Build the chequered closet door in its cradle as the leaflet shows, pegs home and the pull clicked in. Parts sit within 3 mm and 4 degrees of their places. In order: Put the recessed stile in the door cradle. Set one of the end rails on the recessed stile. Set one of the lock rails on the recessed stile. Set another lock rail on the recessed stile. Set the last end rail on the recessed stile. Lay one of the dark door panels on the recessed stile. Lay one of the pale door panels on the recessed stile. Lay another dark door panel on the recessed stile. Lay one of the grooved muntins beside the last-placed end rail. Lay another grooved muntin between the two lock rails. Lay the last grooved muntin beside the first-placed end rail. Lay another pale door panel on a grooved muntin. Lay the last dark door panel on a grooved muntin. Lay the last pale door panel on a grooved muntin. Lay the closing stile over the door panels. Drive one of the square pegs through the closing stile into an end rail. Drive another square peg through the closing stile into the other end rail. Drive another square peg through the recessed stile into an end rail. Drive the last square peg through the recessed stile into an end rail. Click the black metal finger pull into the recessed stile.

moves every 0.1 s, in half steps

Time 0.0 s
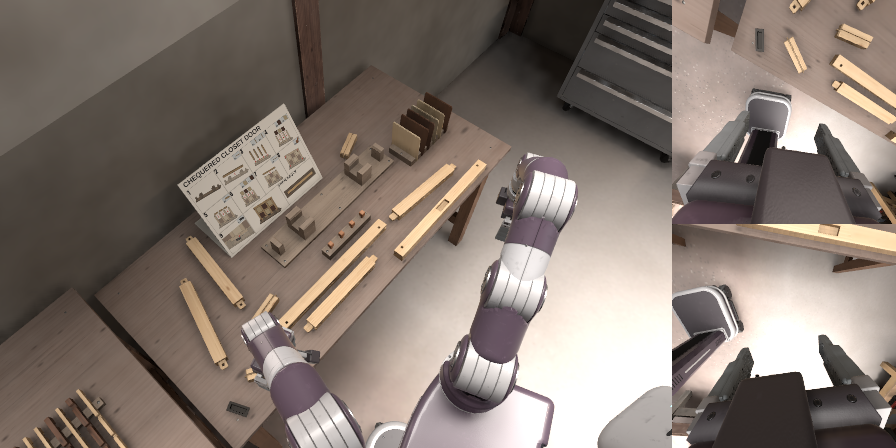C560 R609777409500600499540501592094e589675360 L465772317500600500540500592094e495675268

R500498498500500500466 L500498498
R493506489498506500500 L497502477500494500500
R484518478492516499500 L488506446500484498500
R475528469488524499500 L484508418498478498500
R470532464486530498500 L479508401498474498500
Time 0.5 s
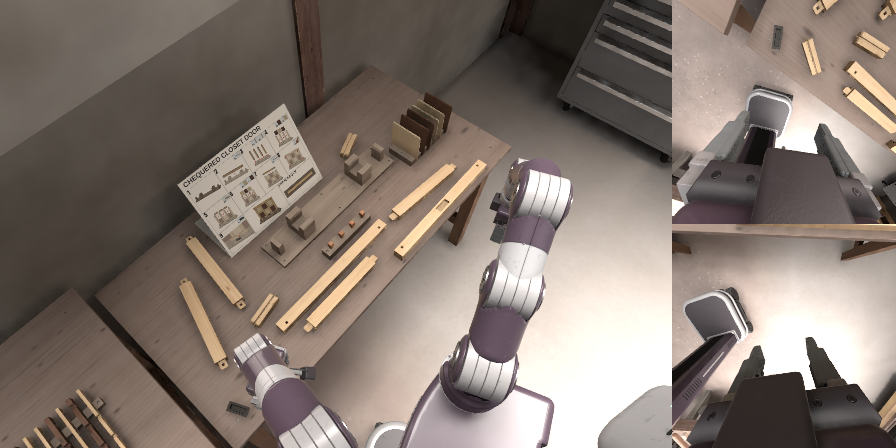C560 R606781405500600494550505587060e588676361 L463773307501600499531500595094e493672263

R468536462484532498500 L480510395498470500500
R468538460484532498500 L480510395498470500500
R468536460484532496500 L482510395498470500500
R466536460484532496500 L484510393498470500500
R467536458484532496500 L485510391498470500500
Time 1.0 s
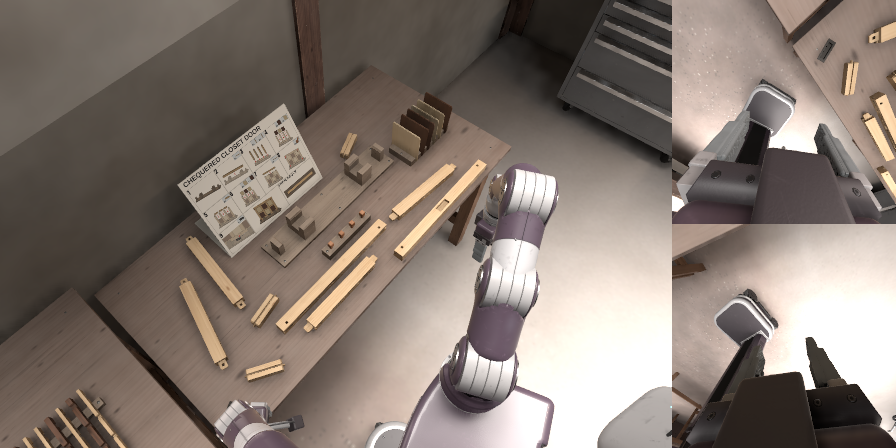C560 R596793394499598478576515563060e585681366 L457777276502600500500500600094e489665249

R466536460486530496500 L485510391498470500500
R464536460486530496500 L487510392498470500500
R466534460484532496500 L486508394498470500500
R467534458484532496500 L489508392496468502500
R464534460487532494500 L491508392498468502500
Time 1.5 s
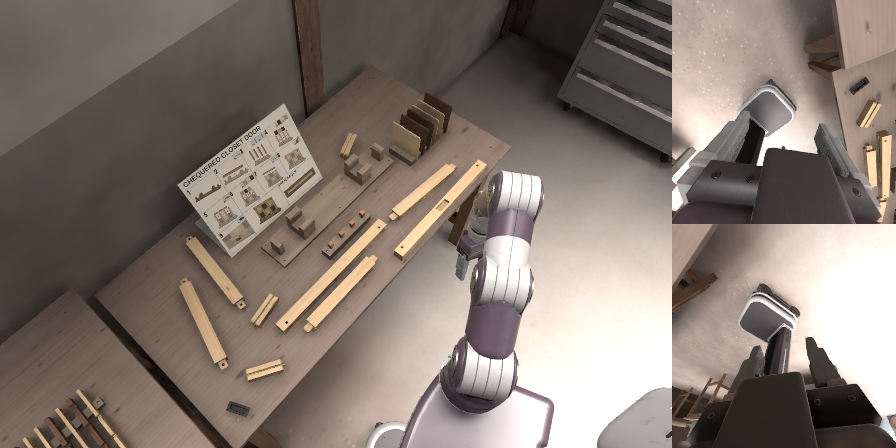C560 R587803383495593465592518535060e582687370 L454780247502600500471501596094e485662235

R464534460487532494500 L493508392498470502500
R466534460485530494500 L493510392498470502500
R466532462485530494500 L494510393498468502500
R464532460485532494500 L494508397498470502500
R464532460487532494500 L497506407498474504500
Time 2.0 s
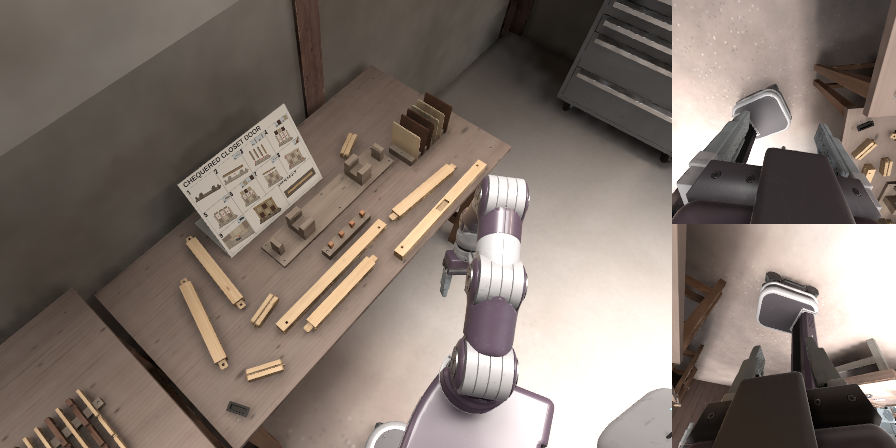C560 R577813372489588454599515504060e579696375 L452782219501600501445500584094e482662219

R466530462487530494500 L499504423498478504500
R466530462485530494500 L500502450498486502500
R464530462485532492500 L499502478498494500500
R464532464485532492500 L499500494
R466530464485530492500
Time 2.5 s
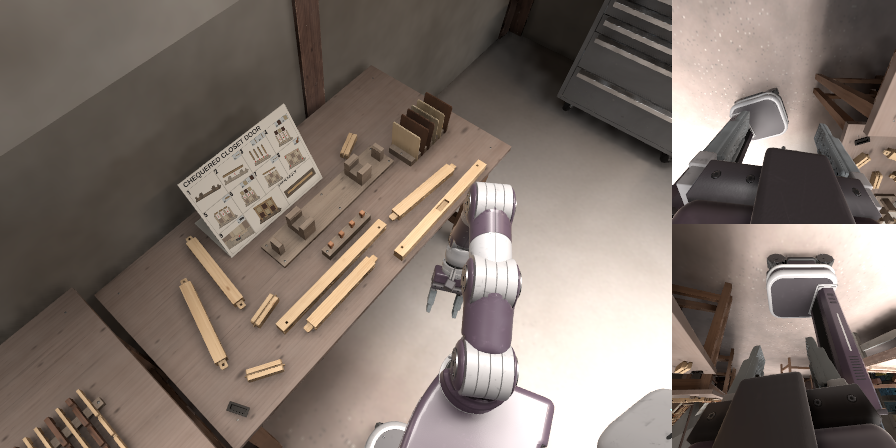C560 R568821363481582446597506476060e577706378 L452783211500600500438500579094e482663212

R471526468487526494500
R477520473490522497500
R484512482494514497500
hold
hold
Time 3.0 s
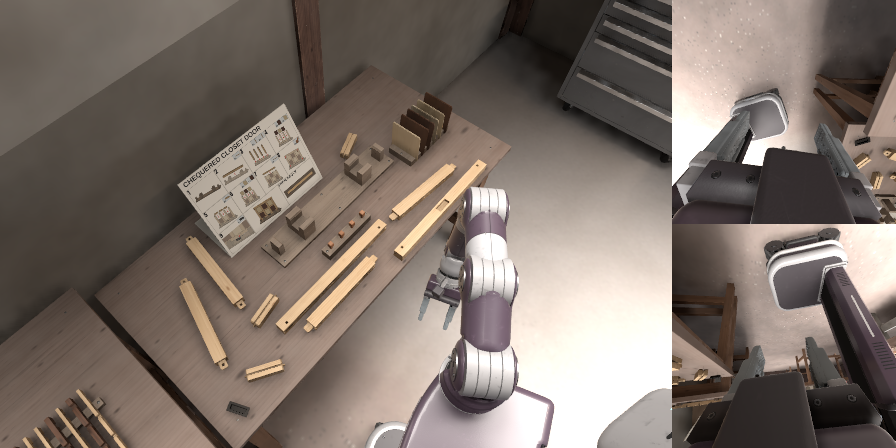C560 R563826357476579443592500460060e575712379 L452783211500600500438500579094e482663213

hold
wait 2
R500496496 L500498496
hold
R502498498
L502500498
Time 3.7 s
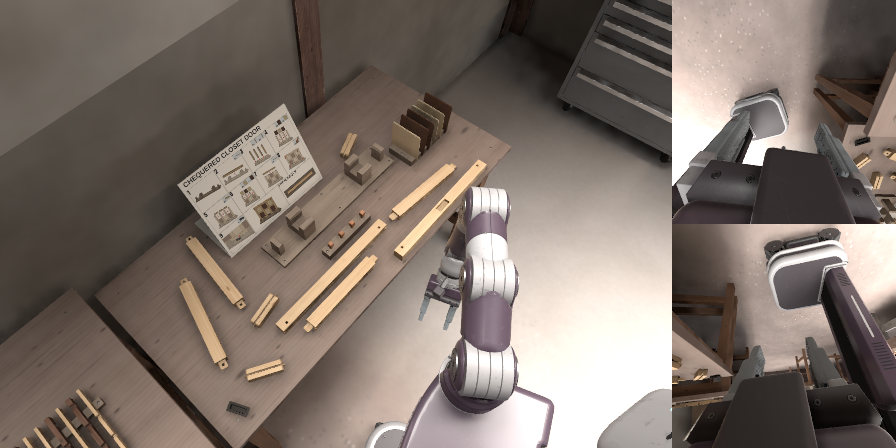C560 R563825357476579443592500460060e576712379 L452783211500600500438500579094e482663212

hold
hold
B503496498
B507489495
B512482491
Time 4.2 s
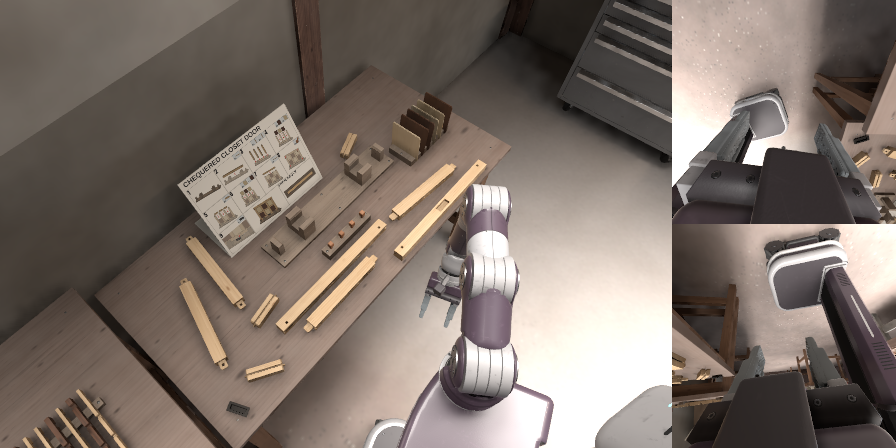C560 R564825360475579444591500459060e576712382 L451783214500600500439500579094e482663215

B517475488
B521469485
B525463482
B529457479
B532452477
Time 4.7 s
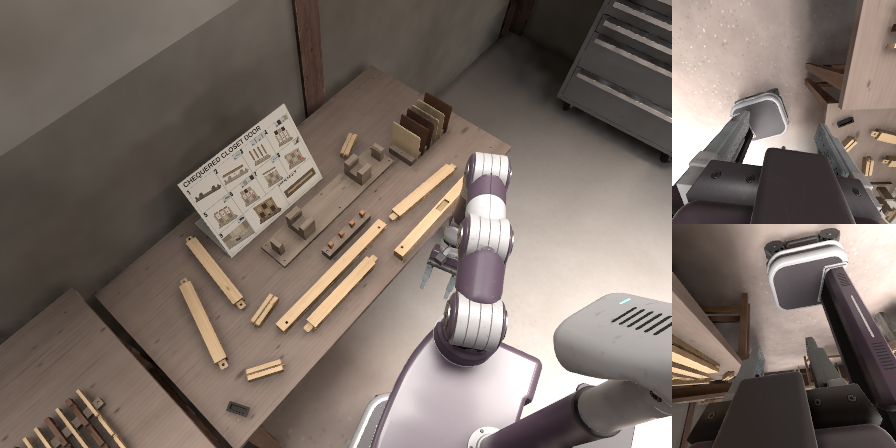C560 R567825383471579446589500453060e580712402 L445783246500600500444500583094e476663242

B534448475
B536445473
B537444473
B538442472
B538442472
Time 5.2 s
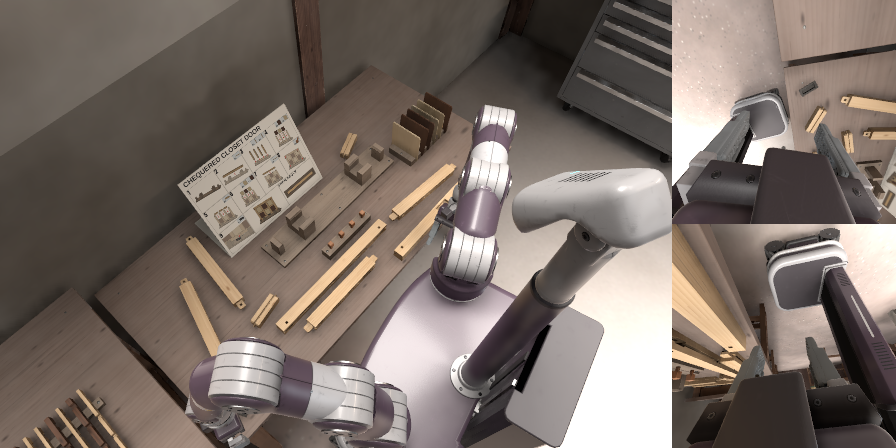C560 R574825415466579448584500445060e590712435 L440783289500600500452500588094e470663286

B537443472
B536444473
B535446474
B533450476
B531454478
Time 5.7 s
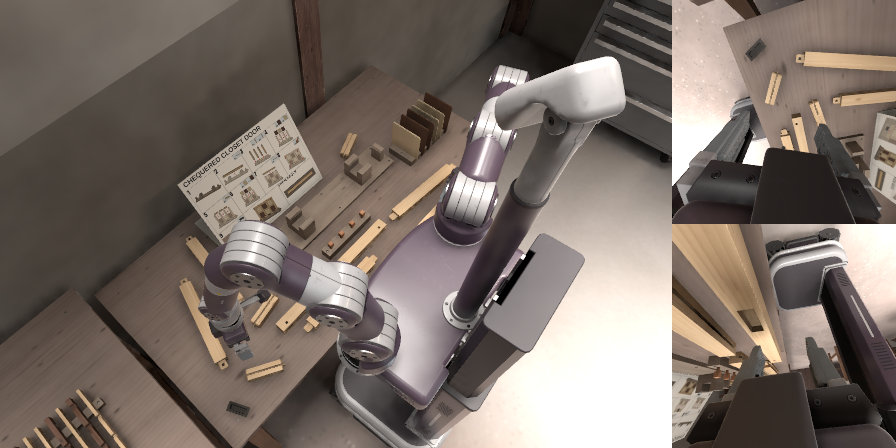C560 R585826449461579452578500437060e603712466 L439783337500600500461500592094e469663330

B528458480
B524464482
B520471485
B515477489
B510484493
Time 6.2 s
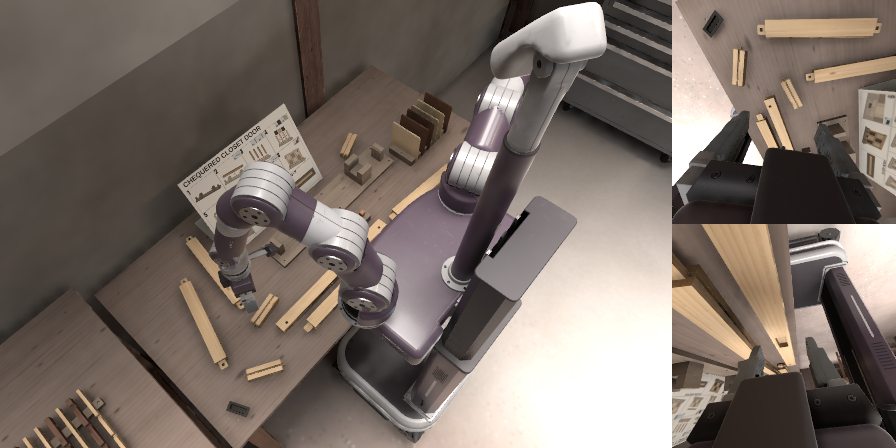C560 R594825469458579454574500432060e613711485 L441783368500600500468500595094e470663358

B506492496
hold
hold
hold
hold
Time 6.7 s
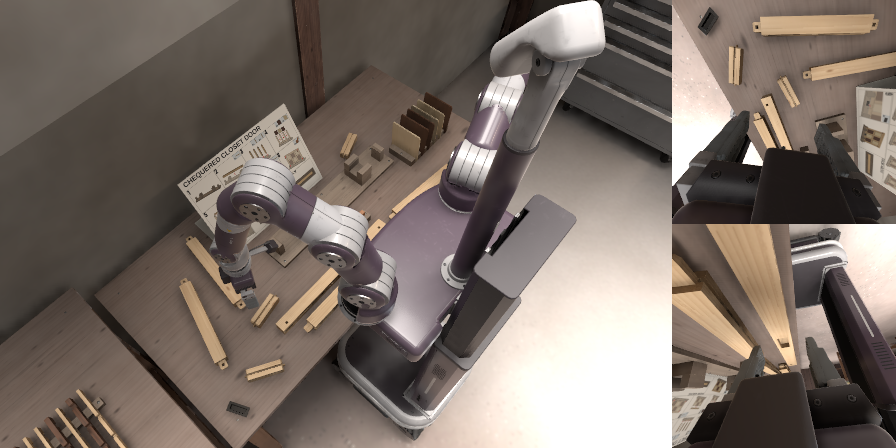C560 R595825470458579455573500432060e614711487 L441783369500600500468500595094e470663361

hold
R507506513
R509514523
R501520510500498500500
R493522495
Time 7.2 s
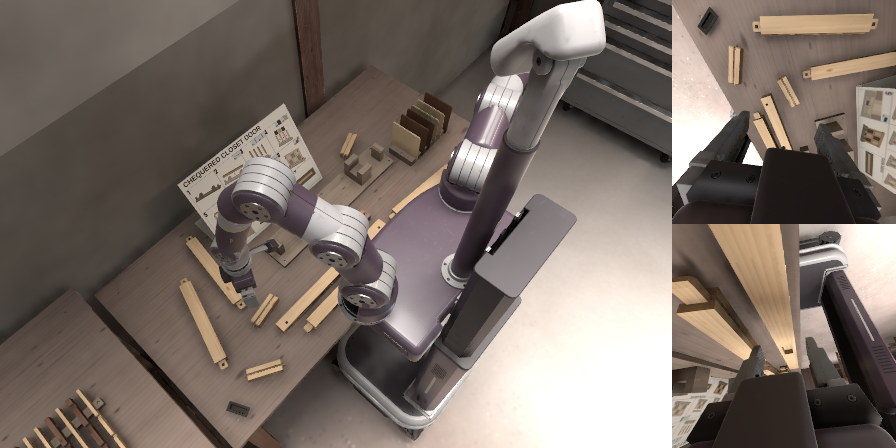C560 R595829473458578454574500433060e614715488 L441783369500600500468500595094e470663361

R493514491
R497506494
hold
hold
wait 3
R489514487
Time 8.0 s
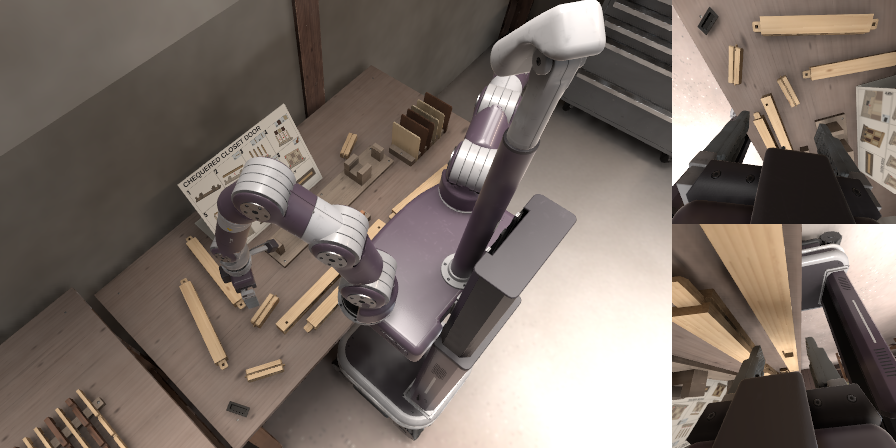C560 R595831472459579454574500433060e613717488 L441783369500600500468500595094e470663361

R481530476500502500500
R481532476
R486526482
R488520484
R489516487
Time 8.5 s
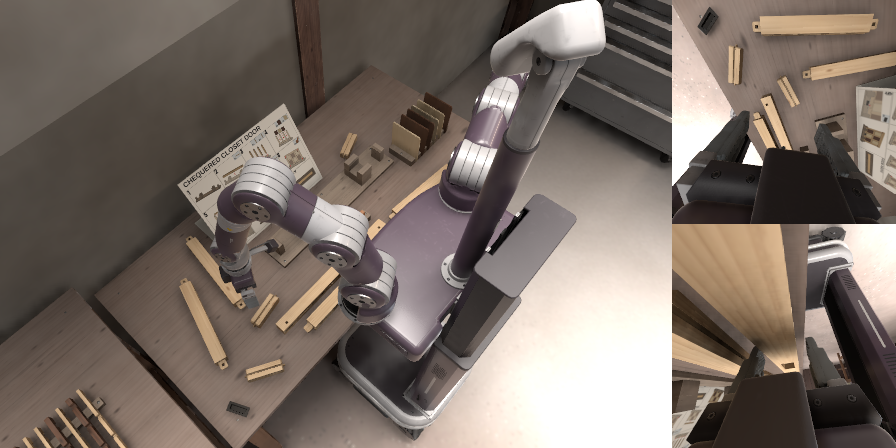C560 R590838467458578454573500432060e612724489 L441783369500600500468500595094e470663361

R493510491
hold
hold
hold
R500498498502500500460 L507498513500512500466
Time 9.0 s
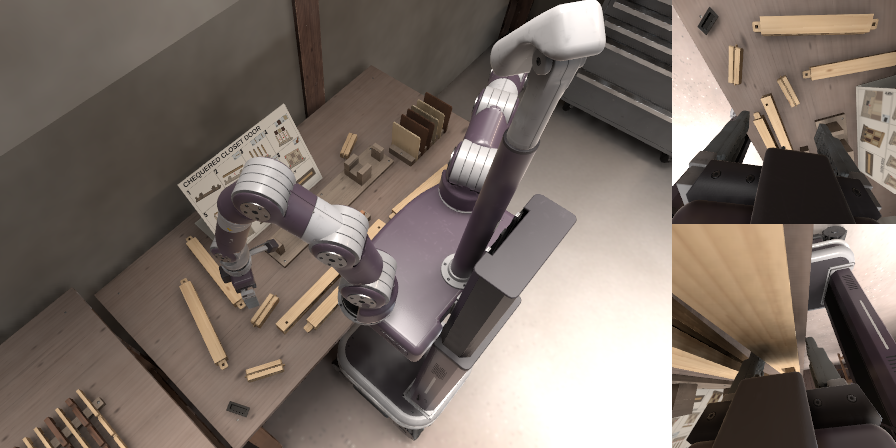C560 R589840466458579455573500432058e612725489 L441783370500600500469500595094e470663361

R500494498502500500460 L513498528500526500500
R500480498500500500460 L518496538500532498500
R500462498500500500490 L519496543500534498500
R500438500500500500490 L519496543500536498500
R500418502500498498490 L519496541500538498500
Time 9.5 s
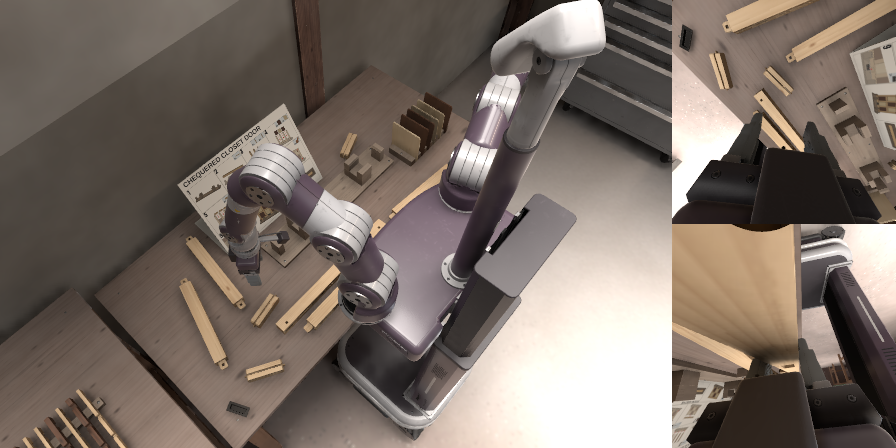C560 R589832466458579455573500432038e612717488 L446782380501600499497501600060e473662367

R501412512503494488500 L519496541500538498500
R502414520509492479500 L519496543502536498500
R499414528513490473500 L519494543502536498500
R494414532515490472500 L519494543500536500500
R486416531519492472500 L519494543500536500500
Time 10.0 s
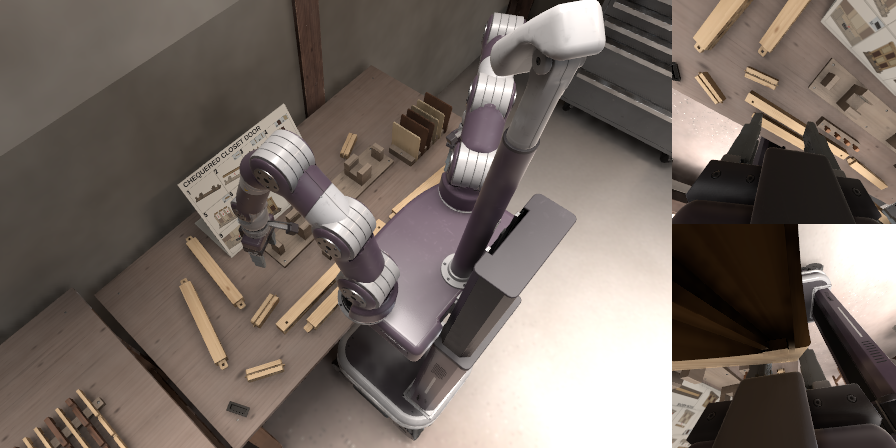C560 R589807474482592464578491438038e598688484 L452781393501600498535502594060e477662374

R480418530523492477500 L521496543502536498500
R472422529526494481500 L521496541502536498500
R465424526530496483500 L521494541502538498500
R459430521531496490500 L521494543502538498500
R455436521533496494500 L523494543502536498500
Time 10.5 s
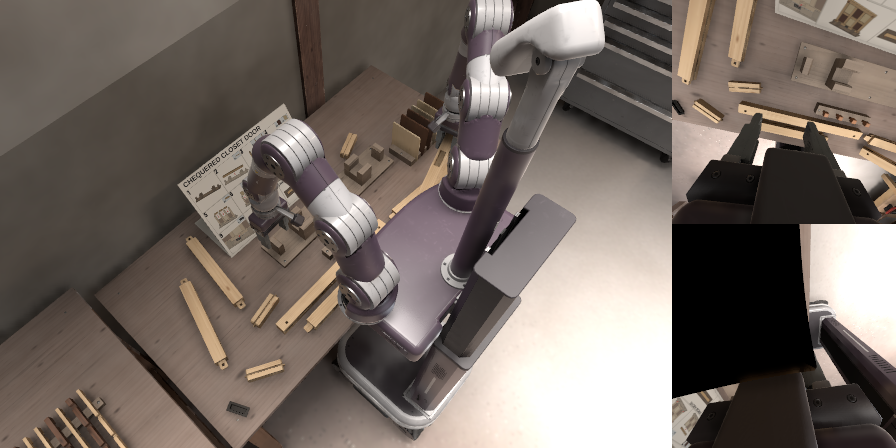C560 R580787482499600491579495439038e581665468 L457780405501600498565501576060e481662381

R451444520534498498500 L523494541502536498500
R450452518534498502500 L523494541502536500500
R454460517534496506500e481476437 L523494543500536500500e509502513
R456466515531496508500e494490463 L525492543500536498500e514504522
R460474515529496507500 L525492541502534498500
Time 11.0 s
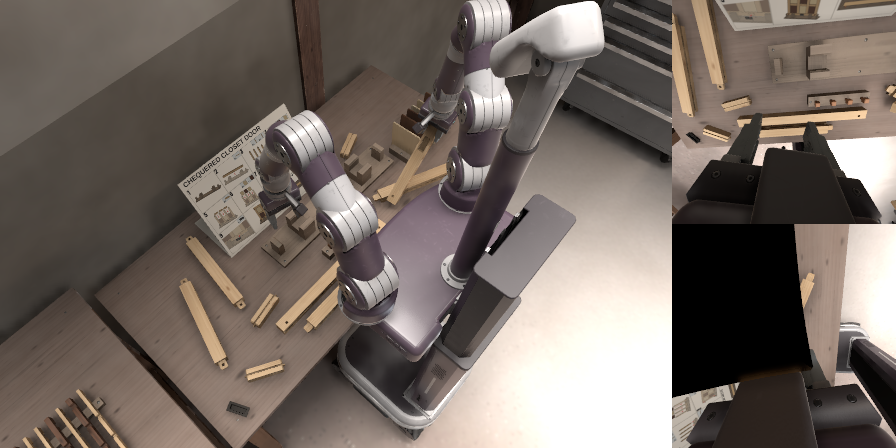C560 R567776487496597523580517443038e574655451 L464778418501600498587500549060e486663387

R462480514527496509500 L524494539502534500500
R466490512525496507500 L520496533502530500500
R465496508521494511500 L517494528502524498500
R463498504519492512500 L515494526502522498500
R455502503520490516500 L519496528502526500500
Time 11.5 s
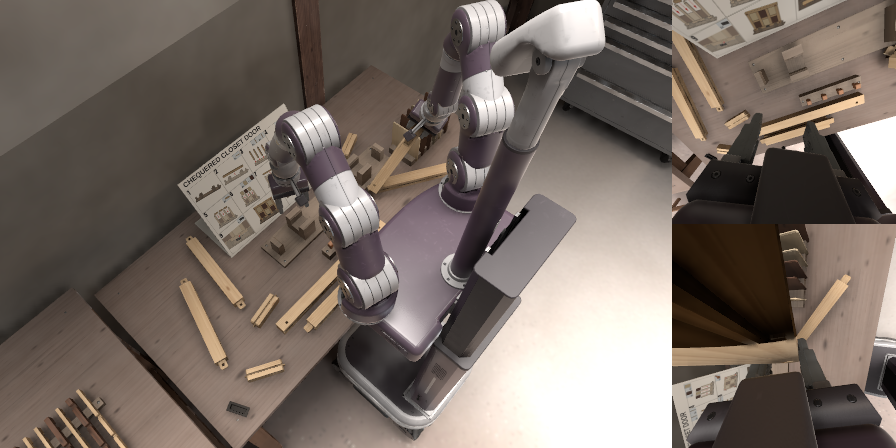C560 R557775489485589543581536453038e570655449 L469777427501600498597499525060e489664391

R446510500520486520500 L522494537502532500500
R438516495515482526500 L525494541500536500500
R435514490513480530500 L527494541500536500500
R435514486508480531500 L528494539502536498500
R437512485504480531500 L526492539502536498500
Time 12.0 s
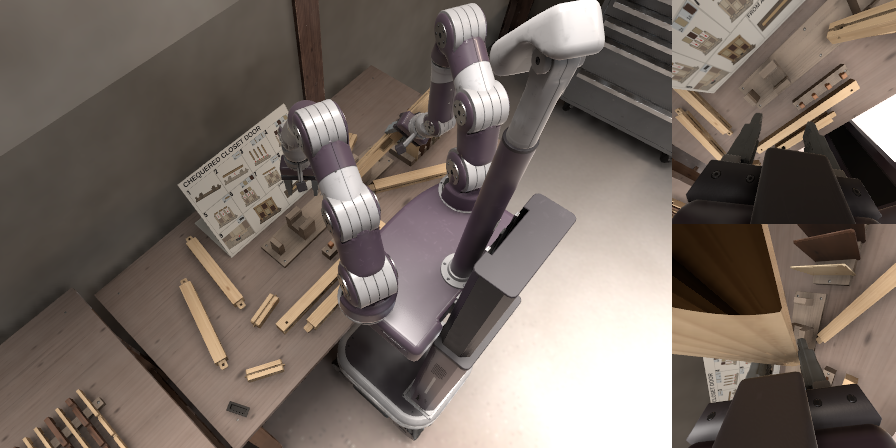C560 R540779488457576548574560471038e565664459 L476776438501600499600499491060e493666396

R439510487504480531500 L526492539502536500500
R441510489504478533500e517550472 L528492539502536500500e509502511
R445510489502480532500 L526492539502536500500
R450506484502480530500 L526492535502536500500
R449506488502480530500 L524492537502536500500
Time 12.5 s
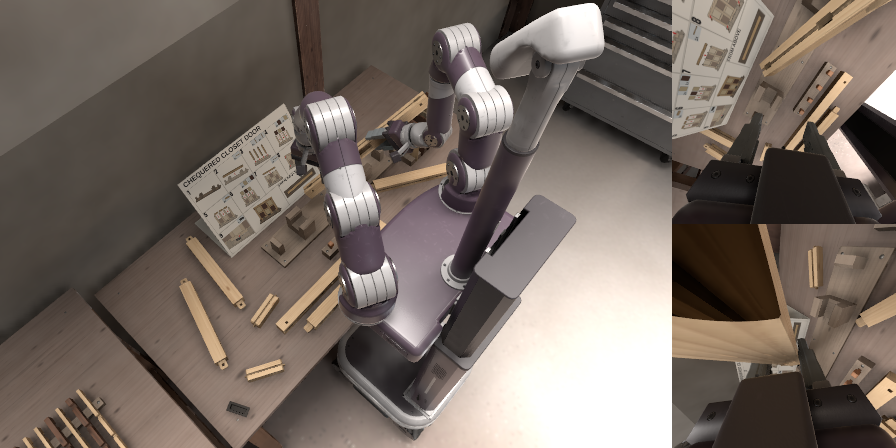C560 R524781485428558539557581485038e565677462 L483774450500600499591500458060e497668401

R449510488502480530500 L524496537502538498500
R453508486502482530500 L522496533502536500500
R456508481504482533500 L519494526502534500500
R459510475504482533500 L514504518502526500500
R459510473502482530500 L507522507500512500500
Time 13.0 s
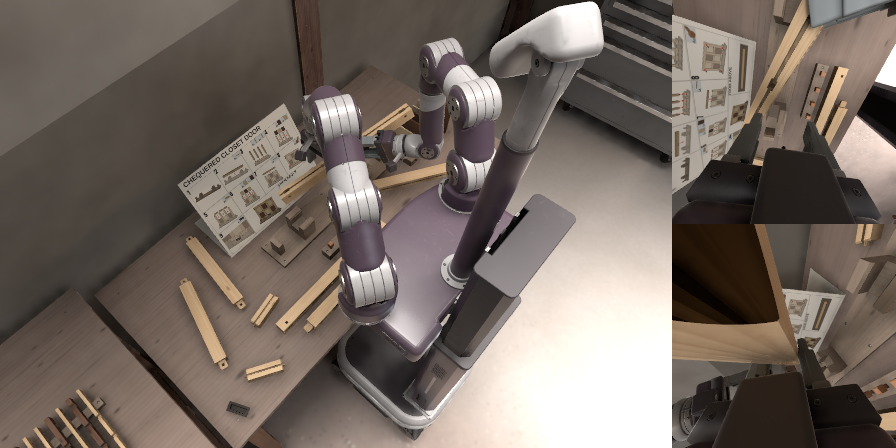C560 R510784480409532525532595494038e562695472 L488775458500600500574500433060e500672405

R461512473502482530500 L502522502500504500500
R463512473504482531500 L500512500
R469512474504484531500
R475510477504484531500
R482516482503488523500 L500498496
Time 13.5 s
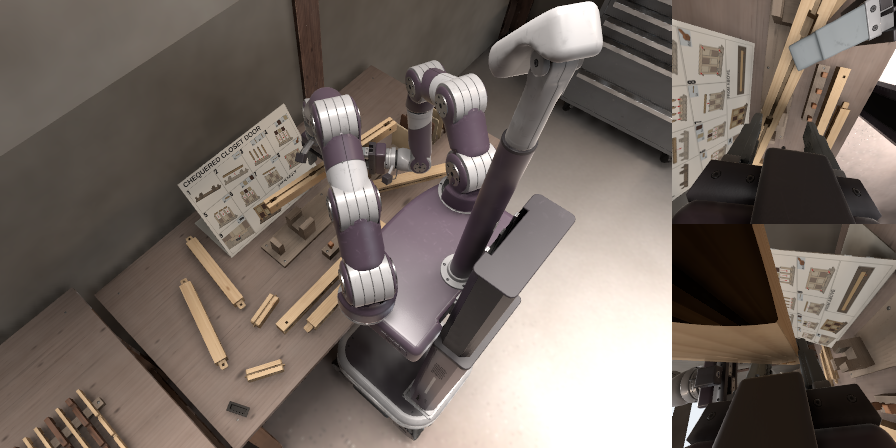C560 R501787474401504510504600499038e556715476 L488777458500600500574500432060e500674407

R491526489503494512500
R497524494501498506500
R498512496
R500502498500500500500
hold
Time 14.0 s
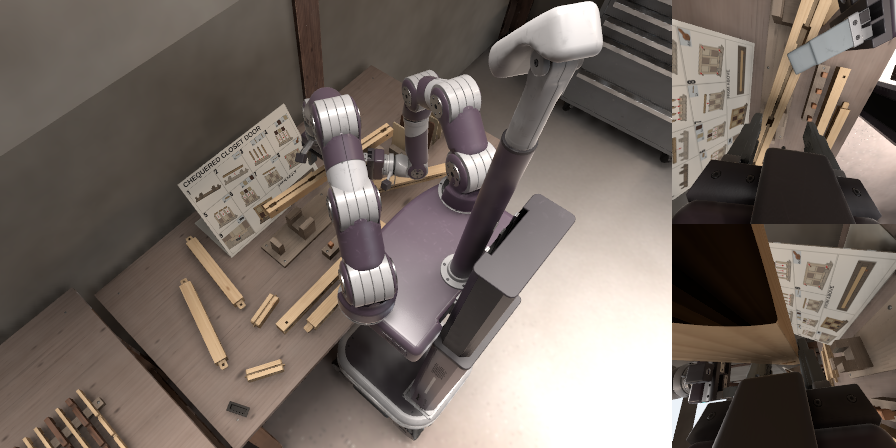C560 R500791473400500508500600500038e555723477 L488778458500600500574500432060e500674407

R500498498
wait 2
L496502496500502500500
L477518489502510498500
L457534485506516497500
L450542482506520497500
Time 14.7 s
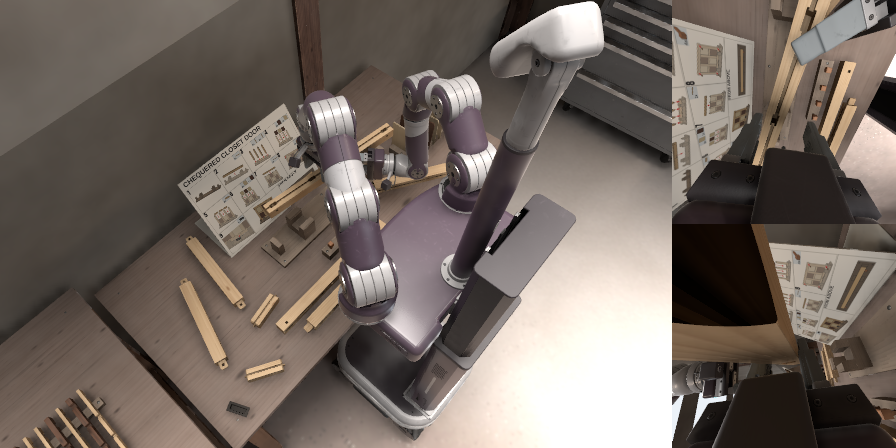C560 R500791473400500508500600500038e555723477 L483782457501600502569500428060e496675408

L453542484506522499500
L473540491506514501500
L491538495504506500500
L500534498
L502526500
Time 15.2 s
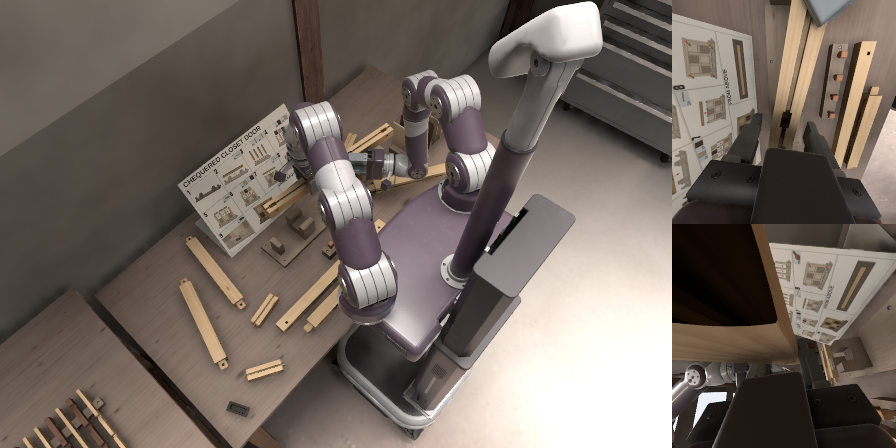C560 R500791473400500508500600500038e555723477 L476793455503600505561502420060e491682410

L500514498
hold
L500498496
hold
hold
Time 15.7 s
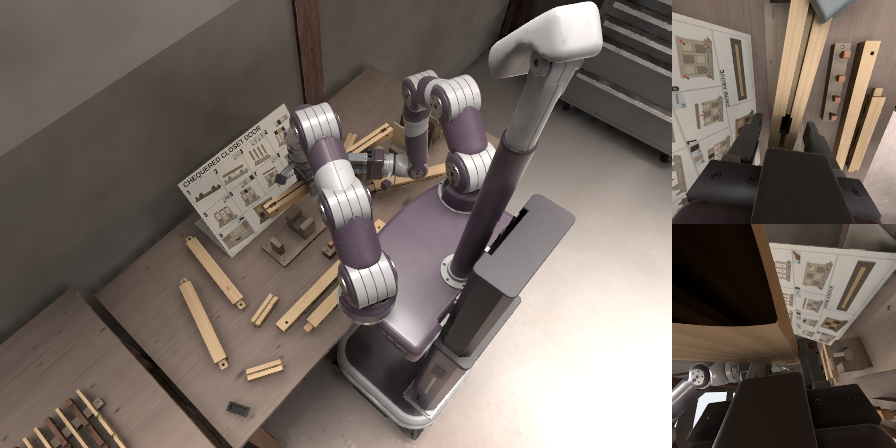C560 R500791473400500508500600500038e555723477 L477795455502600505561502421060e490683411

hold
L500498498500500500460
L500498498500500500460
L500498498500500500460
L500498498500500500468
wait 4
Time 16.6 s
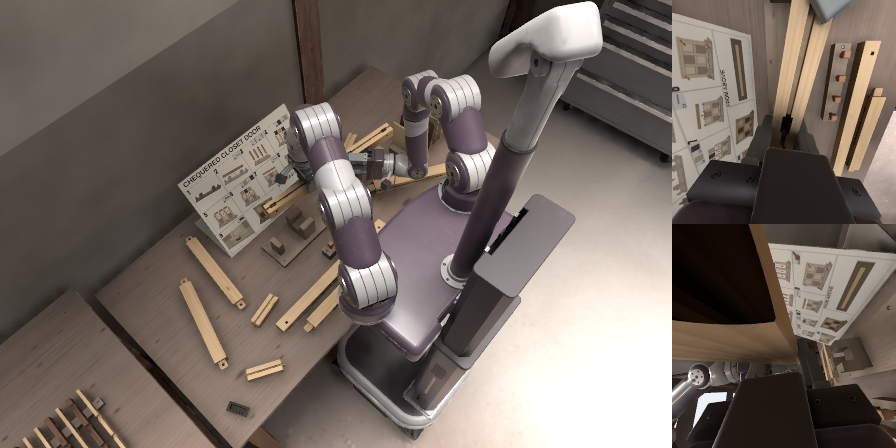C560 R500791473400500508500600500038e555723477 L477795455502600505561502421033e491683411

R500498496500500500518
hold
hold
L500498498
R517498496
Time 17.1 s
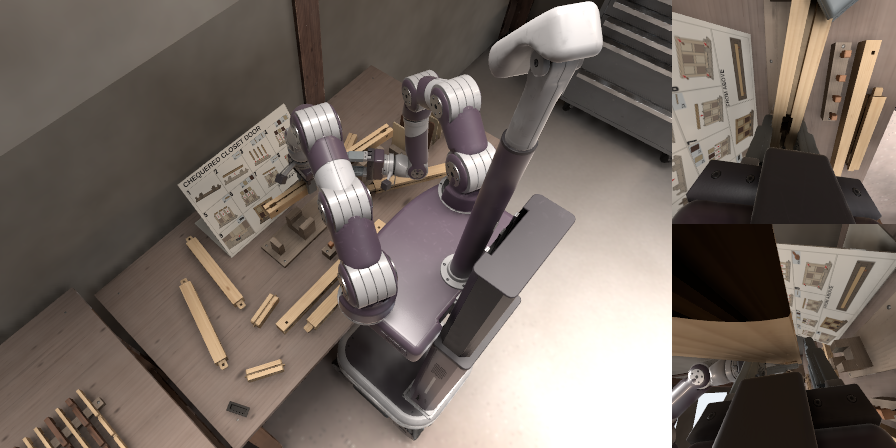C560 R500791473400500508500600499056e555723477 L476795455502600504561502421033e491683411

R545498493
R571498494502500498500
R585498496504504496500
R576498503507510491500
R553498512512516481500
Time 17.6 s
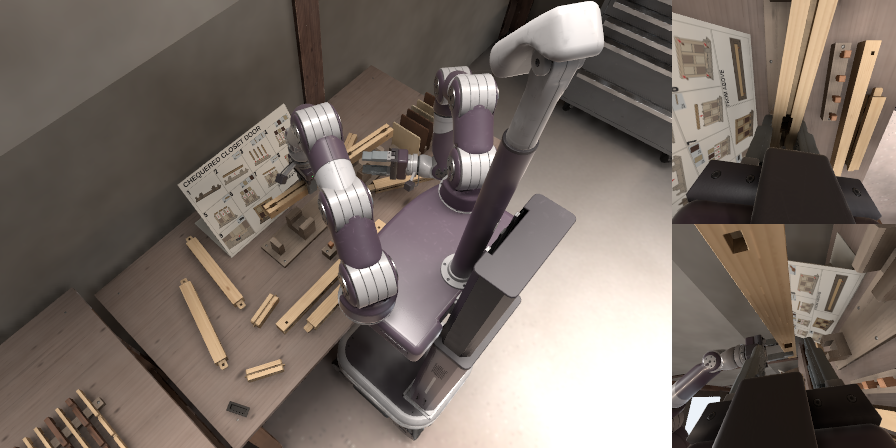C560 R519791473401505514506600503056e575722480 L477795455502600504561502421033e491683411

R536498522515520476500 L504506500500498500500
R533498526517520474500 L509524505498492502500
R537498529517520474500 L520542514498486504500
R541496531517522474500 L530554522498484502500
R541496529515522474500 L529556524498484500500
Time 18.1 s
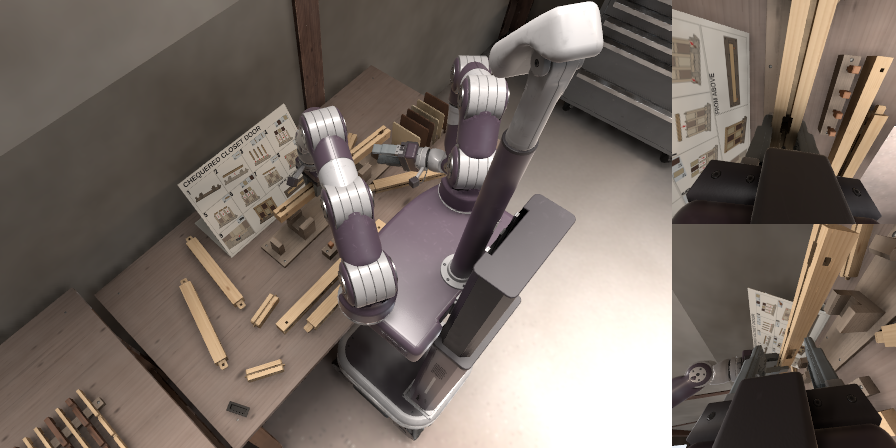C560 R529791481410525535531594515056e583711476 L481806459499600500569501428033e493691417

R539494529515522474500 L524552519498486498500
R539490531517522474500 L517544512500490498500
R541488531517520474500 L507534505
R540486533517520474500 L502520500
R540486535517520472500 L500508498
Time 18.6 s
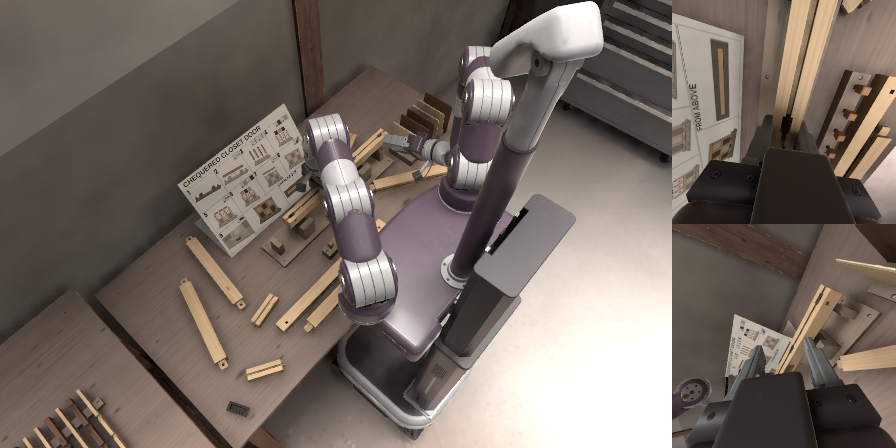C560 R540789490427538556557580520056e585700472 L484816461500600499574500432033e495702422

R540486535517520472500
R540488535517520474500 L500498498
R540488537517520474500
R540488535517520472500
R538486533519520472500
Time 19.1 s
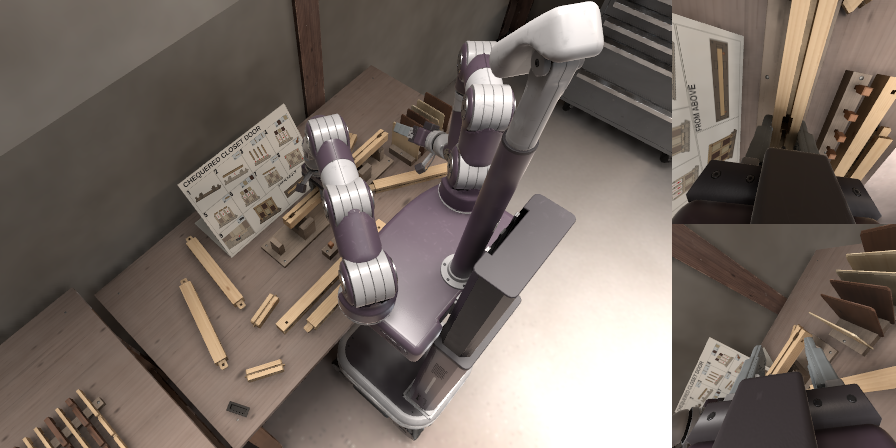C560 R551786501449544574579559519056e582693467 L484816461500600499574500432033e495702422

R539484531519520472500
R539484529517522472500
R541484525517522472500
R542482521517520474500
R540480517517520474500
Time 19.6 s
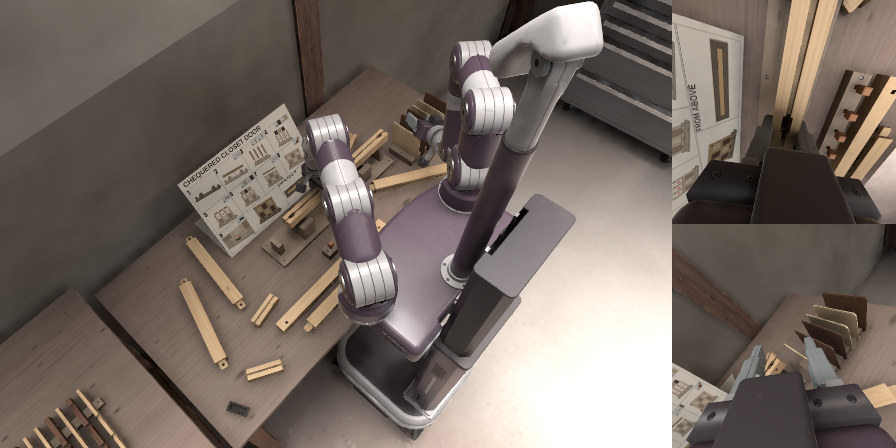C560 R563782508475540588594534511056e577690464 L484816461500600499574500432033e495702422

R537480512517518476500
R531484508514516480500
R520488504510510485500
R508494501
R502496498502502498500
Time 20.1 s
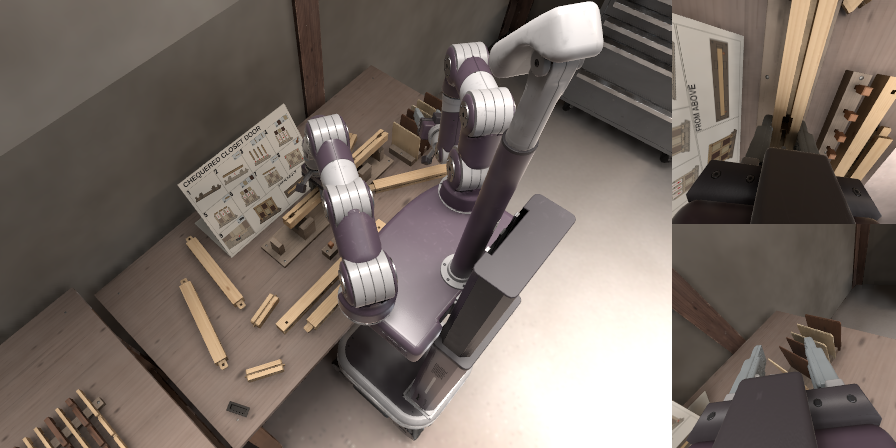C560 R568779510488535593598520505056e574691463 L484816461500600499574500432033e495702422

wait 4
L500496498
hold
hold
hold
L486498482
L474500467
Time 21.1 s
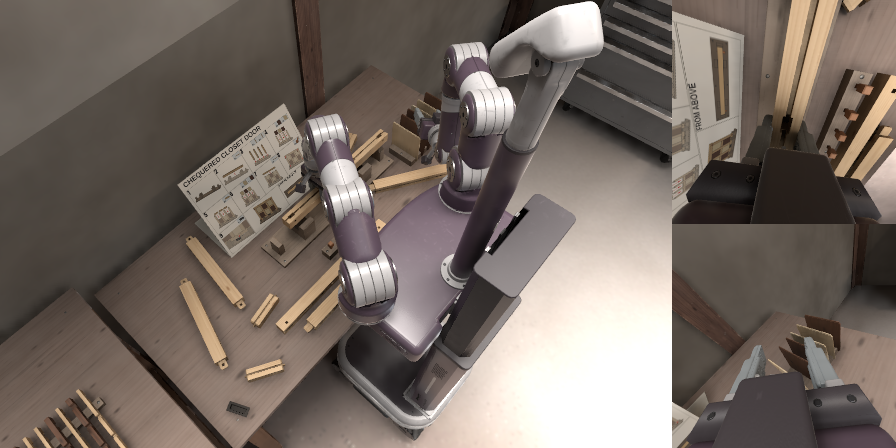C560 R568779510489535593598520504056e574691463 L484816461500600500573500432033e494702421

L468502462500498498500
L472506466
L480518478
L493528489
L500528496
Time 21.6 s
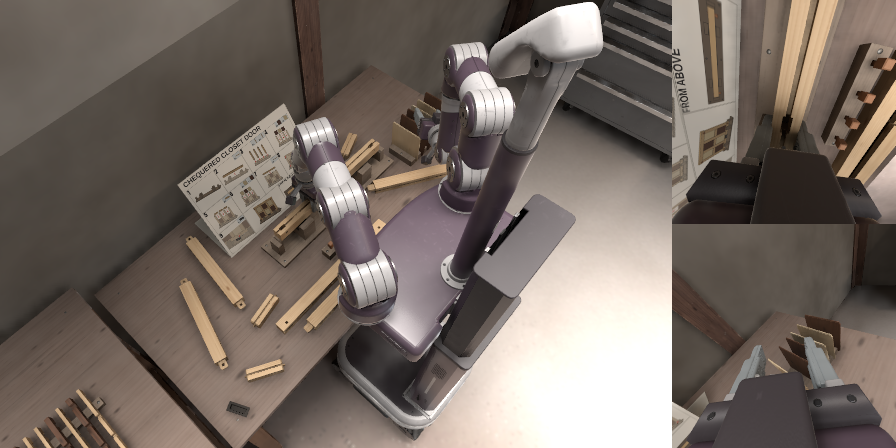C560 R568779510489535593598520504056e574691463 L477821453500600499574499433033e489703420

L500522500
L500512498
L500502498
L500498498
hold
hold
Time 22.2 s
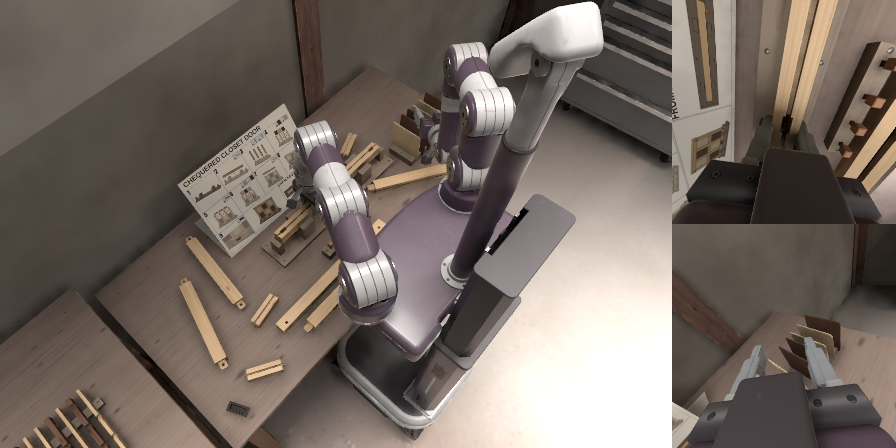C560 R568779510489535593598520504056e574691463 L477824453500600499574499433033e488706421

L500506498
L500512498
L500514498
L500510498
L500504498
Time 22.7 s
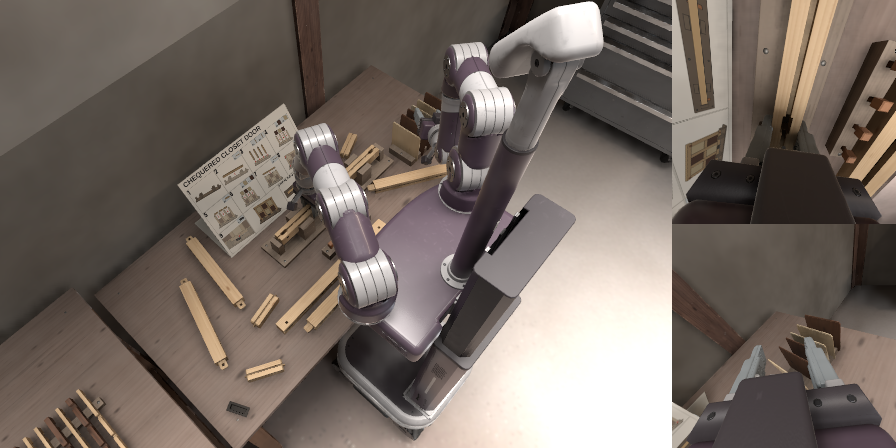C560 R568779510489535593598520504056e574691463 L477828453500600499574499432033e488709421

hold
hold
L500498498502500500527
hold
hold
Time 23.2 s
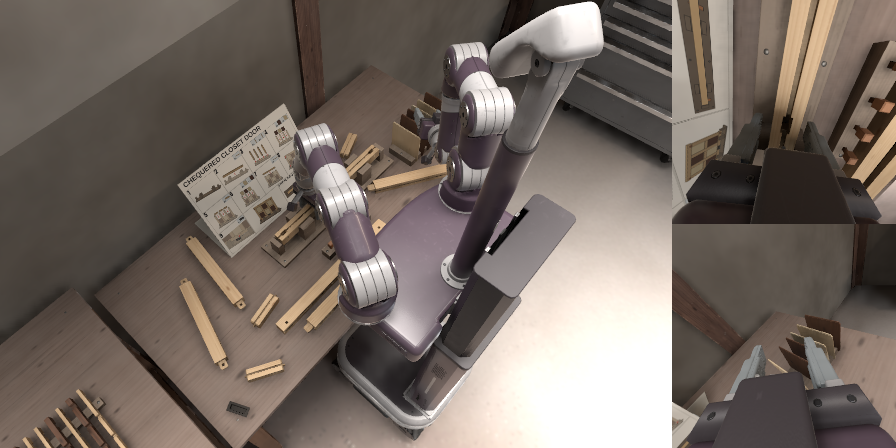C560 R568779510489535593598520504056e574691464 L477828454500600500574500432060e488709421

hold
L500490498
L500472498
L500450498
L498428496
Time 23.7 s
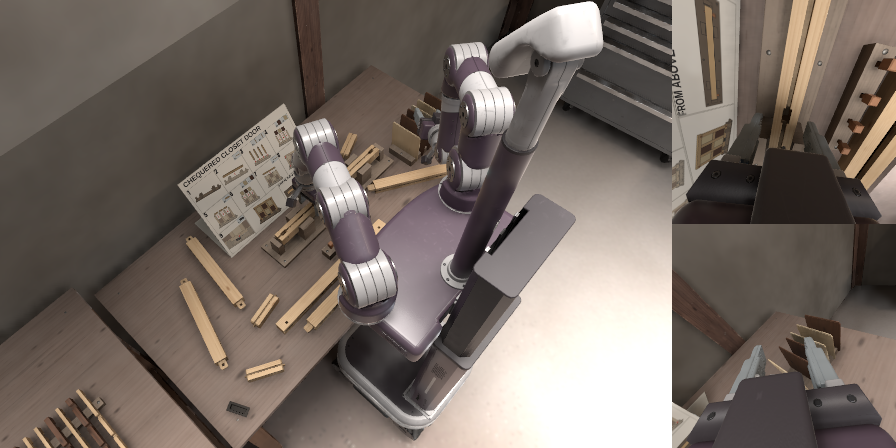C560 R568779510489535593598520504056e574691464 L477820453500600501574500433060e488704420

L486434482498492500500
L461468459494478497500
L441496441492470497500
L430508429492468497500
L426510425494468497500
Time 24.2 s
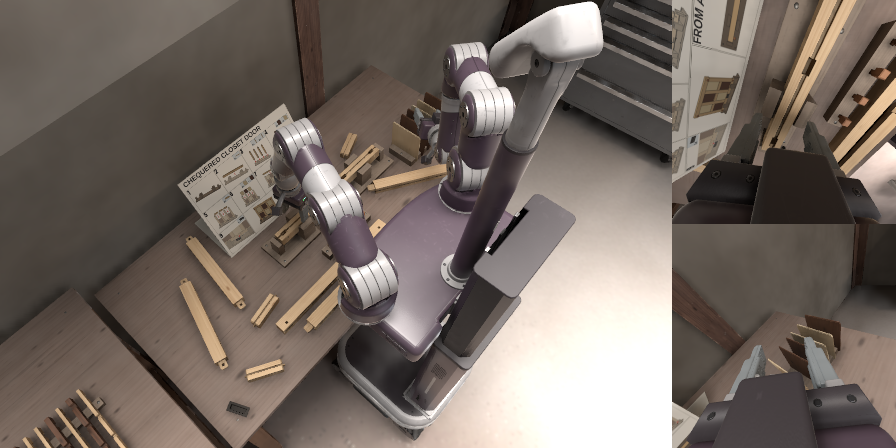C560 R568779510489535593598520504056e574691464 L463815440503600496587496451060e480696413

L428508423494468497500
L429508421494470499500
L429510421494470499500
L429510421494470499500
L429508419494470499500
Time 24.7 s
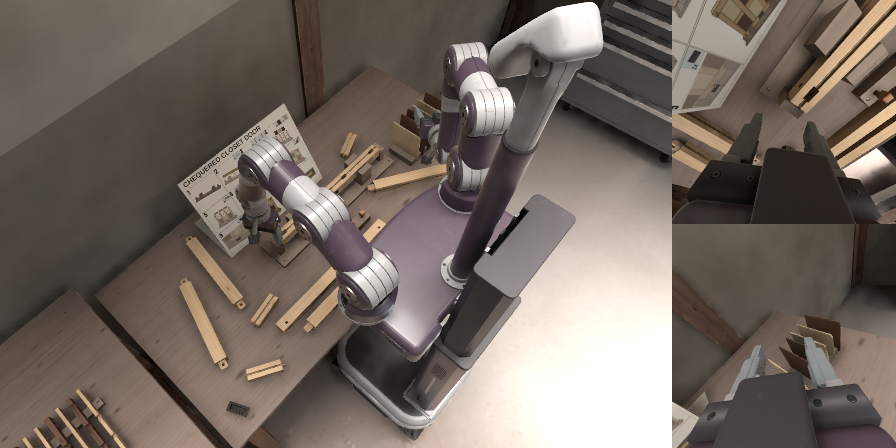C560 R568779510489535593598520504056e574691464 L444817420507600493597492478060e464698402

L431506419496470500500
L433506420496470500500
L433506418496470502500
L433506418494470501500
L435506418494472501500
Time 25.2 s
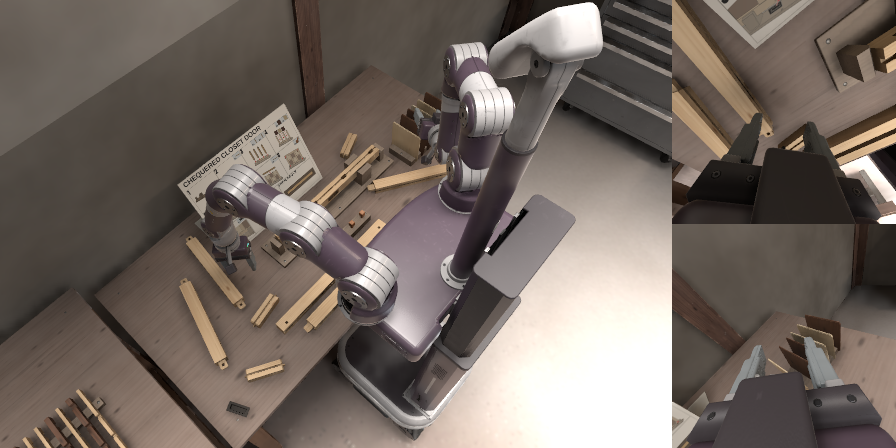C560 R568779510489535593598520504056e574691464 L426819398510599492599490507060e450701387

L436506414496472504500
L438508412495470505500
L438506412493470505500
L440506412493472505500
L442506413493472507500
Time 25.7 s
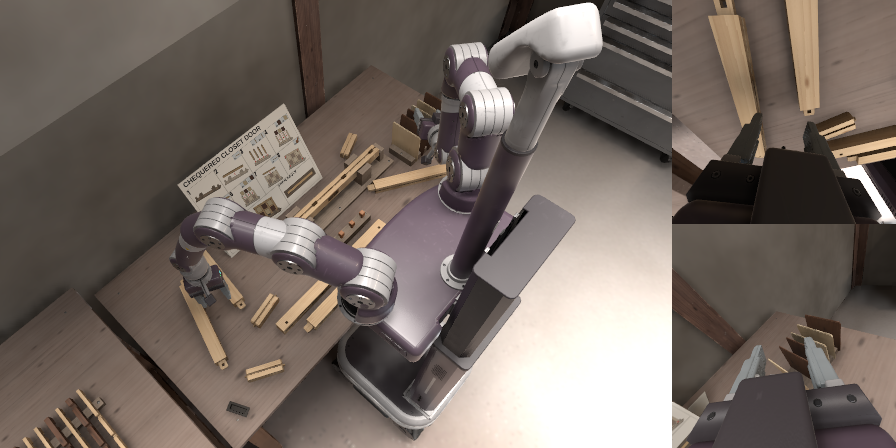C560 R568779510489535593598520505056e574691464 L409822375509599490594494534060e441706371

L445508417493470507500
L452508426493470507500
L468516444495478507500
L487526470
L497526488
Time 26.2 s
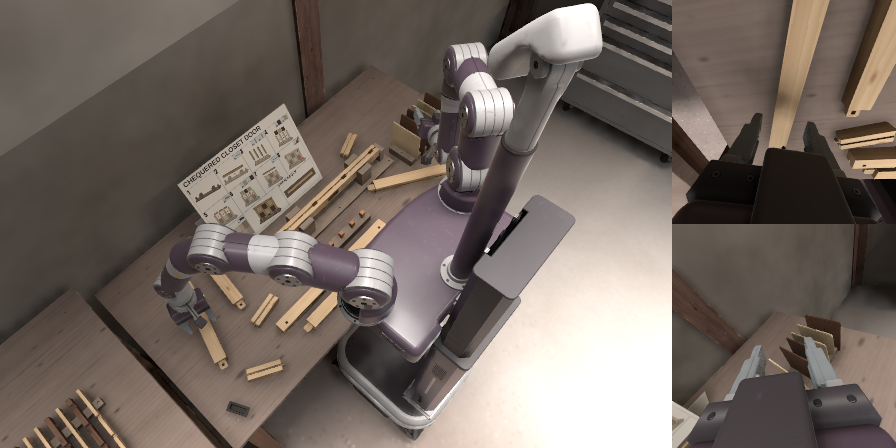C560 R568779510489535593598520504056e574691464 L400827360507599488586500551060e437713361

L500516496
hold
hold
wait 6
L502500500
hold
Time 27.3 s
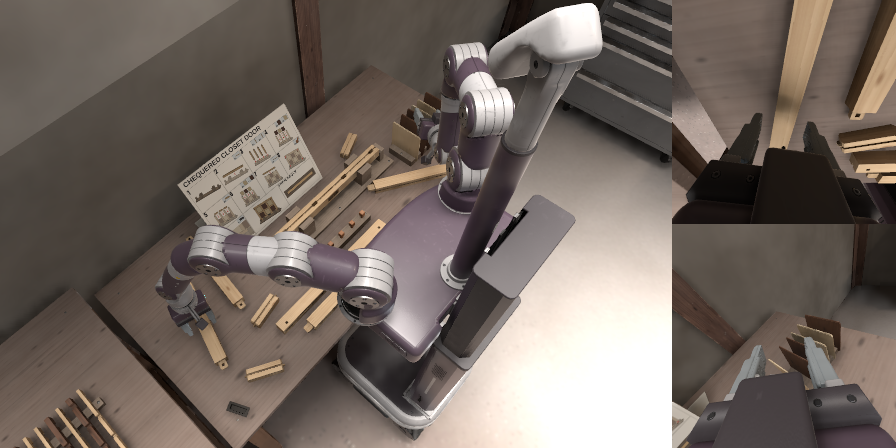C560 R568779510489535593598520504056e574691464 L400828360507599488586500550060e437715360

L502498500
hold
hold
L506520499
L508542497498498498500
L506544497
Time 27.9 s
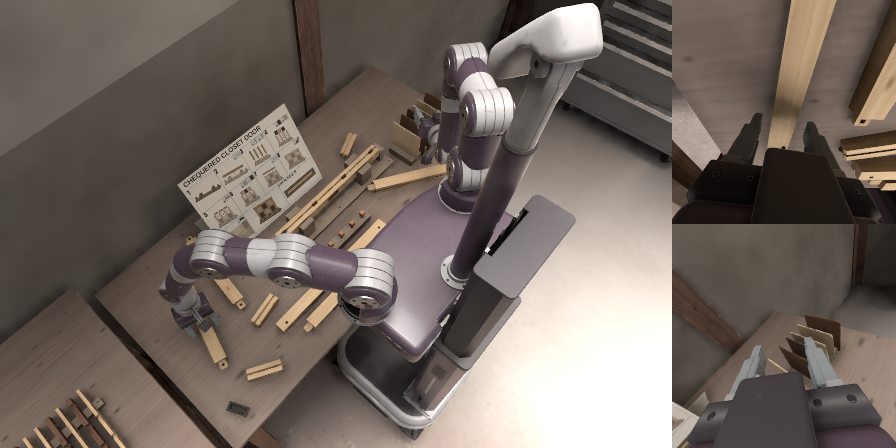C560 R568779510489535593598520504056e574691464 L401834360508599487586500551060e436719361

L504534496
L504526496
L504522496
L502512496
hold
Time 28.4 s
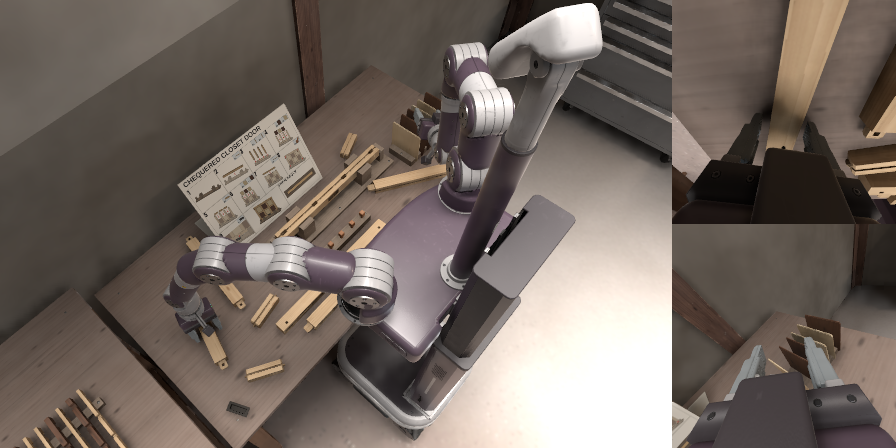C560 R568779510489535593598520504056e574691464 L402840359508599487586500551060e436726360

hold
hold
L502498500500500500460
L502498500500500500460
L500498500500500500460
L500498500502500500490
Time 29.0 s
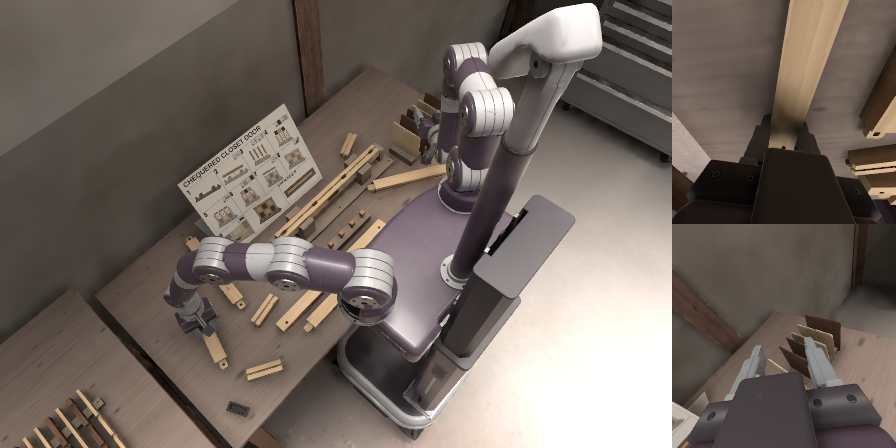C560 R568779510489535593598520504056e574691464 L402840359508599487586500551036e436726360

L502488500500500500490
L502470500500500502490
L500448502502500502500
L501428508504498502500
L501428528507492507500
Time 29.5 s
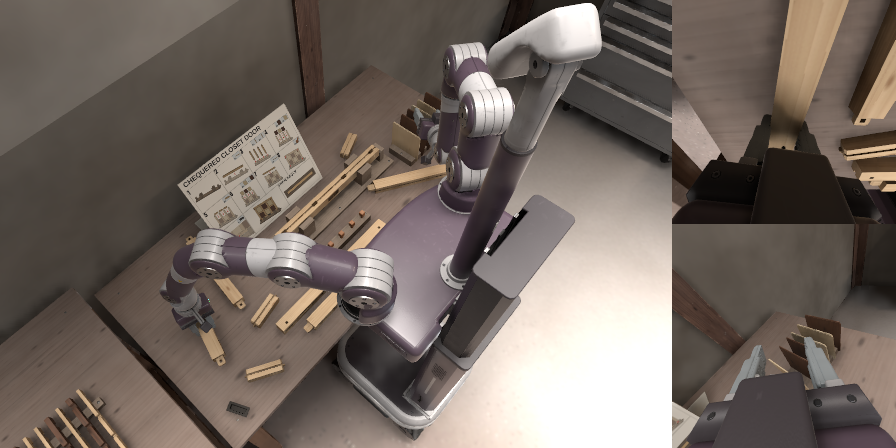C560 R568779510489535593598519504056e574691464 L401833360506599488586500551036e437716360

L497446558514486516500
L497460580520482522500
L500462589519482524500
L504460587519482526500
L510460584521484529500
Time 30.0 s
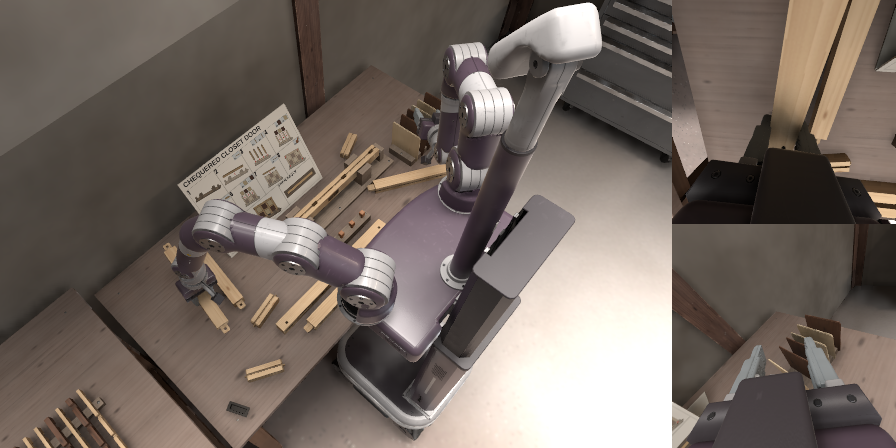C560 R568779510489535593598519504056e574691464 L401819380486599503576509565036e443701369

L513460580521486529500
L511460576521486529500
L511462574521488527500
L515464576525490525500
L518468573529494524500
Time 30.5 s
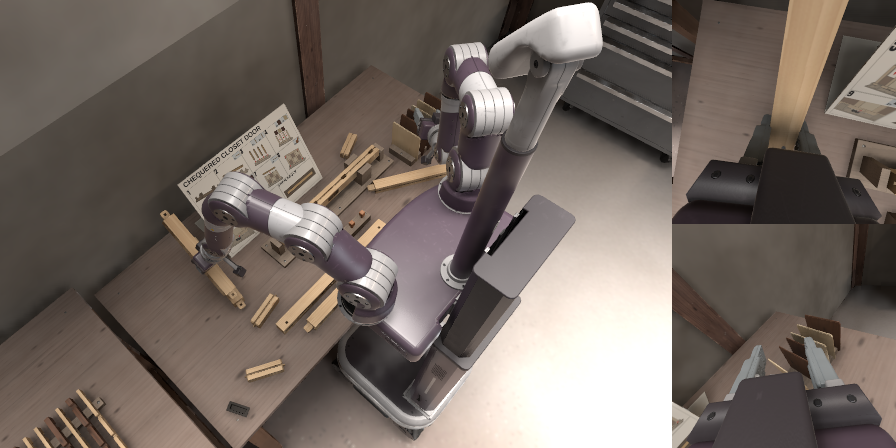C560 R568779510489535593598520504056e574691464 L403810399462591516565514575036e452693378

L516474566529496524500
L517478562529498524500
L519478559529500526500
L523474557529502526500
L529470558529504526500
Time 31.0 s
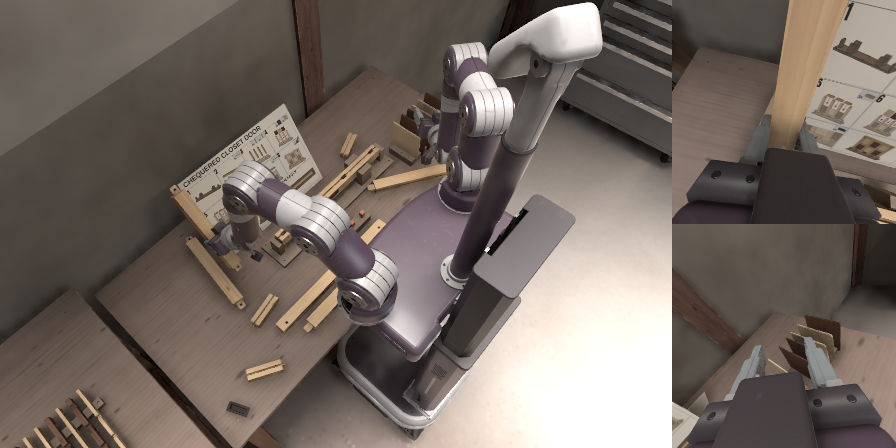C560 R568779510489535593598520504056e574691464 L409802418440570539560507580036e458695385

L533464560529506526500
L537460559527506525500
L542458553527508525500
L543458547527508525500
L544462539527508527500
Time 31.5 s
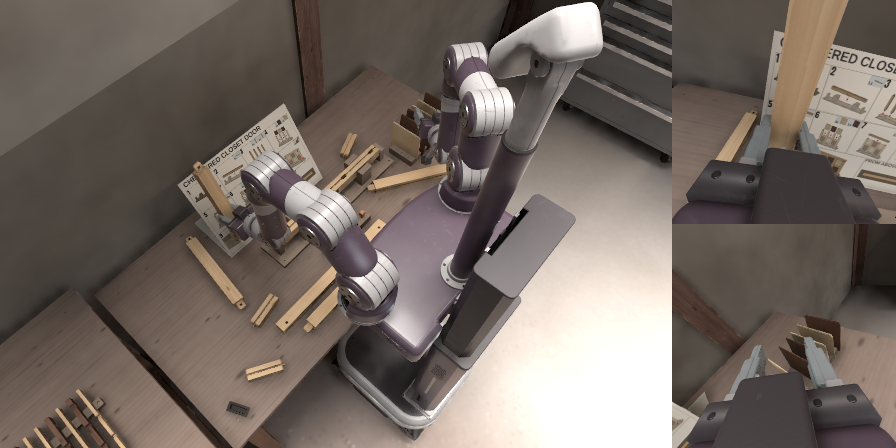C560 R568779510489535593598520504056e574691464 L419792433430542557563501577036e465699394

L544464533527508527500
L541466527525508525500
L534472520520508520500
L523482513514506514500
L509492505
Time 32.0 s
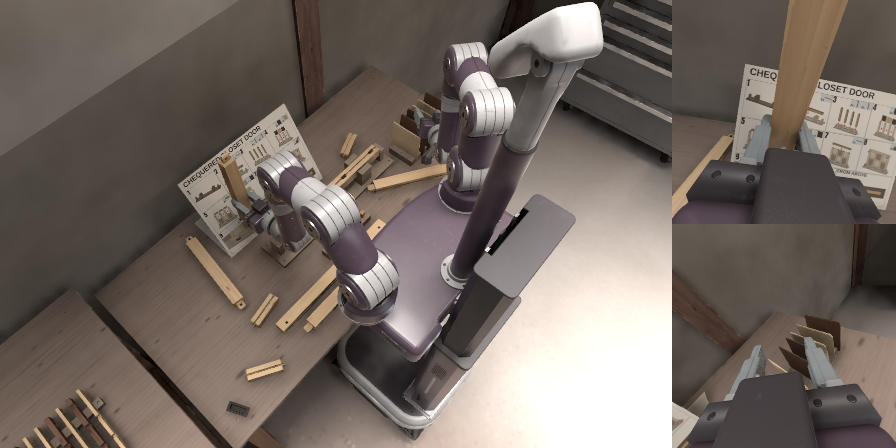C560 R568779510489535593598520504056e574691464 L428784440428515567568500573036e471707400

hold
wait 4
L498498498
hold
hold
hold
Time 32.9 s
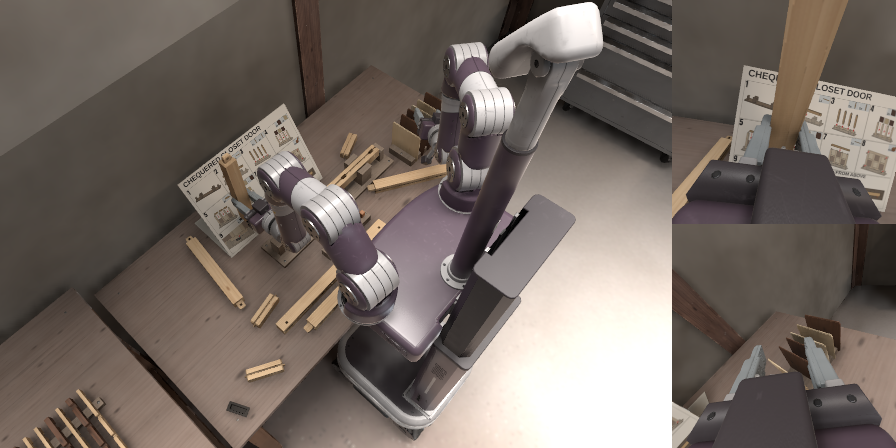C560 R568779510489535593598520504056e574691464 L428784440428515568568499573036e471707400

B496498500
B486492501
B472485501
B461479502
B456476502
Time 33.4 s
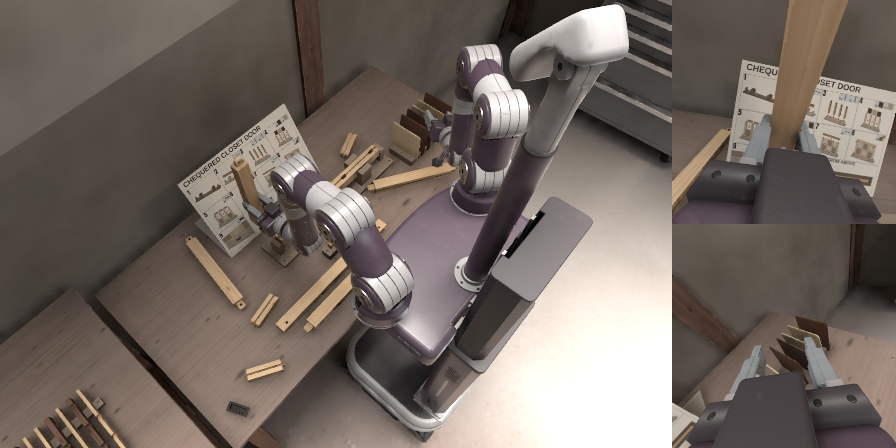C560 R579779507489535593598519505056e586691460 L439785436428515567568499573036e482707397

B459477502
B467482501
B480490501
hold
hold
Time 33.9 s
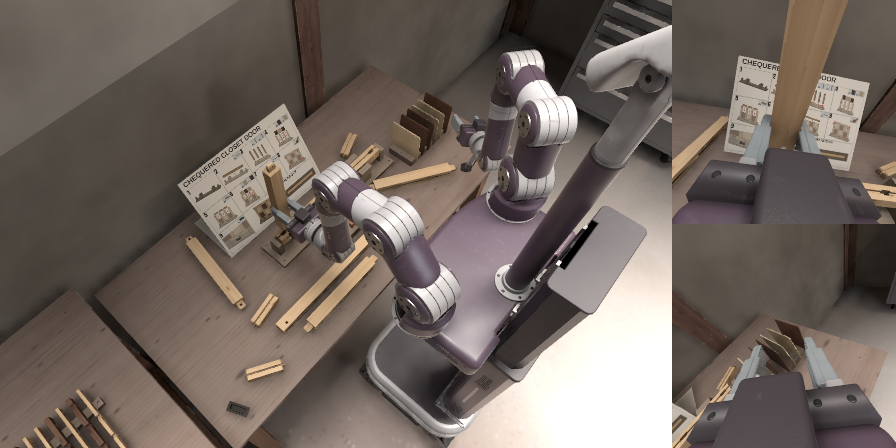C560 R596779503488535593598520505056e601691456 L456784431427514567568500574036e498707392

hold
hold
hold
hold
hold
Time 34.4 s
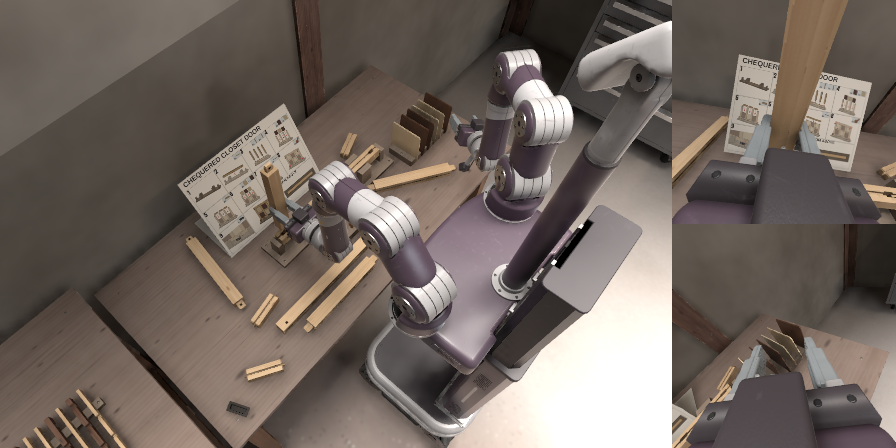C560 R595779503488535593598520505056e601691456 L456784432427515567568499574036e498707392

hold
hold
hold
L504502498
L504506498500500502500
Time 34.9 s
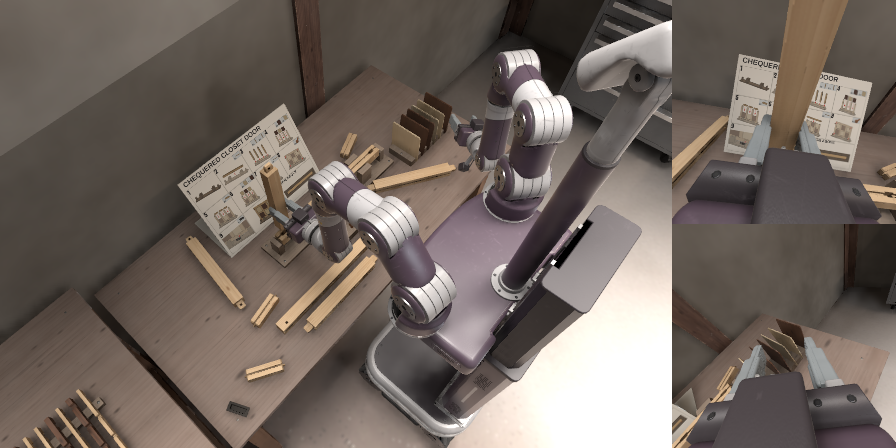C560 R595779503488535593598520505056e601691456 L455785432427515567568499574036e498707392

L504512498
L502516498
L500512498
hold
hold
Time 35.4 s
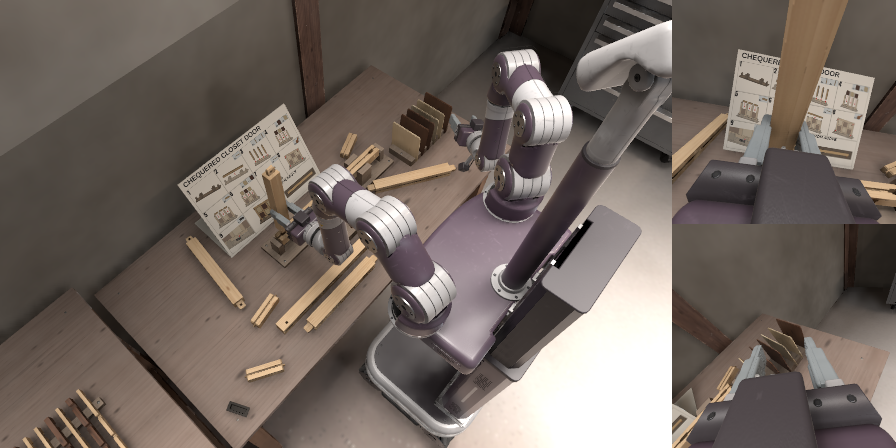C560 R595779503488535593598520505056e601691456 L456788432427514567568500574036e498711393

hold
hold
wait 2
L500512500
L500522500
L500522498
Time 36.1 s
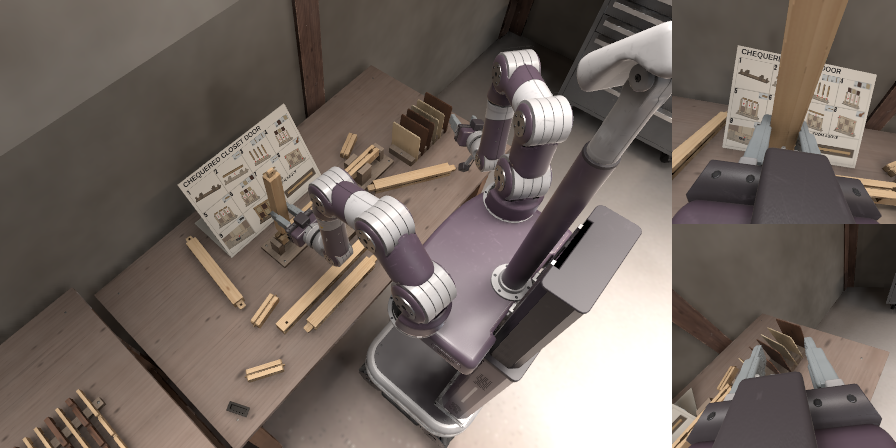C560 R595779503488535593598520505056e601691456 L455791432427514567568500574036e497714394

L502518498
L502518498
hold
hold
L502510498
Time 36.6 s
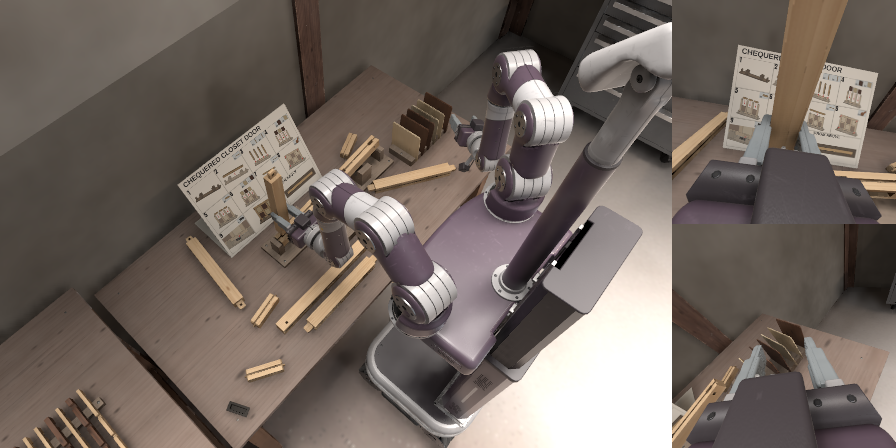C560 R595779503488535593598520505056e601691457 L455792432427513567567501574036e497716394

hold
hold
L502500498
L502492498
L502484498
L500482496
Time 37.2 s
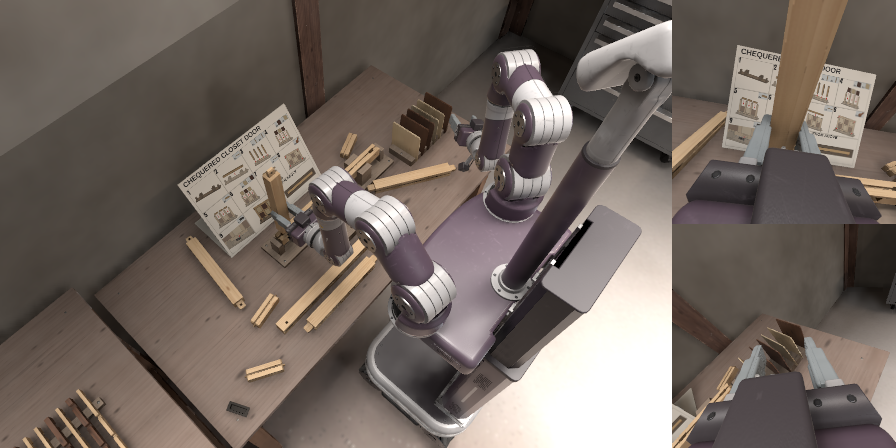C560 R595779503488535593598520505056e601691457 L456790433427514567568500574036e498713394

L500486496
L500490498
hold
hold
hold
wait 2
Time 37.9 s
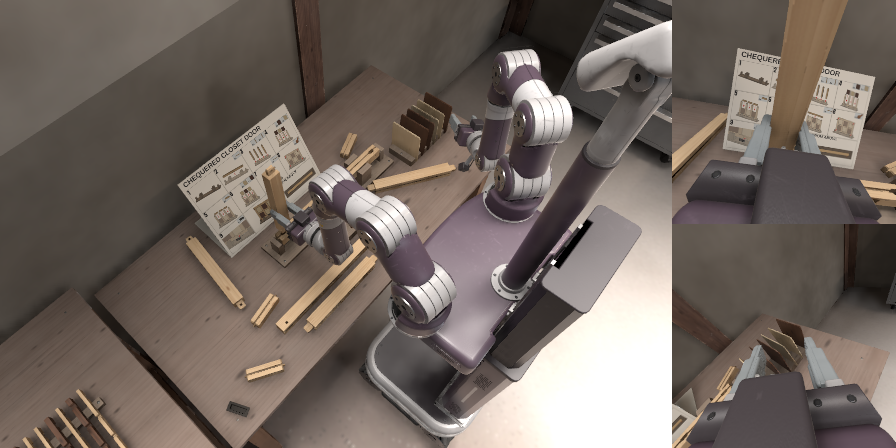C560 R595779503488535593598520505056e601691456 L456788432427514567568500574036e498712393

L498508496502500502500
L496518496
L498520496
L500514498
L500506498
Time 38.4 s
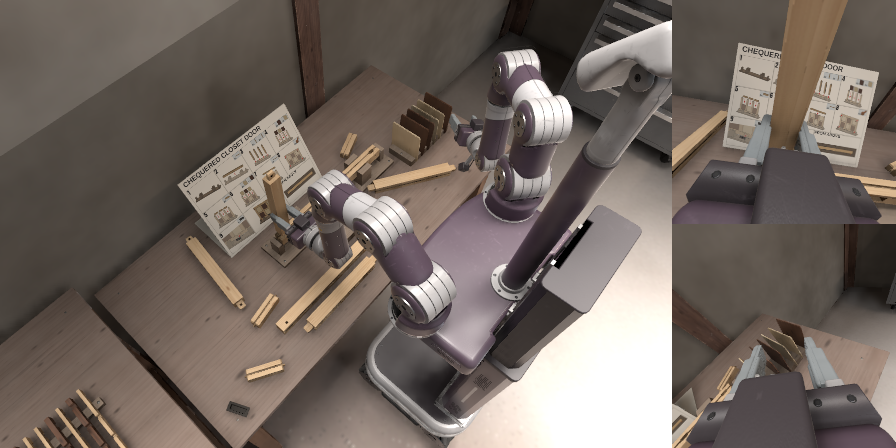C560 R595779503488535593598520505056e601691456 L455793432427513567568500574036e497716394

L500502498
hold
hold
hold
L500506498
L500514498
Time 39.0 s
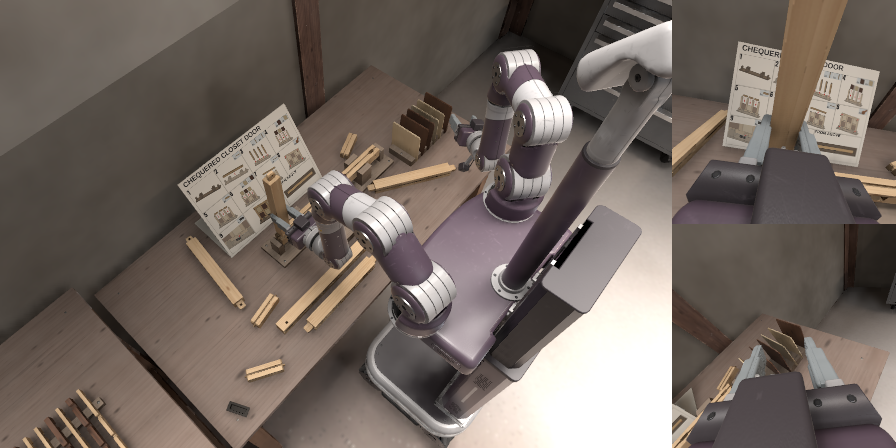C560 R595779503488535593598520505056e601691456 L455794432427513567568500574036e497717394

L500514498
L500512498
hold
hold
R479506489497492494503 L502502498500498500520
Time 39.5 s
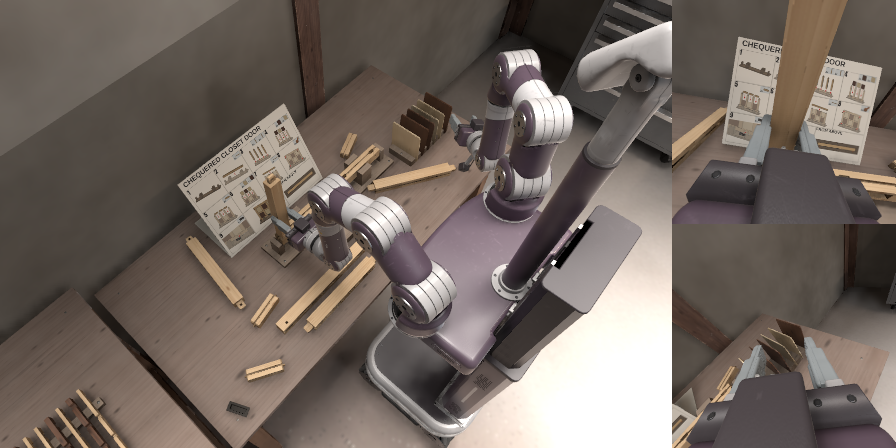C560 R595779503488535593598520505056e601691457 L455796432427513567568500574036e496720394

R456514481491482487500 L504502496
R445518473490476485500 L514500486
R441518467490472483500 L528494471
R440520463488470482500 L544488453
R440520461488470482500 L546484435500496498500
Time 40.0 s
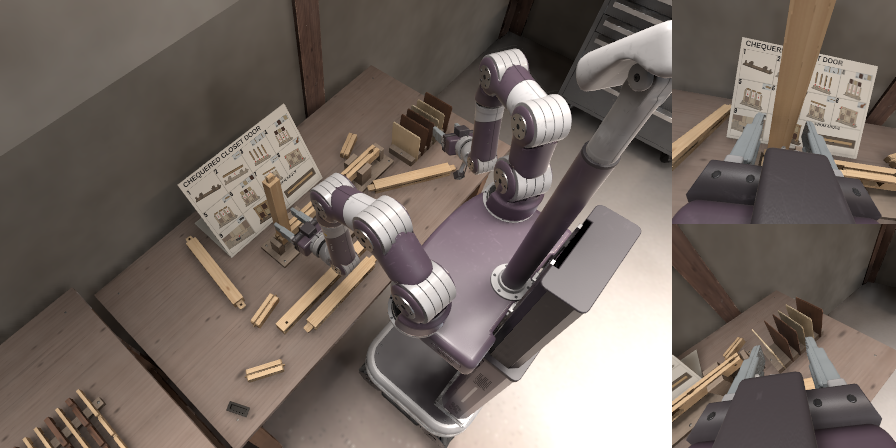C560 R580784496474546585596506526059e593690455 L461796426427514566567500574056e498720394

R443522457488470482500 L516482417501486494500
R445522455490470483500 L481480403499476490500
R445522455490470483500 L464478395499472488500
R447522454488470482500 L462478391501472488500
R449522452490468483500 L465476389501470490500
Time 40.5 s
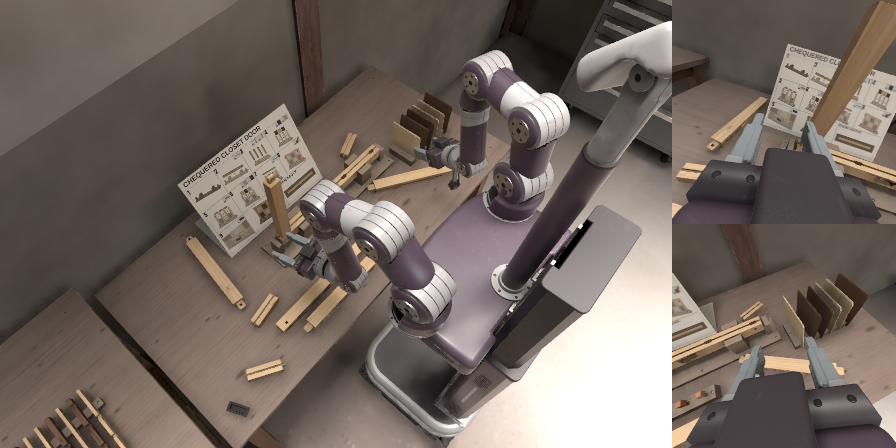C560 R565791485462559571586495551059e583688451 L458790401417522551551495586056e492712383

R452522450490468483500 L468476392501470490500
R451520452490470483500 L475476390501470490500
R453520450490470483500 L477476389501470490500
R454522448490470483500 L481476387501468492500
R456522448490470483500e482496486 L485476387501468494500e478470427
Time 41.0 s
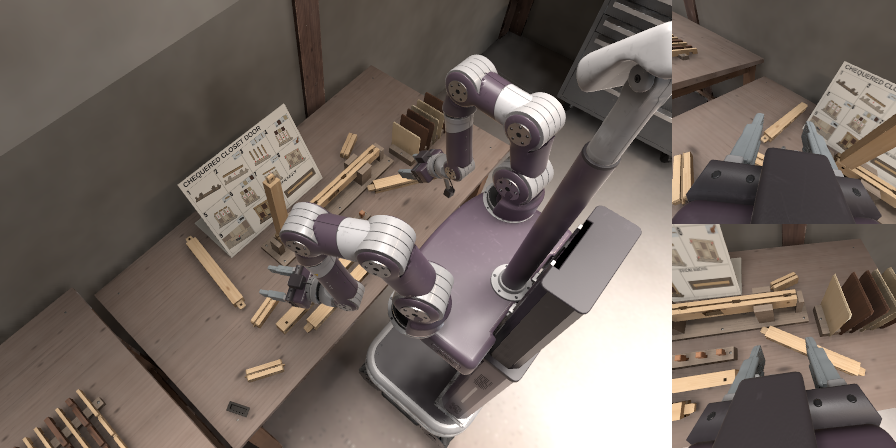C560 R552797471455572553566487574059e573687446 L451784371409530527526490596056e485702363

R456522448490468483500 L491476388503468494500
R458520447492468483500 L494478395503470494500
R458520447492470483500 L497482409500474496500
R460520445490470483500 L498484431500480498500
R458520443490468483500 L500490462
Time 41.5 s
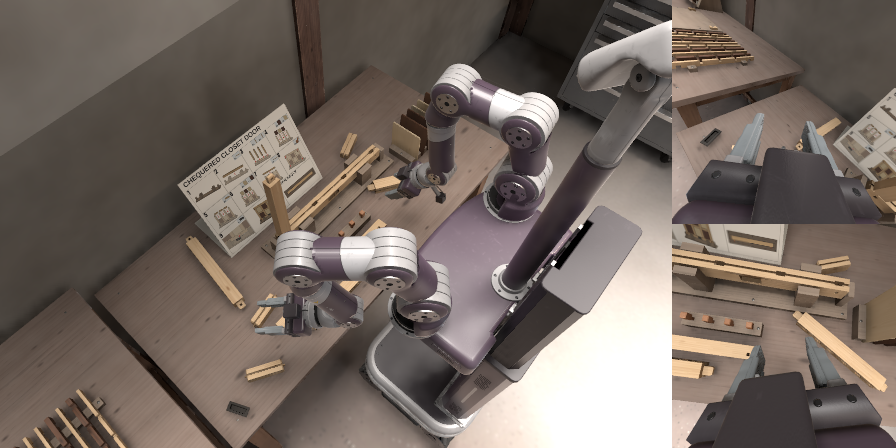C560 R540804457456583534539484591059e564686438 L449779346406534505501488599056e483694344

R458520443492468485500 L502496486500496500500
R460520443492468483500 L502498498
R460520443492470483500 L502498500
R463520441492470483500
R463518439492468483500
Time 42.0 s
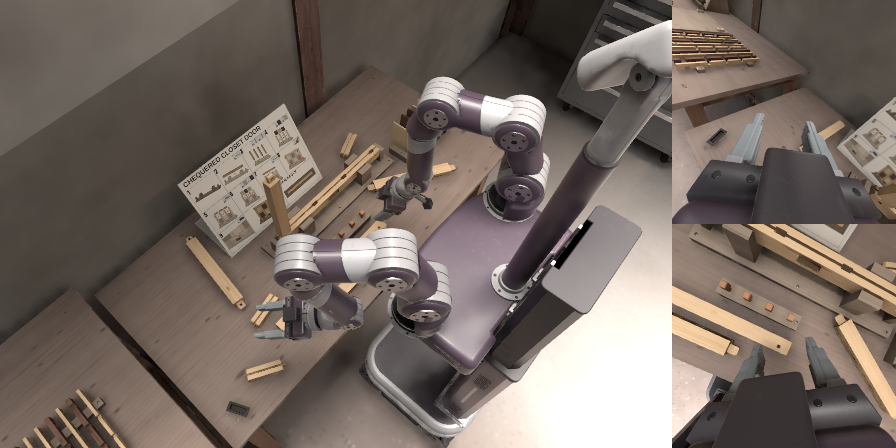C560 R529810441463592516509487599059e555688430 L449779345406534504500488599056e483694343

R463516437494468481500
R465516439496470481500
R465516437496470481500
R465516437496470481500
R467516436498470482500
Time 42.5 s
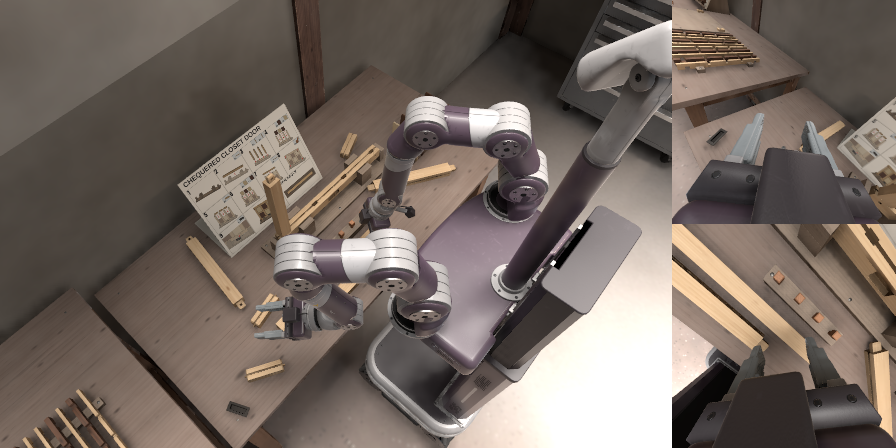C560 R520814425476597505481491598059e547691419 L449779345406534504500488599056e483694343

R468516434498468482500
R468514432500470482500
R468512430502470482500
R471512434502470484500
R473514438502470484500
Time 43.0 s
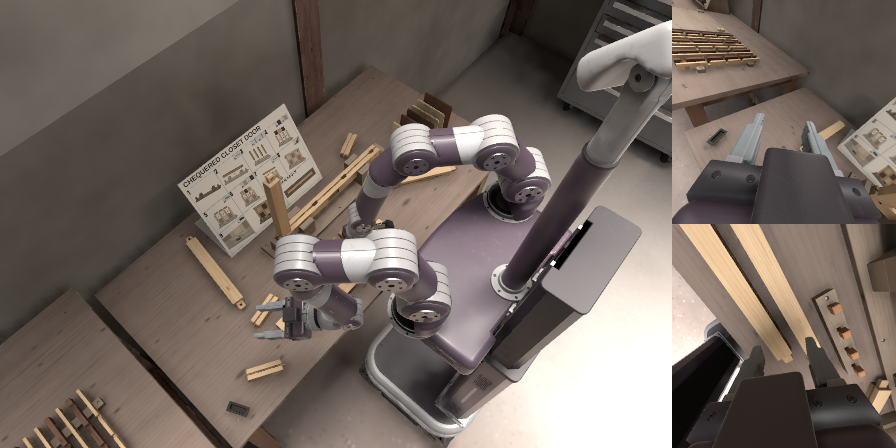C560 R510819406495600501450496587059e540697407 L449779345406534504500488599056e483694343

R475514443504468484500
R480512449506470485500
R483510460510472485500
R488512468509474489500
R494522481507484495500
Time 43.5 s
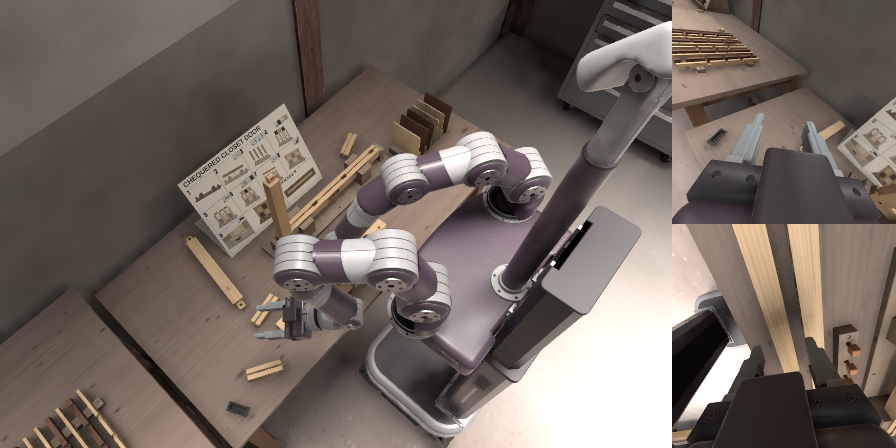C560 R504823393509599509428500569059e535707395 L449779345406534504500488599056e483694343

R501532494502494498500
R504524500
hold
R502500500
hold
hold
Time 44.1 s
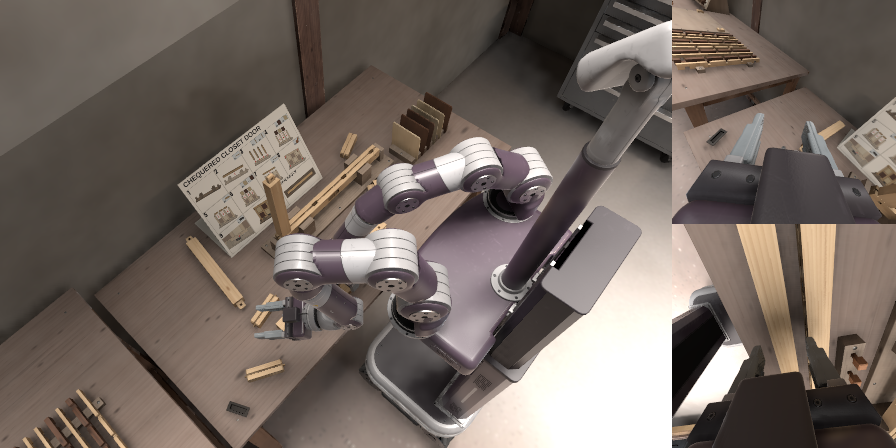C560 R503828392510599510426500567059e534712394 L449779345406534504500488599056e483694343

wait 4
R504498502 L504496502
hold
L504498500
hold
hold
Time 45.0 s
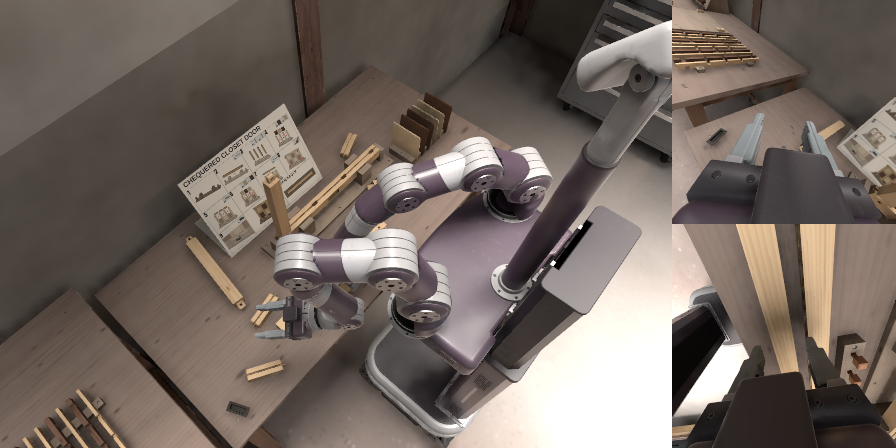C560 R504828393510599510426500567059e534712395 L449779345406534504500488599056e483694343

R509522505500500500490
R517542510
R515544510
R507536505
R506530503
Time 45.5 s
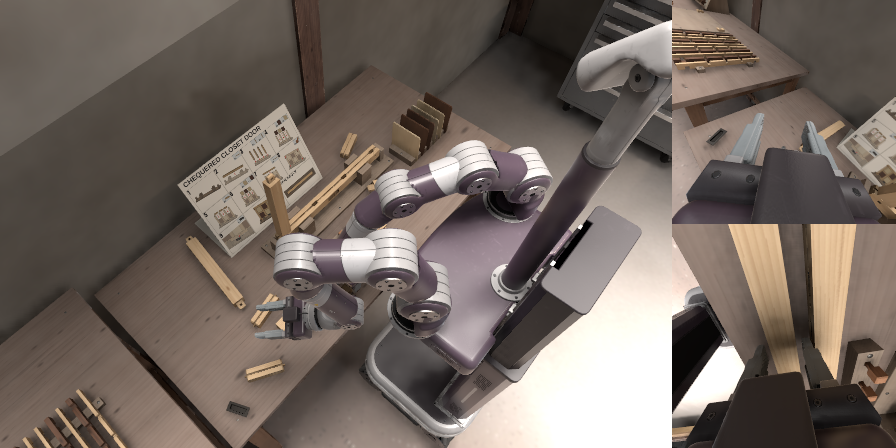C560 R506837394510599510426500567049e533719395 L449779345406534504500488599056e483694344

R504522502
R504512502
hold
hold
hold
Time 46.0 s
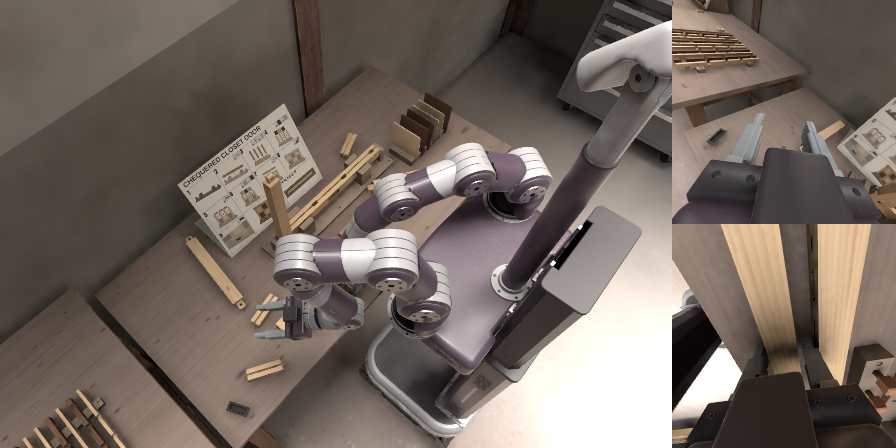C560 R506840395510599510426500567049e533722395 L449779345406534504500488599056e483694343

R502498500500500500460
R502498500500500500460
R502498500500500500464
hold
R502490500
R502472500
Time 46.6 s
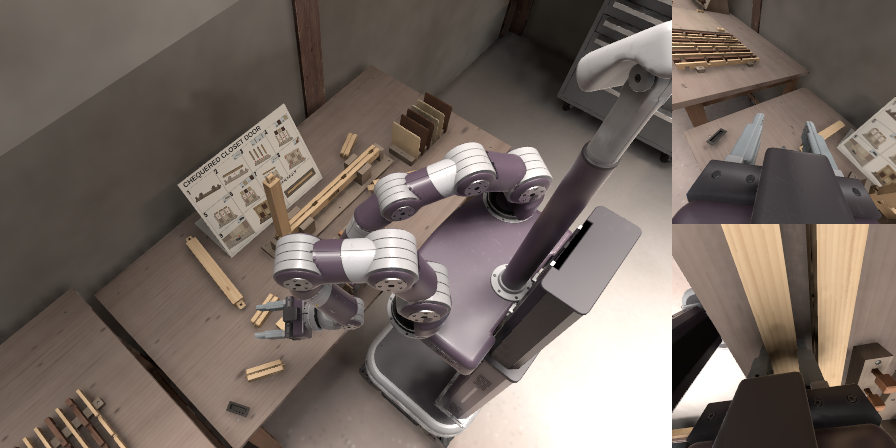C560 R506839395510599510426500567036e533721395 L449779345406534504500488599056e483694343

R500450500500500502500
R500430502498502502500
R497430508493508507500
R490446513488516517500
R488460521487520523500
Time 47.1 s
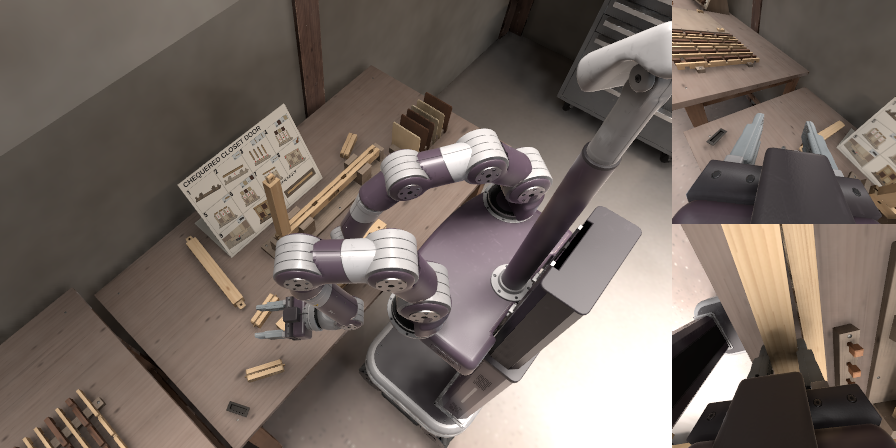C560 R504824397501600504432498573036e536706399 L449779345406534504500488599056e483694343

R485462526489522527500
R486462533491522527500
R488464537493520527500
R487466539495520530500
R487466541497520530500
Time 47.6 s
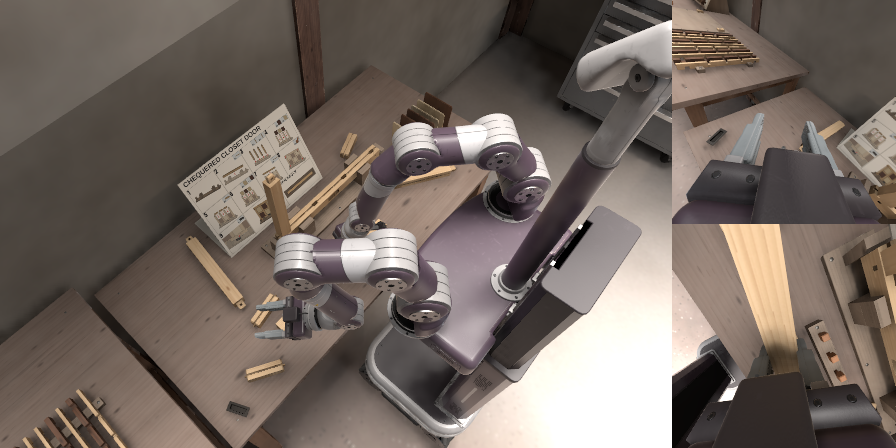C560 R500814406474597499450488586036e541695407 L449779345406534504500488599056e483694343

R489466539497520530500
R489468539496520532500
R491470539498520532500
R492472537498520530500
R494474536498520530500
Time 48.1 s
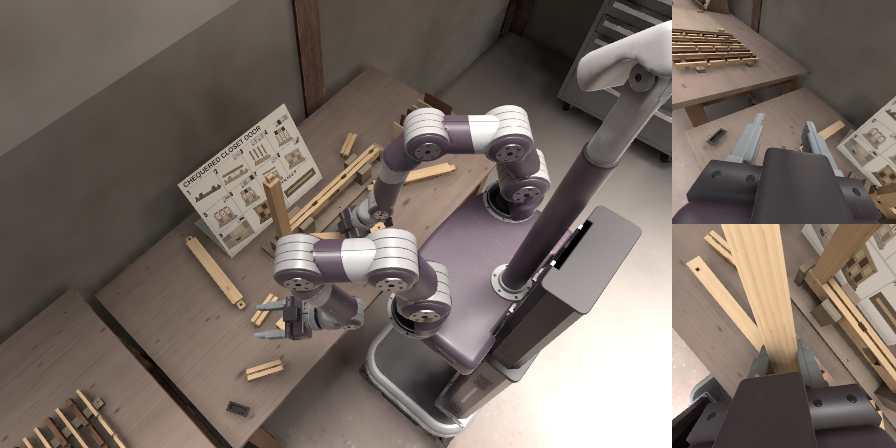C560 R497807415450586503470480593036e547691413 L449779345406534504500488599056e483694343

R496474534498522530500
R496472534501522528500
R498470532503522529500
R498468530502524530500
R500468530501524528500
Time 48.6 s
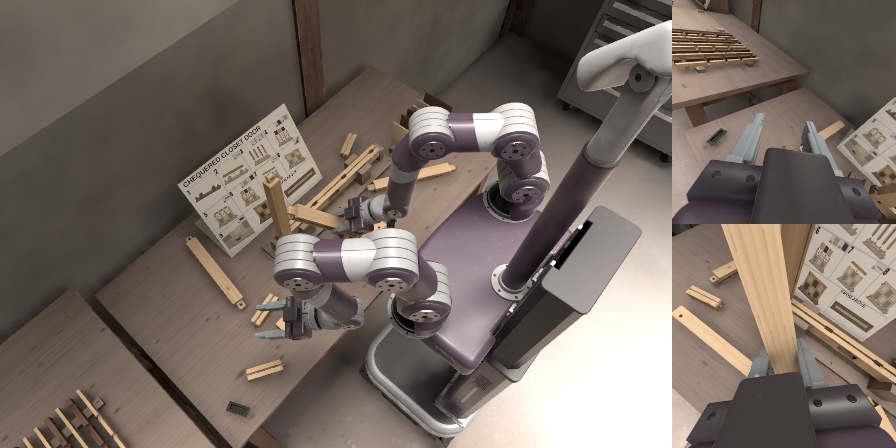C560 R496799425429568517500475597036e549691414 L449779345406534504500488599056e483694343

R498468532501524528500
R492468535503524529500
R487470539503524529500
R485474541501524528500
R479476546501526528500
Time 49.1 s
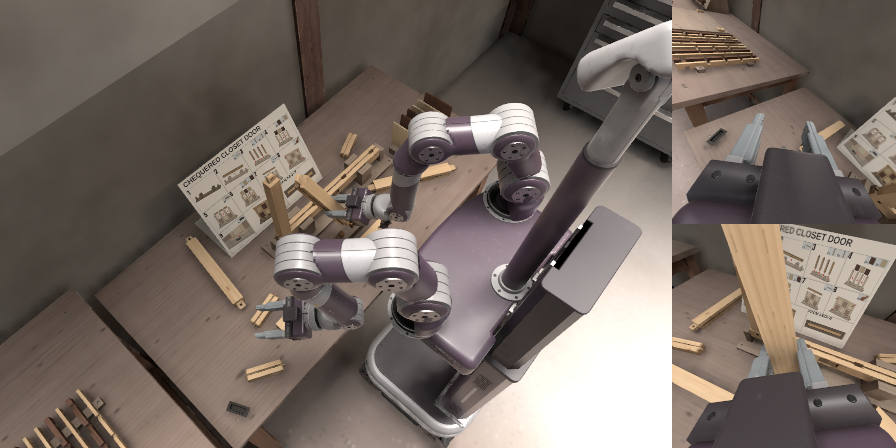C560 R492791436419547535528478593036e549695414 L449779345406534504500488599056e483694343

R474478549501526528500
R472480551501524528500
R474480553499526526500
R474480553499526526500
R474480551499526528500
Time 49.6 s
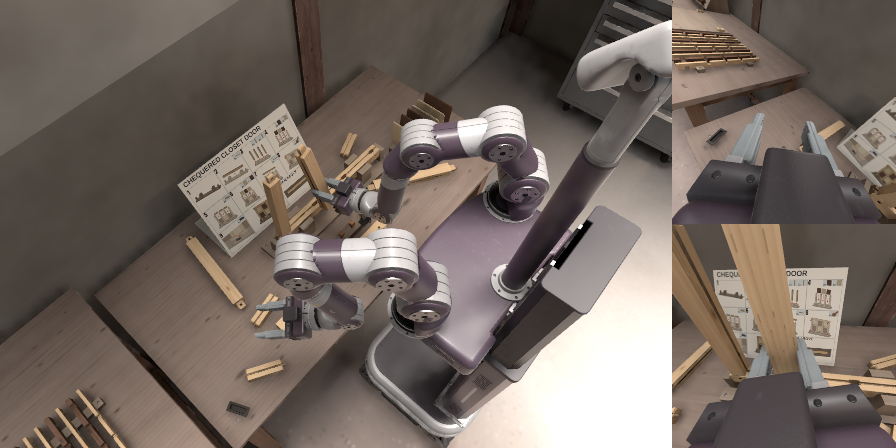C560 R484786450421527555554489583036e546703416 L449779345406534504500488599056e483694343

R476482548499524528500
R481486540499524524500
R489498529500518518500
R494518513501510510500
R498524504
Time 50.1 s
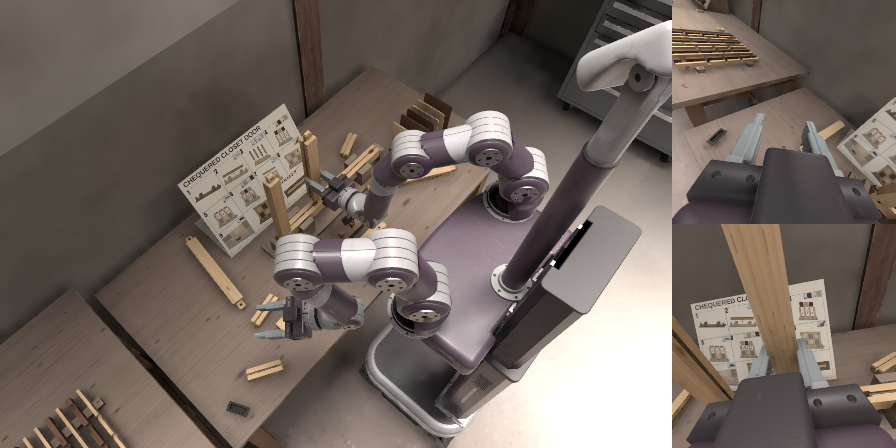C560 R479787458427514567568499573036e542712417 L449779345406534504500488599056e483694343

R500514500500500502500
R502504500
hold
hold
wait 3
R500510500
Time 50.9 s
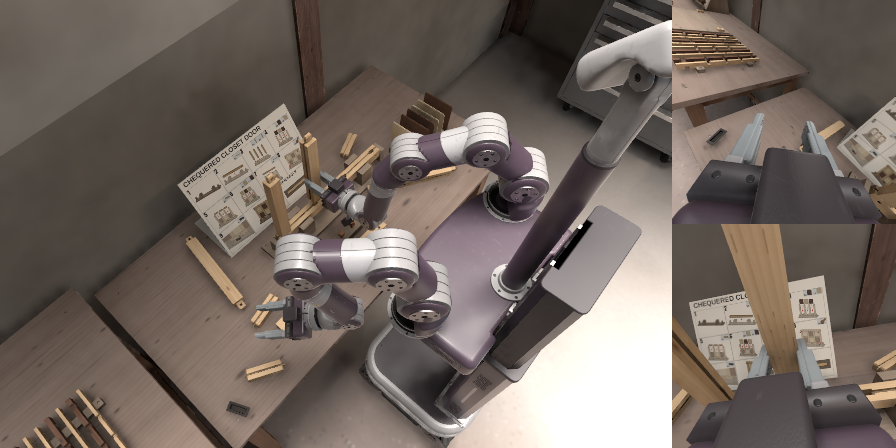C560 R479788458427514567567499574036e541714417 L449779345406534504500488599056e483694343

R500520500500500502500
R500520498
R502516498
R504508500
R502502500
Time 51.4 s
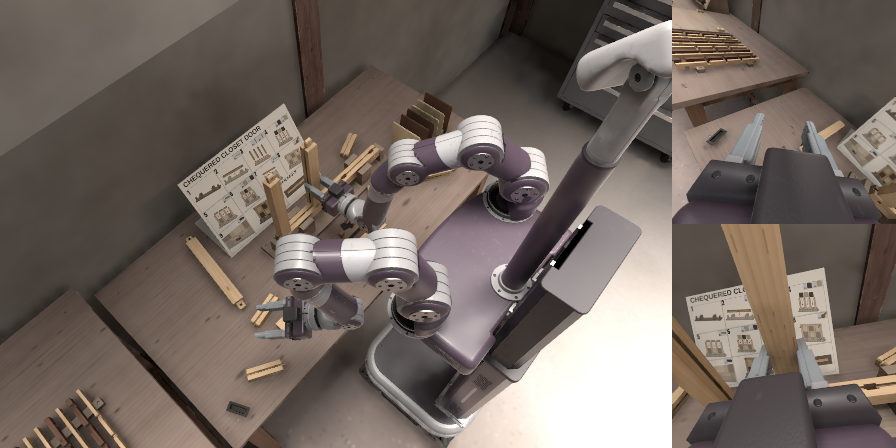C560 R479793458427514567568500574036e541719417 L449779345406534504500488599056e483694343

R502500500
hold
hold
hold
R504506500
R504514500
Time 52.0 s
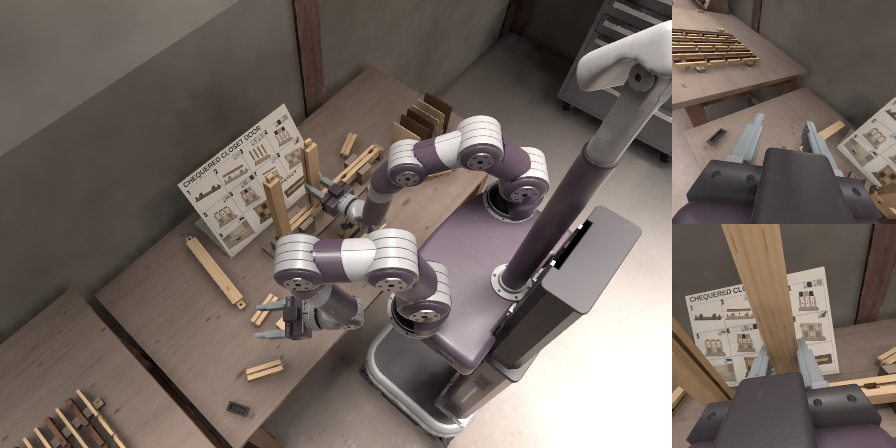C560 R479794458427514567568500574036e540720417 L449779345406534504500488599056e483694343

R502514500
R502512500
hold
hold
R502500500498500500524
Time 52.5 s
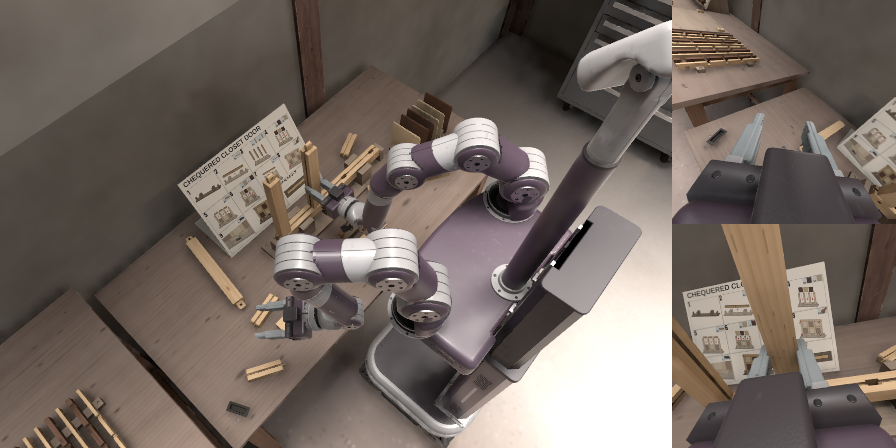C560 R479797458427513567568500574036e540723417 L450779345406534504500488599056e483694343

hold
hold
R504498498
R506498497
R516496488
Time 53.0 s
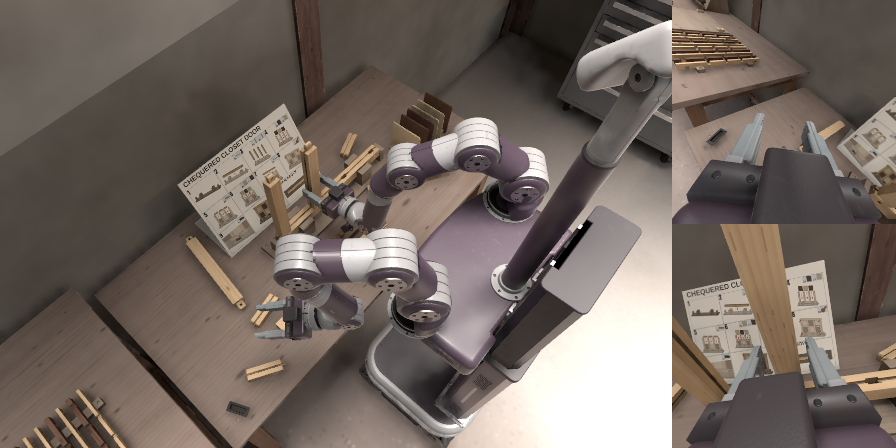C560 R479797458427514567568500574060e540723417 L449779345406534504500488599056e483694343

R531494475
R547492461500498498500
R553494460499498494500
R538504482494494485500
R521516509491490475500
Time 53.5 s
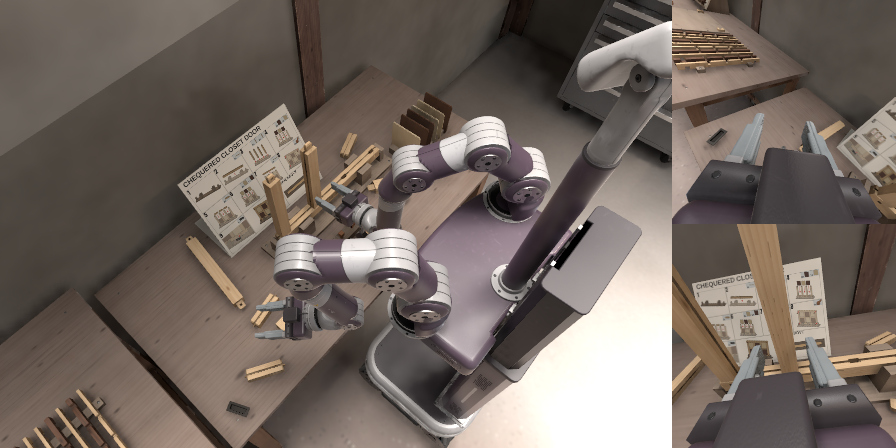C560 R489797450426520564565498576060e543717412 L450779345406534504500488599056e483694343

R517522524490488469500
R519522528490488469500
R523522529490488469500
R527524529488488468500
R529524532488488466500
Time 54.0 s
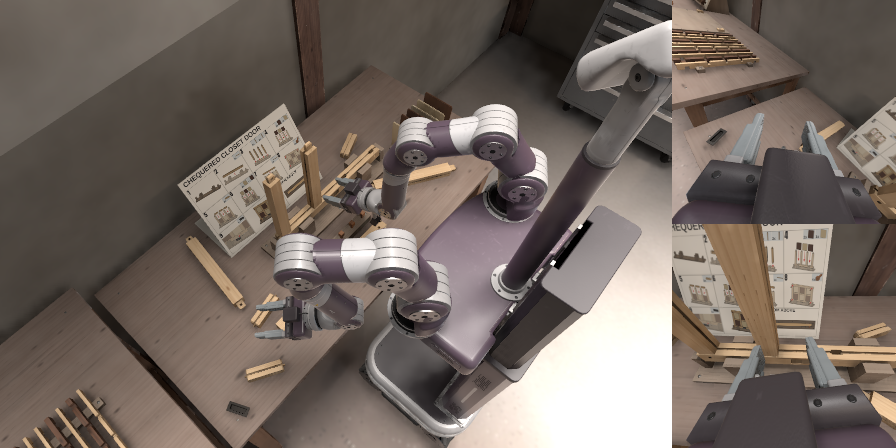C560 R495803457430548553554488583060e545708424 L449779345406534504500488599056e483694343

R531522532488486468500
R533520530488486468500
R537520529488488468500
R539518529488488466500
R537516527490488467500
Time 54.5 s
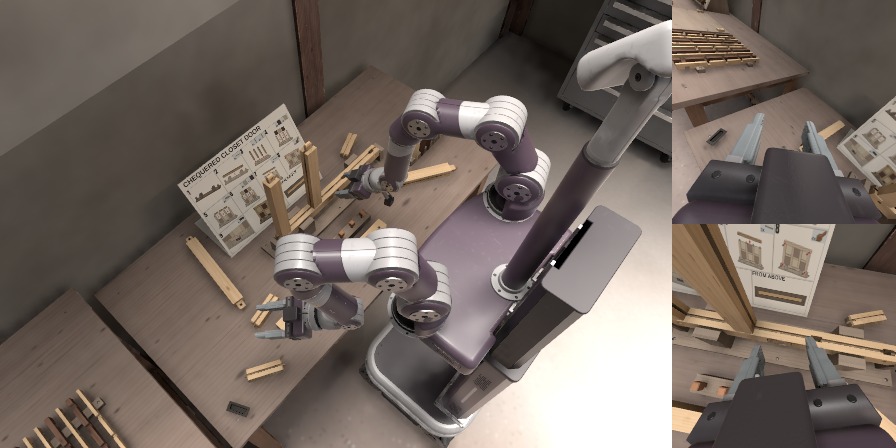C560 R503810466442573538538483591060e550700437 L449779345406534504500488599056e483694343

R539516525490488469500
R543514527490488469500
R545512527490488467500
R545512527490490465500
R545510527490490467500
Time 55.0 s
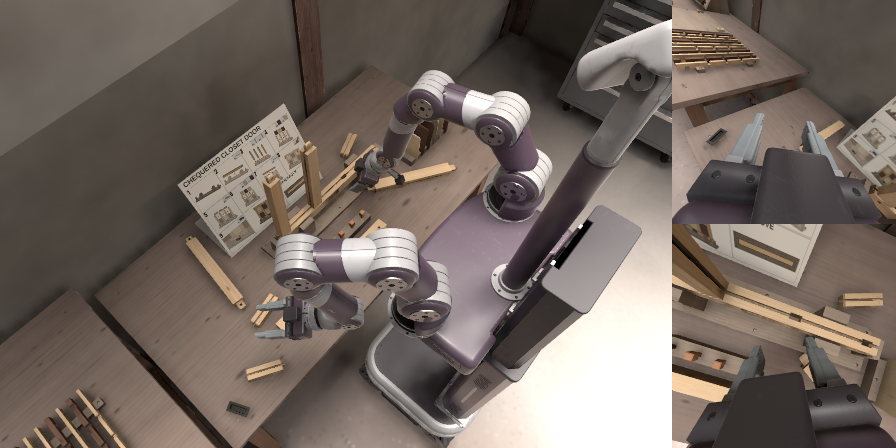C560 R513813472462589525523483596060e554696446 L450779345406534504500488599056e483694343

R545508525488490468500
R548506524488488468500
R552506524485486470500
R553506526485486470500
R557506525487486470500
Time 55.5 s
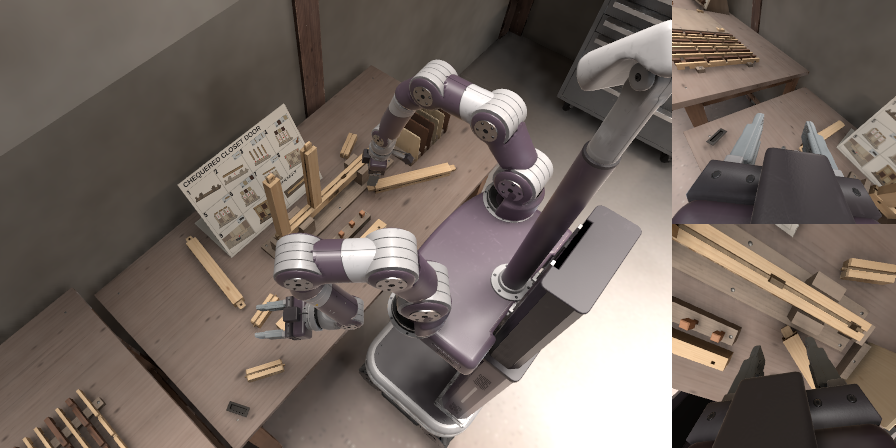C560 R528816479490599509506492599060e556696454 L450779345406534504500488599056e483694343

R563508528490486469500
R567510528492486469500
R569512528496484467500
R571512527500482468500
R572514525504482468500
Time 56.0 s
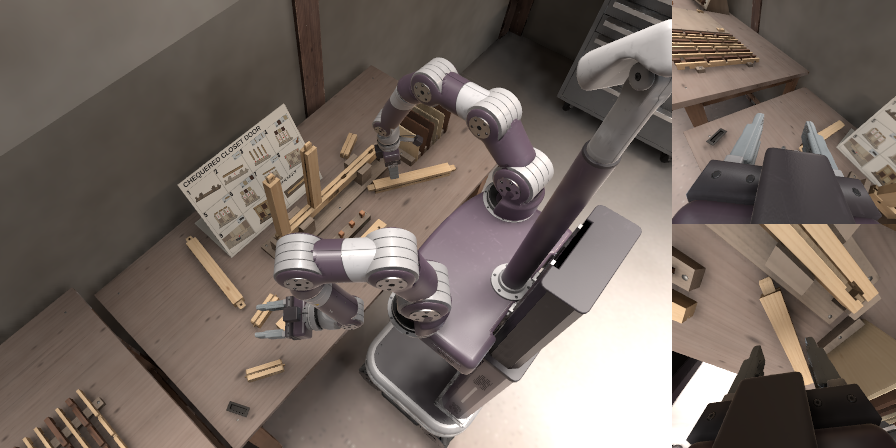C560 R546819487519598503489499599060e558701461 L450779345406534504500488599056e483694343

R568518522506482468500
R562520519505482470500
R552522518505484474500
R539528511504490484500
R526532505503496494500
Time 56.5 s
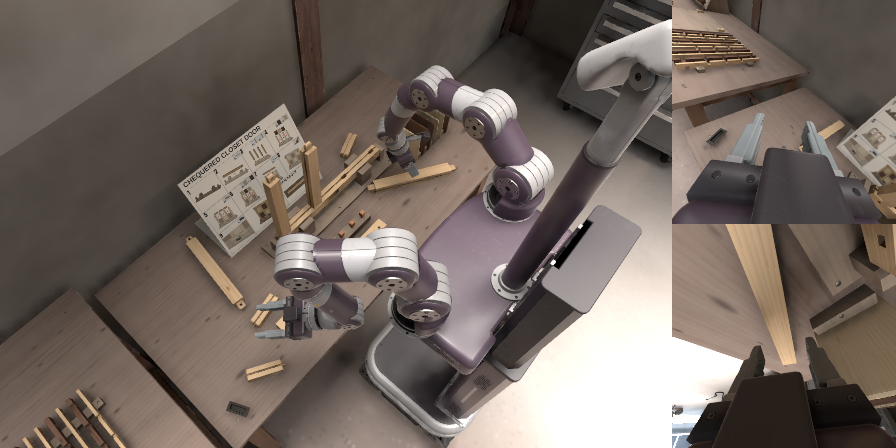C560 R562825492541591510475501597060e558710464 L450779345406534504500488599056e483694343

R514522502
R506510499
hold
hold
hold
R500500500
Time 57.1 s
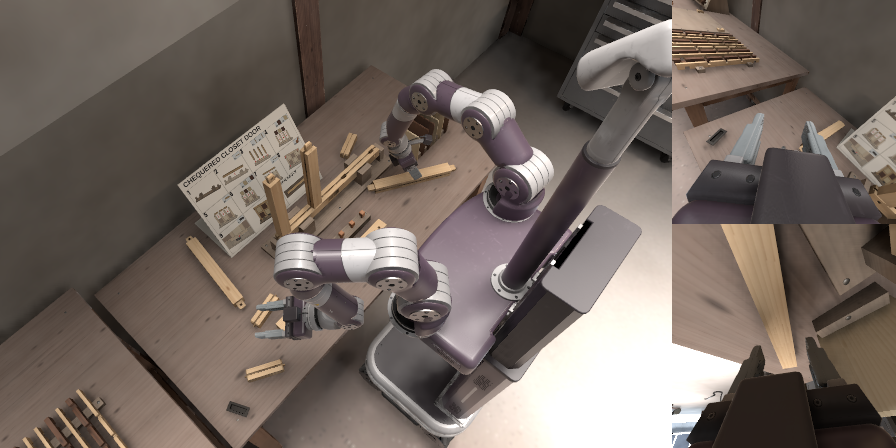C560 R563828493541591511474500597060e558713464 L450779345406534504500488599056e483694343

hold
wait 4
R500498498
hold
hold
hold
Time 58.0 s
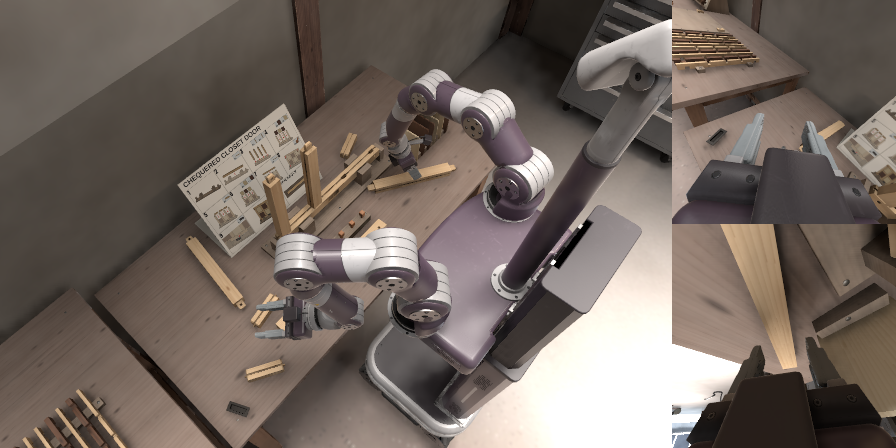C560 R563828493541591511474500597060e558713464 L450779345406534504500488599056e483694343

R520518500
R536536502
R534538502
R524534503
R518528502
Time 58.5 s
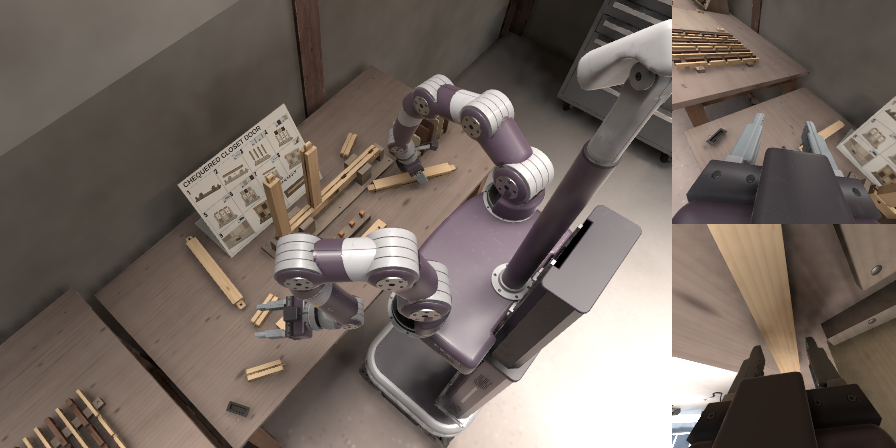C560 R570837493541591510474501597060e561719467 L450779345406534504500488599056e483694343

R512522501
R506512501
hold
hold
hold
R502498498500500500460
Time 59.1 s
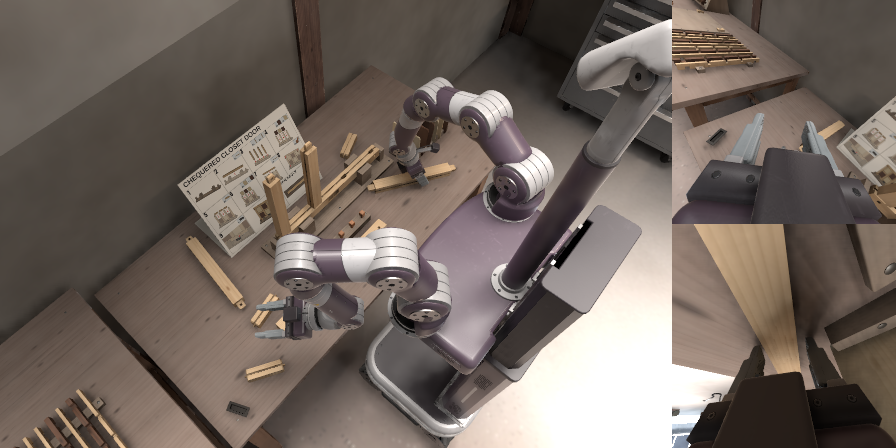C560 R571839493541591511474500597060e562722468 L450779345406534504500488599056e483694343

R502498498500500500460
R502498500500500500460
R502500500500500500490
R500490500500502500490
R500472500500502500490
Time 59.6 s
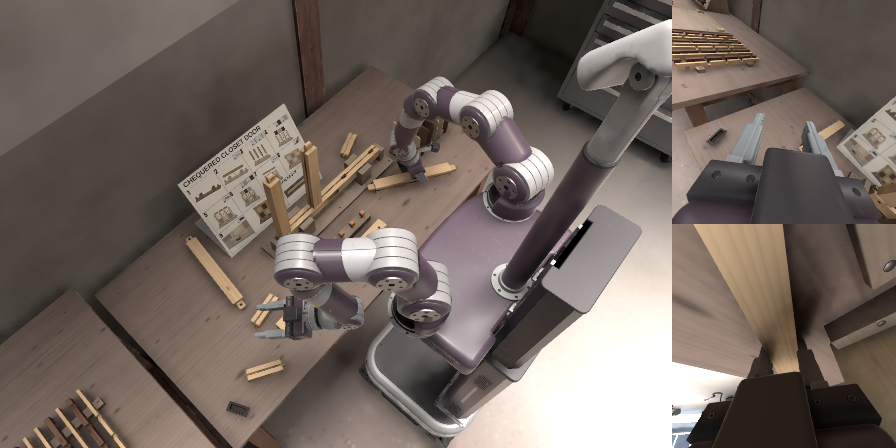C560 R571839493541591510475501597036e562721468 L450779345406534504500488599056e483694343

R500450498
R501430490
R491426471493504505500
R472436444484510512500
R451452438482516520500
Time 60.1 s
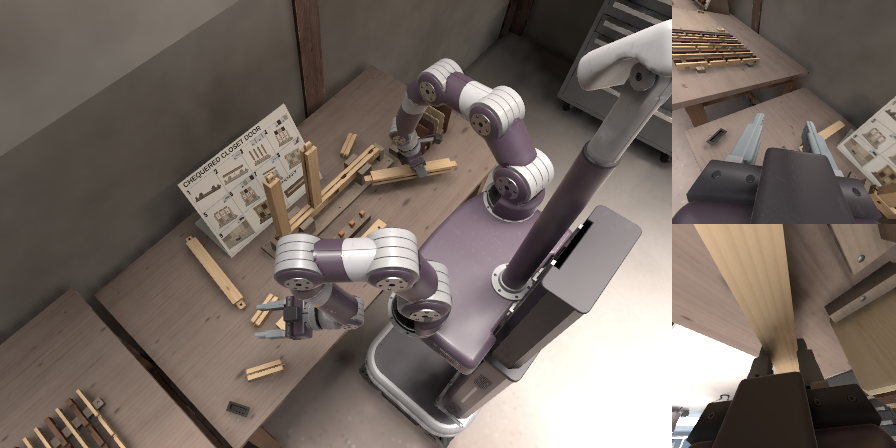C560 R566821485535593503479504598036e562704464 L450779345406534504500488599056e483694343

R436468448485520524500
R428480465493522527500 L502498500
R430490476499522528500
R433494484503522529500
R437498489507522529500
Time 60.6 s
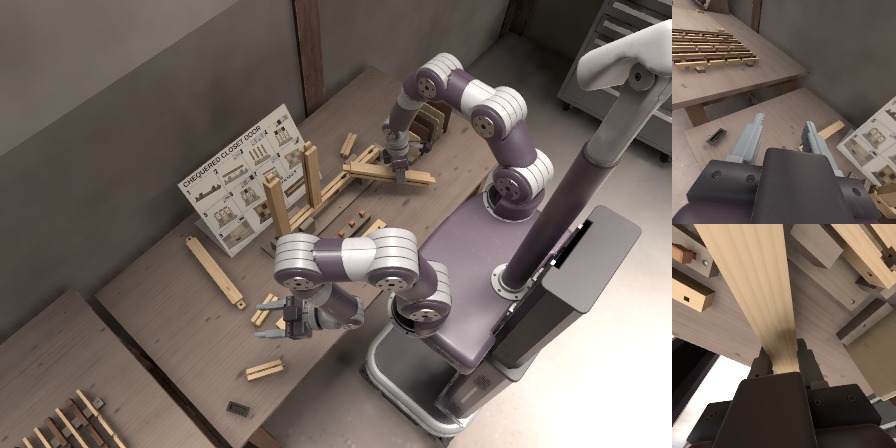C560 R548818478511599497498503600036e560697460 L450779345406534504500488599056e483694343

R442498493513520530500
R446494496515520528500
R448488496517520526500
R452484494517518526500
R454478497517516528500
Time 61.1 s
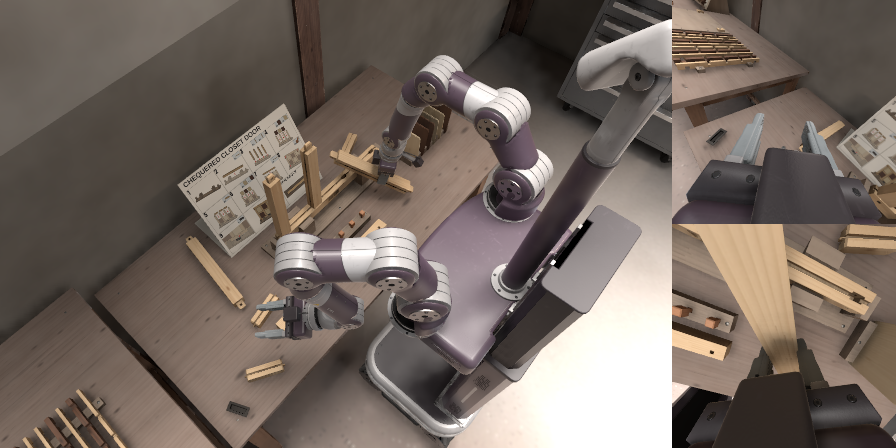C560 R533816477487599512517491598036e559694454 L450779345406534504500488599056e483694343

R456474495517516528500
R456468495515516530500
R458462495513516530500
R460460497511516529500
R462458500510514531500
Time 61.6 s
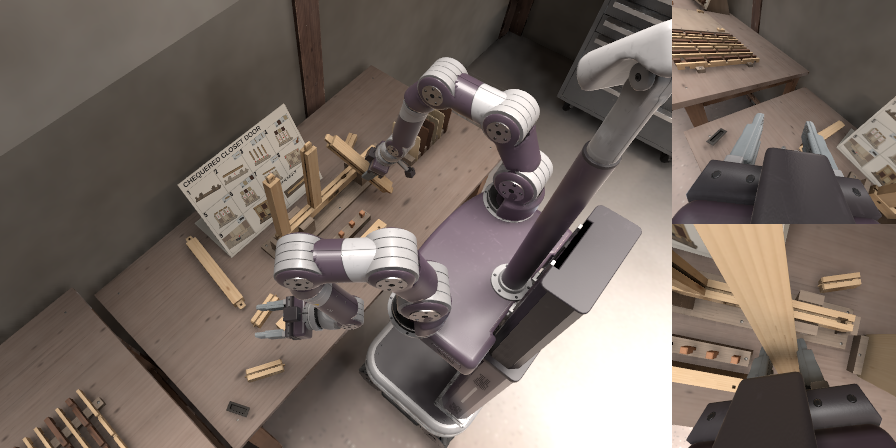C560 R522806476465589528536485592036e559689447 L450779345406534504500488599056e483694343

R464456500510514531500
R466456498510514531500
R468458500510514531500
R469458504510514531500
R471458507510514531500
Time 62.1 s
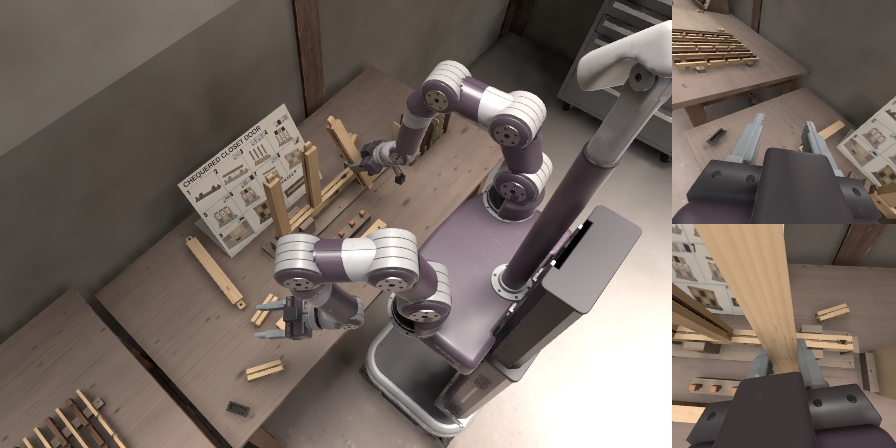C560 R512795477445572542552490585036e560687442 L450779345406534504500488599056e483694343

R473460511510514531500
R474460515513514530500
R476460517513514530500
R480466516513514530500
R484472514513514528500
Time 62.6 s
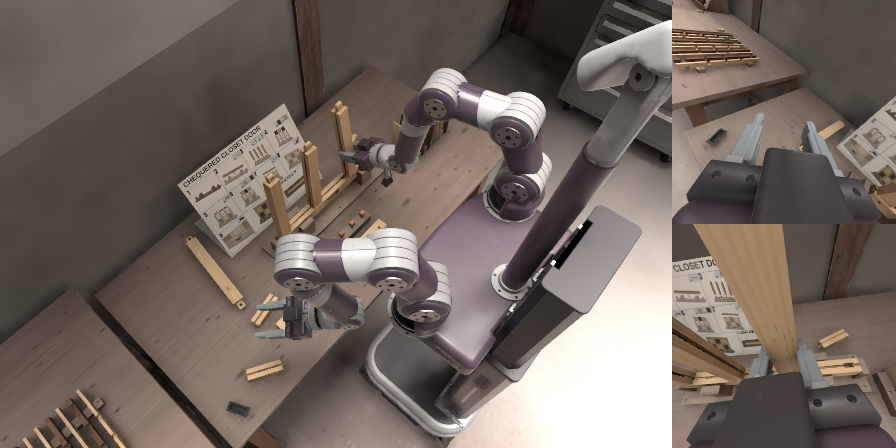C560 R505785481435550557565497576036e558689439 L450779345406534504500488599056e483694343

R491488511510510521500
R495512505505504513500
R500522502
R502514500
R502504500
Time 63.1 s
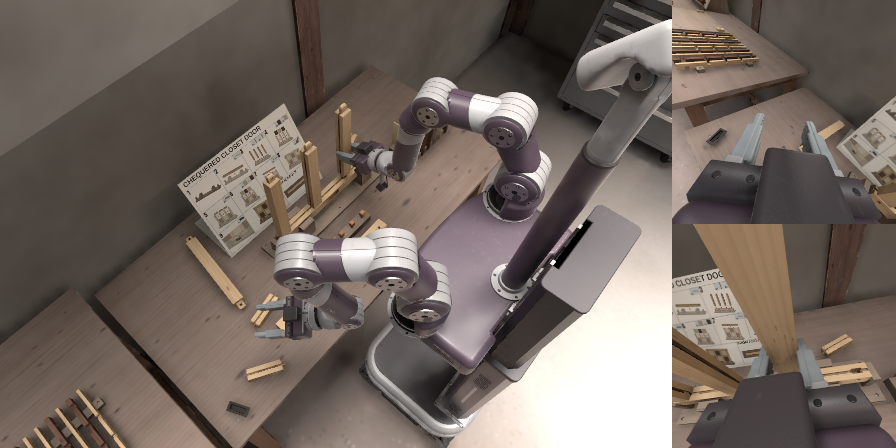C560 R503788482433543561567500574036e555696439 L450779345406534504500488599056e483694343

hold
hold
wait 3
R504510502
R503522506502500500500
R504522504
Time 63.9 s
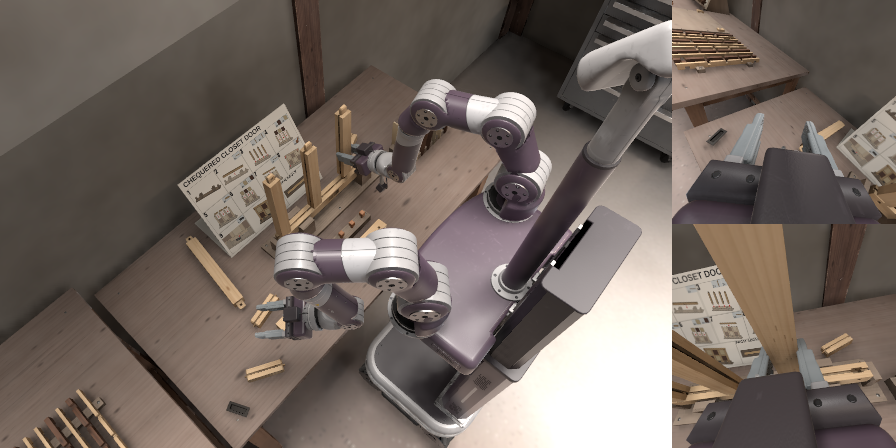C560 R503791483433542561567500574036e555699440 L450779345406534504500488599056e483694343

R504516500
R504510498
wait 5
R504498500
hold
Re492496501
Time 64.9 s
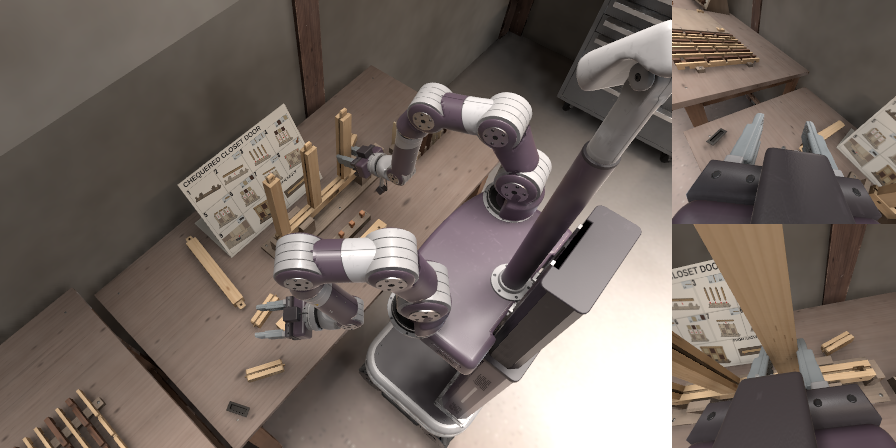C560 R504793483433542561567500574036e554701441 L450779345406534504500488599056e483694343

hold
hold
R504506500
R504514500
R504516500
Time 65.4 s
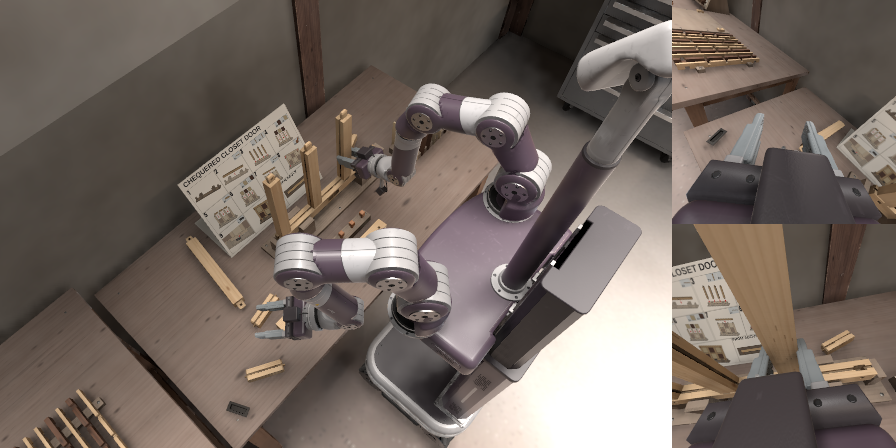C560 R504795483433542561567500574036e553703442 L450779345406534504500488599056e483694343

R504512500
R504506500
hold
hold
R502500500500500500520 L495500507489506505504
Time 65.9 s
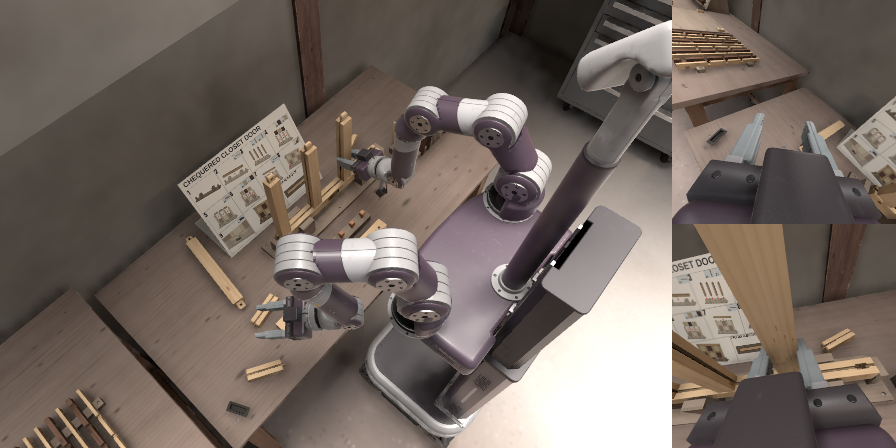C560 R504797483433542561567500574036e553704442 L450779345406534504500488599056e483694343

R504500498 L486502514479514508500
R515490490 L482506518475518509500
R529480475 L482506518473518511500
R547472463500502500500 L482506518472520513500
R564466465500506500500 L482504518472520513500
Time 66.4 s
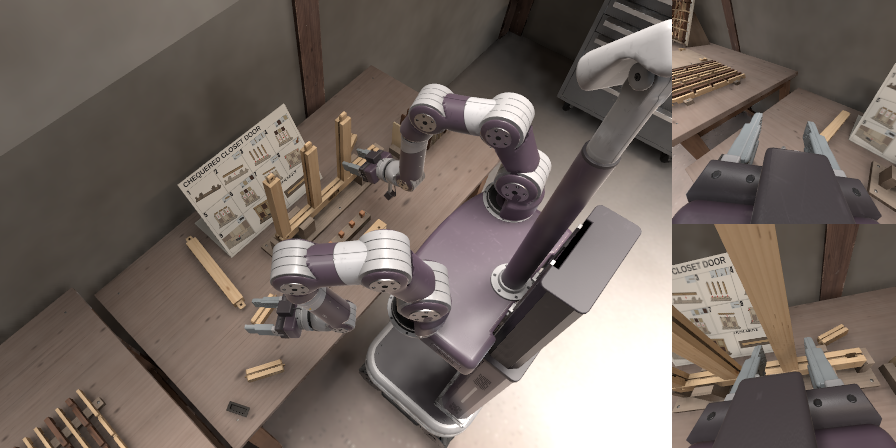C560 R512793477434543562568500573056e554700439 L444781350404526513517515597060e481699343

R585472496500516502500 L484506518473520511500
R597480532497526506500 L484506520473518511500
R603484550497530506500 L483506524472518513500
R607486551500530504500 L485508524472520513500
R607486549500530504500 L486508520473520511500
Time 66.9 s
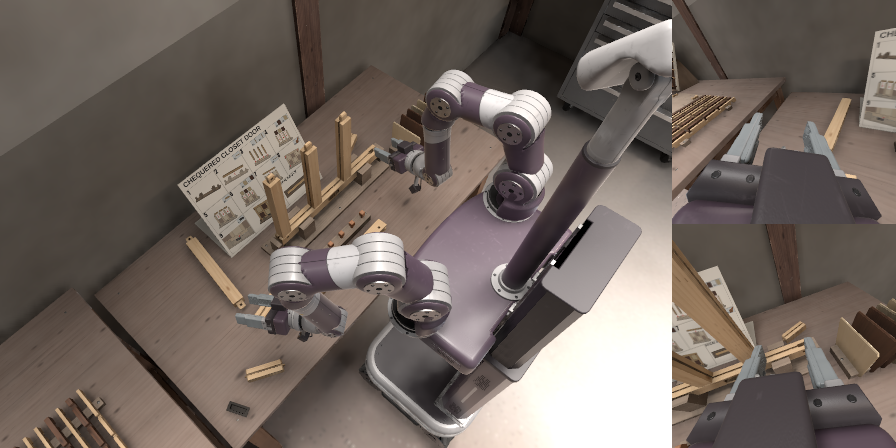C560 R538788486448542574583504556056e564695444 L438784356405520524530543585060e479705342

R608484545499532506500 L486508518473518511500
R610484543501532506500 L488508521472518513500
R610486543502532504500 L488510521472518513500
R614484542502532504500 L488512521470520513500
R612484537502532504500 L488512521472520513500
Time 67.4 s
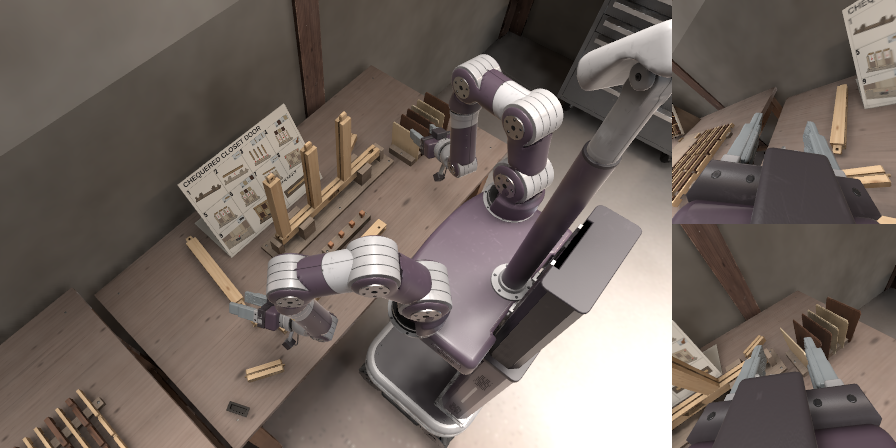C560 R567784497469540586595508530056e579693453 L434787362408517536537567564060e477709341

R613484533501534506500 L489510521472518513500
R615486532501534506500 L489510521472518513500
R618486528502534504500 L489512521472518513500
R618484522504534504500 L490512519472518513500
R620484510503534506500 L490512519472518513500
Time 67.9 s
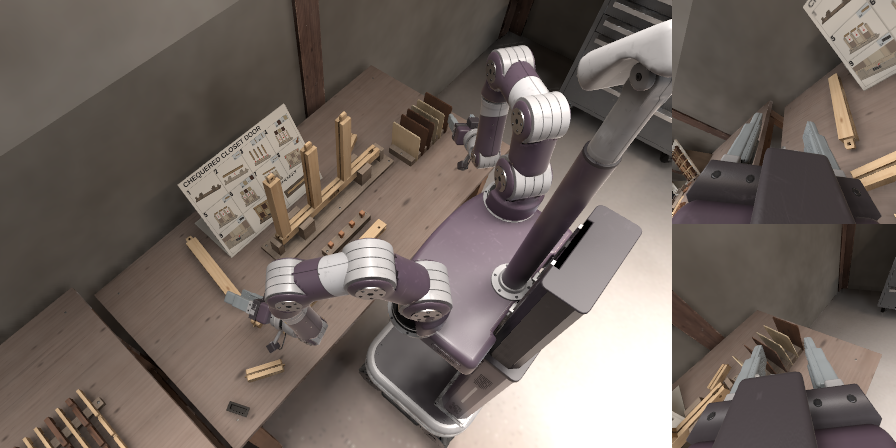C560 R597780505494538592599513501056e598690459 L430791368413517547536586537060e476713340

R619484498503534506500 L490512519472518513500
R615484483505534505500 L490514519472520513500
R606486468505534505500 L490514519472520513500
R585486464504528504500 L490514517472518515500
R562488467504522502500 L492516517472518515500
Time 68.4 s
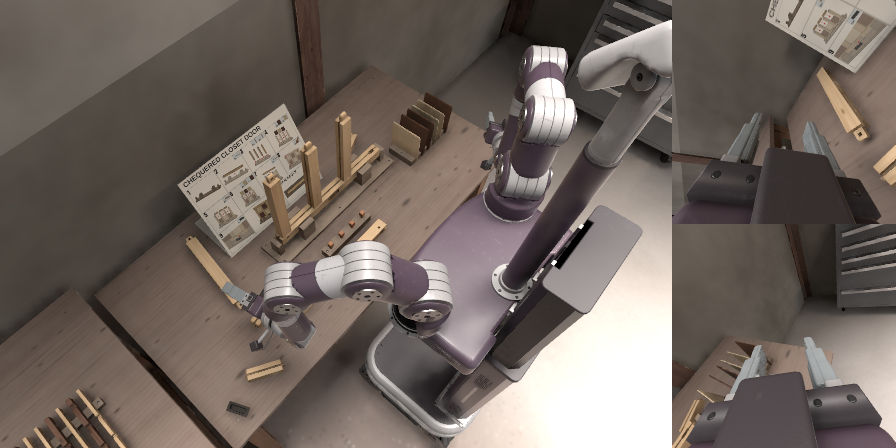C560 R623776498517535592595519475056e615688456 L427795373420519557527596506060e475715340

R535494480 L492516517474518513500
R513498493502506500500 L492516517474518513500
L492516517472518513500
L492516517472518513500
L492516517472520515500
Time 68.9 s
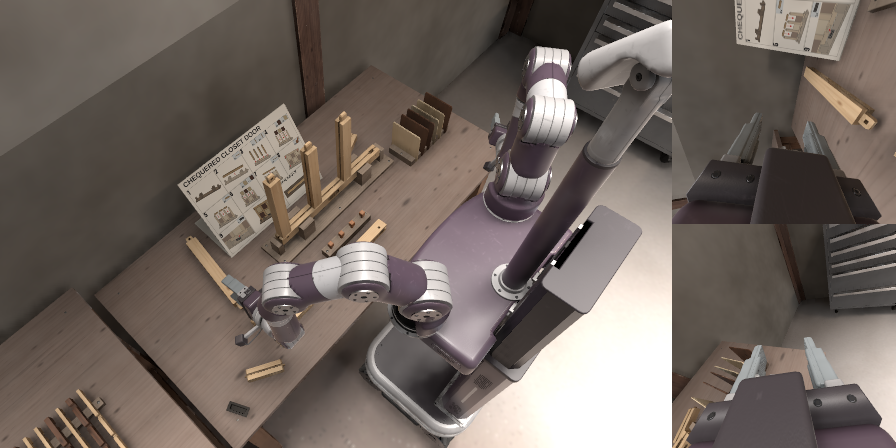C560 R626776497521534592594519471056e617689455 L424800378427524564515597481060e474717340

L492516515472520515500
L492516515472518513500
L492516515472518513500
L492516515472518515500
L492516513474518515500
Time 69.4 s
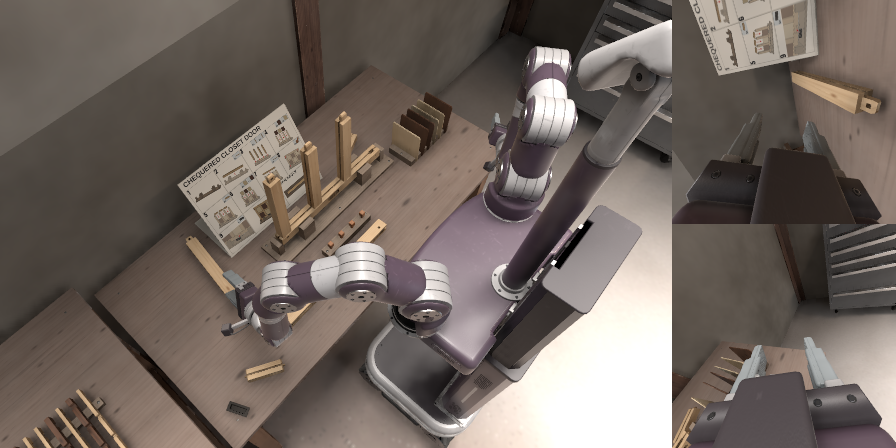C560 R626776497521534592594519471056e616689455 L421805383436533569494588452060e473718342

L492518513474518515500
L492518513472518515500
L492516513472520515500
L492516513472520513500
L493518511472518513500
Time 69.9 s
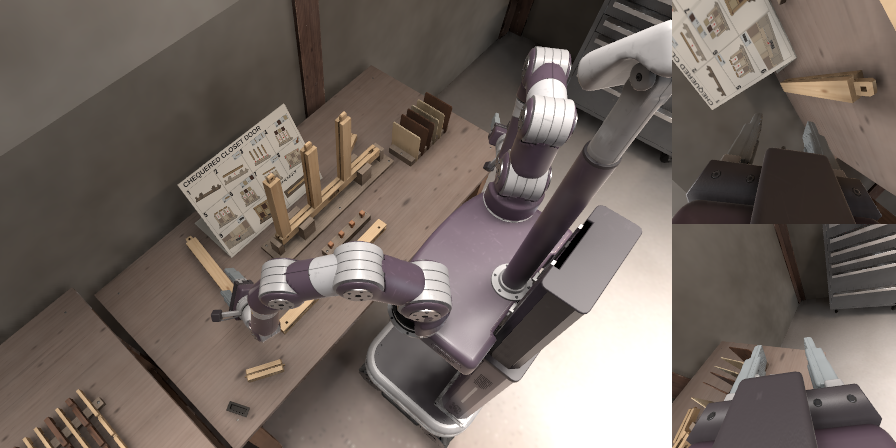C560 R626776497521534592594519471056e616689455 L419811387444543571472571435060e472720344

L493516511474518515500
L493516511474518515500
L491518511472518515500
L491518511472518515500
L493516511472518513500
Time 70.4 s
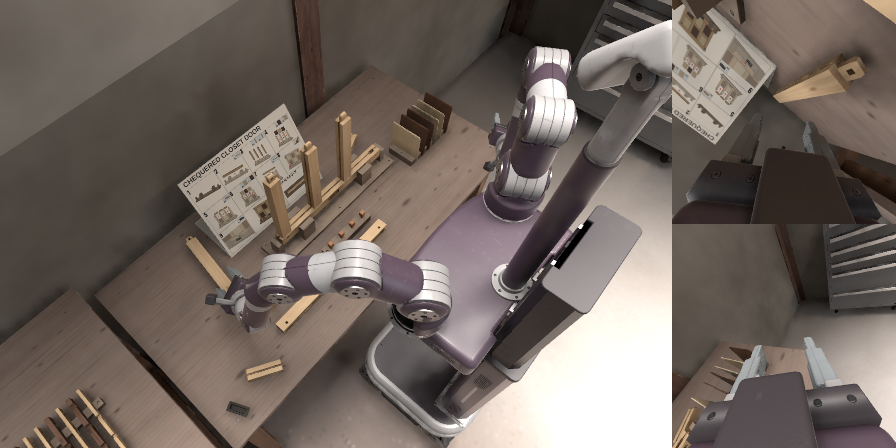C560 R626776497521534592594519471056e616689455 L416816390449553568451547427060e471721347

L491516511472520513500
L491516509474520515500
L491516509474518515500
L491516509472518513500
L491516509472518513500
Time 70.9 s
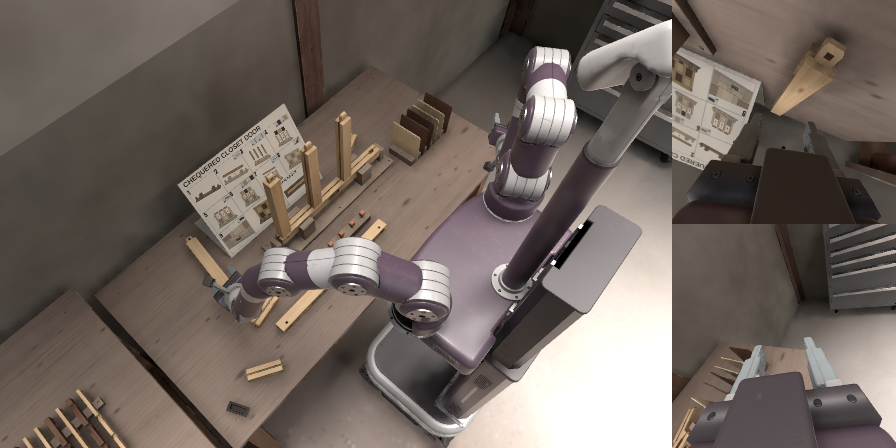C560 R626776497521534592594519471056e616689455 L413821393454564562433521429060e471723351

L491516509472518513500
L491516509472518513500
L491514511476518513500
L488518513485510508500
L486522516
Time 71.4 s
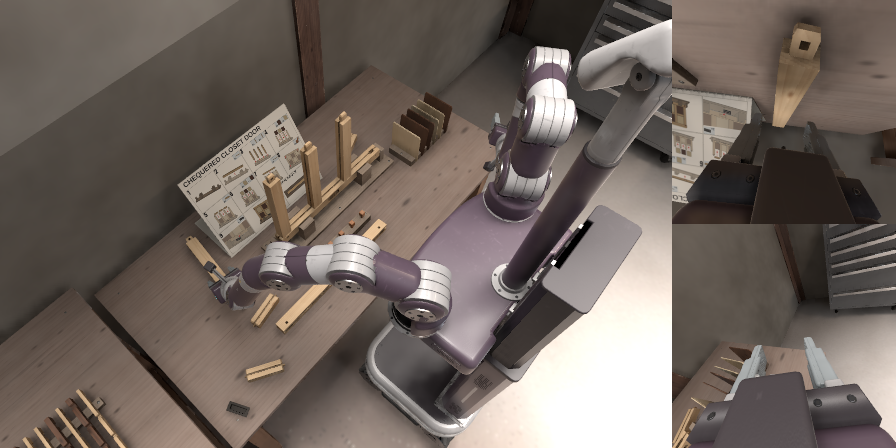C560 R626776497521534592594519471056e616689455 L410827397456571555422500437060e471726356

L490516513
L496506504
hold
hold
hold
L500498500
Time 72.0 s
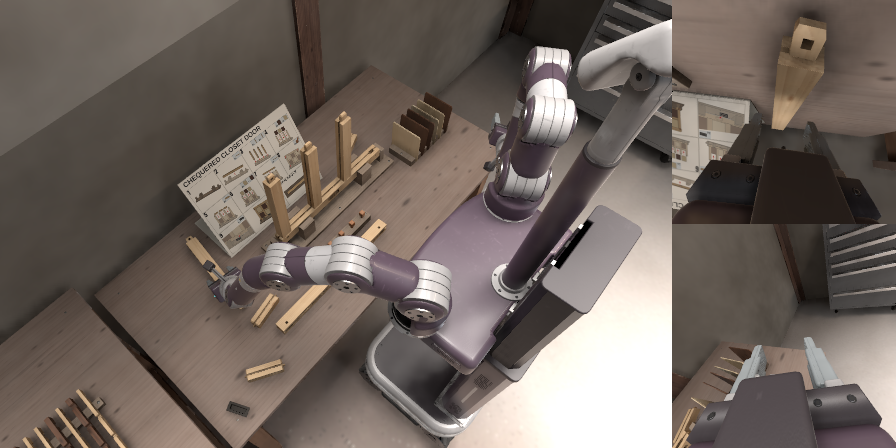C560 R626776497521534592594519471056e617689455 L409828398455571554423500437060e471729357

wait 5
L500498498
hold
hold
hold
L493514511
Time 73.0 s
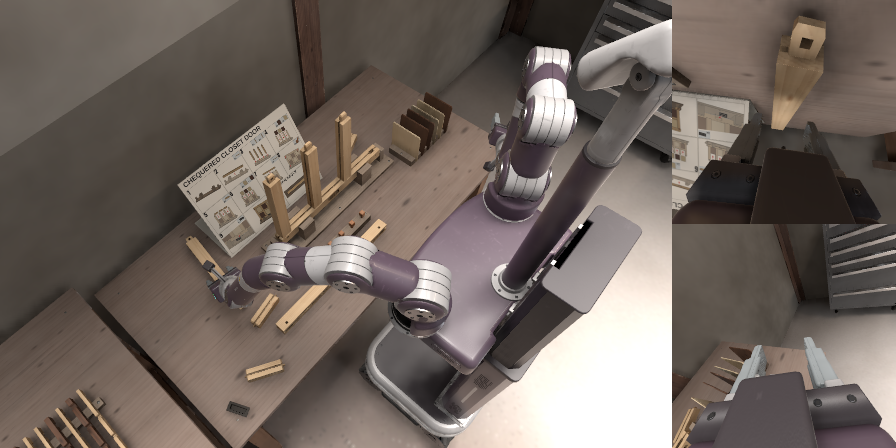C560 R626776497521534592594519471056e617689455 L408829398455571554423500436060e471729357

L483528524
L483530526
L486524520
L488518515
L491514511
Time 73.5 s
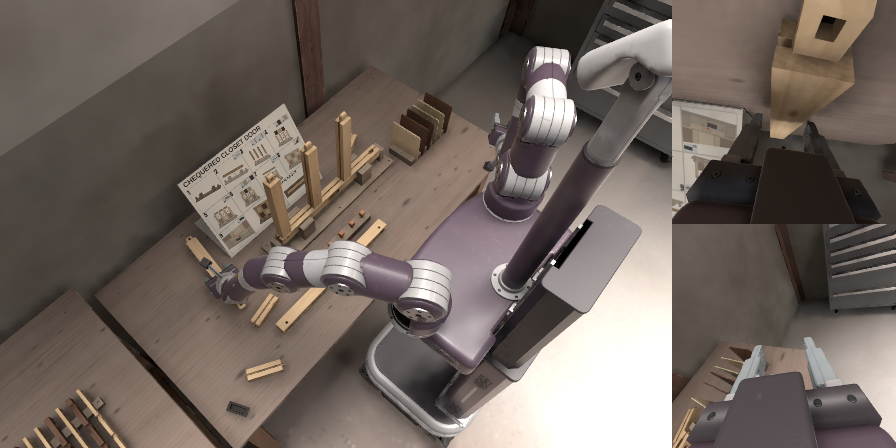C560 R626776497521534592594519471056e617689455 L404836404456571555423500437060e470739361

L495508505
hold
hold
L502498500
hold
hold
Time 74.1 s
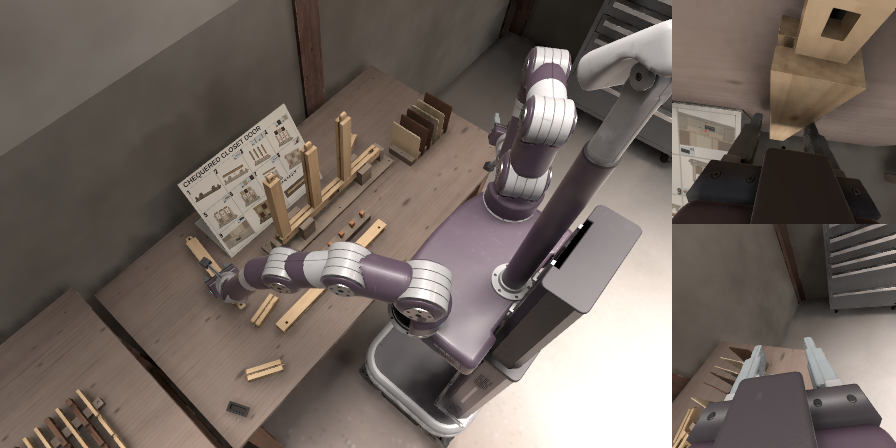C560 R626776497521534592594519471056e617689455 L403837405455571554423500436060e470741361

L502498498500500500460
L502498498500500500460
L500498498500500500460
L500498500500500500490
L500498500500500500490
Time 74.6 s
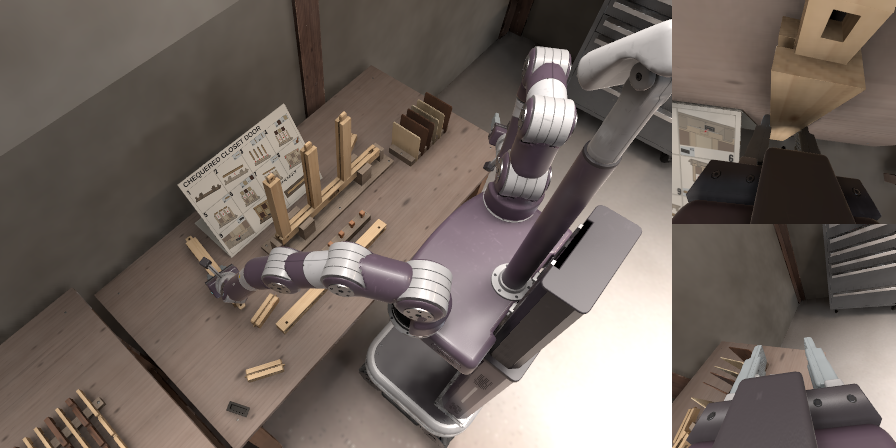C560 R626776497521534592594519471056e617689455 L403837405455571554423500437036e470741361

L500498500500500500490
hold
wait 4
L502492498
L502476498
L502454500
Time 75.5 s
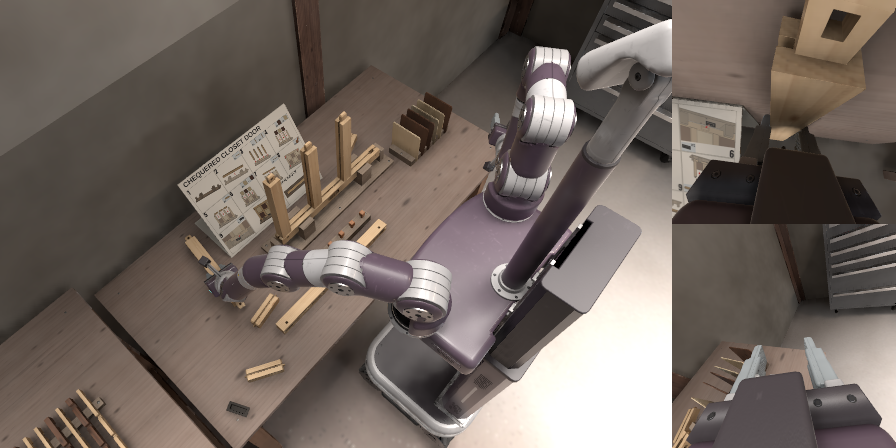C560 R626776497521534592594519471056e617689455 L403834404455571554423500436036e470739361

L504430500502500500500
L506418501506498497500e584504474
Re502500504 L510424501517492490500e593530467
L518418498526486485500
L520418502528484481500
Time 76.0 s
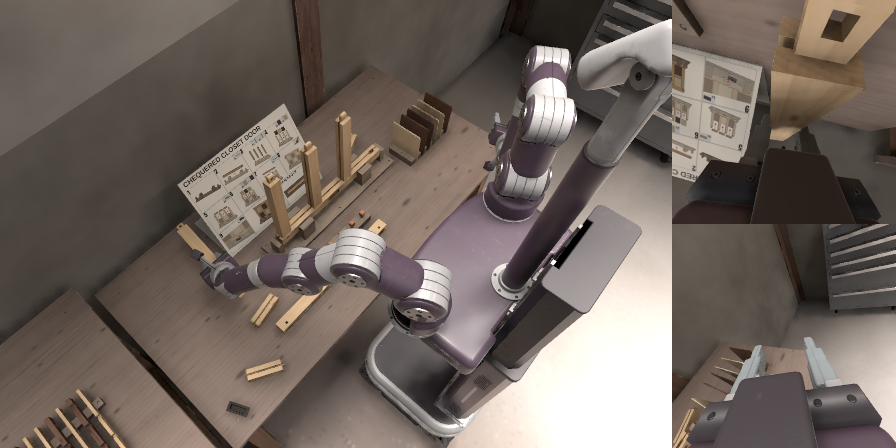C560 R626776497521534592594519471056e617689456 L405817405456568559427512433036e482733357

L519432508529486479500
L517430510528486481500
L519428510528486481500
L521424511529486479500
L521422512529486477500
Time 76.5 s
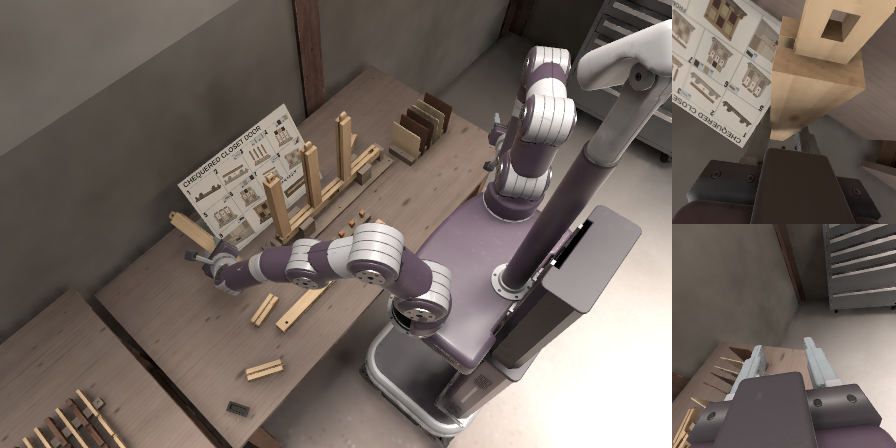C560 R626776497521534592594519471056e617689456 L411796408459558570444545430036e486720354

L520422514527484477500
L520422514527484477500
L522422515525486477500
L522418517525486477500
L522420519525484477500
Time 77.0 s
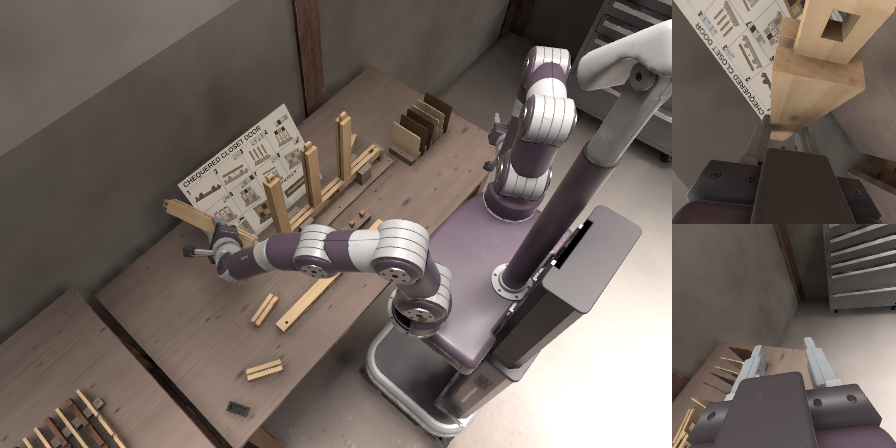C560 R626776497521534592594519471056e617689456 L416776412459550576467570437036e491705354

L524420519525484477500
L526422521525484477500e534458500
L527424525523486477500
L529428528523486475500
L531432530523486475500
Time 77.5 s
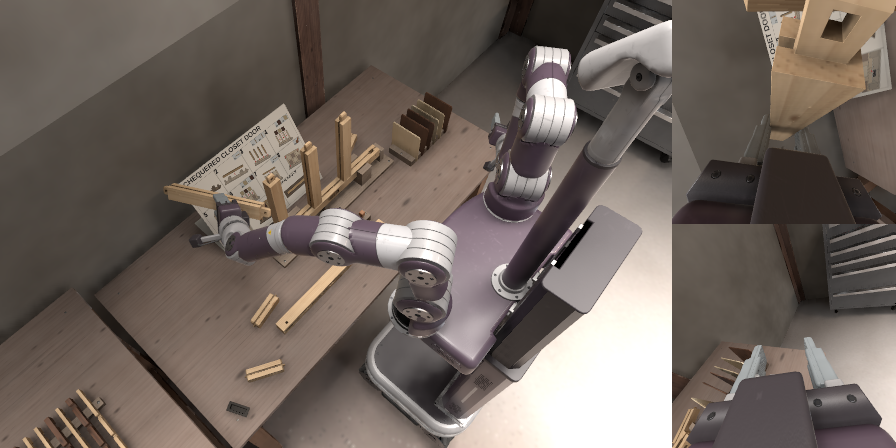C560 R626776497521534592594519471056e617689456 L423756419458543580495587451036e500692354

L534436534523486475500
L538442539523486475500
L541450541523486475500
L545456544521486474500
L549464546521486472500
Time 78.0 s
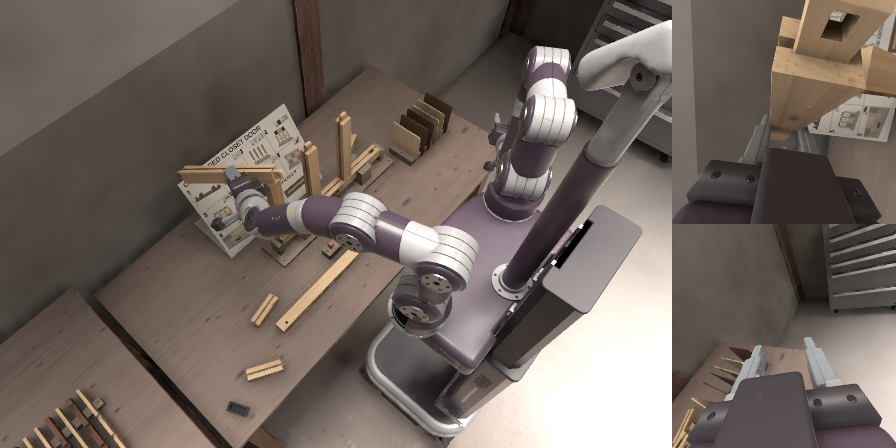C560 R626776497521534592594519471056e617689456 L434743430455537581523593470036e510683356

L551470548519488472500
L552476550519488472500
L554482551517488472500
L556488551518488470500
L556490553518488470500
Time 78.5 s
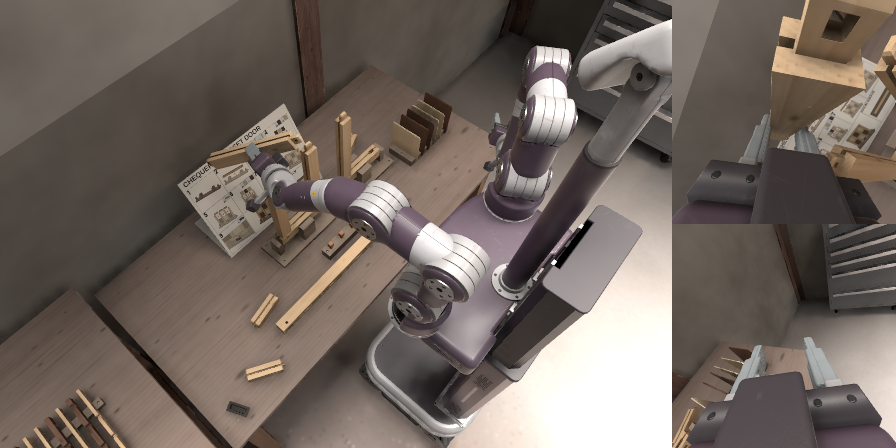C560 R626776497521534592594519471056e617689456 L449739445455536582551585491036e518680360

L556492555516490470500
L556496555516490470500
L556498555516490470500
L556498555514490469500e518510518
L556498553512492467500e516510520
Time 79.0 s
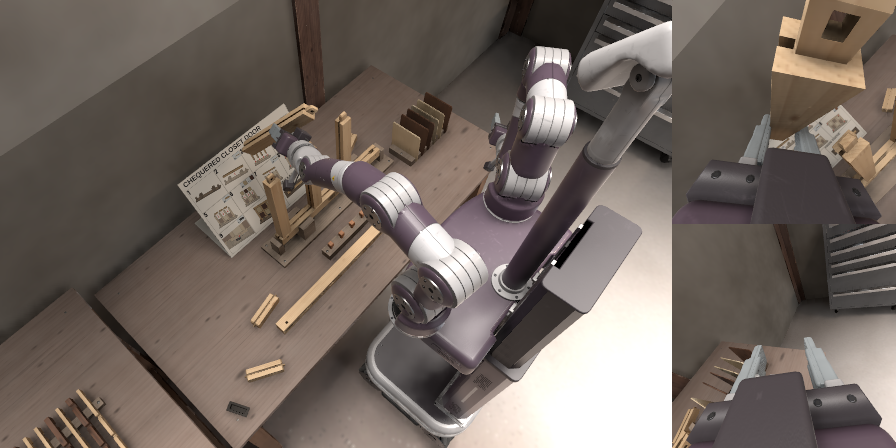C560 R626776497521534592594519471056e616689456 L464738461457538582574566508036e524681365

Re501500506 L558498551512492467500
L559498545510490467500
L562500539506490466500
L561500527502492466500
L563500515498492466500
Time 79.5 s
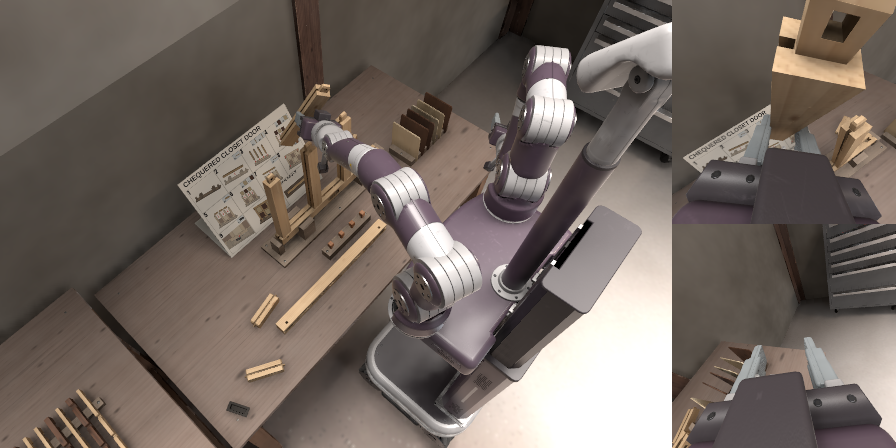C560 R626776497521534592594519471056e617689456 L479739471462546581589541518036e528682369

L560502501494492467500
L560502489490492467500
L559504479486492468500
Re500500498 L555504474483494472500e510462497
L541504479484494478500
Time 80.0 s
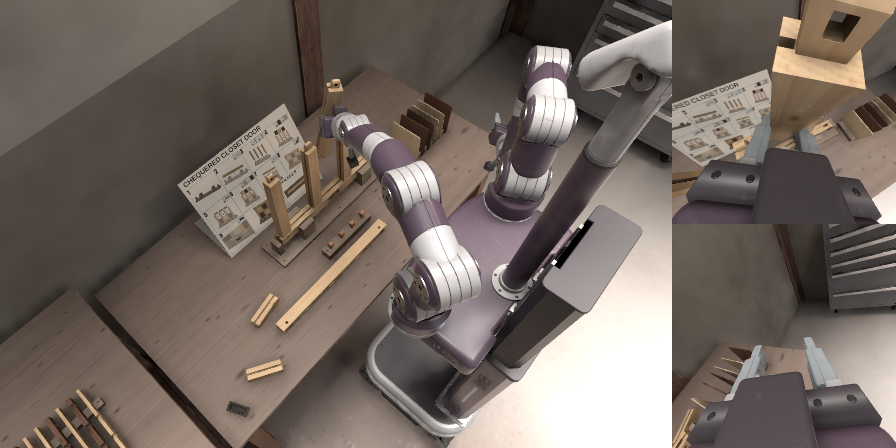C560 R626776497521534592594519471056e617689456 L496740468473565571596514524036e532675367

L528504483488496484500
L522504486489496489500
L521502490491496491500
L529506491487494488500
L539510495484490484500
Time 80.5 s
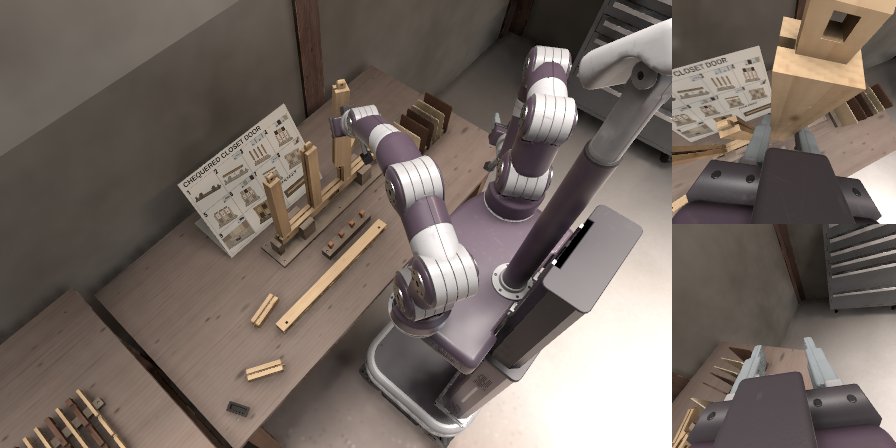C560 R626776497521534592594519471056e617689456 L502742466478575562596506527036e534672368

L549514508482486484500
L553520526484484486500
L553526545487480490500
L552530558493478493500
L548532568500478498500
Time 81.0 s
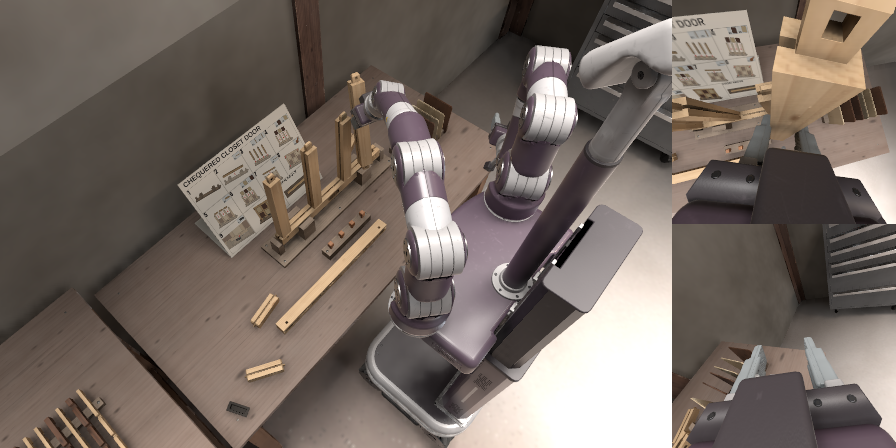C560 R626776497521534592594519471056e617689456 L518749477477586546589500545036e537677383

L546536574504478502500
L545542578507478507500
L543546582513476510500
L535550581519474512500
L524554573520474514500
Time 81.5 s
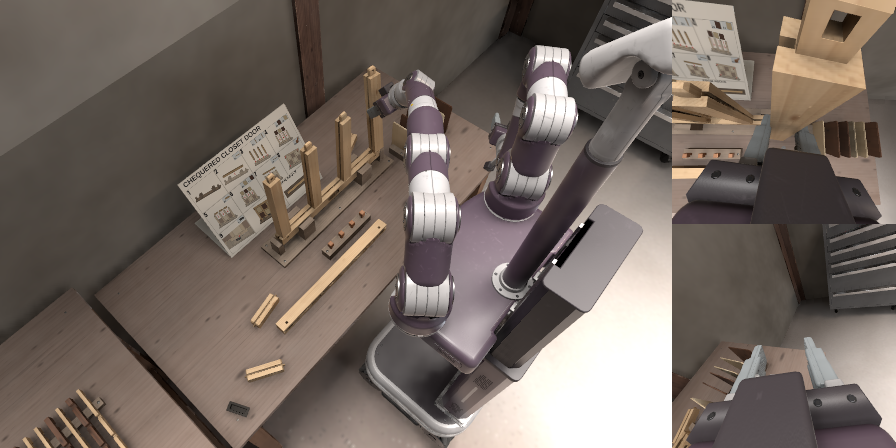C560 R626776497521534592594519471056e617689456 L528761497461580545577502563036e546697404

L511550562520478514500
L503546547518482514500
L499544524513490510500
L499536508506498503500
L500520502
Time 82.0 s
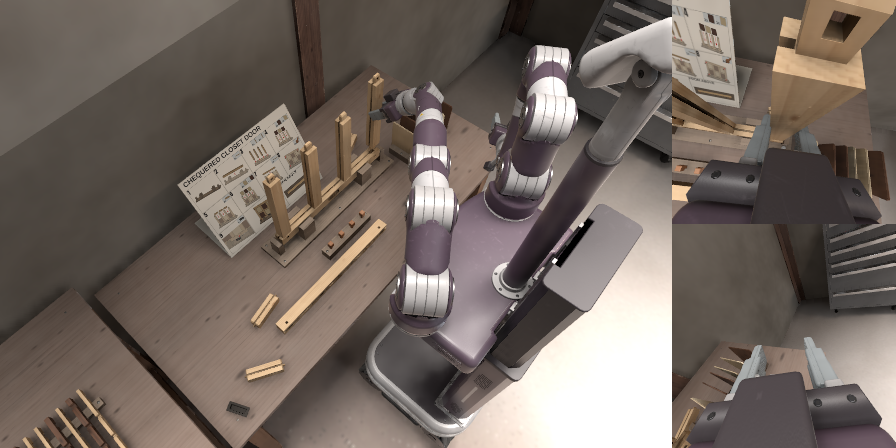C560 R626776497521534592594519471056e616689456 L529775508448571547567500574036e551718413

L498506500
hold
hold
hold
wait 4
L499496494
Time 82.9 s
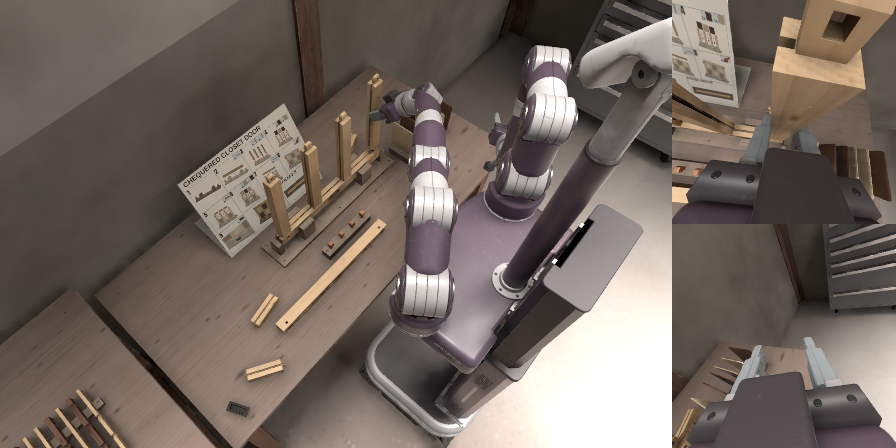C560 R626776497521534592594519471056e617689456 L529775508448571548568500574036e551719414

hold
hold
hold
L499510494e502502500
L497520492502500500500e500498502
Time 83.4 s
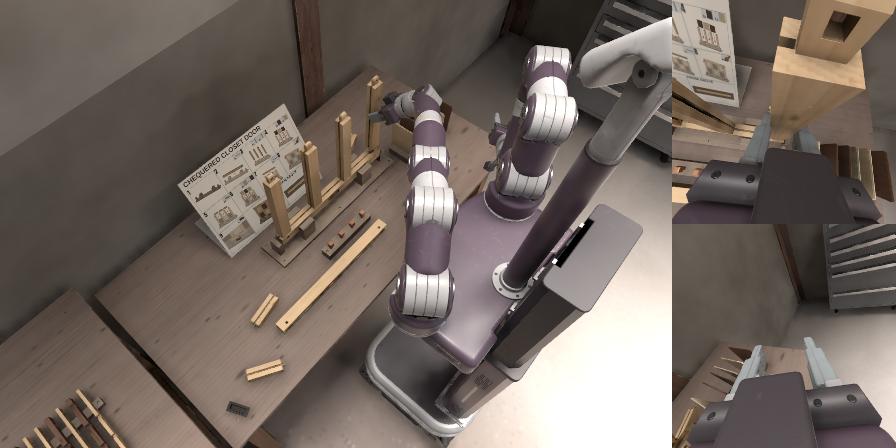C560 R626776497521534592594519471056e617689456 L529777507448571548568500574036e551719413

L497522492
L499516494
L500510496
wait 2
L500498496
hold
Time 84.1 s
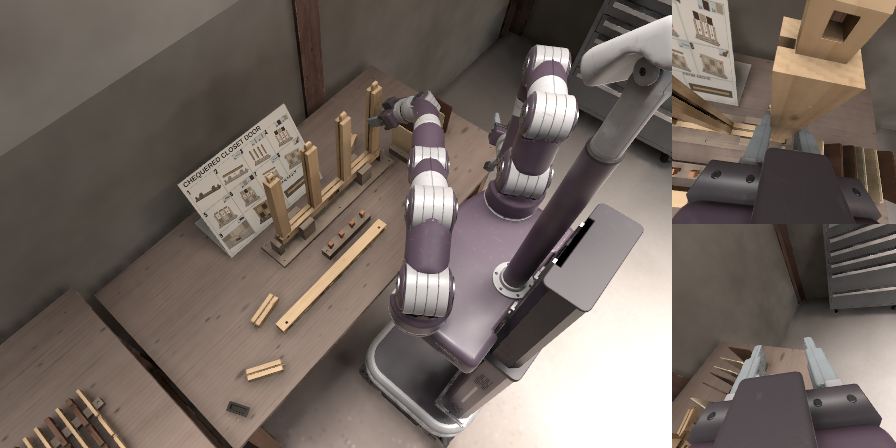C560 R626776497521534592594519471056e617689457 L528781507448571548568500574036e551720413

hold
L500506496
L498514496
L498514496
L500510496
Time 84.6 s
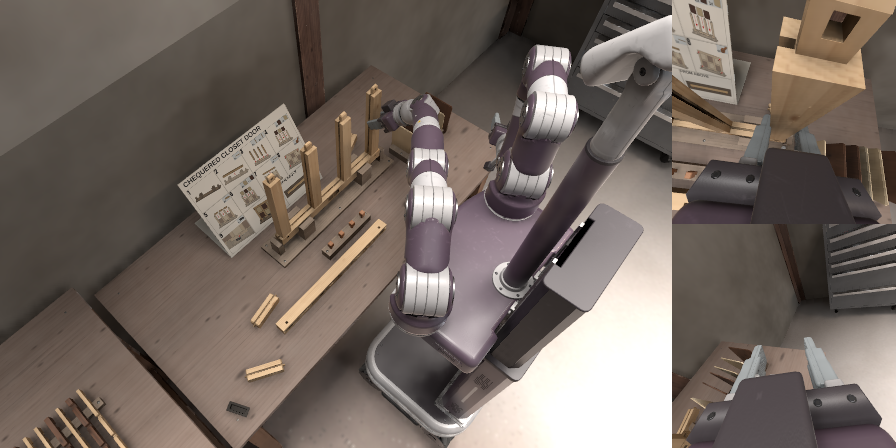C560 R626776497521534592594519471056e617689457 L528784507448571548568499574036e551721413

L500504496500498502500
hold
hold
R498498498
R498500498498498500460 L498504496500500500521
R499514506491496495460
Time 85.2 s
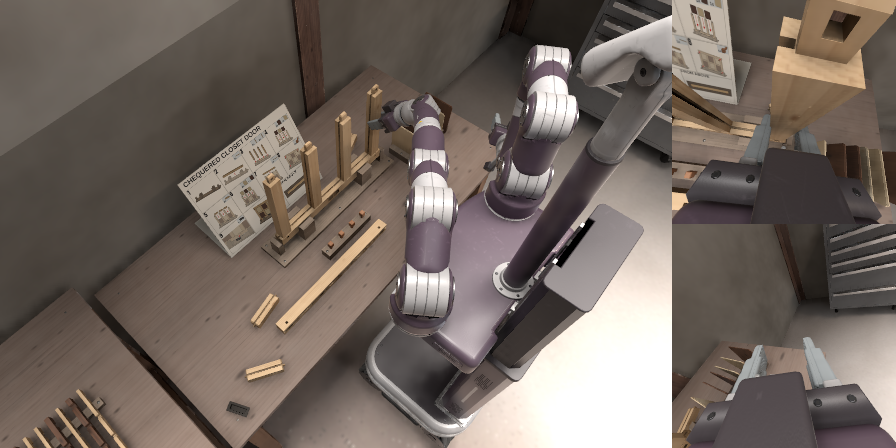C560 R626776497521535592594519472038e617689457 L529784507447570548567500574047e551722414

R502528516481492490476 L500498496
R502538520475488487500 L509482489
R504542521473486487500 L519470478
R506544519471486487500 L528456465
R506542517469486486500 L530450453498498496500
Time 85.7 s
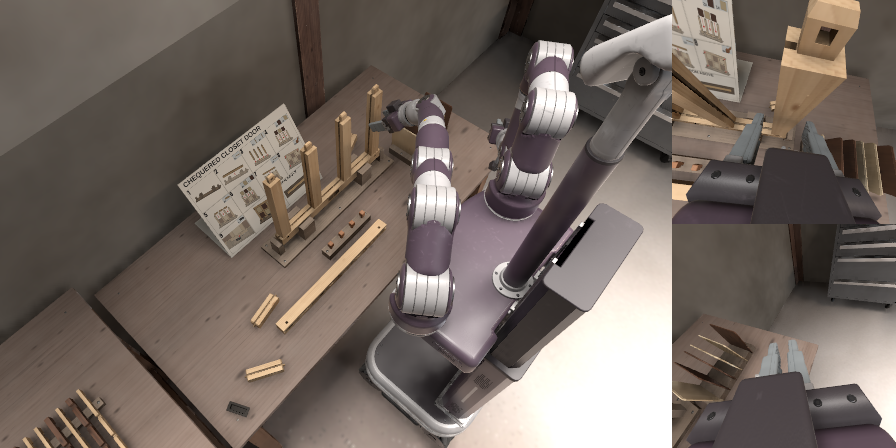C560 R627787503516552584598502480014e619689460 L532779503448570548568500574057e553716410

R508540517469486486500 L499464441494490485500
R508540519471486487500 L466486432489482477500
R508540519471484487500 L445496423485478474500
R508538517469484486500 L437498416483478474500
R510536515469484486500 L436496410485478476500
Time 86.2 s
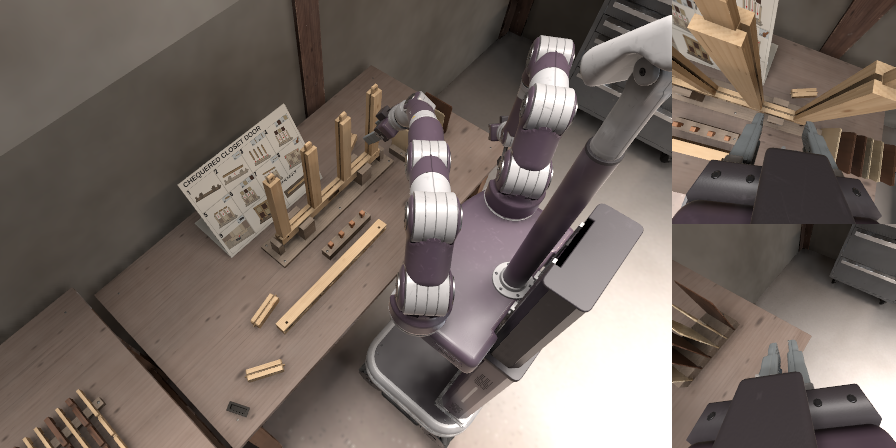C560 R629799509513571569599486496014e620689464 L524775485456583535556495583057e546699401

R512536516471484489500 L439494406484476478500
R514536514471484489500 L441494404484476480500
R514536514471484489500 L443494405486476480500
R514536514471484491500 L443496403486476480500
R516534514473482491500 L443496403488476480500
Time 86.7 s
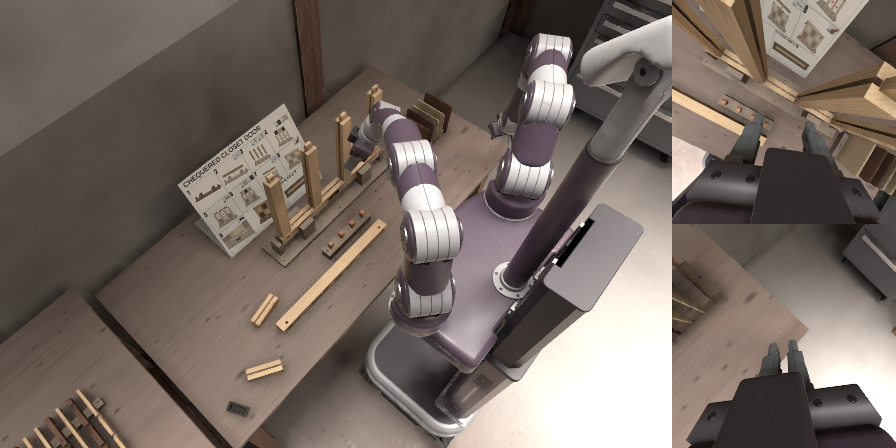C560 R633810514512586549596477517014e622692470 L508773460468593516536496593057e535687390

R521532512473480493500 L447498403490478483500
R521532511472480495500 L449500401490478483500
R521532509474478495500 L451500400492478485500
R523532509474478497500 L451502400494478485500
R525532507474478499500 L453504400496480485500
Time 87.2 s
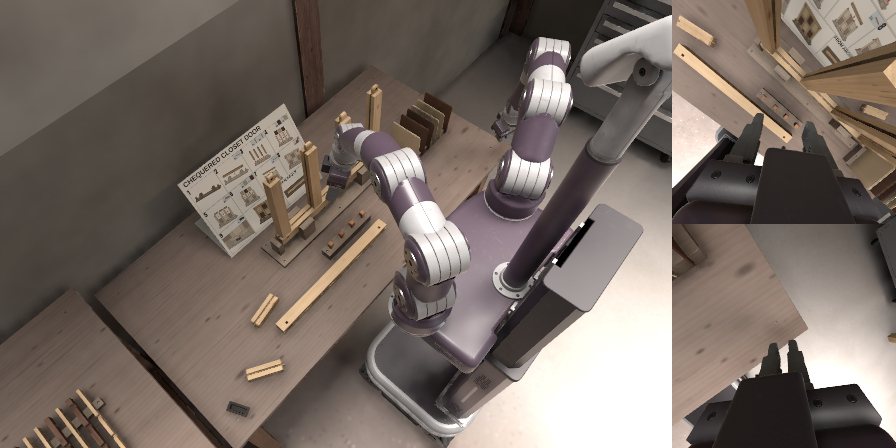C560 R639820517508596528588480542014e626700476 L494774435481598505517498599057e527680377

R525532507474476501500 L455506400495480487500
R527530507475476503500 L458508398495480489500
R528528505477476503500 L460508399495480489500
R526528503479476506500 L462508399497480490500
R522526503479476508500 L462510397497482492500
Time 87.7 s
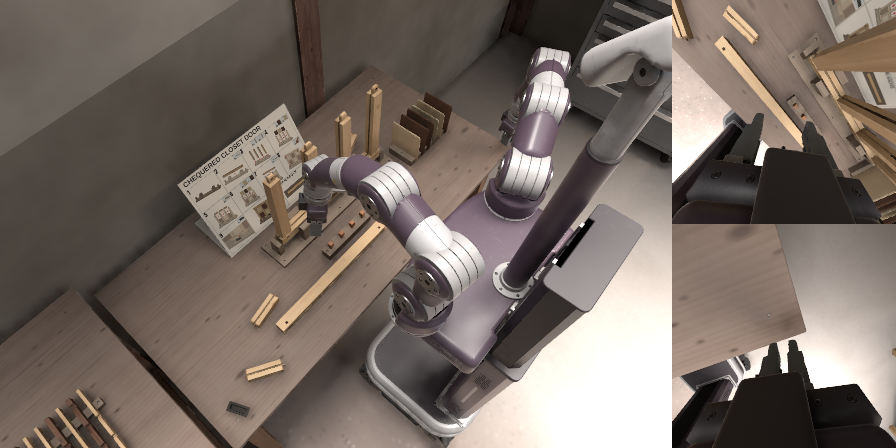C560 R645828519502600508578494562014e632713481 L484776411490600501500499600057e522676365

R518522500483480508500 L464510395499482492500
R514516500489484507500 L466510397499480494500
R508508499 L466512395498480496500
R502500498498498500500 L470512394496482496500
L472512394498482496500
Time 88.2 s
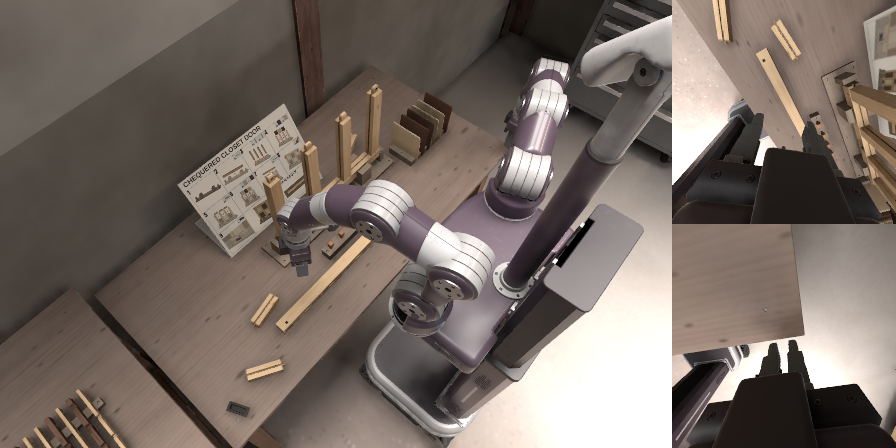C560 R649833520496600495568506573014e635721482 L474779381497600500481499598057e519674355

L473512400498482496500
L478510413498484498500
R500498498 L484508432498488500500
L491504461498492500500
L498502484
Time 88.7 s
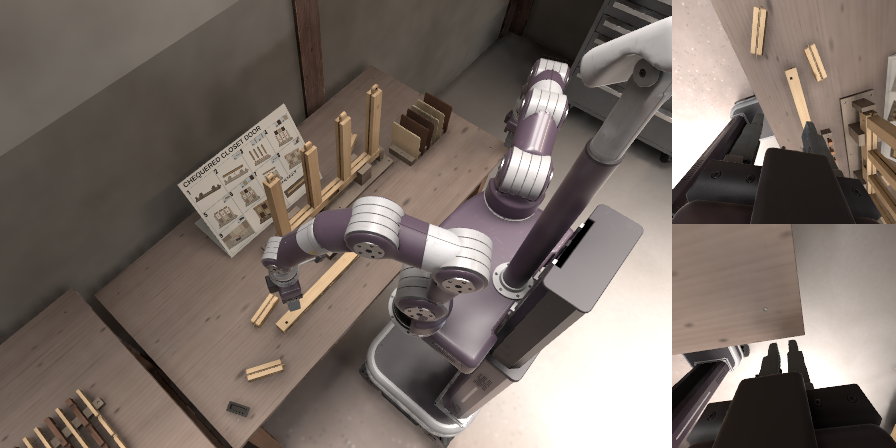C560 R649833520496600495568506573014e635721482 L469781362500600501469499595057e516674348

L499500494498500500500
hold
hold
L500500498
R498498498
R496498498 L500502500
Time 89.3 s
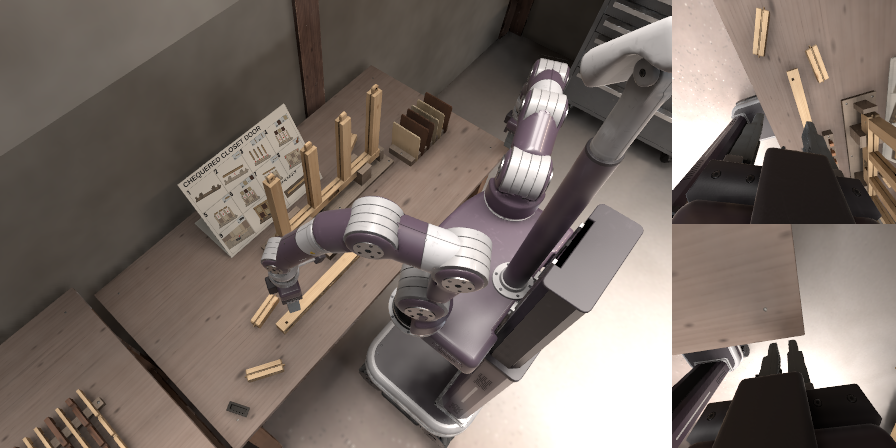C560 R649833520496600495568506573014e635721482 L469782361500600500469500595057e515674348

hold
hold
hold
R500494498 L500496498
R500486498e500488500 L500488498e500488500
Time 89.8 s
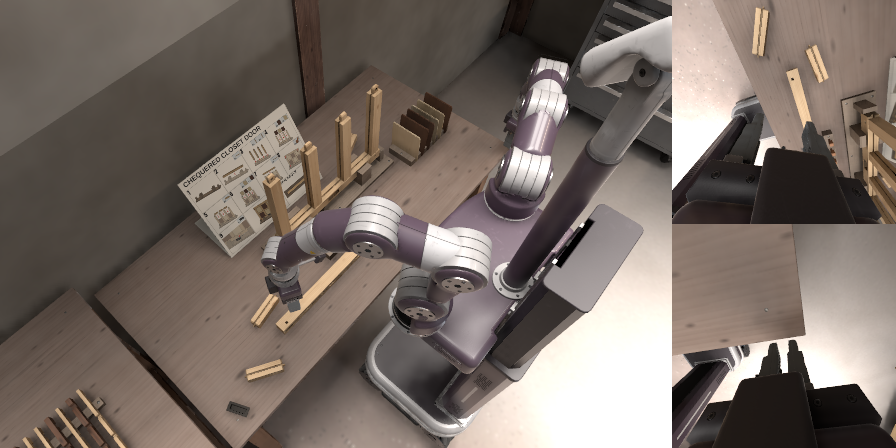C560 R648833520496600495568506573014e634721482 L469782362500600500469500595057e515675348

R500474498e500476500 L498476496e498476500
R500462498e500464500 L498464496e500466500
R500452498e500454498 L500454498e504458500
R500446498e500450498 L500448498e504454500
R500448498e500452500 L500452498e502454500
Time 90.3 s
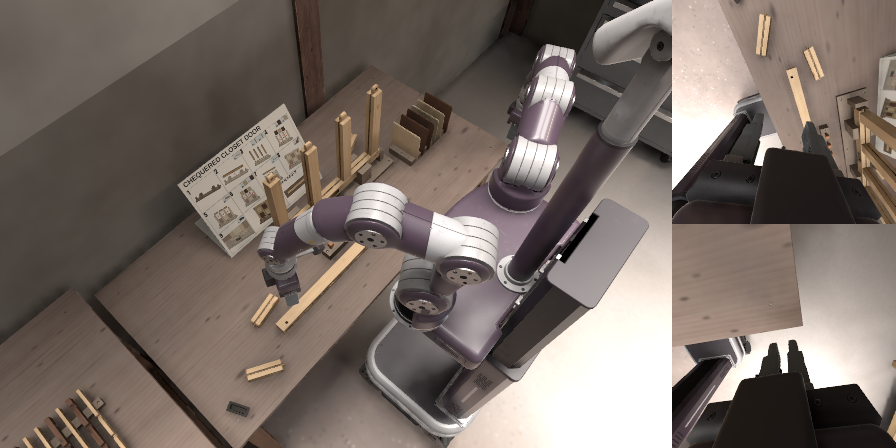C560 R649821520496600495568506573014e634710482 L469770361500600500469500595057e516665348

R498450498e500454500 L498454498e500454500
R498456498e500458500 L498458498e498456500
R500454498e500456500 L498454498e500454500
R500454498e500456500 L500456498e500456500
R500454498e500456500 L500456496e500456500
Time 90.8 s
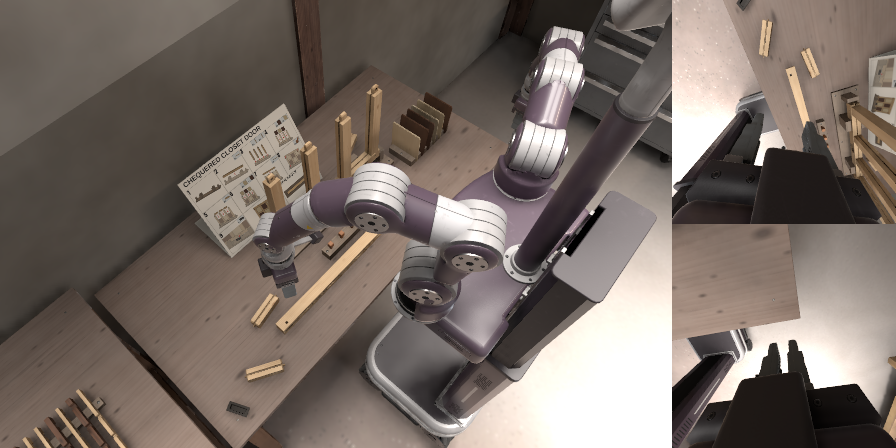C560 R649809520496600495568506573014e634698482 L469758362500600500469500595057e516652348

R498454496e500456500 L500458496e500456500
R498454498e500456500 L500456498e500456500
R500456498e500458500 L500458498e500458500
R500456498e500460500 L498458498e500458500
R500456498e500460500 L498458498e500458500
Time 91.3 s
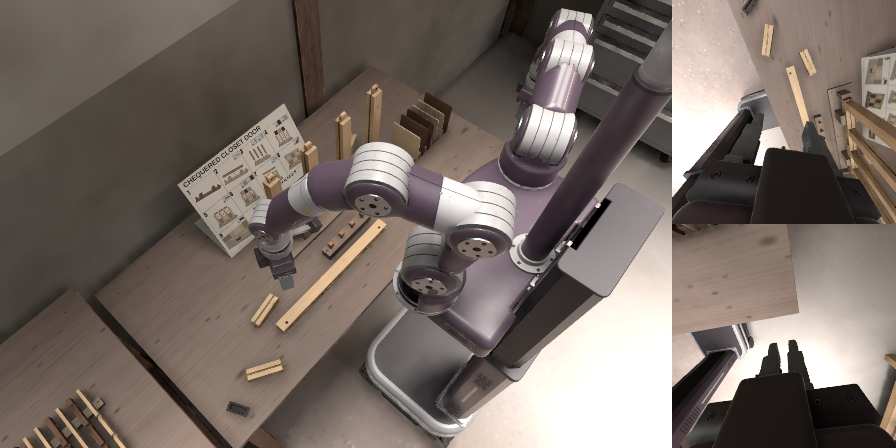C560 R649797520496600495568506573014e634686482 L469746362500600500469500595057e516640348

R498460498e500462500 L500462496e498462500
R498468498e500470500 L500470496e496466502
R498482498e500482500 L498484496e494478501
R500492498 L498494498
hold
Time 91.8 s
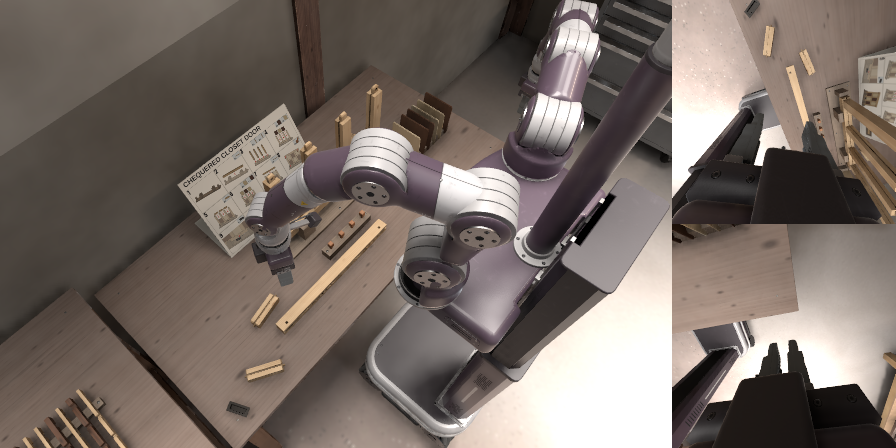C560 R648792520496600495568506573014e634680482 L469741361500600500469500595057e515633349

L500498498
hold
hold
B501501500
B507505500
B515511500
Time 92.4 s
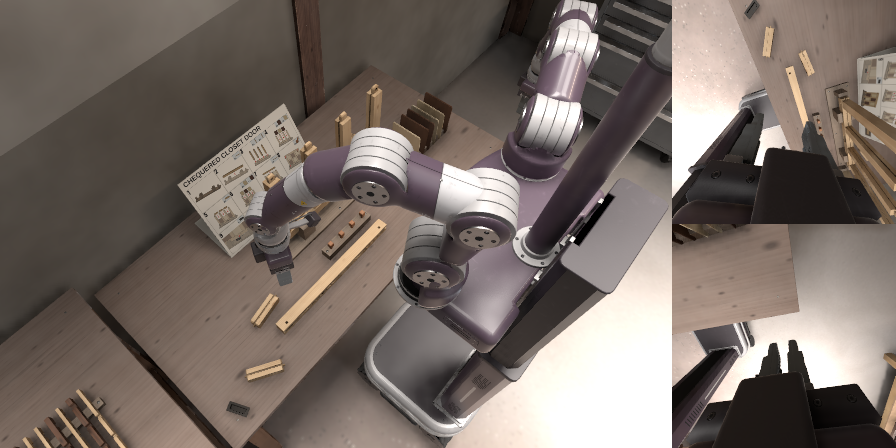C560 R647792520496600495568506573014e633679483 L467740361499600500469500595057e514633349

B524517500
B532523500
B539529500
B545533500
B550536500
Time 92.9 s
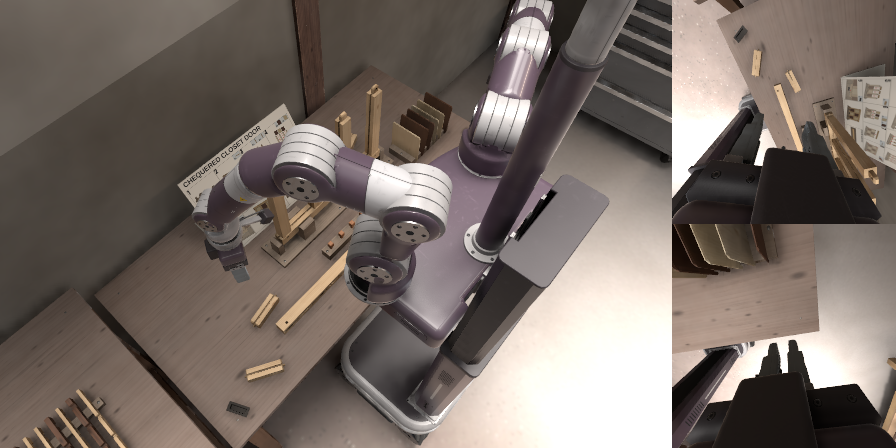C560 R621791523496600495568506573014e610679485 L441740364500600500469500595057e491633351

B552537500
B553538500
B552538499
B550537499
B548535500
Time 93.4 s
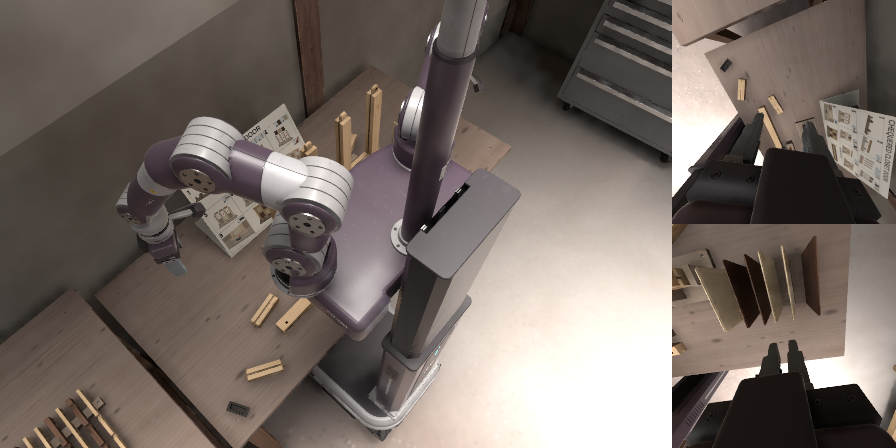C560 R586791527496600495568506573014e576680489 L406741369500600500469500595057e456633355

B542531500
B536526500
B528520500
B520515500
B511509500
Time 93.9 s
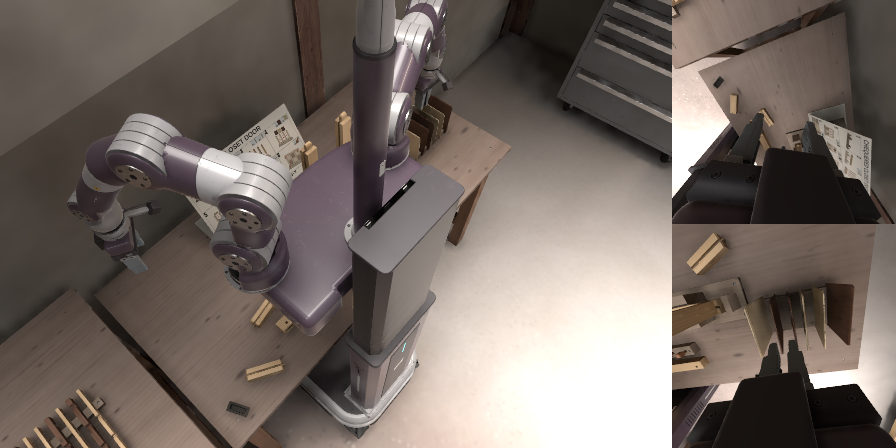C560 R567791529496600495568506573014e554679492 L387741371500600500469500595057e434633358

hold
hold
hold
hold
hold
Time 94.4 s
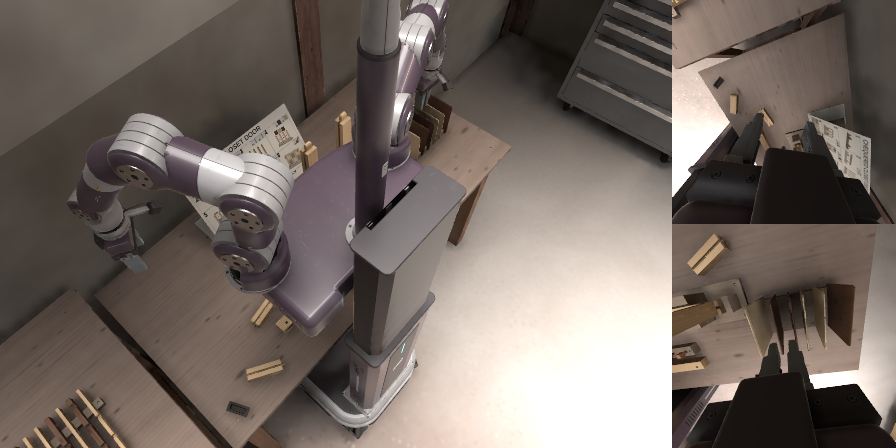C560 R567791529496600495568506573014e552680492 L387740371500600500469500595057e433633358

hold
hold
hold
hold
hold
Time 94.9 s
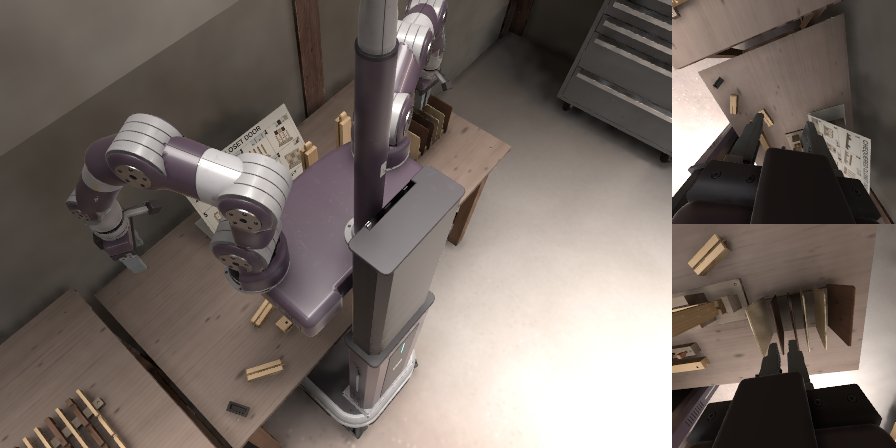C560 R566791529496600495568506573014e552680492 L386740371500600500469500595057e433633358

R497510494
R493520491
R493524491
R496520496
R498512498
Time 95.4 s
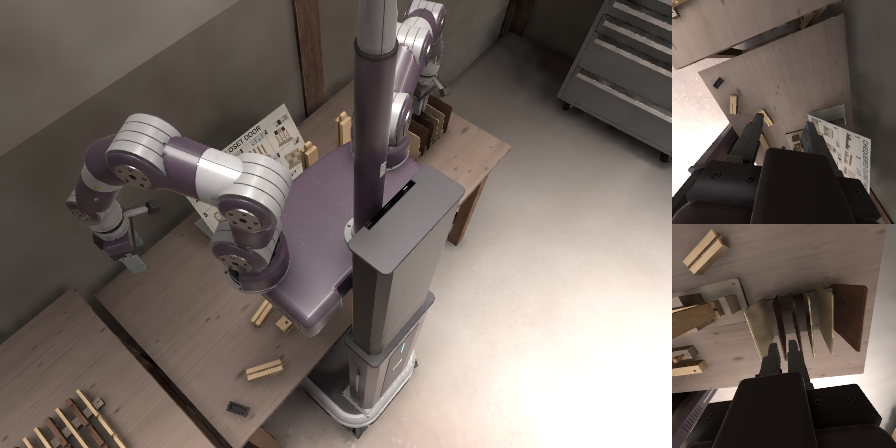C560 R565797528496600495568506573014e552684492 L386740371500600500469500595057e433633358

hold
R500498498
hold
hold
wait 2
R493522491502498498500
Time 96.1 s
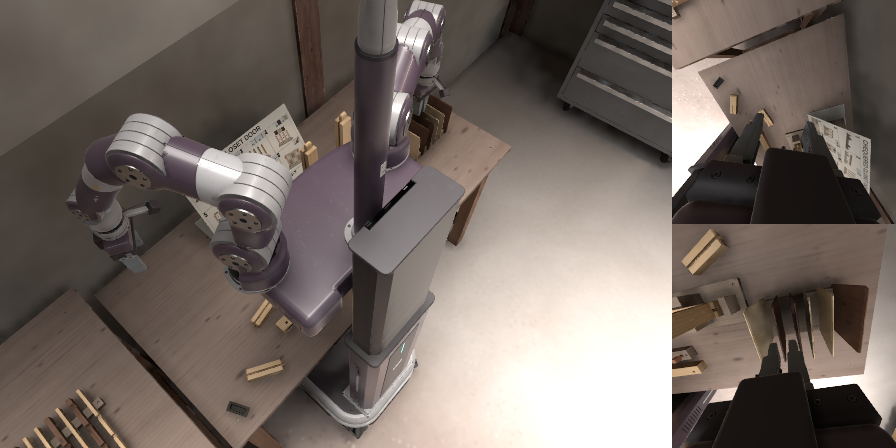C560 R565798528496600496568506573014e552684492 L386740371500600500469500595057e433633358

R488546484
R489548487
R495540493
R498532496
R500524496
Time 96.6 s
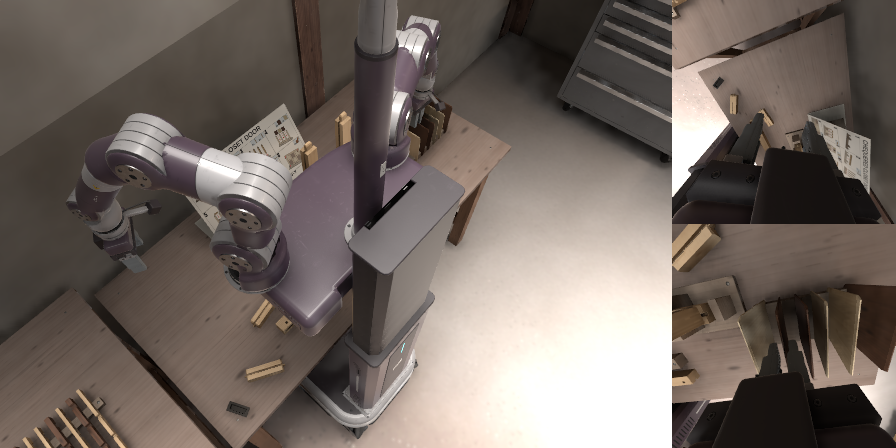C560 R564810526497600496568505574014e551694492 L386740371500600500469500595057e433633358

R500512498
hold
R498498498
hold
R500498498502500500486
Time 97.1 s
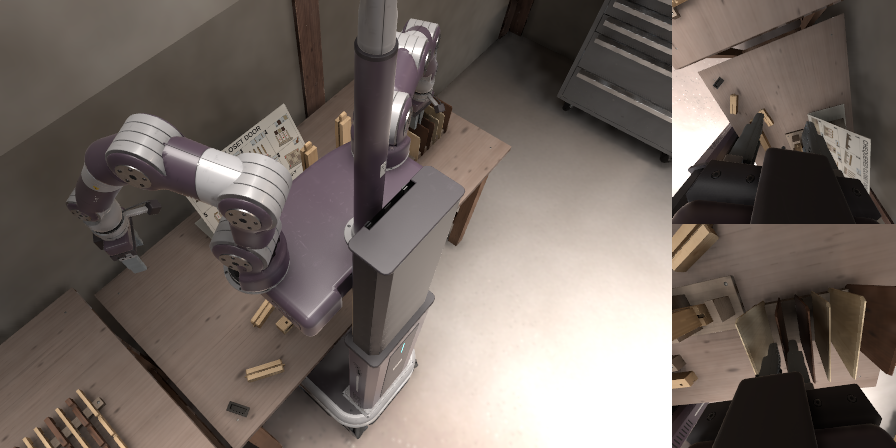C560 R564811526497600496568505574012e551696491 L386740371500600500469500595057e433633358

hold
hold
hold
R500496498
R500482498
R500464498
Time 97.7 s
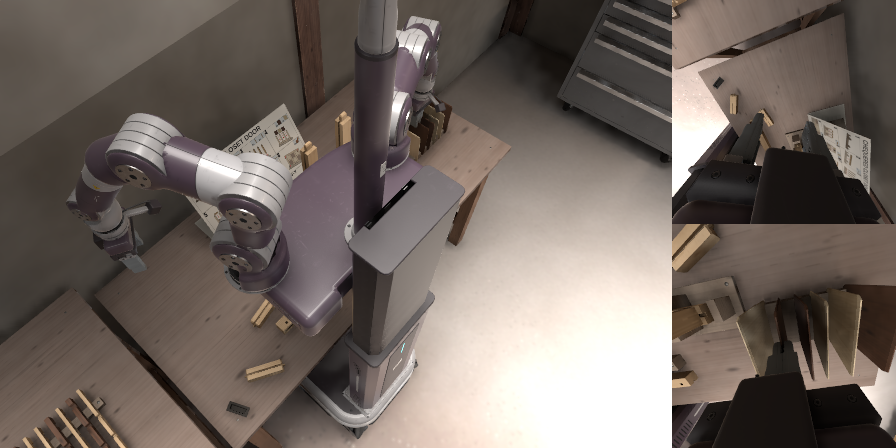C560 R564809526497600497568504574003e551694491 L386740371500600500469500595057e433633358

R498442498
R496424500
R489410507500498498500
R478402516502498498500
R463402524506496497500
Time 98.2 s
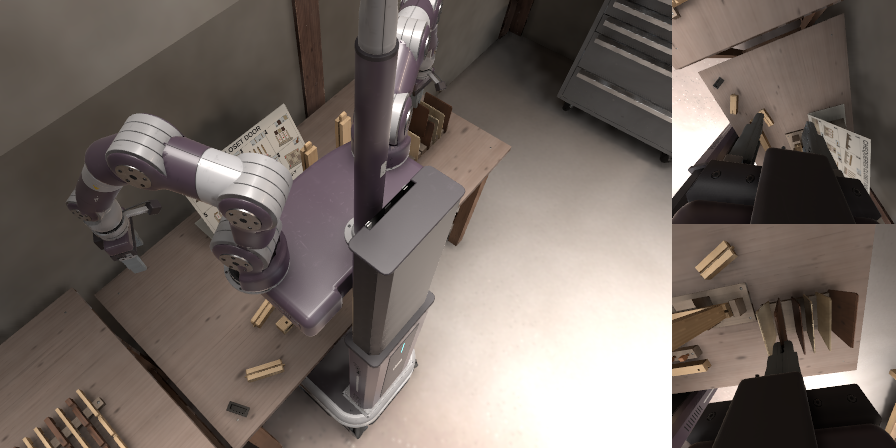C560 R560786529499600500567501574003e549674491 L386740371500600500469500595057e433633358

R453408527506492497500
R443412523506486497500
R431420518506482499500
R420430511506478499500
R413438504504476500500
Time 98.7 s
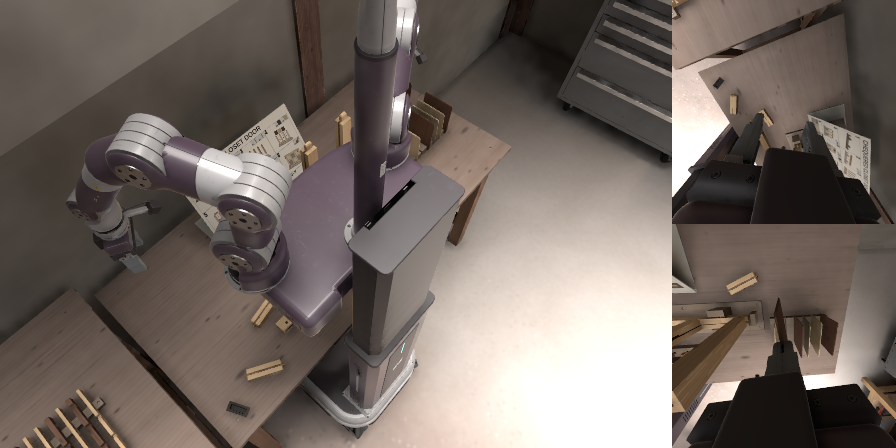C560 R543766534501600507554494584003e536654489 L386740371500600500469500595057e433633358

R406446493502474500500
R401452482502472502500
R405458471500472502500
R408458461500470502500
R413456450498468500500
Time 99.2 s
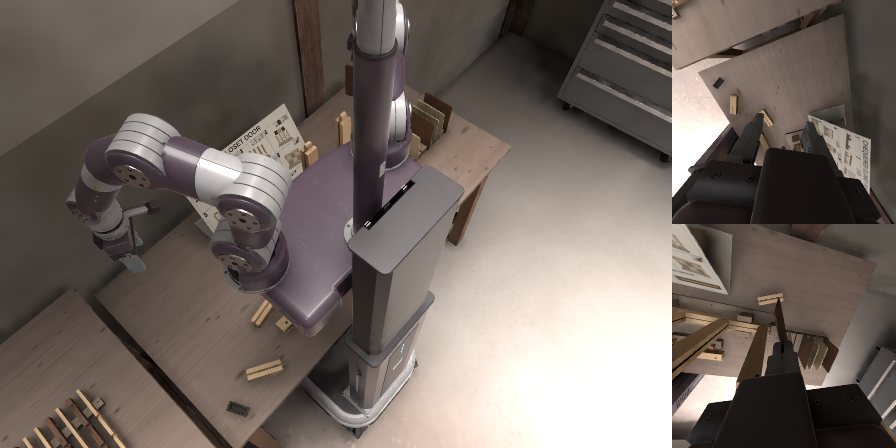C560 R517753528499600508530492595003e521642482 L386740371500600500469500595057e433633358

R421454438496468500500
R428454429496468500500
R434454426496468500500
R437454422496468500500
R439456420494466499500
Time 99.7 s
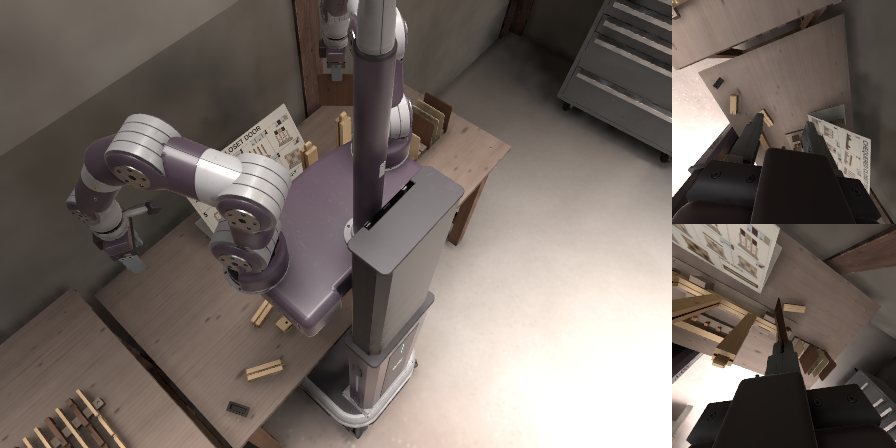C560 R500742511499600506504494600003e511628468 L386741371500600500469500595057e433633358

R439456420494466499500
R439456420496468500500
R439458418496468500500
R439458416496468500500
R441456417496466502500
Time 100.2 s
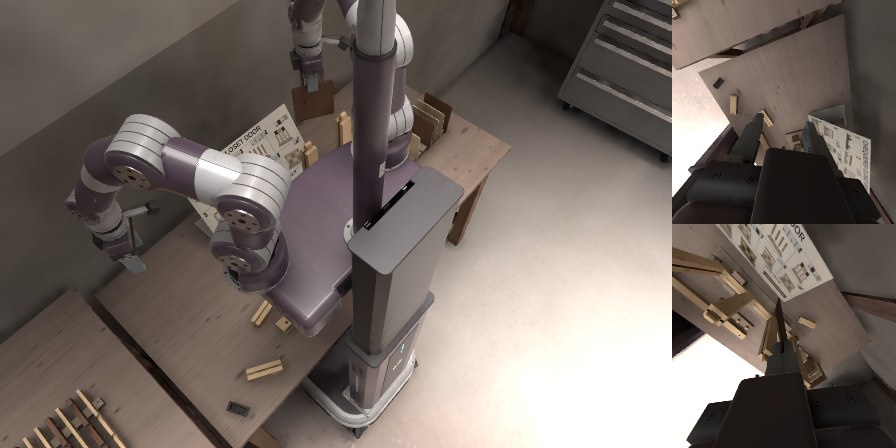C560 R482730487500600504471496596003e505618451 L386741371500600500469500595057e433633358

R445456417496466502500
R447458417496468500500
R450458414496468500500
R454458410496466502500
R458460411496466502500
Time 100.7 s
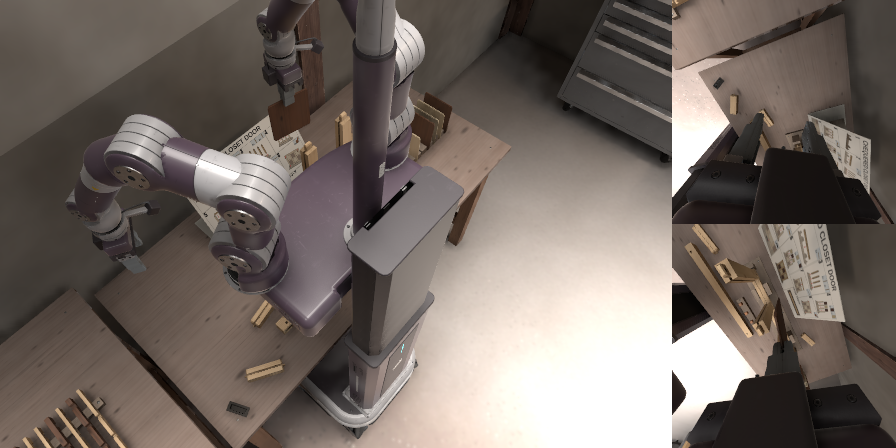C560 R468719465499600503443497582003e506612435 L386741371500600500469500595057e433633358

R464462413496466500500
R471470420496468498500e507484471
R482486444496476500500
R492504469496486500500
R498508486496492500500
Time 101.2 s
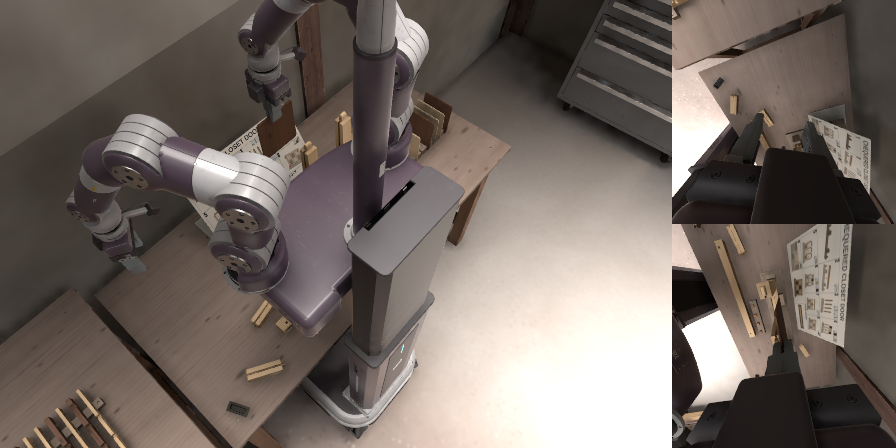C560 R463715450500600501427500568003e508609428 L386741371500600500469500595057e432633358

R498502496
hold
R502498498
hold
hold
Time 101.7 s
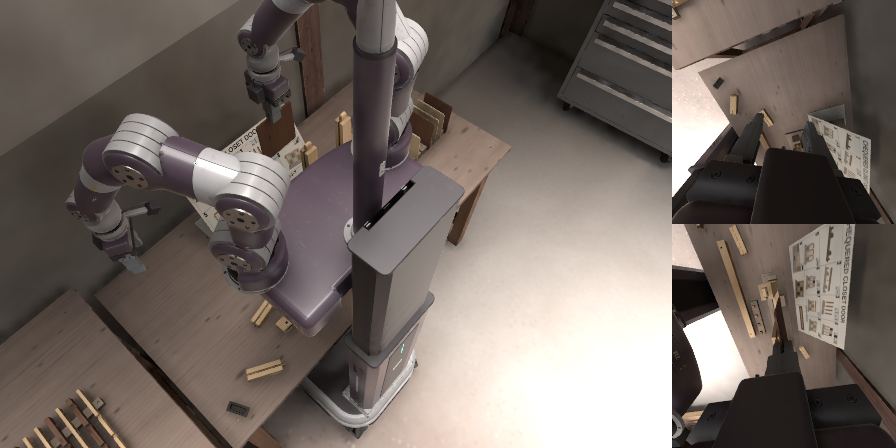C560 R463715449500600500426500567003e507609428 L386741371500600500469500595057e432633358

hold
hold
hold
R502500500
R504500500
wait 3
R522500482
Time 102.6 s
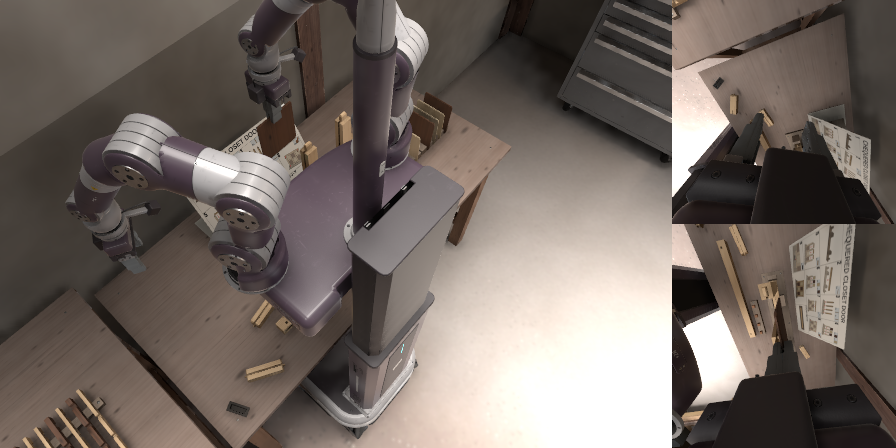C560 R463715449500600500426500567003e507609428 L386741371500600500469500595057e432633358

R538506466500502500500
R531520473
R516532488
R504532496500500500500
R500526500
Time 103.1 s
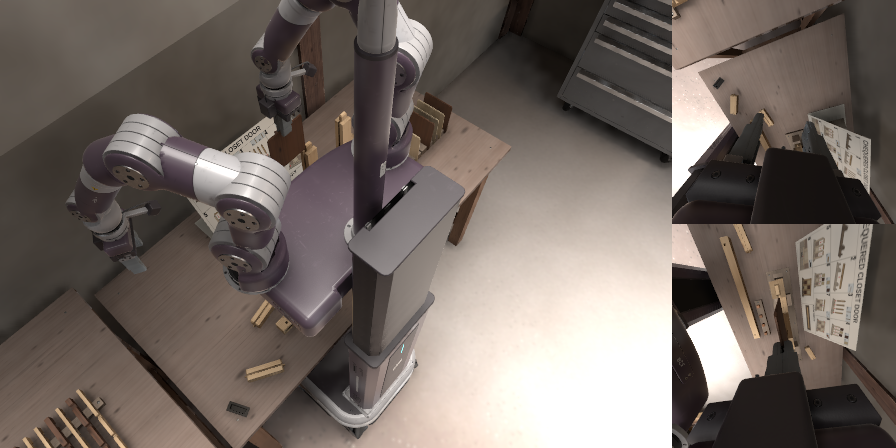C560 R468722444500600500426500568003e508610427 L386741371500600500469500595057e432633358

R502522500
R502518500
R502510498
R502502498
hold
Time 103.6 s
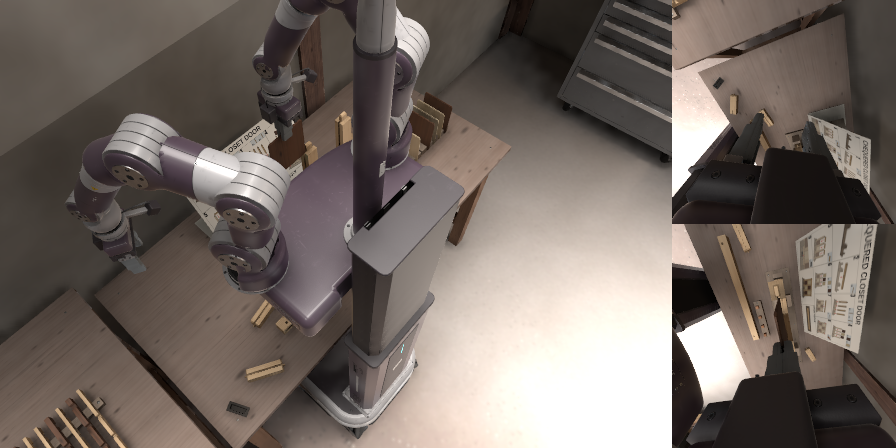C560 R468725444500600500426500568003e505611428 L386741371500600500469500595057e432633358

hold
R502498500500500500507
Re492494503 Le500502500
hold
R502500500
hold
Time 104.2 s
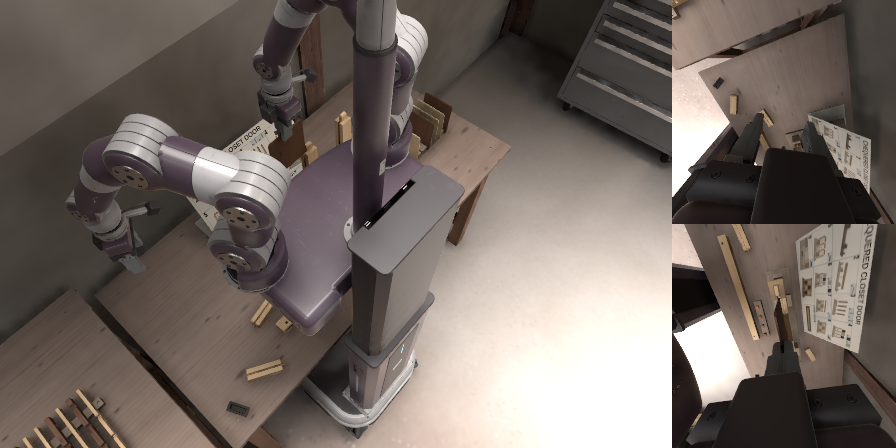C560 R468725444500600500426500568003e504610429 L386741371500600500469500595057e432633358

hold
R502514500
R502536500
R500560500
R500576500
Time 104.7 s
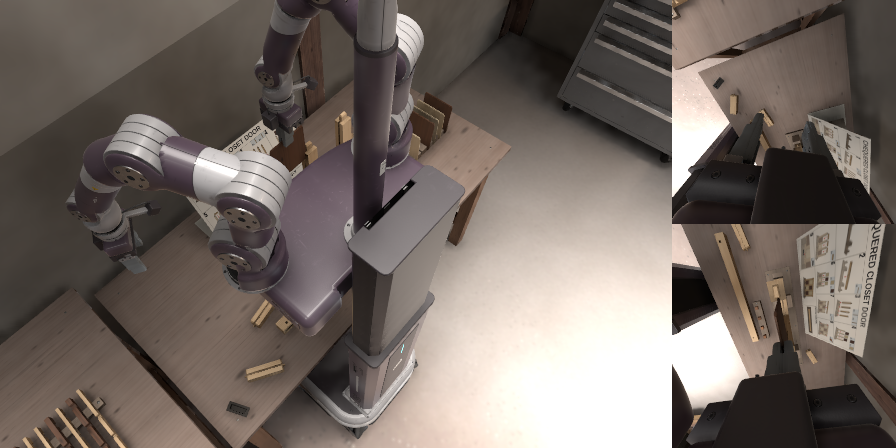C560 R469731444500600500426500568003e498614431 L386740371500600500469500595057e433633358

R502584500
R502586500
R502580500
R502570498
R502564498
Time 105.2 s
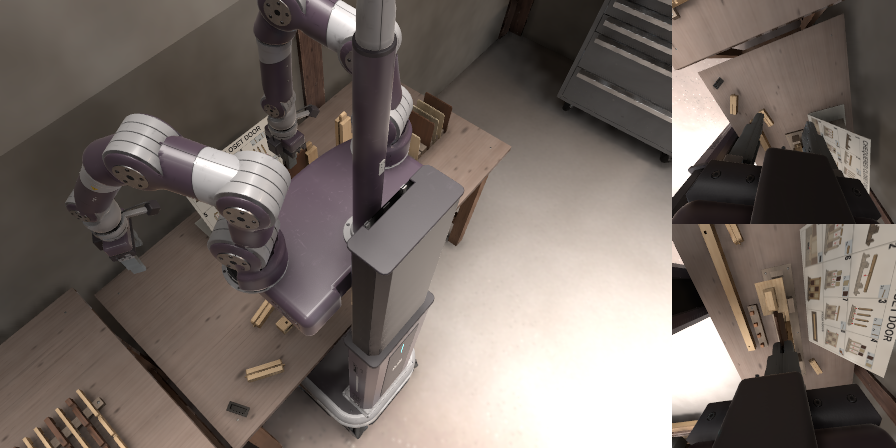C560 R468755444501600500426500568003e480630439 L386741371500600500469500595057e433633358

R502570500507500509500
R502580500514500516500
R504584502514500514500
R502584502511500513500
R502578500507500509500
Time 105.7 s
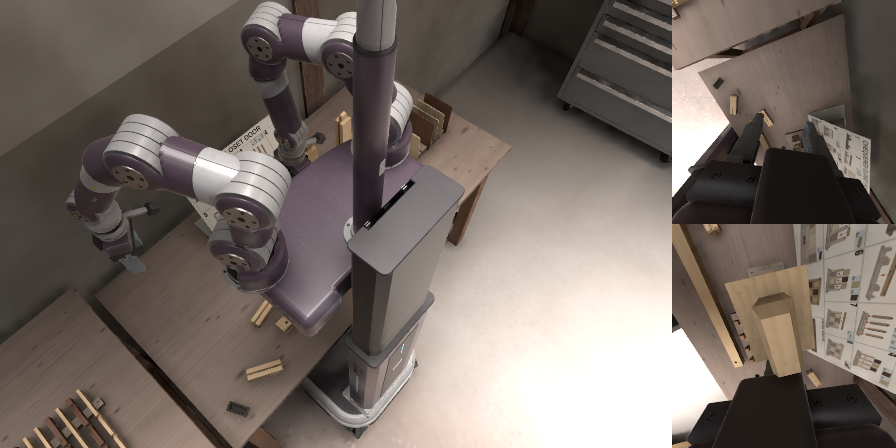C560 R468778444492599508427488567004e469651441 L386741371500600500469500595057e433633358

R500570500504500504507
R500556500
R502540500
R502528500
R502520500
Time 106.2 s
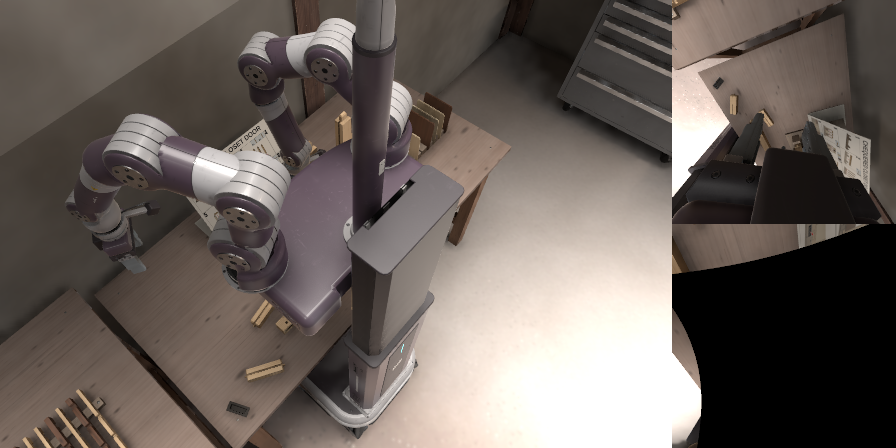C560 R468792444490599509427487567005e465666442 L386741371500600500469500595057e433633358

R502510500
hold
R502500500
hold
R502500500500500500510
hold
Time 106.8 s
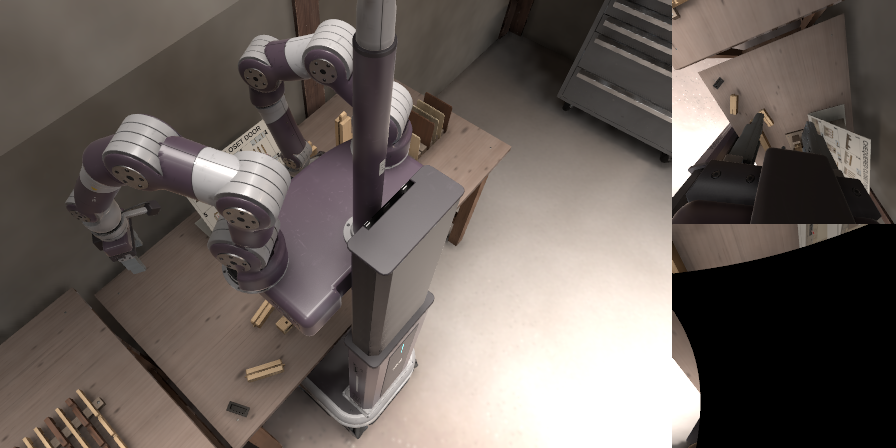C560 R468794444490599509427487567015e465668442 L386741371500600500469500595057e433633358

hold
hold
hold
R502488498
R502476498
R502458500
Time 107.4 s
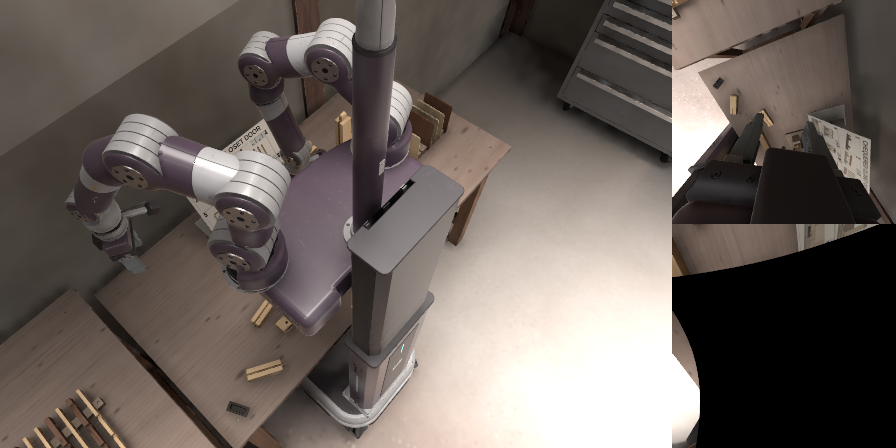C560 R468790444490599509427487567015e465665442 L386741371500600500469500595057e433633358

R502440500
R502420500498500498500
R504406498495500495500
R504402498491500489500
R502406498486500484500
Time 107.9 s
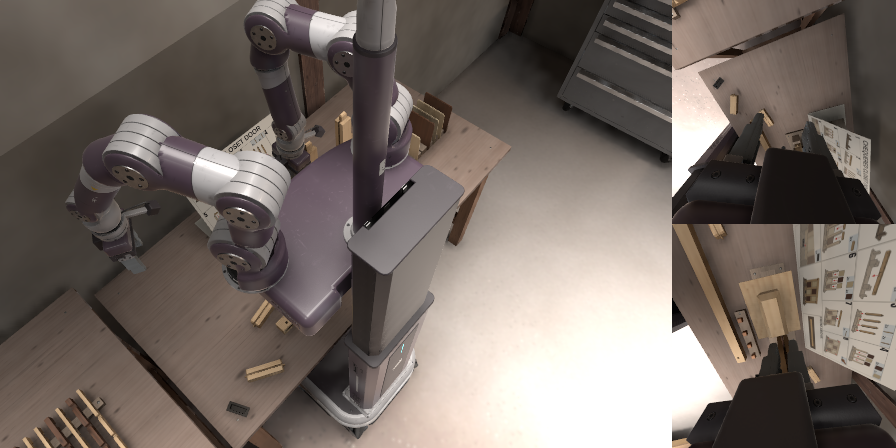C560 R468767444495600505427493568015e473642440 L386741371500600500469500595057e432633358

R502414500487500486500
R502422502
R502430500498500496500
R502444498
R504454498
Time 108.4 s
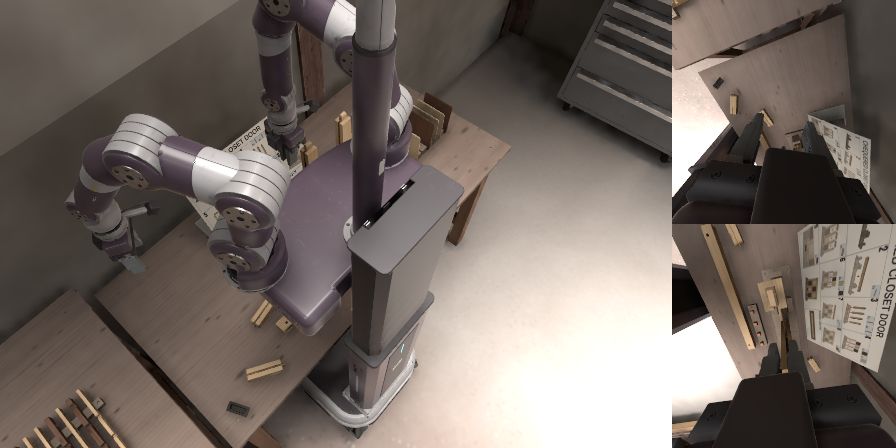C560 R468749444500600500426499568015e482623438 L386741371500600500469500595057e433633358

R504458500
R504460502
R505464507498502500500
R514482532498516500500
R529504558498530498500
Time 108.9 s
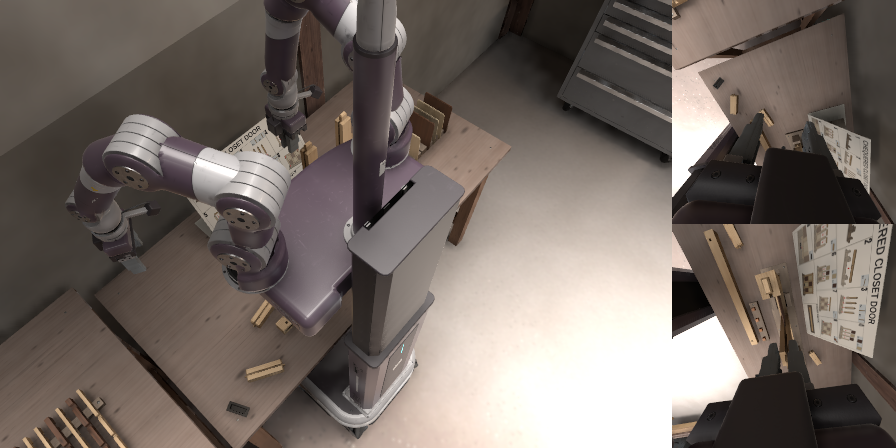C560 R471740449500600500432500573015e490617437 L386741370500600500469500595057e433633358

R537516577500534498500
R542522588500536498500
R548524592500538498500
R552526593502536498500
R554526591502536498500
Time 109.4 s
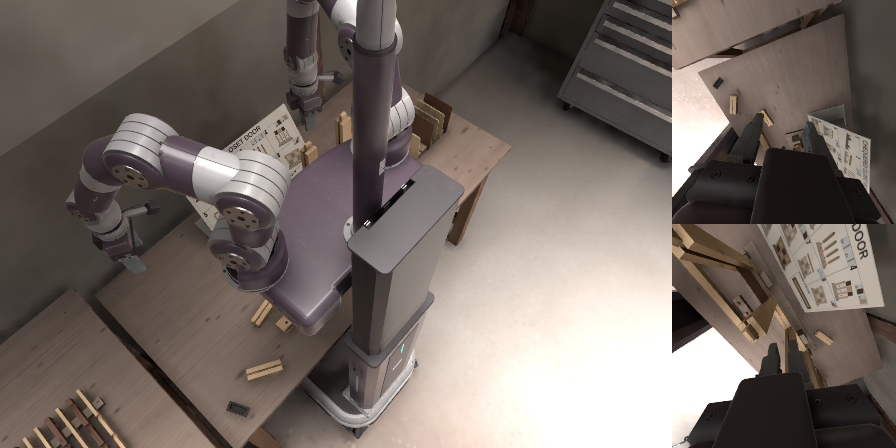C560 R482747473500600498460502592015e494622455 L386741371500600500469500595057e433633358

R556526589502536498500
R558526589504534498500
R560524590504534498500
R560524586504534498500
R562524586504534498500
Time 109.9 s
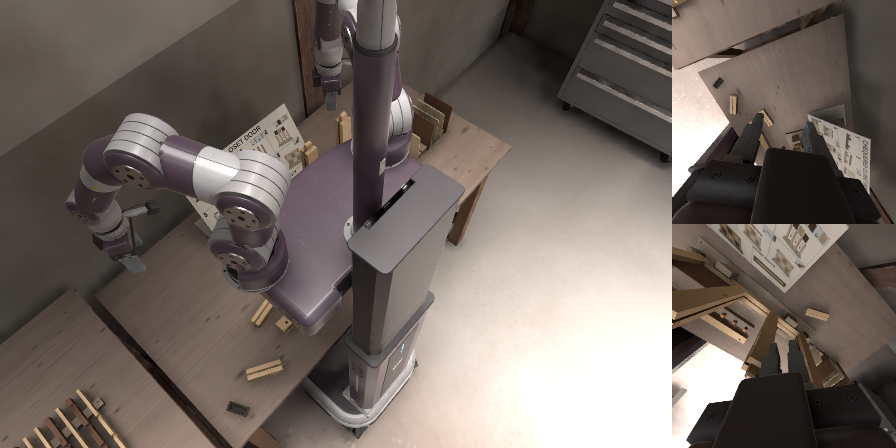C560 R495753494500600498489502599015e504630472 L386741371500600500469500595057e433633358

R565524584504532498500
R567524582504532498500
R569524581504532498500
R572526577504532498500
R576530569504534498500
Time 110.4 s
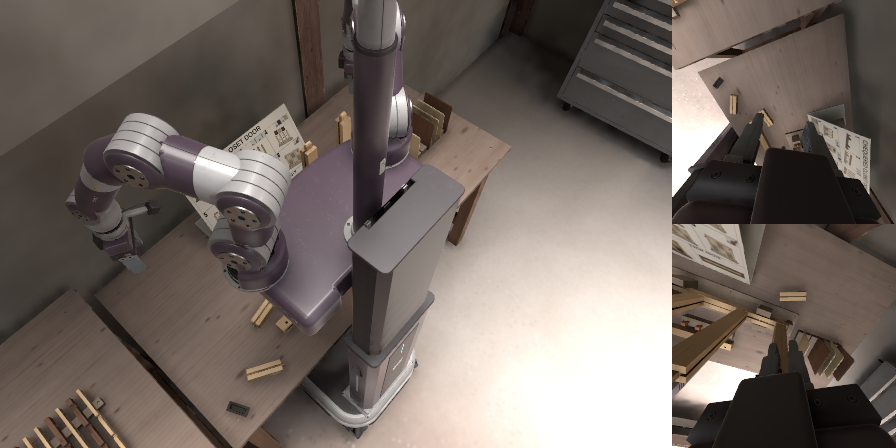C560 R515761519500600500522500598015e517641484 L386740371500600500469500595057e433633358

R582534560504534498500
R587540545504532498500
R591546527504532498500
R592554507502532498500
R586560490502528498500
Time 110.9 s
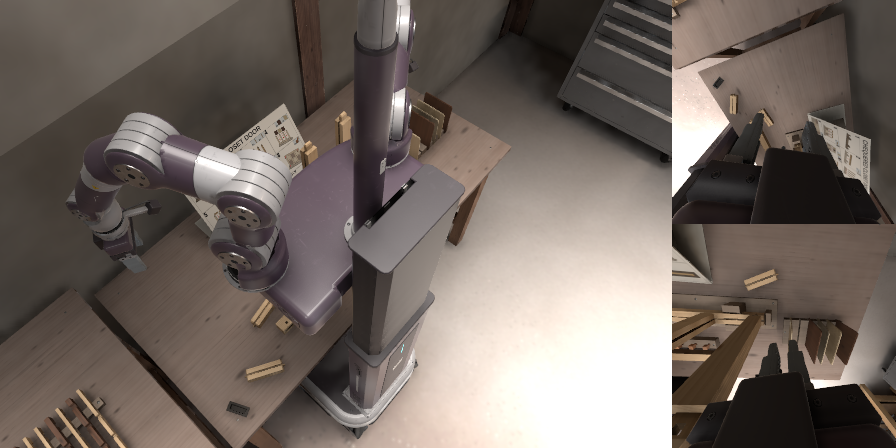C560 R538774527500600501550499587015e532654491 L386740371500600500469500595057e433633358

R580566473504526496500
R575570462505526495500
R565570461505526495500
R552568466504522496500
R535558478504514496500
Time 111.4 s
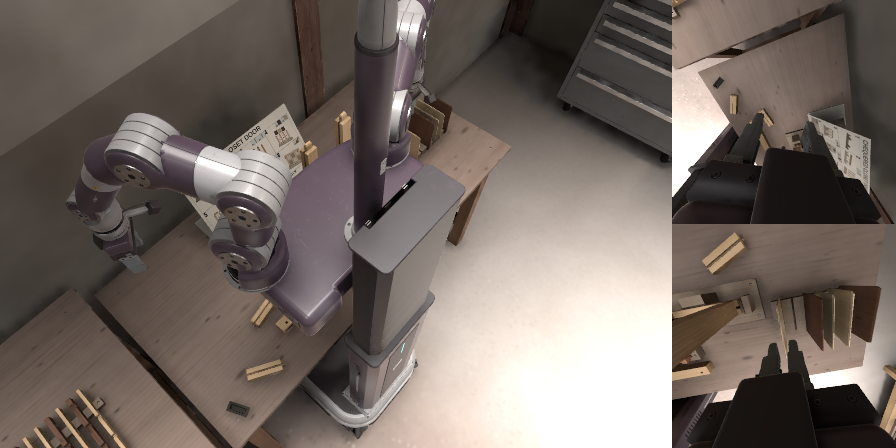C560 R556792519503600503568495574015e545669492 L386740371500600500469500595057e433633358

R515544490
R502526496
R500510498
hold
hold
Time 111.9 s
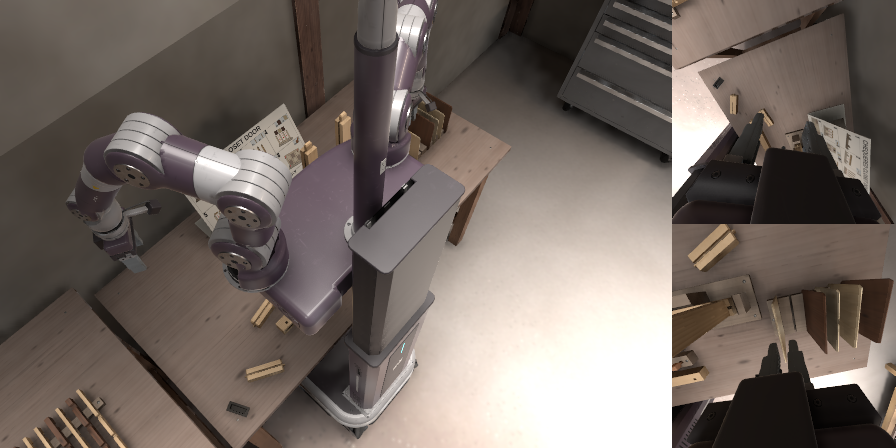C560 R557797518504600504568494573015e547675492 L386740371500600500469500595057e433633358

hold
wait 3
R498498498
R496498496
hold
hold
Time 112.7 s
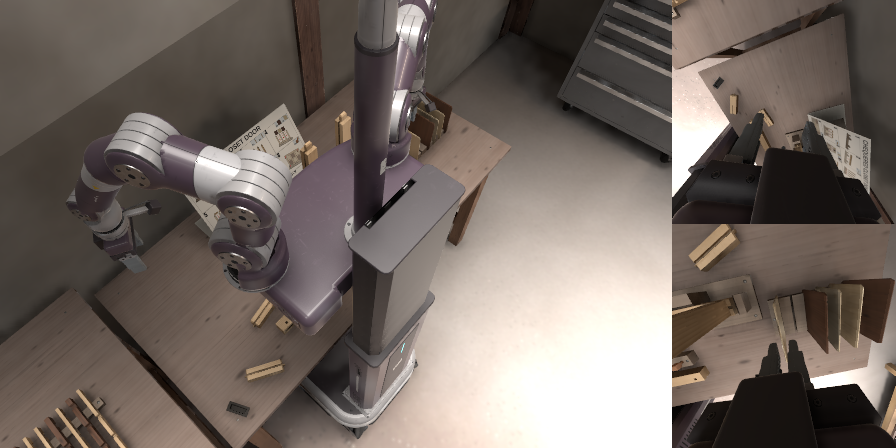C560 R556797518504600504568494573015e546675492 L386740371500600500469500595057e433633358

R500496498
hold
R500502498
R501524494500500502500
R501544492498500502500
R501548494
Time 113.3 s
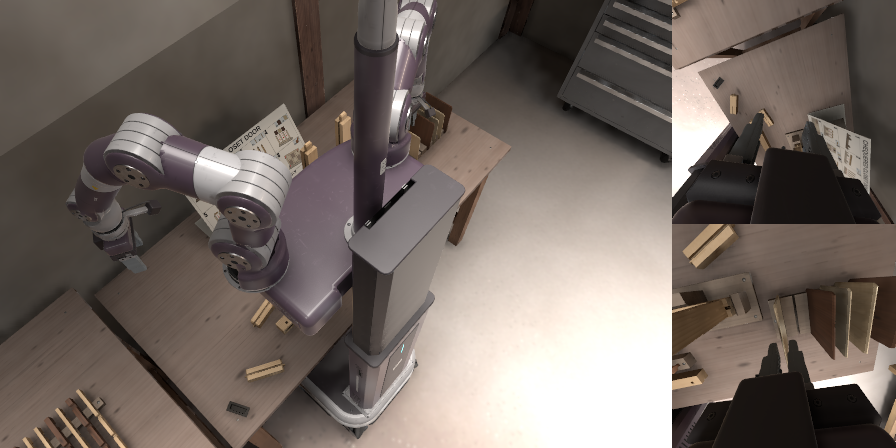C560 R557804517503600503568496573015e547680492 L386740371500600500469500595057e433633358

R500538498
R500530498
R500524498
R500512498
R500502498
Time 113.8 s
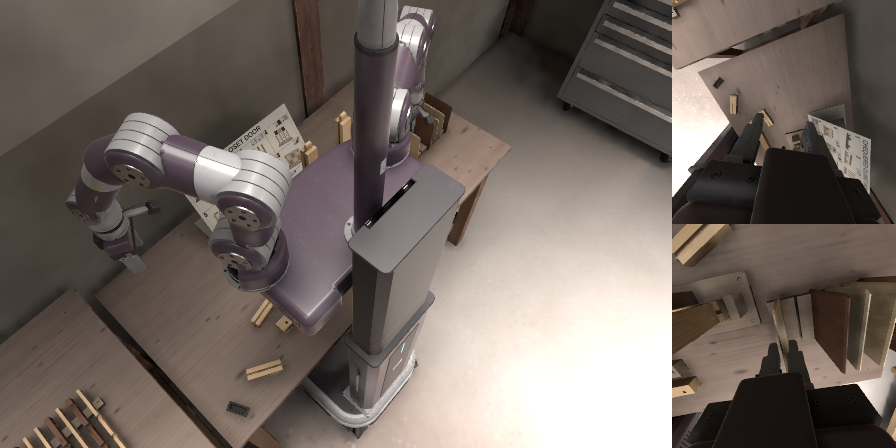C560 R557811517504600503568495573015e547688492 L386740371500600500469500595057e433633358

hold
hold
R500498498500500500485
hold
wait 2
R500488498
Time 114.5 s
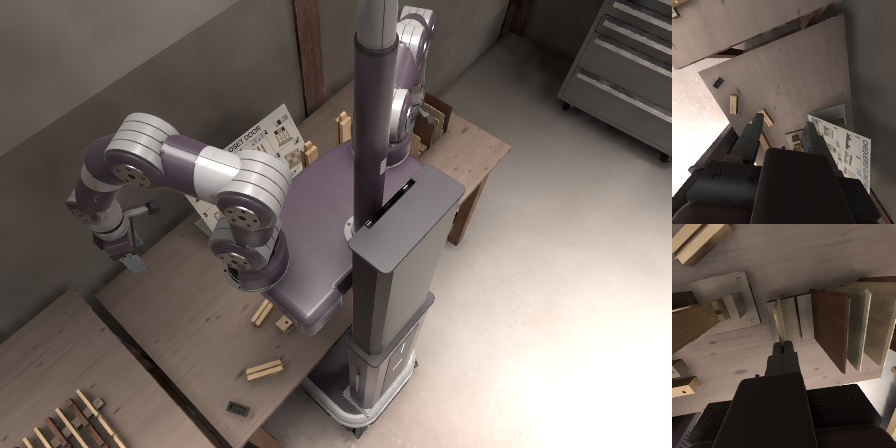C560 R557811517503600503568495573003e547688492 L386740371500600500469500595057e433633358

R500472498
R500450500
R500426500
R490410503500494500500
R474402513498484502500
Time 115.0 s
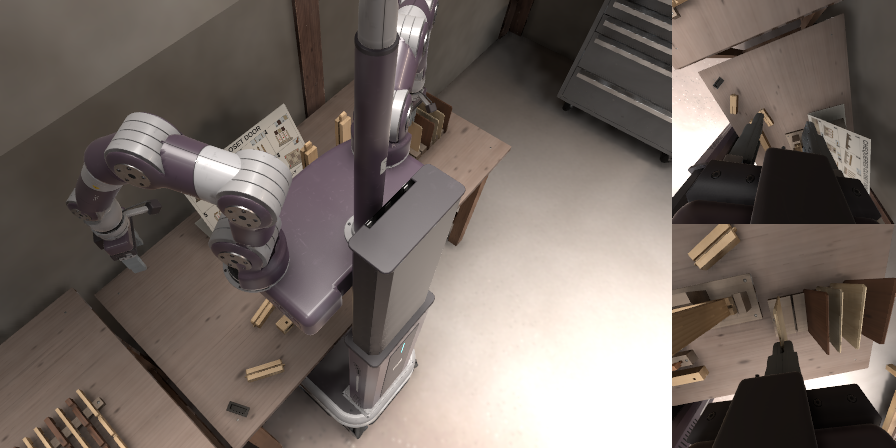C560 R556796518504600504567494574003e546673492 L386740371500600500469500595057e433633358

R457402521498476504500
R442406527498472504500
R430414526500470502500
R421422523500470502500
R412428516502468502500
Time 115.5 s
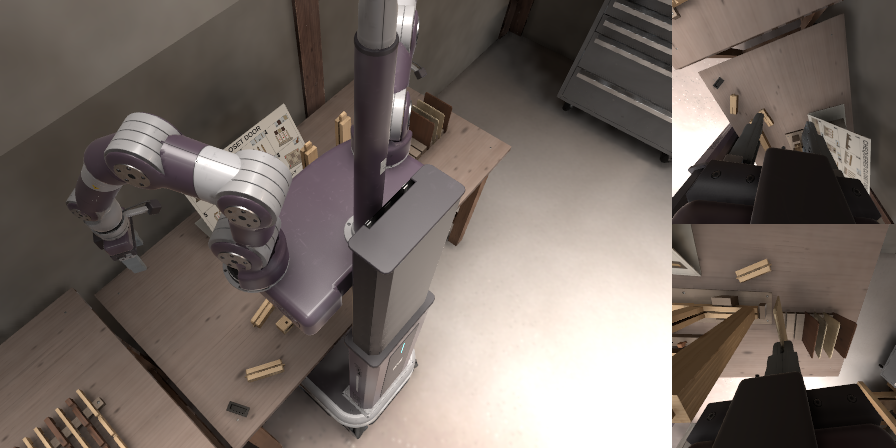C560 R540772525501600504546496588003e534653490 L386740371500600500469500595057e433633358

R407436507502466502500
R402440497502466500500
R401442486502466500500
R406442475502464500500
R410442461500464502500
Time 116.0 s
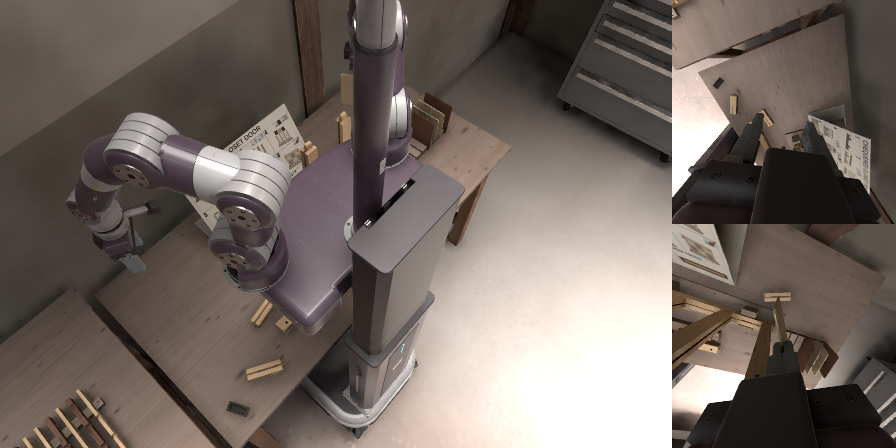C560 R515756524500600507516493598003e518639483 L386741371500600500469500595057e433633358

R418442448498464502500
R425440437496464500500
R432442426496464500500
R437444418496464500500
R442446415494464499500
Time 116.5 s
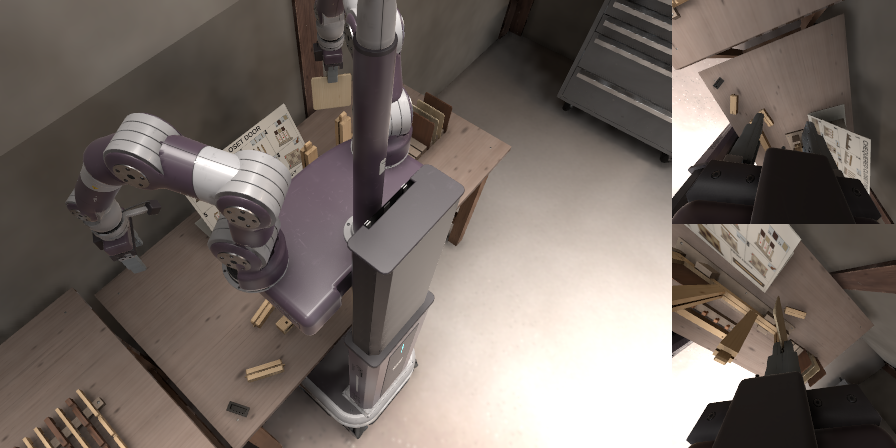C560 R495741507499600506483494598003e508625468 L386741371500600500469500595057e433633358

R446448413494464499500
R448448411494466499500
R450448412496466500500
R452448410496464500500
R454448408496464500500
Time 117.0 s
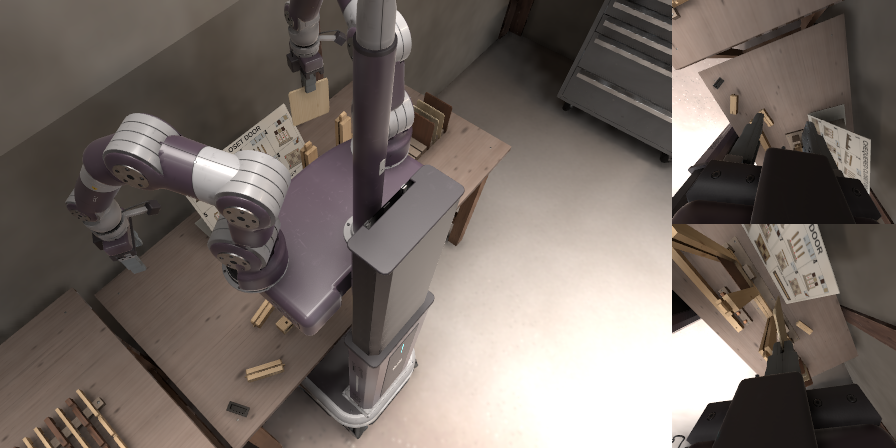C560 R482728486500600503455497589003e505613448 L386741371500600500469500595057e433633358

R457450406496466500500
R459452405494466499500
R466458413494468499500
R476466427494474499500
R487478452496484502500
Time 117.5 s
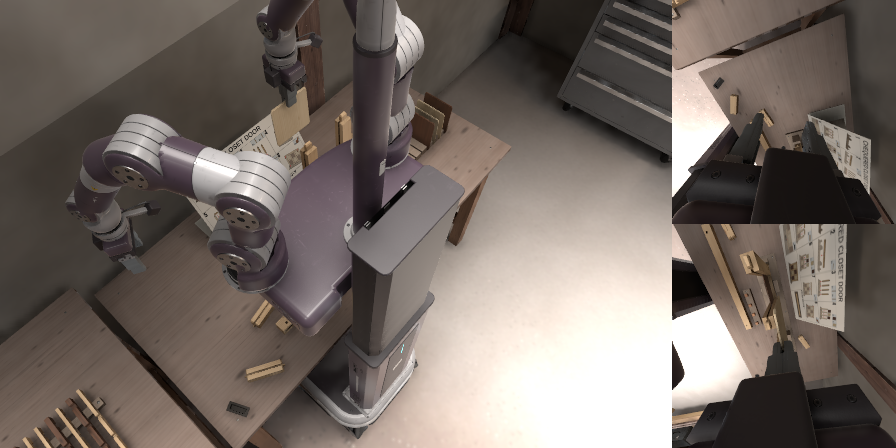C560 R471715460501600501429500570003e509607431 L386741371500600500469500595057e433633358

R497490477498492502500
hold
hold
hold
R500500500
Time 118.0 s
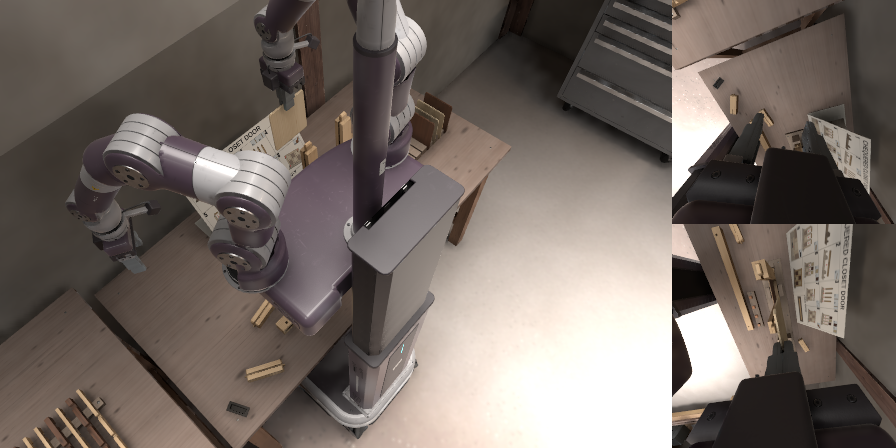C560 R470714458500600500426500568003e510606430 L386741371500600500469500595057e433633358

B500499500
B500490500
B500475500
B499461500
B499454500
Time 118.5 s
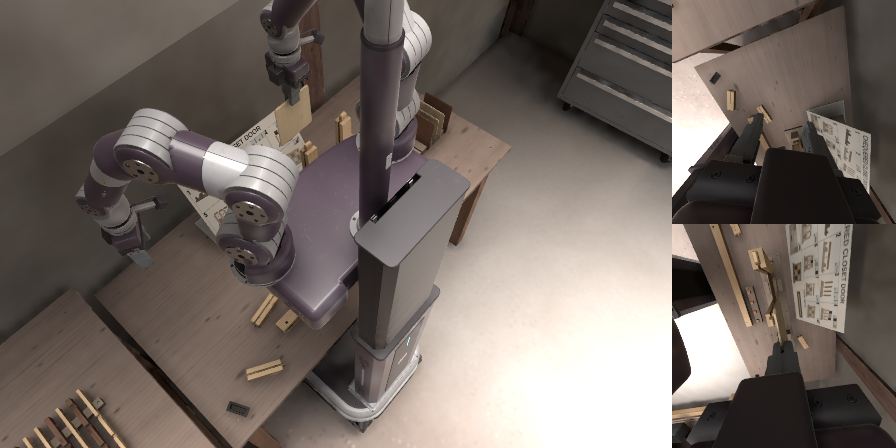C560 R476714463501600501426500568003e517607437 L392741377501600500469500595057e440633365

B499455500
B499464501
B499480501
hold
hold
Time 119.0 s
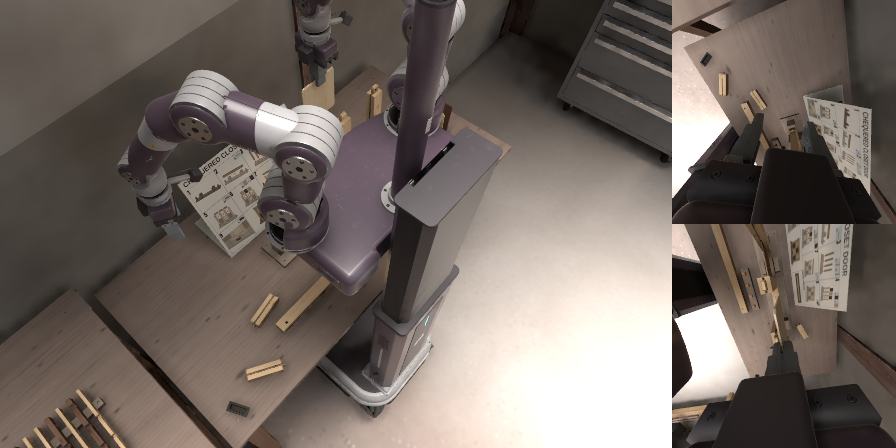C560 R489714477500600500426500568003e527607448 L404740389500600499469500595057e450633376

hold
hold
hold
hold
R504498500
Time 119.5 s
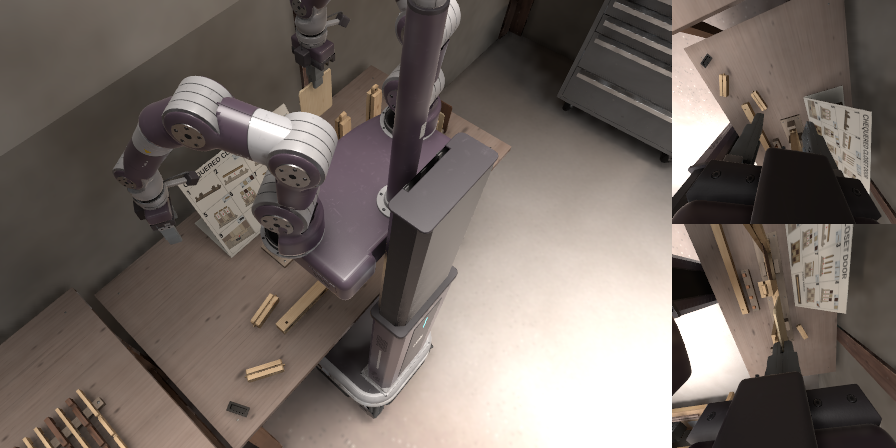C560 R488714476500600500426500568003e527607448 L404740389500600500469500595057e450633376

hold
hold
hold
hold
hold
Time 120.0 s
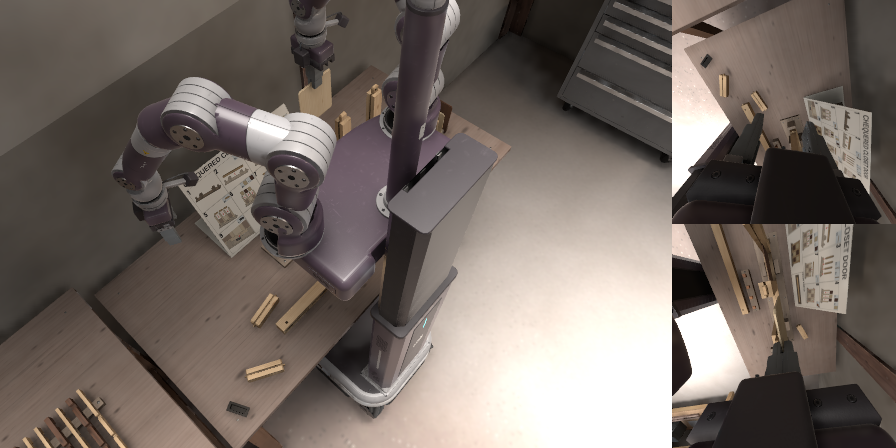C560 R487714475500600500426500567003e527606448 L403741388500600500469500595057e450633376

hold
hold
hold
R520502480
R536510464
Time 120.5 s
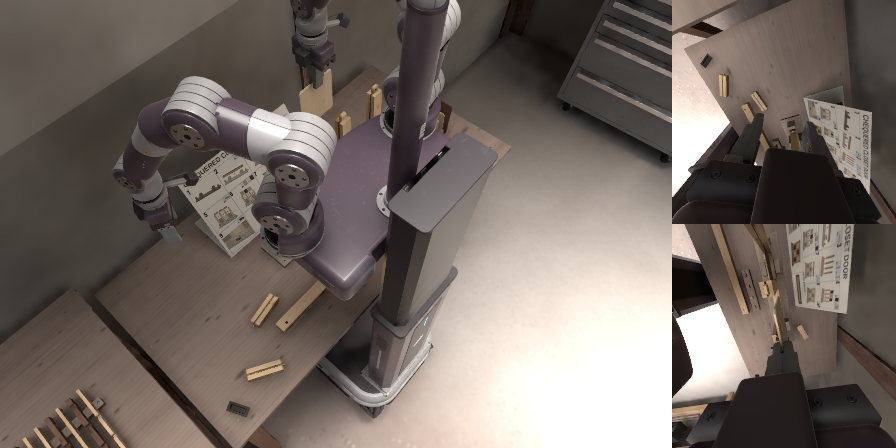C560 R489714474500600500426500568003e528606447 L403741388500600500469500595057e450633376

R532524471
R516538488
R504538498
R498528502
R500522500
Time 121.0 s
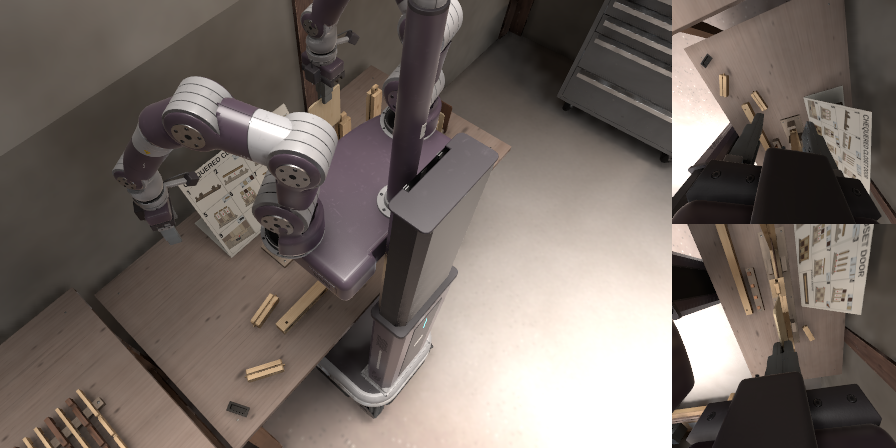C560 R493723470500600500426500568003e525608448 L403741388500600500469500595057e450633376

R502518498
R502510498
R502504500
R502500500
hold
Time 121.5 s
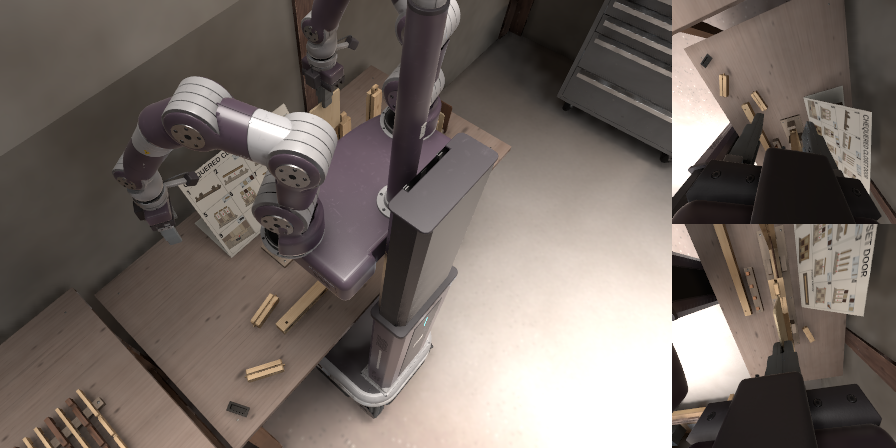C560 R493726470500600500426500568003e523609450 L403741388500600500469500595057e450633376

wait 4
R504500500
hold
hold
hold
R502522500500500500507
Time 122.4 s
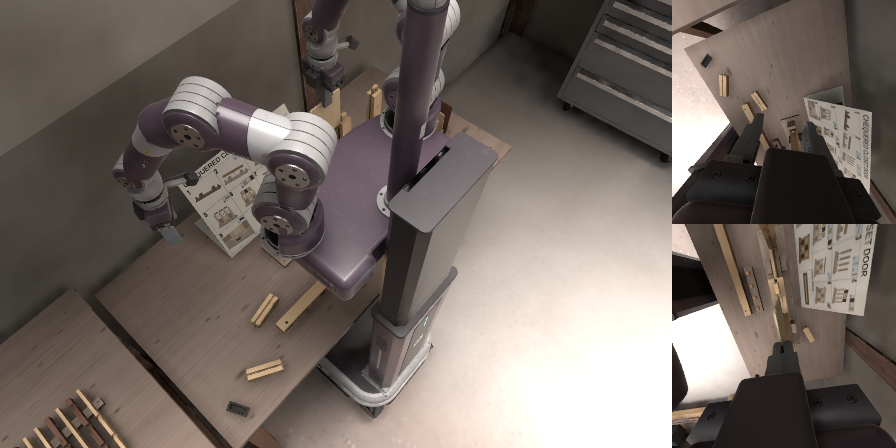C560 R493726470500600500426500567003e523609450 L403741388500600500469500595057e450633376

R502548500
R502568500
R502580500
R502586500
R502588500
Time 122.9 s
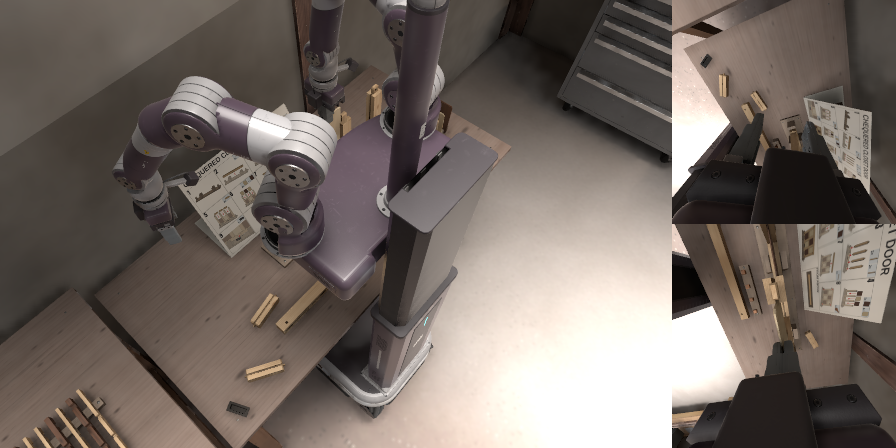C560 R493745470501600500426501567003e508620460 L403741388500600500469500595057e450633376

R502586500
R502586498502500504500
R502586498509500509500
R502586500514500516500
R502584502514500516500
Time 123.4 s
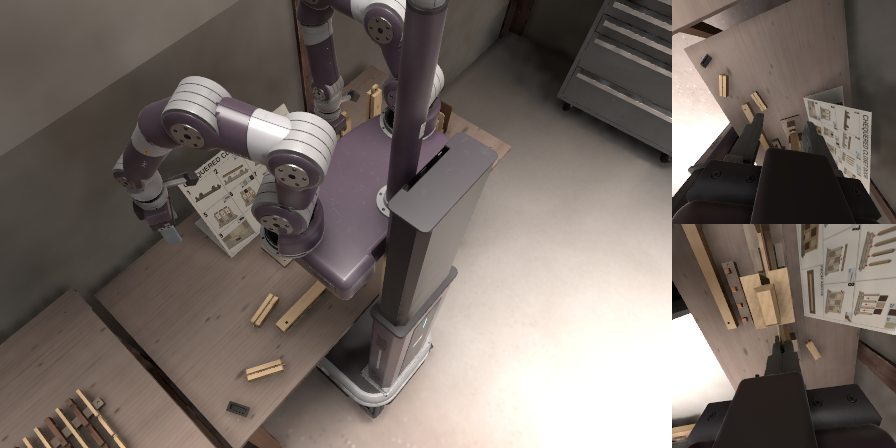C560 R493769471495600504426493567004e494642469 L403741388500600500469500595057e450633376

R502584500511500511500
R502578500507500507507
R502568500
R502554500e494556503 Le500498500
R502540500
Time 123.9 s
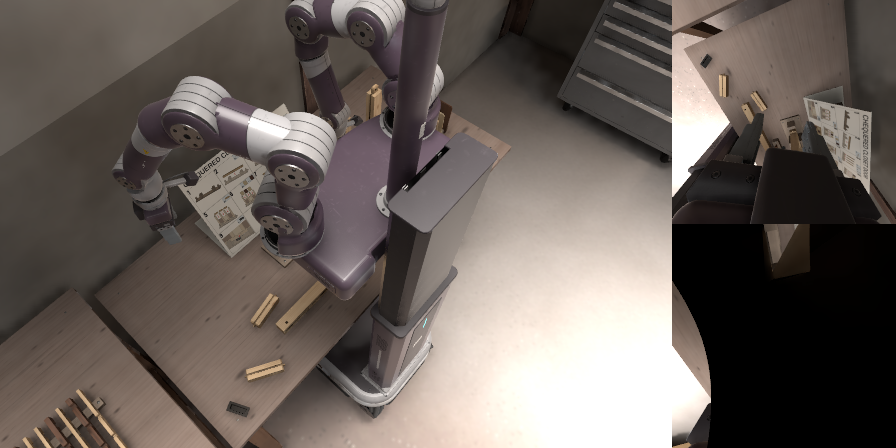C560 R493789471490599509427487567005e488664472 L403741388500600500469500595057e450633376

R502526498
R502518498
R502510500
hold
hold
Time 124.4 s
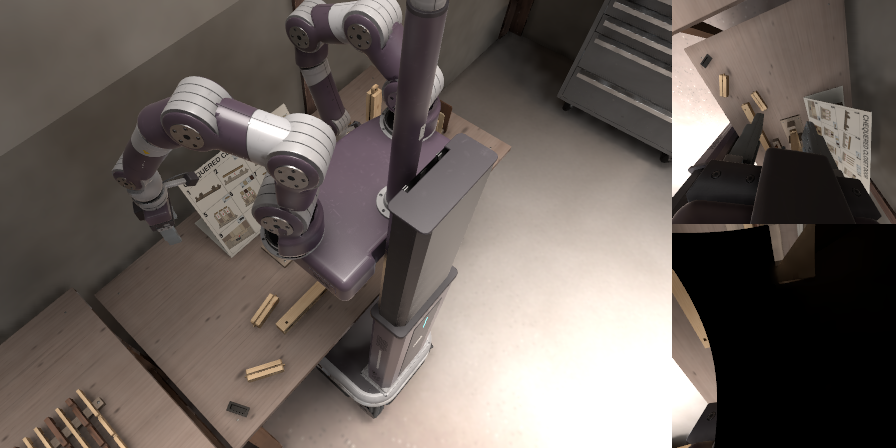C560 R493793470490599510427486567005e488668472 L403741388500600500469500595057e450633376

hold
R502502500500500500510
hold
hold
hold
R502490500
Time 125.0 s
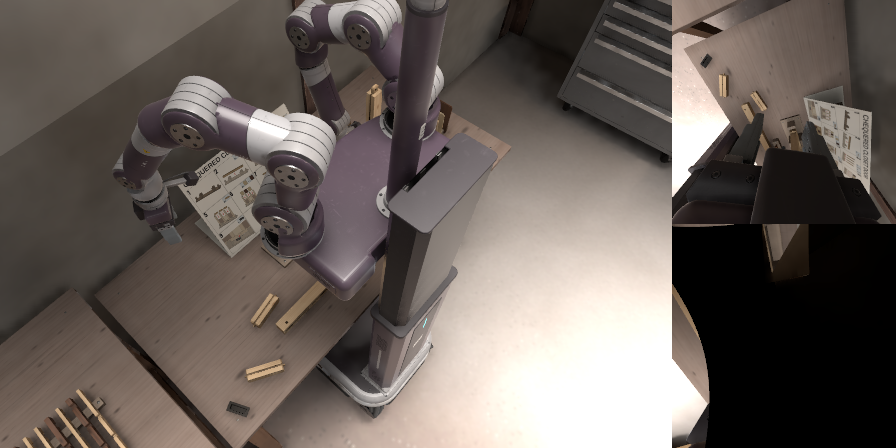C560 R493794471490599509427486567015e488669472 L403741388500600500469500595057e450633376

R502478498
R502460498
R502442500
R502424500498500498500
R502404498495500495500
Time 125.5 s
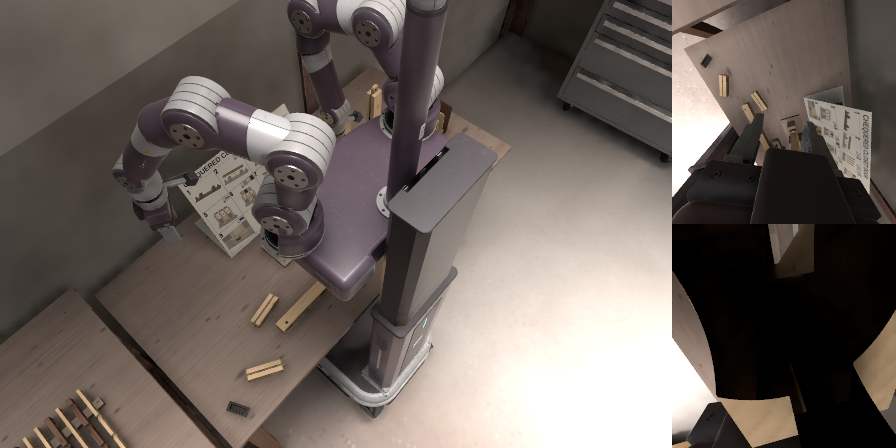C560 R493784471490599509427486567015e491655470 L403741388500600500469500595057e450633376

R504396498489500491500
R504398498486500484500
R502398498488500484500
R500394498
R504398504496504496500
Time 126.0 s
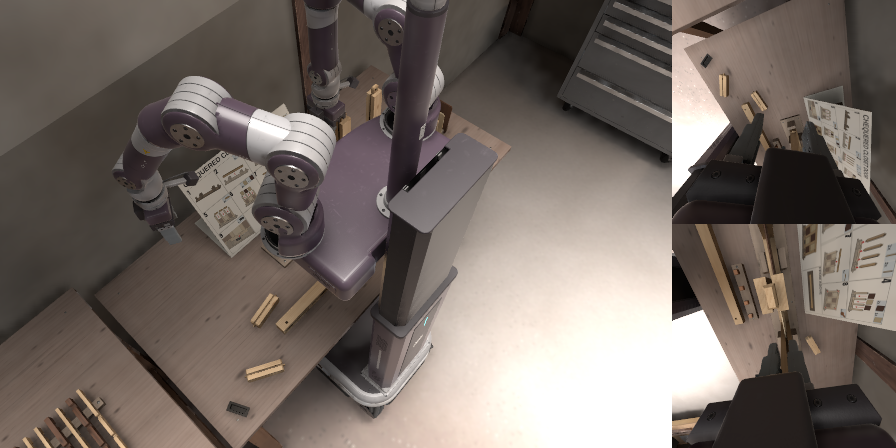C560 R493753470499600501426499568015e504627463 L403741388500600500469500595057e450633376

R509412513498508498500
R512444532498516498500
R517486558496526496500
R525518579496534496500
R530530588498538496500
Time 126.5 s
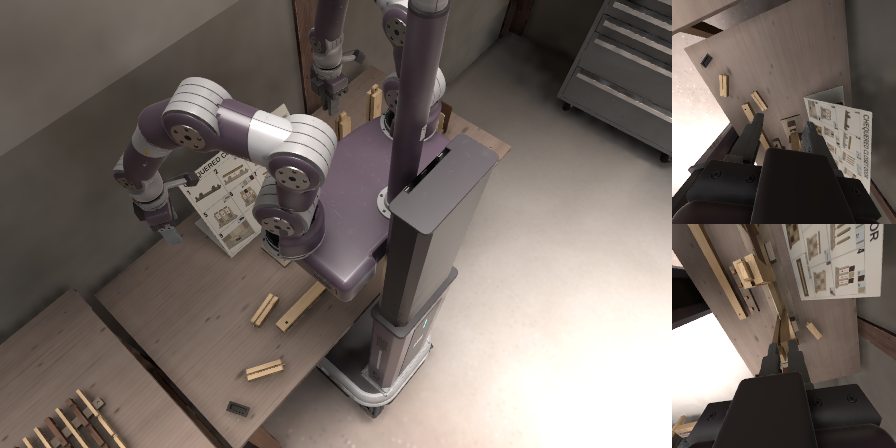C560 R496742482501600498440502580015e513620466 L403740388500600500469500595057e450633376

R536536589498538496500
R542538588498536498500
R548540586500538498500
R550542584502538498500
R553546583502538498500
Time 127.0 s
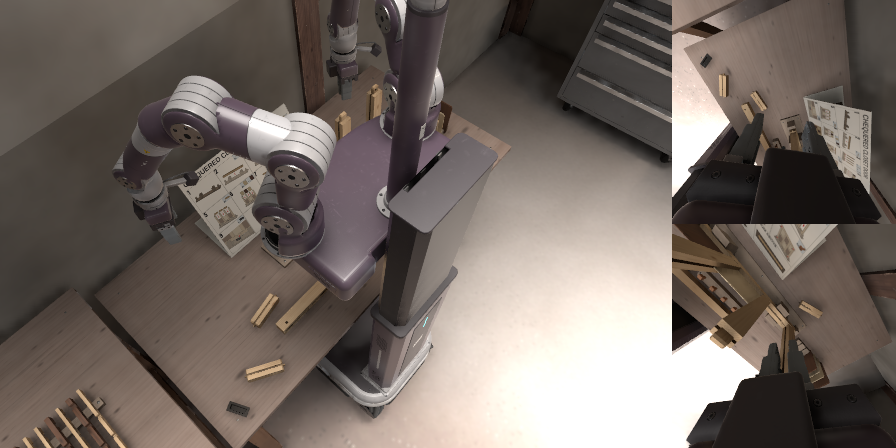C560 R507753505501600495472505596015e517631486 L403741388500600500469500595057e450633376

R557546581502538498500
R562546576502538498500
R569546564502538498500
R578548553500536498500
R587548545500536498500
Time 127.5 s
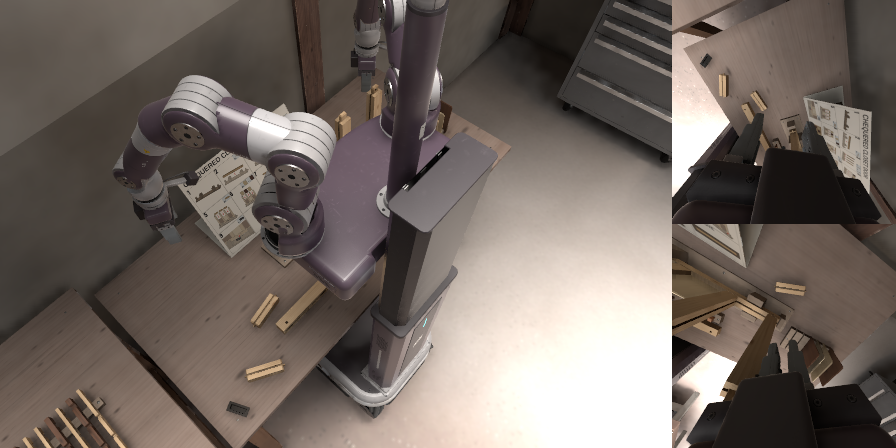C560 R522765523500600494504506600015e529645501 L403741389500600500469500595057e450633376

R593548535502538498500
R598548526502538496500
R601548518502536496500
R601548514502536498500
R600548510502538498500
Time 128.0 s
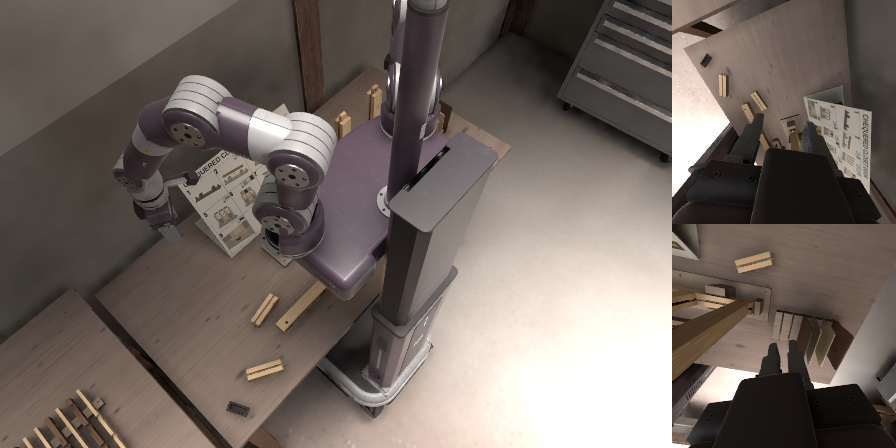C560 R550780532499600494540506591015e548658508 L403740389500600500469500595057e450633376

R598546509502538498500
R590546509502536500500
R576544505504534500500
R554542502504526498500
R526540499502514498500
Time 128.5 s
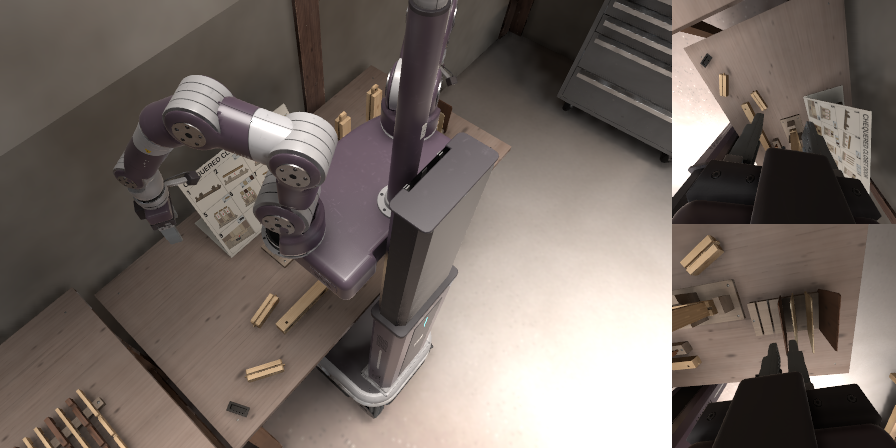C560 R571792534496600496567505574015e564671509 L404740389500600500469500595057e450633376

R506532497
R500518498
hold
hold
R500498496
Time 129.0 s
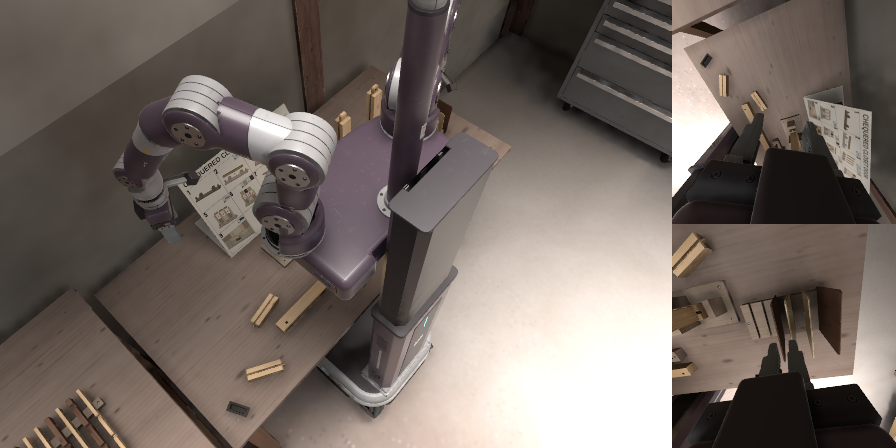C560 R572797534497600496568505573015e564676509 L404740389500600500469500595057e450633376

hold
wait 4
R498496496
hold
hold
hold
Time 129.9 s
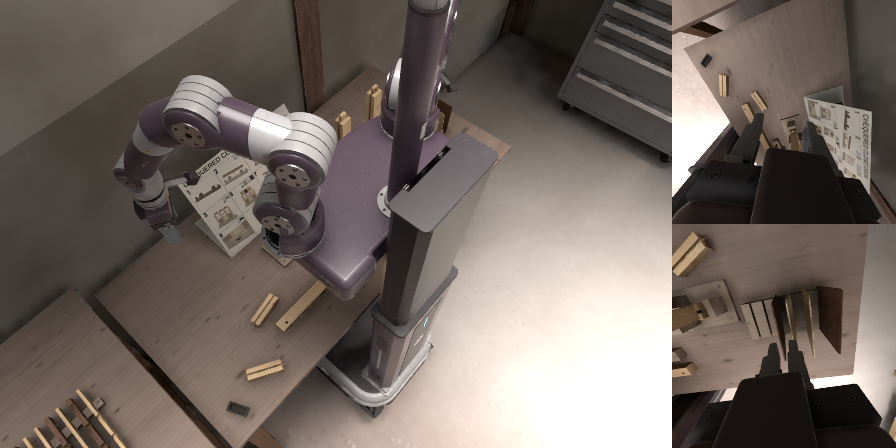C560 R572797534497600496568505573015e564676509 L404740389500600500469500595057e450633376

R493524489
R488546482500498502500
R489548487
R495540493
R498532496
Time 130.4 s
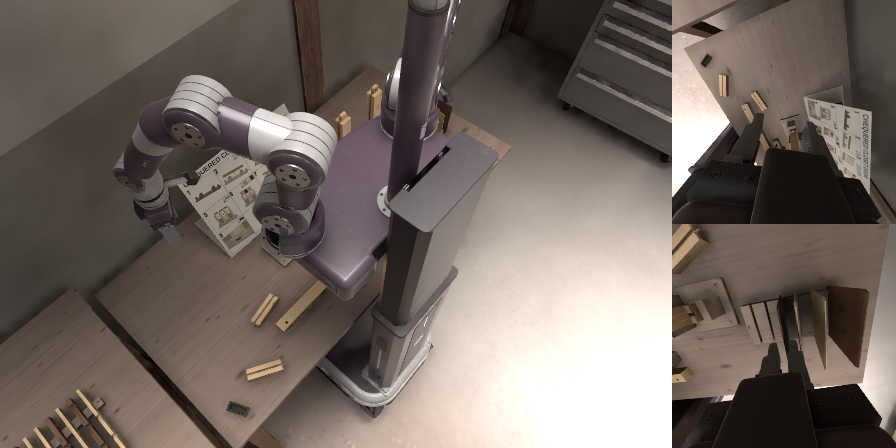C560 R570807532496600496567506574015e564685510 L404740389500600500469500595057e450633376

R498524496
R498514496
hold
hold
hold
R500498498500500500485
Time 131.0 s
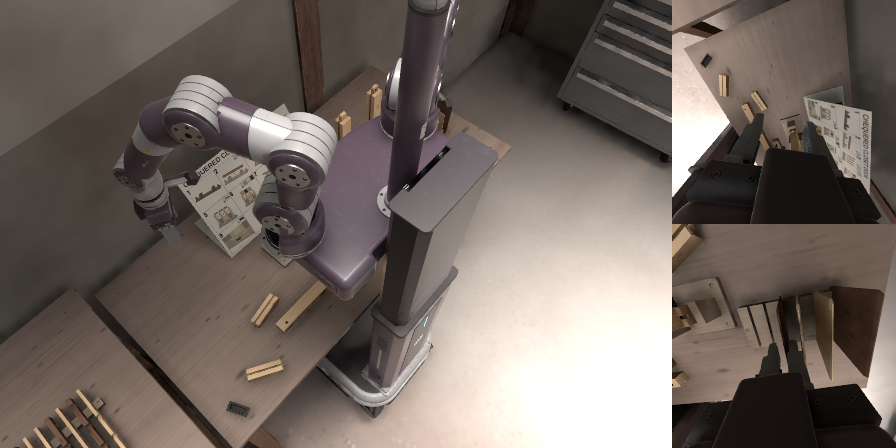C560 R569811531496600496567506574015e564689510 L404740389500600500469500595057e450633376

hold
hold
hold
R498488498
R498474498
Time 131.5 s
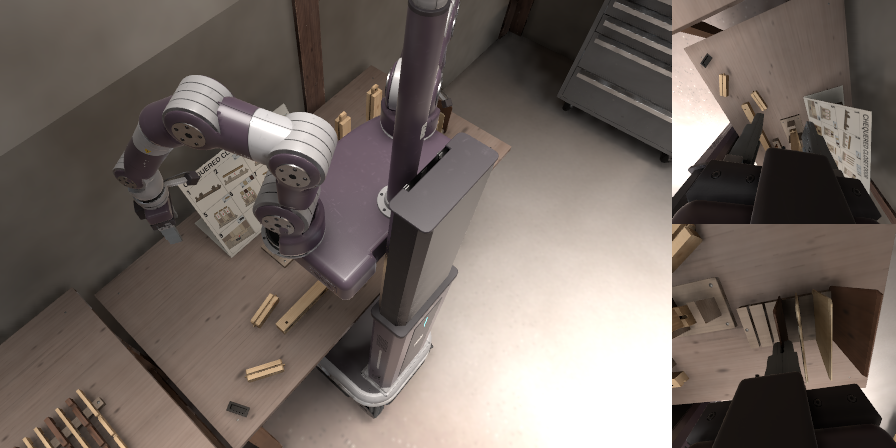C560 R570810531496600496567505574003e564688510 L404740389500600500469500595057e450633376

R500454496
R500432496
R491416495498506500500
R477408493498514498500
R462406494498522496500
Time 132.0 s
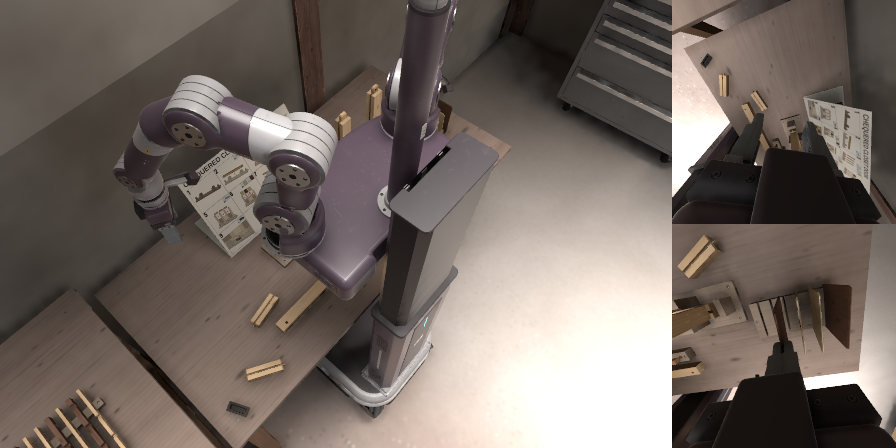C560 R567792531497600497571504570003e562669509 L404740389500600500469500595057e450633376

R452408496498530496500
R445406502500534496500
R445406506502536498500
R447408506504536500500
R447408506506536501500
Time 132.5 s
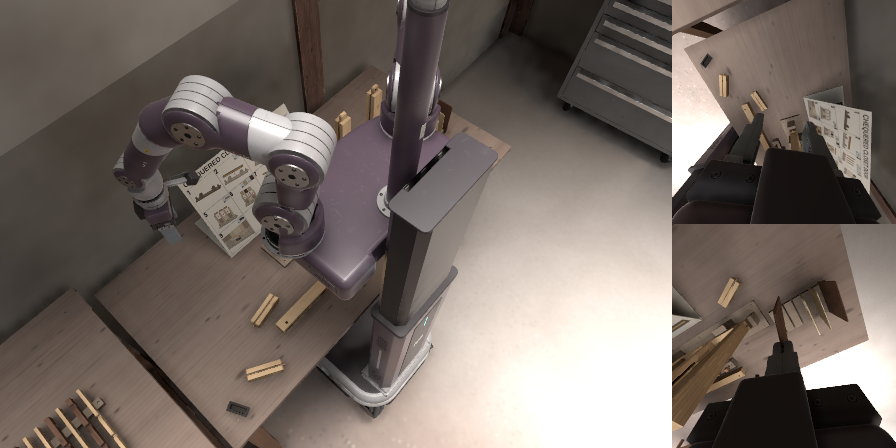C560 R555770531500600499588500548003e549646503 L403741389500600500469500595057e450633376

R447408506506536501500
R447408506506536503500
R447408504505534505500
R447408504507534505500
R448410500507536505500
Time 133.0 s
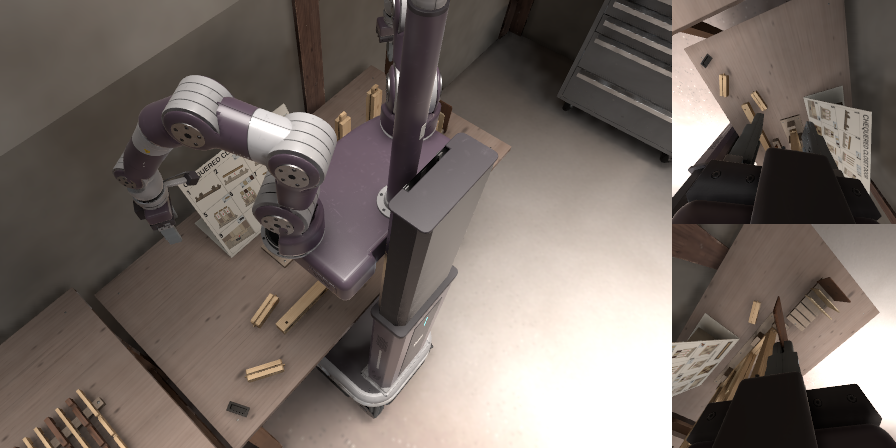C560 R539743533500600506599499514003e540628490 L403740389500600500469500595057e450633376

R448410498505536507500
R451412490505536507500
R454416480505536507500
R458424465501534506500
R464434445497534506500
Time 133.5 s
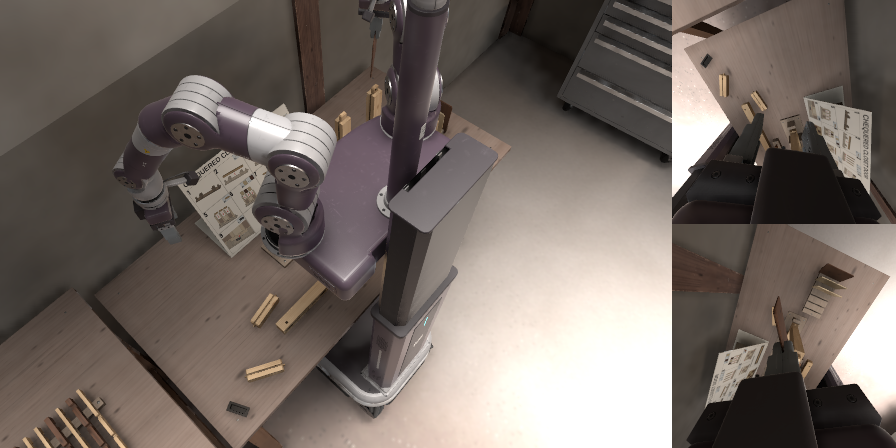C560 R527722530499599512599503484003e535615473 L403741389500600500469500595057e450633376

R470448426496536504500
R478462409494536503500
R484472397490534503500
R488480394488534503500e508472434
R490490396488534501500 Le502500500
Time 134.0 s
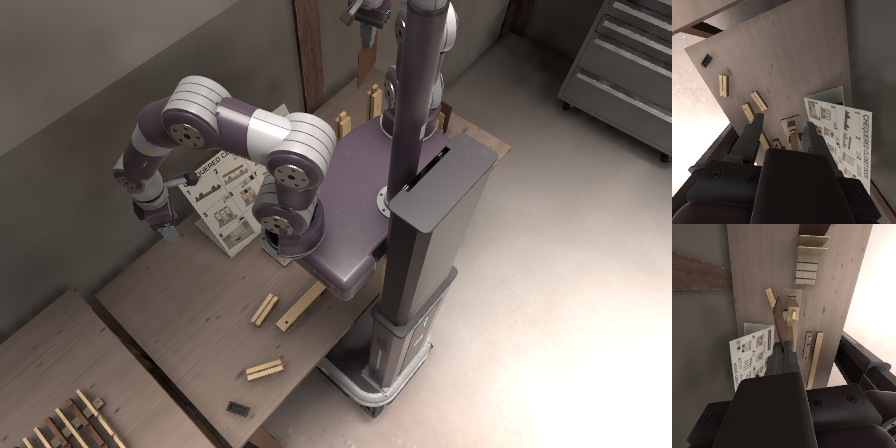C560 R521711505500600507586503450003e536607452 L403740388500600500469500595057e449632376

R491504406488532501500
R493514427490528501500
R495520455494518503500
R498522480496510502500
R499512494
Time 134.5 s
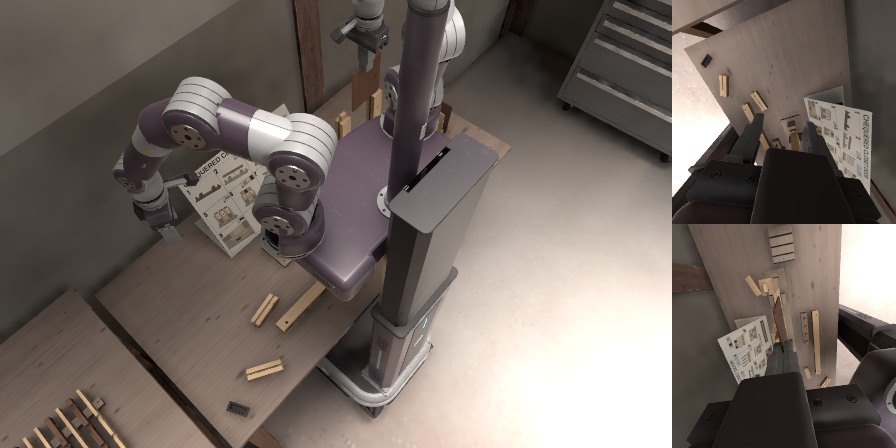C560 R519715488500600500574500433003e538606445 L404740388500600500469500595057e450633376

R498504498
R500500498
hold
hold
hold
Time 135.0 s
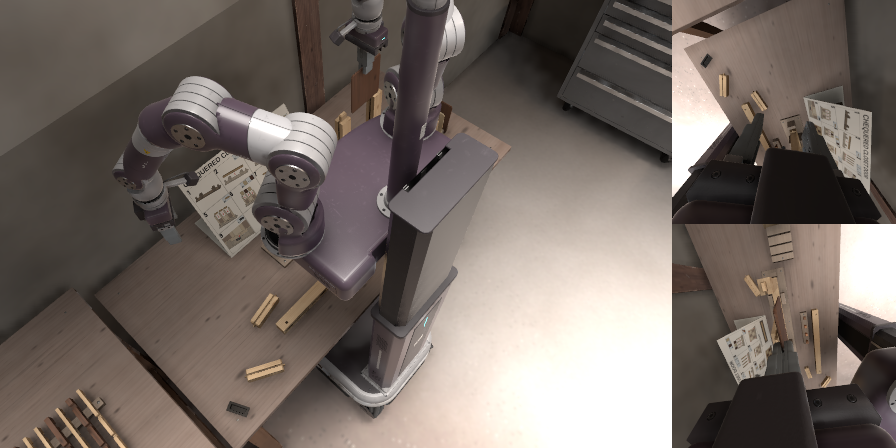C560 R519715488500600500574500433003e538606446 L403741388500600500469500595057e450633376

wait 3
R502500500
hold
hold
R502498500
hold
R500500504
R487502523
R477506540500500502500e479502544
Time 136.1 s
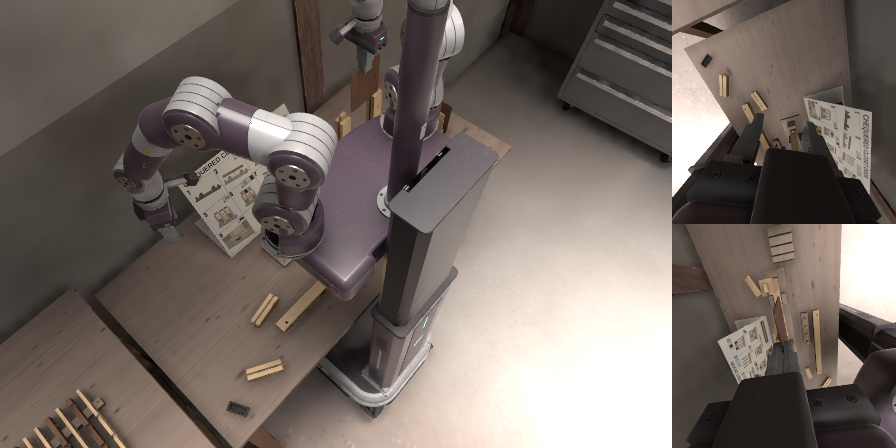C560 R518716490500600500574500432003e536607448 L404740388500600500469500595057e450633376

R480520532e479506546
R492534513e484510534
R500532502e487512525
R502524498e492508519
R502520496e492508515
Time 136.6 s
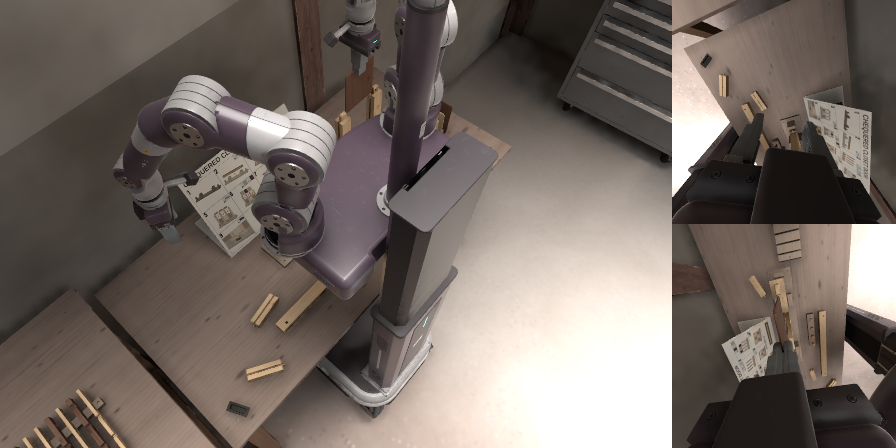C560 R515723495500600499574500433003e532609458 L403741389500600500469500595057e450633376

R502516498e492508513
R502510500e495504509
R500504500e498502504
Re498502500
hold
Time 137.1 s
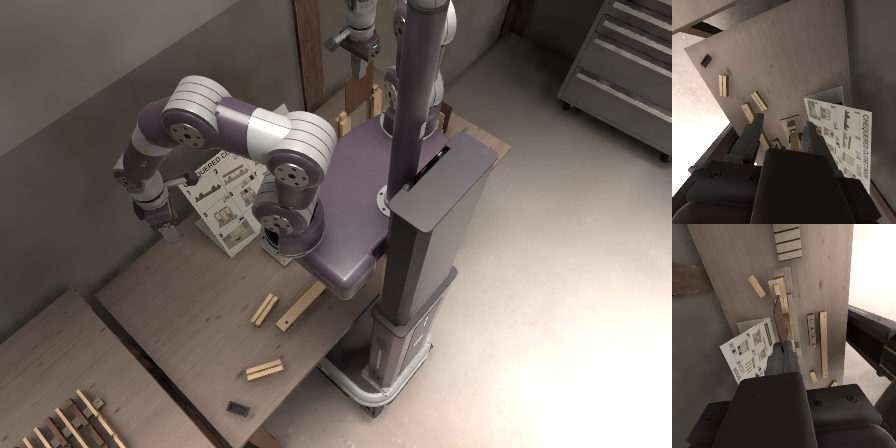C560 R515726495500600500574500433003e531610460 L403741388500600500469500595057e450633376

hold
hold
R502522500500500500507
R502548500
R500568500
R500580500
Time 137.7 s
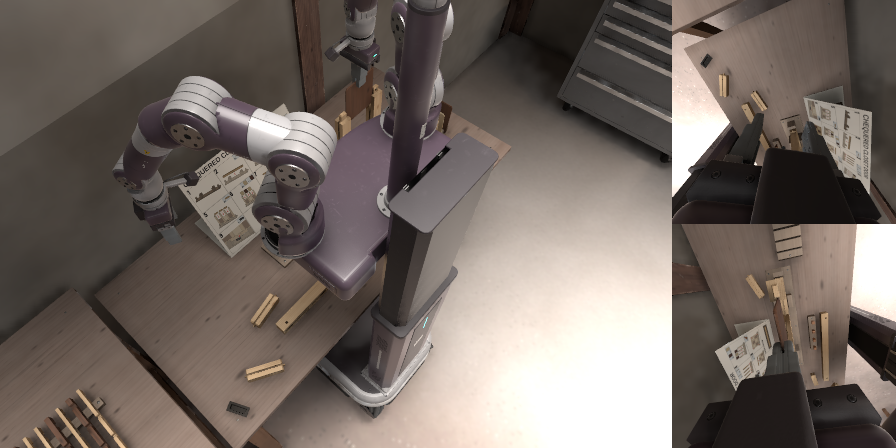C560 R515735495500600499574499433003e528615467 L403740388500600500469500595057e450633376

R502588500
R502588498
R502586498
R502584498
R500570498498500496500
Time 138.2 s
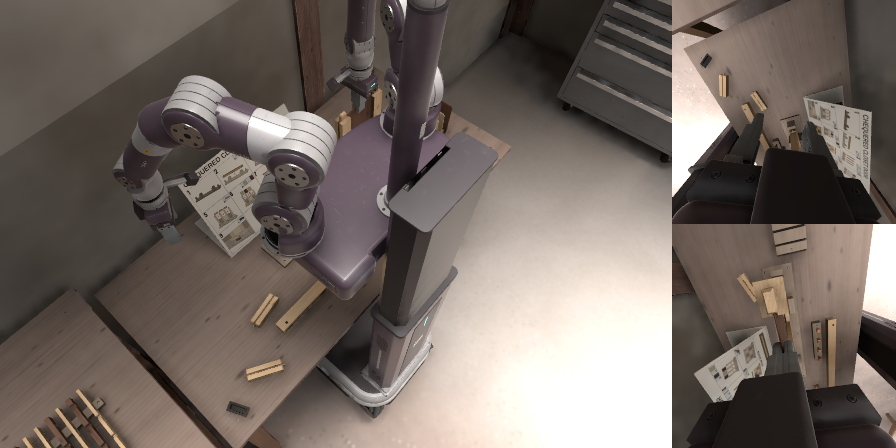C560 R515759495500600499574499433003e520633485 L403741389500600500469500595057e450633376

R500556498493500491500
R502550498491500489500
R504558496493500487500
R504570496493500489500e478574520
R502578496495500493500
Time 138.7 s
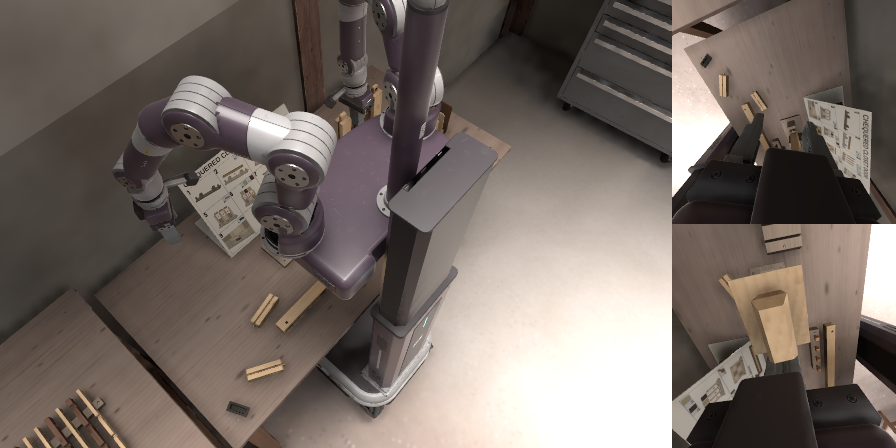C560 R515776495509599492573488433004e514650492 L403741388500600500469500595057e450633376

R500574498498500498507
R502560498
R502544498500500500500
R502530498
R500522498e450524597
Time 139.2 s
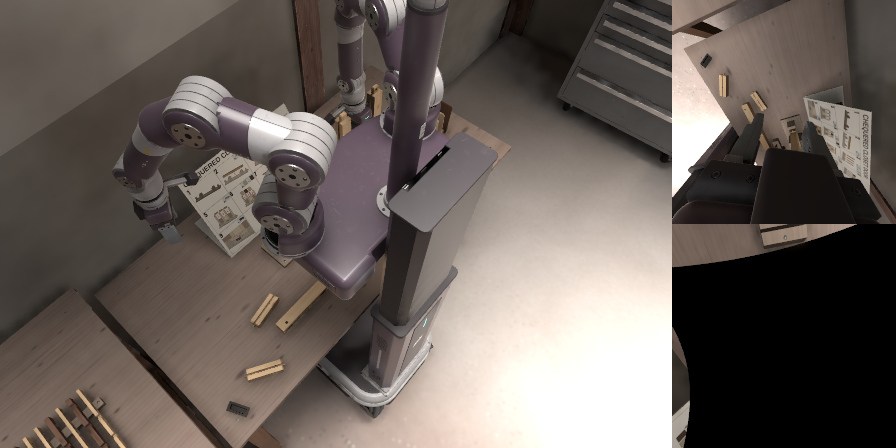C560 R515792495510599491573487433005e513665494 L403740389500600500469500595057e450633376

R500514498
Re448514597
Re451504595
R502500498e451502595
Re451500595
hold
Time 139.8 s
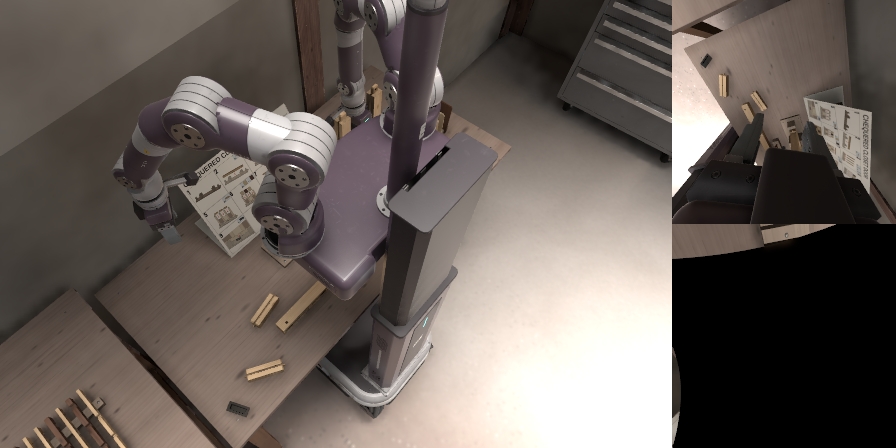C560 R515794495510599491573487433005e512667494 L403741389500600500469500595057e450633376

hold
R502500498500500500540
R502500498500500500540
R502500498498500500540
R502498498498500500510
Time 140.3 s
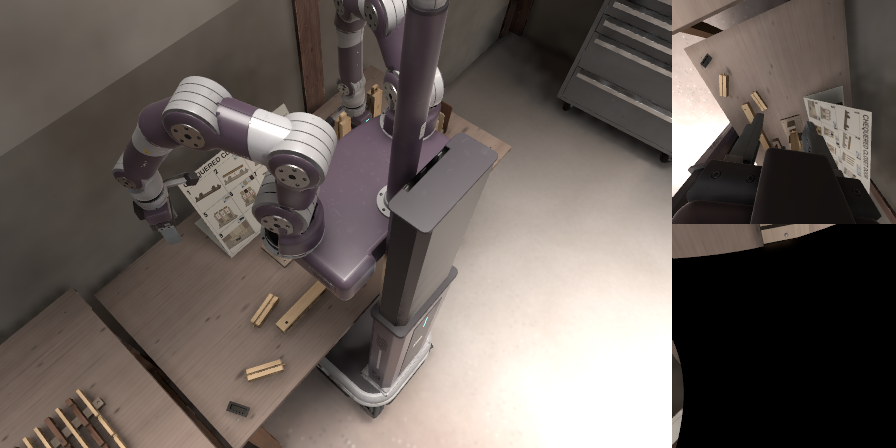C560 R515794494510599491573487433049e512668494 L403741388500600500469500595057e450633376

hold
hold
R500490498
R500478498
R502460498
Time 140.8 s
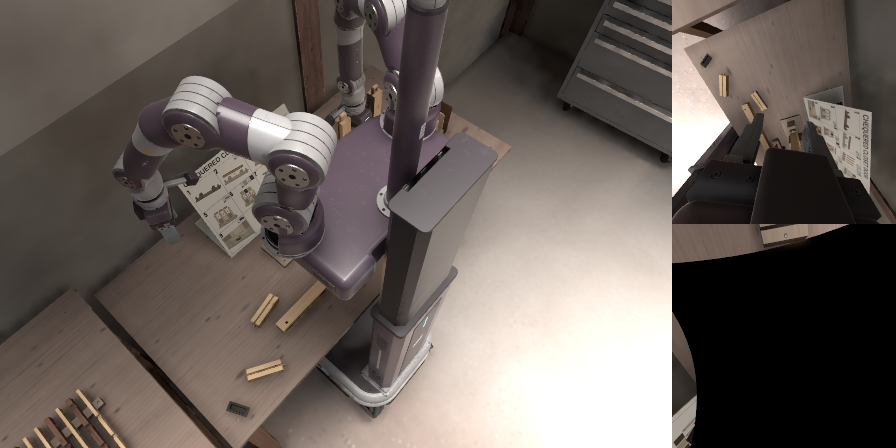C560 R515792494510599490573486433050e512665495 L403741389500600500469500595057e450633376

R502440498
R502420498502500502500
R502404498505500505500
R502396498509500509500
R500400498513500514500
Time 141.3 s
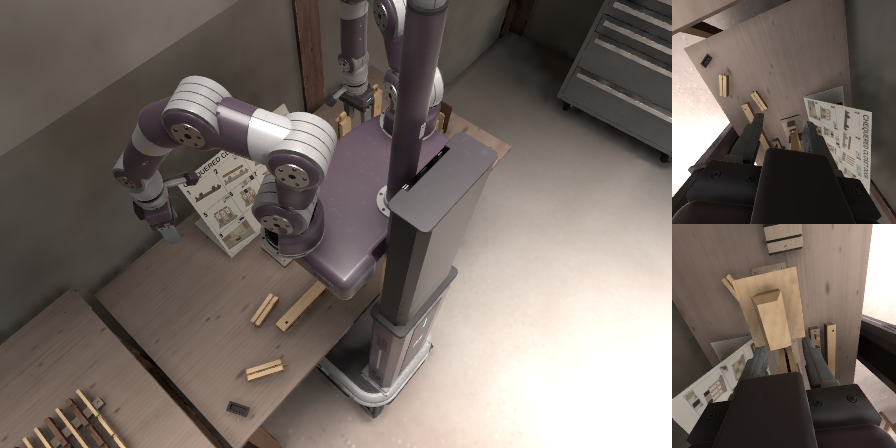C560 R515772495507600494573491433050e516643489 L403741389500600500469500595057e450633376

R502414498511500511500
R502430500505500507500
R502440500
R502444500498500500500
R500450504498498500500
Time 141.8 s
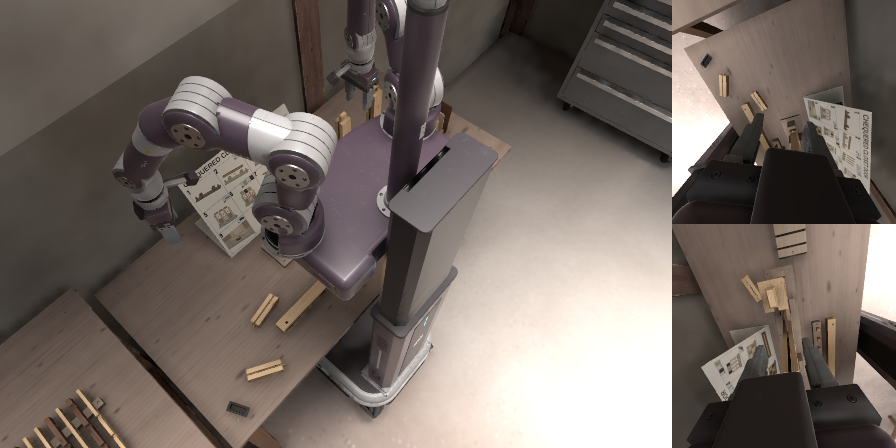C560 R515750495500600501574501432050e520624483 L403741389500600500469500595057e450633376

R493452509496496500500
R485490522496492500500
R475548539496486498500
R470586547496486498500
R470596549498486500500
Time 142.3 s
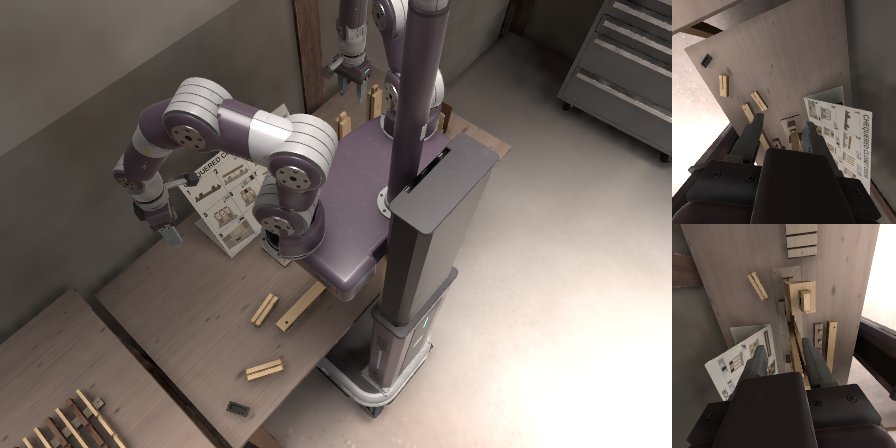C560 R510754503501600497579497439050e516629489 L404740388500600500469500595057e450633376

R474598547500486500500
R481598544500486500500
R487598539500486502500
R494600536502486502500
R500606534504486502500
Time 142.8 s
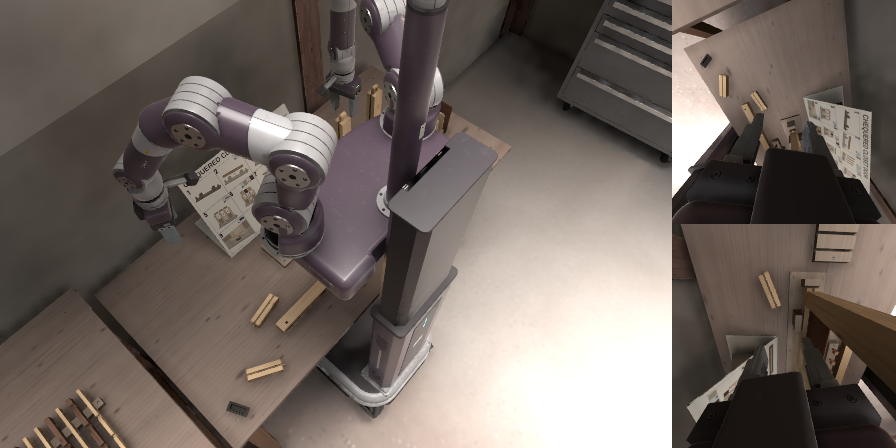C560 R505782515502600495587496450050e510656504 L403740388500600500469500595057e450633376

R504606533504486502500
R507606529504488502500
R509608525504488502500e503606529
R510604519506486503500e505604523 Le500498500
R510600515508488503500
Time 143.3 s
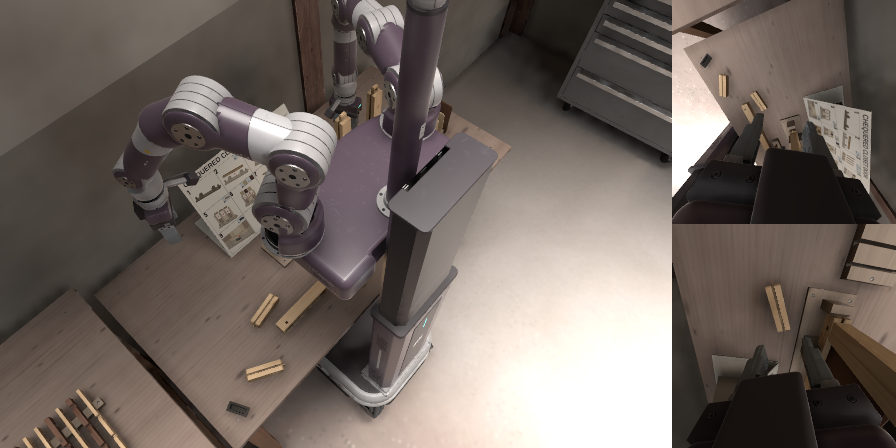C560 R506811522501600497592498461050e511685511 L403741389500600500469500595057e450633376

R507582511508492503500
R504558502
R502534498
R502516498
hold
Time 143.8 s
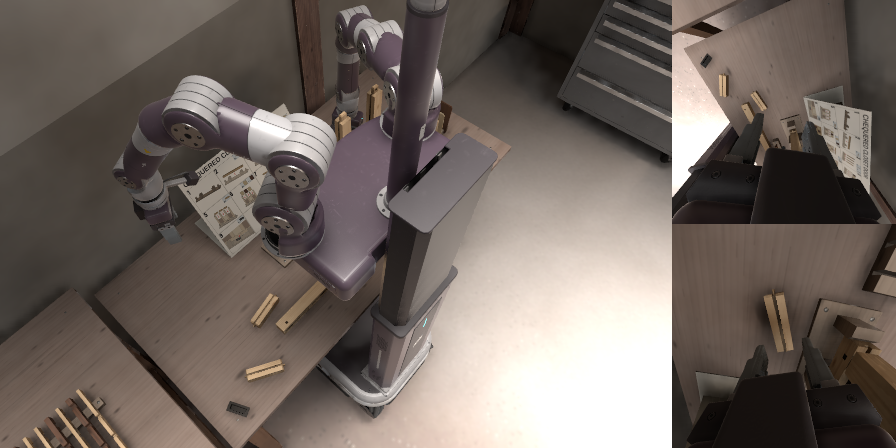C560 R507826524500600500594500465050e513700510 L403740389500600500469500595057e450633376

R500500500
hold
hold
hold
R498520498500498500500
R496542500
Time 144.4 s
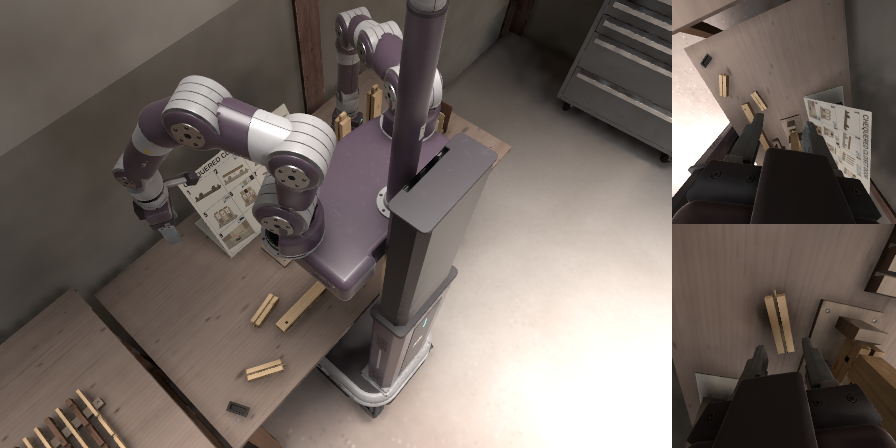C560 R507828524500600500594500465050e513702510 L403740388500600500469500595057e450633376

R498544498
R500536498500500500500
R500528498
R500522498
R500512498
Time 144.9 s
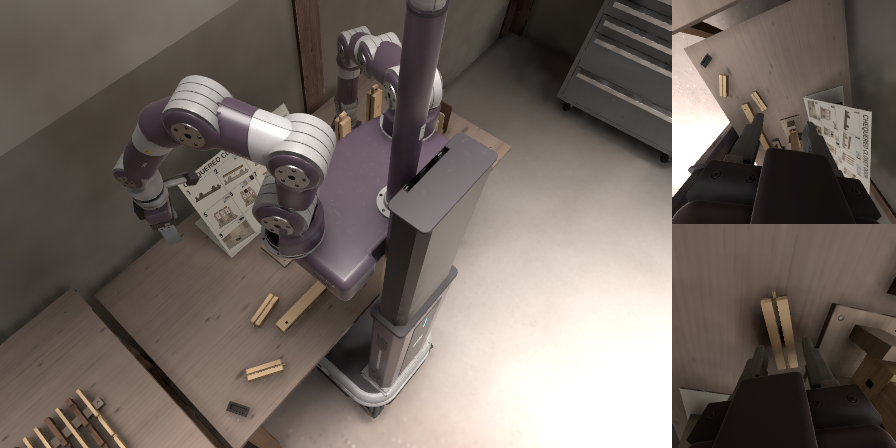C560 R507838524500600499594500465050e513713507 L403740389500600500469500595057e450633376

hold
hold
hold
R500498498500500500460
R502498498500500500460
R502498498500500500460
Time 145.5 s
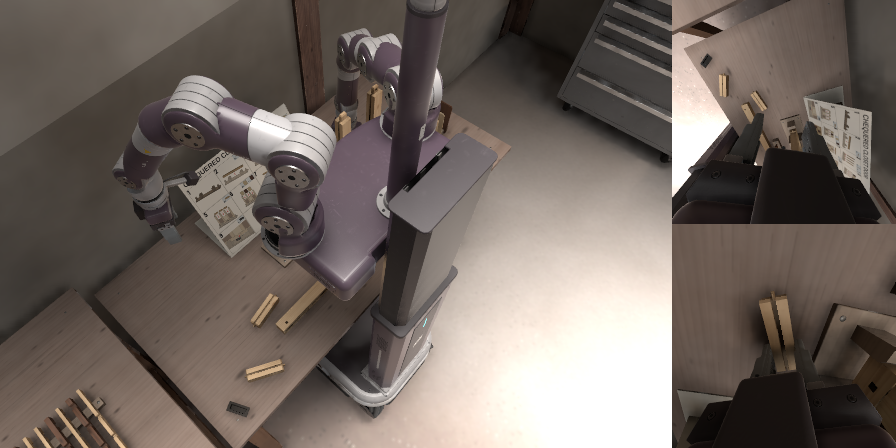C560 R507838524500600500594500466029e514713506 L403741389500600500469500595057e450633376

R500498498500500500490
R500488500500500500490
R500472500500500500490
R500448498
R500424496500502500500
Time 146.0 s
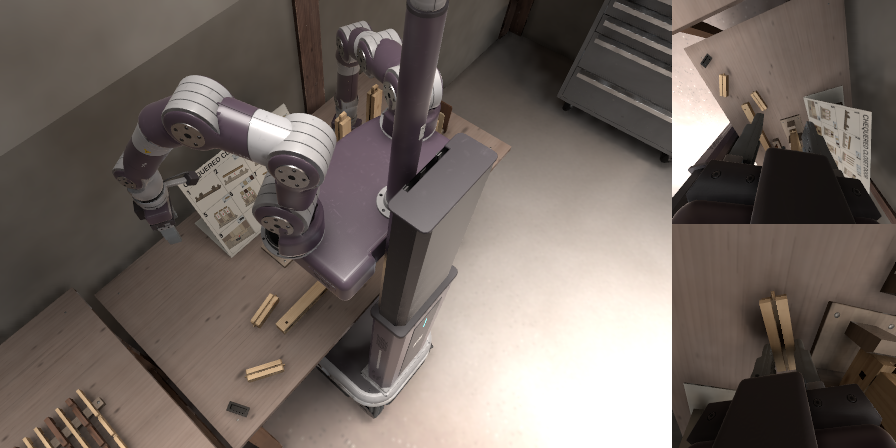C560 R507832524500600500594500466029e513707508 L403741389500600500469500595057e450633376

R499406494498504500500
R497396488496508498500
R496392481494510497500
R495390477496512498500
R495392473496512498500
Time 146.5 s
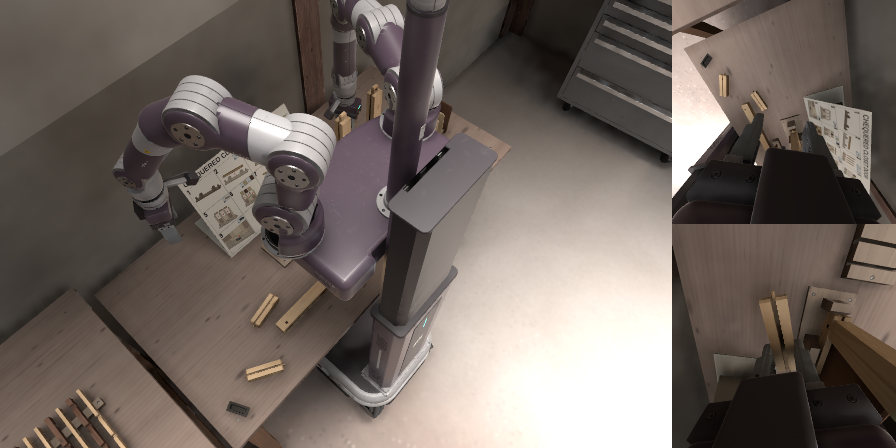C560 R506804521501600499591499458029e510678510 L403741389500600500469500595057e450633376

R497392471498510500500
R498394470498512500500
R498392470498512500500
R498394470500510500500e502398466 Le500502500
R500394468500510500500
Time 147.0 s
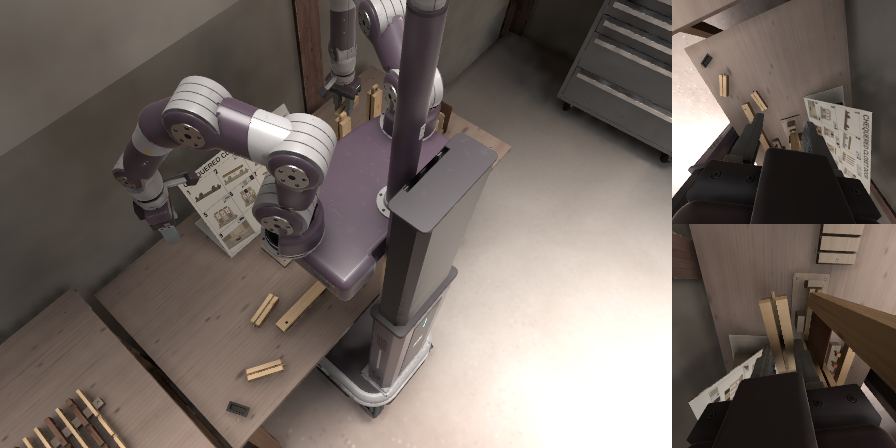C560 R505775513501600499586499449029e510649502 L403741389500600500469500595057e450633376

R500394466500512500500
R502398462500512500500
R507398459500512500500
R514400451500512500500
R523412444500514500500
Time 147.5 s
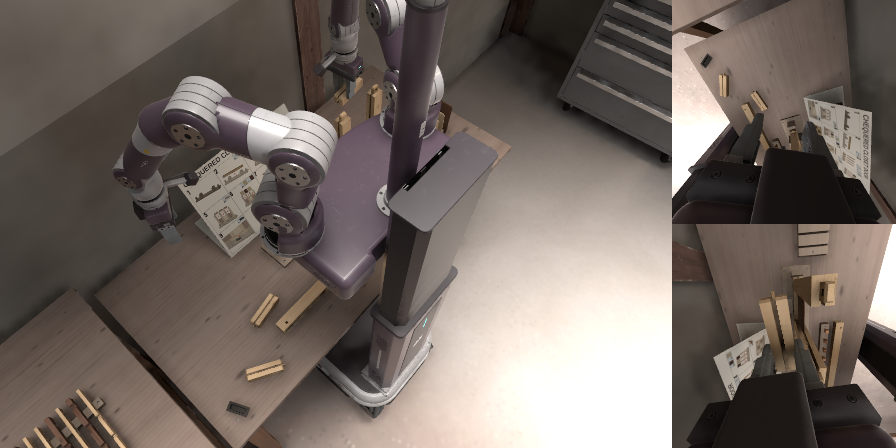C560 R506748502500600501580500440029e515623485 L403741389500600500469500595057e450633376

R532428437498516500500e542438420
R531458445498512500500e535464440
R522496466498508500500 Le498498500
R512516487
R504512498
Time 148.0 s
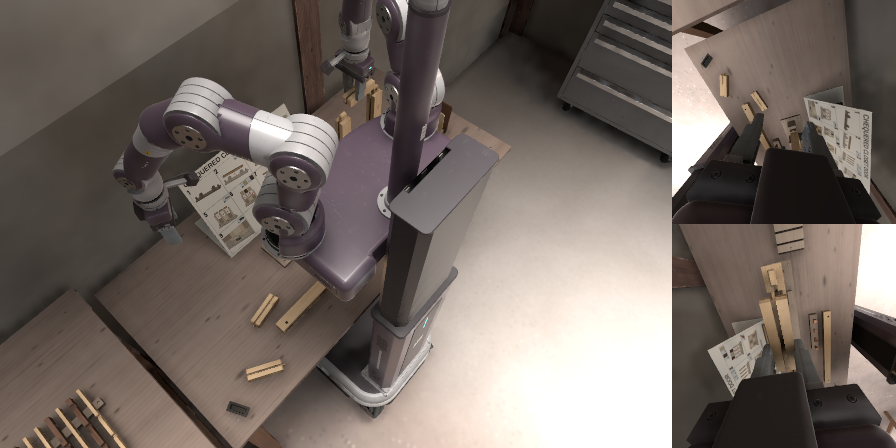C560 R512740491500600500574500433029e521615475 L404740388500600500469500595057e450633376

R500504500
hold
R502498496500500500500
hold
hold
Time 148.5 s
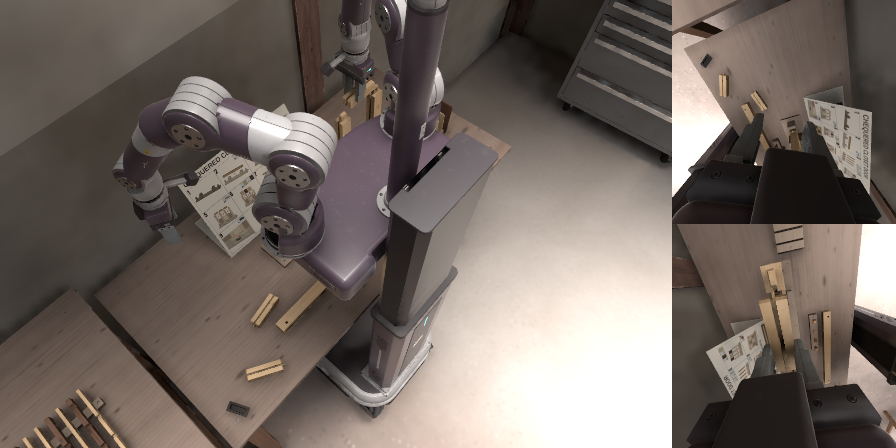C560 R512741491500600500574500433029e520616476 L403741388500600500469500595057e450633376

hold
R504518498500502500500
R506536497
R504538498
R502530498
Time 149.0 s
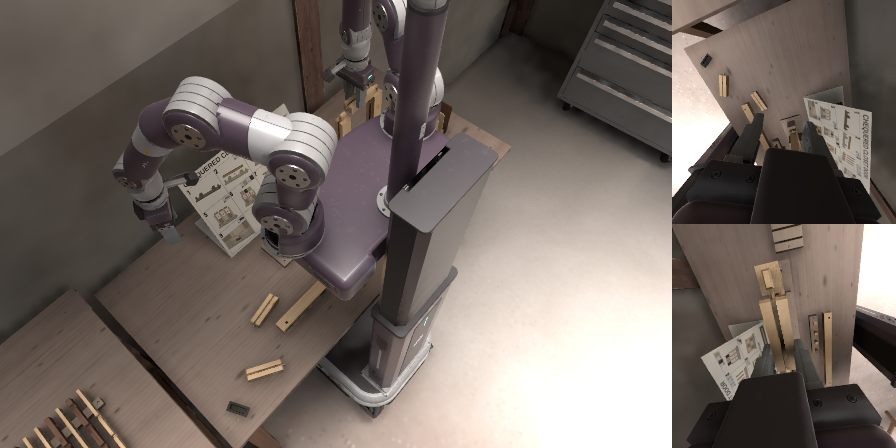C560 R512746491500600499574499432029e518621481 L403741388500600500469500595057e450633376

R502522498
R502518498
R500514498
R502512498
R502508498
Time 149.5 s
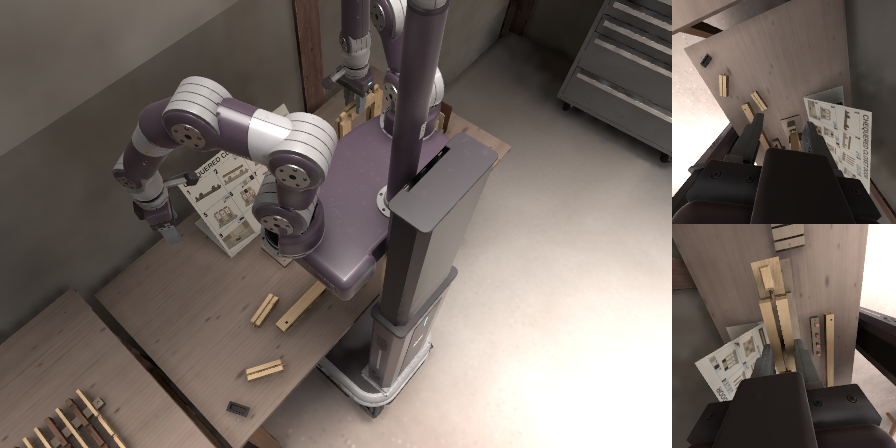C560 R513752491500600500574499432029e516625485 L403741388500600500469500595057e450633376

Re508506487
Re508502487
Re508502485
hold
R502498498
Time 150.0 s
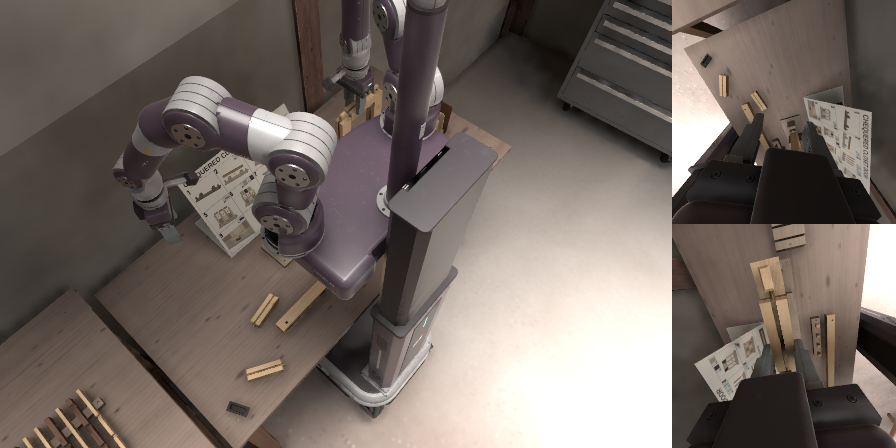C560 R512753491500600500574500432029e516626484 L403741389500600500469500595057e450633376

hold
R502504500500500500507
R502526498
R500554498
R500574500
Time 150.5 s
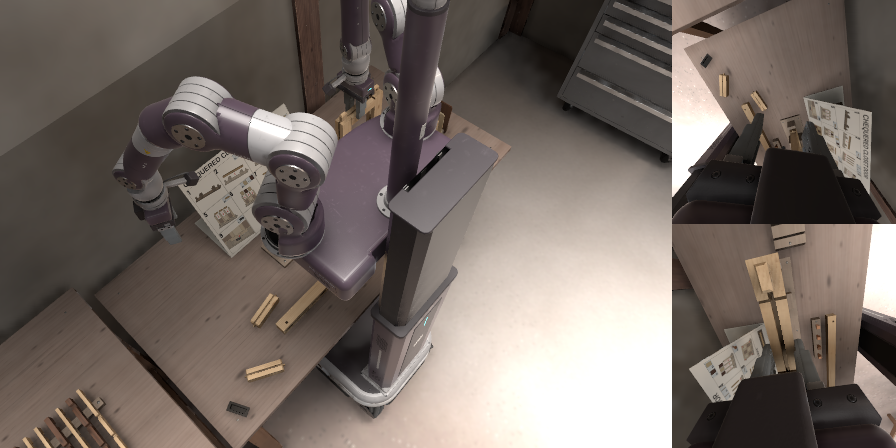C560 R512759491500600499574499432030e514632488 L403740388500600500469500595057e450633376

R502584500500500500500
R502586498496500496500
R500580498491500491500
R500566498493500491500
R500550500
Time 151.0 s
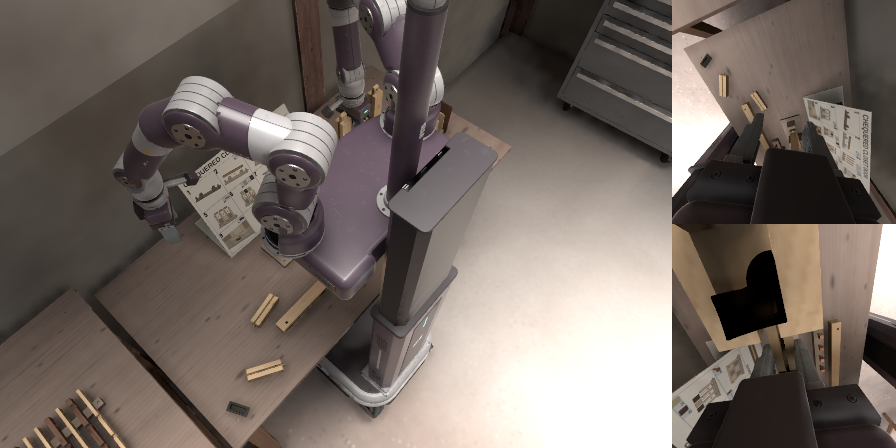C560 R512781491506600494573492432030e506654499 L403741389500600500469500595057e450633376

R502534498
R502524496
R502512498504500502500
R502506498505500505500
hold
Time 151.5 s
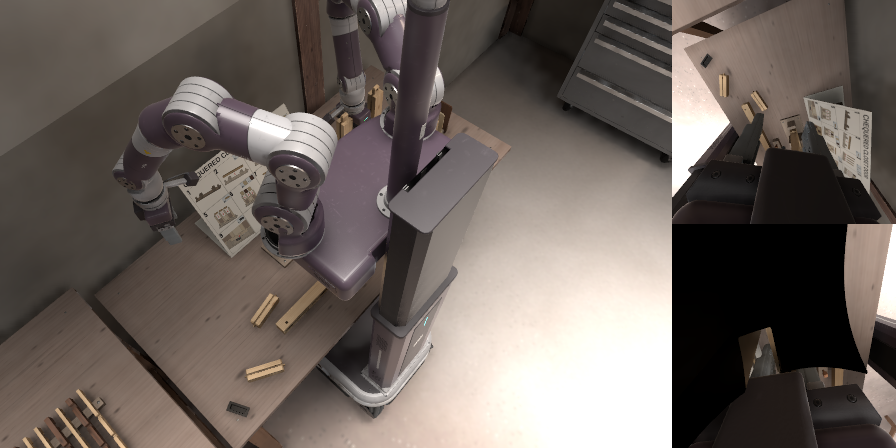C560 R513786491504600496573494432030e507660500 L403741388500600500469500595057e450633376

hold
hold
R500500500
R500494500
R502496500
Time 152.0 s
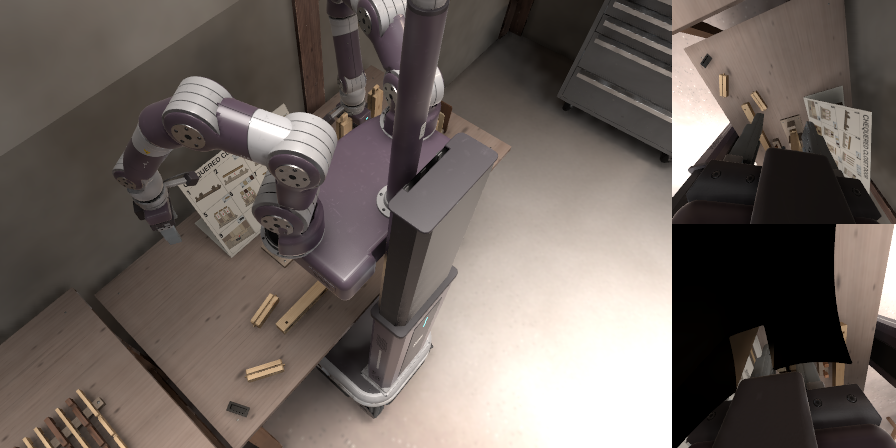C560 R512786491504600496573495432030e506659500 L403741389500600500469500595057e450633376

hold
R502502496
R502504498
R500504500
R500506500
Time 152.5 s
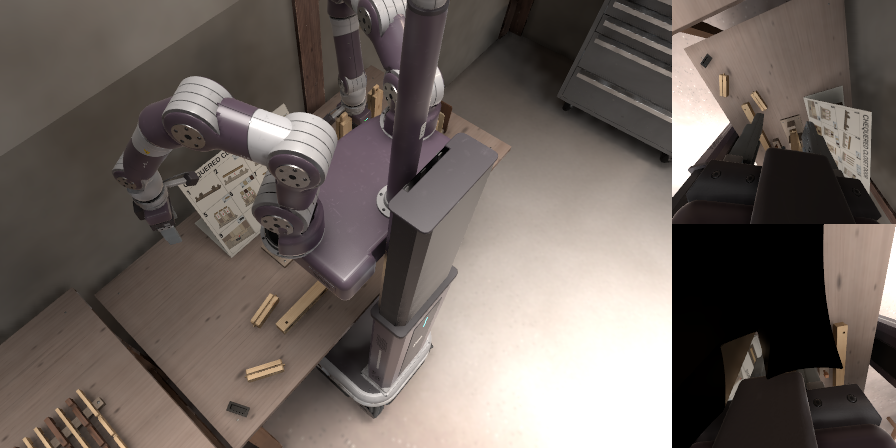C560 R512786491503600496574495432030e507660500 L403741388500600500469500595057e450633376

hold
hold
hold
R502506498500500500516 L504532498500490498494e477512507
R502504498 L506570497500482498500
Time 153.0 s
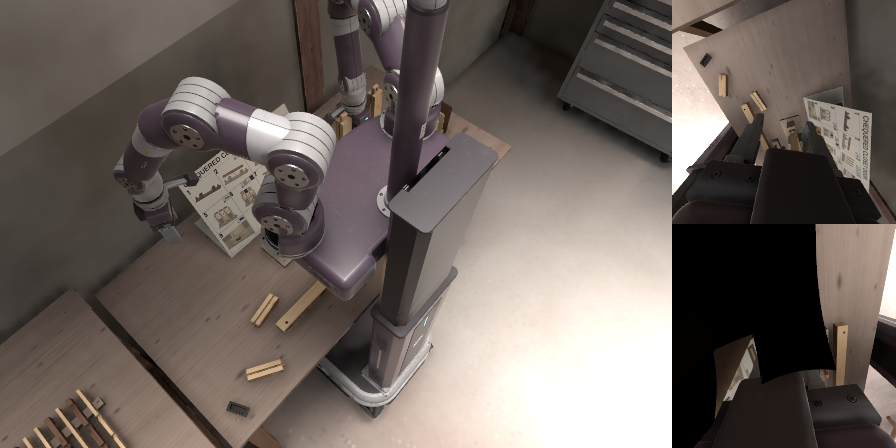C560 R513786491503600496573495432045e507660500 L404743388501600500466500594050e448634376

R500492498 L511594495498476498500
R500478498502500498500 L513602495498472498500
R502454498504500502500 L517606492500472498500
R502432498507500505500 L519606490500472500500
R502416498505500505500 L521606488500472502500
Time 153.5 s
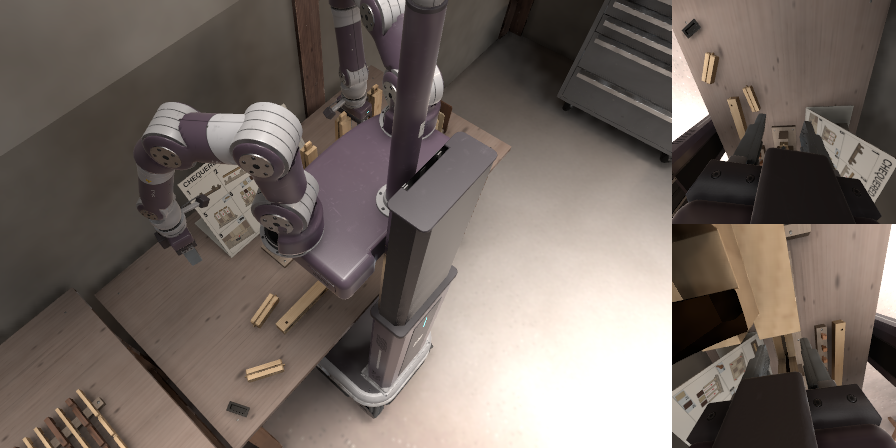C560 R512779491502600498574497432046e509650497 L406768387504600499446503584051e435651379

R502406498 L523606491500472502500
R502402498 L525606491500472502500
R500406498500500500500 L525604491500472504500e467586508
R500416500 L529604489502472504500e473586505
R502430500 L531602490502474504500
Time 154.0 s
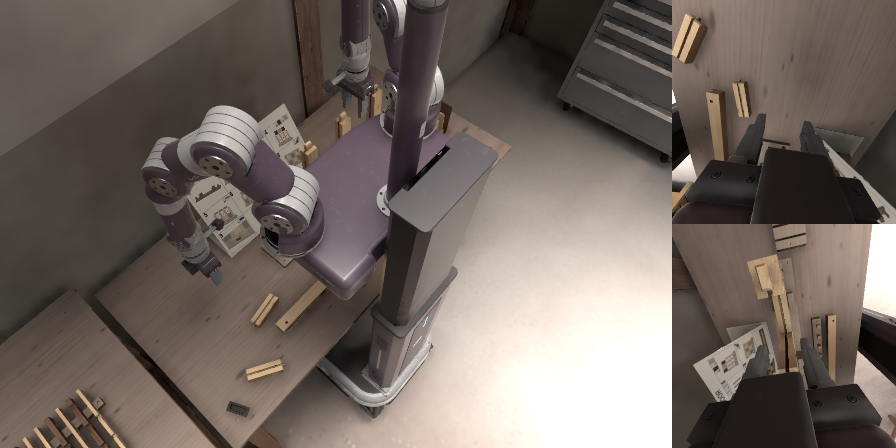C560 R512752491500600500574500432046e517626483 L413800385504600499424504565051e426675381

R504448498 L532600488499474506500
R504464498 L532594488499474506500
R502482500e507488489 L529578489501478506500e504574496
Re503498494 L521554492502484504500e504554496
L513528495e498528498
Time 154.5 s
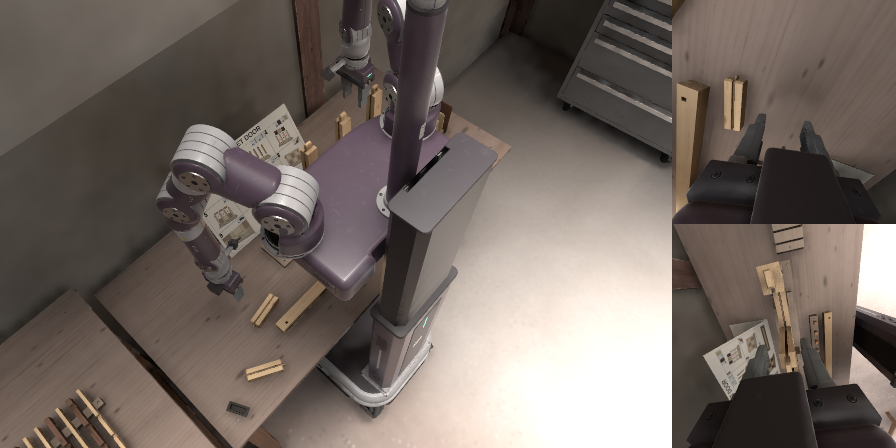C560 R512744491500600500574500432046e520619477 L421823382501600500412501548051e424696381

hold
hold
hold
L502500500
hold
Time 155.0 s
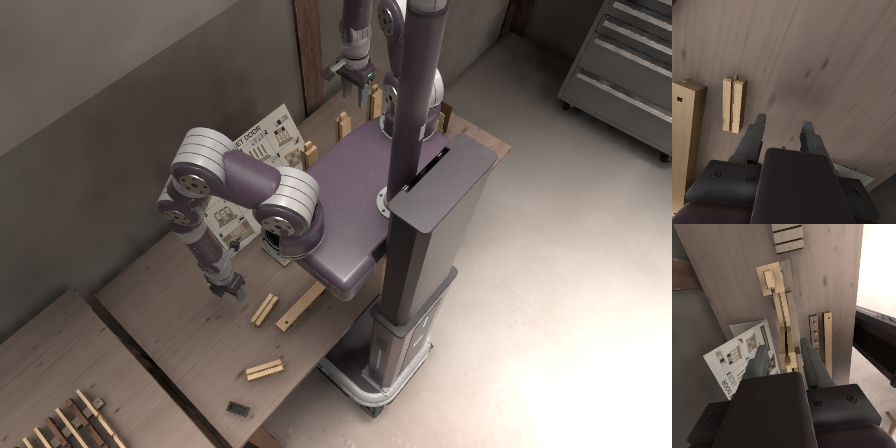C560 R512744491500600500574500432046e520619476 L421825382501600500412501548051e424697381

B496497500
B486491500
B473484500
B464478500
B461476500
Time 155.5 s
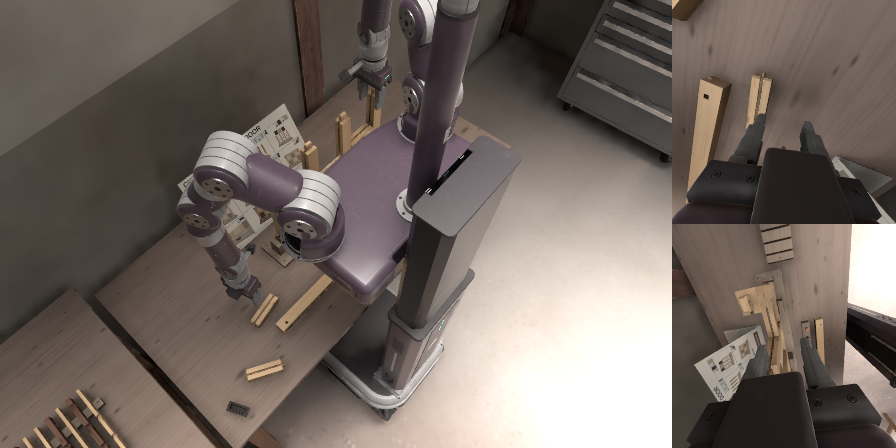C560 R527744488500600500574500432046e533619474 L436825379501600500412501548051e436697379

B466479500
B478487500
hold
hold
hold
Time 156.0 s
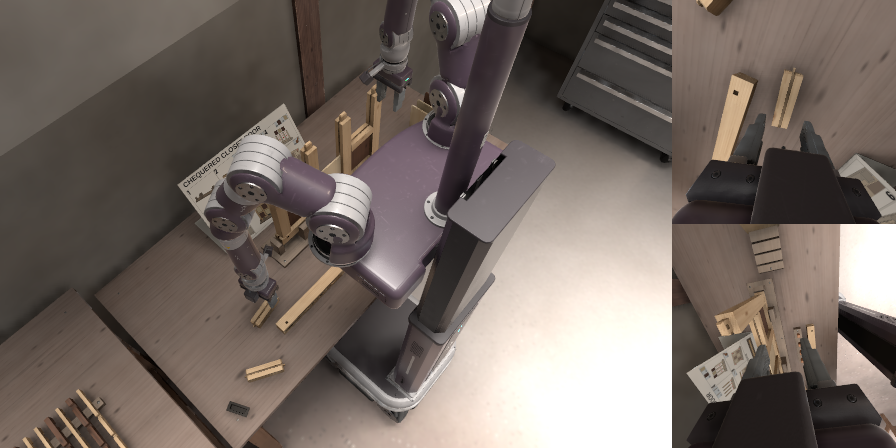C560 R535744487501600500574499432046e543619472 L444825378501600500412501548051e447698376

hold
hold
hold
hold
hold
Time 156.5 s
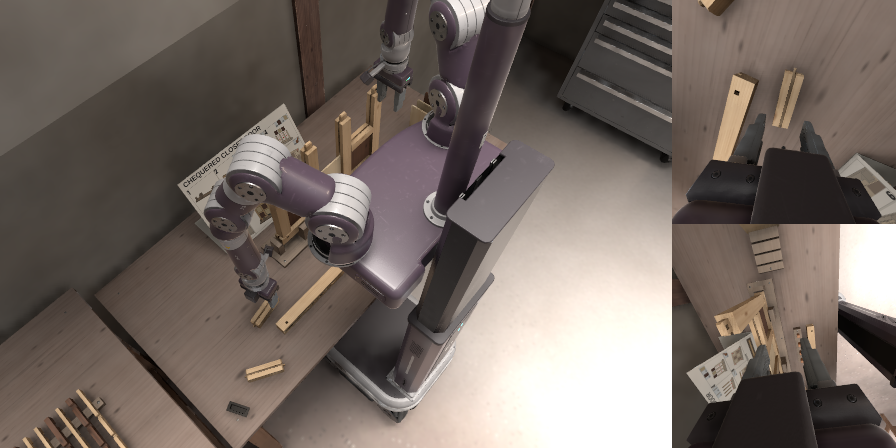C560 R536744486500600500574500432046e544619471 L445824377500600500412500548051e447697376

hold
hold
hold
hold
hold
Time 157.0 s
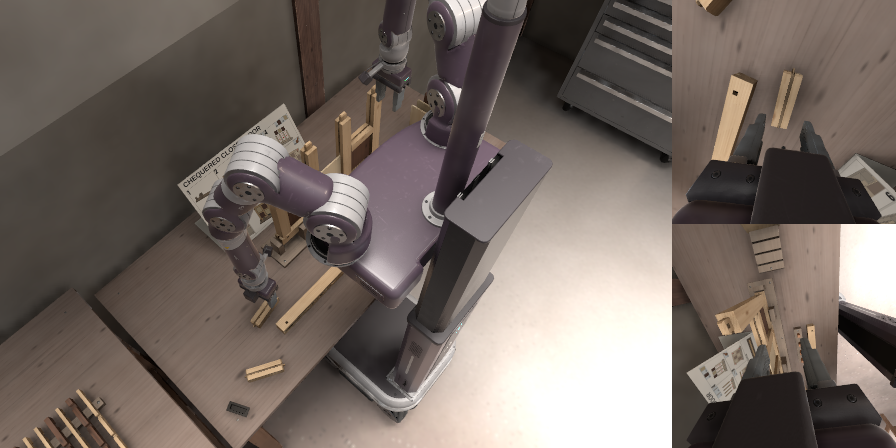C560 R536744487500600500574500432046e543619471 L444825377501600500412501548051e447697376

hold
hold
L506524503500506500500
L510546503500512502500
L510548501
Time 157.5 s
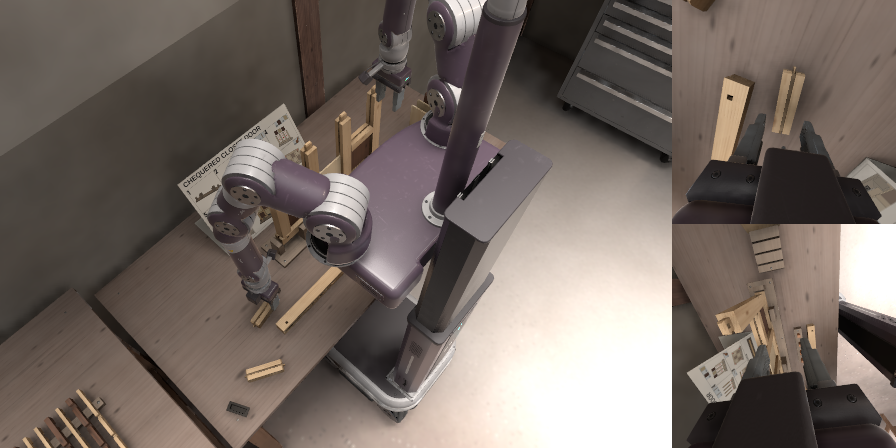C560 R535744487500600500574500432046e543619472 L445831378500600500415500552051e448703377

L504538500
L502530500
L502522498
L502512498
hold
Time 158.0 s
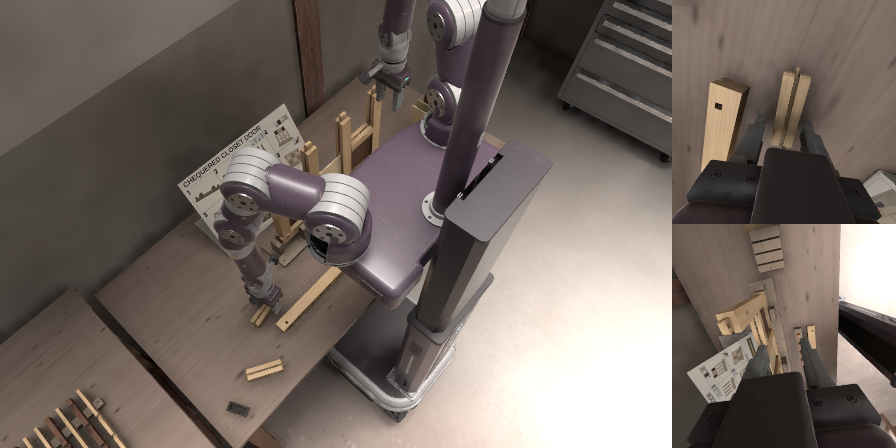C560 R535744487500600500574500432046e543619472 L446838378500600500415500552051e449711377

hold
L500498500
hold
hold
hold
L502498500
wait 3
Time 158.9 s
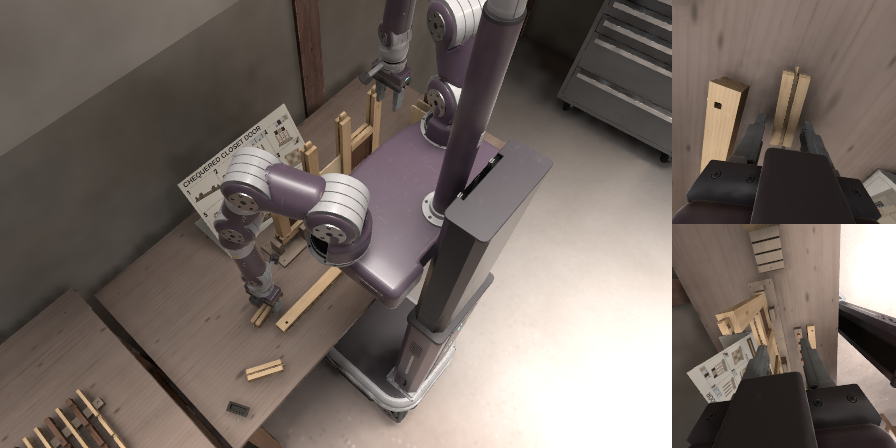C560 R535744487500600500574500432046e543619472 L446838378500600500415500552051e449711377

R521498511500510500500 L502498498500502500460
R541496525500520500500 L502496498500502500460
R556494537500526500500 L502480500500500500460
R566494542500532500500 L502462500500498500490
R571492545500534500500 L500440504500500500490
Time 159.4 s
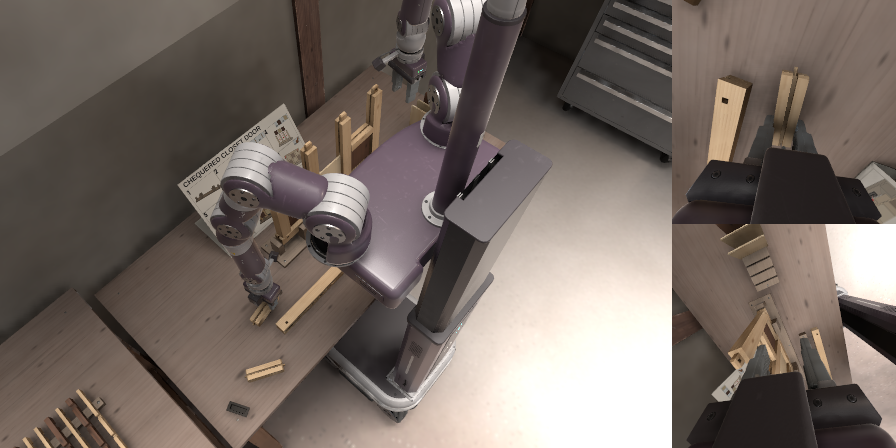C560 R548743495500600499557499418046e552619475 L446832378500600500415500553029e449707377

R571490545502532498500e529500507 L495426509500500498490e484428512
R572490543500532498500e545502509 L482424534498502496500e482428532
R568488540500530500500e543502509 L469430559497502494500e484434552
R557490533502524498500e533502508 L463436572497502494500e470440567
R542494523502520498500e521500507 L463440574
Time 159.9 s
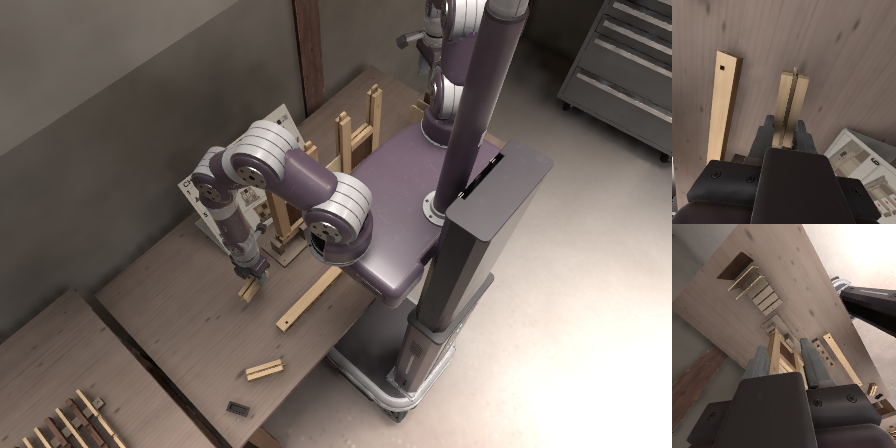C560 R564741506499600500533500406046e564619478 L439813392503600498416503554029e443688388

R523496513e510500501 L467444573498502498500e459444574
Re502502496 L474446567498504498500e452446579
R502496498500500498500e499502494 L480446568e467446575
Re499500494 L484446571498502498500e495450562
L490444571498502498500
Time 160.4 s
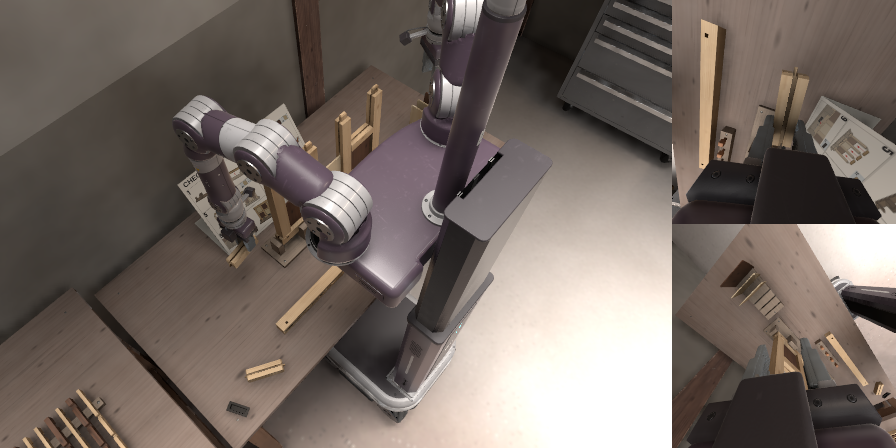C560 R566741507500600500531500405046e565620478 L433798411505600497417506556029e436673407

L491438575498504500500
L499434580498504500500
L507434581
L515434580500504500500
L525434577
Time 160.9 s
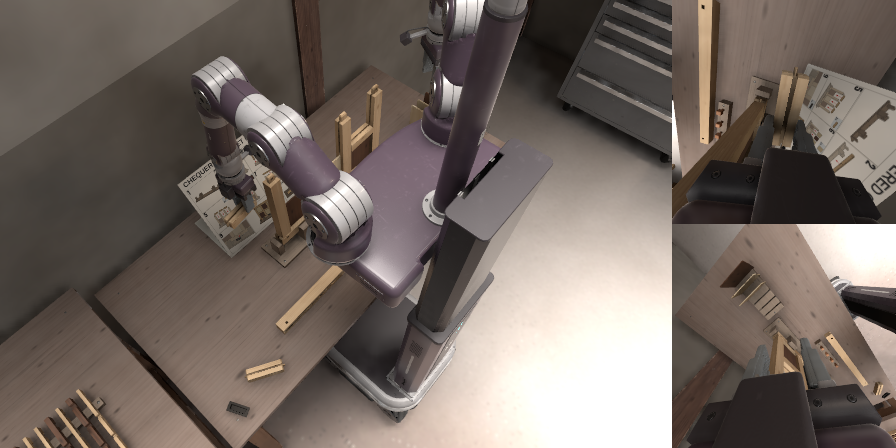C560 R566741507500600500531500405046e565620477 L434781433504600495419506558029e447659417

L536434575500504498500
L546434568500504500500
L555434563502504500500
L562436558502504500500
L566438556502504500500
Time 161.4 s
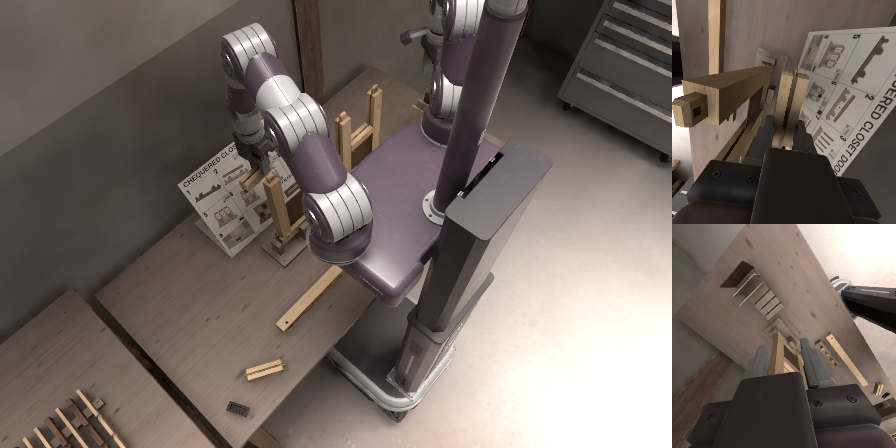C560 R566741507500600500531500405046e565620477 L448764451502600496421505561029e462646424

Re501496510 L568438552502504500500e534480506
L569438548502504500500
L571438547502504500500
L575438545502504500500
L578440541504504500500
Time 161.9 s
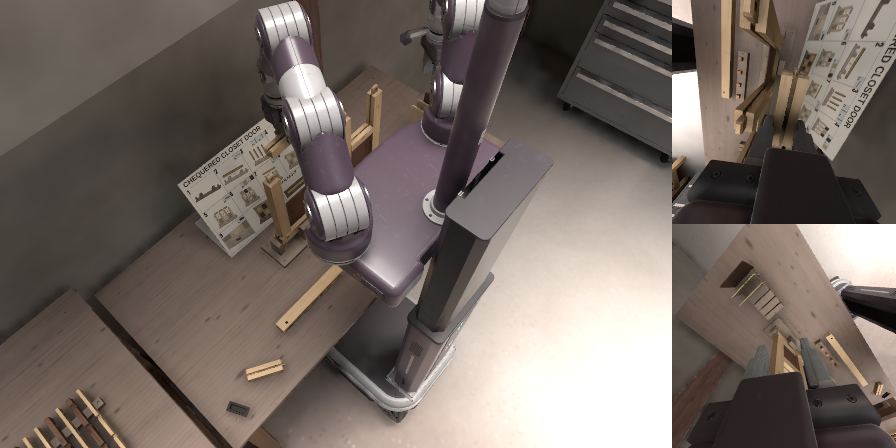C560 R566741507500600499531499405046e565619479 L465749464501600497423503564029e479636425

L580444538504504500500
L587452532502504500500
L591460527502504500500
L592470519502504498500
L577486511502504498500
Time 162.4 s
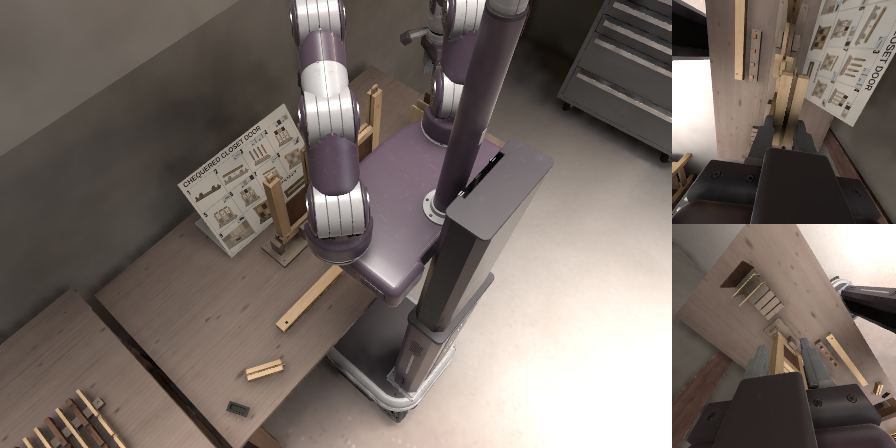C560 R566741507500600500531500405046e565619479 L491737473499600499426500567029e494630424

L546510505
L518522500
L506516497
L502506496
hold
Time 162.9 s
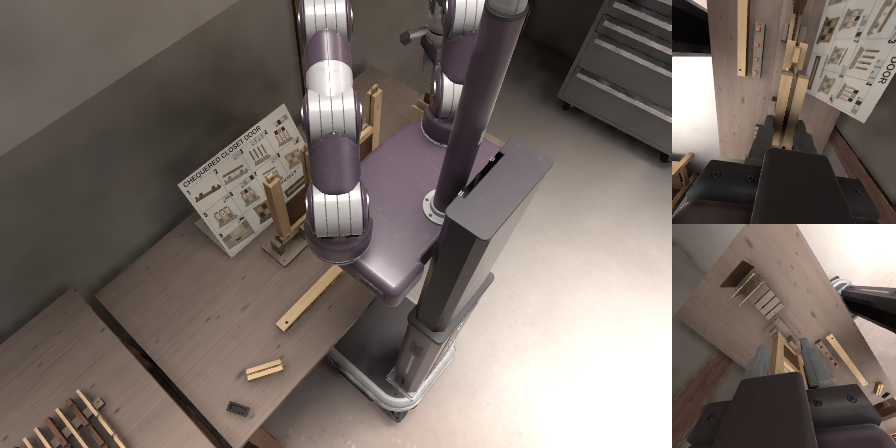C560 R566741507500600500531500405046e565619479 L495740473500600500426500568029e497632425

hold
hold
hold
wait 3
R499498494 L501498494
hold
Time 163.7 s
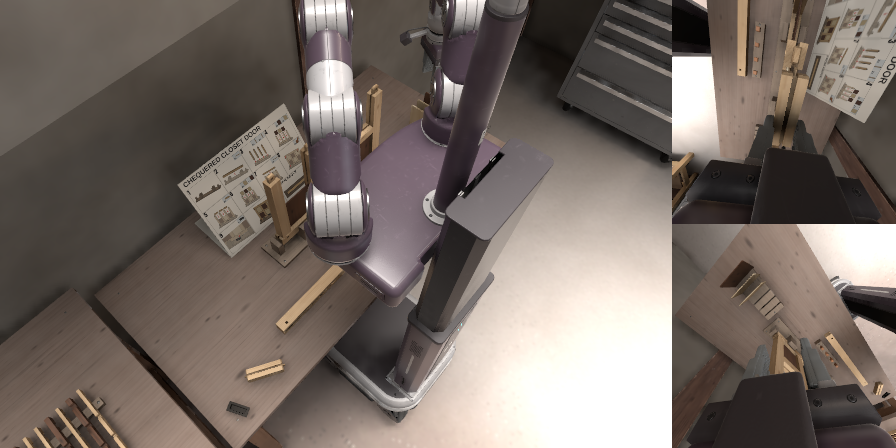C560 R566741507500600500531500405046e565619479 L495740473500600500426500568029e497632425

hold
hold
L498518496
L498538496
L500538496
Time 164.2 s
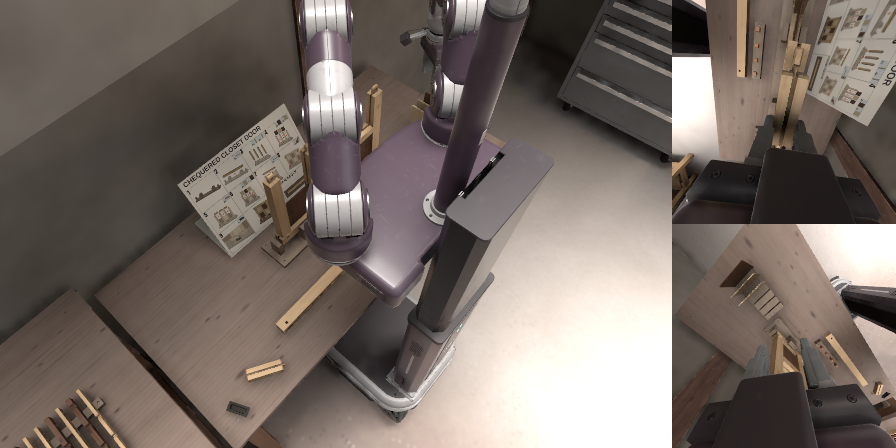C560 R566741507500600500531500405046e565619478 L495743473500600500426500568029e497635427

L500528496
L500522496
L500518496
L500514496
L500512498
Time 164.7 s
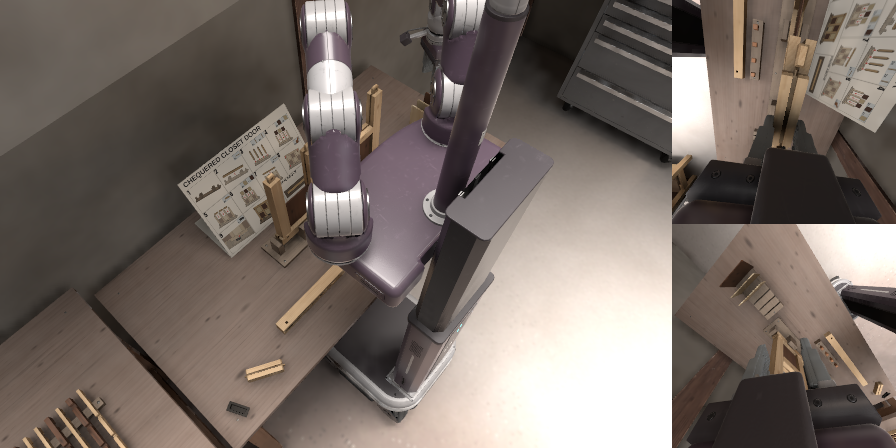C560 R566741507500600500531500405046e565619478 L495751473500600500426500568029e497639430

L500508498
hold
L500500496
hold
hold
hold
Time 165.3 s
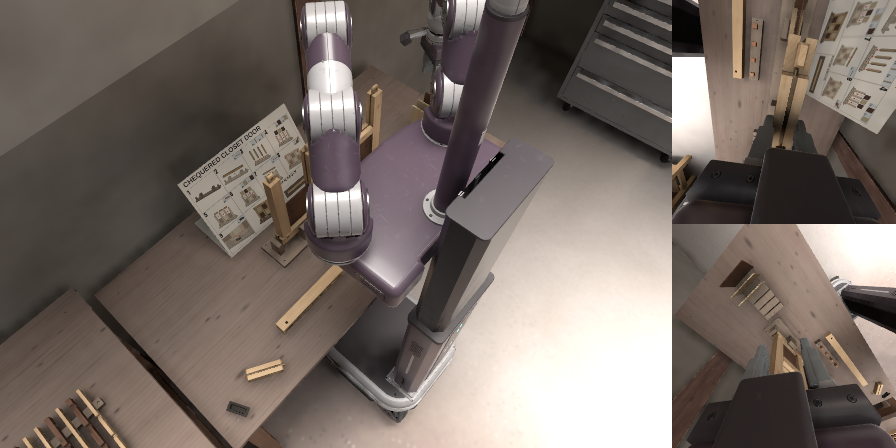C560 R566741507500600500531500405046e565619478 L495753473500600500426500568029e497640430

L500526498500500500507
L500554498
L500574498
L500586498500500498500
L500588496497500494500
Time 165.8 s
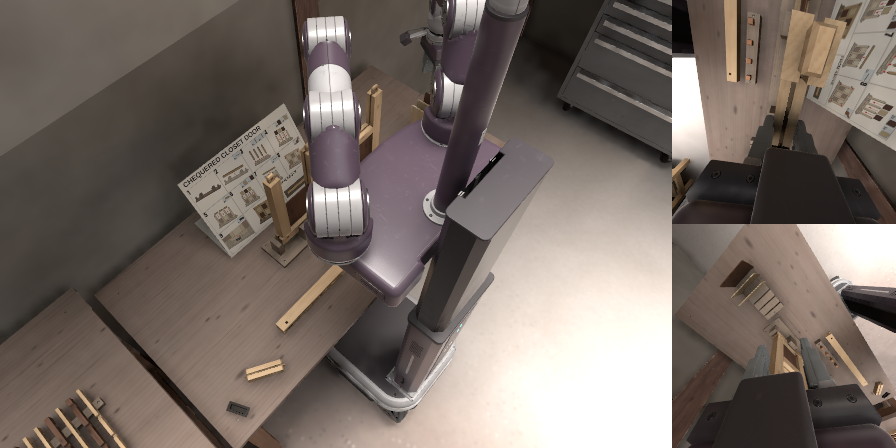C560 R566741507500600500531500405046e565619478 L495771473501600498426502568030e496652436

L498582496493500489500
L498566498495500491500
L498550498
L500536498
L500524496
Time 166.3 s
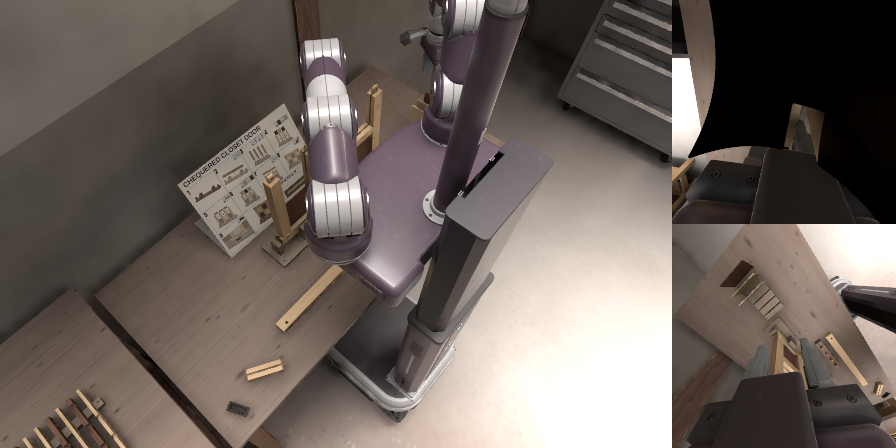C560 R566741507500600500531500405046e565619478 L495786473506600495427508567030e494668441

L500512496502500502500
L500502498504500502500
L502498498504500502500
hold
hold
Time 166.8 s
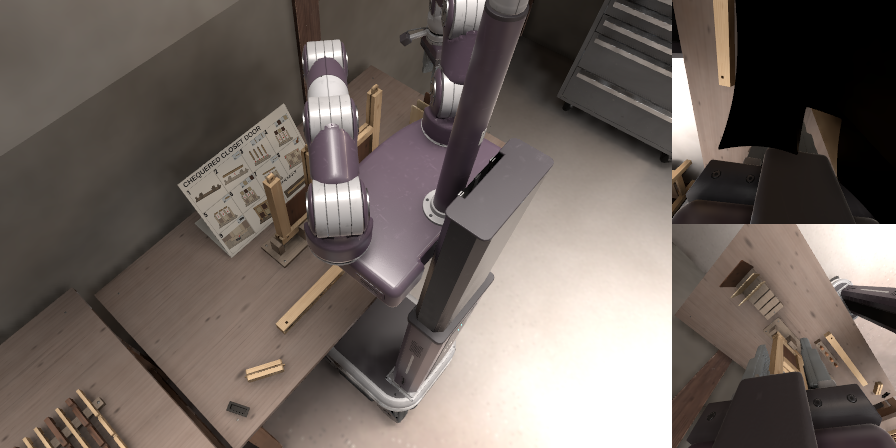C560 R566741507500600500531500405046e565619478 L495787473504600496427505568030e495668441

hold
L498500496500500500520
hold
hold
hold
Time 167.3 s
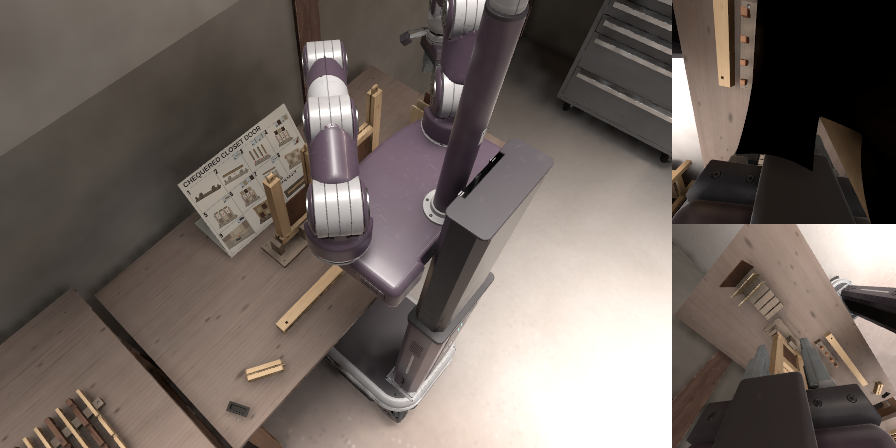C560 R566741507500600500531500405046e565619478 L495787473504600496427505568050e495669441

L500490498
L500478498
L500458498502500502500
L500438498505500505500
L500420496505500505500
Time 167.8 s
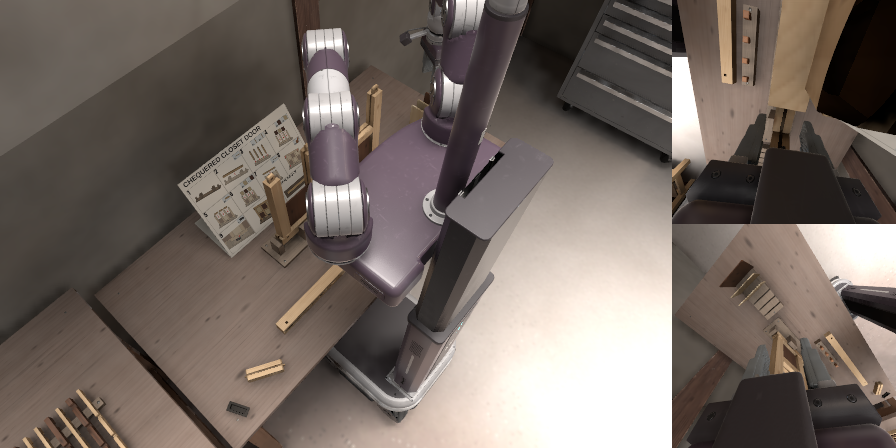C560 R566741507500600499531499405046e565619478 L495776473502600499426502568050e496660439

L500404496504500504500
L500394496
L500390496
L498390498
L498392498
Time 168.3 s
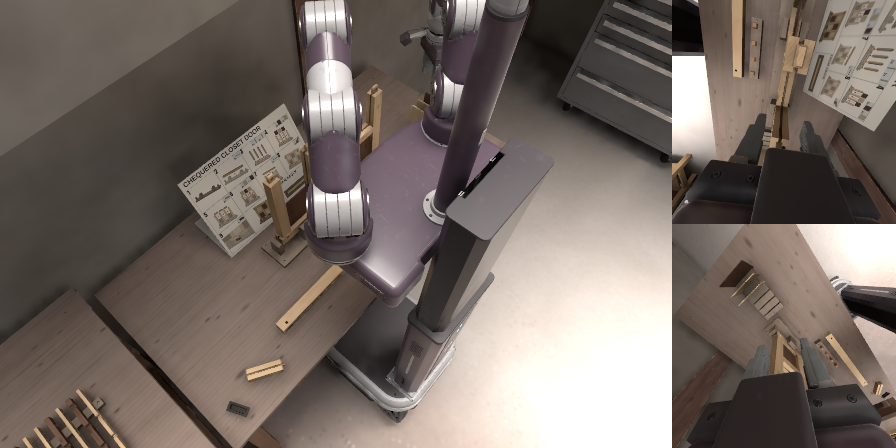C560 R566741507500600499531499405046e565619479 L495748473500600501426500568050e497638429

L475420491498502500500
L435466484498508500500
L406504477498510500500
L399524470498510500500
L401534464498510500500
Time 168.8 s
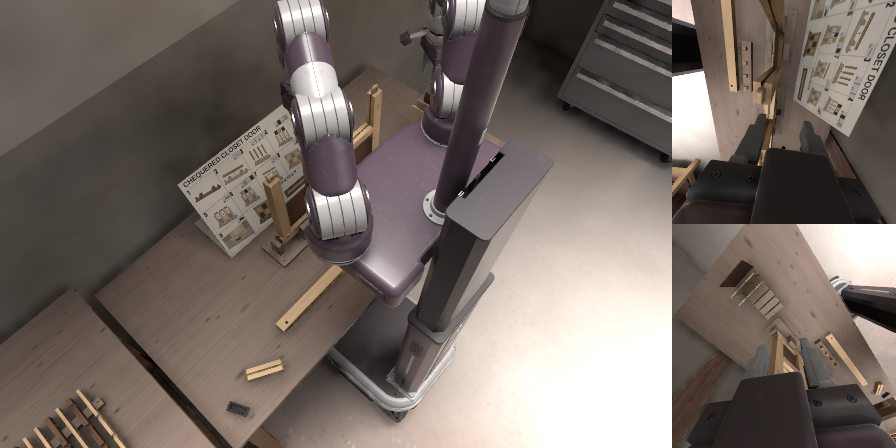C560 R566741507500600500531500405046e565619478 L475744468501600500432501573050e487633424

L406540459498510500500
L411542451498508500500
L416544446498508500500
L420546440498508502500
L425550435498508502500
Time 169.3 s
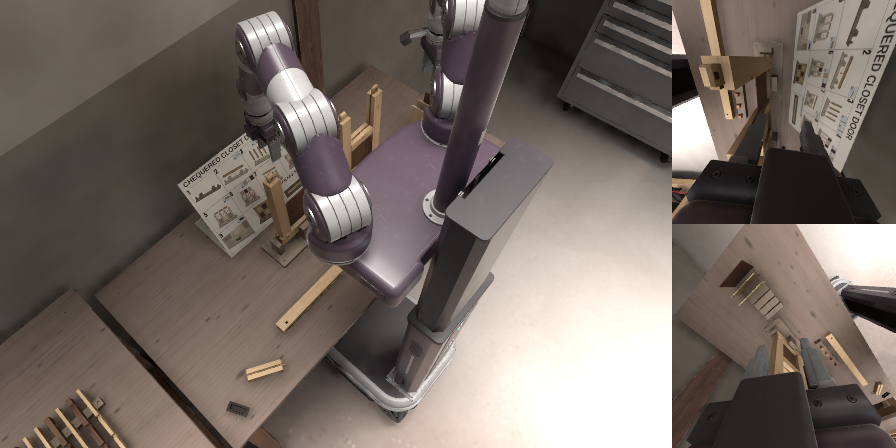C560 R566741507500600500531500405046e565619478 L452756454502600498438503578050e470640422

L432550432498508500500
L436552426498508500500
L443552423500508500500
L451554418498510498500
L456554414498510498500
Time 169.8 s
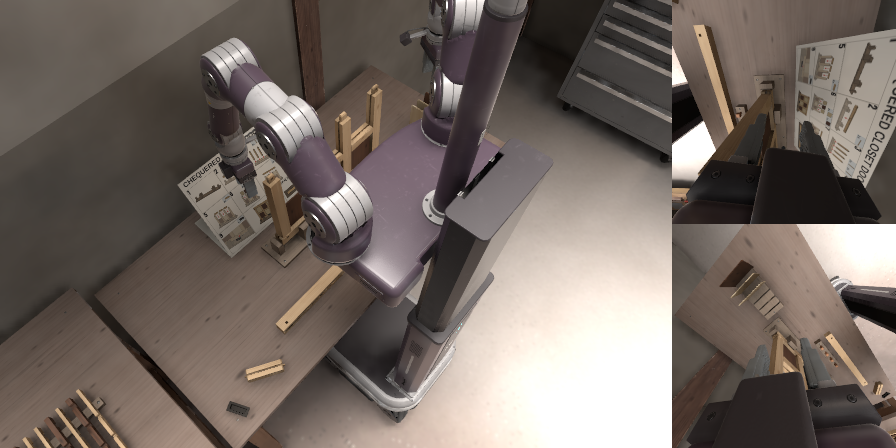C560 R566741507500600500531500405046e565619479 L436771434505600496444506583050e454648416

L462556409498508498500
L471554406498508498500
L479552405498508498500
L485550404500508498500
L489550402500508496500
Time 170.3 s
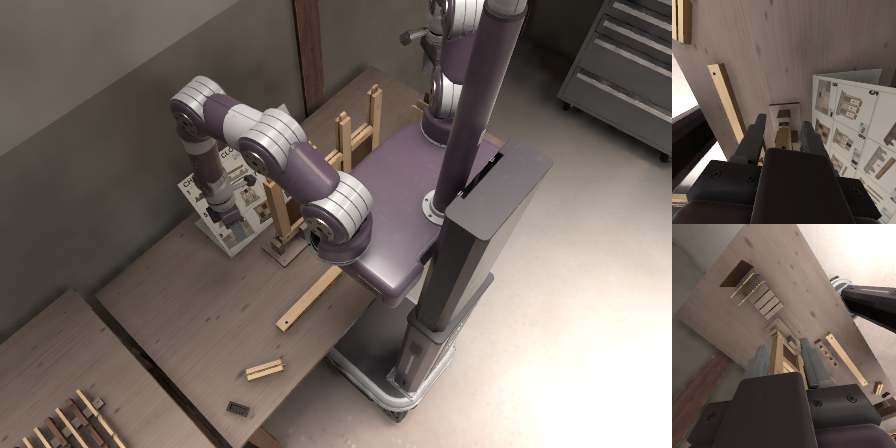C560 R566741507500600500531500405046e565619479 L430785409508600496451508587050e440659404

L496550399500508496500
Re500502500 L500550401502508498500e453542438
L505548402502508498500
L510548400502508498500
Re500502500 L514546401502508500500e461544419
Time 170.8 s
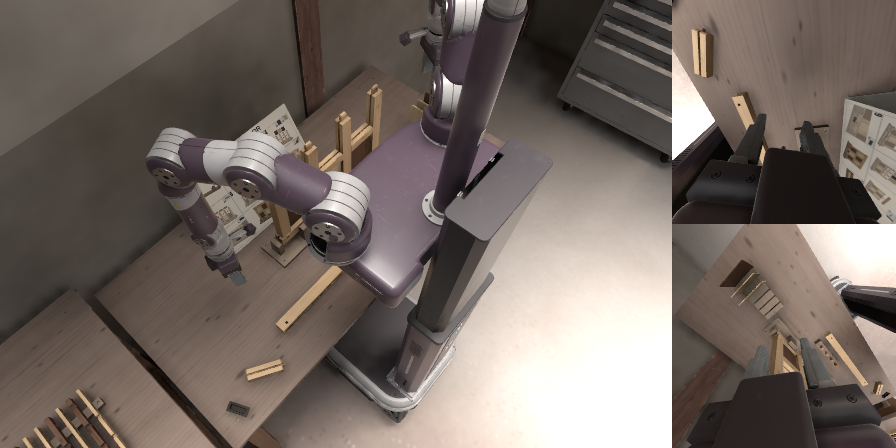C560 R566741507500600500531500405046e565619478 L430799382510599497458507591050e428671385

L519544404504506502500e468544416
L525542406504506502500e478544409
L529542405504508502500
L533540405504508504500
L535538405501506506500
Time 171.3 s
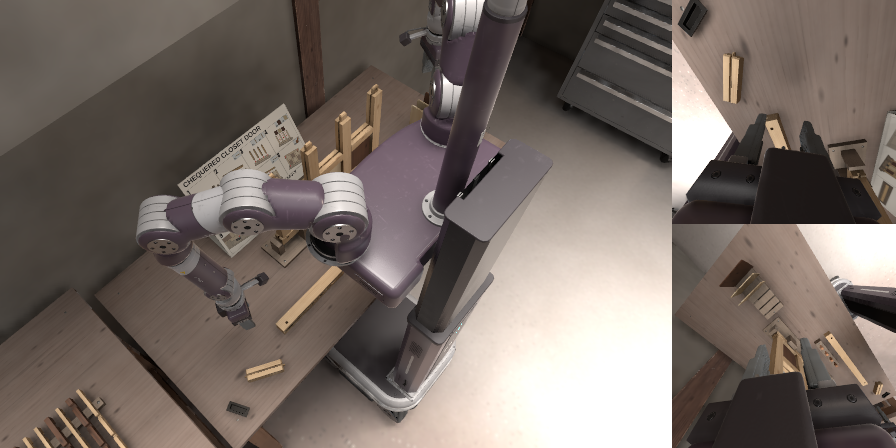C560 R566741506500600500531500405046e565620478 L437810357508600502464501593050e423682357

L539536406499506506500
L545536405499508506500
L545534411497508508500
L544534417495508509500
L536536438495506507500
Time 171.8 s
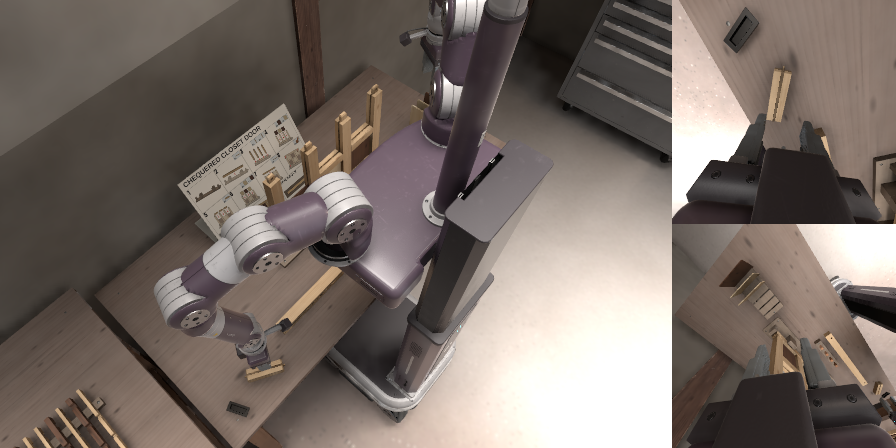C560 R566741506500600500531500405046e565620478 L448820333501600501471499596050e434693327

L520538468
L507530491
L502516498
L500506500
hold
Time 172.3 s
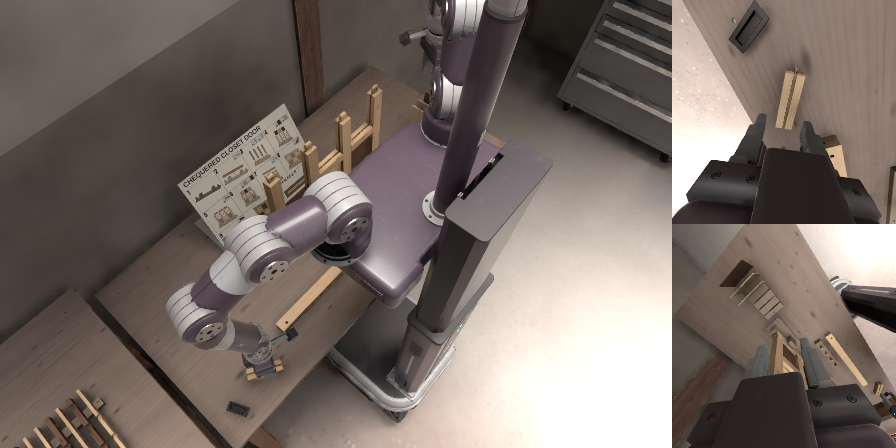C560 R566741506500600500531500405046e565620478 L450826330501600500471500596050e438700323

hold
hold
hold
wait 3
L502498502
hold
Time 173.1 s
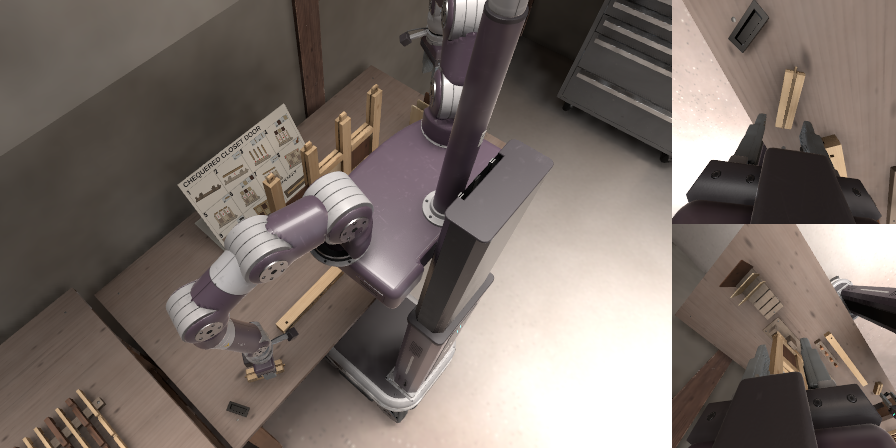C560 R566741506500600500531500405046e565620478 L450825331501600500471500596050e438700323

hold
hold
L501522506500502502500
L503544510
L501546506
L500536500
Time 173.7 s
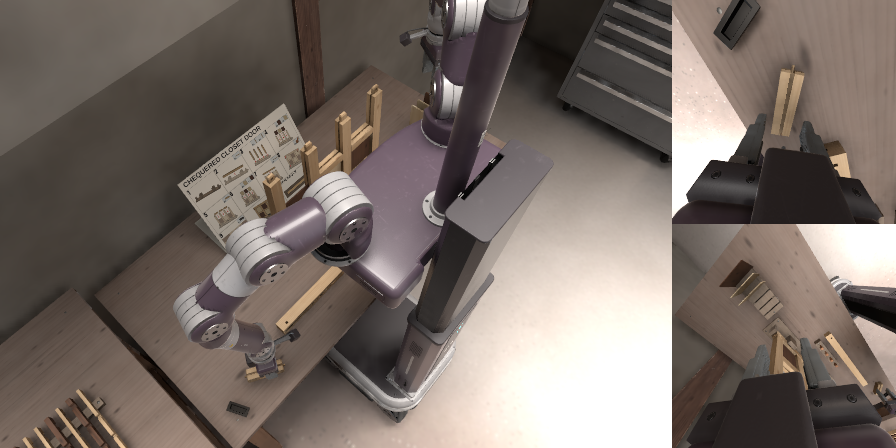C560 R566741506500600500531500405046e565620478 L450833332500600500472500596050e439707325

L502528500
L502522500
L500512500
hold
hold
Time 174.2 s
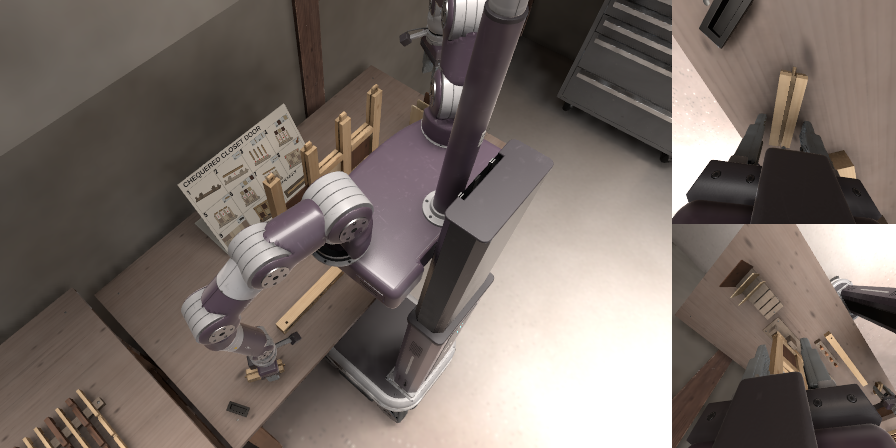C560 R566741506500600500531500405046e565620478 L450838332500600500472500596050e440712326

L502498500500500500460
L502498500500500500460
L500500500500500500465
hold
L500496498
L500482500
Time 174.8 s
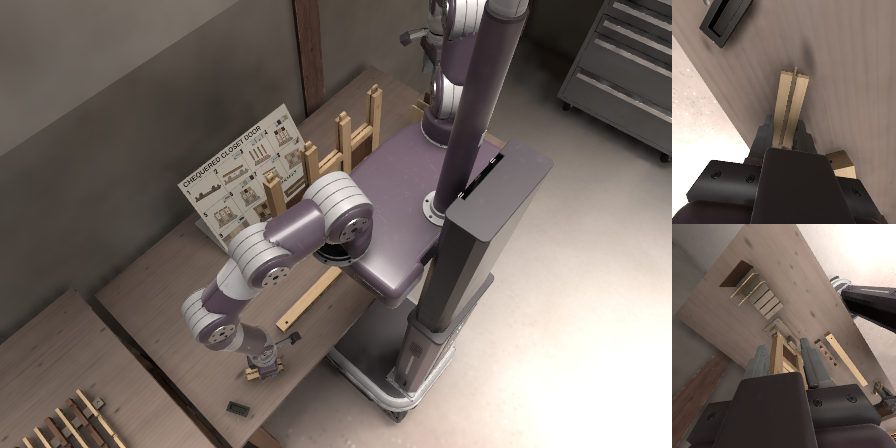C560 R566741506500600500531500405046e565620478 L450838332500600500472500596029e440712326

L500462500
L499438506
L496424516502498500500
L487424543502494498500
L478432570502490498500
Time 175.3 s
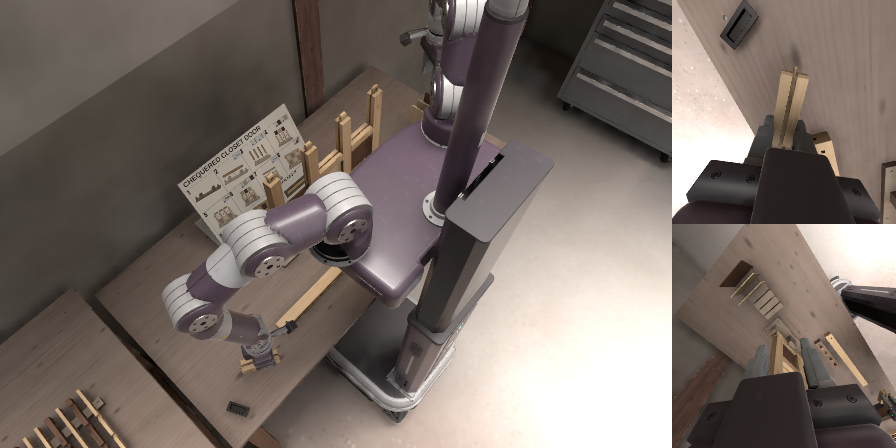C560 R566740506500600500531500405046e565620478 L448822336500600500470500595029e434696329

L472438585500488498500
L471440591502490498500
L473442591502492498500
L475442590502492498500
R502498498 L477442590502490500500
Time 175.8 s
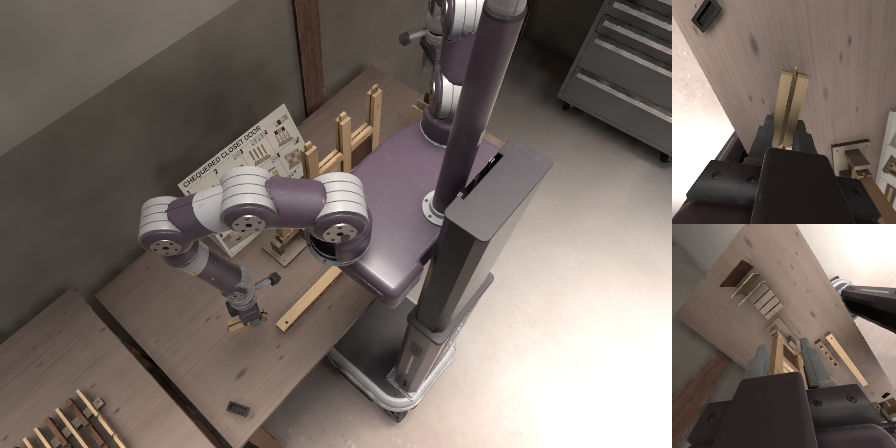C560 R566741506500600500531500405046e565620478 L441805360501600499461501592029e425680359

L479442590502490500500
L481442590502492500500
L483442591502492500500
L485442591502490500500
L487442591502490500500
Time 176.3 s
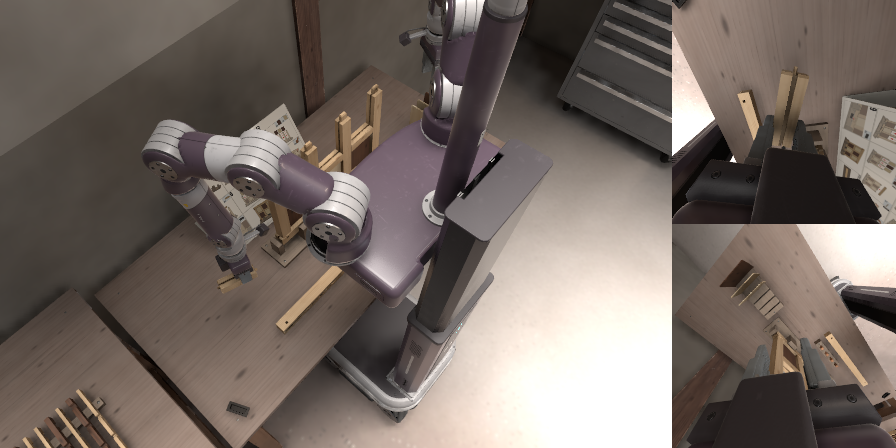C560 R566741507500600500531500405046e565619478 L436791382500600499454501589029e430663386

L487440591502490502500
L489440591504490502500
L491440592504492502500
L491440592504492500500
L497438590504490500500
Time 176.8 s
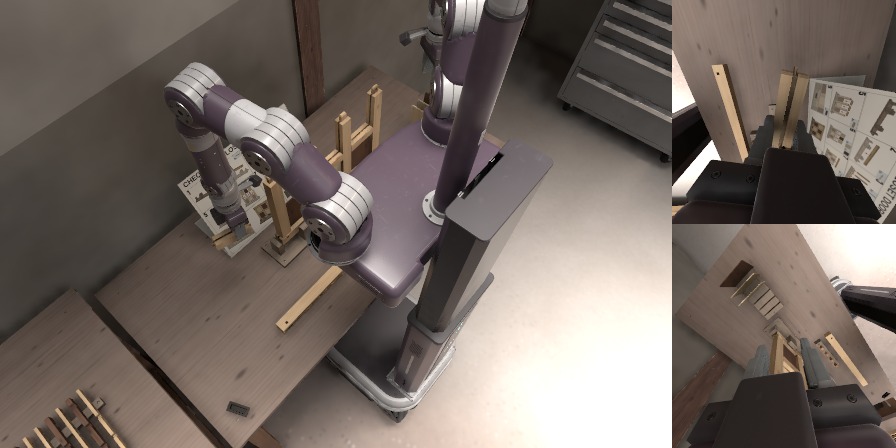C560 R566741507500600500531500405046e565619478 L432774409498600501445498583029e442648402

L501436591502490502500
L514434588502490502500
L526432584502490500500
L539432577504490498500
L552434571502490498500
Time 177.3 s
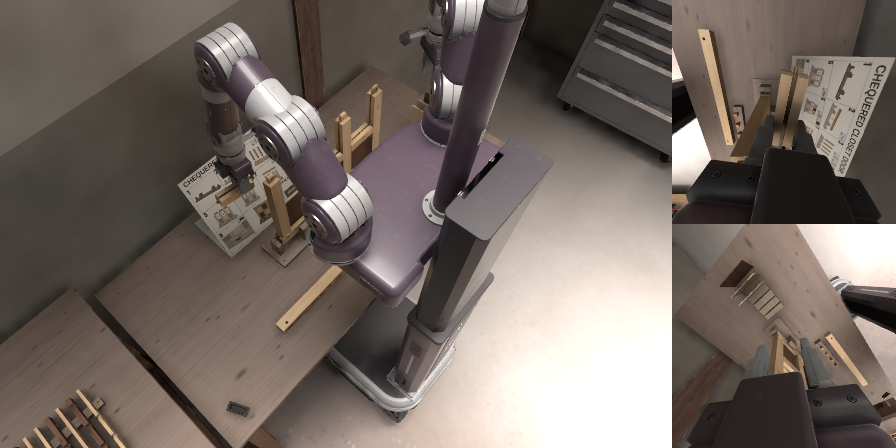C560 R566741507500600500531500405046e565619478 L437756433497600502437496577029e458635410

L565438560500492498500
L576440553500492496500
L584444542500490496500
L591448533498490496500
L592458523496490496500
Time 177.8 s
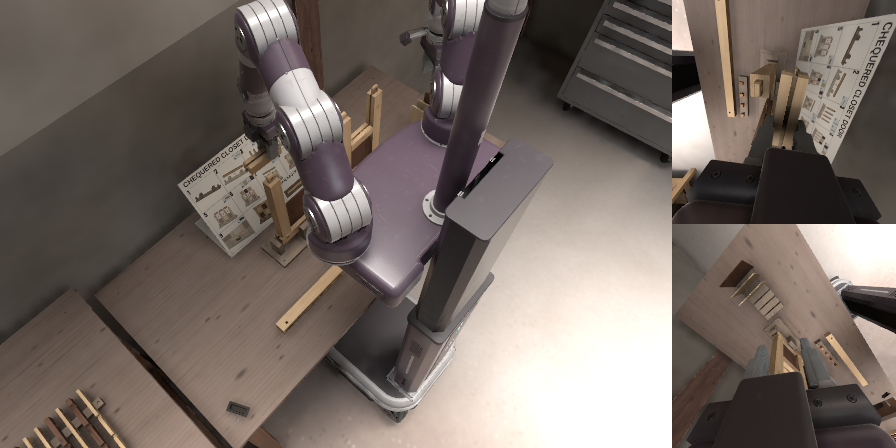C560 R566741507500600500531500405046e565619478 L458741446497600502430497572029e476624412

L587470514496490496500
L560494507498494496500
L530516502
L510518499500498498500
L502508498
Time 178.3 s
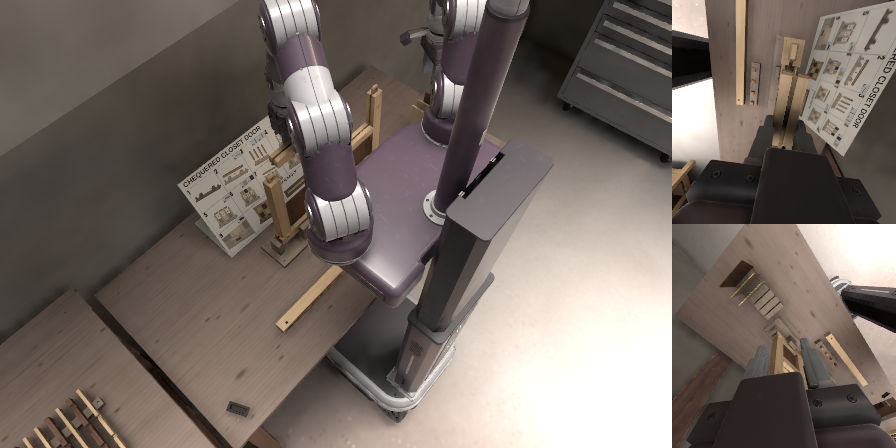C560 R566741507500600500531500405046e565619478 L471740449500600500426500568029e483623414

hold
hold
L502498496
hold
hold
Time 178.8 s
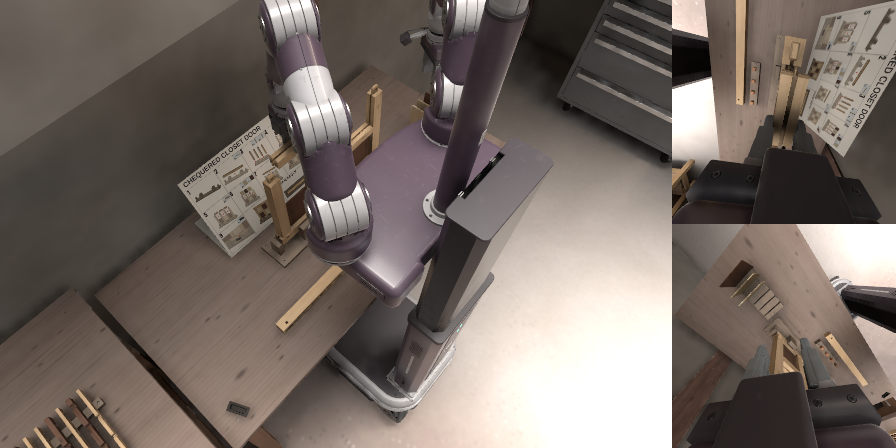C560 R566741507500600500531500405046e565619478 L471741449500600500426500568029e483624414

hold
hold
hold
L499498494
hold
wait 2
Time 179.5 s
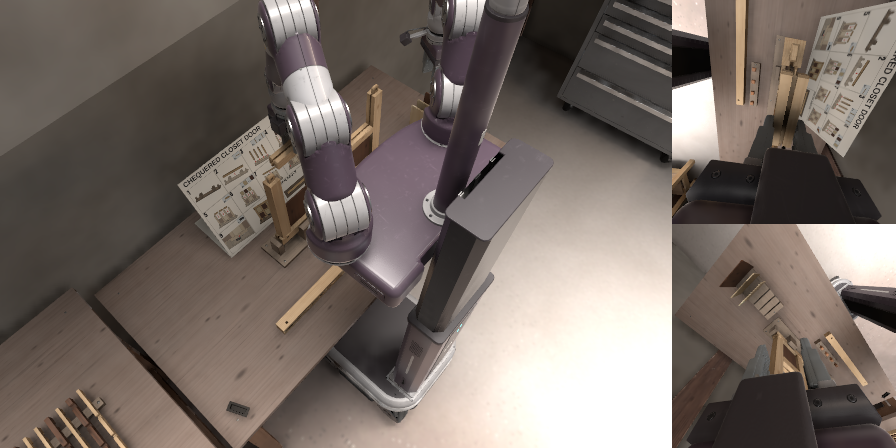C560 R566741507500600500531500405046e565619478 L471741449500600500426500568029e483624414

L501516492
L501534488500500498500
L501536490
L499530494
L500524496
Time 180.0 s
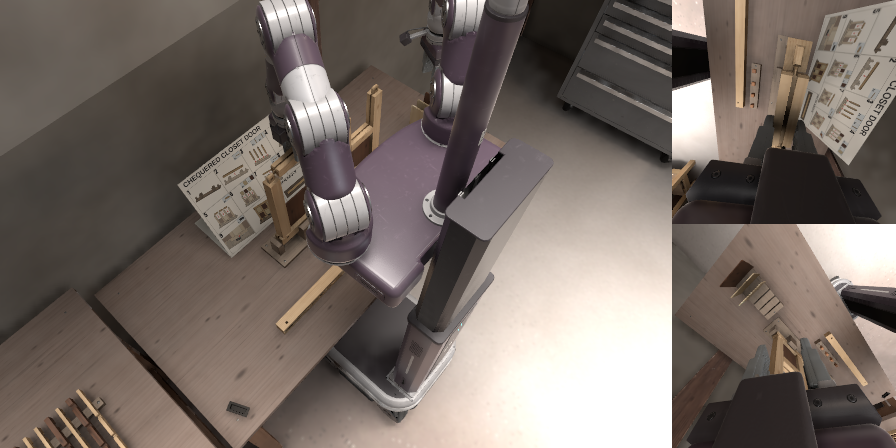C560 R566741507500600500531500405046e565619478 L471747447501600500426501568029e481628418

L500518496
L500514496
L500512496
L500508498
hold
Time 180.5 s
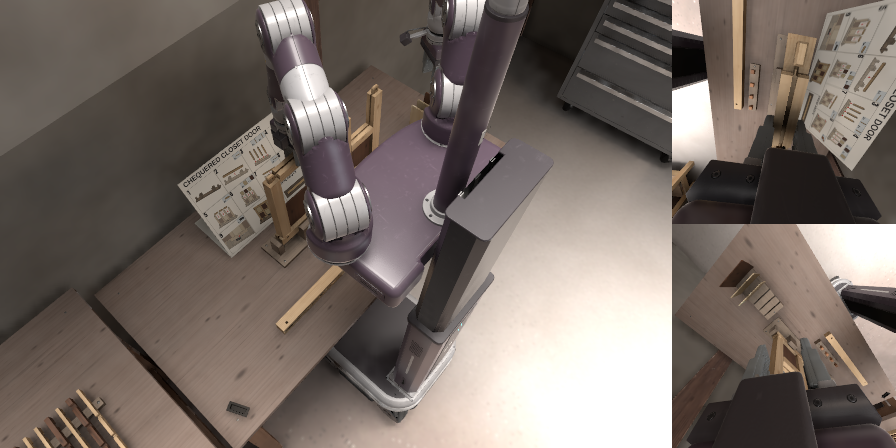C560 R566741507500600500531500405046e565619478 L471752447501600500426501568029e480631420

hold
hold
L500526496500500500507
L500556496
L498576498
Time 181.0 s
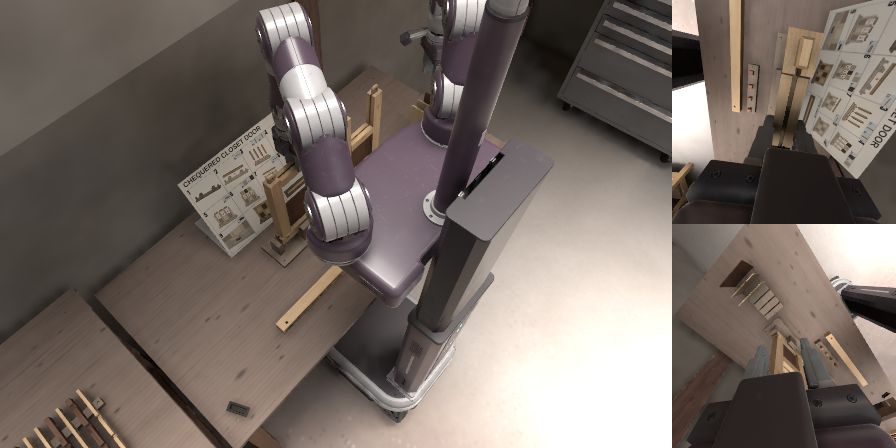C560 R566741506500600500531500405046e565619478 L471759447501600499426501568030e479636424

L498586498500500500500
L500586498496500496500
L500582496493500489500
L500566496495500491500
L500552496
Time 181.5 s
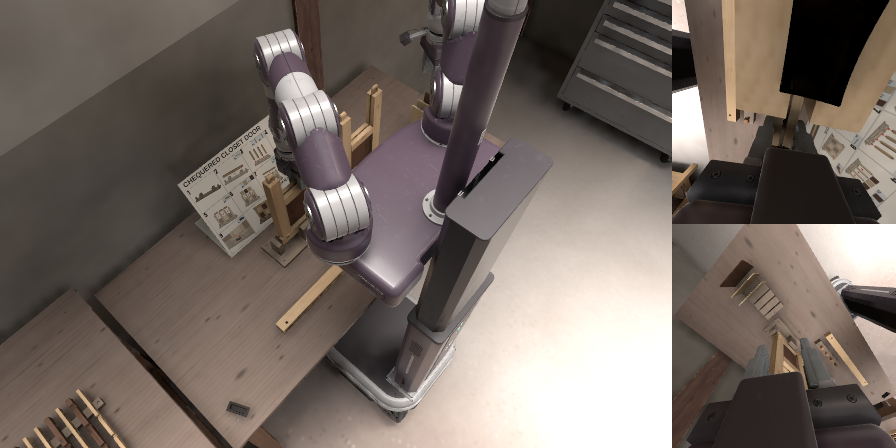C560 R566741507500600500531500405046e565619478 L471782447506600494427508567030e474656433

L500536496500500500500
L500524496
L500512498502500502500
L500502498504500504500
L500498496504502502500
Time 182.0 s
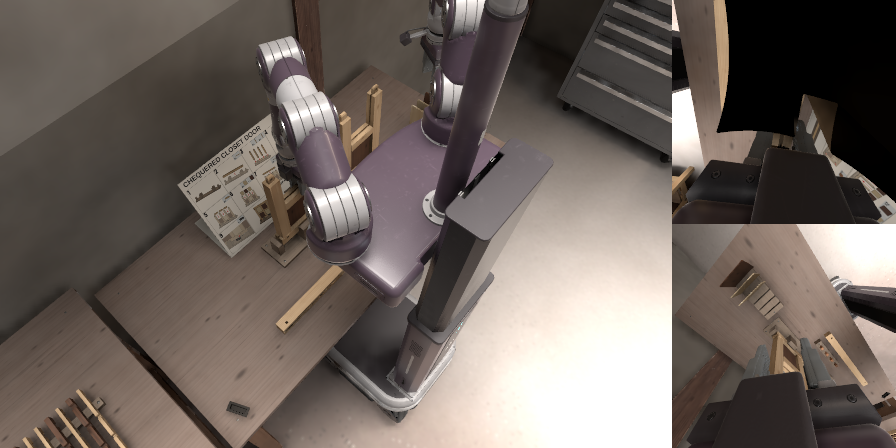C560 R566741507500600500531500405046e565619478 L471787447504600496427506568030e474662434

hold
L500498498
hold
hold
hold
R502508504500488500468 L500498498500500500516
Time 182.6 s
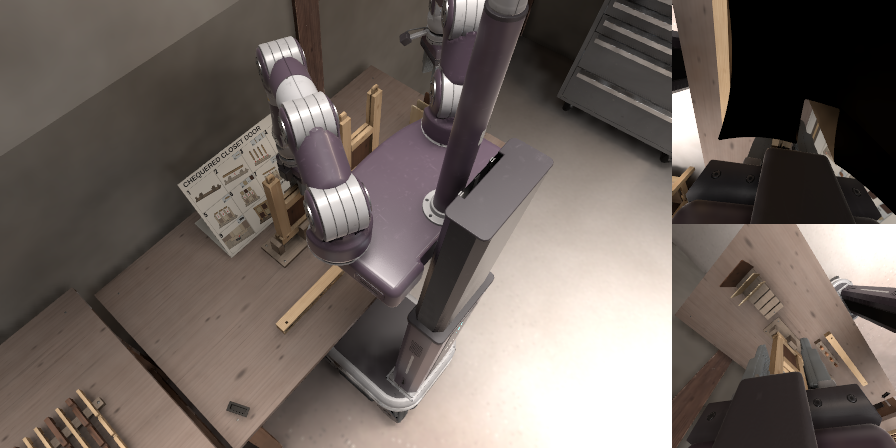C560 R566741507500600500532500405045e565619478 L471787447504600496427506568030e474661434

R503520510500474500500 L500496498
R504526515500468500500 L500484498
R504528519500466500500 L500470498
R504528519502464500500 L500450496504500504500
R504528517502462500500 L500428496507500507500
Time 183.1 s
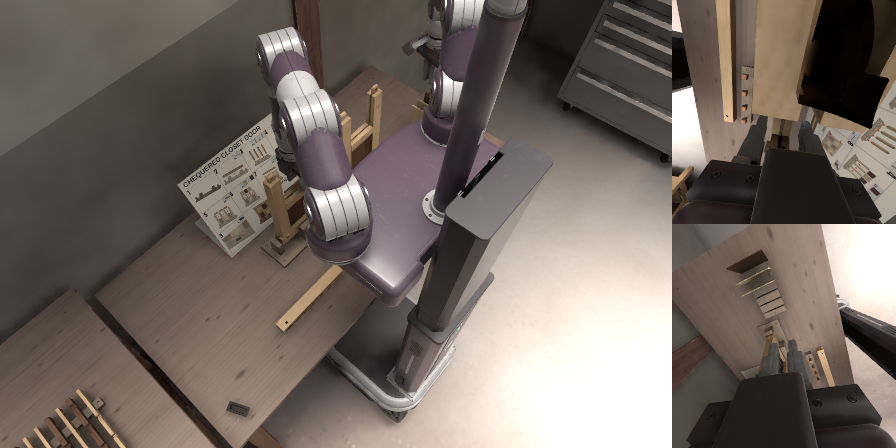C560 R567749512500600499560499420014e566626486 L471778447502600498427503568046e475655432

R504528515502462500500 L500410496505500505500
R504530517500464500500 L500396496
R504530519500464500500 L500392496
R504528519502464500500 L498390498
R504528517502464498500 L498390496
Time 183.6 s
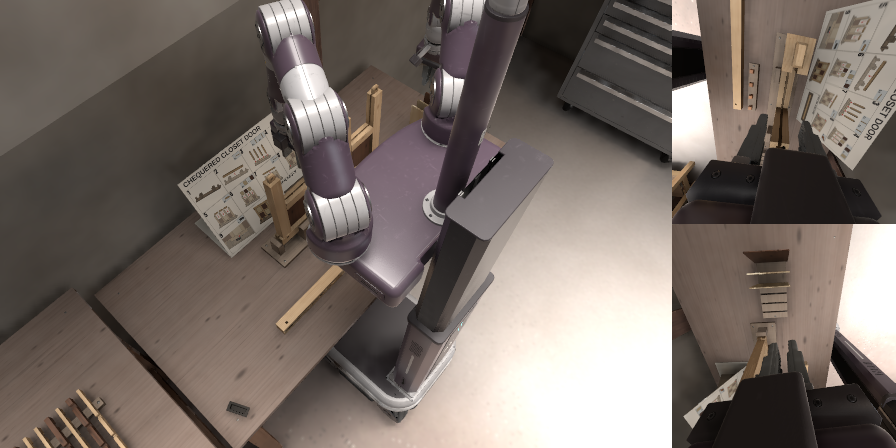C560 R568758518500600499584500446014e567634493 L471750447501600500427500568046e480632420

R504528517502464498500 L493396489498496500500
R502528516502462500500 L472436461498484500500
R502528516502462500500 L448478431498472500500
R502530516502464500500 L433498416496466500500e458486467
R502530516502464498500 L430502411496466500500e452488466
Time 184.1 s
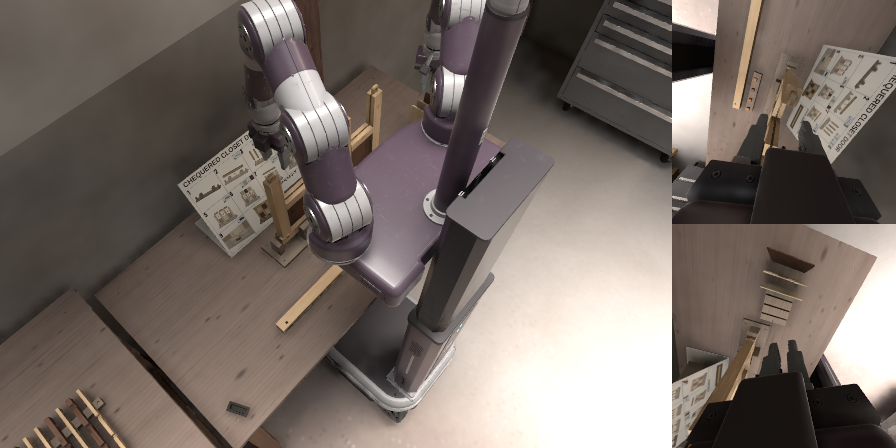C560 R569766523500600500598500479014e567642499 L460739433501600500414501552046e477620406

R504528517502464498500 L434502410498466500500
R504528517502464500500 L436502408498466500500
R506528517502464500500 L437500404498466502500
R504528515502464498500 L437500406498468502500
R504530515502464498500 L437500406498468502500
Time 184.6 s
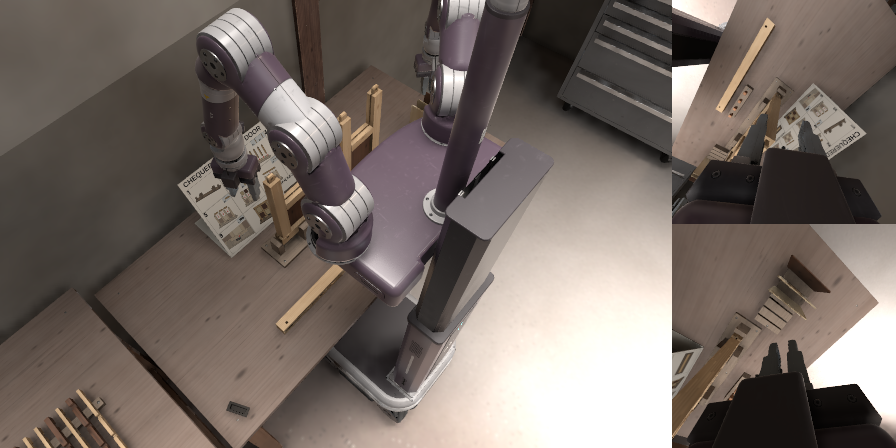C560 R570775528500600501599500514014e568651504 L442739409502600500403502523046e464618393

R502530516502464500500 L439500404498466502500
R502528516502462500500 L441500404498466502500
R504528515502462498500 L444500407498468502500
R507530513502464498500 L453500420498474504500
R505530513502464498500 L465498439498480504500
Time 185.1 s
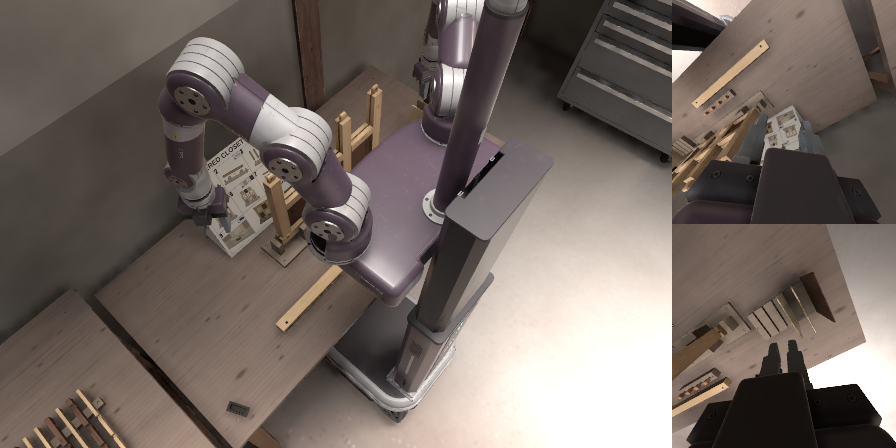C560 R571784533500600502588499547014e569660507 L428739386501600501400501495046e456618378

R507530513502464496500 L482498464498488502500
R507528513503464494500
R507528511503466494500
R505528509503470494500 L500500498
R505532505502480496500
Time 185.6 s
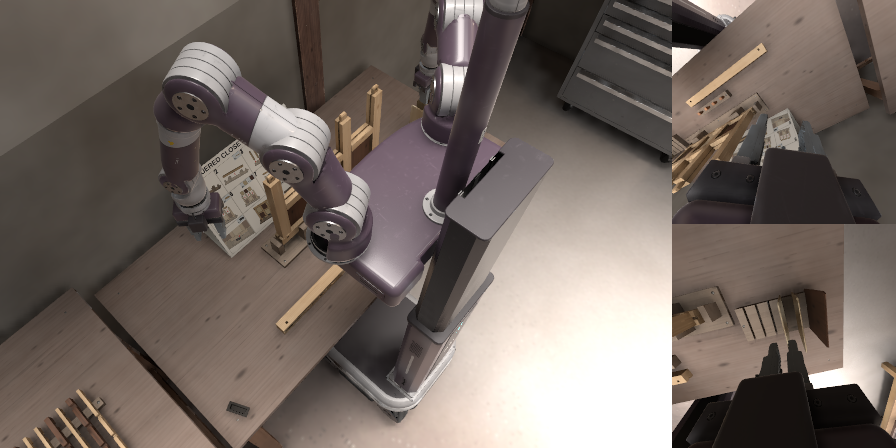C560 R572793536504600503569495572014e568669509 L427739384500600500400500492046e455619376

R504532500
R502522500
hold
R500500498
hold
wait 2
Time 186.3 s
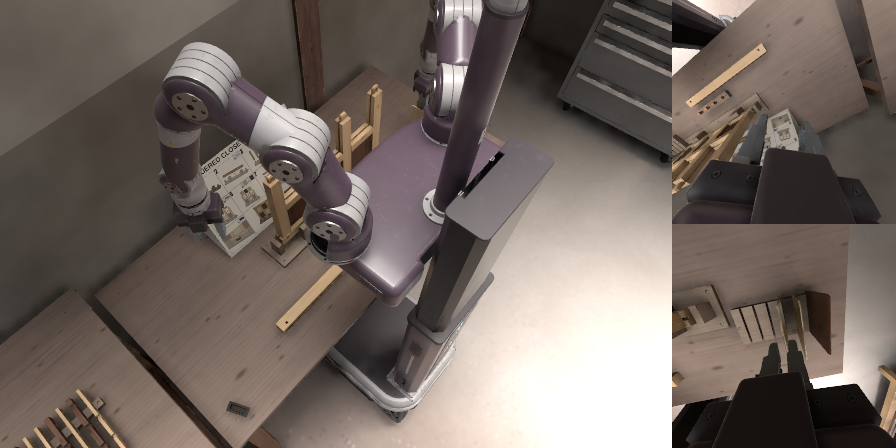C560 R572797537504600504568494573014e569674510 L427739384500600499400500492046e455619376

hold
R502524498498498502500
R504548500
R504552500498498502500
R504540500
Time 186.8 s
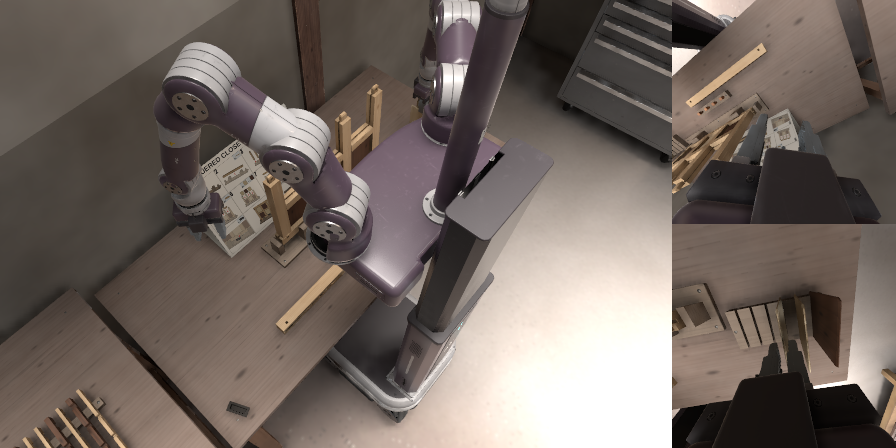C560 R573805537503600502567497574014e569683511 L427739384500600500400500492046e455619376

R502532498
R500524496
R500512496
hold
hold
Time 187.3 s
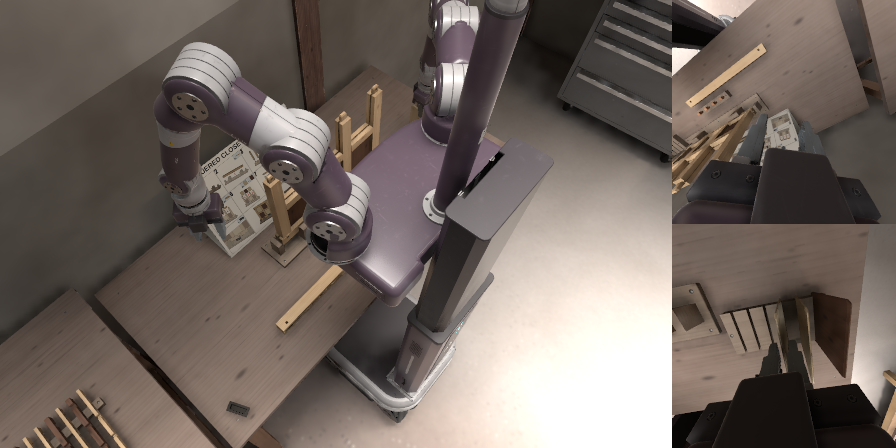C560 R573811537503600502567497574014e570689510 L427739384500600500400500492046e455619376

R500498498500500500486
hold
hold
hold
R500496498
R500482498
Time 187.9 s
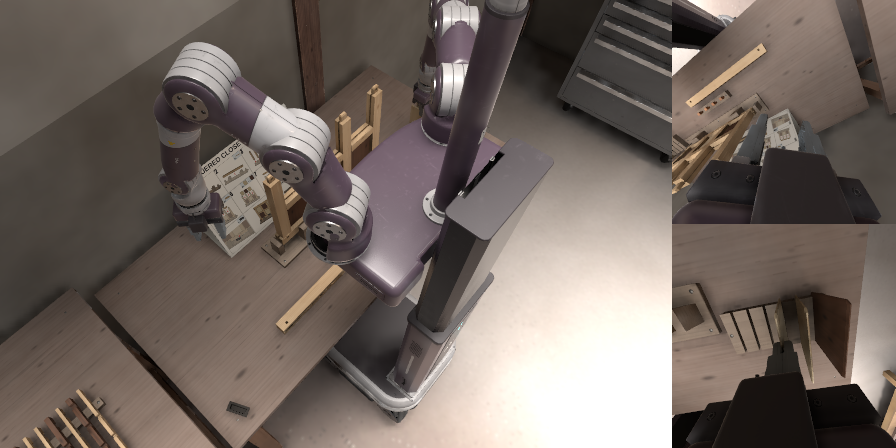C560 R573811537503600502567497574003e570688510 L427739384500600499400500492046e455619376

R500464498
R500440498
R496424498500502500500
R474418501500510502500
R447422502500520504500
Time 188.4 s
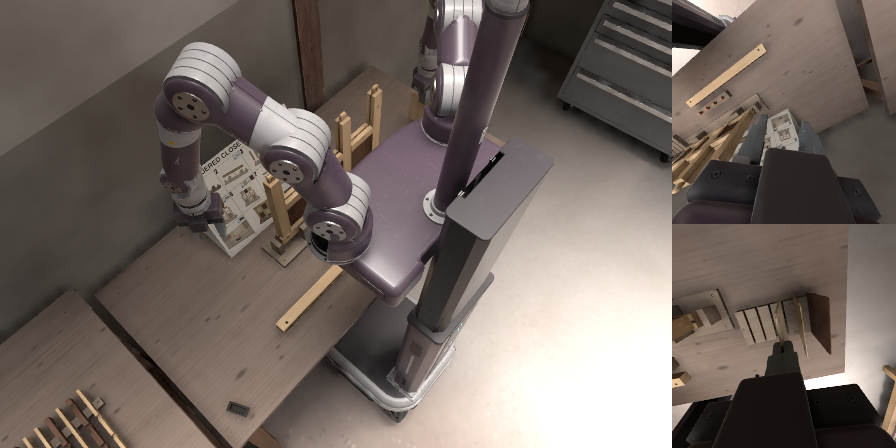C560 R571795537502600503570496572003e568673510 L427739384500600499400500492046e455619376

R425432503500526504500
R411440504500526504500
R403444501501526506500
R403446499501526506500
R404446495502526504500
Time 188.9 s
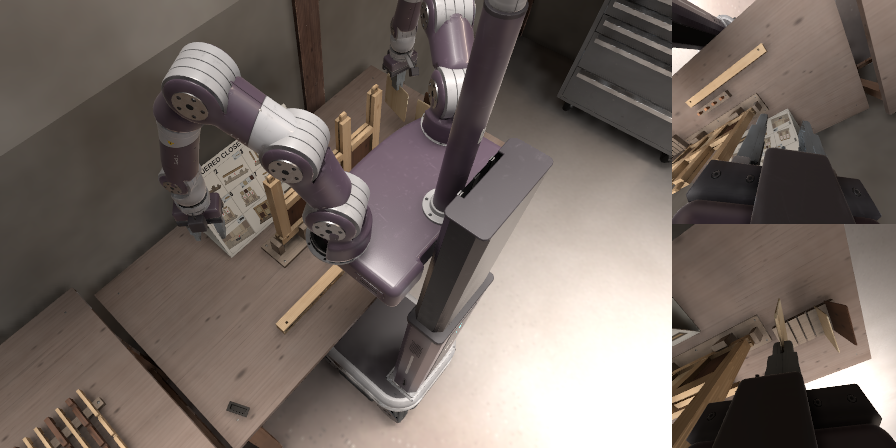C560 R545777538500600504586498551003e552658506 L426739384500600499400500492046e455619376

R404444493502526504500
R405444487501526506500
R406444481499526506500
R409444471499526506500
R414444460500526504500
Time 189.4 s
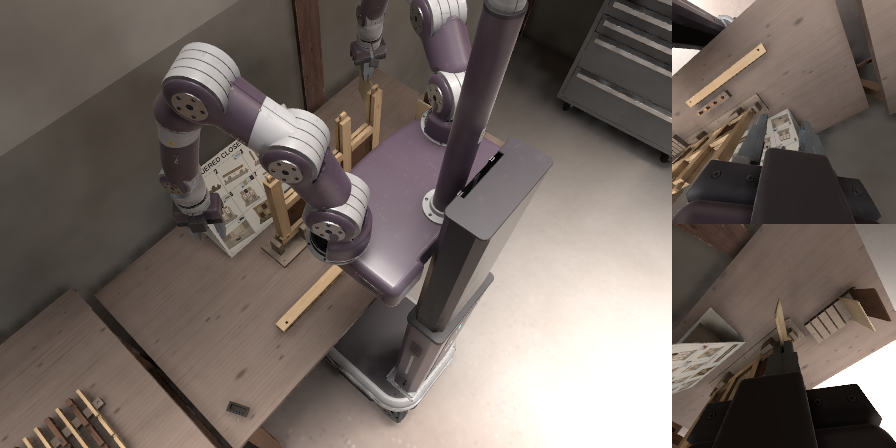C560 R520763533498600506596500528003e537647498 L426739384500600499400500492046e455619376

R419444448500526504500
R424444441498524504500
R429446433495524505500
R432446428495526505500
R436448424496526504500
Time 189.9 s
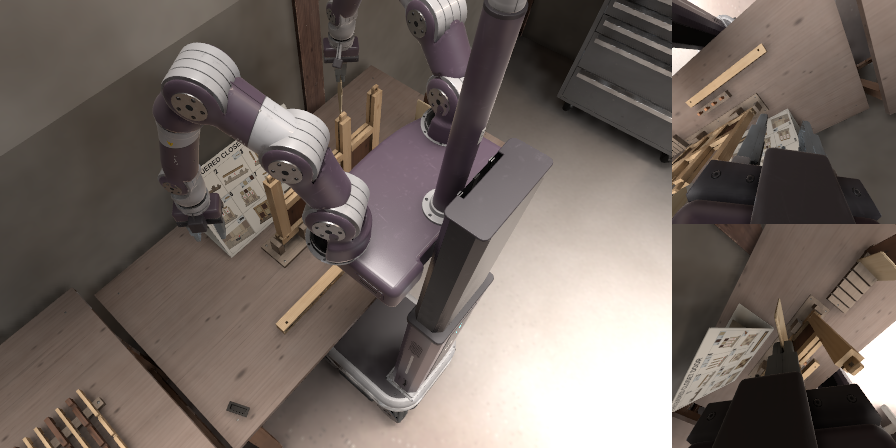C560 R501748516496600505600503504003e528634483 L426739384500600499400500492046e455619376

R441448423496524504500
R441446421498524504500
R445446419498524504500
R447446417496524504500
R449446418496524504500
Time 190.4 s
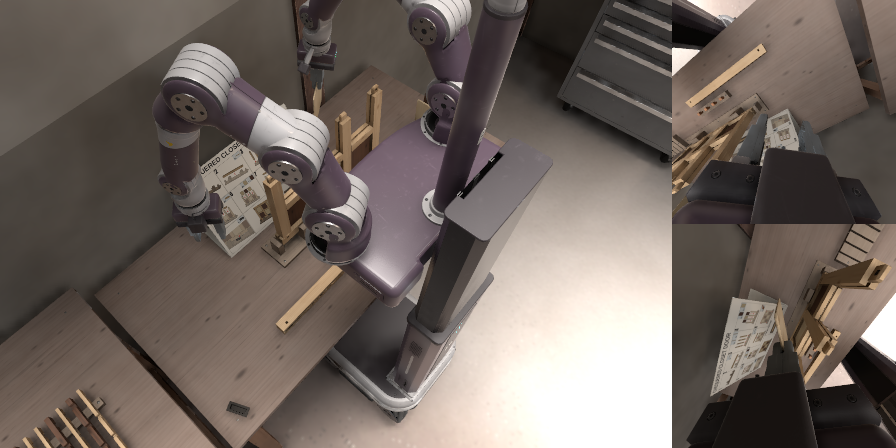C560 R486734495495600505598506482003e523624467 L426739384500600499400500492046e455619376

R451446416496524504500
R456444414496524504500
R462446411496522504500
R466446409496522504500
R471446408496524504500
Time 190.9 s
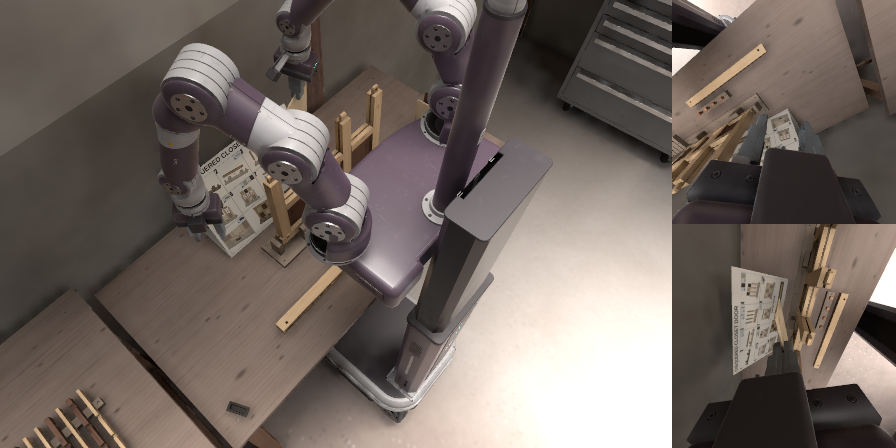C560 R475721474494600504592508463003e525616451 L426739384500600499400500492046e455619376

R477450405496524502500
R484456399494526499500 L502498500
R490462398494526497500
R500478399493528495500
R509498404493528493500
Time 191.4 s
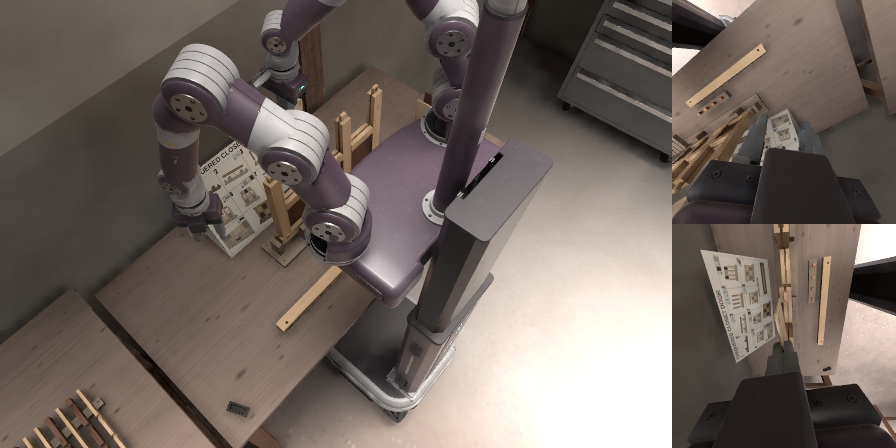C560 R472711445497600502579504439003e528611438 L426739383500600500400500492046e455619376

R512514435493520493500
R510524465495512495500
R506520485
R505508495
hold
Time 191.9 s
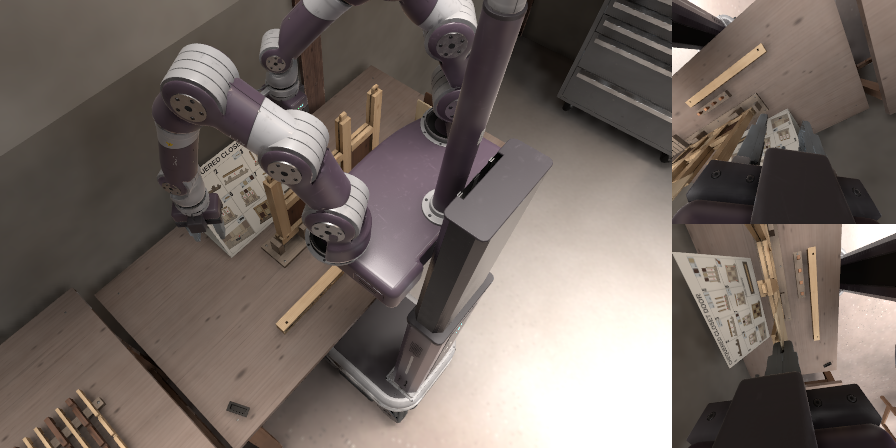C560 R473715438500600500574500433003e526613435 L426740384500600500400500492046e455619376

hold
hold
hold
hold
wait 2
R508498503
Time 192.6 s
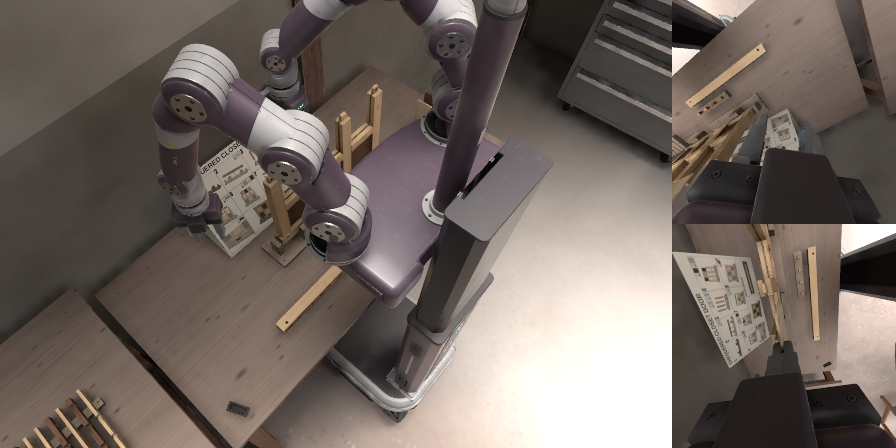C560 R473715438500600500574500433003e526613435 L426740384500600500400500492046e455619376

hold
hold
hold
R489500523500502500500
R479504544
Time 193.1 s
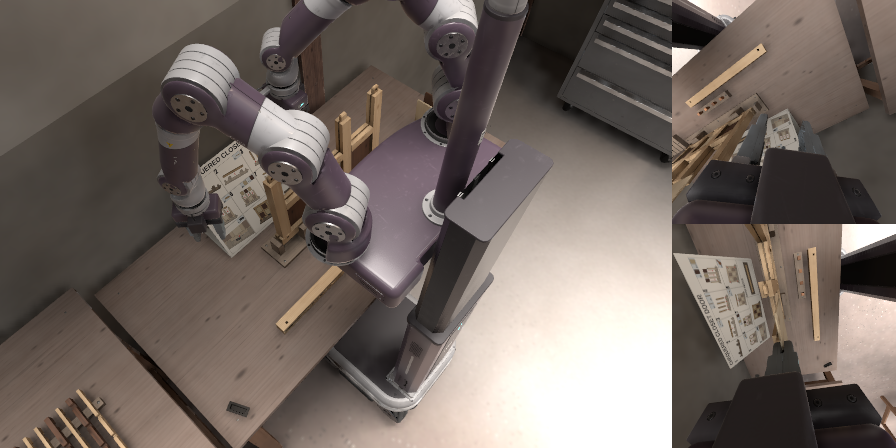C560 R472715440500600500574500432003e525613436 L426739383500600500400500492046e455619376

R484520536
R494534517
R502532504
R504524498
R506522499500500500500
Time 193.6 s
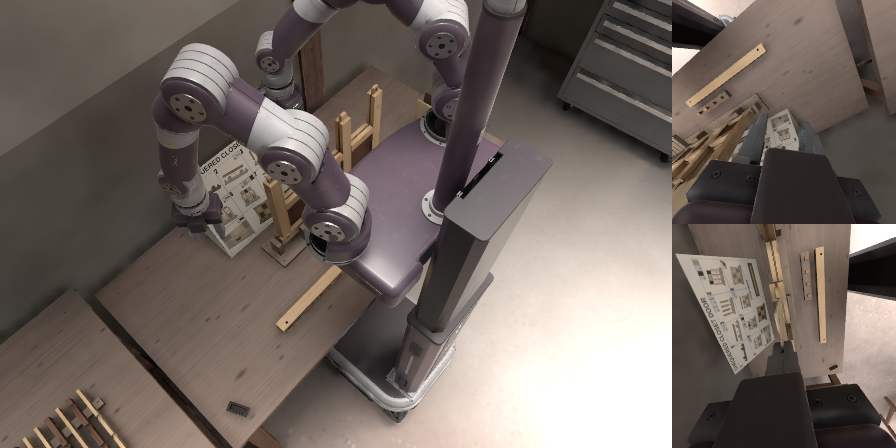C560 R469723445500600500574500432003e520617439 L426739383500600500400500492046e455619376

R504518500
R502510500
hold
hold
hold
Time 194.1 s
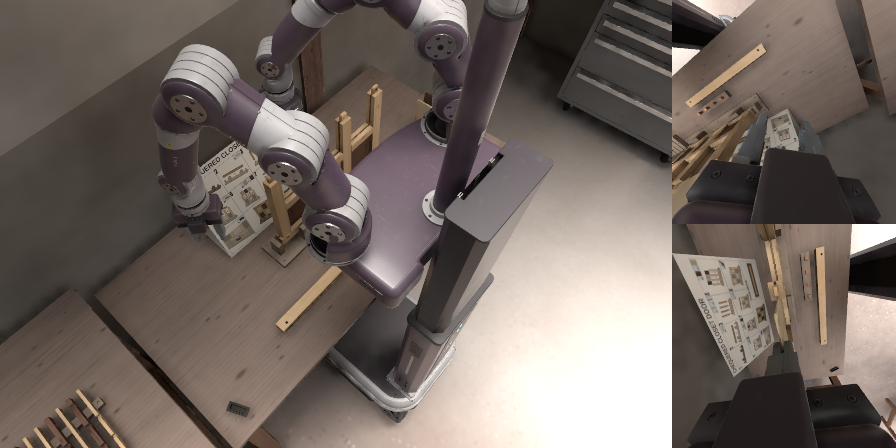C560 R469725445501600500573500432003e518618439 L426740383500600500400500492046e455619376

R506490503
R506472501
R504460498
R507462495
R516474488
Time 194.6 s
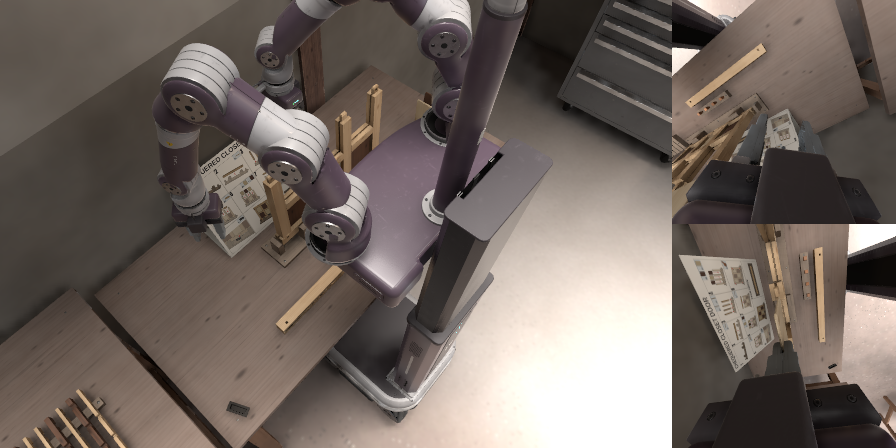C560 R470719445500600500573500432003e522615438 L426739384500600500400500492046e455619376

R522486482
R524492481
R524494483
R518496488
R511496493
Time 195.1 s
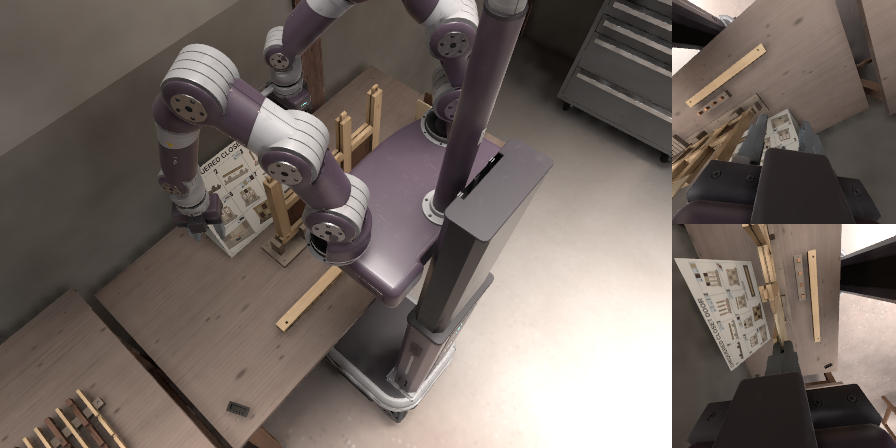C560 R475716440500600500574500432003e527612436 L426739383501600500400500492046e455619376

hold
hold
hold
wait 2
R484500520500500502500
R468506536498500502500
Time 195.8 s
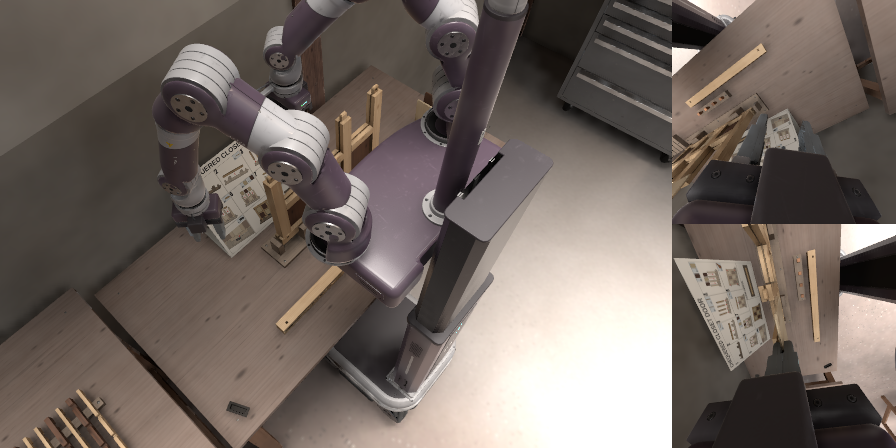C560 R475716440500600500574500432003e526613437 L426739383500600500400500492046e455619376

R474520529498500502500
R488532513
R500532502
R504526498
R504520498
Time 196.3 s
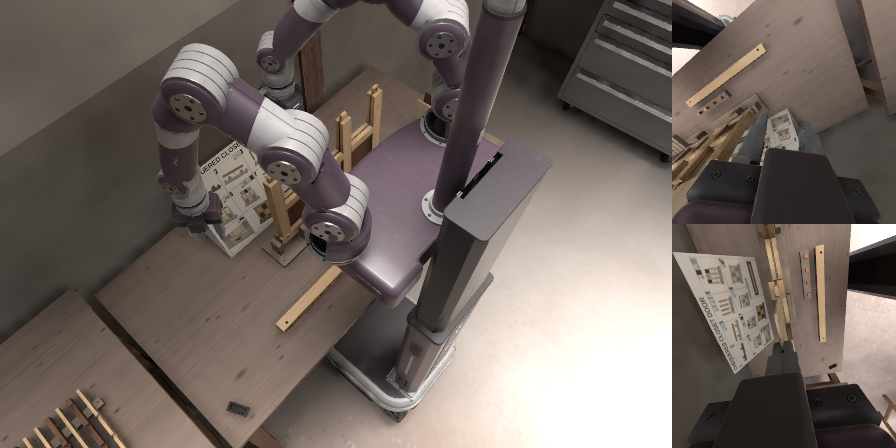C560 R469723445499600499574500432003e520617439 L426739383500600500400500492046e455619376

R504518500
hold
R504504500
R504500500
hold
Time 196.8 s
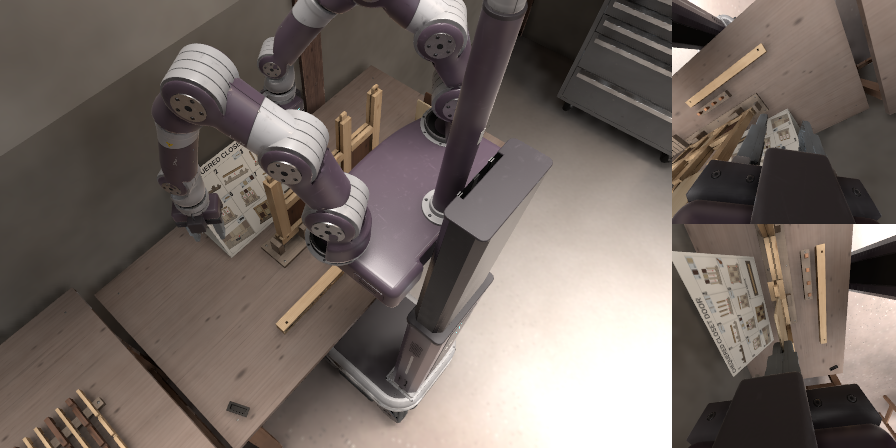C560 R469726445499600499574500432003e518619439 L426740384500600500400500492046e455619376

hold
hold
R502522500500500500507
R502550500
R502570500
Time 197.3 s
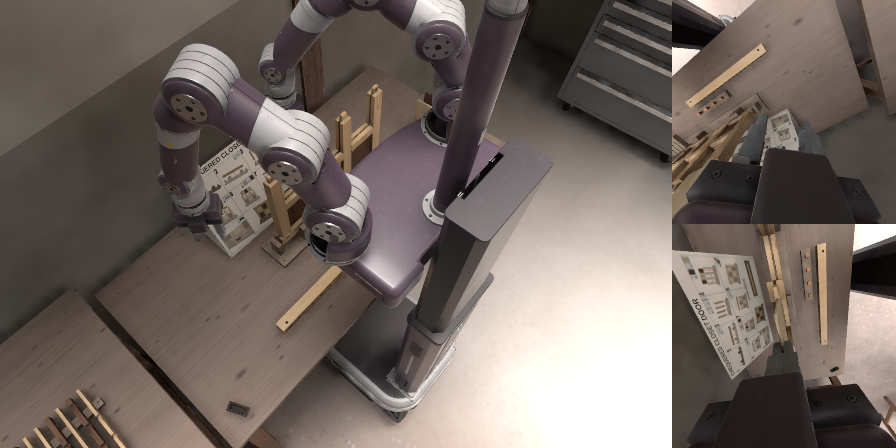C560 R469732445500600499574499432003e515622440 L426739383500600500400500492046e455619376

R504578500500500502500
R504578500
R504572500
R504558498
R504544500
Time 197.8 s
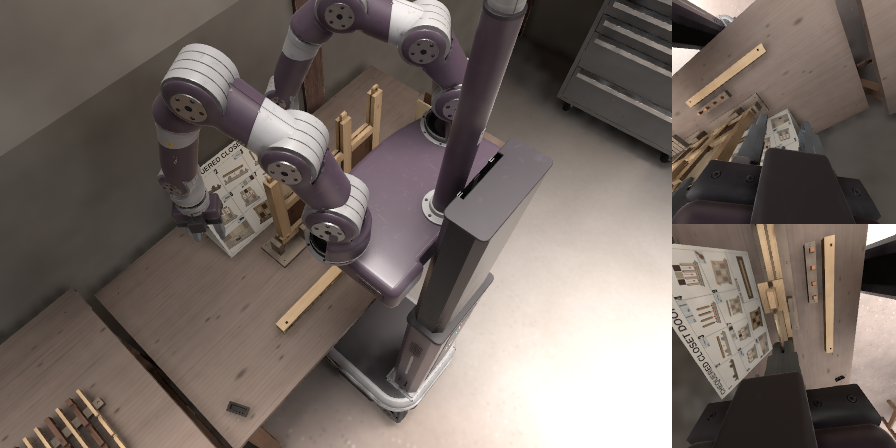C560 R469751445499600498574499432003e505634441 L426739383500600500400500492046e455619376

R504532500
R504522500
R504510500
R504502500
hold
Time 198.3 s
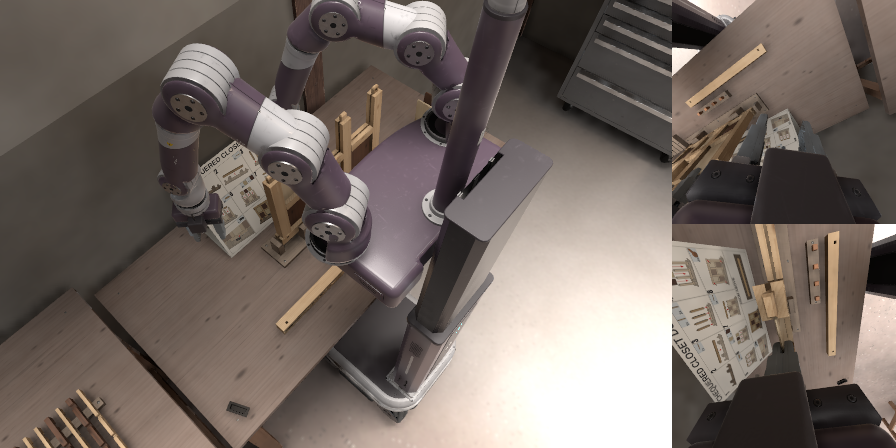C560 R469757445499600498574500432003e502637442 L426739383500600500400500492046e455619376

hold
R502500500500500500512
hold
hold
R504498500
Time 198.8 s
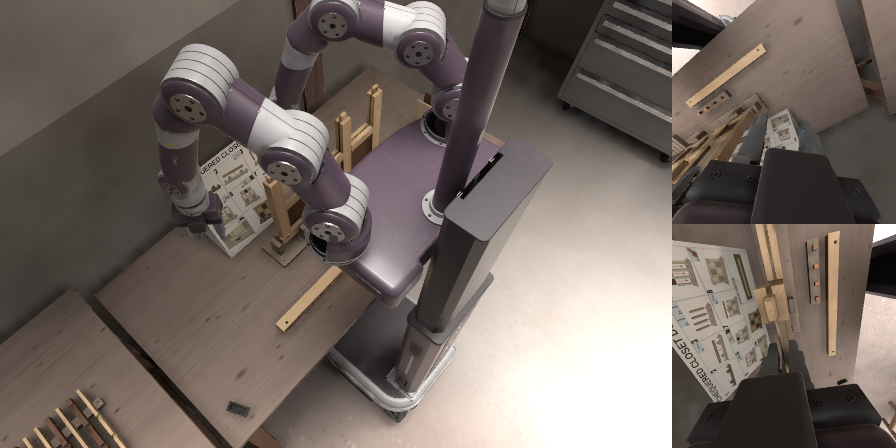C560 R469757445499600498574500432015e502637442 L426740384500600500400500492046e455619376

R504488500
R504468500
R502444500
R504422500
R512430518500494498500
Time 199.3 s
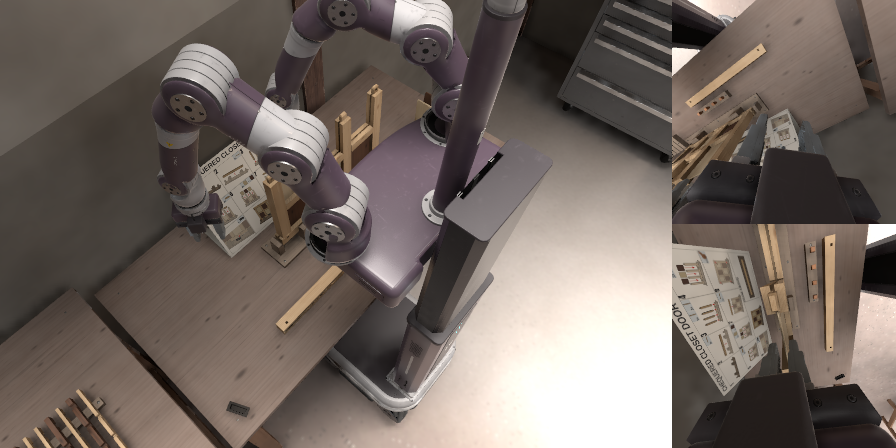C560 R469746445498600498574500432015e508629441 L426740383501600500400500492046e455619376

R524462551500482496500
R535494579500472496500
R541516593500470496500
R547526598500472496500
R551528597500472498500
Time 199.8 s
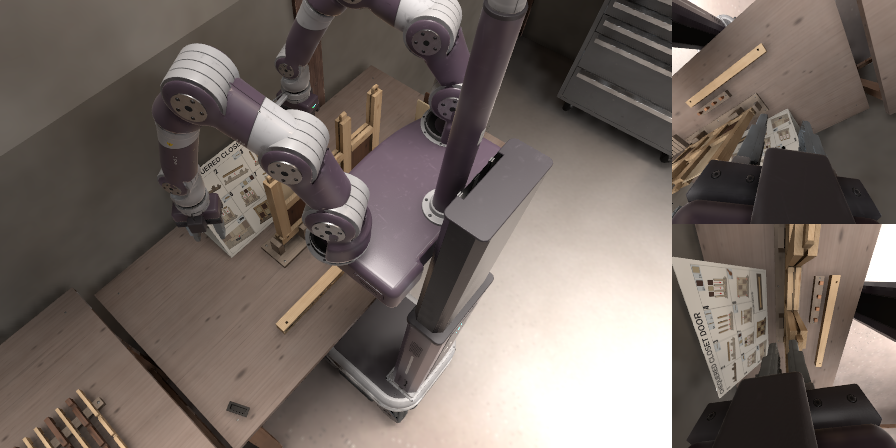C560 R478744465501600498587498451015e512628453 L426740384501600500400500492046e455619376

R553530595500472498500e506516567 Le502500500
R556532593500474498500
R558534591500474498500
R560534592502474500500
R562534590502474500500
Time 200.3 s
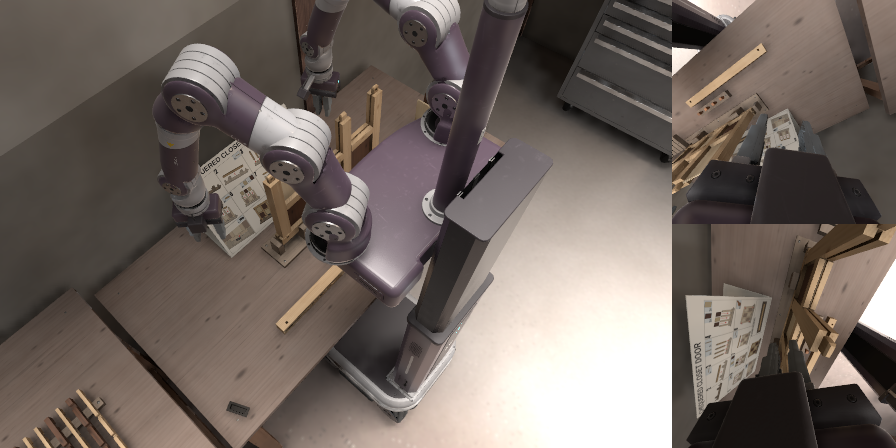C560 R492753490502600497596497474015e516634472 L426739384500600500400500492046e455619376

R566534586500472500500
R569534583500472500500
R571534579500474500500
R576534575502474500500
R578534572502474500500
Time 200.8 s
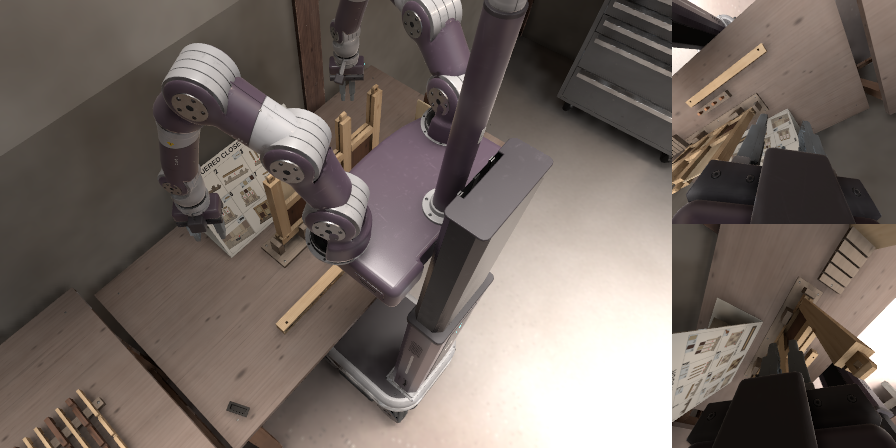C560 R510762513502600496600498499015e526643489 L426739384500600500400500492046e455619376

R583536568500474502500
R587536565500474502500
R590534559500474500500
R592534553500474500500
R595534551500474500500
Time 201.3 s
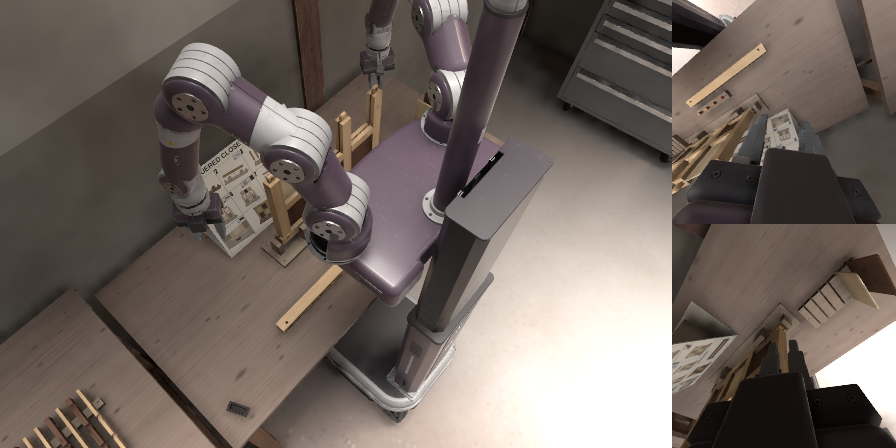C560 R533772530501600494597500523015e542653502 L426739384500600500400500492046e455619376

R595534549502474500500
R595532545502472502500
R598532544502472502500
R598532542502474500500
R600534540502472500500
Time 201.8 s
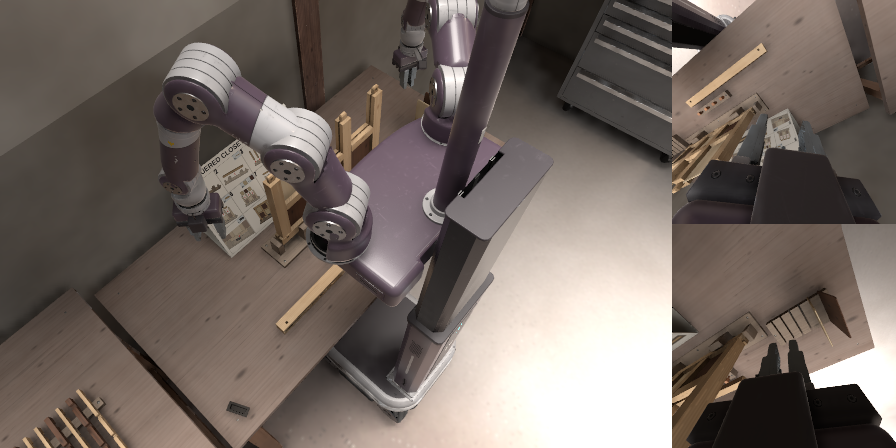C560 R556780541500600494590503544015e560665509 L427739384500600500400500492046e455619376

R598534538502472502500
R600532536504472502500
R595532533504470502500
R585534528504468504500
R564536520504476502500
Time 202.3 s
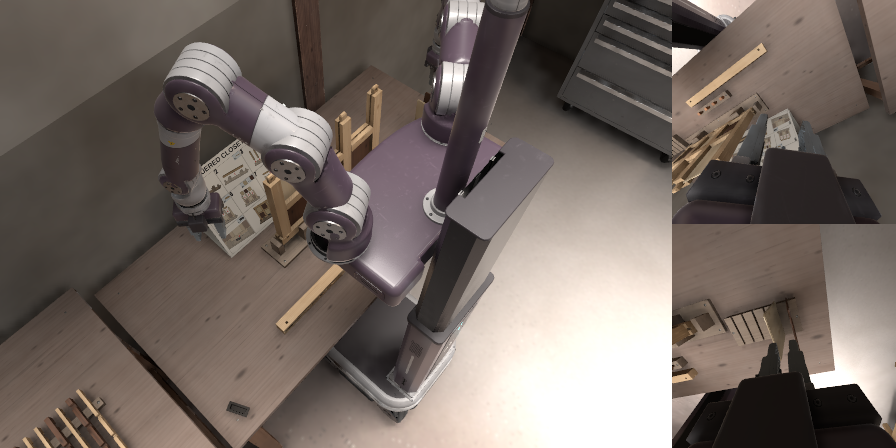C560 R583791553497600495572506569015e577680511 L427739384500600500400500492046e455619376

R533538508504488500500
R510530501
R502516498
R500506498
R500500498
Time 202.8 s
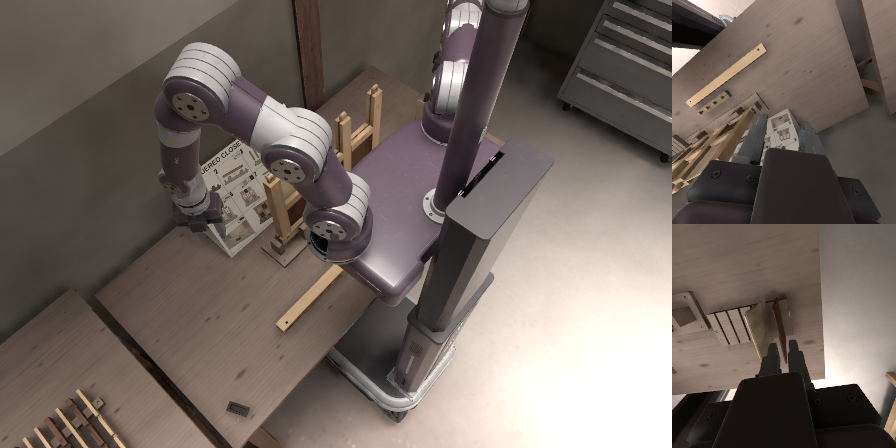C560 R588797554497600496568505573015e580689510 L426739384500600499400500492046e455619376

hold
hold
hold
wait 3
R498496496
R497496494
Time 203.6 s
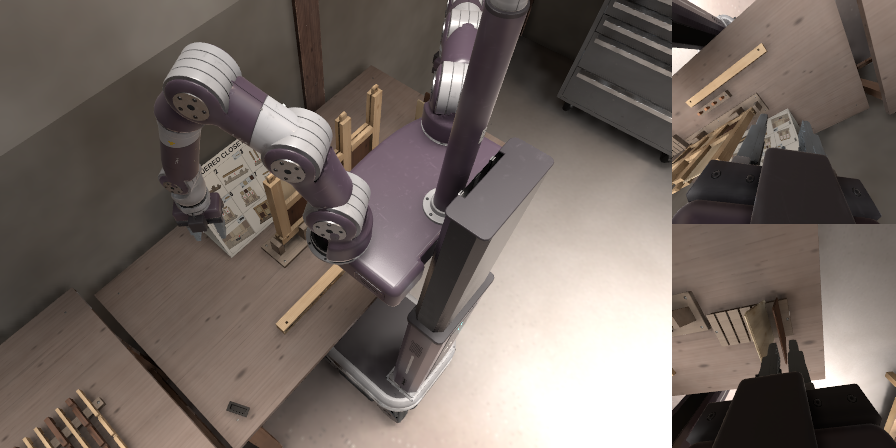C560 R587797554497600496568505573015e580688510 L427739384500600499400500492046e455619376

hold
hold
hold
R499524490500498500500
R498546484498496502500
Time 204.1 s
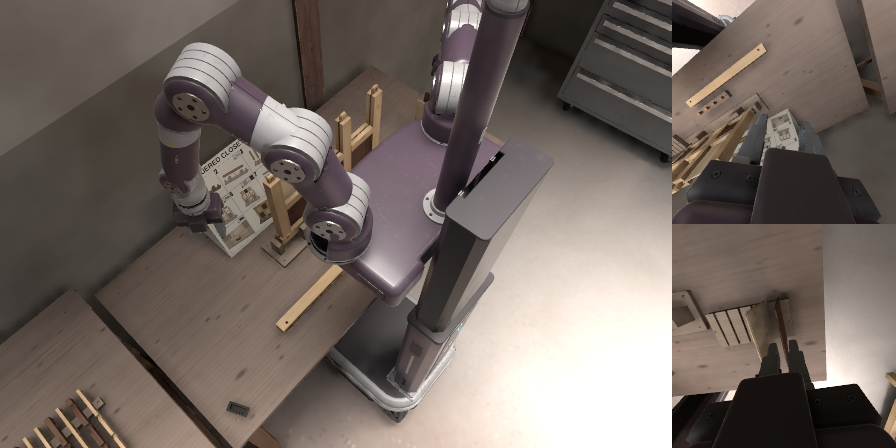C560 R587799553497600496568505573015e580690510 L427739384500600499400500492046e455619376

R498548486
R499540492
R498532496
R498524496
R500512498
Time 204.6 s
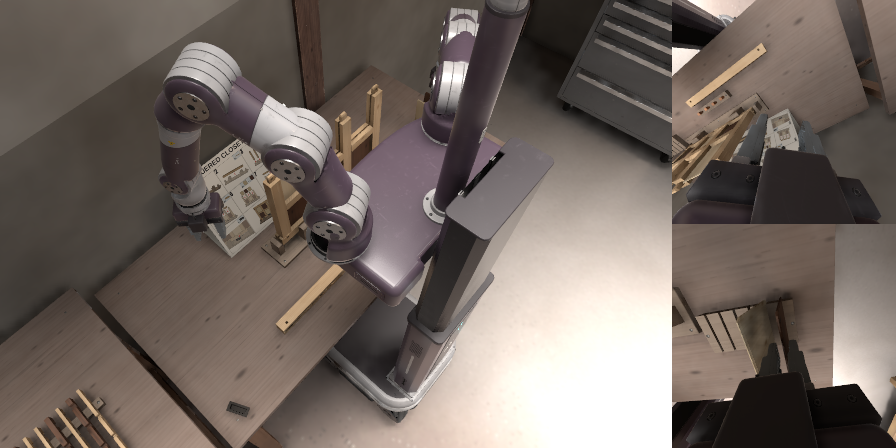C560 R587811551496600495567507574015e579701508 L427739384500600499400500492046e455619376

R500502498
hold
hold
R500498498500500500485
hold
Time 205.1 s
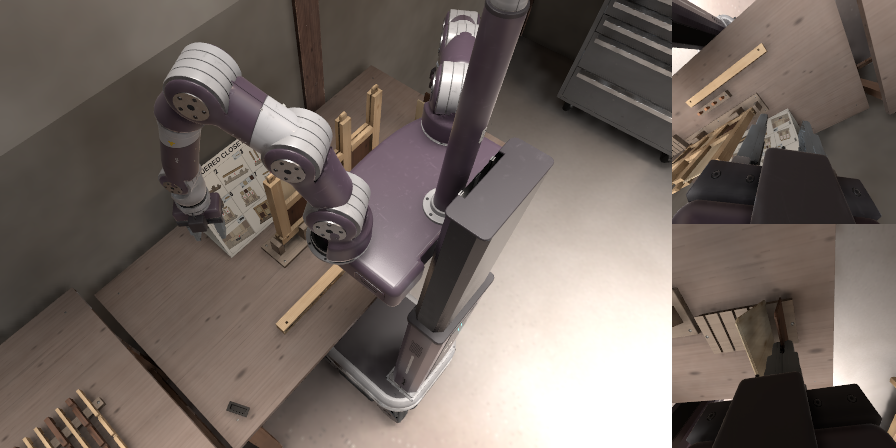C560 R587811551496600495567507574003e579702508 L427739384500600499400500492046e455619376

hold
hold
R500494496
R500480498
R500462498
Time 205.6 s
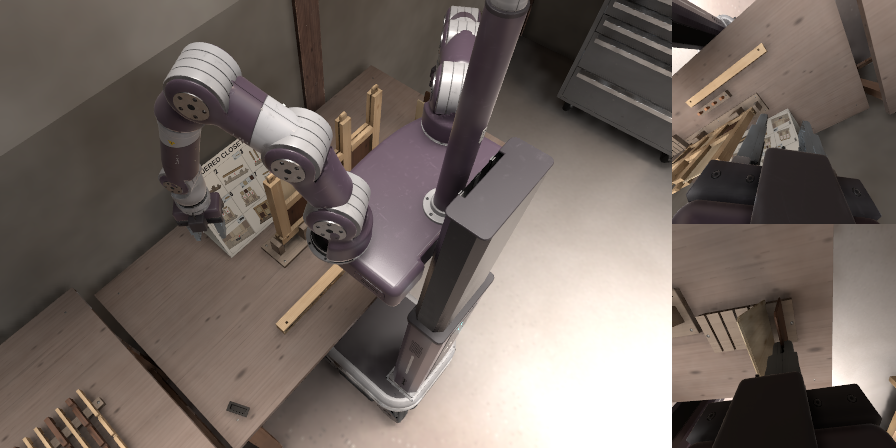C560 R587809551496600495567506574003e579700509 L427739384500600499400500492046e455619376

R498440498
R498420500500500500500
R493406511504492496500
R485400524509484495500
R466402528511478495500
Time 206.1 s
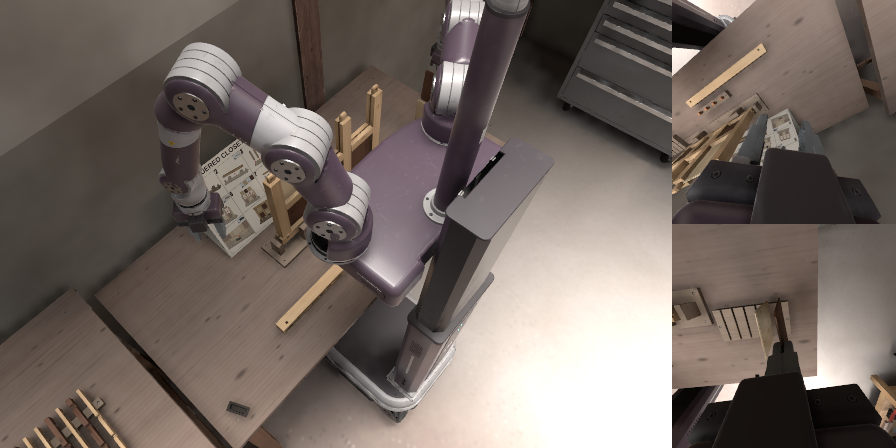C560 R584786555499600501561500579003e578678511 L427739384500600499400500492046e455619376

R447408520511474495500
R433414506508472497500
R423422491504472498500
R416432476502472498500
R414438464500472500500
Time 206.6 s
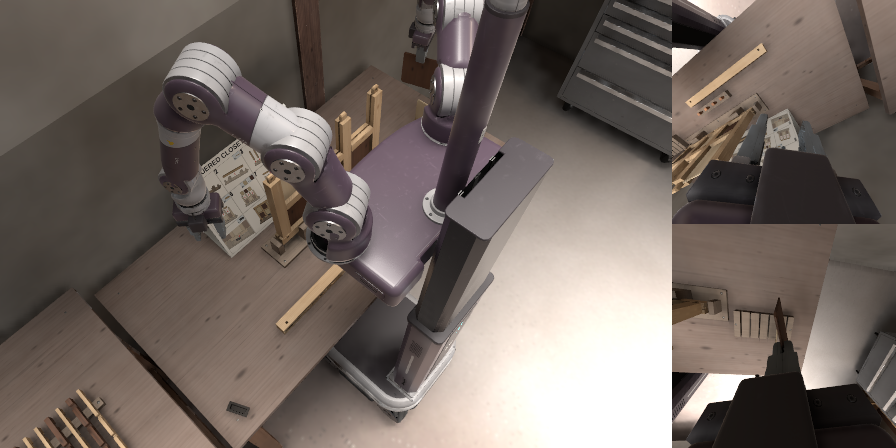C560 R564765554501600507538493592003e565656507 L427739384500600499400500492046e455619376

R413444454498472500500
R413450450498472500500
R414450448498472502500
R414450446496472502500
R414450446498474502500
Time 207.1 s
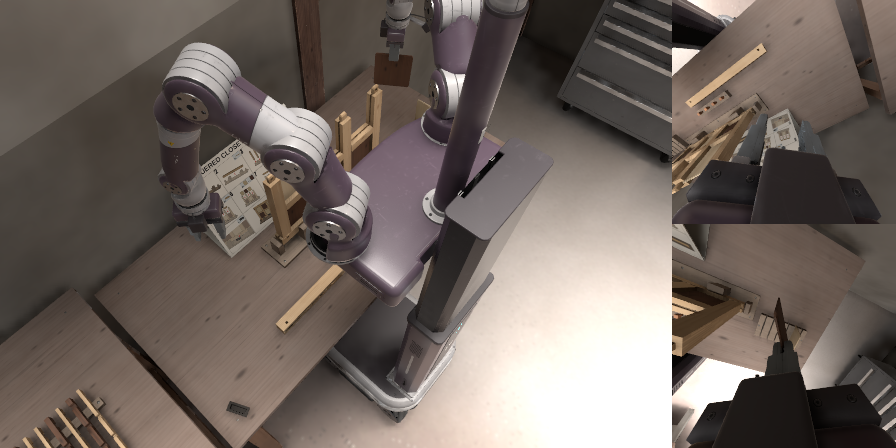C560 R541752541500600506514494599003e551640497 L426739384500600499400500492046e455619376

R416450444498472502500
R416450442498470500500
R418452442498470500500
R418454440498470502500
R419454438498470502500
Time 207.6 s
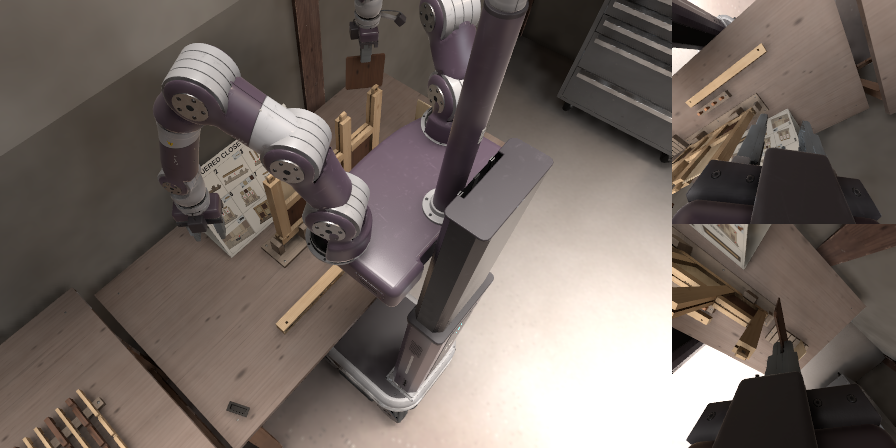C560 R519739525499600506486494599003e540628484 L426739384500600499400500492046e455619376

R423452433498468500500
R428450429498468500500
R434450424498468500500
R441450419496468500500
R448452413496468500500
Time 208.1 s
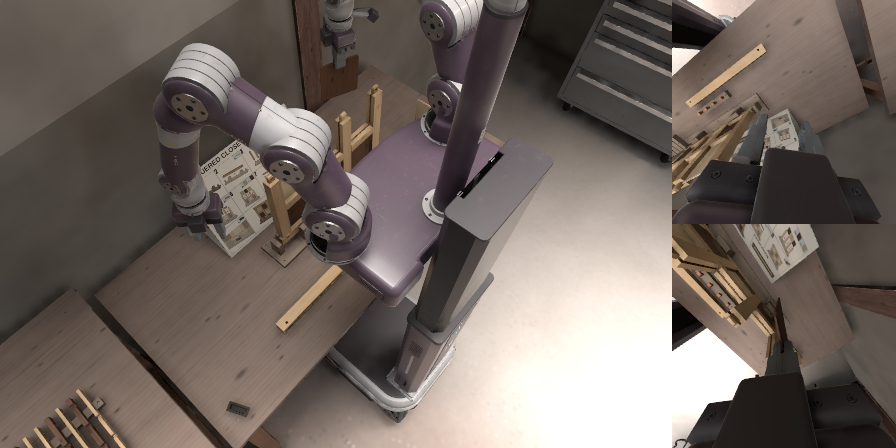C560 R502727507499600505460495592003e534619468 L426739384500600499400500492046e455619376

R450454412496468500500
R452456410496468500500
R454456408496468498500
R458460409494468497500
R464468413494470499500
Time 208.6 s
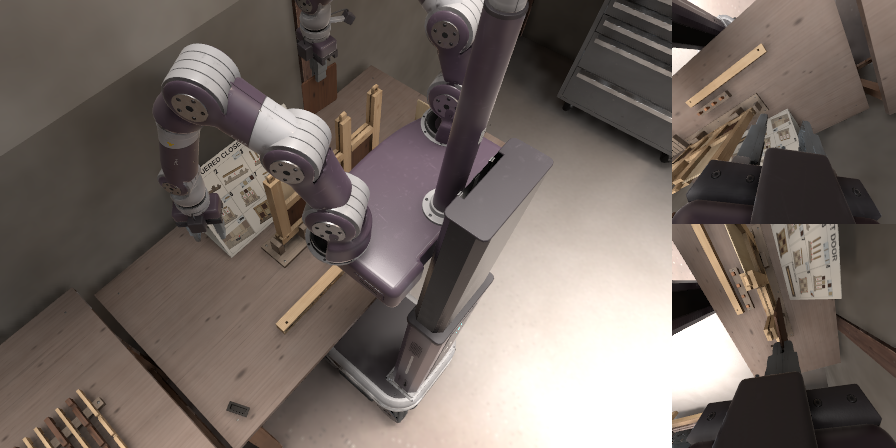C560 R488715481500600502433498574003e533612453 L426739384500600500400500492046e455619376

R475486435496478500500
R488502462496486500500
R496506481
R501504494498498500500
hold
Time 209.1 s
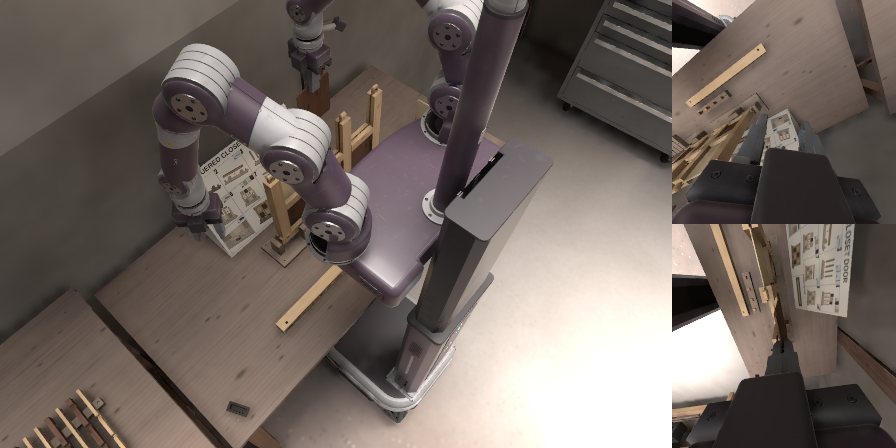C560 R485715474501600500426500567003e532612450 L426739384500600500400500492046e455619376

hold
hold
hold
hold
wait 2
R504498500
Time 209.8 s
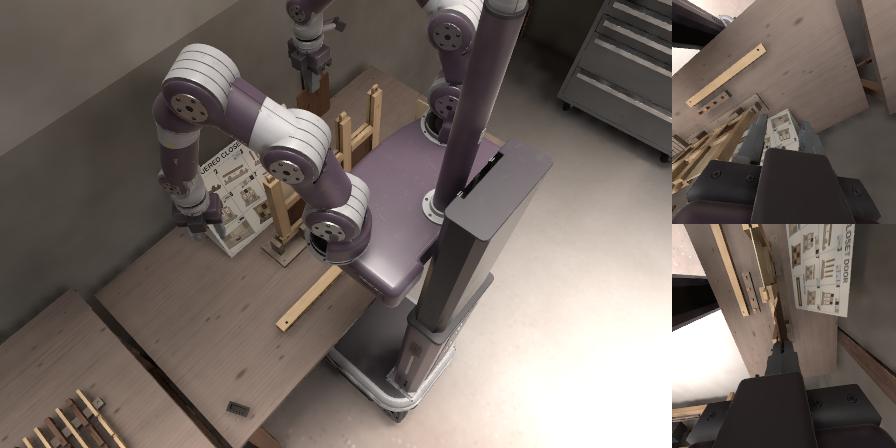C560 R486715474500600500426500567003e532612450 L426739384500600500400500492046e455619376

R506498501
hold
R504500500
hold
hold
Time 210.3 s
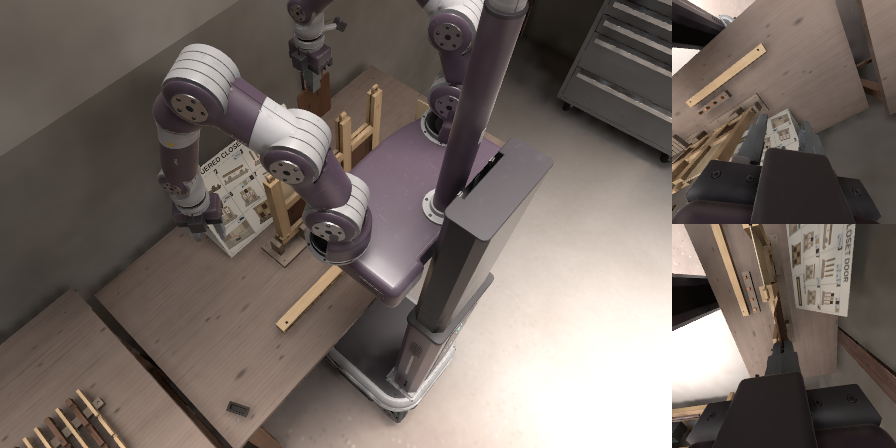C560 R486715474500600500426500567003e532612450 L426739384500600500400500492046e455619376

R524500487
R543504473
R537518478
R519530490e485502506 Le502500500
R506532499
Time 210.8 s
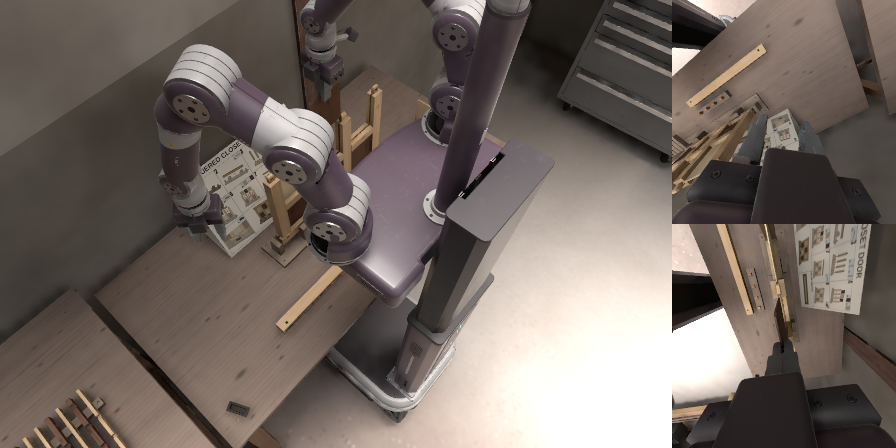C560 R493720470501600500426500567003e534611449 L427739383500600500400500492046e455619376

R500526500
R500522500
R504516498
R504510498
hold
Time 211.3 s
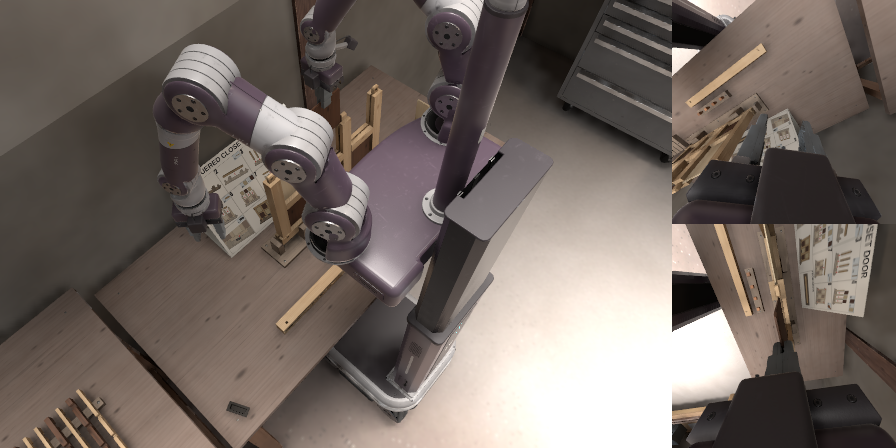C560 R492725470501600500426500568003e530613450 L426739383500600500400500492046e455619376

hold
hold
R502524500500500502507
R504550500
R504568500
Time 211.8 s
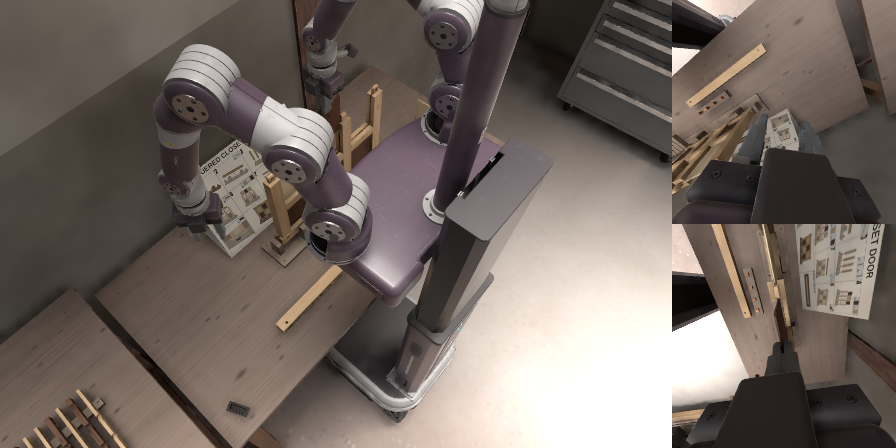C560 R492733470500600500426500568003e527616452 L426739384500600500400500492046e455619376

R502578500
R502578498
R502570498
R504556498
R504544498
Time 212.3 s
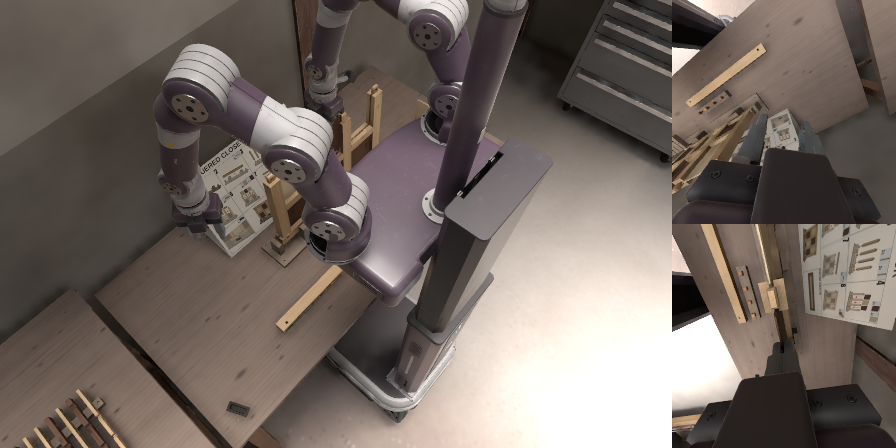C560 R492751470500600500426500568003e515629458 L426739384500600500400500492046e455619376

R504532500
R504524500
hold
R502502498
R502498498
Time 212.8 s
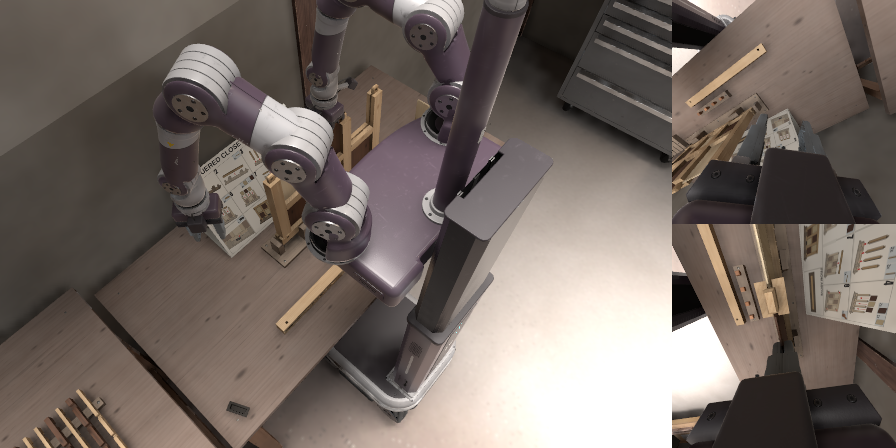C560 R492756470500600500426500568003e513633460 L426739384500600500400500492046e455619376

hold
hold
R502498500500500500512
hold
hold
hold
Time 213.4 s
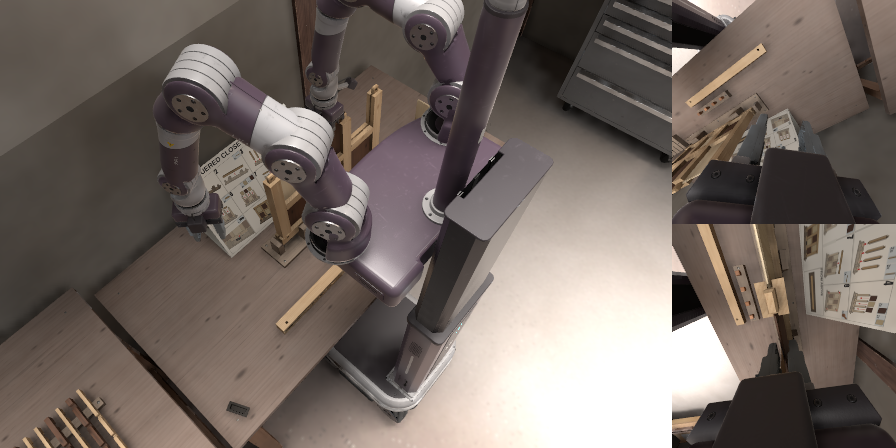C560 R492756470500600500426500567015e513633459 L426739384500600500400500492046e455619376

R502496500
R502480500
R504458498
R504434498
R504420504500502500500
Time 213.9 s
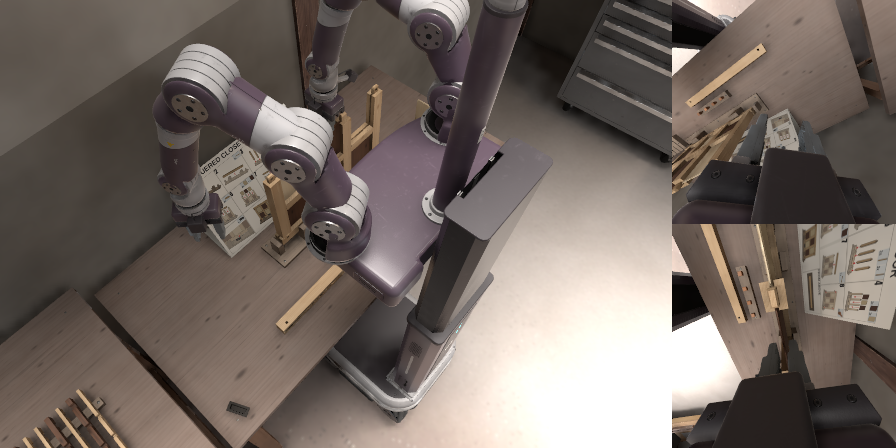C560 R492748470500600500426500567015e517626457 L426739384501600500400500492046e455619376

R507444527500514498500
R514484554498526498500
R519512577498532498500
R526528588498536498500
R534538589500536498500
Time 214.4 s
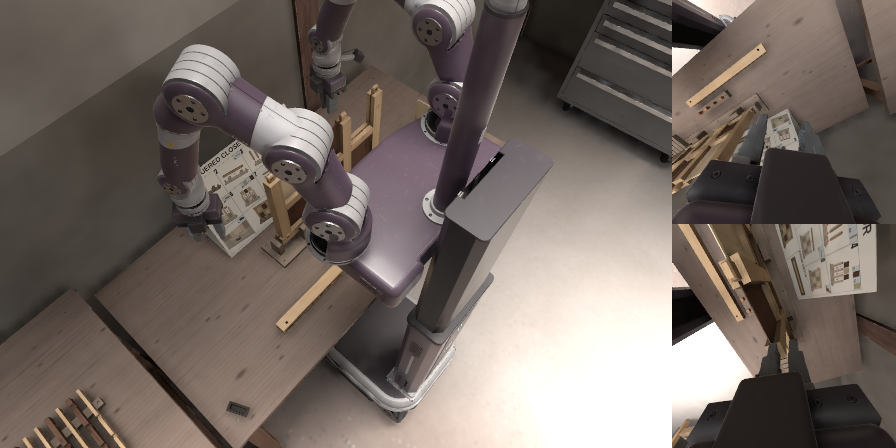C560 R495744485501600499444502583015e522625465 L426739384500600500400500492046e455619376

R543542584500536498500
R551544580500538498500
R555548581500538498500
R555548579502536498500
R557548579502536498500
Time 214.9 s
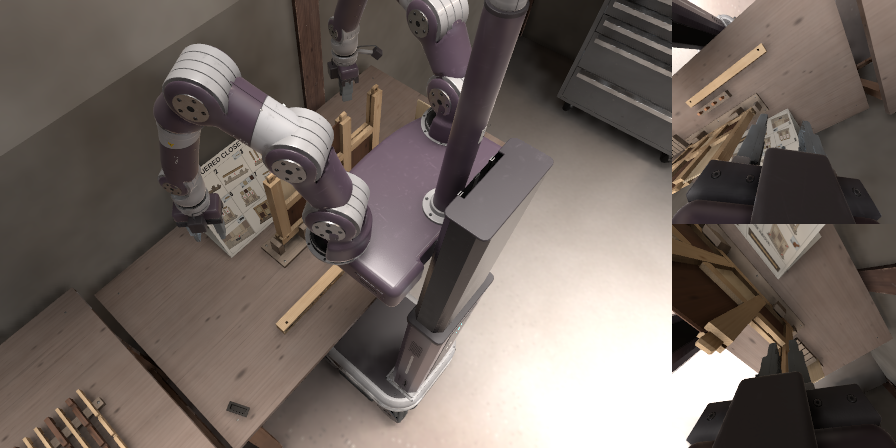C560 R506755505501600497472503596015e526637483 L426739384500600500400500492046e455619376

R562546576502538498500
R568544572502538498500
R577544567502536498500
R582544558502536498500
R589542551502536500500
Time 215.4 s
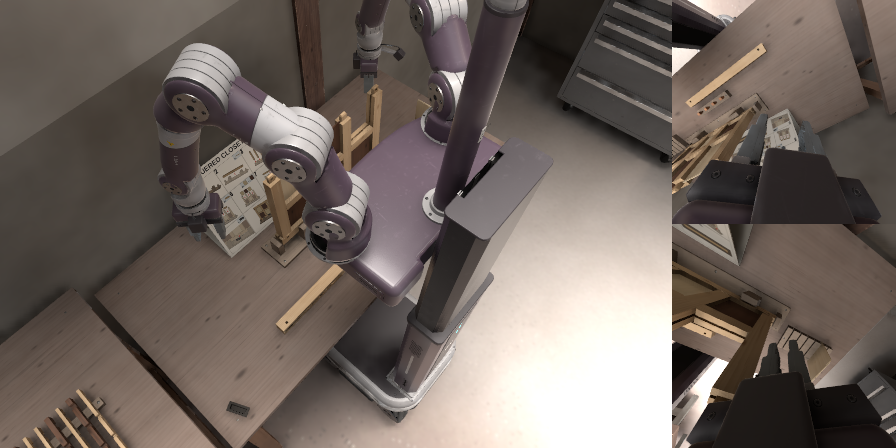C560 R524768525501600496506504600015e538650498 L426739384500600500400500492046e455619376

R592542543504534500500
R596542537504534498500
R599540536504534498500
R599538532504534498500
R599538528506534497500
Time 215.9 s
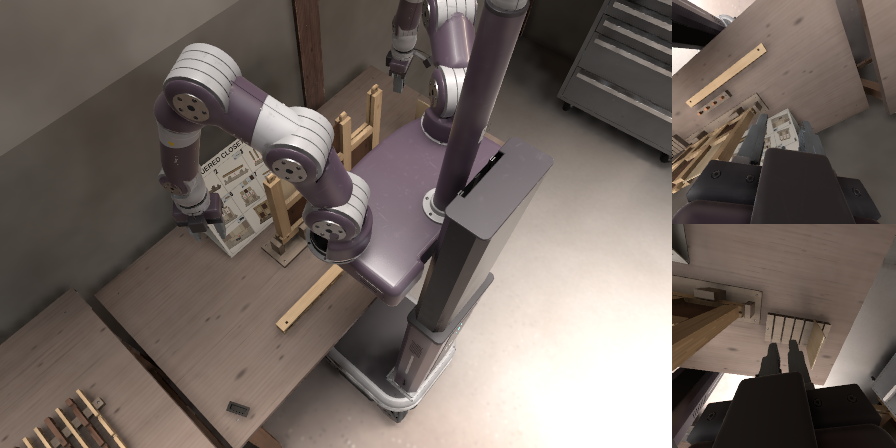C560 R552780537500600498541502591015e555661507 L426739384500600500400500492046e455619376

R600540526506532497500
R600540524506532497500
R592540519509532495500
R579538515509530495500
R549540508506518497500
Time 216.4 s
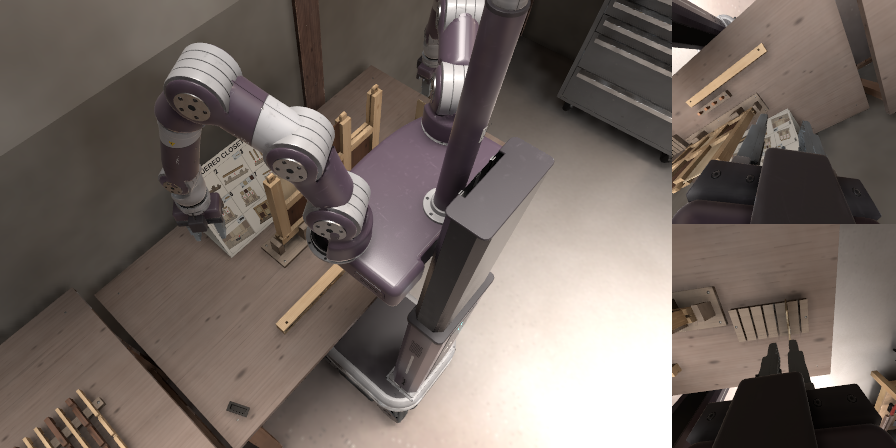C560 R576791544503600503566496575015e571672509 L427739384500600500400500492046e455619376

R522538503
R506524499
R502508498500500498500
R500500498
hold
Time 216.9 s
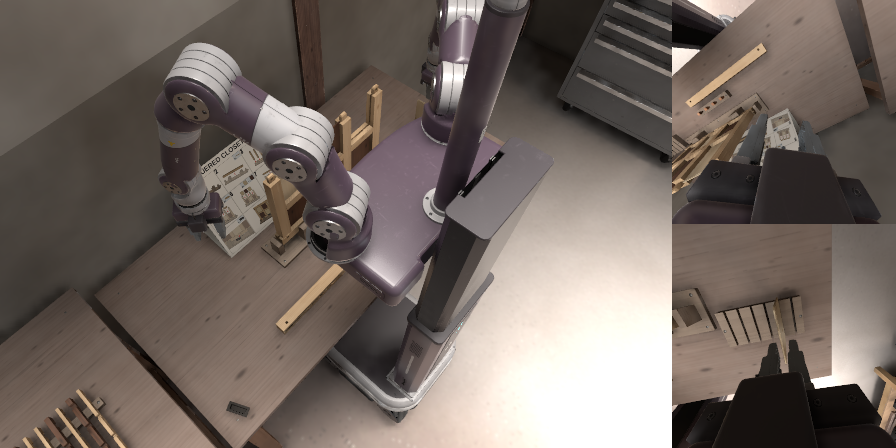C560 R579797544504600504568495574015e573678510 L426739384500600499400500492046e455619376

hold
hold
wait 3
R498498496
hold
hold
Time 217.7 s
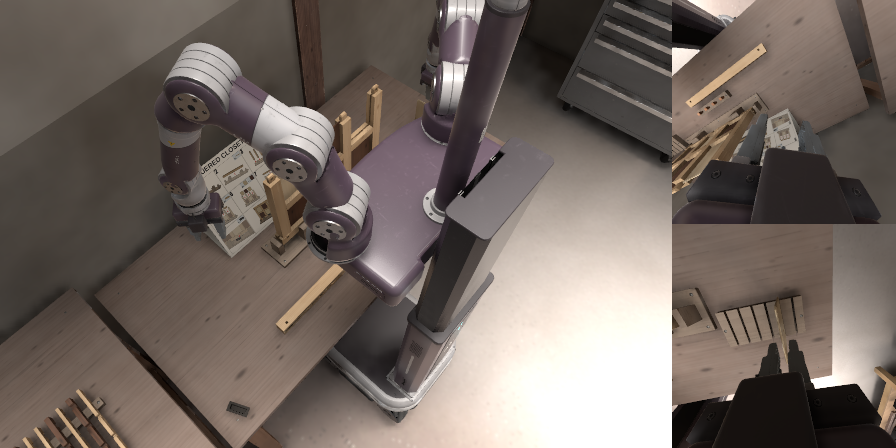C560 R579797544504600504568495574015e573678510 L427739384500600499400500492046e455619376

R500496498
hold
R500502498
R501524494
R501544490500500502500e505538509
R503548490e505544507 Le498500500
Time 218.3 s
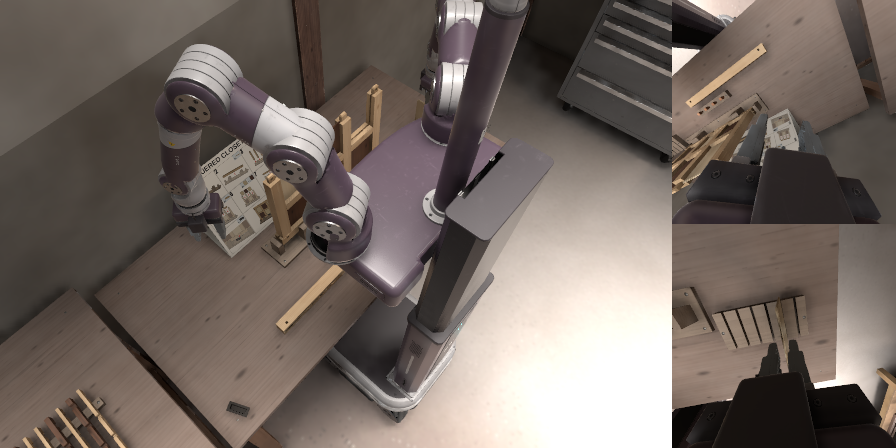C560 R579802543503600503567495574015e573683510 L426739384500600500400500492046e455619376

R503538494
R502530498
R500526498
R500512498
R500502498
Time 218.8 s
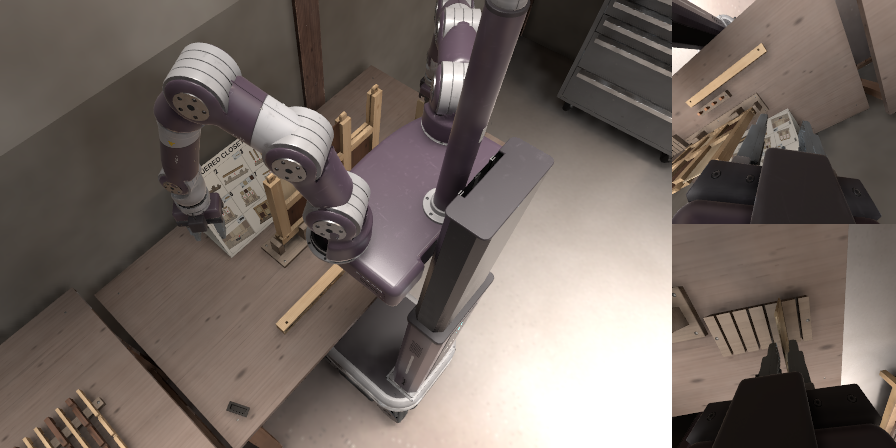C560 R579811543503600503568495574015e573691510 L427739384500600499400500492046e455619376

hold
hold
R500498498500500500485
hold
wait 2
R500494498
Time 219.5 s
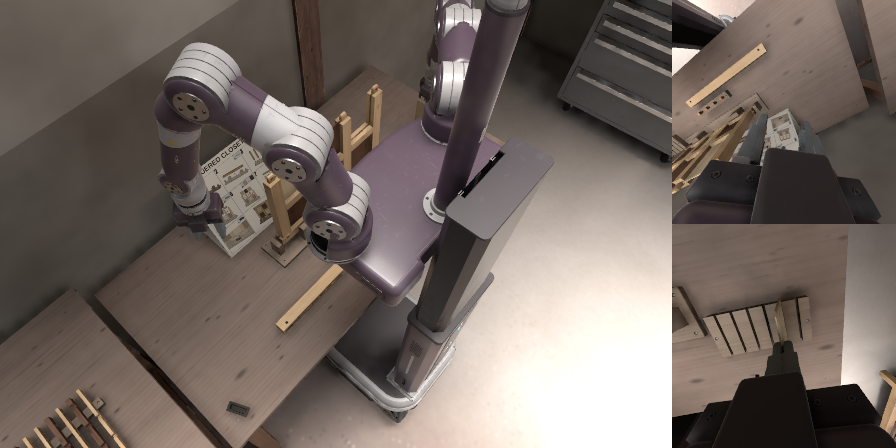C560 R579811543503600503568495574003e573691510 L427739384500600499400500492046e455619376

R500480498
R500464498
R500442498
R498426498500502500500
R486416496500510502500
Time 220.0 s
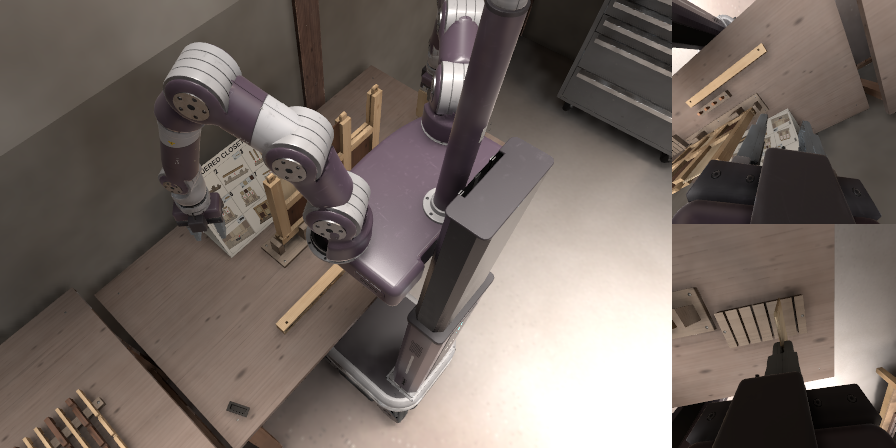C560 R579797543503600504569495572003e573679510 L427739384500600499400500492046e455619376

R470414497500520504500
R454416497500528504500
R442418495499534506500
R434420492501536506500
R432418492502536504500
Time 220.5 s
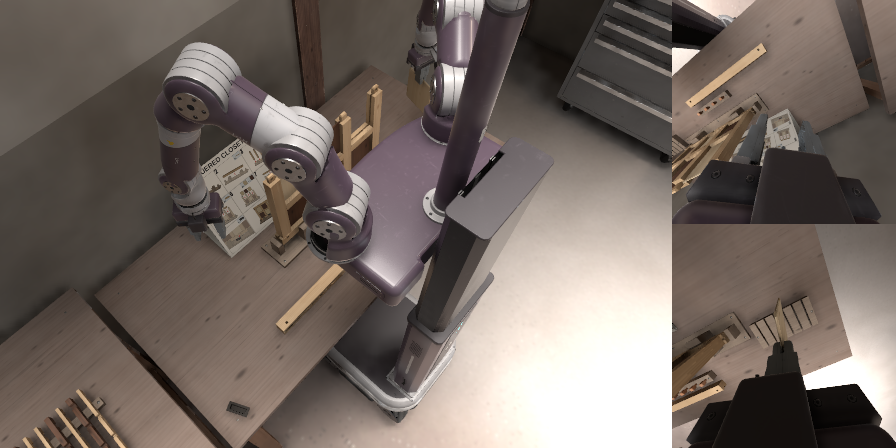C560 R565775542501600505587496550003e565658507 L426739384500600499400500492046e455619376

R431418490502536504500
R429416490503536506500
R429416490503536506500
R429416488501536506500
R429416486501534506500
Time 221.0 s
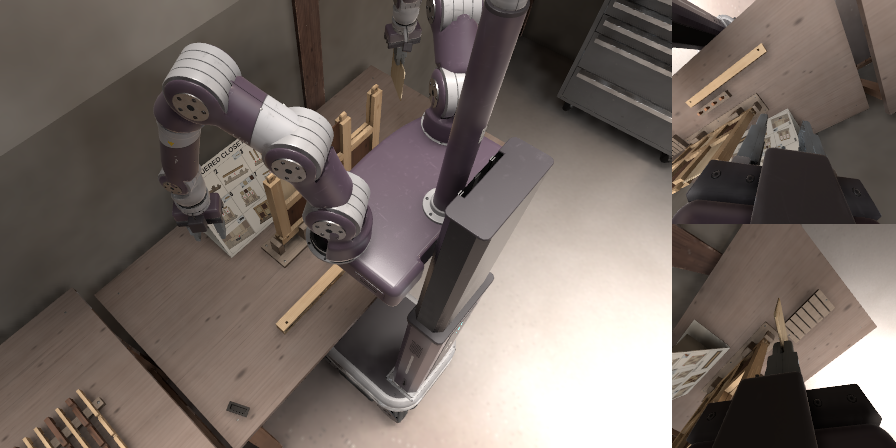C560 R546753540499600509598499518003e554639498 L426739384500600499400500492046e455619376

R429416484503536508500
R432416480503536508500
R437418474501534508500
R439418467501534508500
R443418457499536508500
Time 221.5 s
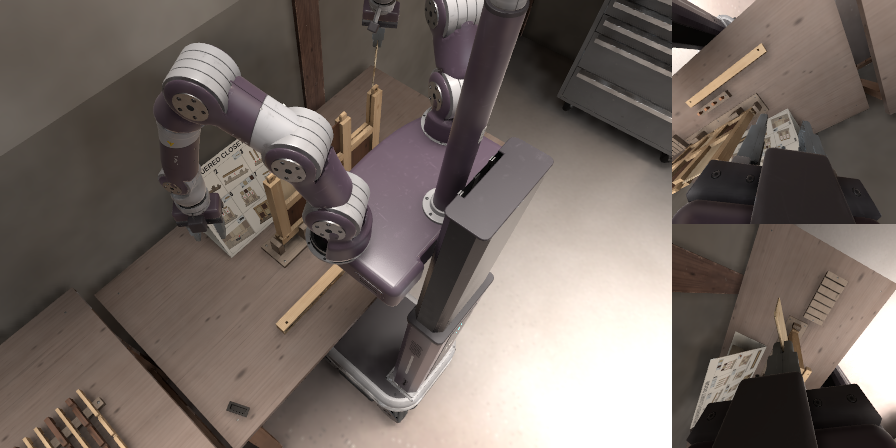C560 R528731533497599512599505485003e547624483 L426739384500600499400500492046e455619376

R452420444497536508500
R464426429495534505500
R478436415492534503500
R487444406490534501500
R496456399490532499500
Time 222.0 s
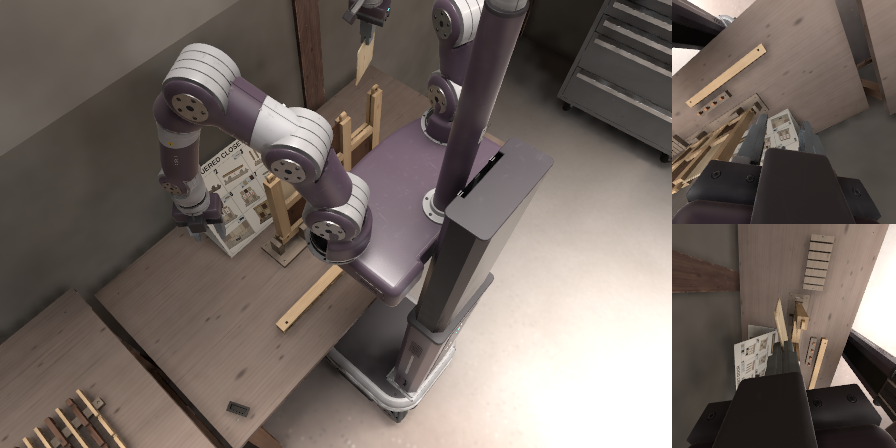C560 R521713512497600509589507455003e547610464 L426739384500600499400500492046e455619376

R500468397488532499500
R502486402486532498500
R502504412486530498500
R501518440490522499500
R500524468494514501500
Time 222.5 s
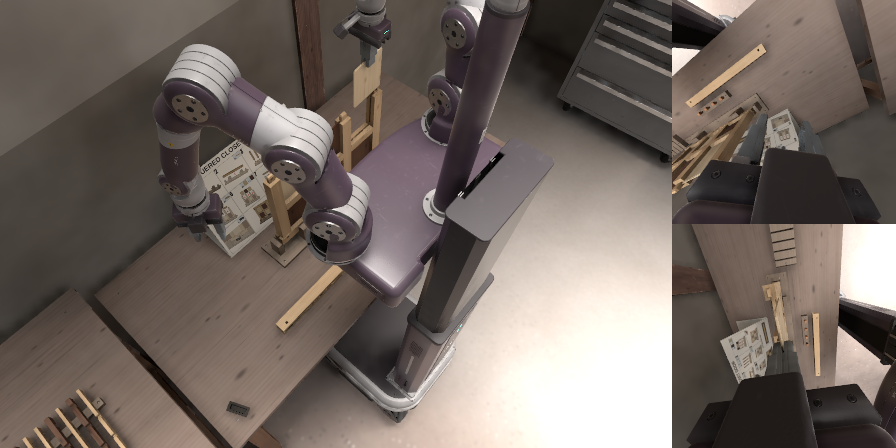C560 R521713490501600501575500434003e550606451 L426739383500600500400500492046e455619376

R502518486
R503508494498502500500
hold
hold
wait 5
R504498500
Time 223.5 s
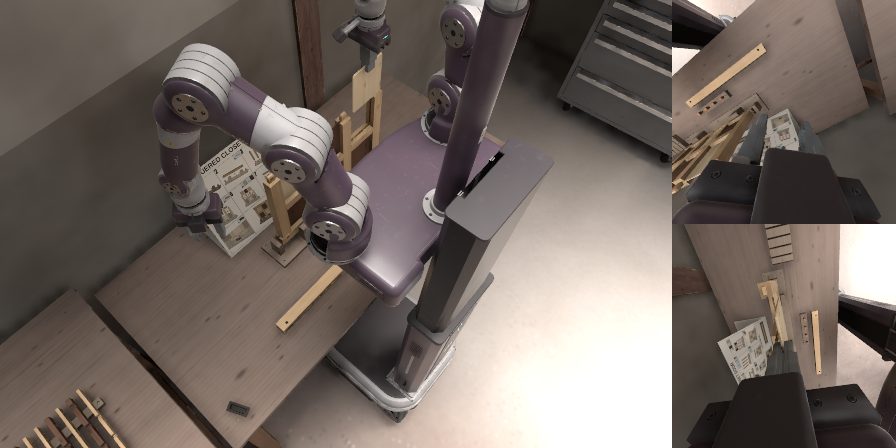C560 R520715490500600500574499432003e549607452 L426739384500600500400500492046e455619376

hold
hold
R502500498
hold
R500500502
R484500516
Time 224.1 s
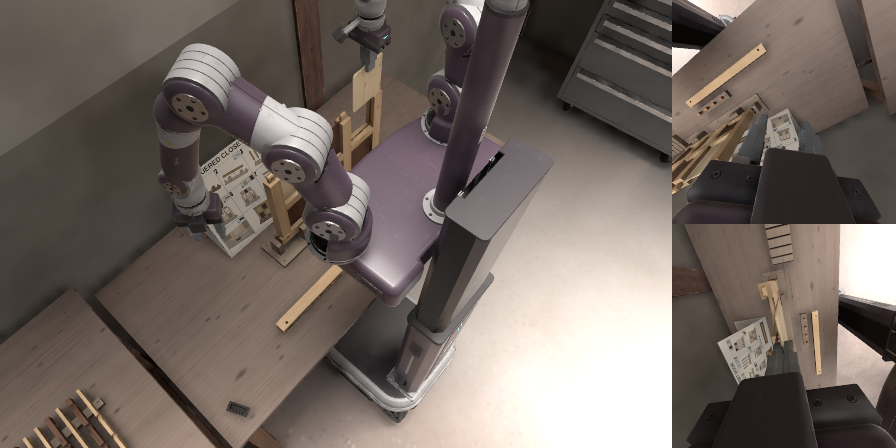C560 R520715490500600500574499432003e549607453 L426739384500600500400500492046e455619376

R468506531
R475520525
R491534511502500502500
R500532502
R504524496
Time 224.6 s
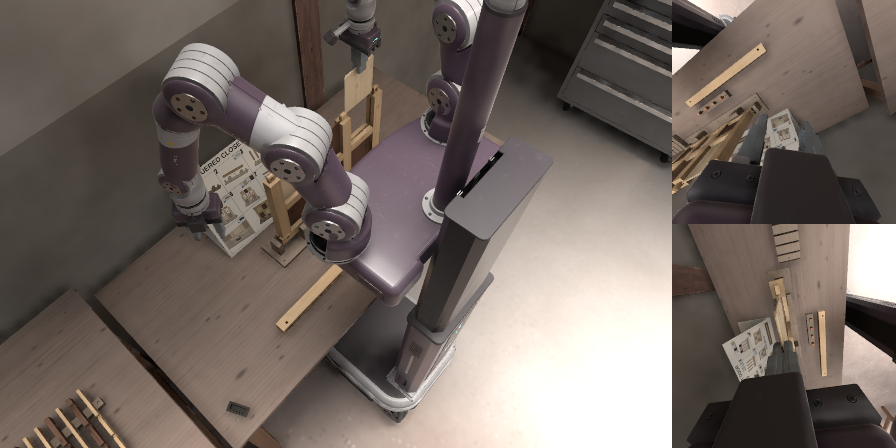C560 R515721495500600500573499432003e543611460 L426740384500600500400500492046e455619376

R504520496
R502518498
R500510500
R500504500
R502500498
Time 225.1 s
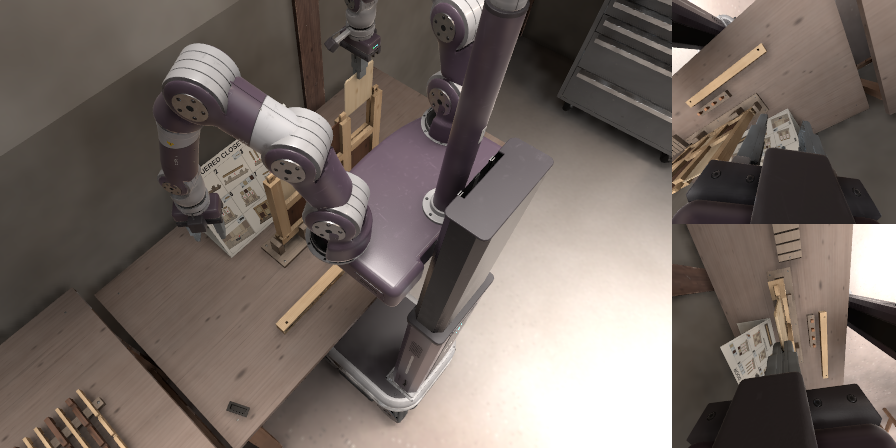C560 R515726495500600500574500432003e541613462 L426739384500600500400500492046e455619376

hold
hold
hold
R502524498500500500507
R502550500
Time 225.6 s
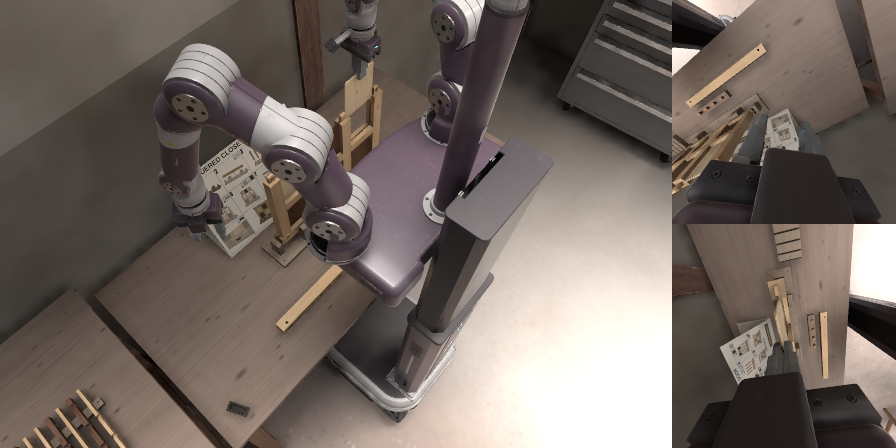C560 R516728495500600500573500432003e541613463 L426739383500600500400500492046e455619376

R500568500
R500578500
R502578498
R504572498
R502558498
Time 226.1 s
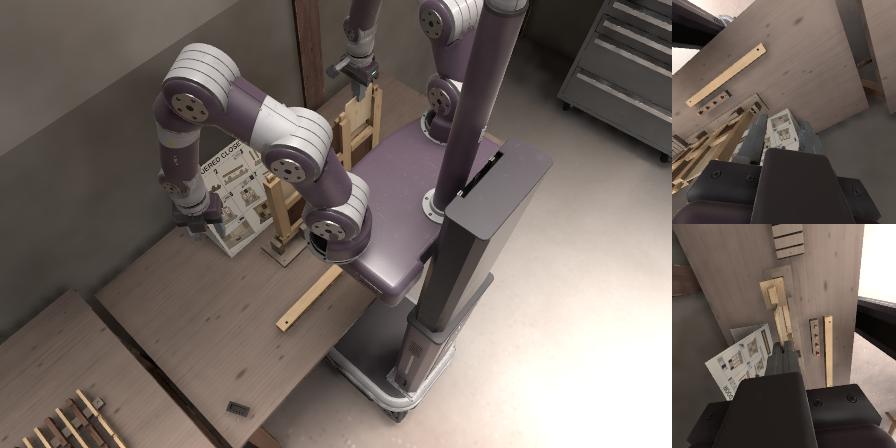C560 R515748495500600500573499432003e532626474 L426739384500600500400500492046e455619376

R502544498
R502532496
R502522498
R502510498
R502502498
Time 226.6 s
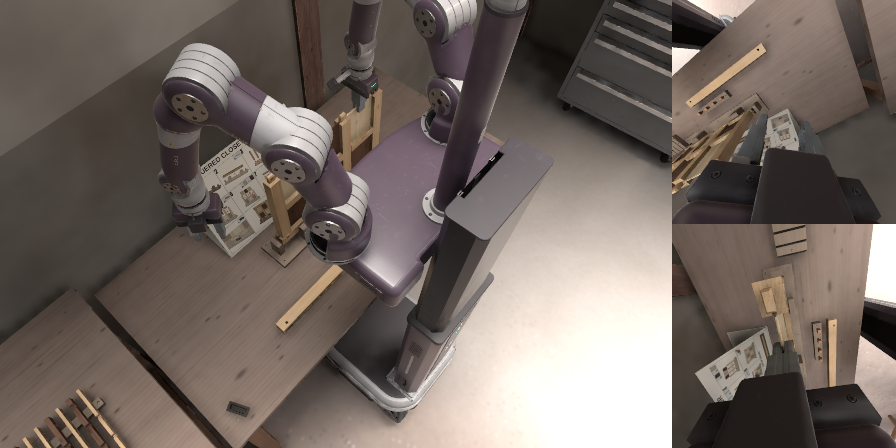C560 R516756495500600500573500432003e529632478 L426739384500600500400500492046e455619376

hold
hold
R502500498500500500512 L505498507500514500510
R502496498 L507498513500526500500
R502480500 L508500517500532500500
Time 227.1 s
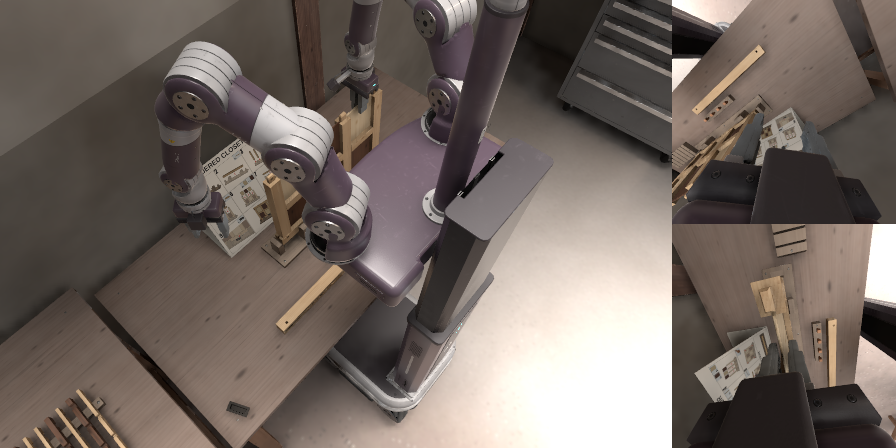C560 R516756494500600500574500432015e529632478 L427739386500600499400500505056e455619377

R500458500 L508500517500536500500
R502432498 L510498517502536500500
R508418501 L510498515502536498500
R533436514498512500500 L510498515500536498500
R561466527498526500500 L508500517500536500500
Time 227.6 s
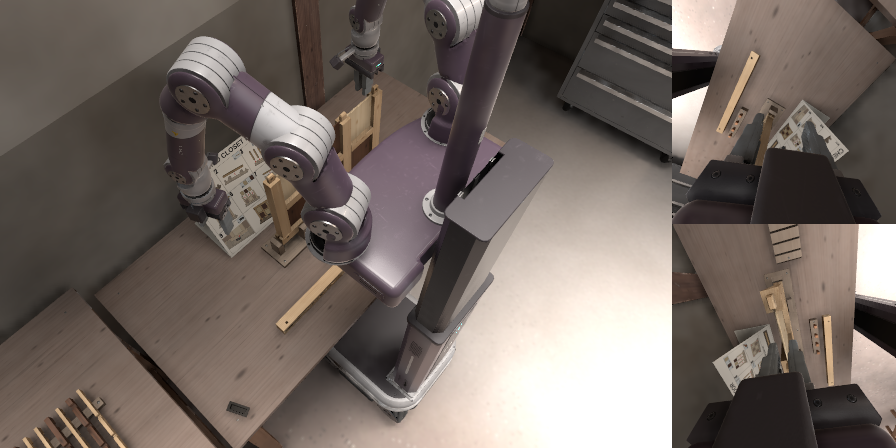C560 R520739497500600500569500428015e537620471 L429740390501600500408501538056e456619380

R578486537498532500500 L508500521500536500500
R584496540500534498500 L510498521500536500500
R574498535500528498500 L510498519500536500500
R558496523500520498500 L508498517502536500500
R531496510502512498500 L506498515502534500500
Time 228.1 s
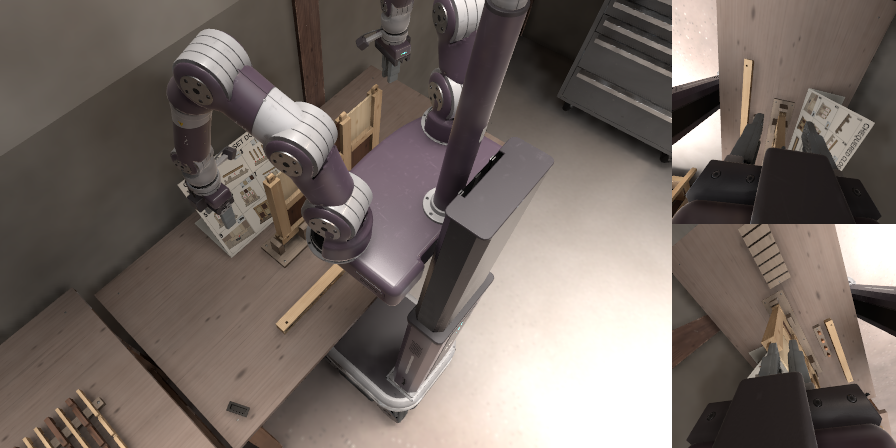C560 R538738505499600499549500413015e548619475 L431740396501600499426501568056e457619383

R510498501 L506500515500534500500
L508500515500536500500
R502500500 L508500517500536498500
L508498517500536498500
L510498517502536500500
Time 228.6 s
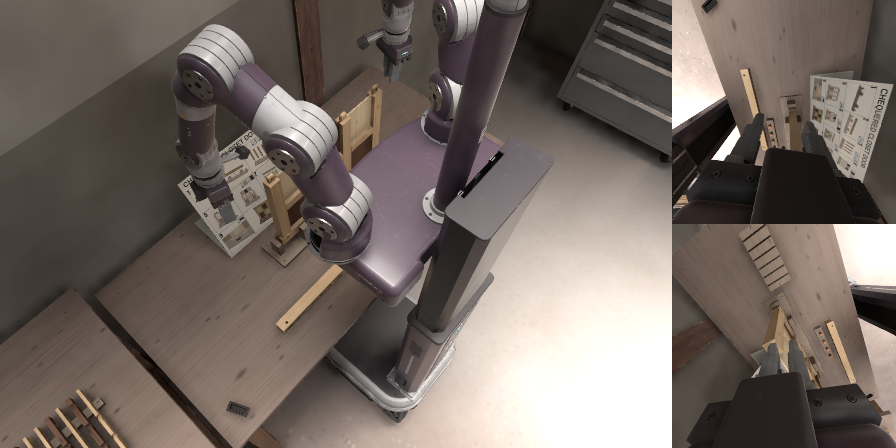C560 R538738506500600500549500413015e549619475 L433740401501600499454502589056e458620387

L510498515502536500500
L508500515500536500500
L508500517500536500500
L508498517500534500500
L508498517500534498500
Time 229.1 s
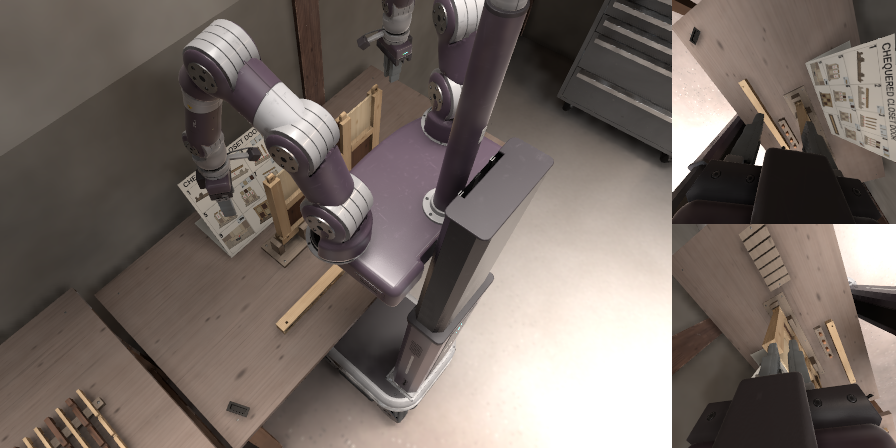C560 R538738506500600500549500413015e549619475 L435740406501600498486502599056e460620390

L510498517502536498500
L510500517502536500500
L508500515500536500500
L508498515500536500500
L508498517502536500500
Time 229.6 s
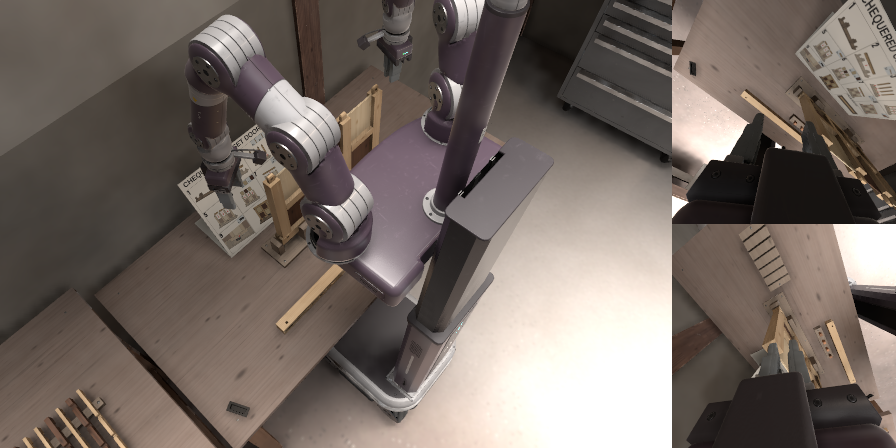C560 R538738506500600500549500413015e549619475 L437740411501600499518501598056e461620393

L508498517502536500500
L508498517500536500500
L508500515500536500500
L510500517500536500500
L510498517500536498500
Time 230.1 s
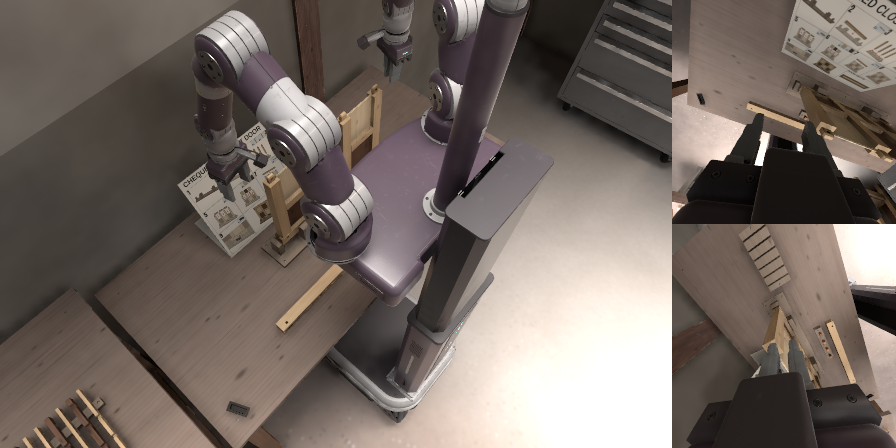C560 R538738506500600500549500413015e549619475 L439740416500600498553501585056e463621396

L508498517502536498500
L508498515502534500500
L510498515500536500500
L510498517500536500500
L508498517500536500500
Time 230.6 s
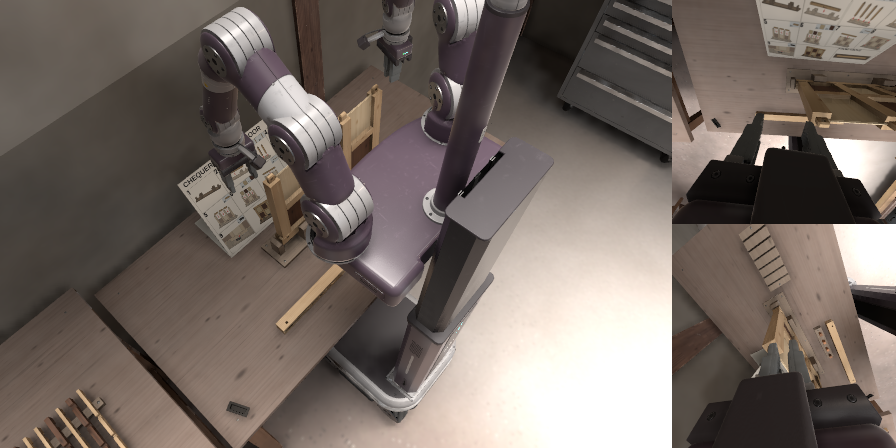C560 R538738506500600500549500413015e549619475 L441740421501600499579500562056e464621398

L508498517502536500500
L508498515502534500500
L510500515500536500500
L510500515500536500500
L508498515500536500500
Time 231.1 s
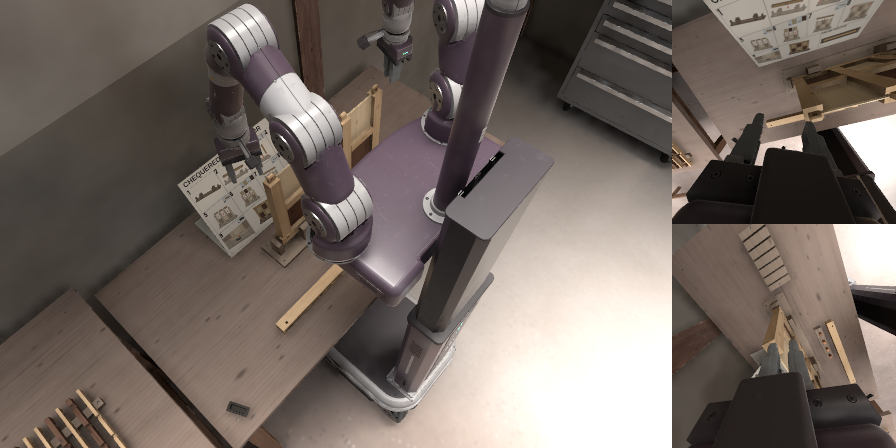C560 R538738506500600500549500413015e549619475 L443740426500600499595500531056e466622401

L508498517502536500500
L510498517502536498500
L510498515500536498500
L510498515500536500500
L508498515502534500500
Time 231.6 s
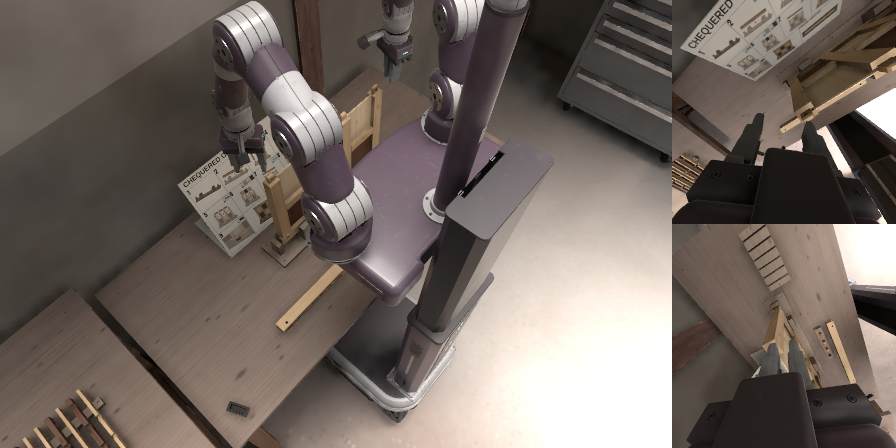C560 R538738506500600500549500413015e549619475 L446740432500600499600500497056e468622404

L508498515502534500500
L510498517500536500500
L510498517500536500500
L510500515500536500500
L508498515502536500500
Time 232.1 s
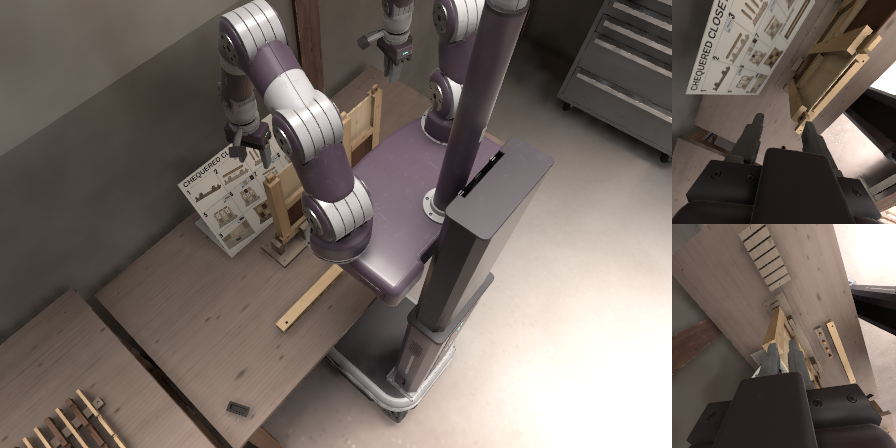C560 R538738506500600500549500413015e549619475 L448740437500600499593500463056e469623406

L508498515502536500500
L510498515502536500500
L510498515500534500500
L509498513500532500500
L507498511502526500500
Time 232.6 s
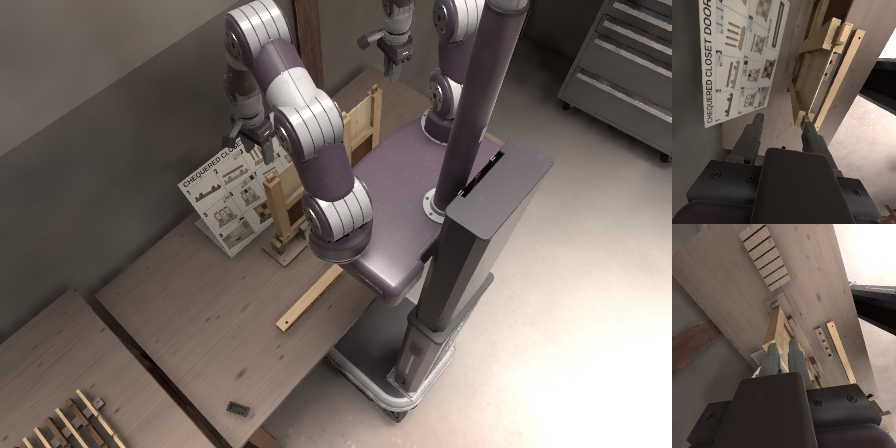C560 R538738506500600500549500413015e549619475 L451740441500600500576500436056e471624409

L503498506502514500500
hold
hold
L500498496500500500500
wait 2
R498498496
hold
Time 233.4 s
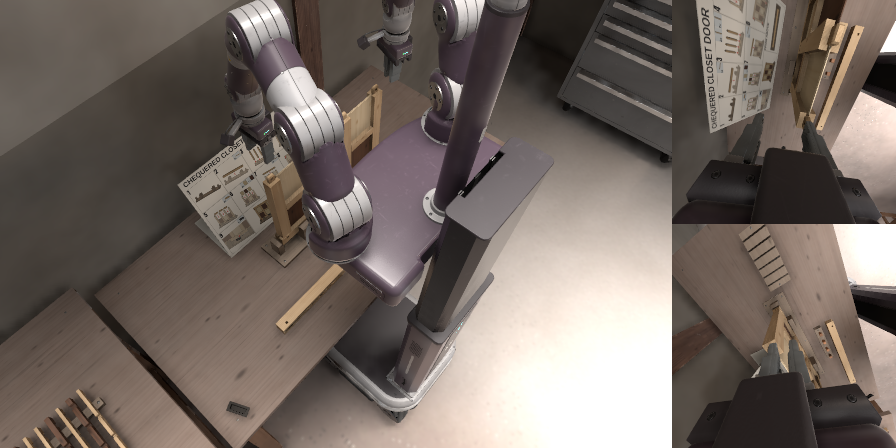C560 R538738506500600500549500413015e549619475 L451740442500600500574500432056e471624409

hold
R500498498
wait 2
B497500500
B487500500
B474500500
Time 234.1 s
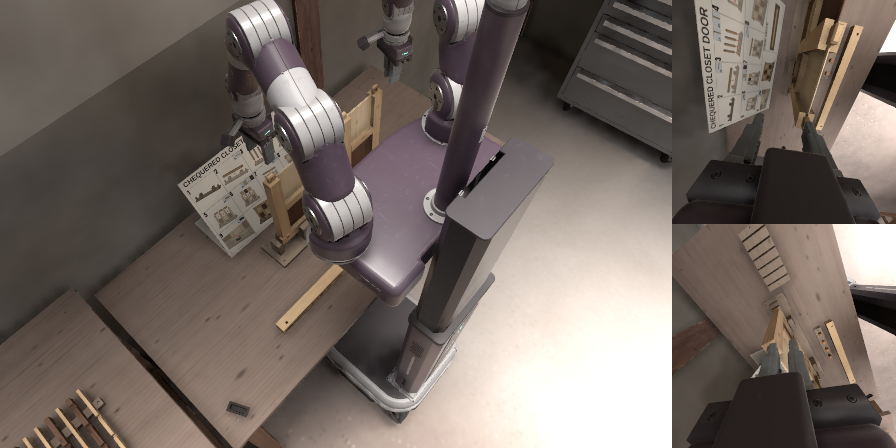C560 R539739505501600500549500413015e551619473 L452740441500600500574500433056e473624407

B462500500
B452500501
B444500501
B440501500
B439501500
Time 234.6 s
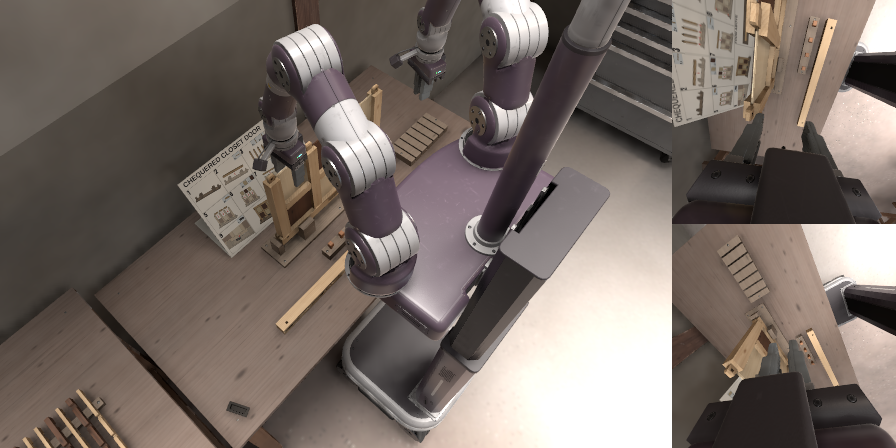C560 R560738485500600500549500413015e570619455 L473739422500600500574500433056e493624389

B441500501
B446500501
B454500500
B465500500
B477500500
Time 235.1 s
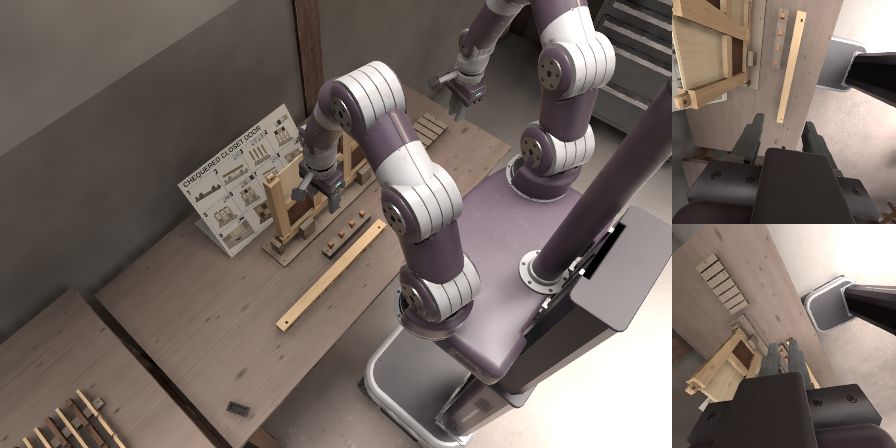C560 R580738467500600501549501413015e590619437 L493739403499600500574501433056e512624371

hold
hold
hold
hold
hold
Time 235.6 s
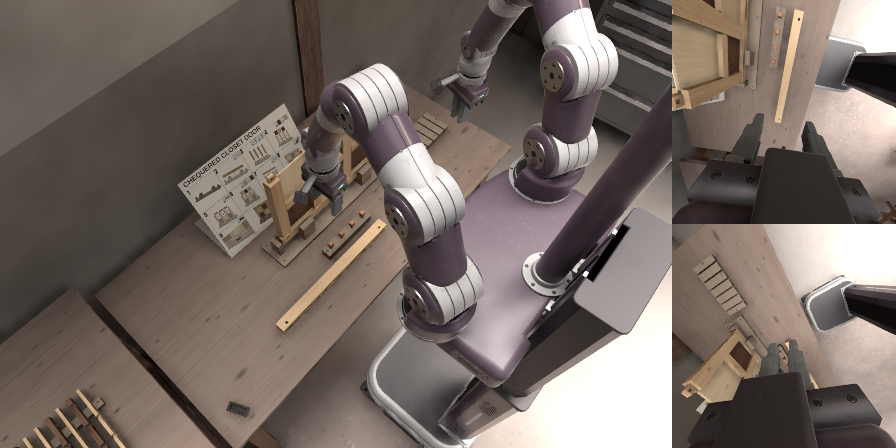C560 R580739467500600500549500413015e591619435 L493740403500600500574500433056e514624369

hold
hold
hold
hold
hold
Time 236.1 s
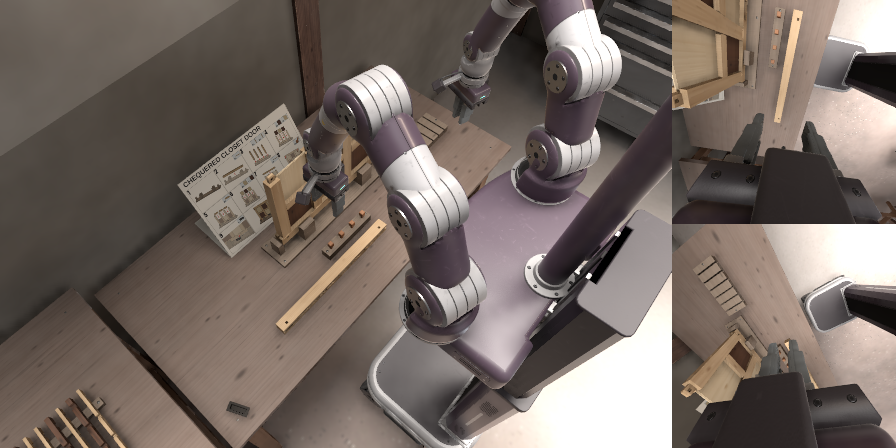C560 R580738466500600500549500413015e591619435 L493740402500600500574500433056e514624369

hold
R502502496 L502502496
R502512496e500514500 L502512496e500514500
R500522496e500526498 L500524498e500526500
R500532498e500534498 L500532498e500536498
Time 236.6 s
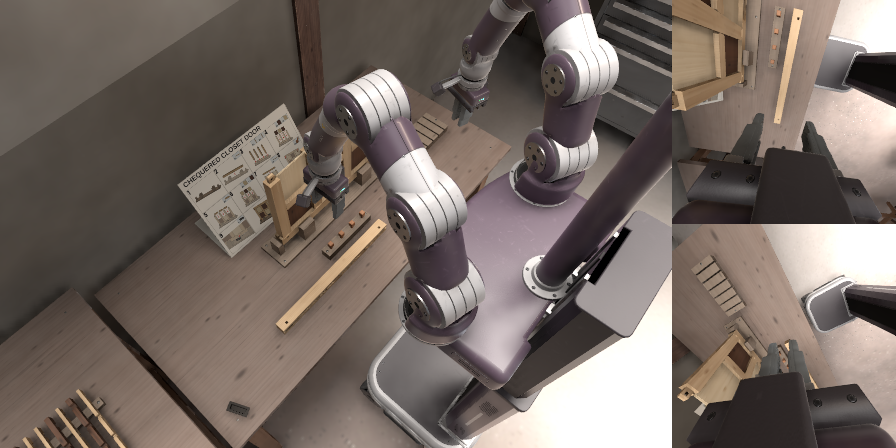C560 R580741466500600500549500413015e591622436 L493743402500600500574500433056e514627370

R500540498e500542502 L500540498e500540500
R500548498e497546506 L500548498e498546504
R500548498e497548506 L500550496e495548505
R500542496e500544502 L500542498e498542502
R500538496e500540500 L500538498e500540500
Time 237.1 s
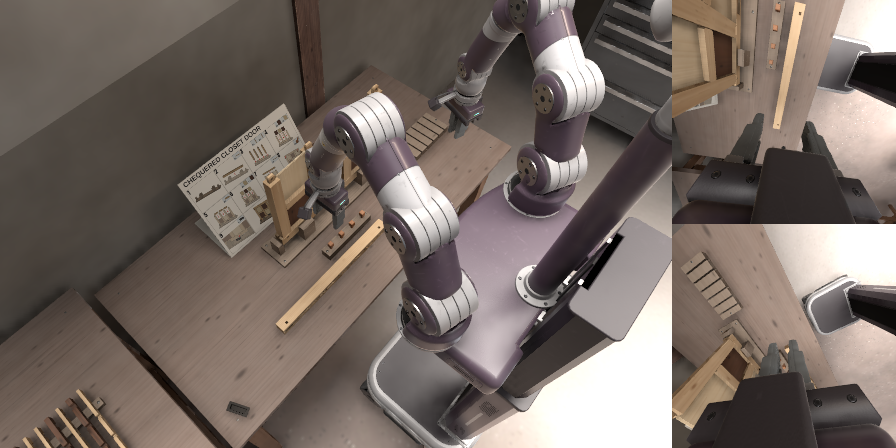C560 R580753466500600500549500413015e591634437 L493754402500600500574500433056e514639370

R500538496e500540500 L500538496e500542500
R500540498e500542502 L500540496e500542500
R500538498e500540500 L500538498e500540500
R500538498e500540500 L500540498e500542500
R500540498e500542500 L500540498e500542500
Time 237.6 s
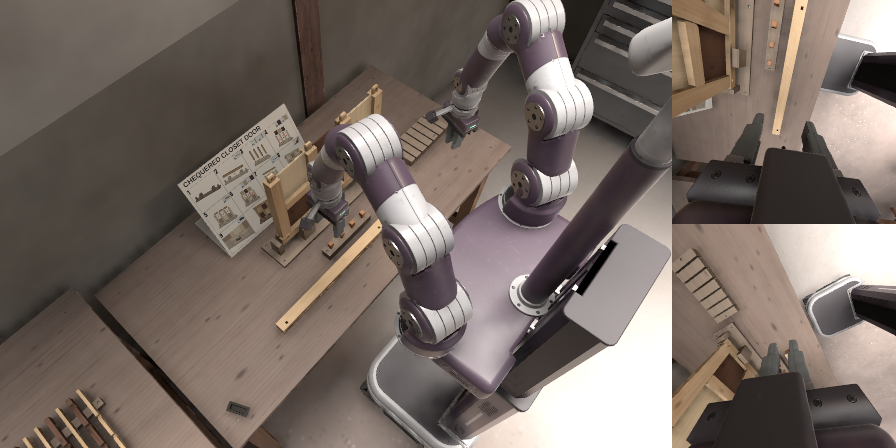C560 R580765466500600500549500413015e591645437 L493767402500600500574500433056e514650370

R500538496e500542500 L500538498e500542500
R500538496e500540500 L500538498e500540500
R502538498e500540500 L500538496e500540500
R502538498e500542500 L500538496e500540500
R500538498e500540500 L500538498e500540500
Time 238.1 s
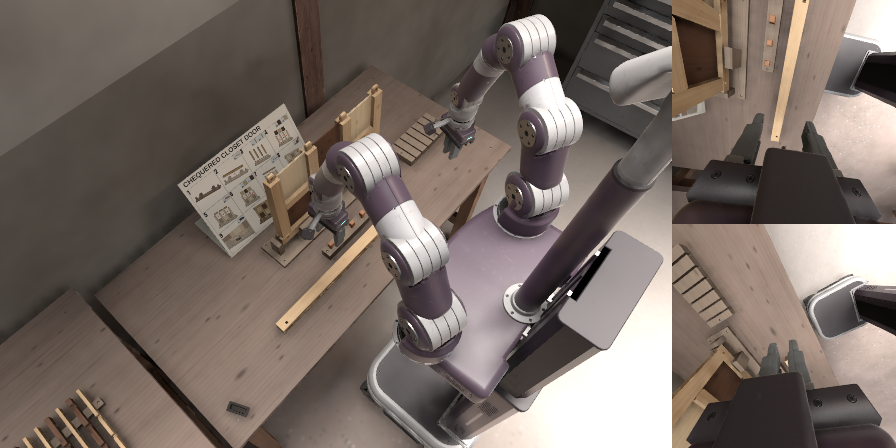C560 R580777466500600500549500413015e591657437 L493778402500600500574500433056e514662370

R500538498e500540500 L502540498e500542500
R500538498e500542500 L500540498e500542500
R500540498e500542500 L500540498e500542500
R500540498e500542500 L500540498e500542500
R500540496e500542500 L500540498e500542500
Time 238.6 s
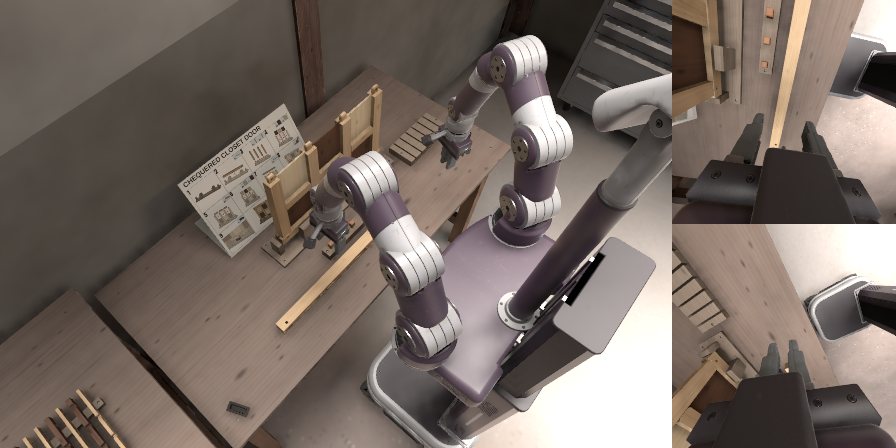C560 R580788466500600500549500413015e591668437 L493789402500600500574500433056e514673370

R500538496e500540498 L500538498e500540500
R500532498e500536496 L500532498e502536496
R500522498e503528492 L500522498e503530494
R500512498e500518496 L500514498e502518496
hold
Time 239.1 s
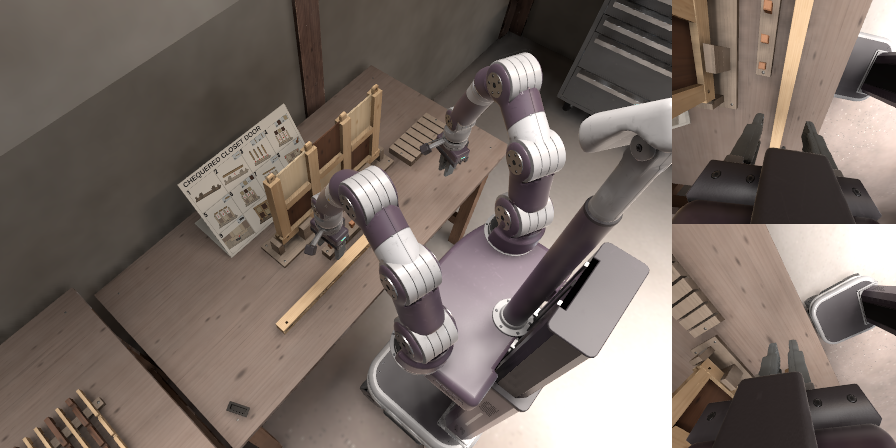C560 R580796466500600500549500413015e591676435 L493797402500600500574500433056e514682369

hold
L502526496
L502554496
L502572500
L502580500
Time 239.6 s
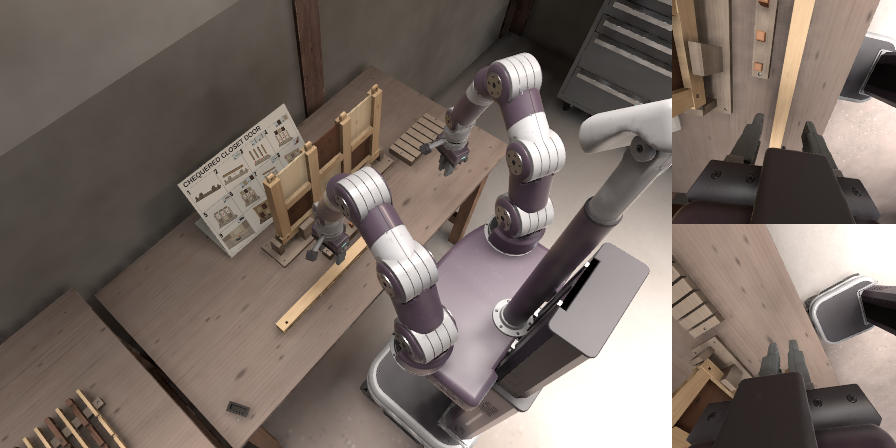C560 R580796466500600500549500413015e591676435 L494807402500600500574500433056e511688374

L502578498
L502566498500500500500
L502550498
L500536500
L500520498
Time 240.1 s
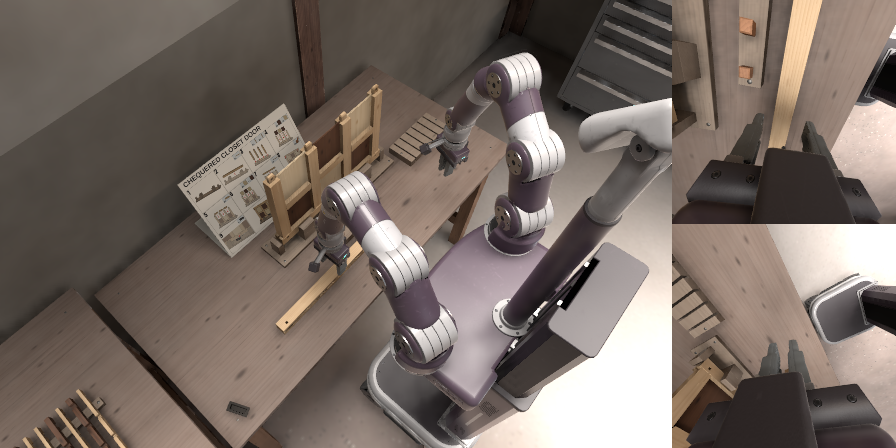C560 R580796466500600500549500413015e591676435 L494824403500600499574499433056e507701381

hold
L502500498
hold
hold
hold
hold
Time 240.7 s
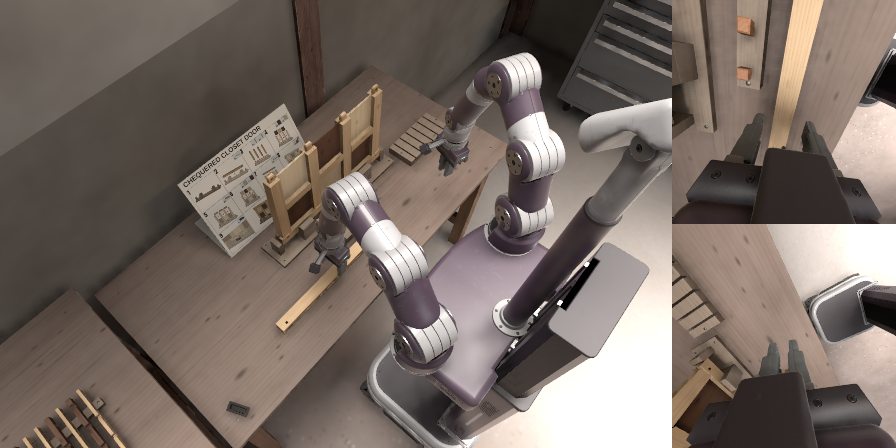C560 R580796466500600500549500413015e591676435 L494825403500600499574500433056e507702381

L500522498
L502544498502500500500
L502544498
L500536498
L500528498
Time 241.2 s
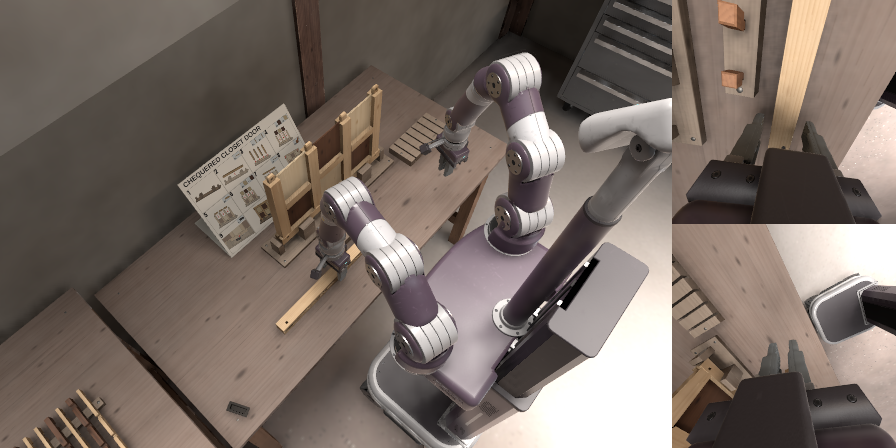C560 R580796466500600500549500413015e591676435 L494834403500600500574500433056e505710384

L500522498
L500512498
L500504498
hold
hold
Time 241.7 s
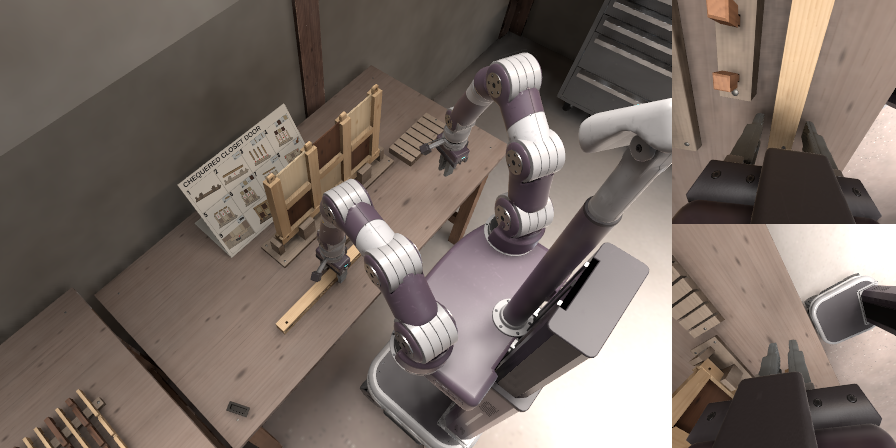C560 R580796466500600500549500413015e591676435 L494837403500600500574500433056e505713385

R503494510508490503540 L500498498500500500460
R503490523516478504540 L500496498500500500460
R505486527520474504540 L500480498500500500460
R505484529522472503515 L500462498500500500467
R505484529524470501500 L500438500
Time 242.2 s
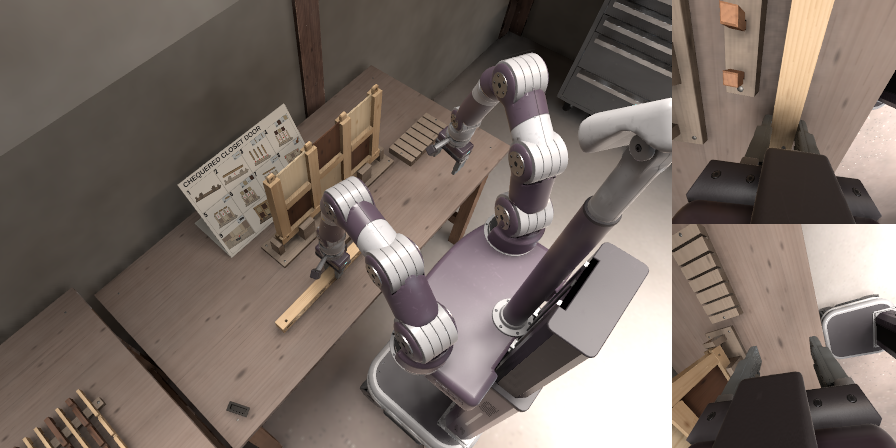C560 R581793473495599515566515427070e594675433 L494832402500600500574500433034e506709384

R504484531524470501500 L502422502502502500500
R504482531522472501500 L499432512513502508500
R502482530524472499500 L495448522524504515500
R500482530525472497500 L493458529528504517500
R501482528525474495500 L490460531530504518500
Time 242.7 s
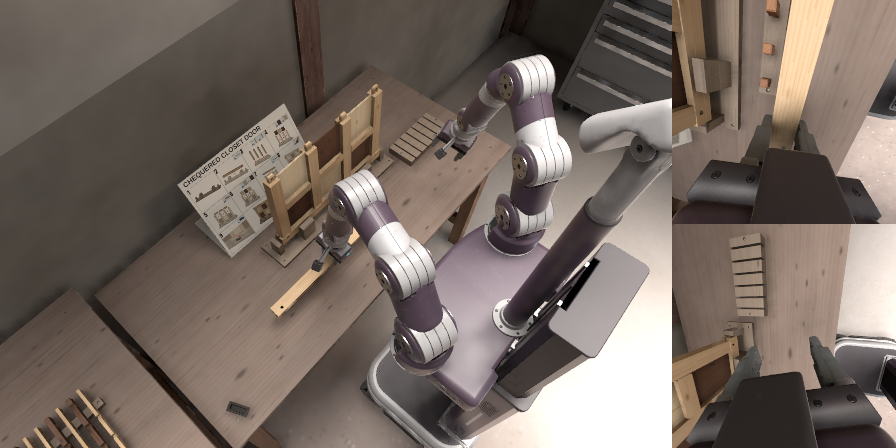C560 R581790481490594533582526449070e596674431 L493817407491598515572517432034e511695378

R501482528527474495500 L492460533530506518500
R501482528527474493500 L496456536532506518500
R499480526525474491500 L498454536530504520500
R497478526525476491500 L498450536530502520500
R497480526525476491500 L498448538530502522500
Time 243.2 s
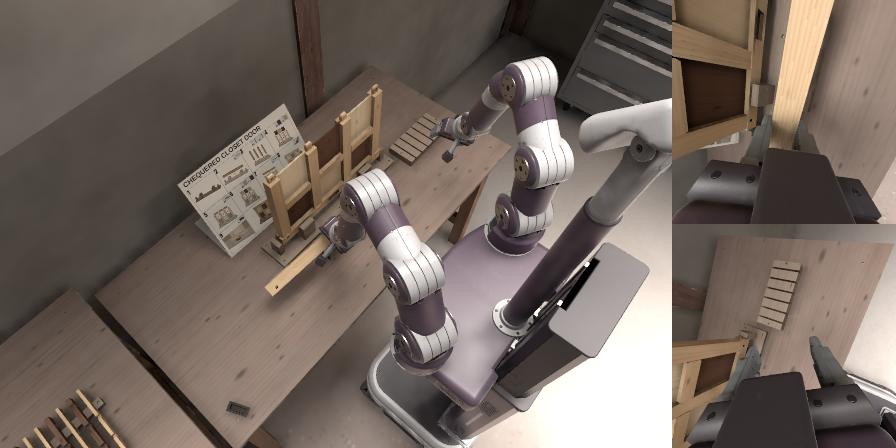C560 R581784490485584553594528481070e597674429 L492804418474585545562551440034e516689374

R495480526527476491500 L501444542530502522500
R493478525527476489500 L505438545527500523500
R493476523525476489500 L507434547525498525500
R493476521525476489500 L508432549525496525500
R493476521527476489500 L512428550525496527500
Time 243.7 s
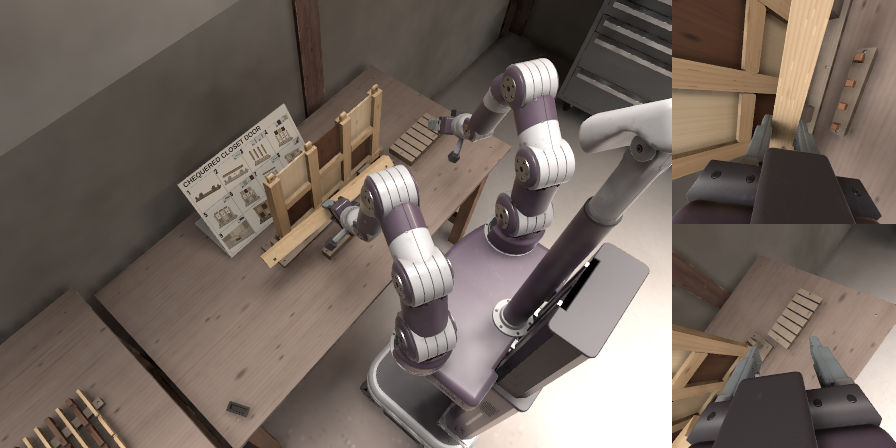C560 R579779496480572566598521507070e598675430 L493789430457566562549574455034e525686373

R493476523528478487500 L514422550525494527500
R491476521526478487500 L518420548523494527500
R489476521525476489500 L523416547523492527500
R490474519527476489500 L525414541523492527500
R490474519527478489500 L528412539523492527500
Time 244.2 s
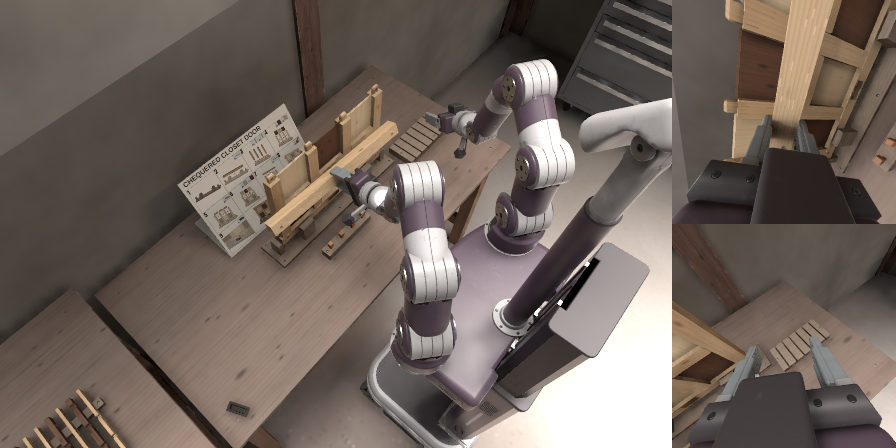C560 R576773504470555578594503534070e599677432 L498765445437535569528593477034e537683374

R490474517528478487500 L525410541523492529500
R488474517528478487500 L523410545523494529500
R488476515525478489500 L516414548523494527500
R488476515525478489500 L502424551521494525500
R486474514528478487500 L488440551518496522500
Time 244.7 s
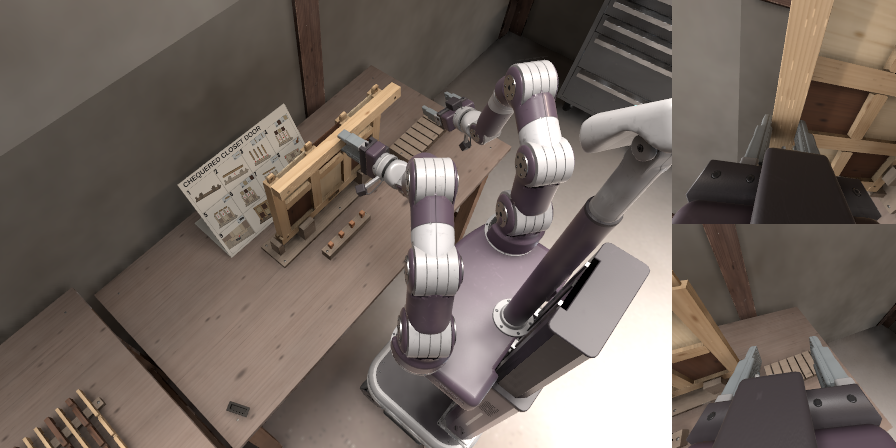C560 R573767509458539582584482551070e600680435 L502743459427505568504600497034e544684378

R486474513528478487500 L468464549511498513500
R487476511528478487500 L457486543
R487476511527478489500 L462496532
R489476511527478489500 L474500519
R489474509528478487500 L487498509
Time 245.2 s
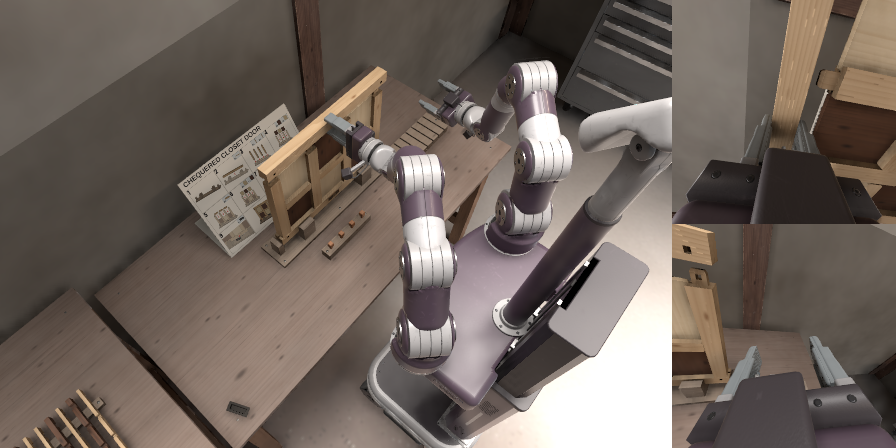C560 R569761513445524580568458560070e603683438 L493741469426500568500600500034e539689383

R489476507528478487500 L496498502
R487476507529478489500
R487478507529478489500
R487478505527480489500
R488478503527480489500
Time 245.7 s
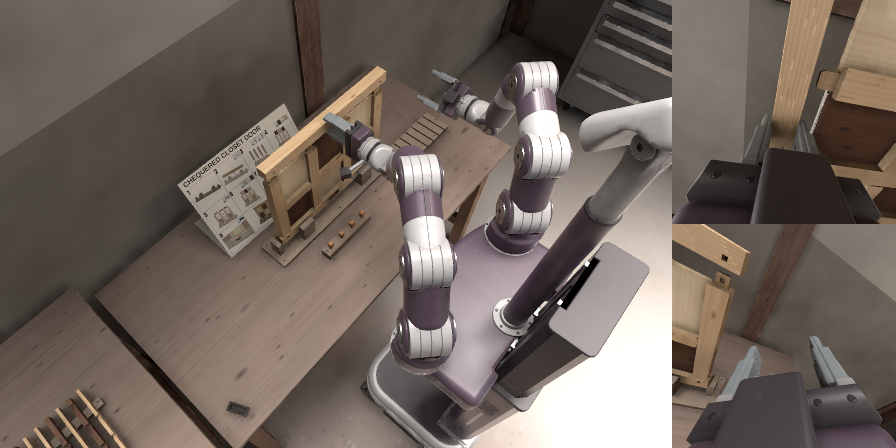C560 R565755516431510572550435557070e606687442 L493741469426500568500600500034e539689383

R488478503528478487500
R488478503528478487500
R488480503527480489500
R488480503529480489500
R490482501529480489500
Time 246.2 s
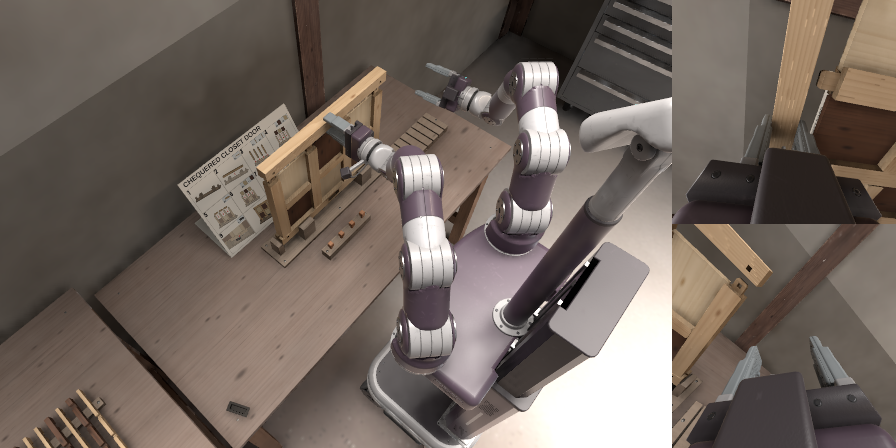C560 R562750517419502558531416545070e608690446 L493741469426501568500600500034e539689383

R490480499529478489500
R490482499528478487500
R490484499528480487500
R490482497529480489500
R488484497527480489500
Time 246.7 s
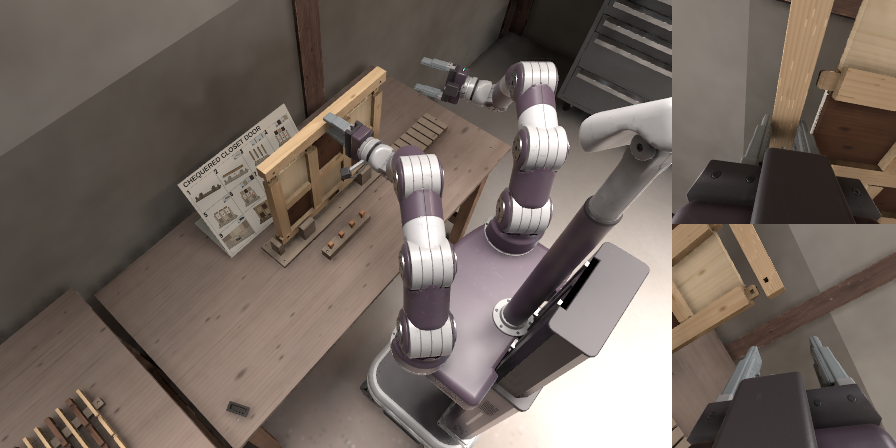C560 R559746518409498541514404525070e610693450 L493741469426500568500600500034e539689383

R490486497527480489500
R491486495527480489500
R491488495527480489500
R488490497527480489500
R480494500517488492500
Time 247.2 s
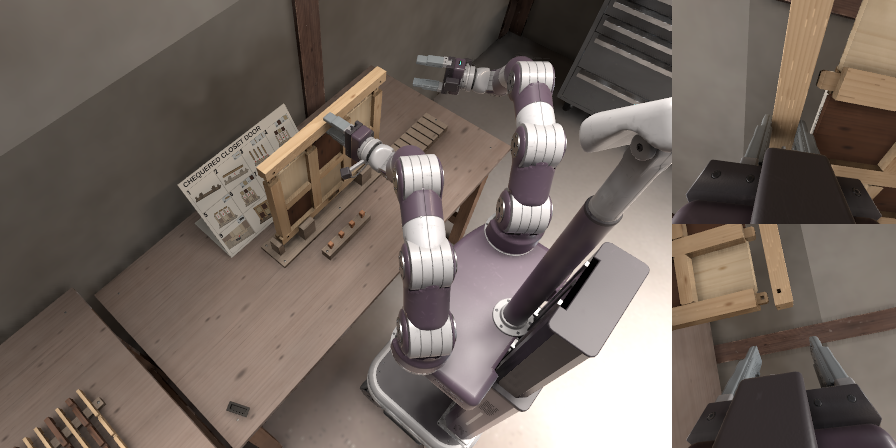C560 R556743518403500523501400502070e610696454 L493741469426500568500600500034e539689383

R471494503506496497500
R478494501502498500500
R490496499502500500500
hold
hold
hold
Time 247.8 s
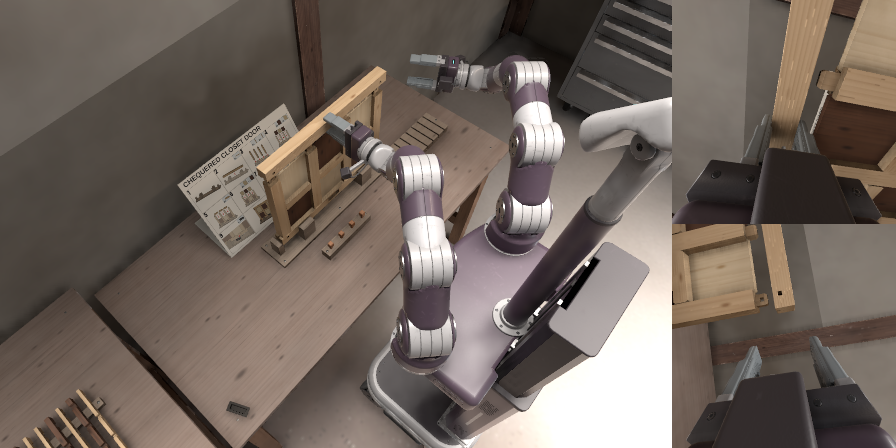C560 R552743518402500522500400500070e608697454 L493741469426500568500600500034e539689383

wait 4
R500496496
hold
hold
hold
L498504498500500502500
L498514498
L498516498
L500514496
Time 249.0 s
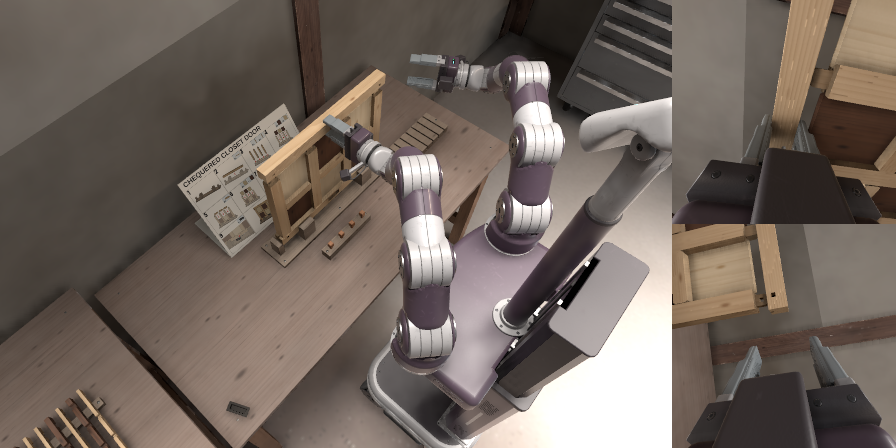C560 R552743518402500522500400500070e608697454 L492744469426500568500600499034e539691385

L500510496
L500508496
hold
L500500498
hold
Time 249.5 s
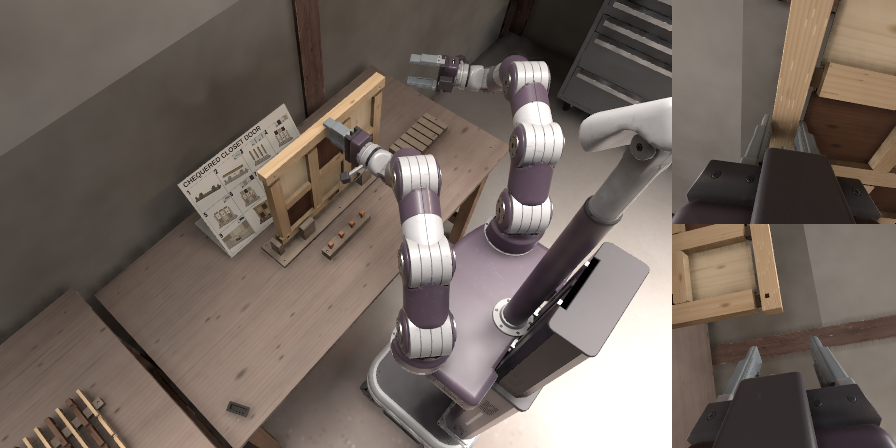C560 R552743518402500522500400500070e608697454 L492746469426500568500600499034e539692386

hold
hold
L500504496
L500512496
L500516496
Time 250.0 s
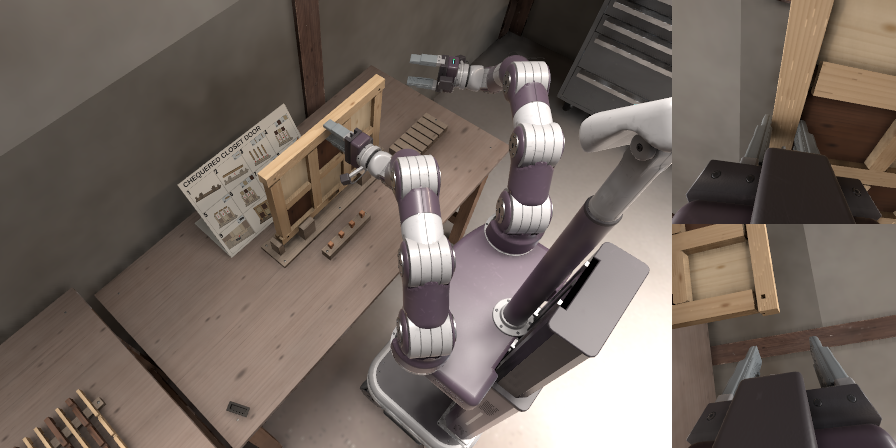C560 R552743518402500522500400500070e608697454 L492748469426500568500600499034e538694386

L500514496
hold
hold
L500504498
L500508498
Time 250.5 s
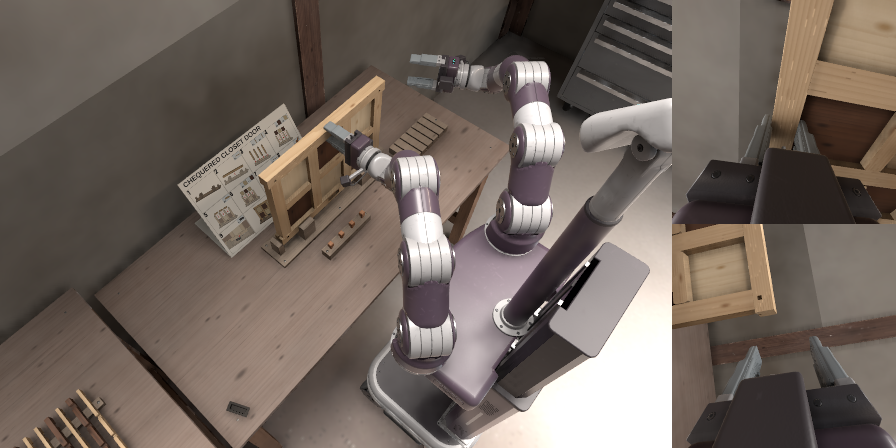C560 R552743518402500522500400500070e608697454 L493749469426499568499600500034e538695387

hold
hold
hold
hold
L500508498498500498522
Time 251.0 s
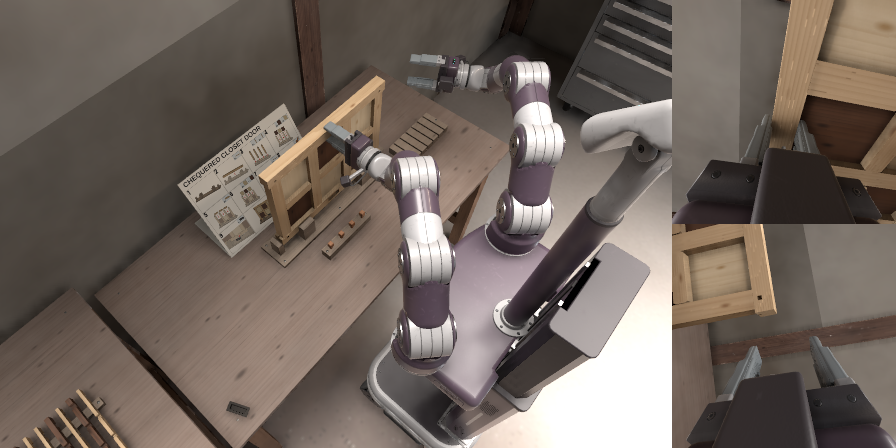C560 R552743518402500522500400500070e608697454 L493749469426499568499600501034e538696388

hold
hold
L500498496500500500500
L508496487
L521492476
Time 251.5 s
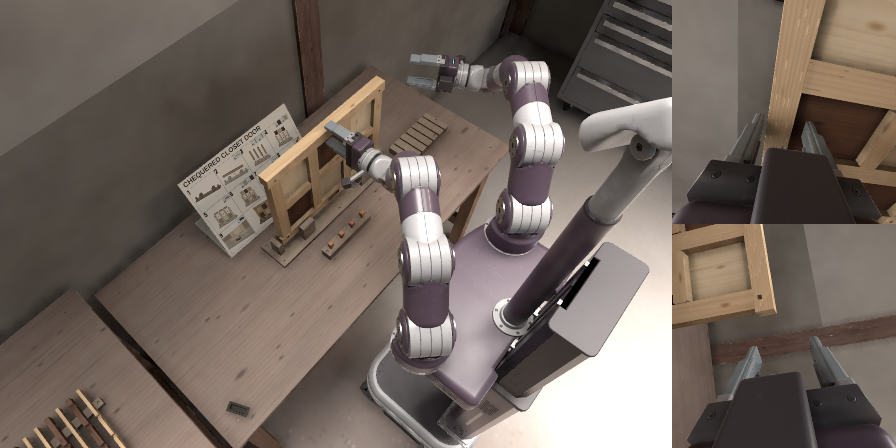C560 R552743518402500522500400500070e608697454 L494751468426500568500600500056e539695387

L534492464
L544496453498502496500
L532514453493504489500
L504536464486510480500
L481556472483512476500
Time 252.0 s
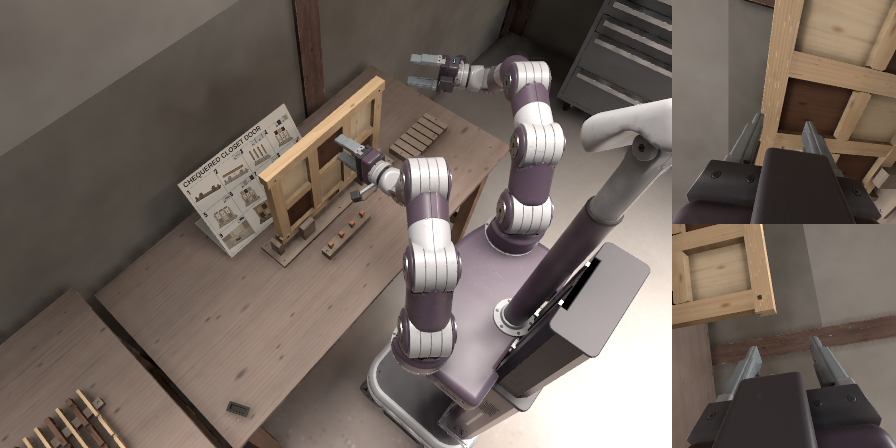C560 R552743518402500522500400500070e608697454 L500755458431512571510599492056e542689382

L473564471481512474500
L476566467479512471500
L478566463479512471500
L478566461479512471500
L478564461479510471500
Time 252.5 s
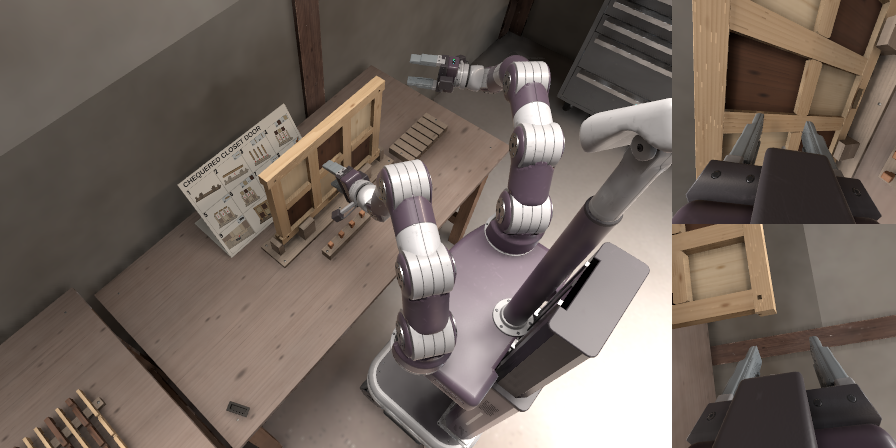C560 R552743518402500522500400500070e608697454 L493774449446542573533590472056e532687378

L480562463479510473500
L482562464479510473500
L486558462477508473500
L488554462475506475500
L492550467475504477500
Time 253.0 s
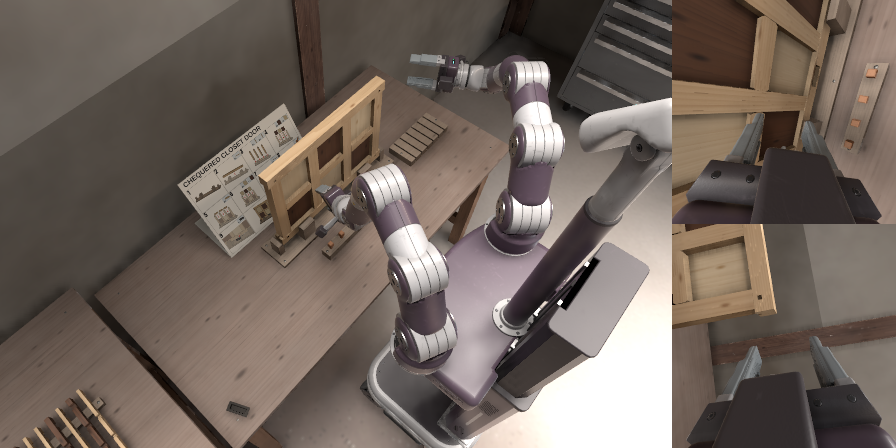C560 R552743518402500522500400500070e608697454 L489791440465568564550572452056e522688375

L496548469473502477500
L497546471470498478500
L497540473470496480500
L499536474470496482500
L501530476472496485500
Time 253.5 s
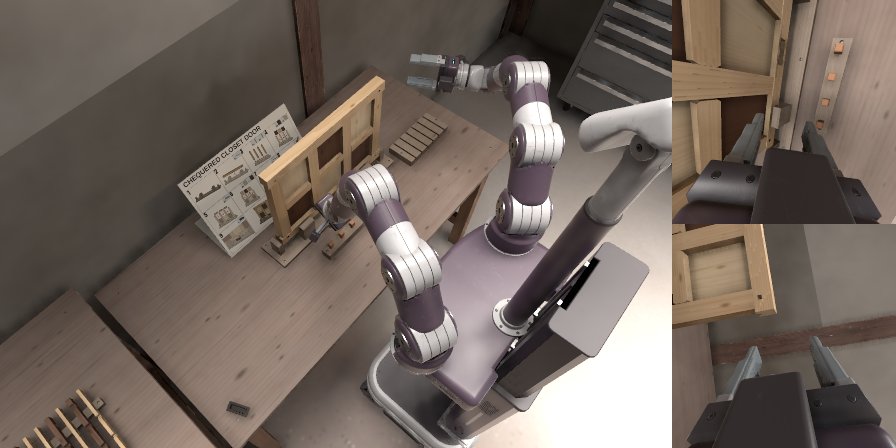C560 R552743518402500522500400500070e608697454 L489802433478587544562548438056e517691377

L505528478474496485500
L507530479474496485500
L507530477470494484500
L505530474470494484500
L505528474470494484500
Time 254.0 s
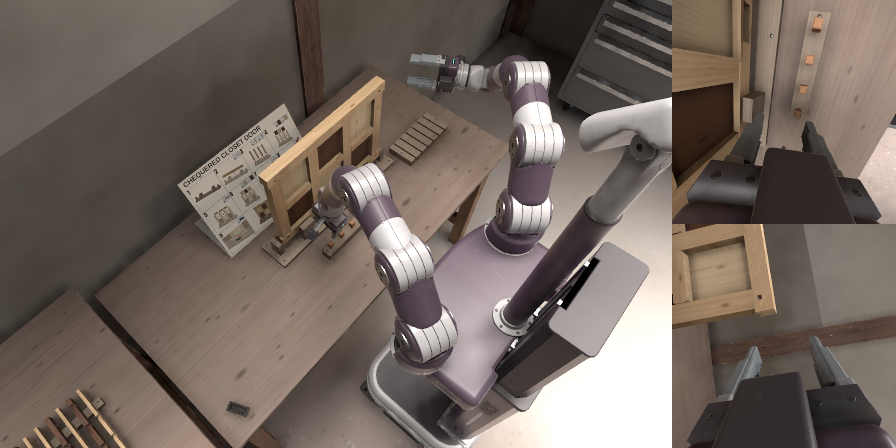C560 R552743518402500522500400500070e608697454 L491811427492599515571516431056e513696382

L507526477472494485500
L506526481475496487500
L503532488485498492500
L501534494
L500522498
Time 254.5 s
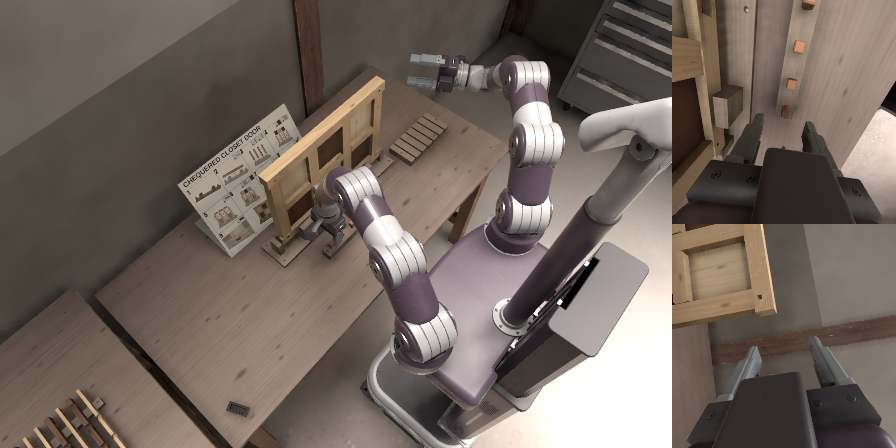C560 R552743518402500522500400500070e608697454 L491819424500600499573500432056e510705387

L500508498
hold
hold
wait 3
L501518494500498498474
L503538494500496498500
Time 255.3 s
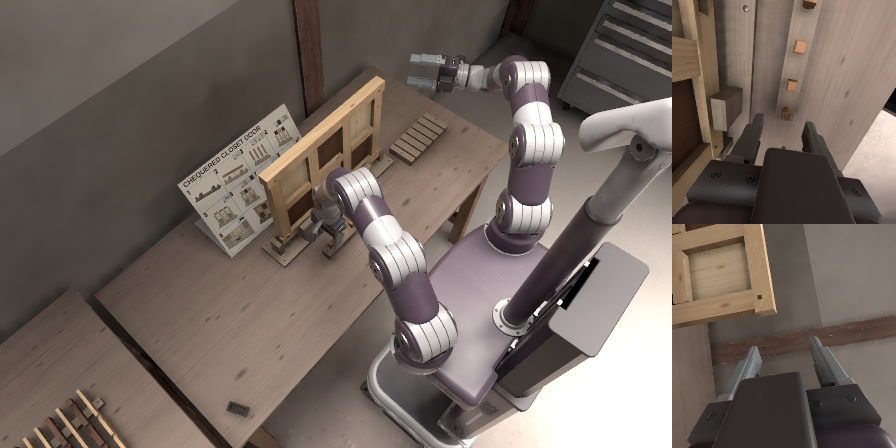C560 R552743518402500522500400500070e608697454 L492822424500600500574500433045e510707388

L502540496
L502534496
L500526498
L500520498
L500512498
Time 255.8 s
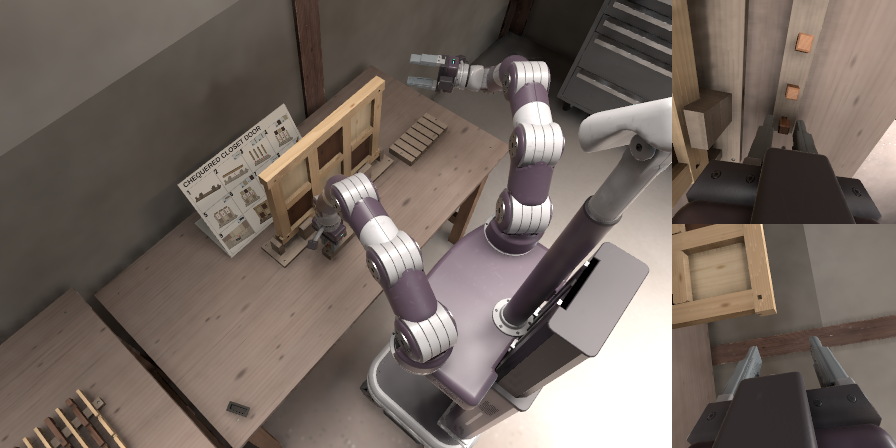C560 R552743518402500522500400500070e608697454 L492831423500600500575499433030e509715390

hold
hold
hold
hold
R484498480489502505490 L500498498502500500470
R468498464479504510500 L500496498
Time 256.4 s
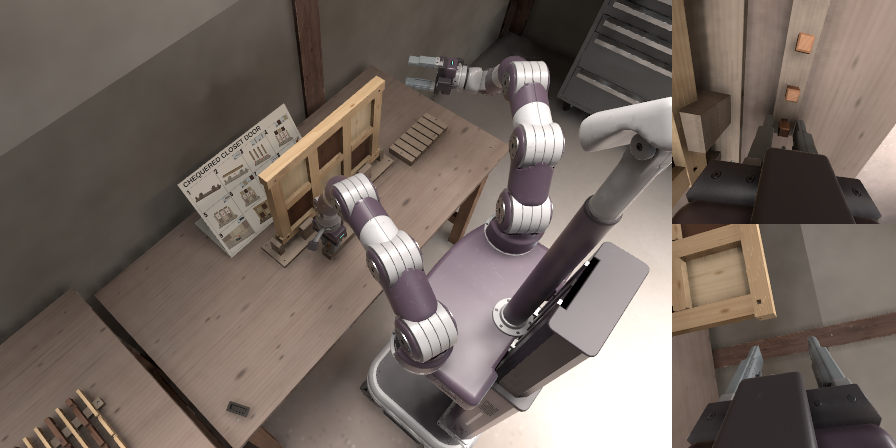C560 R549743516403499523502400506060e607696453 L492832424500600500575500433016e509715390

R457498455472508513500 L498482496
R452496450470508515500 L498464496
R450498446468508514500 L500442496
R452500446468508514500 L500424498
R452502446468508514500 L494428497509500505500
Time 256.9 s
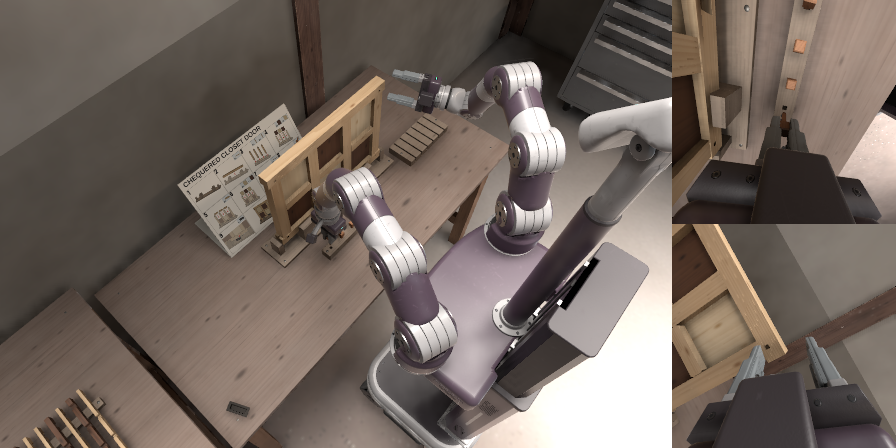C560 R536743503406494532517407533060e599691446 L492818424499600502575502433013e510705387

R450502444468508514500 L484440498521502511500
R450504444468508514500 L478450497526504515500
R448504444468508514500 L476454495528504517500
R448508442468508514500 L474456495530502520500
R451510440470508515500 L473454493530502522500
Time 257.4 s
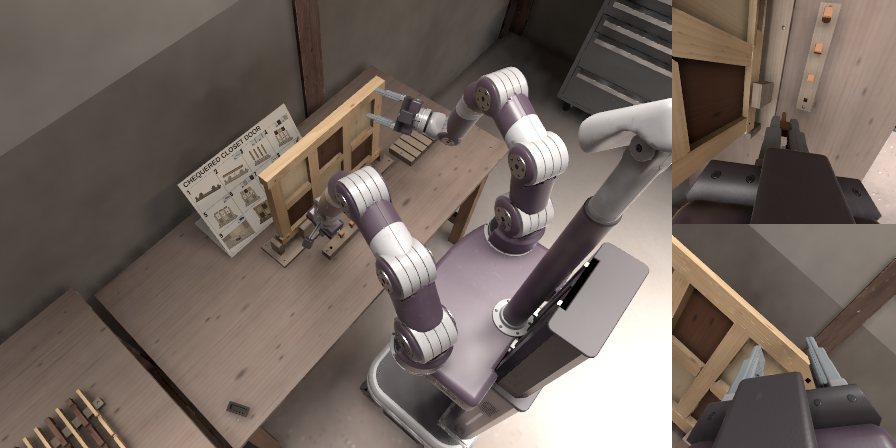C560 R522746488410493542533425557060e588687437 L485805423484595528570531436013e512691377

R451510440470510515500 L473454491528502521500
R451512440468510514500 L475452491528502521500
R451516440468508516500 L477452491528502521500
R449520440468510516500 L479450491527500523500
R449522440470510517500 L481450492527498525500
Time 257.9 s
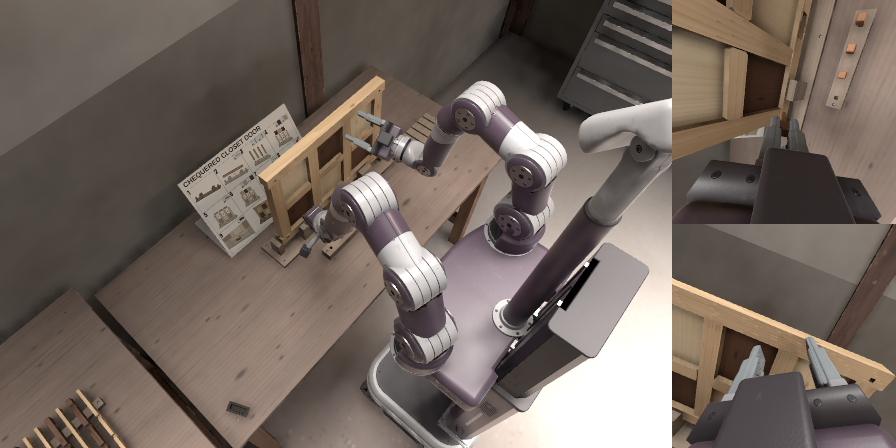C560 R508750472415495553549451572060e575688427 L479792421466579551560560447013e514684368

R449526440470510517500 L483448492525498525500
R451528438470510517500 L485446494523498527500
R453528436470510517500 L487446494523496527500
R457530435472510519500 L489446495523496527500
R463530435472510519500 L491444495523496529500
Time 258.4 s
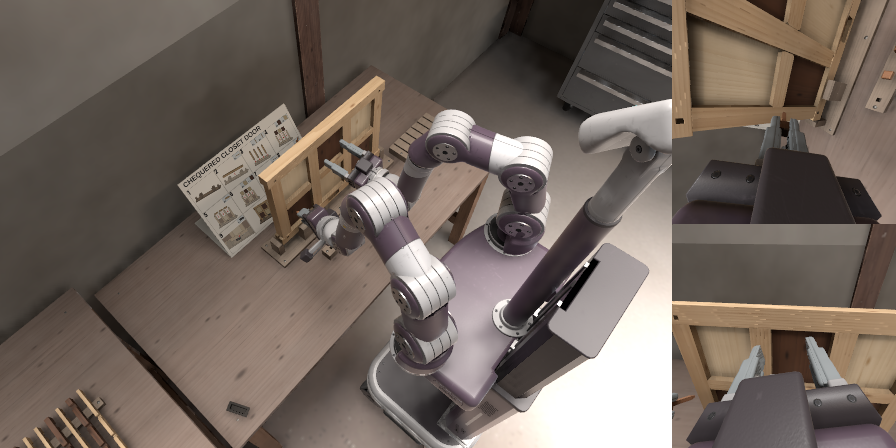C560 R495759455422497562562482576060e560694413 L475777419447555565543583464013e518680362

R471528440472510517500 L493442495523494529500
R477522453476510515500 L495442493523492529500
R478512479485506510500 L495442493523492529500
R475506503494502503500 L497440494521494529500
R483500510498500502500 L497442494521494529500
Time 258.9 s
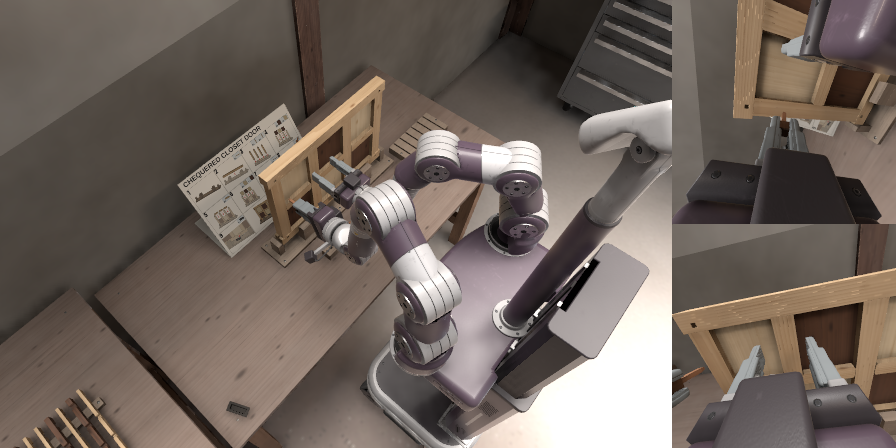C560 R488763448426500568568500574060e553698404 L473761417433525569520597484013e521680361

R495500505 L497444494523492529500
L499450492521492529500
L498458496517494526500
L489474509512496516500
L480490520
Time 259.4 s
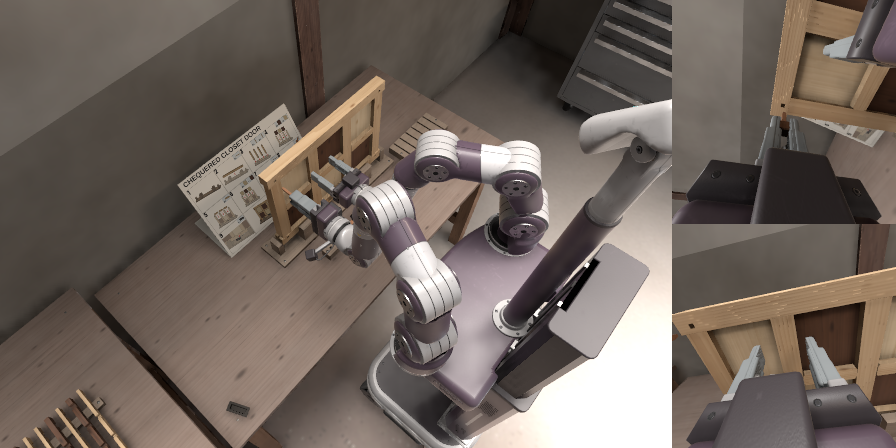C560 R488763449426500567567500574060e552699405 L470751417426501568500600500013e522684363

L484498516502500502500
L495498505
L500498500
hold
hold
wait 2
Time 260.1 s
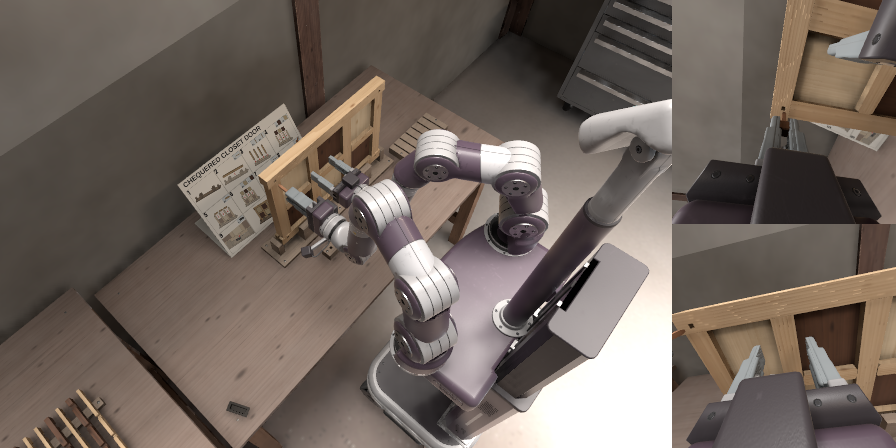C560 R488763449426500567567500574060e552699405 L469751419426500568500600500013e520685364

hold
hold
R502498500 L504498500
hold
R504498500
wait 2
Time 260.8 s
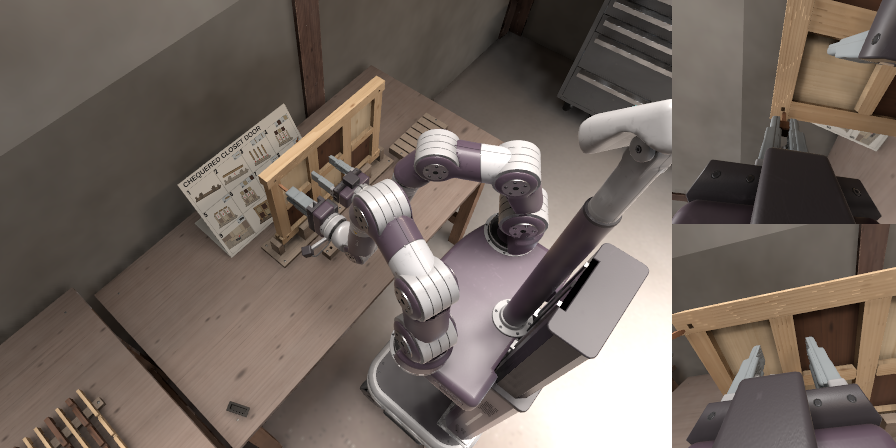C560 R488763449426500567567500574060e553699405 L469751419426500568500600500013e521685364

R488498515
R476500529498502498500
R476500529 L502498500
R481498522500500500500
R484498516
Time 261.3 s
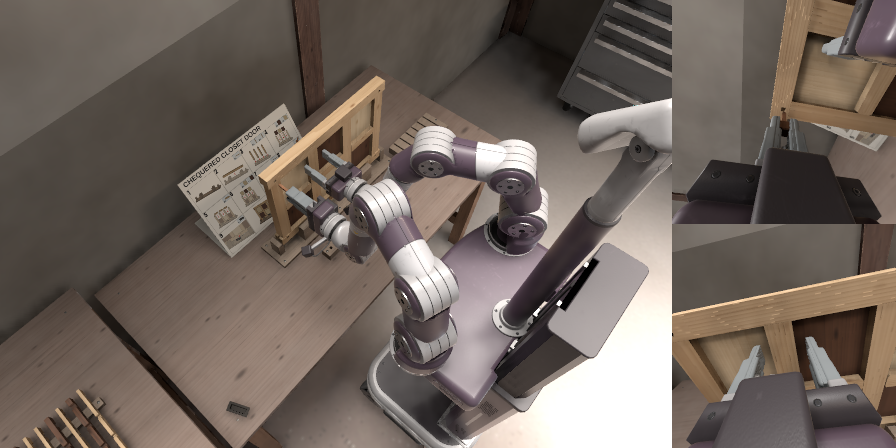C560 R483764455427500568568500573060e551700408 L469751419426500568500600500013e521685364

R486496513
R493496507
R500500502
hold
hold
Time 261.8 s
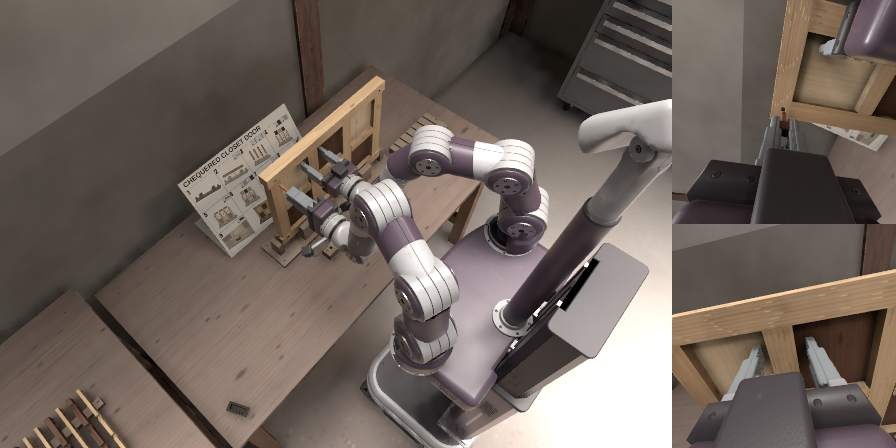C560 R481764457427500568568500573060e551701410 L469751419426500568500600500013e521685364

R502498498500500500460
R502498498500500500460
R500498498500500500460
R502498500500500500490
R502498500500500500490
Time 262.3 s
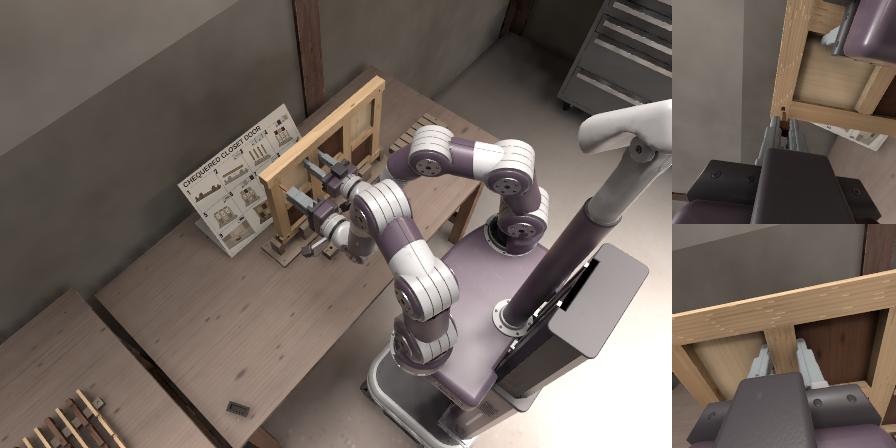C560 R481764457426501568568500574035e551700410 L469751419426500568500600500013e521685364

R502498500500500500490
hold
R502500498
hold
hold
hold
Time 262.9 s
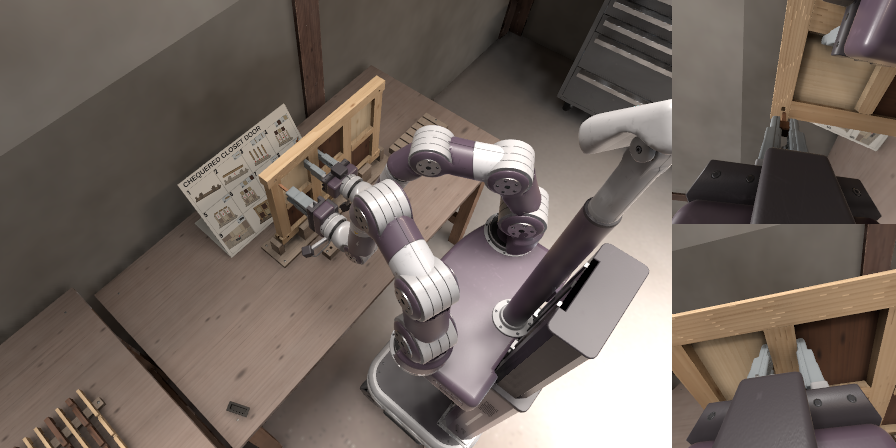C560 R481764457426500568568500574035e550701410 L469751419426500568500600500013e521685364

hold
L493496509
L486496520
L486498520500498498500
L488496513
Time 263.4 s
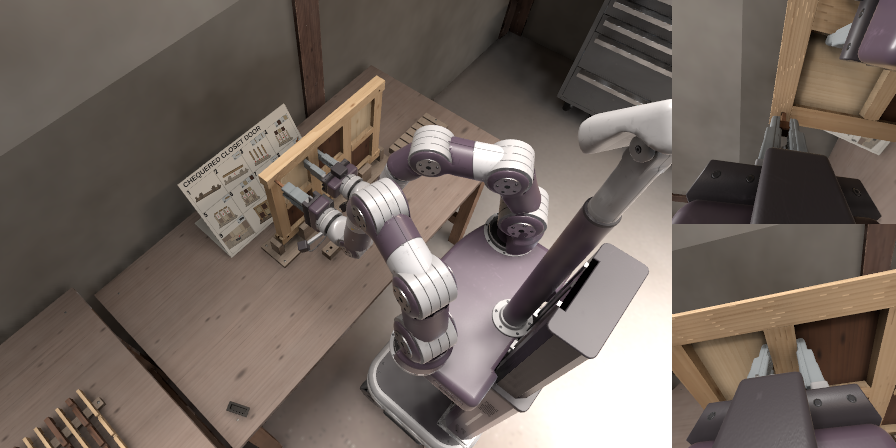C560 R481764457426501568568500574035e551700410 L466751423426500567501600500013e520685365

L493496505
L500498502
hold
hold
hold
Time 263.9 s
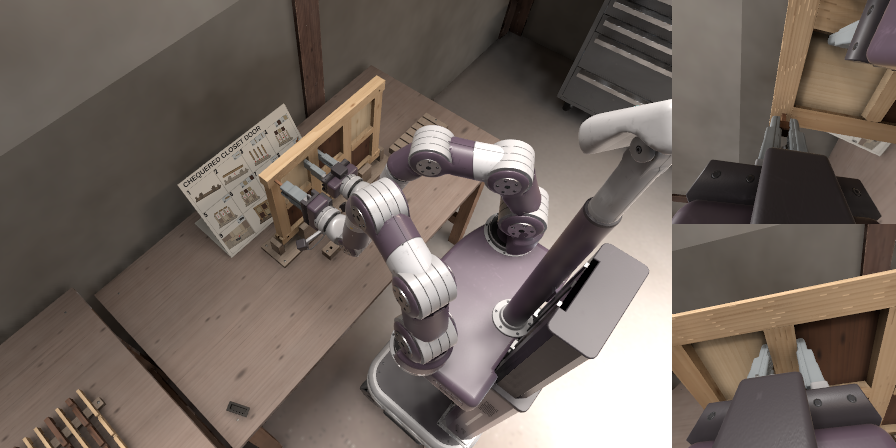C560 R481764457426500568568500574035e550701410 L465750424426500567501600500013e519685366

L493498505
L486498513
L484498516
L486498514
L486498514
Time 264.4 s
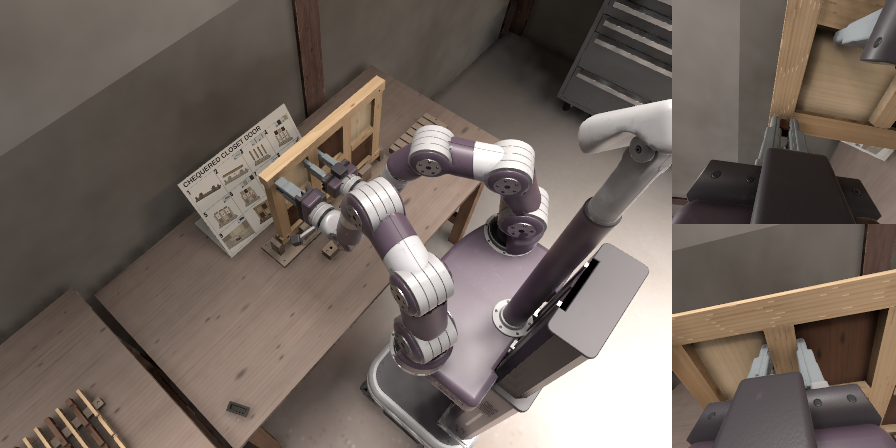C560 R481764457426501568568500574035e551700410 L461751427426500567501600500013e518686367

L486498514
L488498513
L491498509
hold
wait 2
L502498498
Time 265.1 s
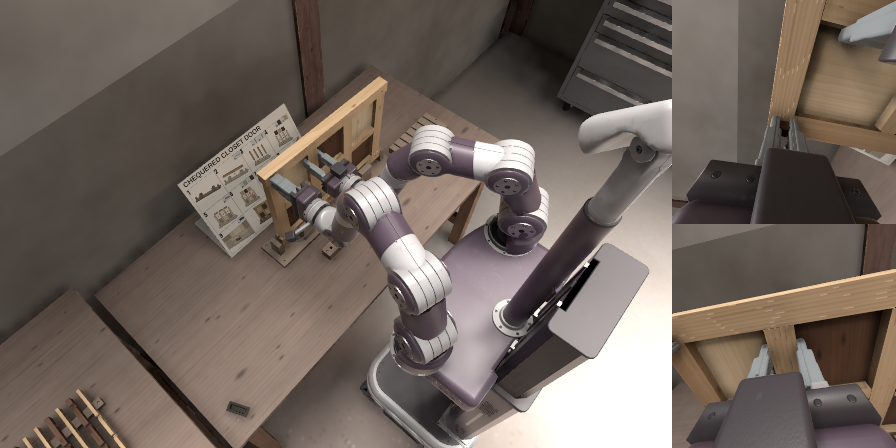C560 R480764457427501568568500573035e551700410 L459751430426500567501600500013e516687367

L504498496
L504498496
L504498498
hold
hold
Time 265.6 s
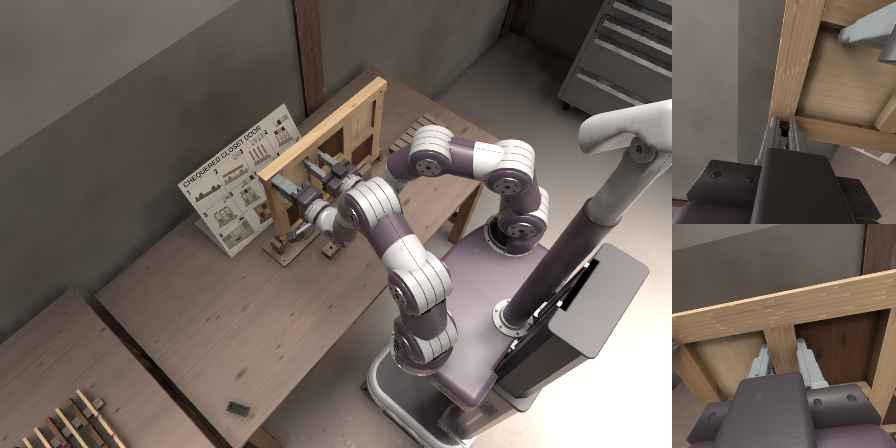C560 R481764457427500568568500573035e551701410 L459751429426501567501600500013e516687367

R502500500500500500521 L502498500500500502517
hold
hold
hold
R505498495 L502498496
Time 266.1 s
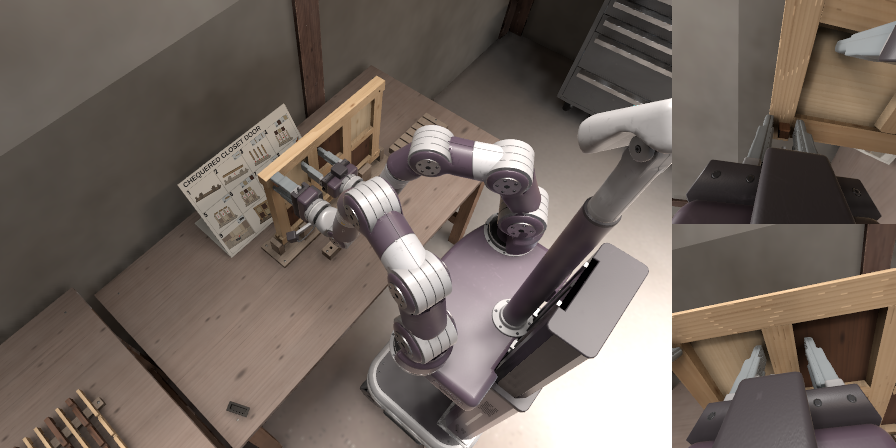C560 R481764457427501568568500573056e550701410 L459751429426500567500600500030e516687367

R516498484 L507498493
R529498473 L514498487
R543500461500498498500 L525498479
R546504455501496492500 L532500468500500498500
R526514467502490482500 L532508449500498496500
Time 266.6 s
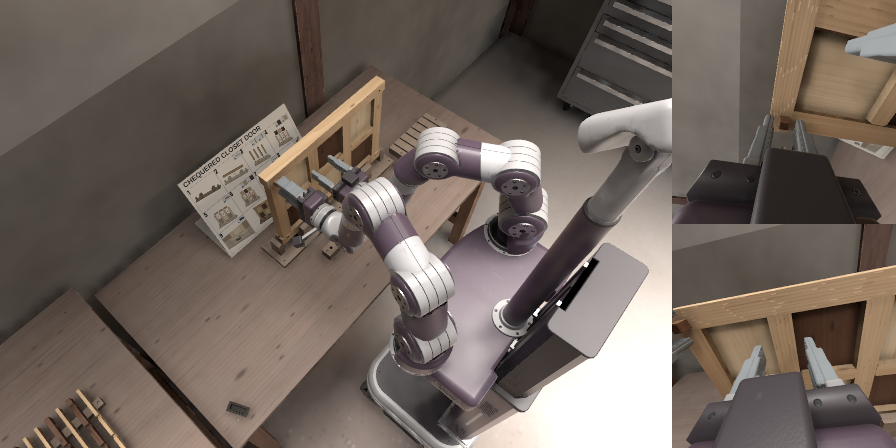C560 R488764450426502567567499574056e553698405 L463751426426500567500600500030e519685366

R504524482501486474500 L522520430499494492500
R493528491502482470500 L498540417500488486500
R493530491502482468500 L472554410500484484500
R495532491502482468500 L463560405500482484500
R497534490502482468500 L463560403500480482500
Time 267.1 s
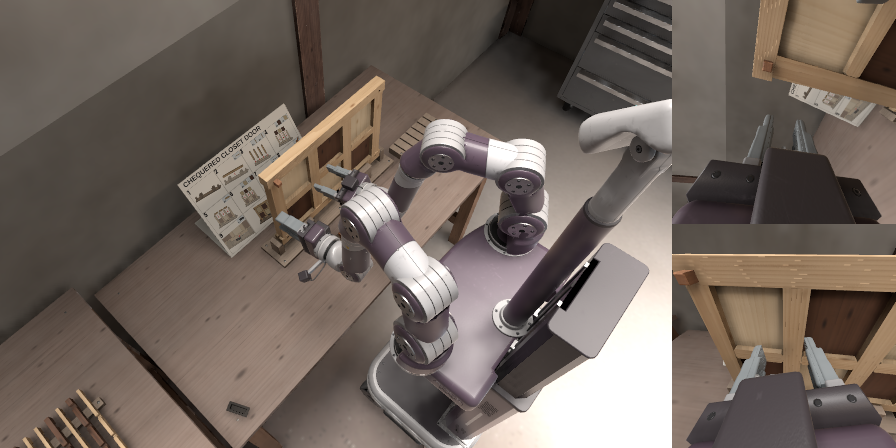C560 R488773446419523555551480584056e556694408 L462762403420510559513599500030e514688361

R499534488502482468500 L467560403498480482500
R501534488500482468500 L471560402498480482500
R501534490500480468500 L473560400500480482500
R503532490502480468500 L475562402500480482500
R503532490502480468500 L477562403500478482500
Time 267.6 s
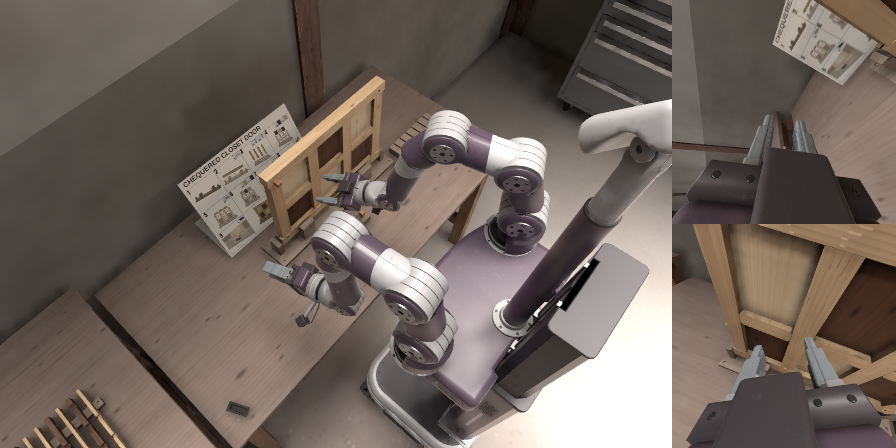C560 R488782443421545542530468590056e557691411 L454777379414523546528596504030e500696353

R505534489502482470500 L481556407500480484500
R507532491502482470500 L487548422502482486500
R507532491502480468500 L491536439501486488500
R509532491502480468500 L496520465499492494500
R511532489502482470500
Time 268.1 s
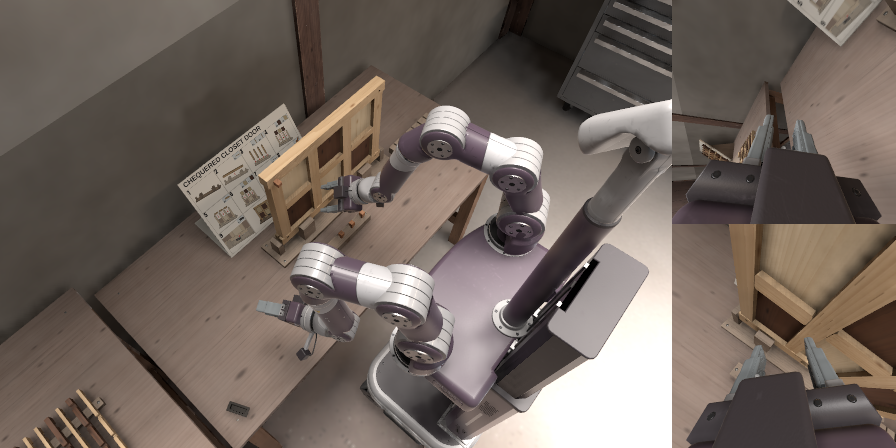C560 R489792440432568528499461592056e556690413 L449791358412534533539591510030e491703342

R511530489502482470500
R511530489502482468500
R511528489500482468500
R511528489500482470500
R513526491500480470500
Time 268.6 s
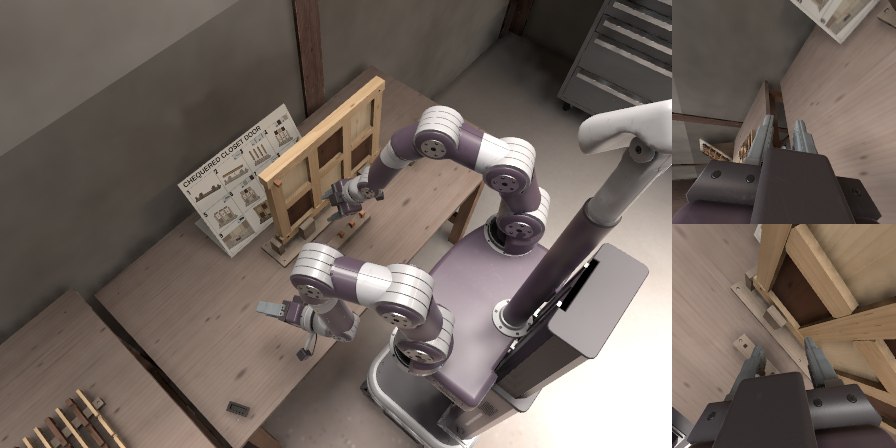C560 R492801438451585519472464589056e553692414 L449791358412535532539591509030e491703343

R513526489500480470500
R515526492499482472500
R517526492499482474500
R517524494497480473500
R517524494495478471500
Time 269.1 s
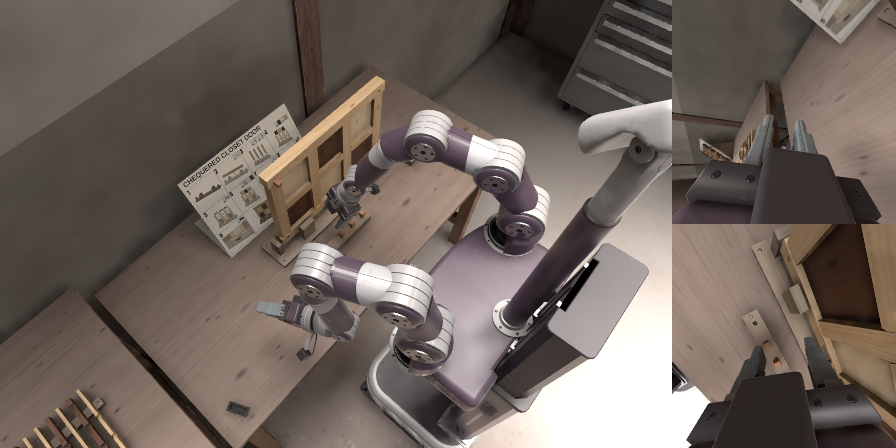C560 R495808435473596510447476582056e548696416 L449791358412535532539591509030e491703343

R519524492495478471500
R519522494493480473500
R517522496493480475500
R517522496493480477500
R512528497496486483500
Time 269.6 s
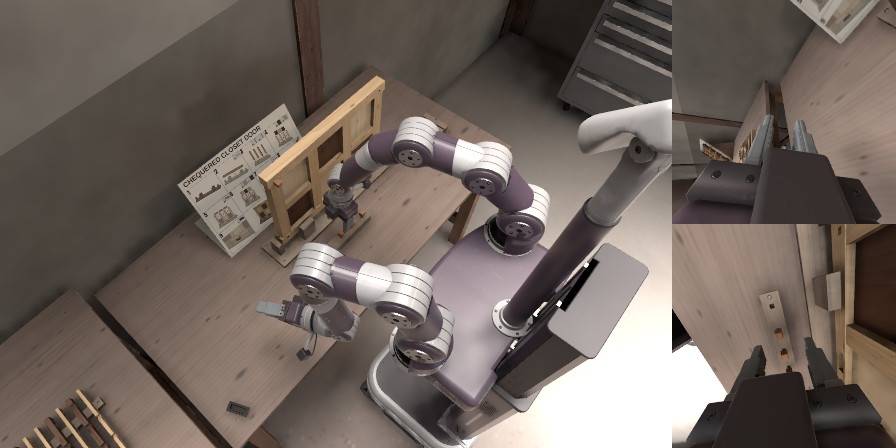C560 R500815434497600501428497569056e543703418 L449791358412535532539591509030e491703343

R506534499
R504526498
R502510498
R502502500
hold
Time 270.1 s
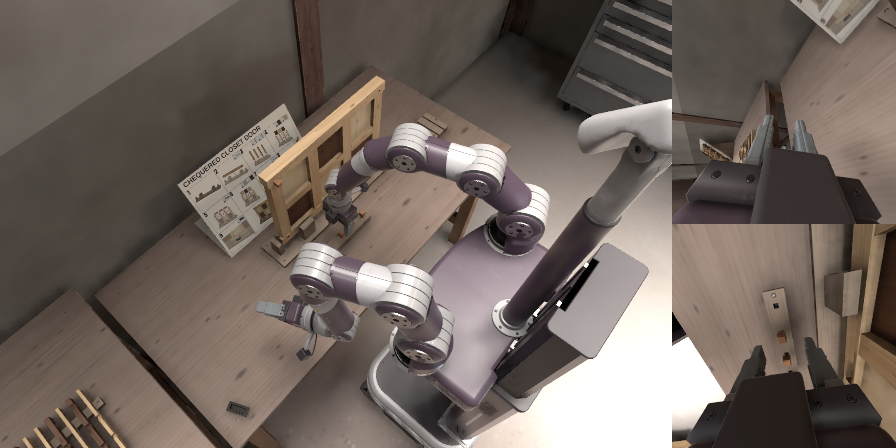C560 R500821434500600501427500568056e540708418 L449791358412535532539591509030e491703343

R502498500
hold
hold
R504518496498498500474
R505538495498496500500
R504540496
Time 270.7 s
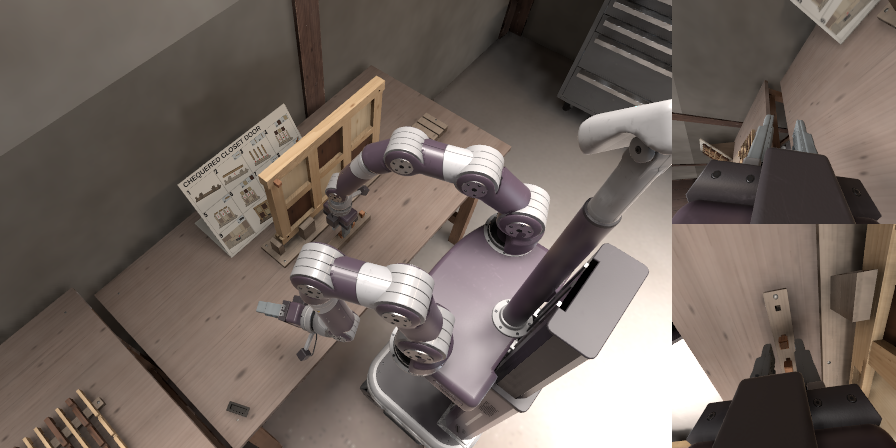C560 R501826433501600500425501567030e539711419 L449791358412535532539591509030e491703343

R502530498
R502524500
R502522500
R502512500
hold
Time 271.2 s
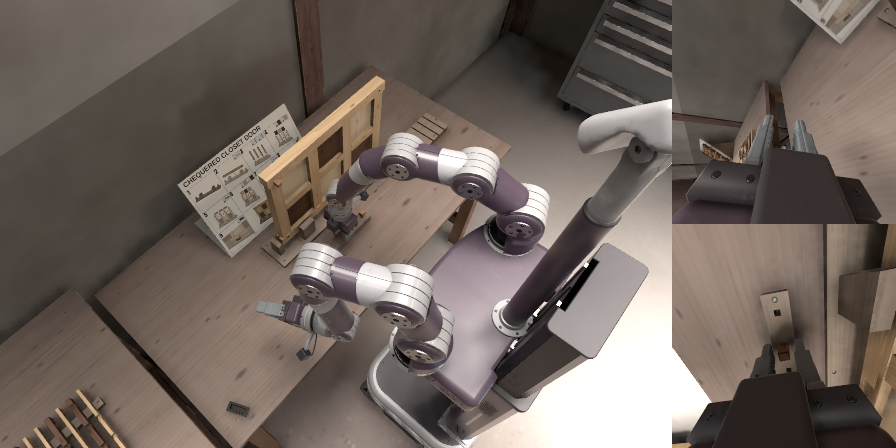C560 R501832433500600500425500567030e538717419 L449791358412535532539591509030e491703343

hold
R502498500500500500470 L504498500500500500530
hold
hold
hold
R502496498
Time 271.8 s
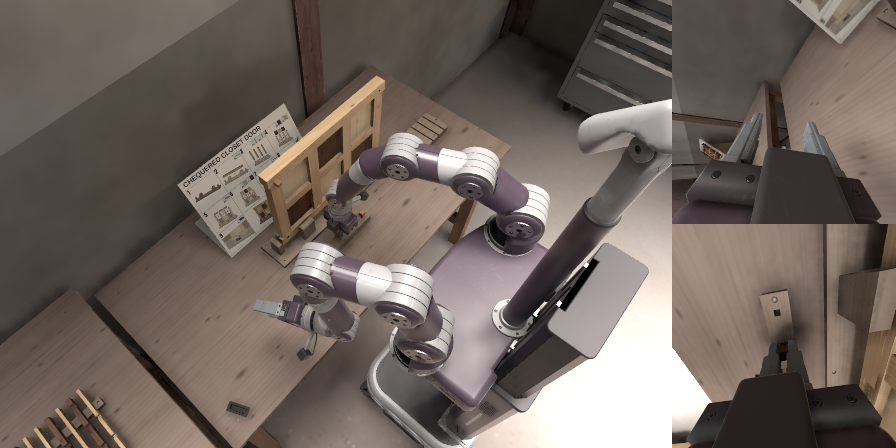C560 R501832433501600500425501567013e538717419 L450791358412535532540591509060e491703343

R502482498
R502464500
R504442500
R504426502500500502500
R508428517505500511500
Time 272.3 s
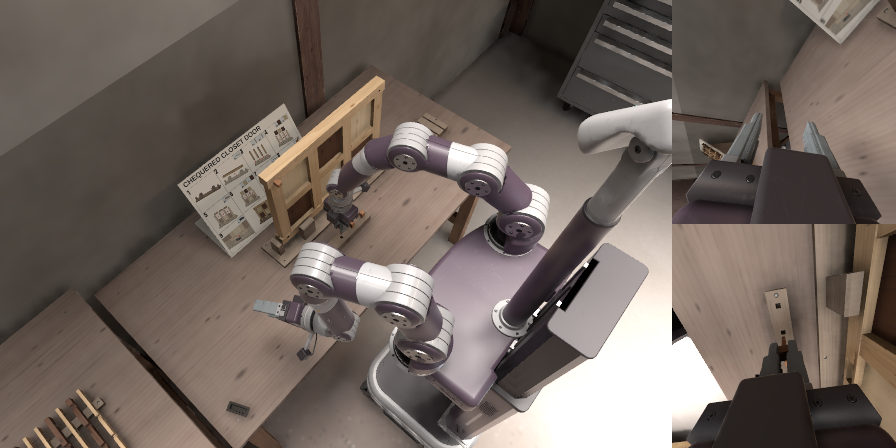C560 R501818434498600501425498566013e541707418 L450791358412535532540591509060e491703343

R514438534510500521500 L504496504502500500500
R521448547513500528500 L514492532510502497500
R526452555517500528500 L527488562517502494500
R529454558519500528500 L536484585523504491500
R531454558521500529500 L541482595527504491500
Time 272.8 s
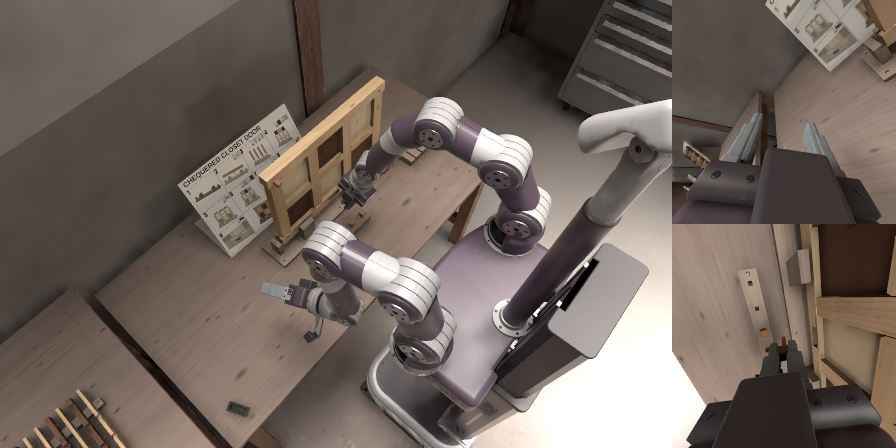C560 R507805447472595515430470564013e554692421 L455788373414534539544587522060e497701353

R532452556523502527500 L543480598527504491500
R532452556523502527500 L545480598527506489500
R534452556525504525500 L547480596529506489500
R534450554525504525500 L547480594529504491500
R534450552525504523500 L549480594527504491500
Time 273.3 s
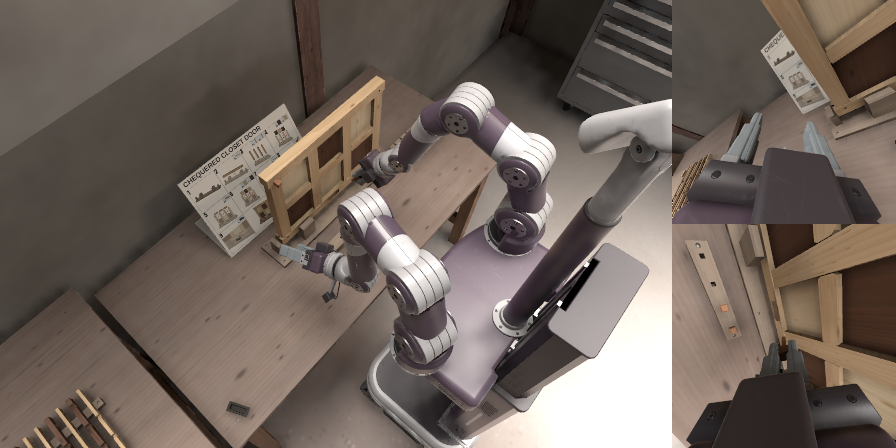C560 R515792462451580535442440555013e567684423 L467783399418529550552574542060e513698369

R534450550527504523500 L552478593527504491500
R534448550527504523500 L552478591527504491500
R537444549527504523500 L554478589527504491500
R539442549527504525500 L556478587527504489500
R539442547525502525500 L554476585529504489500
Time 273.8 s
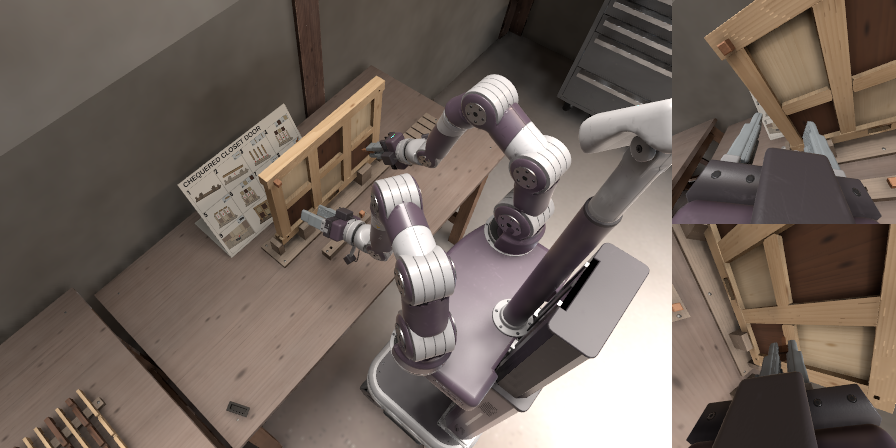C560 R525777476436556553460417539013e578681424 L482778424422522559559556558060e529697377

R539442545525502525500 L556476587529504489500
R541442545527502525500 L558474585527504491500
R543442541527502525500 L559474583527502491500
R542440539527502525500 L559474581527502489500
R542440537527504525500 L561474582529504489500
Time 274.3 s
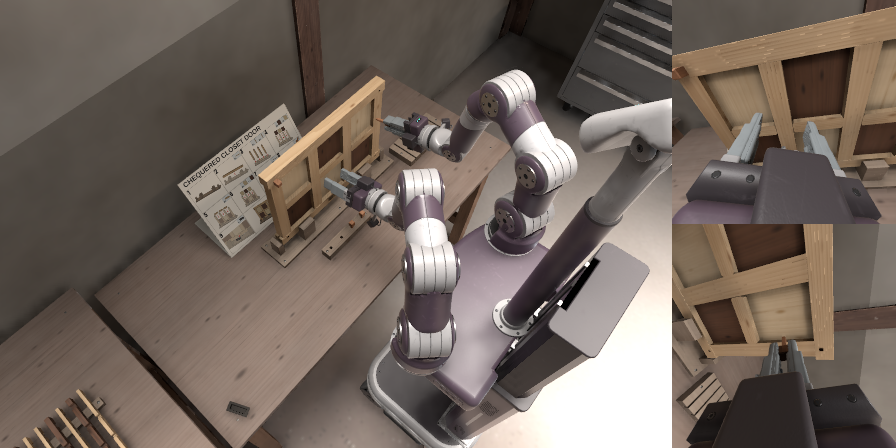C560 R535763486428528563480404520013e588682429 L496772446424514564564535568060e541700383

R540444535525502525500 L559472579529504489500
R535450530525502523500 L559472579530502487500
R527458525522502521500 L560472575530502487500
R505474523514500514500 L552472569529502489500
R485488522 L539476559527502491500
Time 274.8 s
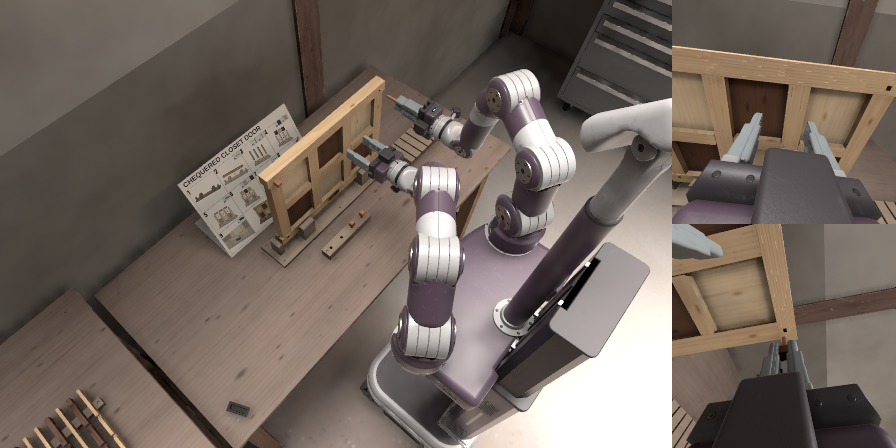C560 R542751496426501567499400500013e593686434 L513764469426502567567505574060e551707389

R484496514 L513484544517502494500
R491498505 L489492529
L484496514502502500500
L491496505
hold
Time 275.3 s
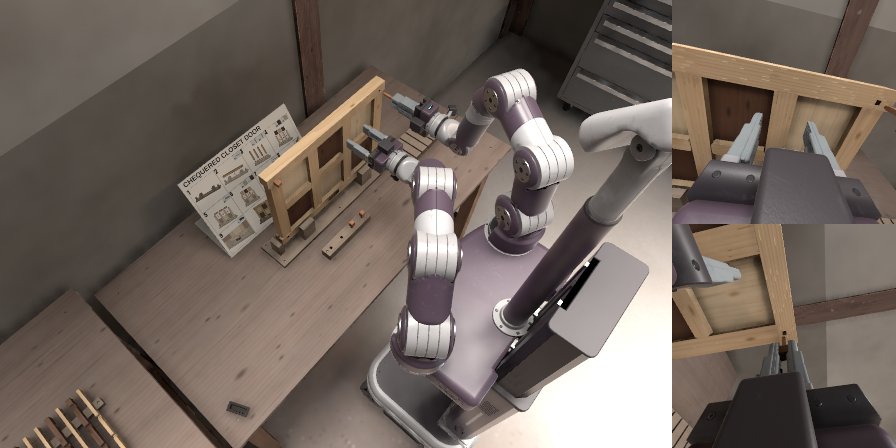C560 R540751497426501567499400500013e592686435 L512763476426500568568500574060e551711392

hold
hold
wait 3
L498498496
R498496496
L498498496
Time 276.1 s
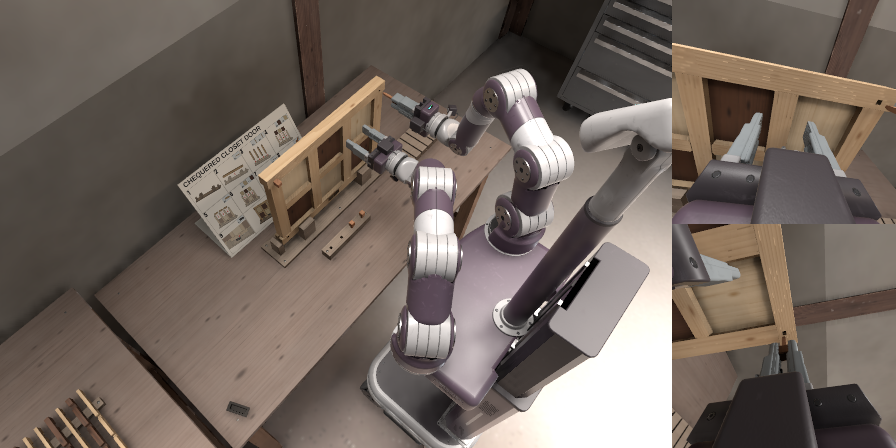C560 R540751497426501567499400500013e592686435 L512763476426500568568500574060e550711392

hold
hold
hold
L485496506
L470496517
L467498520
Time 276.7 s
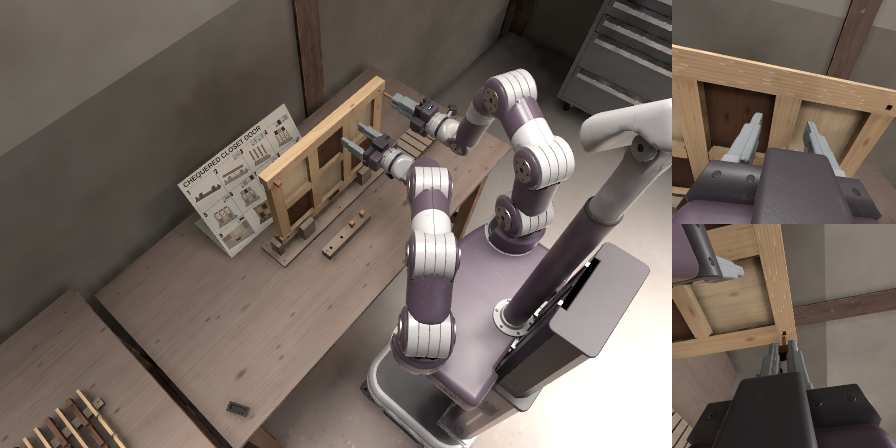C560 R540751497426501567499400500013e592686435 L508763478426500567567500574060e548711393

L476498517
R500498496 L482498514
L485498510
hold
L498498500
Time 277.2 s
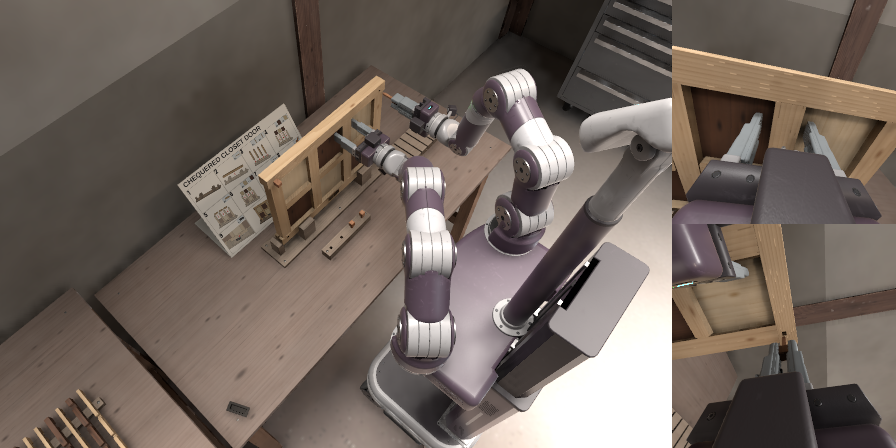C560 R540751497426501567499400500013e592686435 L504763482426500568568500574060e545714394

hold
hold
L500496496500500500460
L500496496500500500460
L500498498500500500460
L500498498500500500490
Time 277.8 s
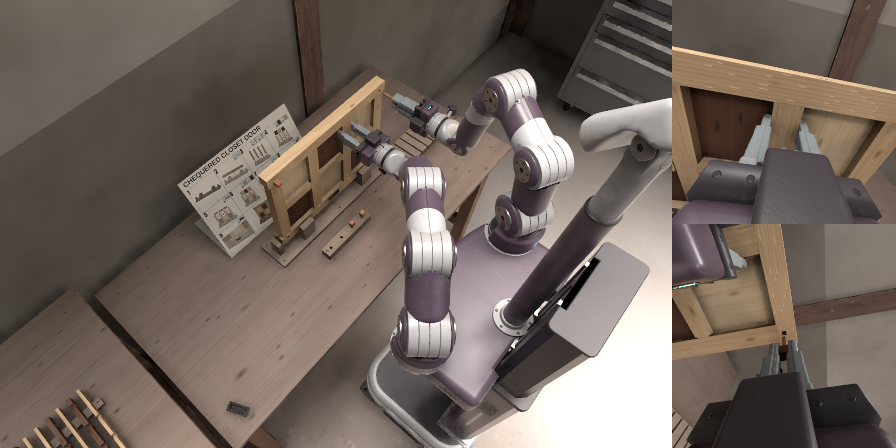C560 R540751497426501567499400500013e592686435 L504763482426500568568500574036e545713394

L498498496500500500490
L498498496500500500490
hold
L500500498
hold
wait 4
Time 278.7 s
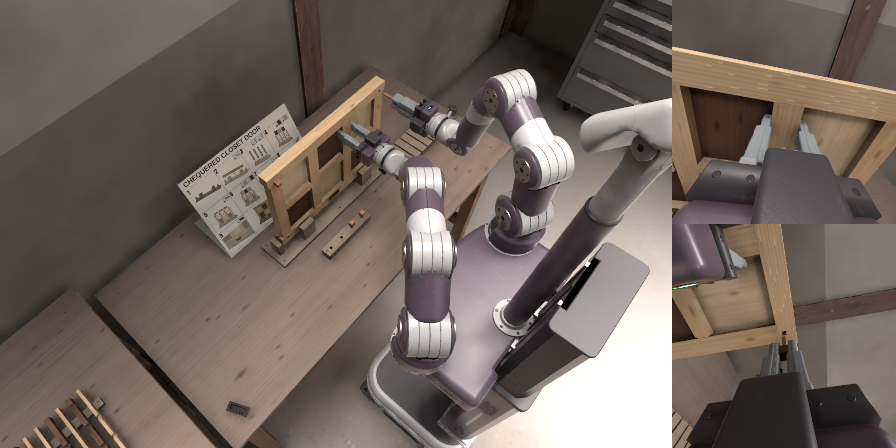C560 R540751497426501567499400500013e592686435 L504763482426500568568500574036e545714395

R489498505500502502500
R479496512500504502500
R478496514
R485498508
R492498503
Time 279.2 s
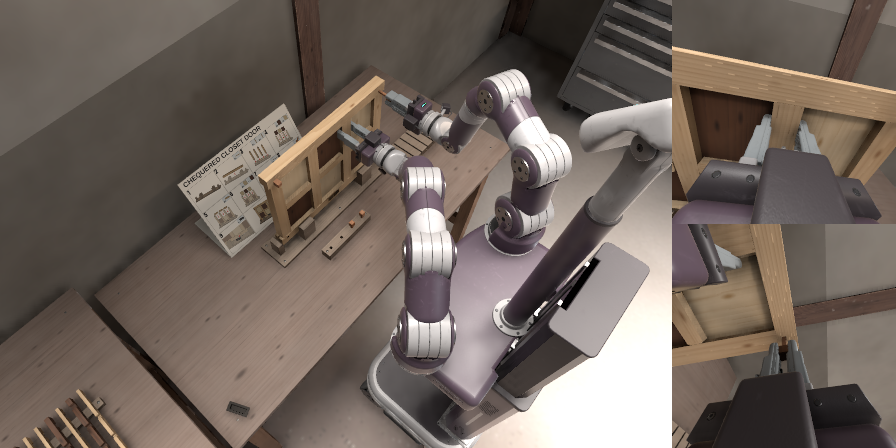C560 R536751500427500569500400500013e589687435 L504763482426500568568500574036e545713394

hold
hold
R491498505
R484498512
R482498514
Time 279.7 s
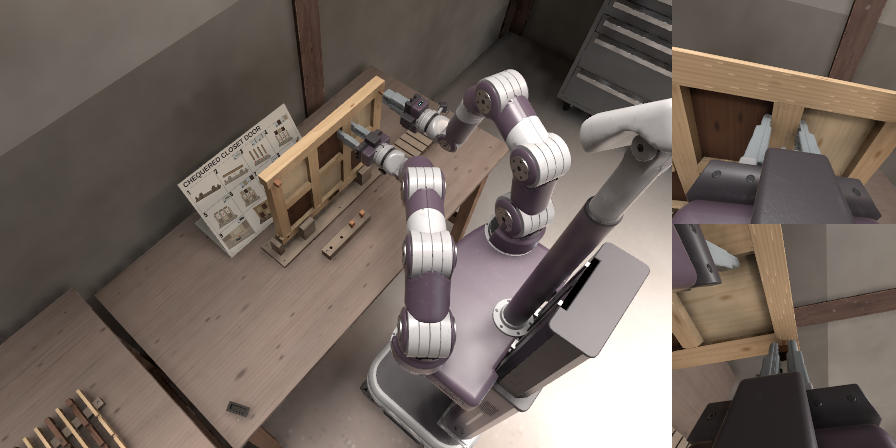C560 R534751502427500568500400500013e588688436 L504763482426500568568500574036e545714394

R484496512
R484496512
R484498512
R487498509
R489498505
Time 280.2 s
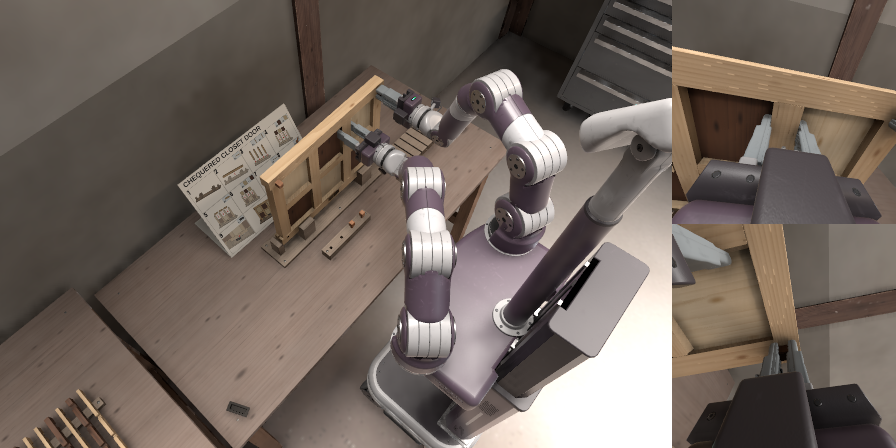C560 R530751506427500568500400500013e585689438 L504763482426500568568500574036e545713394

R494498503
hold
R498498500
R500498498
R502498496
R503498494
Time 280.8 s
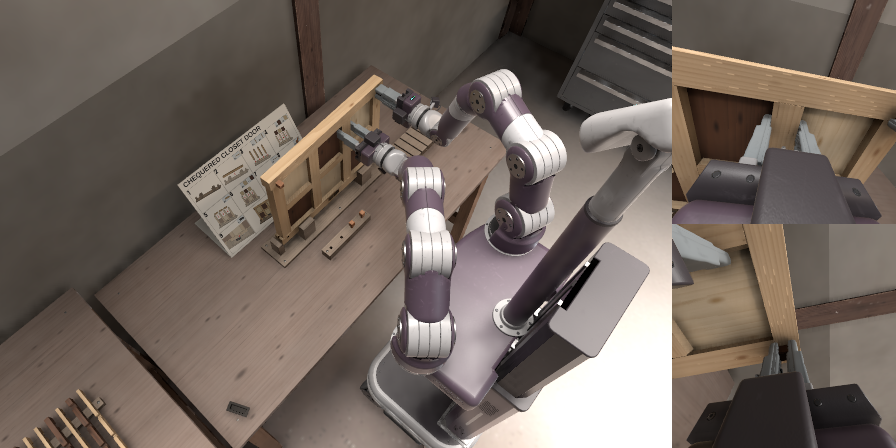C560 R529751506427500568500400500013e585689438 L504763482426500568568500574036e545714395

hold
hold
hold
R498498498500500500517 L500500496500500500521
hold
hold
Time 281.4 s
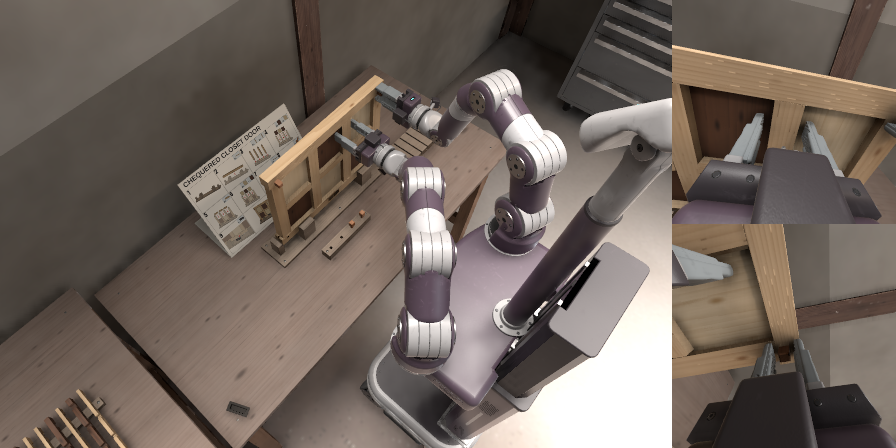C560 R529751506427500569500400500030e585689438 L504764482426500568568500574057e545714395

hold
R505496493 L509498489
R509496489 L523498477
R516498482 L531498457500500498500
R525498473 L534502437502498496500
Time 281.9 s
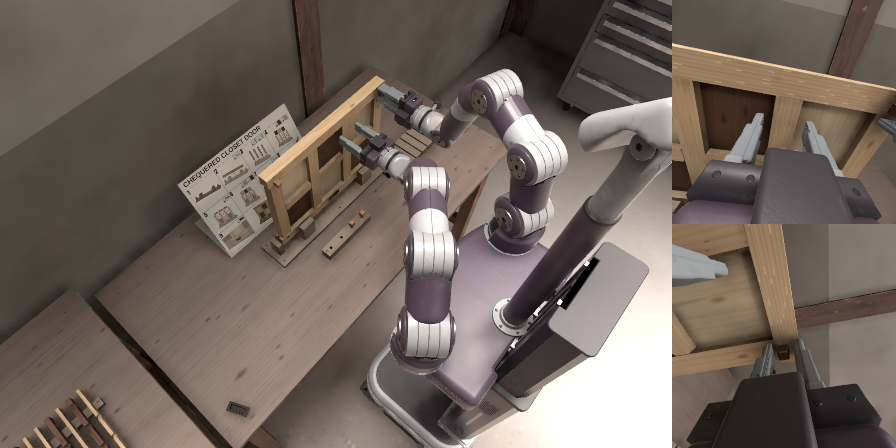C560 R531751504427500569500400501030e586689437 L508764477427501568568500573057e548711393

R530500465498500498500 L511510421503494494500
R531508457495502493500 L468518414503492490500
R515524455487500488500 L438522410505490489500
R488540462480500482500 L430524409506488487500
R470550466475500475500 L430524407504488486500
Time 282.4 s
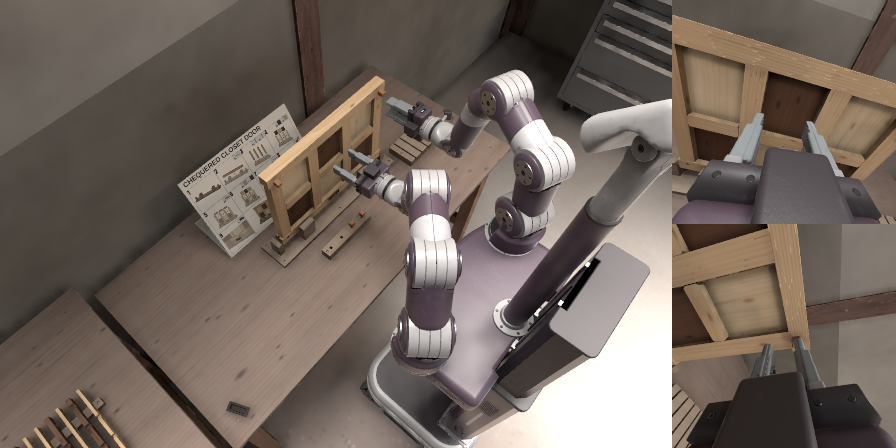C560 R536756494428513568491401510030e588685432 L500769455423505563563491577057e544705386

R464554462475500473500 L434524408503490488500
R465556458475500475500 L435524406503490488500
R467558456473498475500 L435522404503488488500
R469558454473498475500 L437520404503488488500
R469558454473498473500 L439522402503488488500
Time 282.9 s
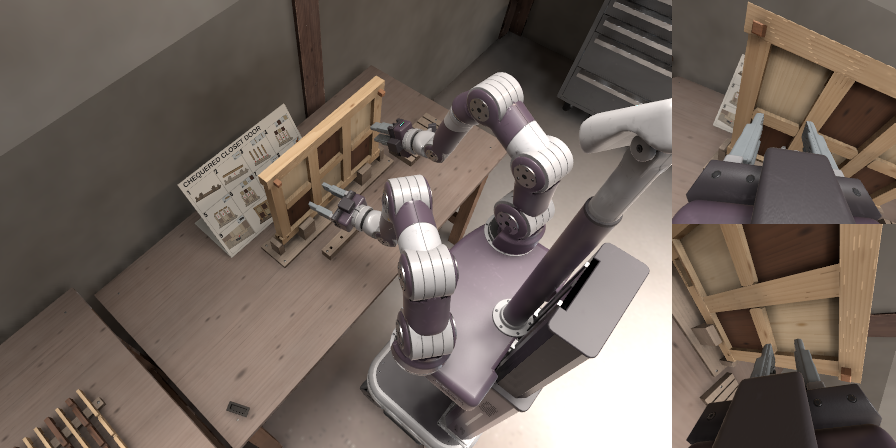C560 R526773484435546561468411533030e581682427 L483775430419513557554482582057e534701379

R469554452473498475500 L439522400503488488500
R472554450473498475500 L441520400503488488500
R474554451473498475500 L443520399505488489500
R474552451473498475500 L447520399506486487500
R476550451473496475500 L449520399504486486500
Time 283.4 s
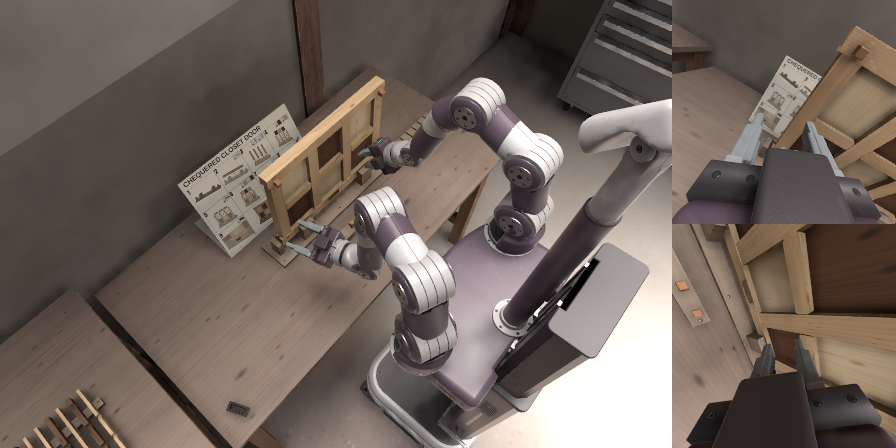C560 R519788471449574545448432552030e572684424 L467781404415520549543473586057e520701370

R478548451471496474500 L452520398504486486500
R480546451473496477500 L456520396505486489500
R480546449473496475500 L458518394505486489500
R480546447475496473500 L460520395506484487500
R480544445477498473500 L462520397506484487500
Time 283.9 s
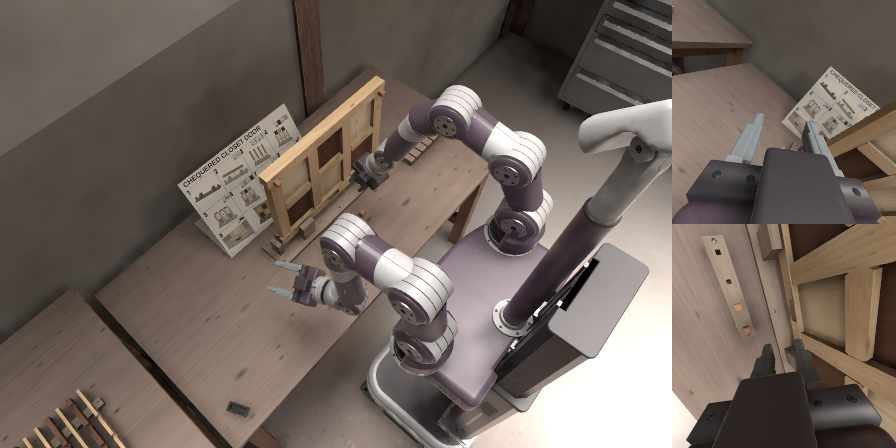C560 R513802458468592522433462564030e561689425 L455787376413529539528464589057e504701355

R480544443477498471500 L469518404505486489500
R484544444479498471500 L477514419505488491500
R488542450481500472500 L486508446503490494500
R491540459483500472500 L495502477
R493540471486500480500 L500498496
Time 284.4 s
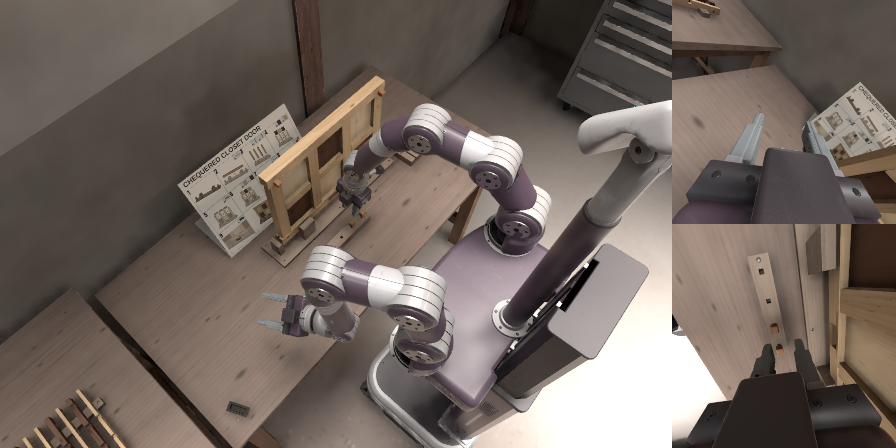C560 R508814444496600504427494568030e548700423 L449790358412535532517459590057e496702341

R498540484493500491500
R503530494
R502516498
R502504500
R502500500500500500500
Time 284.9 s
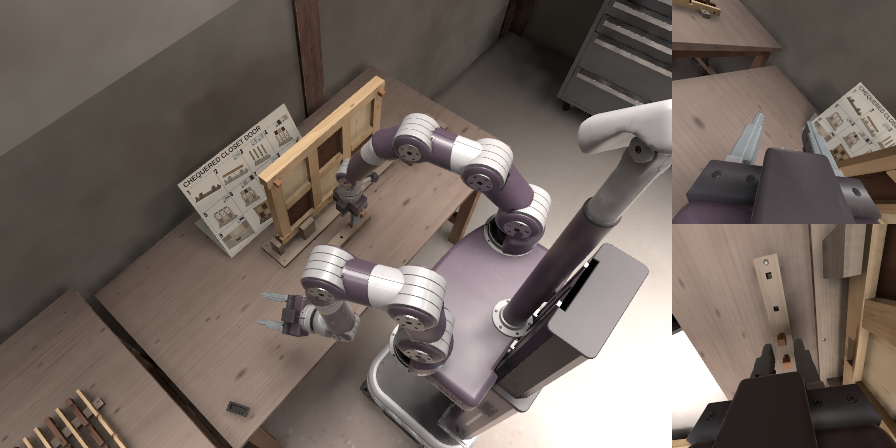C560 R508821442500600501426499568030e545707424 L449790358412535532517459590057e496702341

hold
R502498500
hold
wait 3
R504498502 L504498502
hold
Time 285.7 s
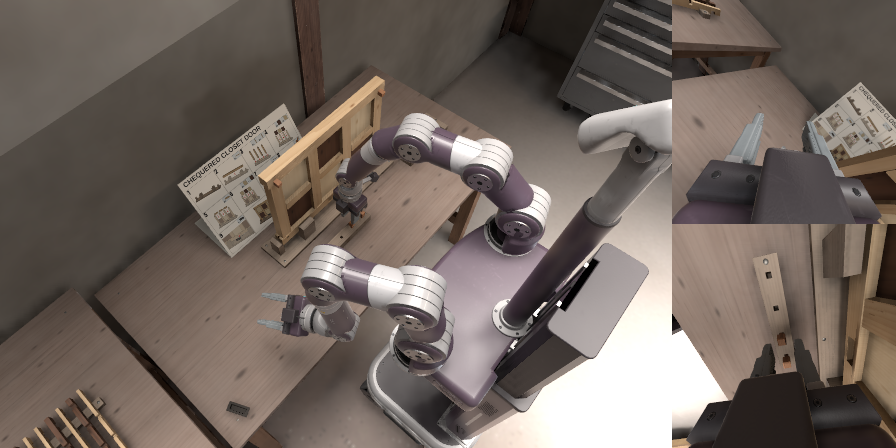C560 R508821442500600501426500568030e545707424 L450790358412534532517459590057e496702341

hold
hold
R508518501
R512538501498500500500
R510540499
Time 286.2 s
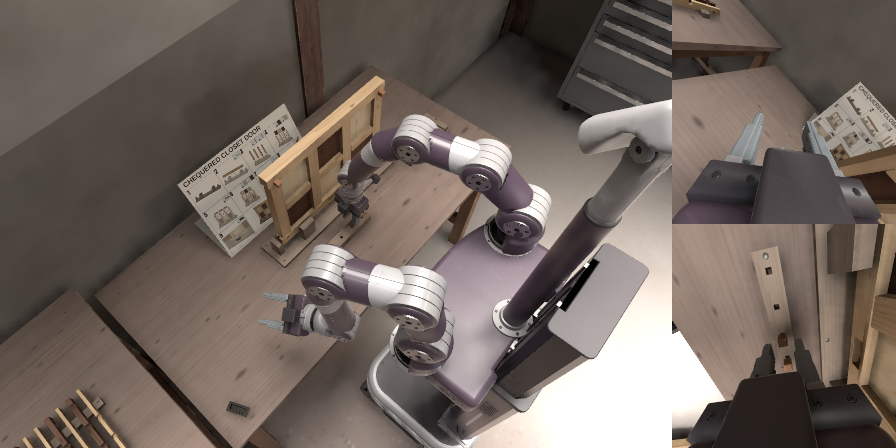C560 R509825443501600500426501568030e544710425 L450790358412535532517459590057e496702341

R504532500
R502526498
R502520498
R500510500
hold
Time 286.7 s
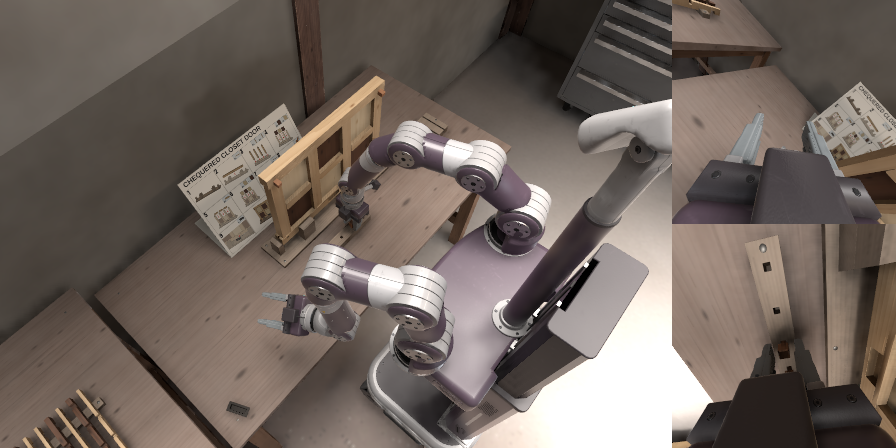C560 R510832443501600500426501568030e542715426 L450790358412535532517459590057e496702341

hold
hold
R502498500500500502470
hold
hold
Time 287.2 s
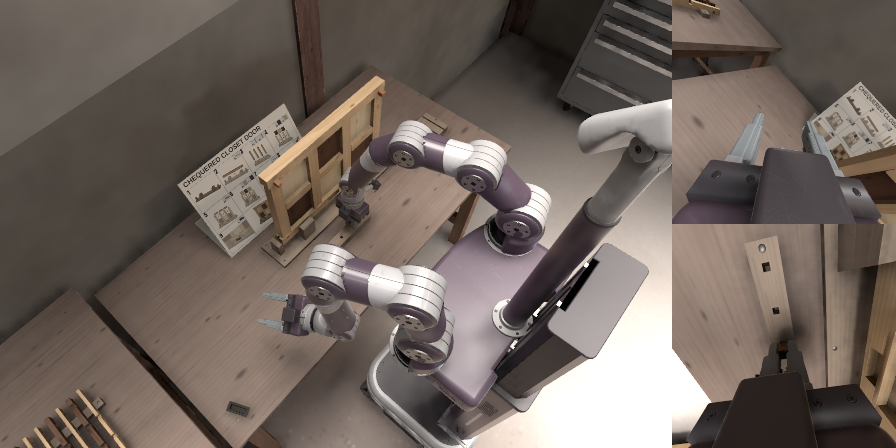C560 R509832443500600500426500568013e543715426 L450790358412534532517459590057e496702341

hold
R502490498
R502476498
R502454500
R502432500
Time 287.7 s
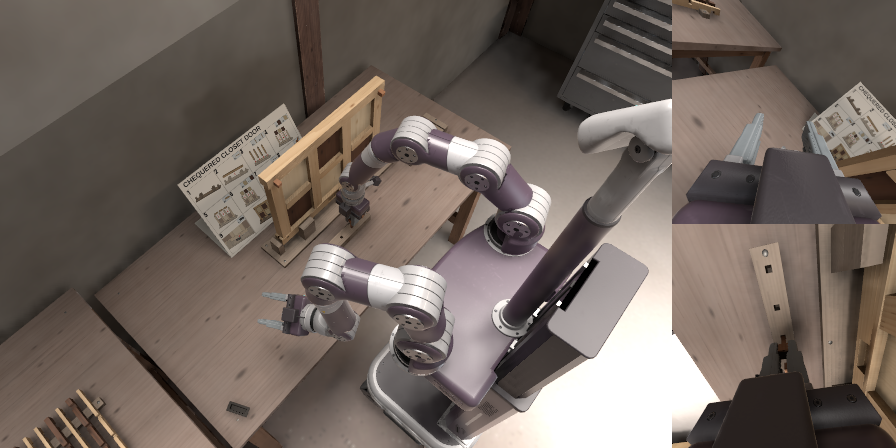C560 R509825443499600500426500568013e544711425 L450790358412534532517459590057e496702341

R501436508504500504500
R499462526508498515500
R499490542513500524500
R502508553517500526500
R512514556521500529500
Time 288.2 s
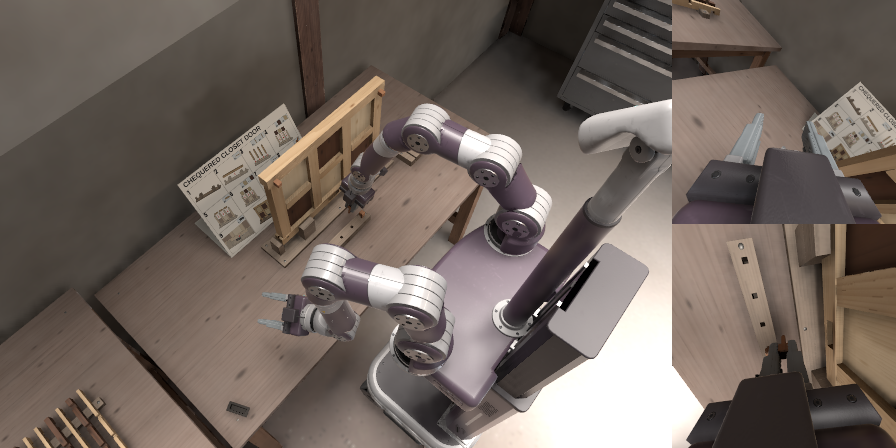C560 R509819452482598510428480566013e550703427 L450790358412534532517459590057e496702341

R525516557523502529500
R536518555525502527500
R546518552527502527500
R555516549527502525500
R557514545527502525500
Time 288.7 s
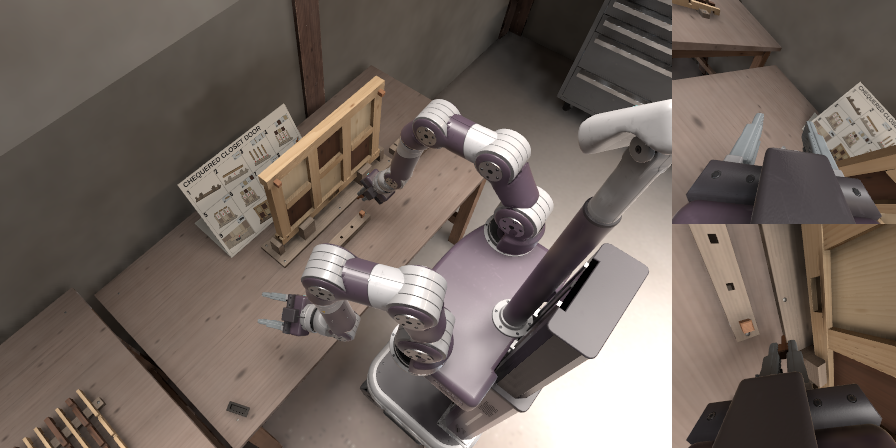C560 R519824465461587530437451560013e557707434 L450790358412534532517459590057e496702341

R556510541527502525500
R554510539525502525500
R552508538525502525500
R550506538527502527500
R544504535527502527500
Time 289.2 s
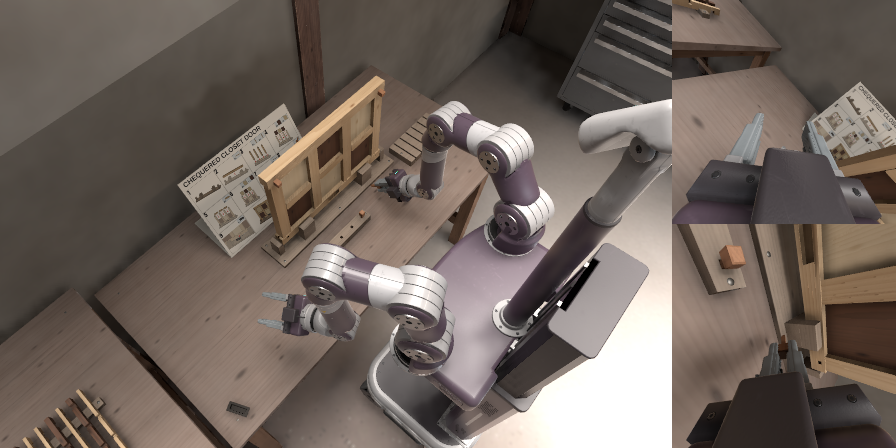C560 R533827477441563550454423544013e568719445 L450790358412534532517459590057e496702341

R538504535525502525500
R532502534525502525500
R528500534525500527500
R525496531525500527500
R521496531525502525500
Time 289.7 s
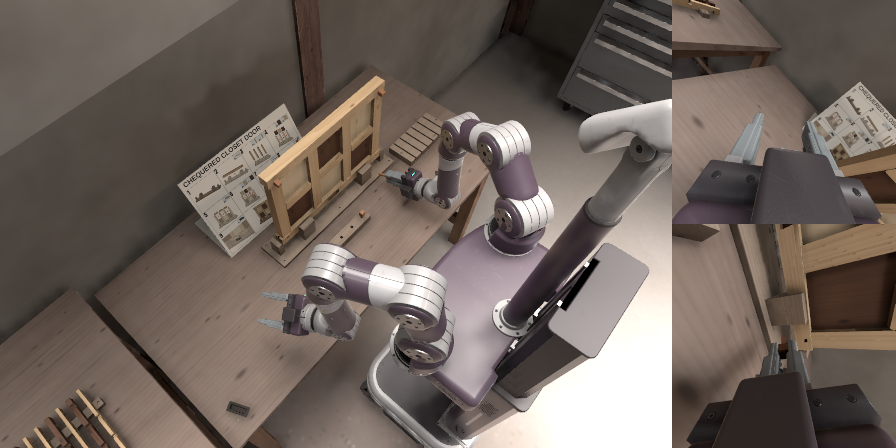C560 R541827486430535562475406525013e579736452 L450790358412535532517459590057e496702341

R517494530527502525500
R515492528527502525500
R513492524525502525500
R510492519523500523500
R502492520518500518500
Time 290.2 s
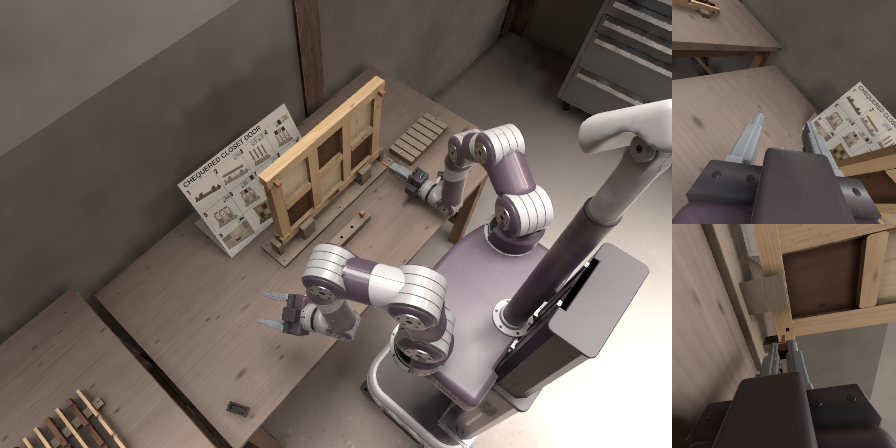C560 R543825494426503567497400502013e587754454 L450790358412535532517459590057e496702341

R487494523
R482498518
R487500509
hold
hold
hold
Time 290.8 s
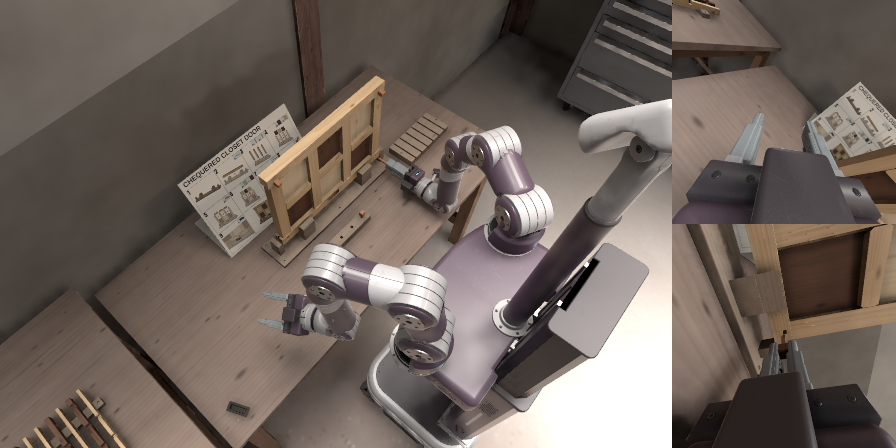C560 R540825497426501568500400500013e585756454 L450790358412534532517459590057e496702341

hold
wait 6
R492494503
R483492508502502502500
R483494510
R487498509500500500500
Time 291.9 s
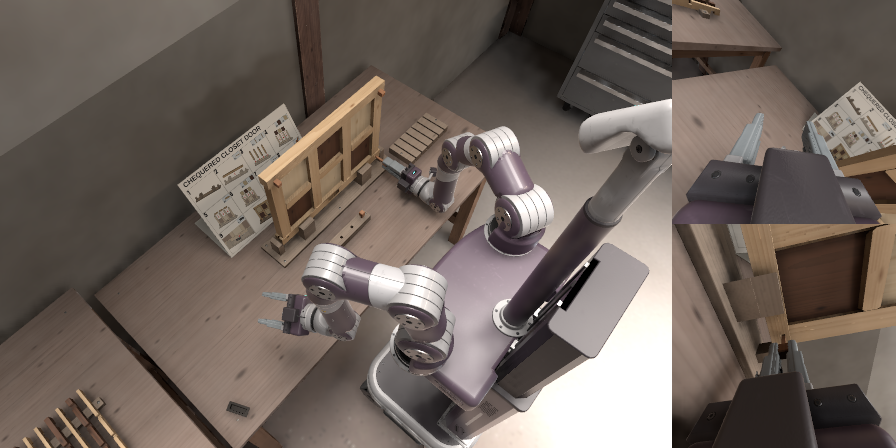C560 R538824499427499568500400500013e583757453 L450790358412534532517459590057e496702341

R491498509
R491498507
R494498503
hold
R498498498
hold
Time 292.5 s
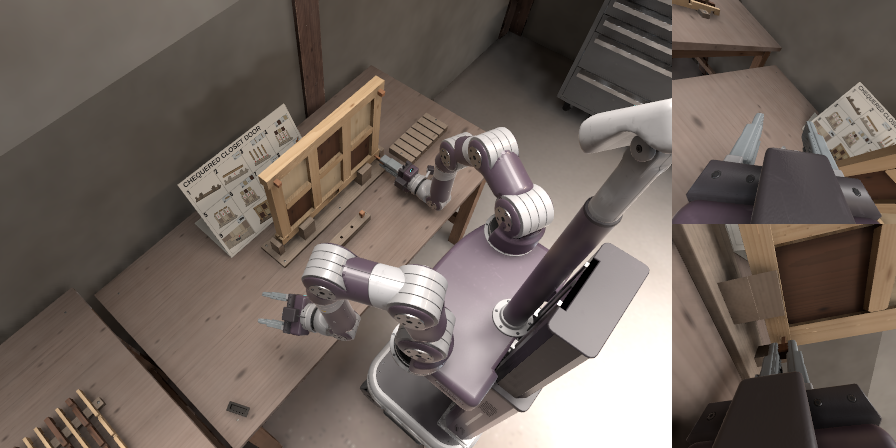C560 R536825501427500568500400500013e582757453 L450790358412534532517459590057e496702341

hold
R491496505
R482496512
R478496516
R480496516
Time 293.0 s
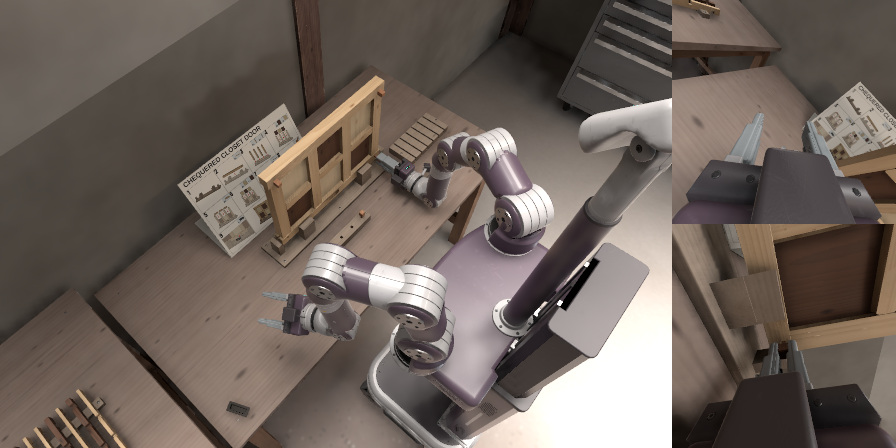C560 R533825504427500568500400500013e580757453 L450790358412534532517459590057e496702341

R482496512
R487496511
R491496505
R496496502
hold
hold
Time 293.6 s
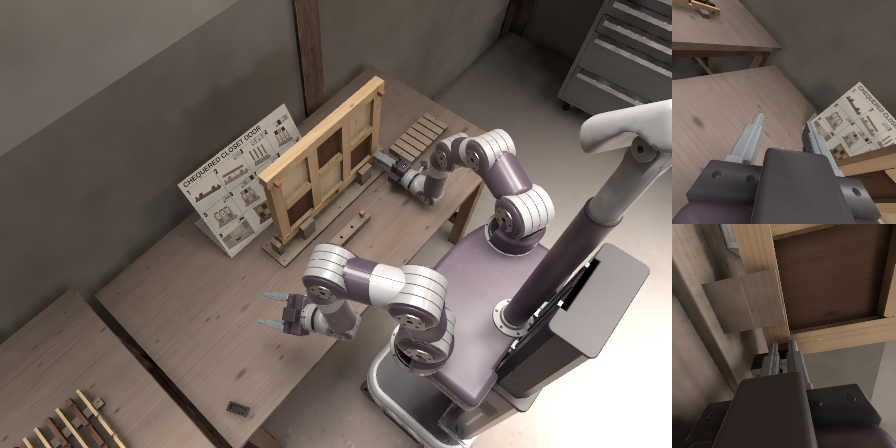C560 R531825505427500568500400500013e579757454 L450790358412534532517459590057e496702341

R496496502500500500517 L508504519492510499474
R498496500 L517508540484520498500
R511500489 L522510553480524498500
R527500475 L525512559478528497500
R545496461 L527512560476530497500
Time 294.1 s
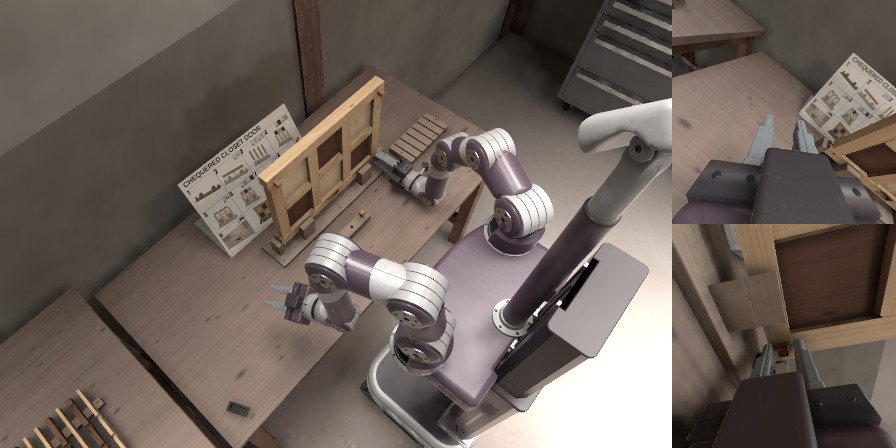C560 R533825503427501568500400500030e580756453 L454793369419541541532472591031e498700347

R556490452500504496500 L529510558476530497500
R555472462500510486500 L531510558476530497500
R545452475497514477500 L530514556478530497500
R545438479495518475500 L530514556478530497500
R547432477497518473500 L532514554476528497500
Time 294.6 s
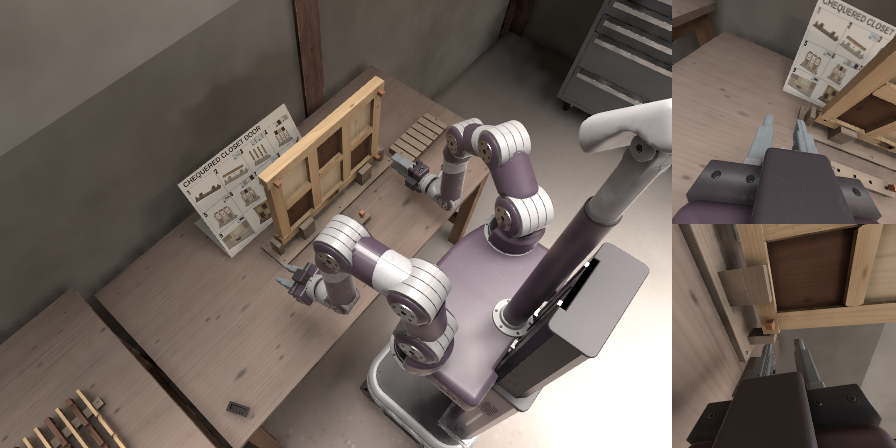C560 R545817495433511574487401503030e584739452 L461796384431552551553489584031e503697354

R549428476497518471500 L532512554476530497500
R551426474497518473500 L532512554478530499500
R554426470497518473500 L534512552478530499500
R552432470497518475500 L534512550478530497500
R543442473498514480500 L534512550478530497500
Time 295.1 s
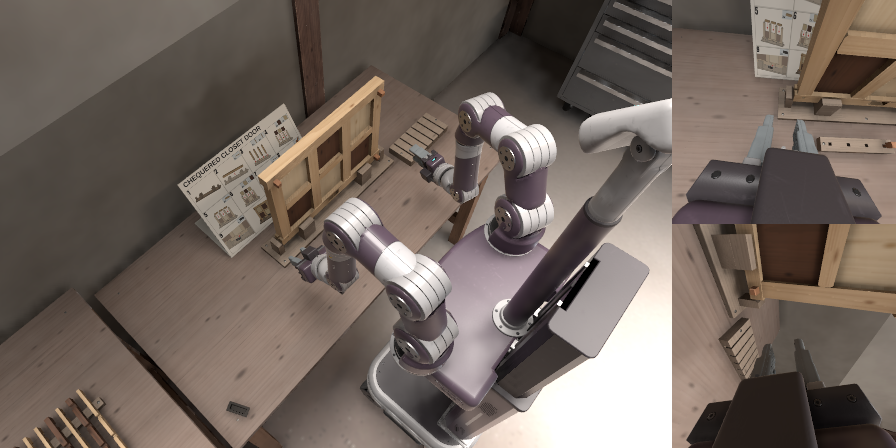C560 R560796487453531583461409512030e585710444 L470801401448565555576507564031e508694361

R533458480500510484500 L536512551478530499500
R519476490 L537512549478530499500
L537512549478530499500
R502498498500502500500 L537510547478530499500
L537510547478530499500
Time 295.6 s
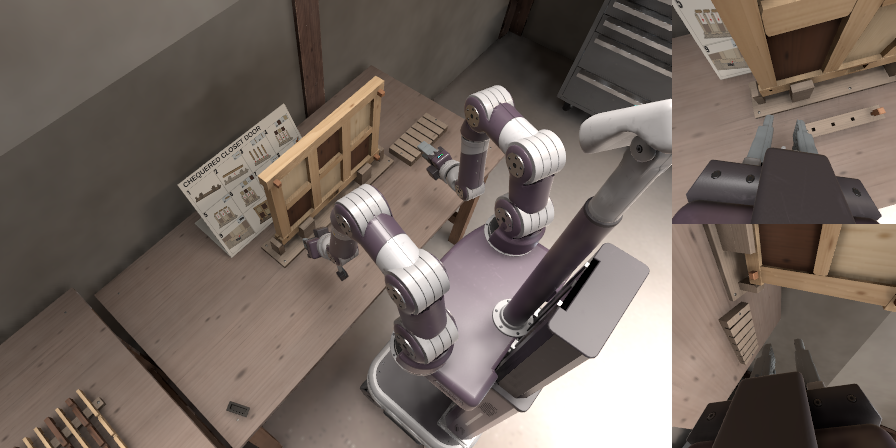C560 R565791484460534585455412515030e586703440 L480805415463577552591518538031e512693368

L537510545478530499500
L539510543478530497500
L539510543480530498500
L539510543480532500500
L539508541478532499500
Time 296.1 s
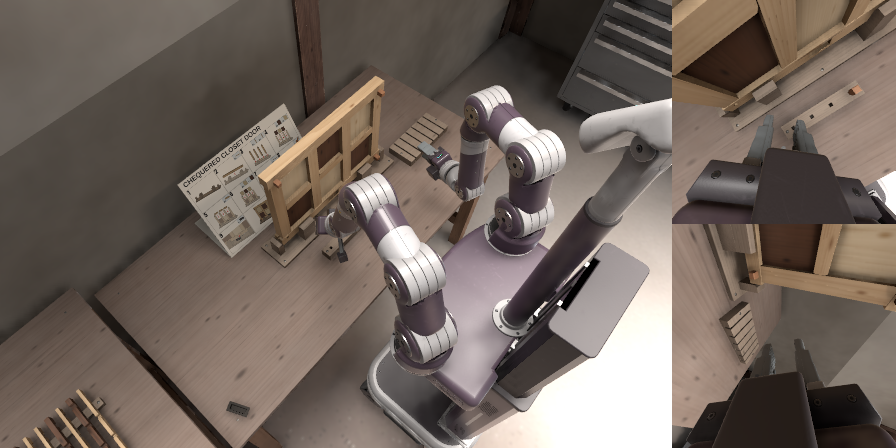C560 R565791484460534585455412515030e586703440 L490808427478587543597522506031e517695376

L540508539478530499500
L540508539480530500500
L542508539480530500500
L544508537482530500500
L542508537482532498500
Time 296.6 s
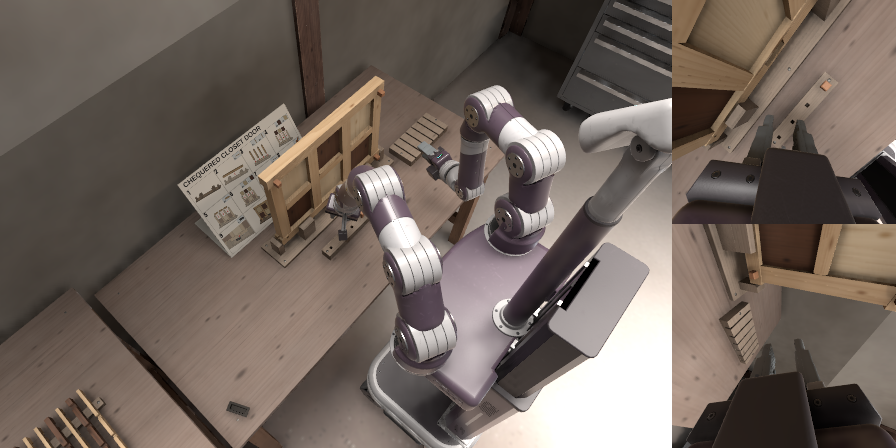C560 R565791484460534585455412515030e586703440 L501811438489595529595520474031e521699384

L540508535482532496500
L540506533483532494500
L539508529485532492500
L537508527487532490500
L532508520487532488500
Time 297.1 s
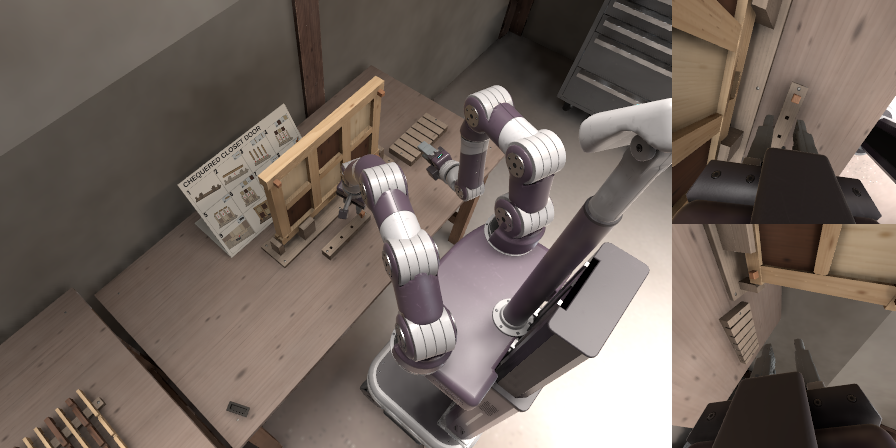C560 R565791484460534585456412515030e586703440 L512813448501599515582507444031e524707392

L528512515489528489500
L519524510495518493500
L509530505
L504522502
R500496498 L500508500
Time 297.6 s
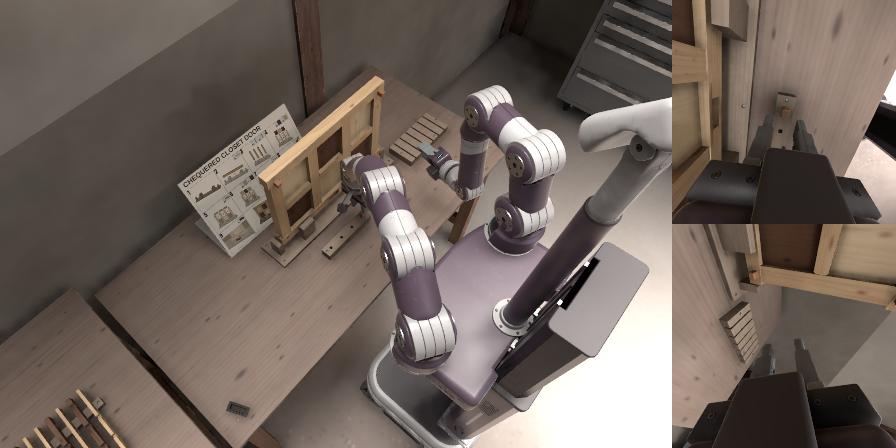C560 R565791484460534585456412515030e586703440 L516819451508599508574500432031e524715396

L500500498500500500500
hold
hold
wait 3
L498498496
R498498498
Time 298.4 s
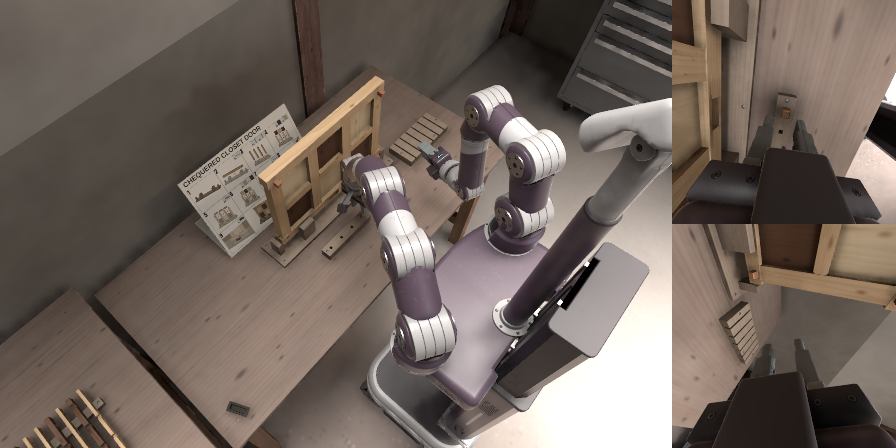C560 R565791484460534585456412515030e586702440 L516820451508599509574500432031e524716396

L498498496
hold
hold
hold
L504520498
L508540499500498498500
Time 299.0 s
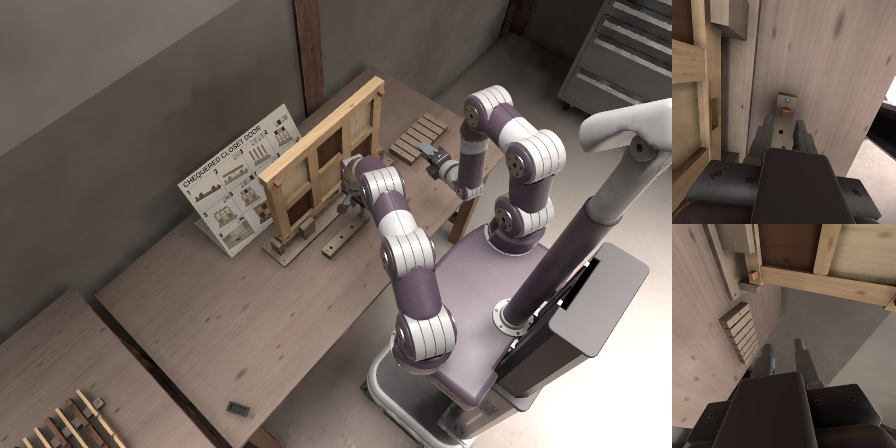C560 R565791484460534585456412515030e585702440 L516820451508599509574500432031e524717396

L506540499
L504530500
L504526500
L502520500
L500512498
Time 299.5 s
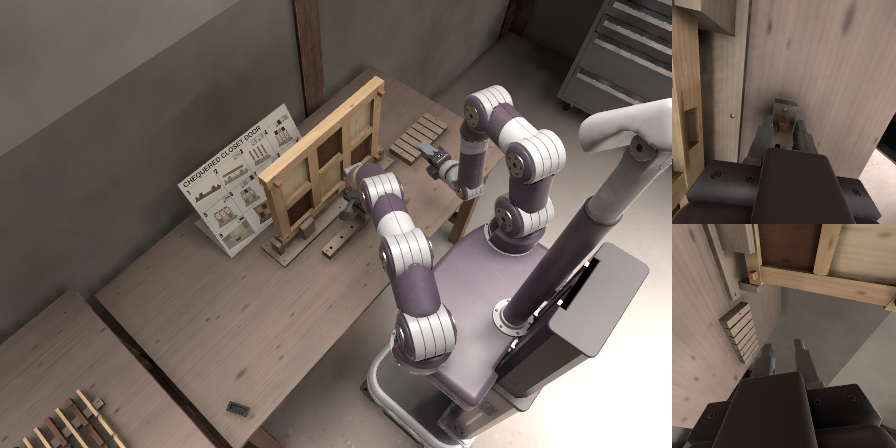C560 R565791484460534585456412515030e585702440 L517831451509599508574499433031e524725398

L500502498502500500500
L500498498
hold
L500498498500500500470
hold
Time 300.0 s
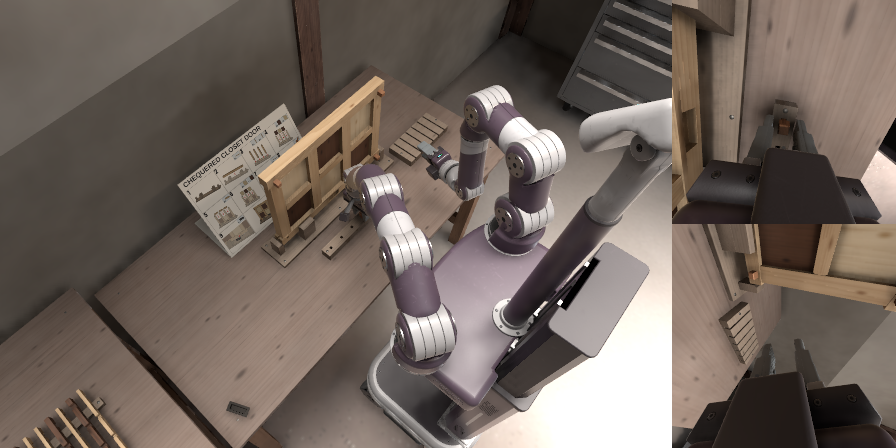C560 R565791484460534585456412515030e585702440 L517831451509599509574499433017e524725398

hold
hold
L500496498
L500482498
L500464498
L500442496
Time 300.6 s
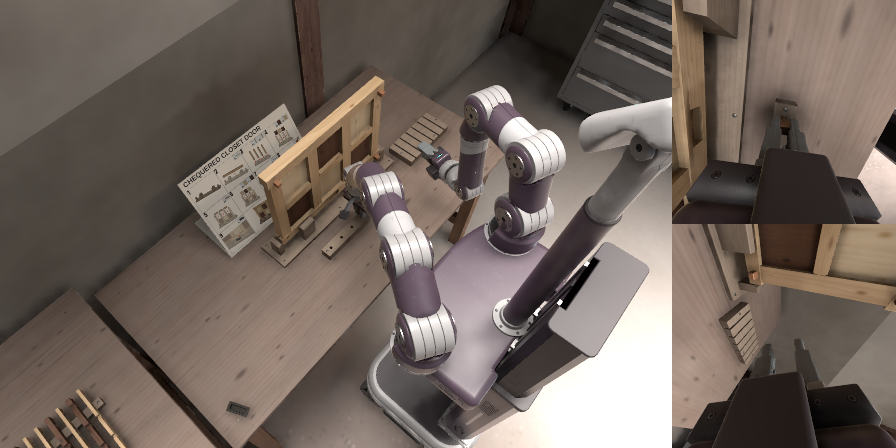C560 R565791484460534585456412515030e585702440 L517829451509599509574500433013e524722397

L498430496502500502500
L485446492507502509500
L469476488516504518500
L457496485524504521500
L452506480526504521500
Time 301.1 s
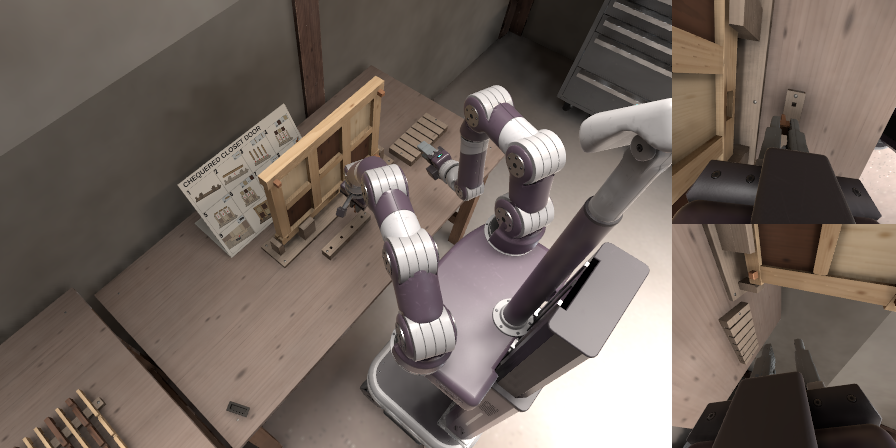C560 R565791484460534585456412515030e585703440 L511818449498598520572515432013e524709392

L450510476528504521500
L453510472532506520500
L455508469532504518500
L458508465530502520500
L462510461528502521500
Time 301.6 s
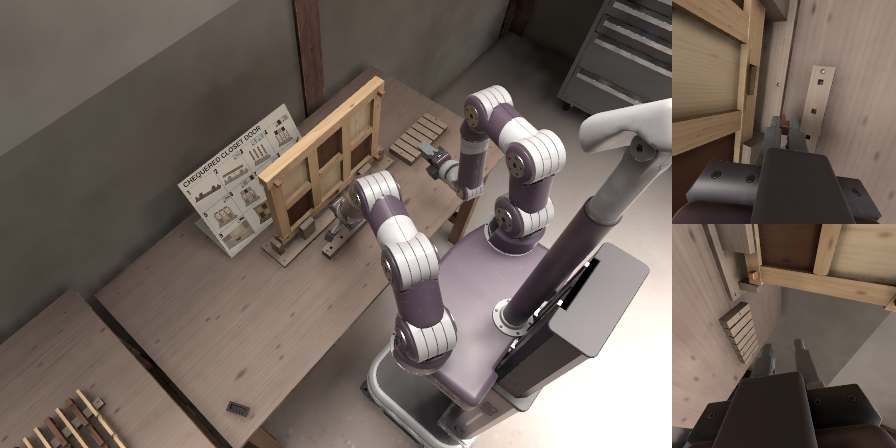C560 R565791484460534585456412515030e586703440 L499820442483587547564546438013e520708386

L465512458527500523500
L471512456527498525500
L475512457527498525500
L477512459525496527500
L475510457523494529500
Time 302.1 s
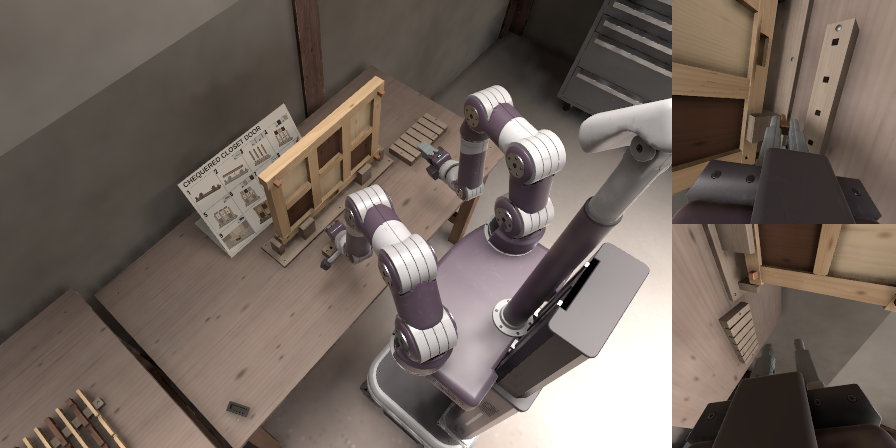C560 R565791484460534585456412515030e586703440 L491824431465567566550573454013e516717383

L475508459523494529500
L474506463525496527500
L470504466525494527500
L468504468523494529500
L465504470523494529500
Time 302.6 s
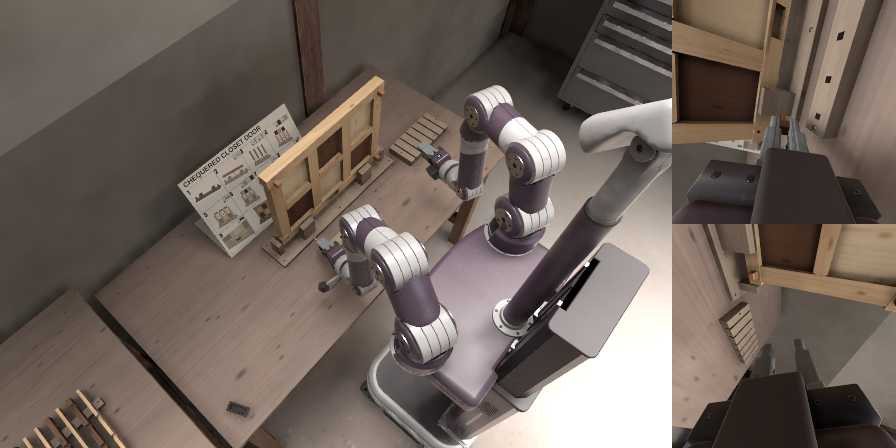C560 R565791484460534585455412515030e586702440 L485825423449543575533590471013e513733381

L465502474523492529500
L465500476523492529500
Re500500502 L468498480523494529500e501568460
L472496485521494527500
L473494489520494522500
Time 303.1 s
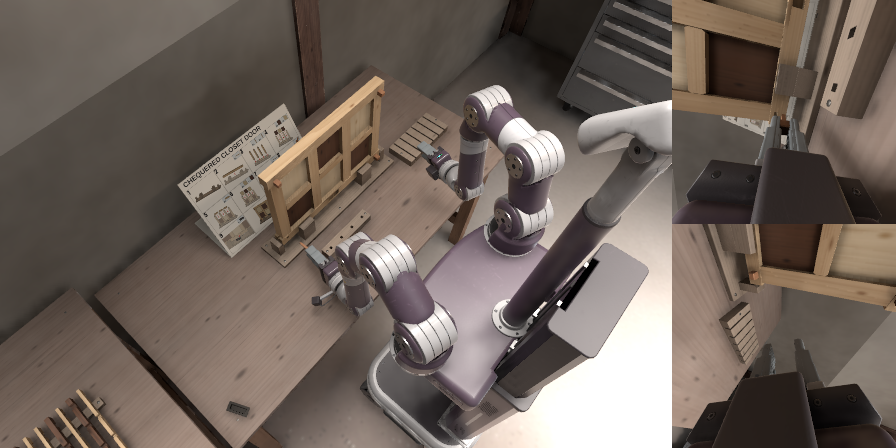C560 R565791484460534585455412515030e585703440 L475825417437509577507600494013e510752373

L471496503512496516500
L472498513
L482500512
L493500505
hold
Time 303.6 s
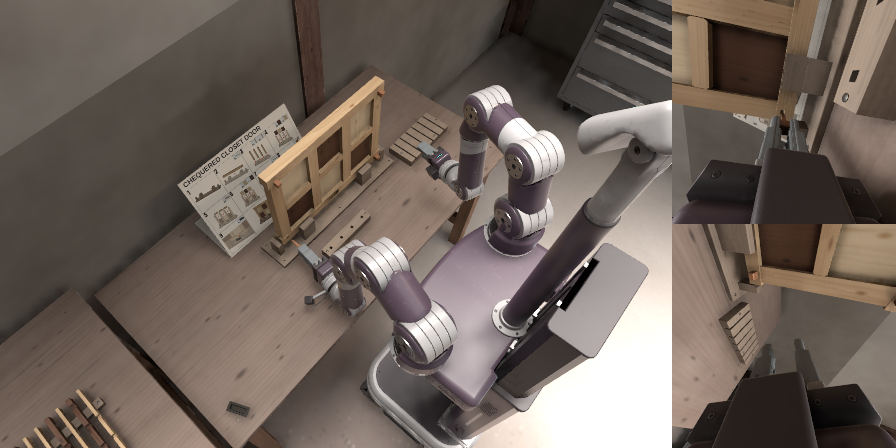C560 R565791484460534585455412515030e585703440 L469825419435500576500600500013e508756372

hold
hold
hold
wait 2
L491496509502498500500
L482494518502496500500
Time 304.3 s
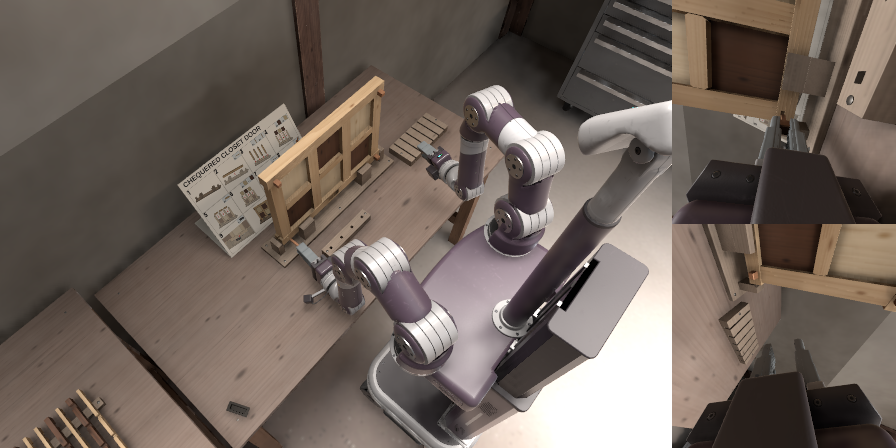C560 R565791484460534585456412515030e585703440 L468825420435500576500600500013e508756372

L482496518
L486496513
L491498505
L496498502
L500498500
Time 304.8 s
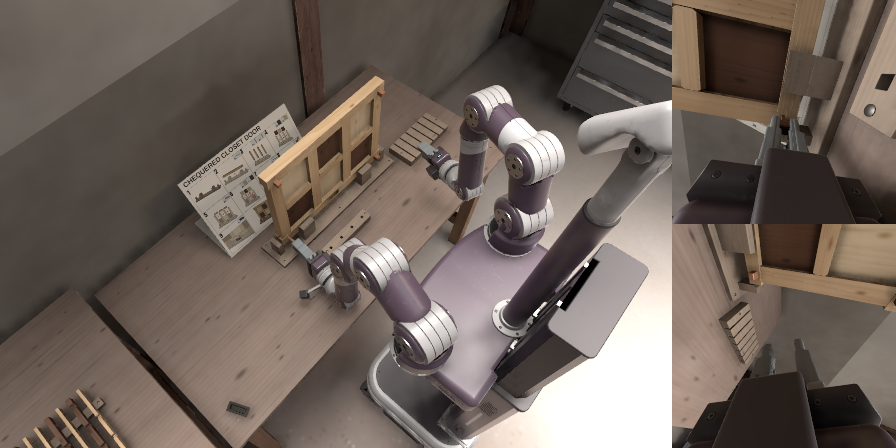C560 R565791484460534585455412515030e585703440 L465824423434500575500600500013e507756373

hold
hold
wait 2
L493498505
L484498512
L482498516
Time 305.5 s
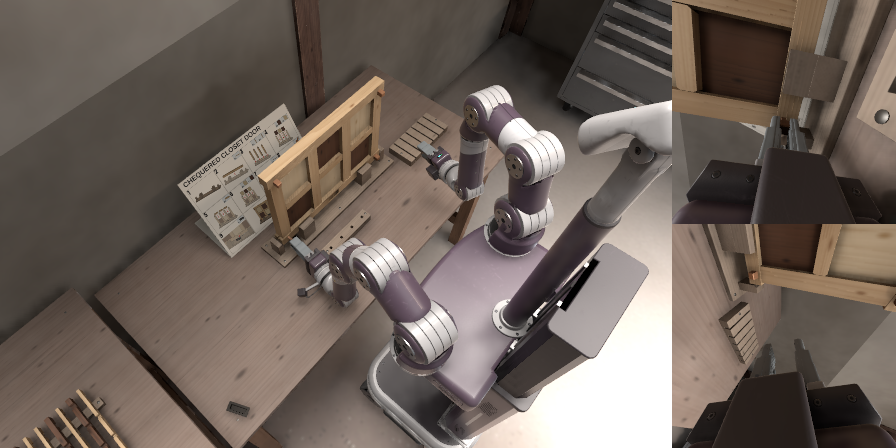C560 R565791484460534585455412515030e585703440 L463825425434500575500600500013e507757373

L482498516
L484498514
L489498511
L493498505
hold
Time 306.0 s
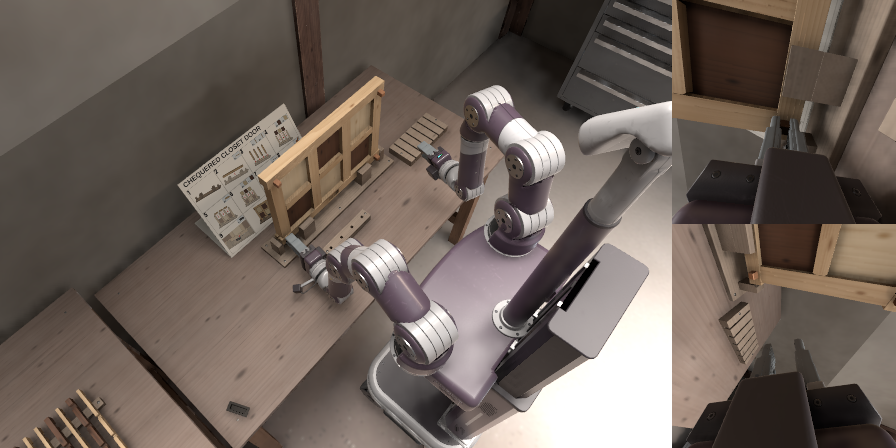C560 R565791484460534585456412515030e585703440 L460825428434500575500600500013e505757374

hold
hold
L498498502500498500527
hold
L498498502
hold
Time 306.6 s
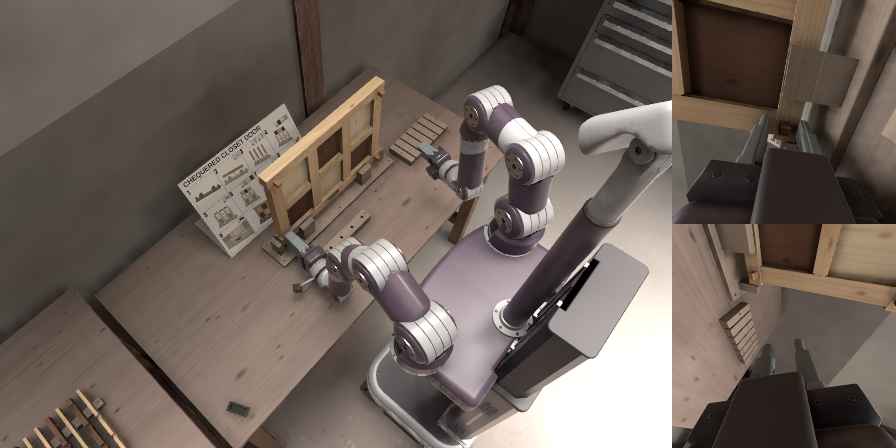C560 R565791484460534585455412515030e585703440 L459825428434500575500600500040e506757374

L507498491
L521498478
L534500464498500498500
L540500452496498496500
L522508450491494489500
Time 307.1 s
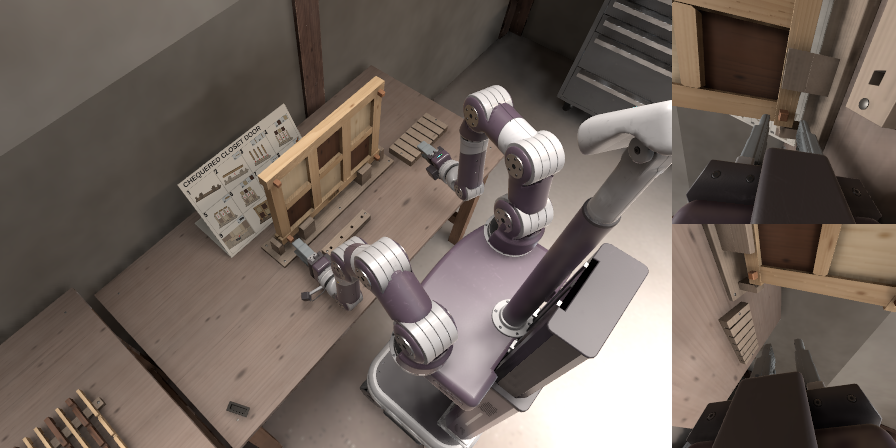C560 R565791484460534585456412515030e585703440 L467825420433504574503600497040e508755373

L487516458486492480500
L462518461481488476500
L457518459479486473500
L455516454479486471500
L455512450477486471500
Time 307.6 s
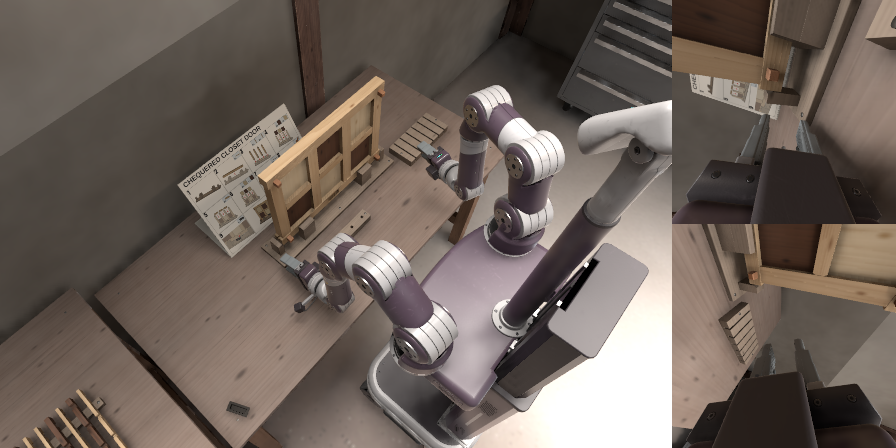C560 R565791484460534585456412515030e585703440 L458830410430530564525595483040e501744370

L458508449477486473500
L458506447479486473500
L458504445479488471500
L460500443479488471500
L465498441477486471500
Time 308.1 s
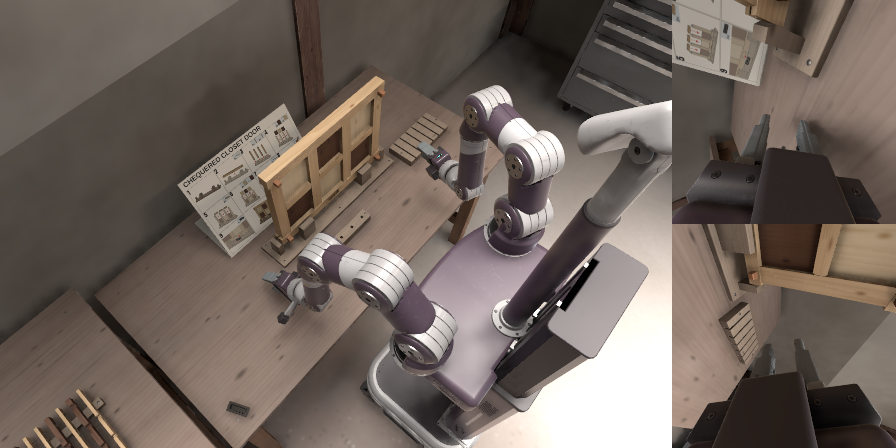C560 R565791484460534585456412515030e585703440 L445832393436562545554578469040e492729362

L467496442477486473500
L465494439479488473500
L465492436479488471500
L466490434479486471500
L466488430477486471500
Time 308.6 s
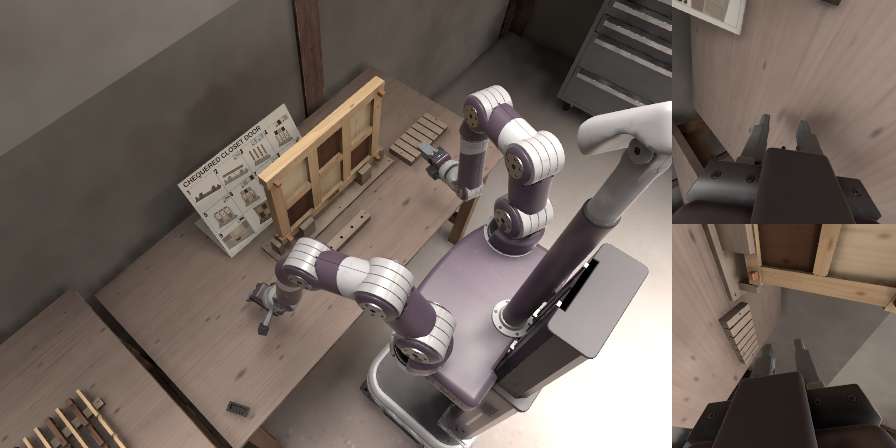C560 R565791484460534585455412515030e585703440 L437831378450582526574557464040e486717353

L468484428479488469500
L472480426482490468500
L477478419481490470500
L478476409479490471500
L482478399477490473500
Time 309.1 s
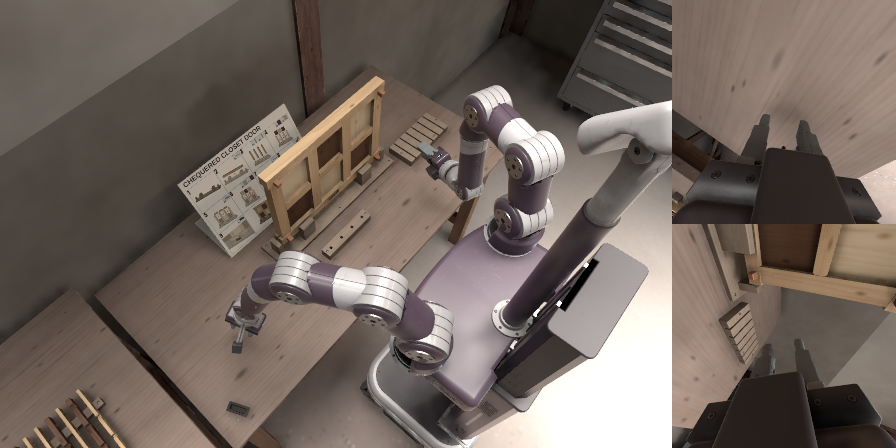C560 R565791484460534585455412515030e585703440 L430825354476597504590523464040e480710343

L486482398472490479500
L492488398468490484500
L496492399463492492500
L502496402462492498500
L505500406462494502500
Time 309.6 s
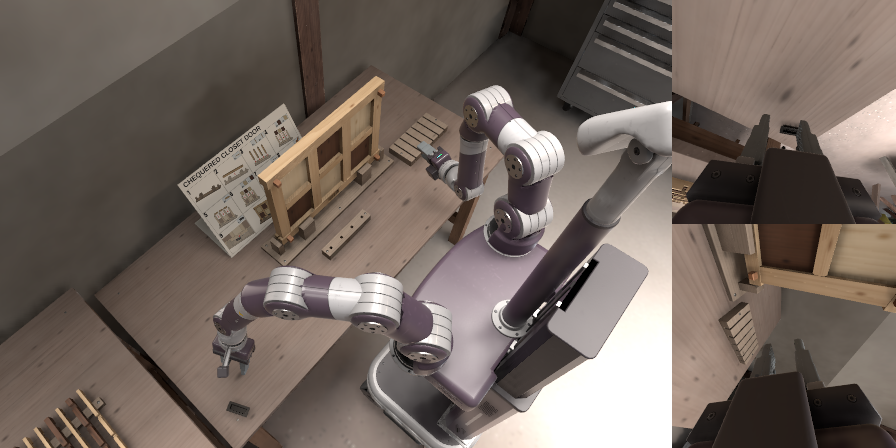C560 R564791484460534585455412515030e585703440 L429823329488596476595504468040e477712336

L508506412463496506500
L509510423465498508500
L505516442473500507500
L500526462485500504500
L498526480
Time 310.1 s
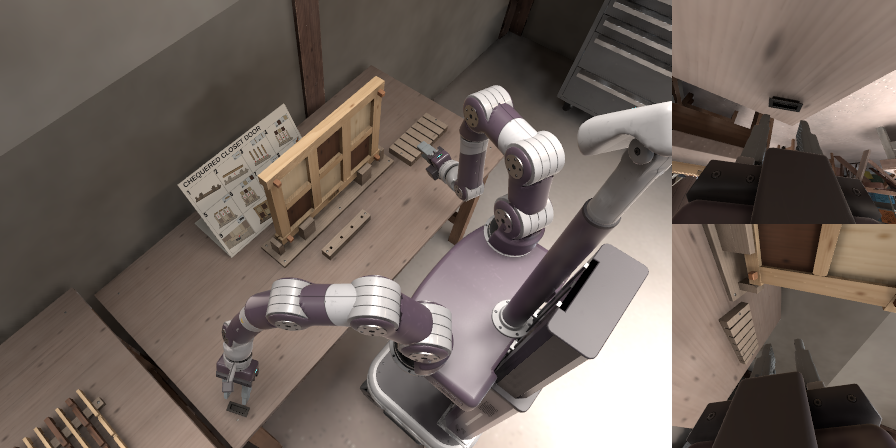C560 R565791484460534585455412515030e585703440 L430827310485587453595500470040e477719333

L499516492
L500504498
hold
hold
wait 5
L504498500
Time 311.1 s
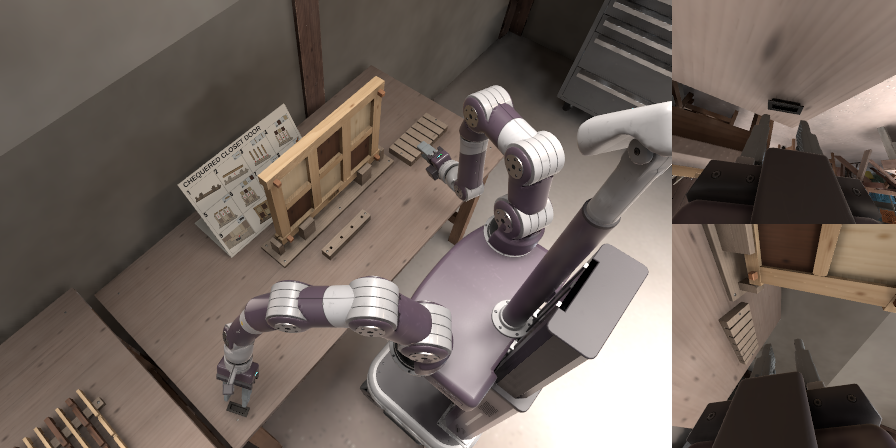C560 R564791484460534585455412515030e585703440 L430829309485586452595500469040e477721332

L504498502
hold
hold
hold
L499516490500500500538
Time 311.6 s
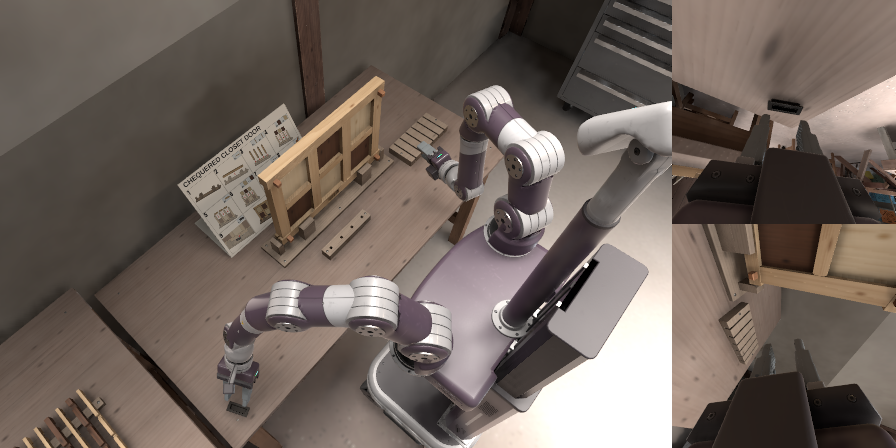C560 R565791484460534585455412515030e585703440 L430830309484586452595500469042e477721333

L496532481
L494532481
L496524485
L497520488
L499516488
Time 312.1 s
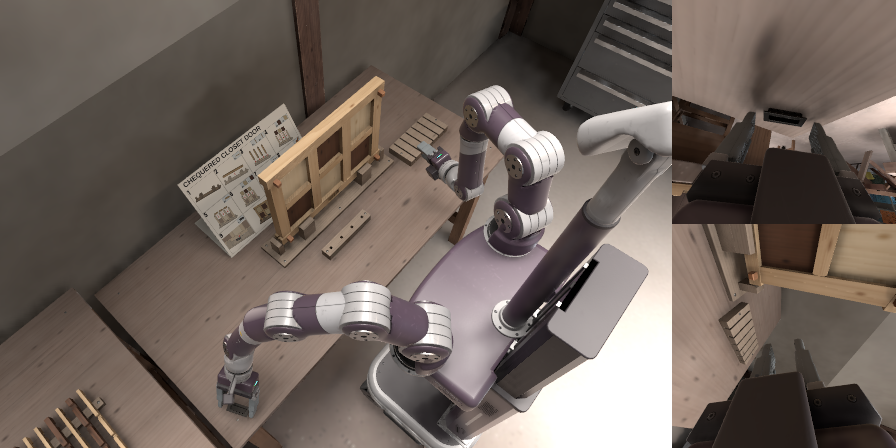C560 R564791484460534585455412515030e585703440 L429838305485586452595500470078e475729330

L499508494
hold
L502498500
hold
L502498498500500500460
L502498500500500500460
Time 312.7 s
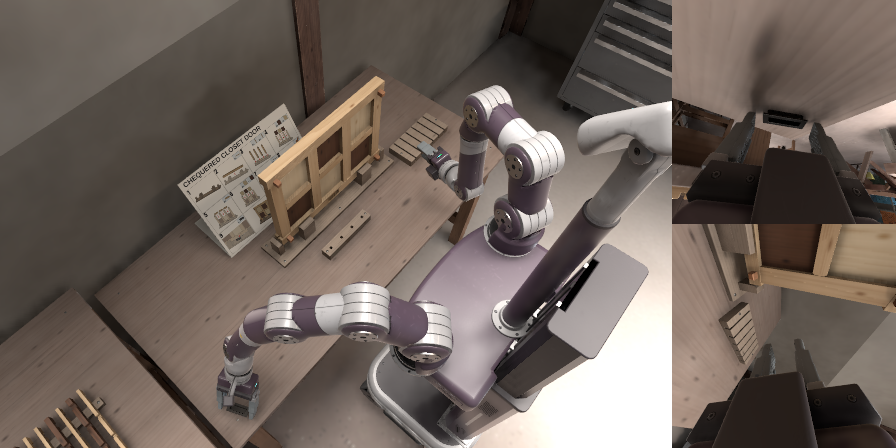C560 R564791484460534585455412515030e585703440 L428839304485586452595500470077e474730329

L502498500500500500460
L502498500500500500490
L500494498500500500490
L500480500500500500490
L502460502
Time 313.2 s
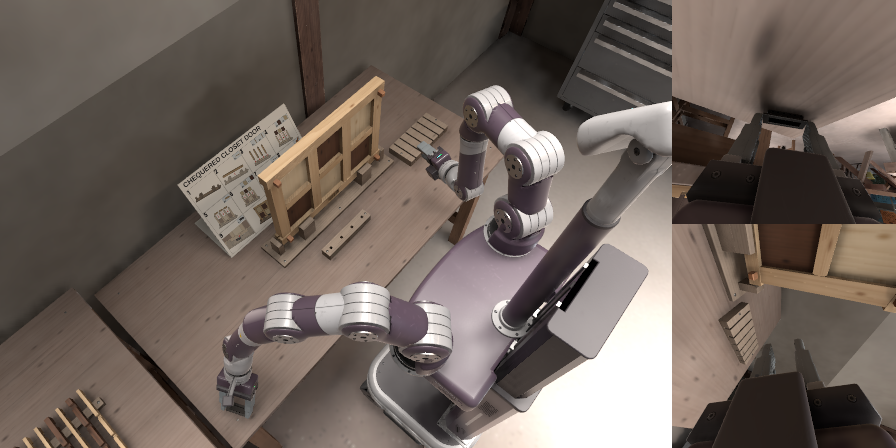C560 R564791484460534585455412515030e585703440 L428837304485586452595500469059e474729329

L505442509502498500500
L510434521504496498500
L518450554511488495500
L526476588517480494500
L530490606521480494500
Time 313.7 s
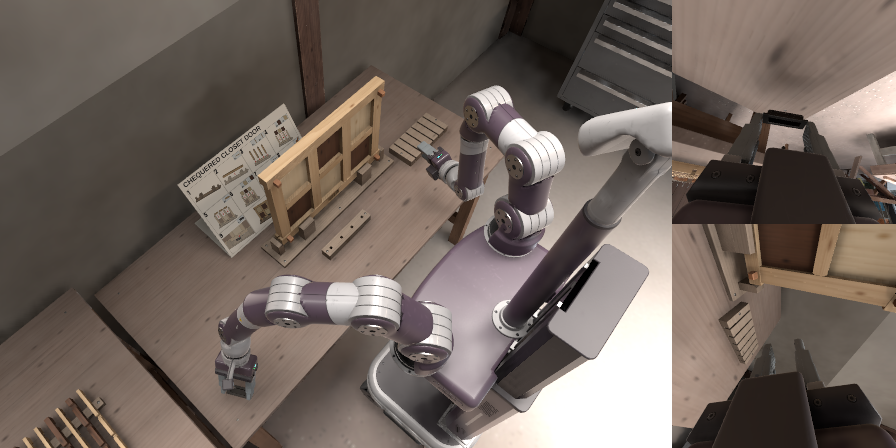C560 R565791484460534585455412515030e585703440 L431825316490590457597500477059e477716335

L533494611523482495500
L536496609523482495500
L535496611525484497500
L537496611524486499500
L540496609524486499500
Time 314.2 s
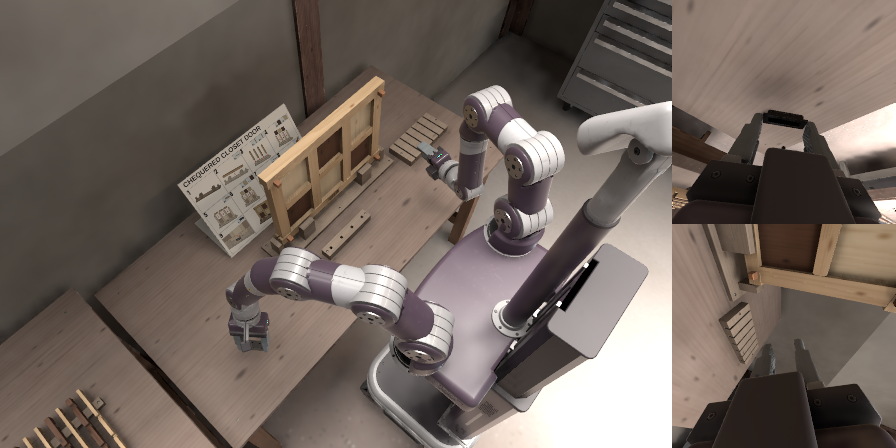C560 R565791484460534585455412515030e585703440 L439824343497596473600501491059e481712347

L541498610526486501500
L540498607526486503500
L540500607526486503500
L542502608524486505500
L544502606523488509500
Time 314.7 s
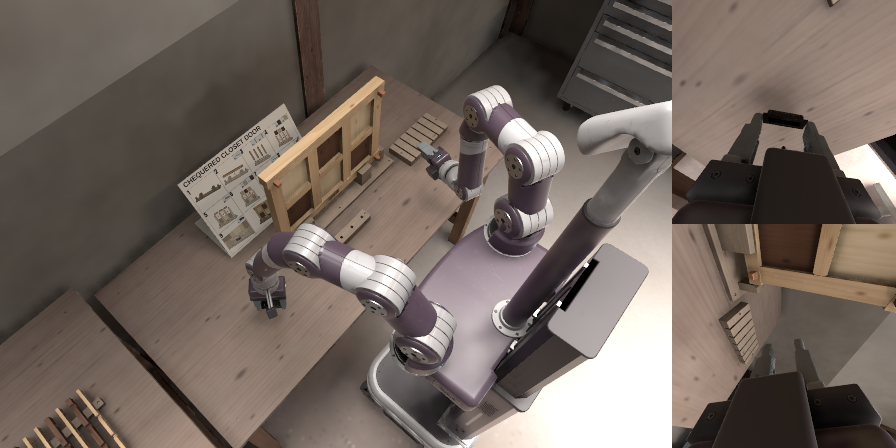C560 R565791484460534585455412515030e585703440 L451824375496600495600505506059e487709357

L546502604525488511500
L551502601525488511500
L553502601527488513500
L557504597529488513500
L564502592531488512500
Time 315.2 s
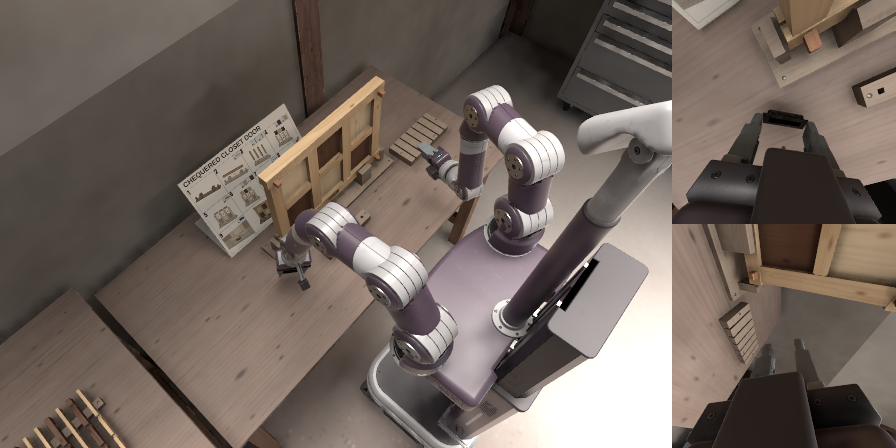C560 R565791484460534585455412515030e585703440 L464825402483597516597514520059e499708368

L565500584531488510500
L566498576531490508500
L570496573533490508500
L572494571536488506500
L568498568536486504500
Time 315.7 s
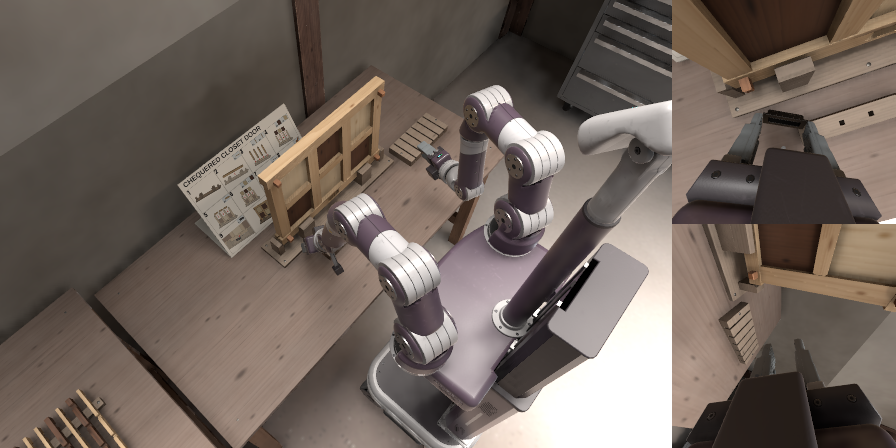C560 R565791484460534585456412515030e585703440 L481825423472587540593514535059e512711375

L564500570536486504500
L558502569533482508500
L553504565531480510500
L549506562529478511500
L545506560527478511500
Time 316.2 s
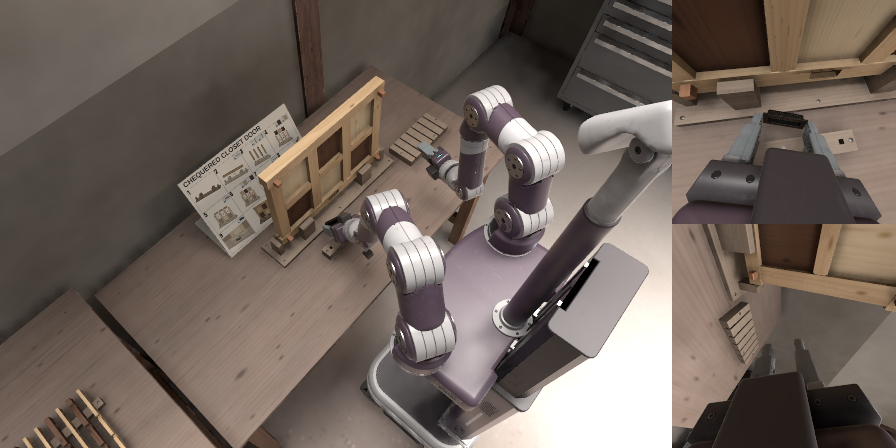C560 R565791484460534585455412515030e585702440 L496826441457570557584508554059e527721384

L542506557527476511500
L540504555527476511500
L535502548525476511500
L524500539521478509500
L504500531514486504500
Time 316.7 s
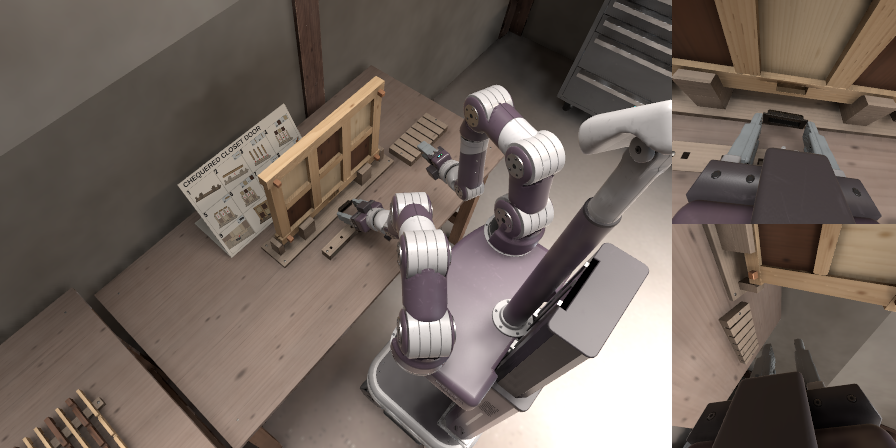C560 R565791484460534585456412515030e585702440 L505827454440554559571502571059e542734392

L487500527
L484498516502500500500
hold
L500498500
hold
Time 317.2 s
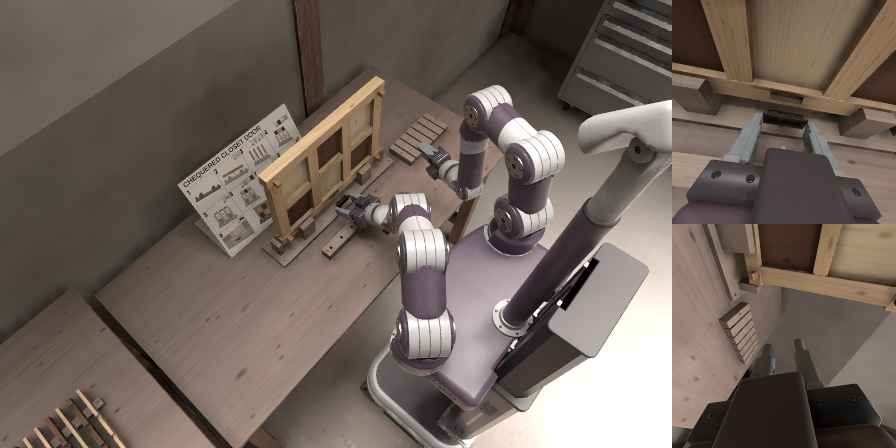C560 R565791484460534585455412515030e585703440 L503828459437550559568500573059e541737393

hold
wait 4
L498498496
hold
hold
hold
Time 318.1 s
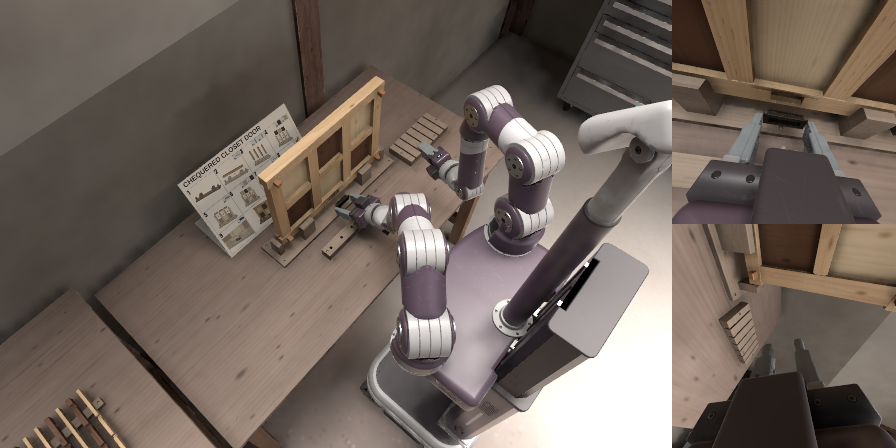C560 R565791484460534585456412515030e585703440 L503828459437550559568500573059e541737393

L487494509502498502500
L474492517
L474494519
L480498514
L484496512
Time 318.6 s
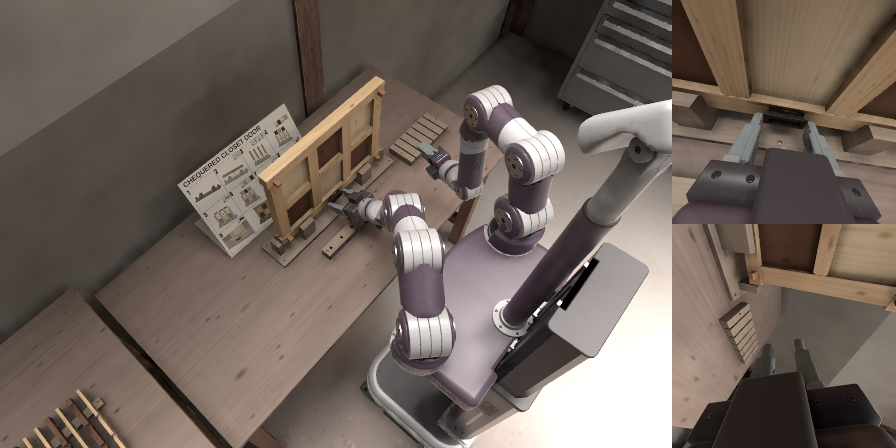C560 R565791484460534585455412515030e585703440 L497827464436550558567500574059e538739394

L489498509
L491496505
L492496503
L494498501
L496498500
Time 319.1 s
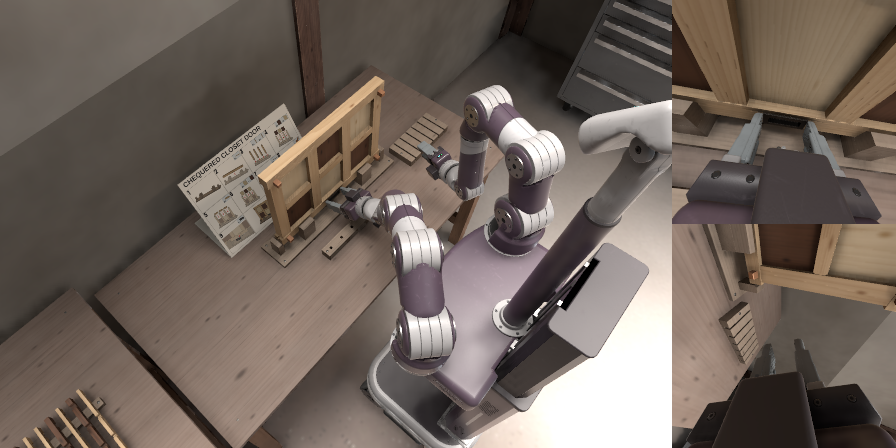C560 R565791484460534585456412515030e585703440 L496827465436550559568500574059e536739395

hold
hold
hold
L496498500500498500511
hold
hold
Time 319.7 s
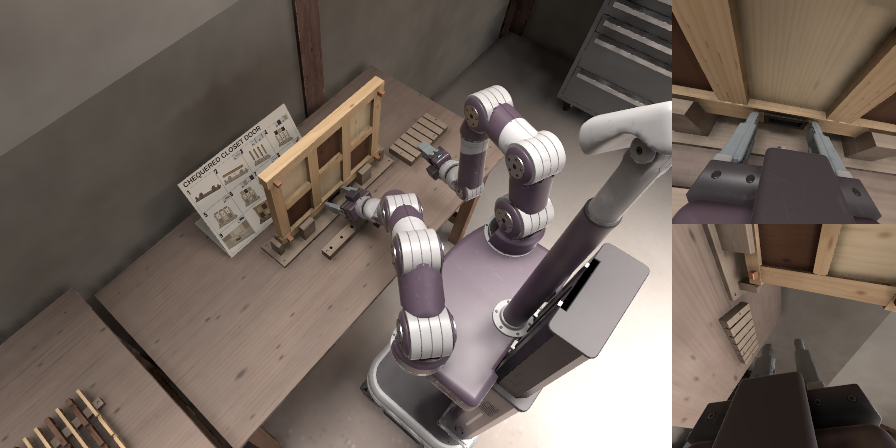C560 R565791484460534585456412515030e585703440 L496827465436550558567500574070e536740395

hold
L498498498
L503498494
L509502489
L514510486
L511510489
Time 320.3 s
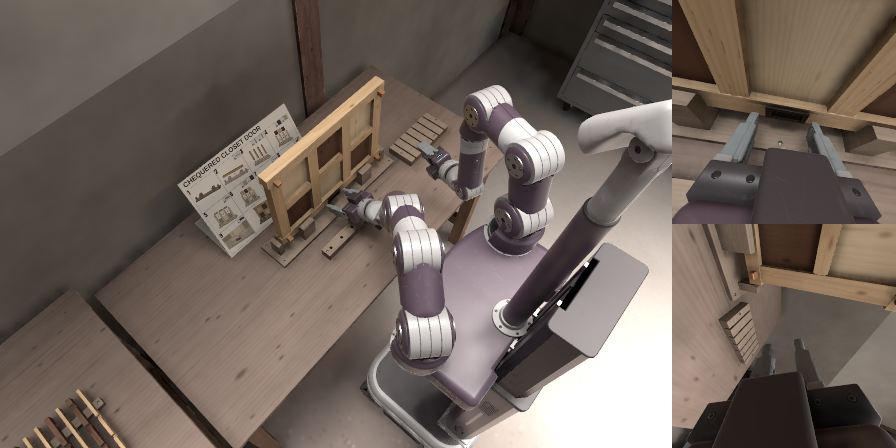C560 R565791484460534585456412515030e585703440 L497828464435550558567500574070e537740395

hold
hold
hold
L500498496500500500460
L500498496500500500460
L500498498500500500460
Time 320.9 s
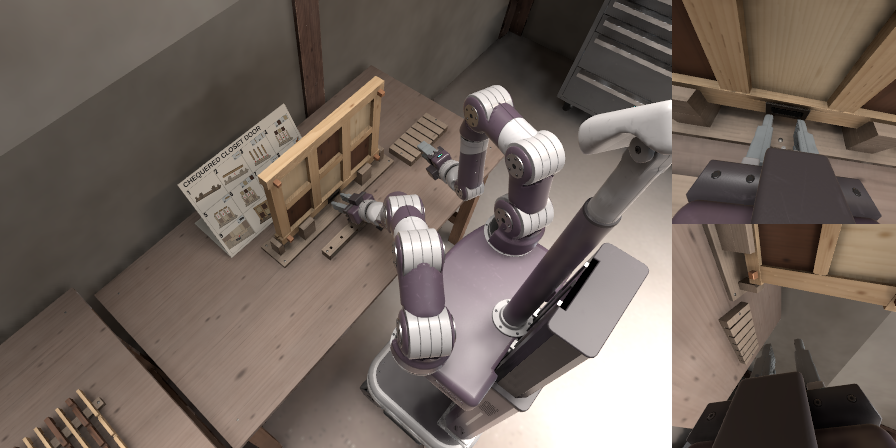C560 R565791484460534585456412515030e585703440 L498829463435550558567500574022e538740395

L500498498500500500468
hold
hold
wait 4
L496498500
L494498503
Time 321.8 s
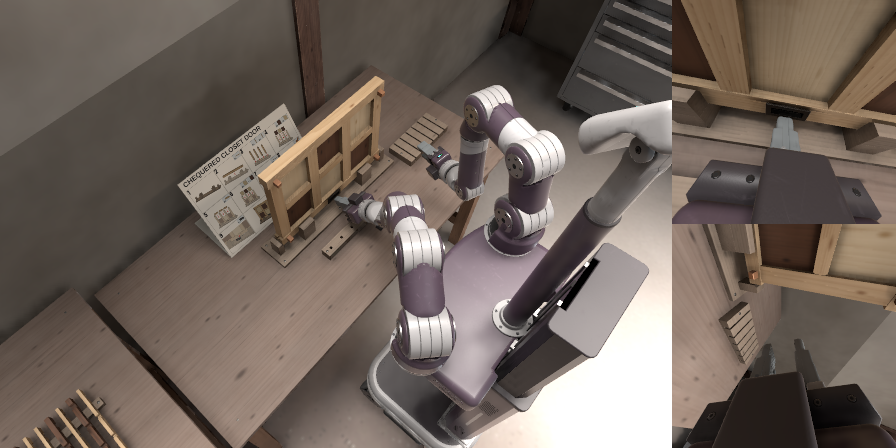C560 R565791484460534585456412515030e585703440 L497829464435550558567500574000e538740395

L491498505
L493498505
L496496504
L496496502
L496498502
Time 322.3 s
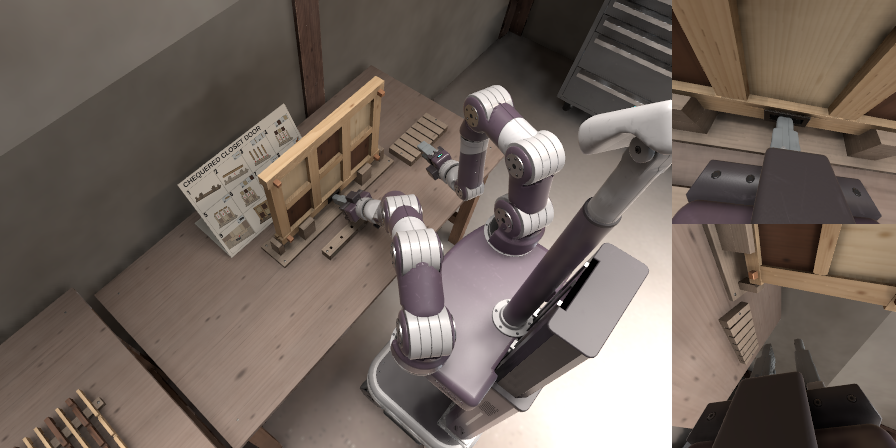C560 R565791484460534585456412515030e585703440 L496829465435550558567500574000e537741395

hold
L498498500
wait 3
L496498502
L494498503
L491498505
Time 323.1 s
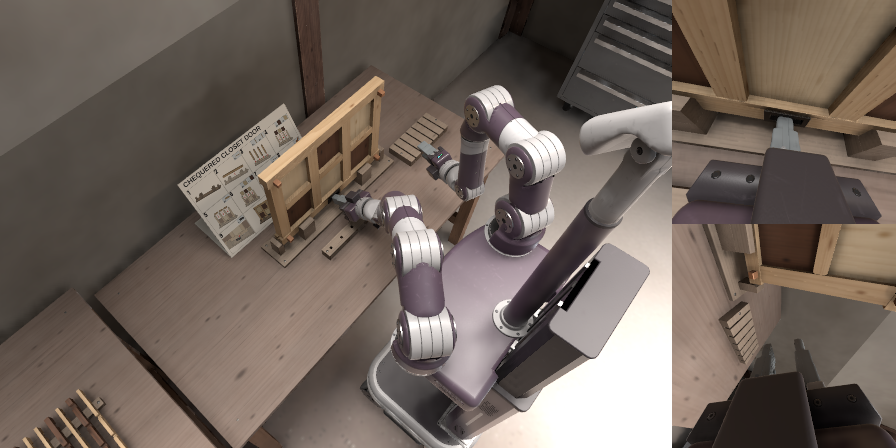C560 R565791484460534585456412515030e585703440 L495829465436550558567501574000e536741395

L489498509
hold
L487498511
hold
hold
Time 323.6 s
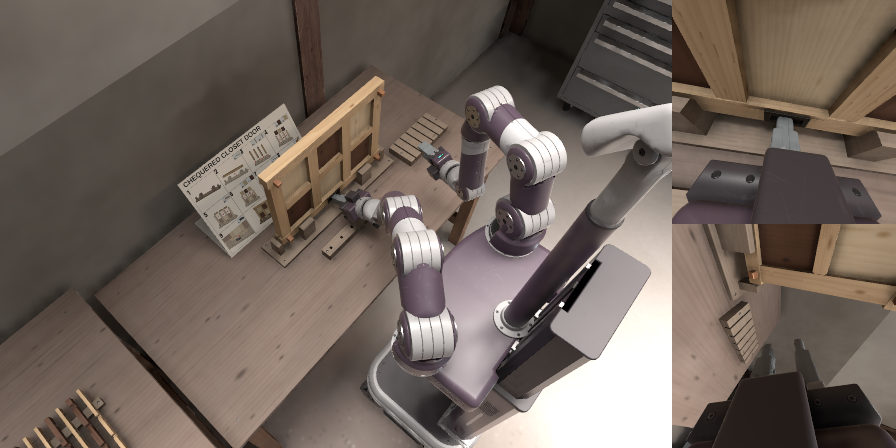C560 R565791484460534585456412515030e585703440 L495829465436550558567501574000e536742395

hold
L491498505
L496496502
L500494498
L505492495
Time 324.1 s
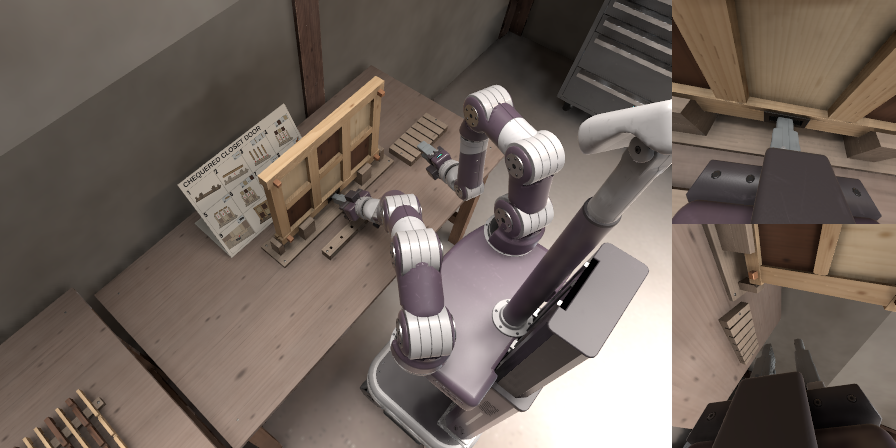C560 R565791484460534585455412515030e585703440 L495828466436550558567500574000e536741395

L505494493
hold
hold
hold
L516494484500500500540
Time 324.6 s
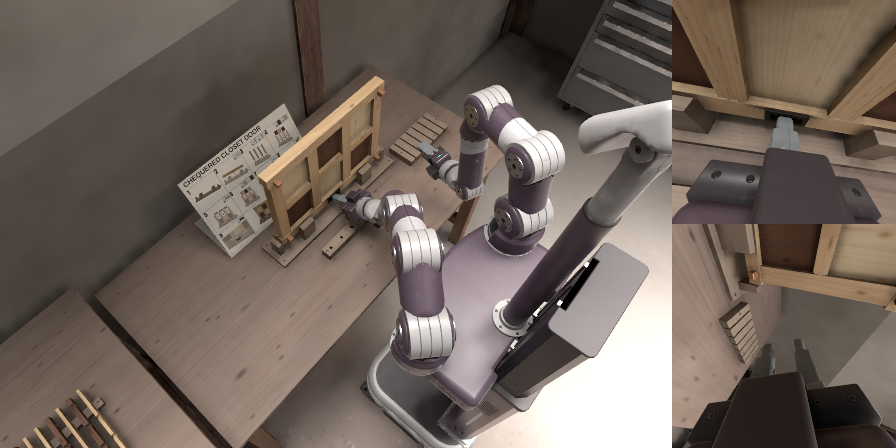C560 R565791484460534585456412515030e585703440 L496828465435550558567500574000e537740395

L532488469500500500540
L541484462500500500540
L541484461500500500520
L539484460
L536484464
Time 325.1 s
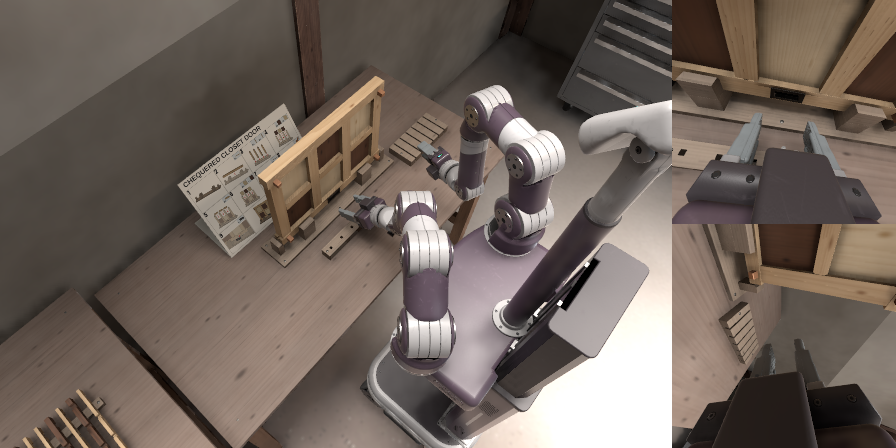C560 R565791484460534585456412515030e585703440 L507824455436550558567500574060e543733392

L530488469
L521492478
L512494487
L505496493
hold
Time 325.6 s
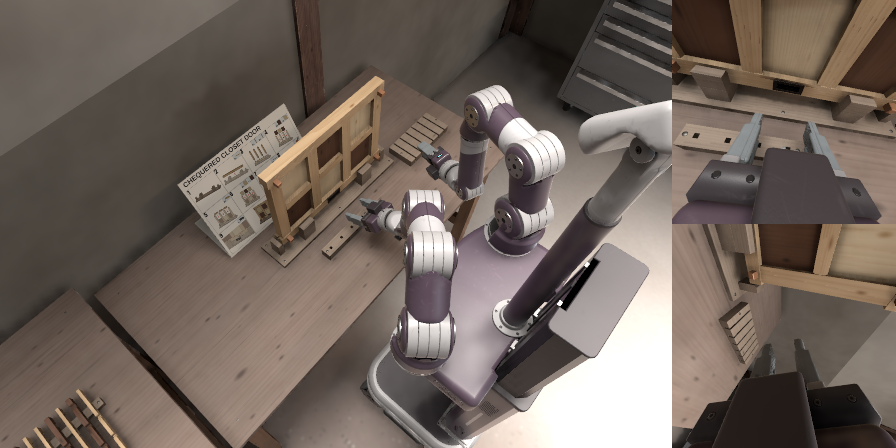C560 R565791484460534585456412515030e585703440 L511823451436550558567501574060e547730391

hold
hold
hold
hold
hold
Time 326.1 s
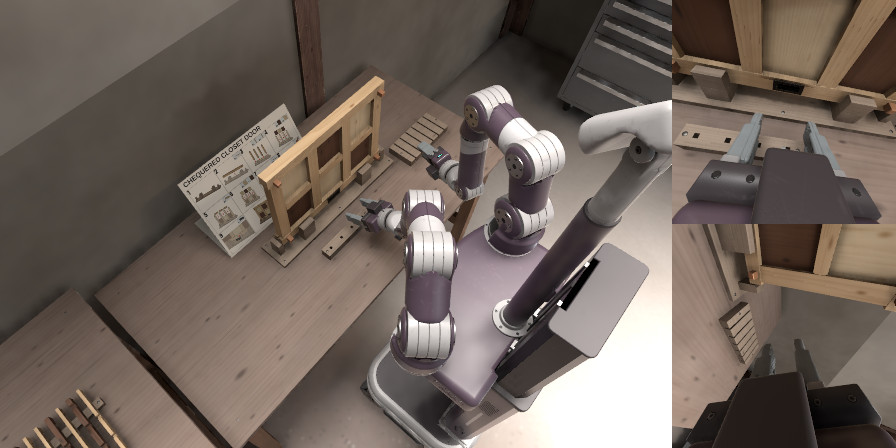C560 R565791484460534585456412515030e585703440 L511823451436550558567501574060e547730391

hold
hold
hold
hold
hold
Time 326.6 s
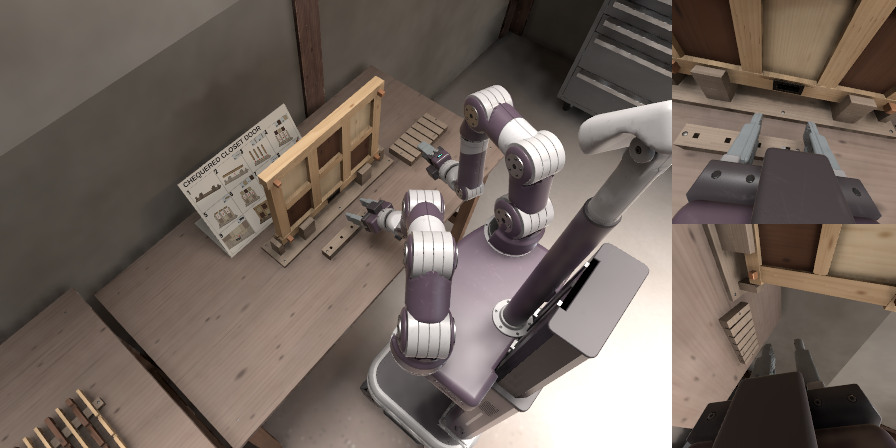C560 R565791484460534585456412515030e585703440 L511823451436550558567501574060e547730391

done
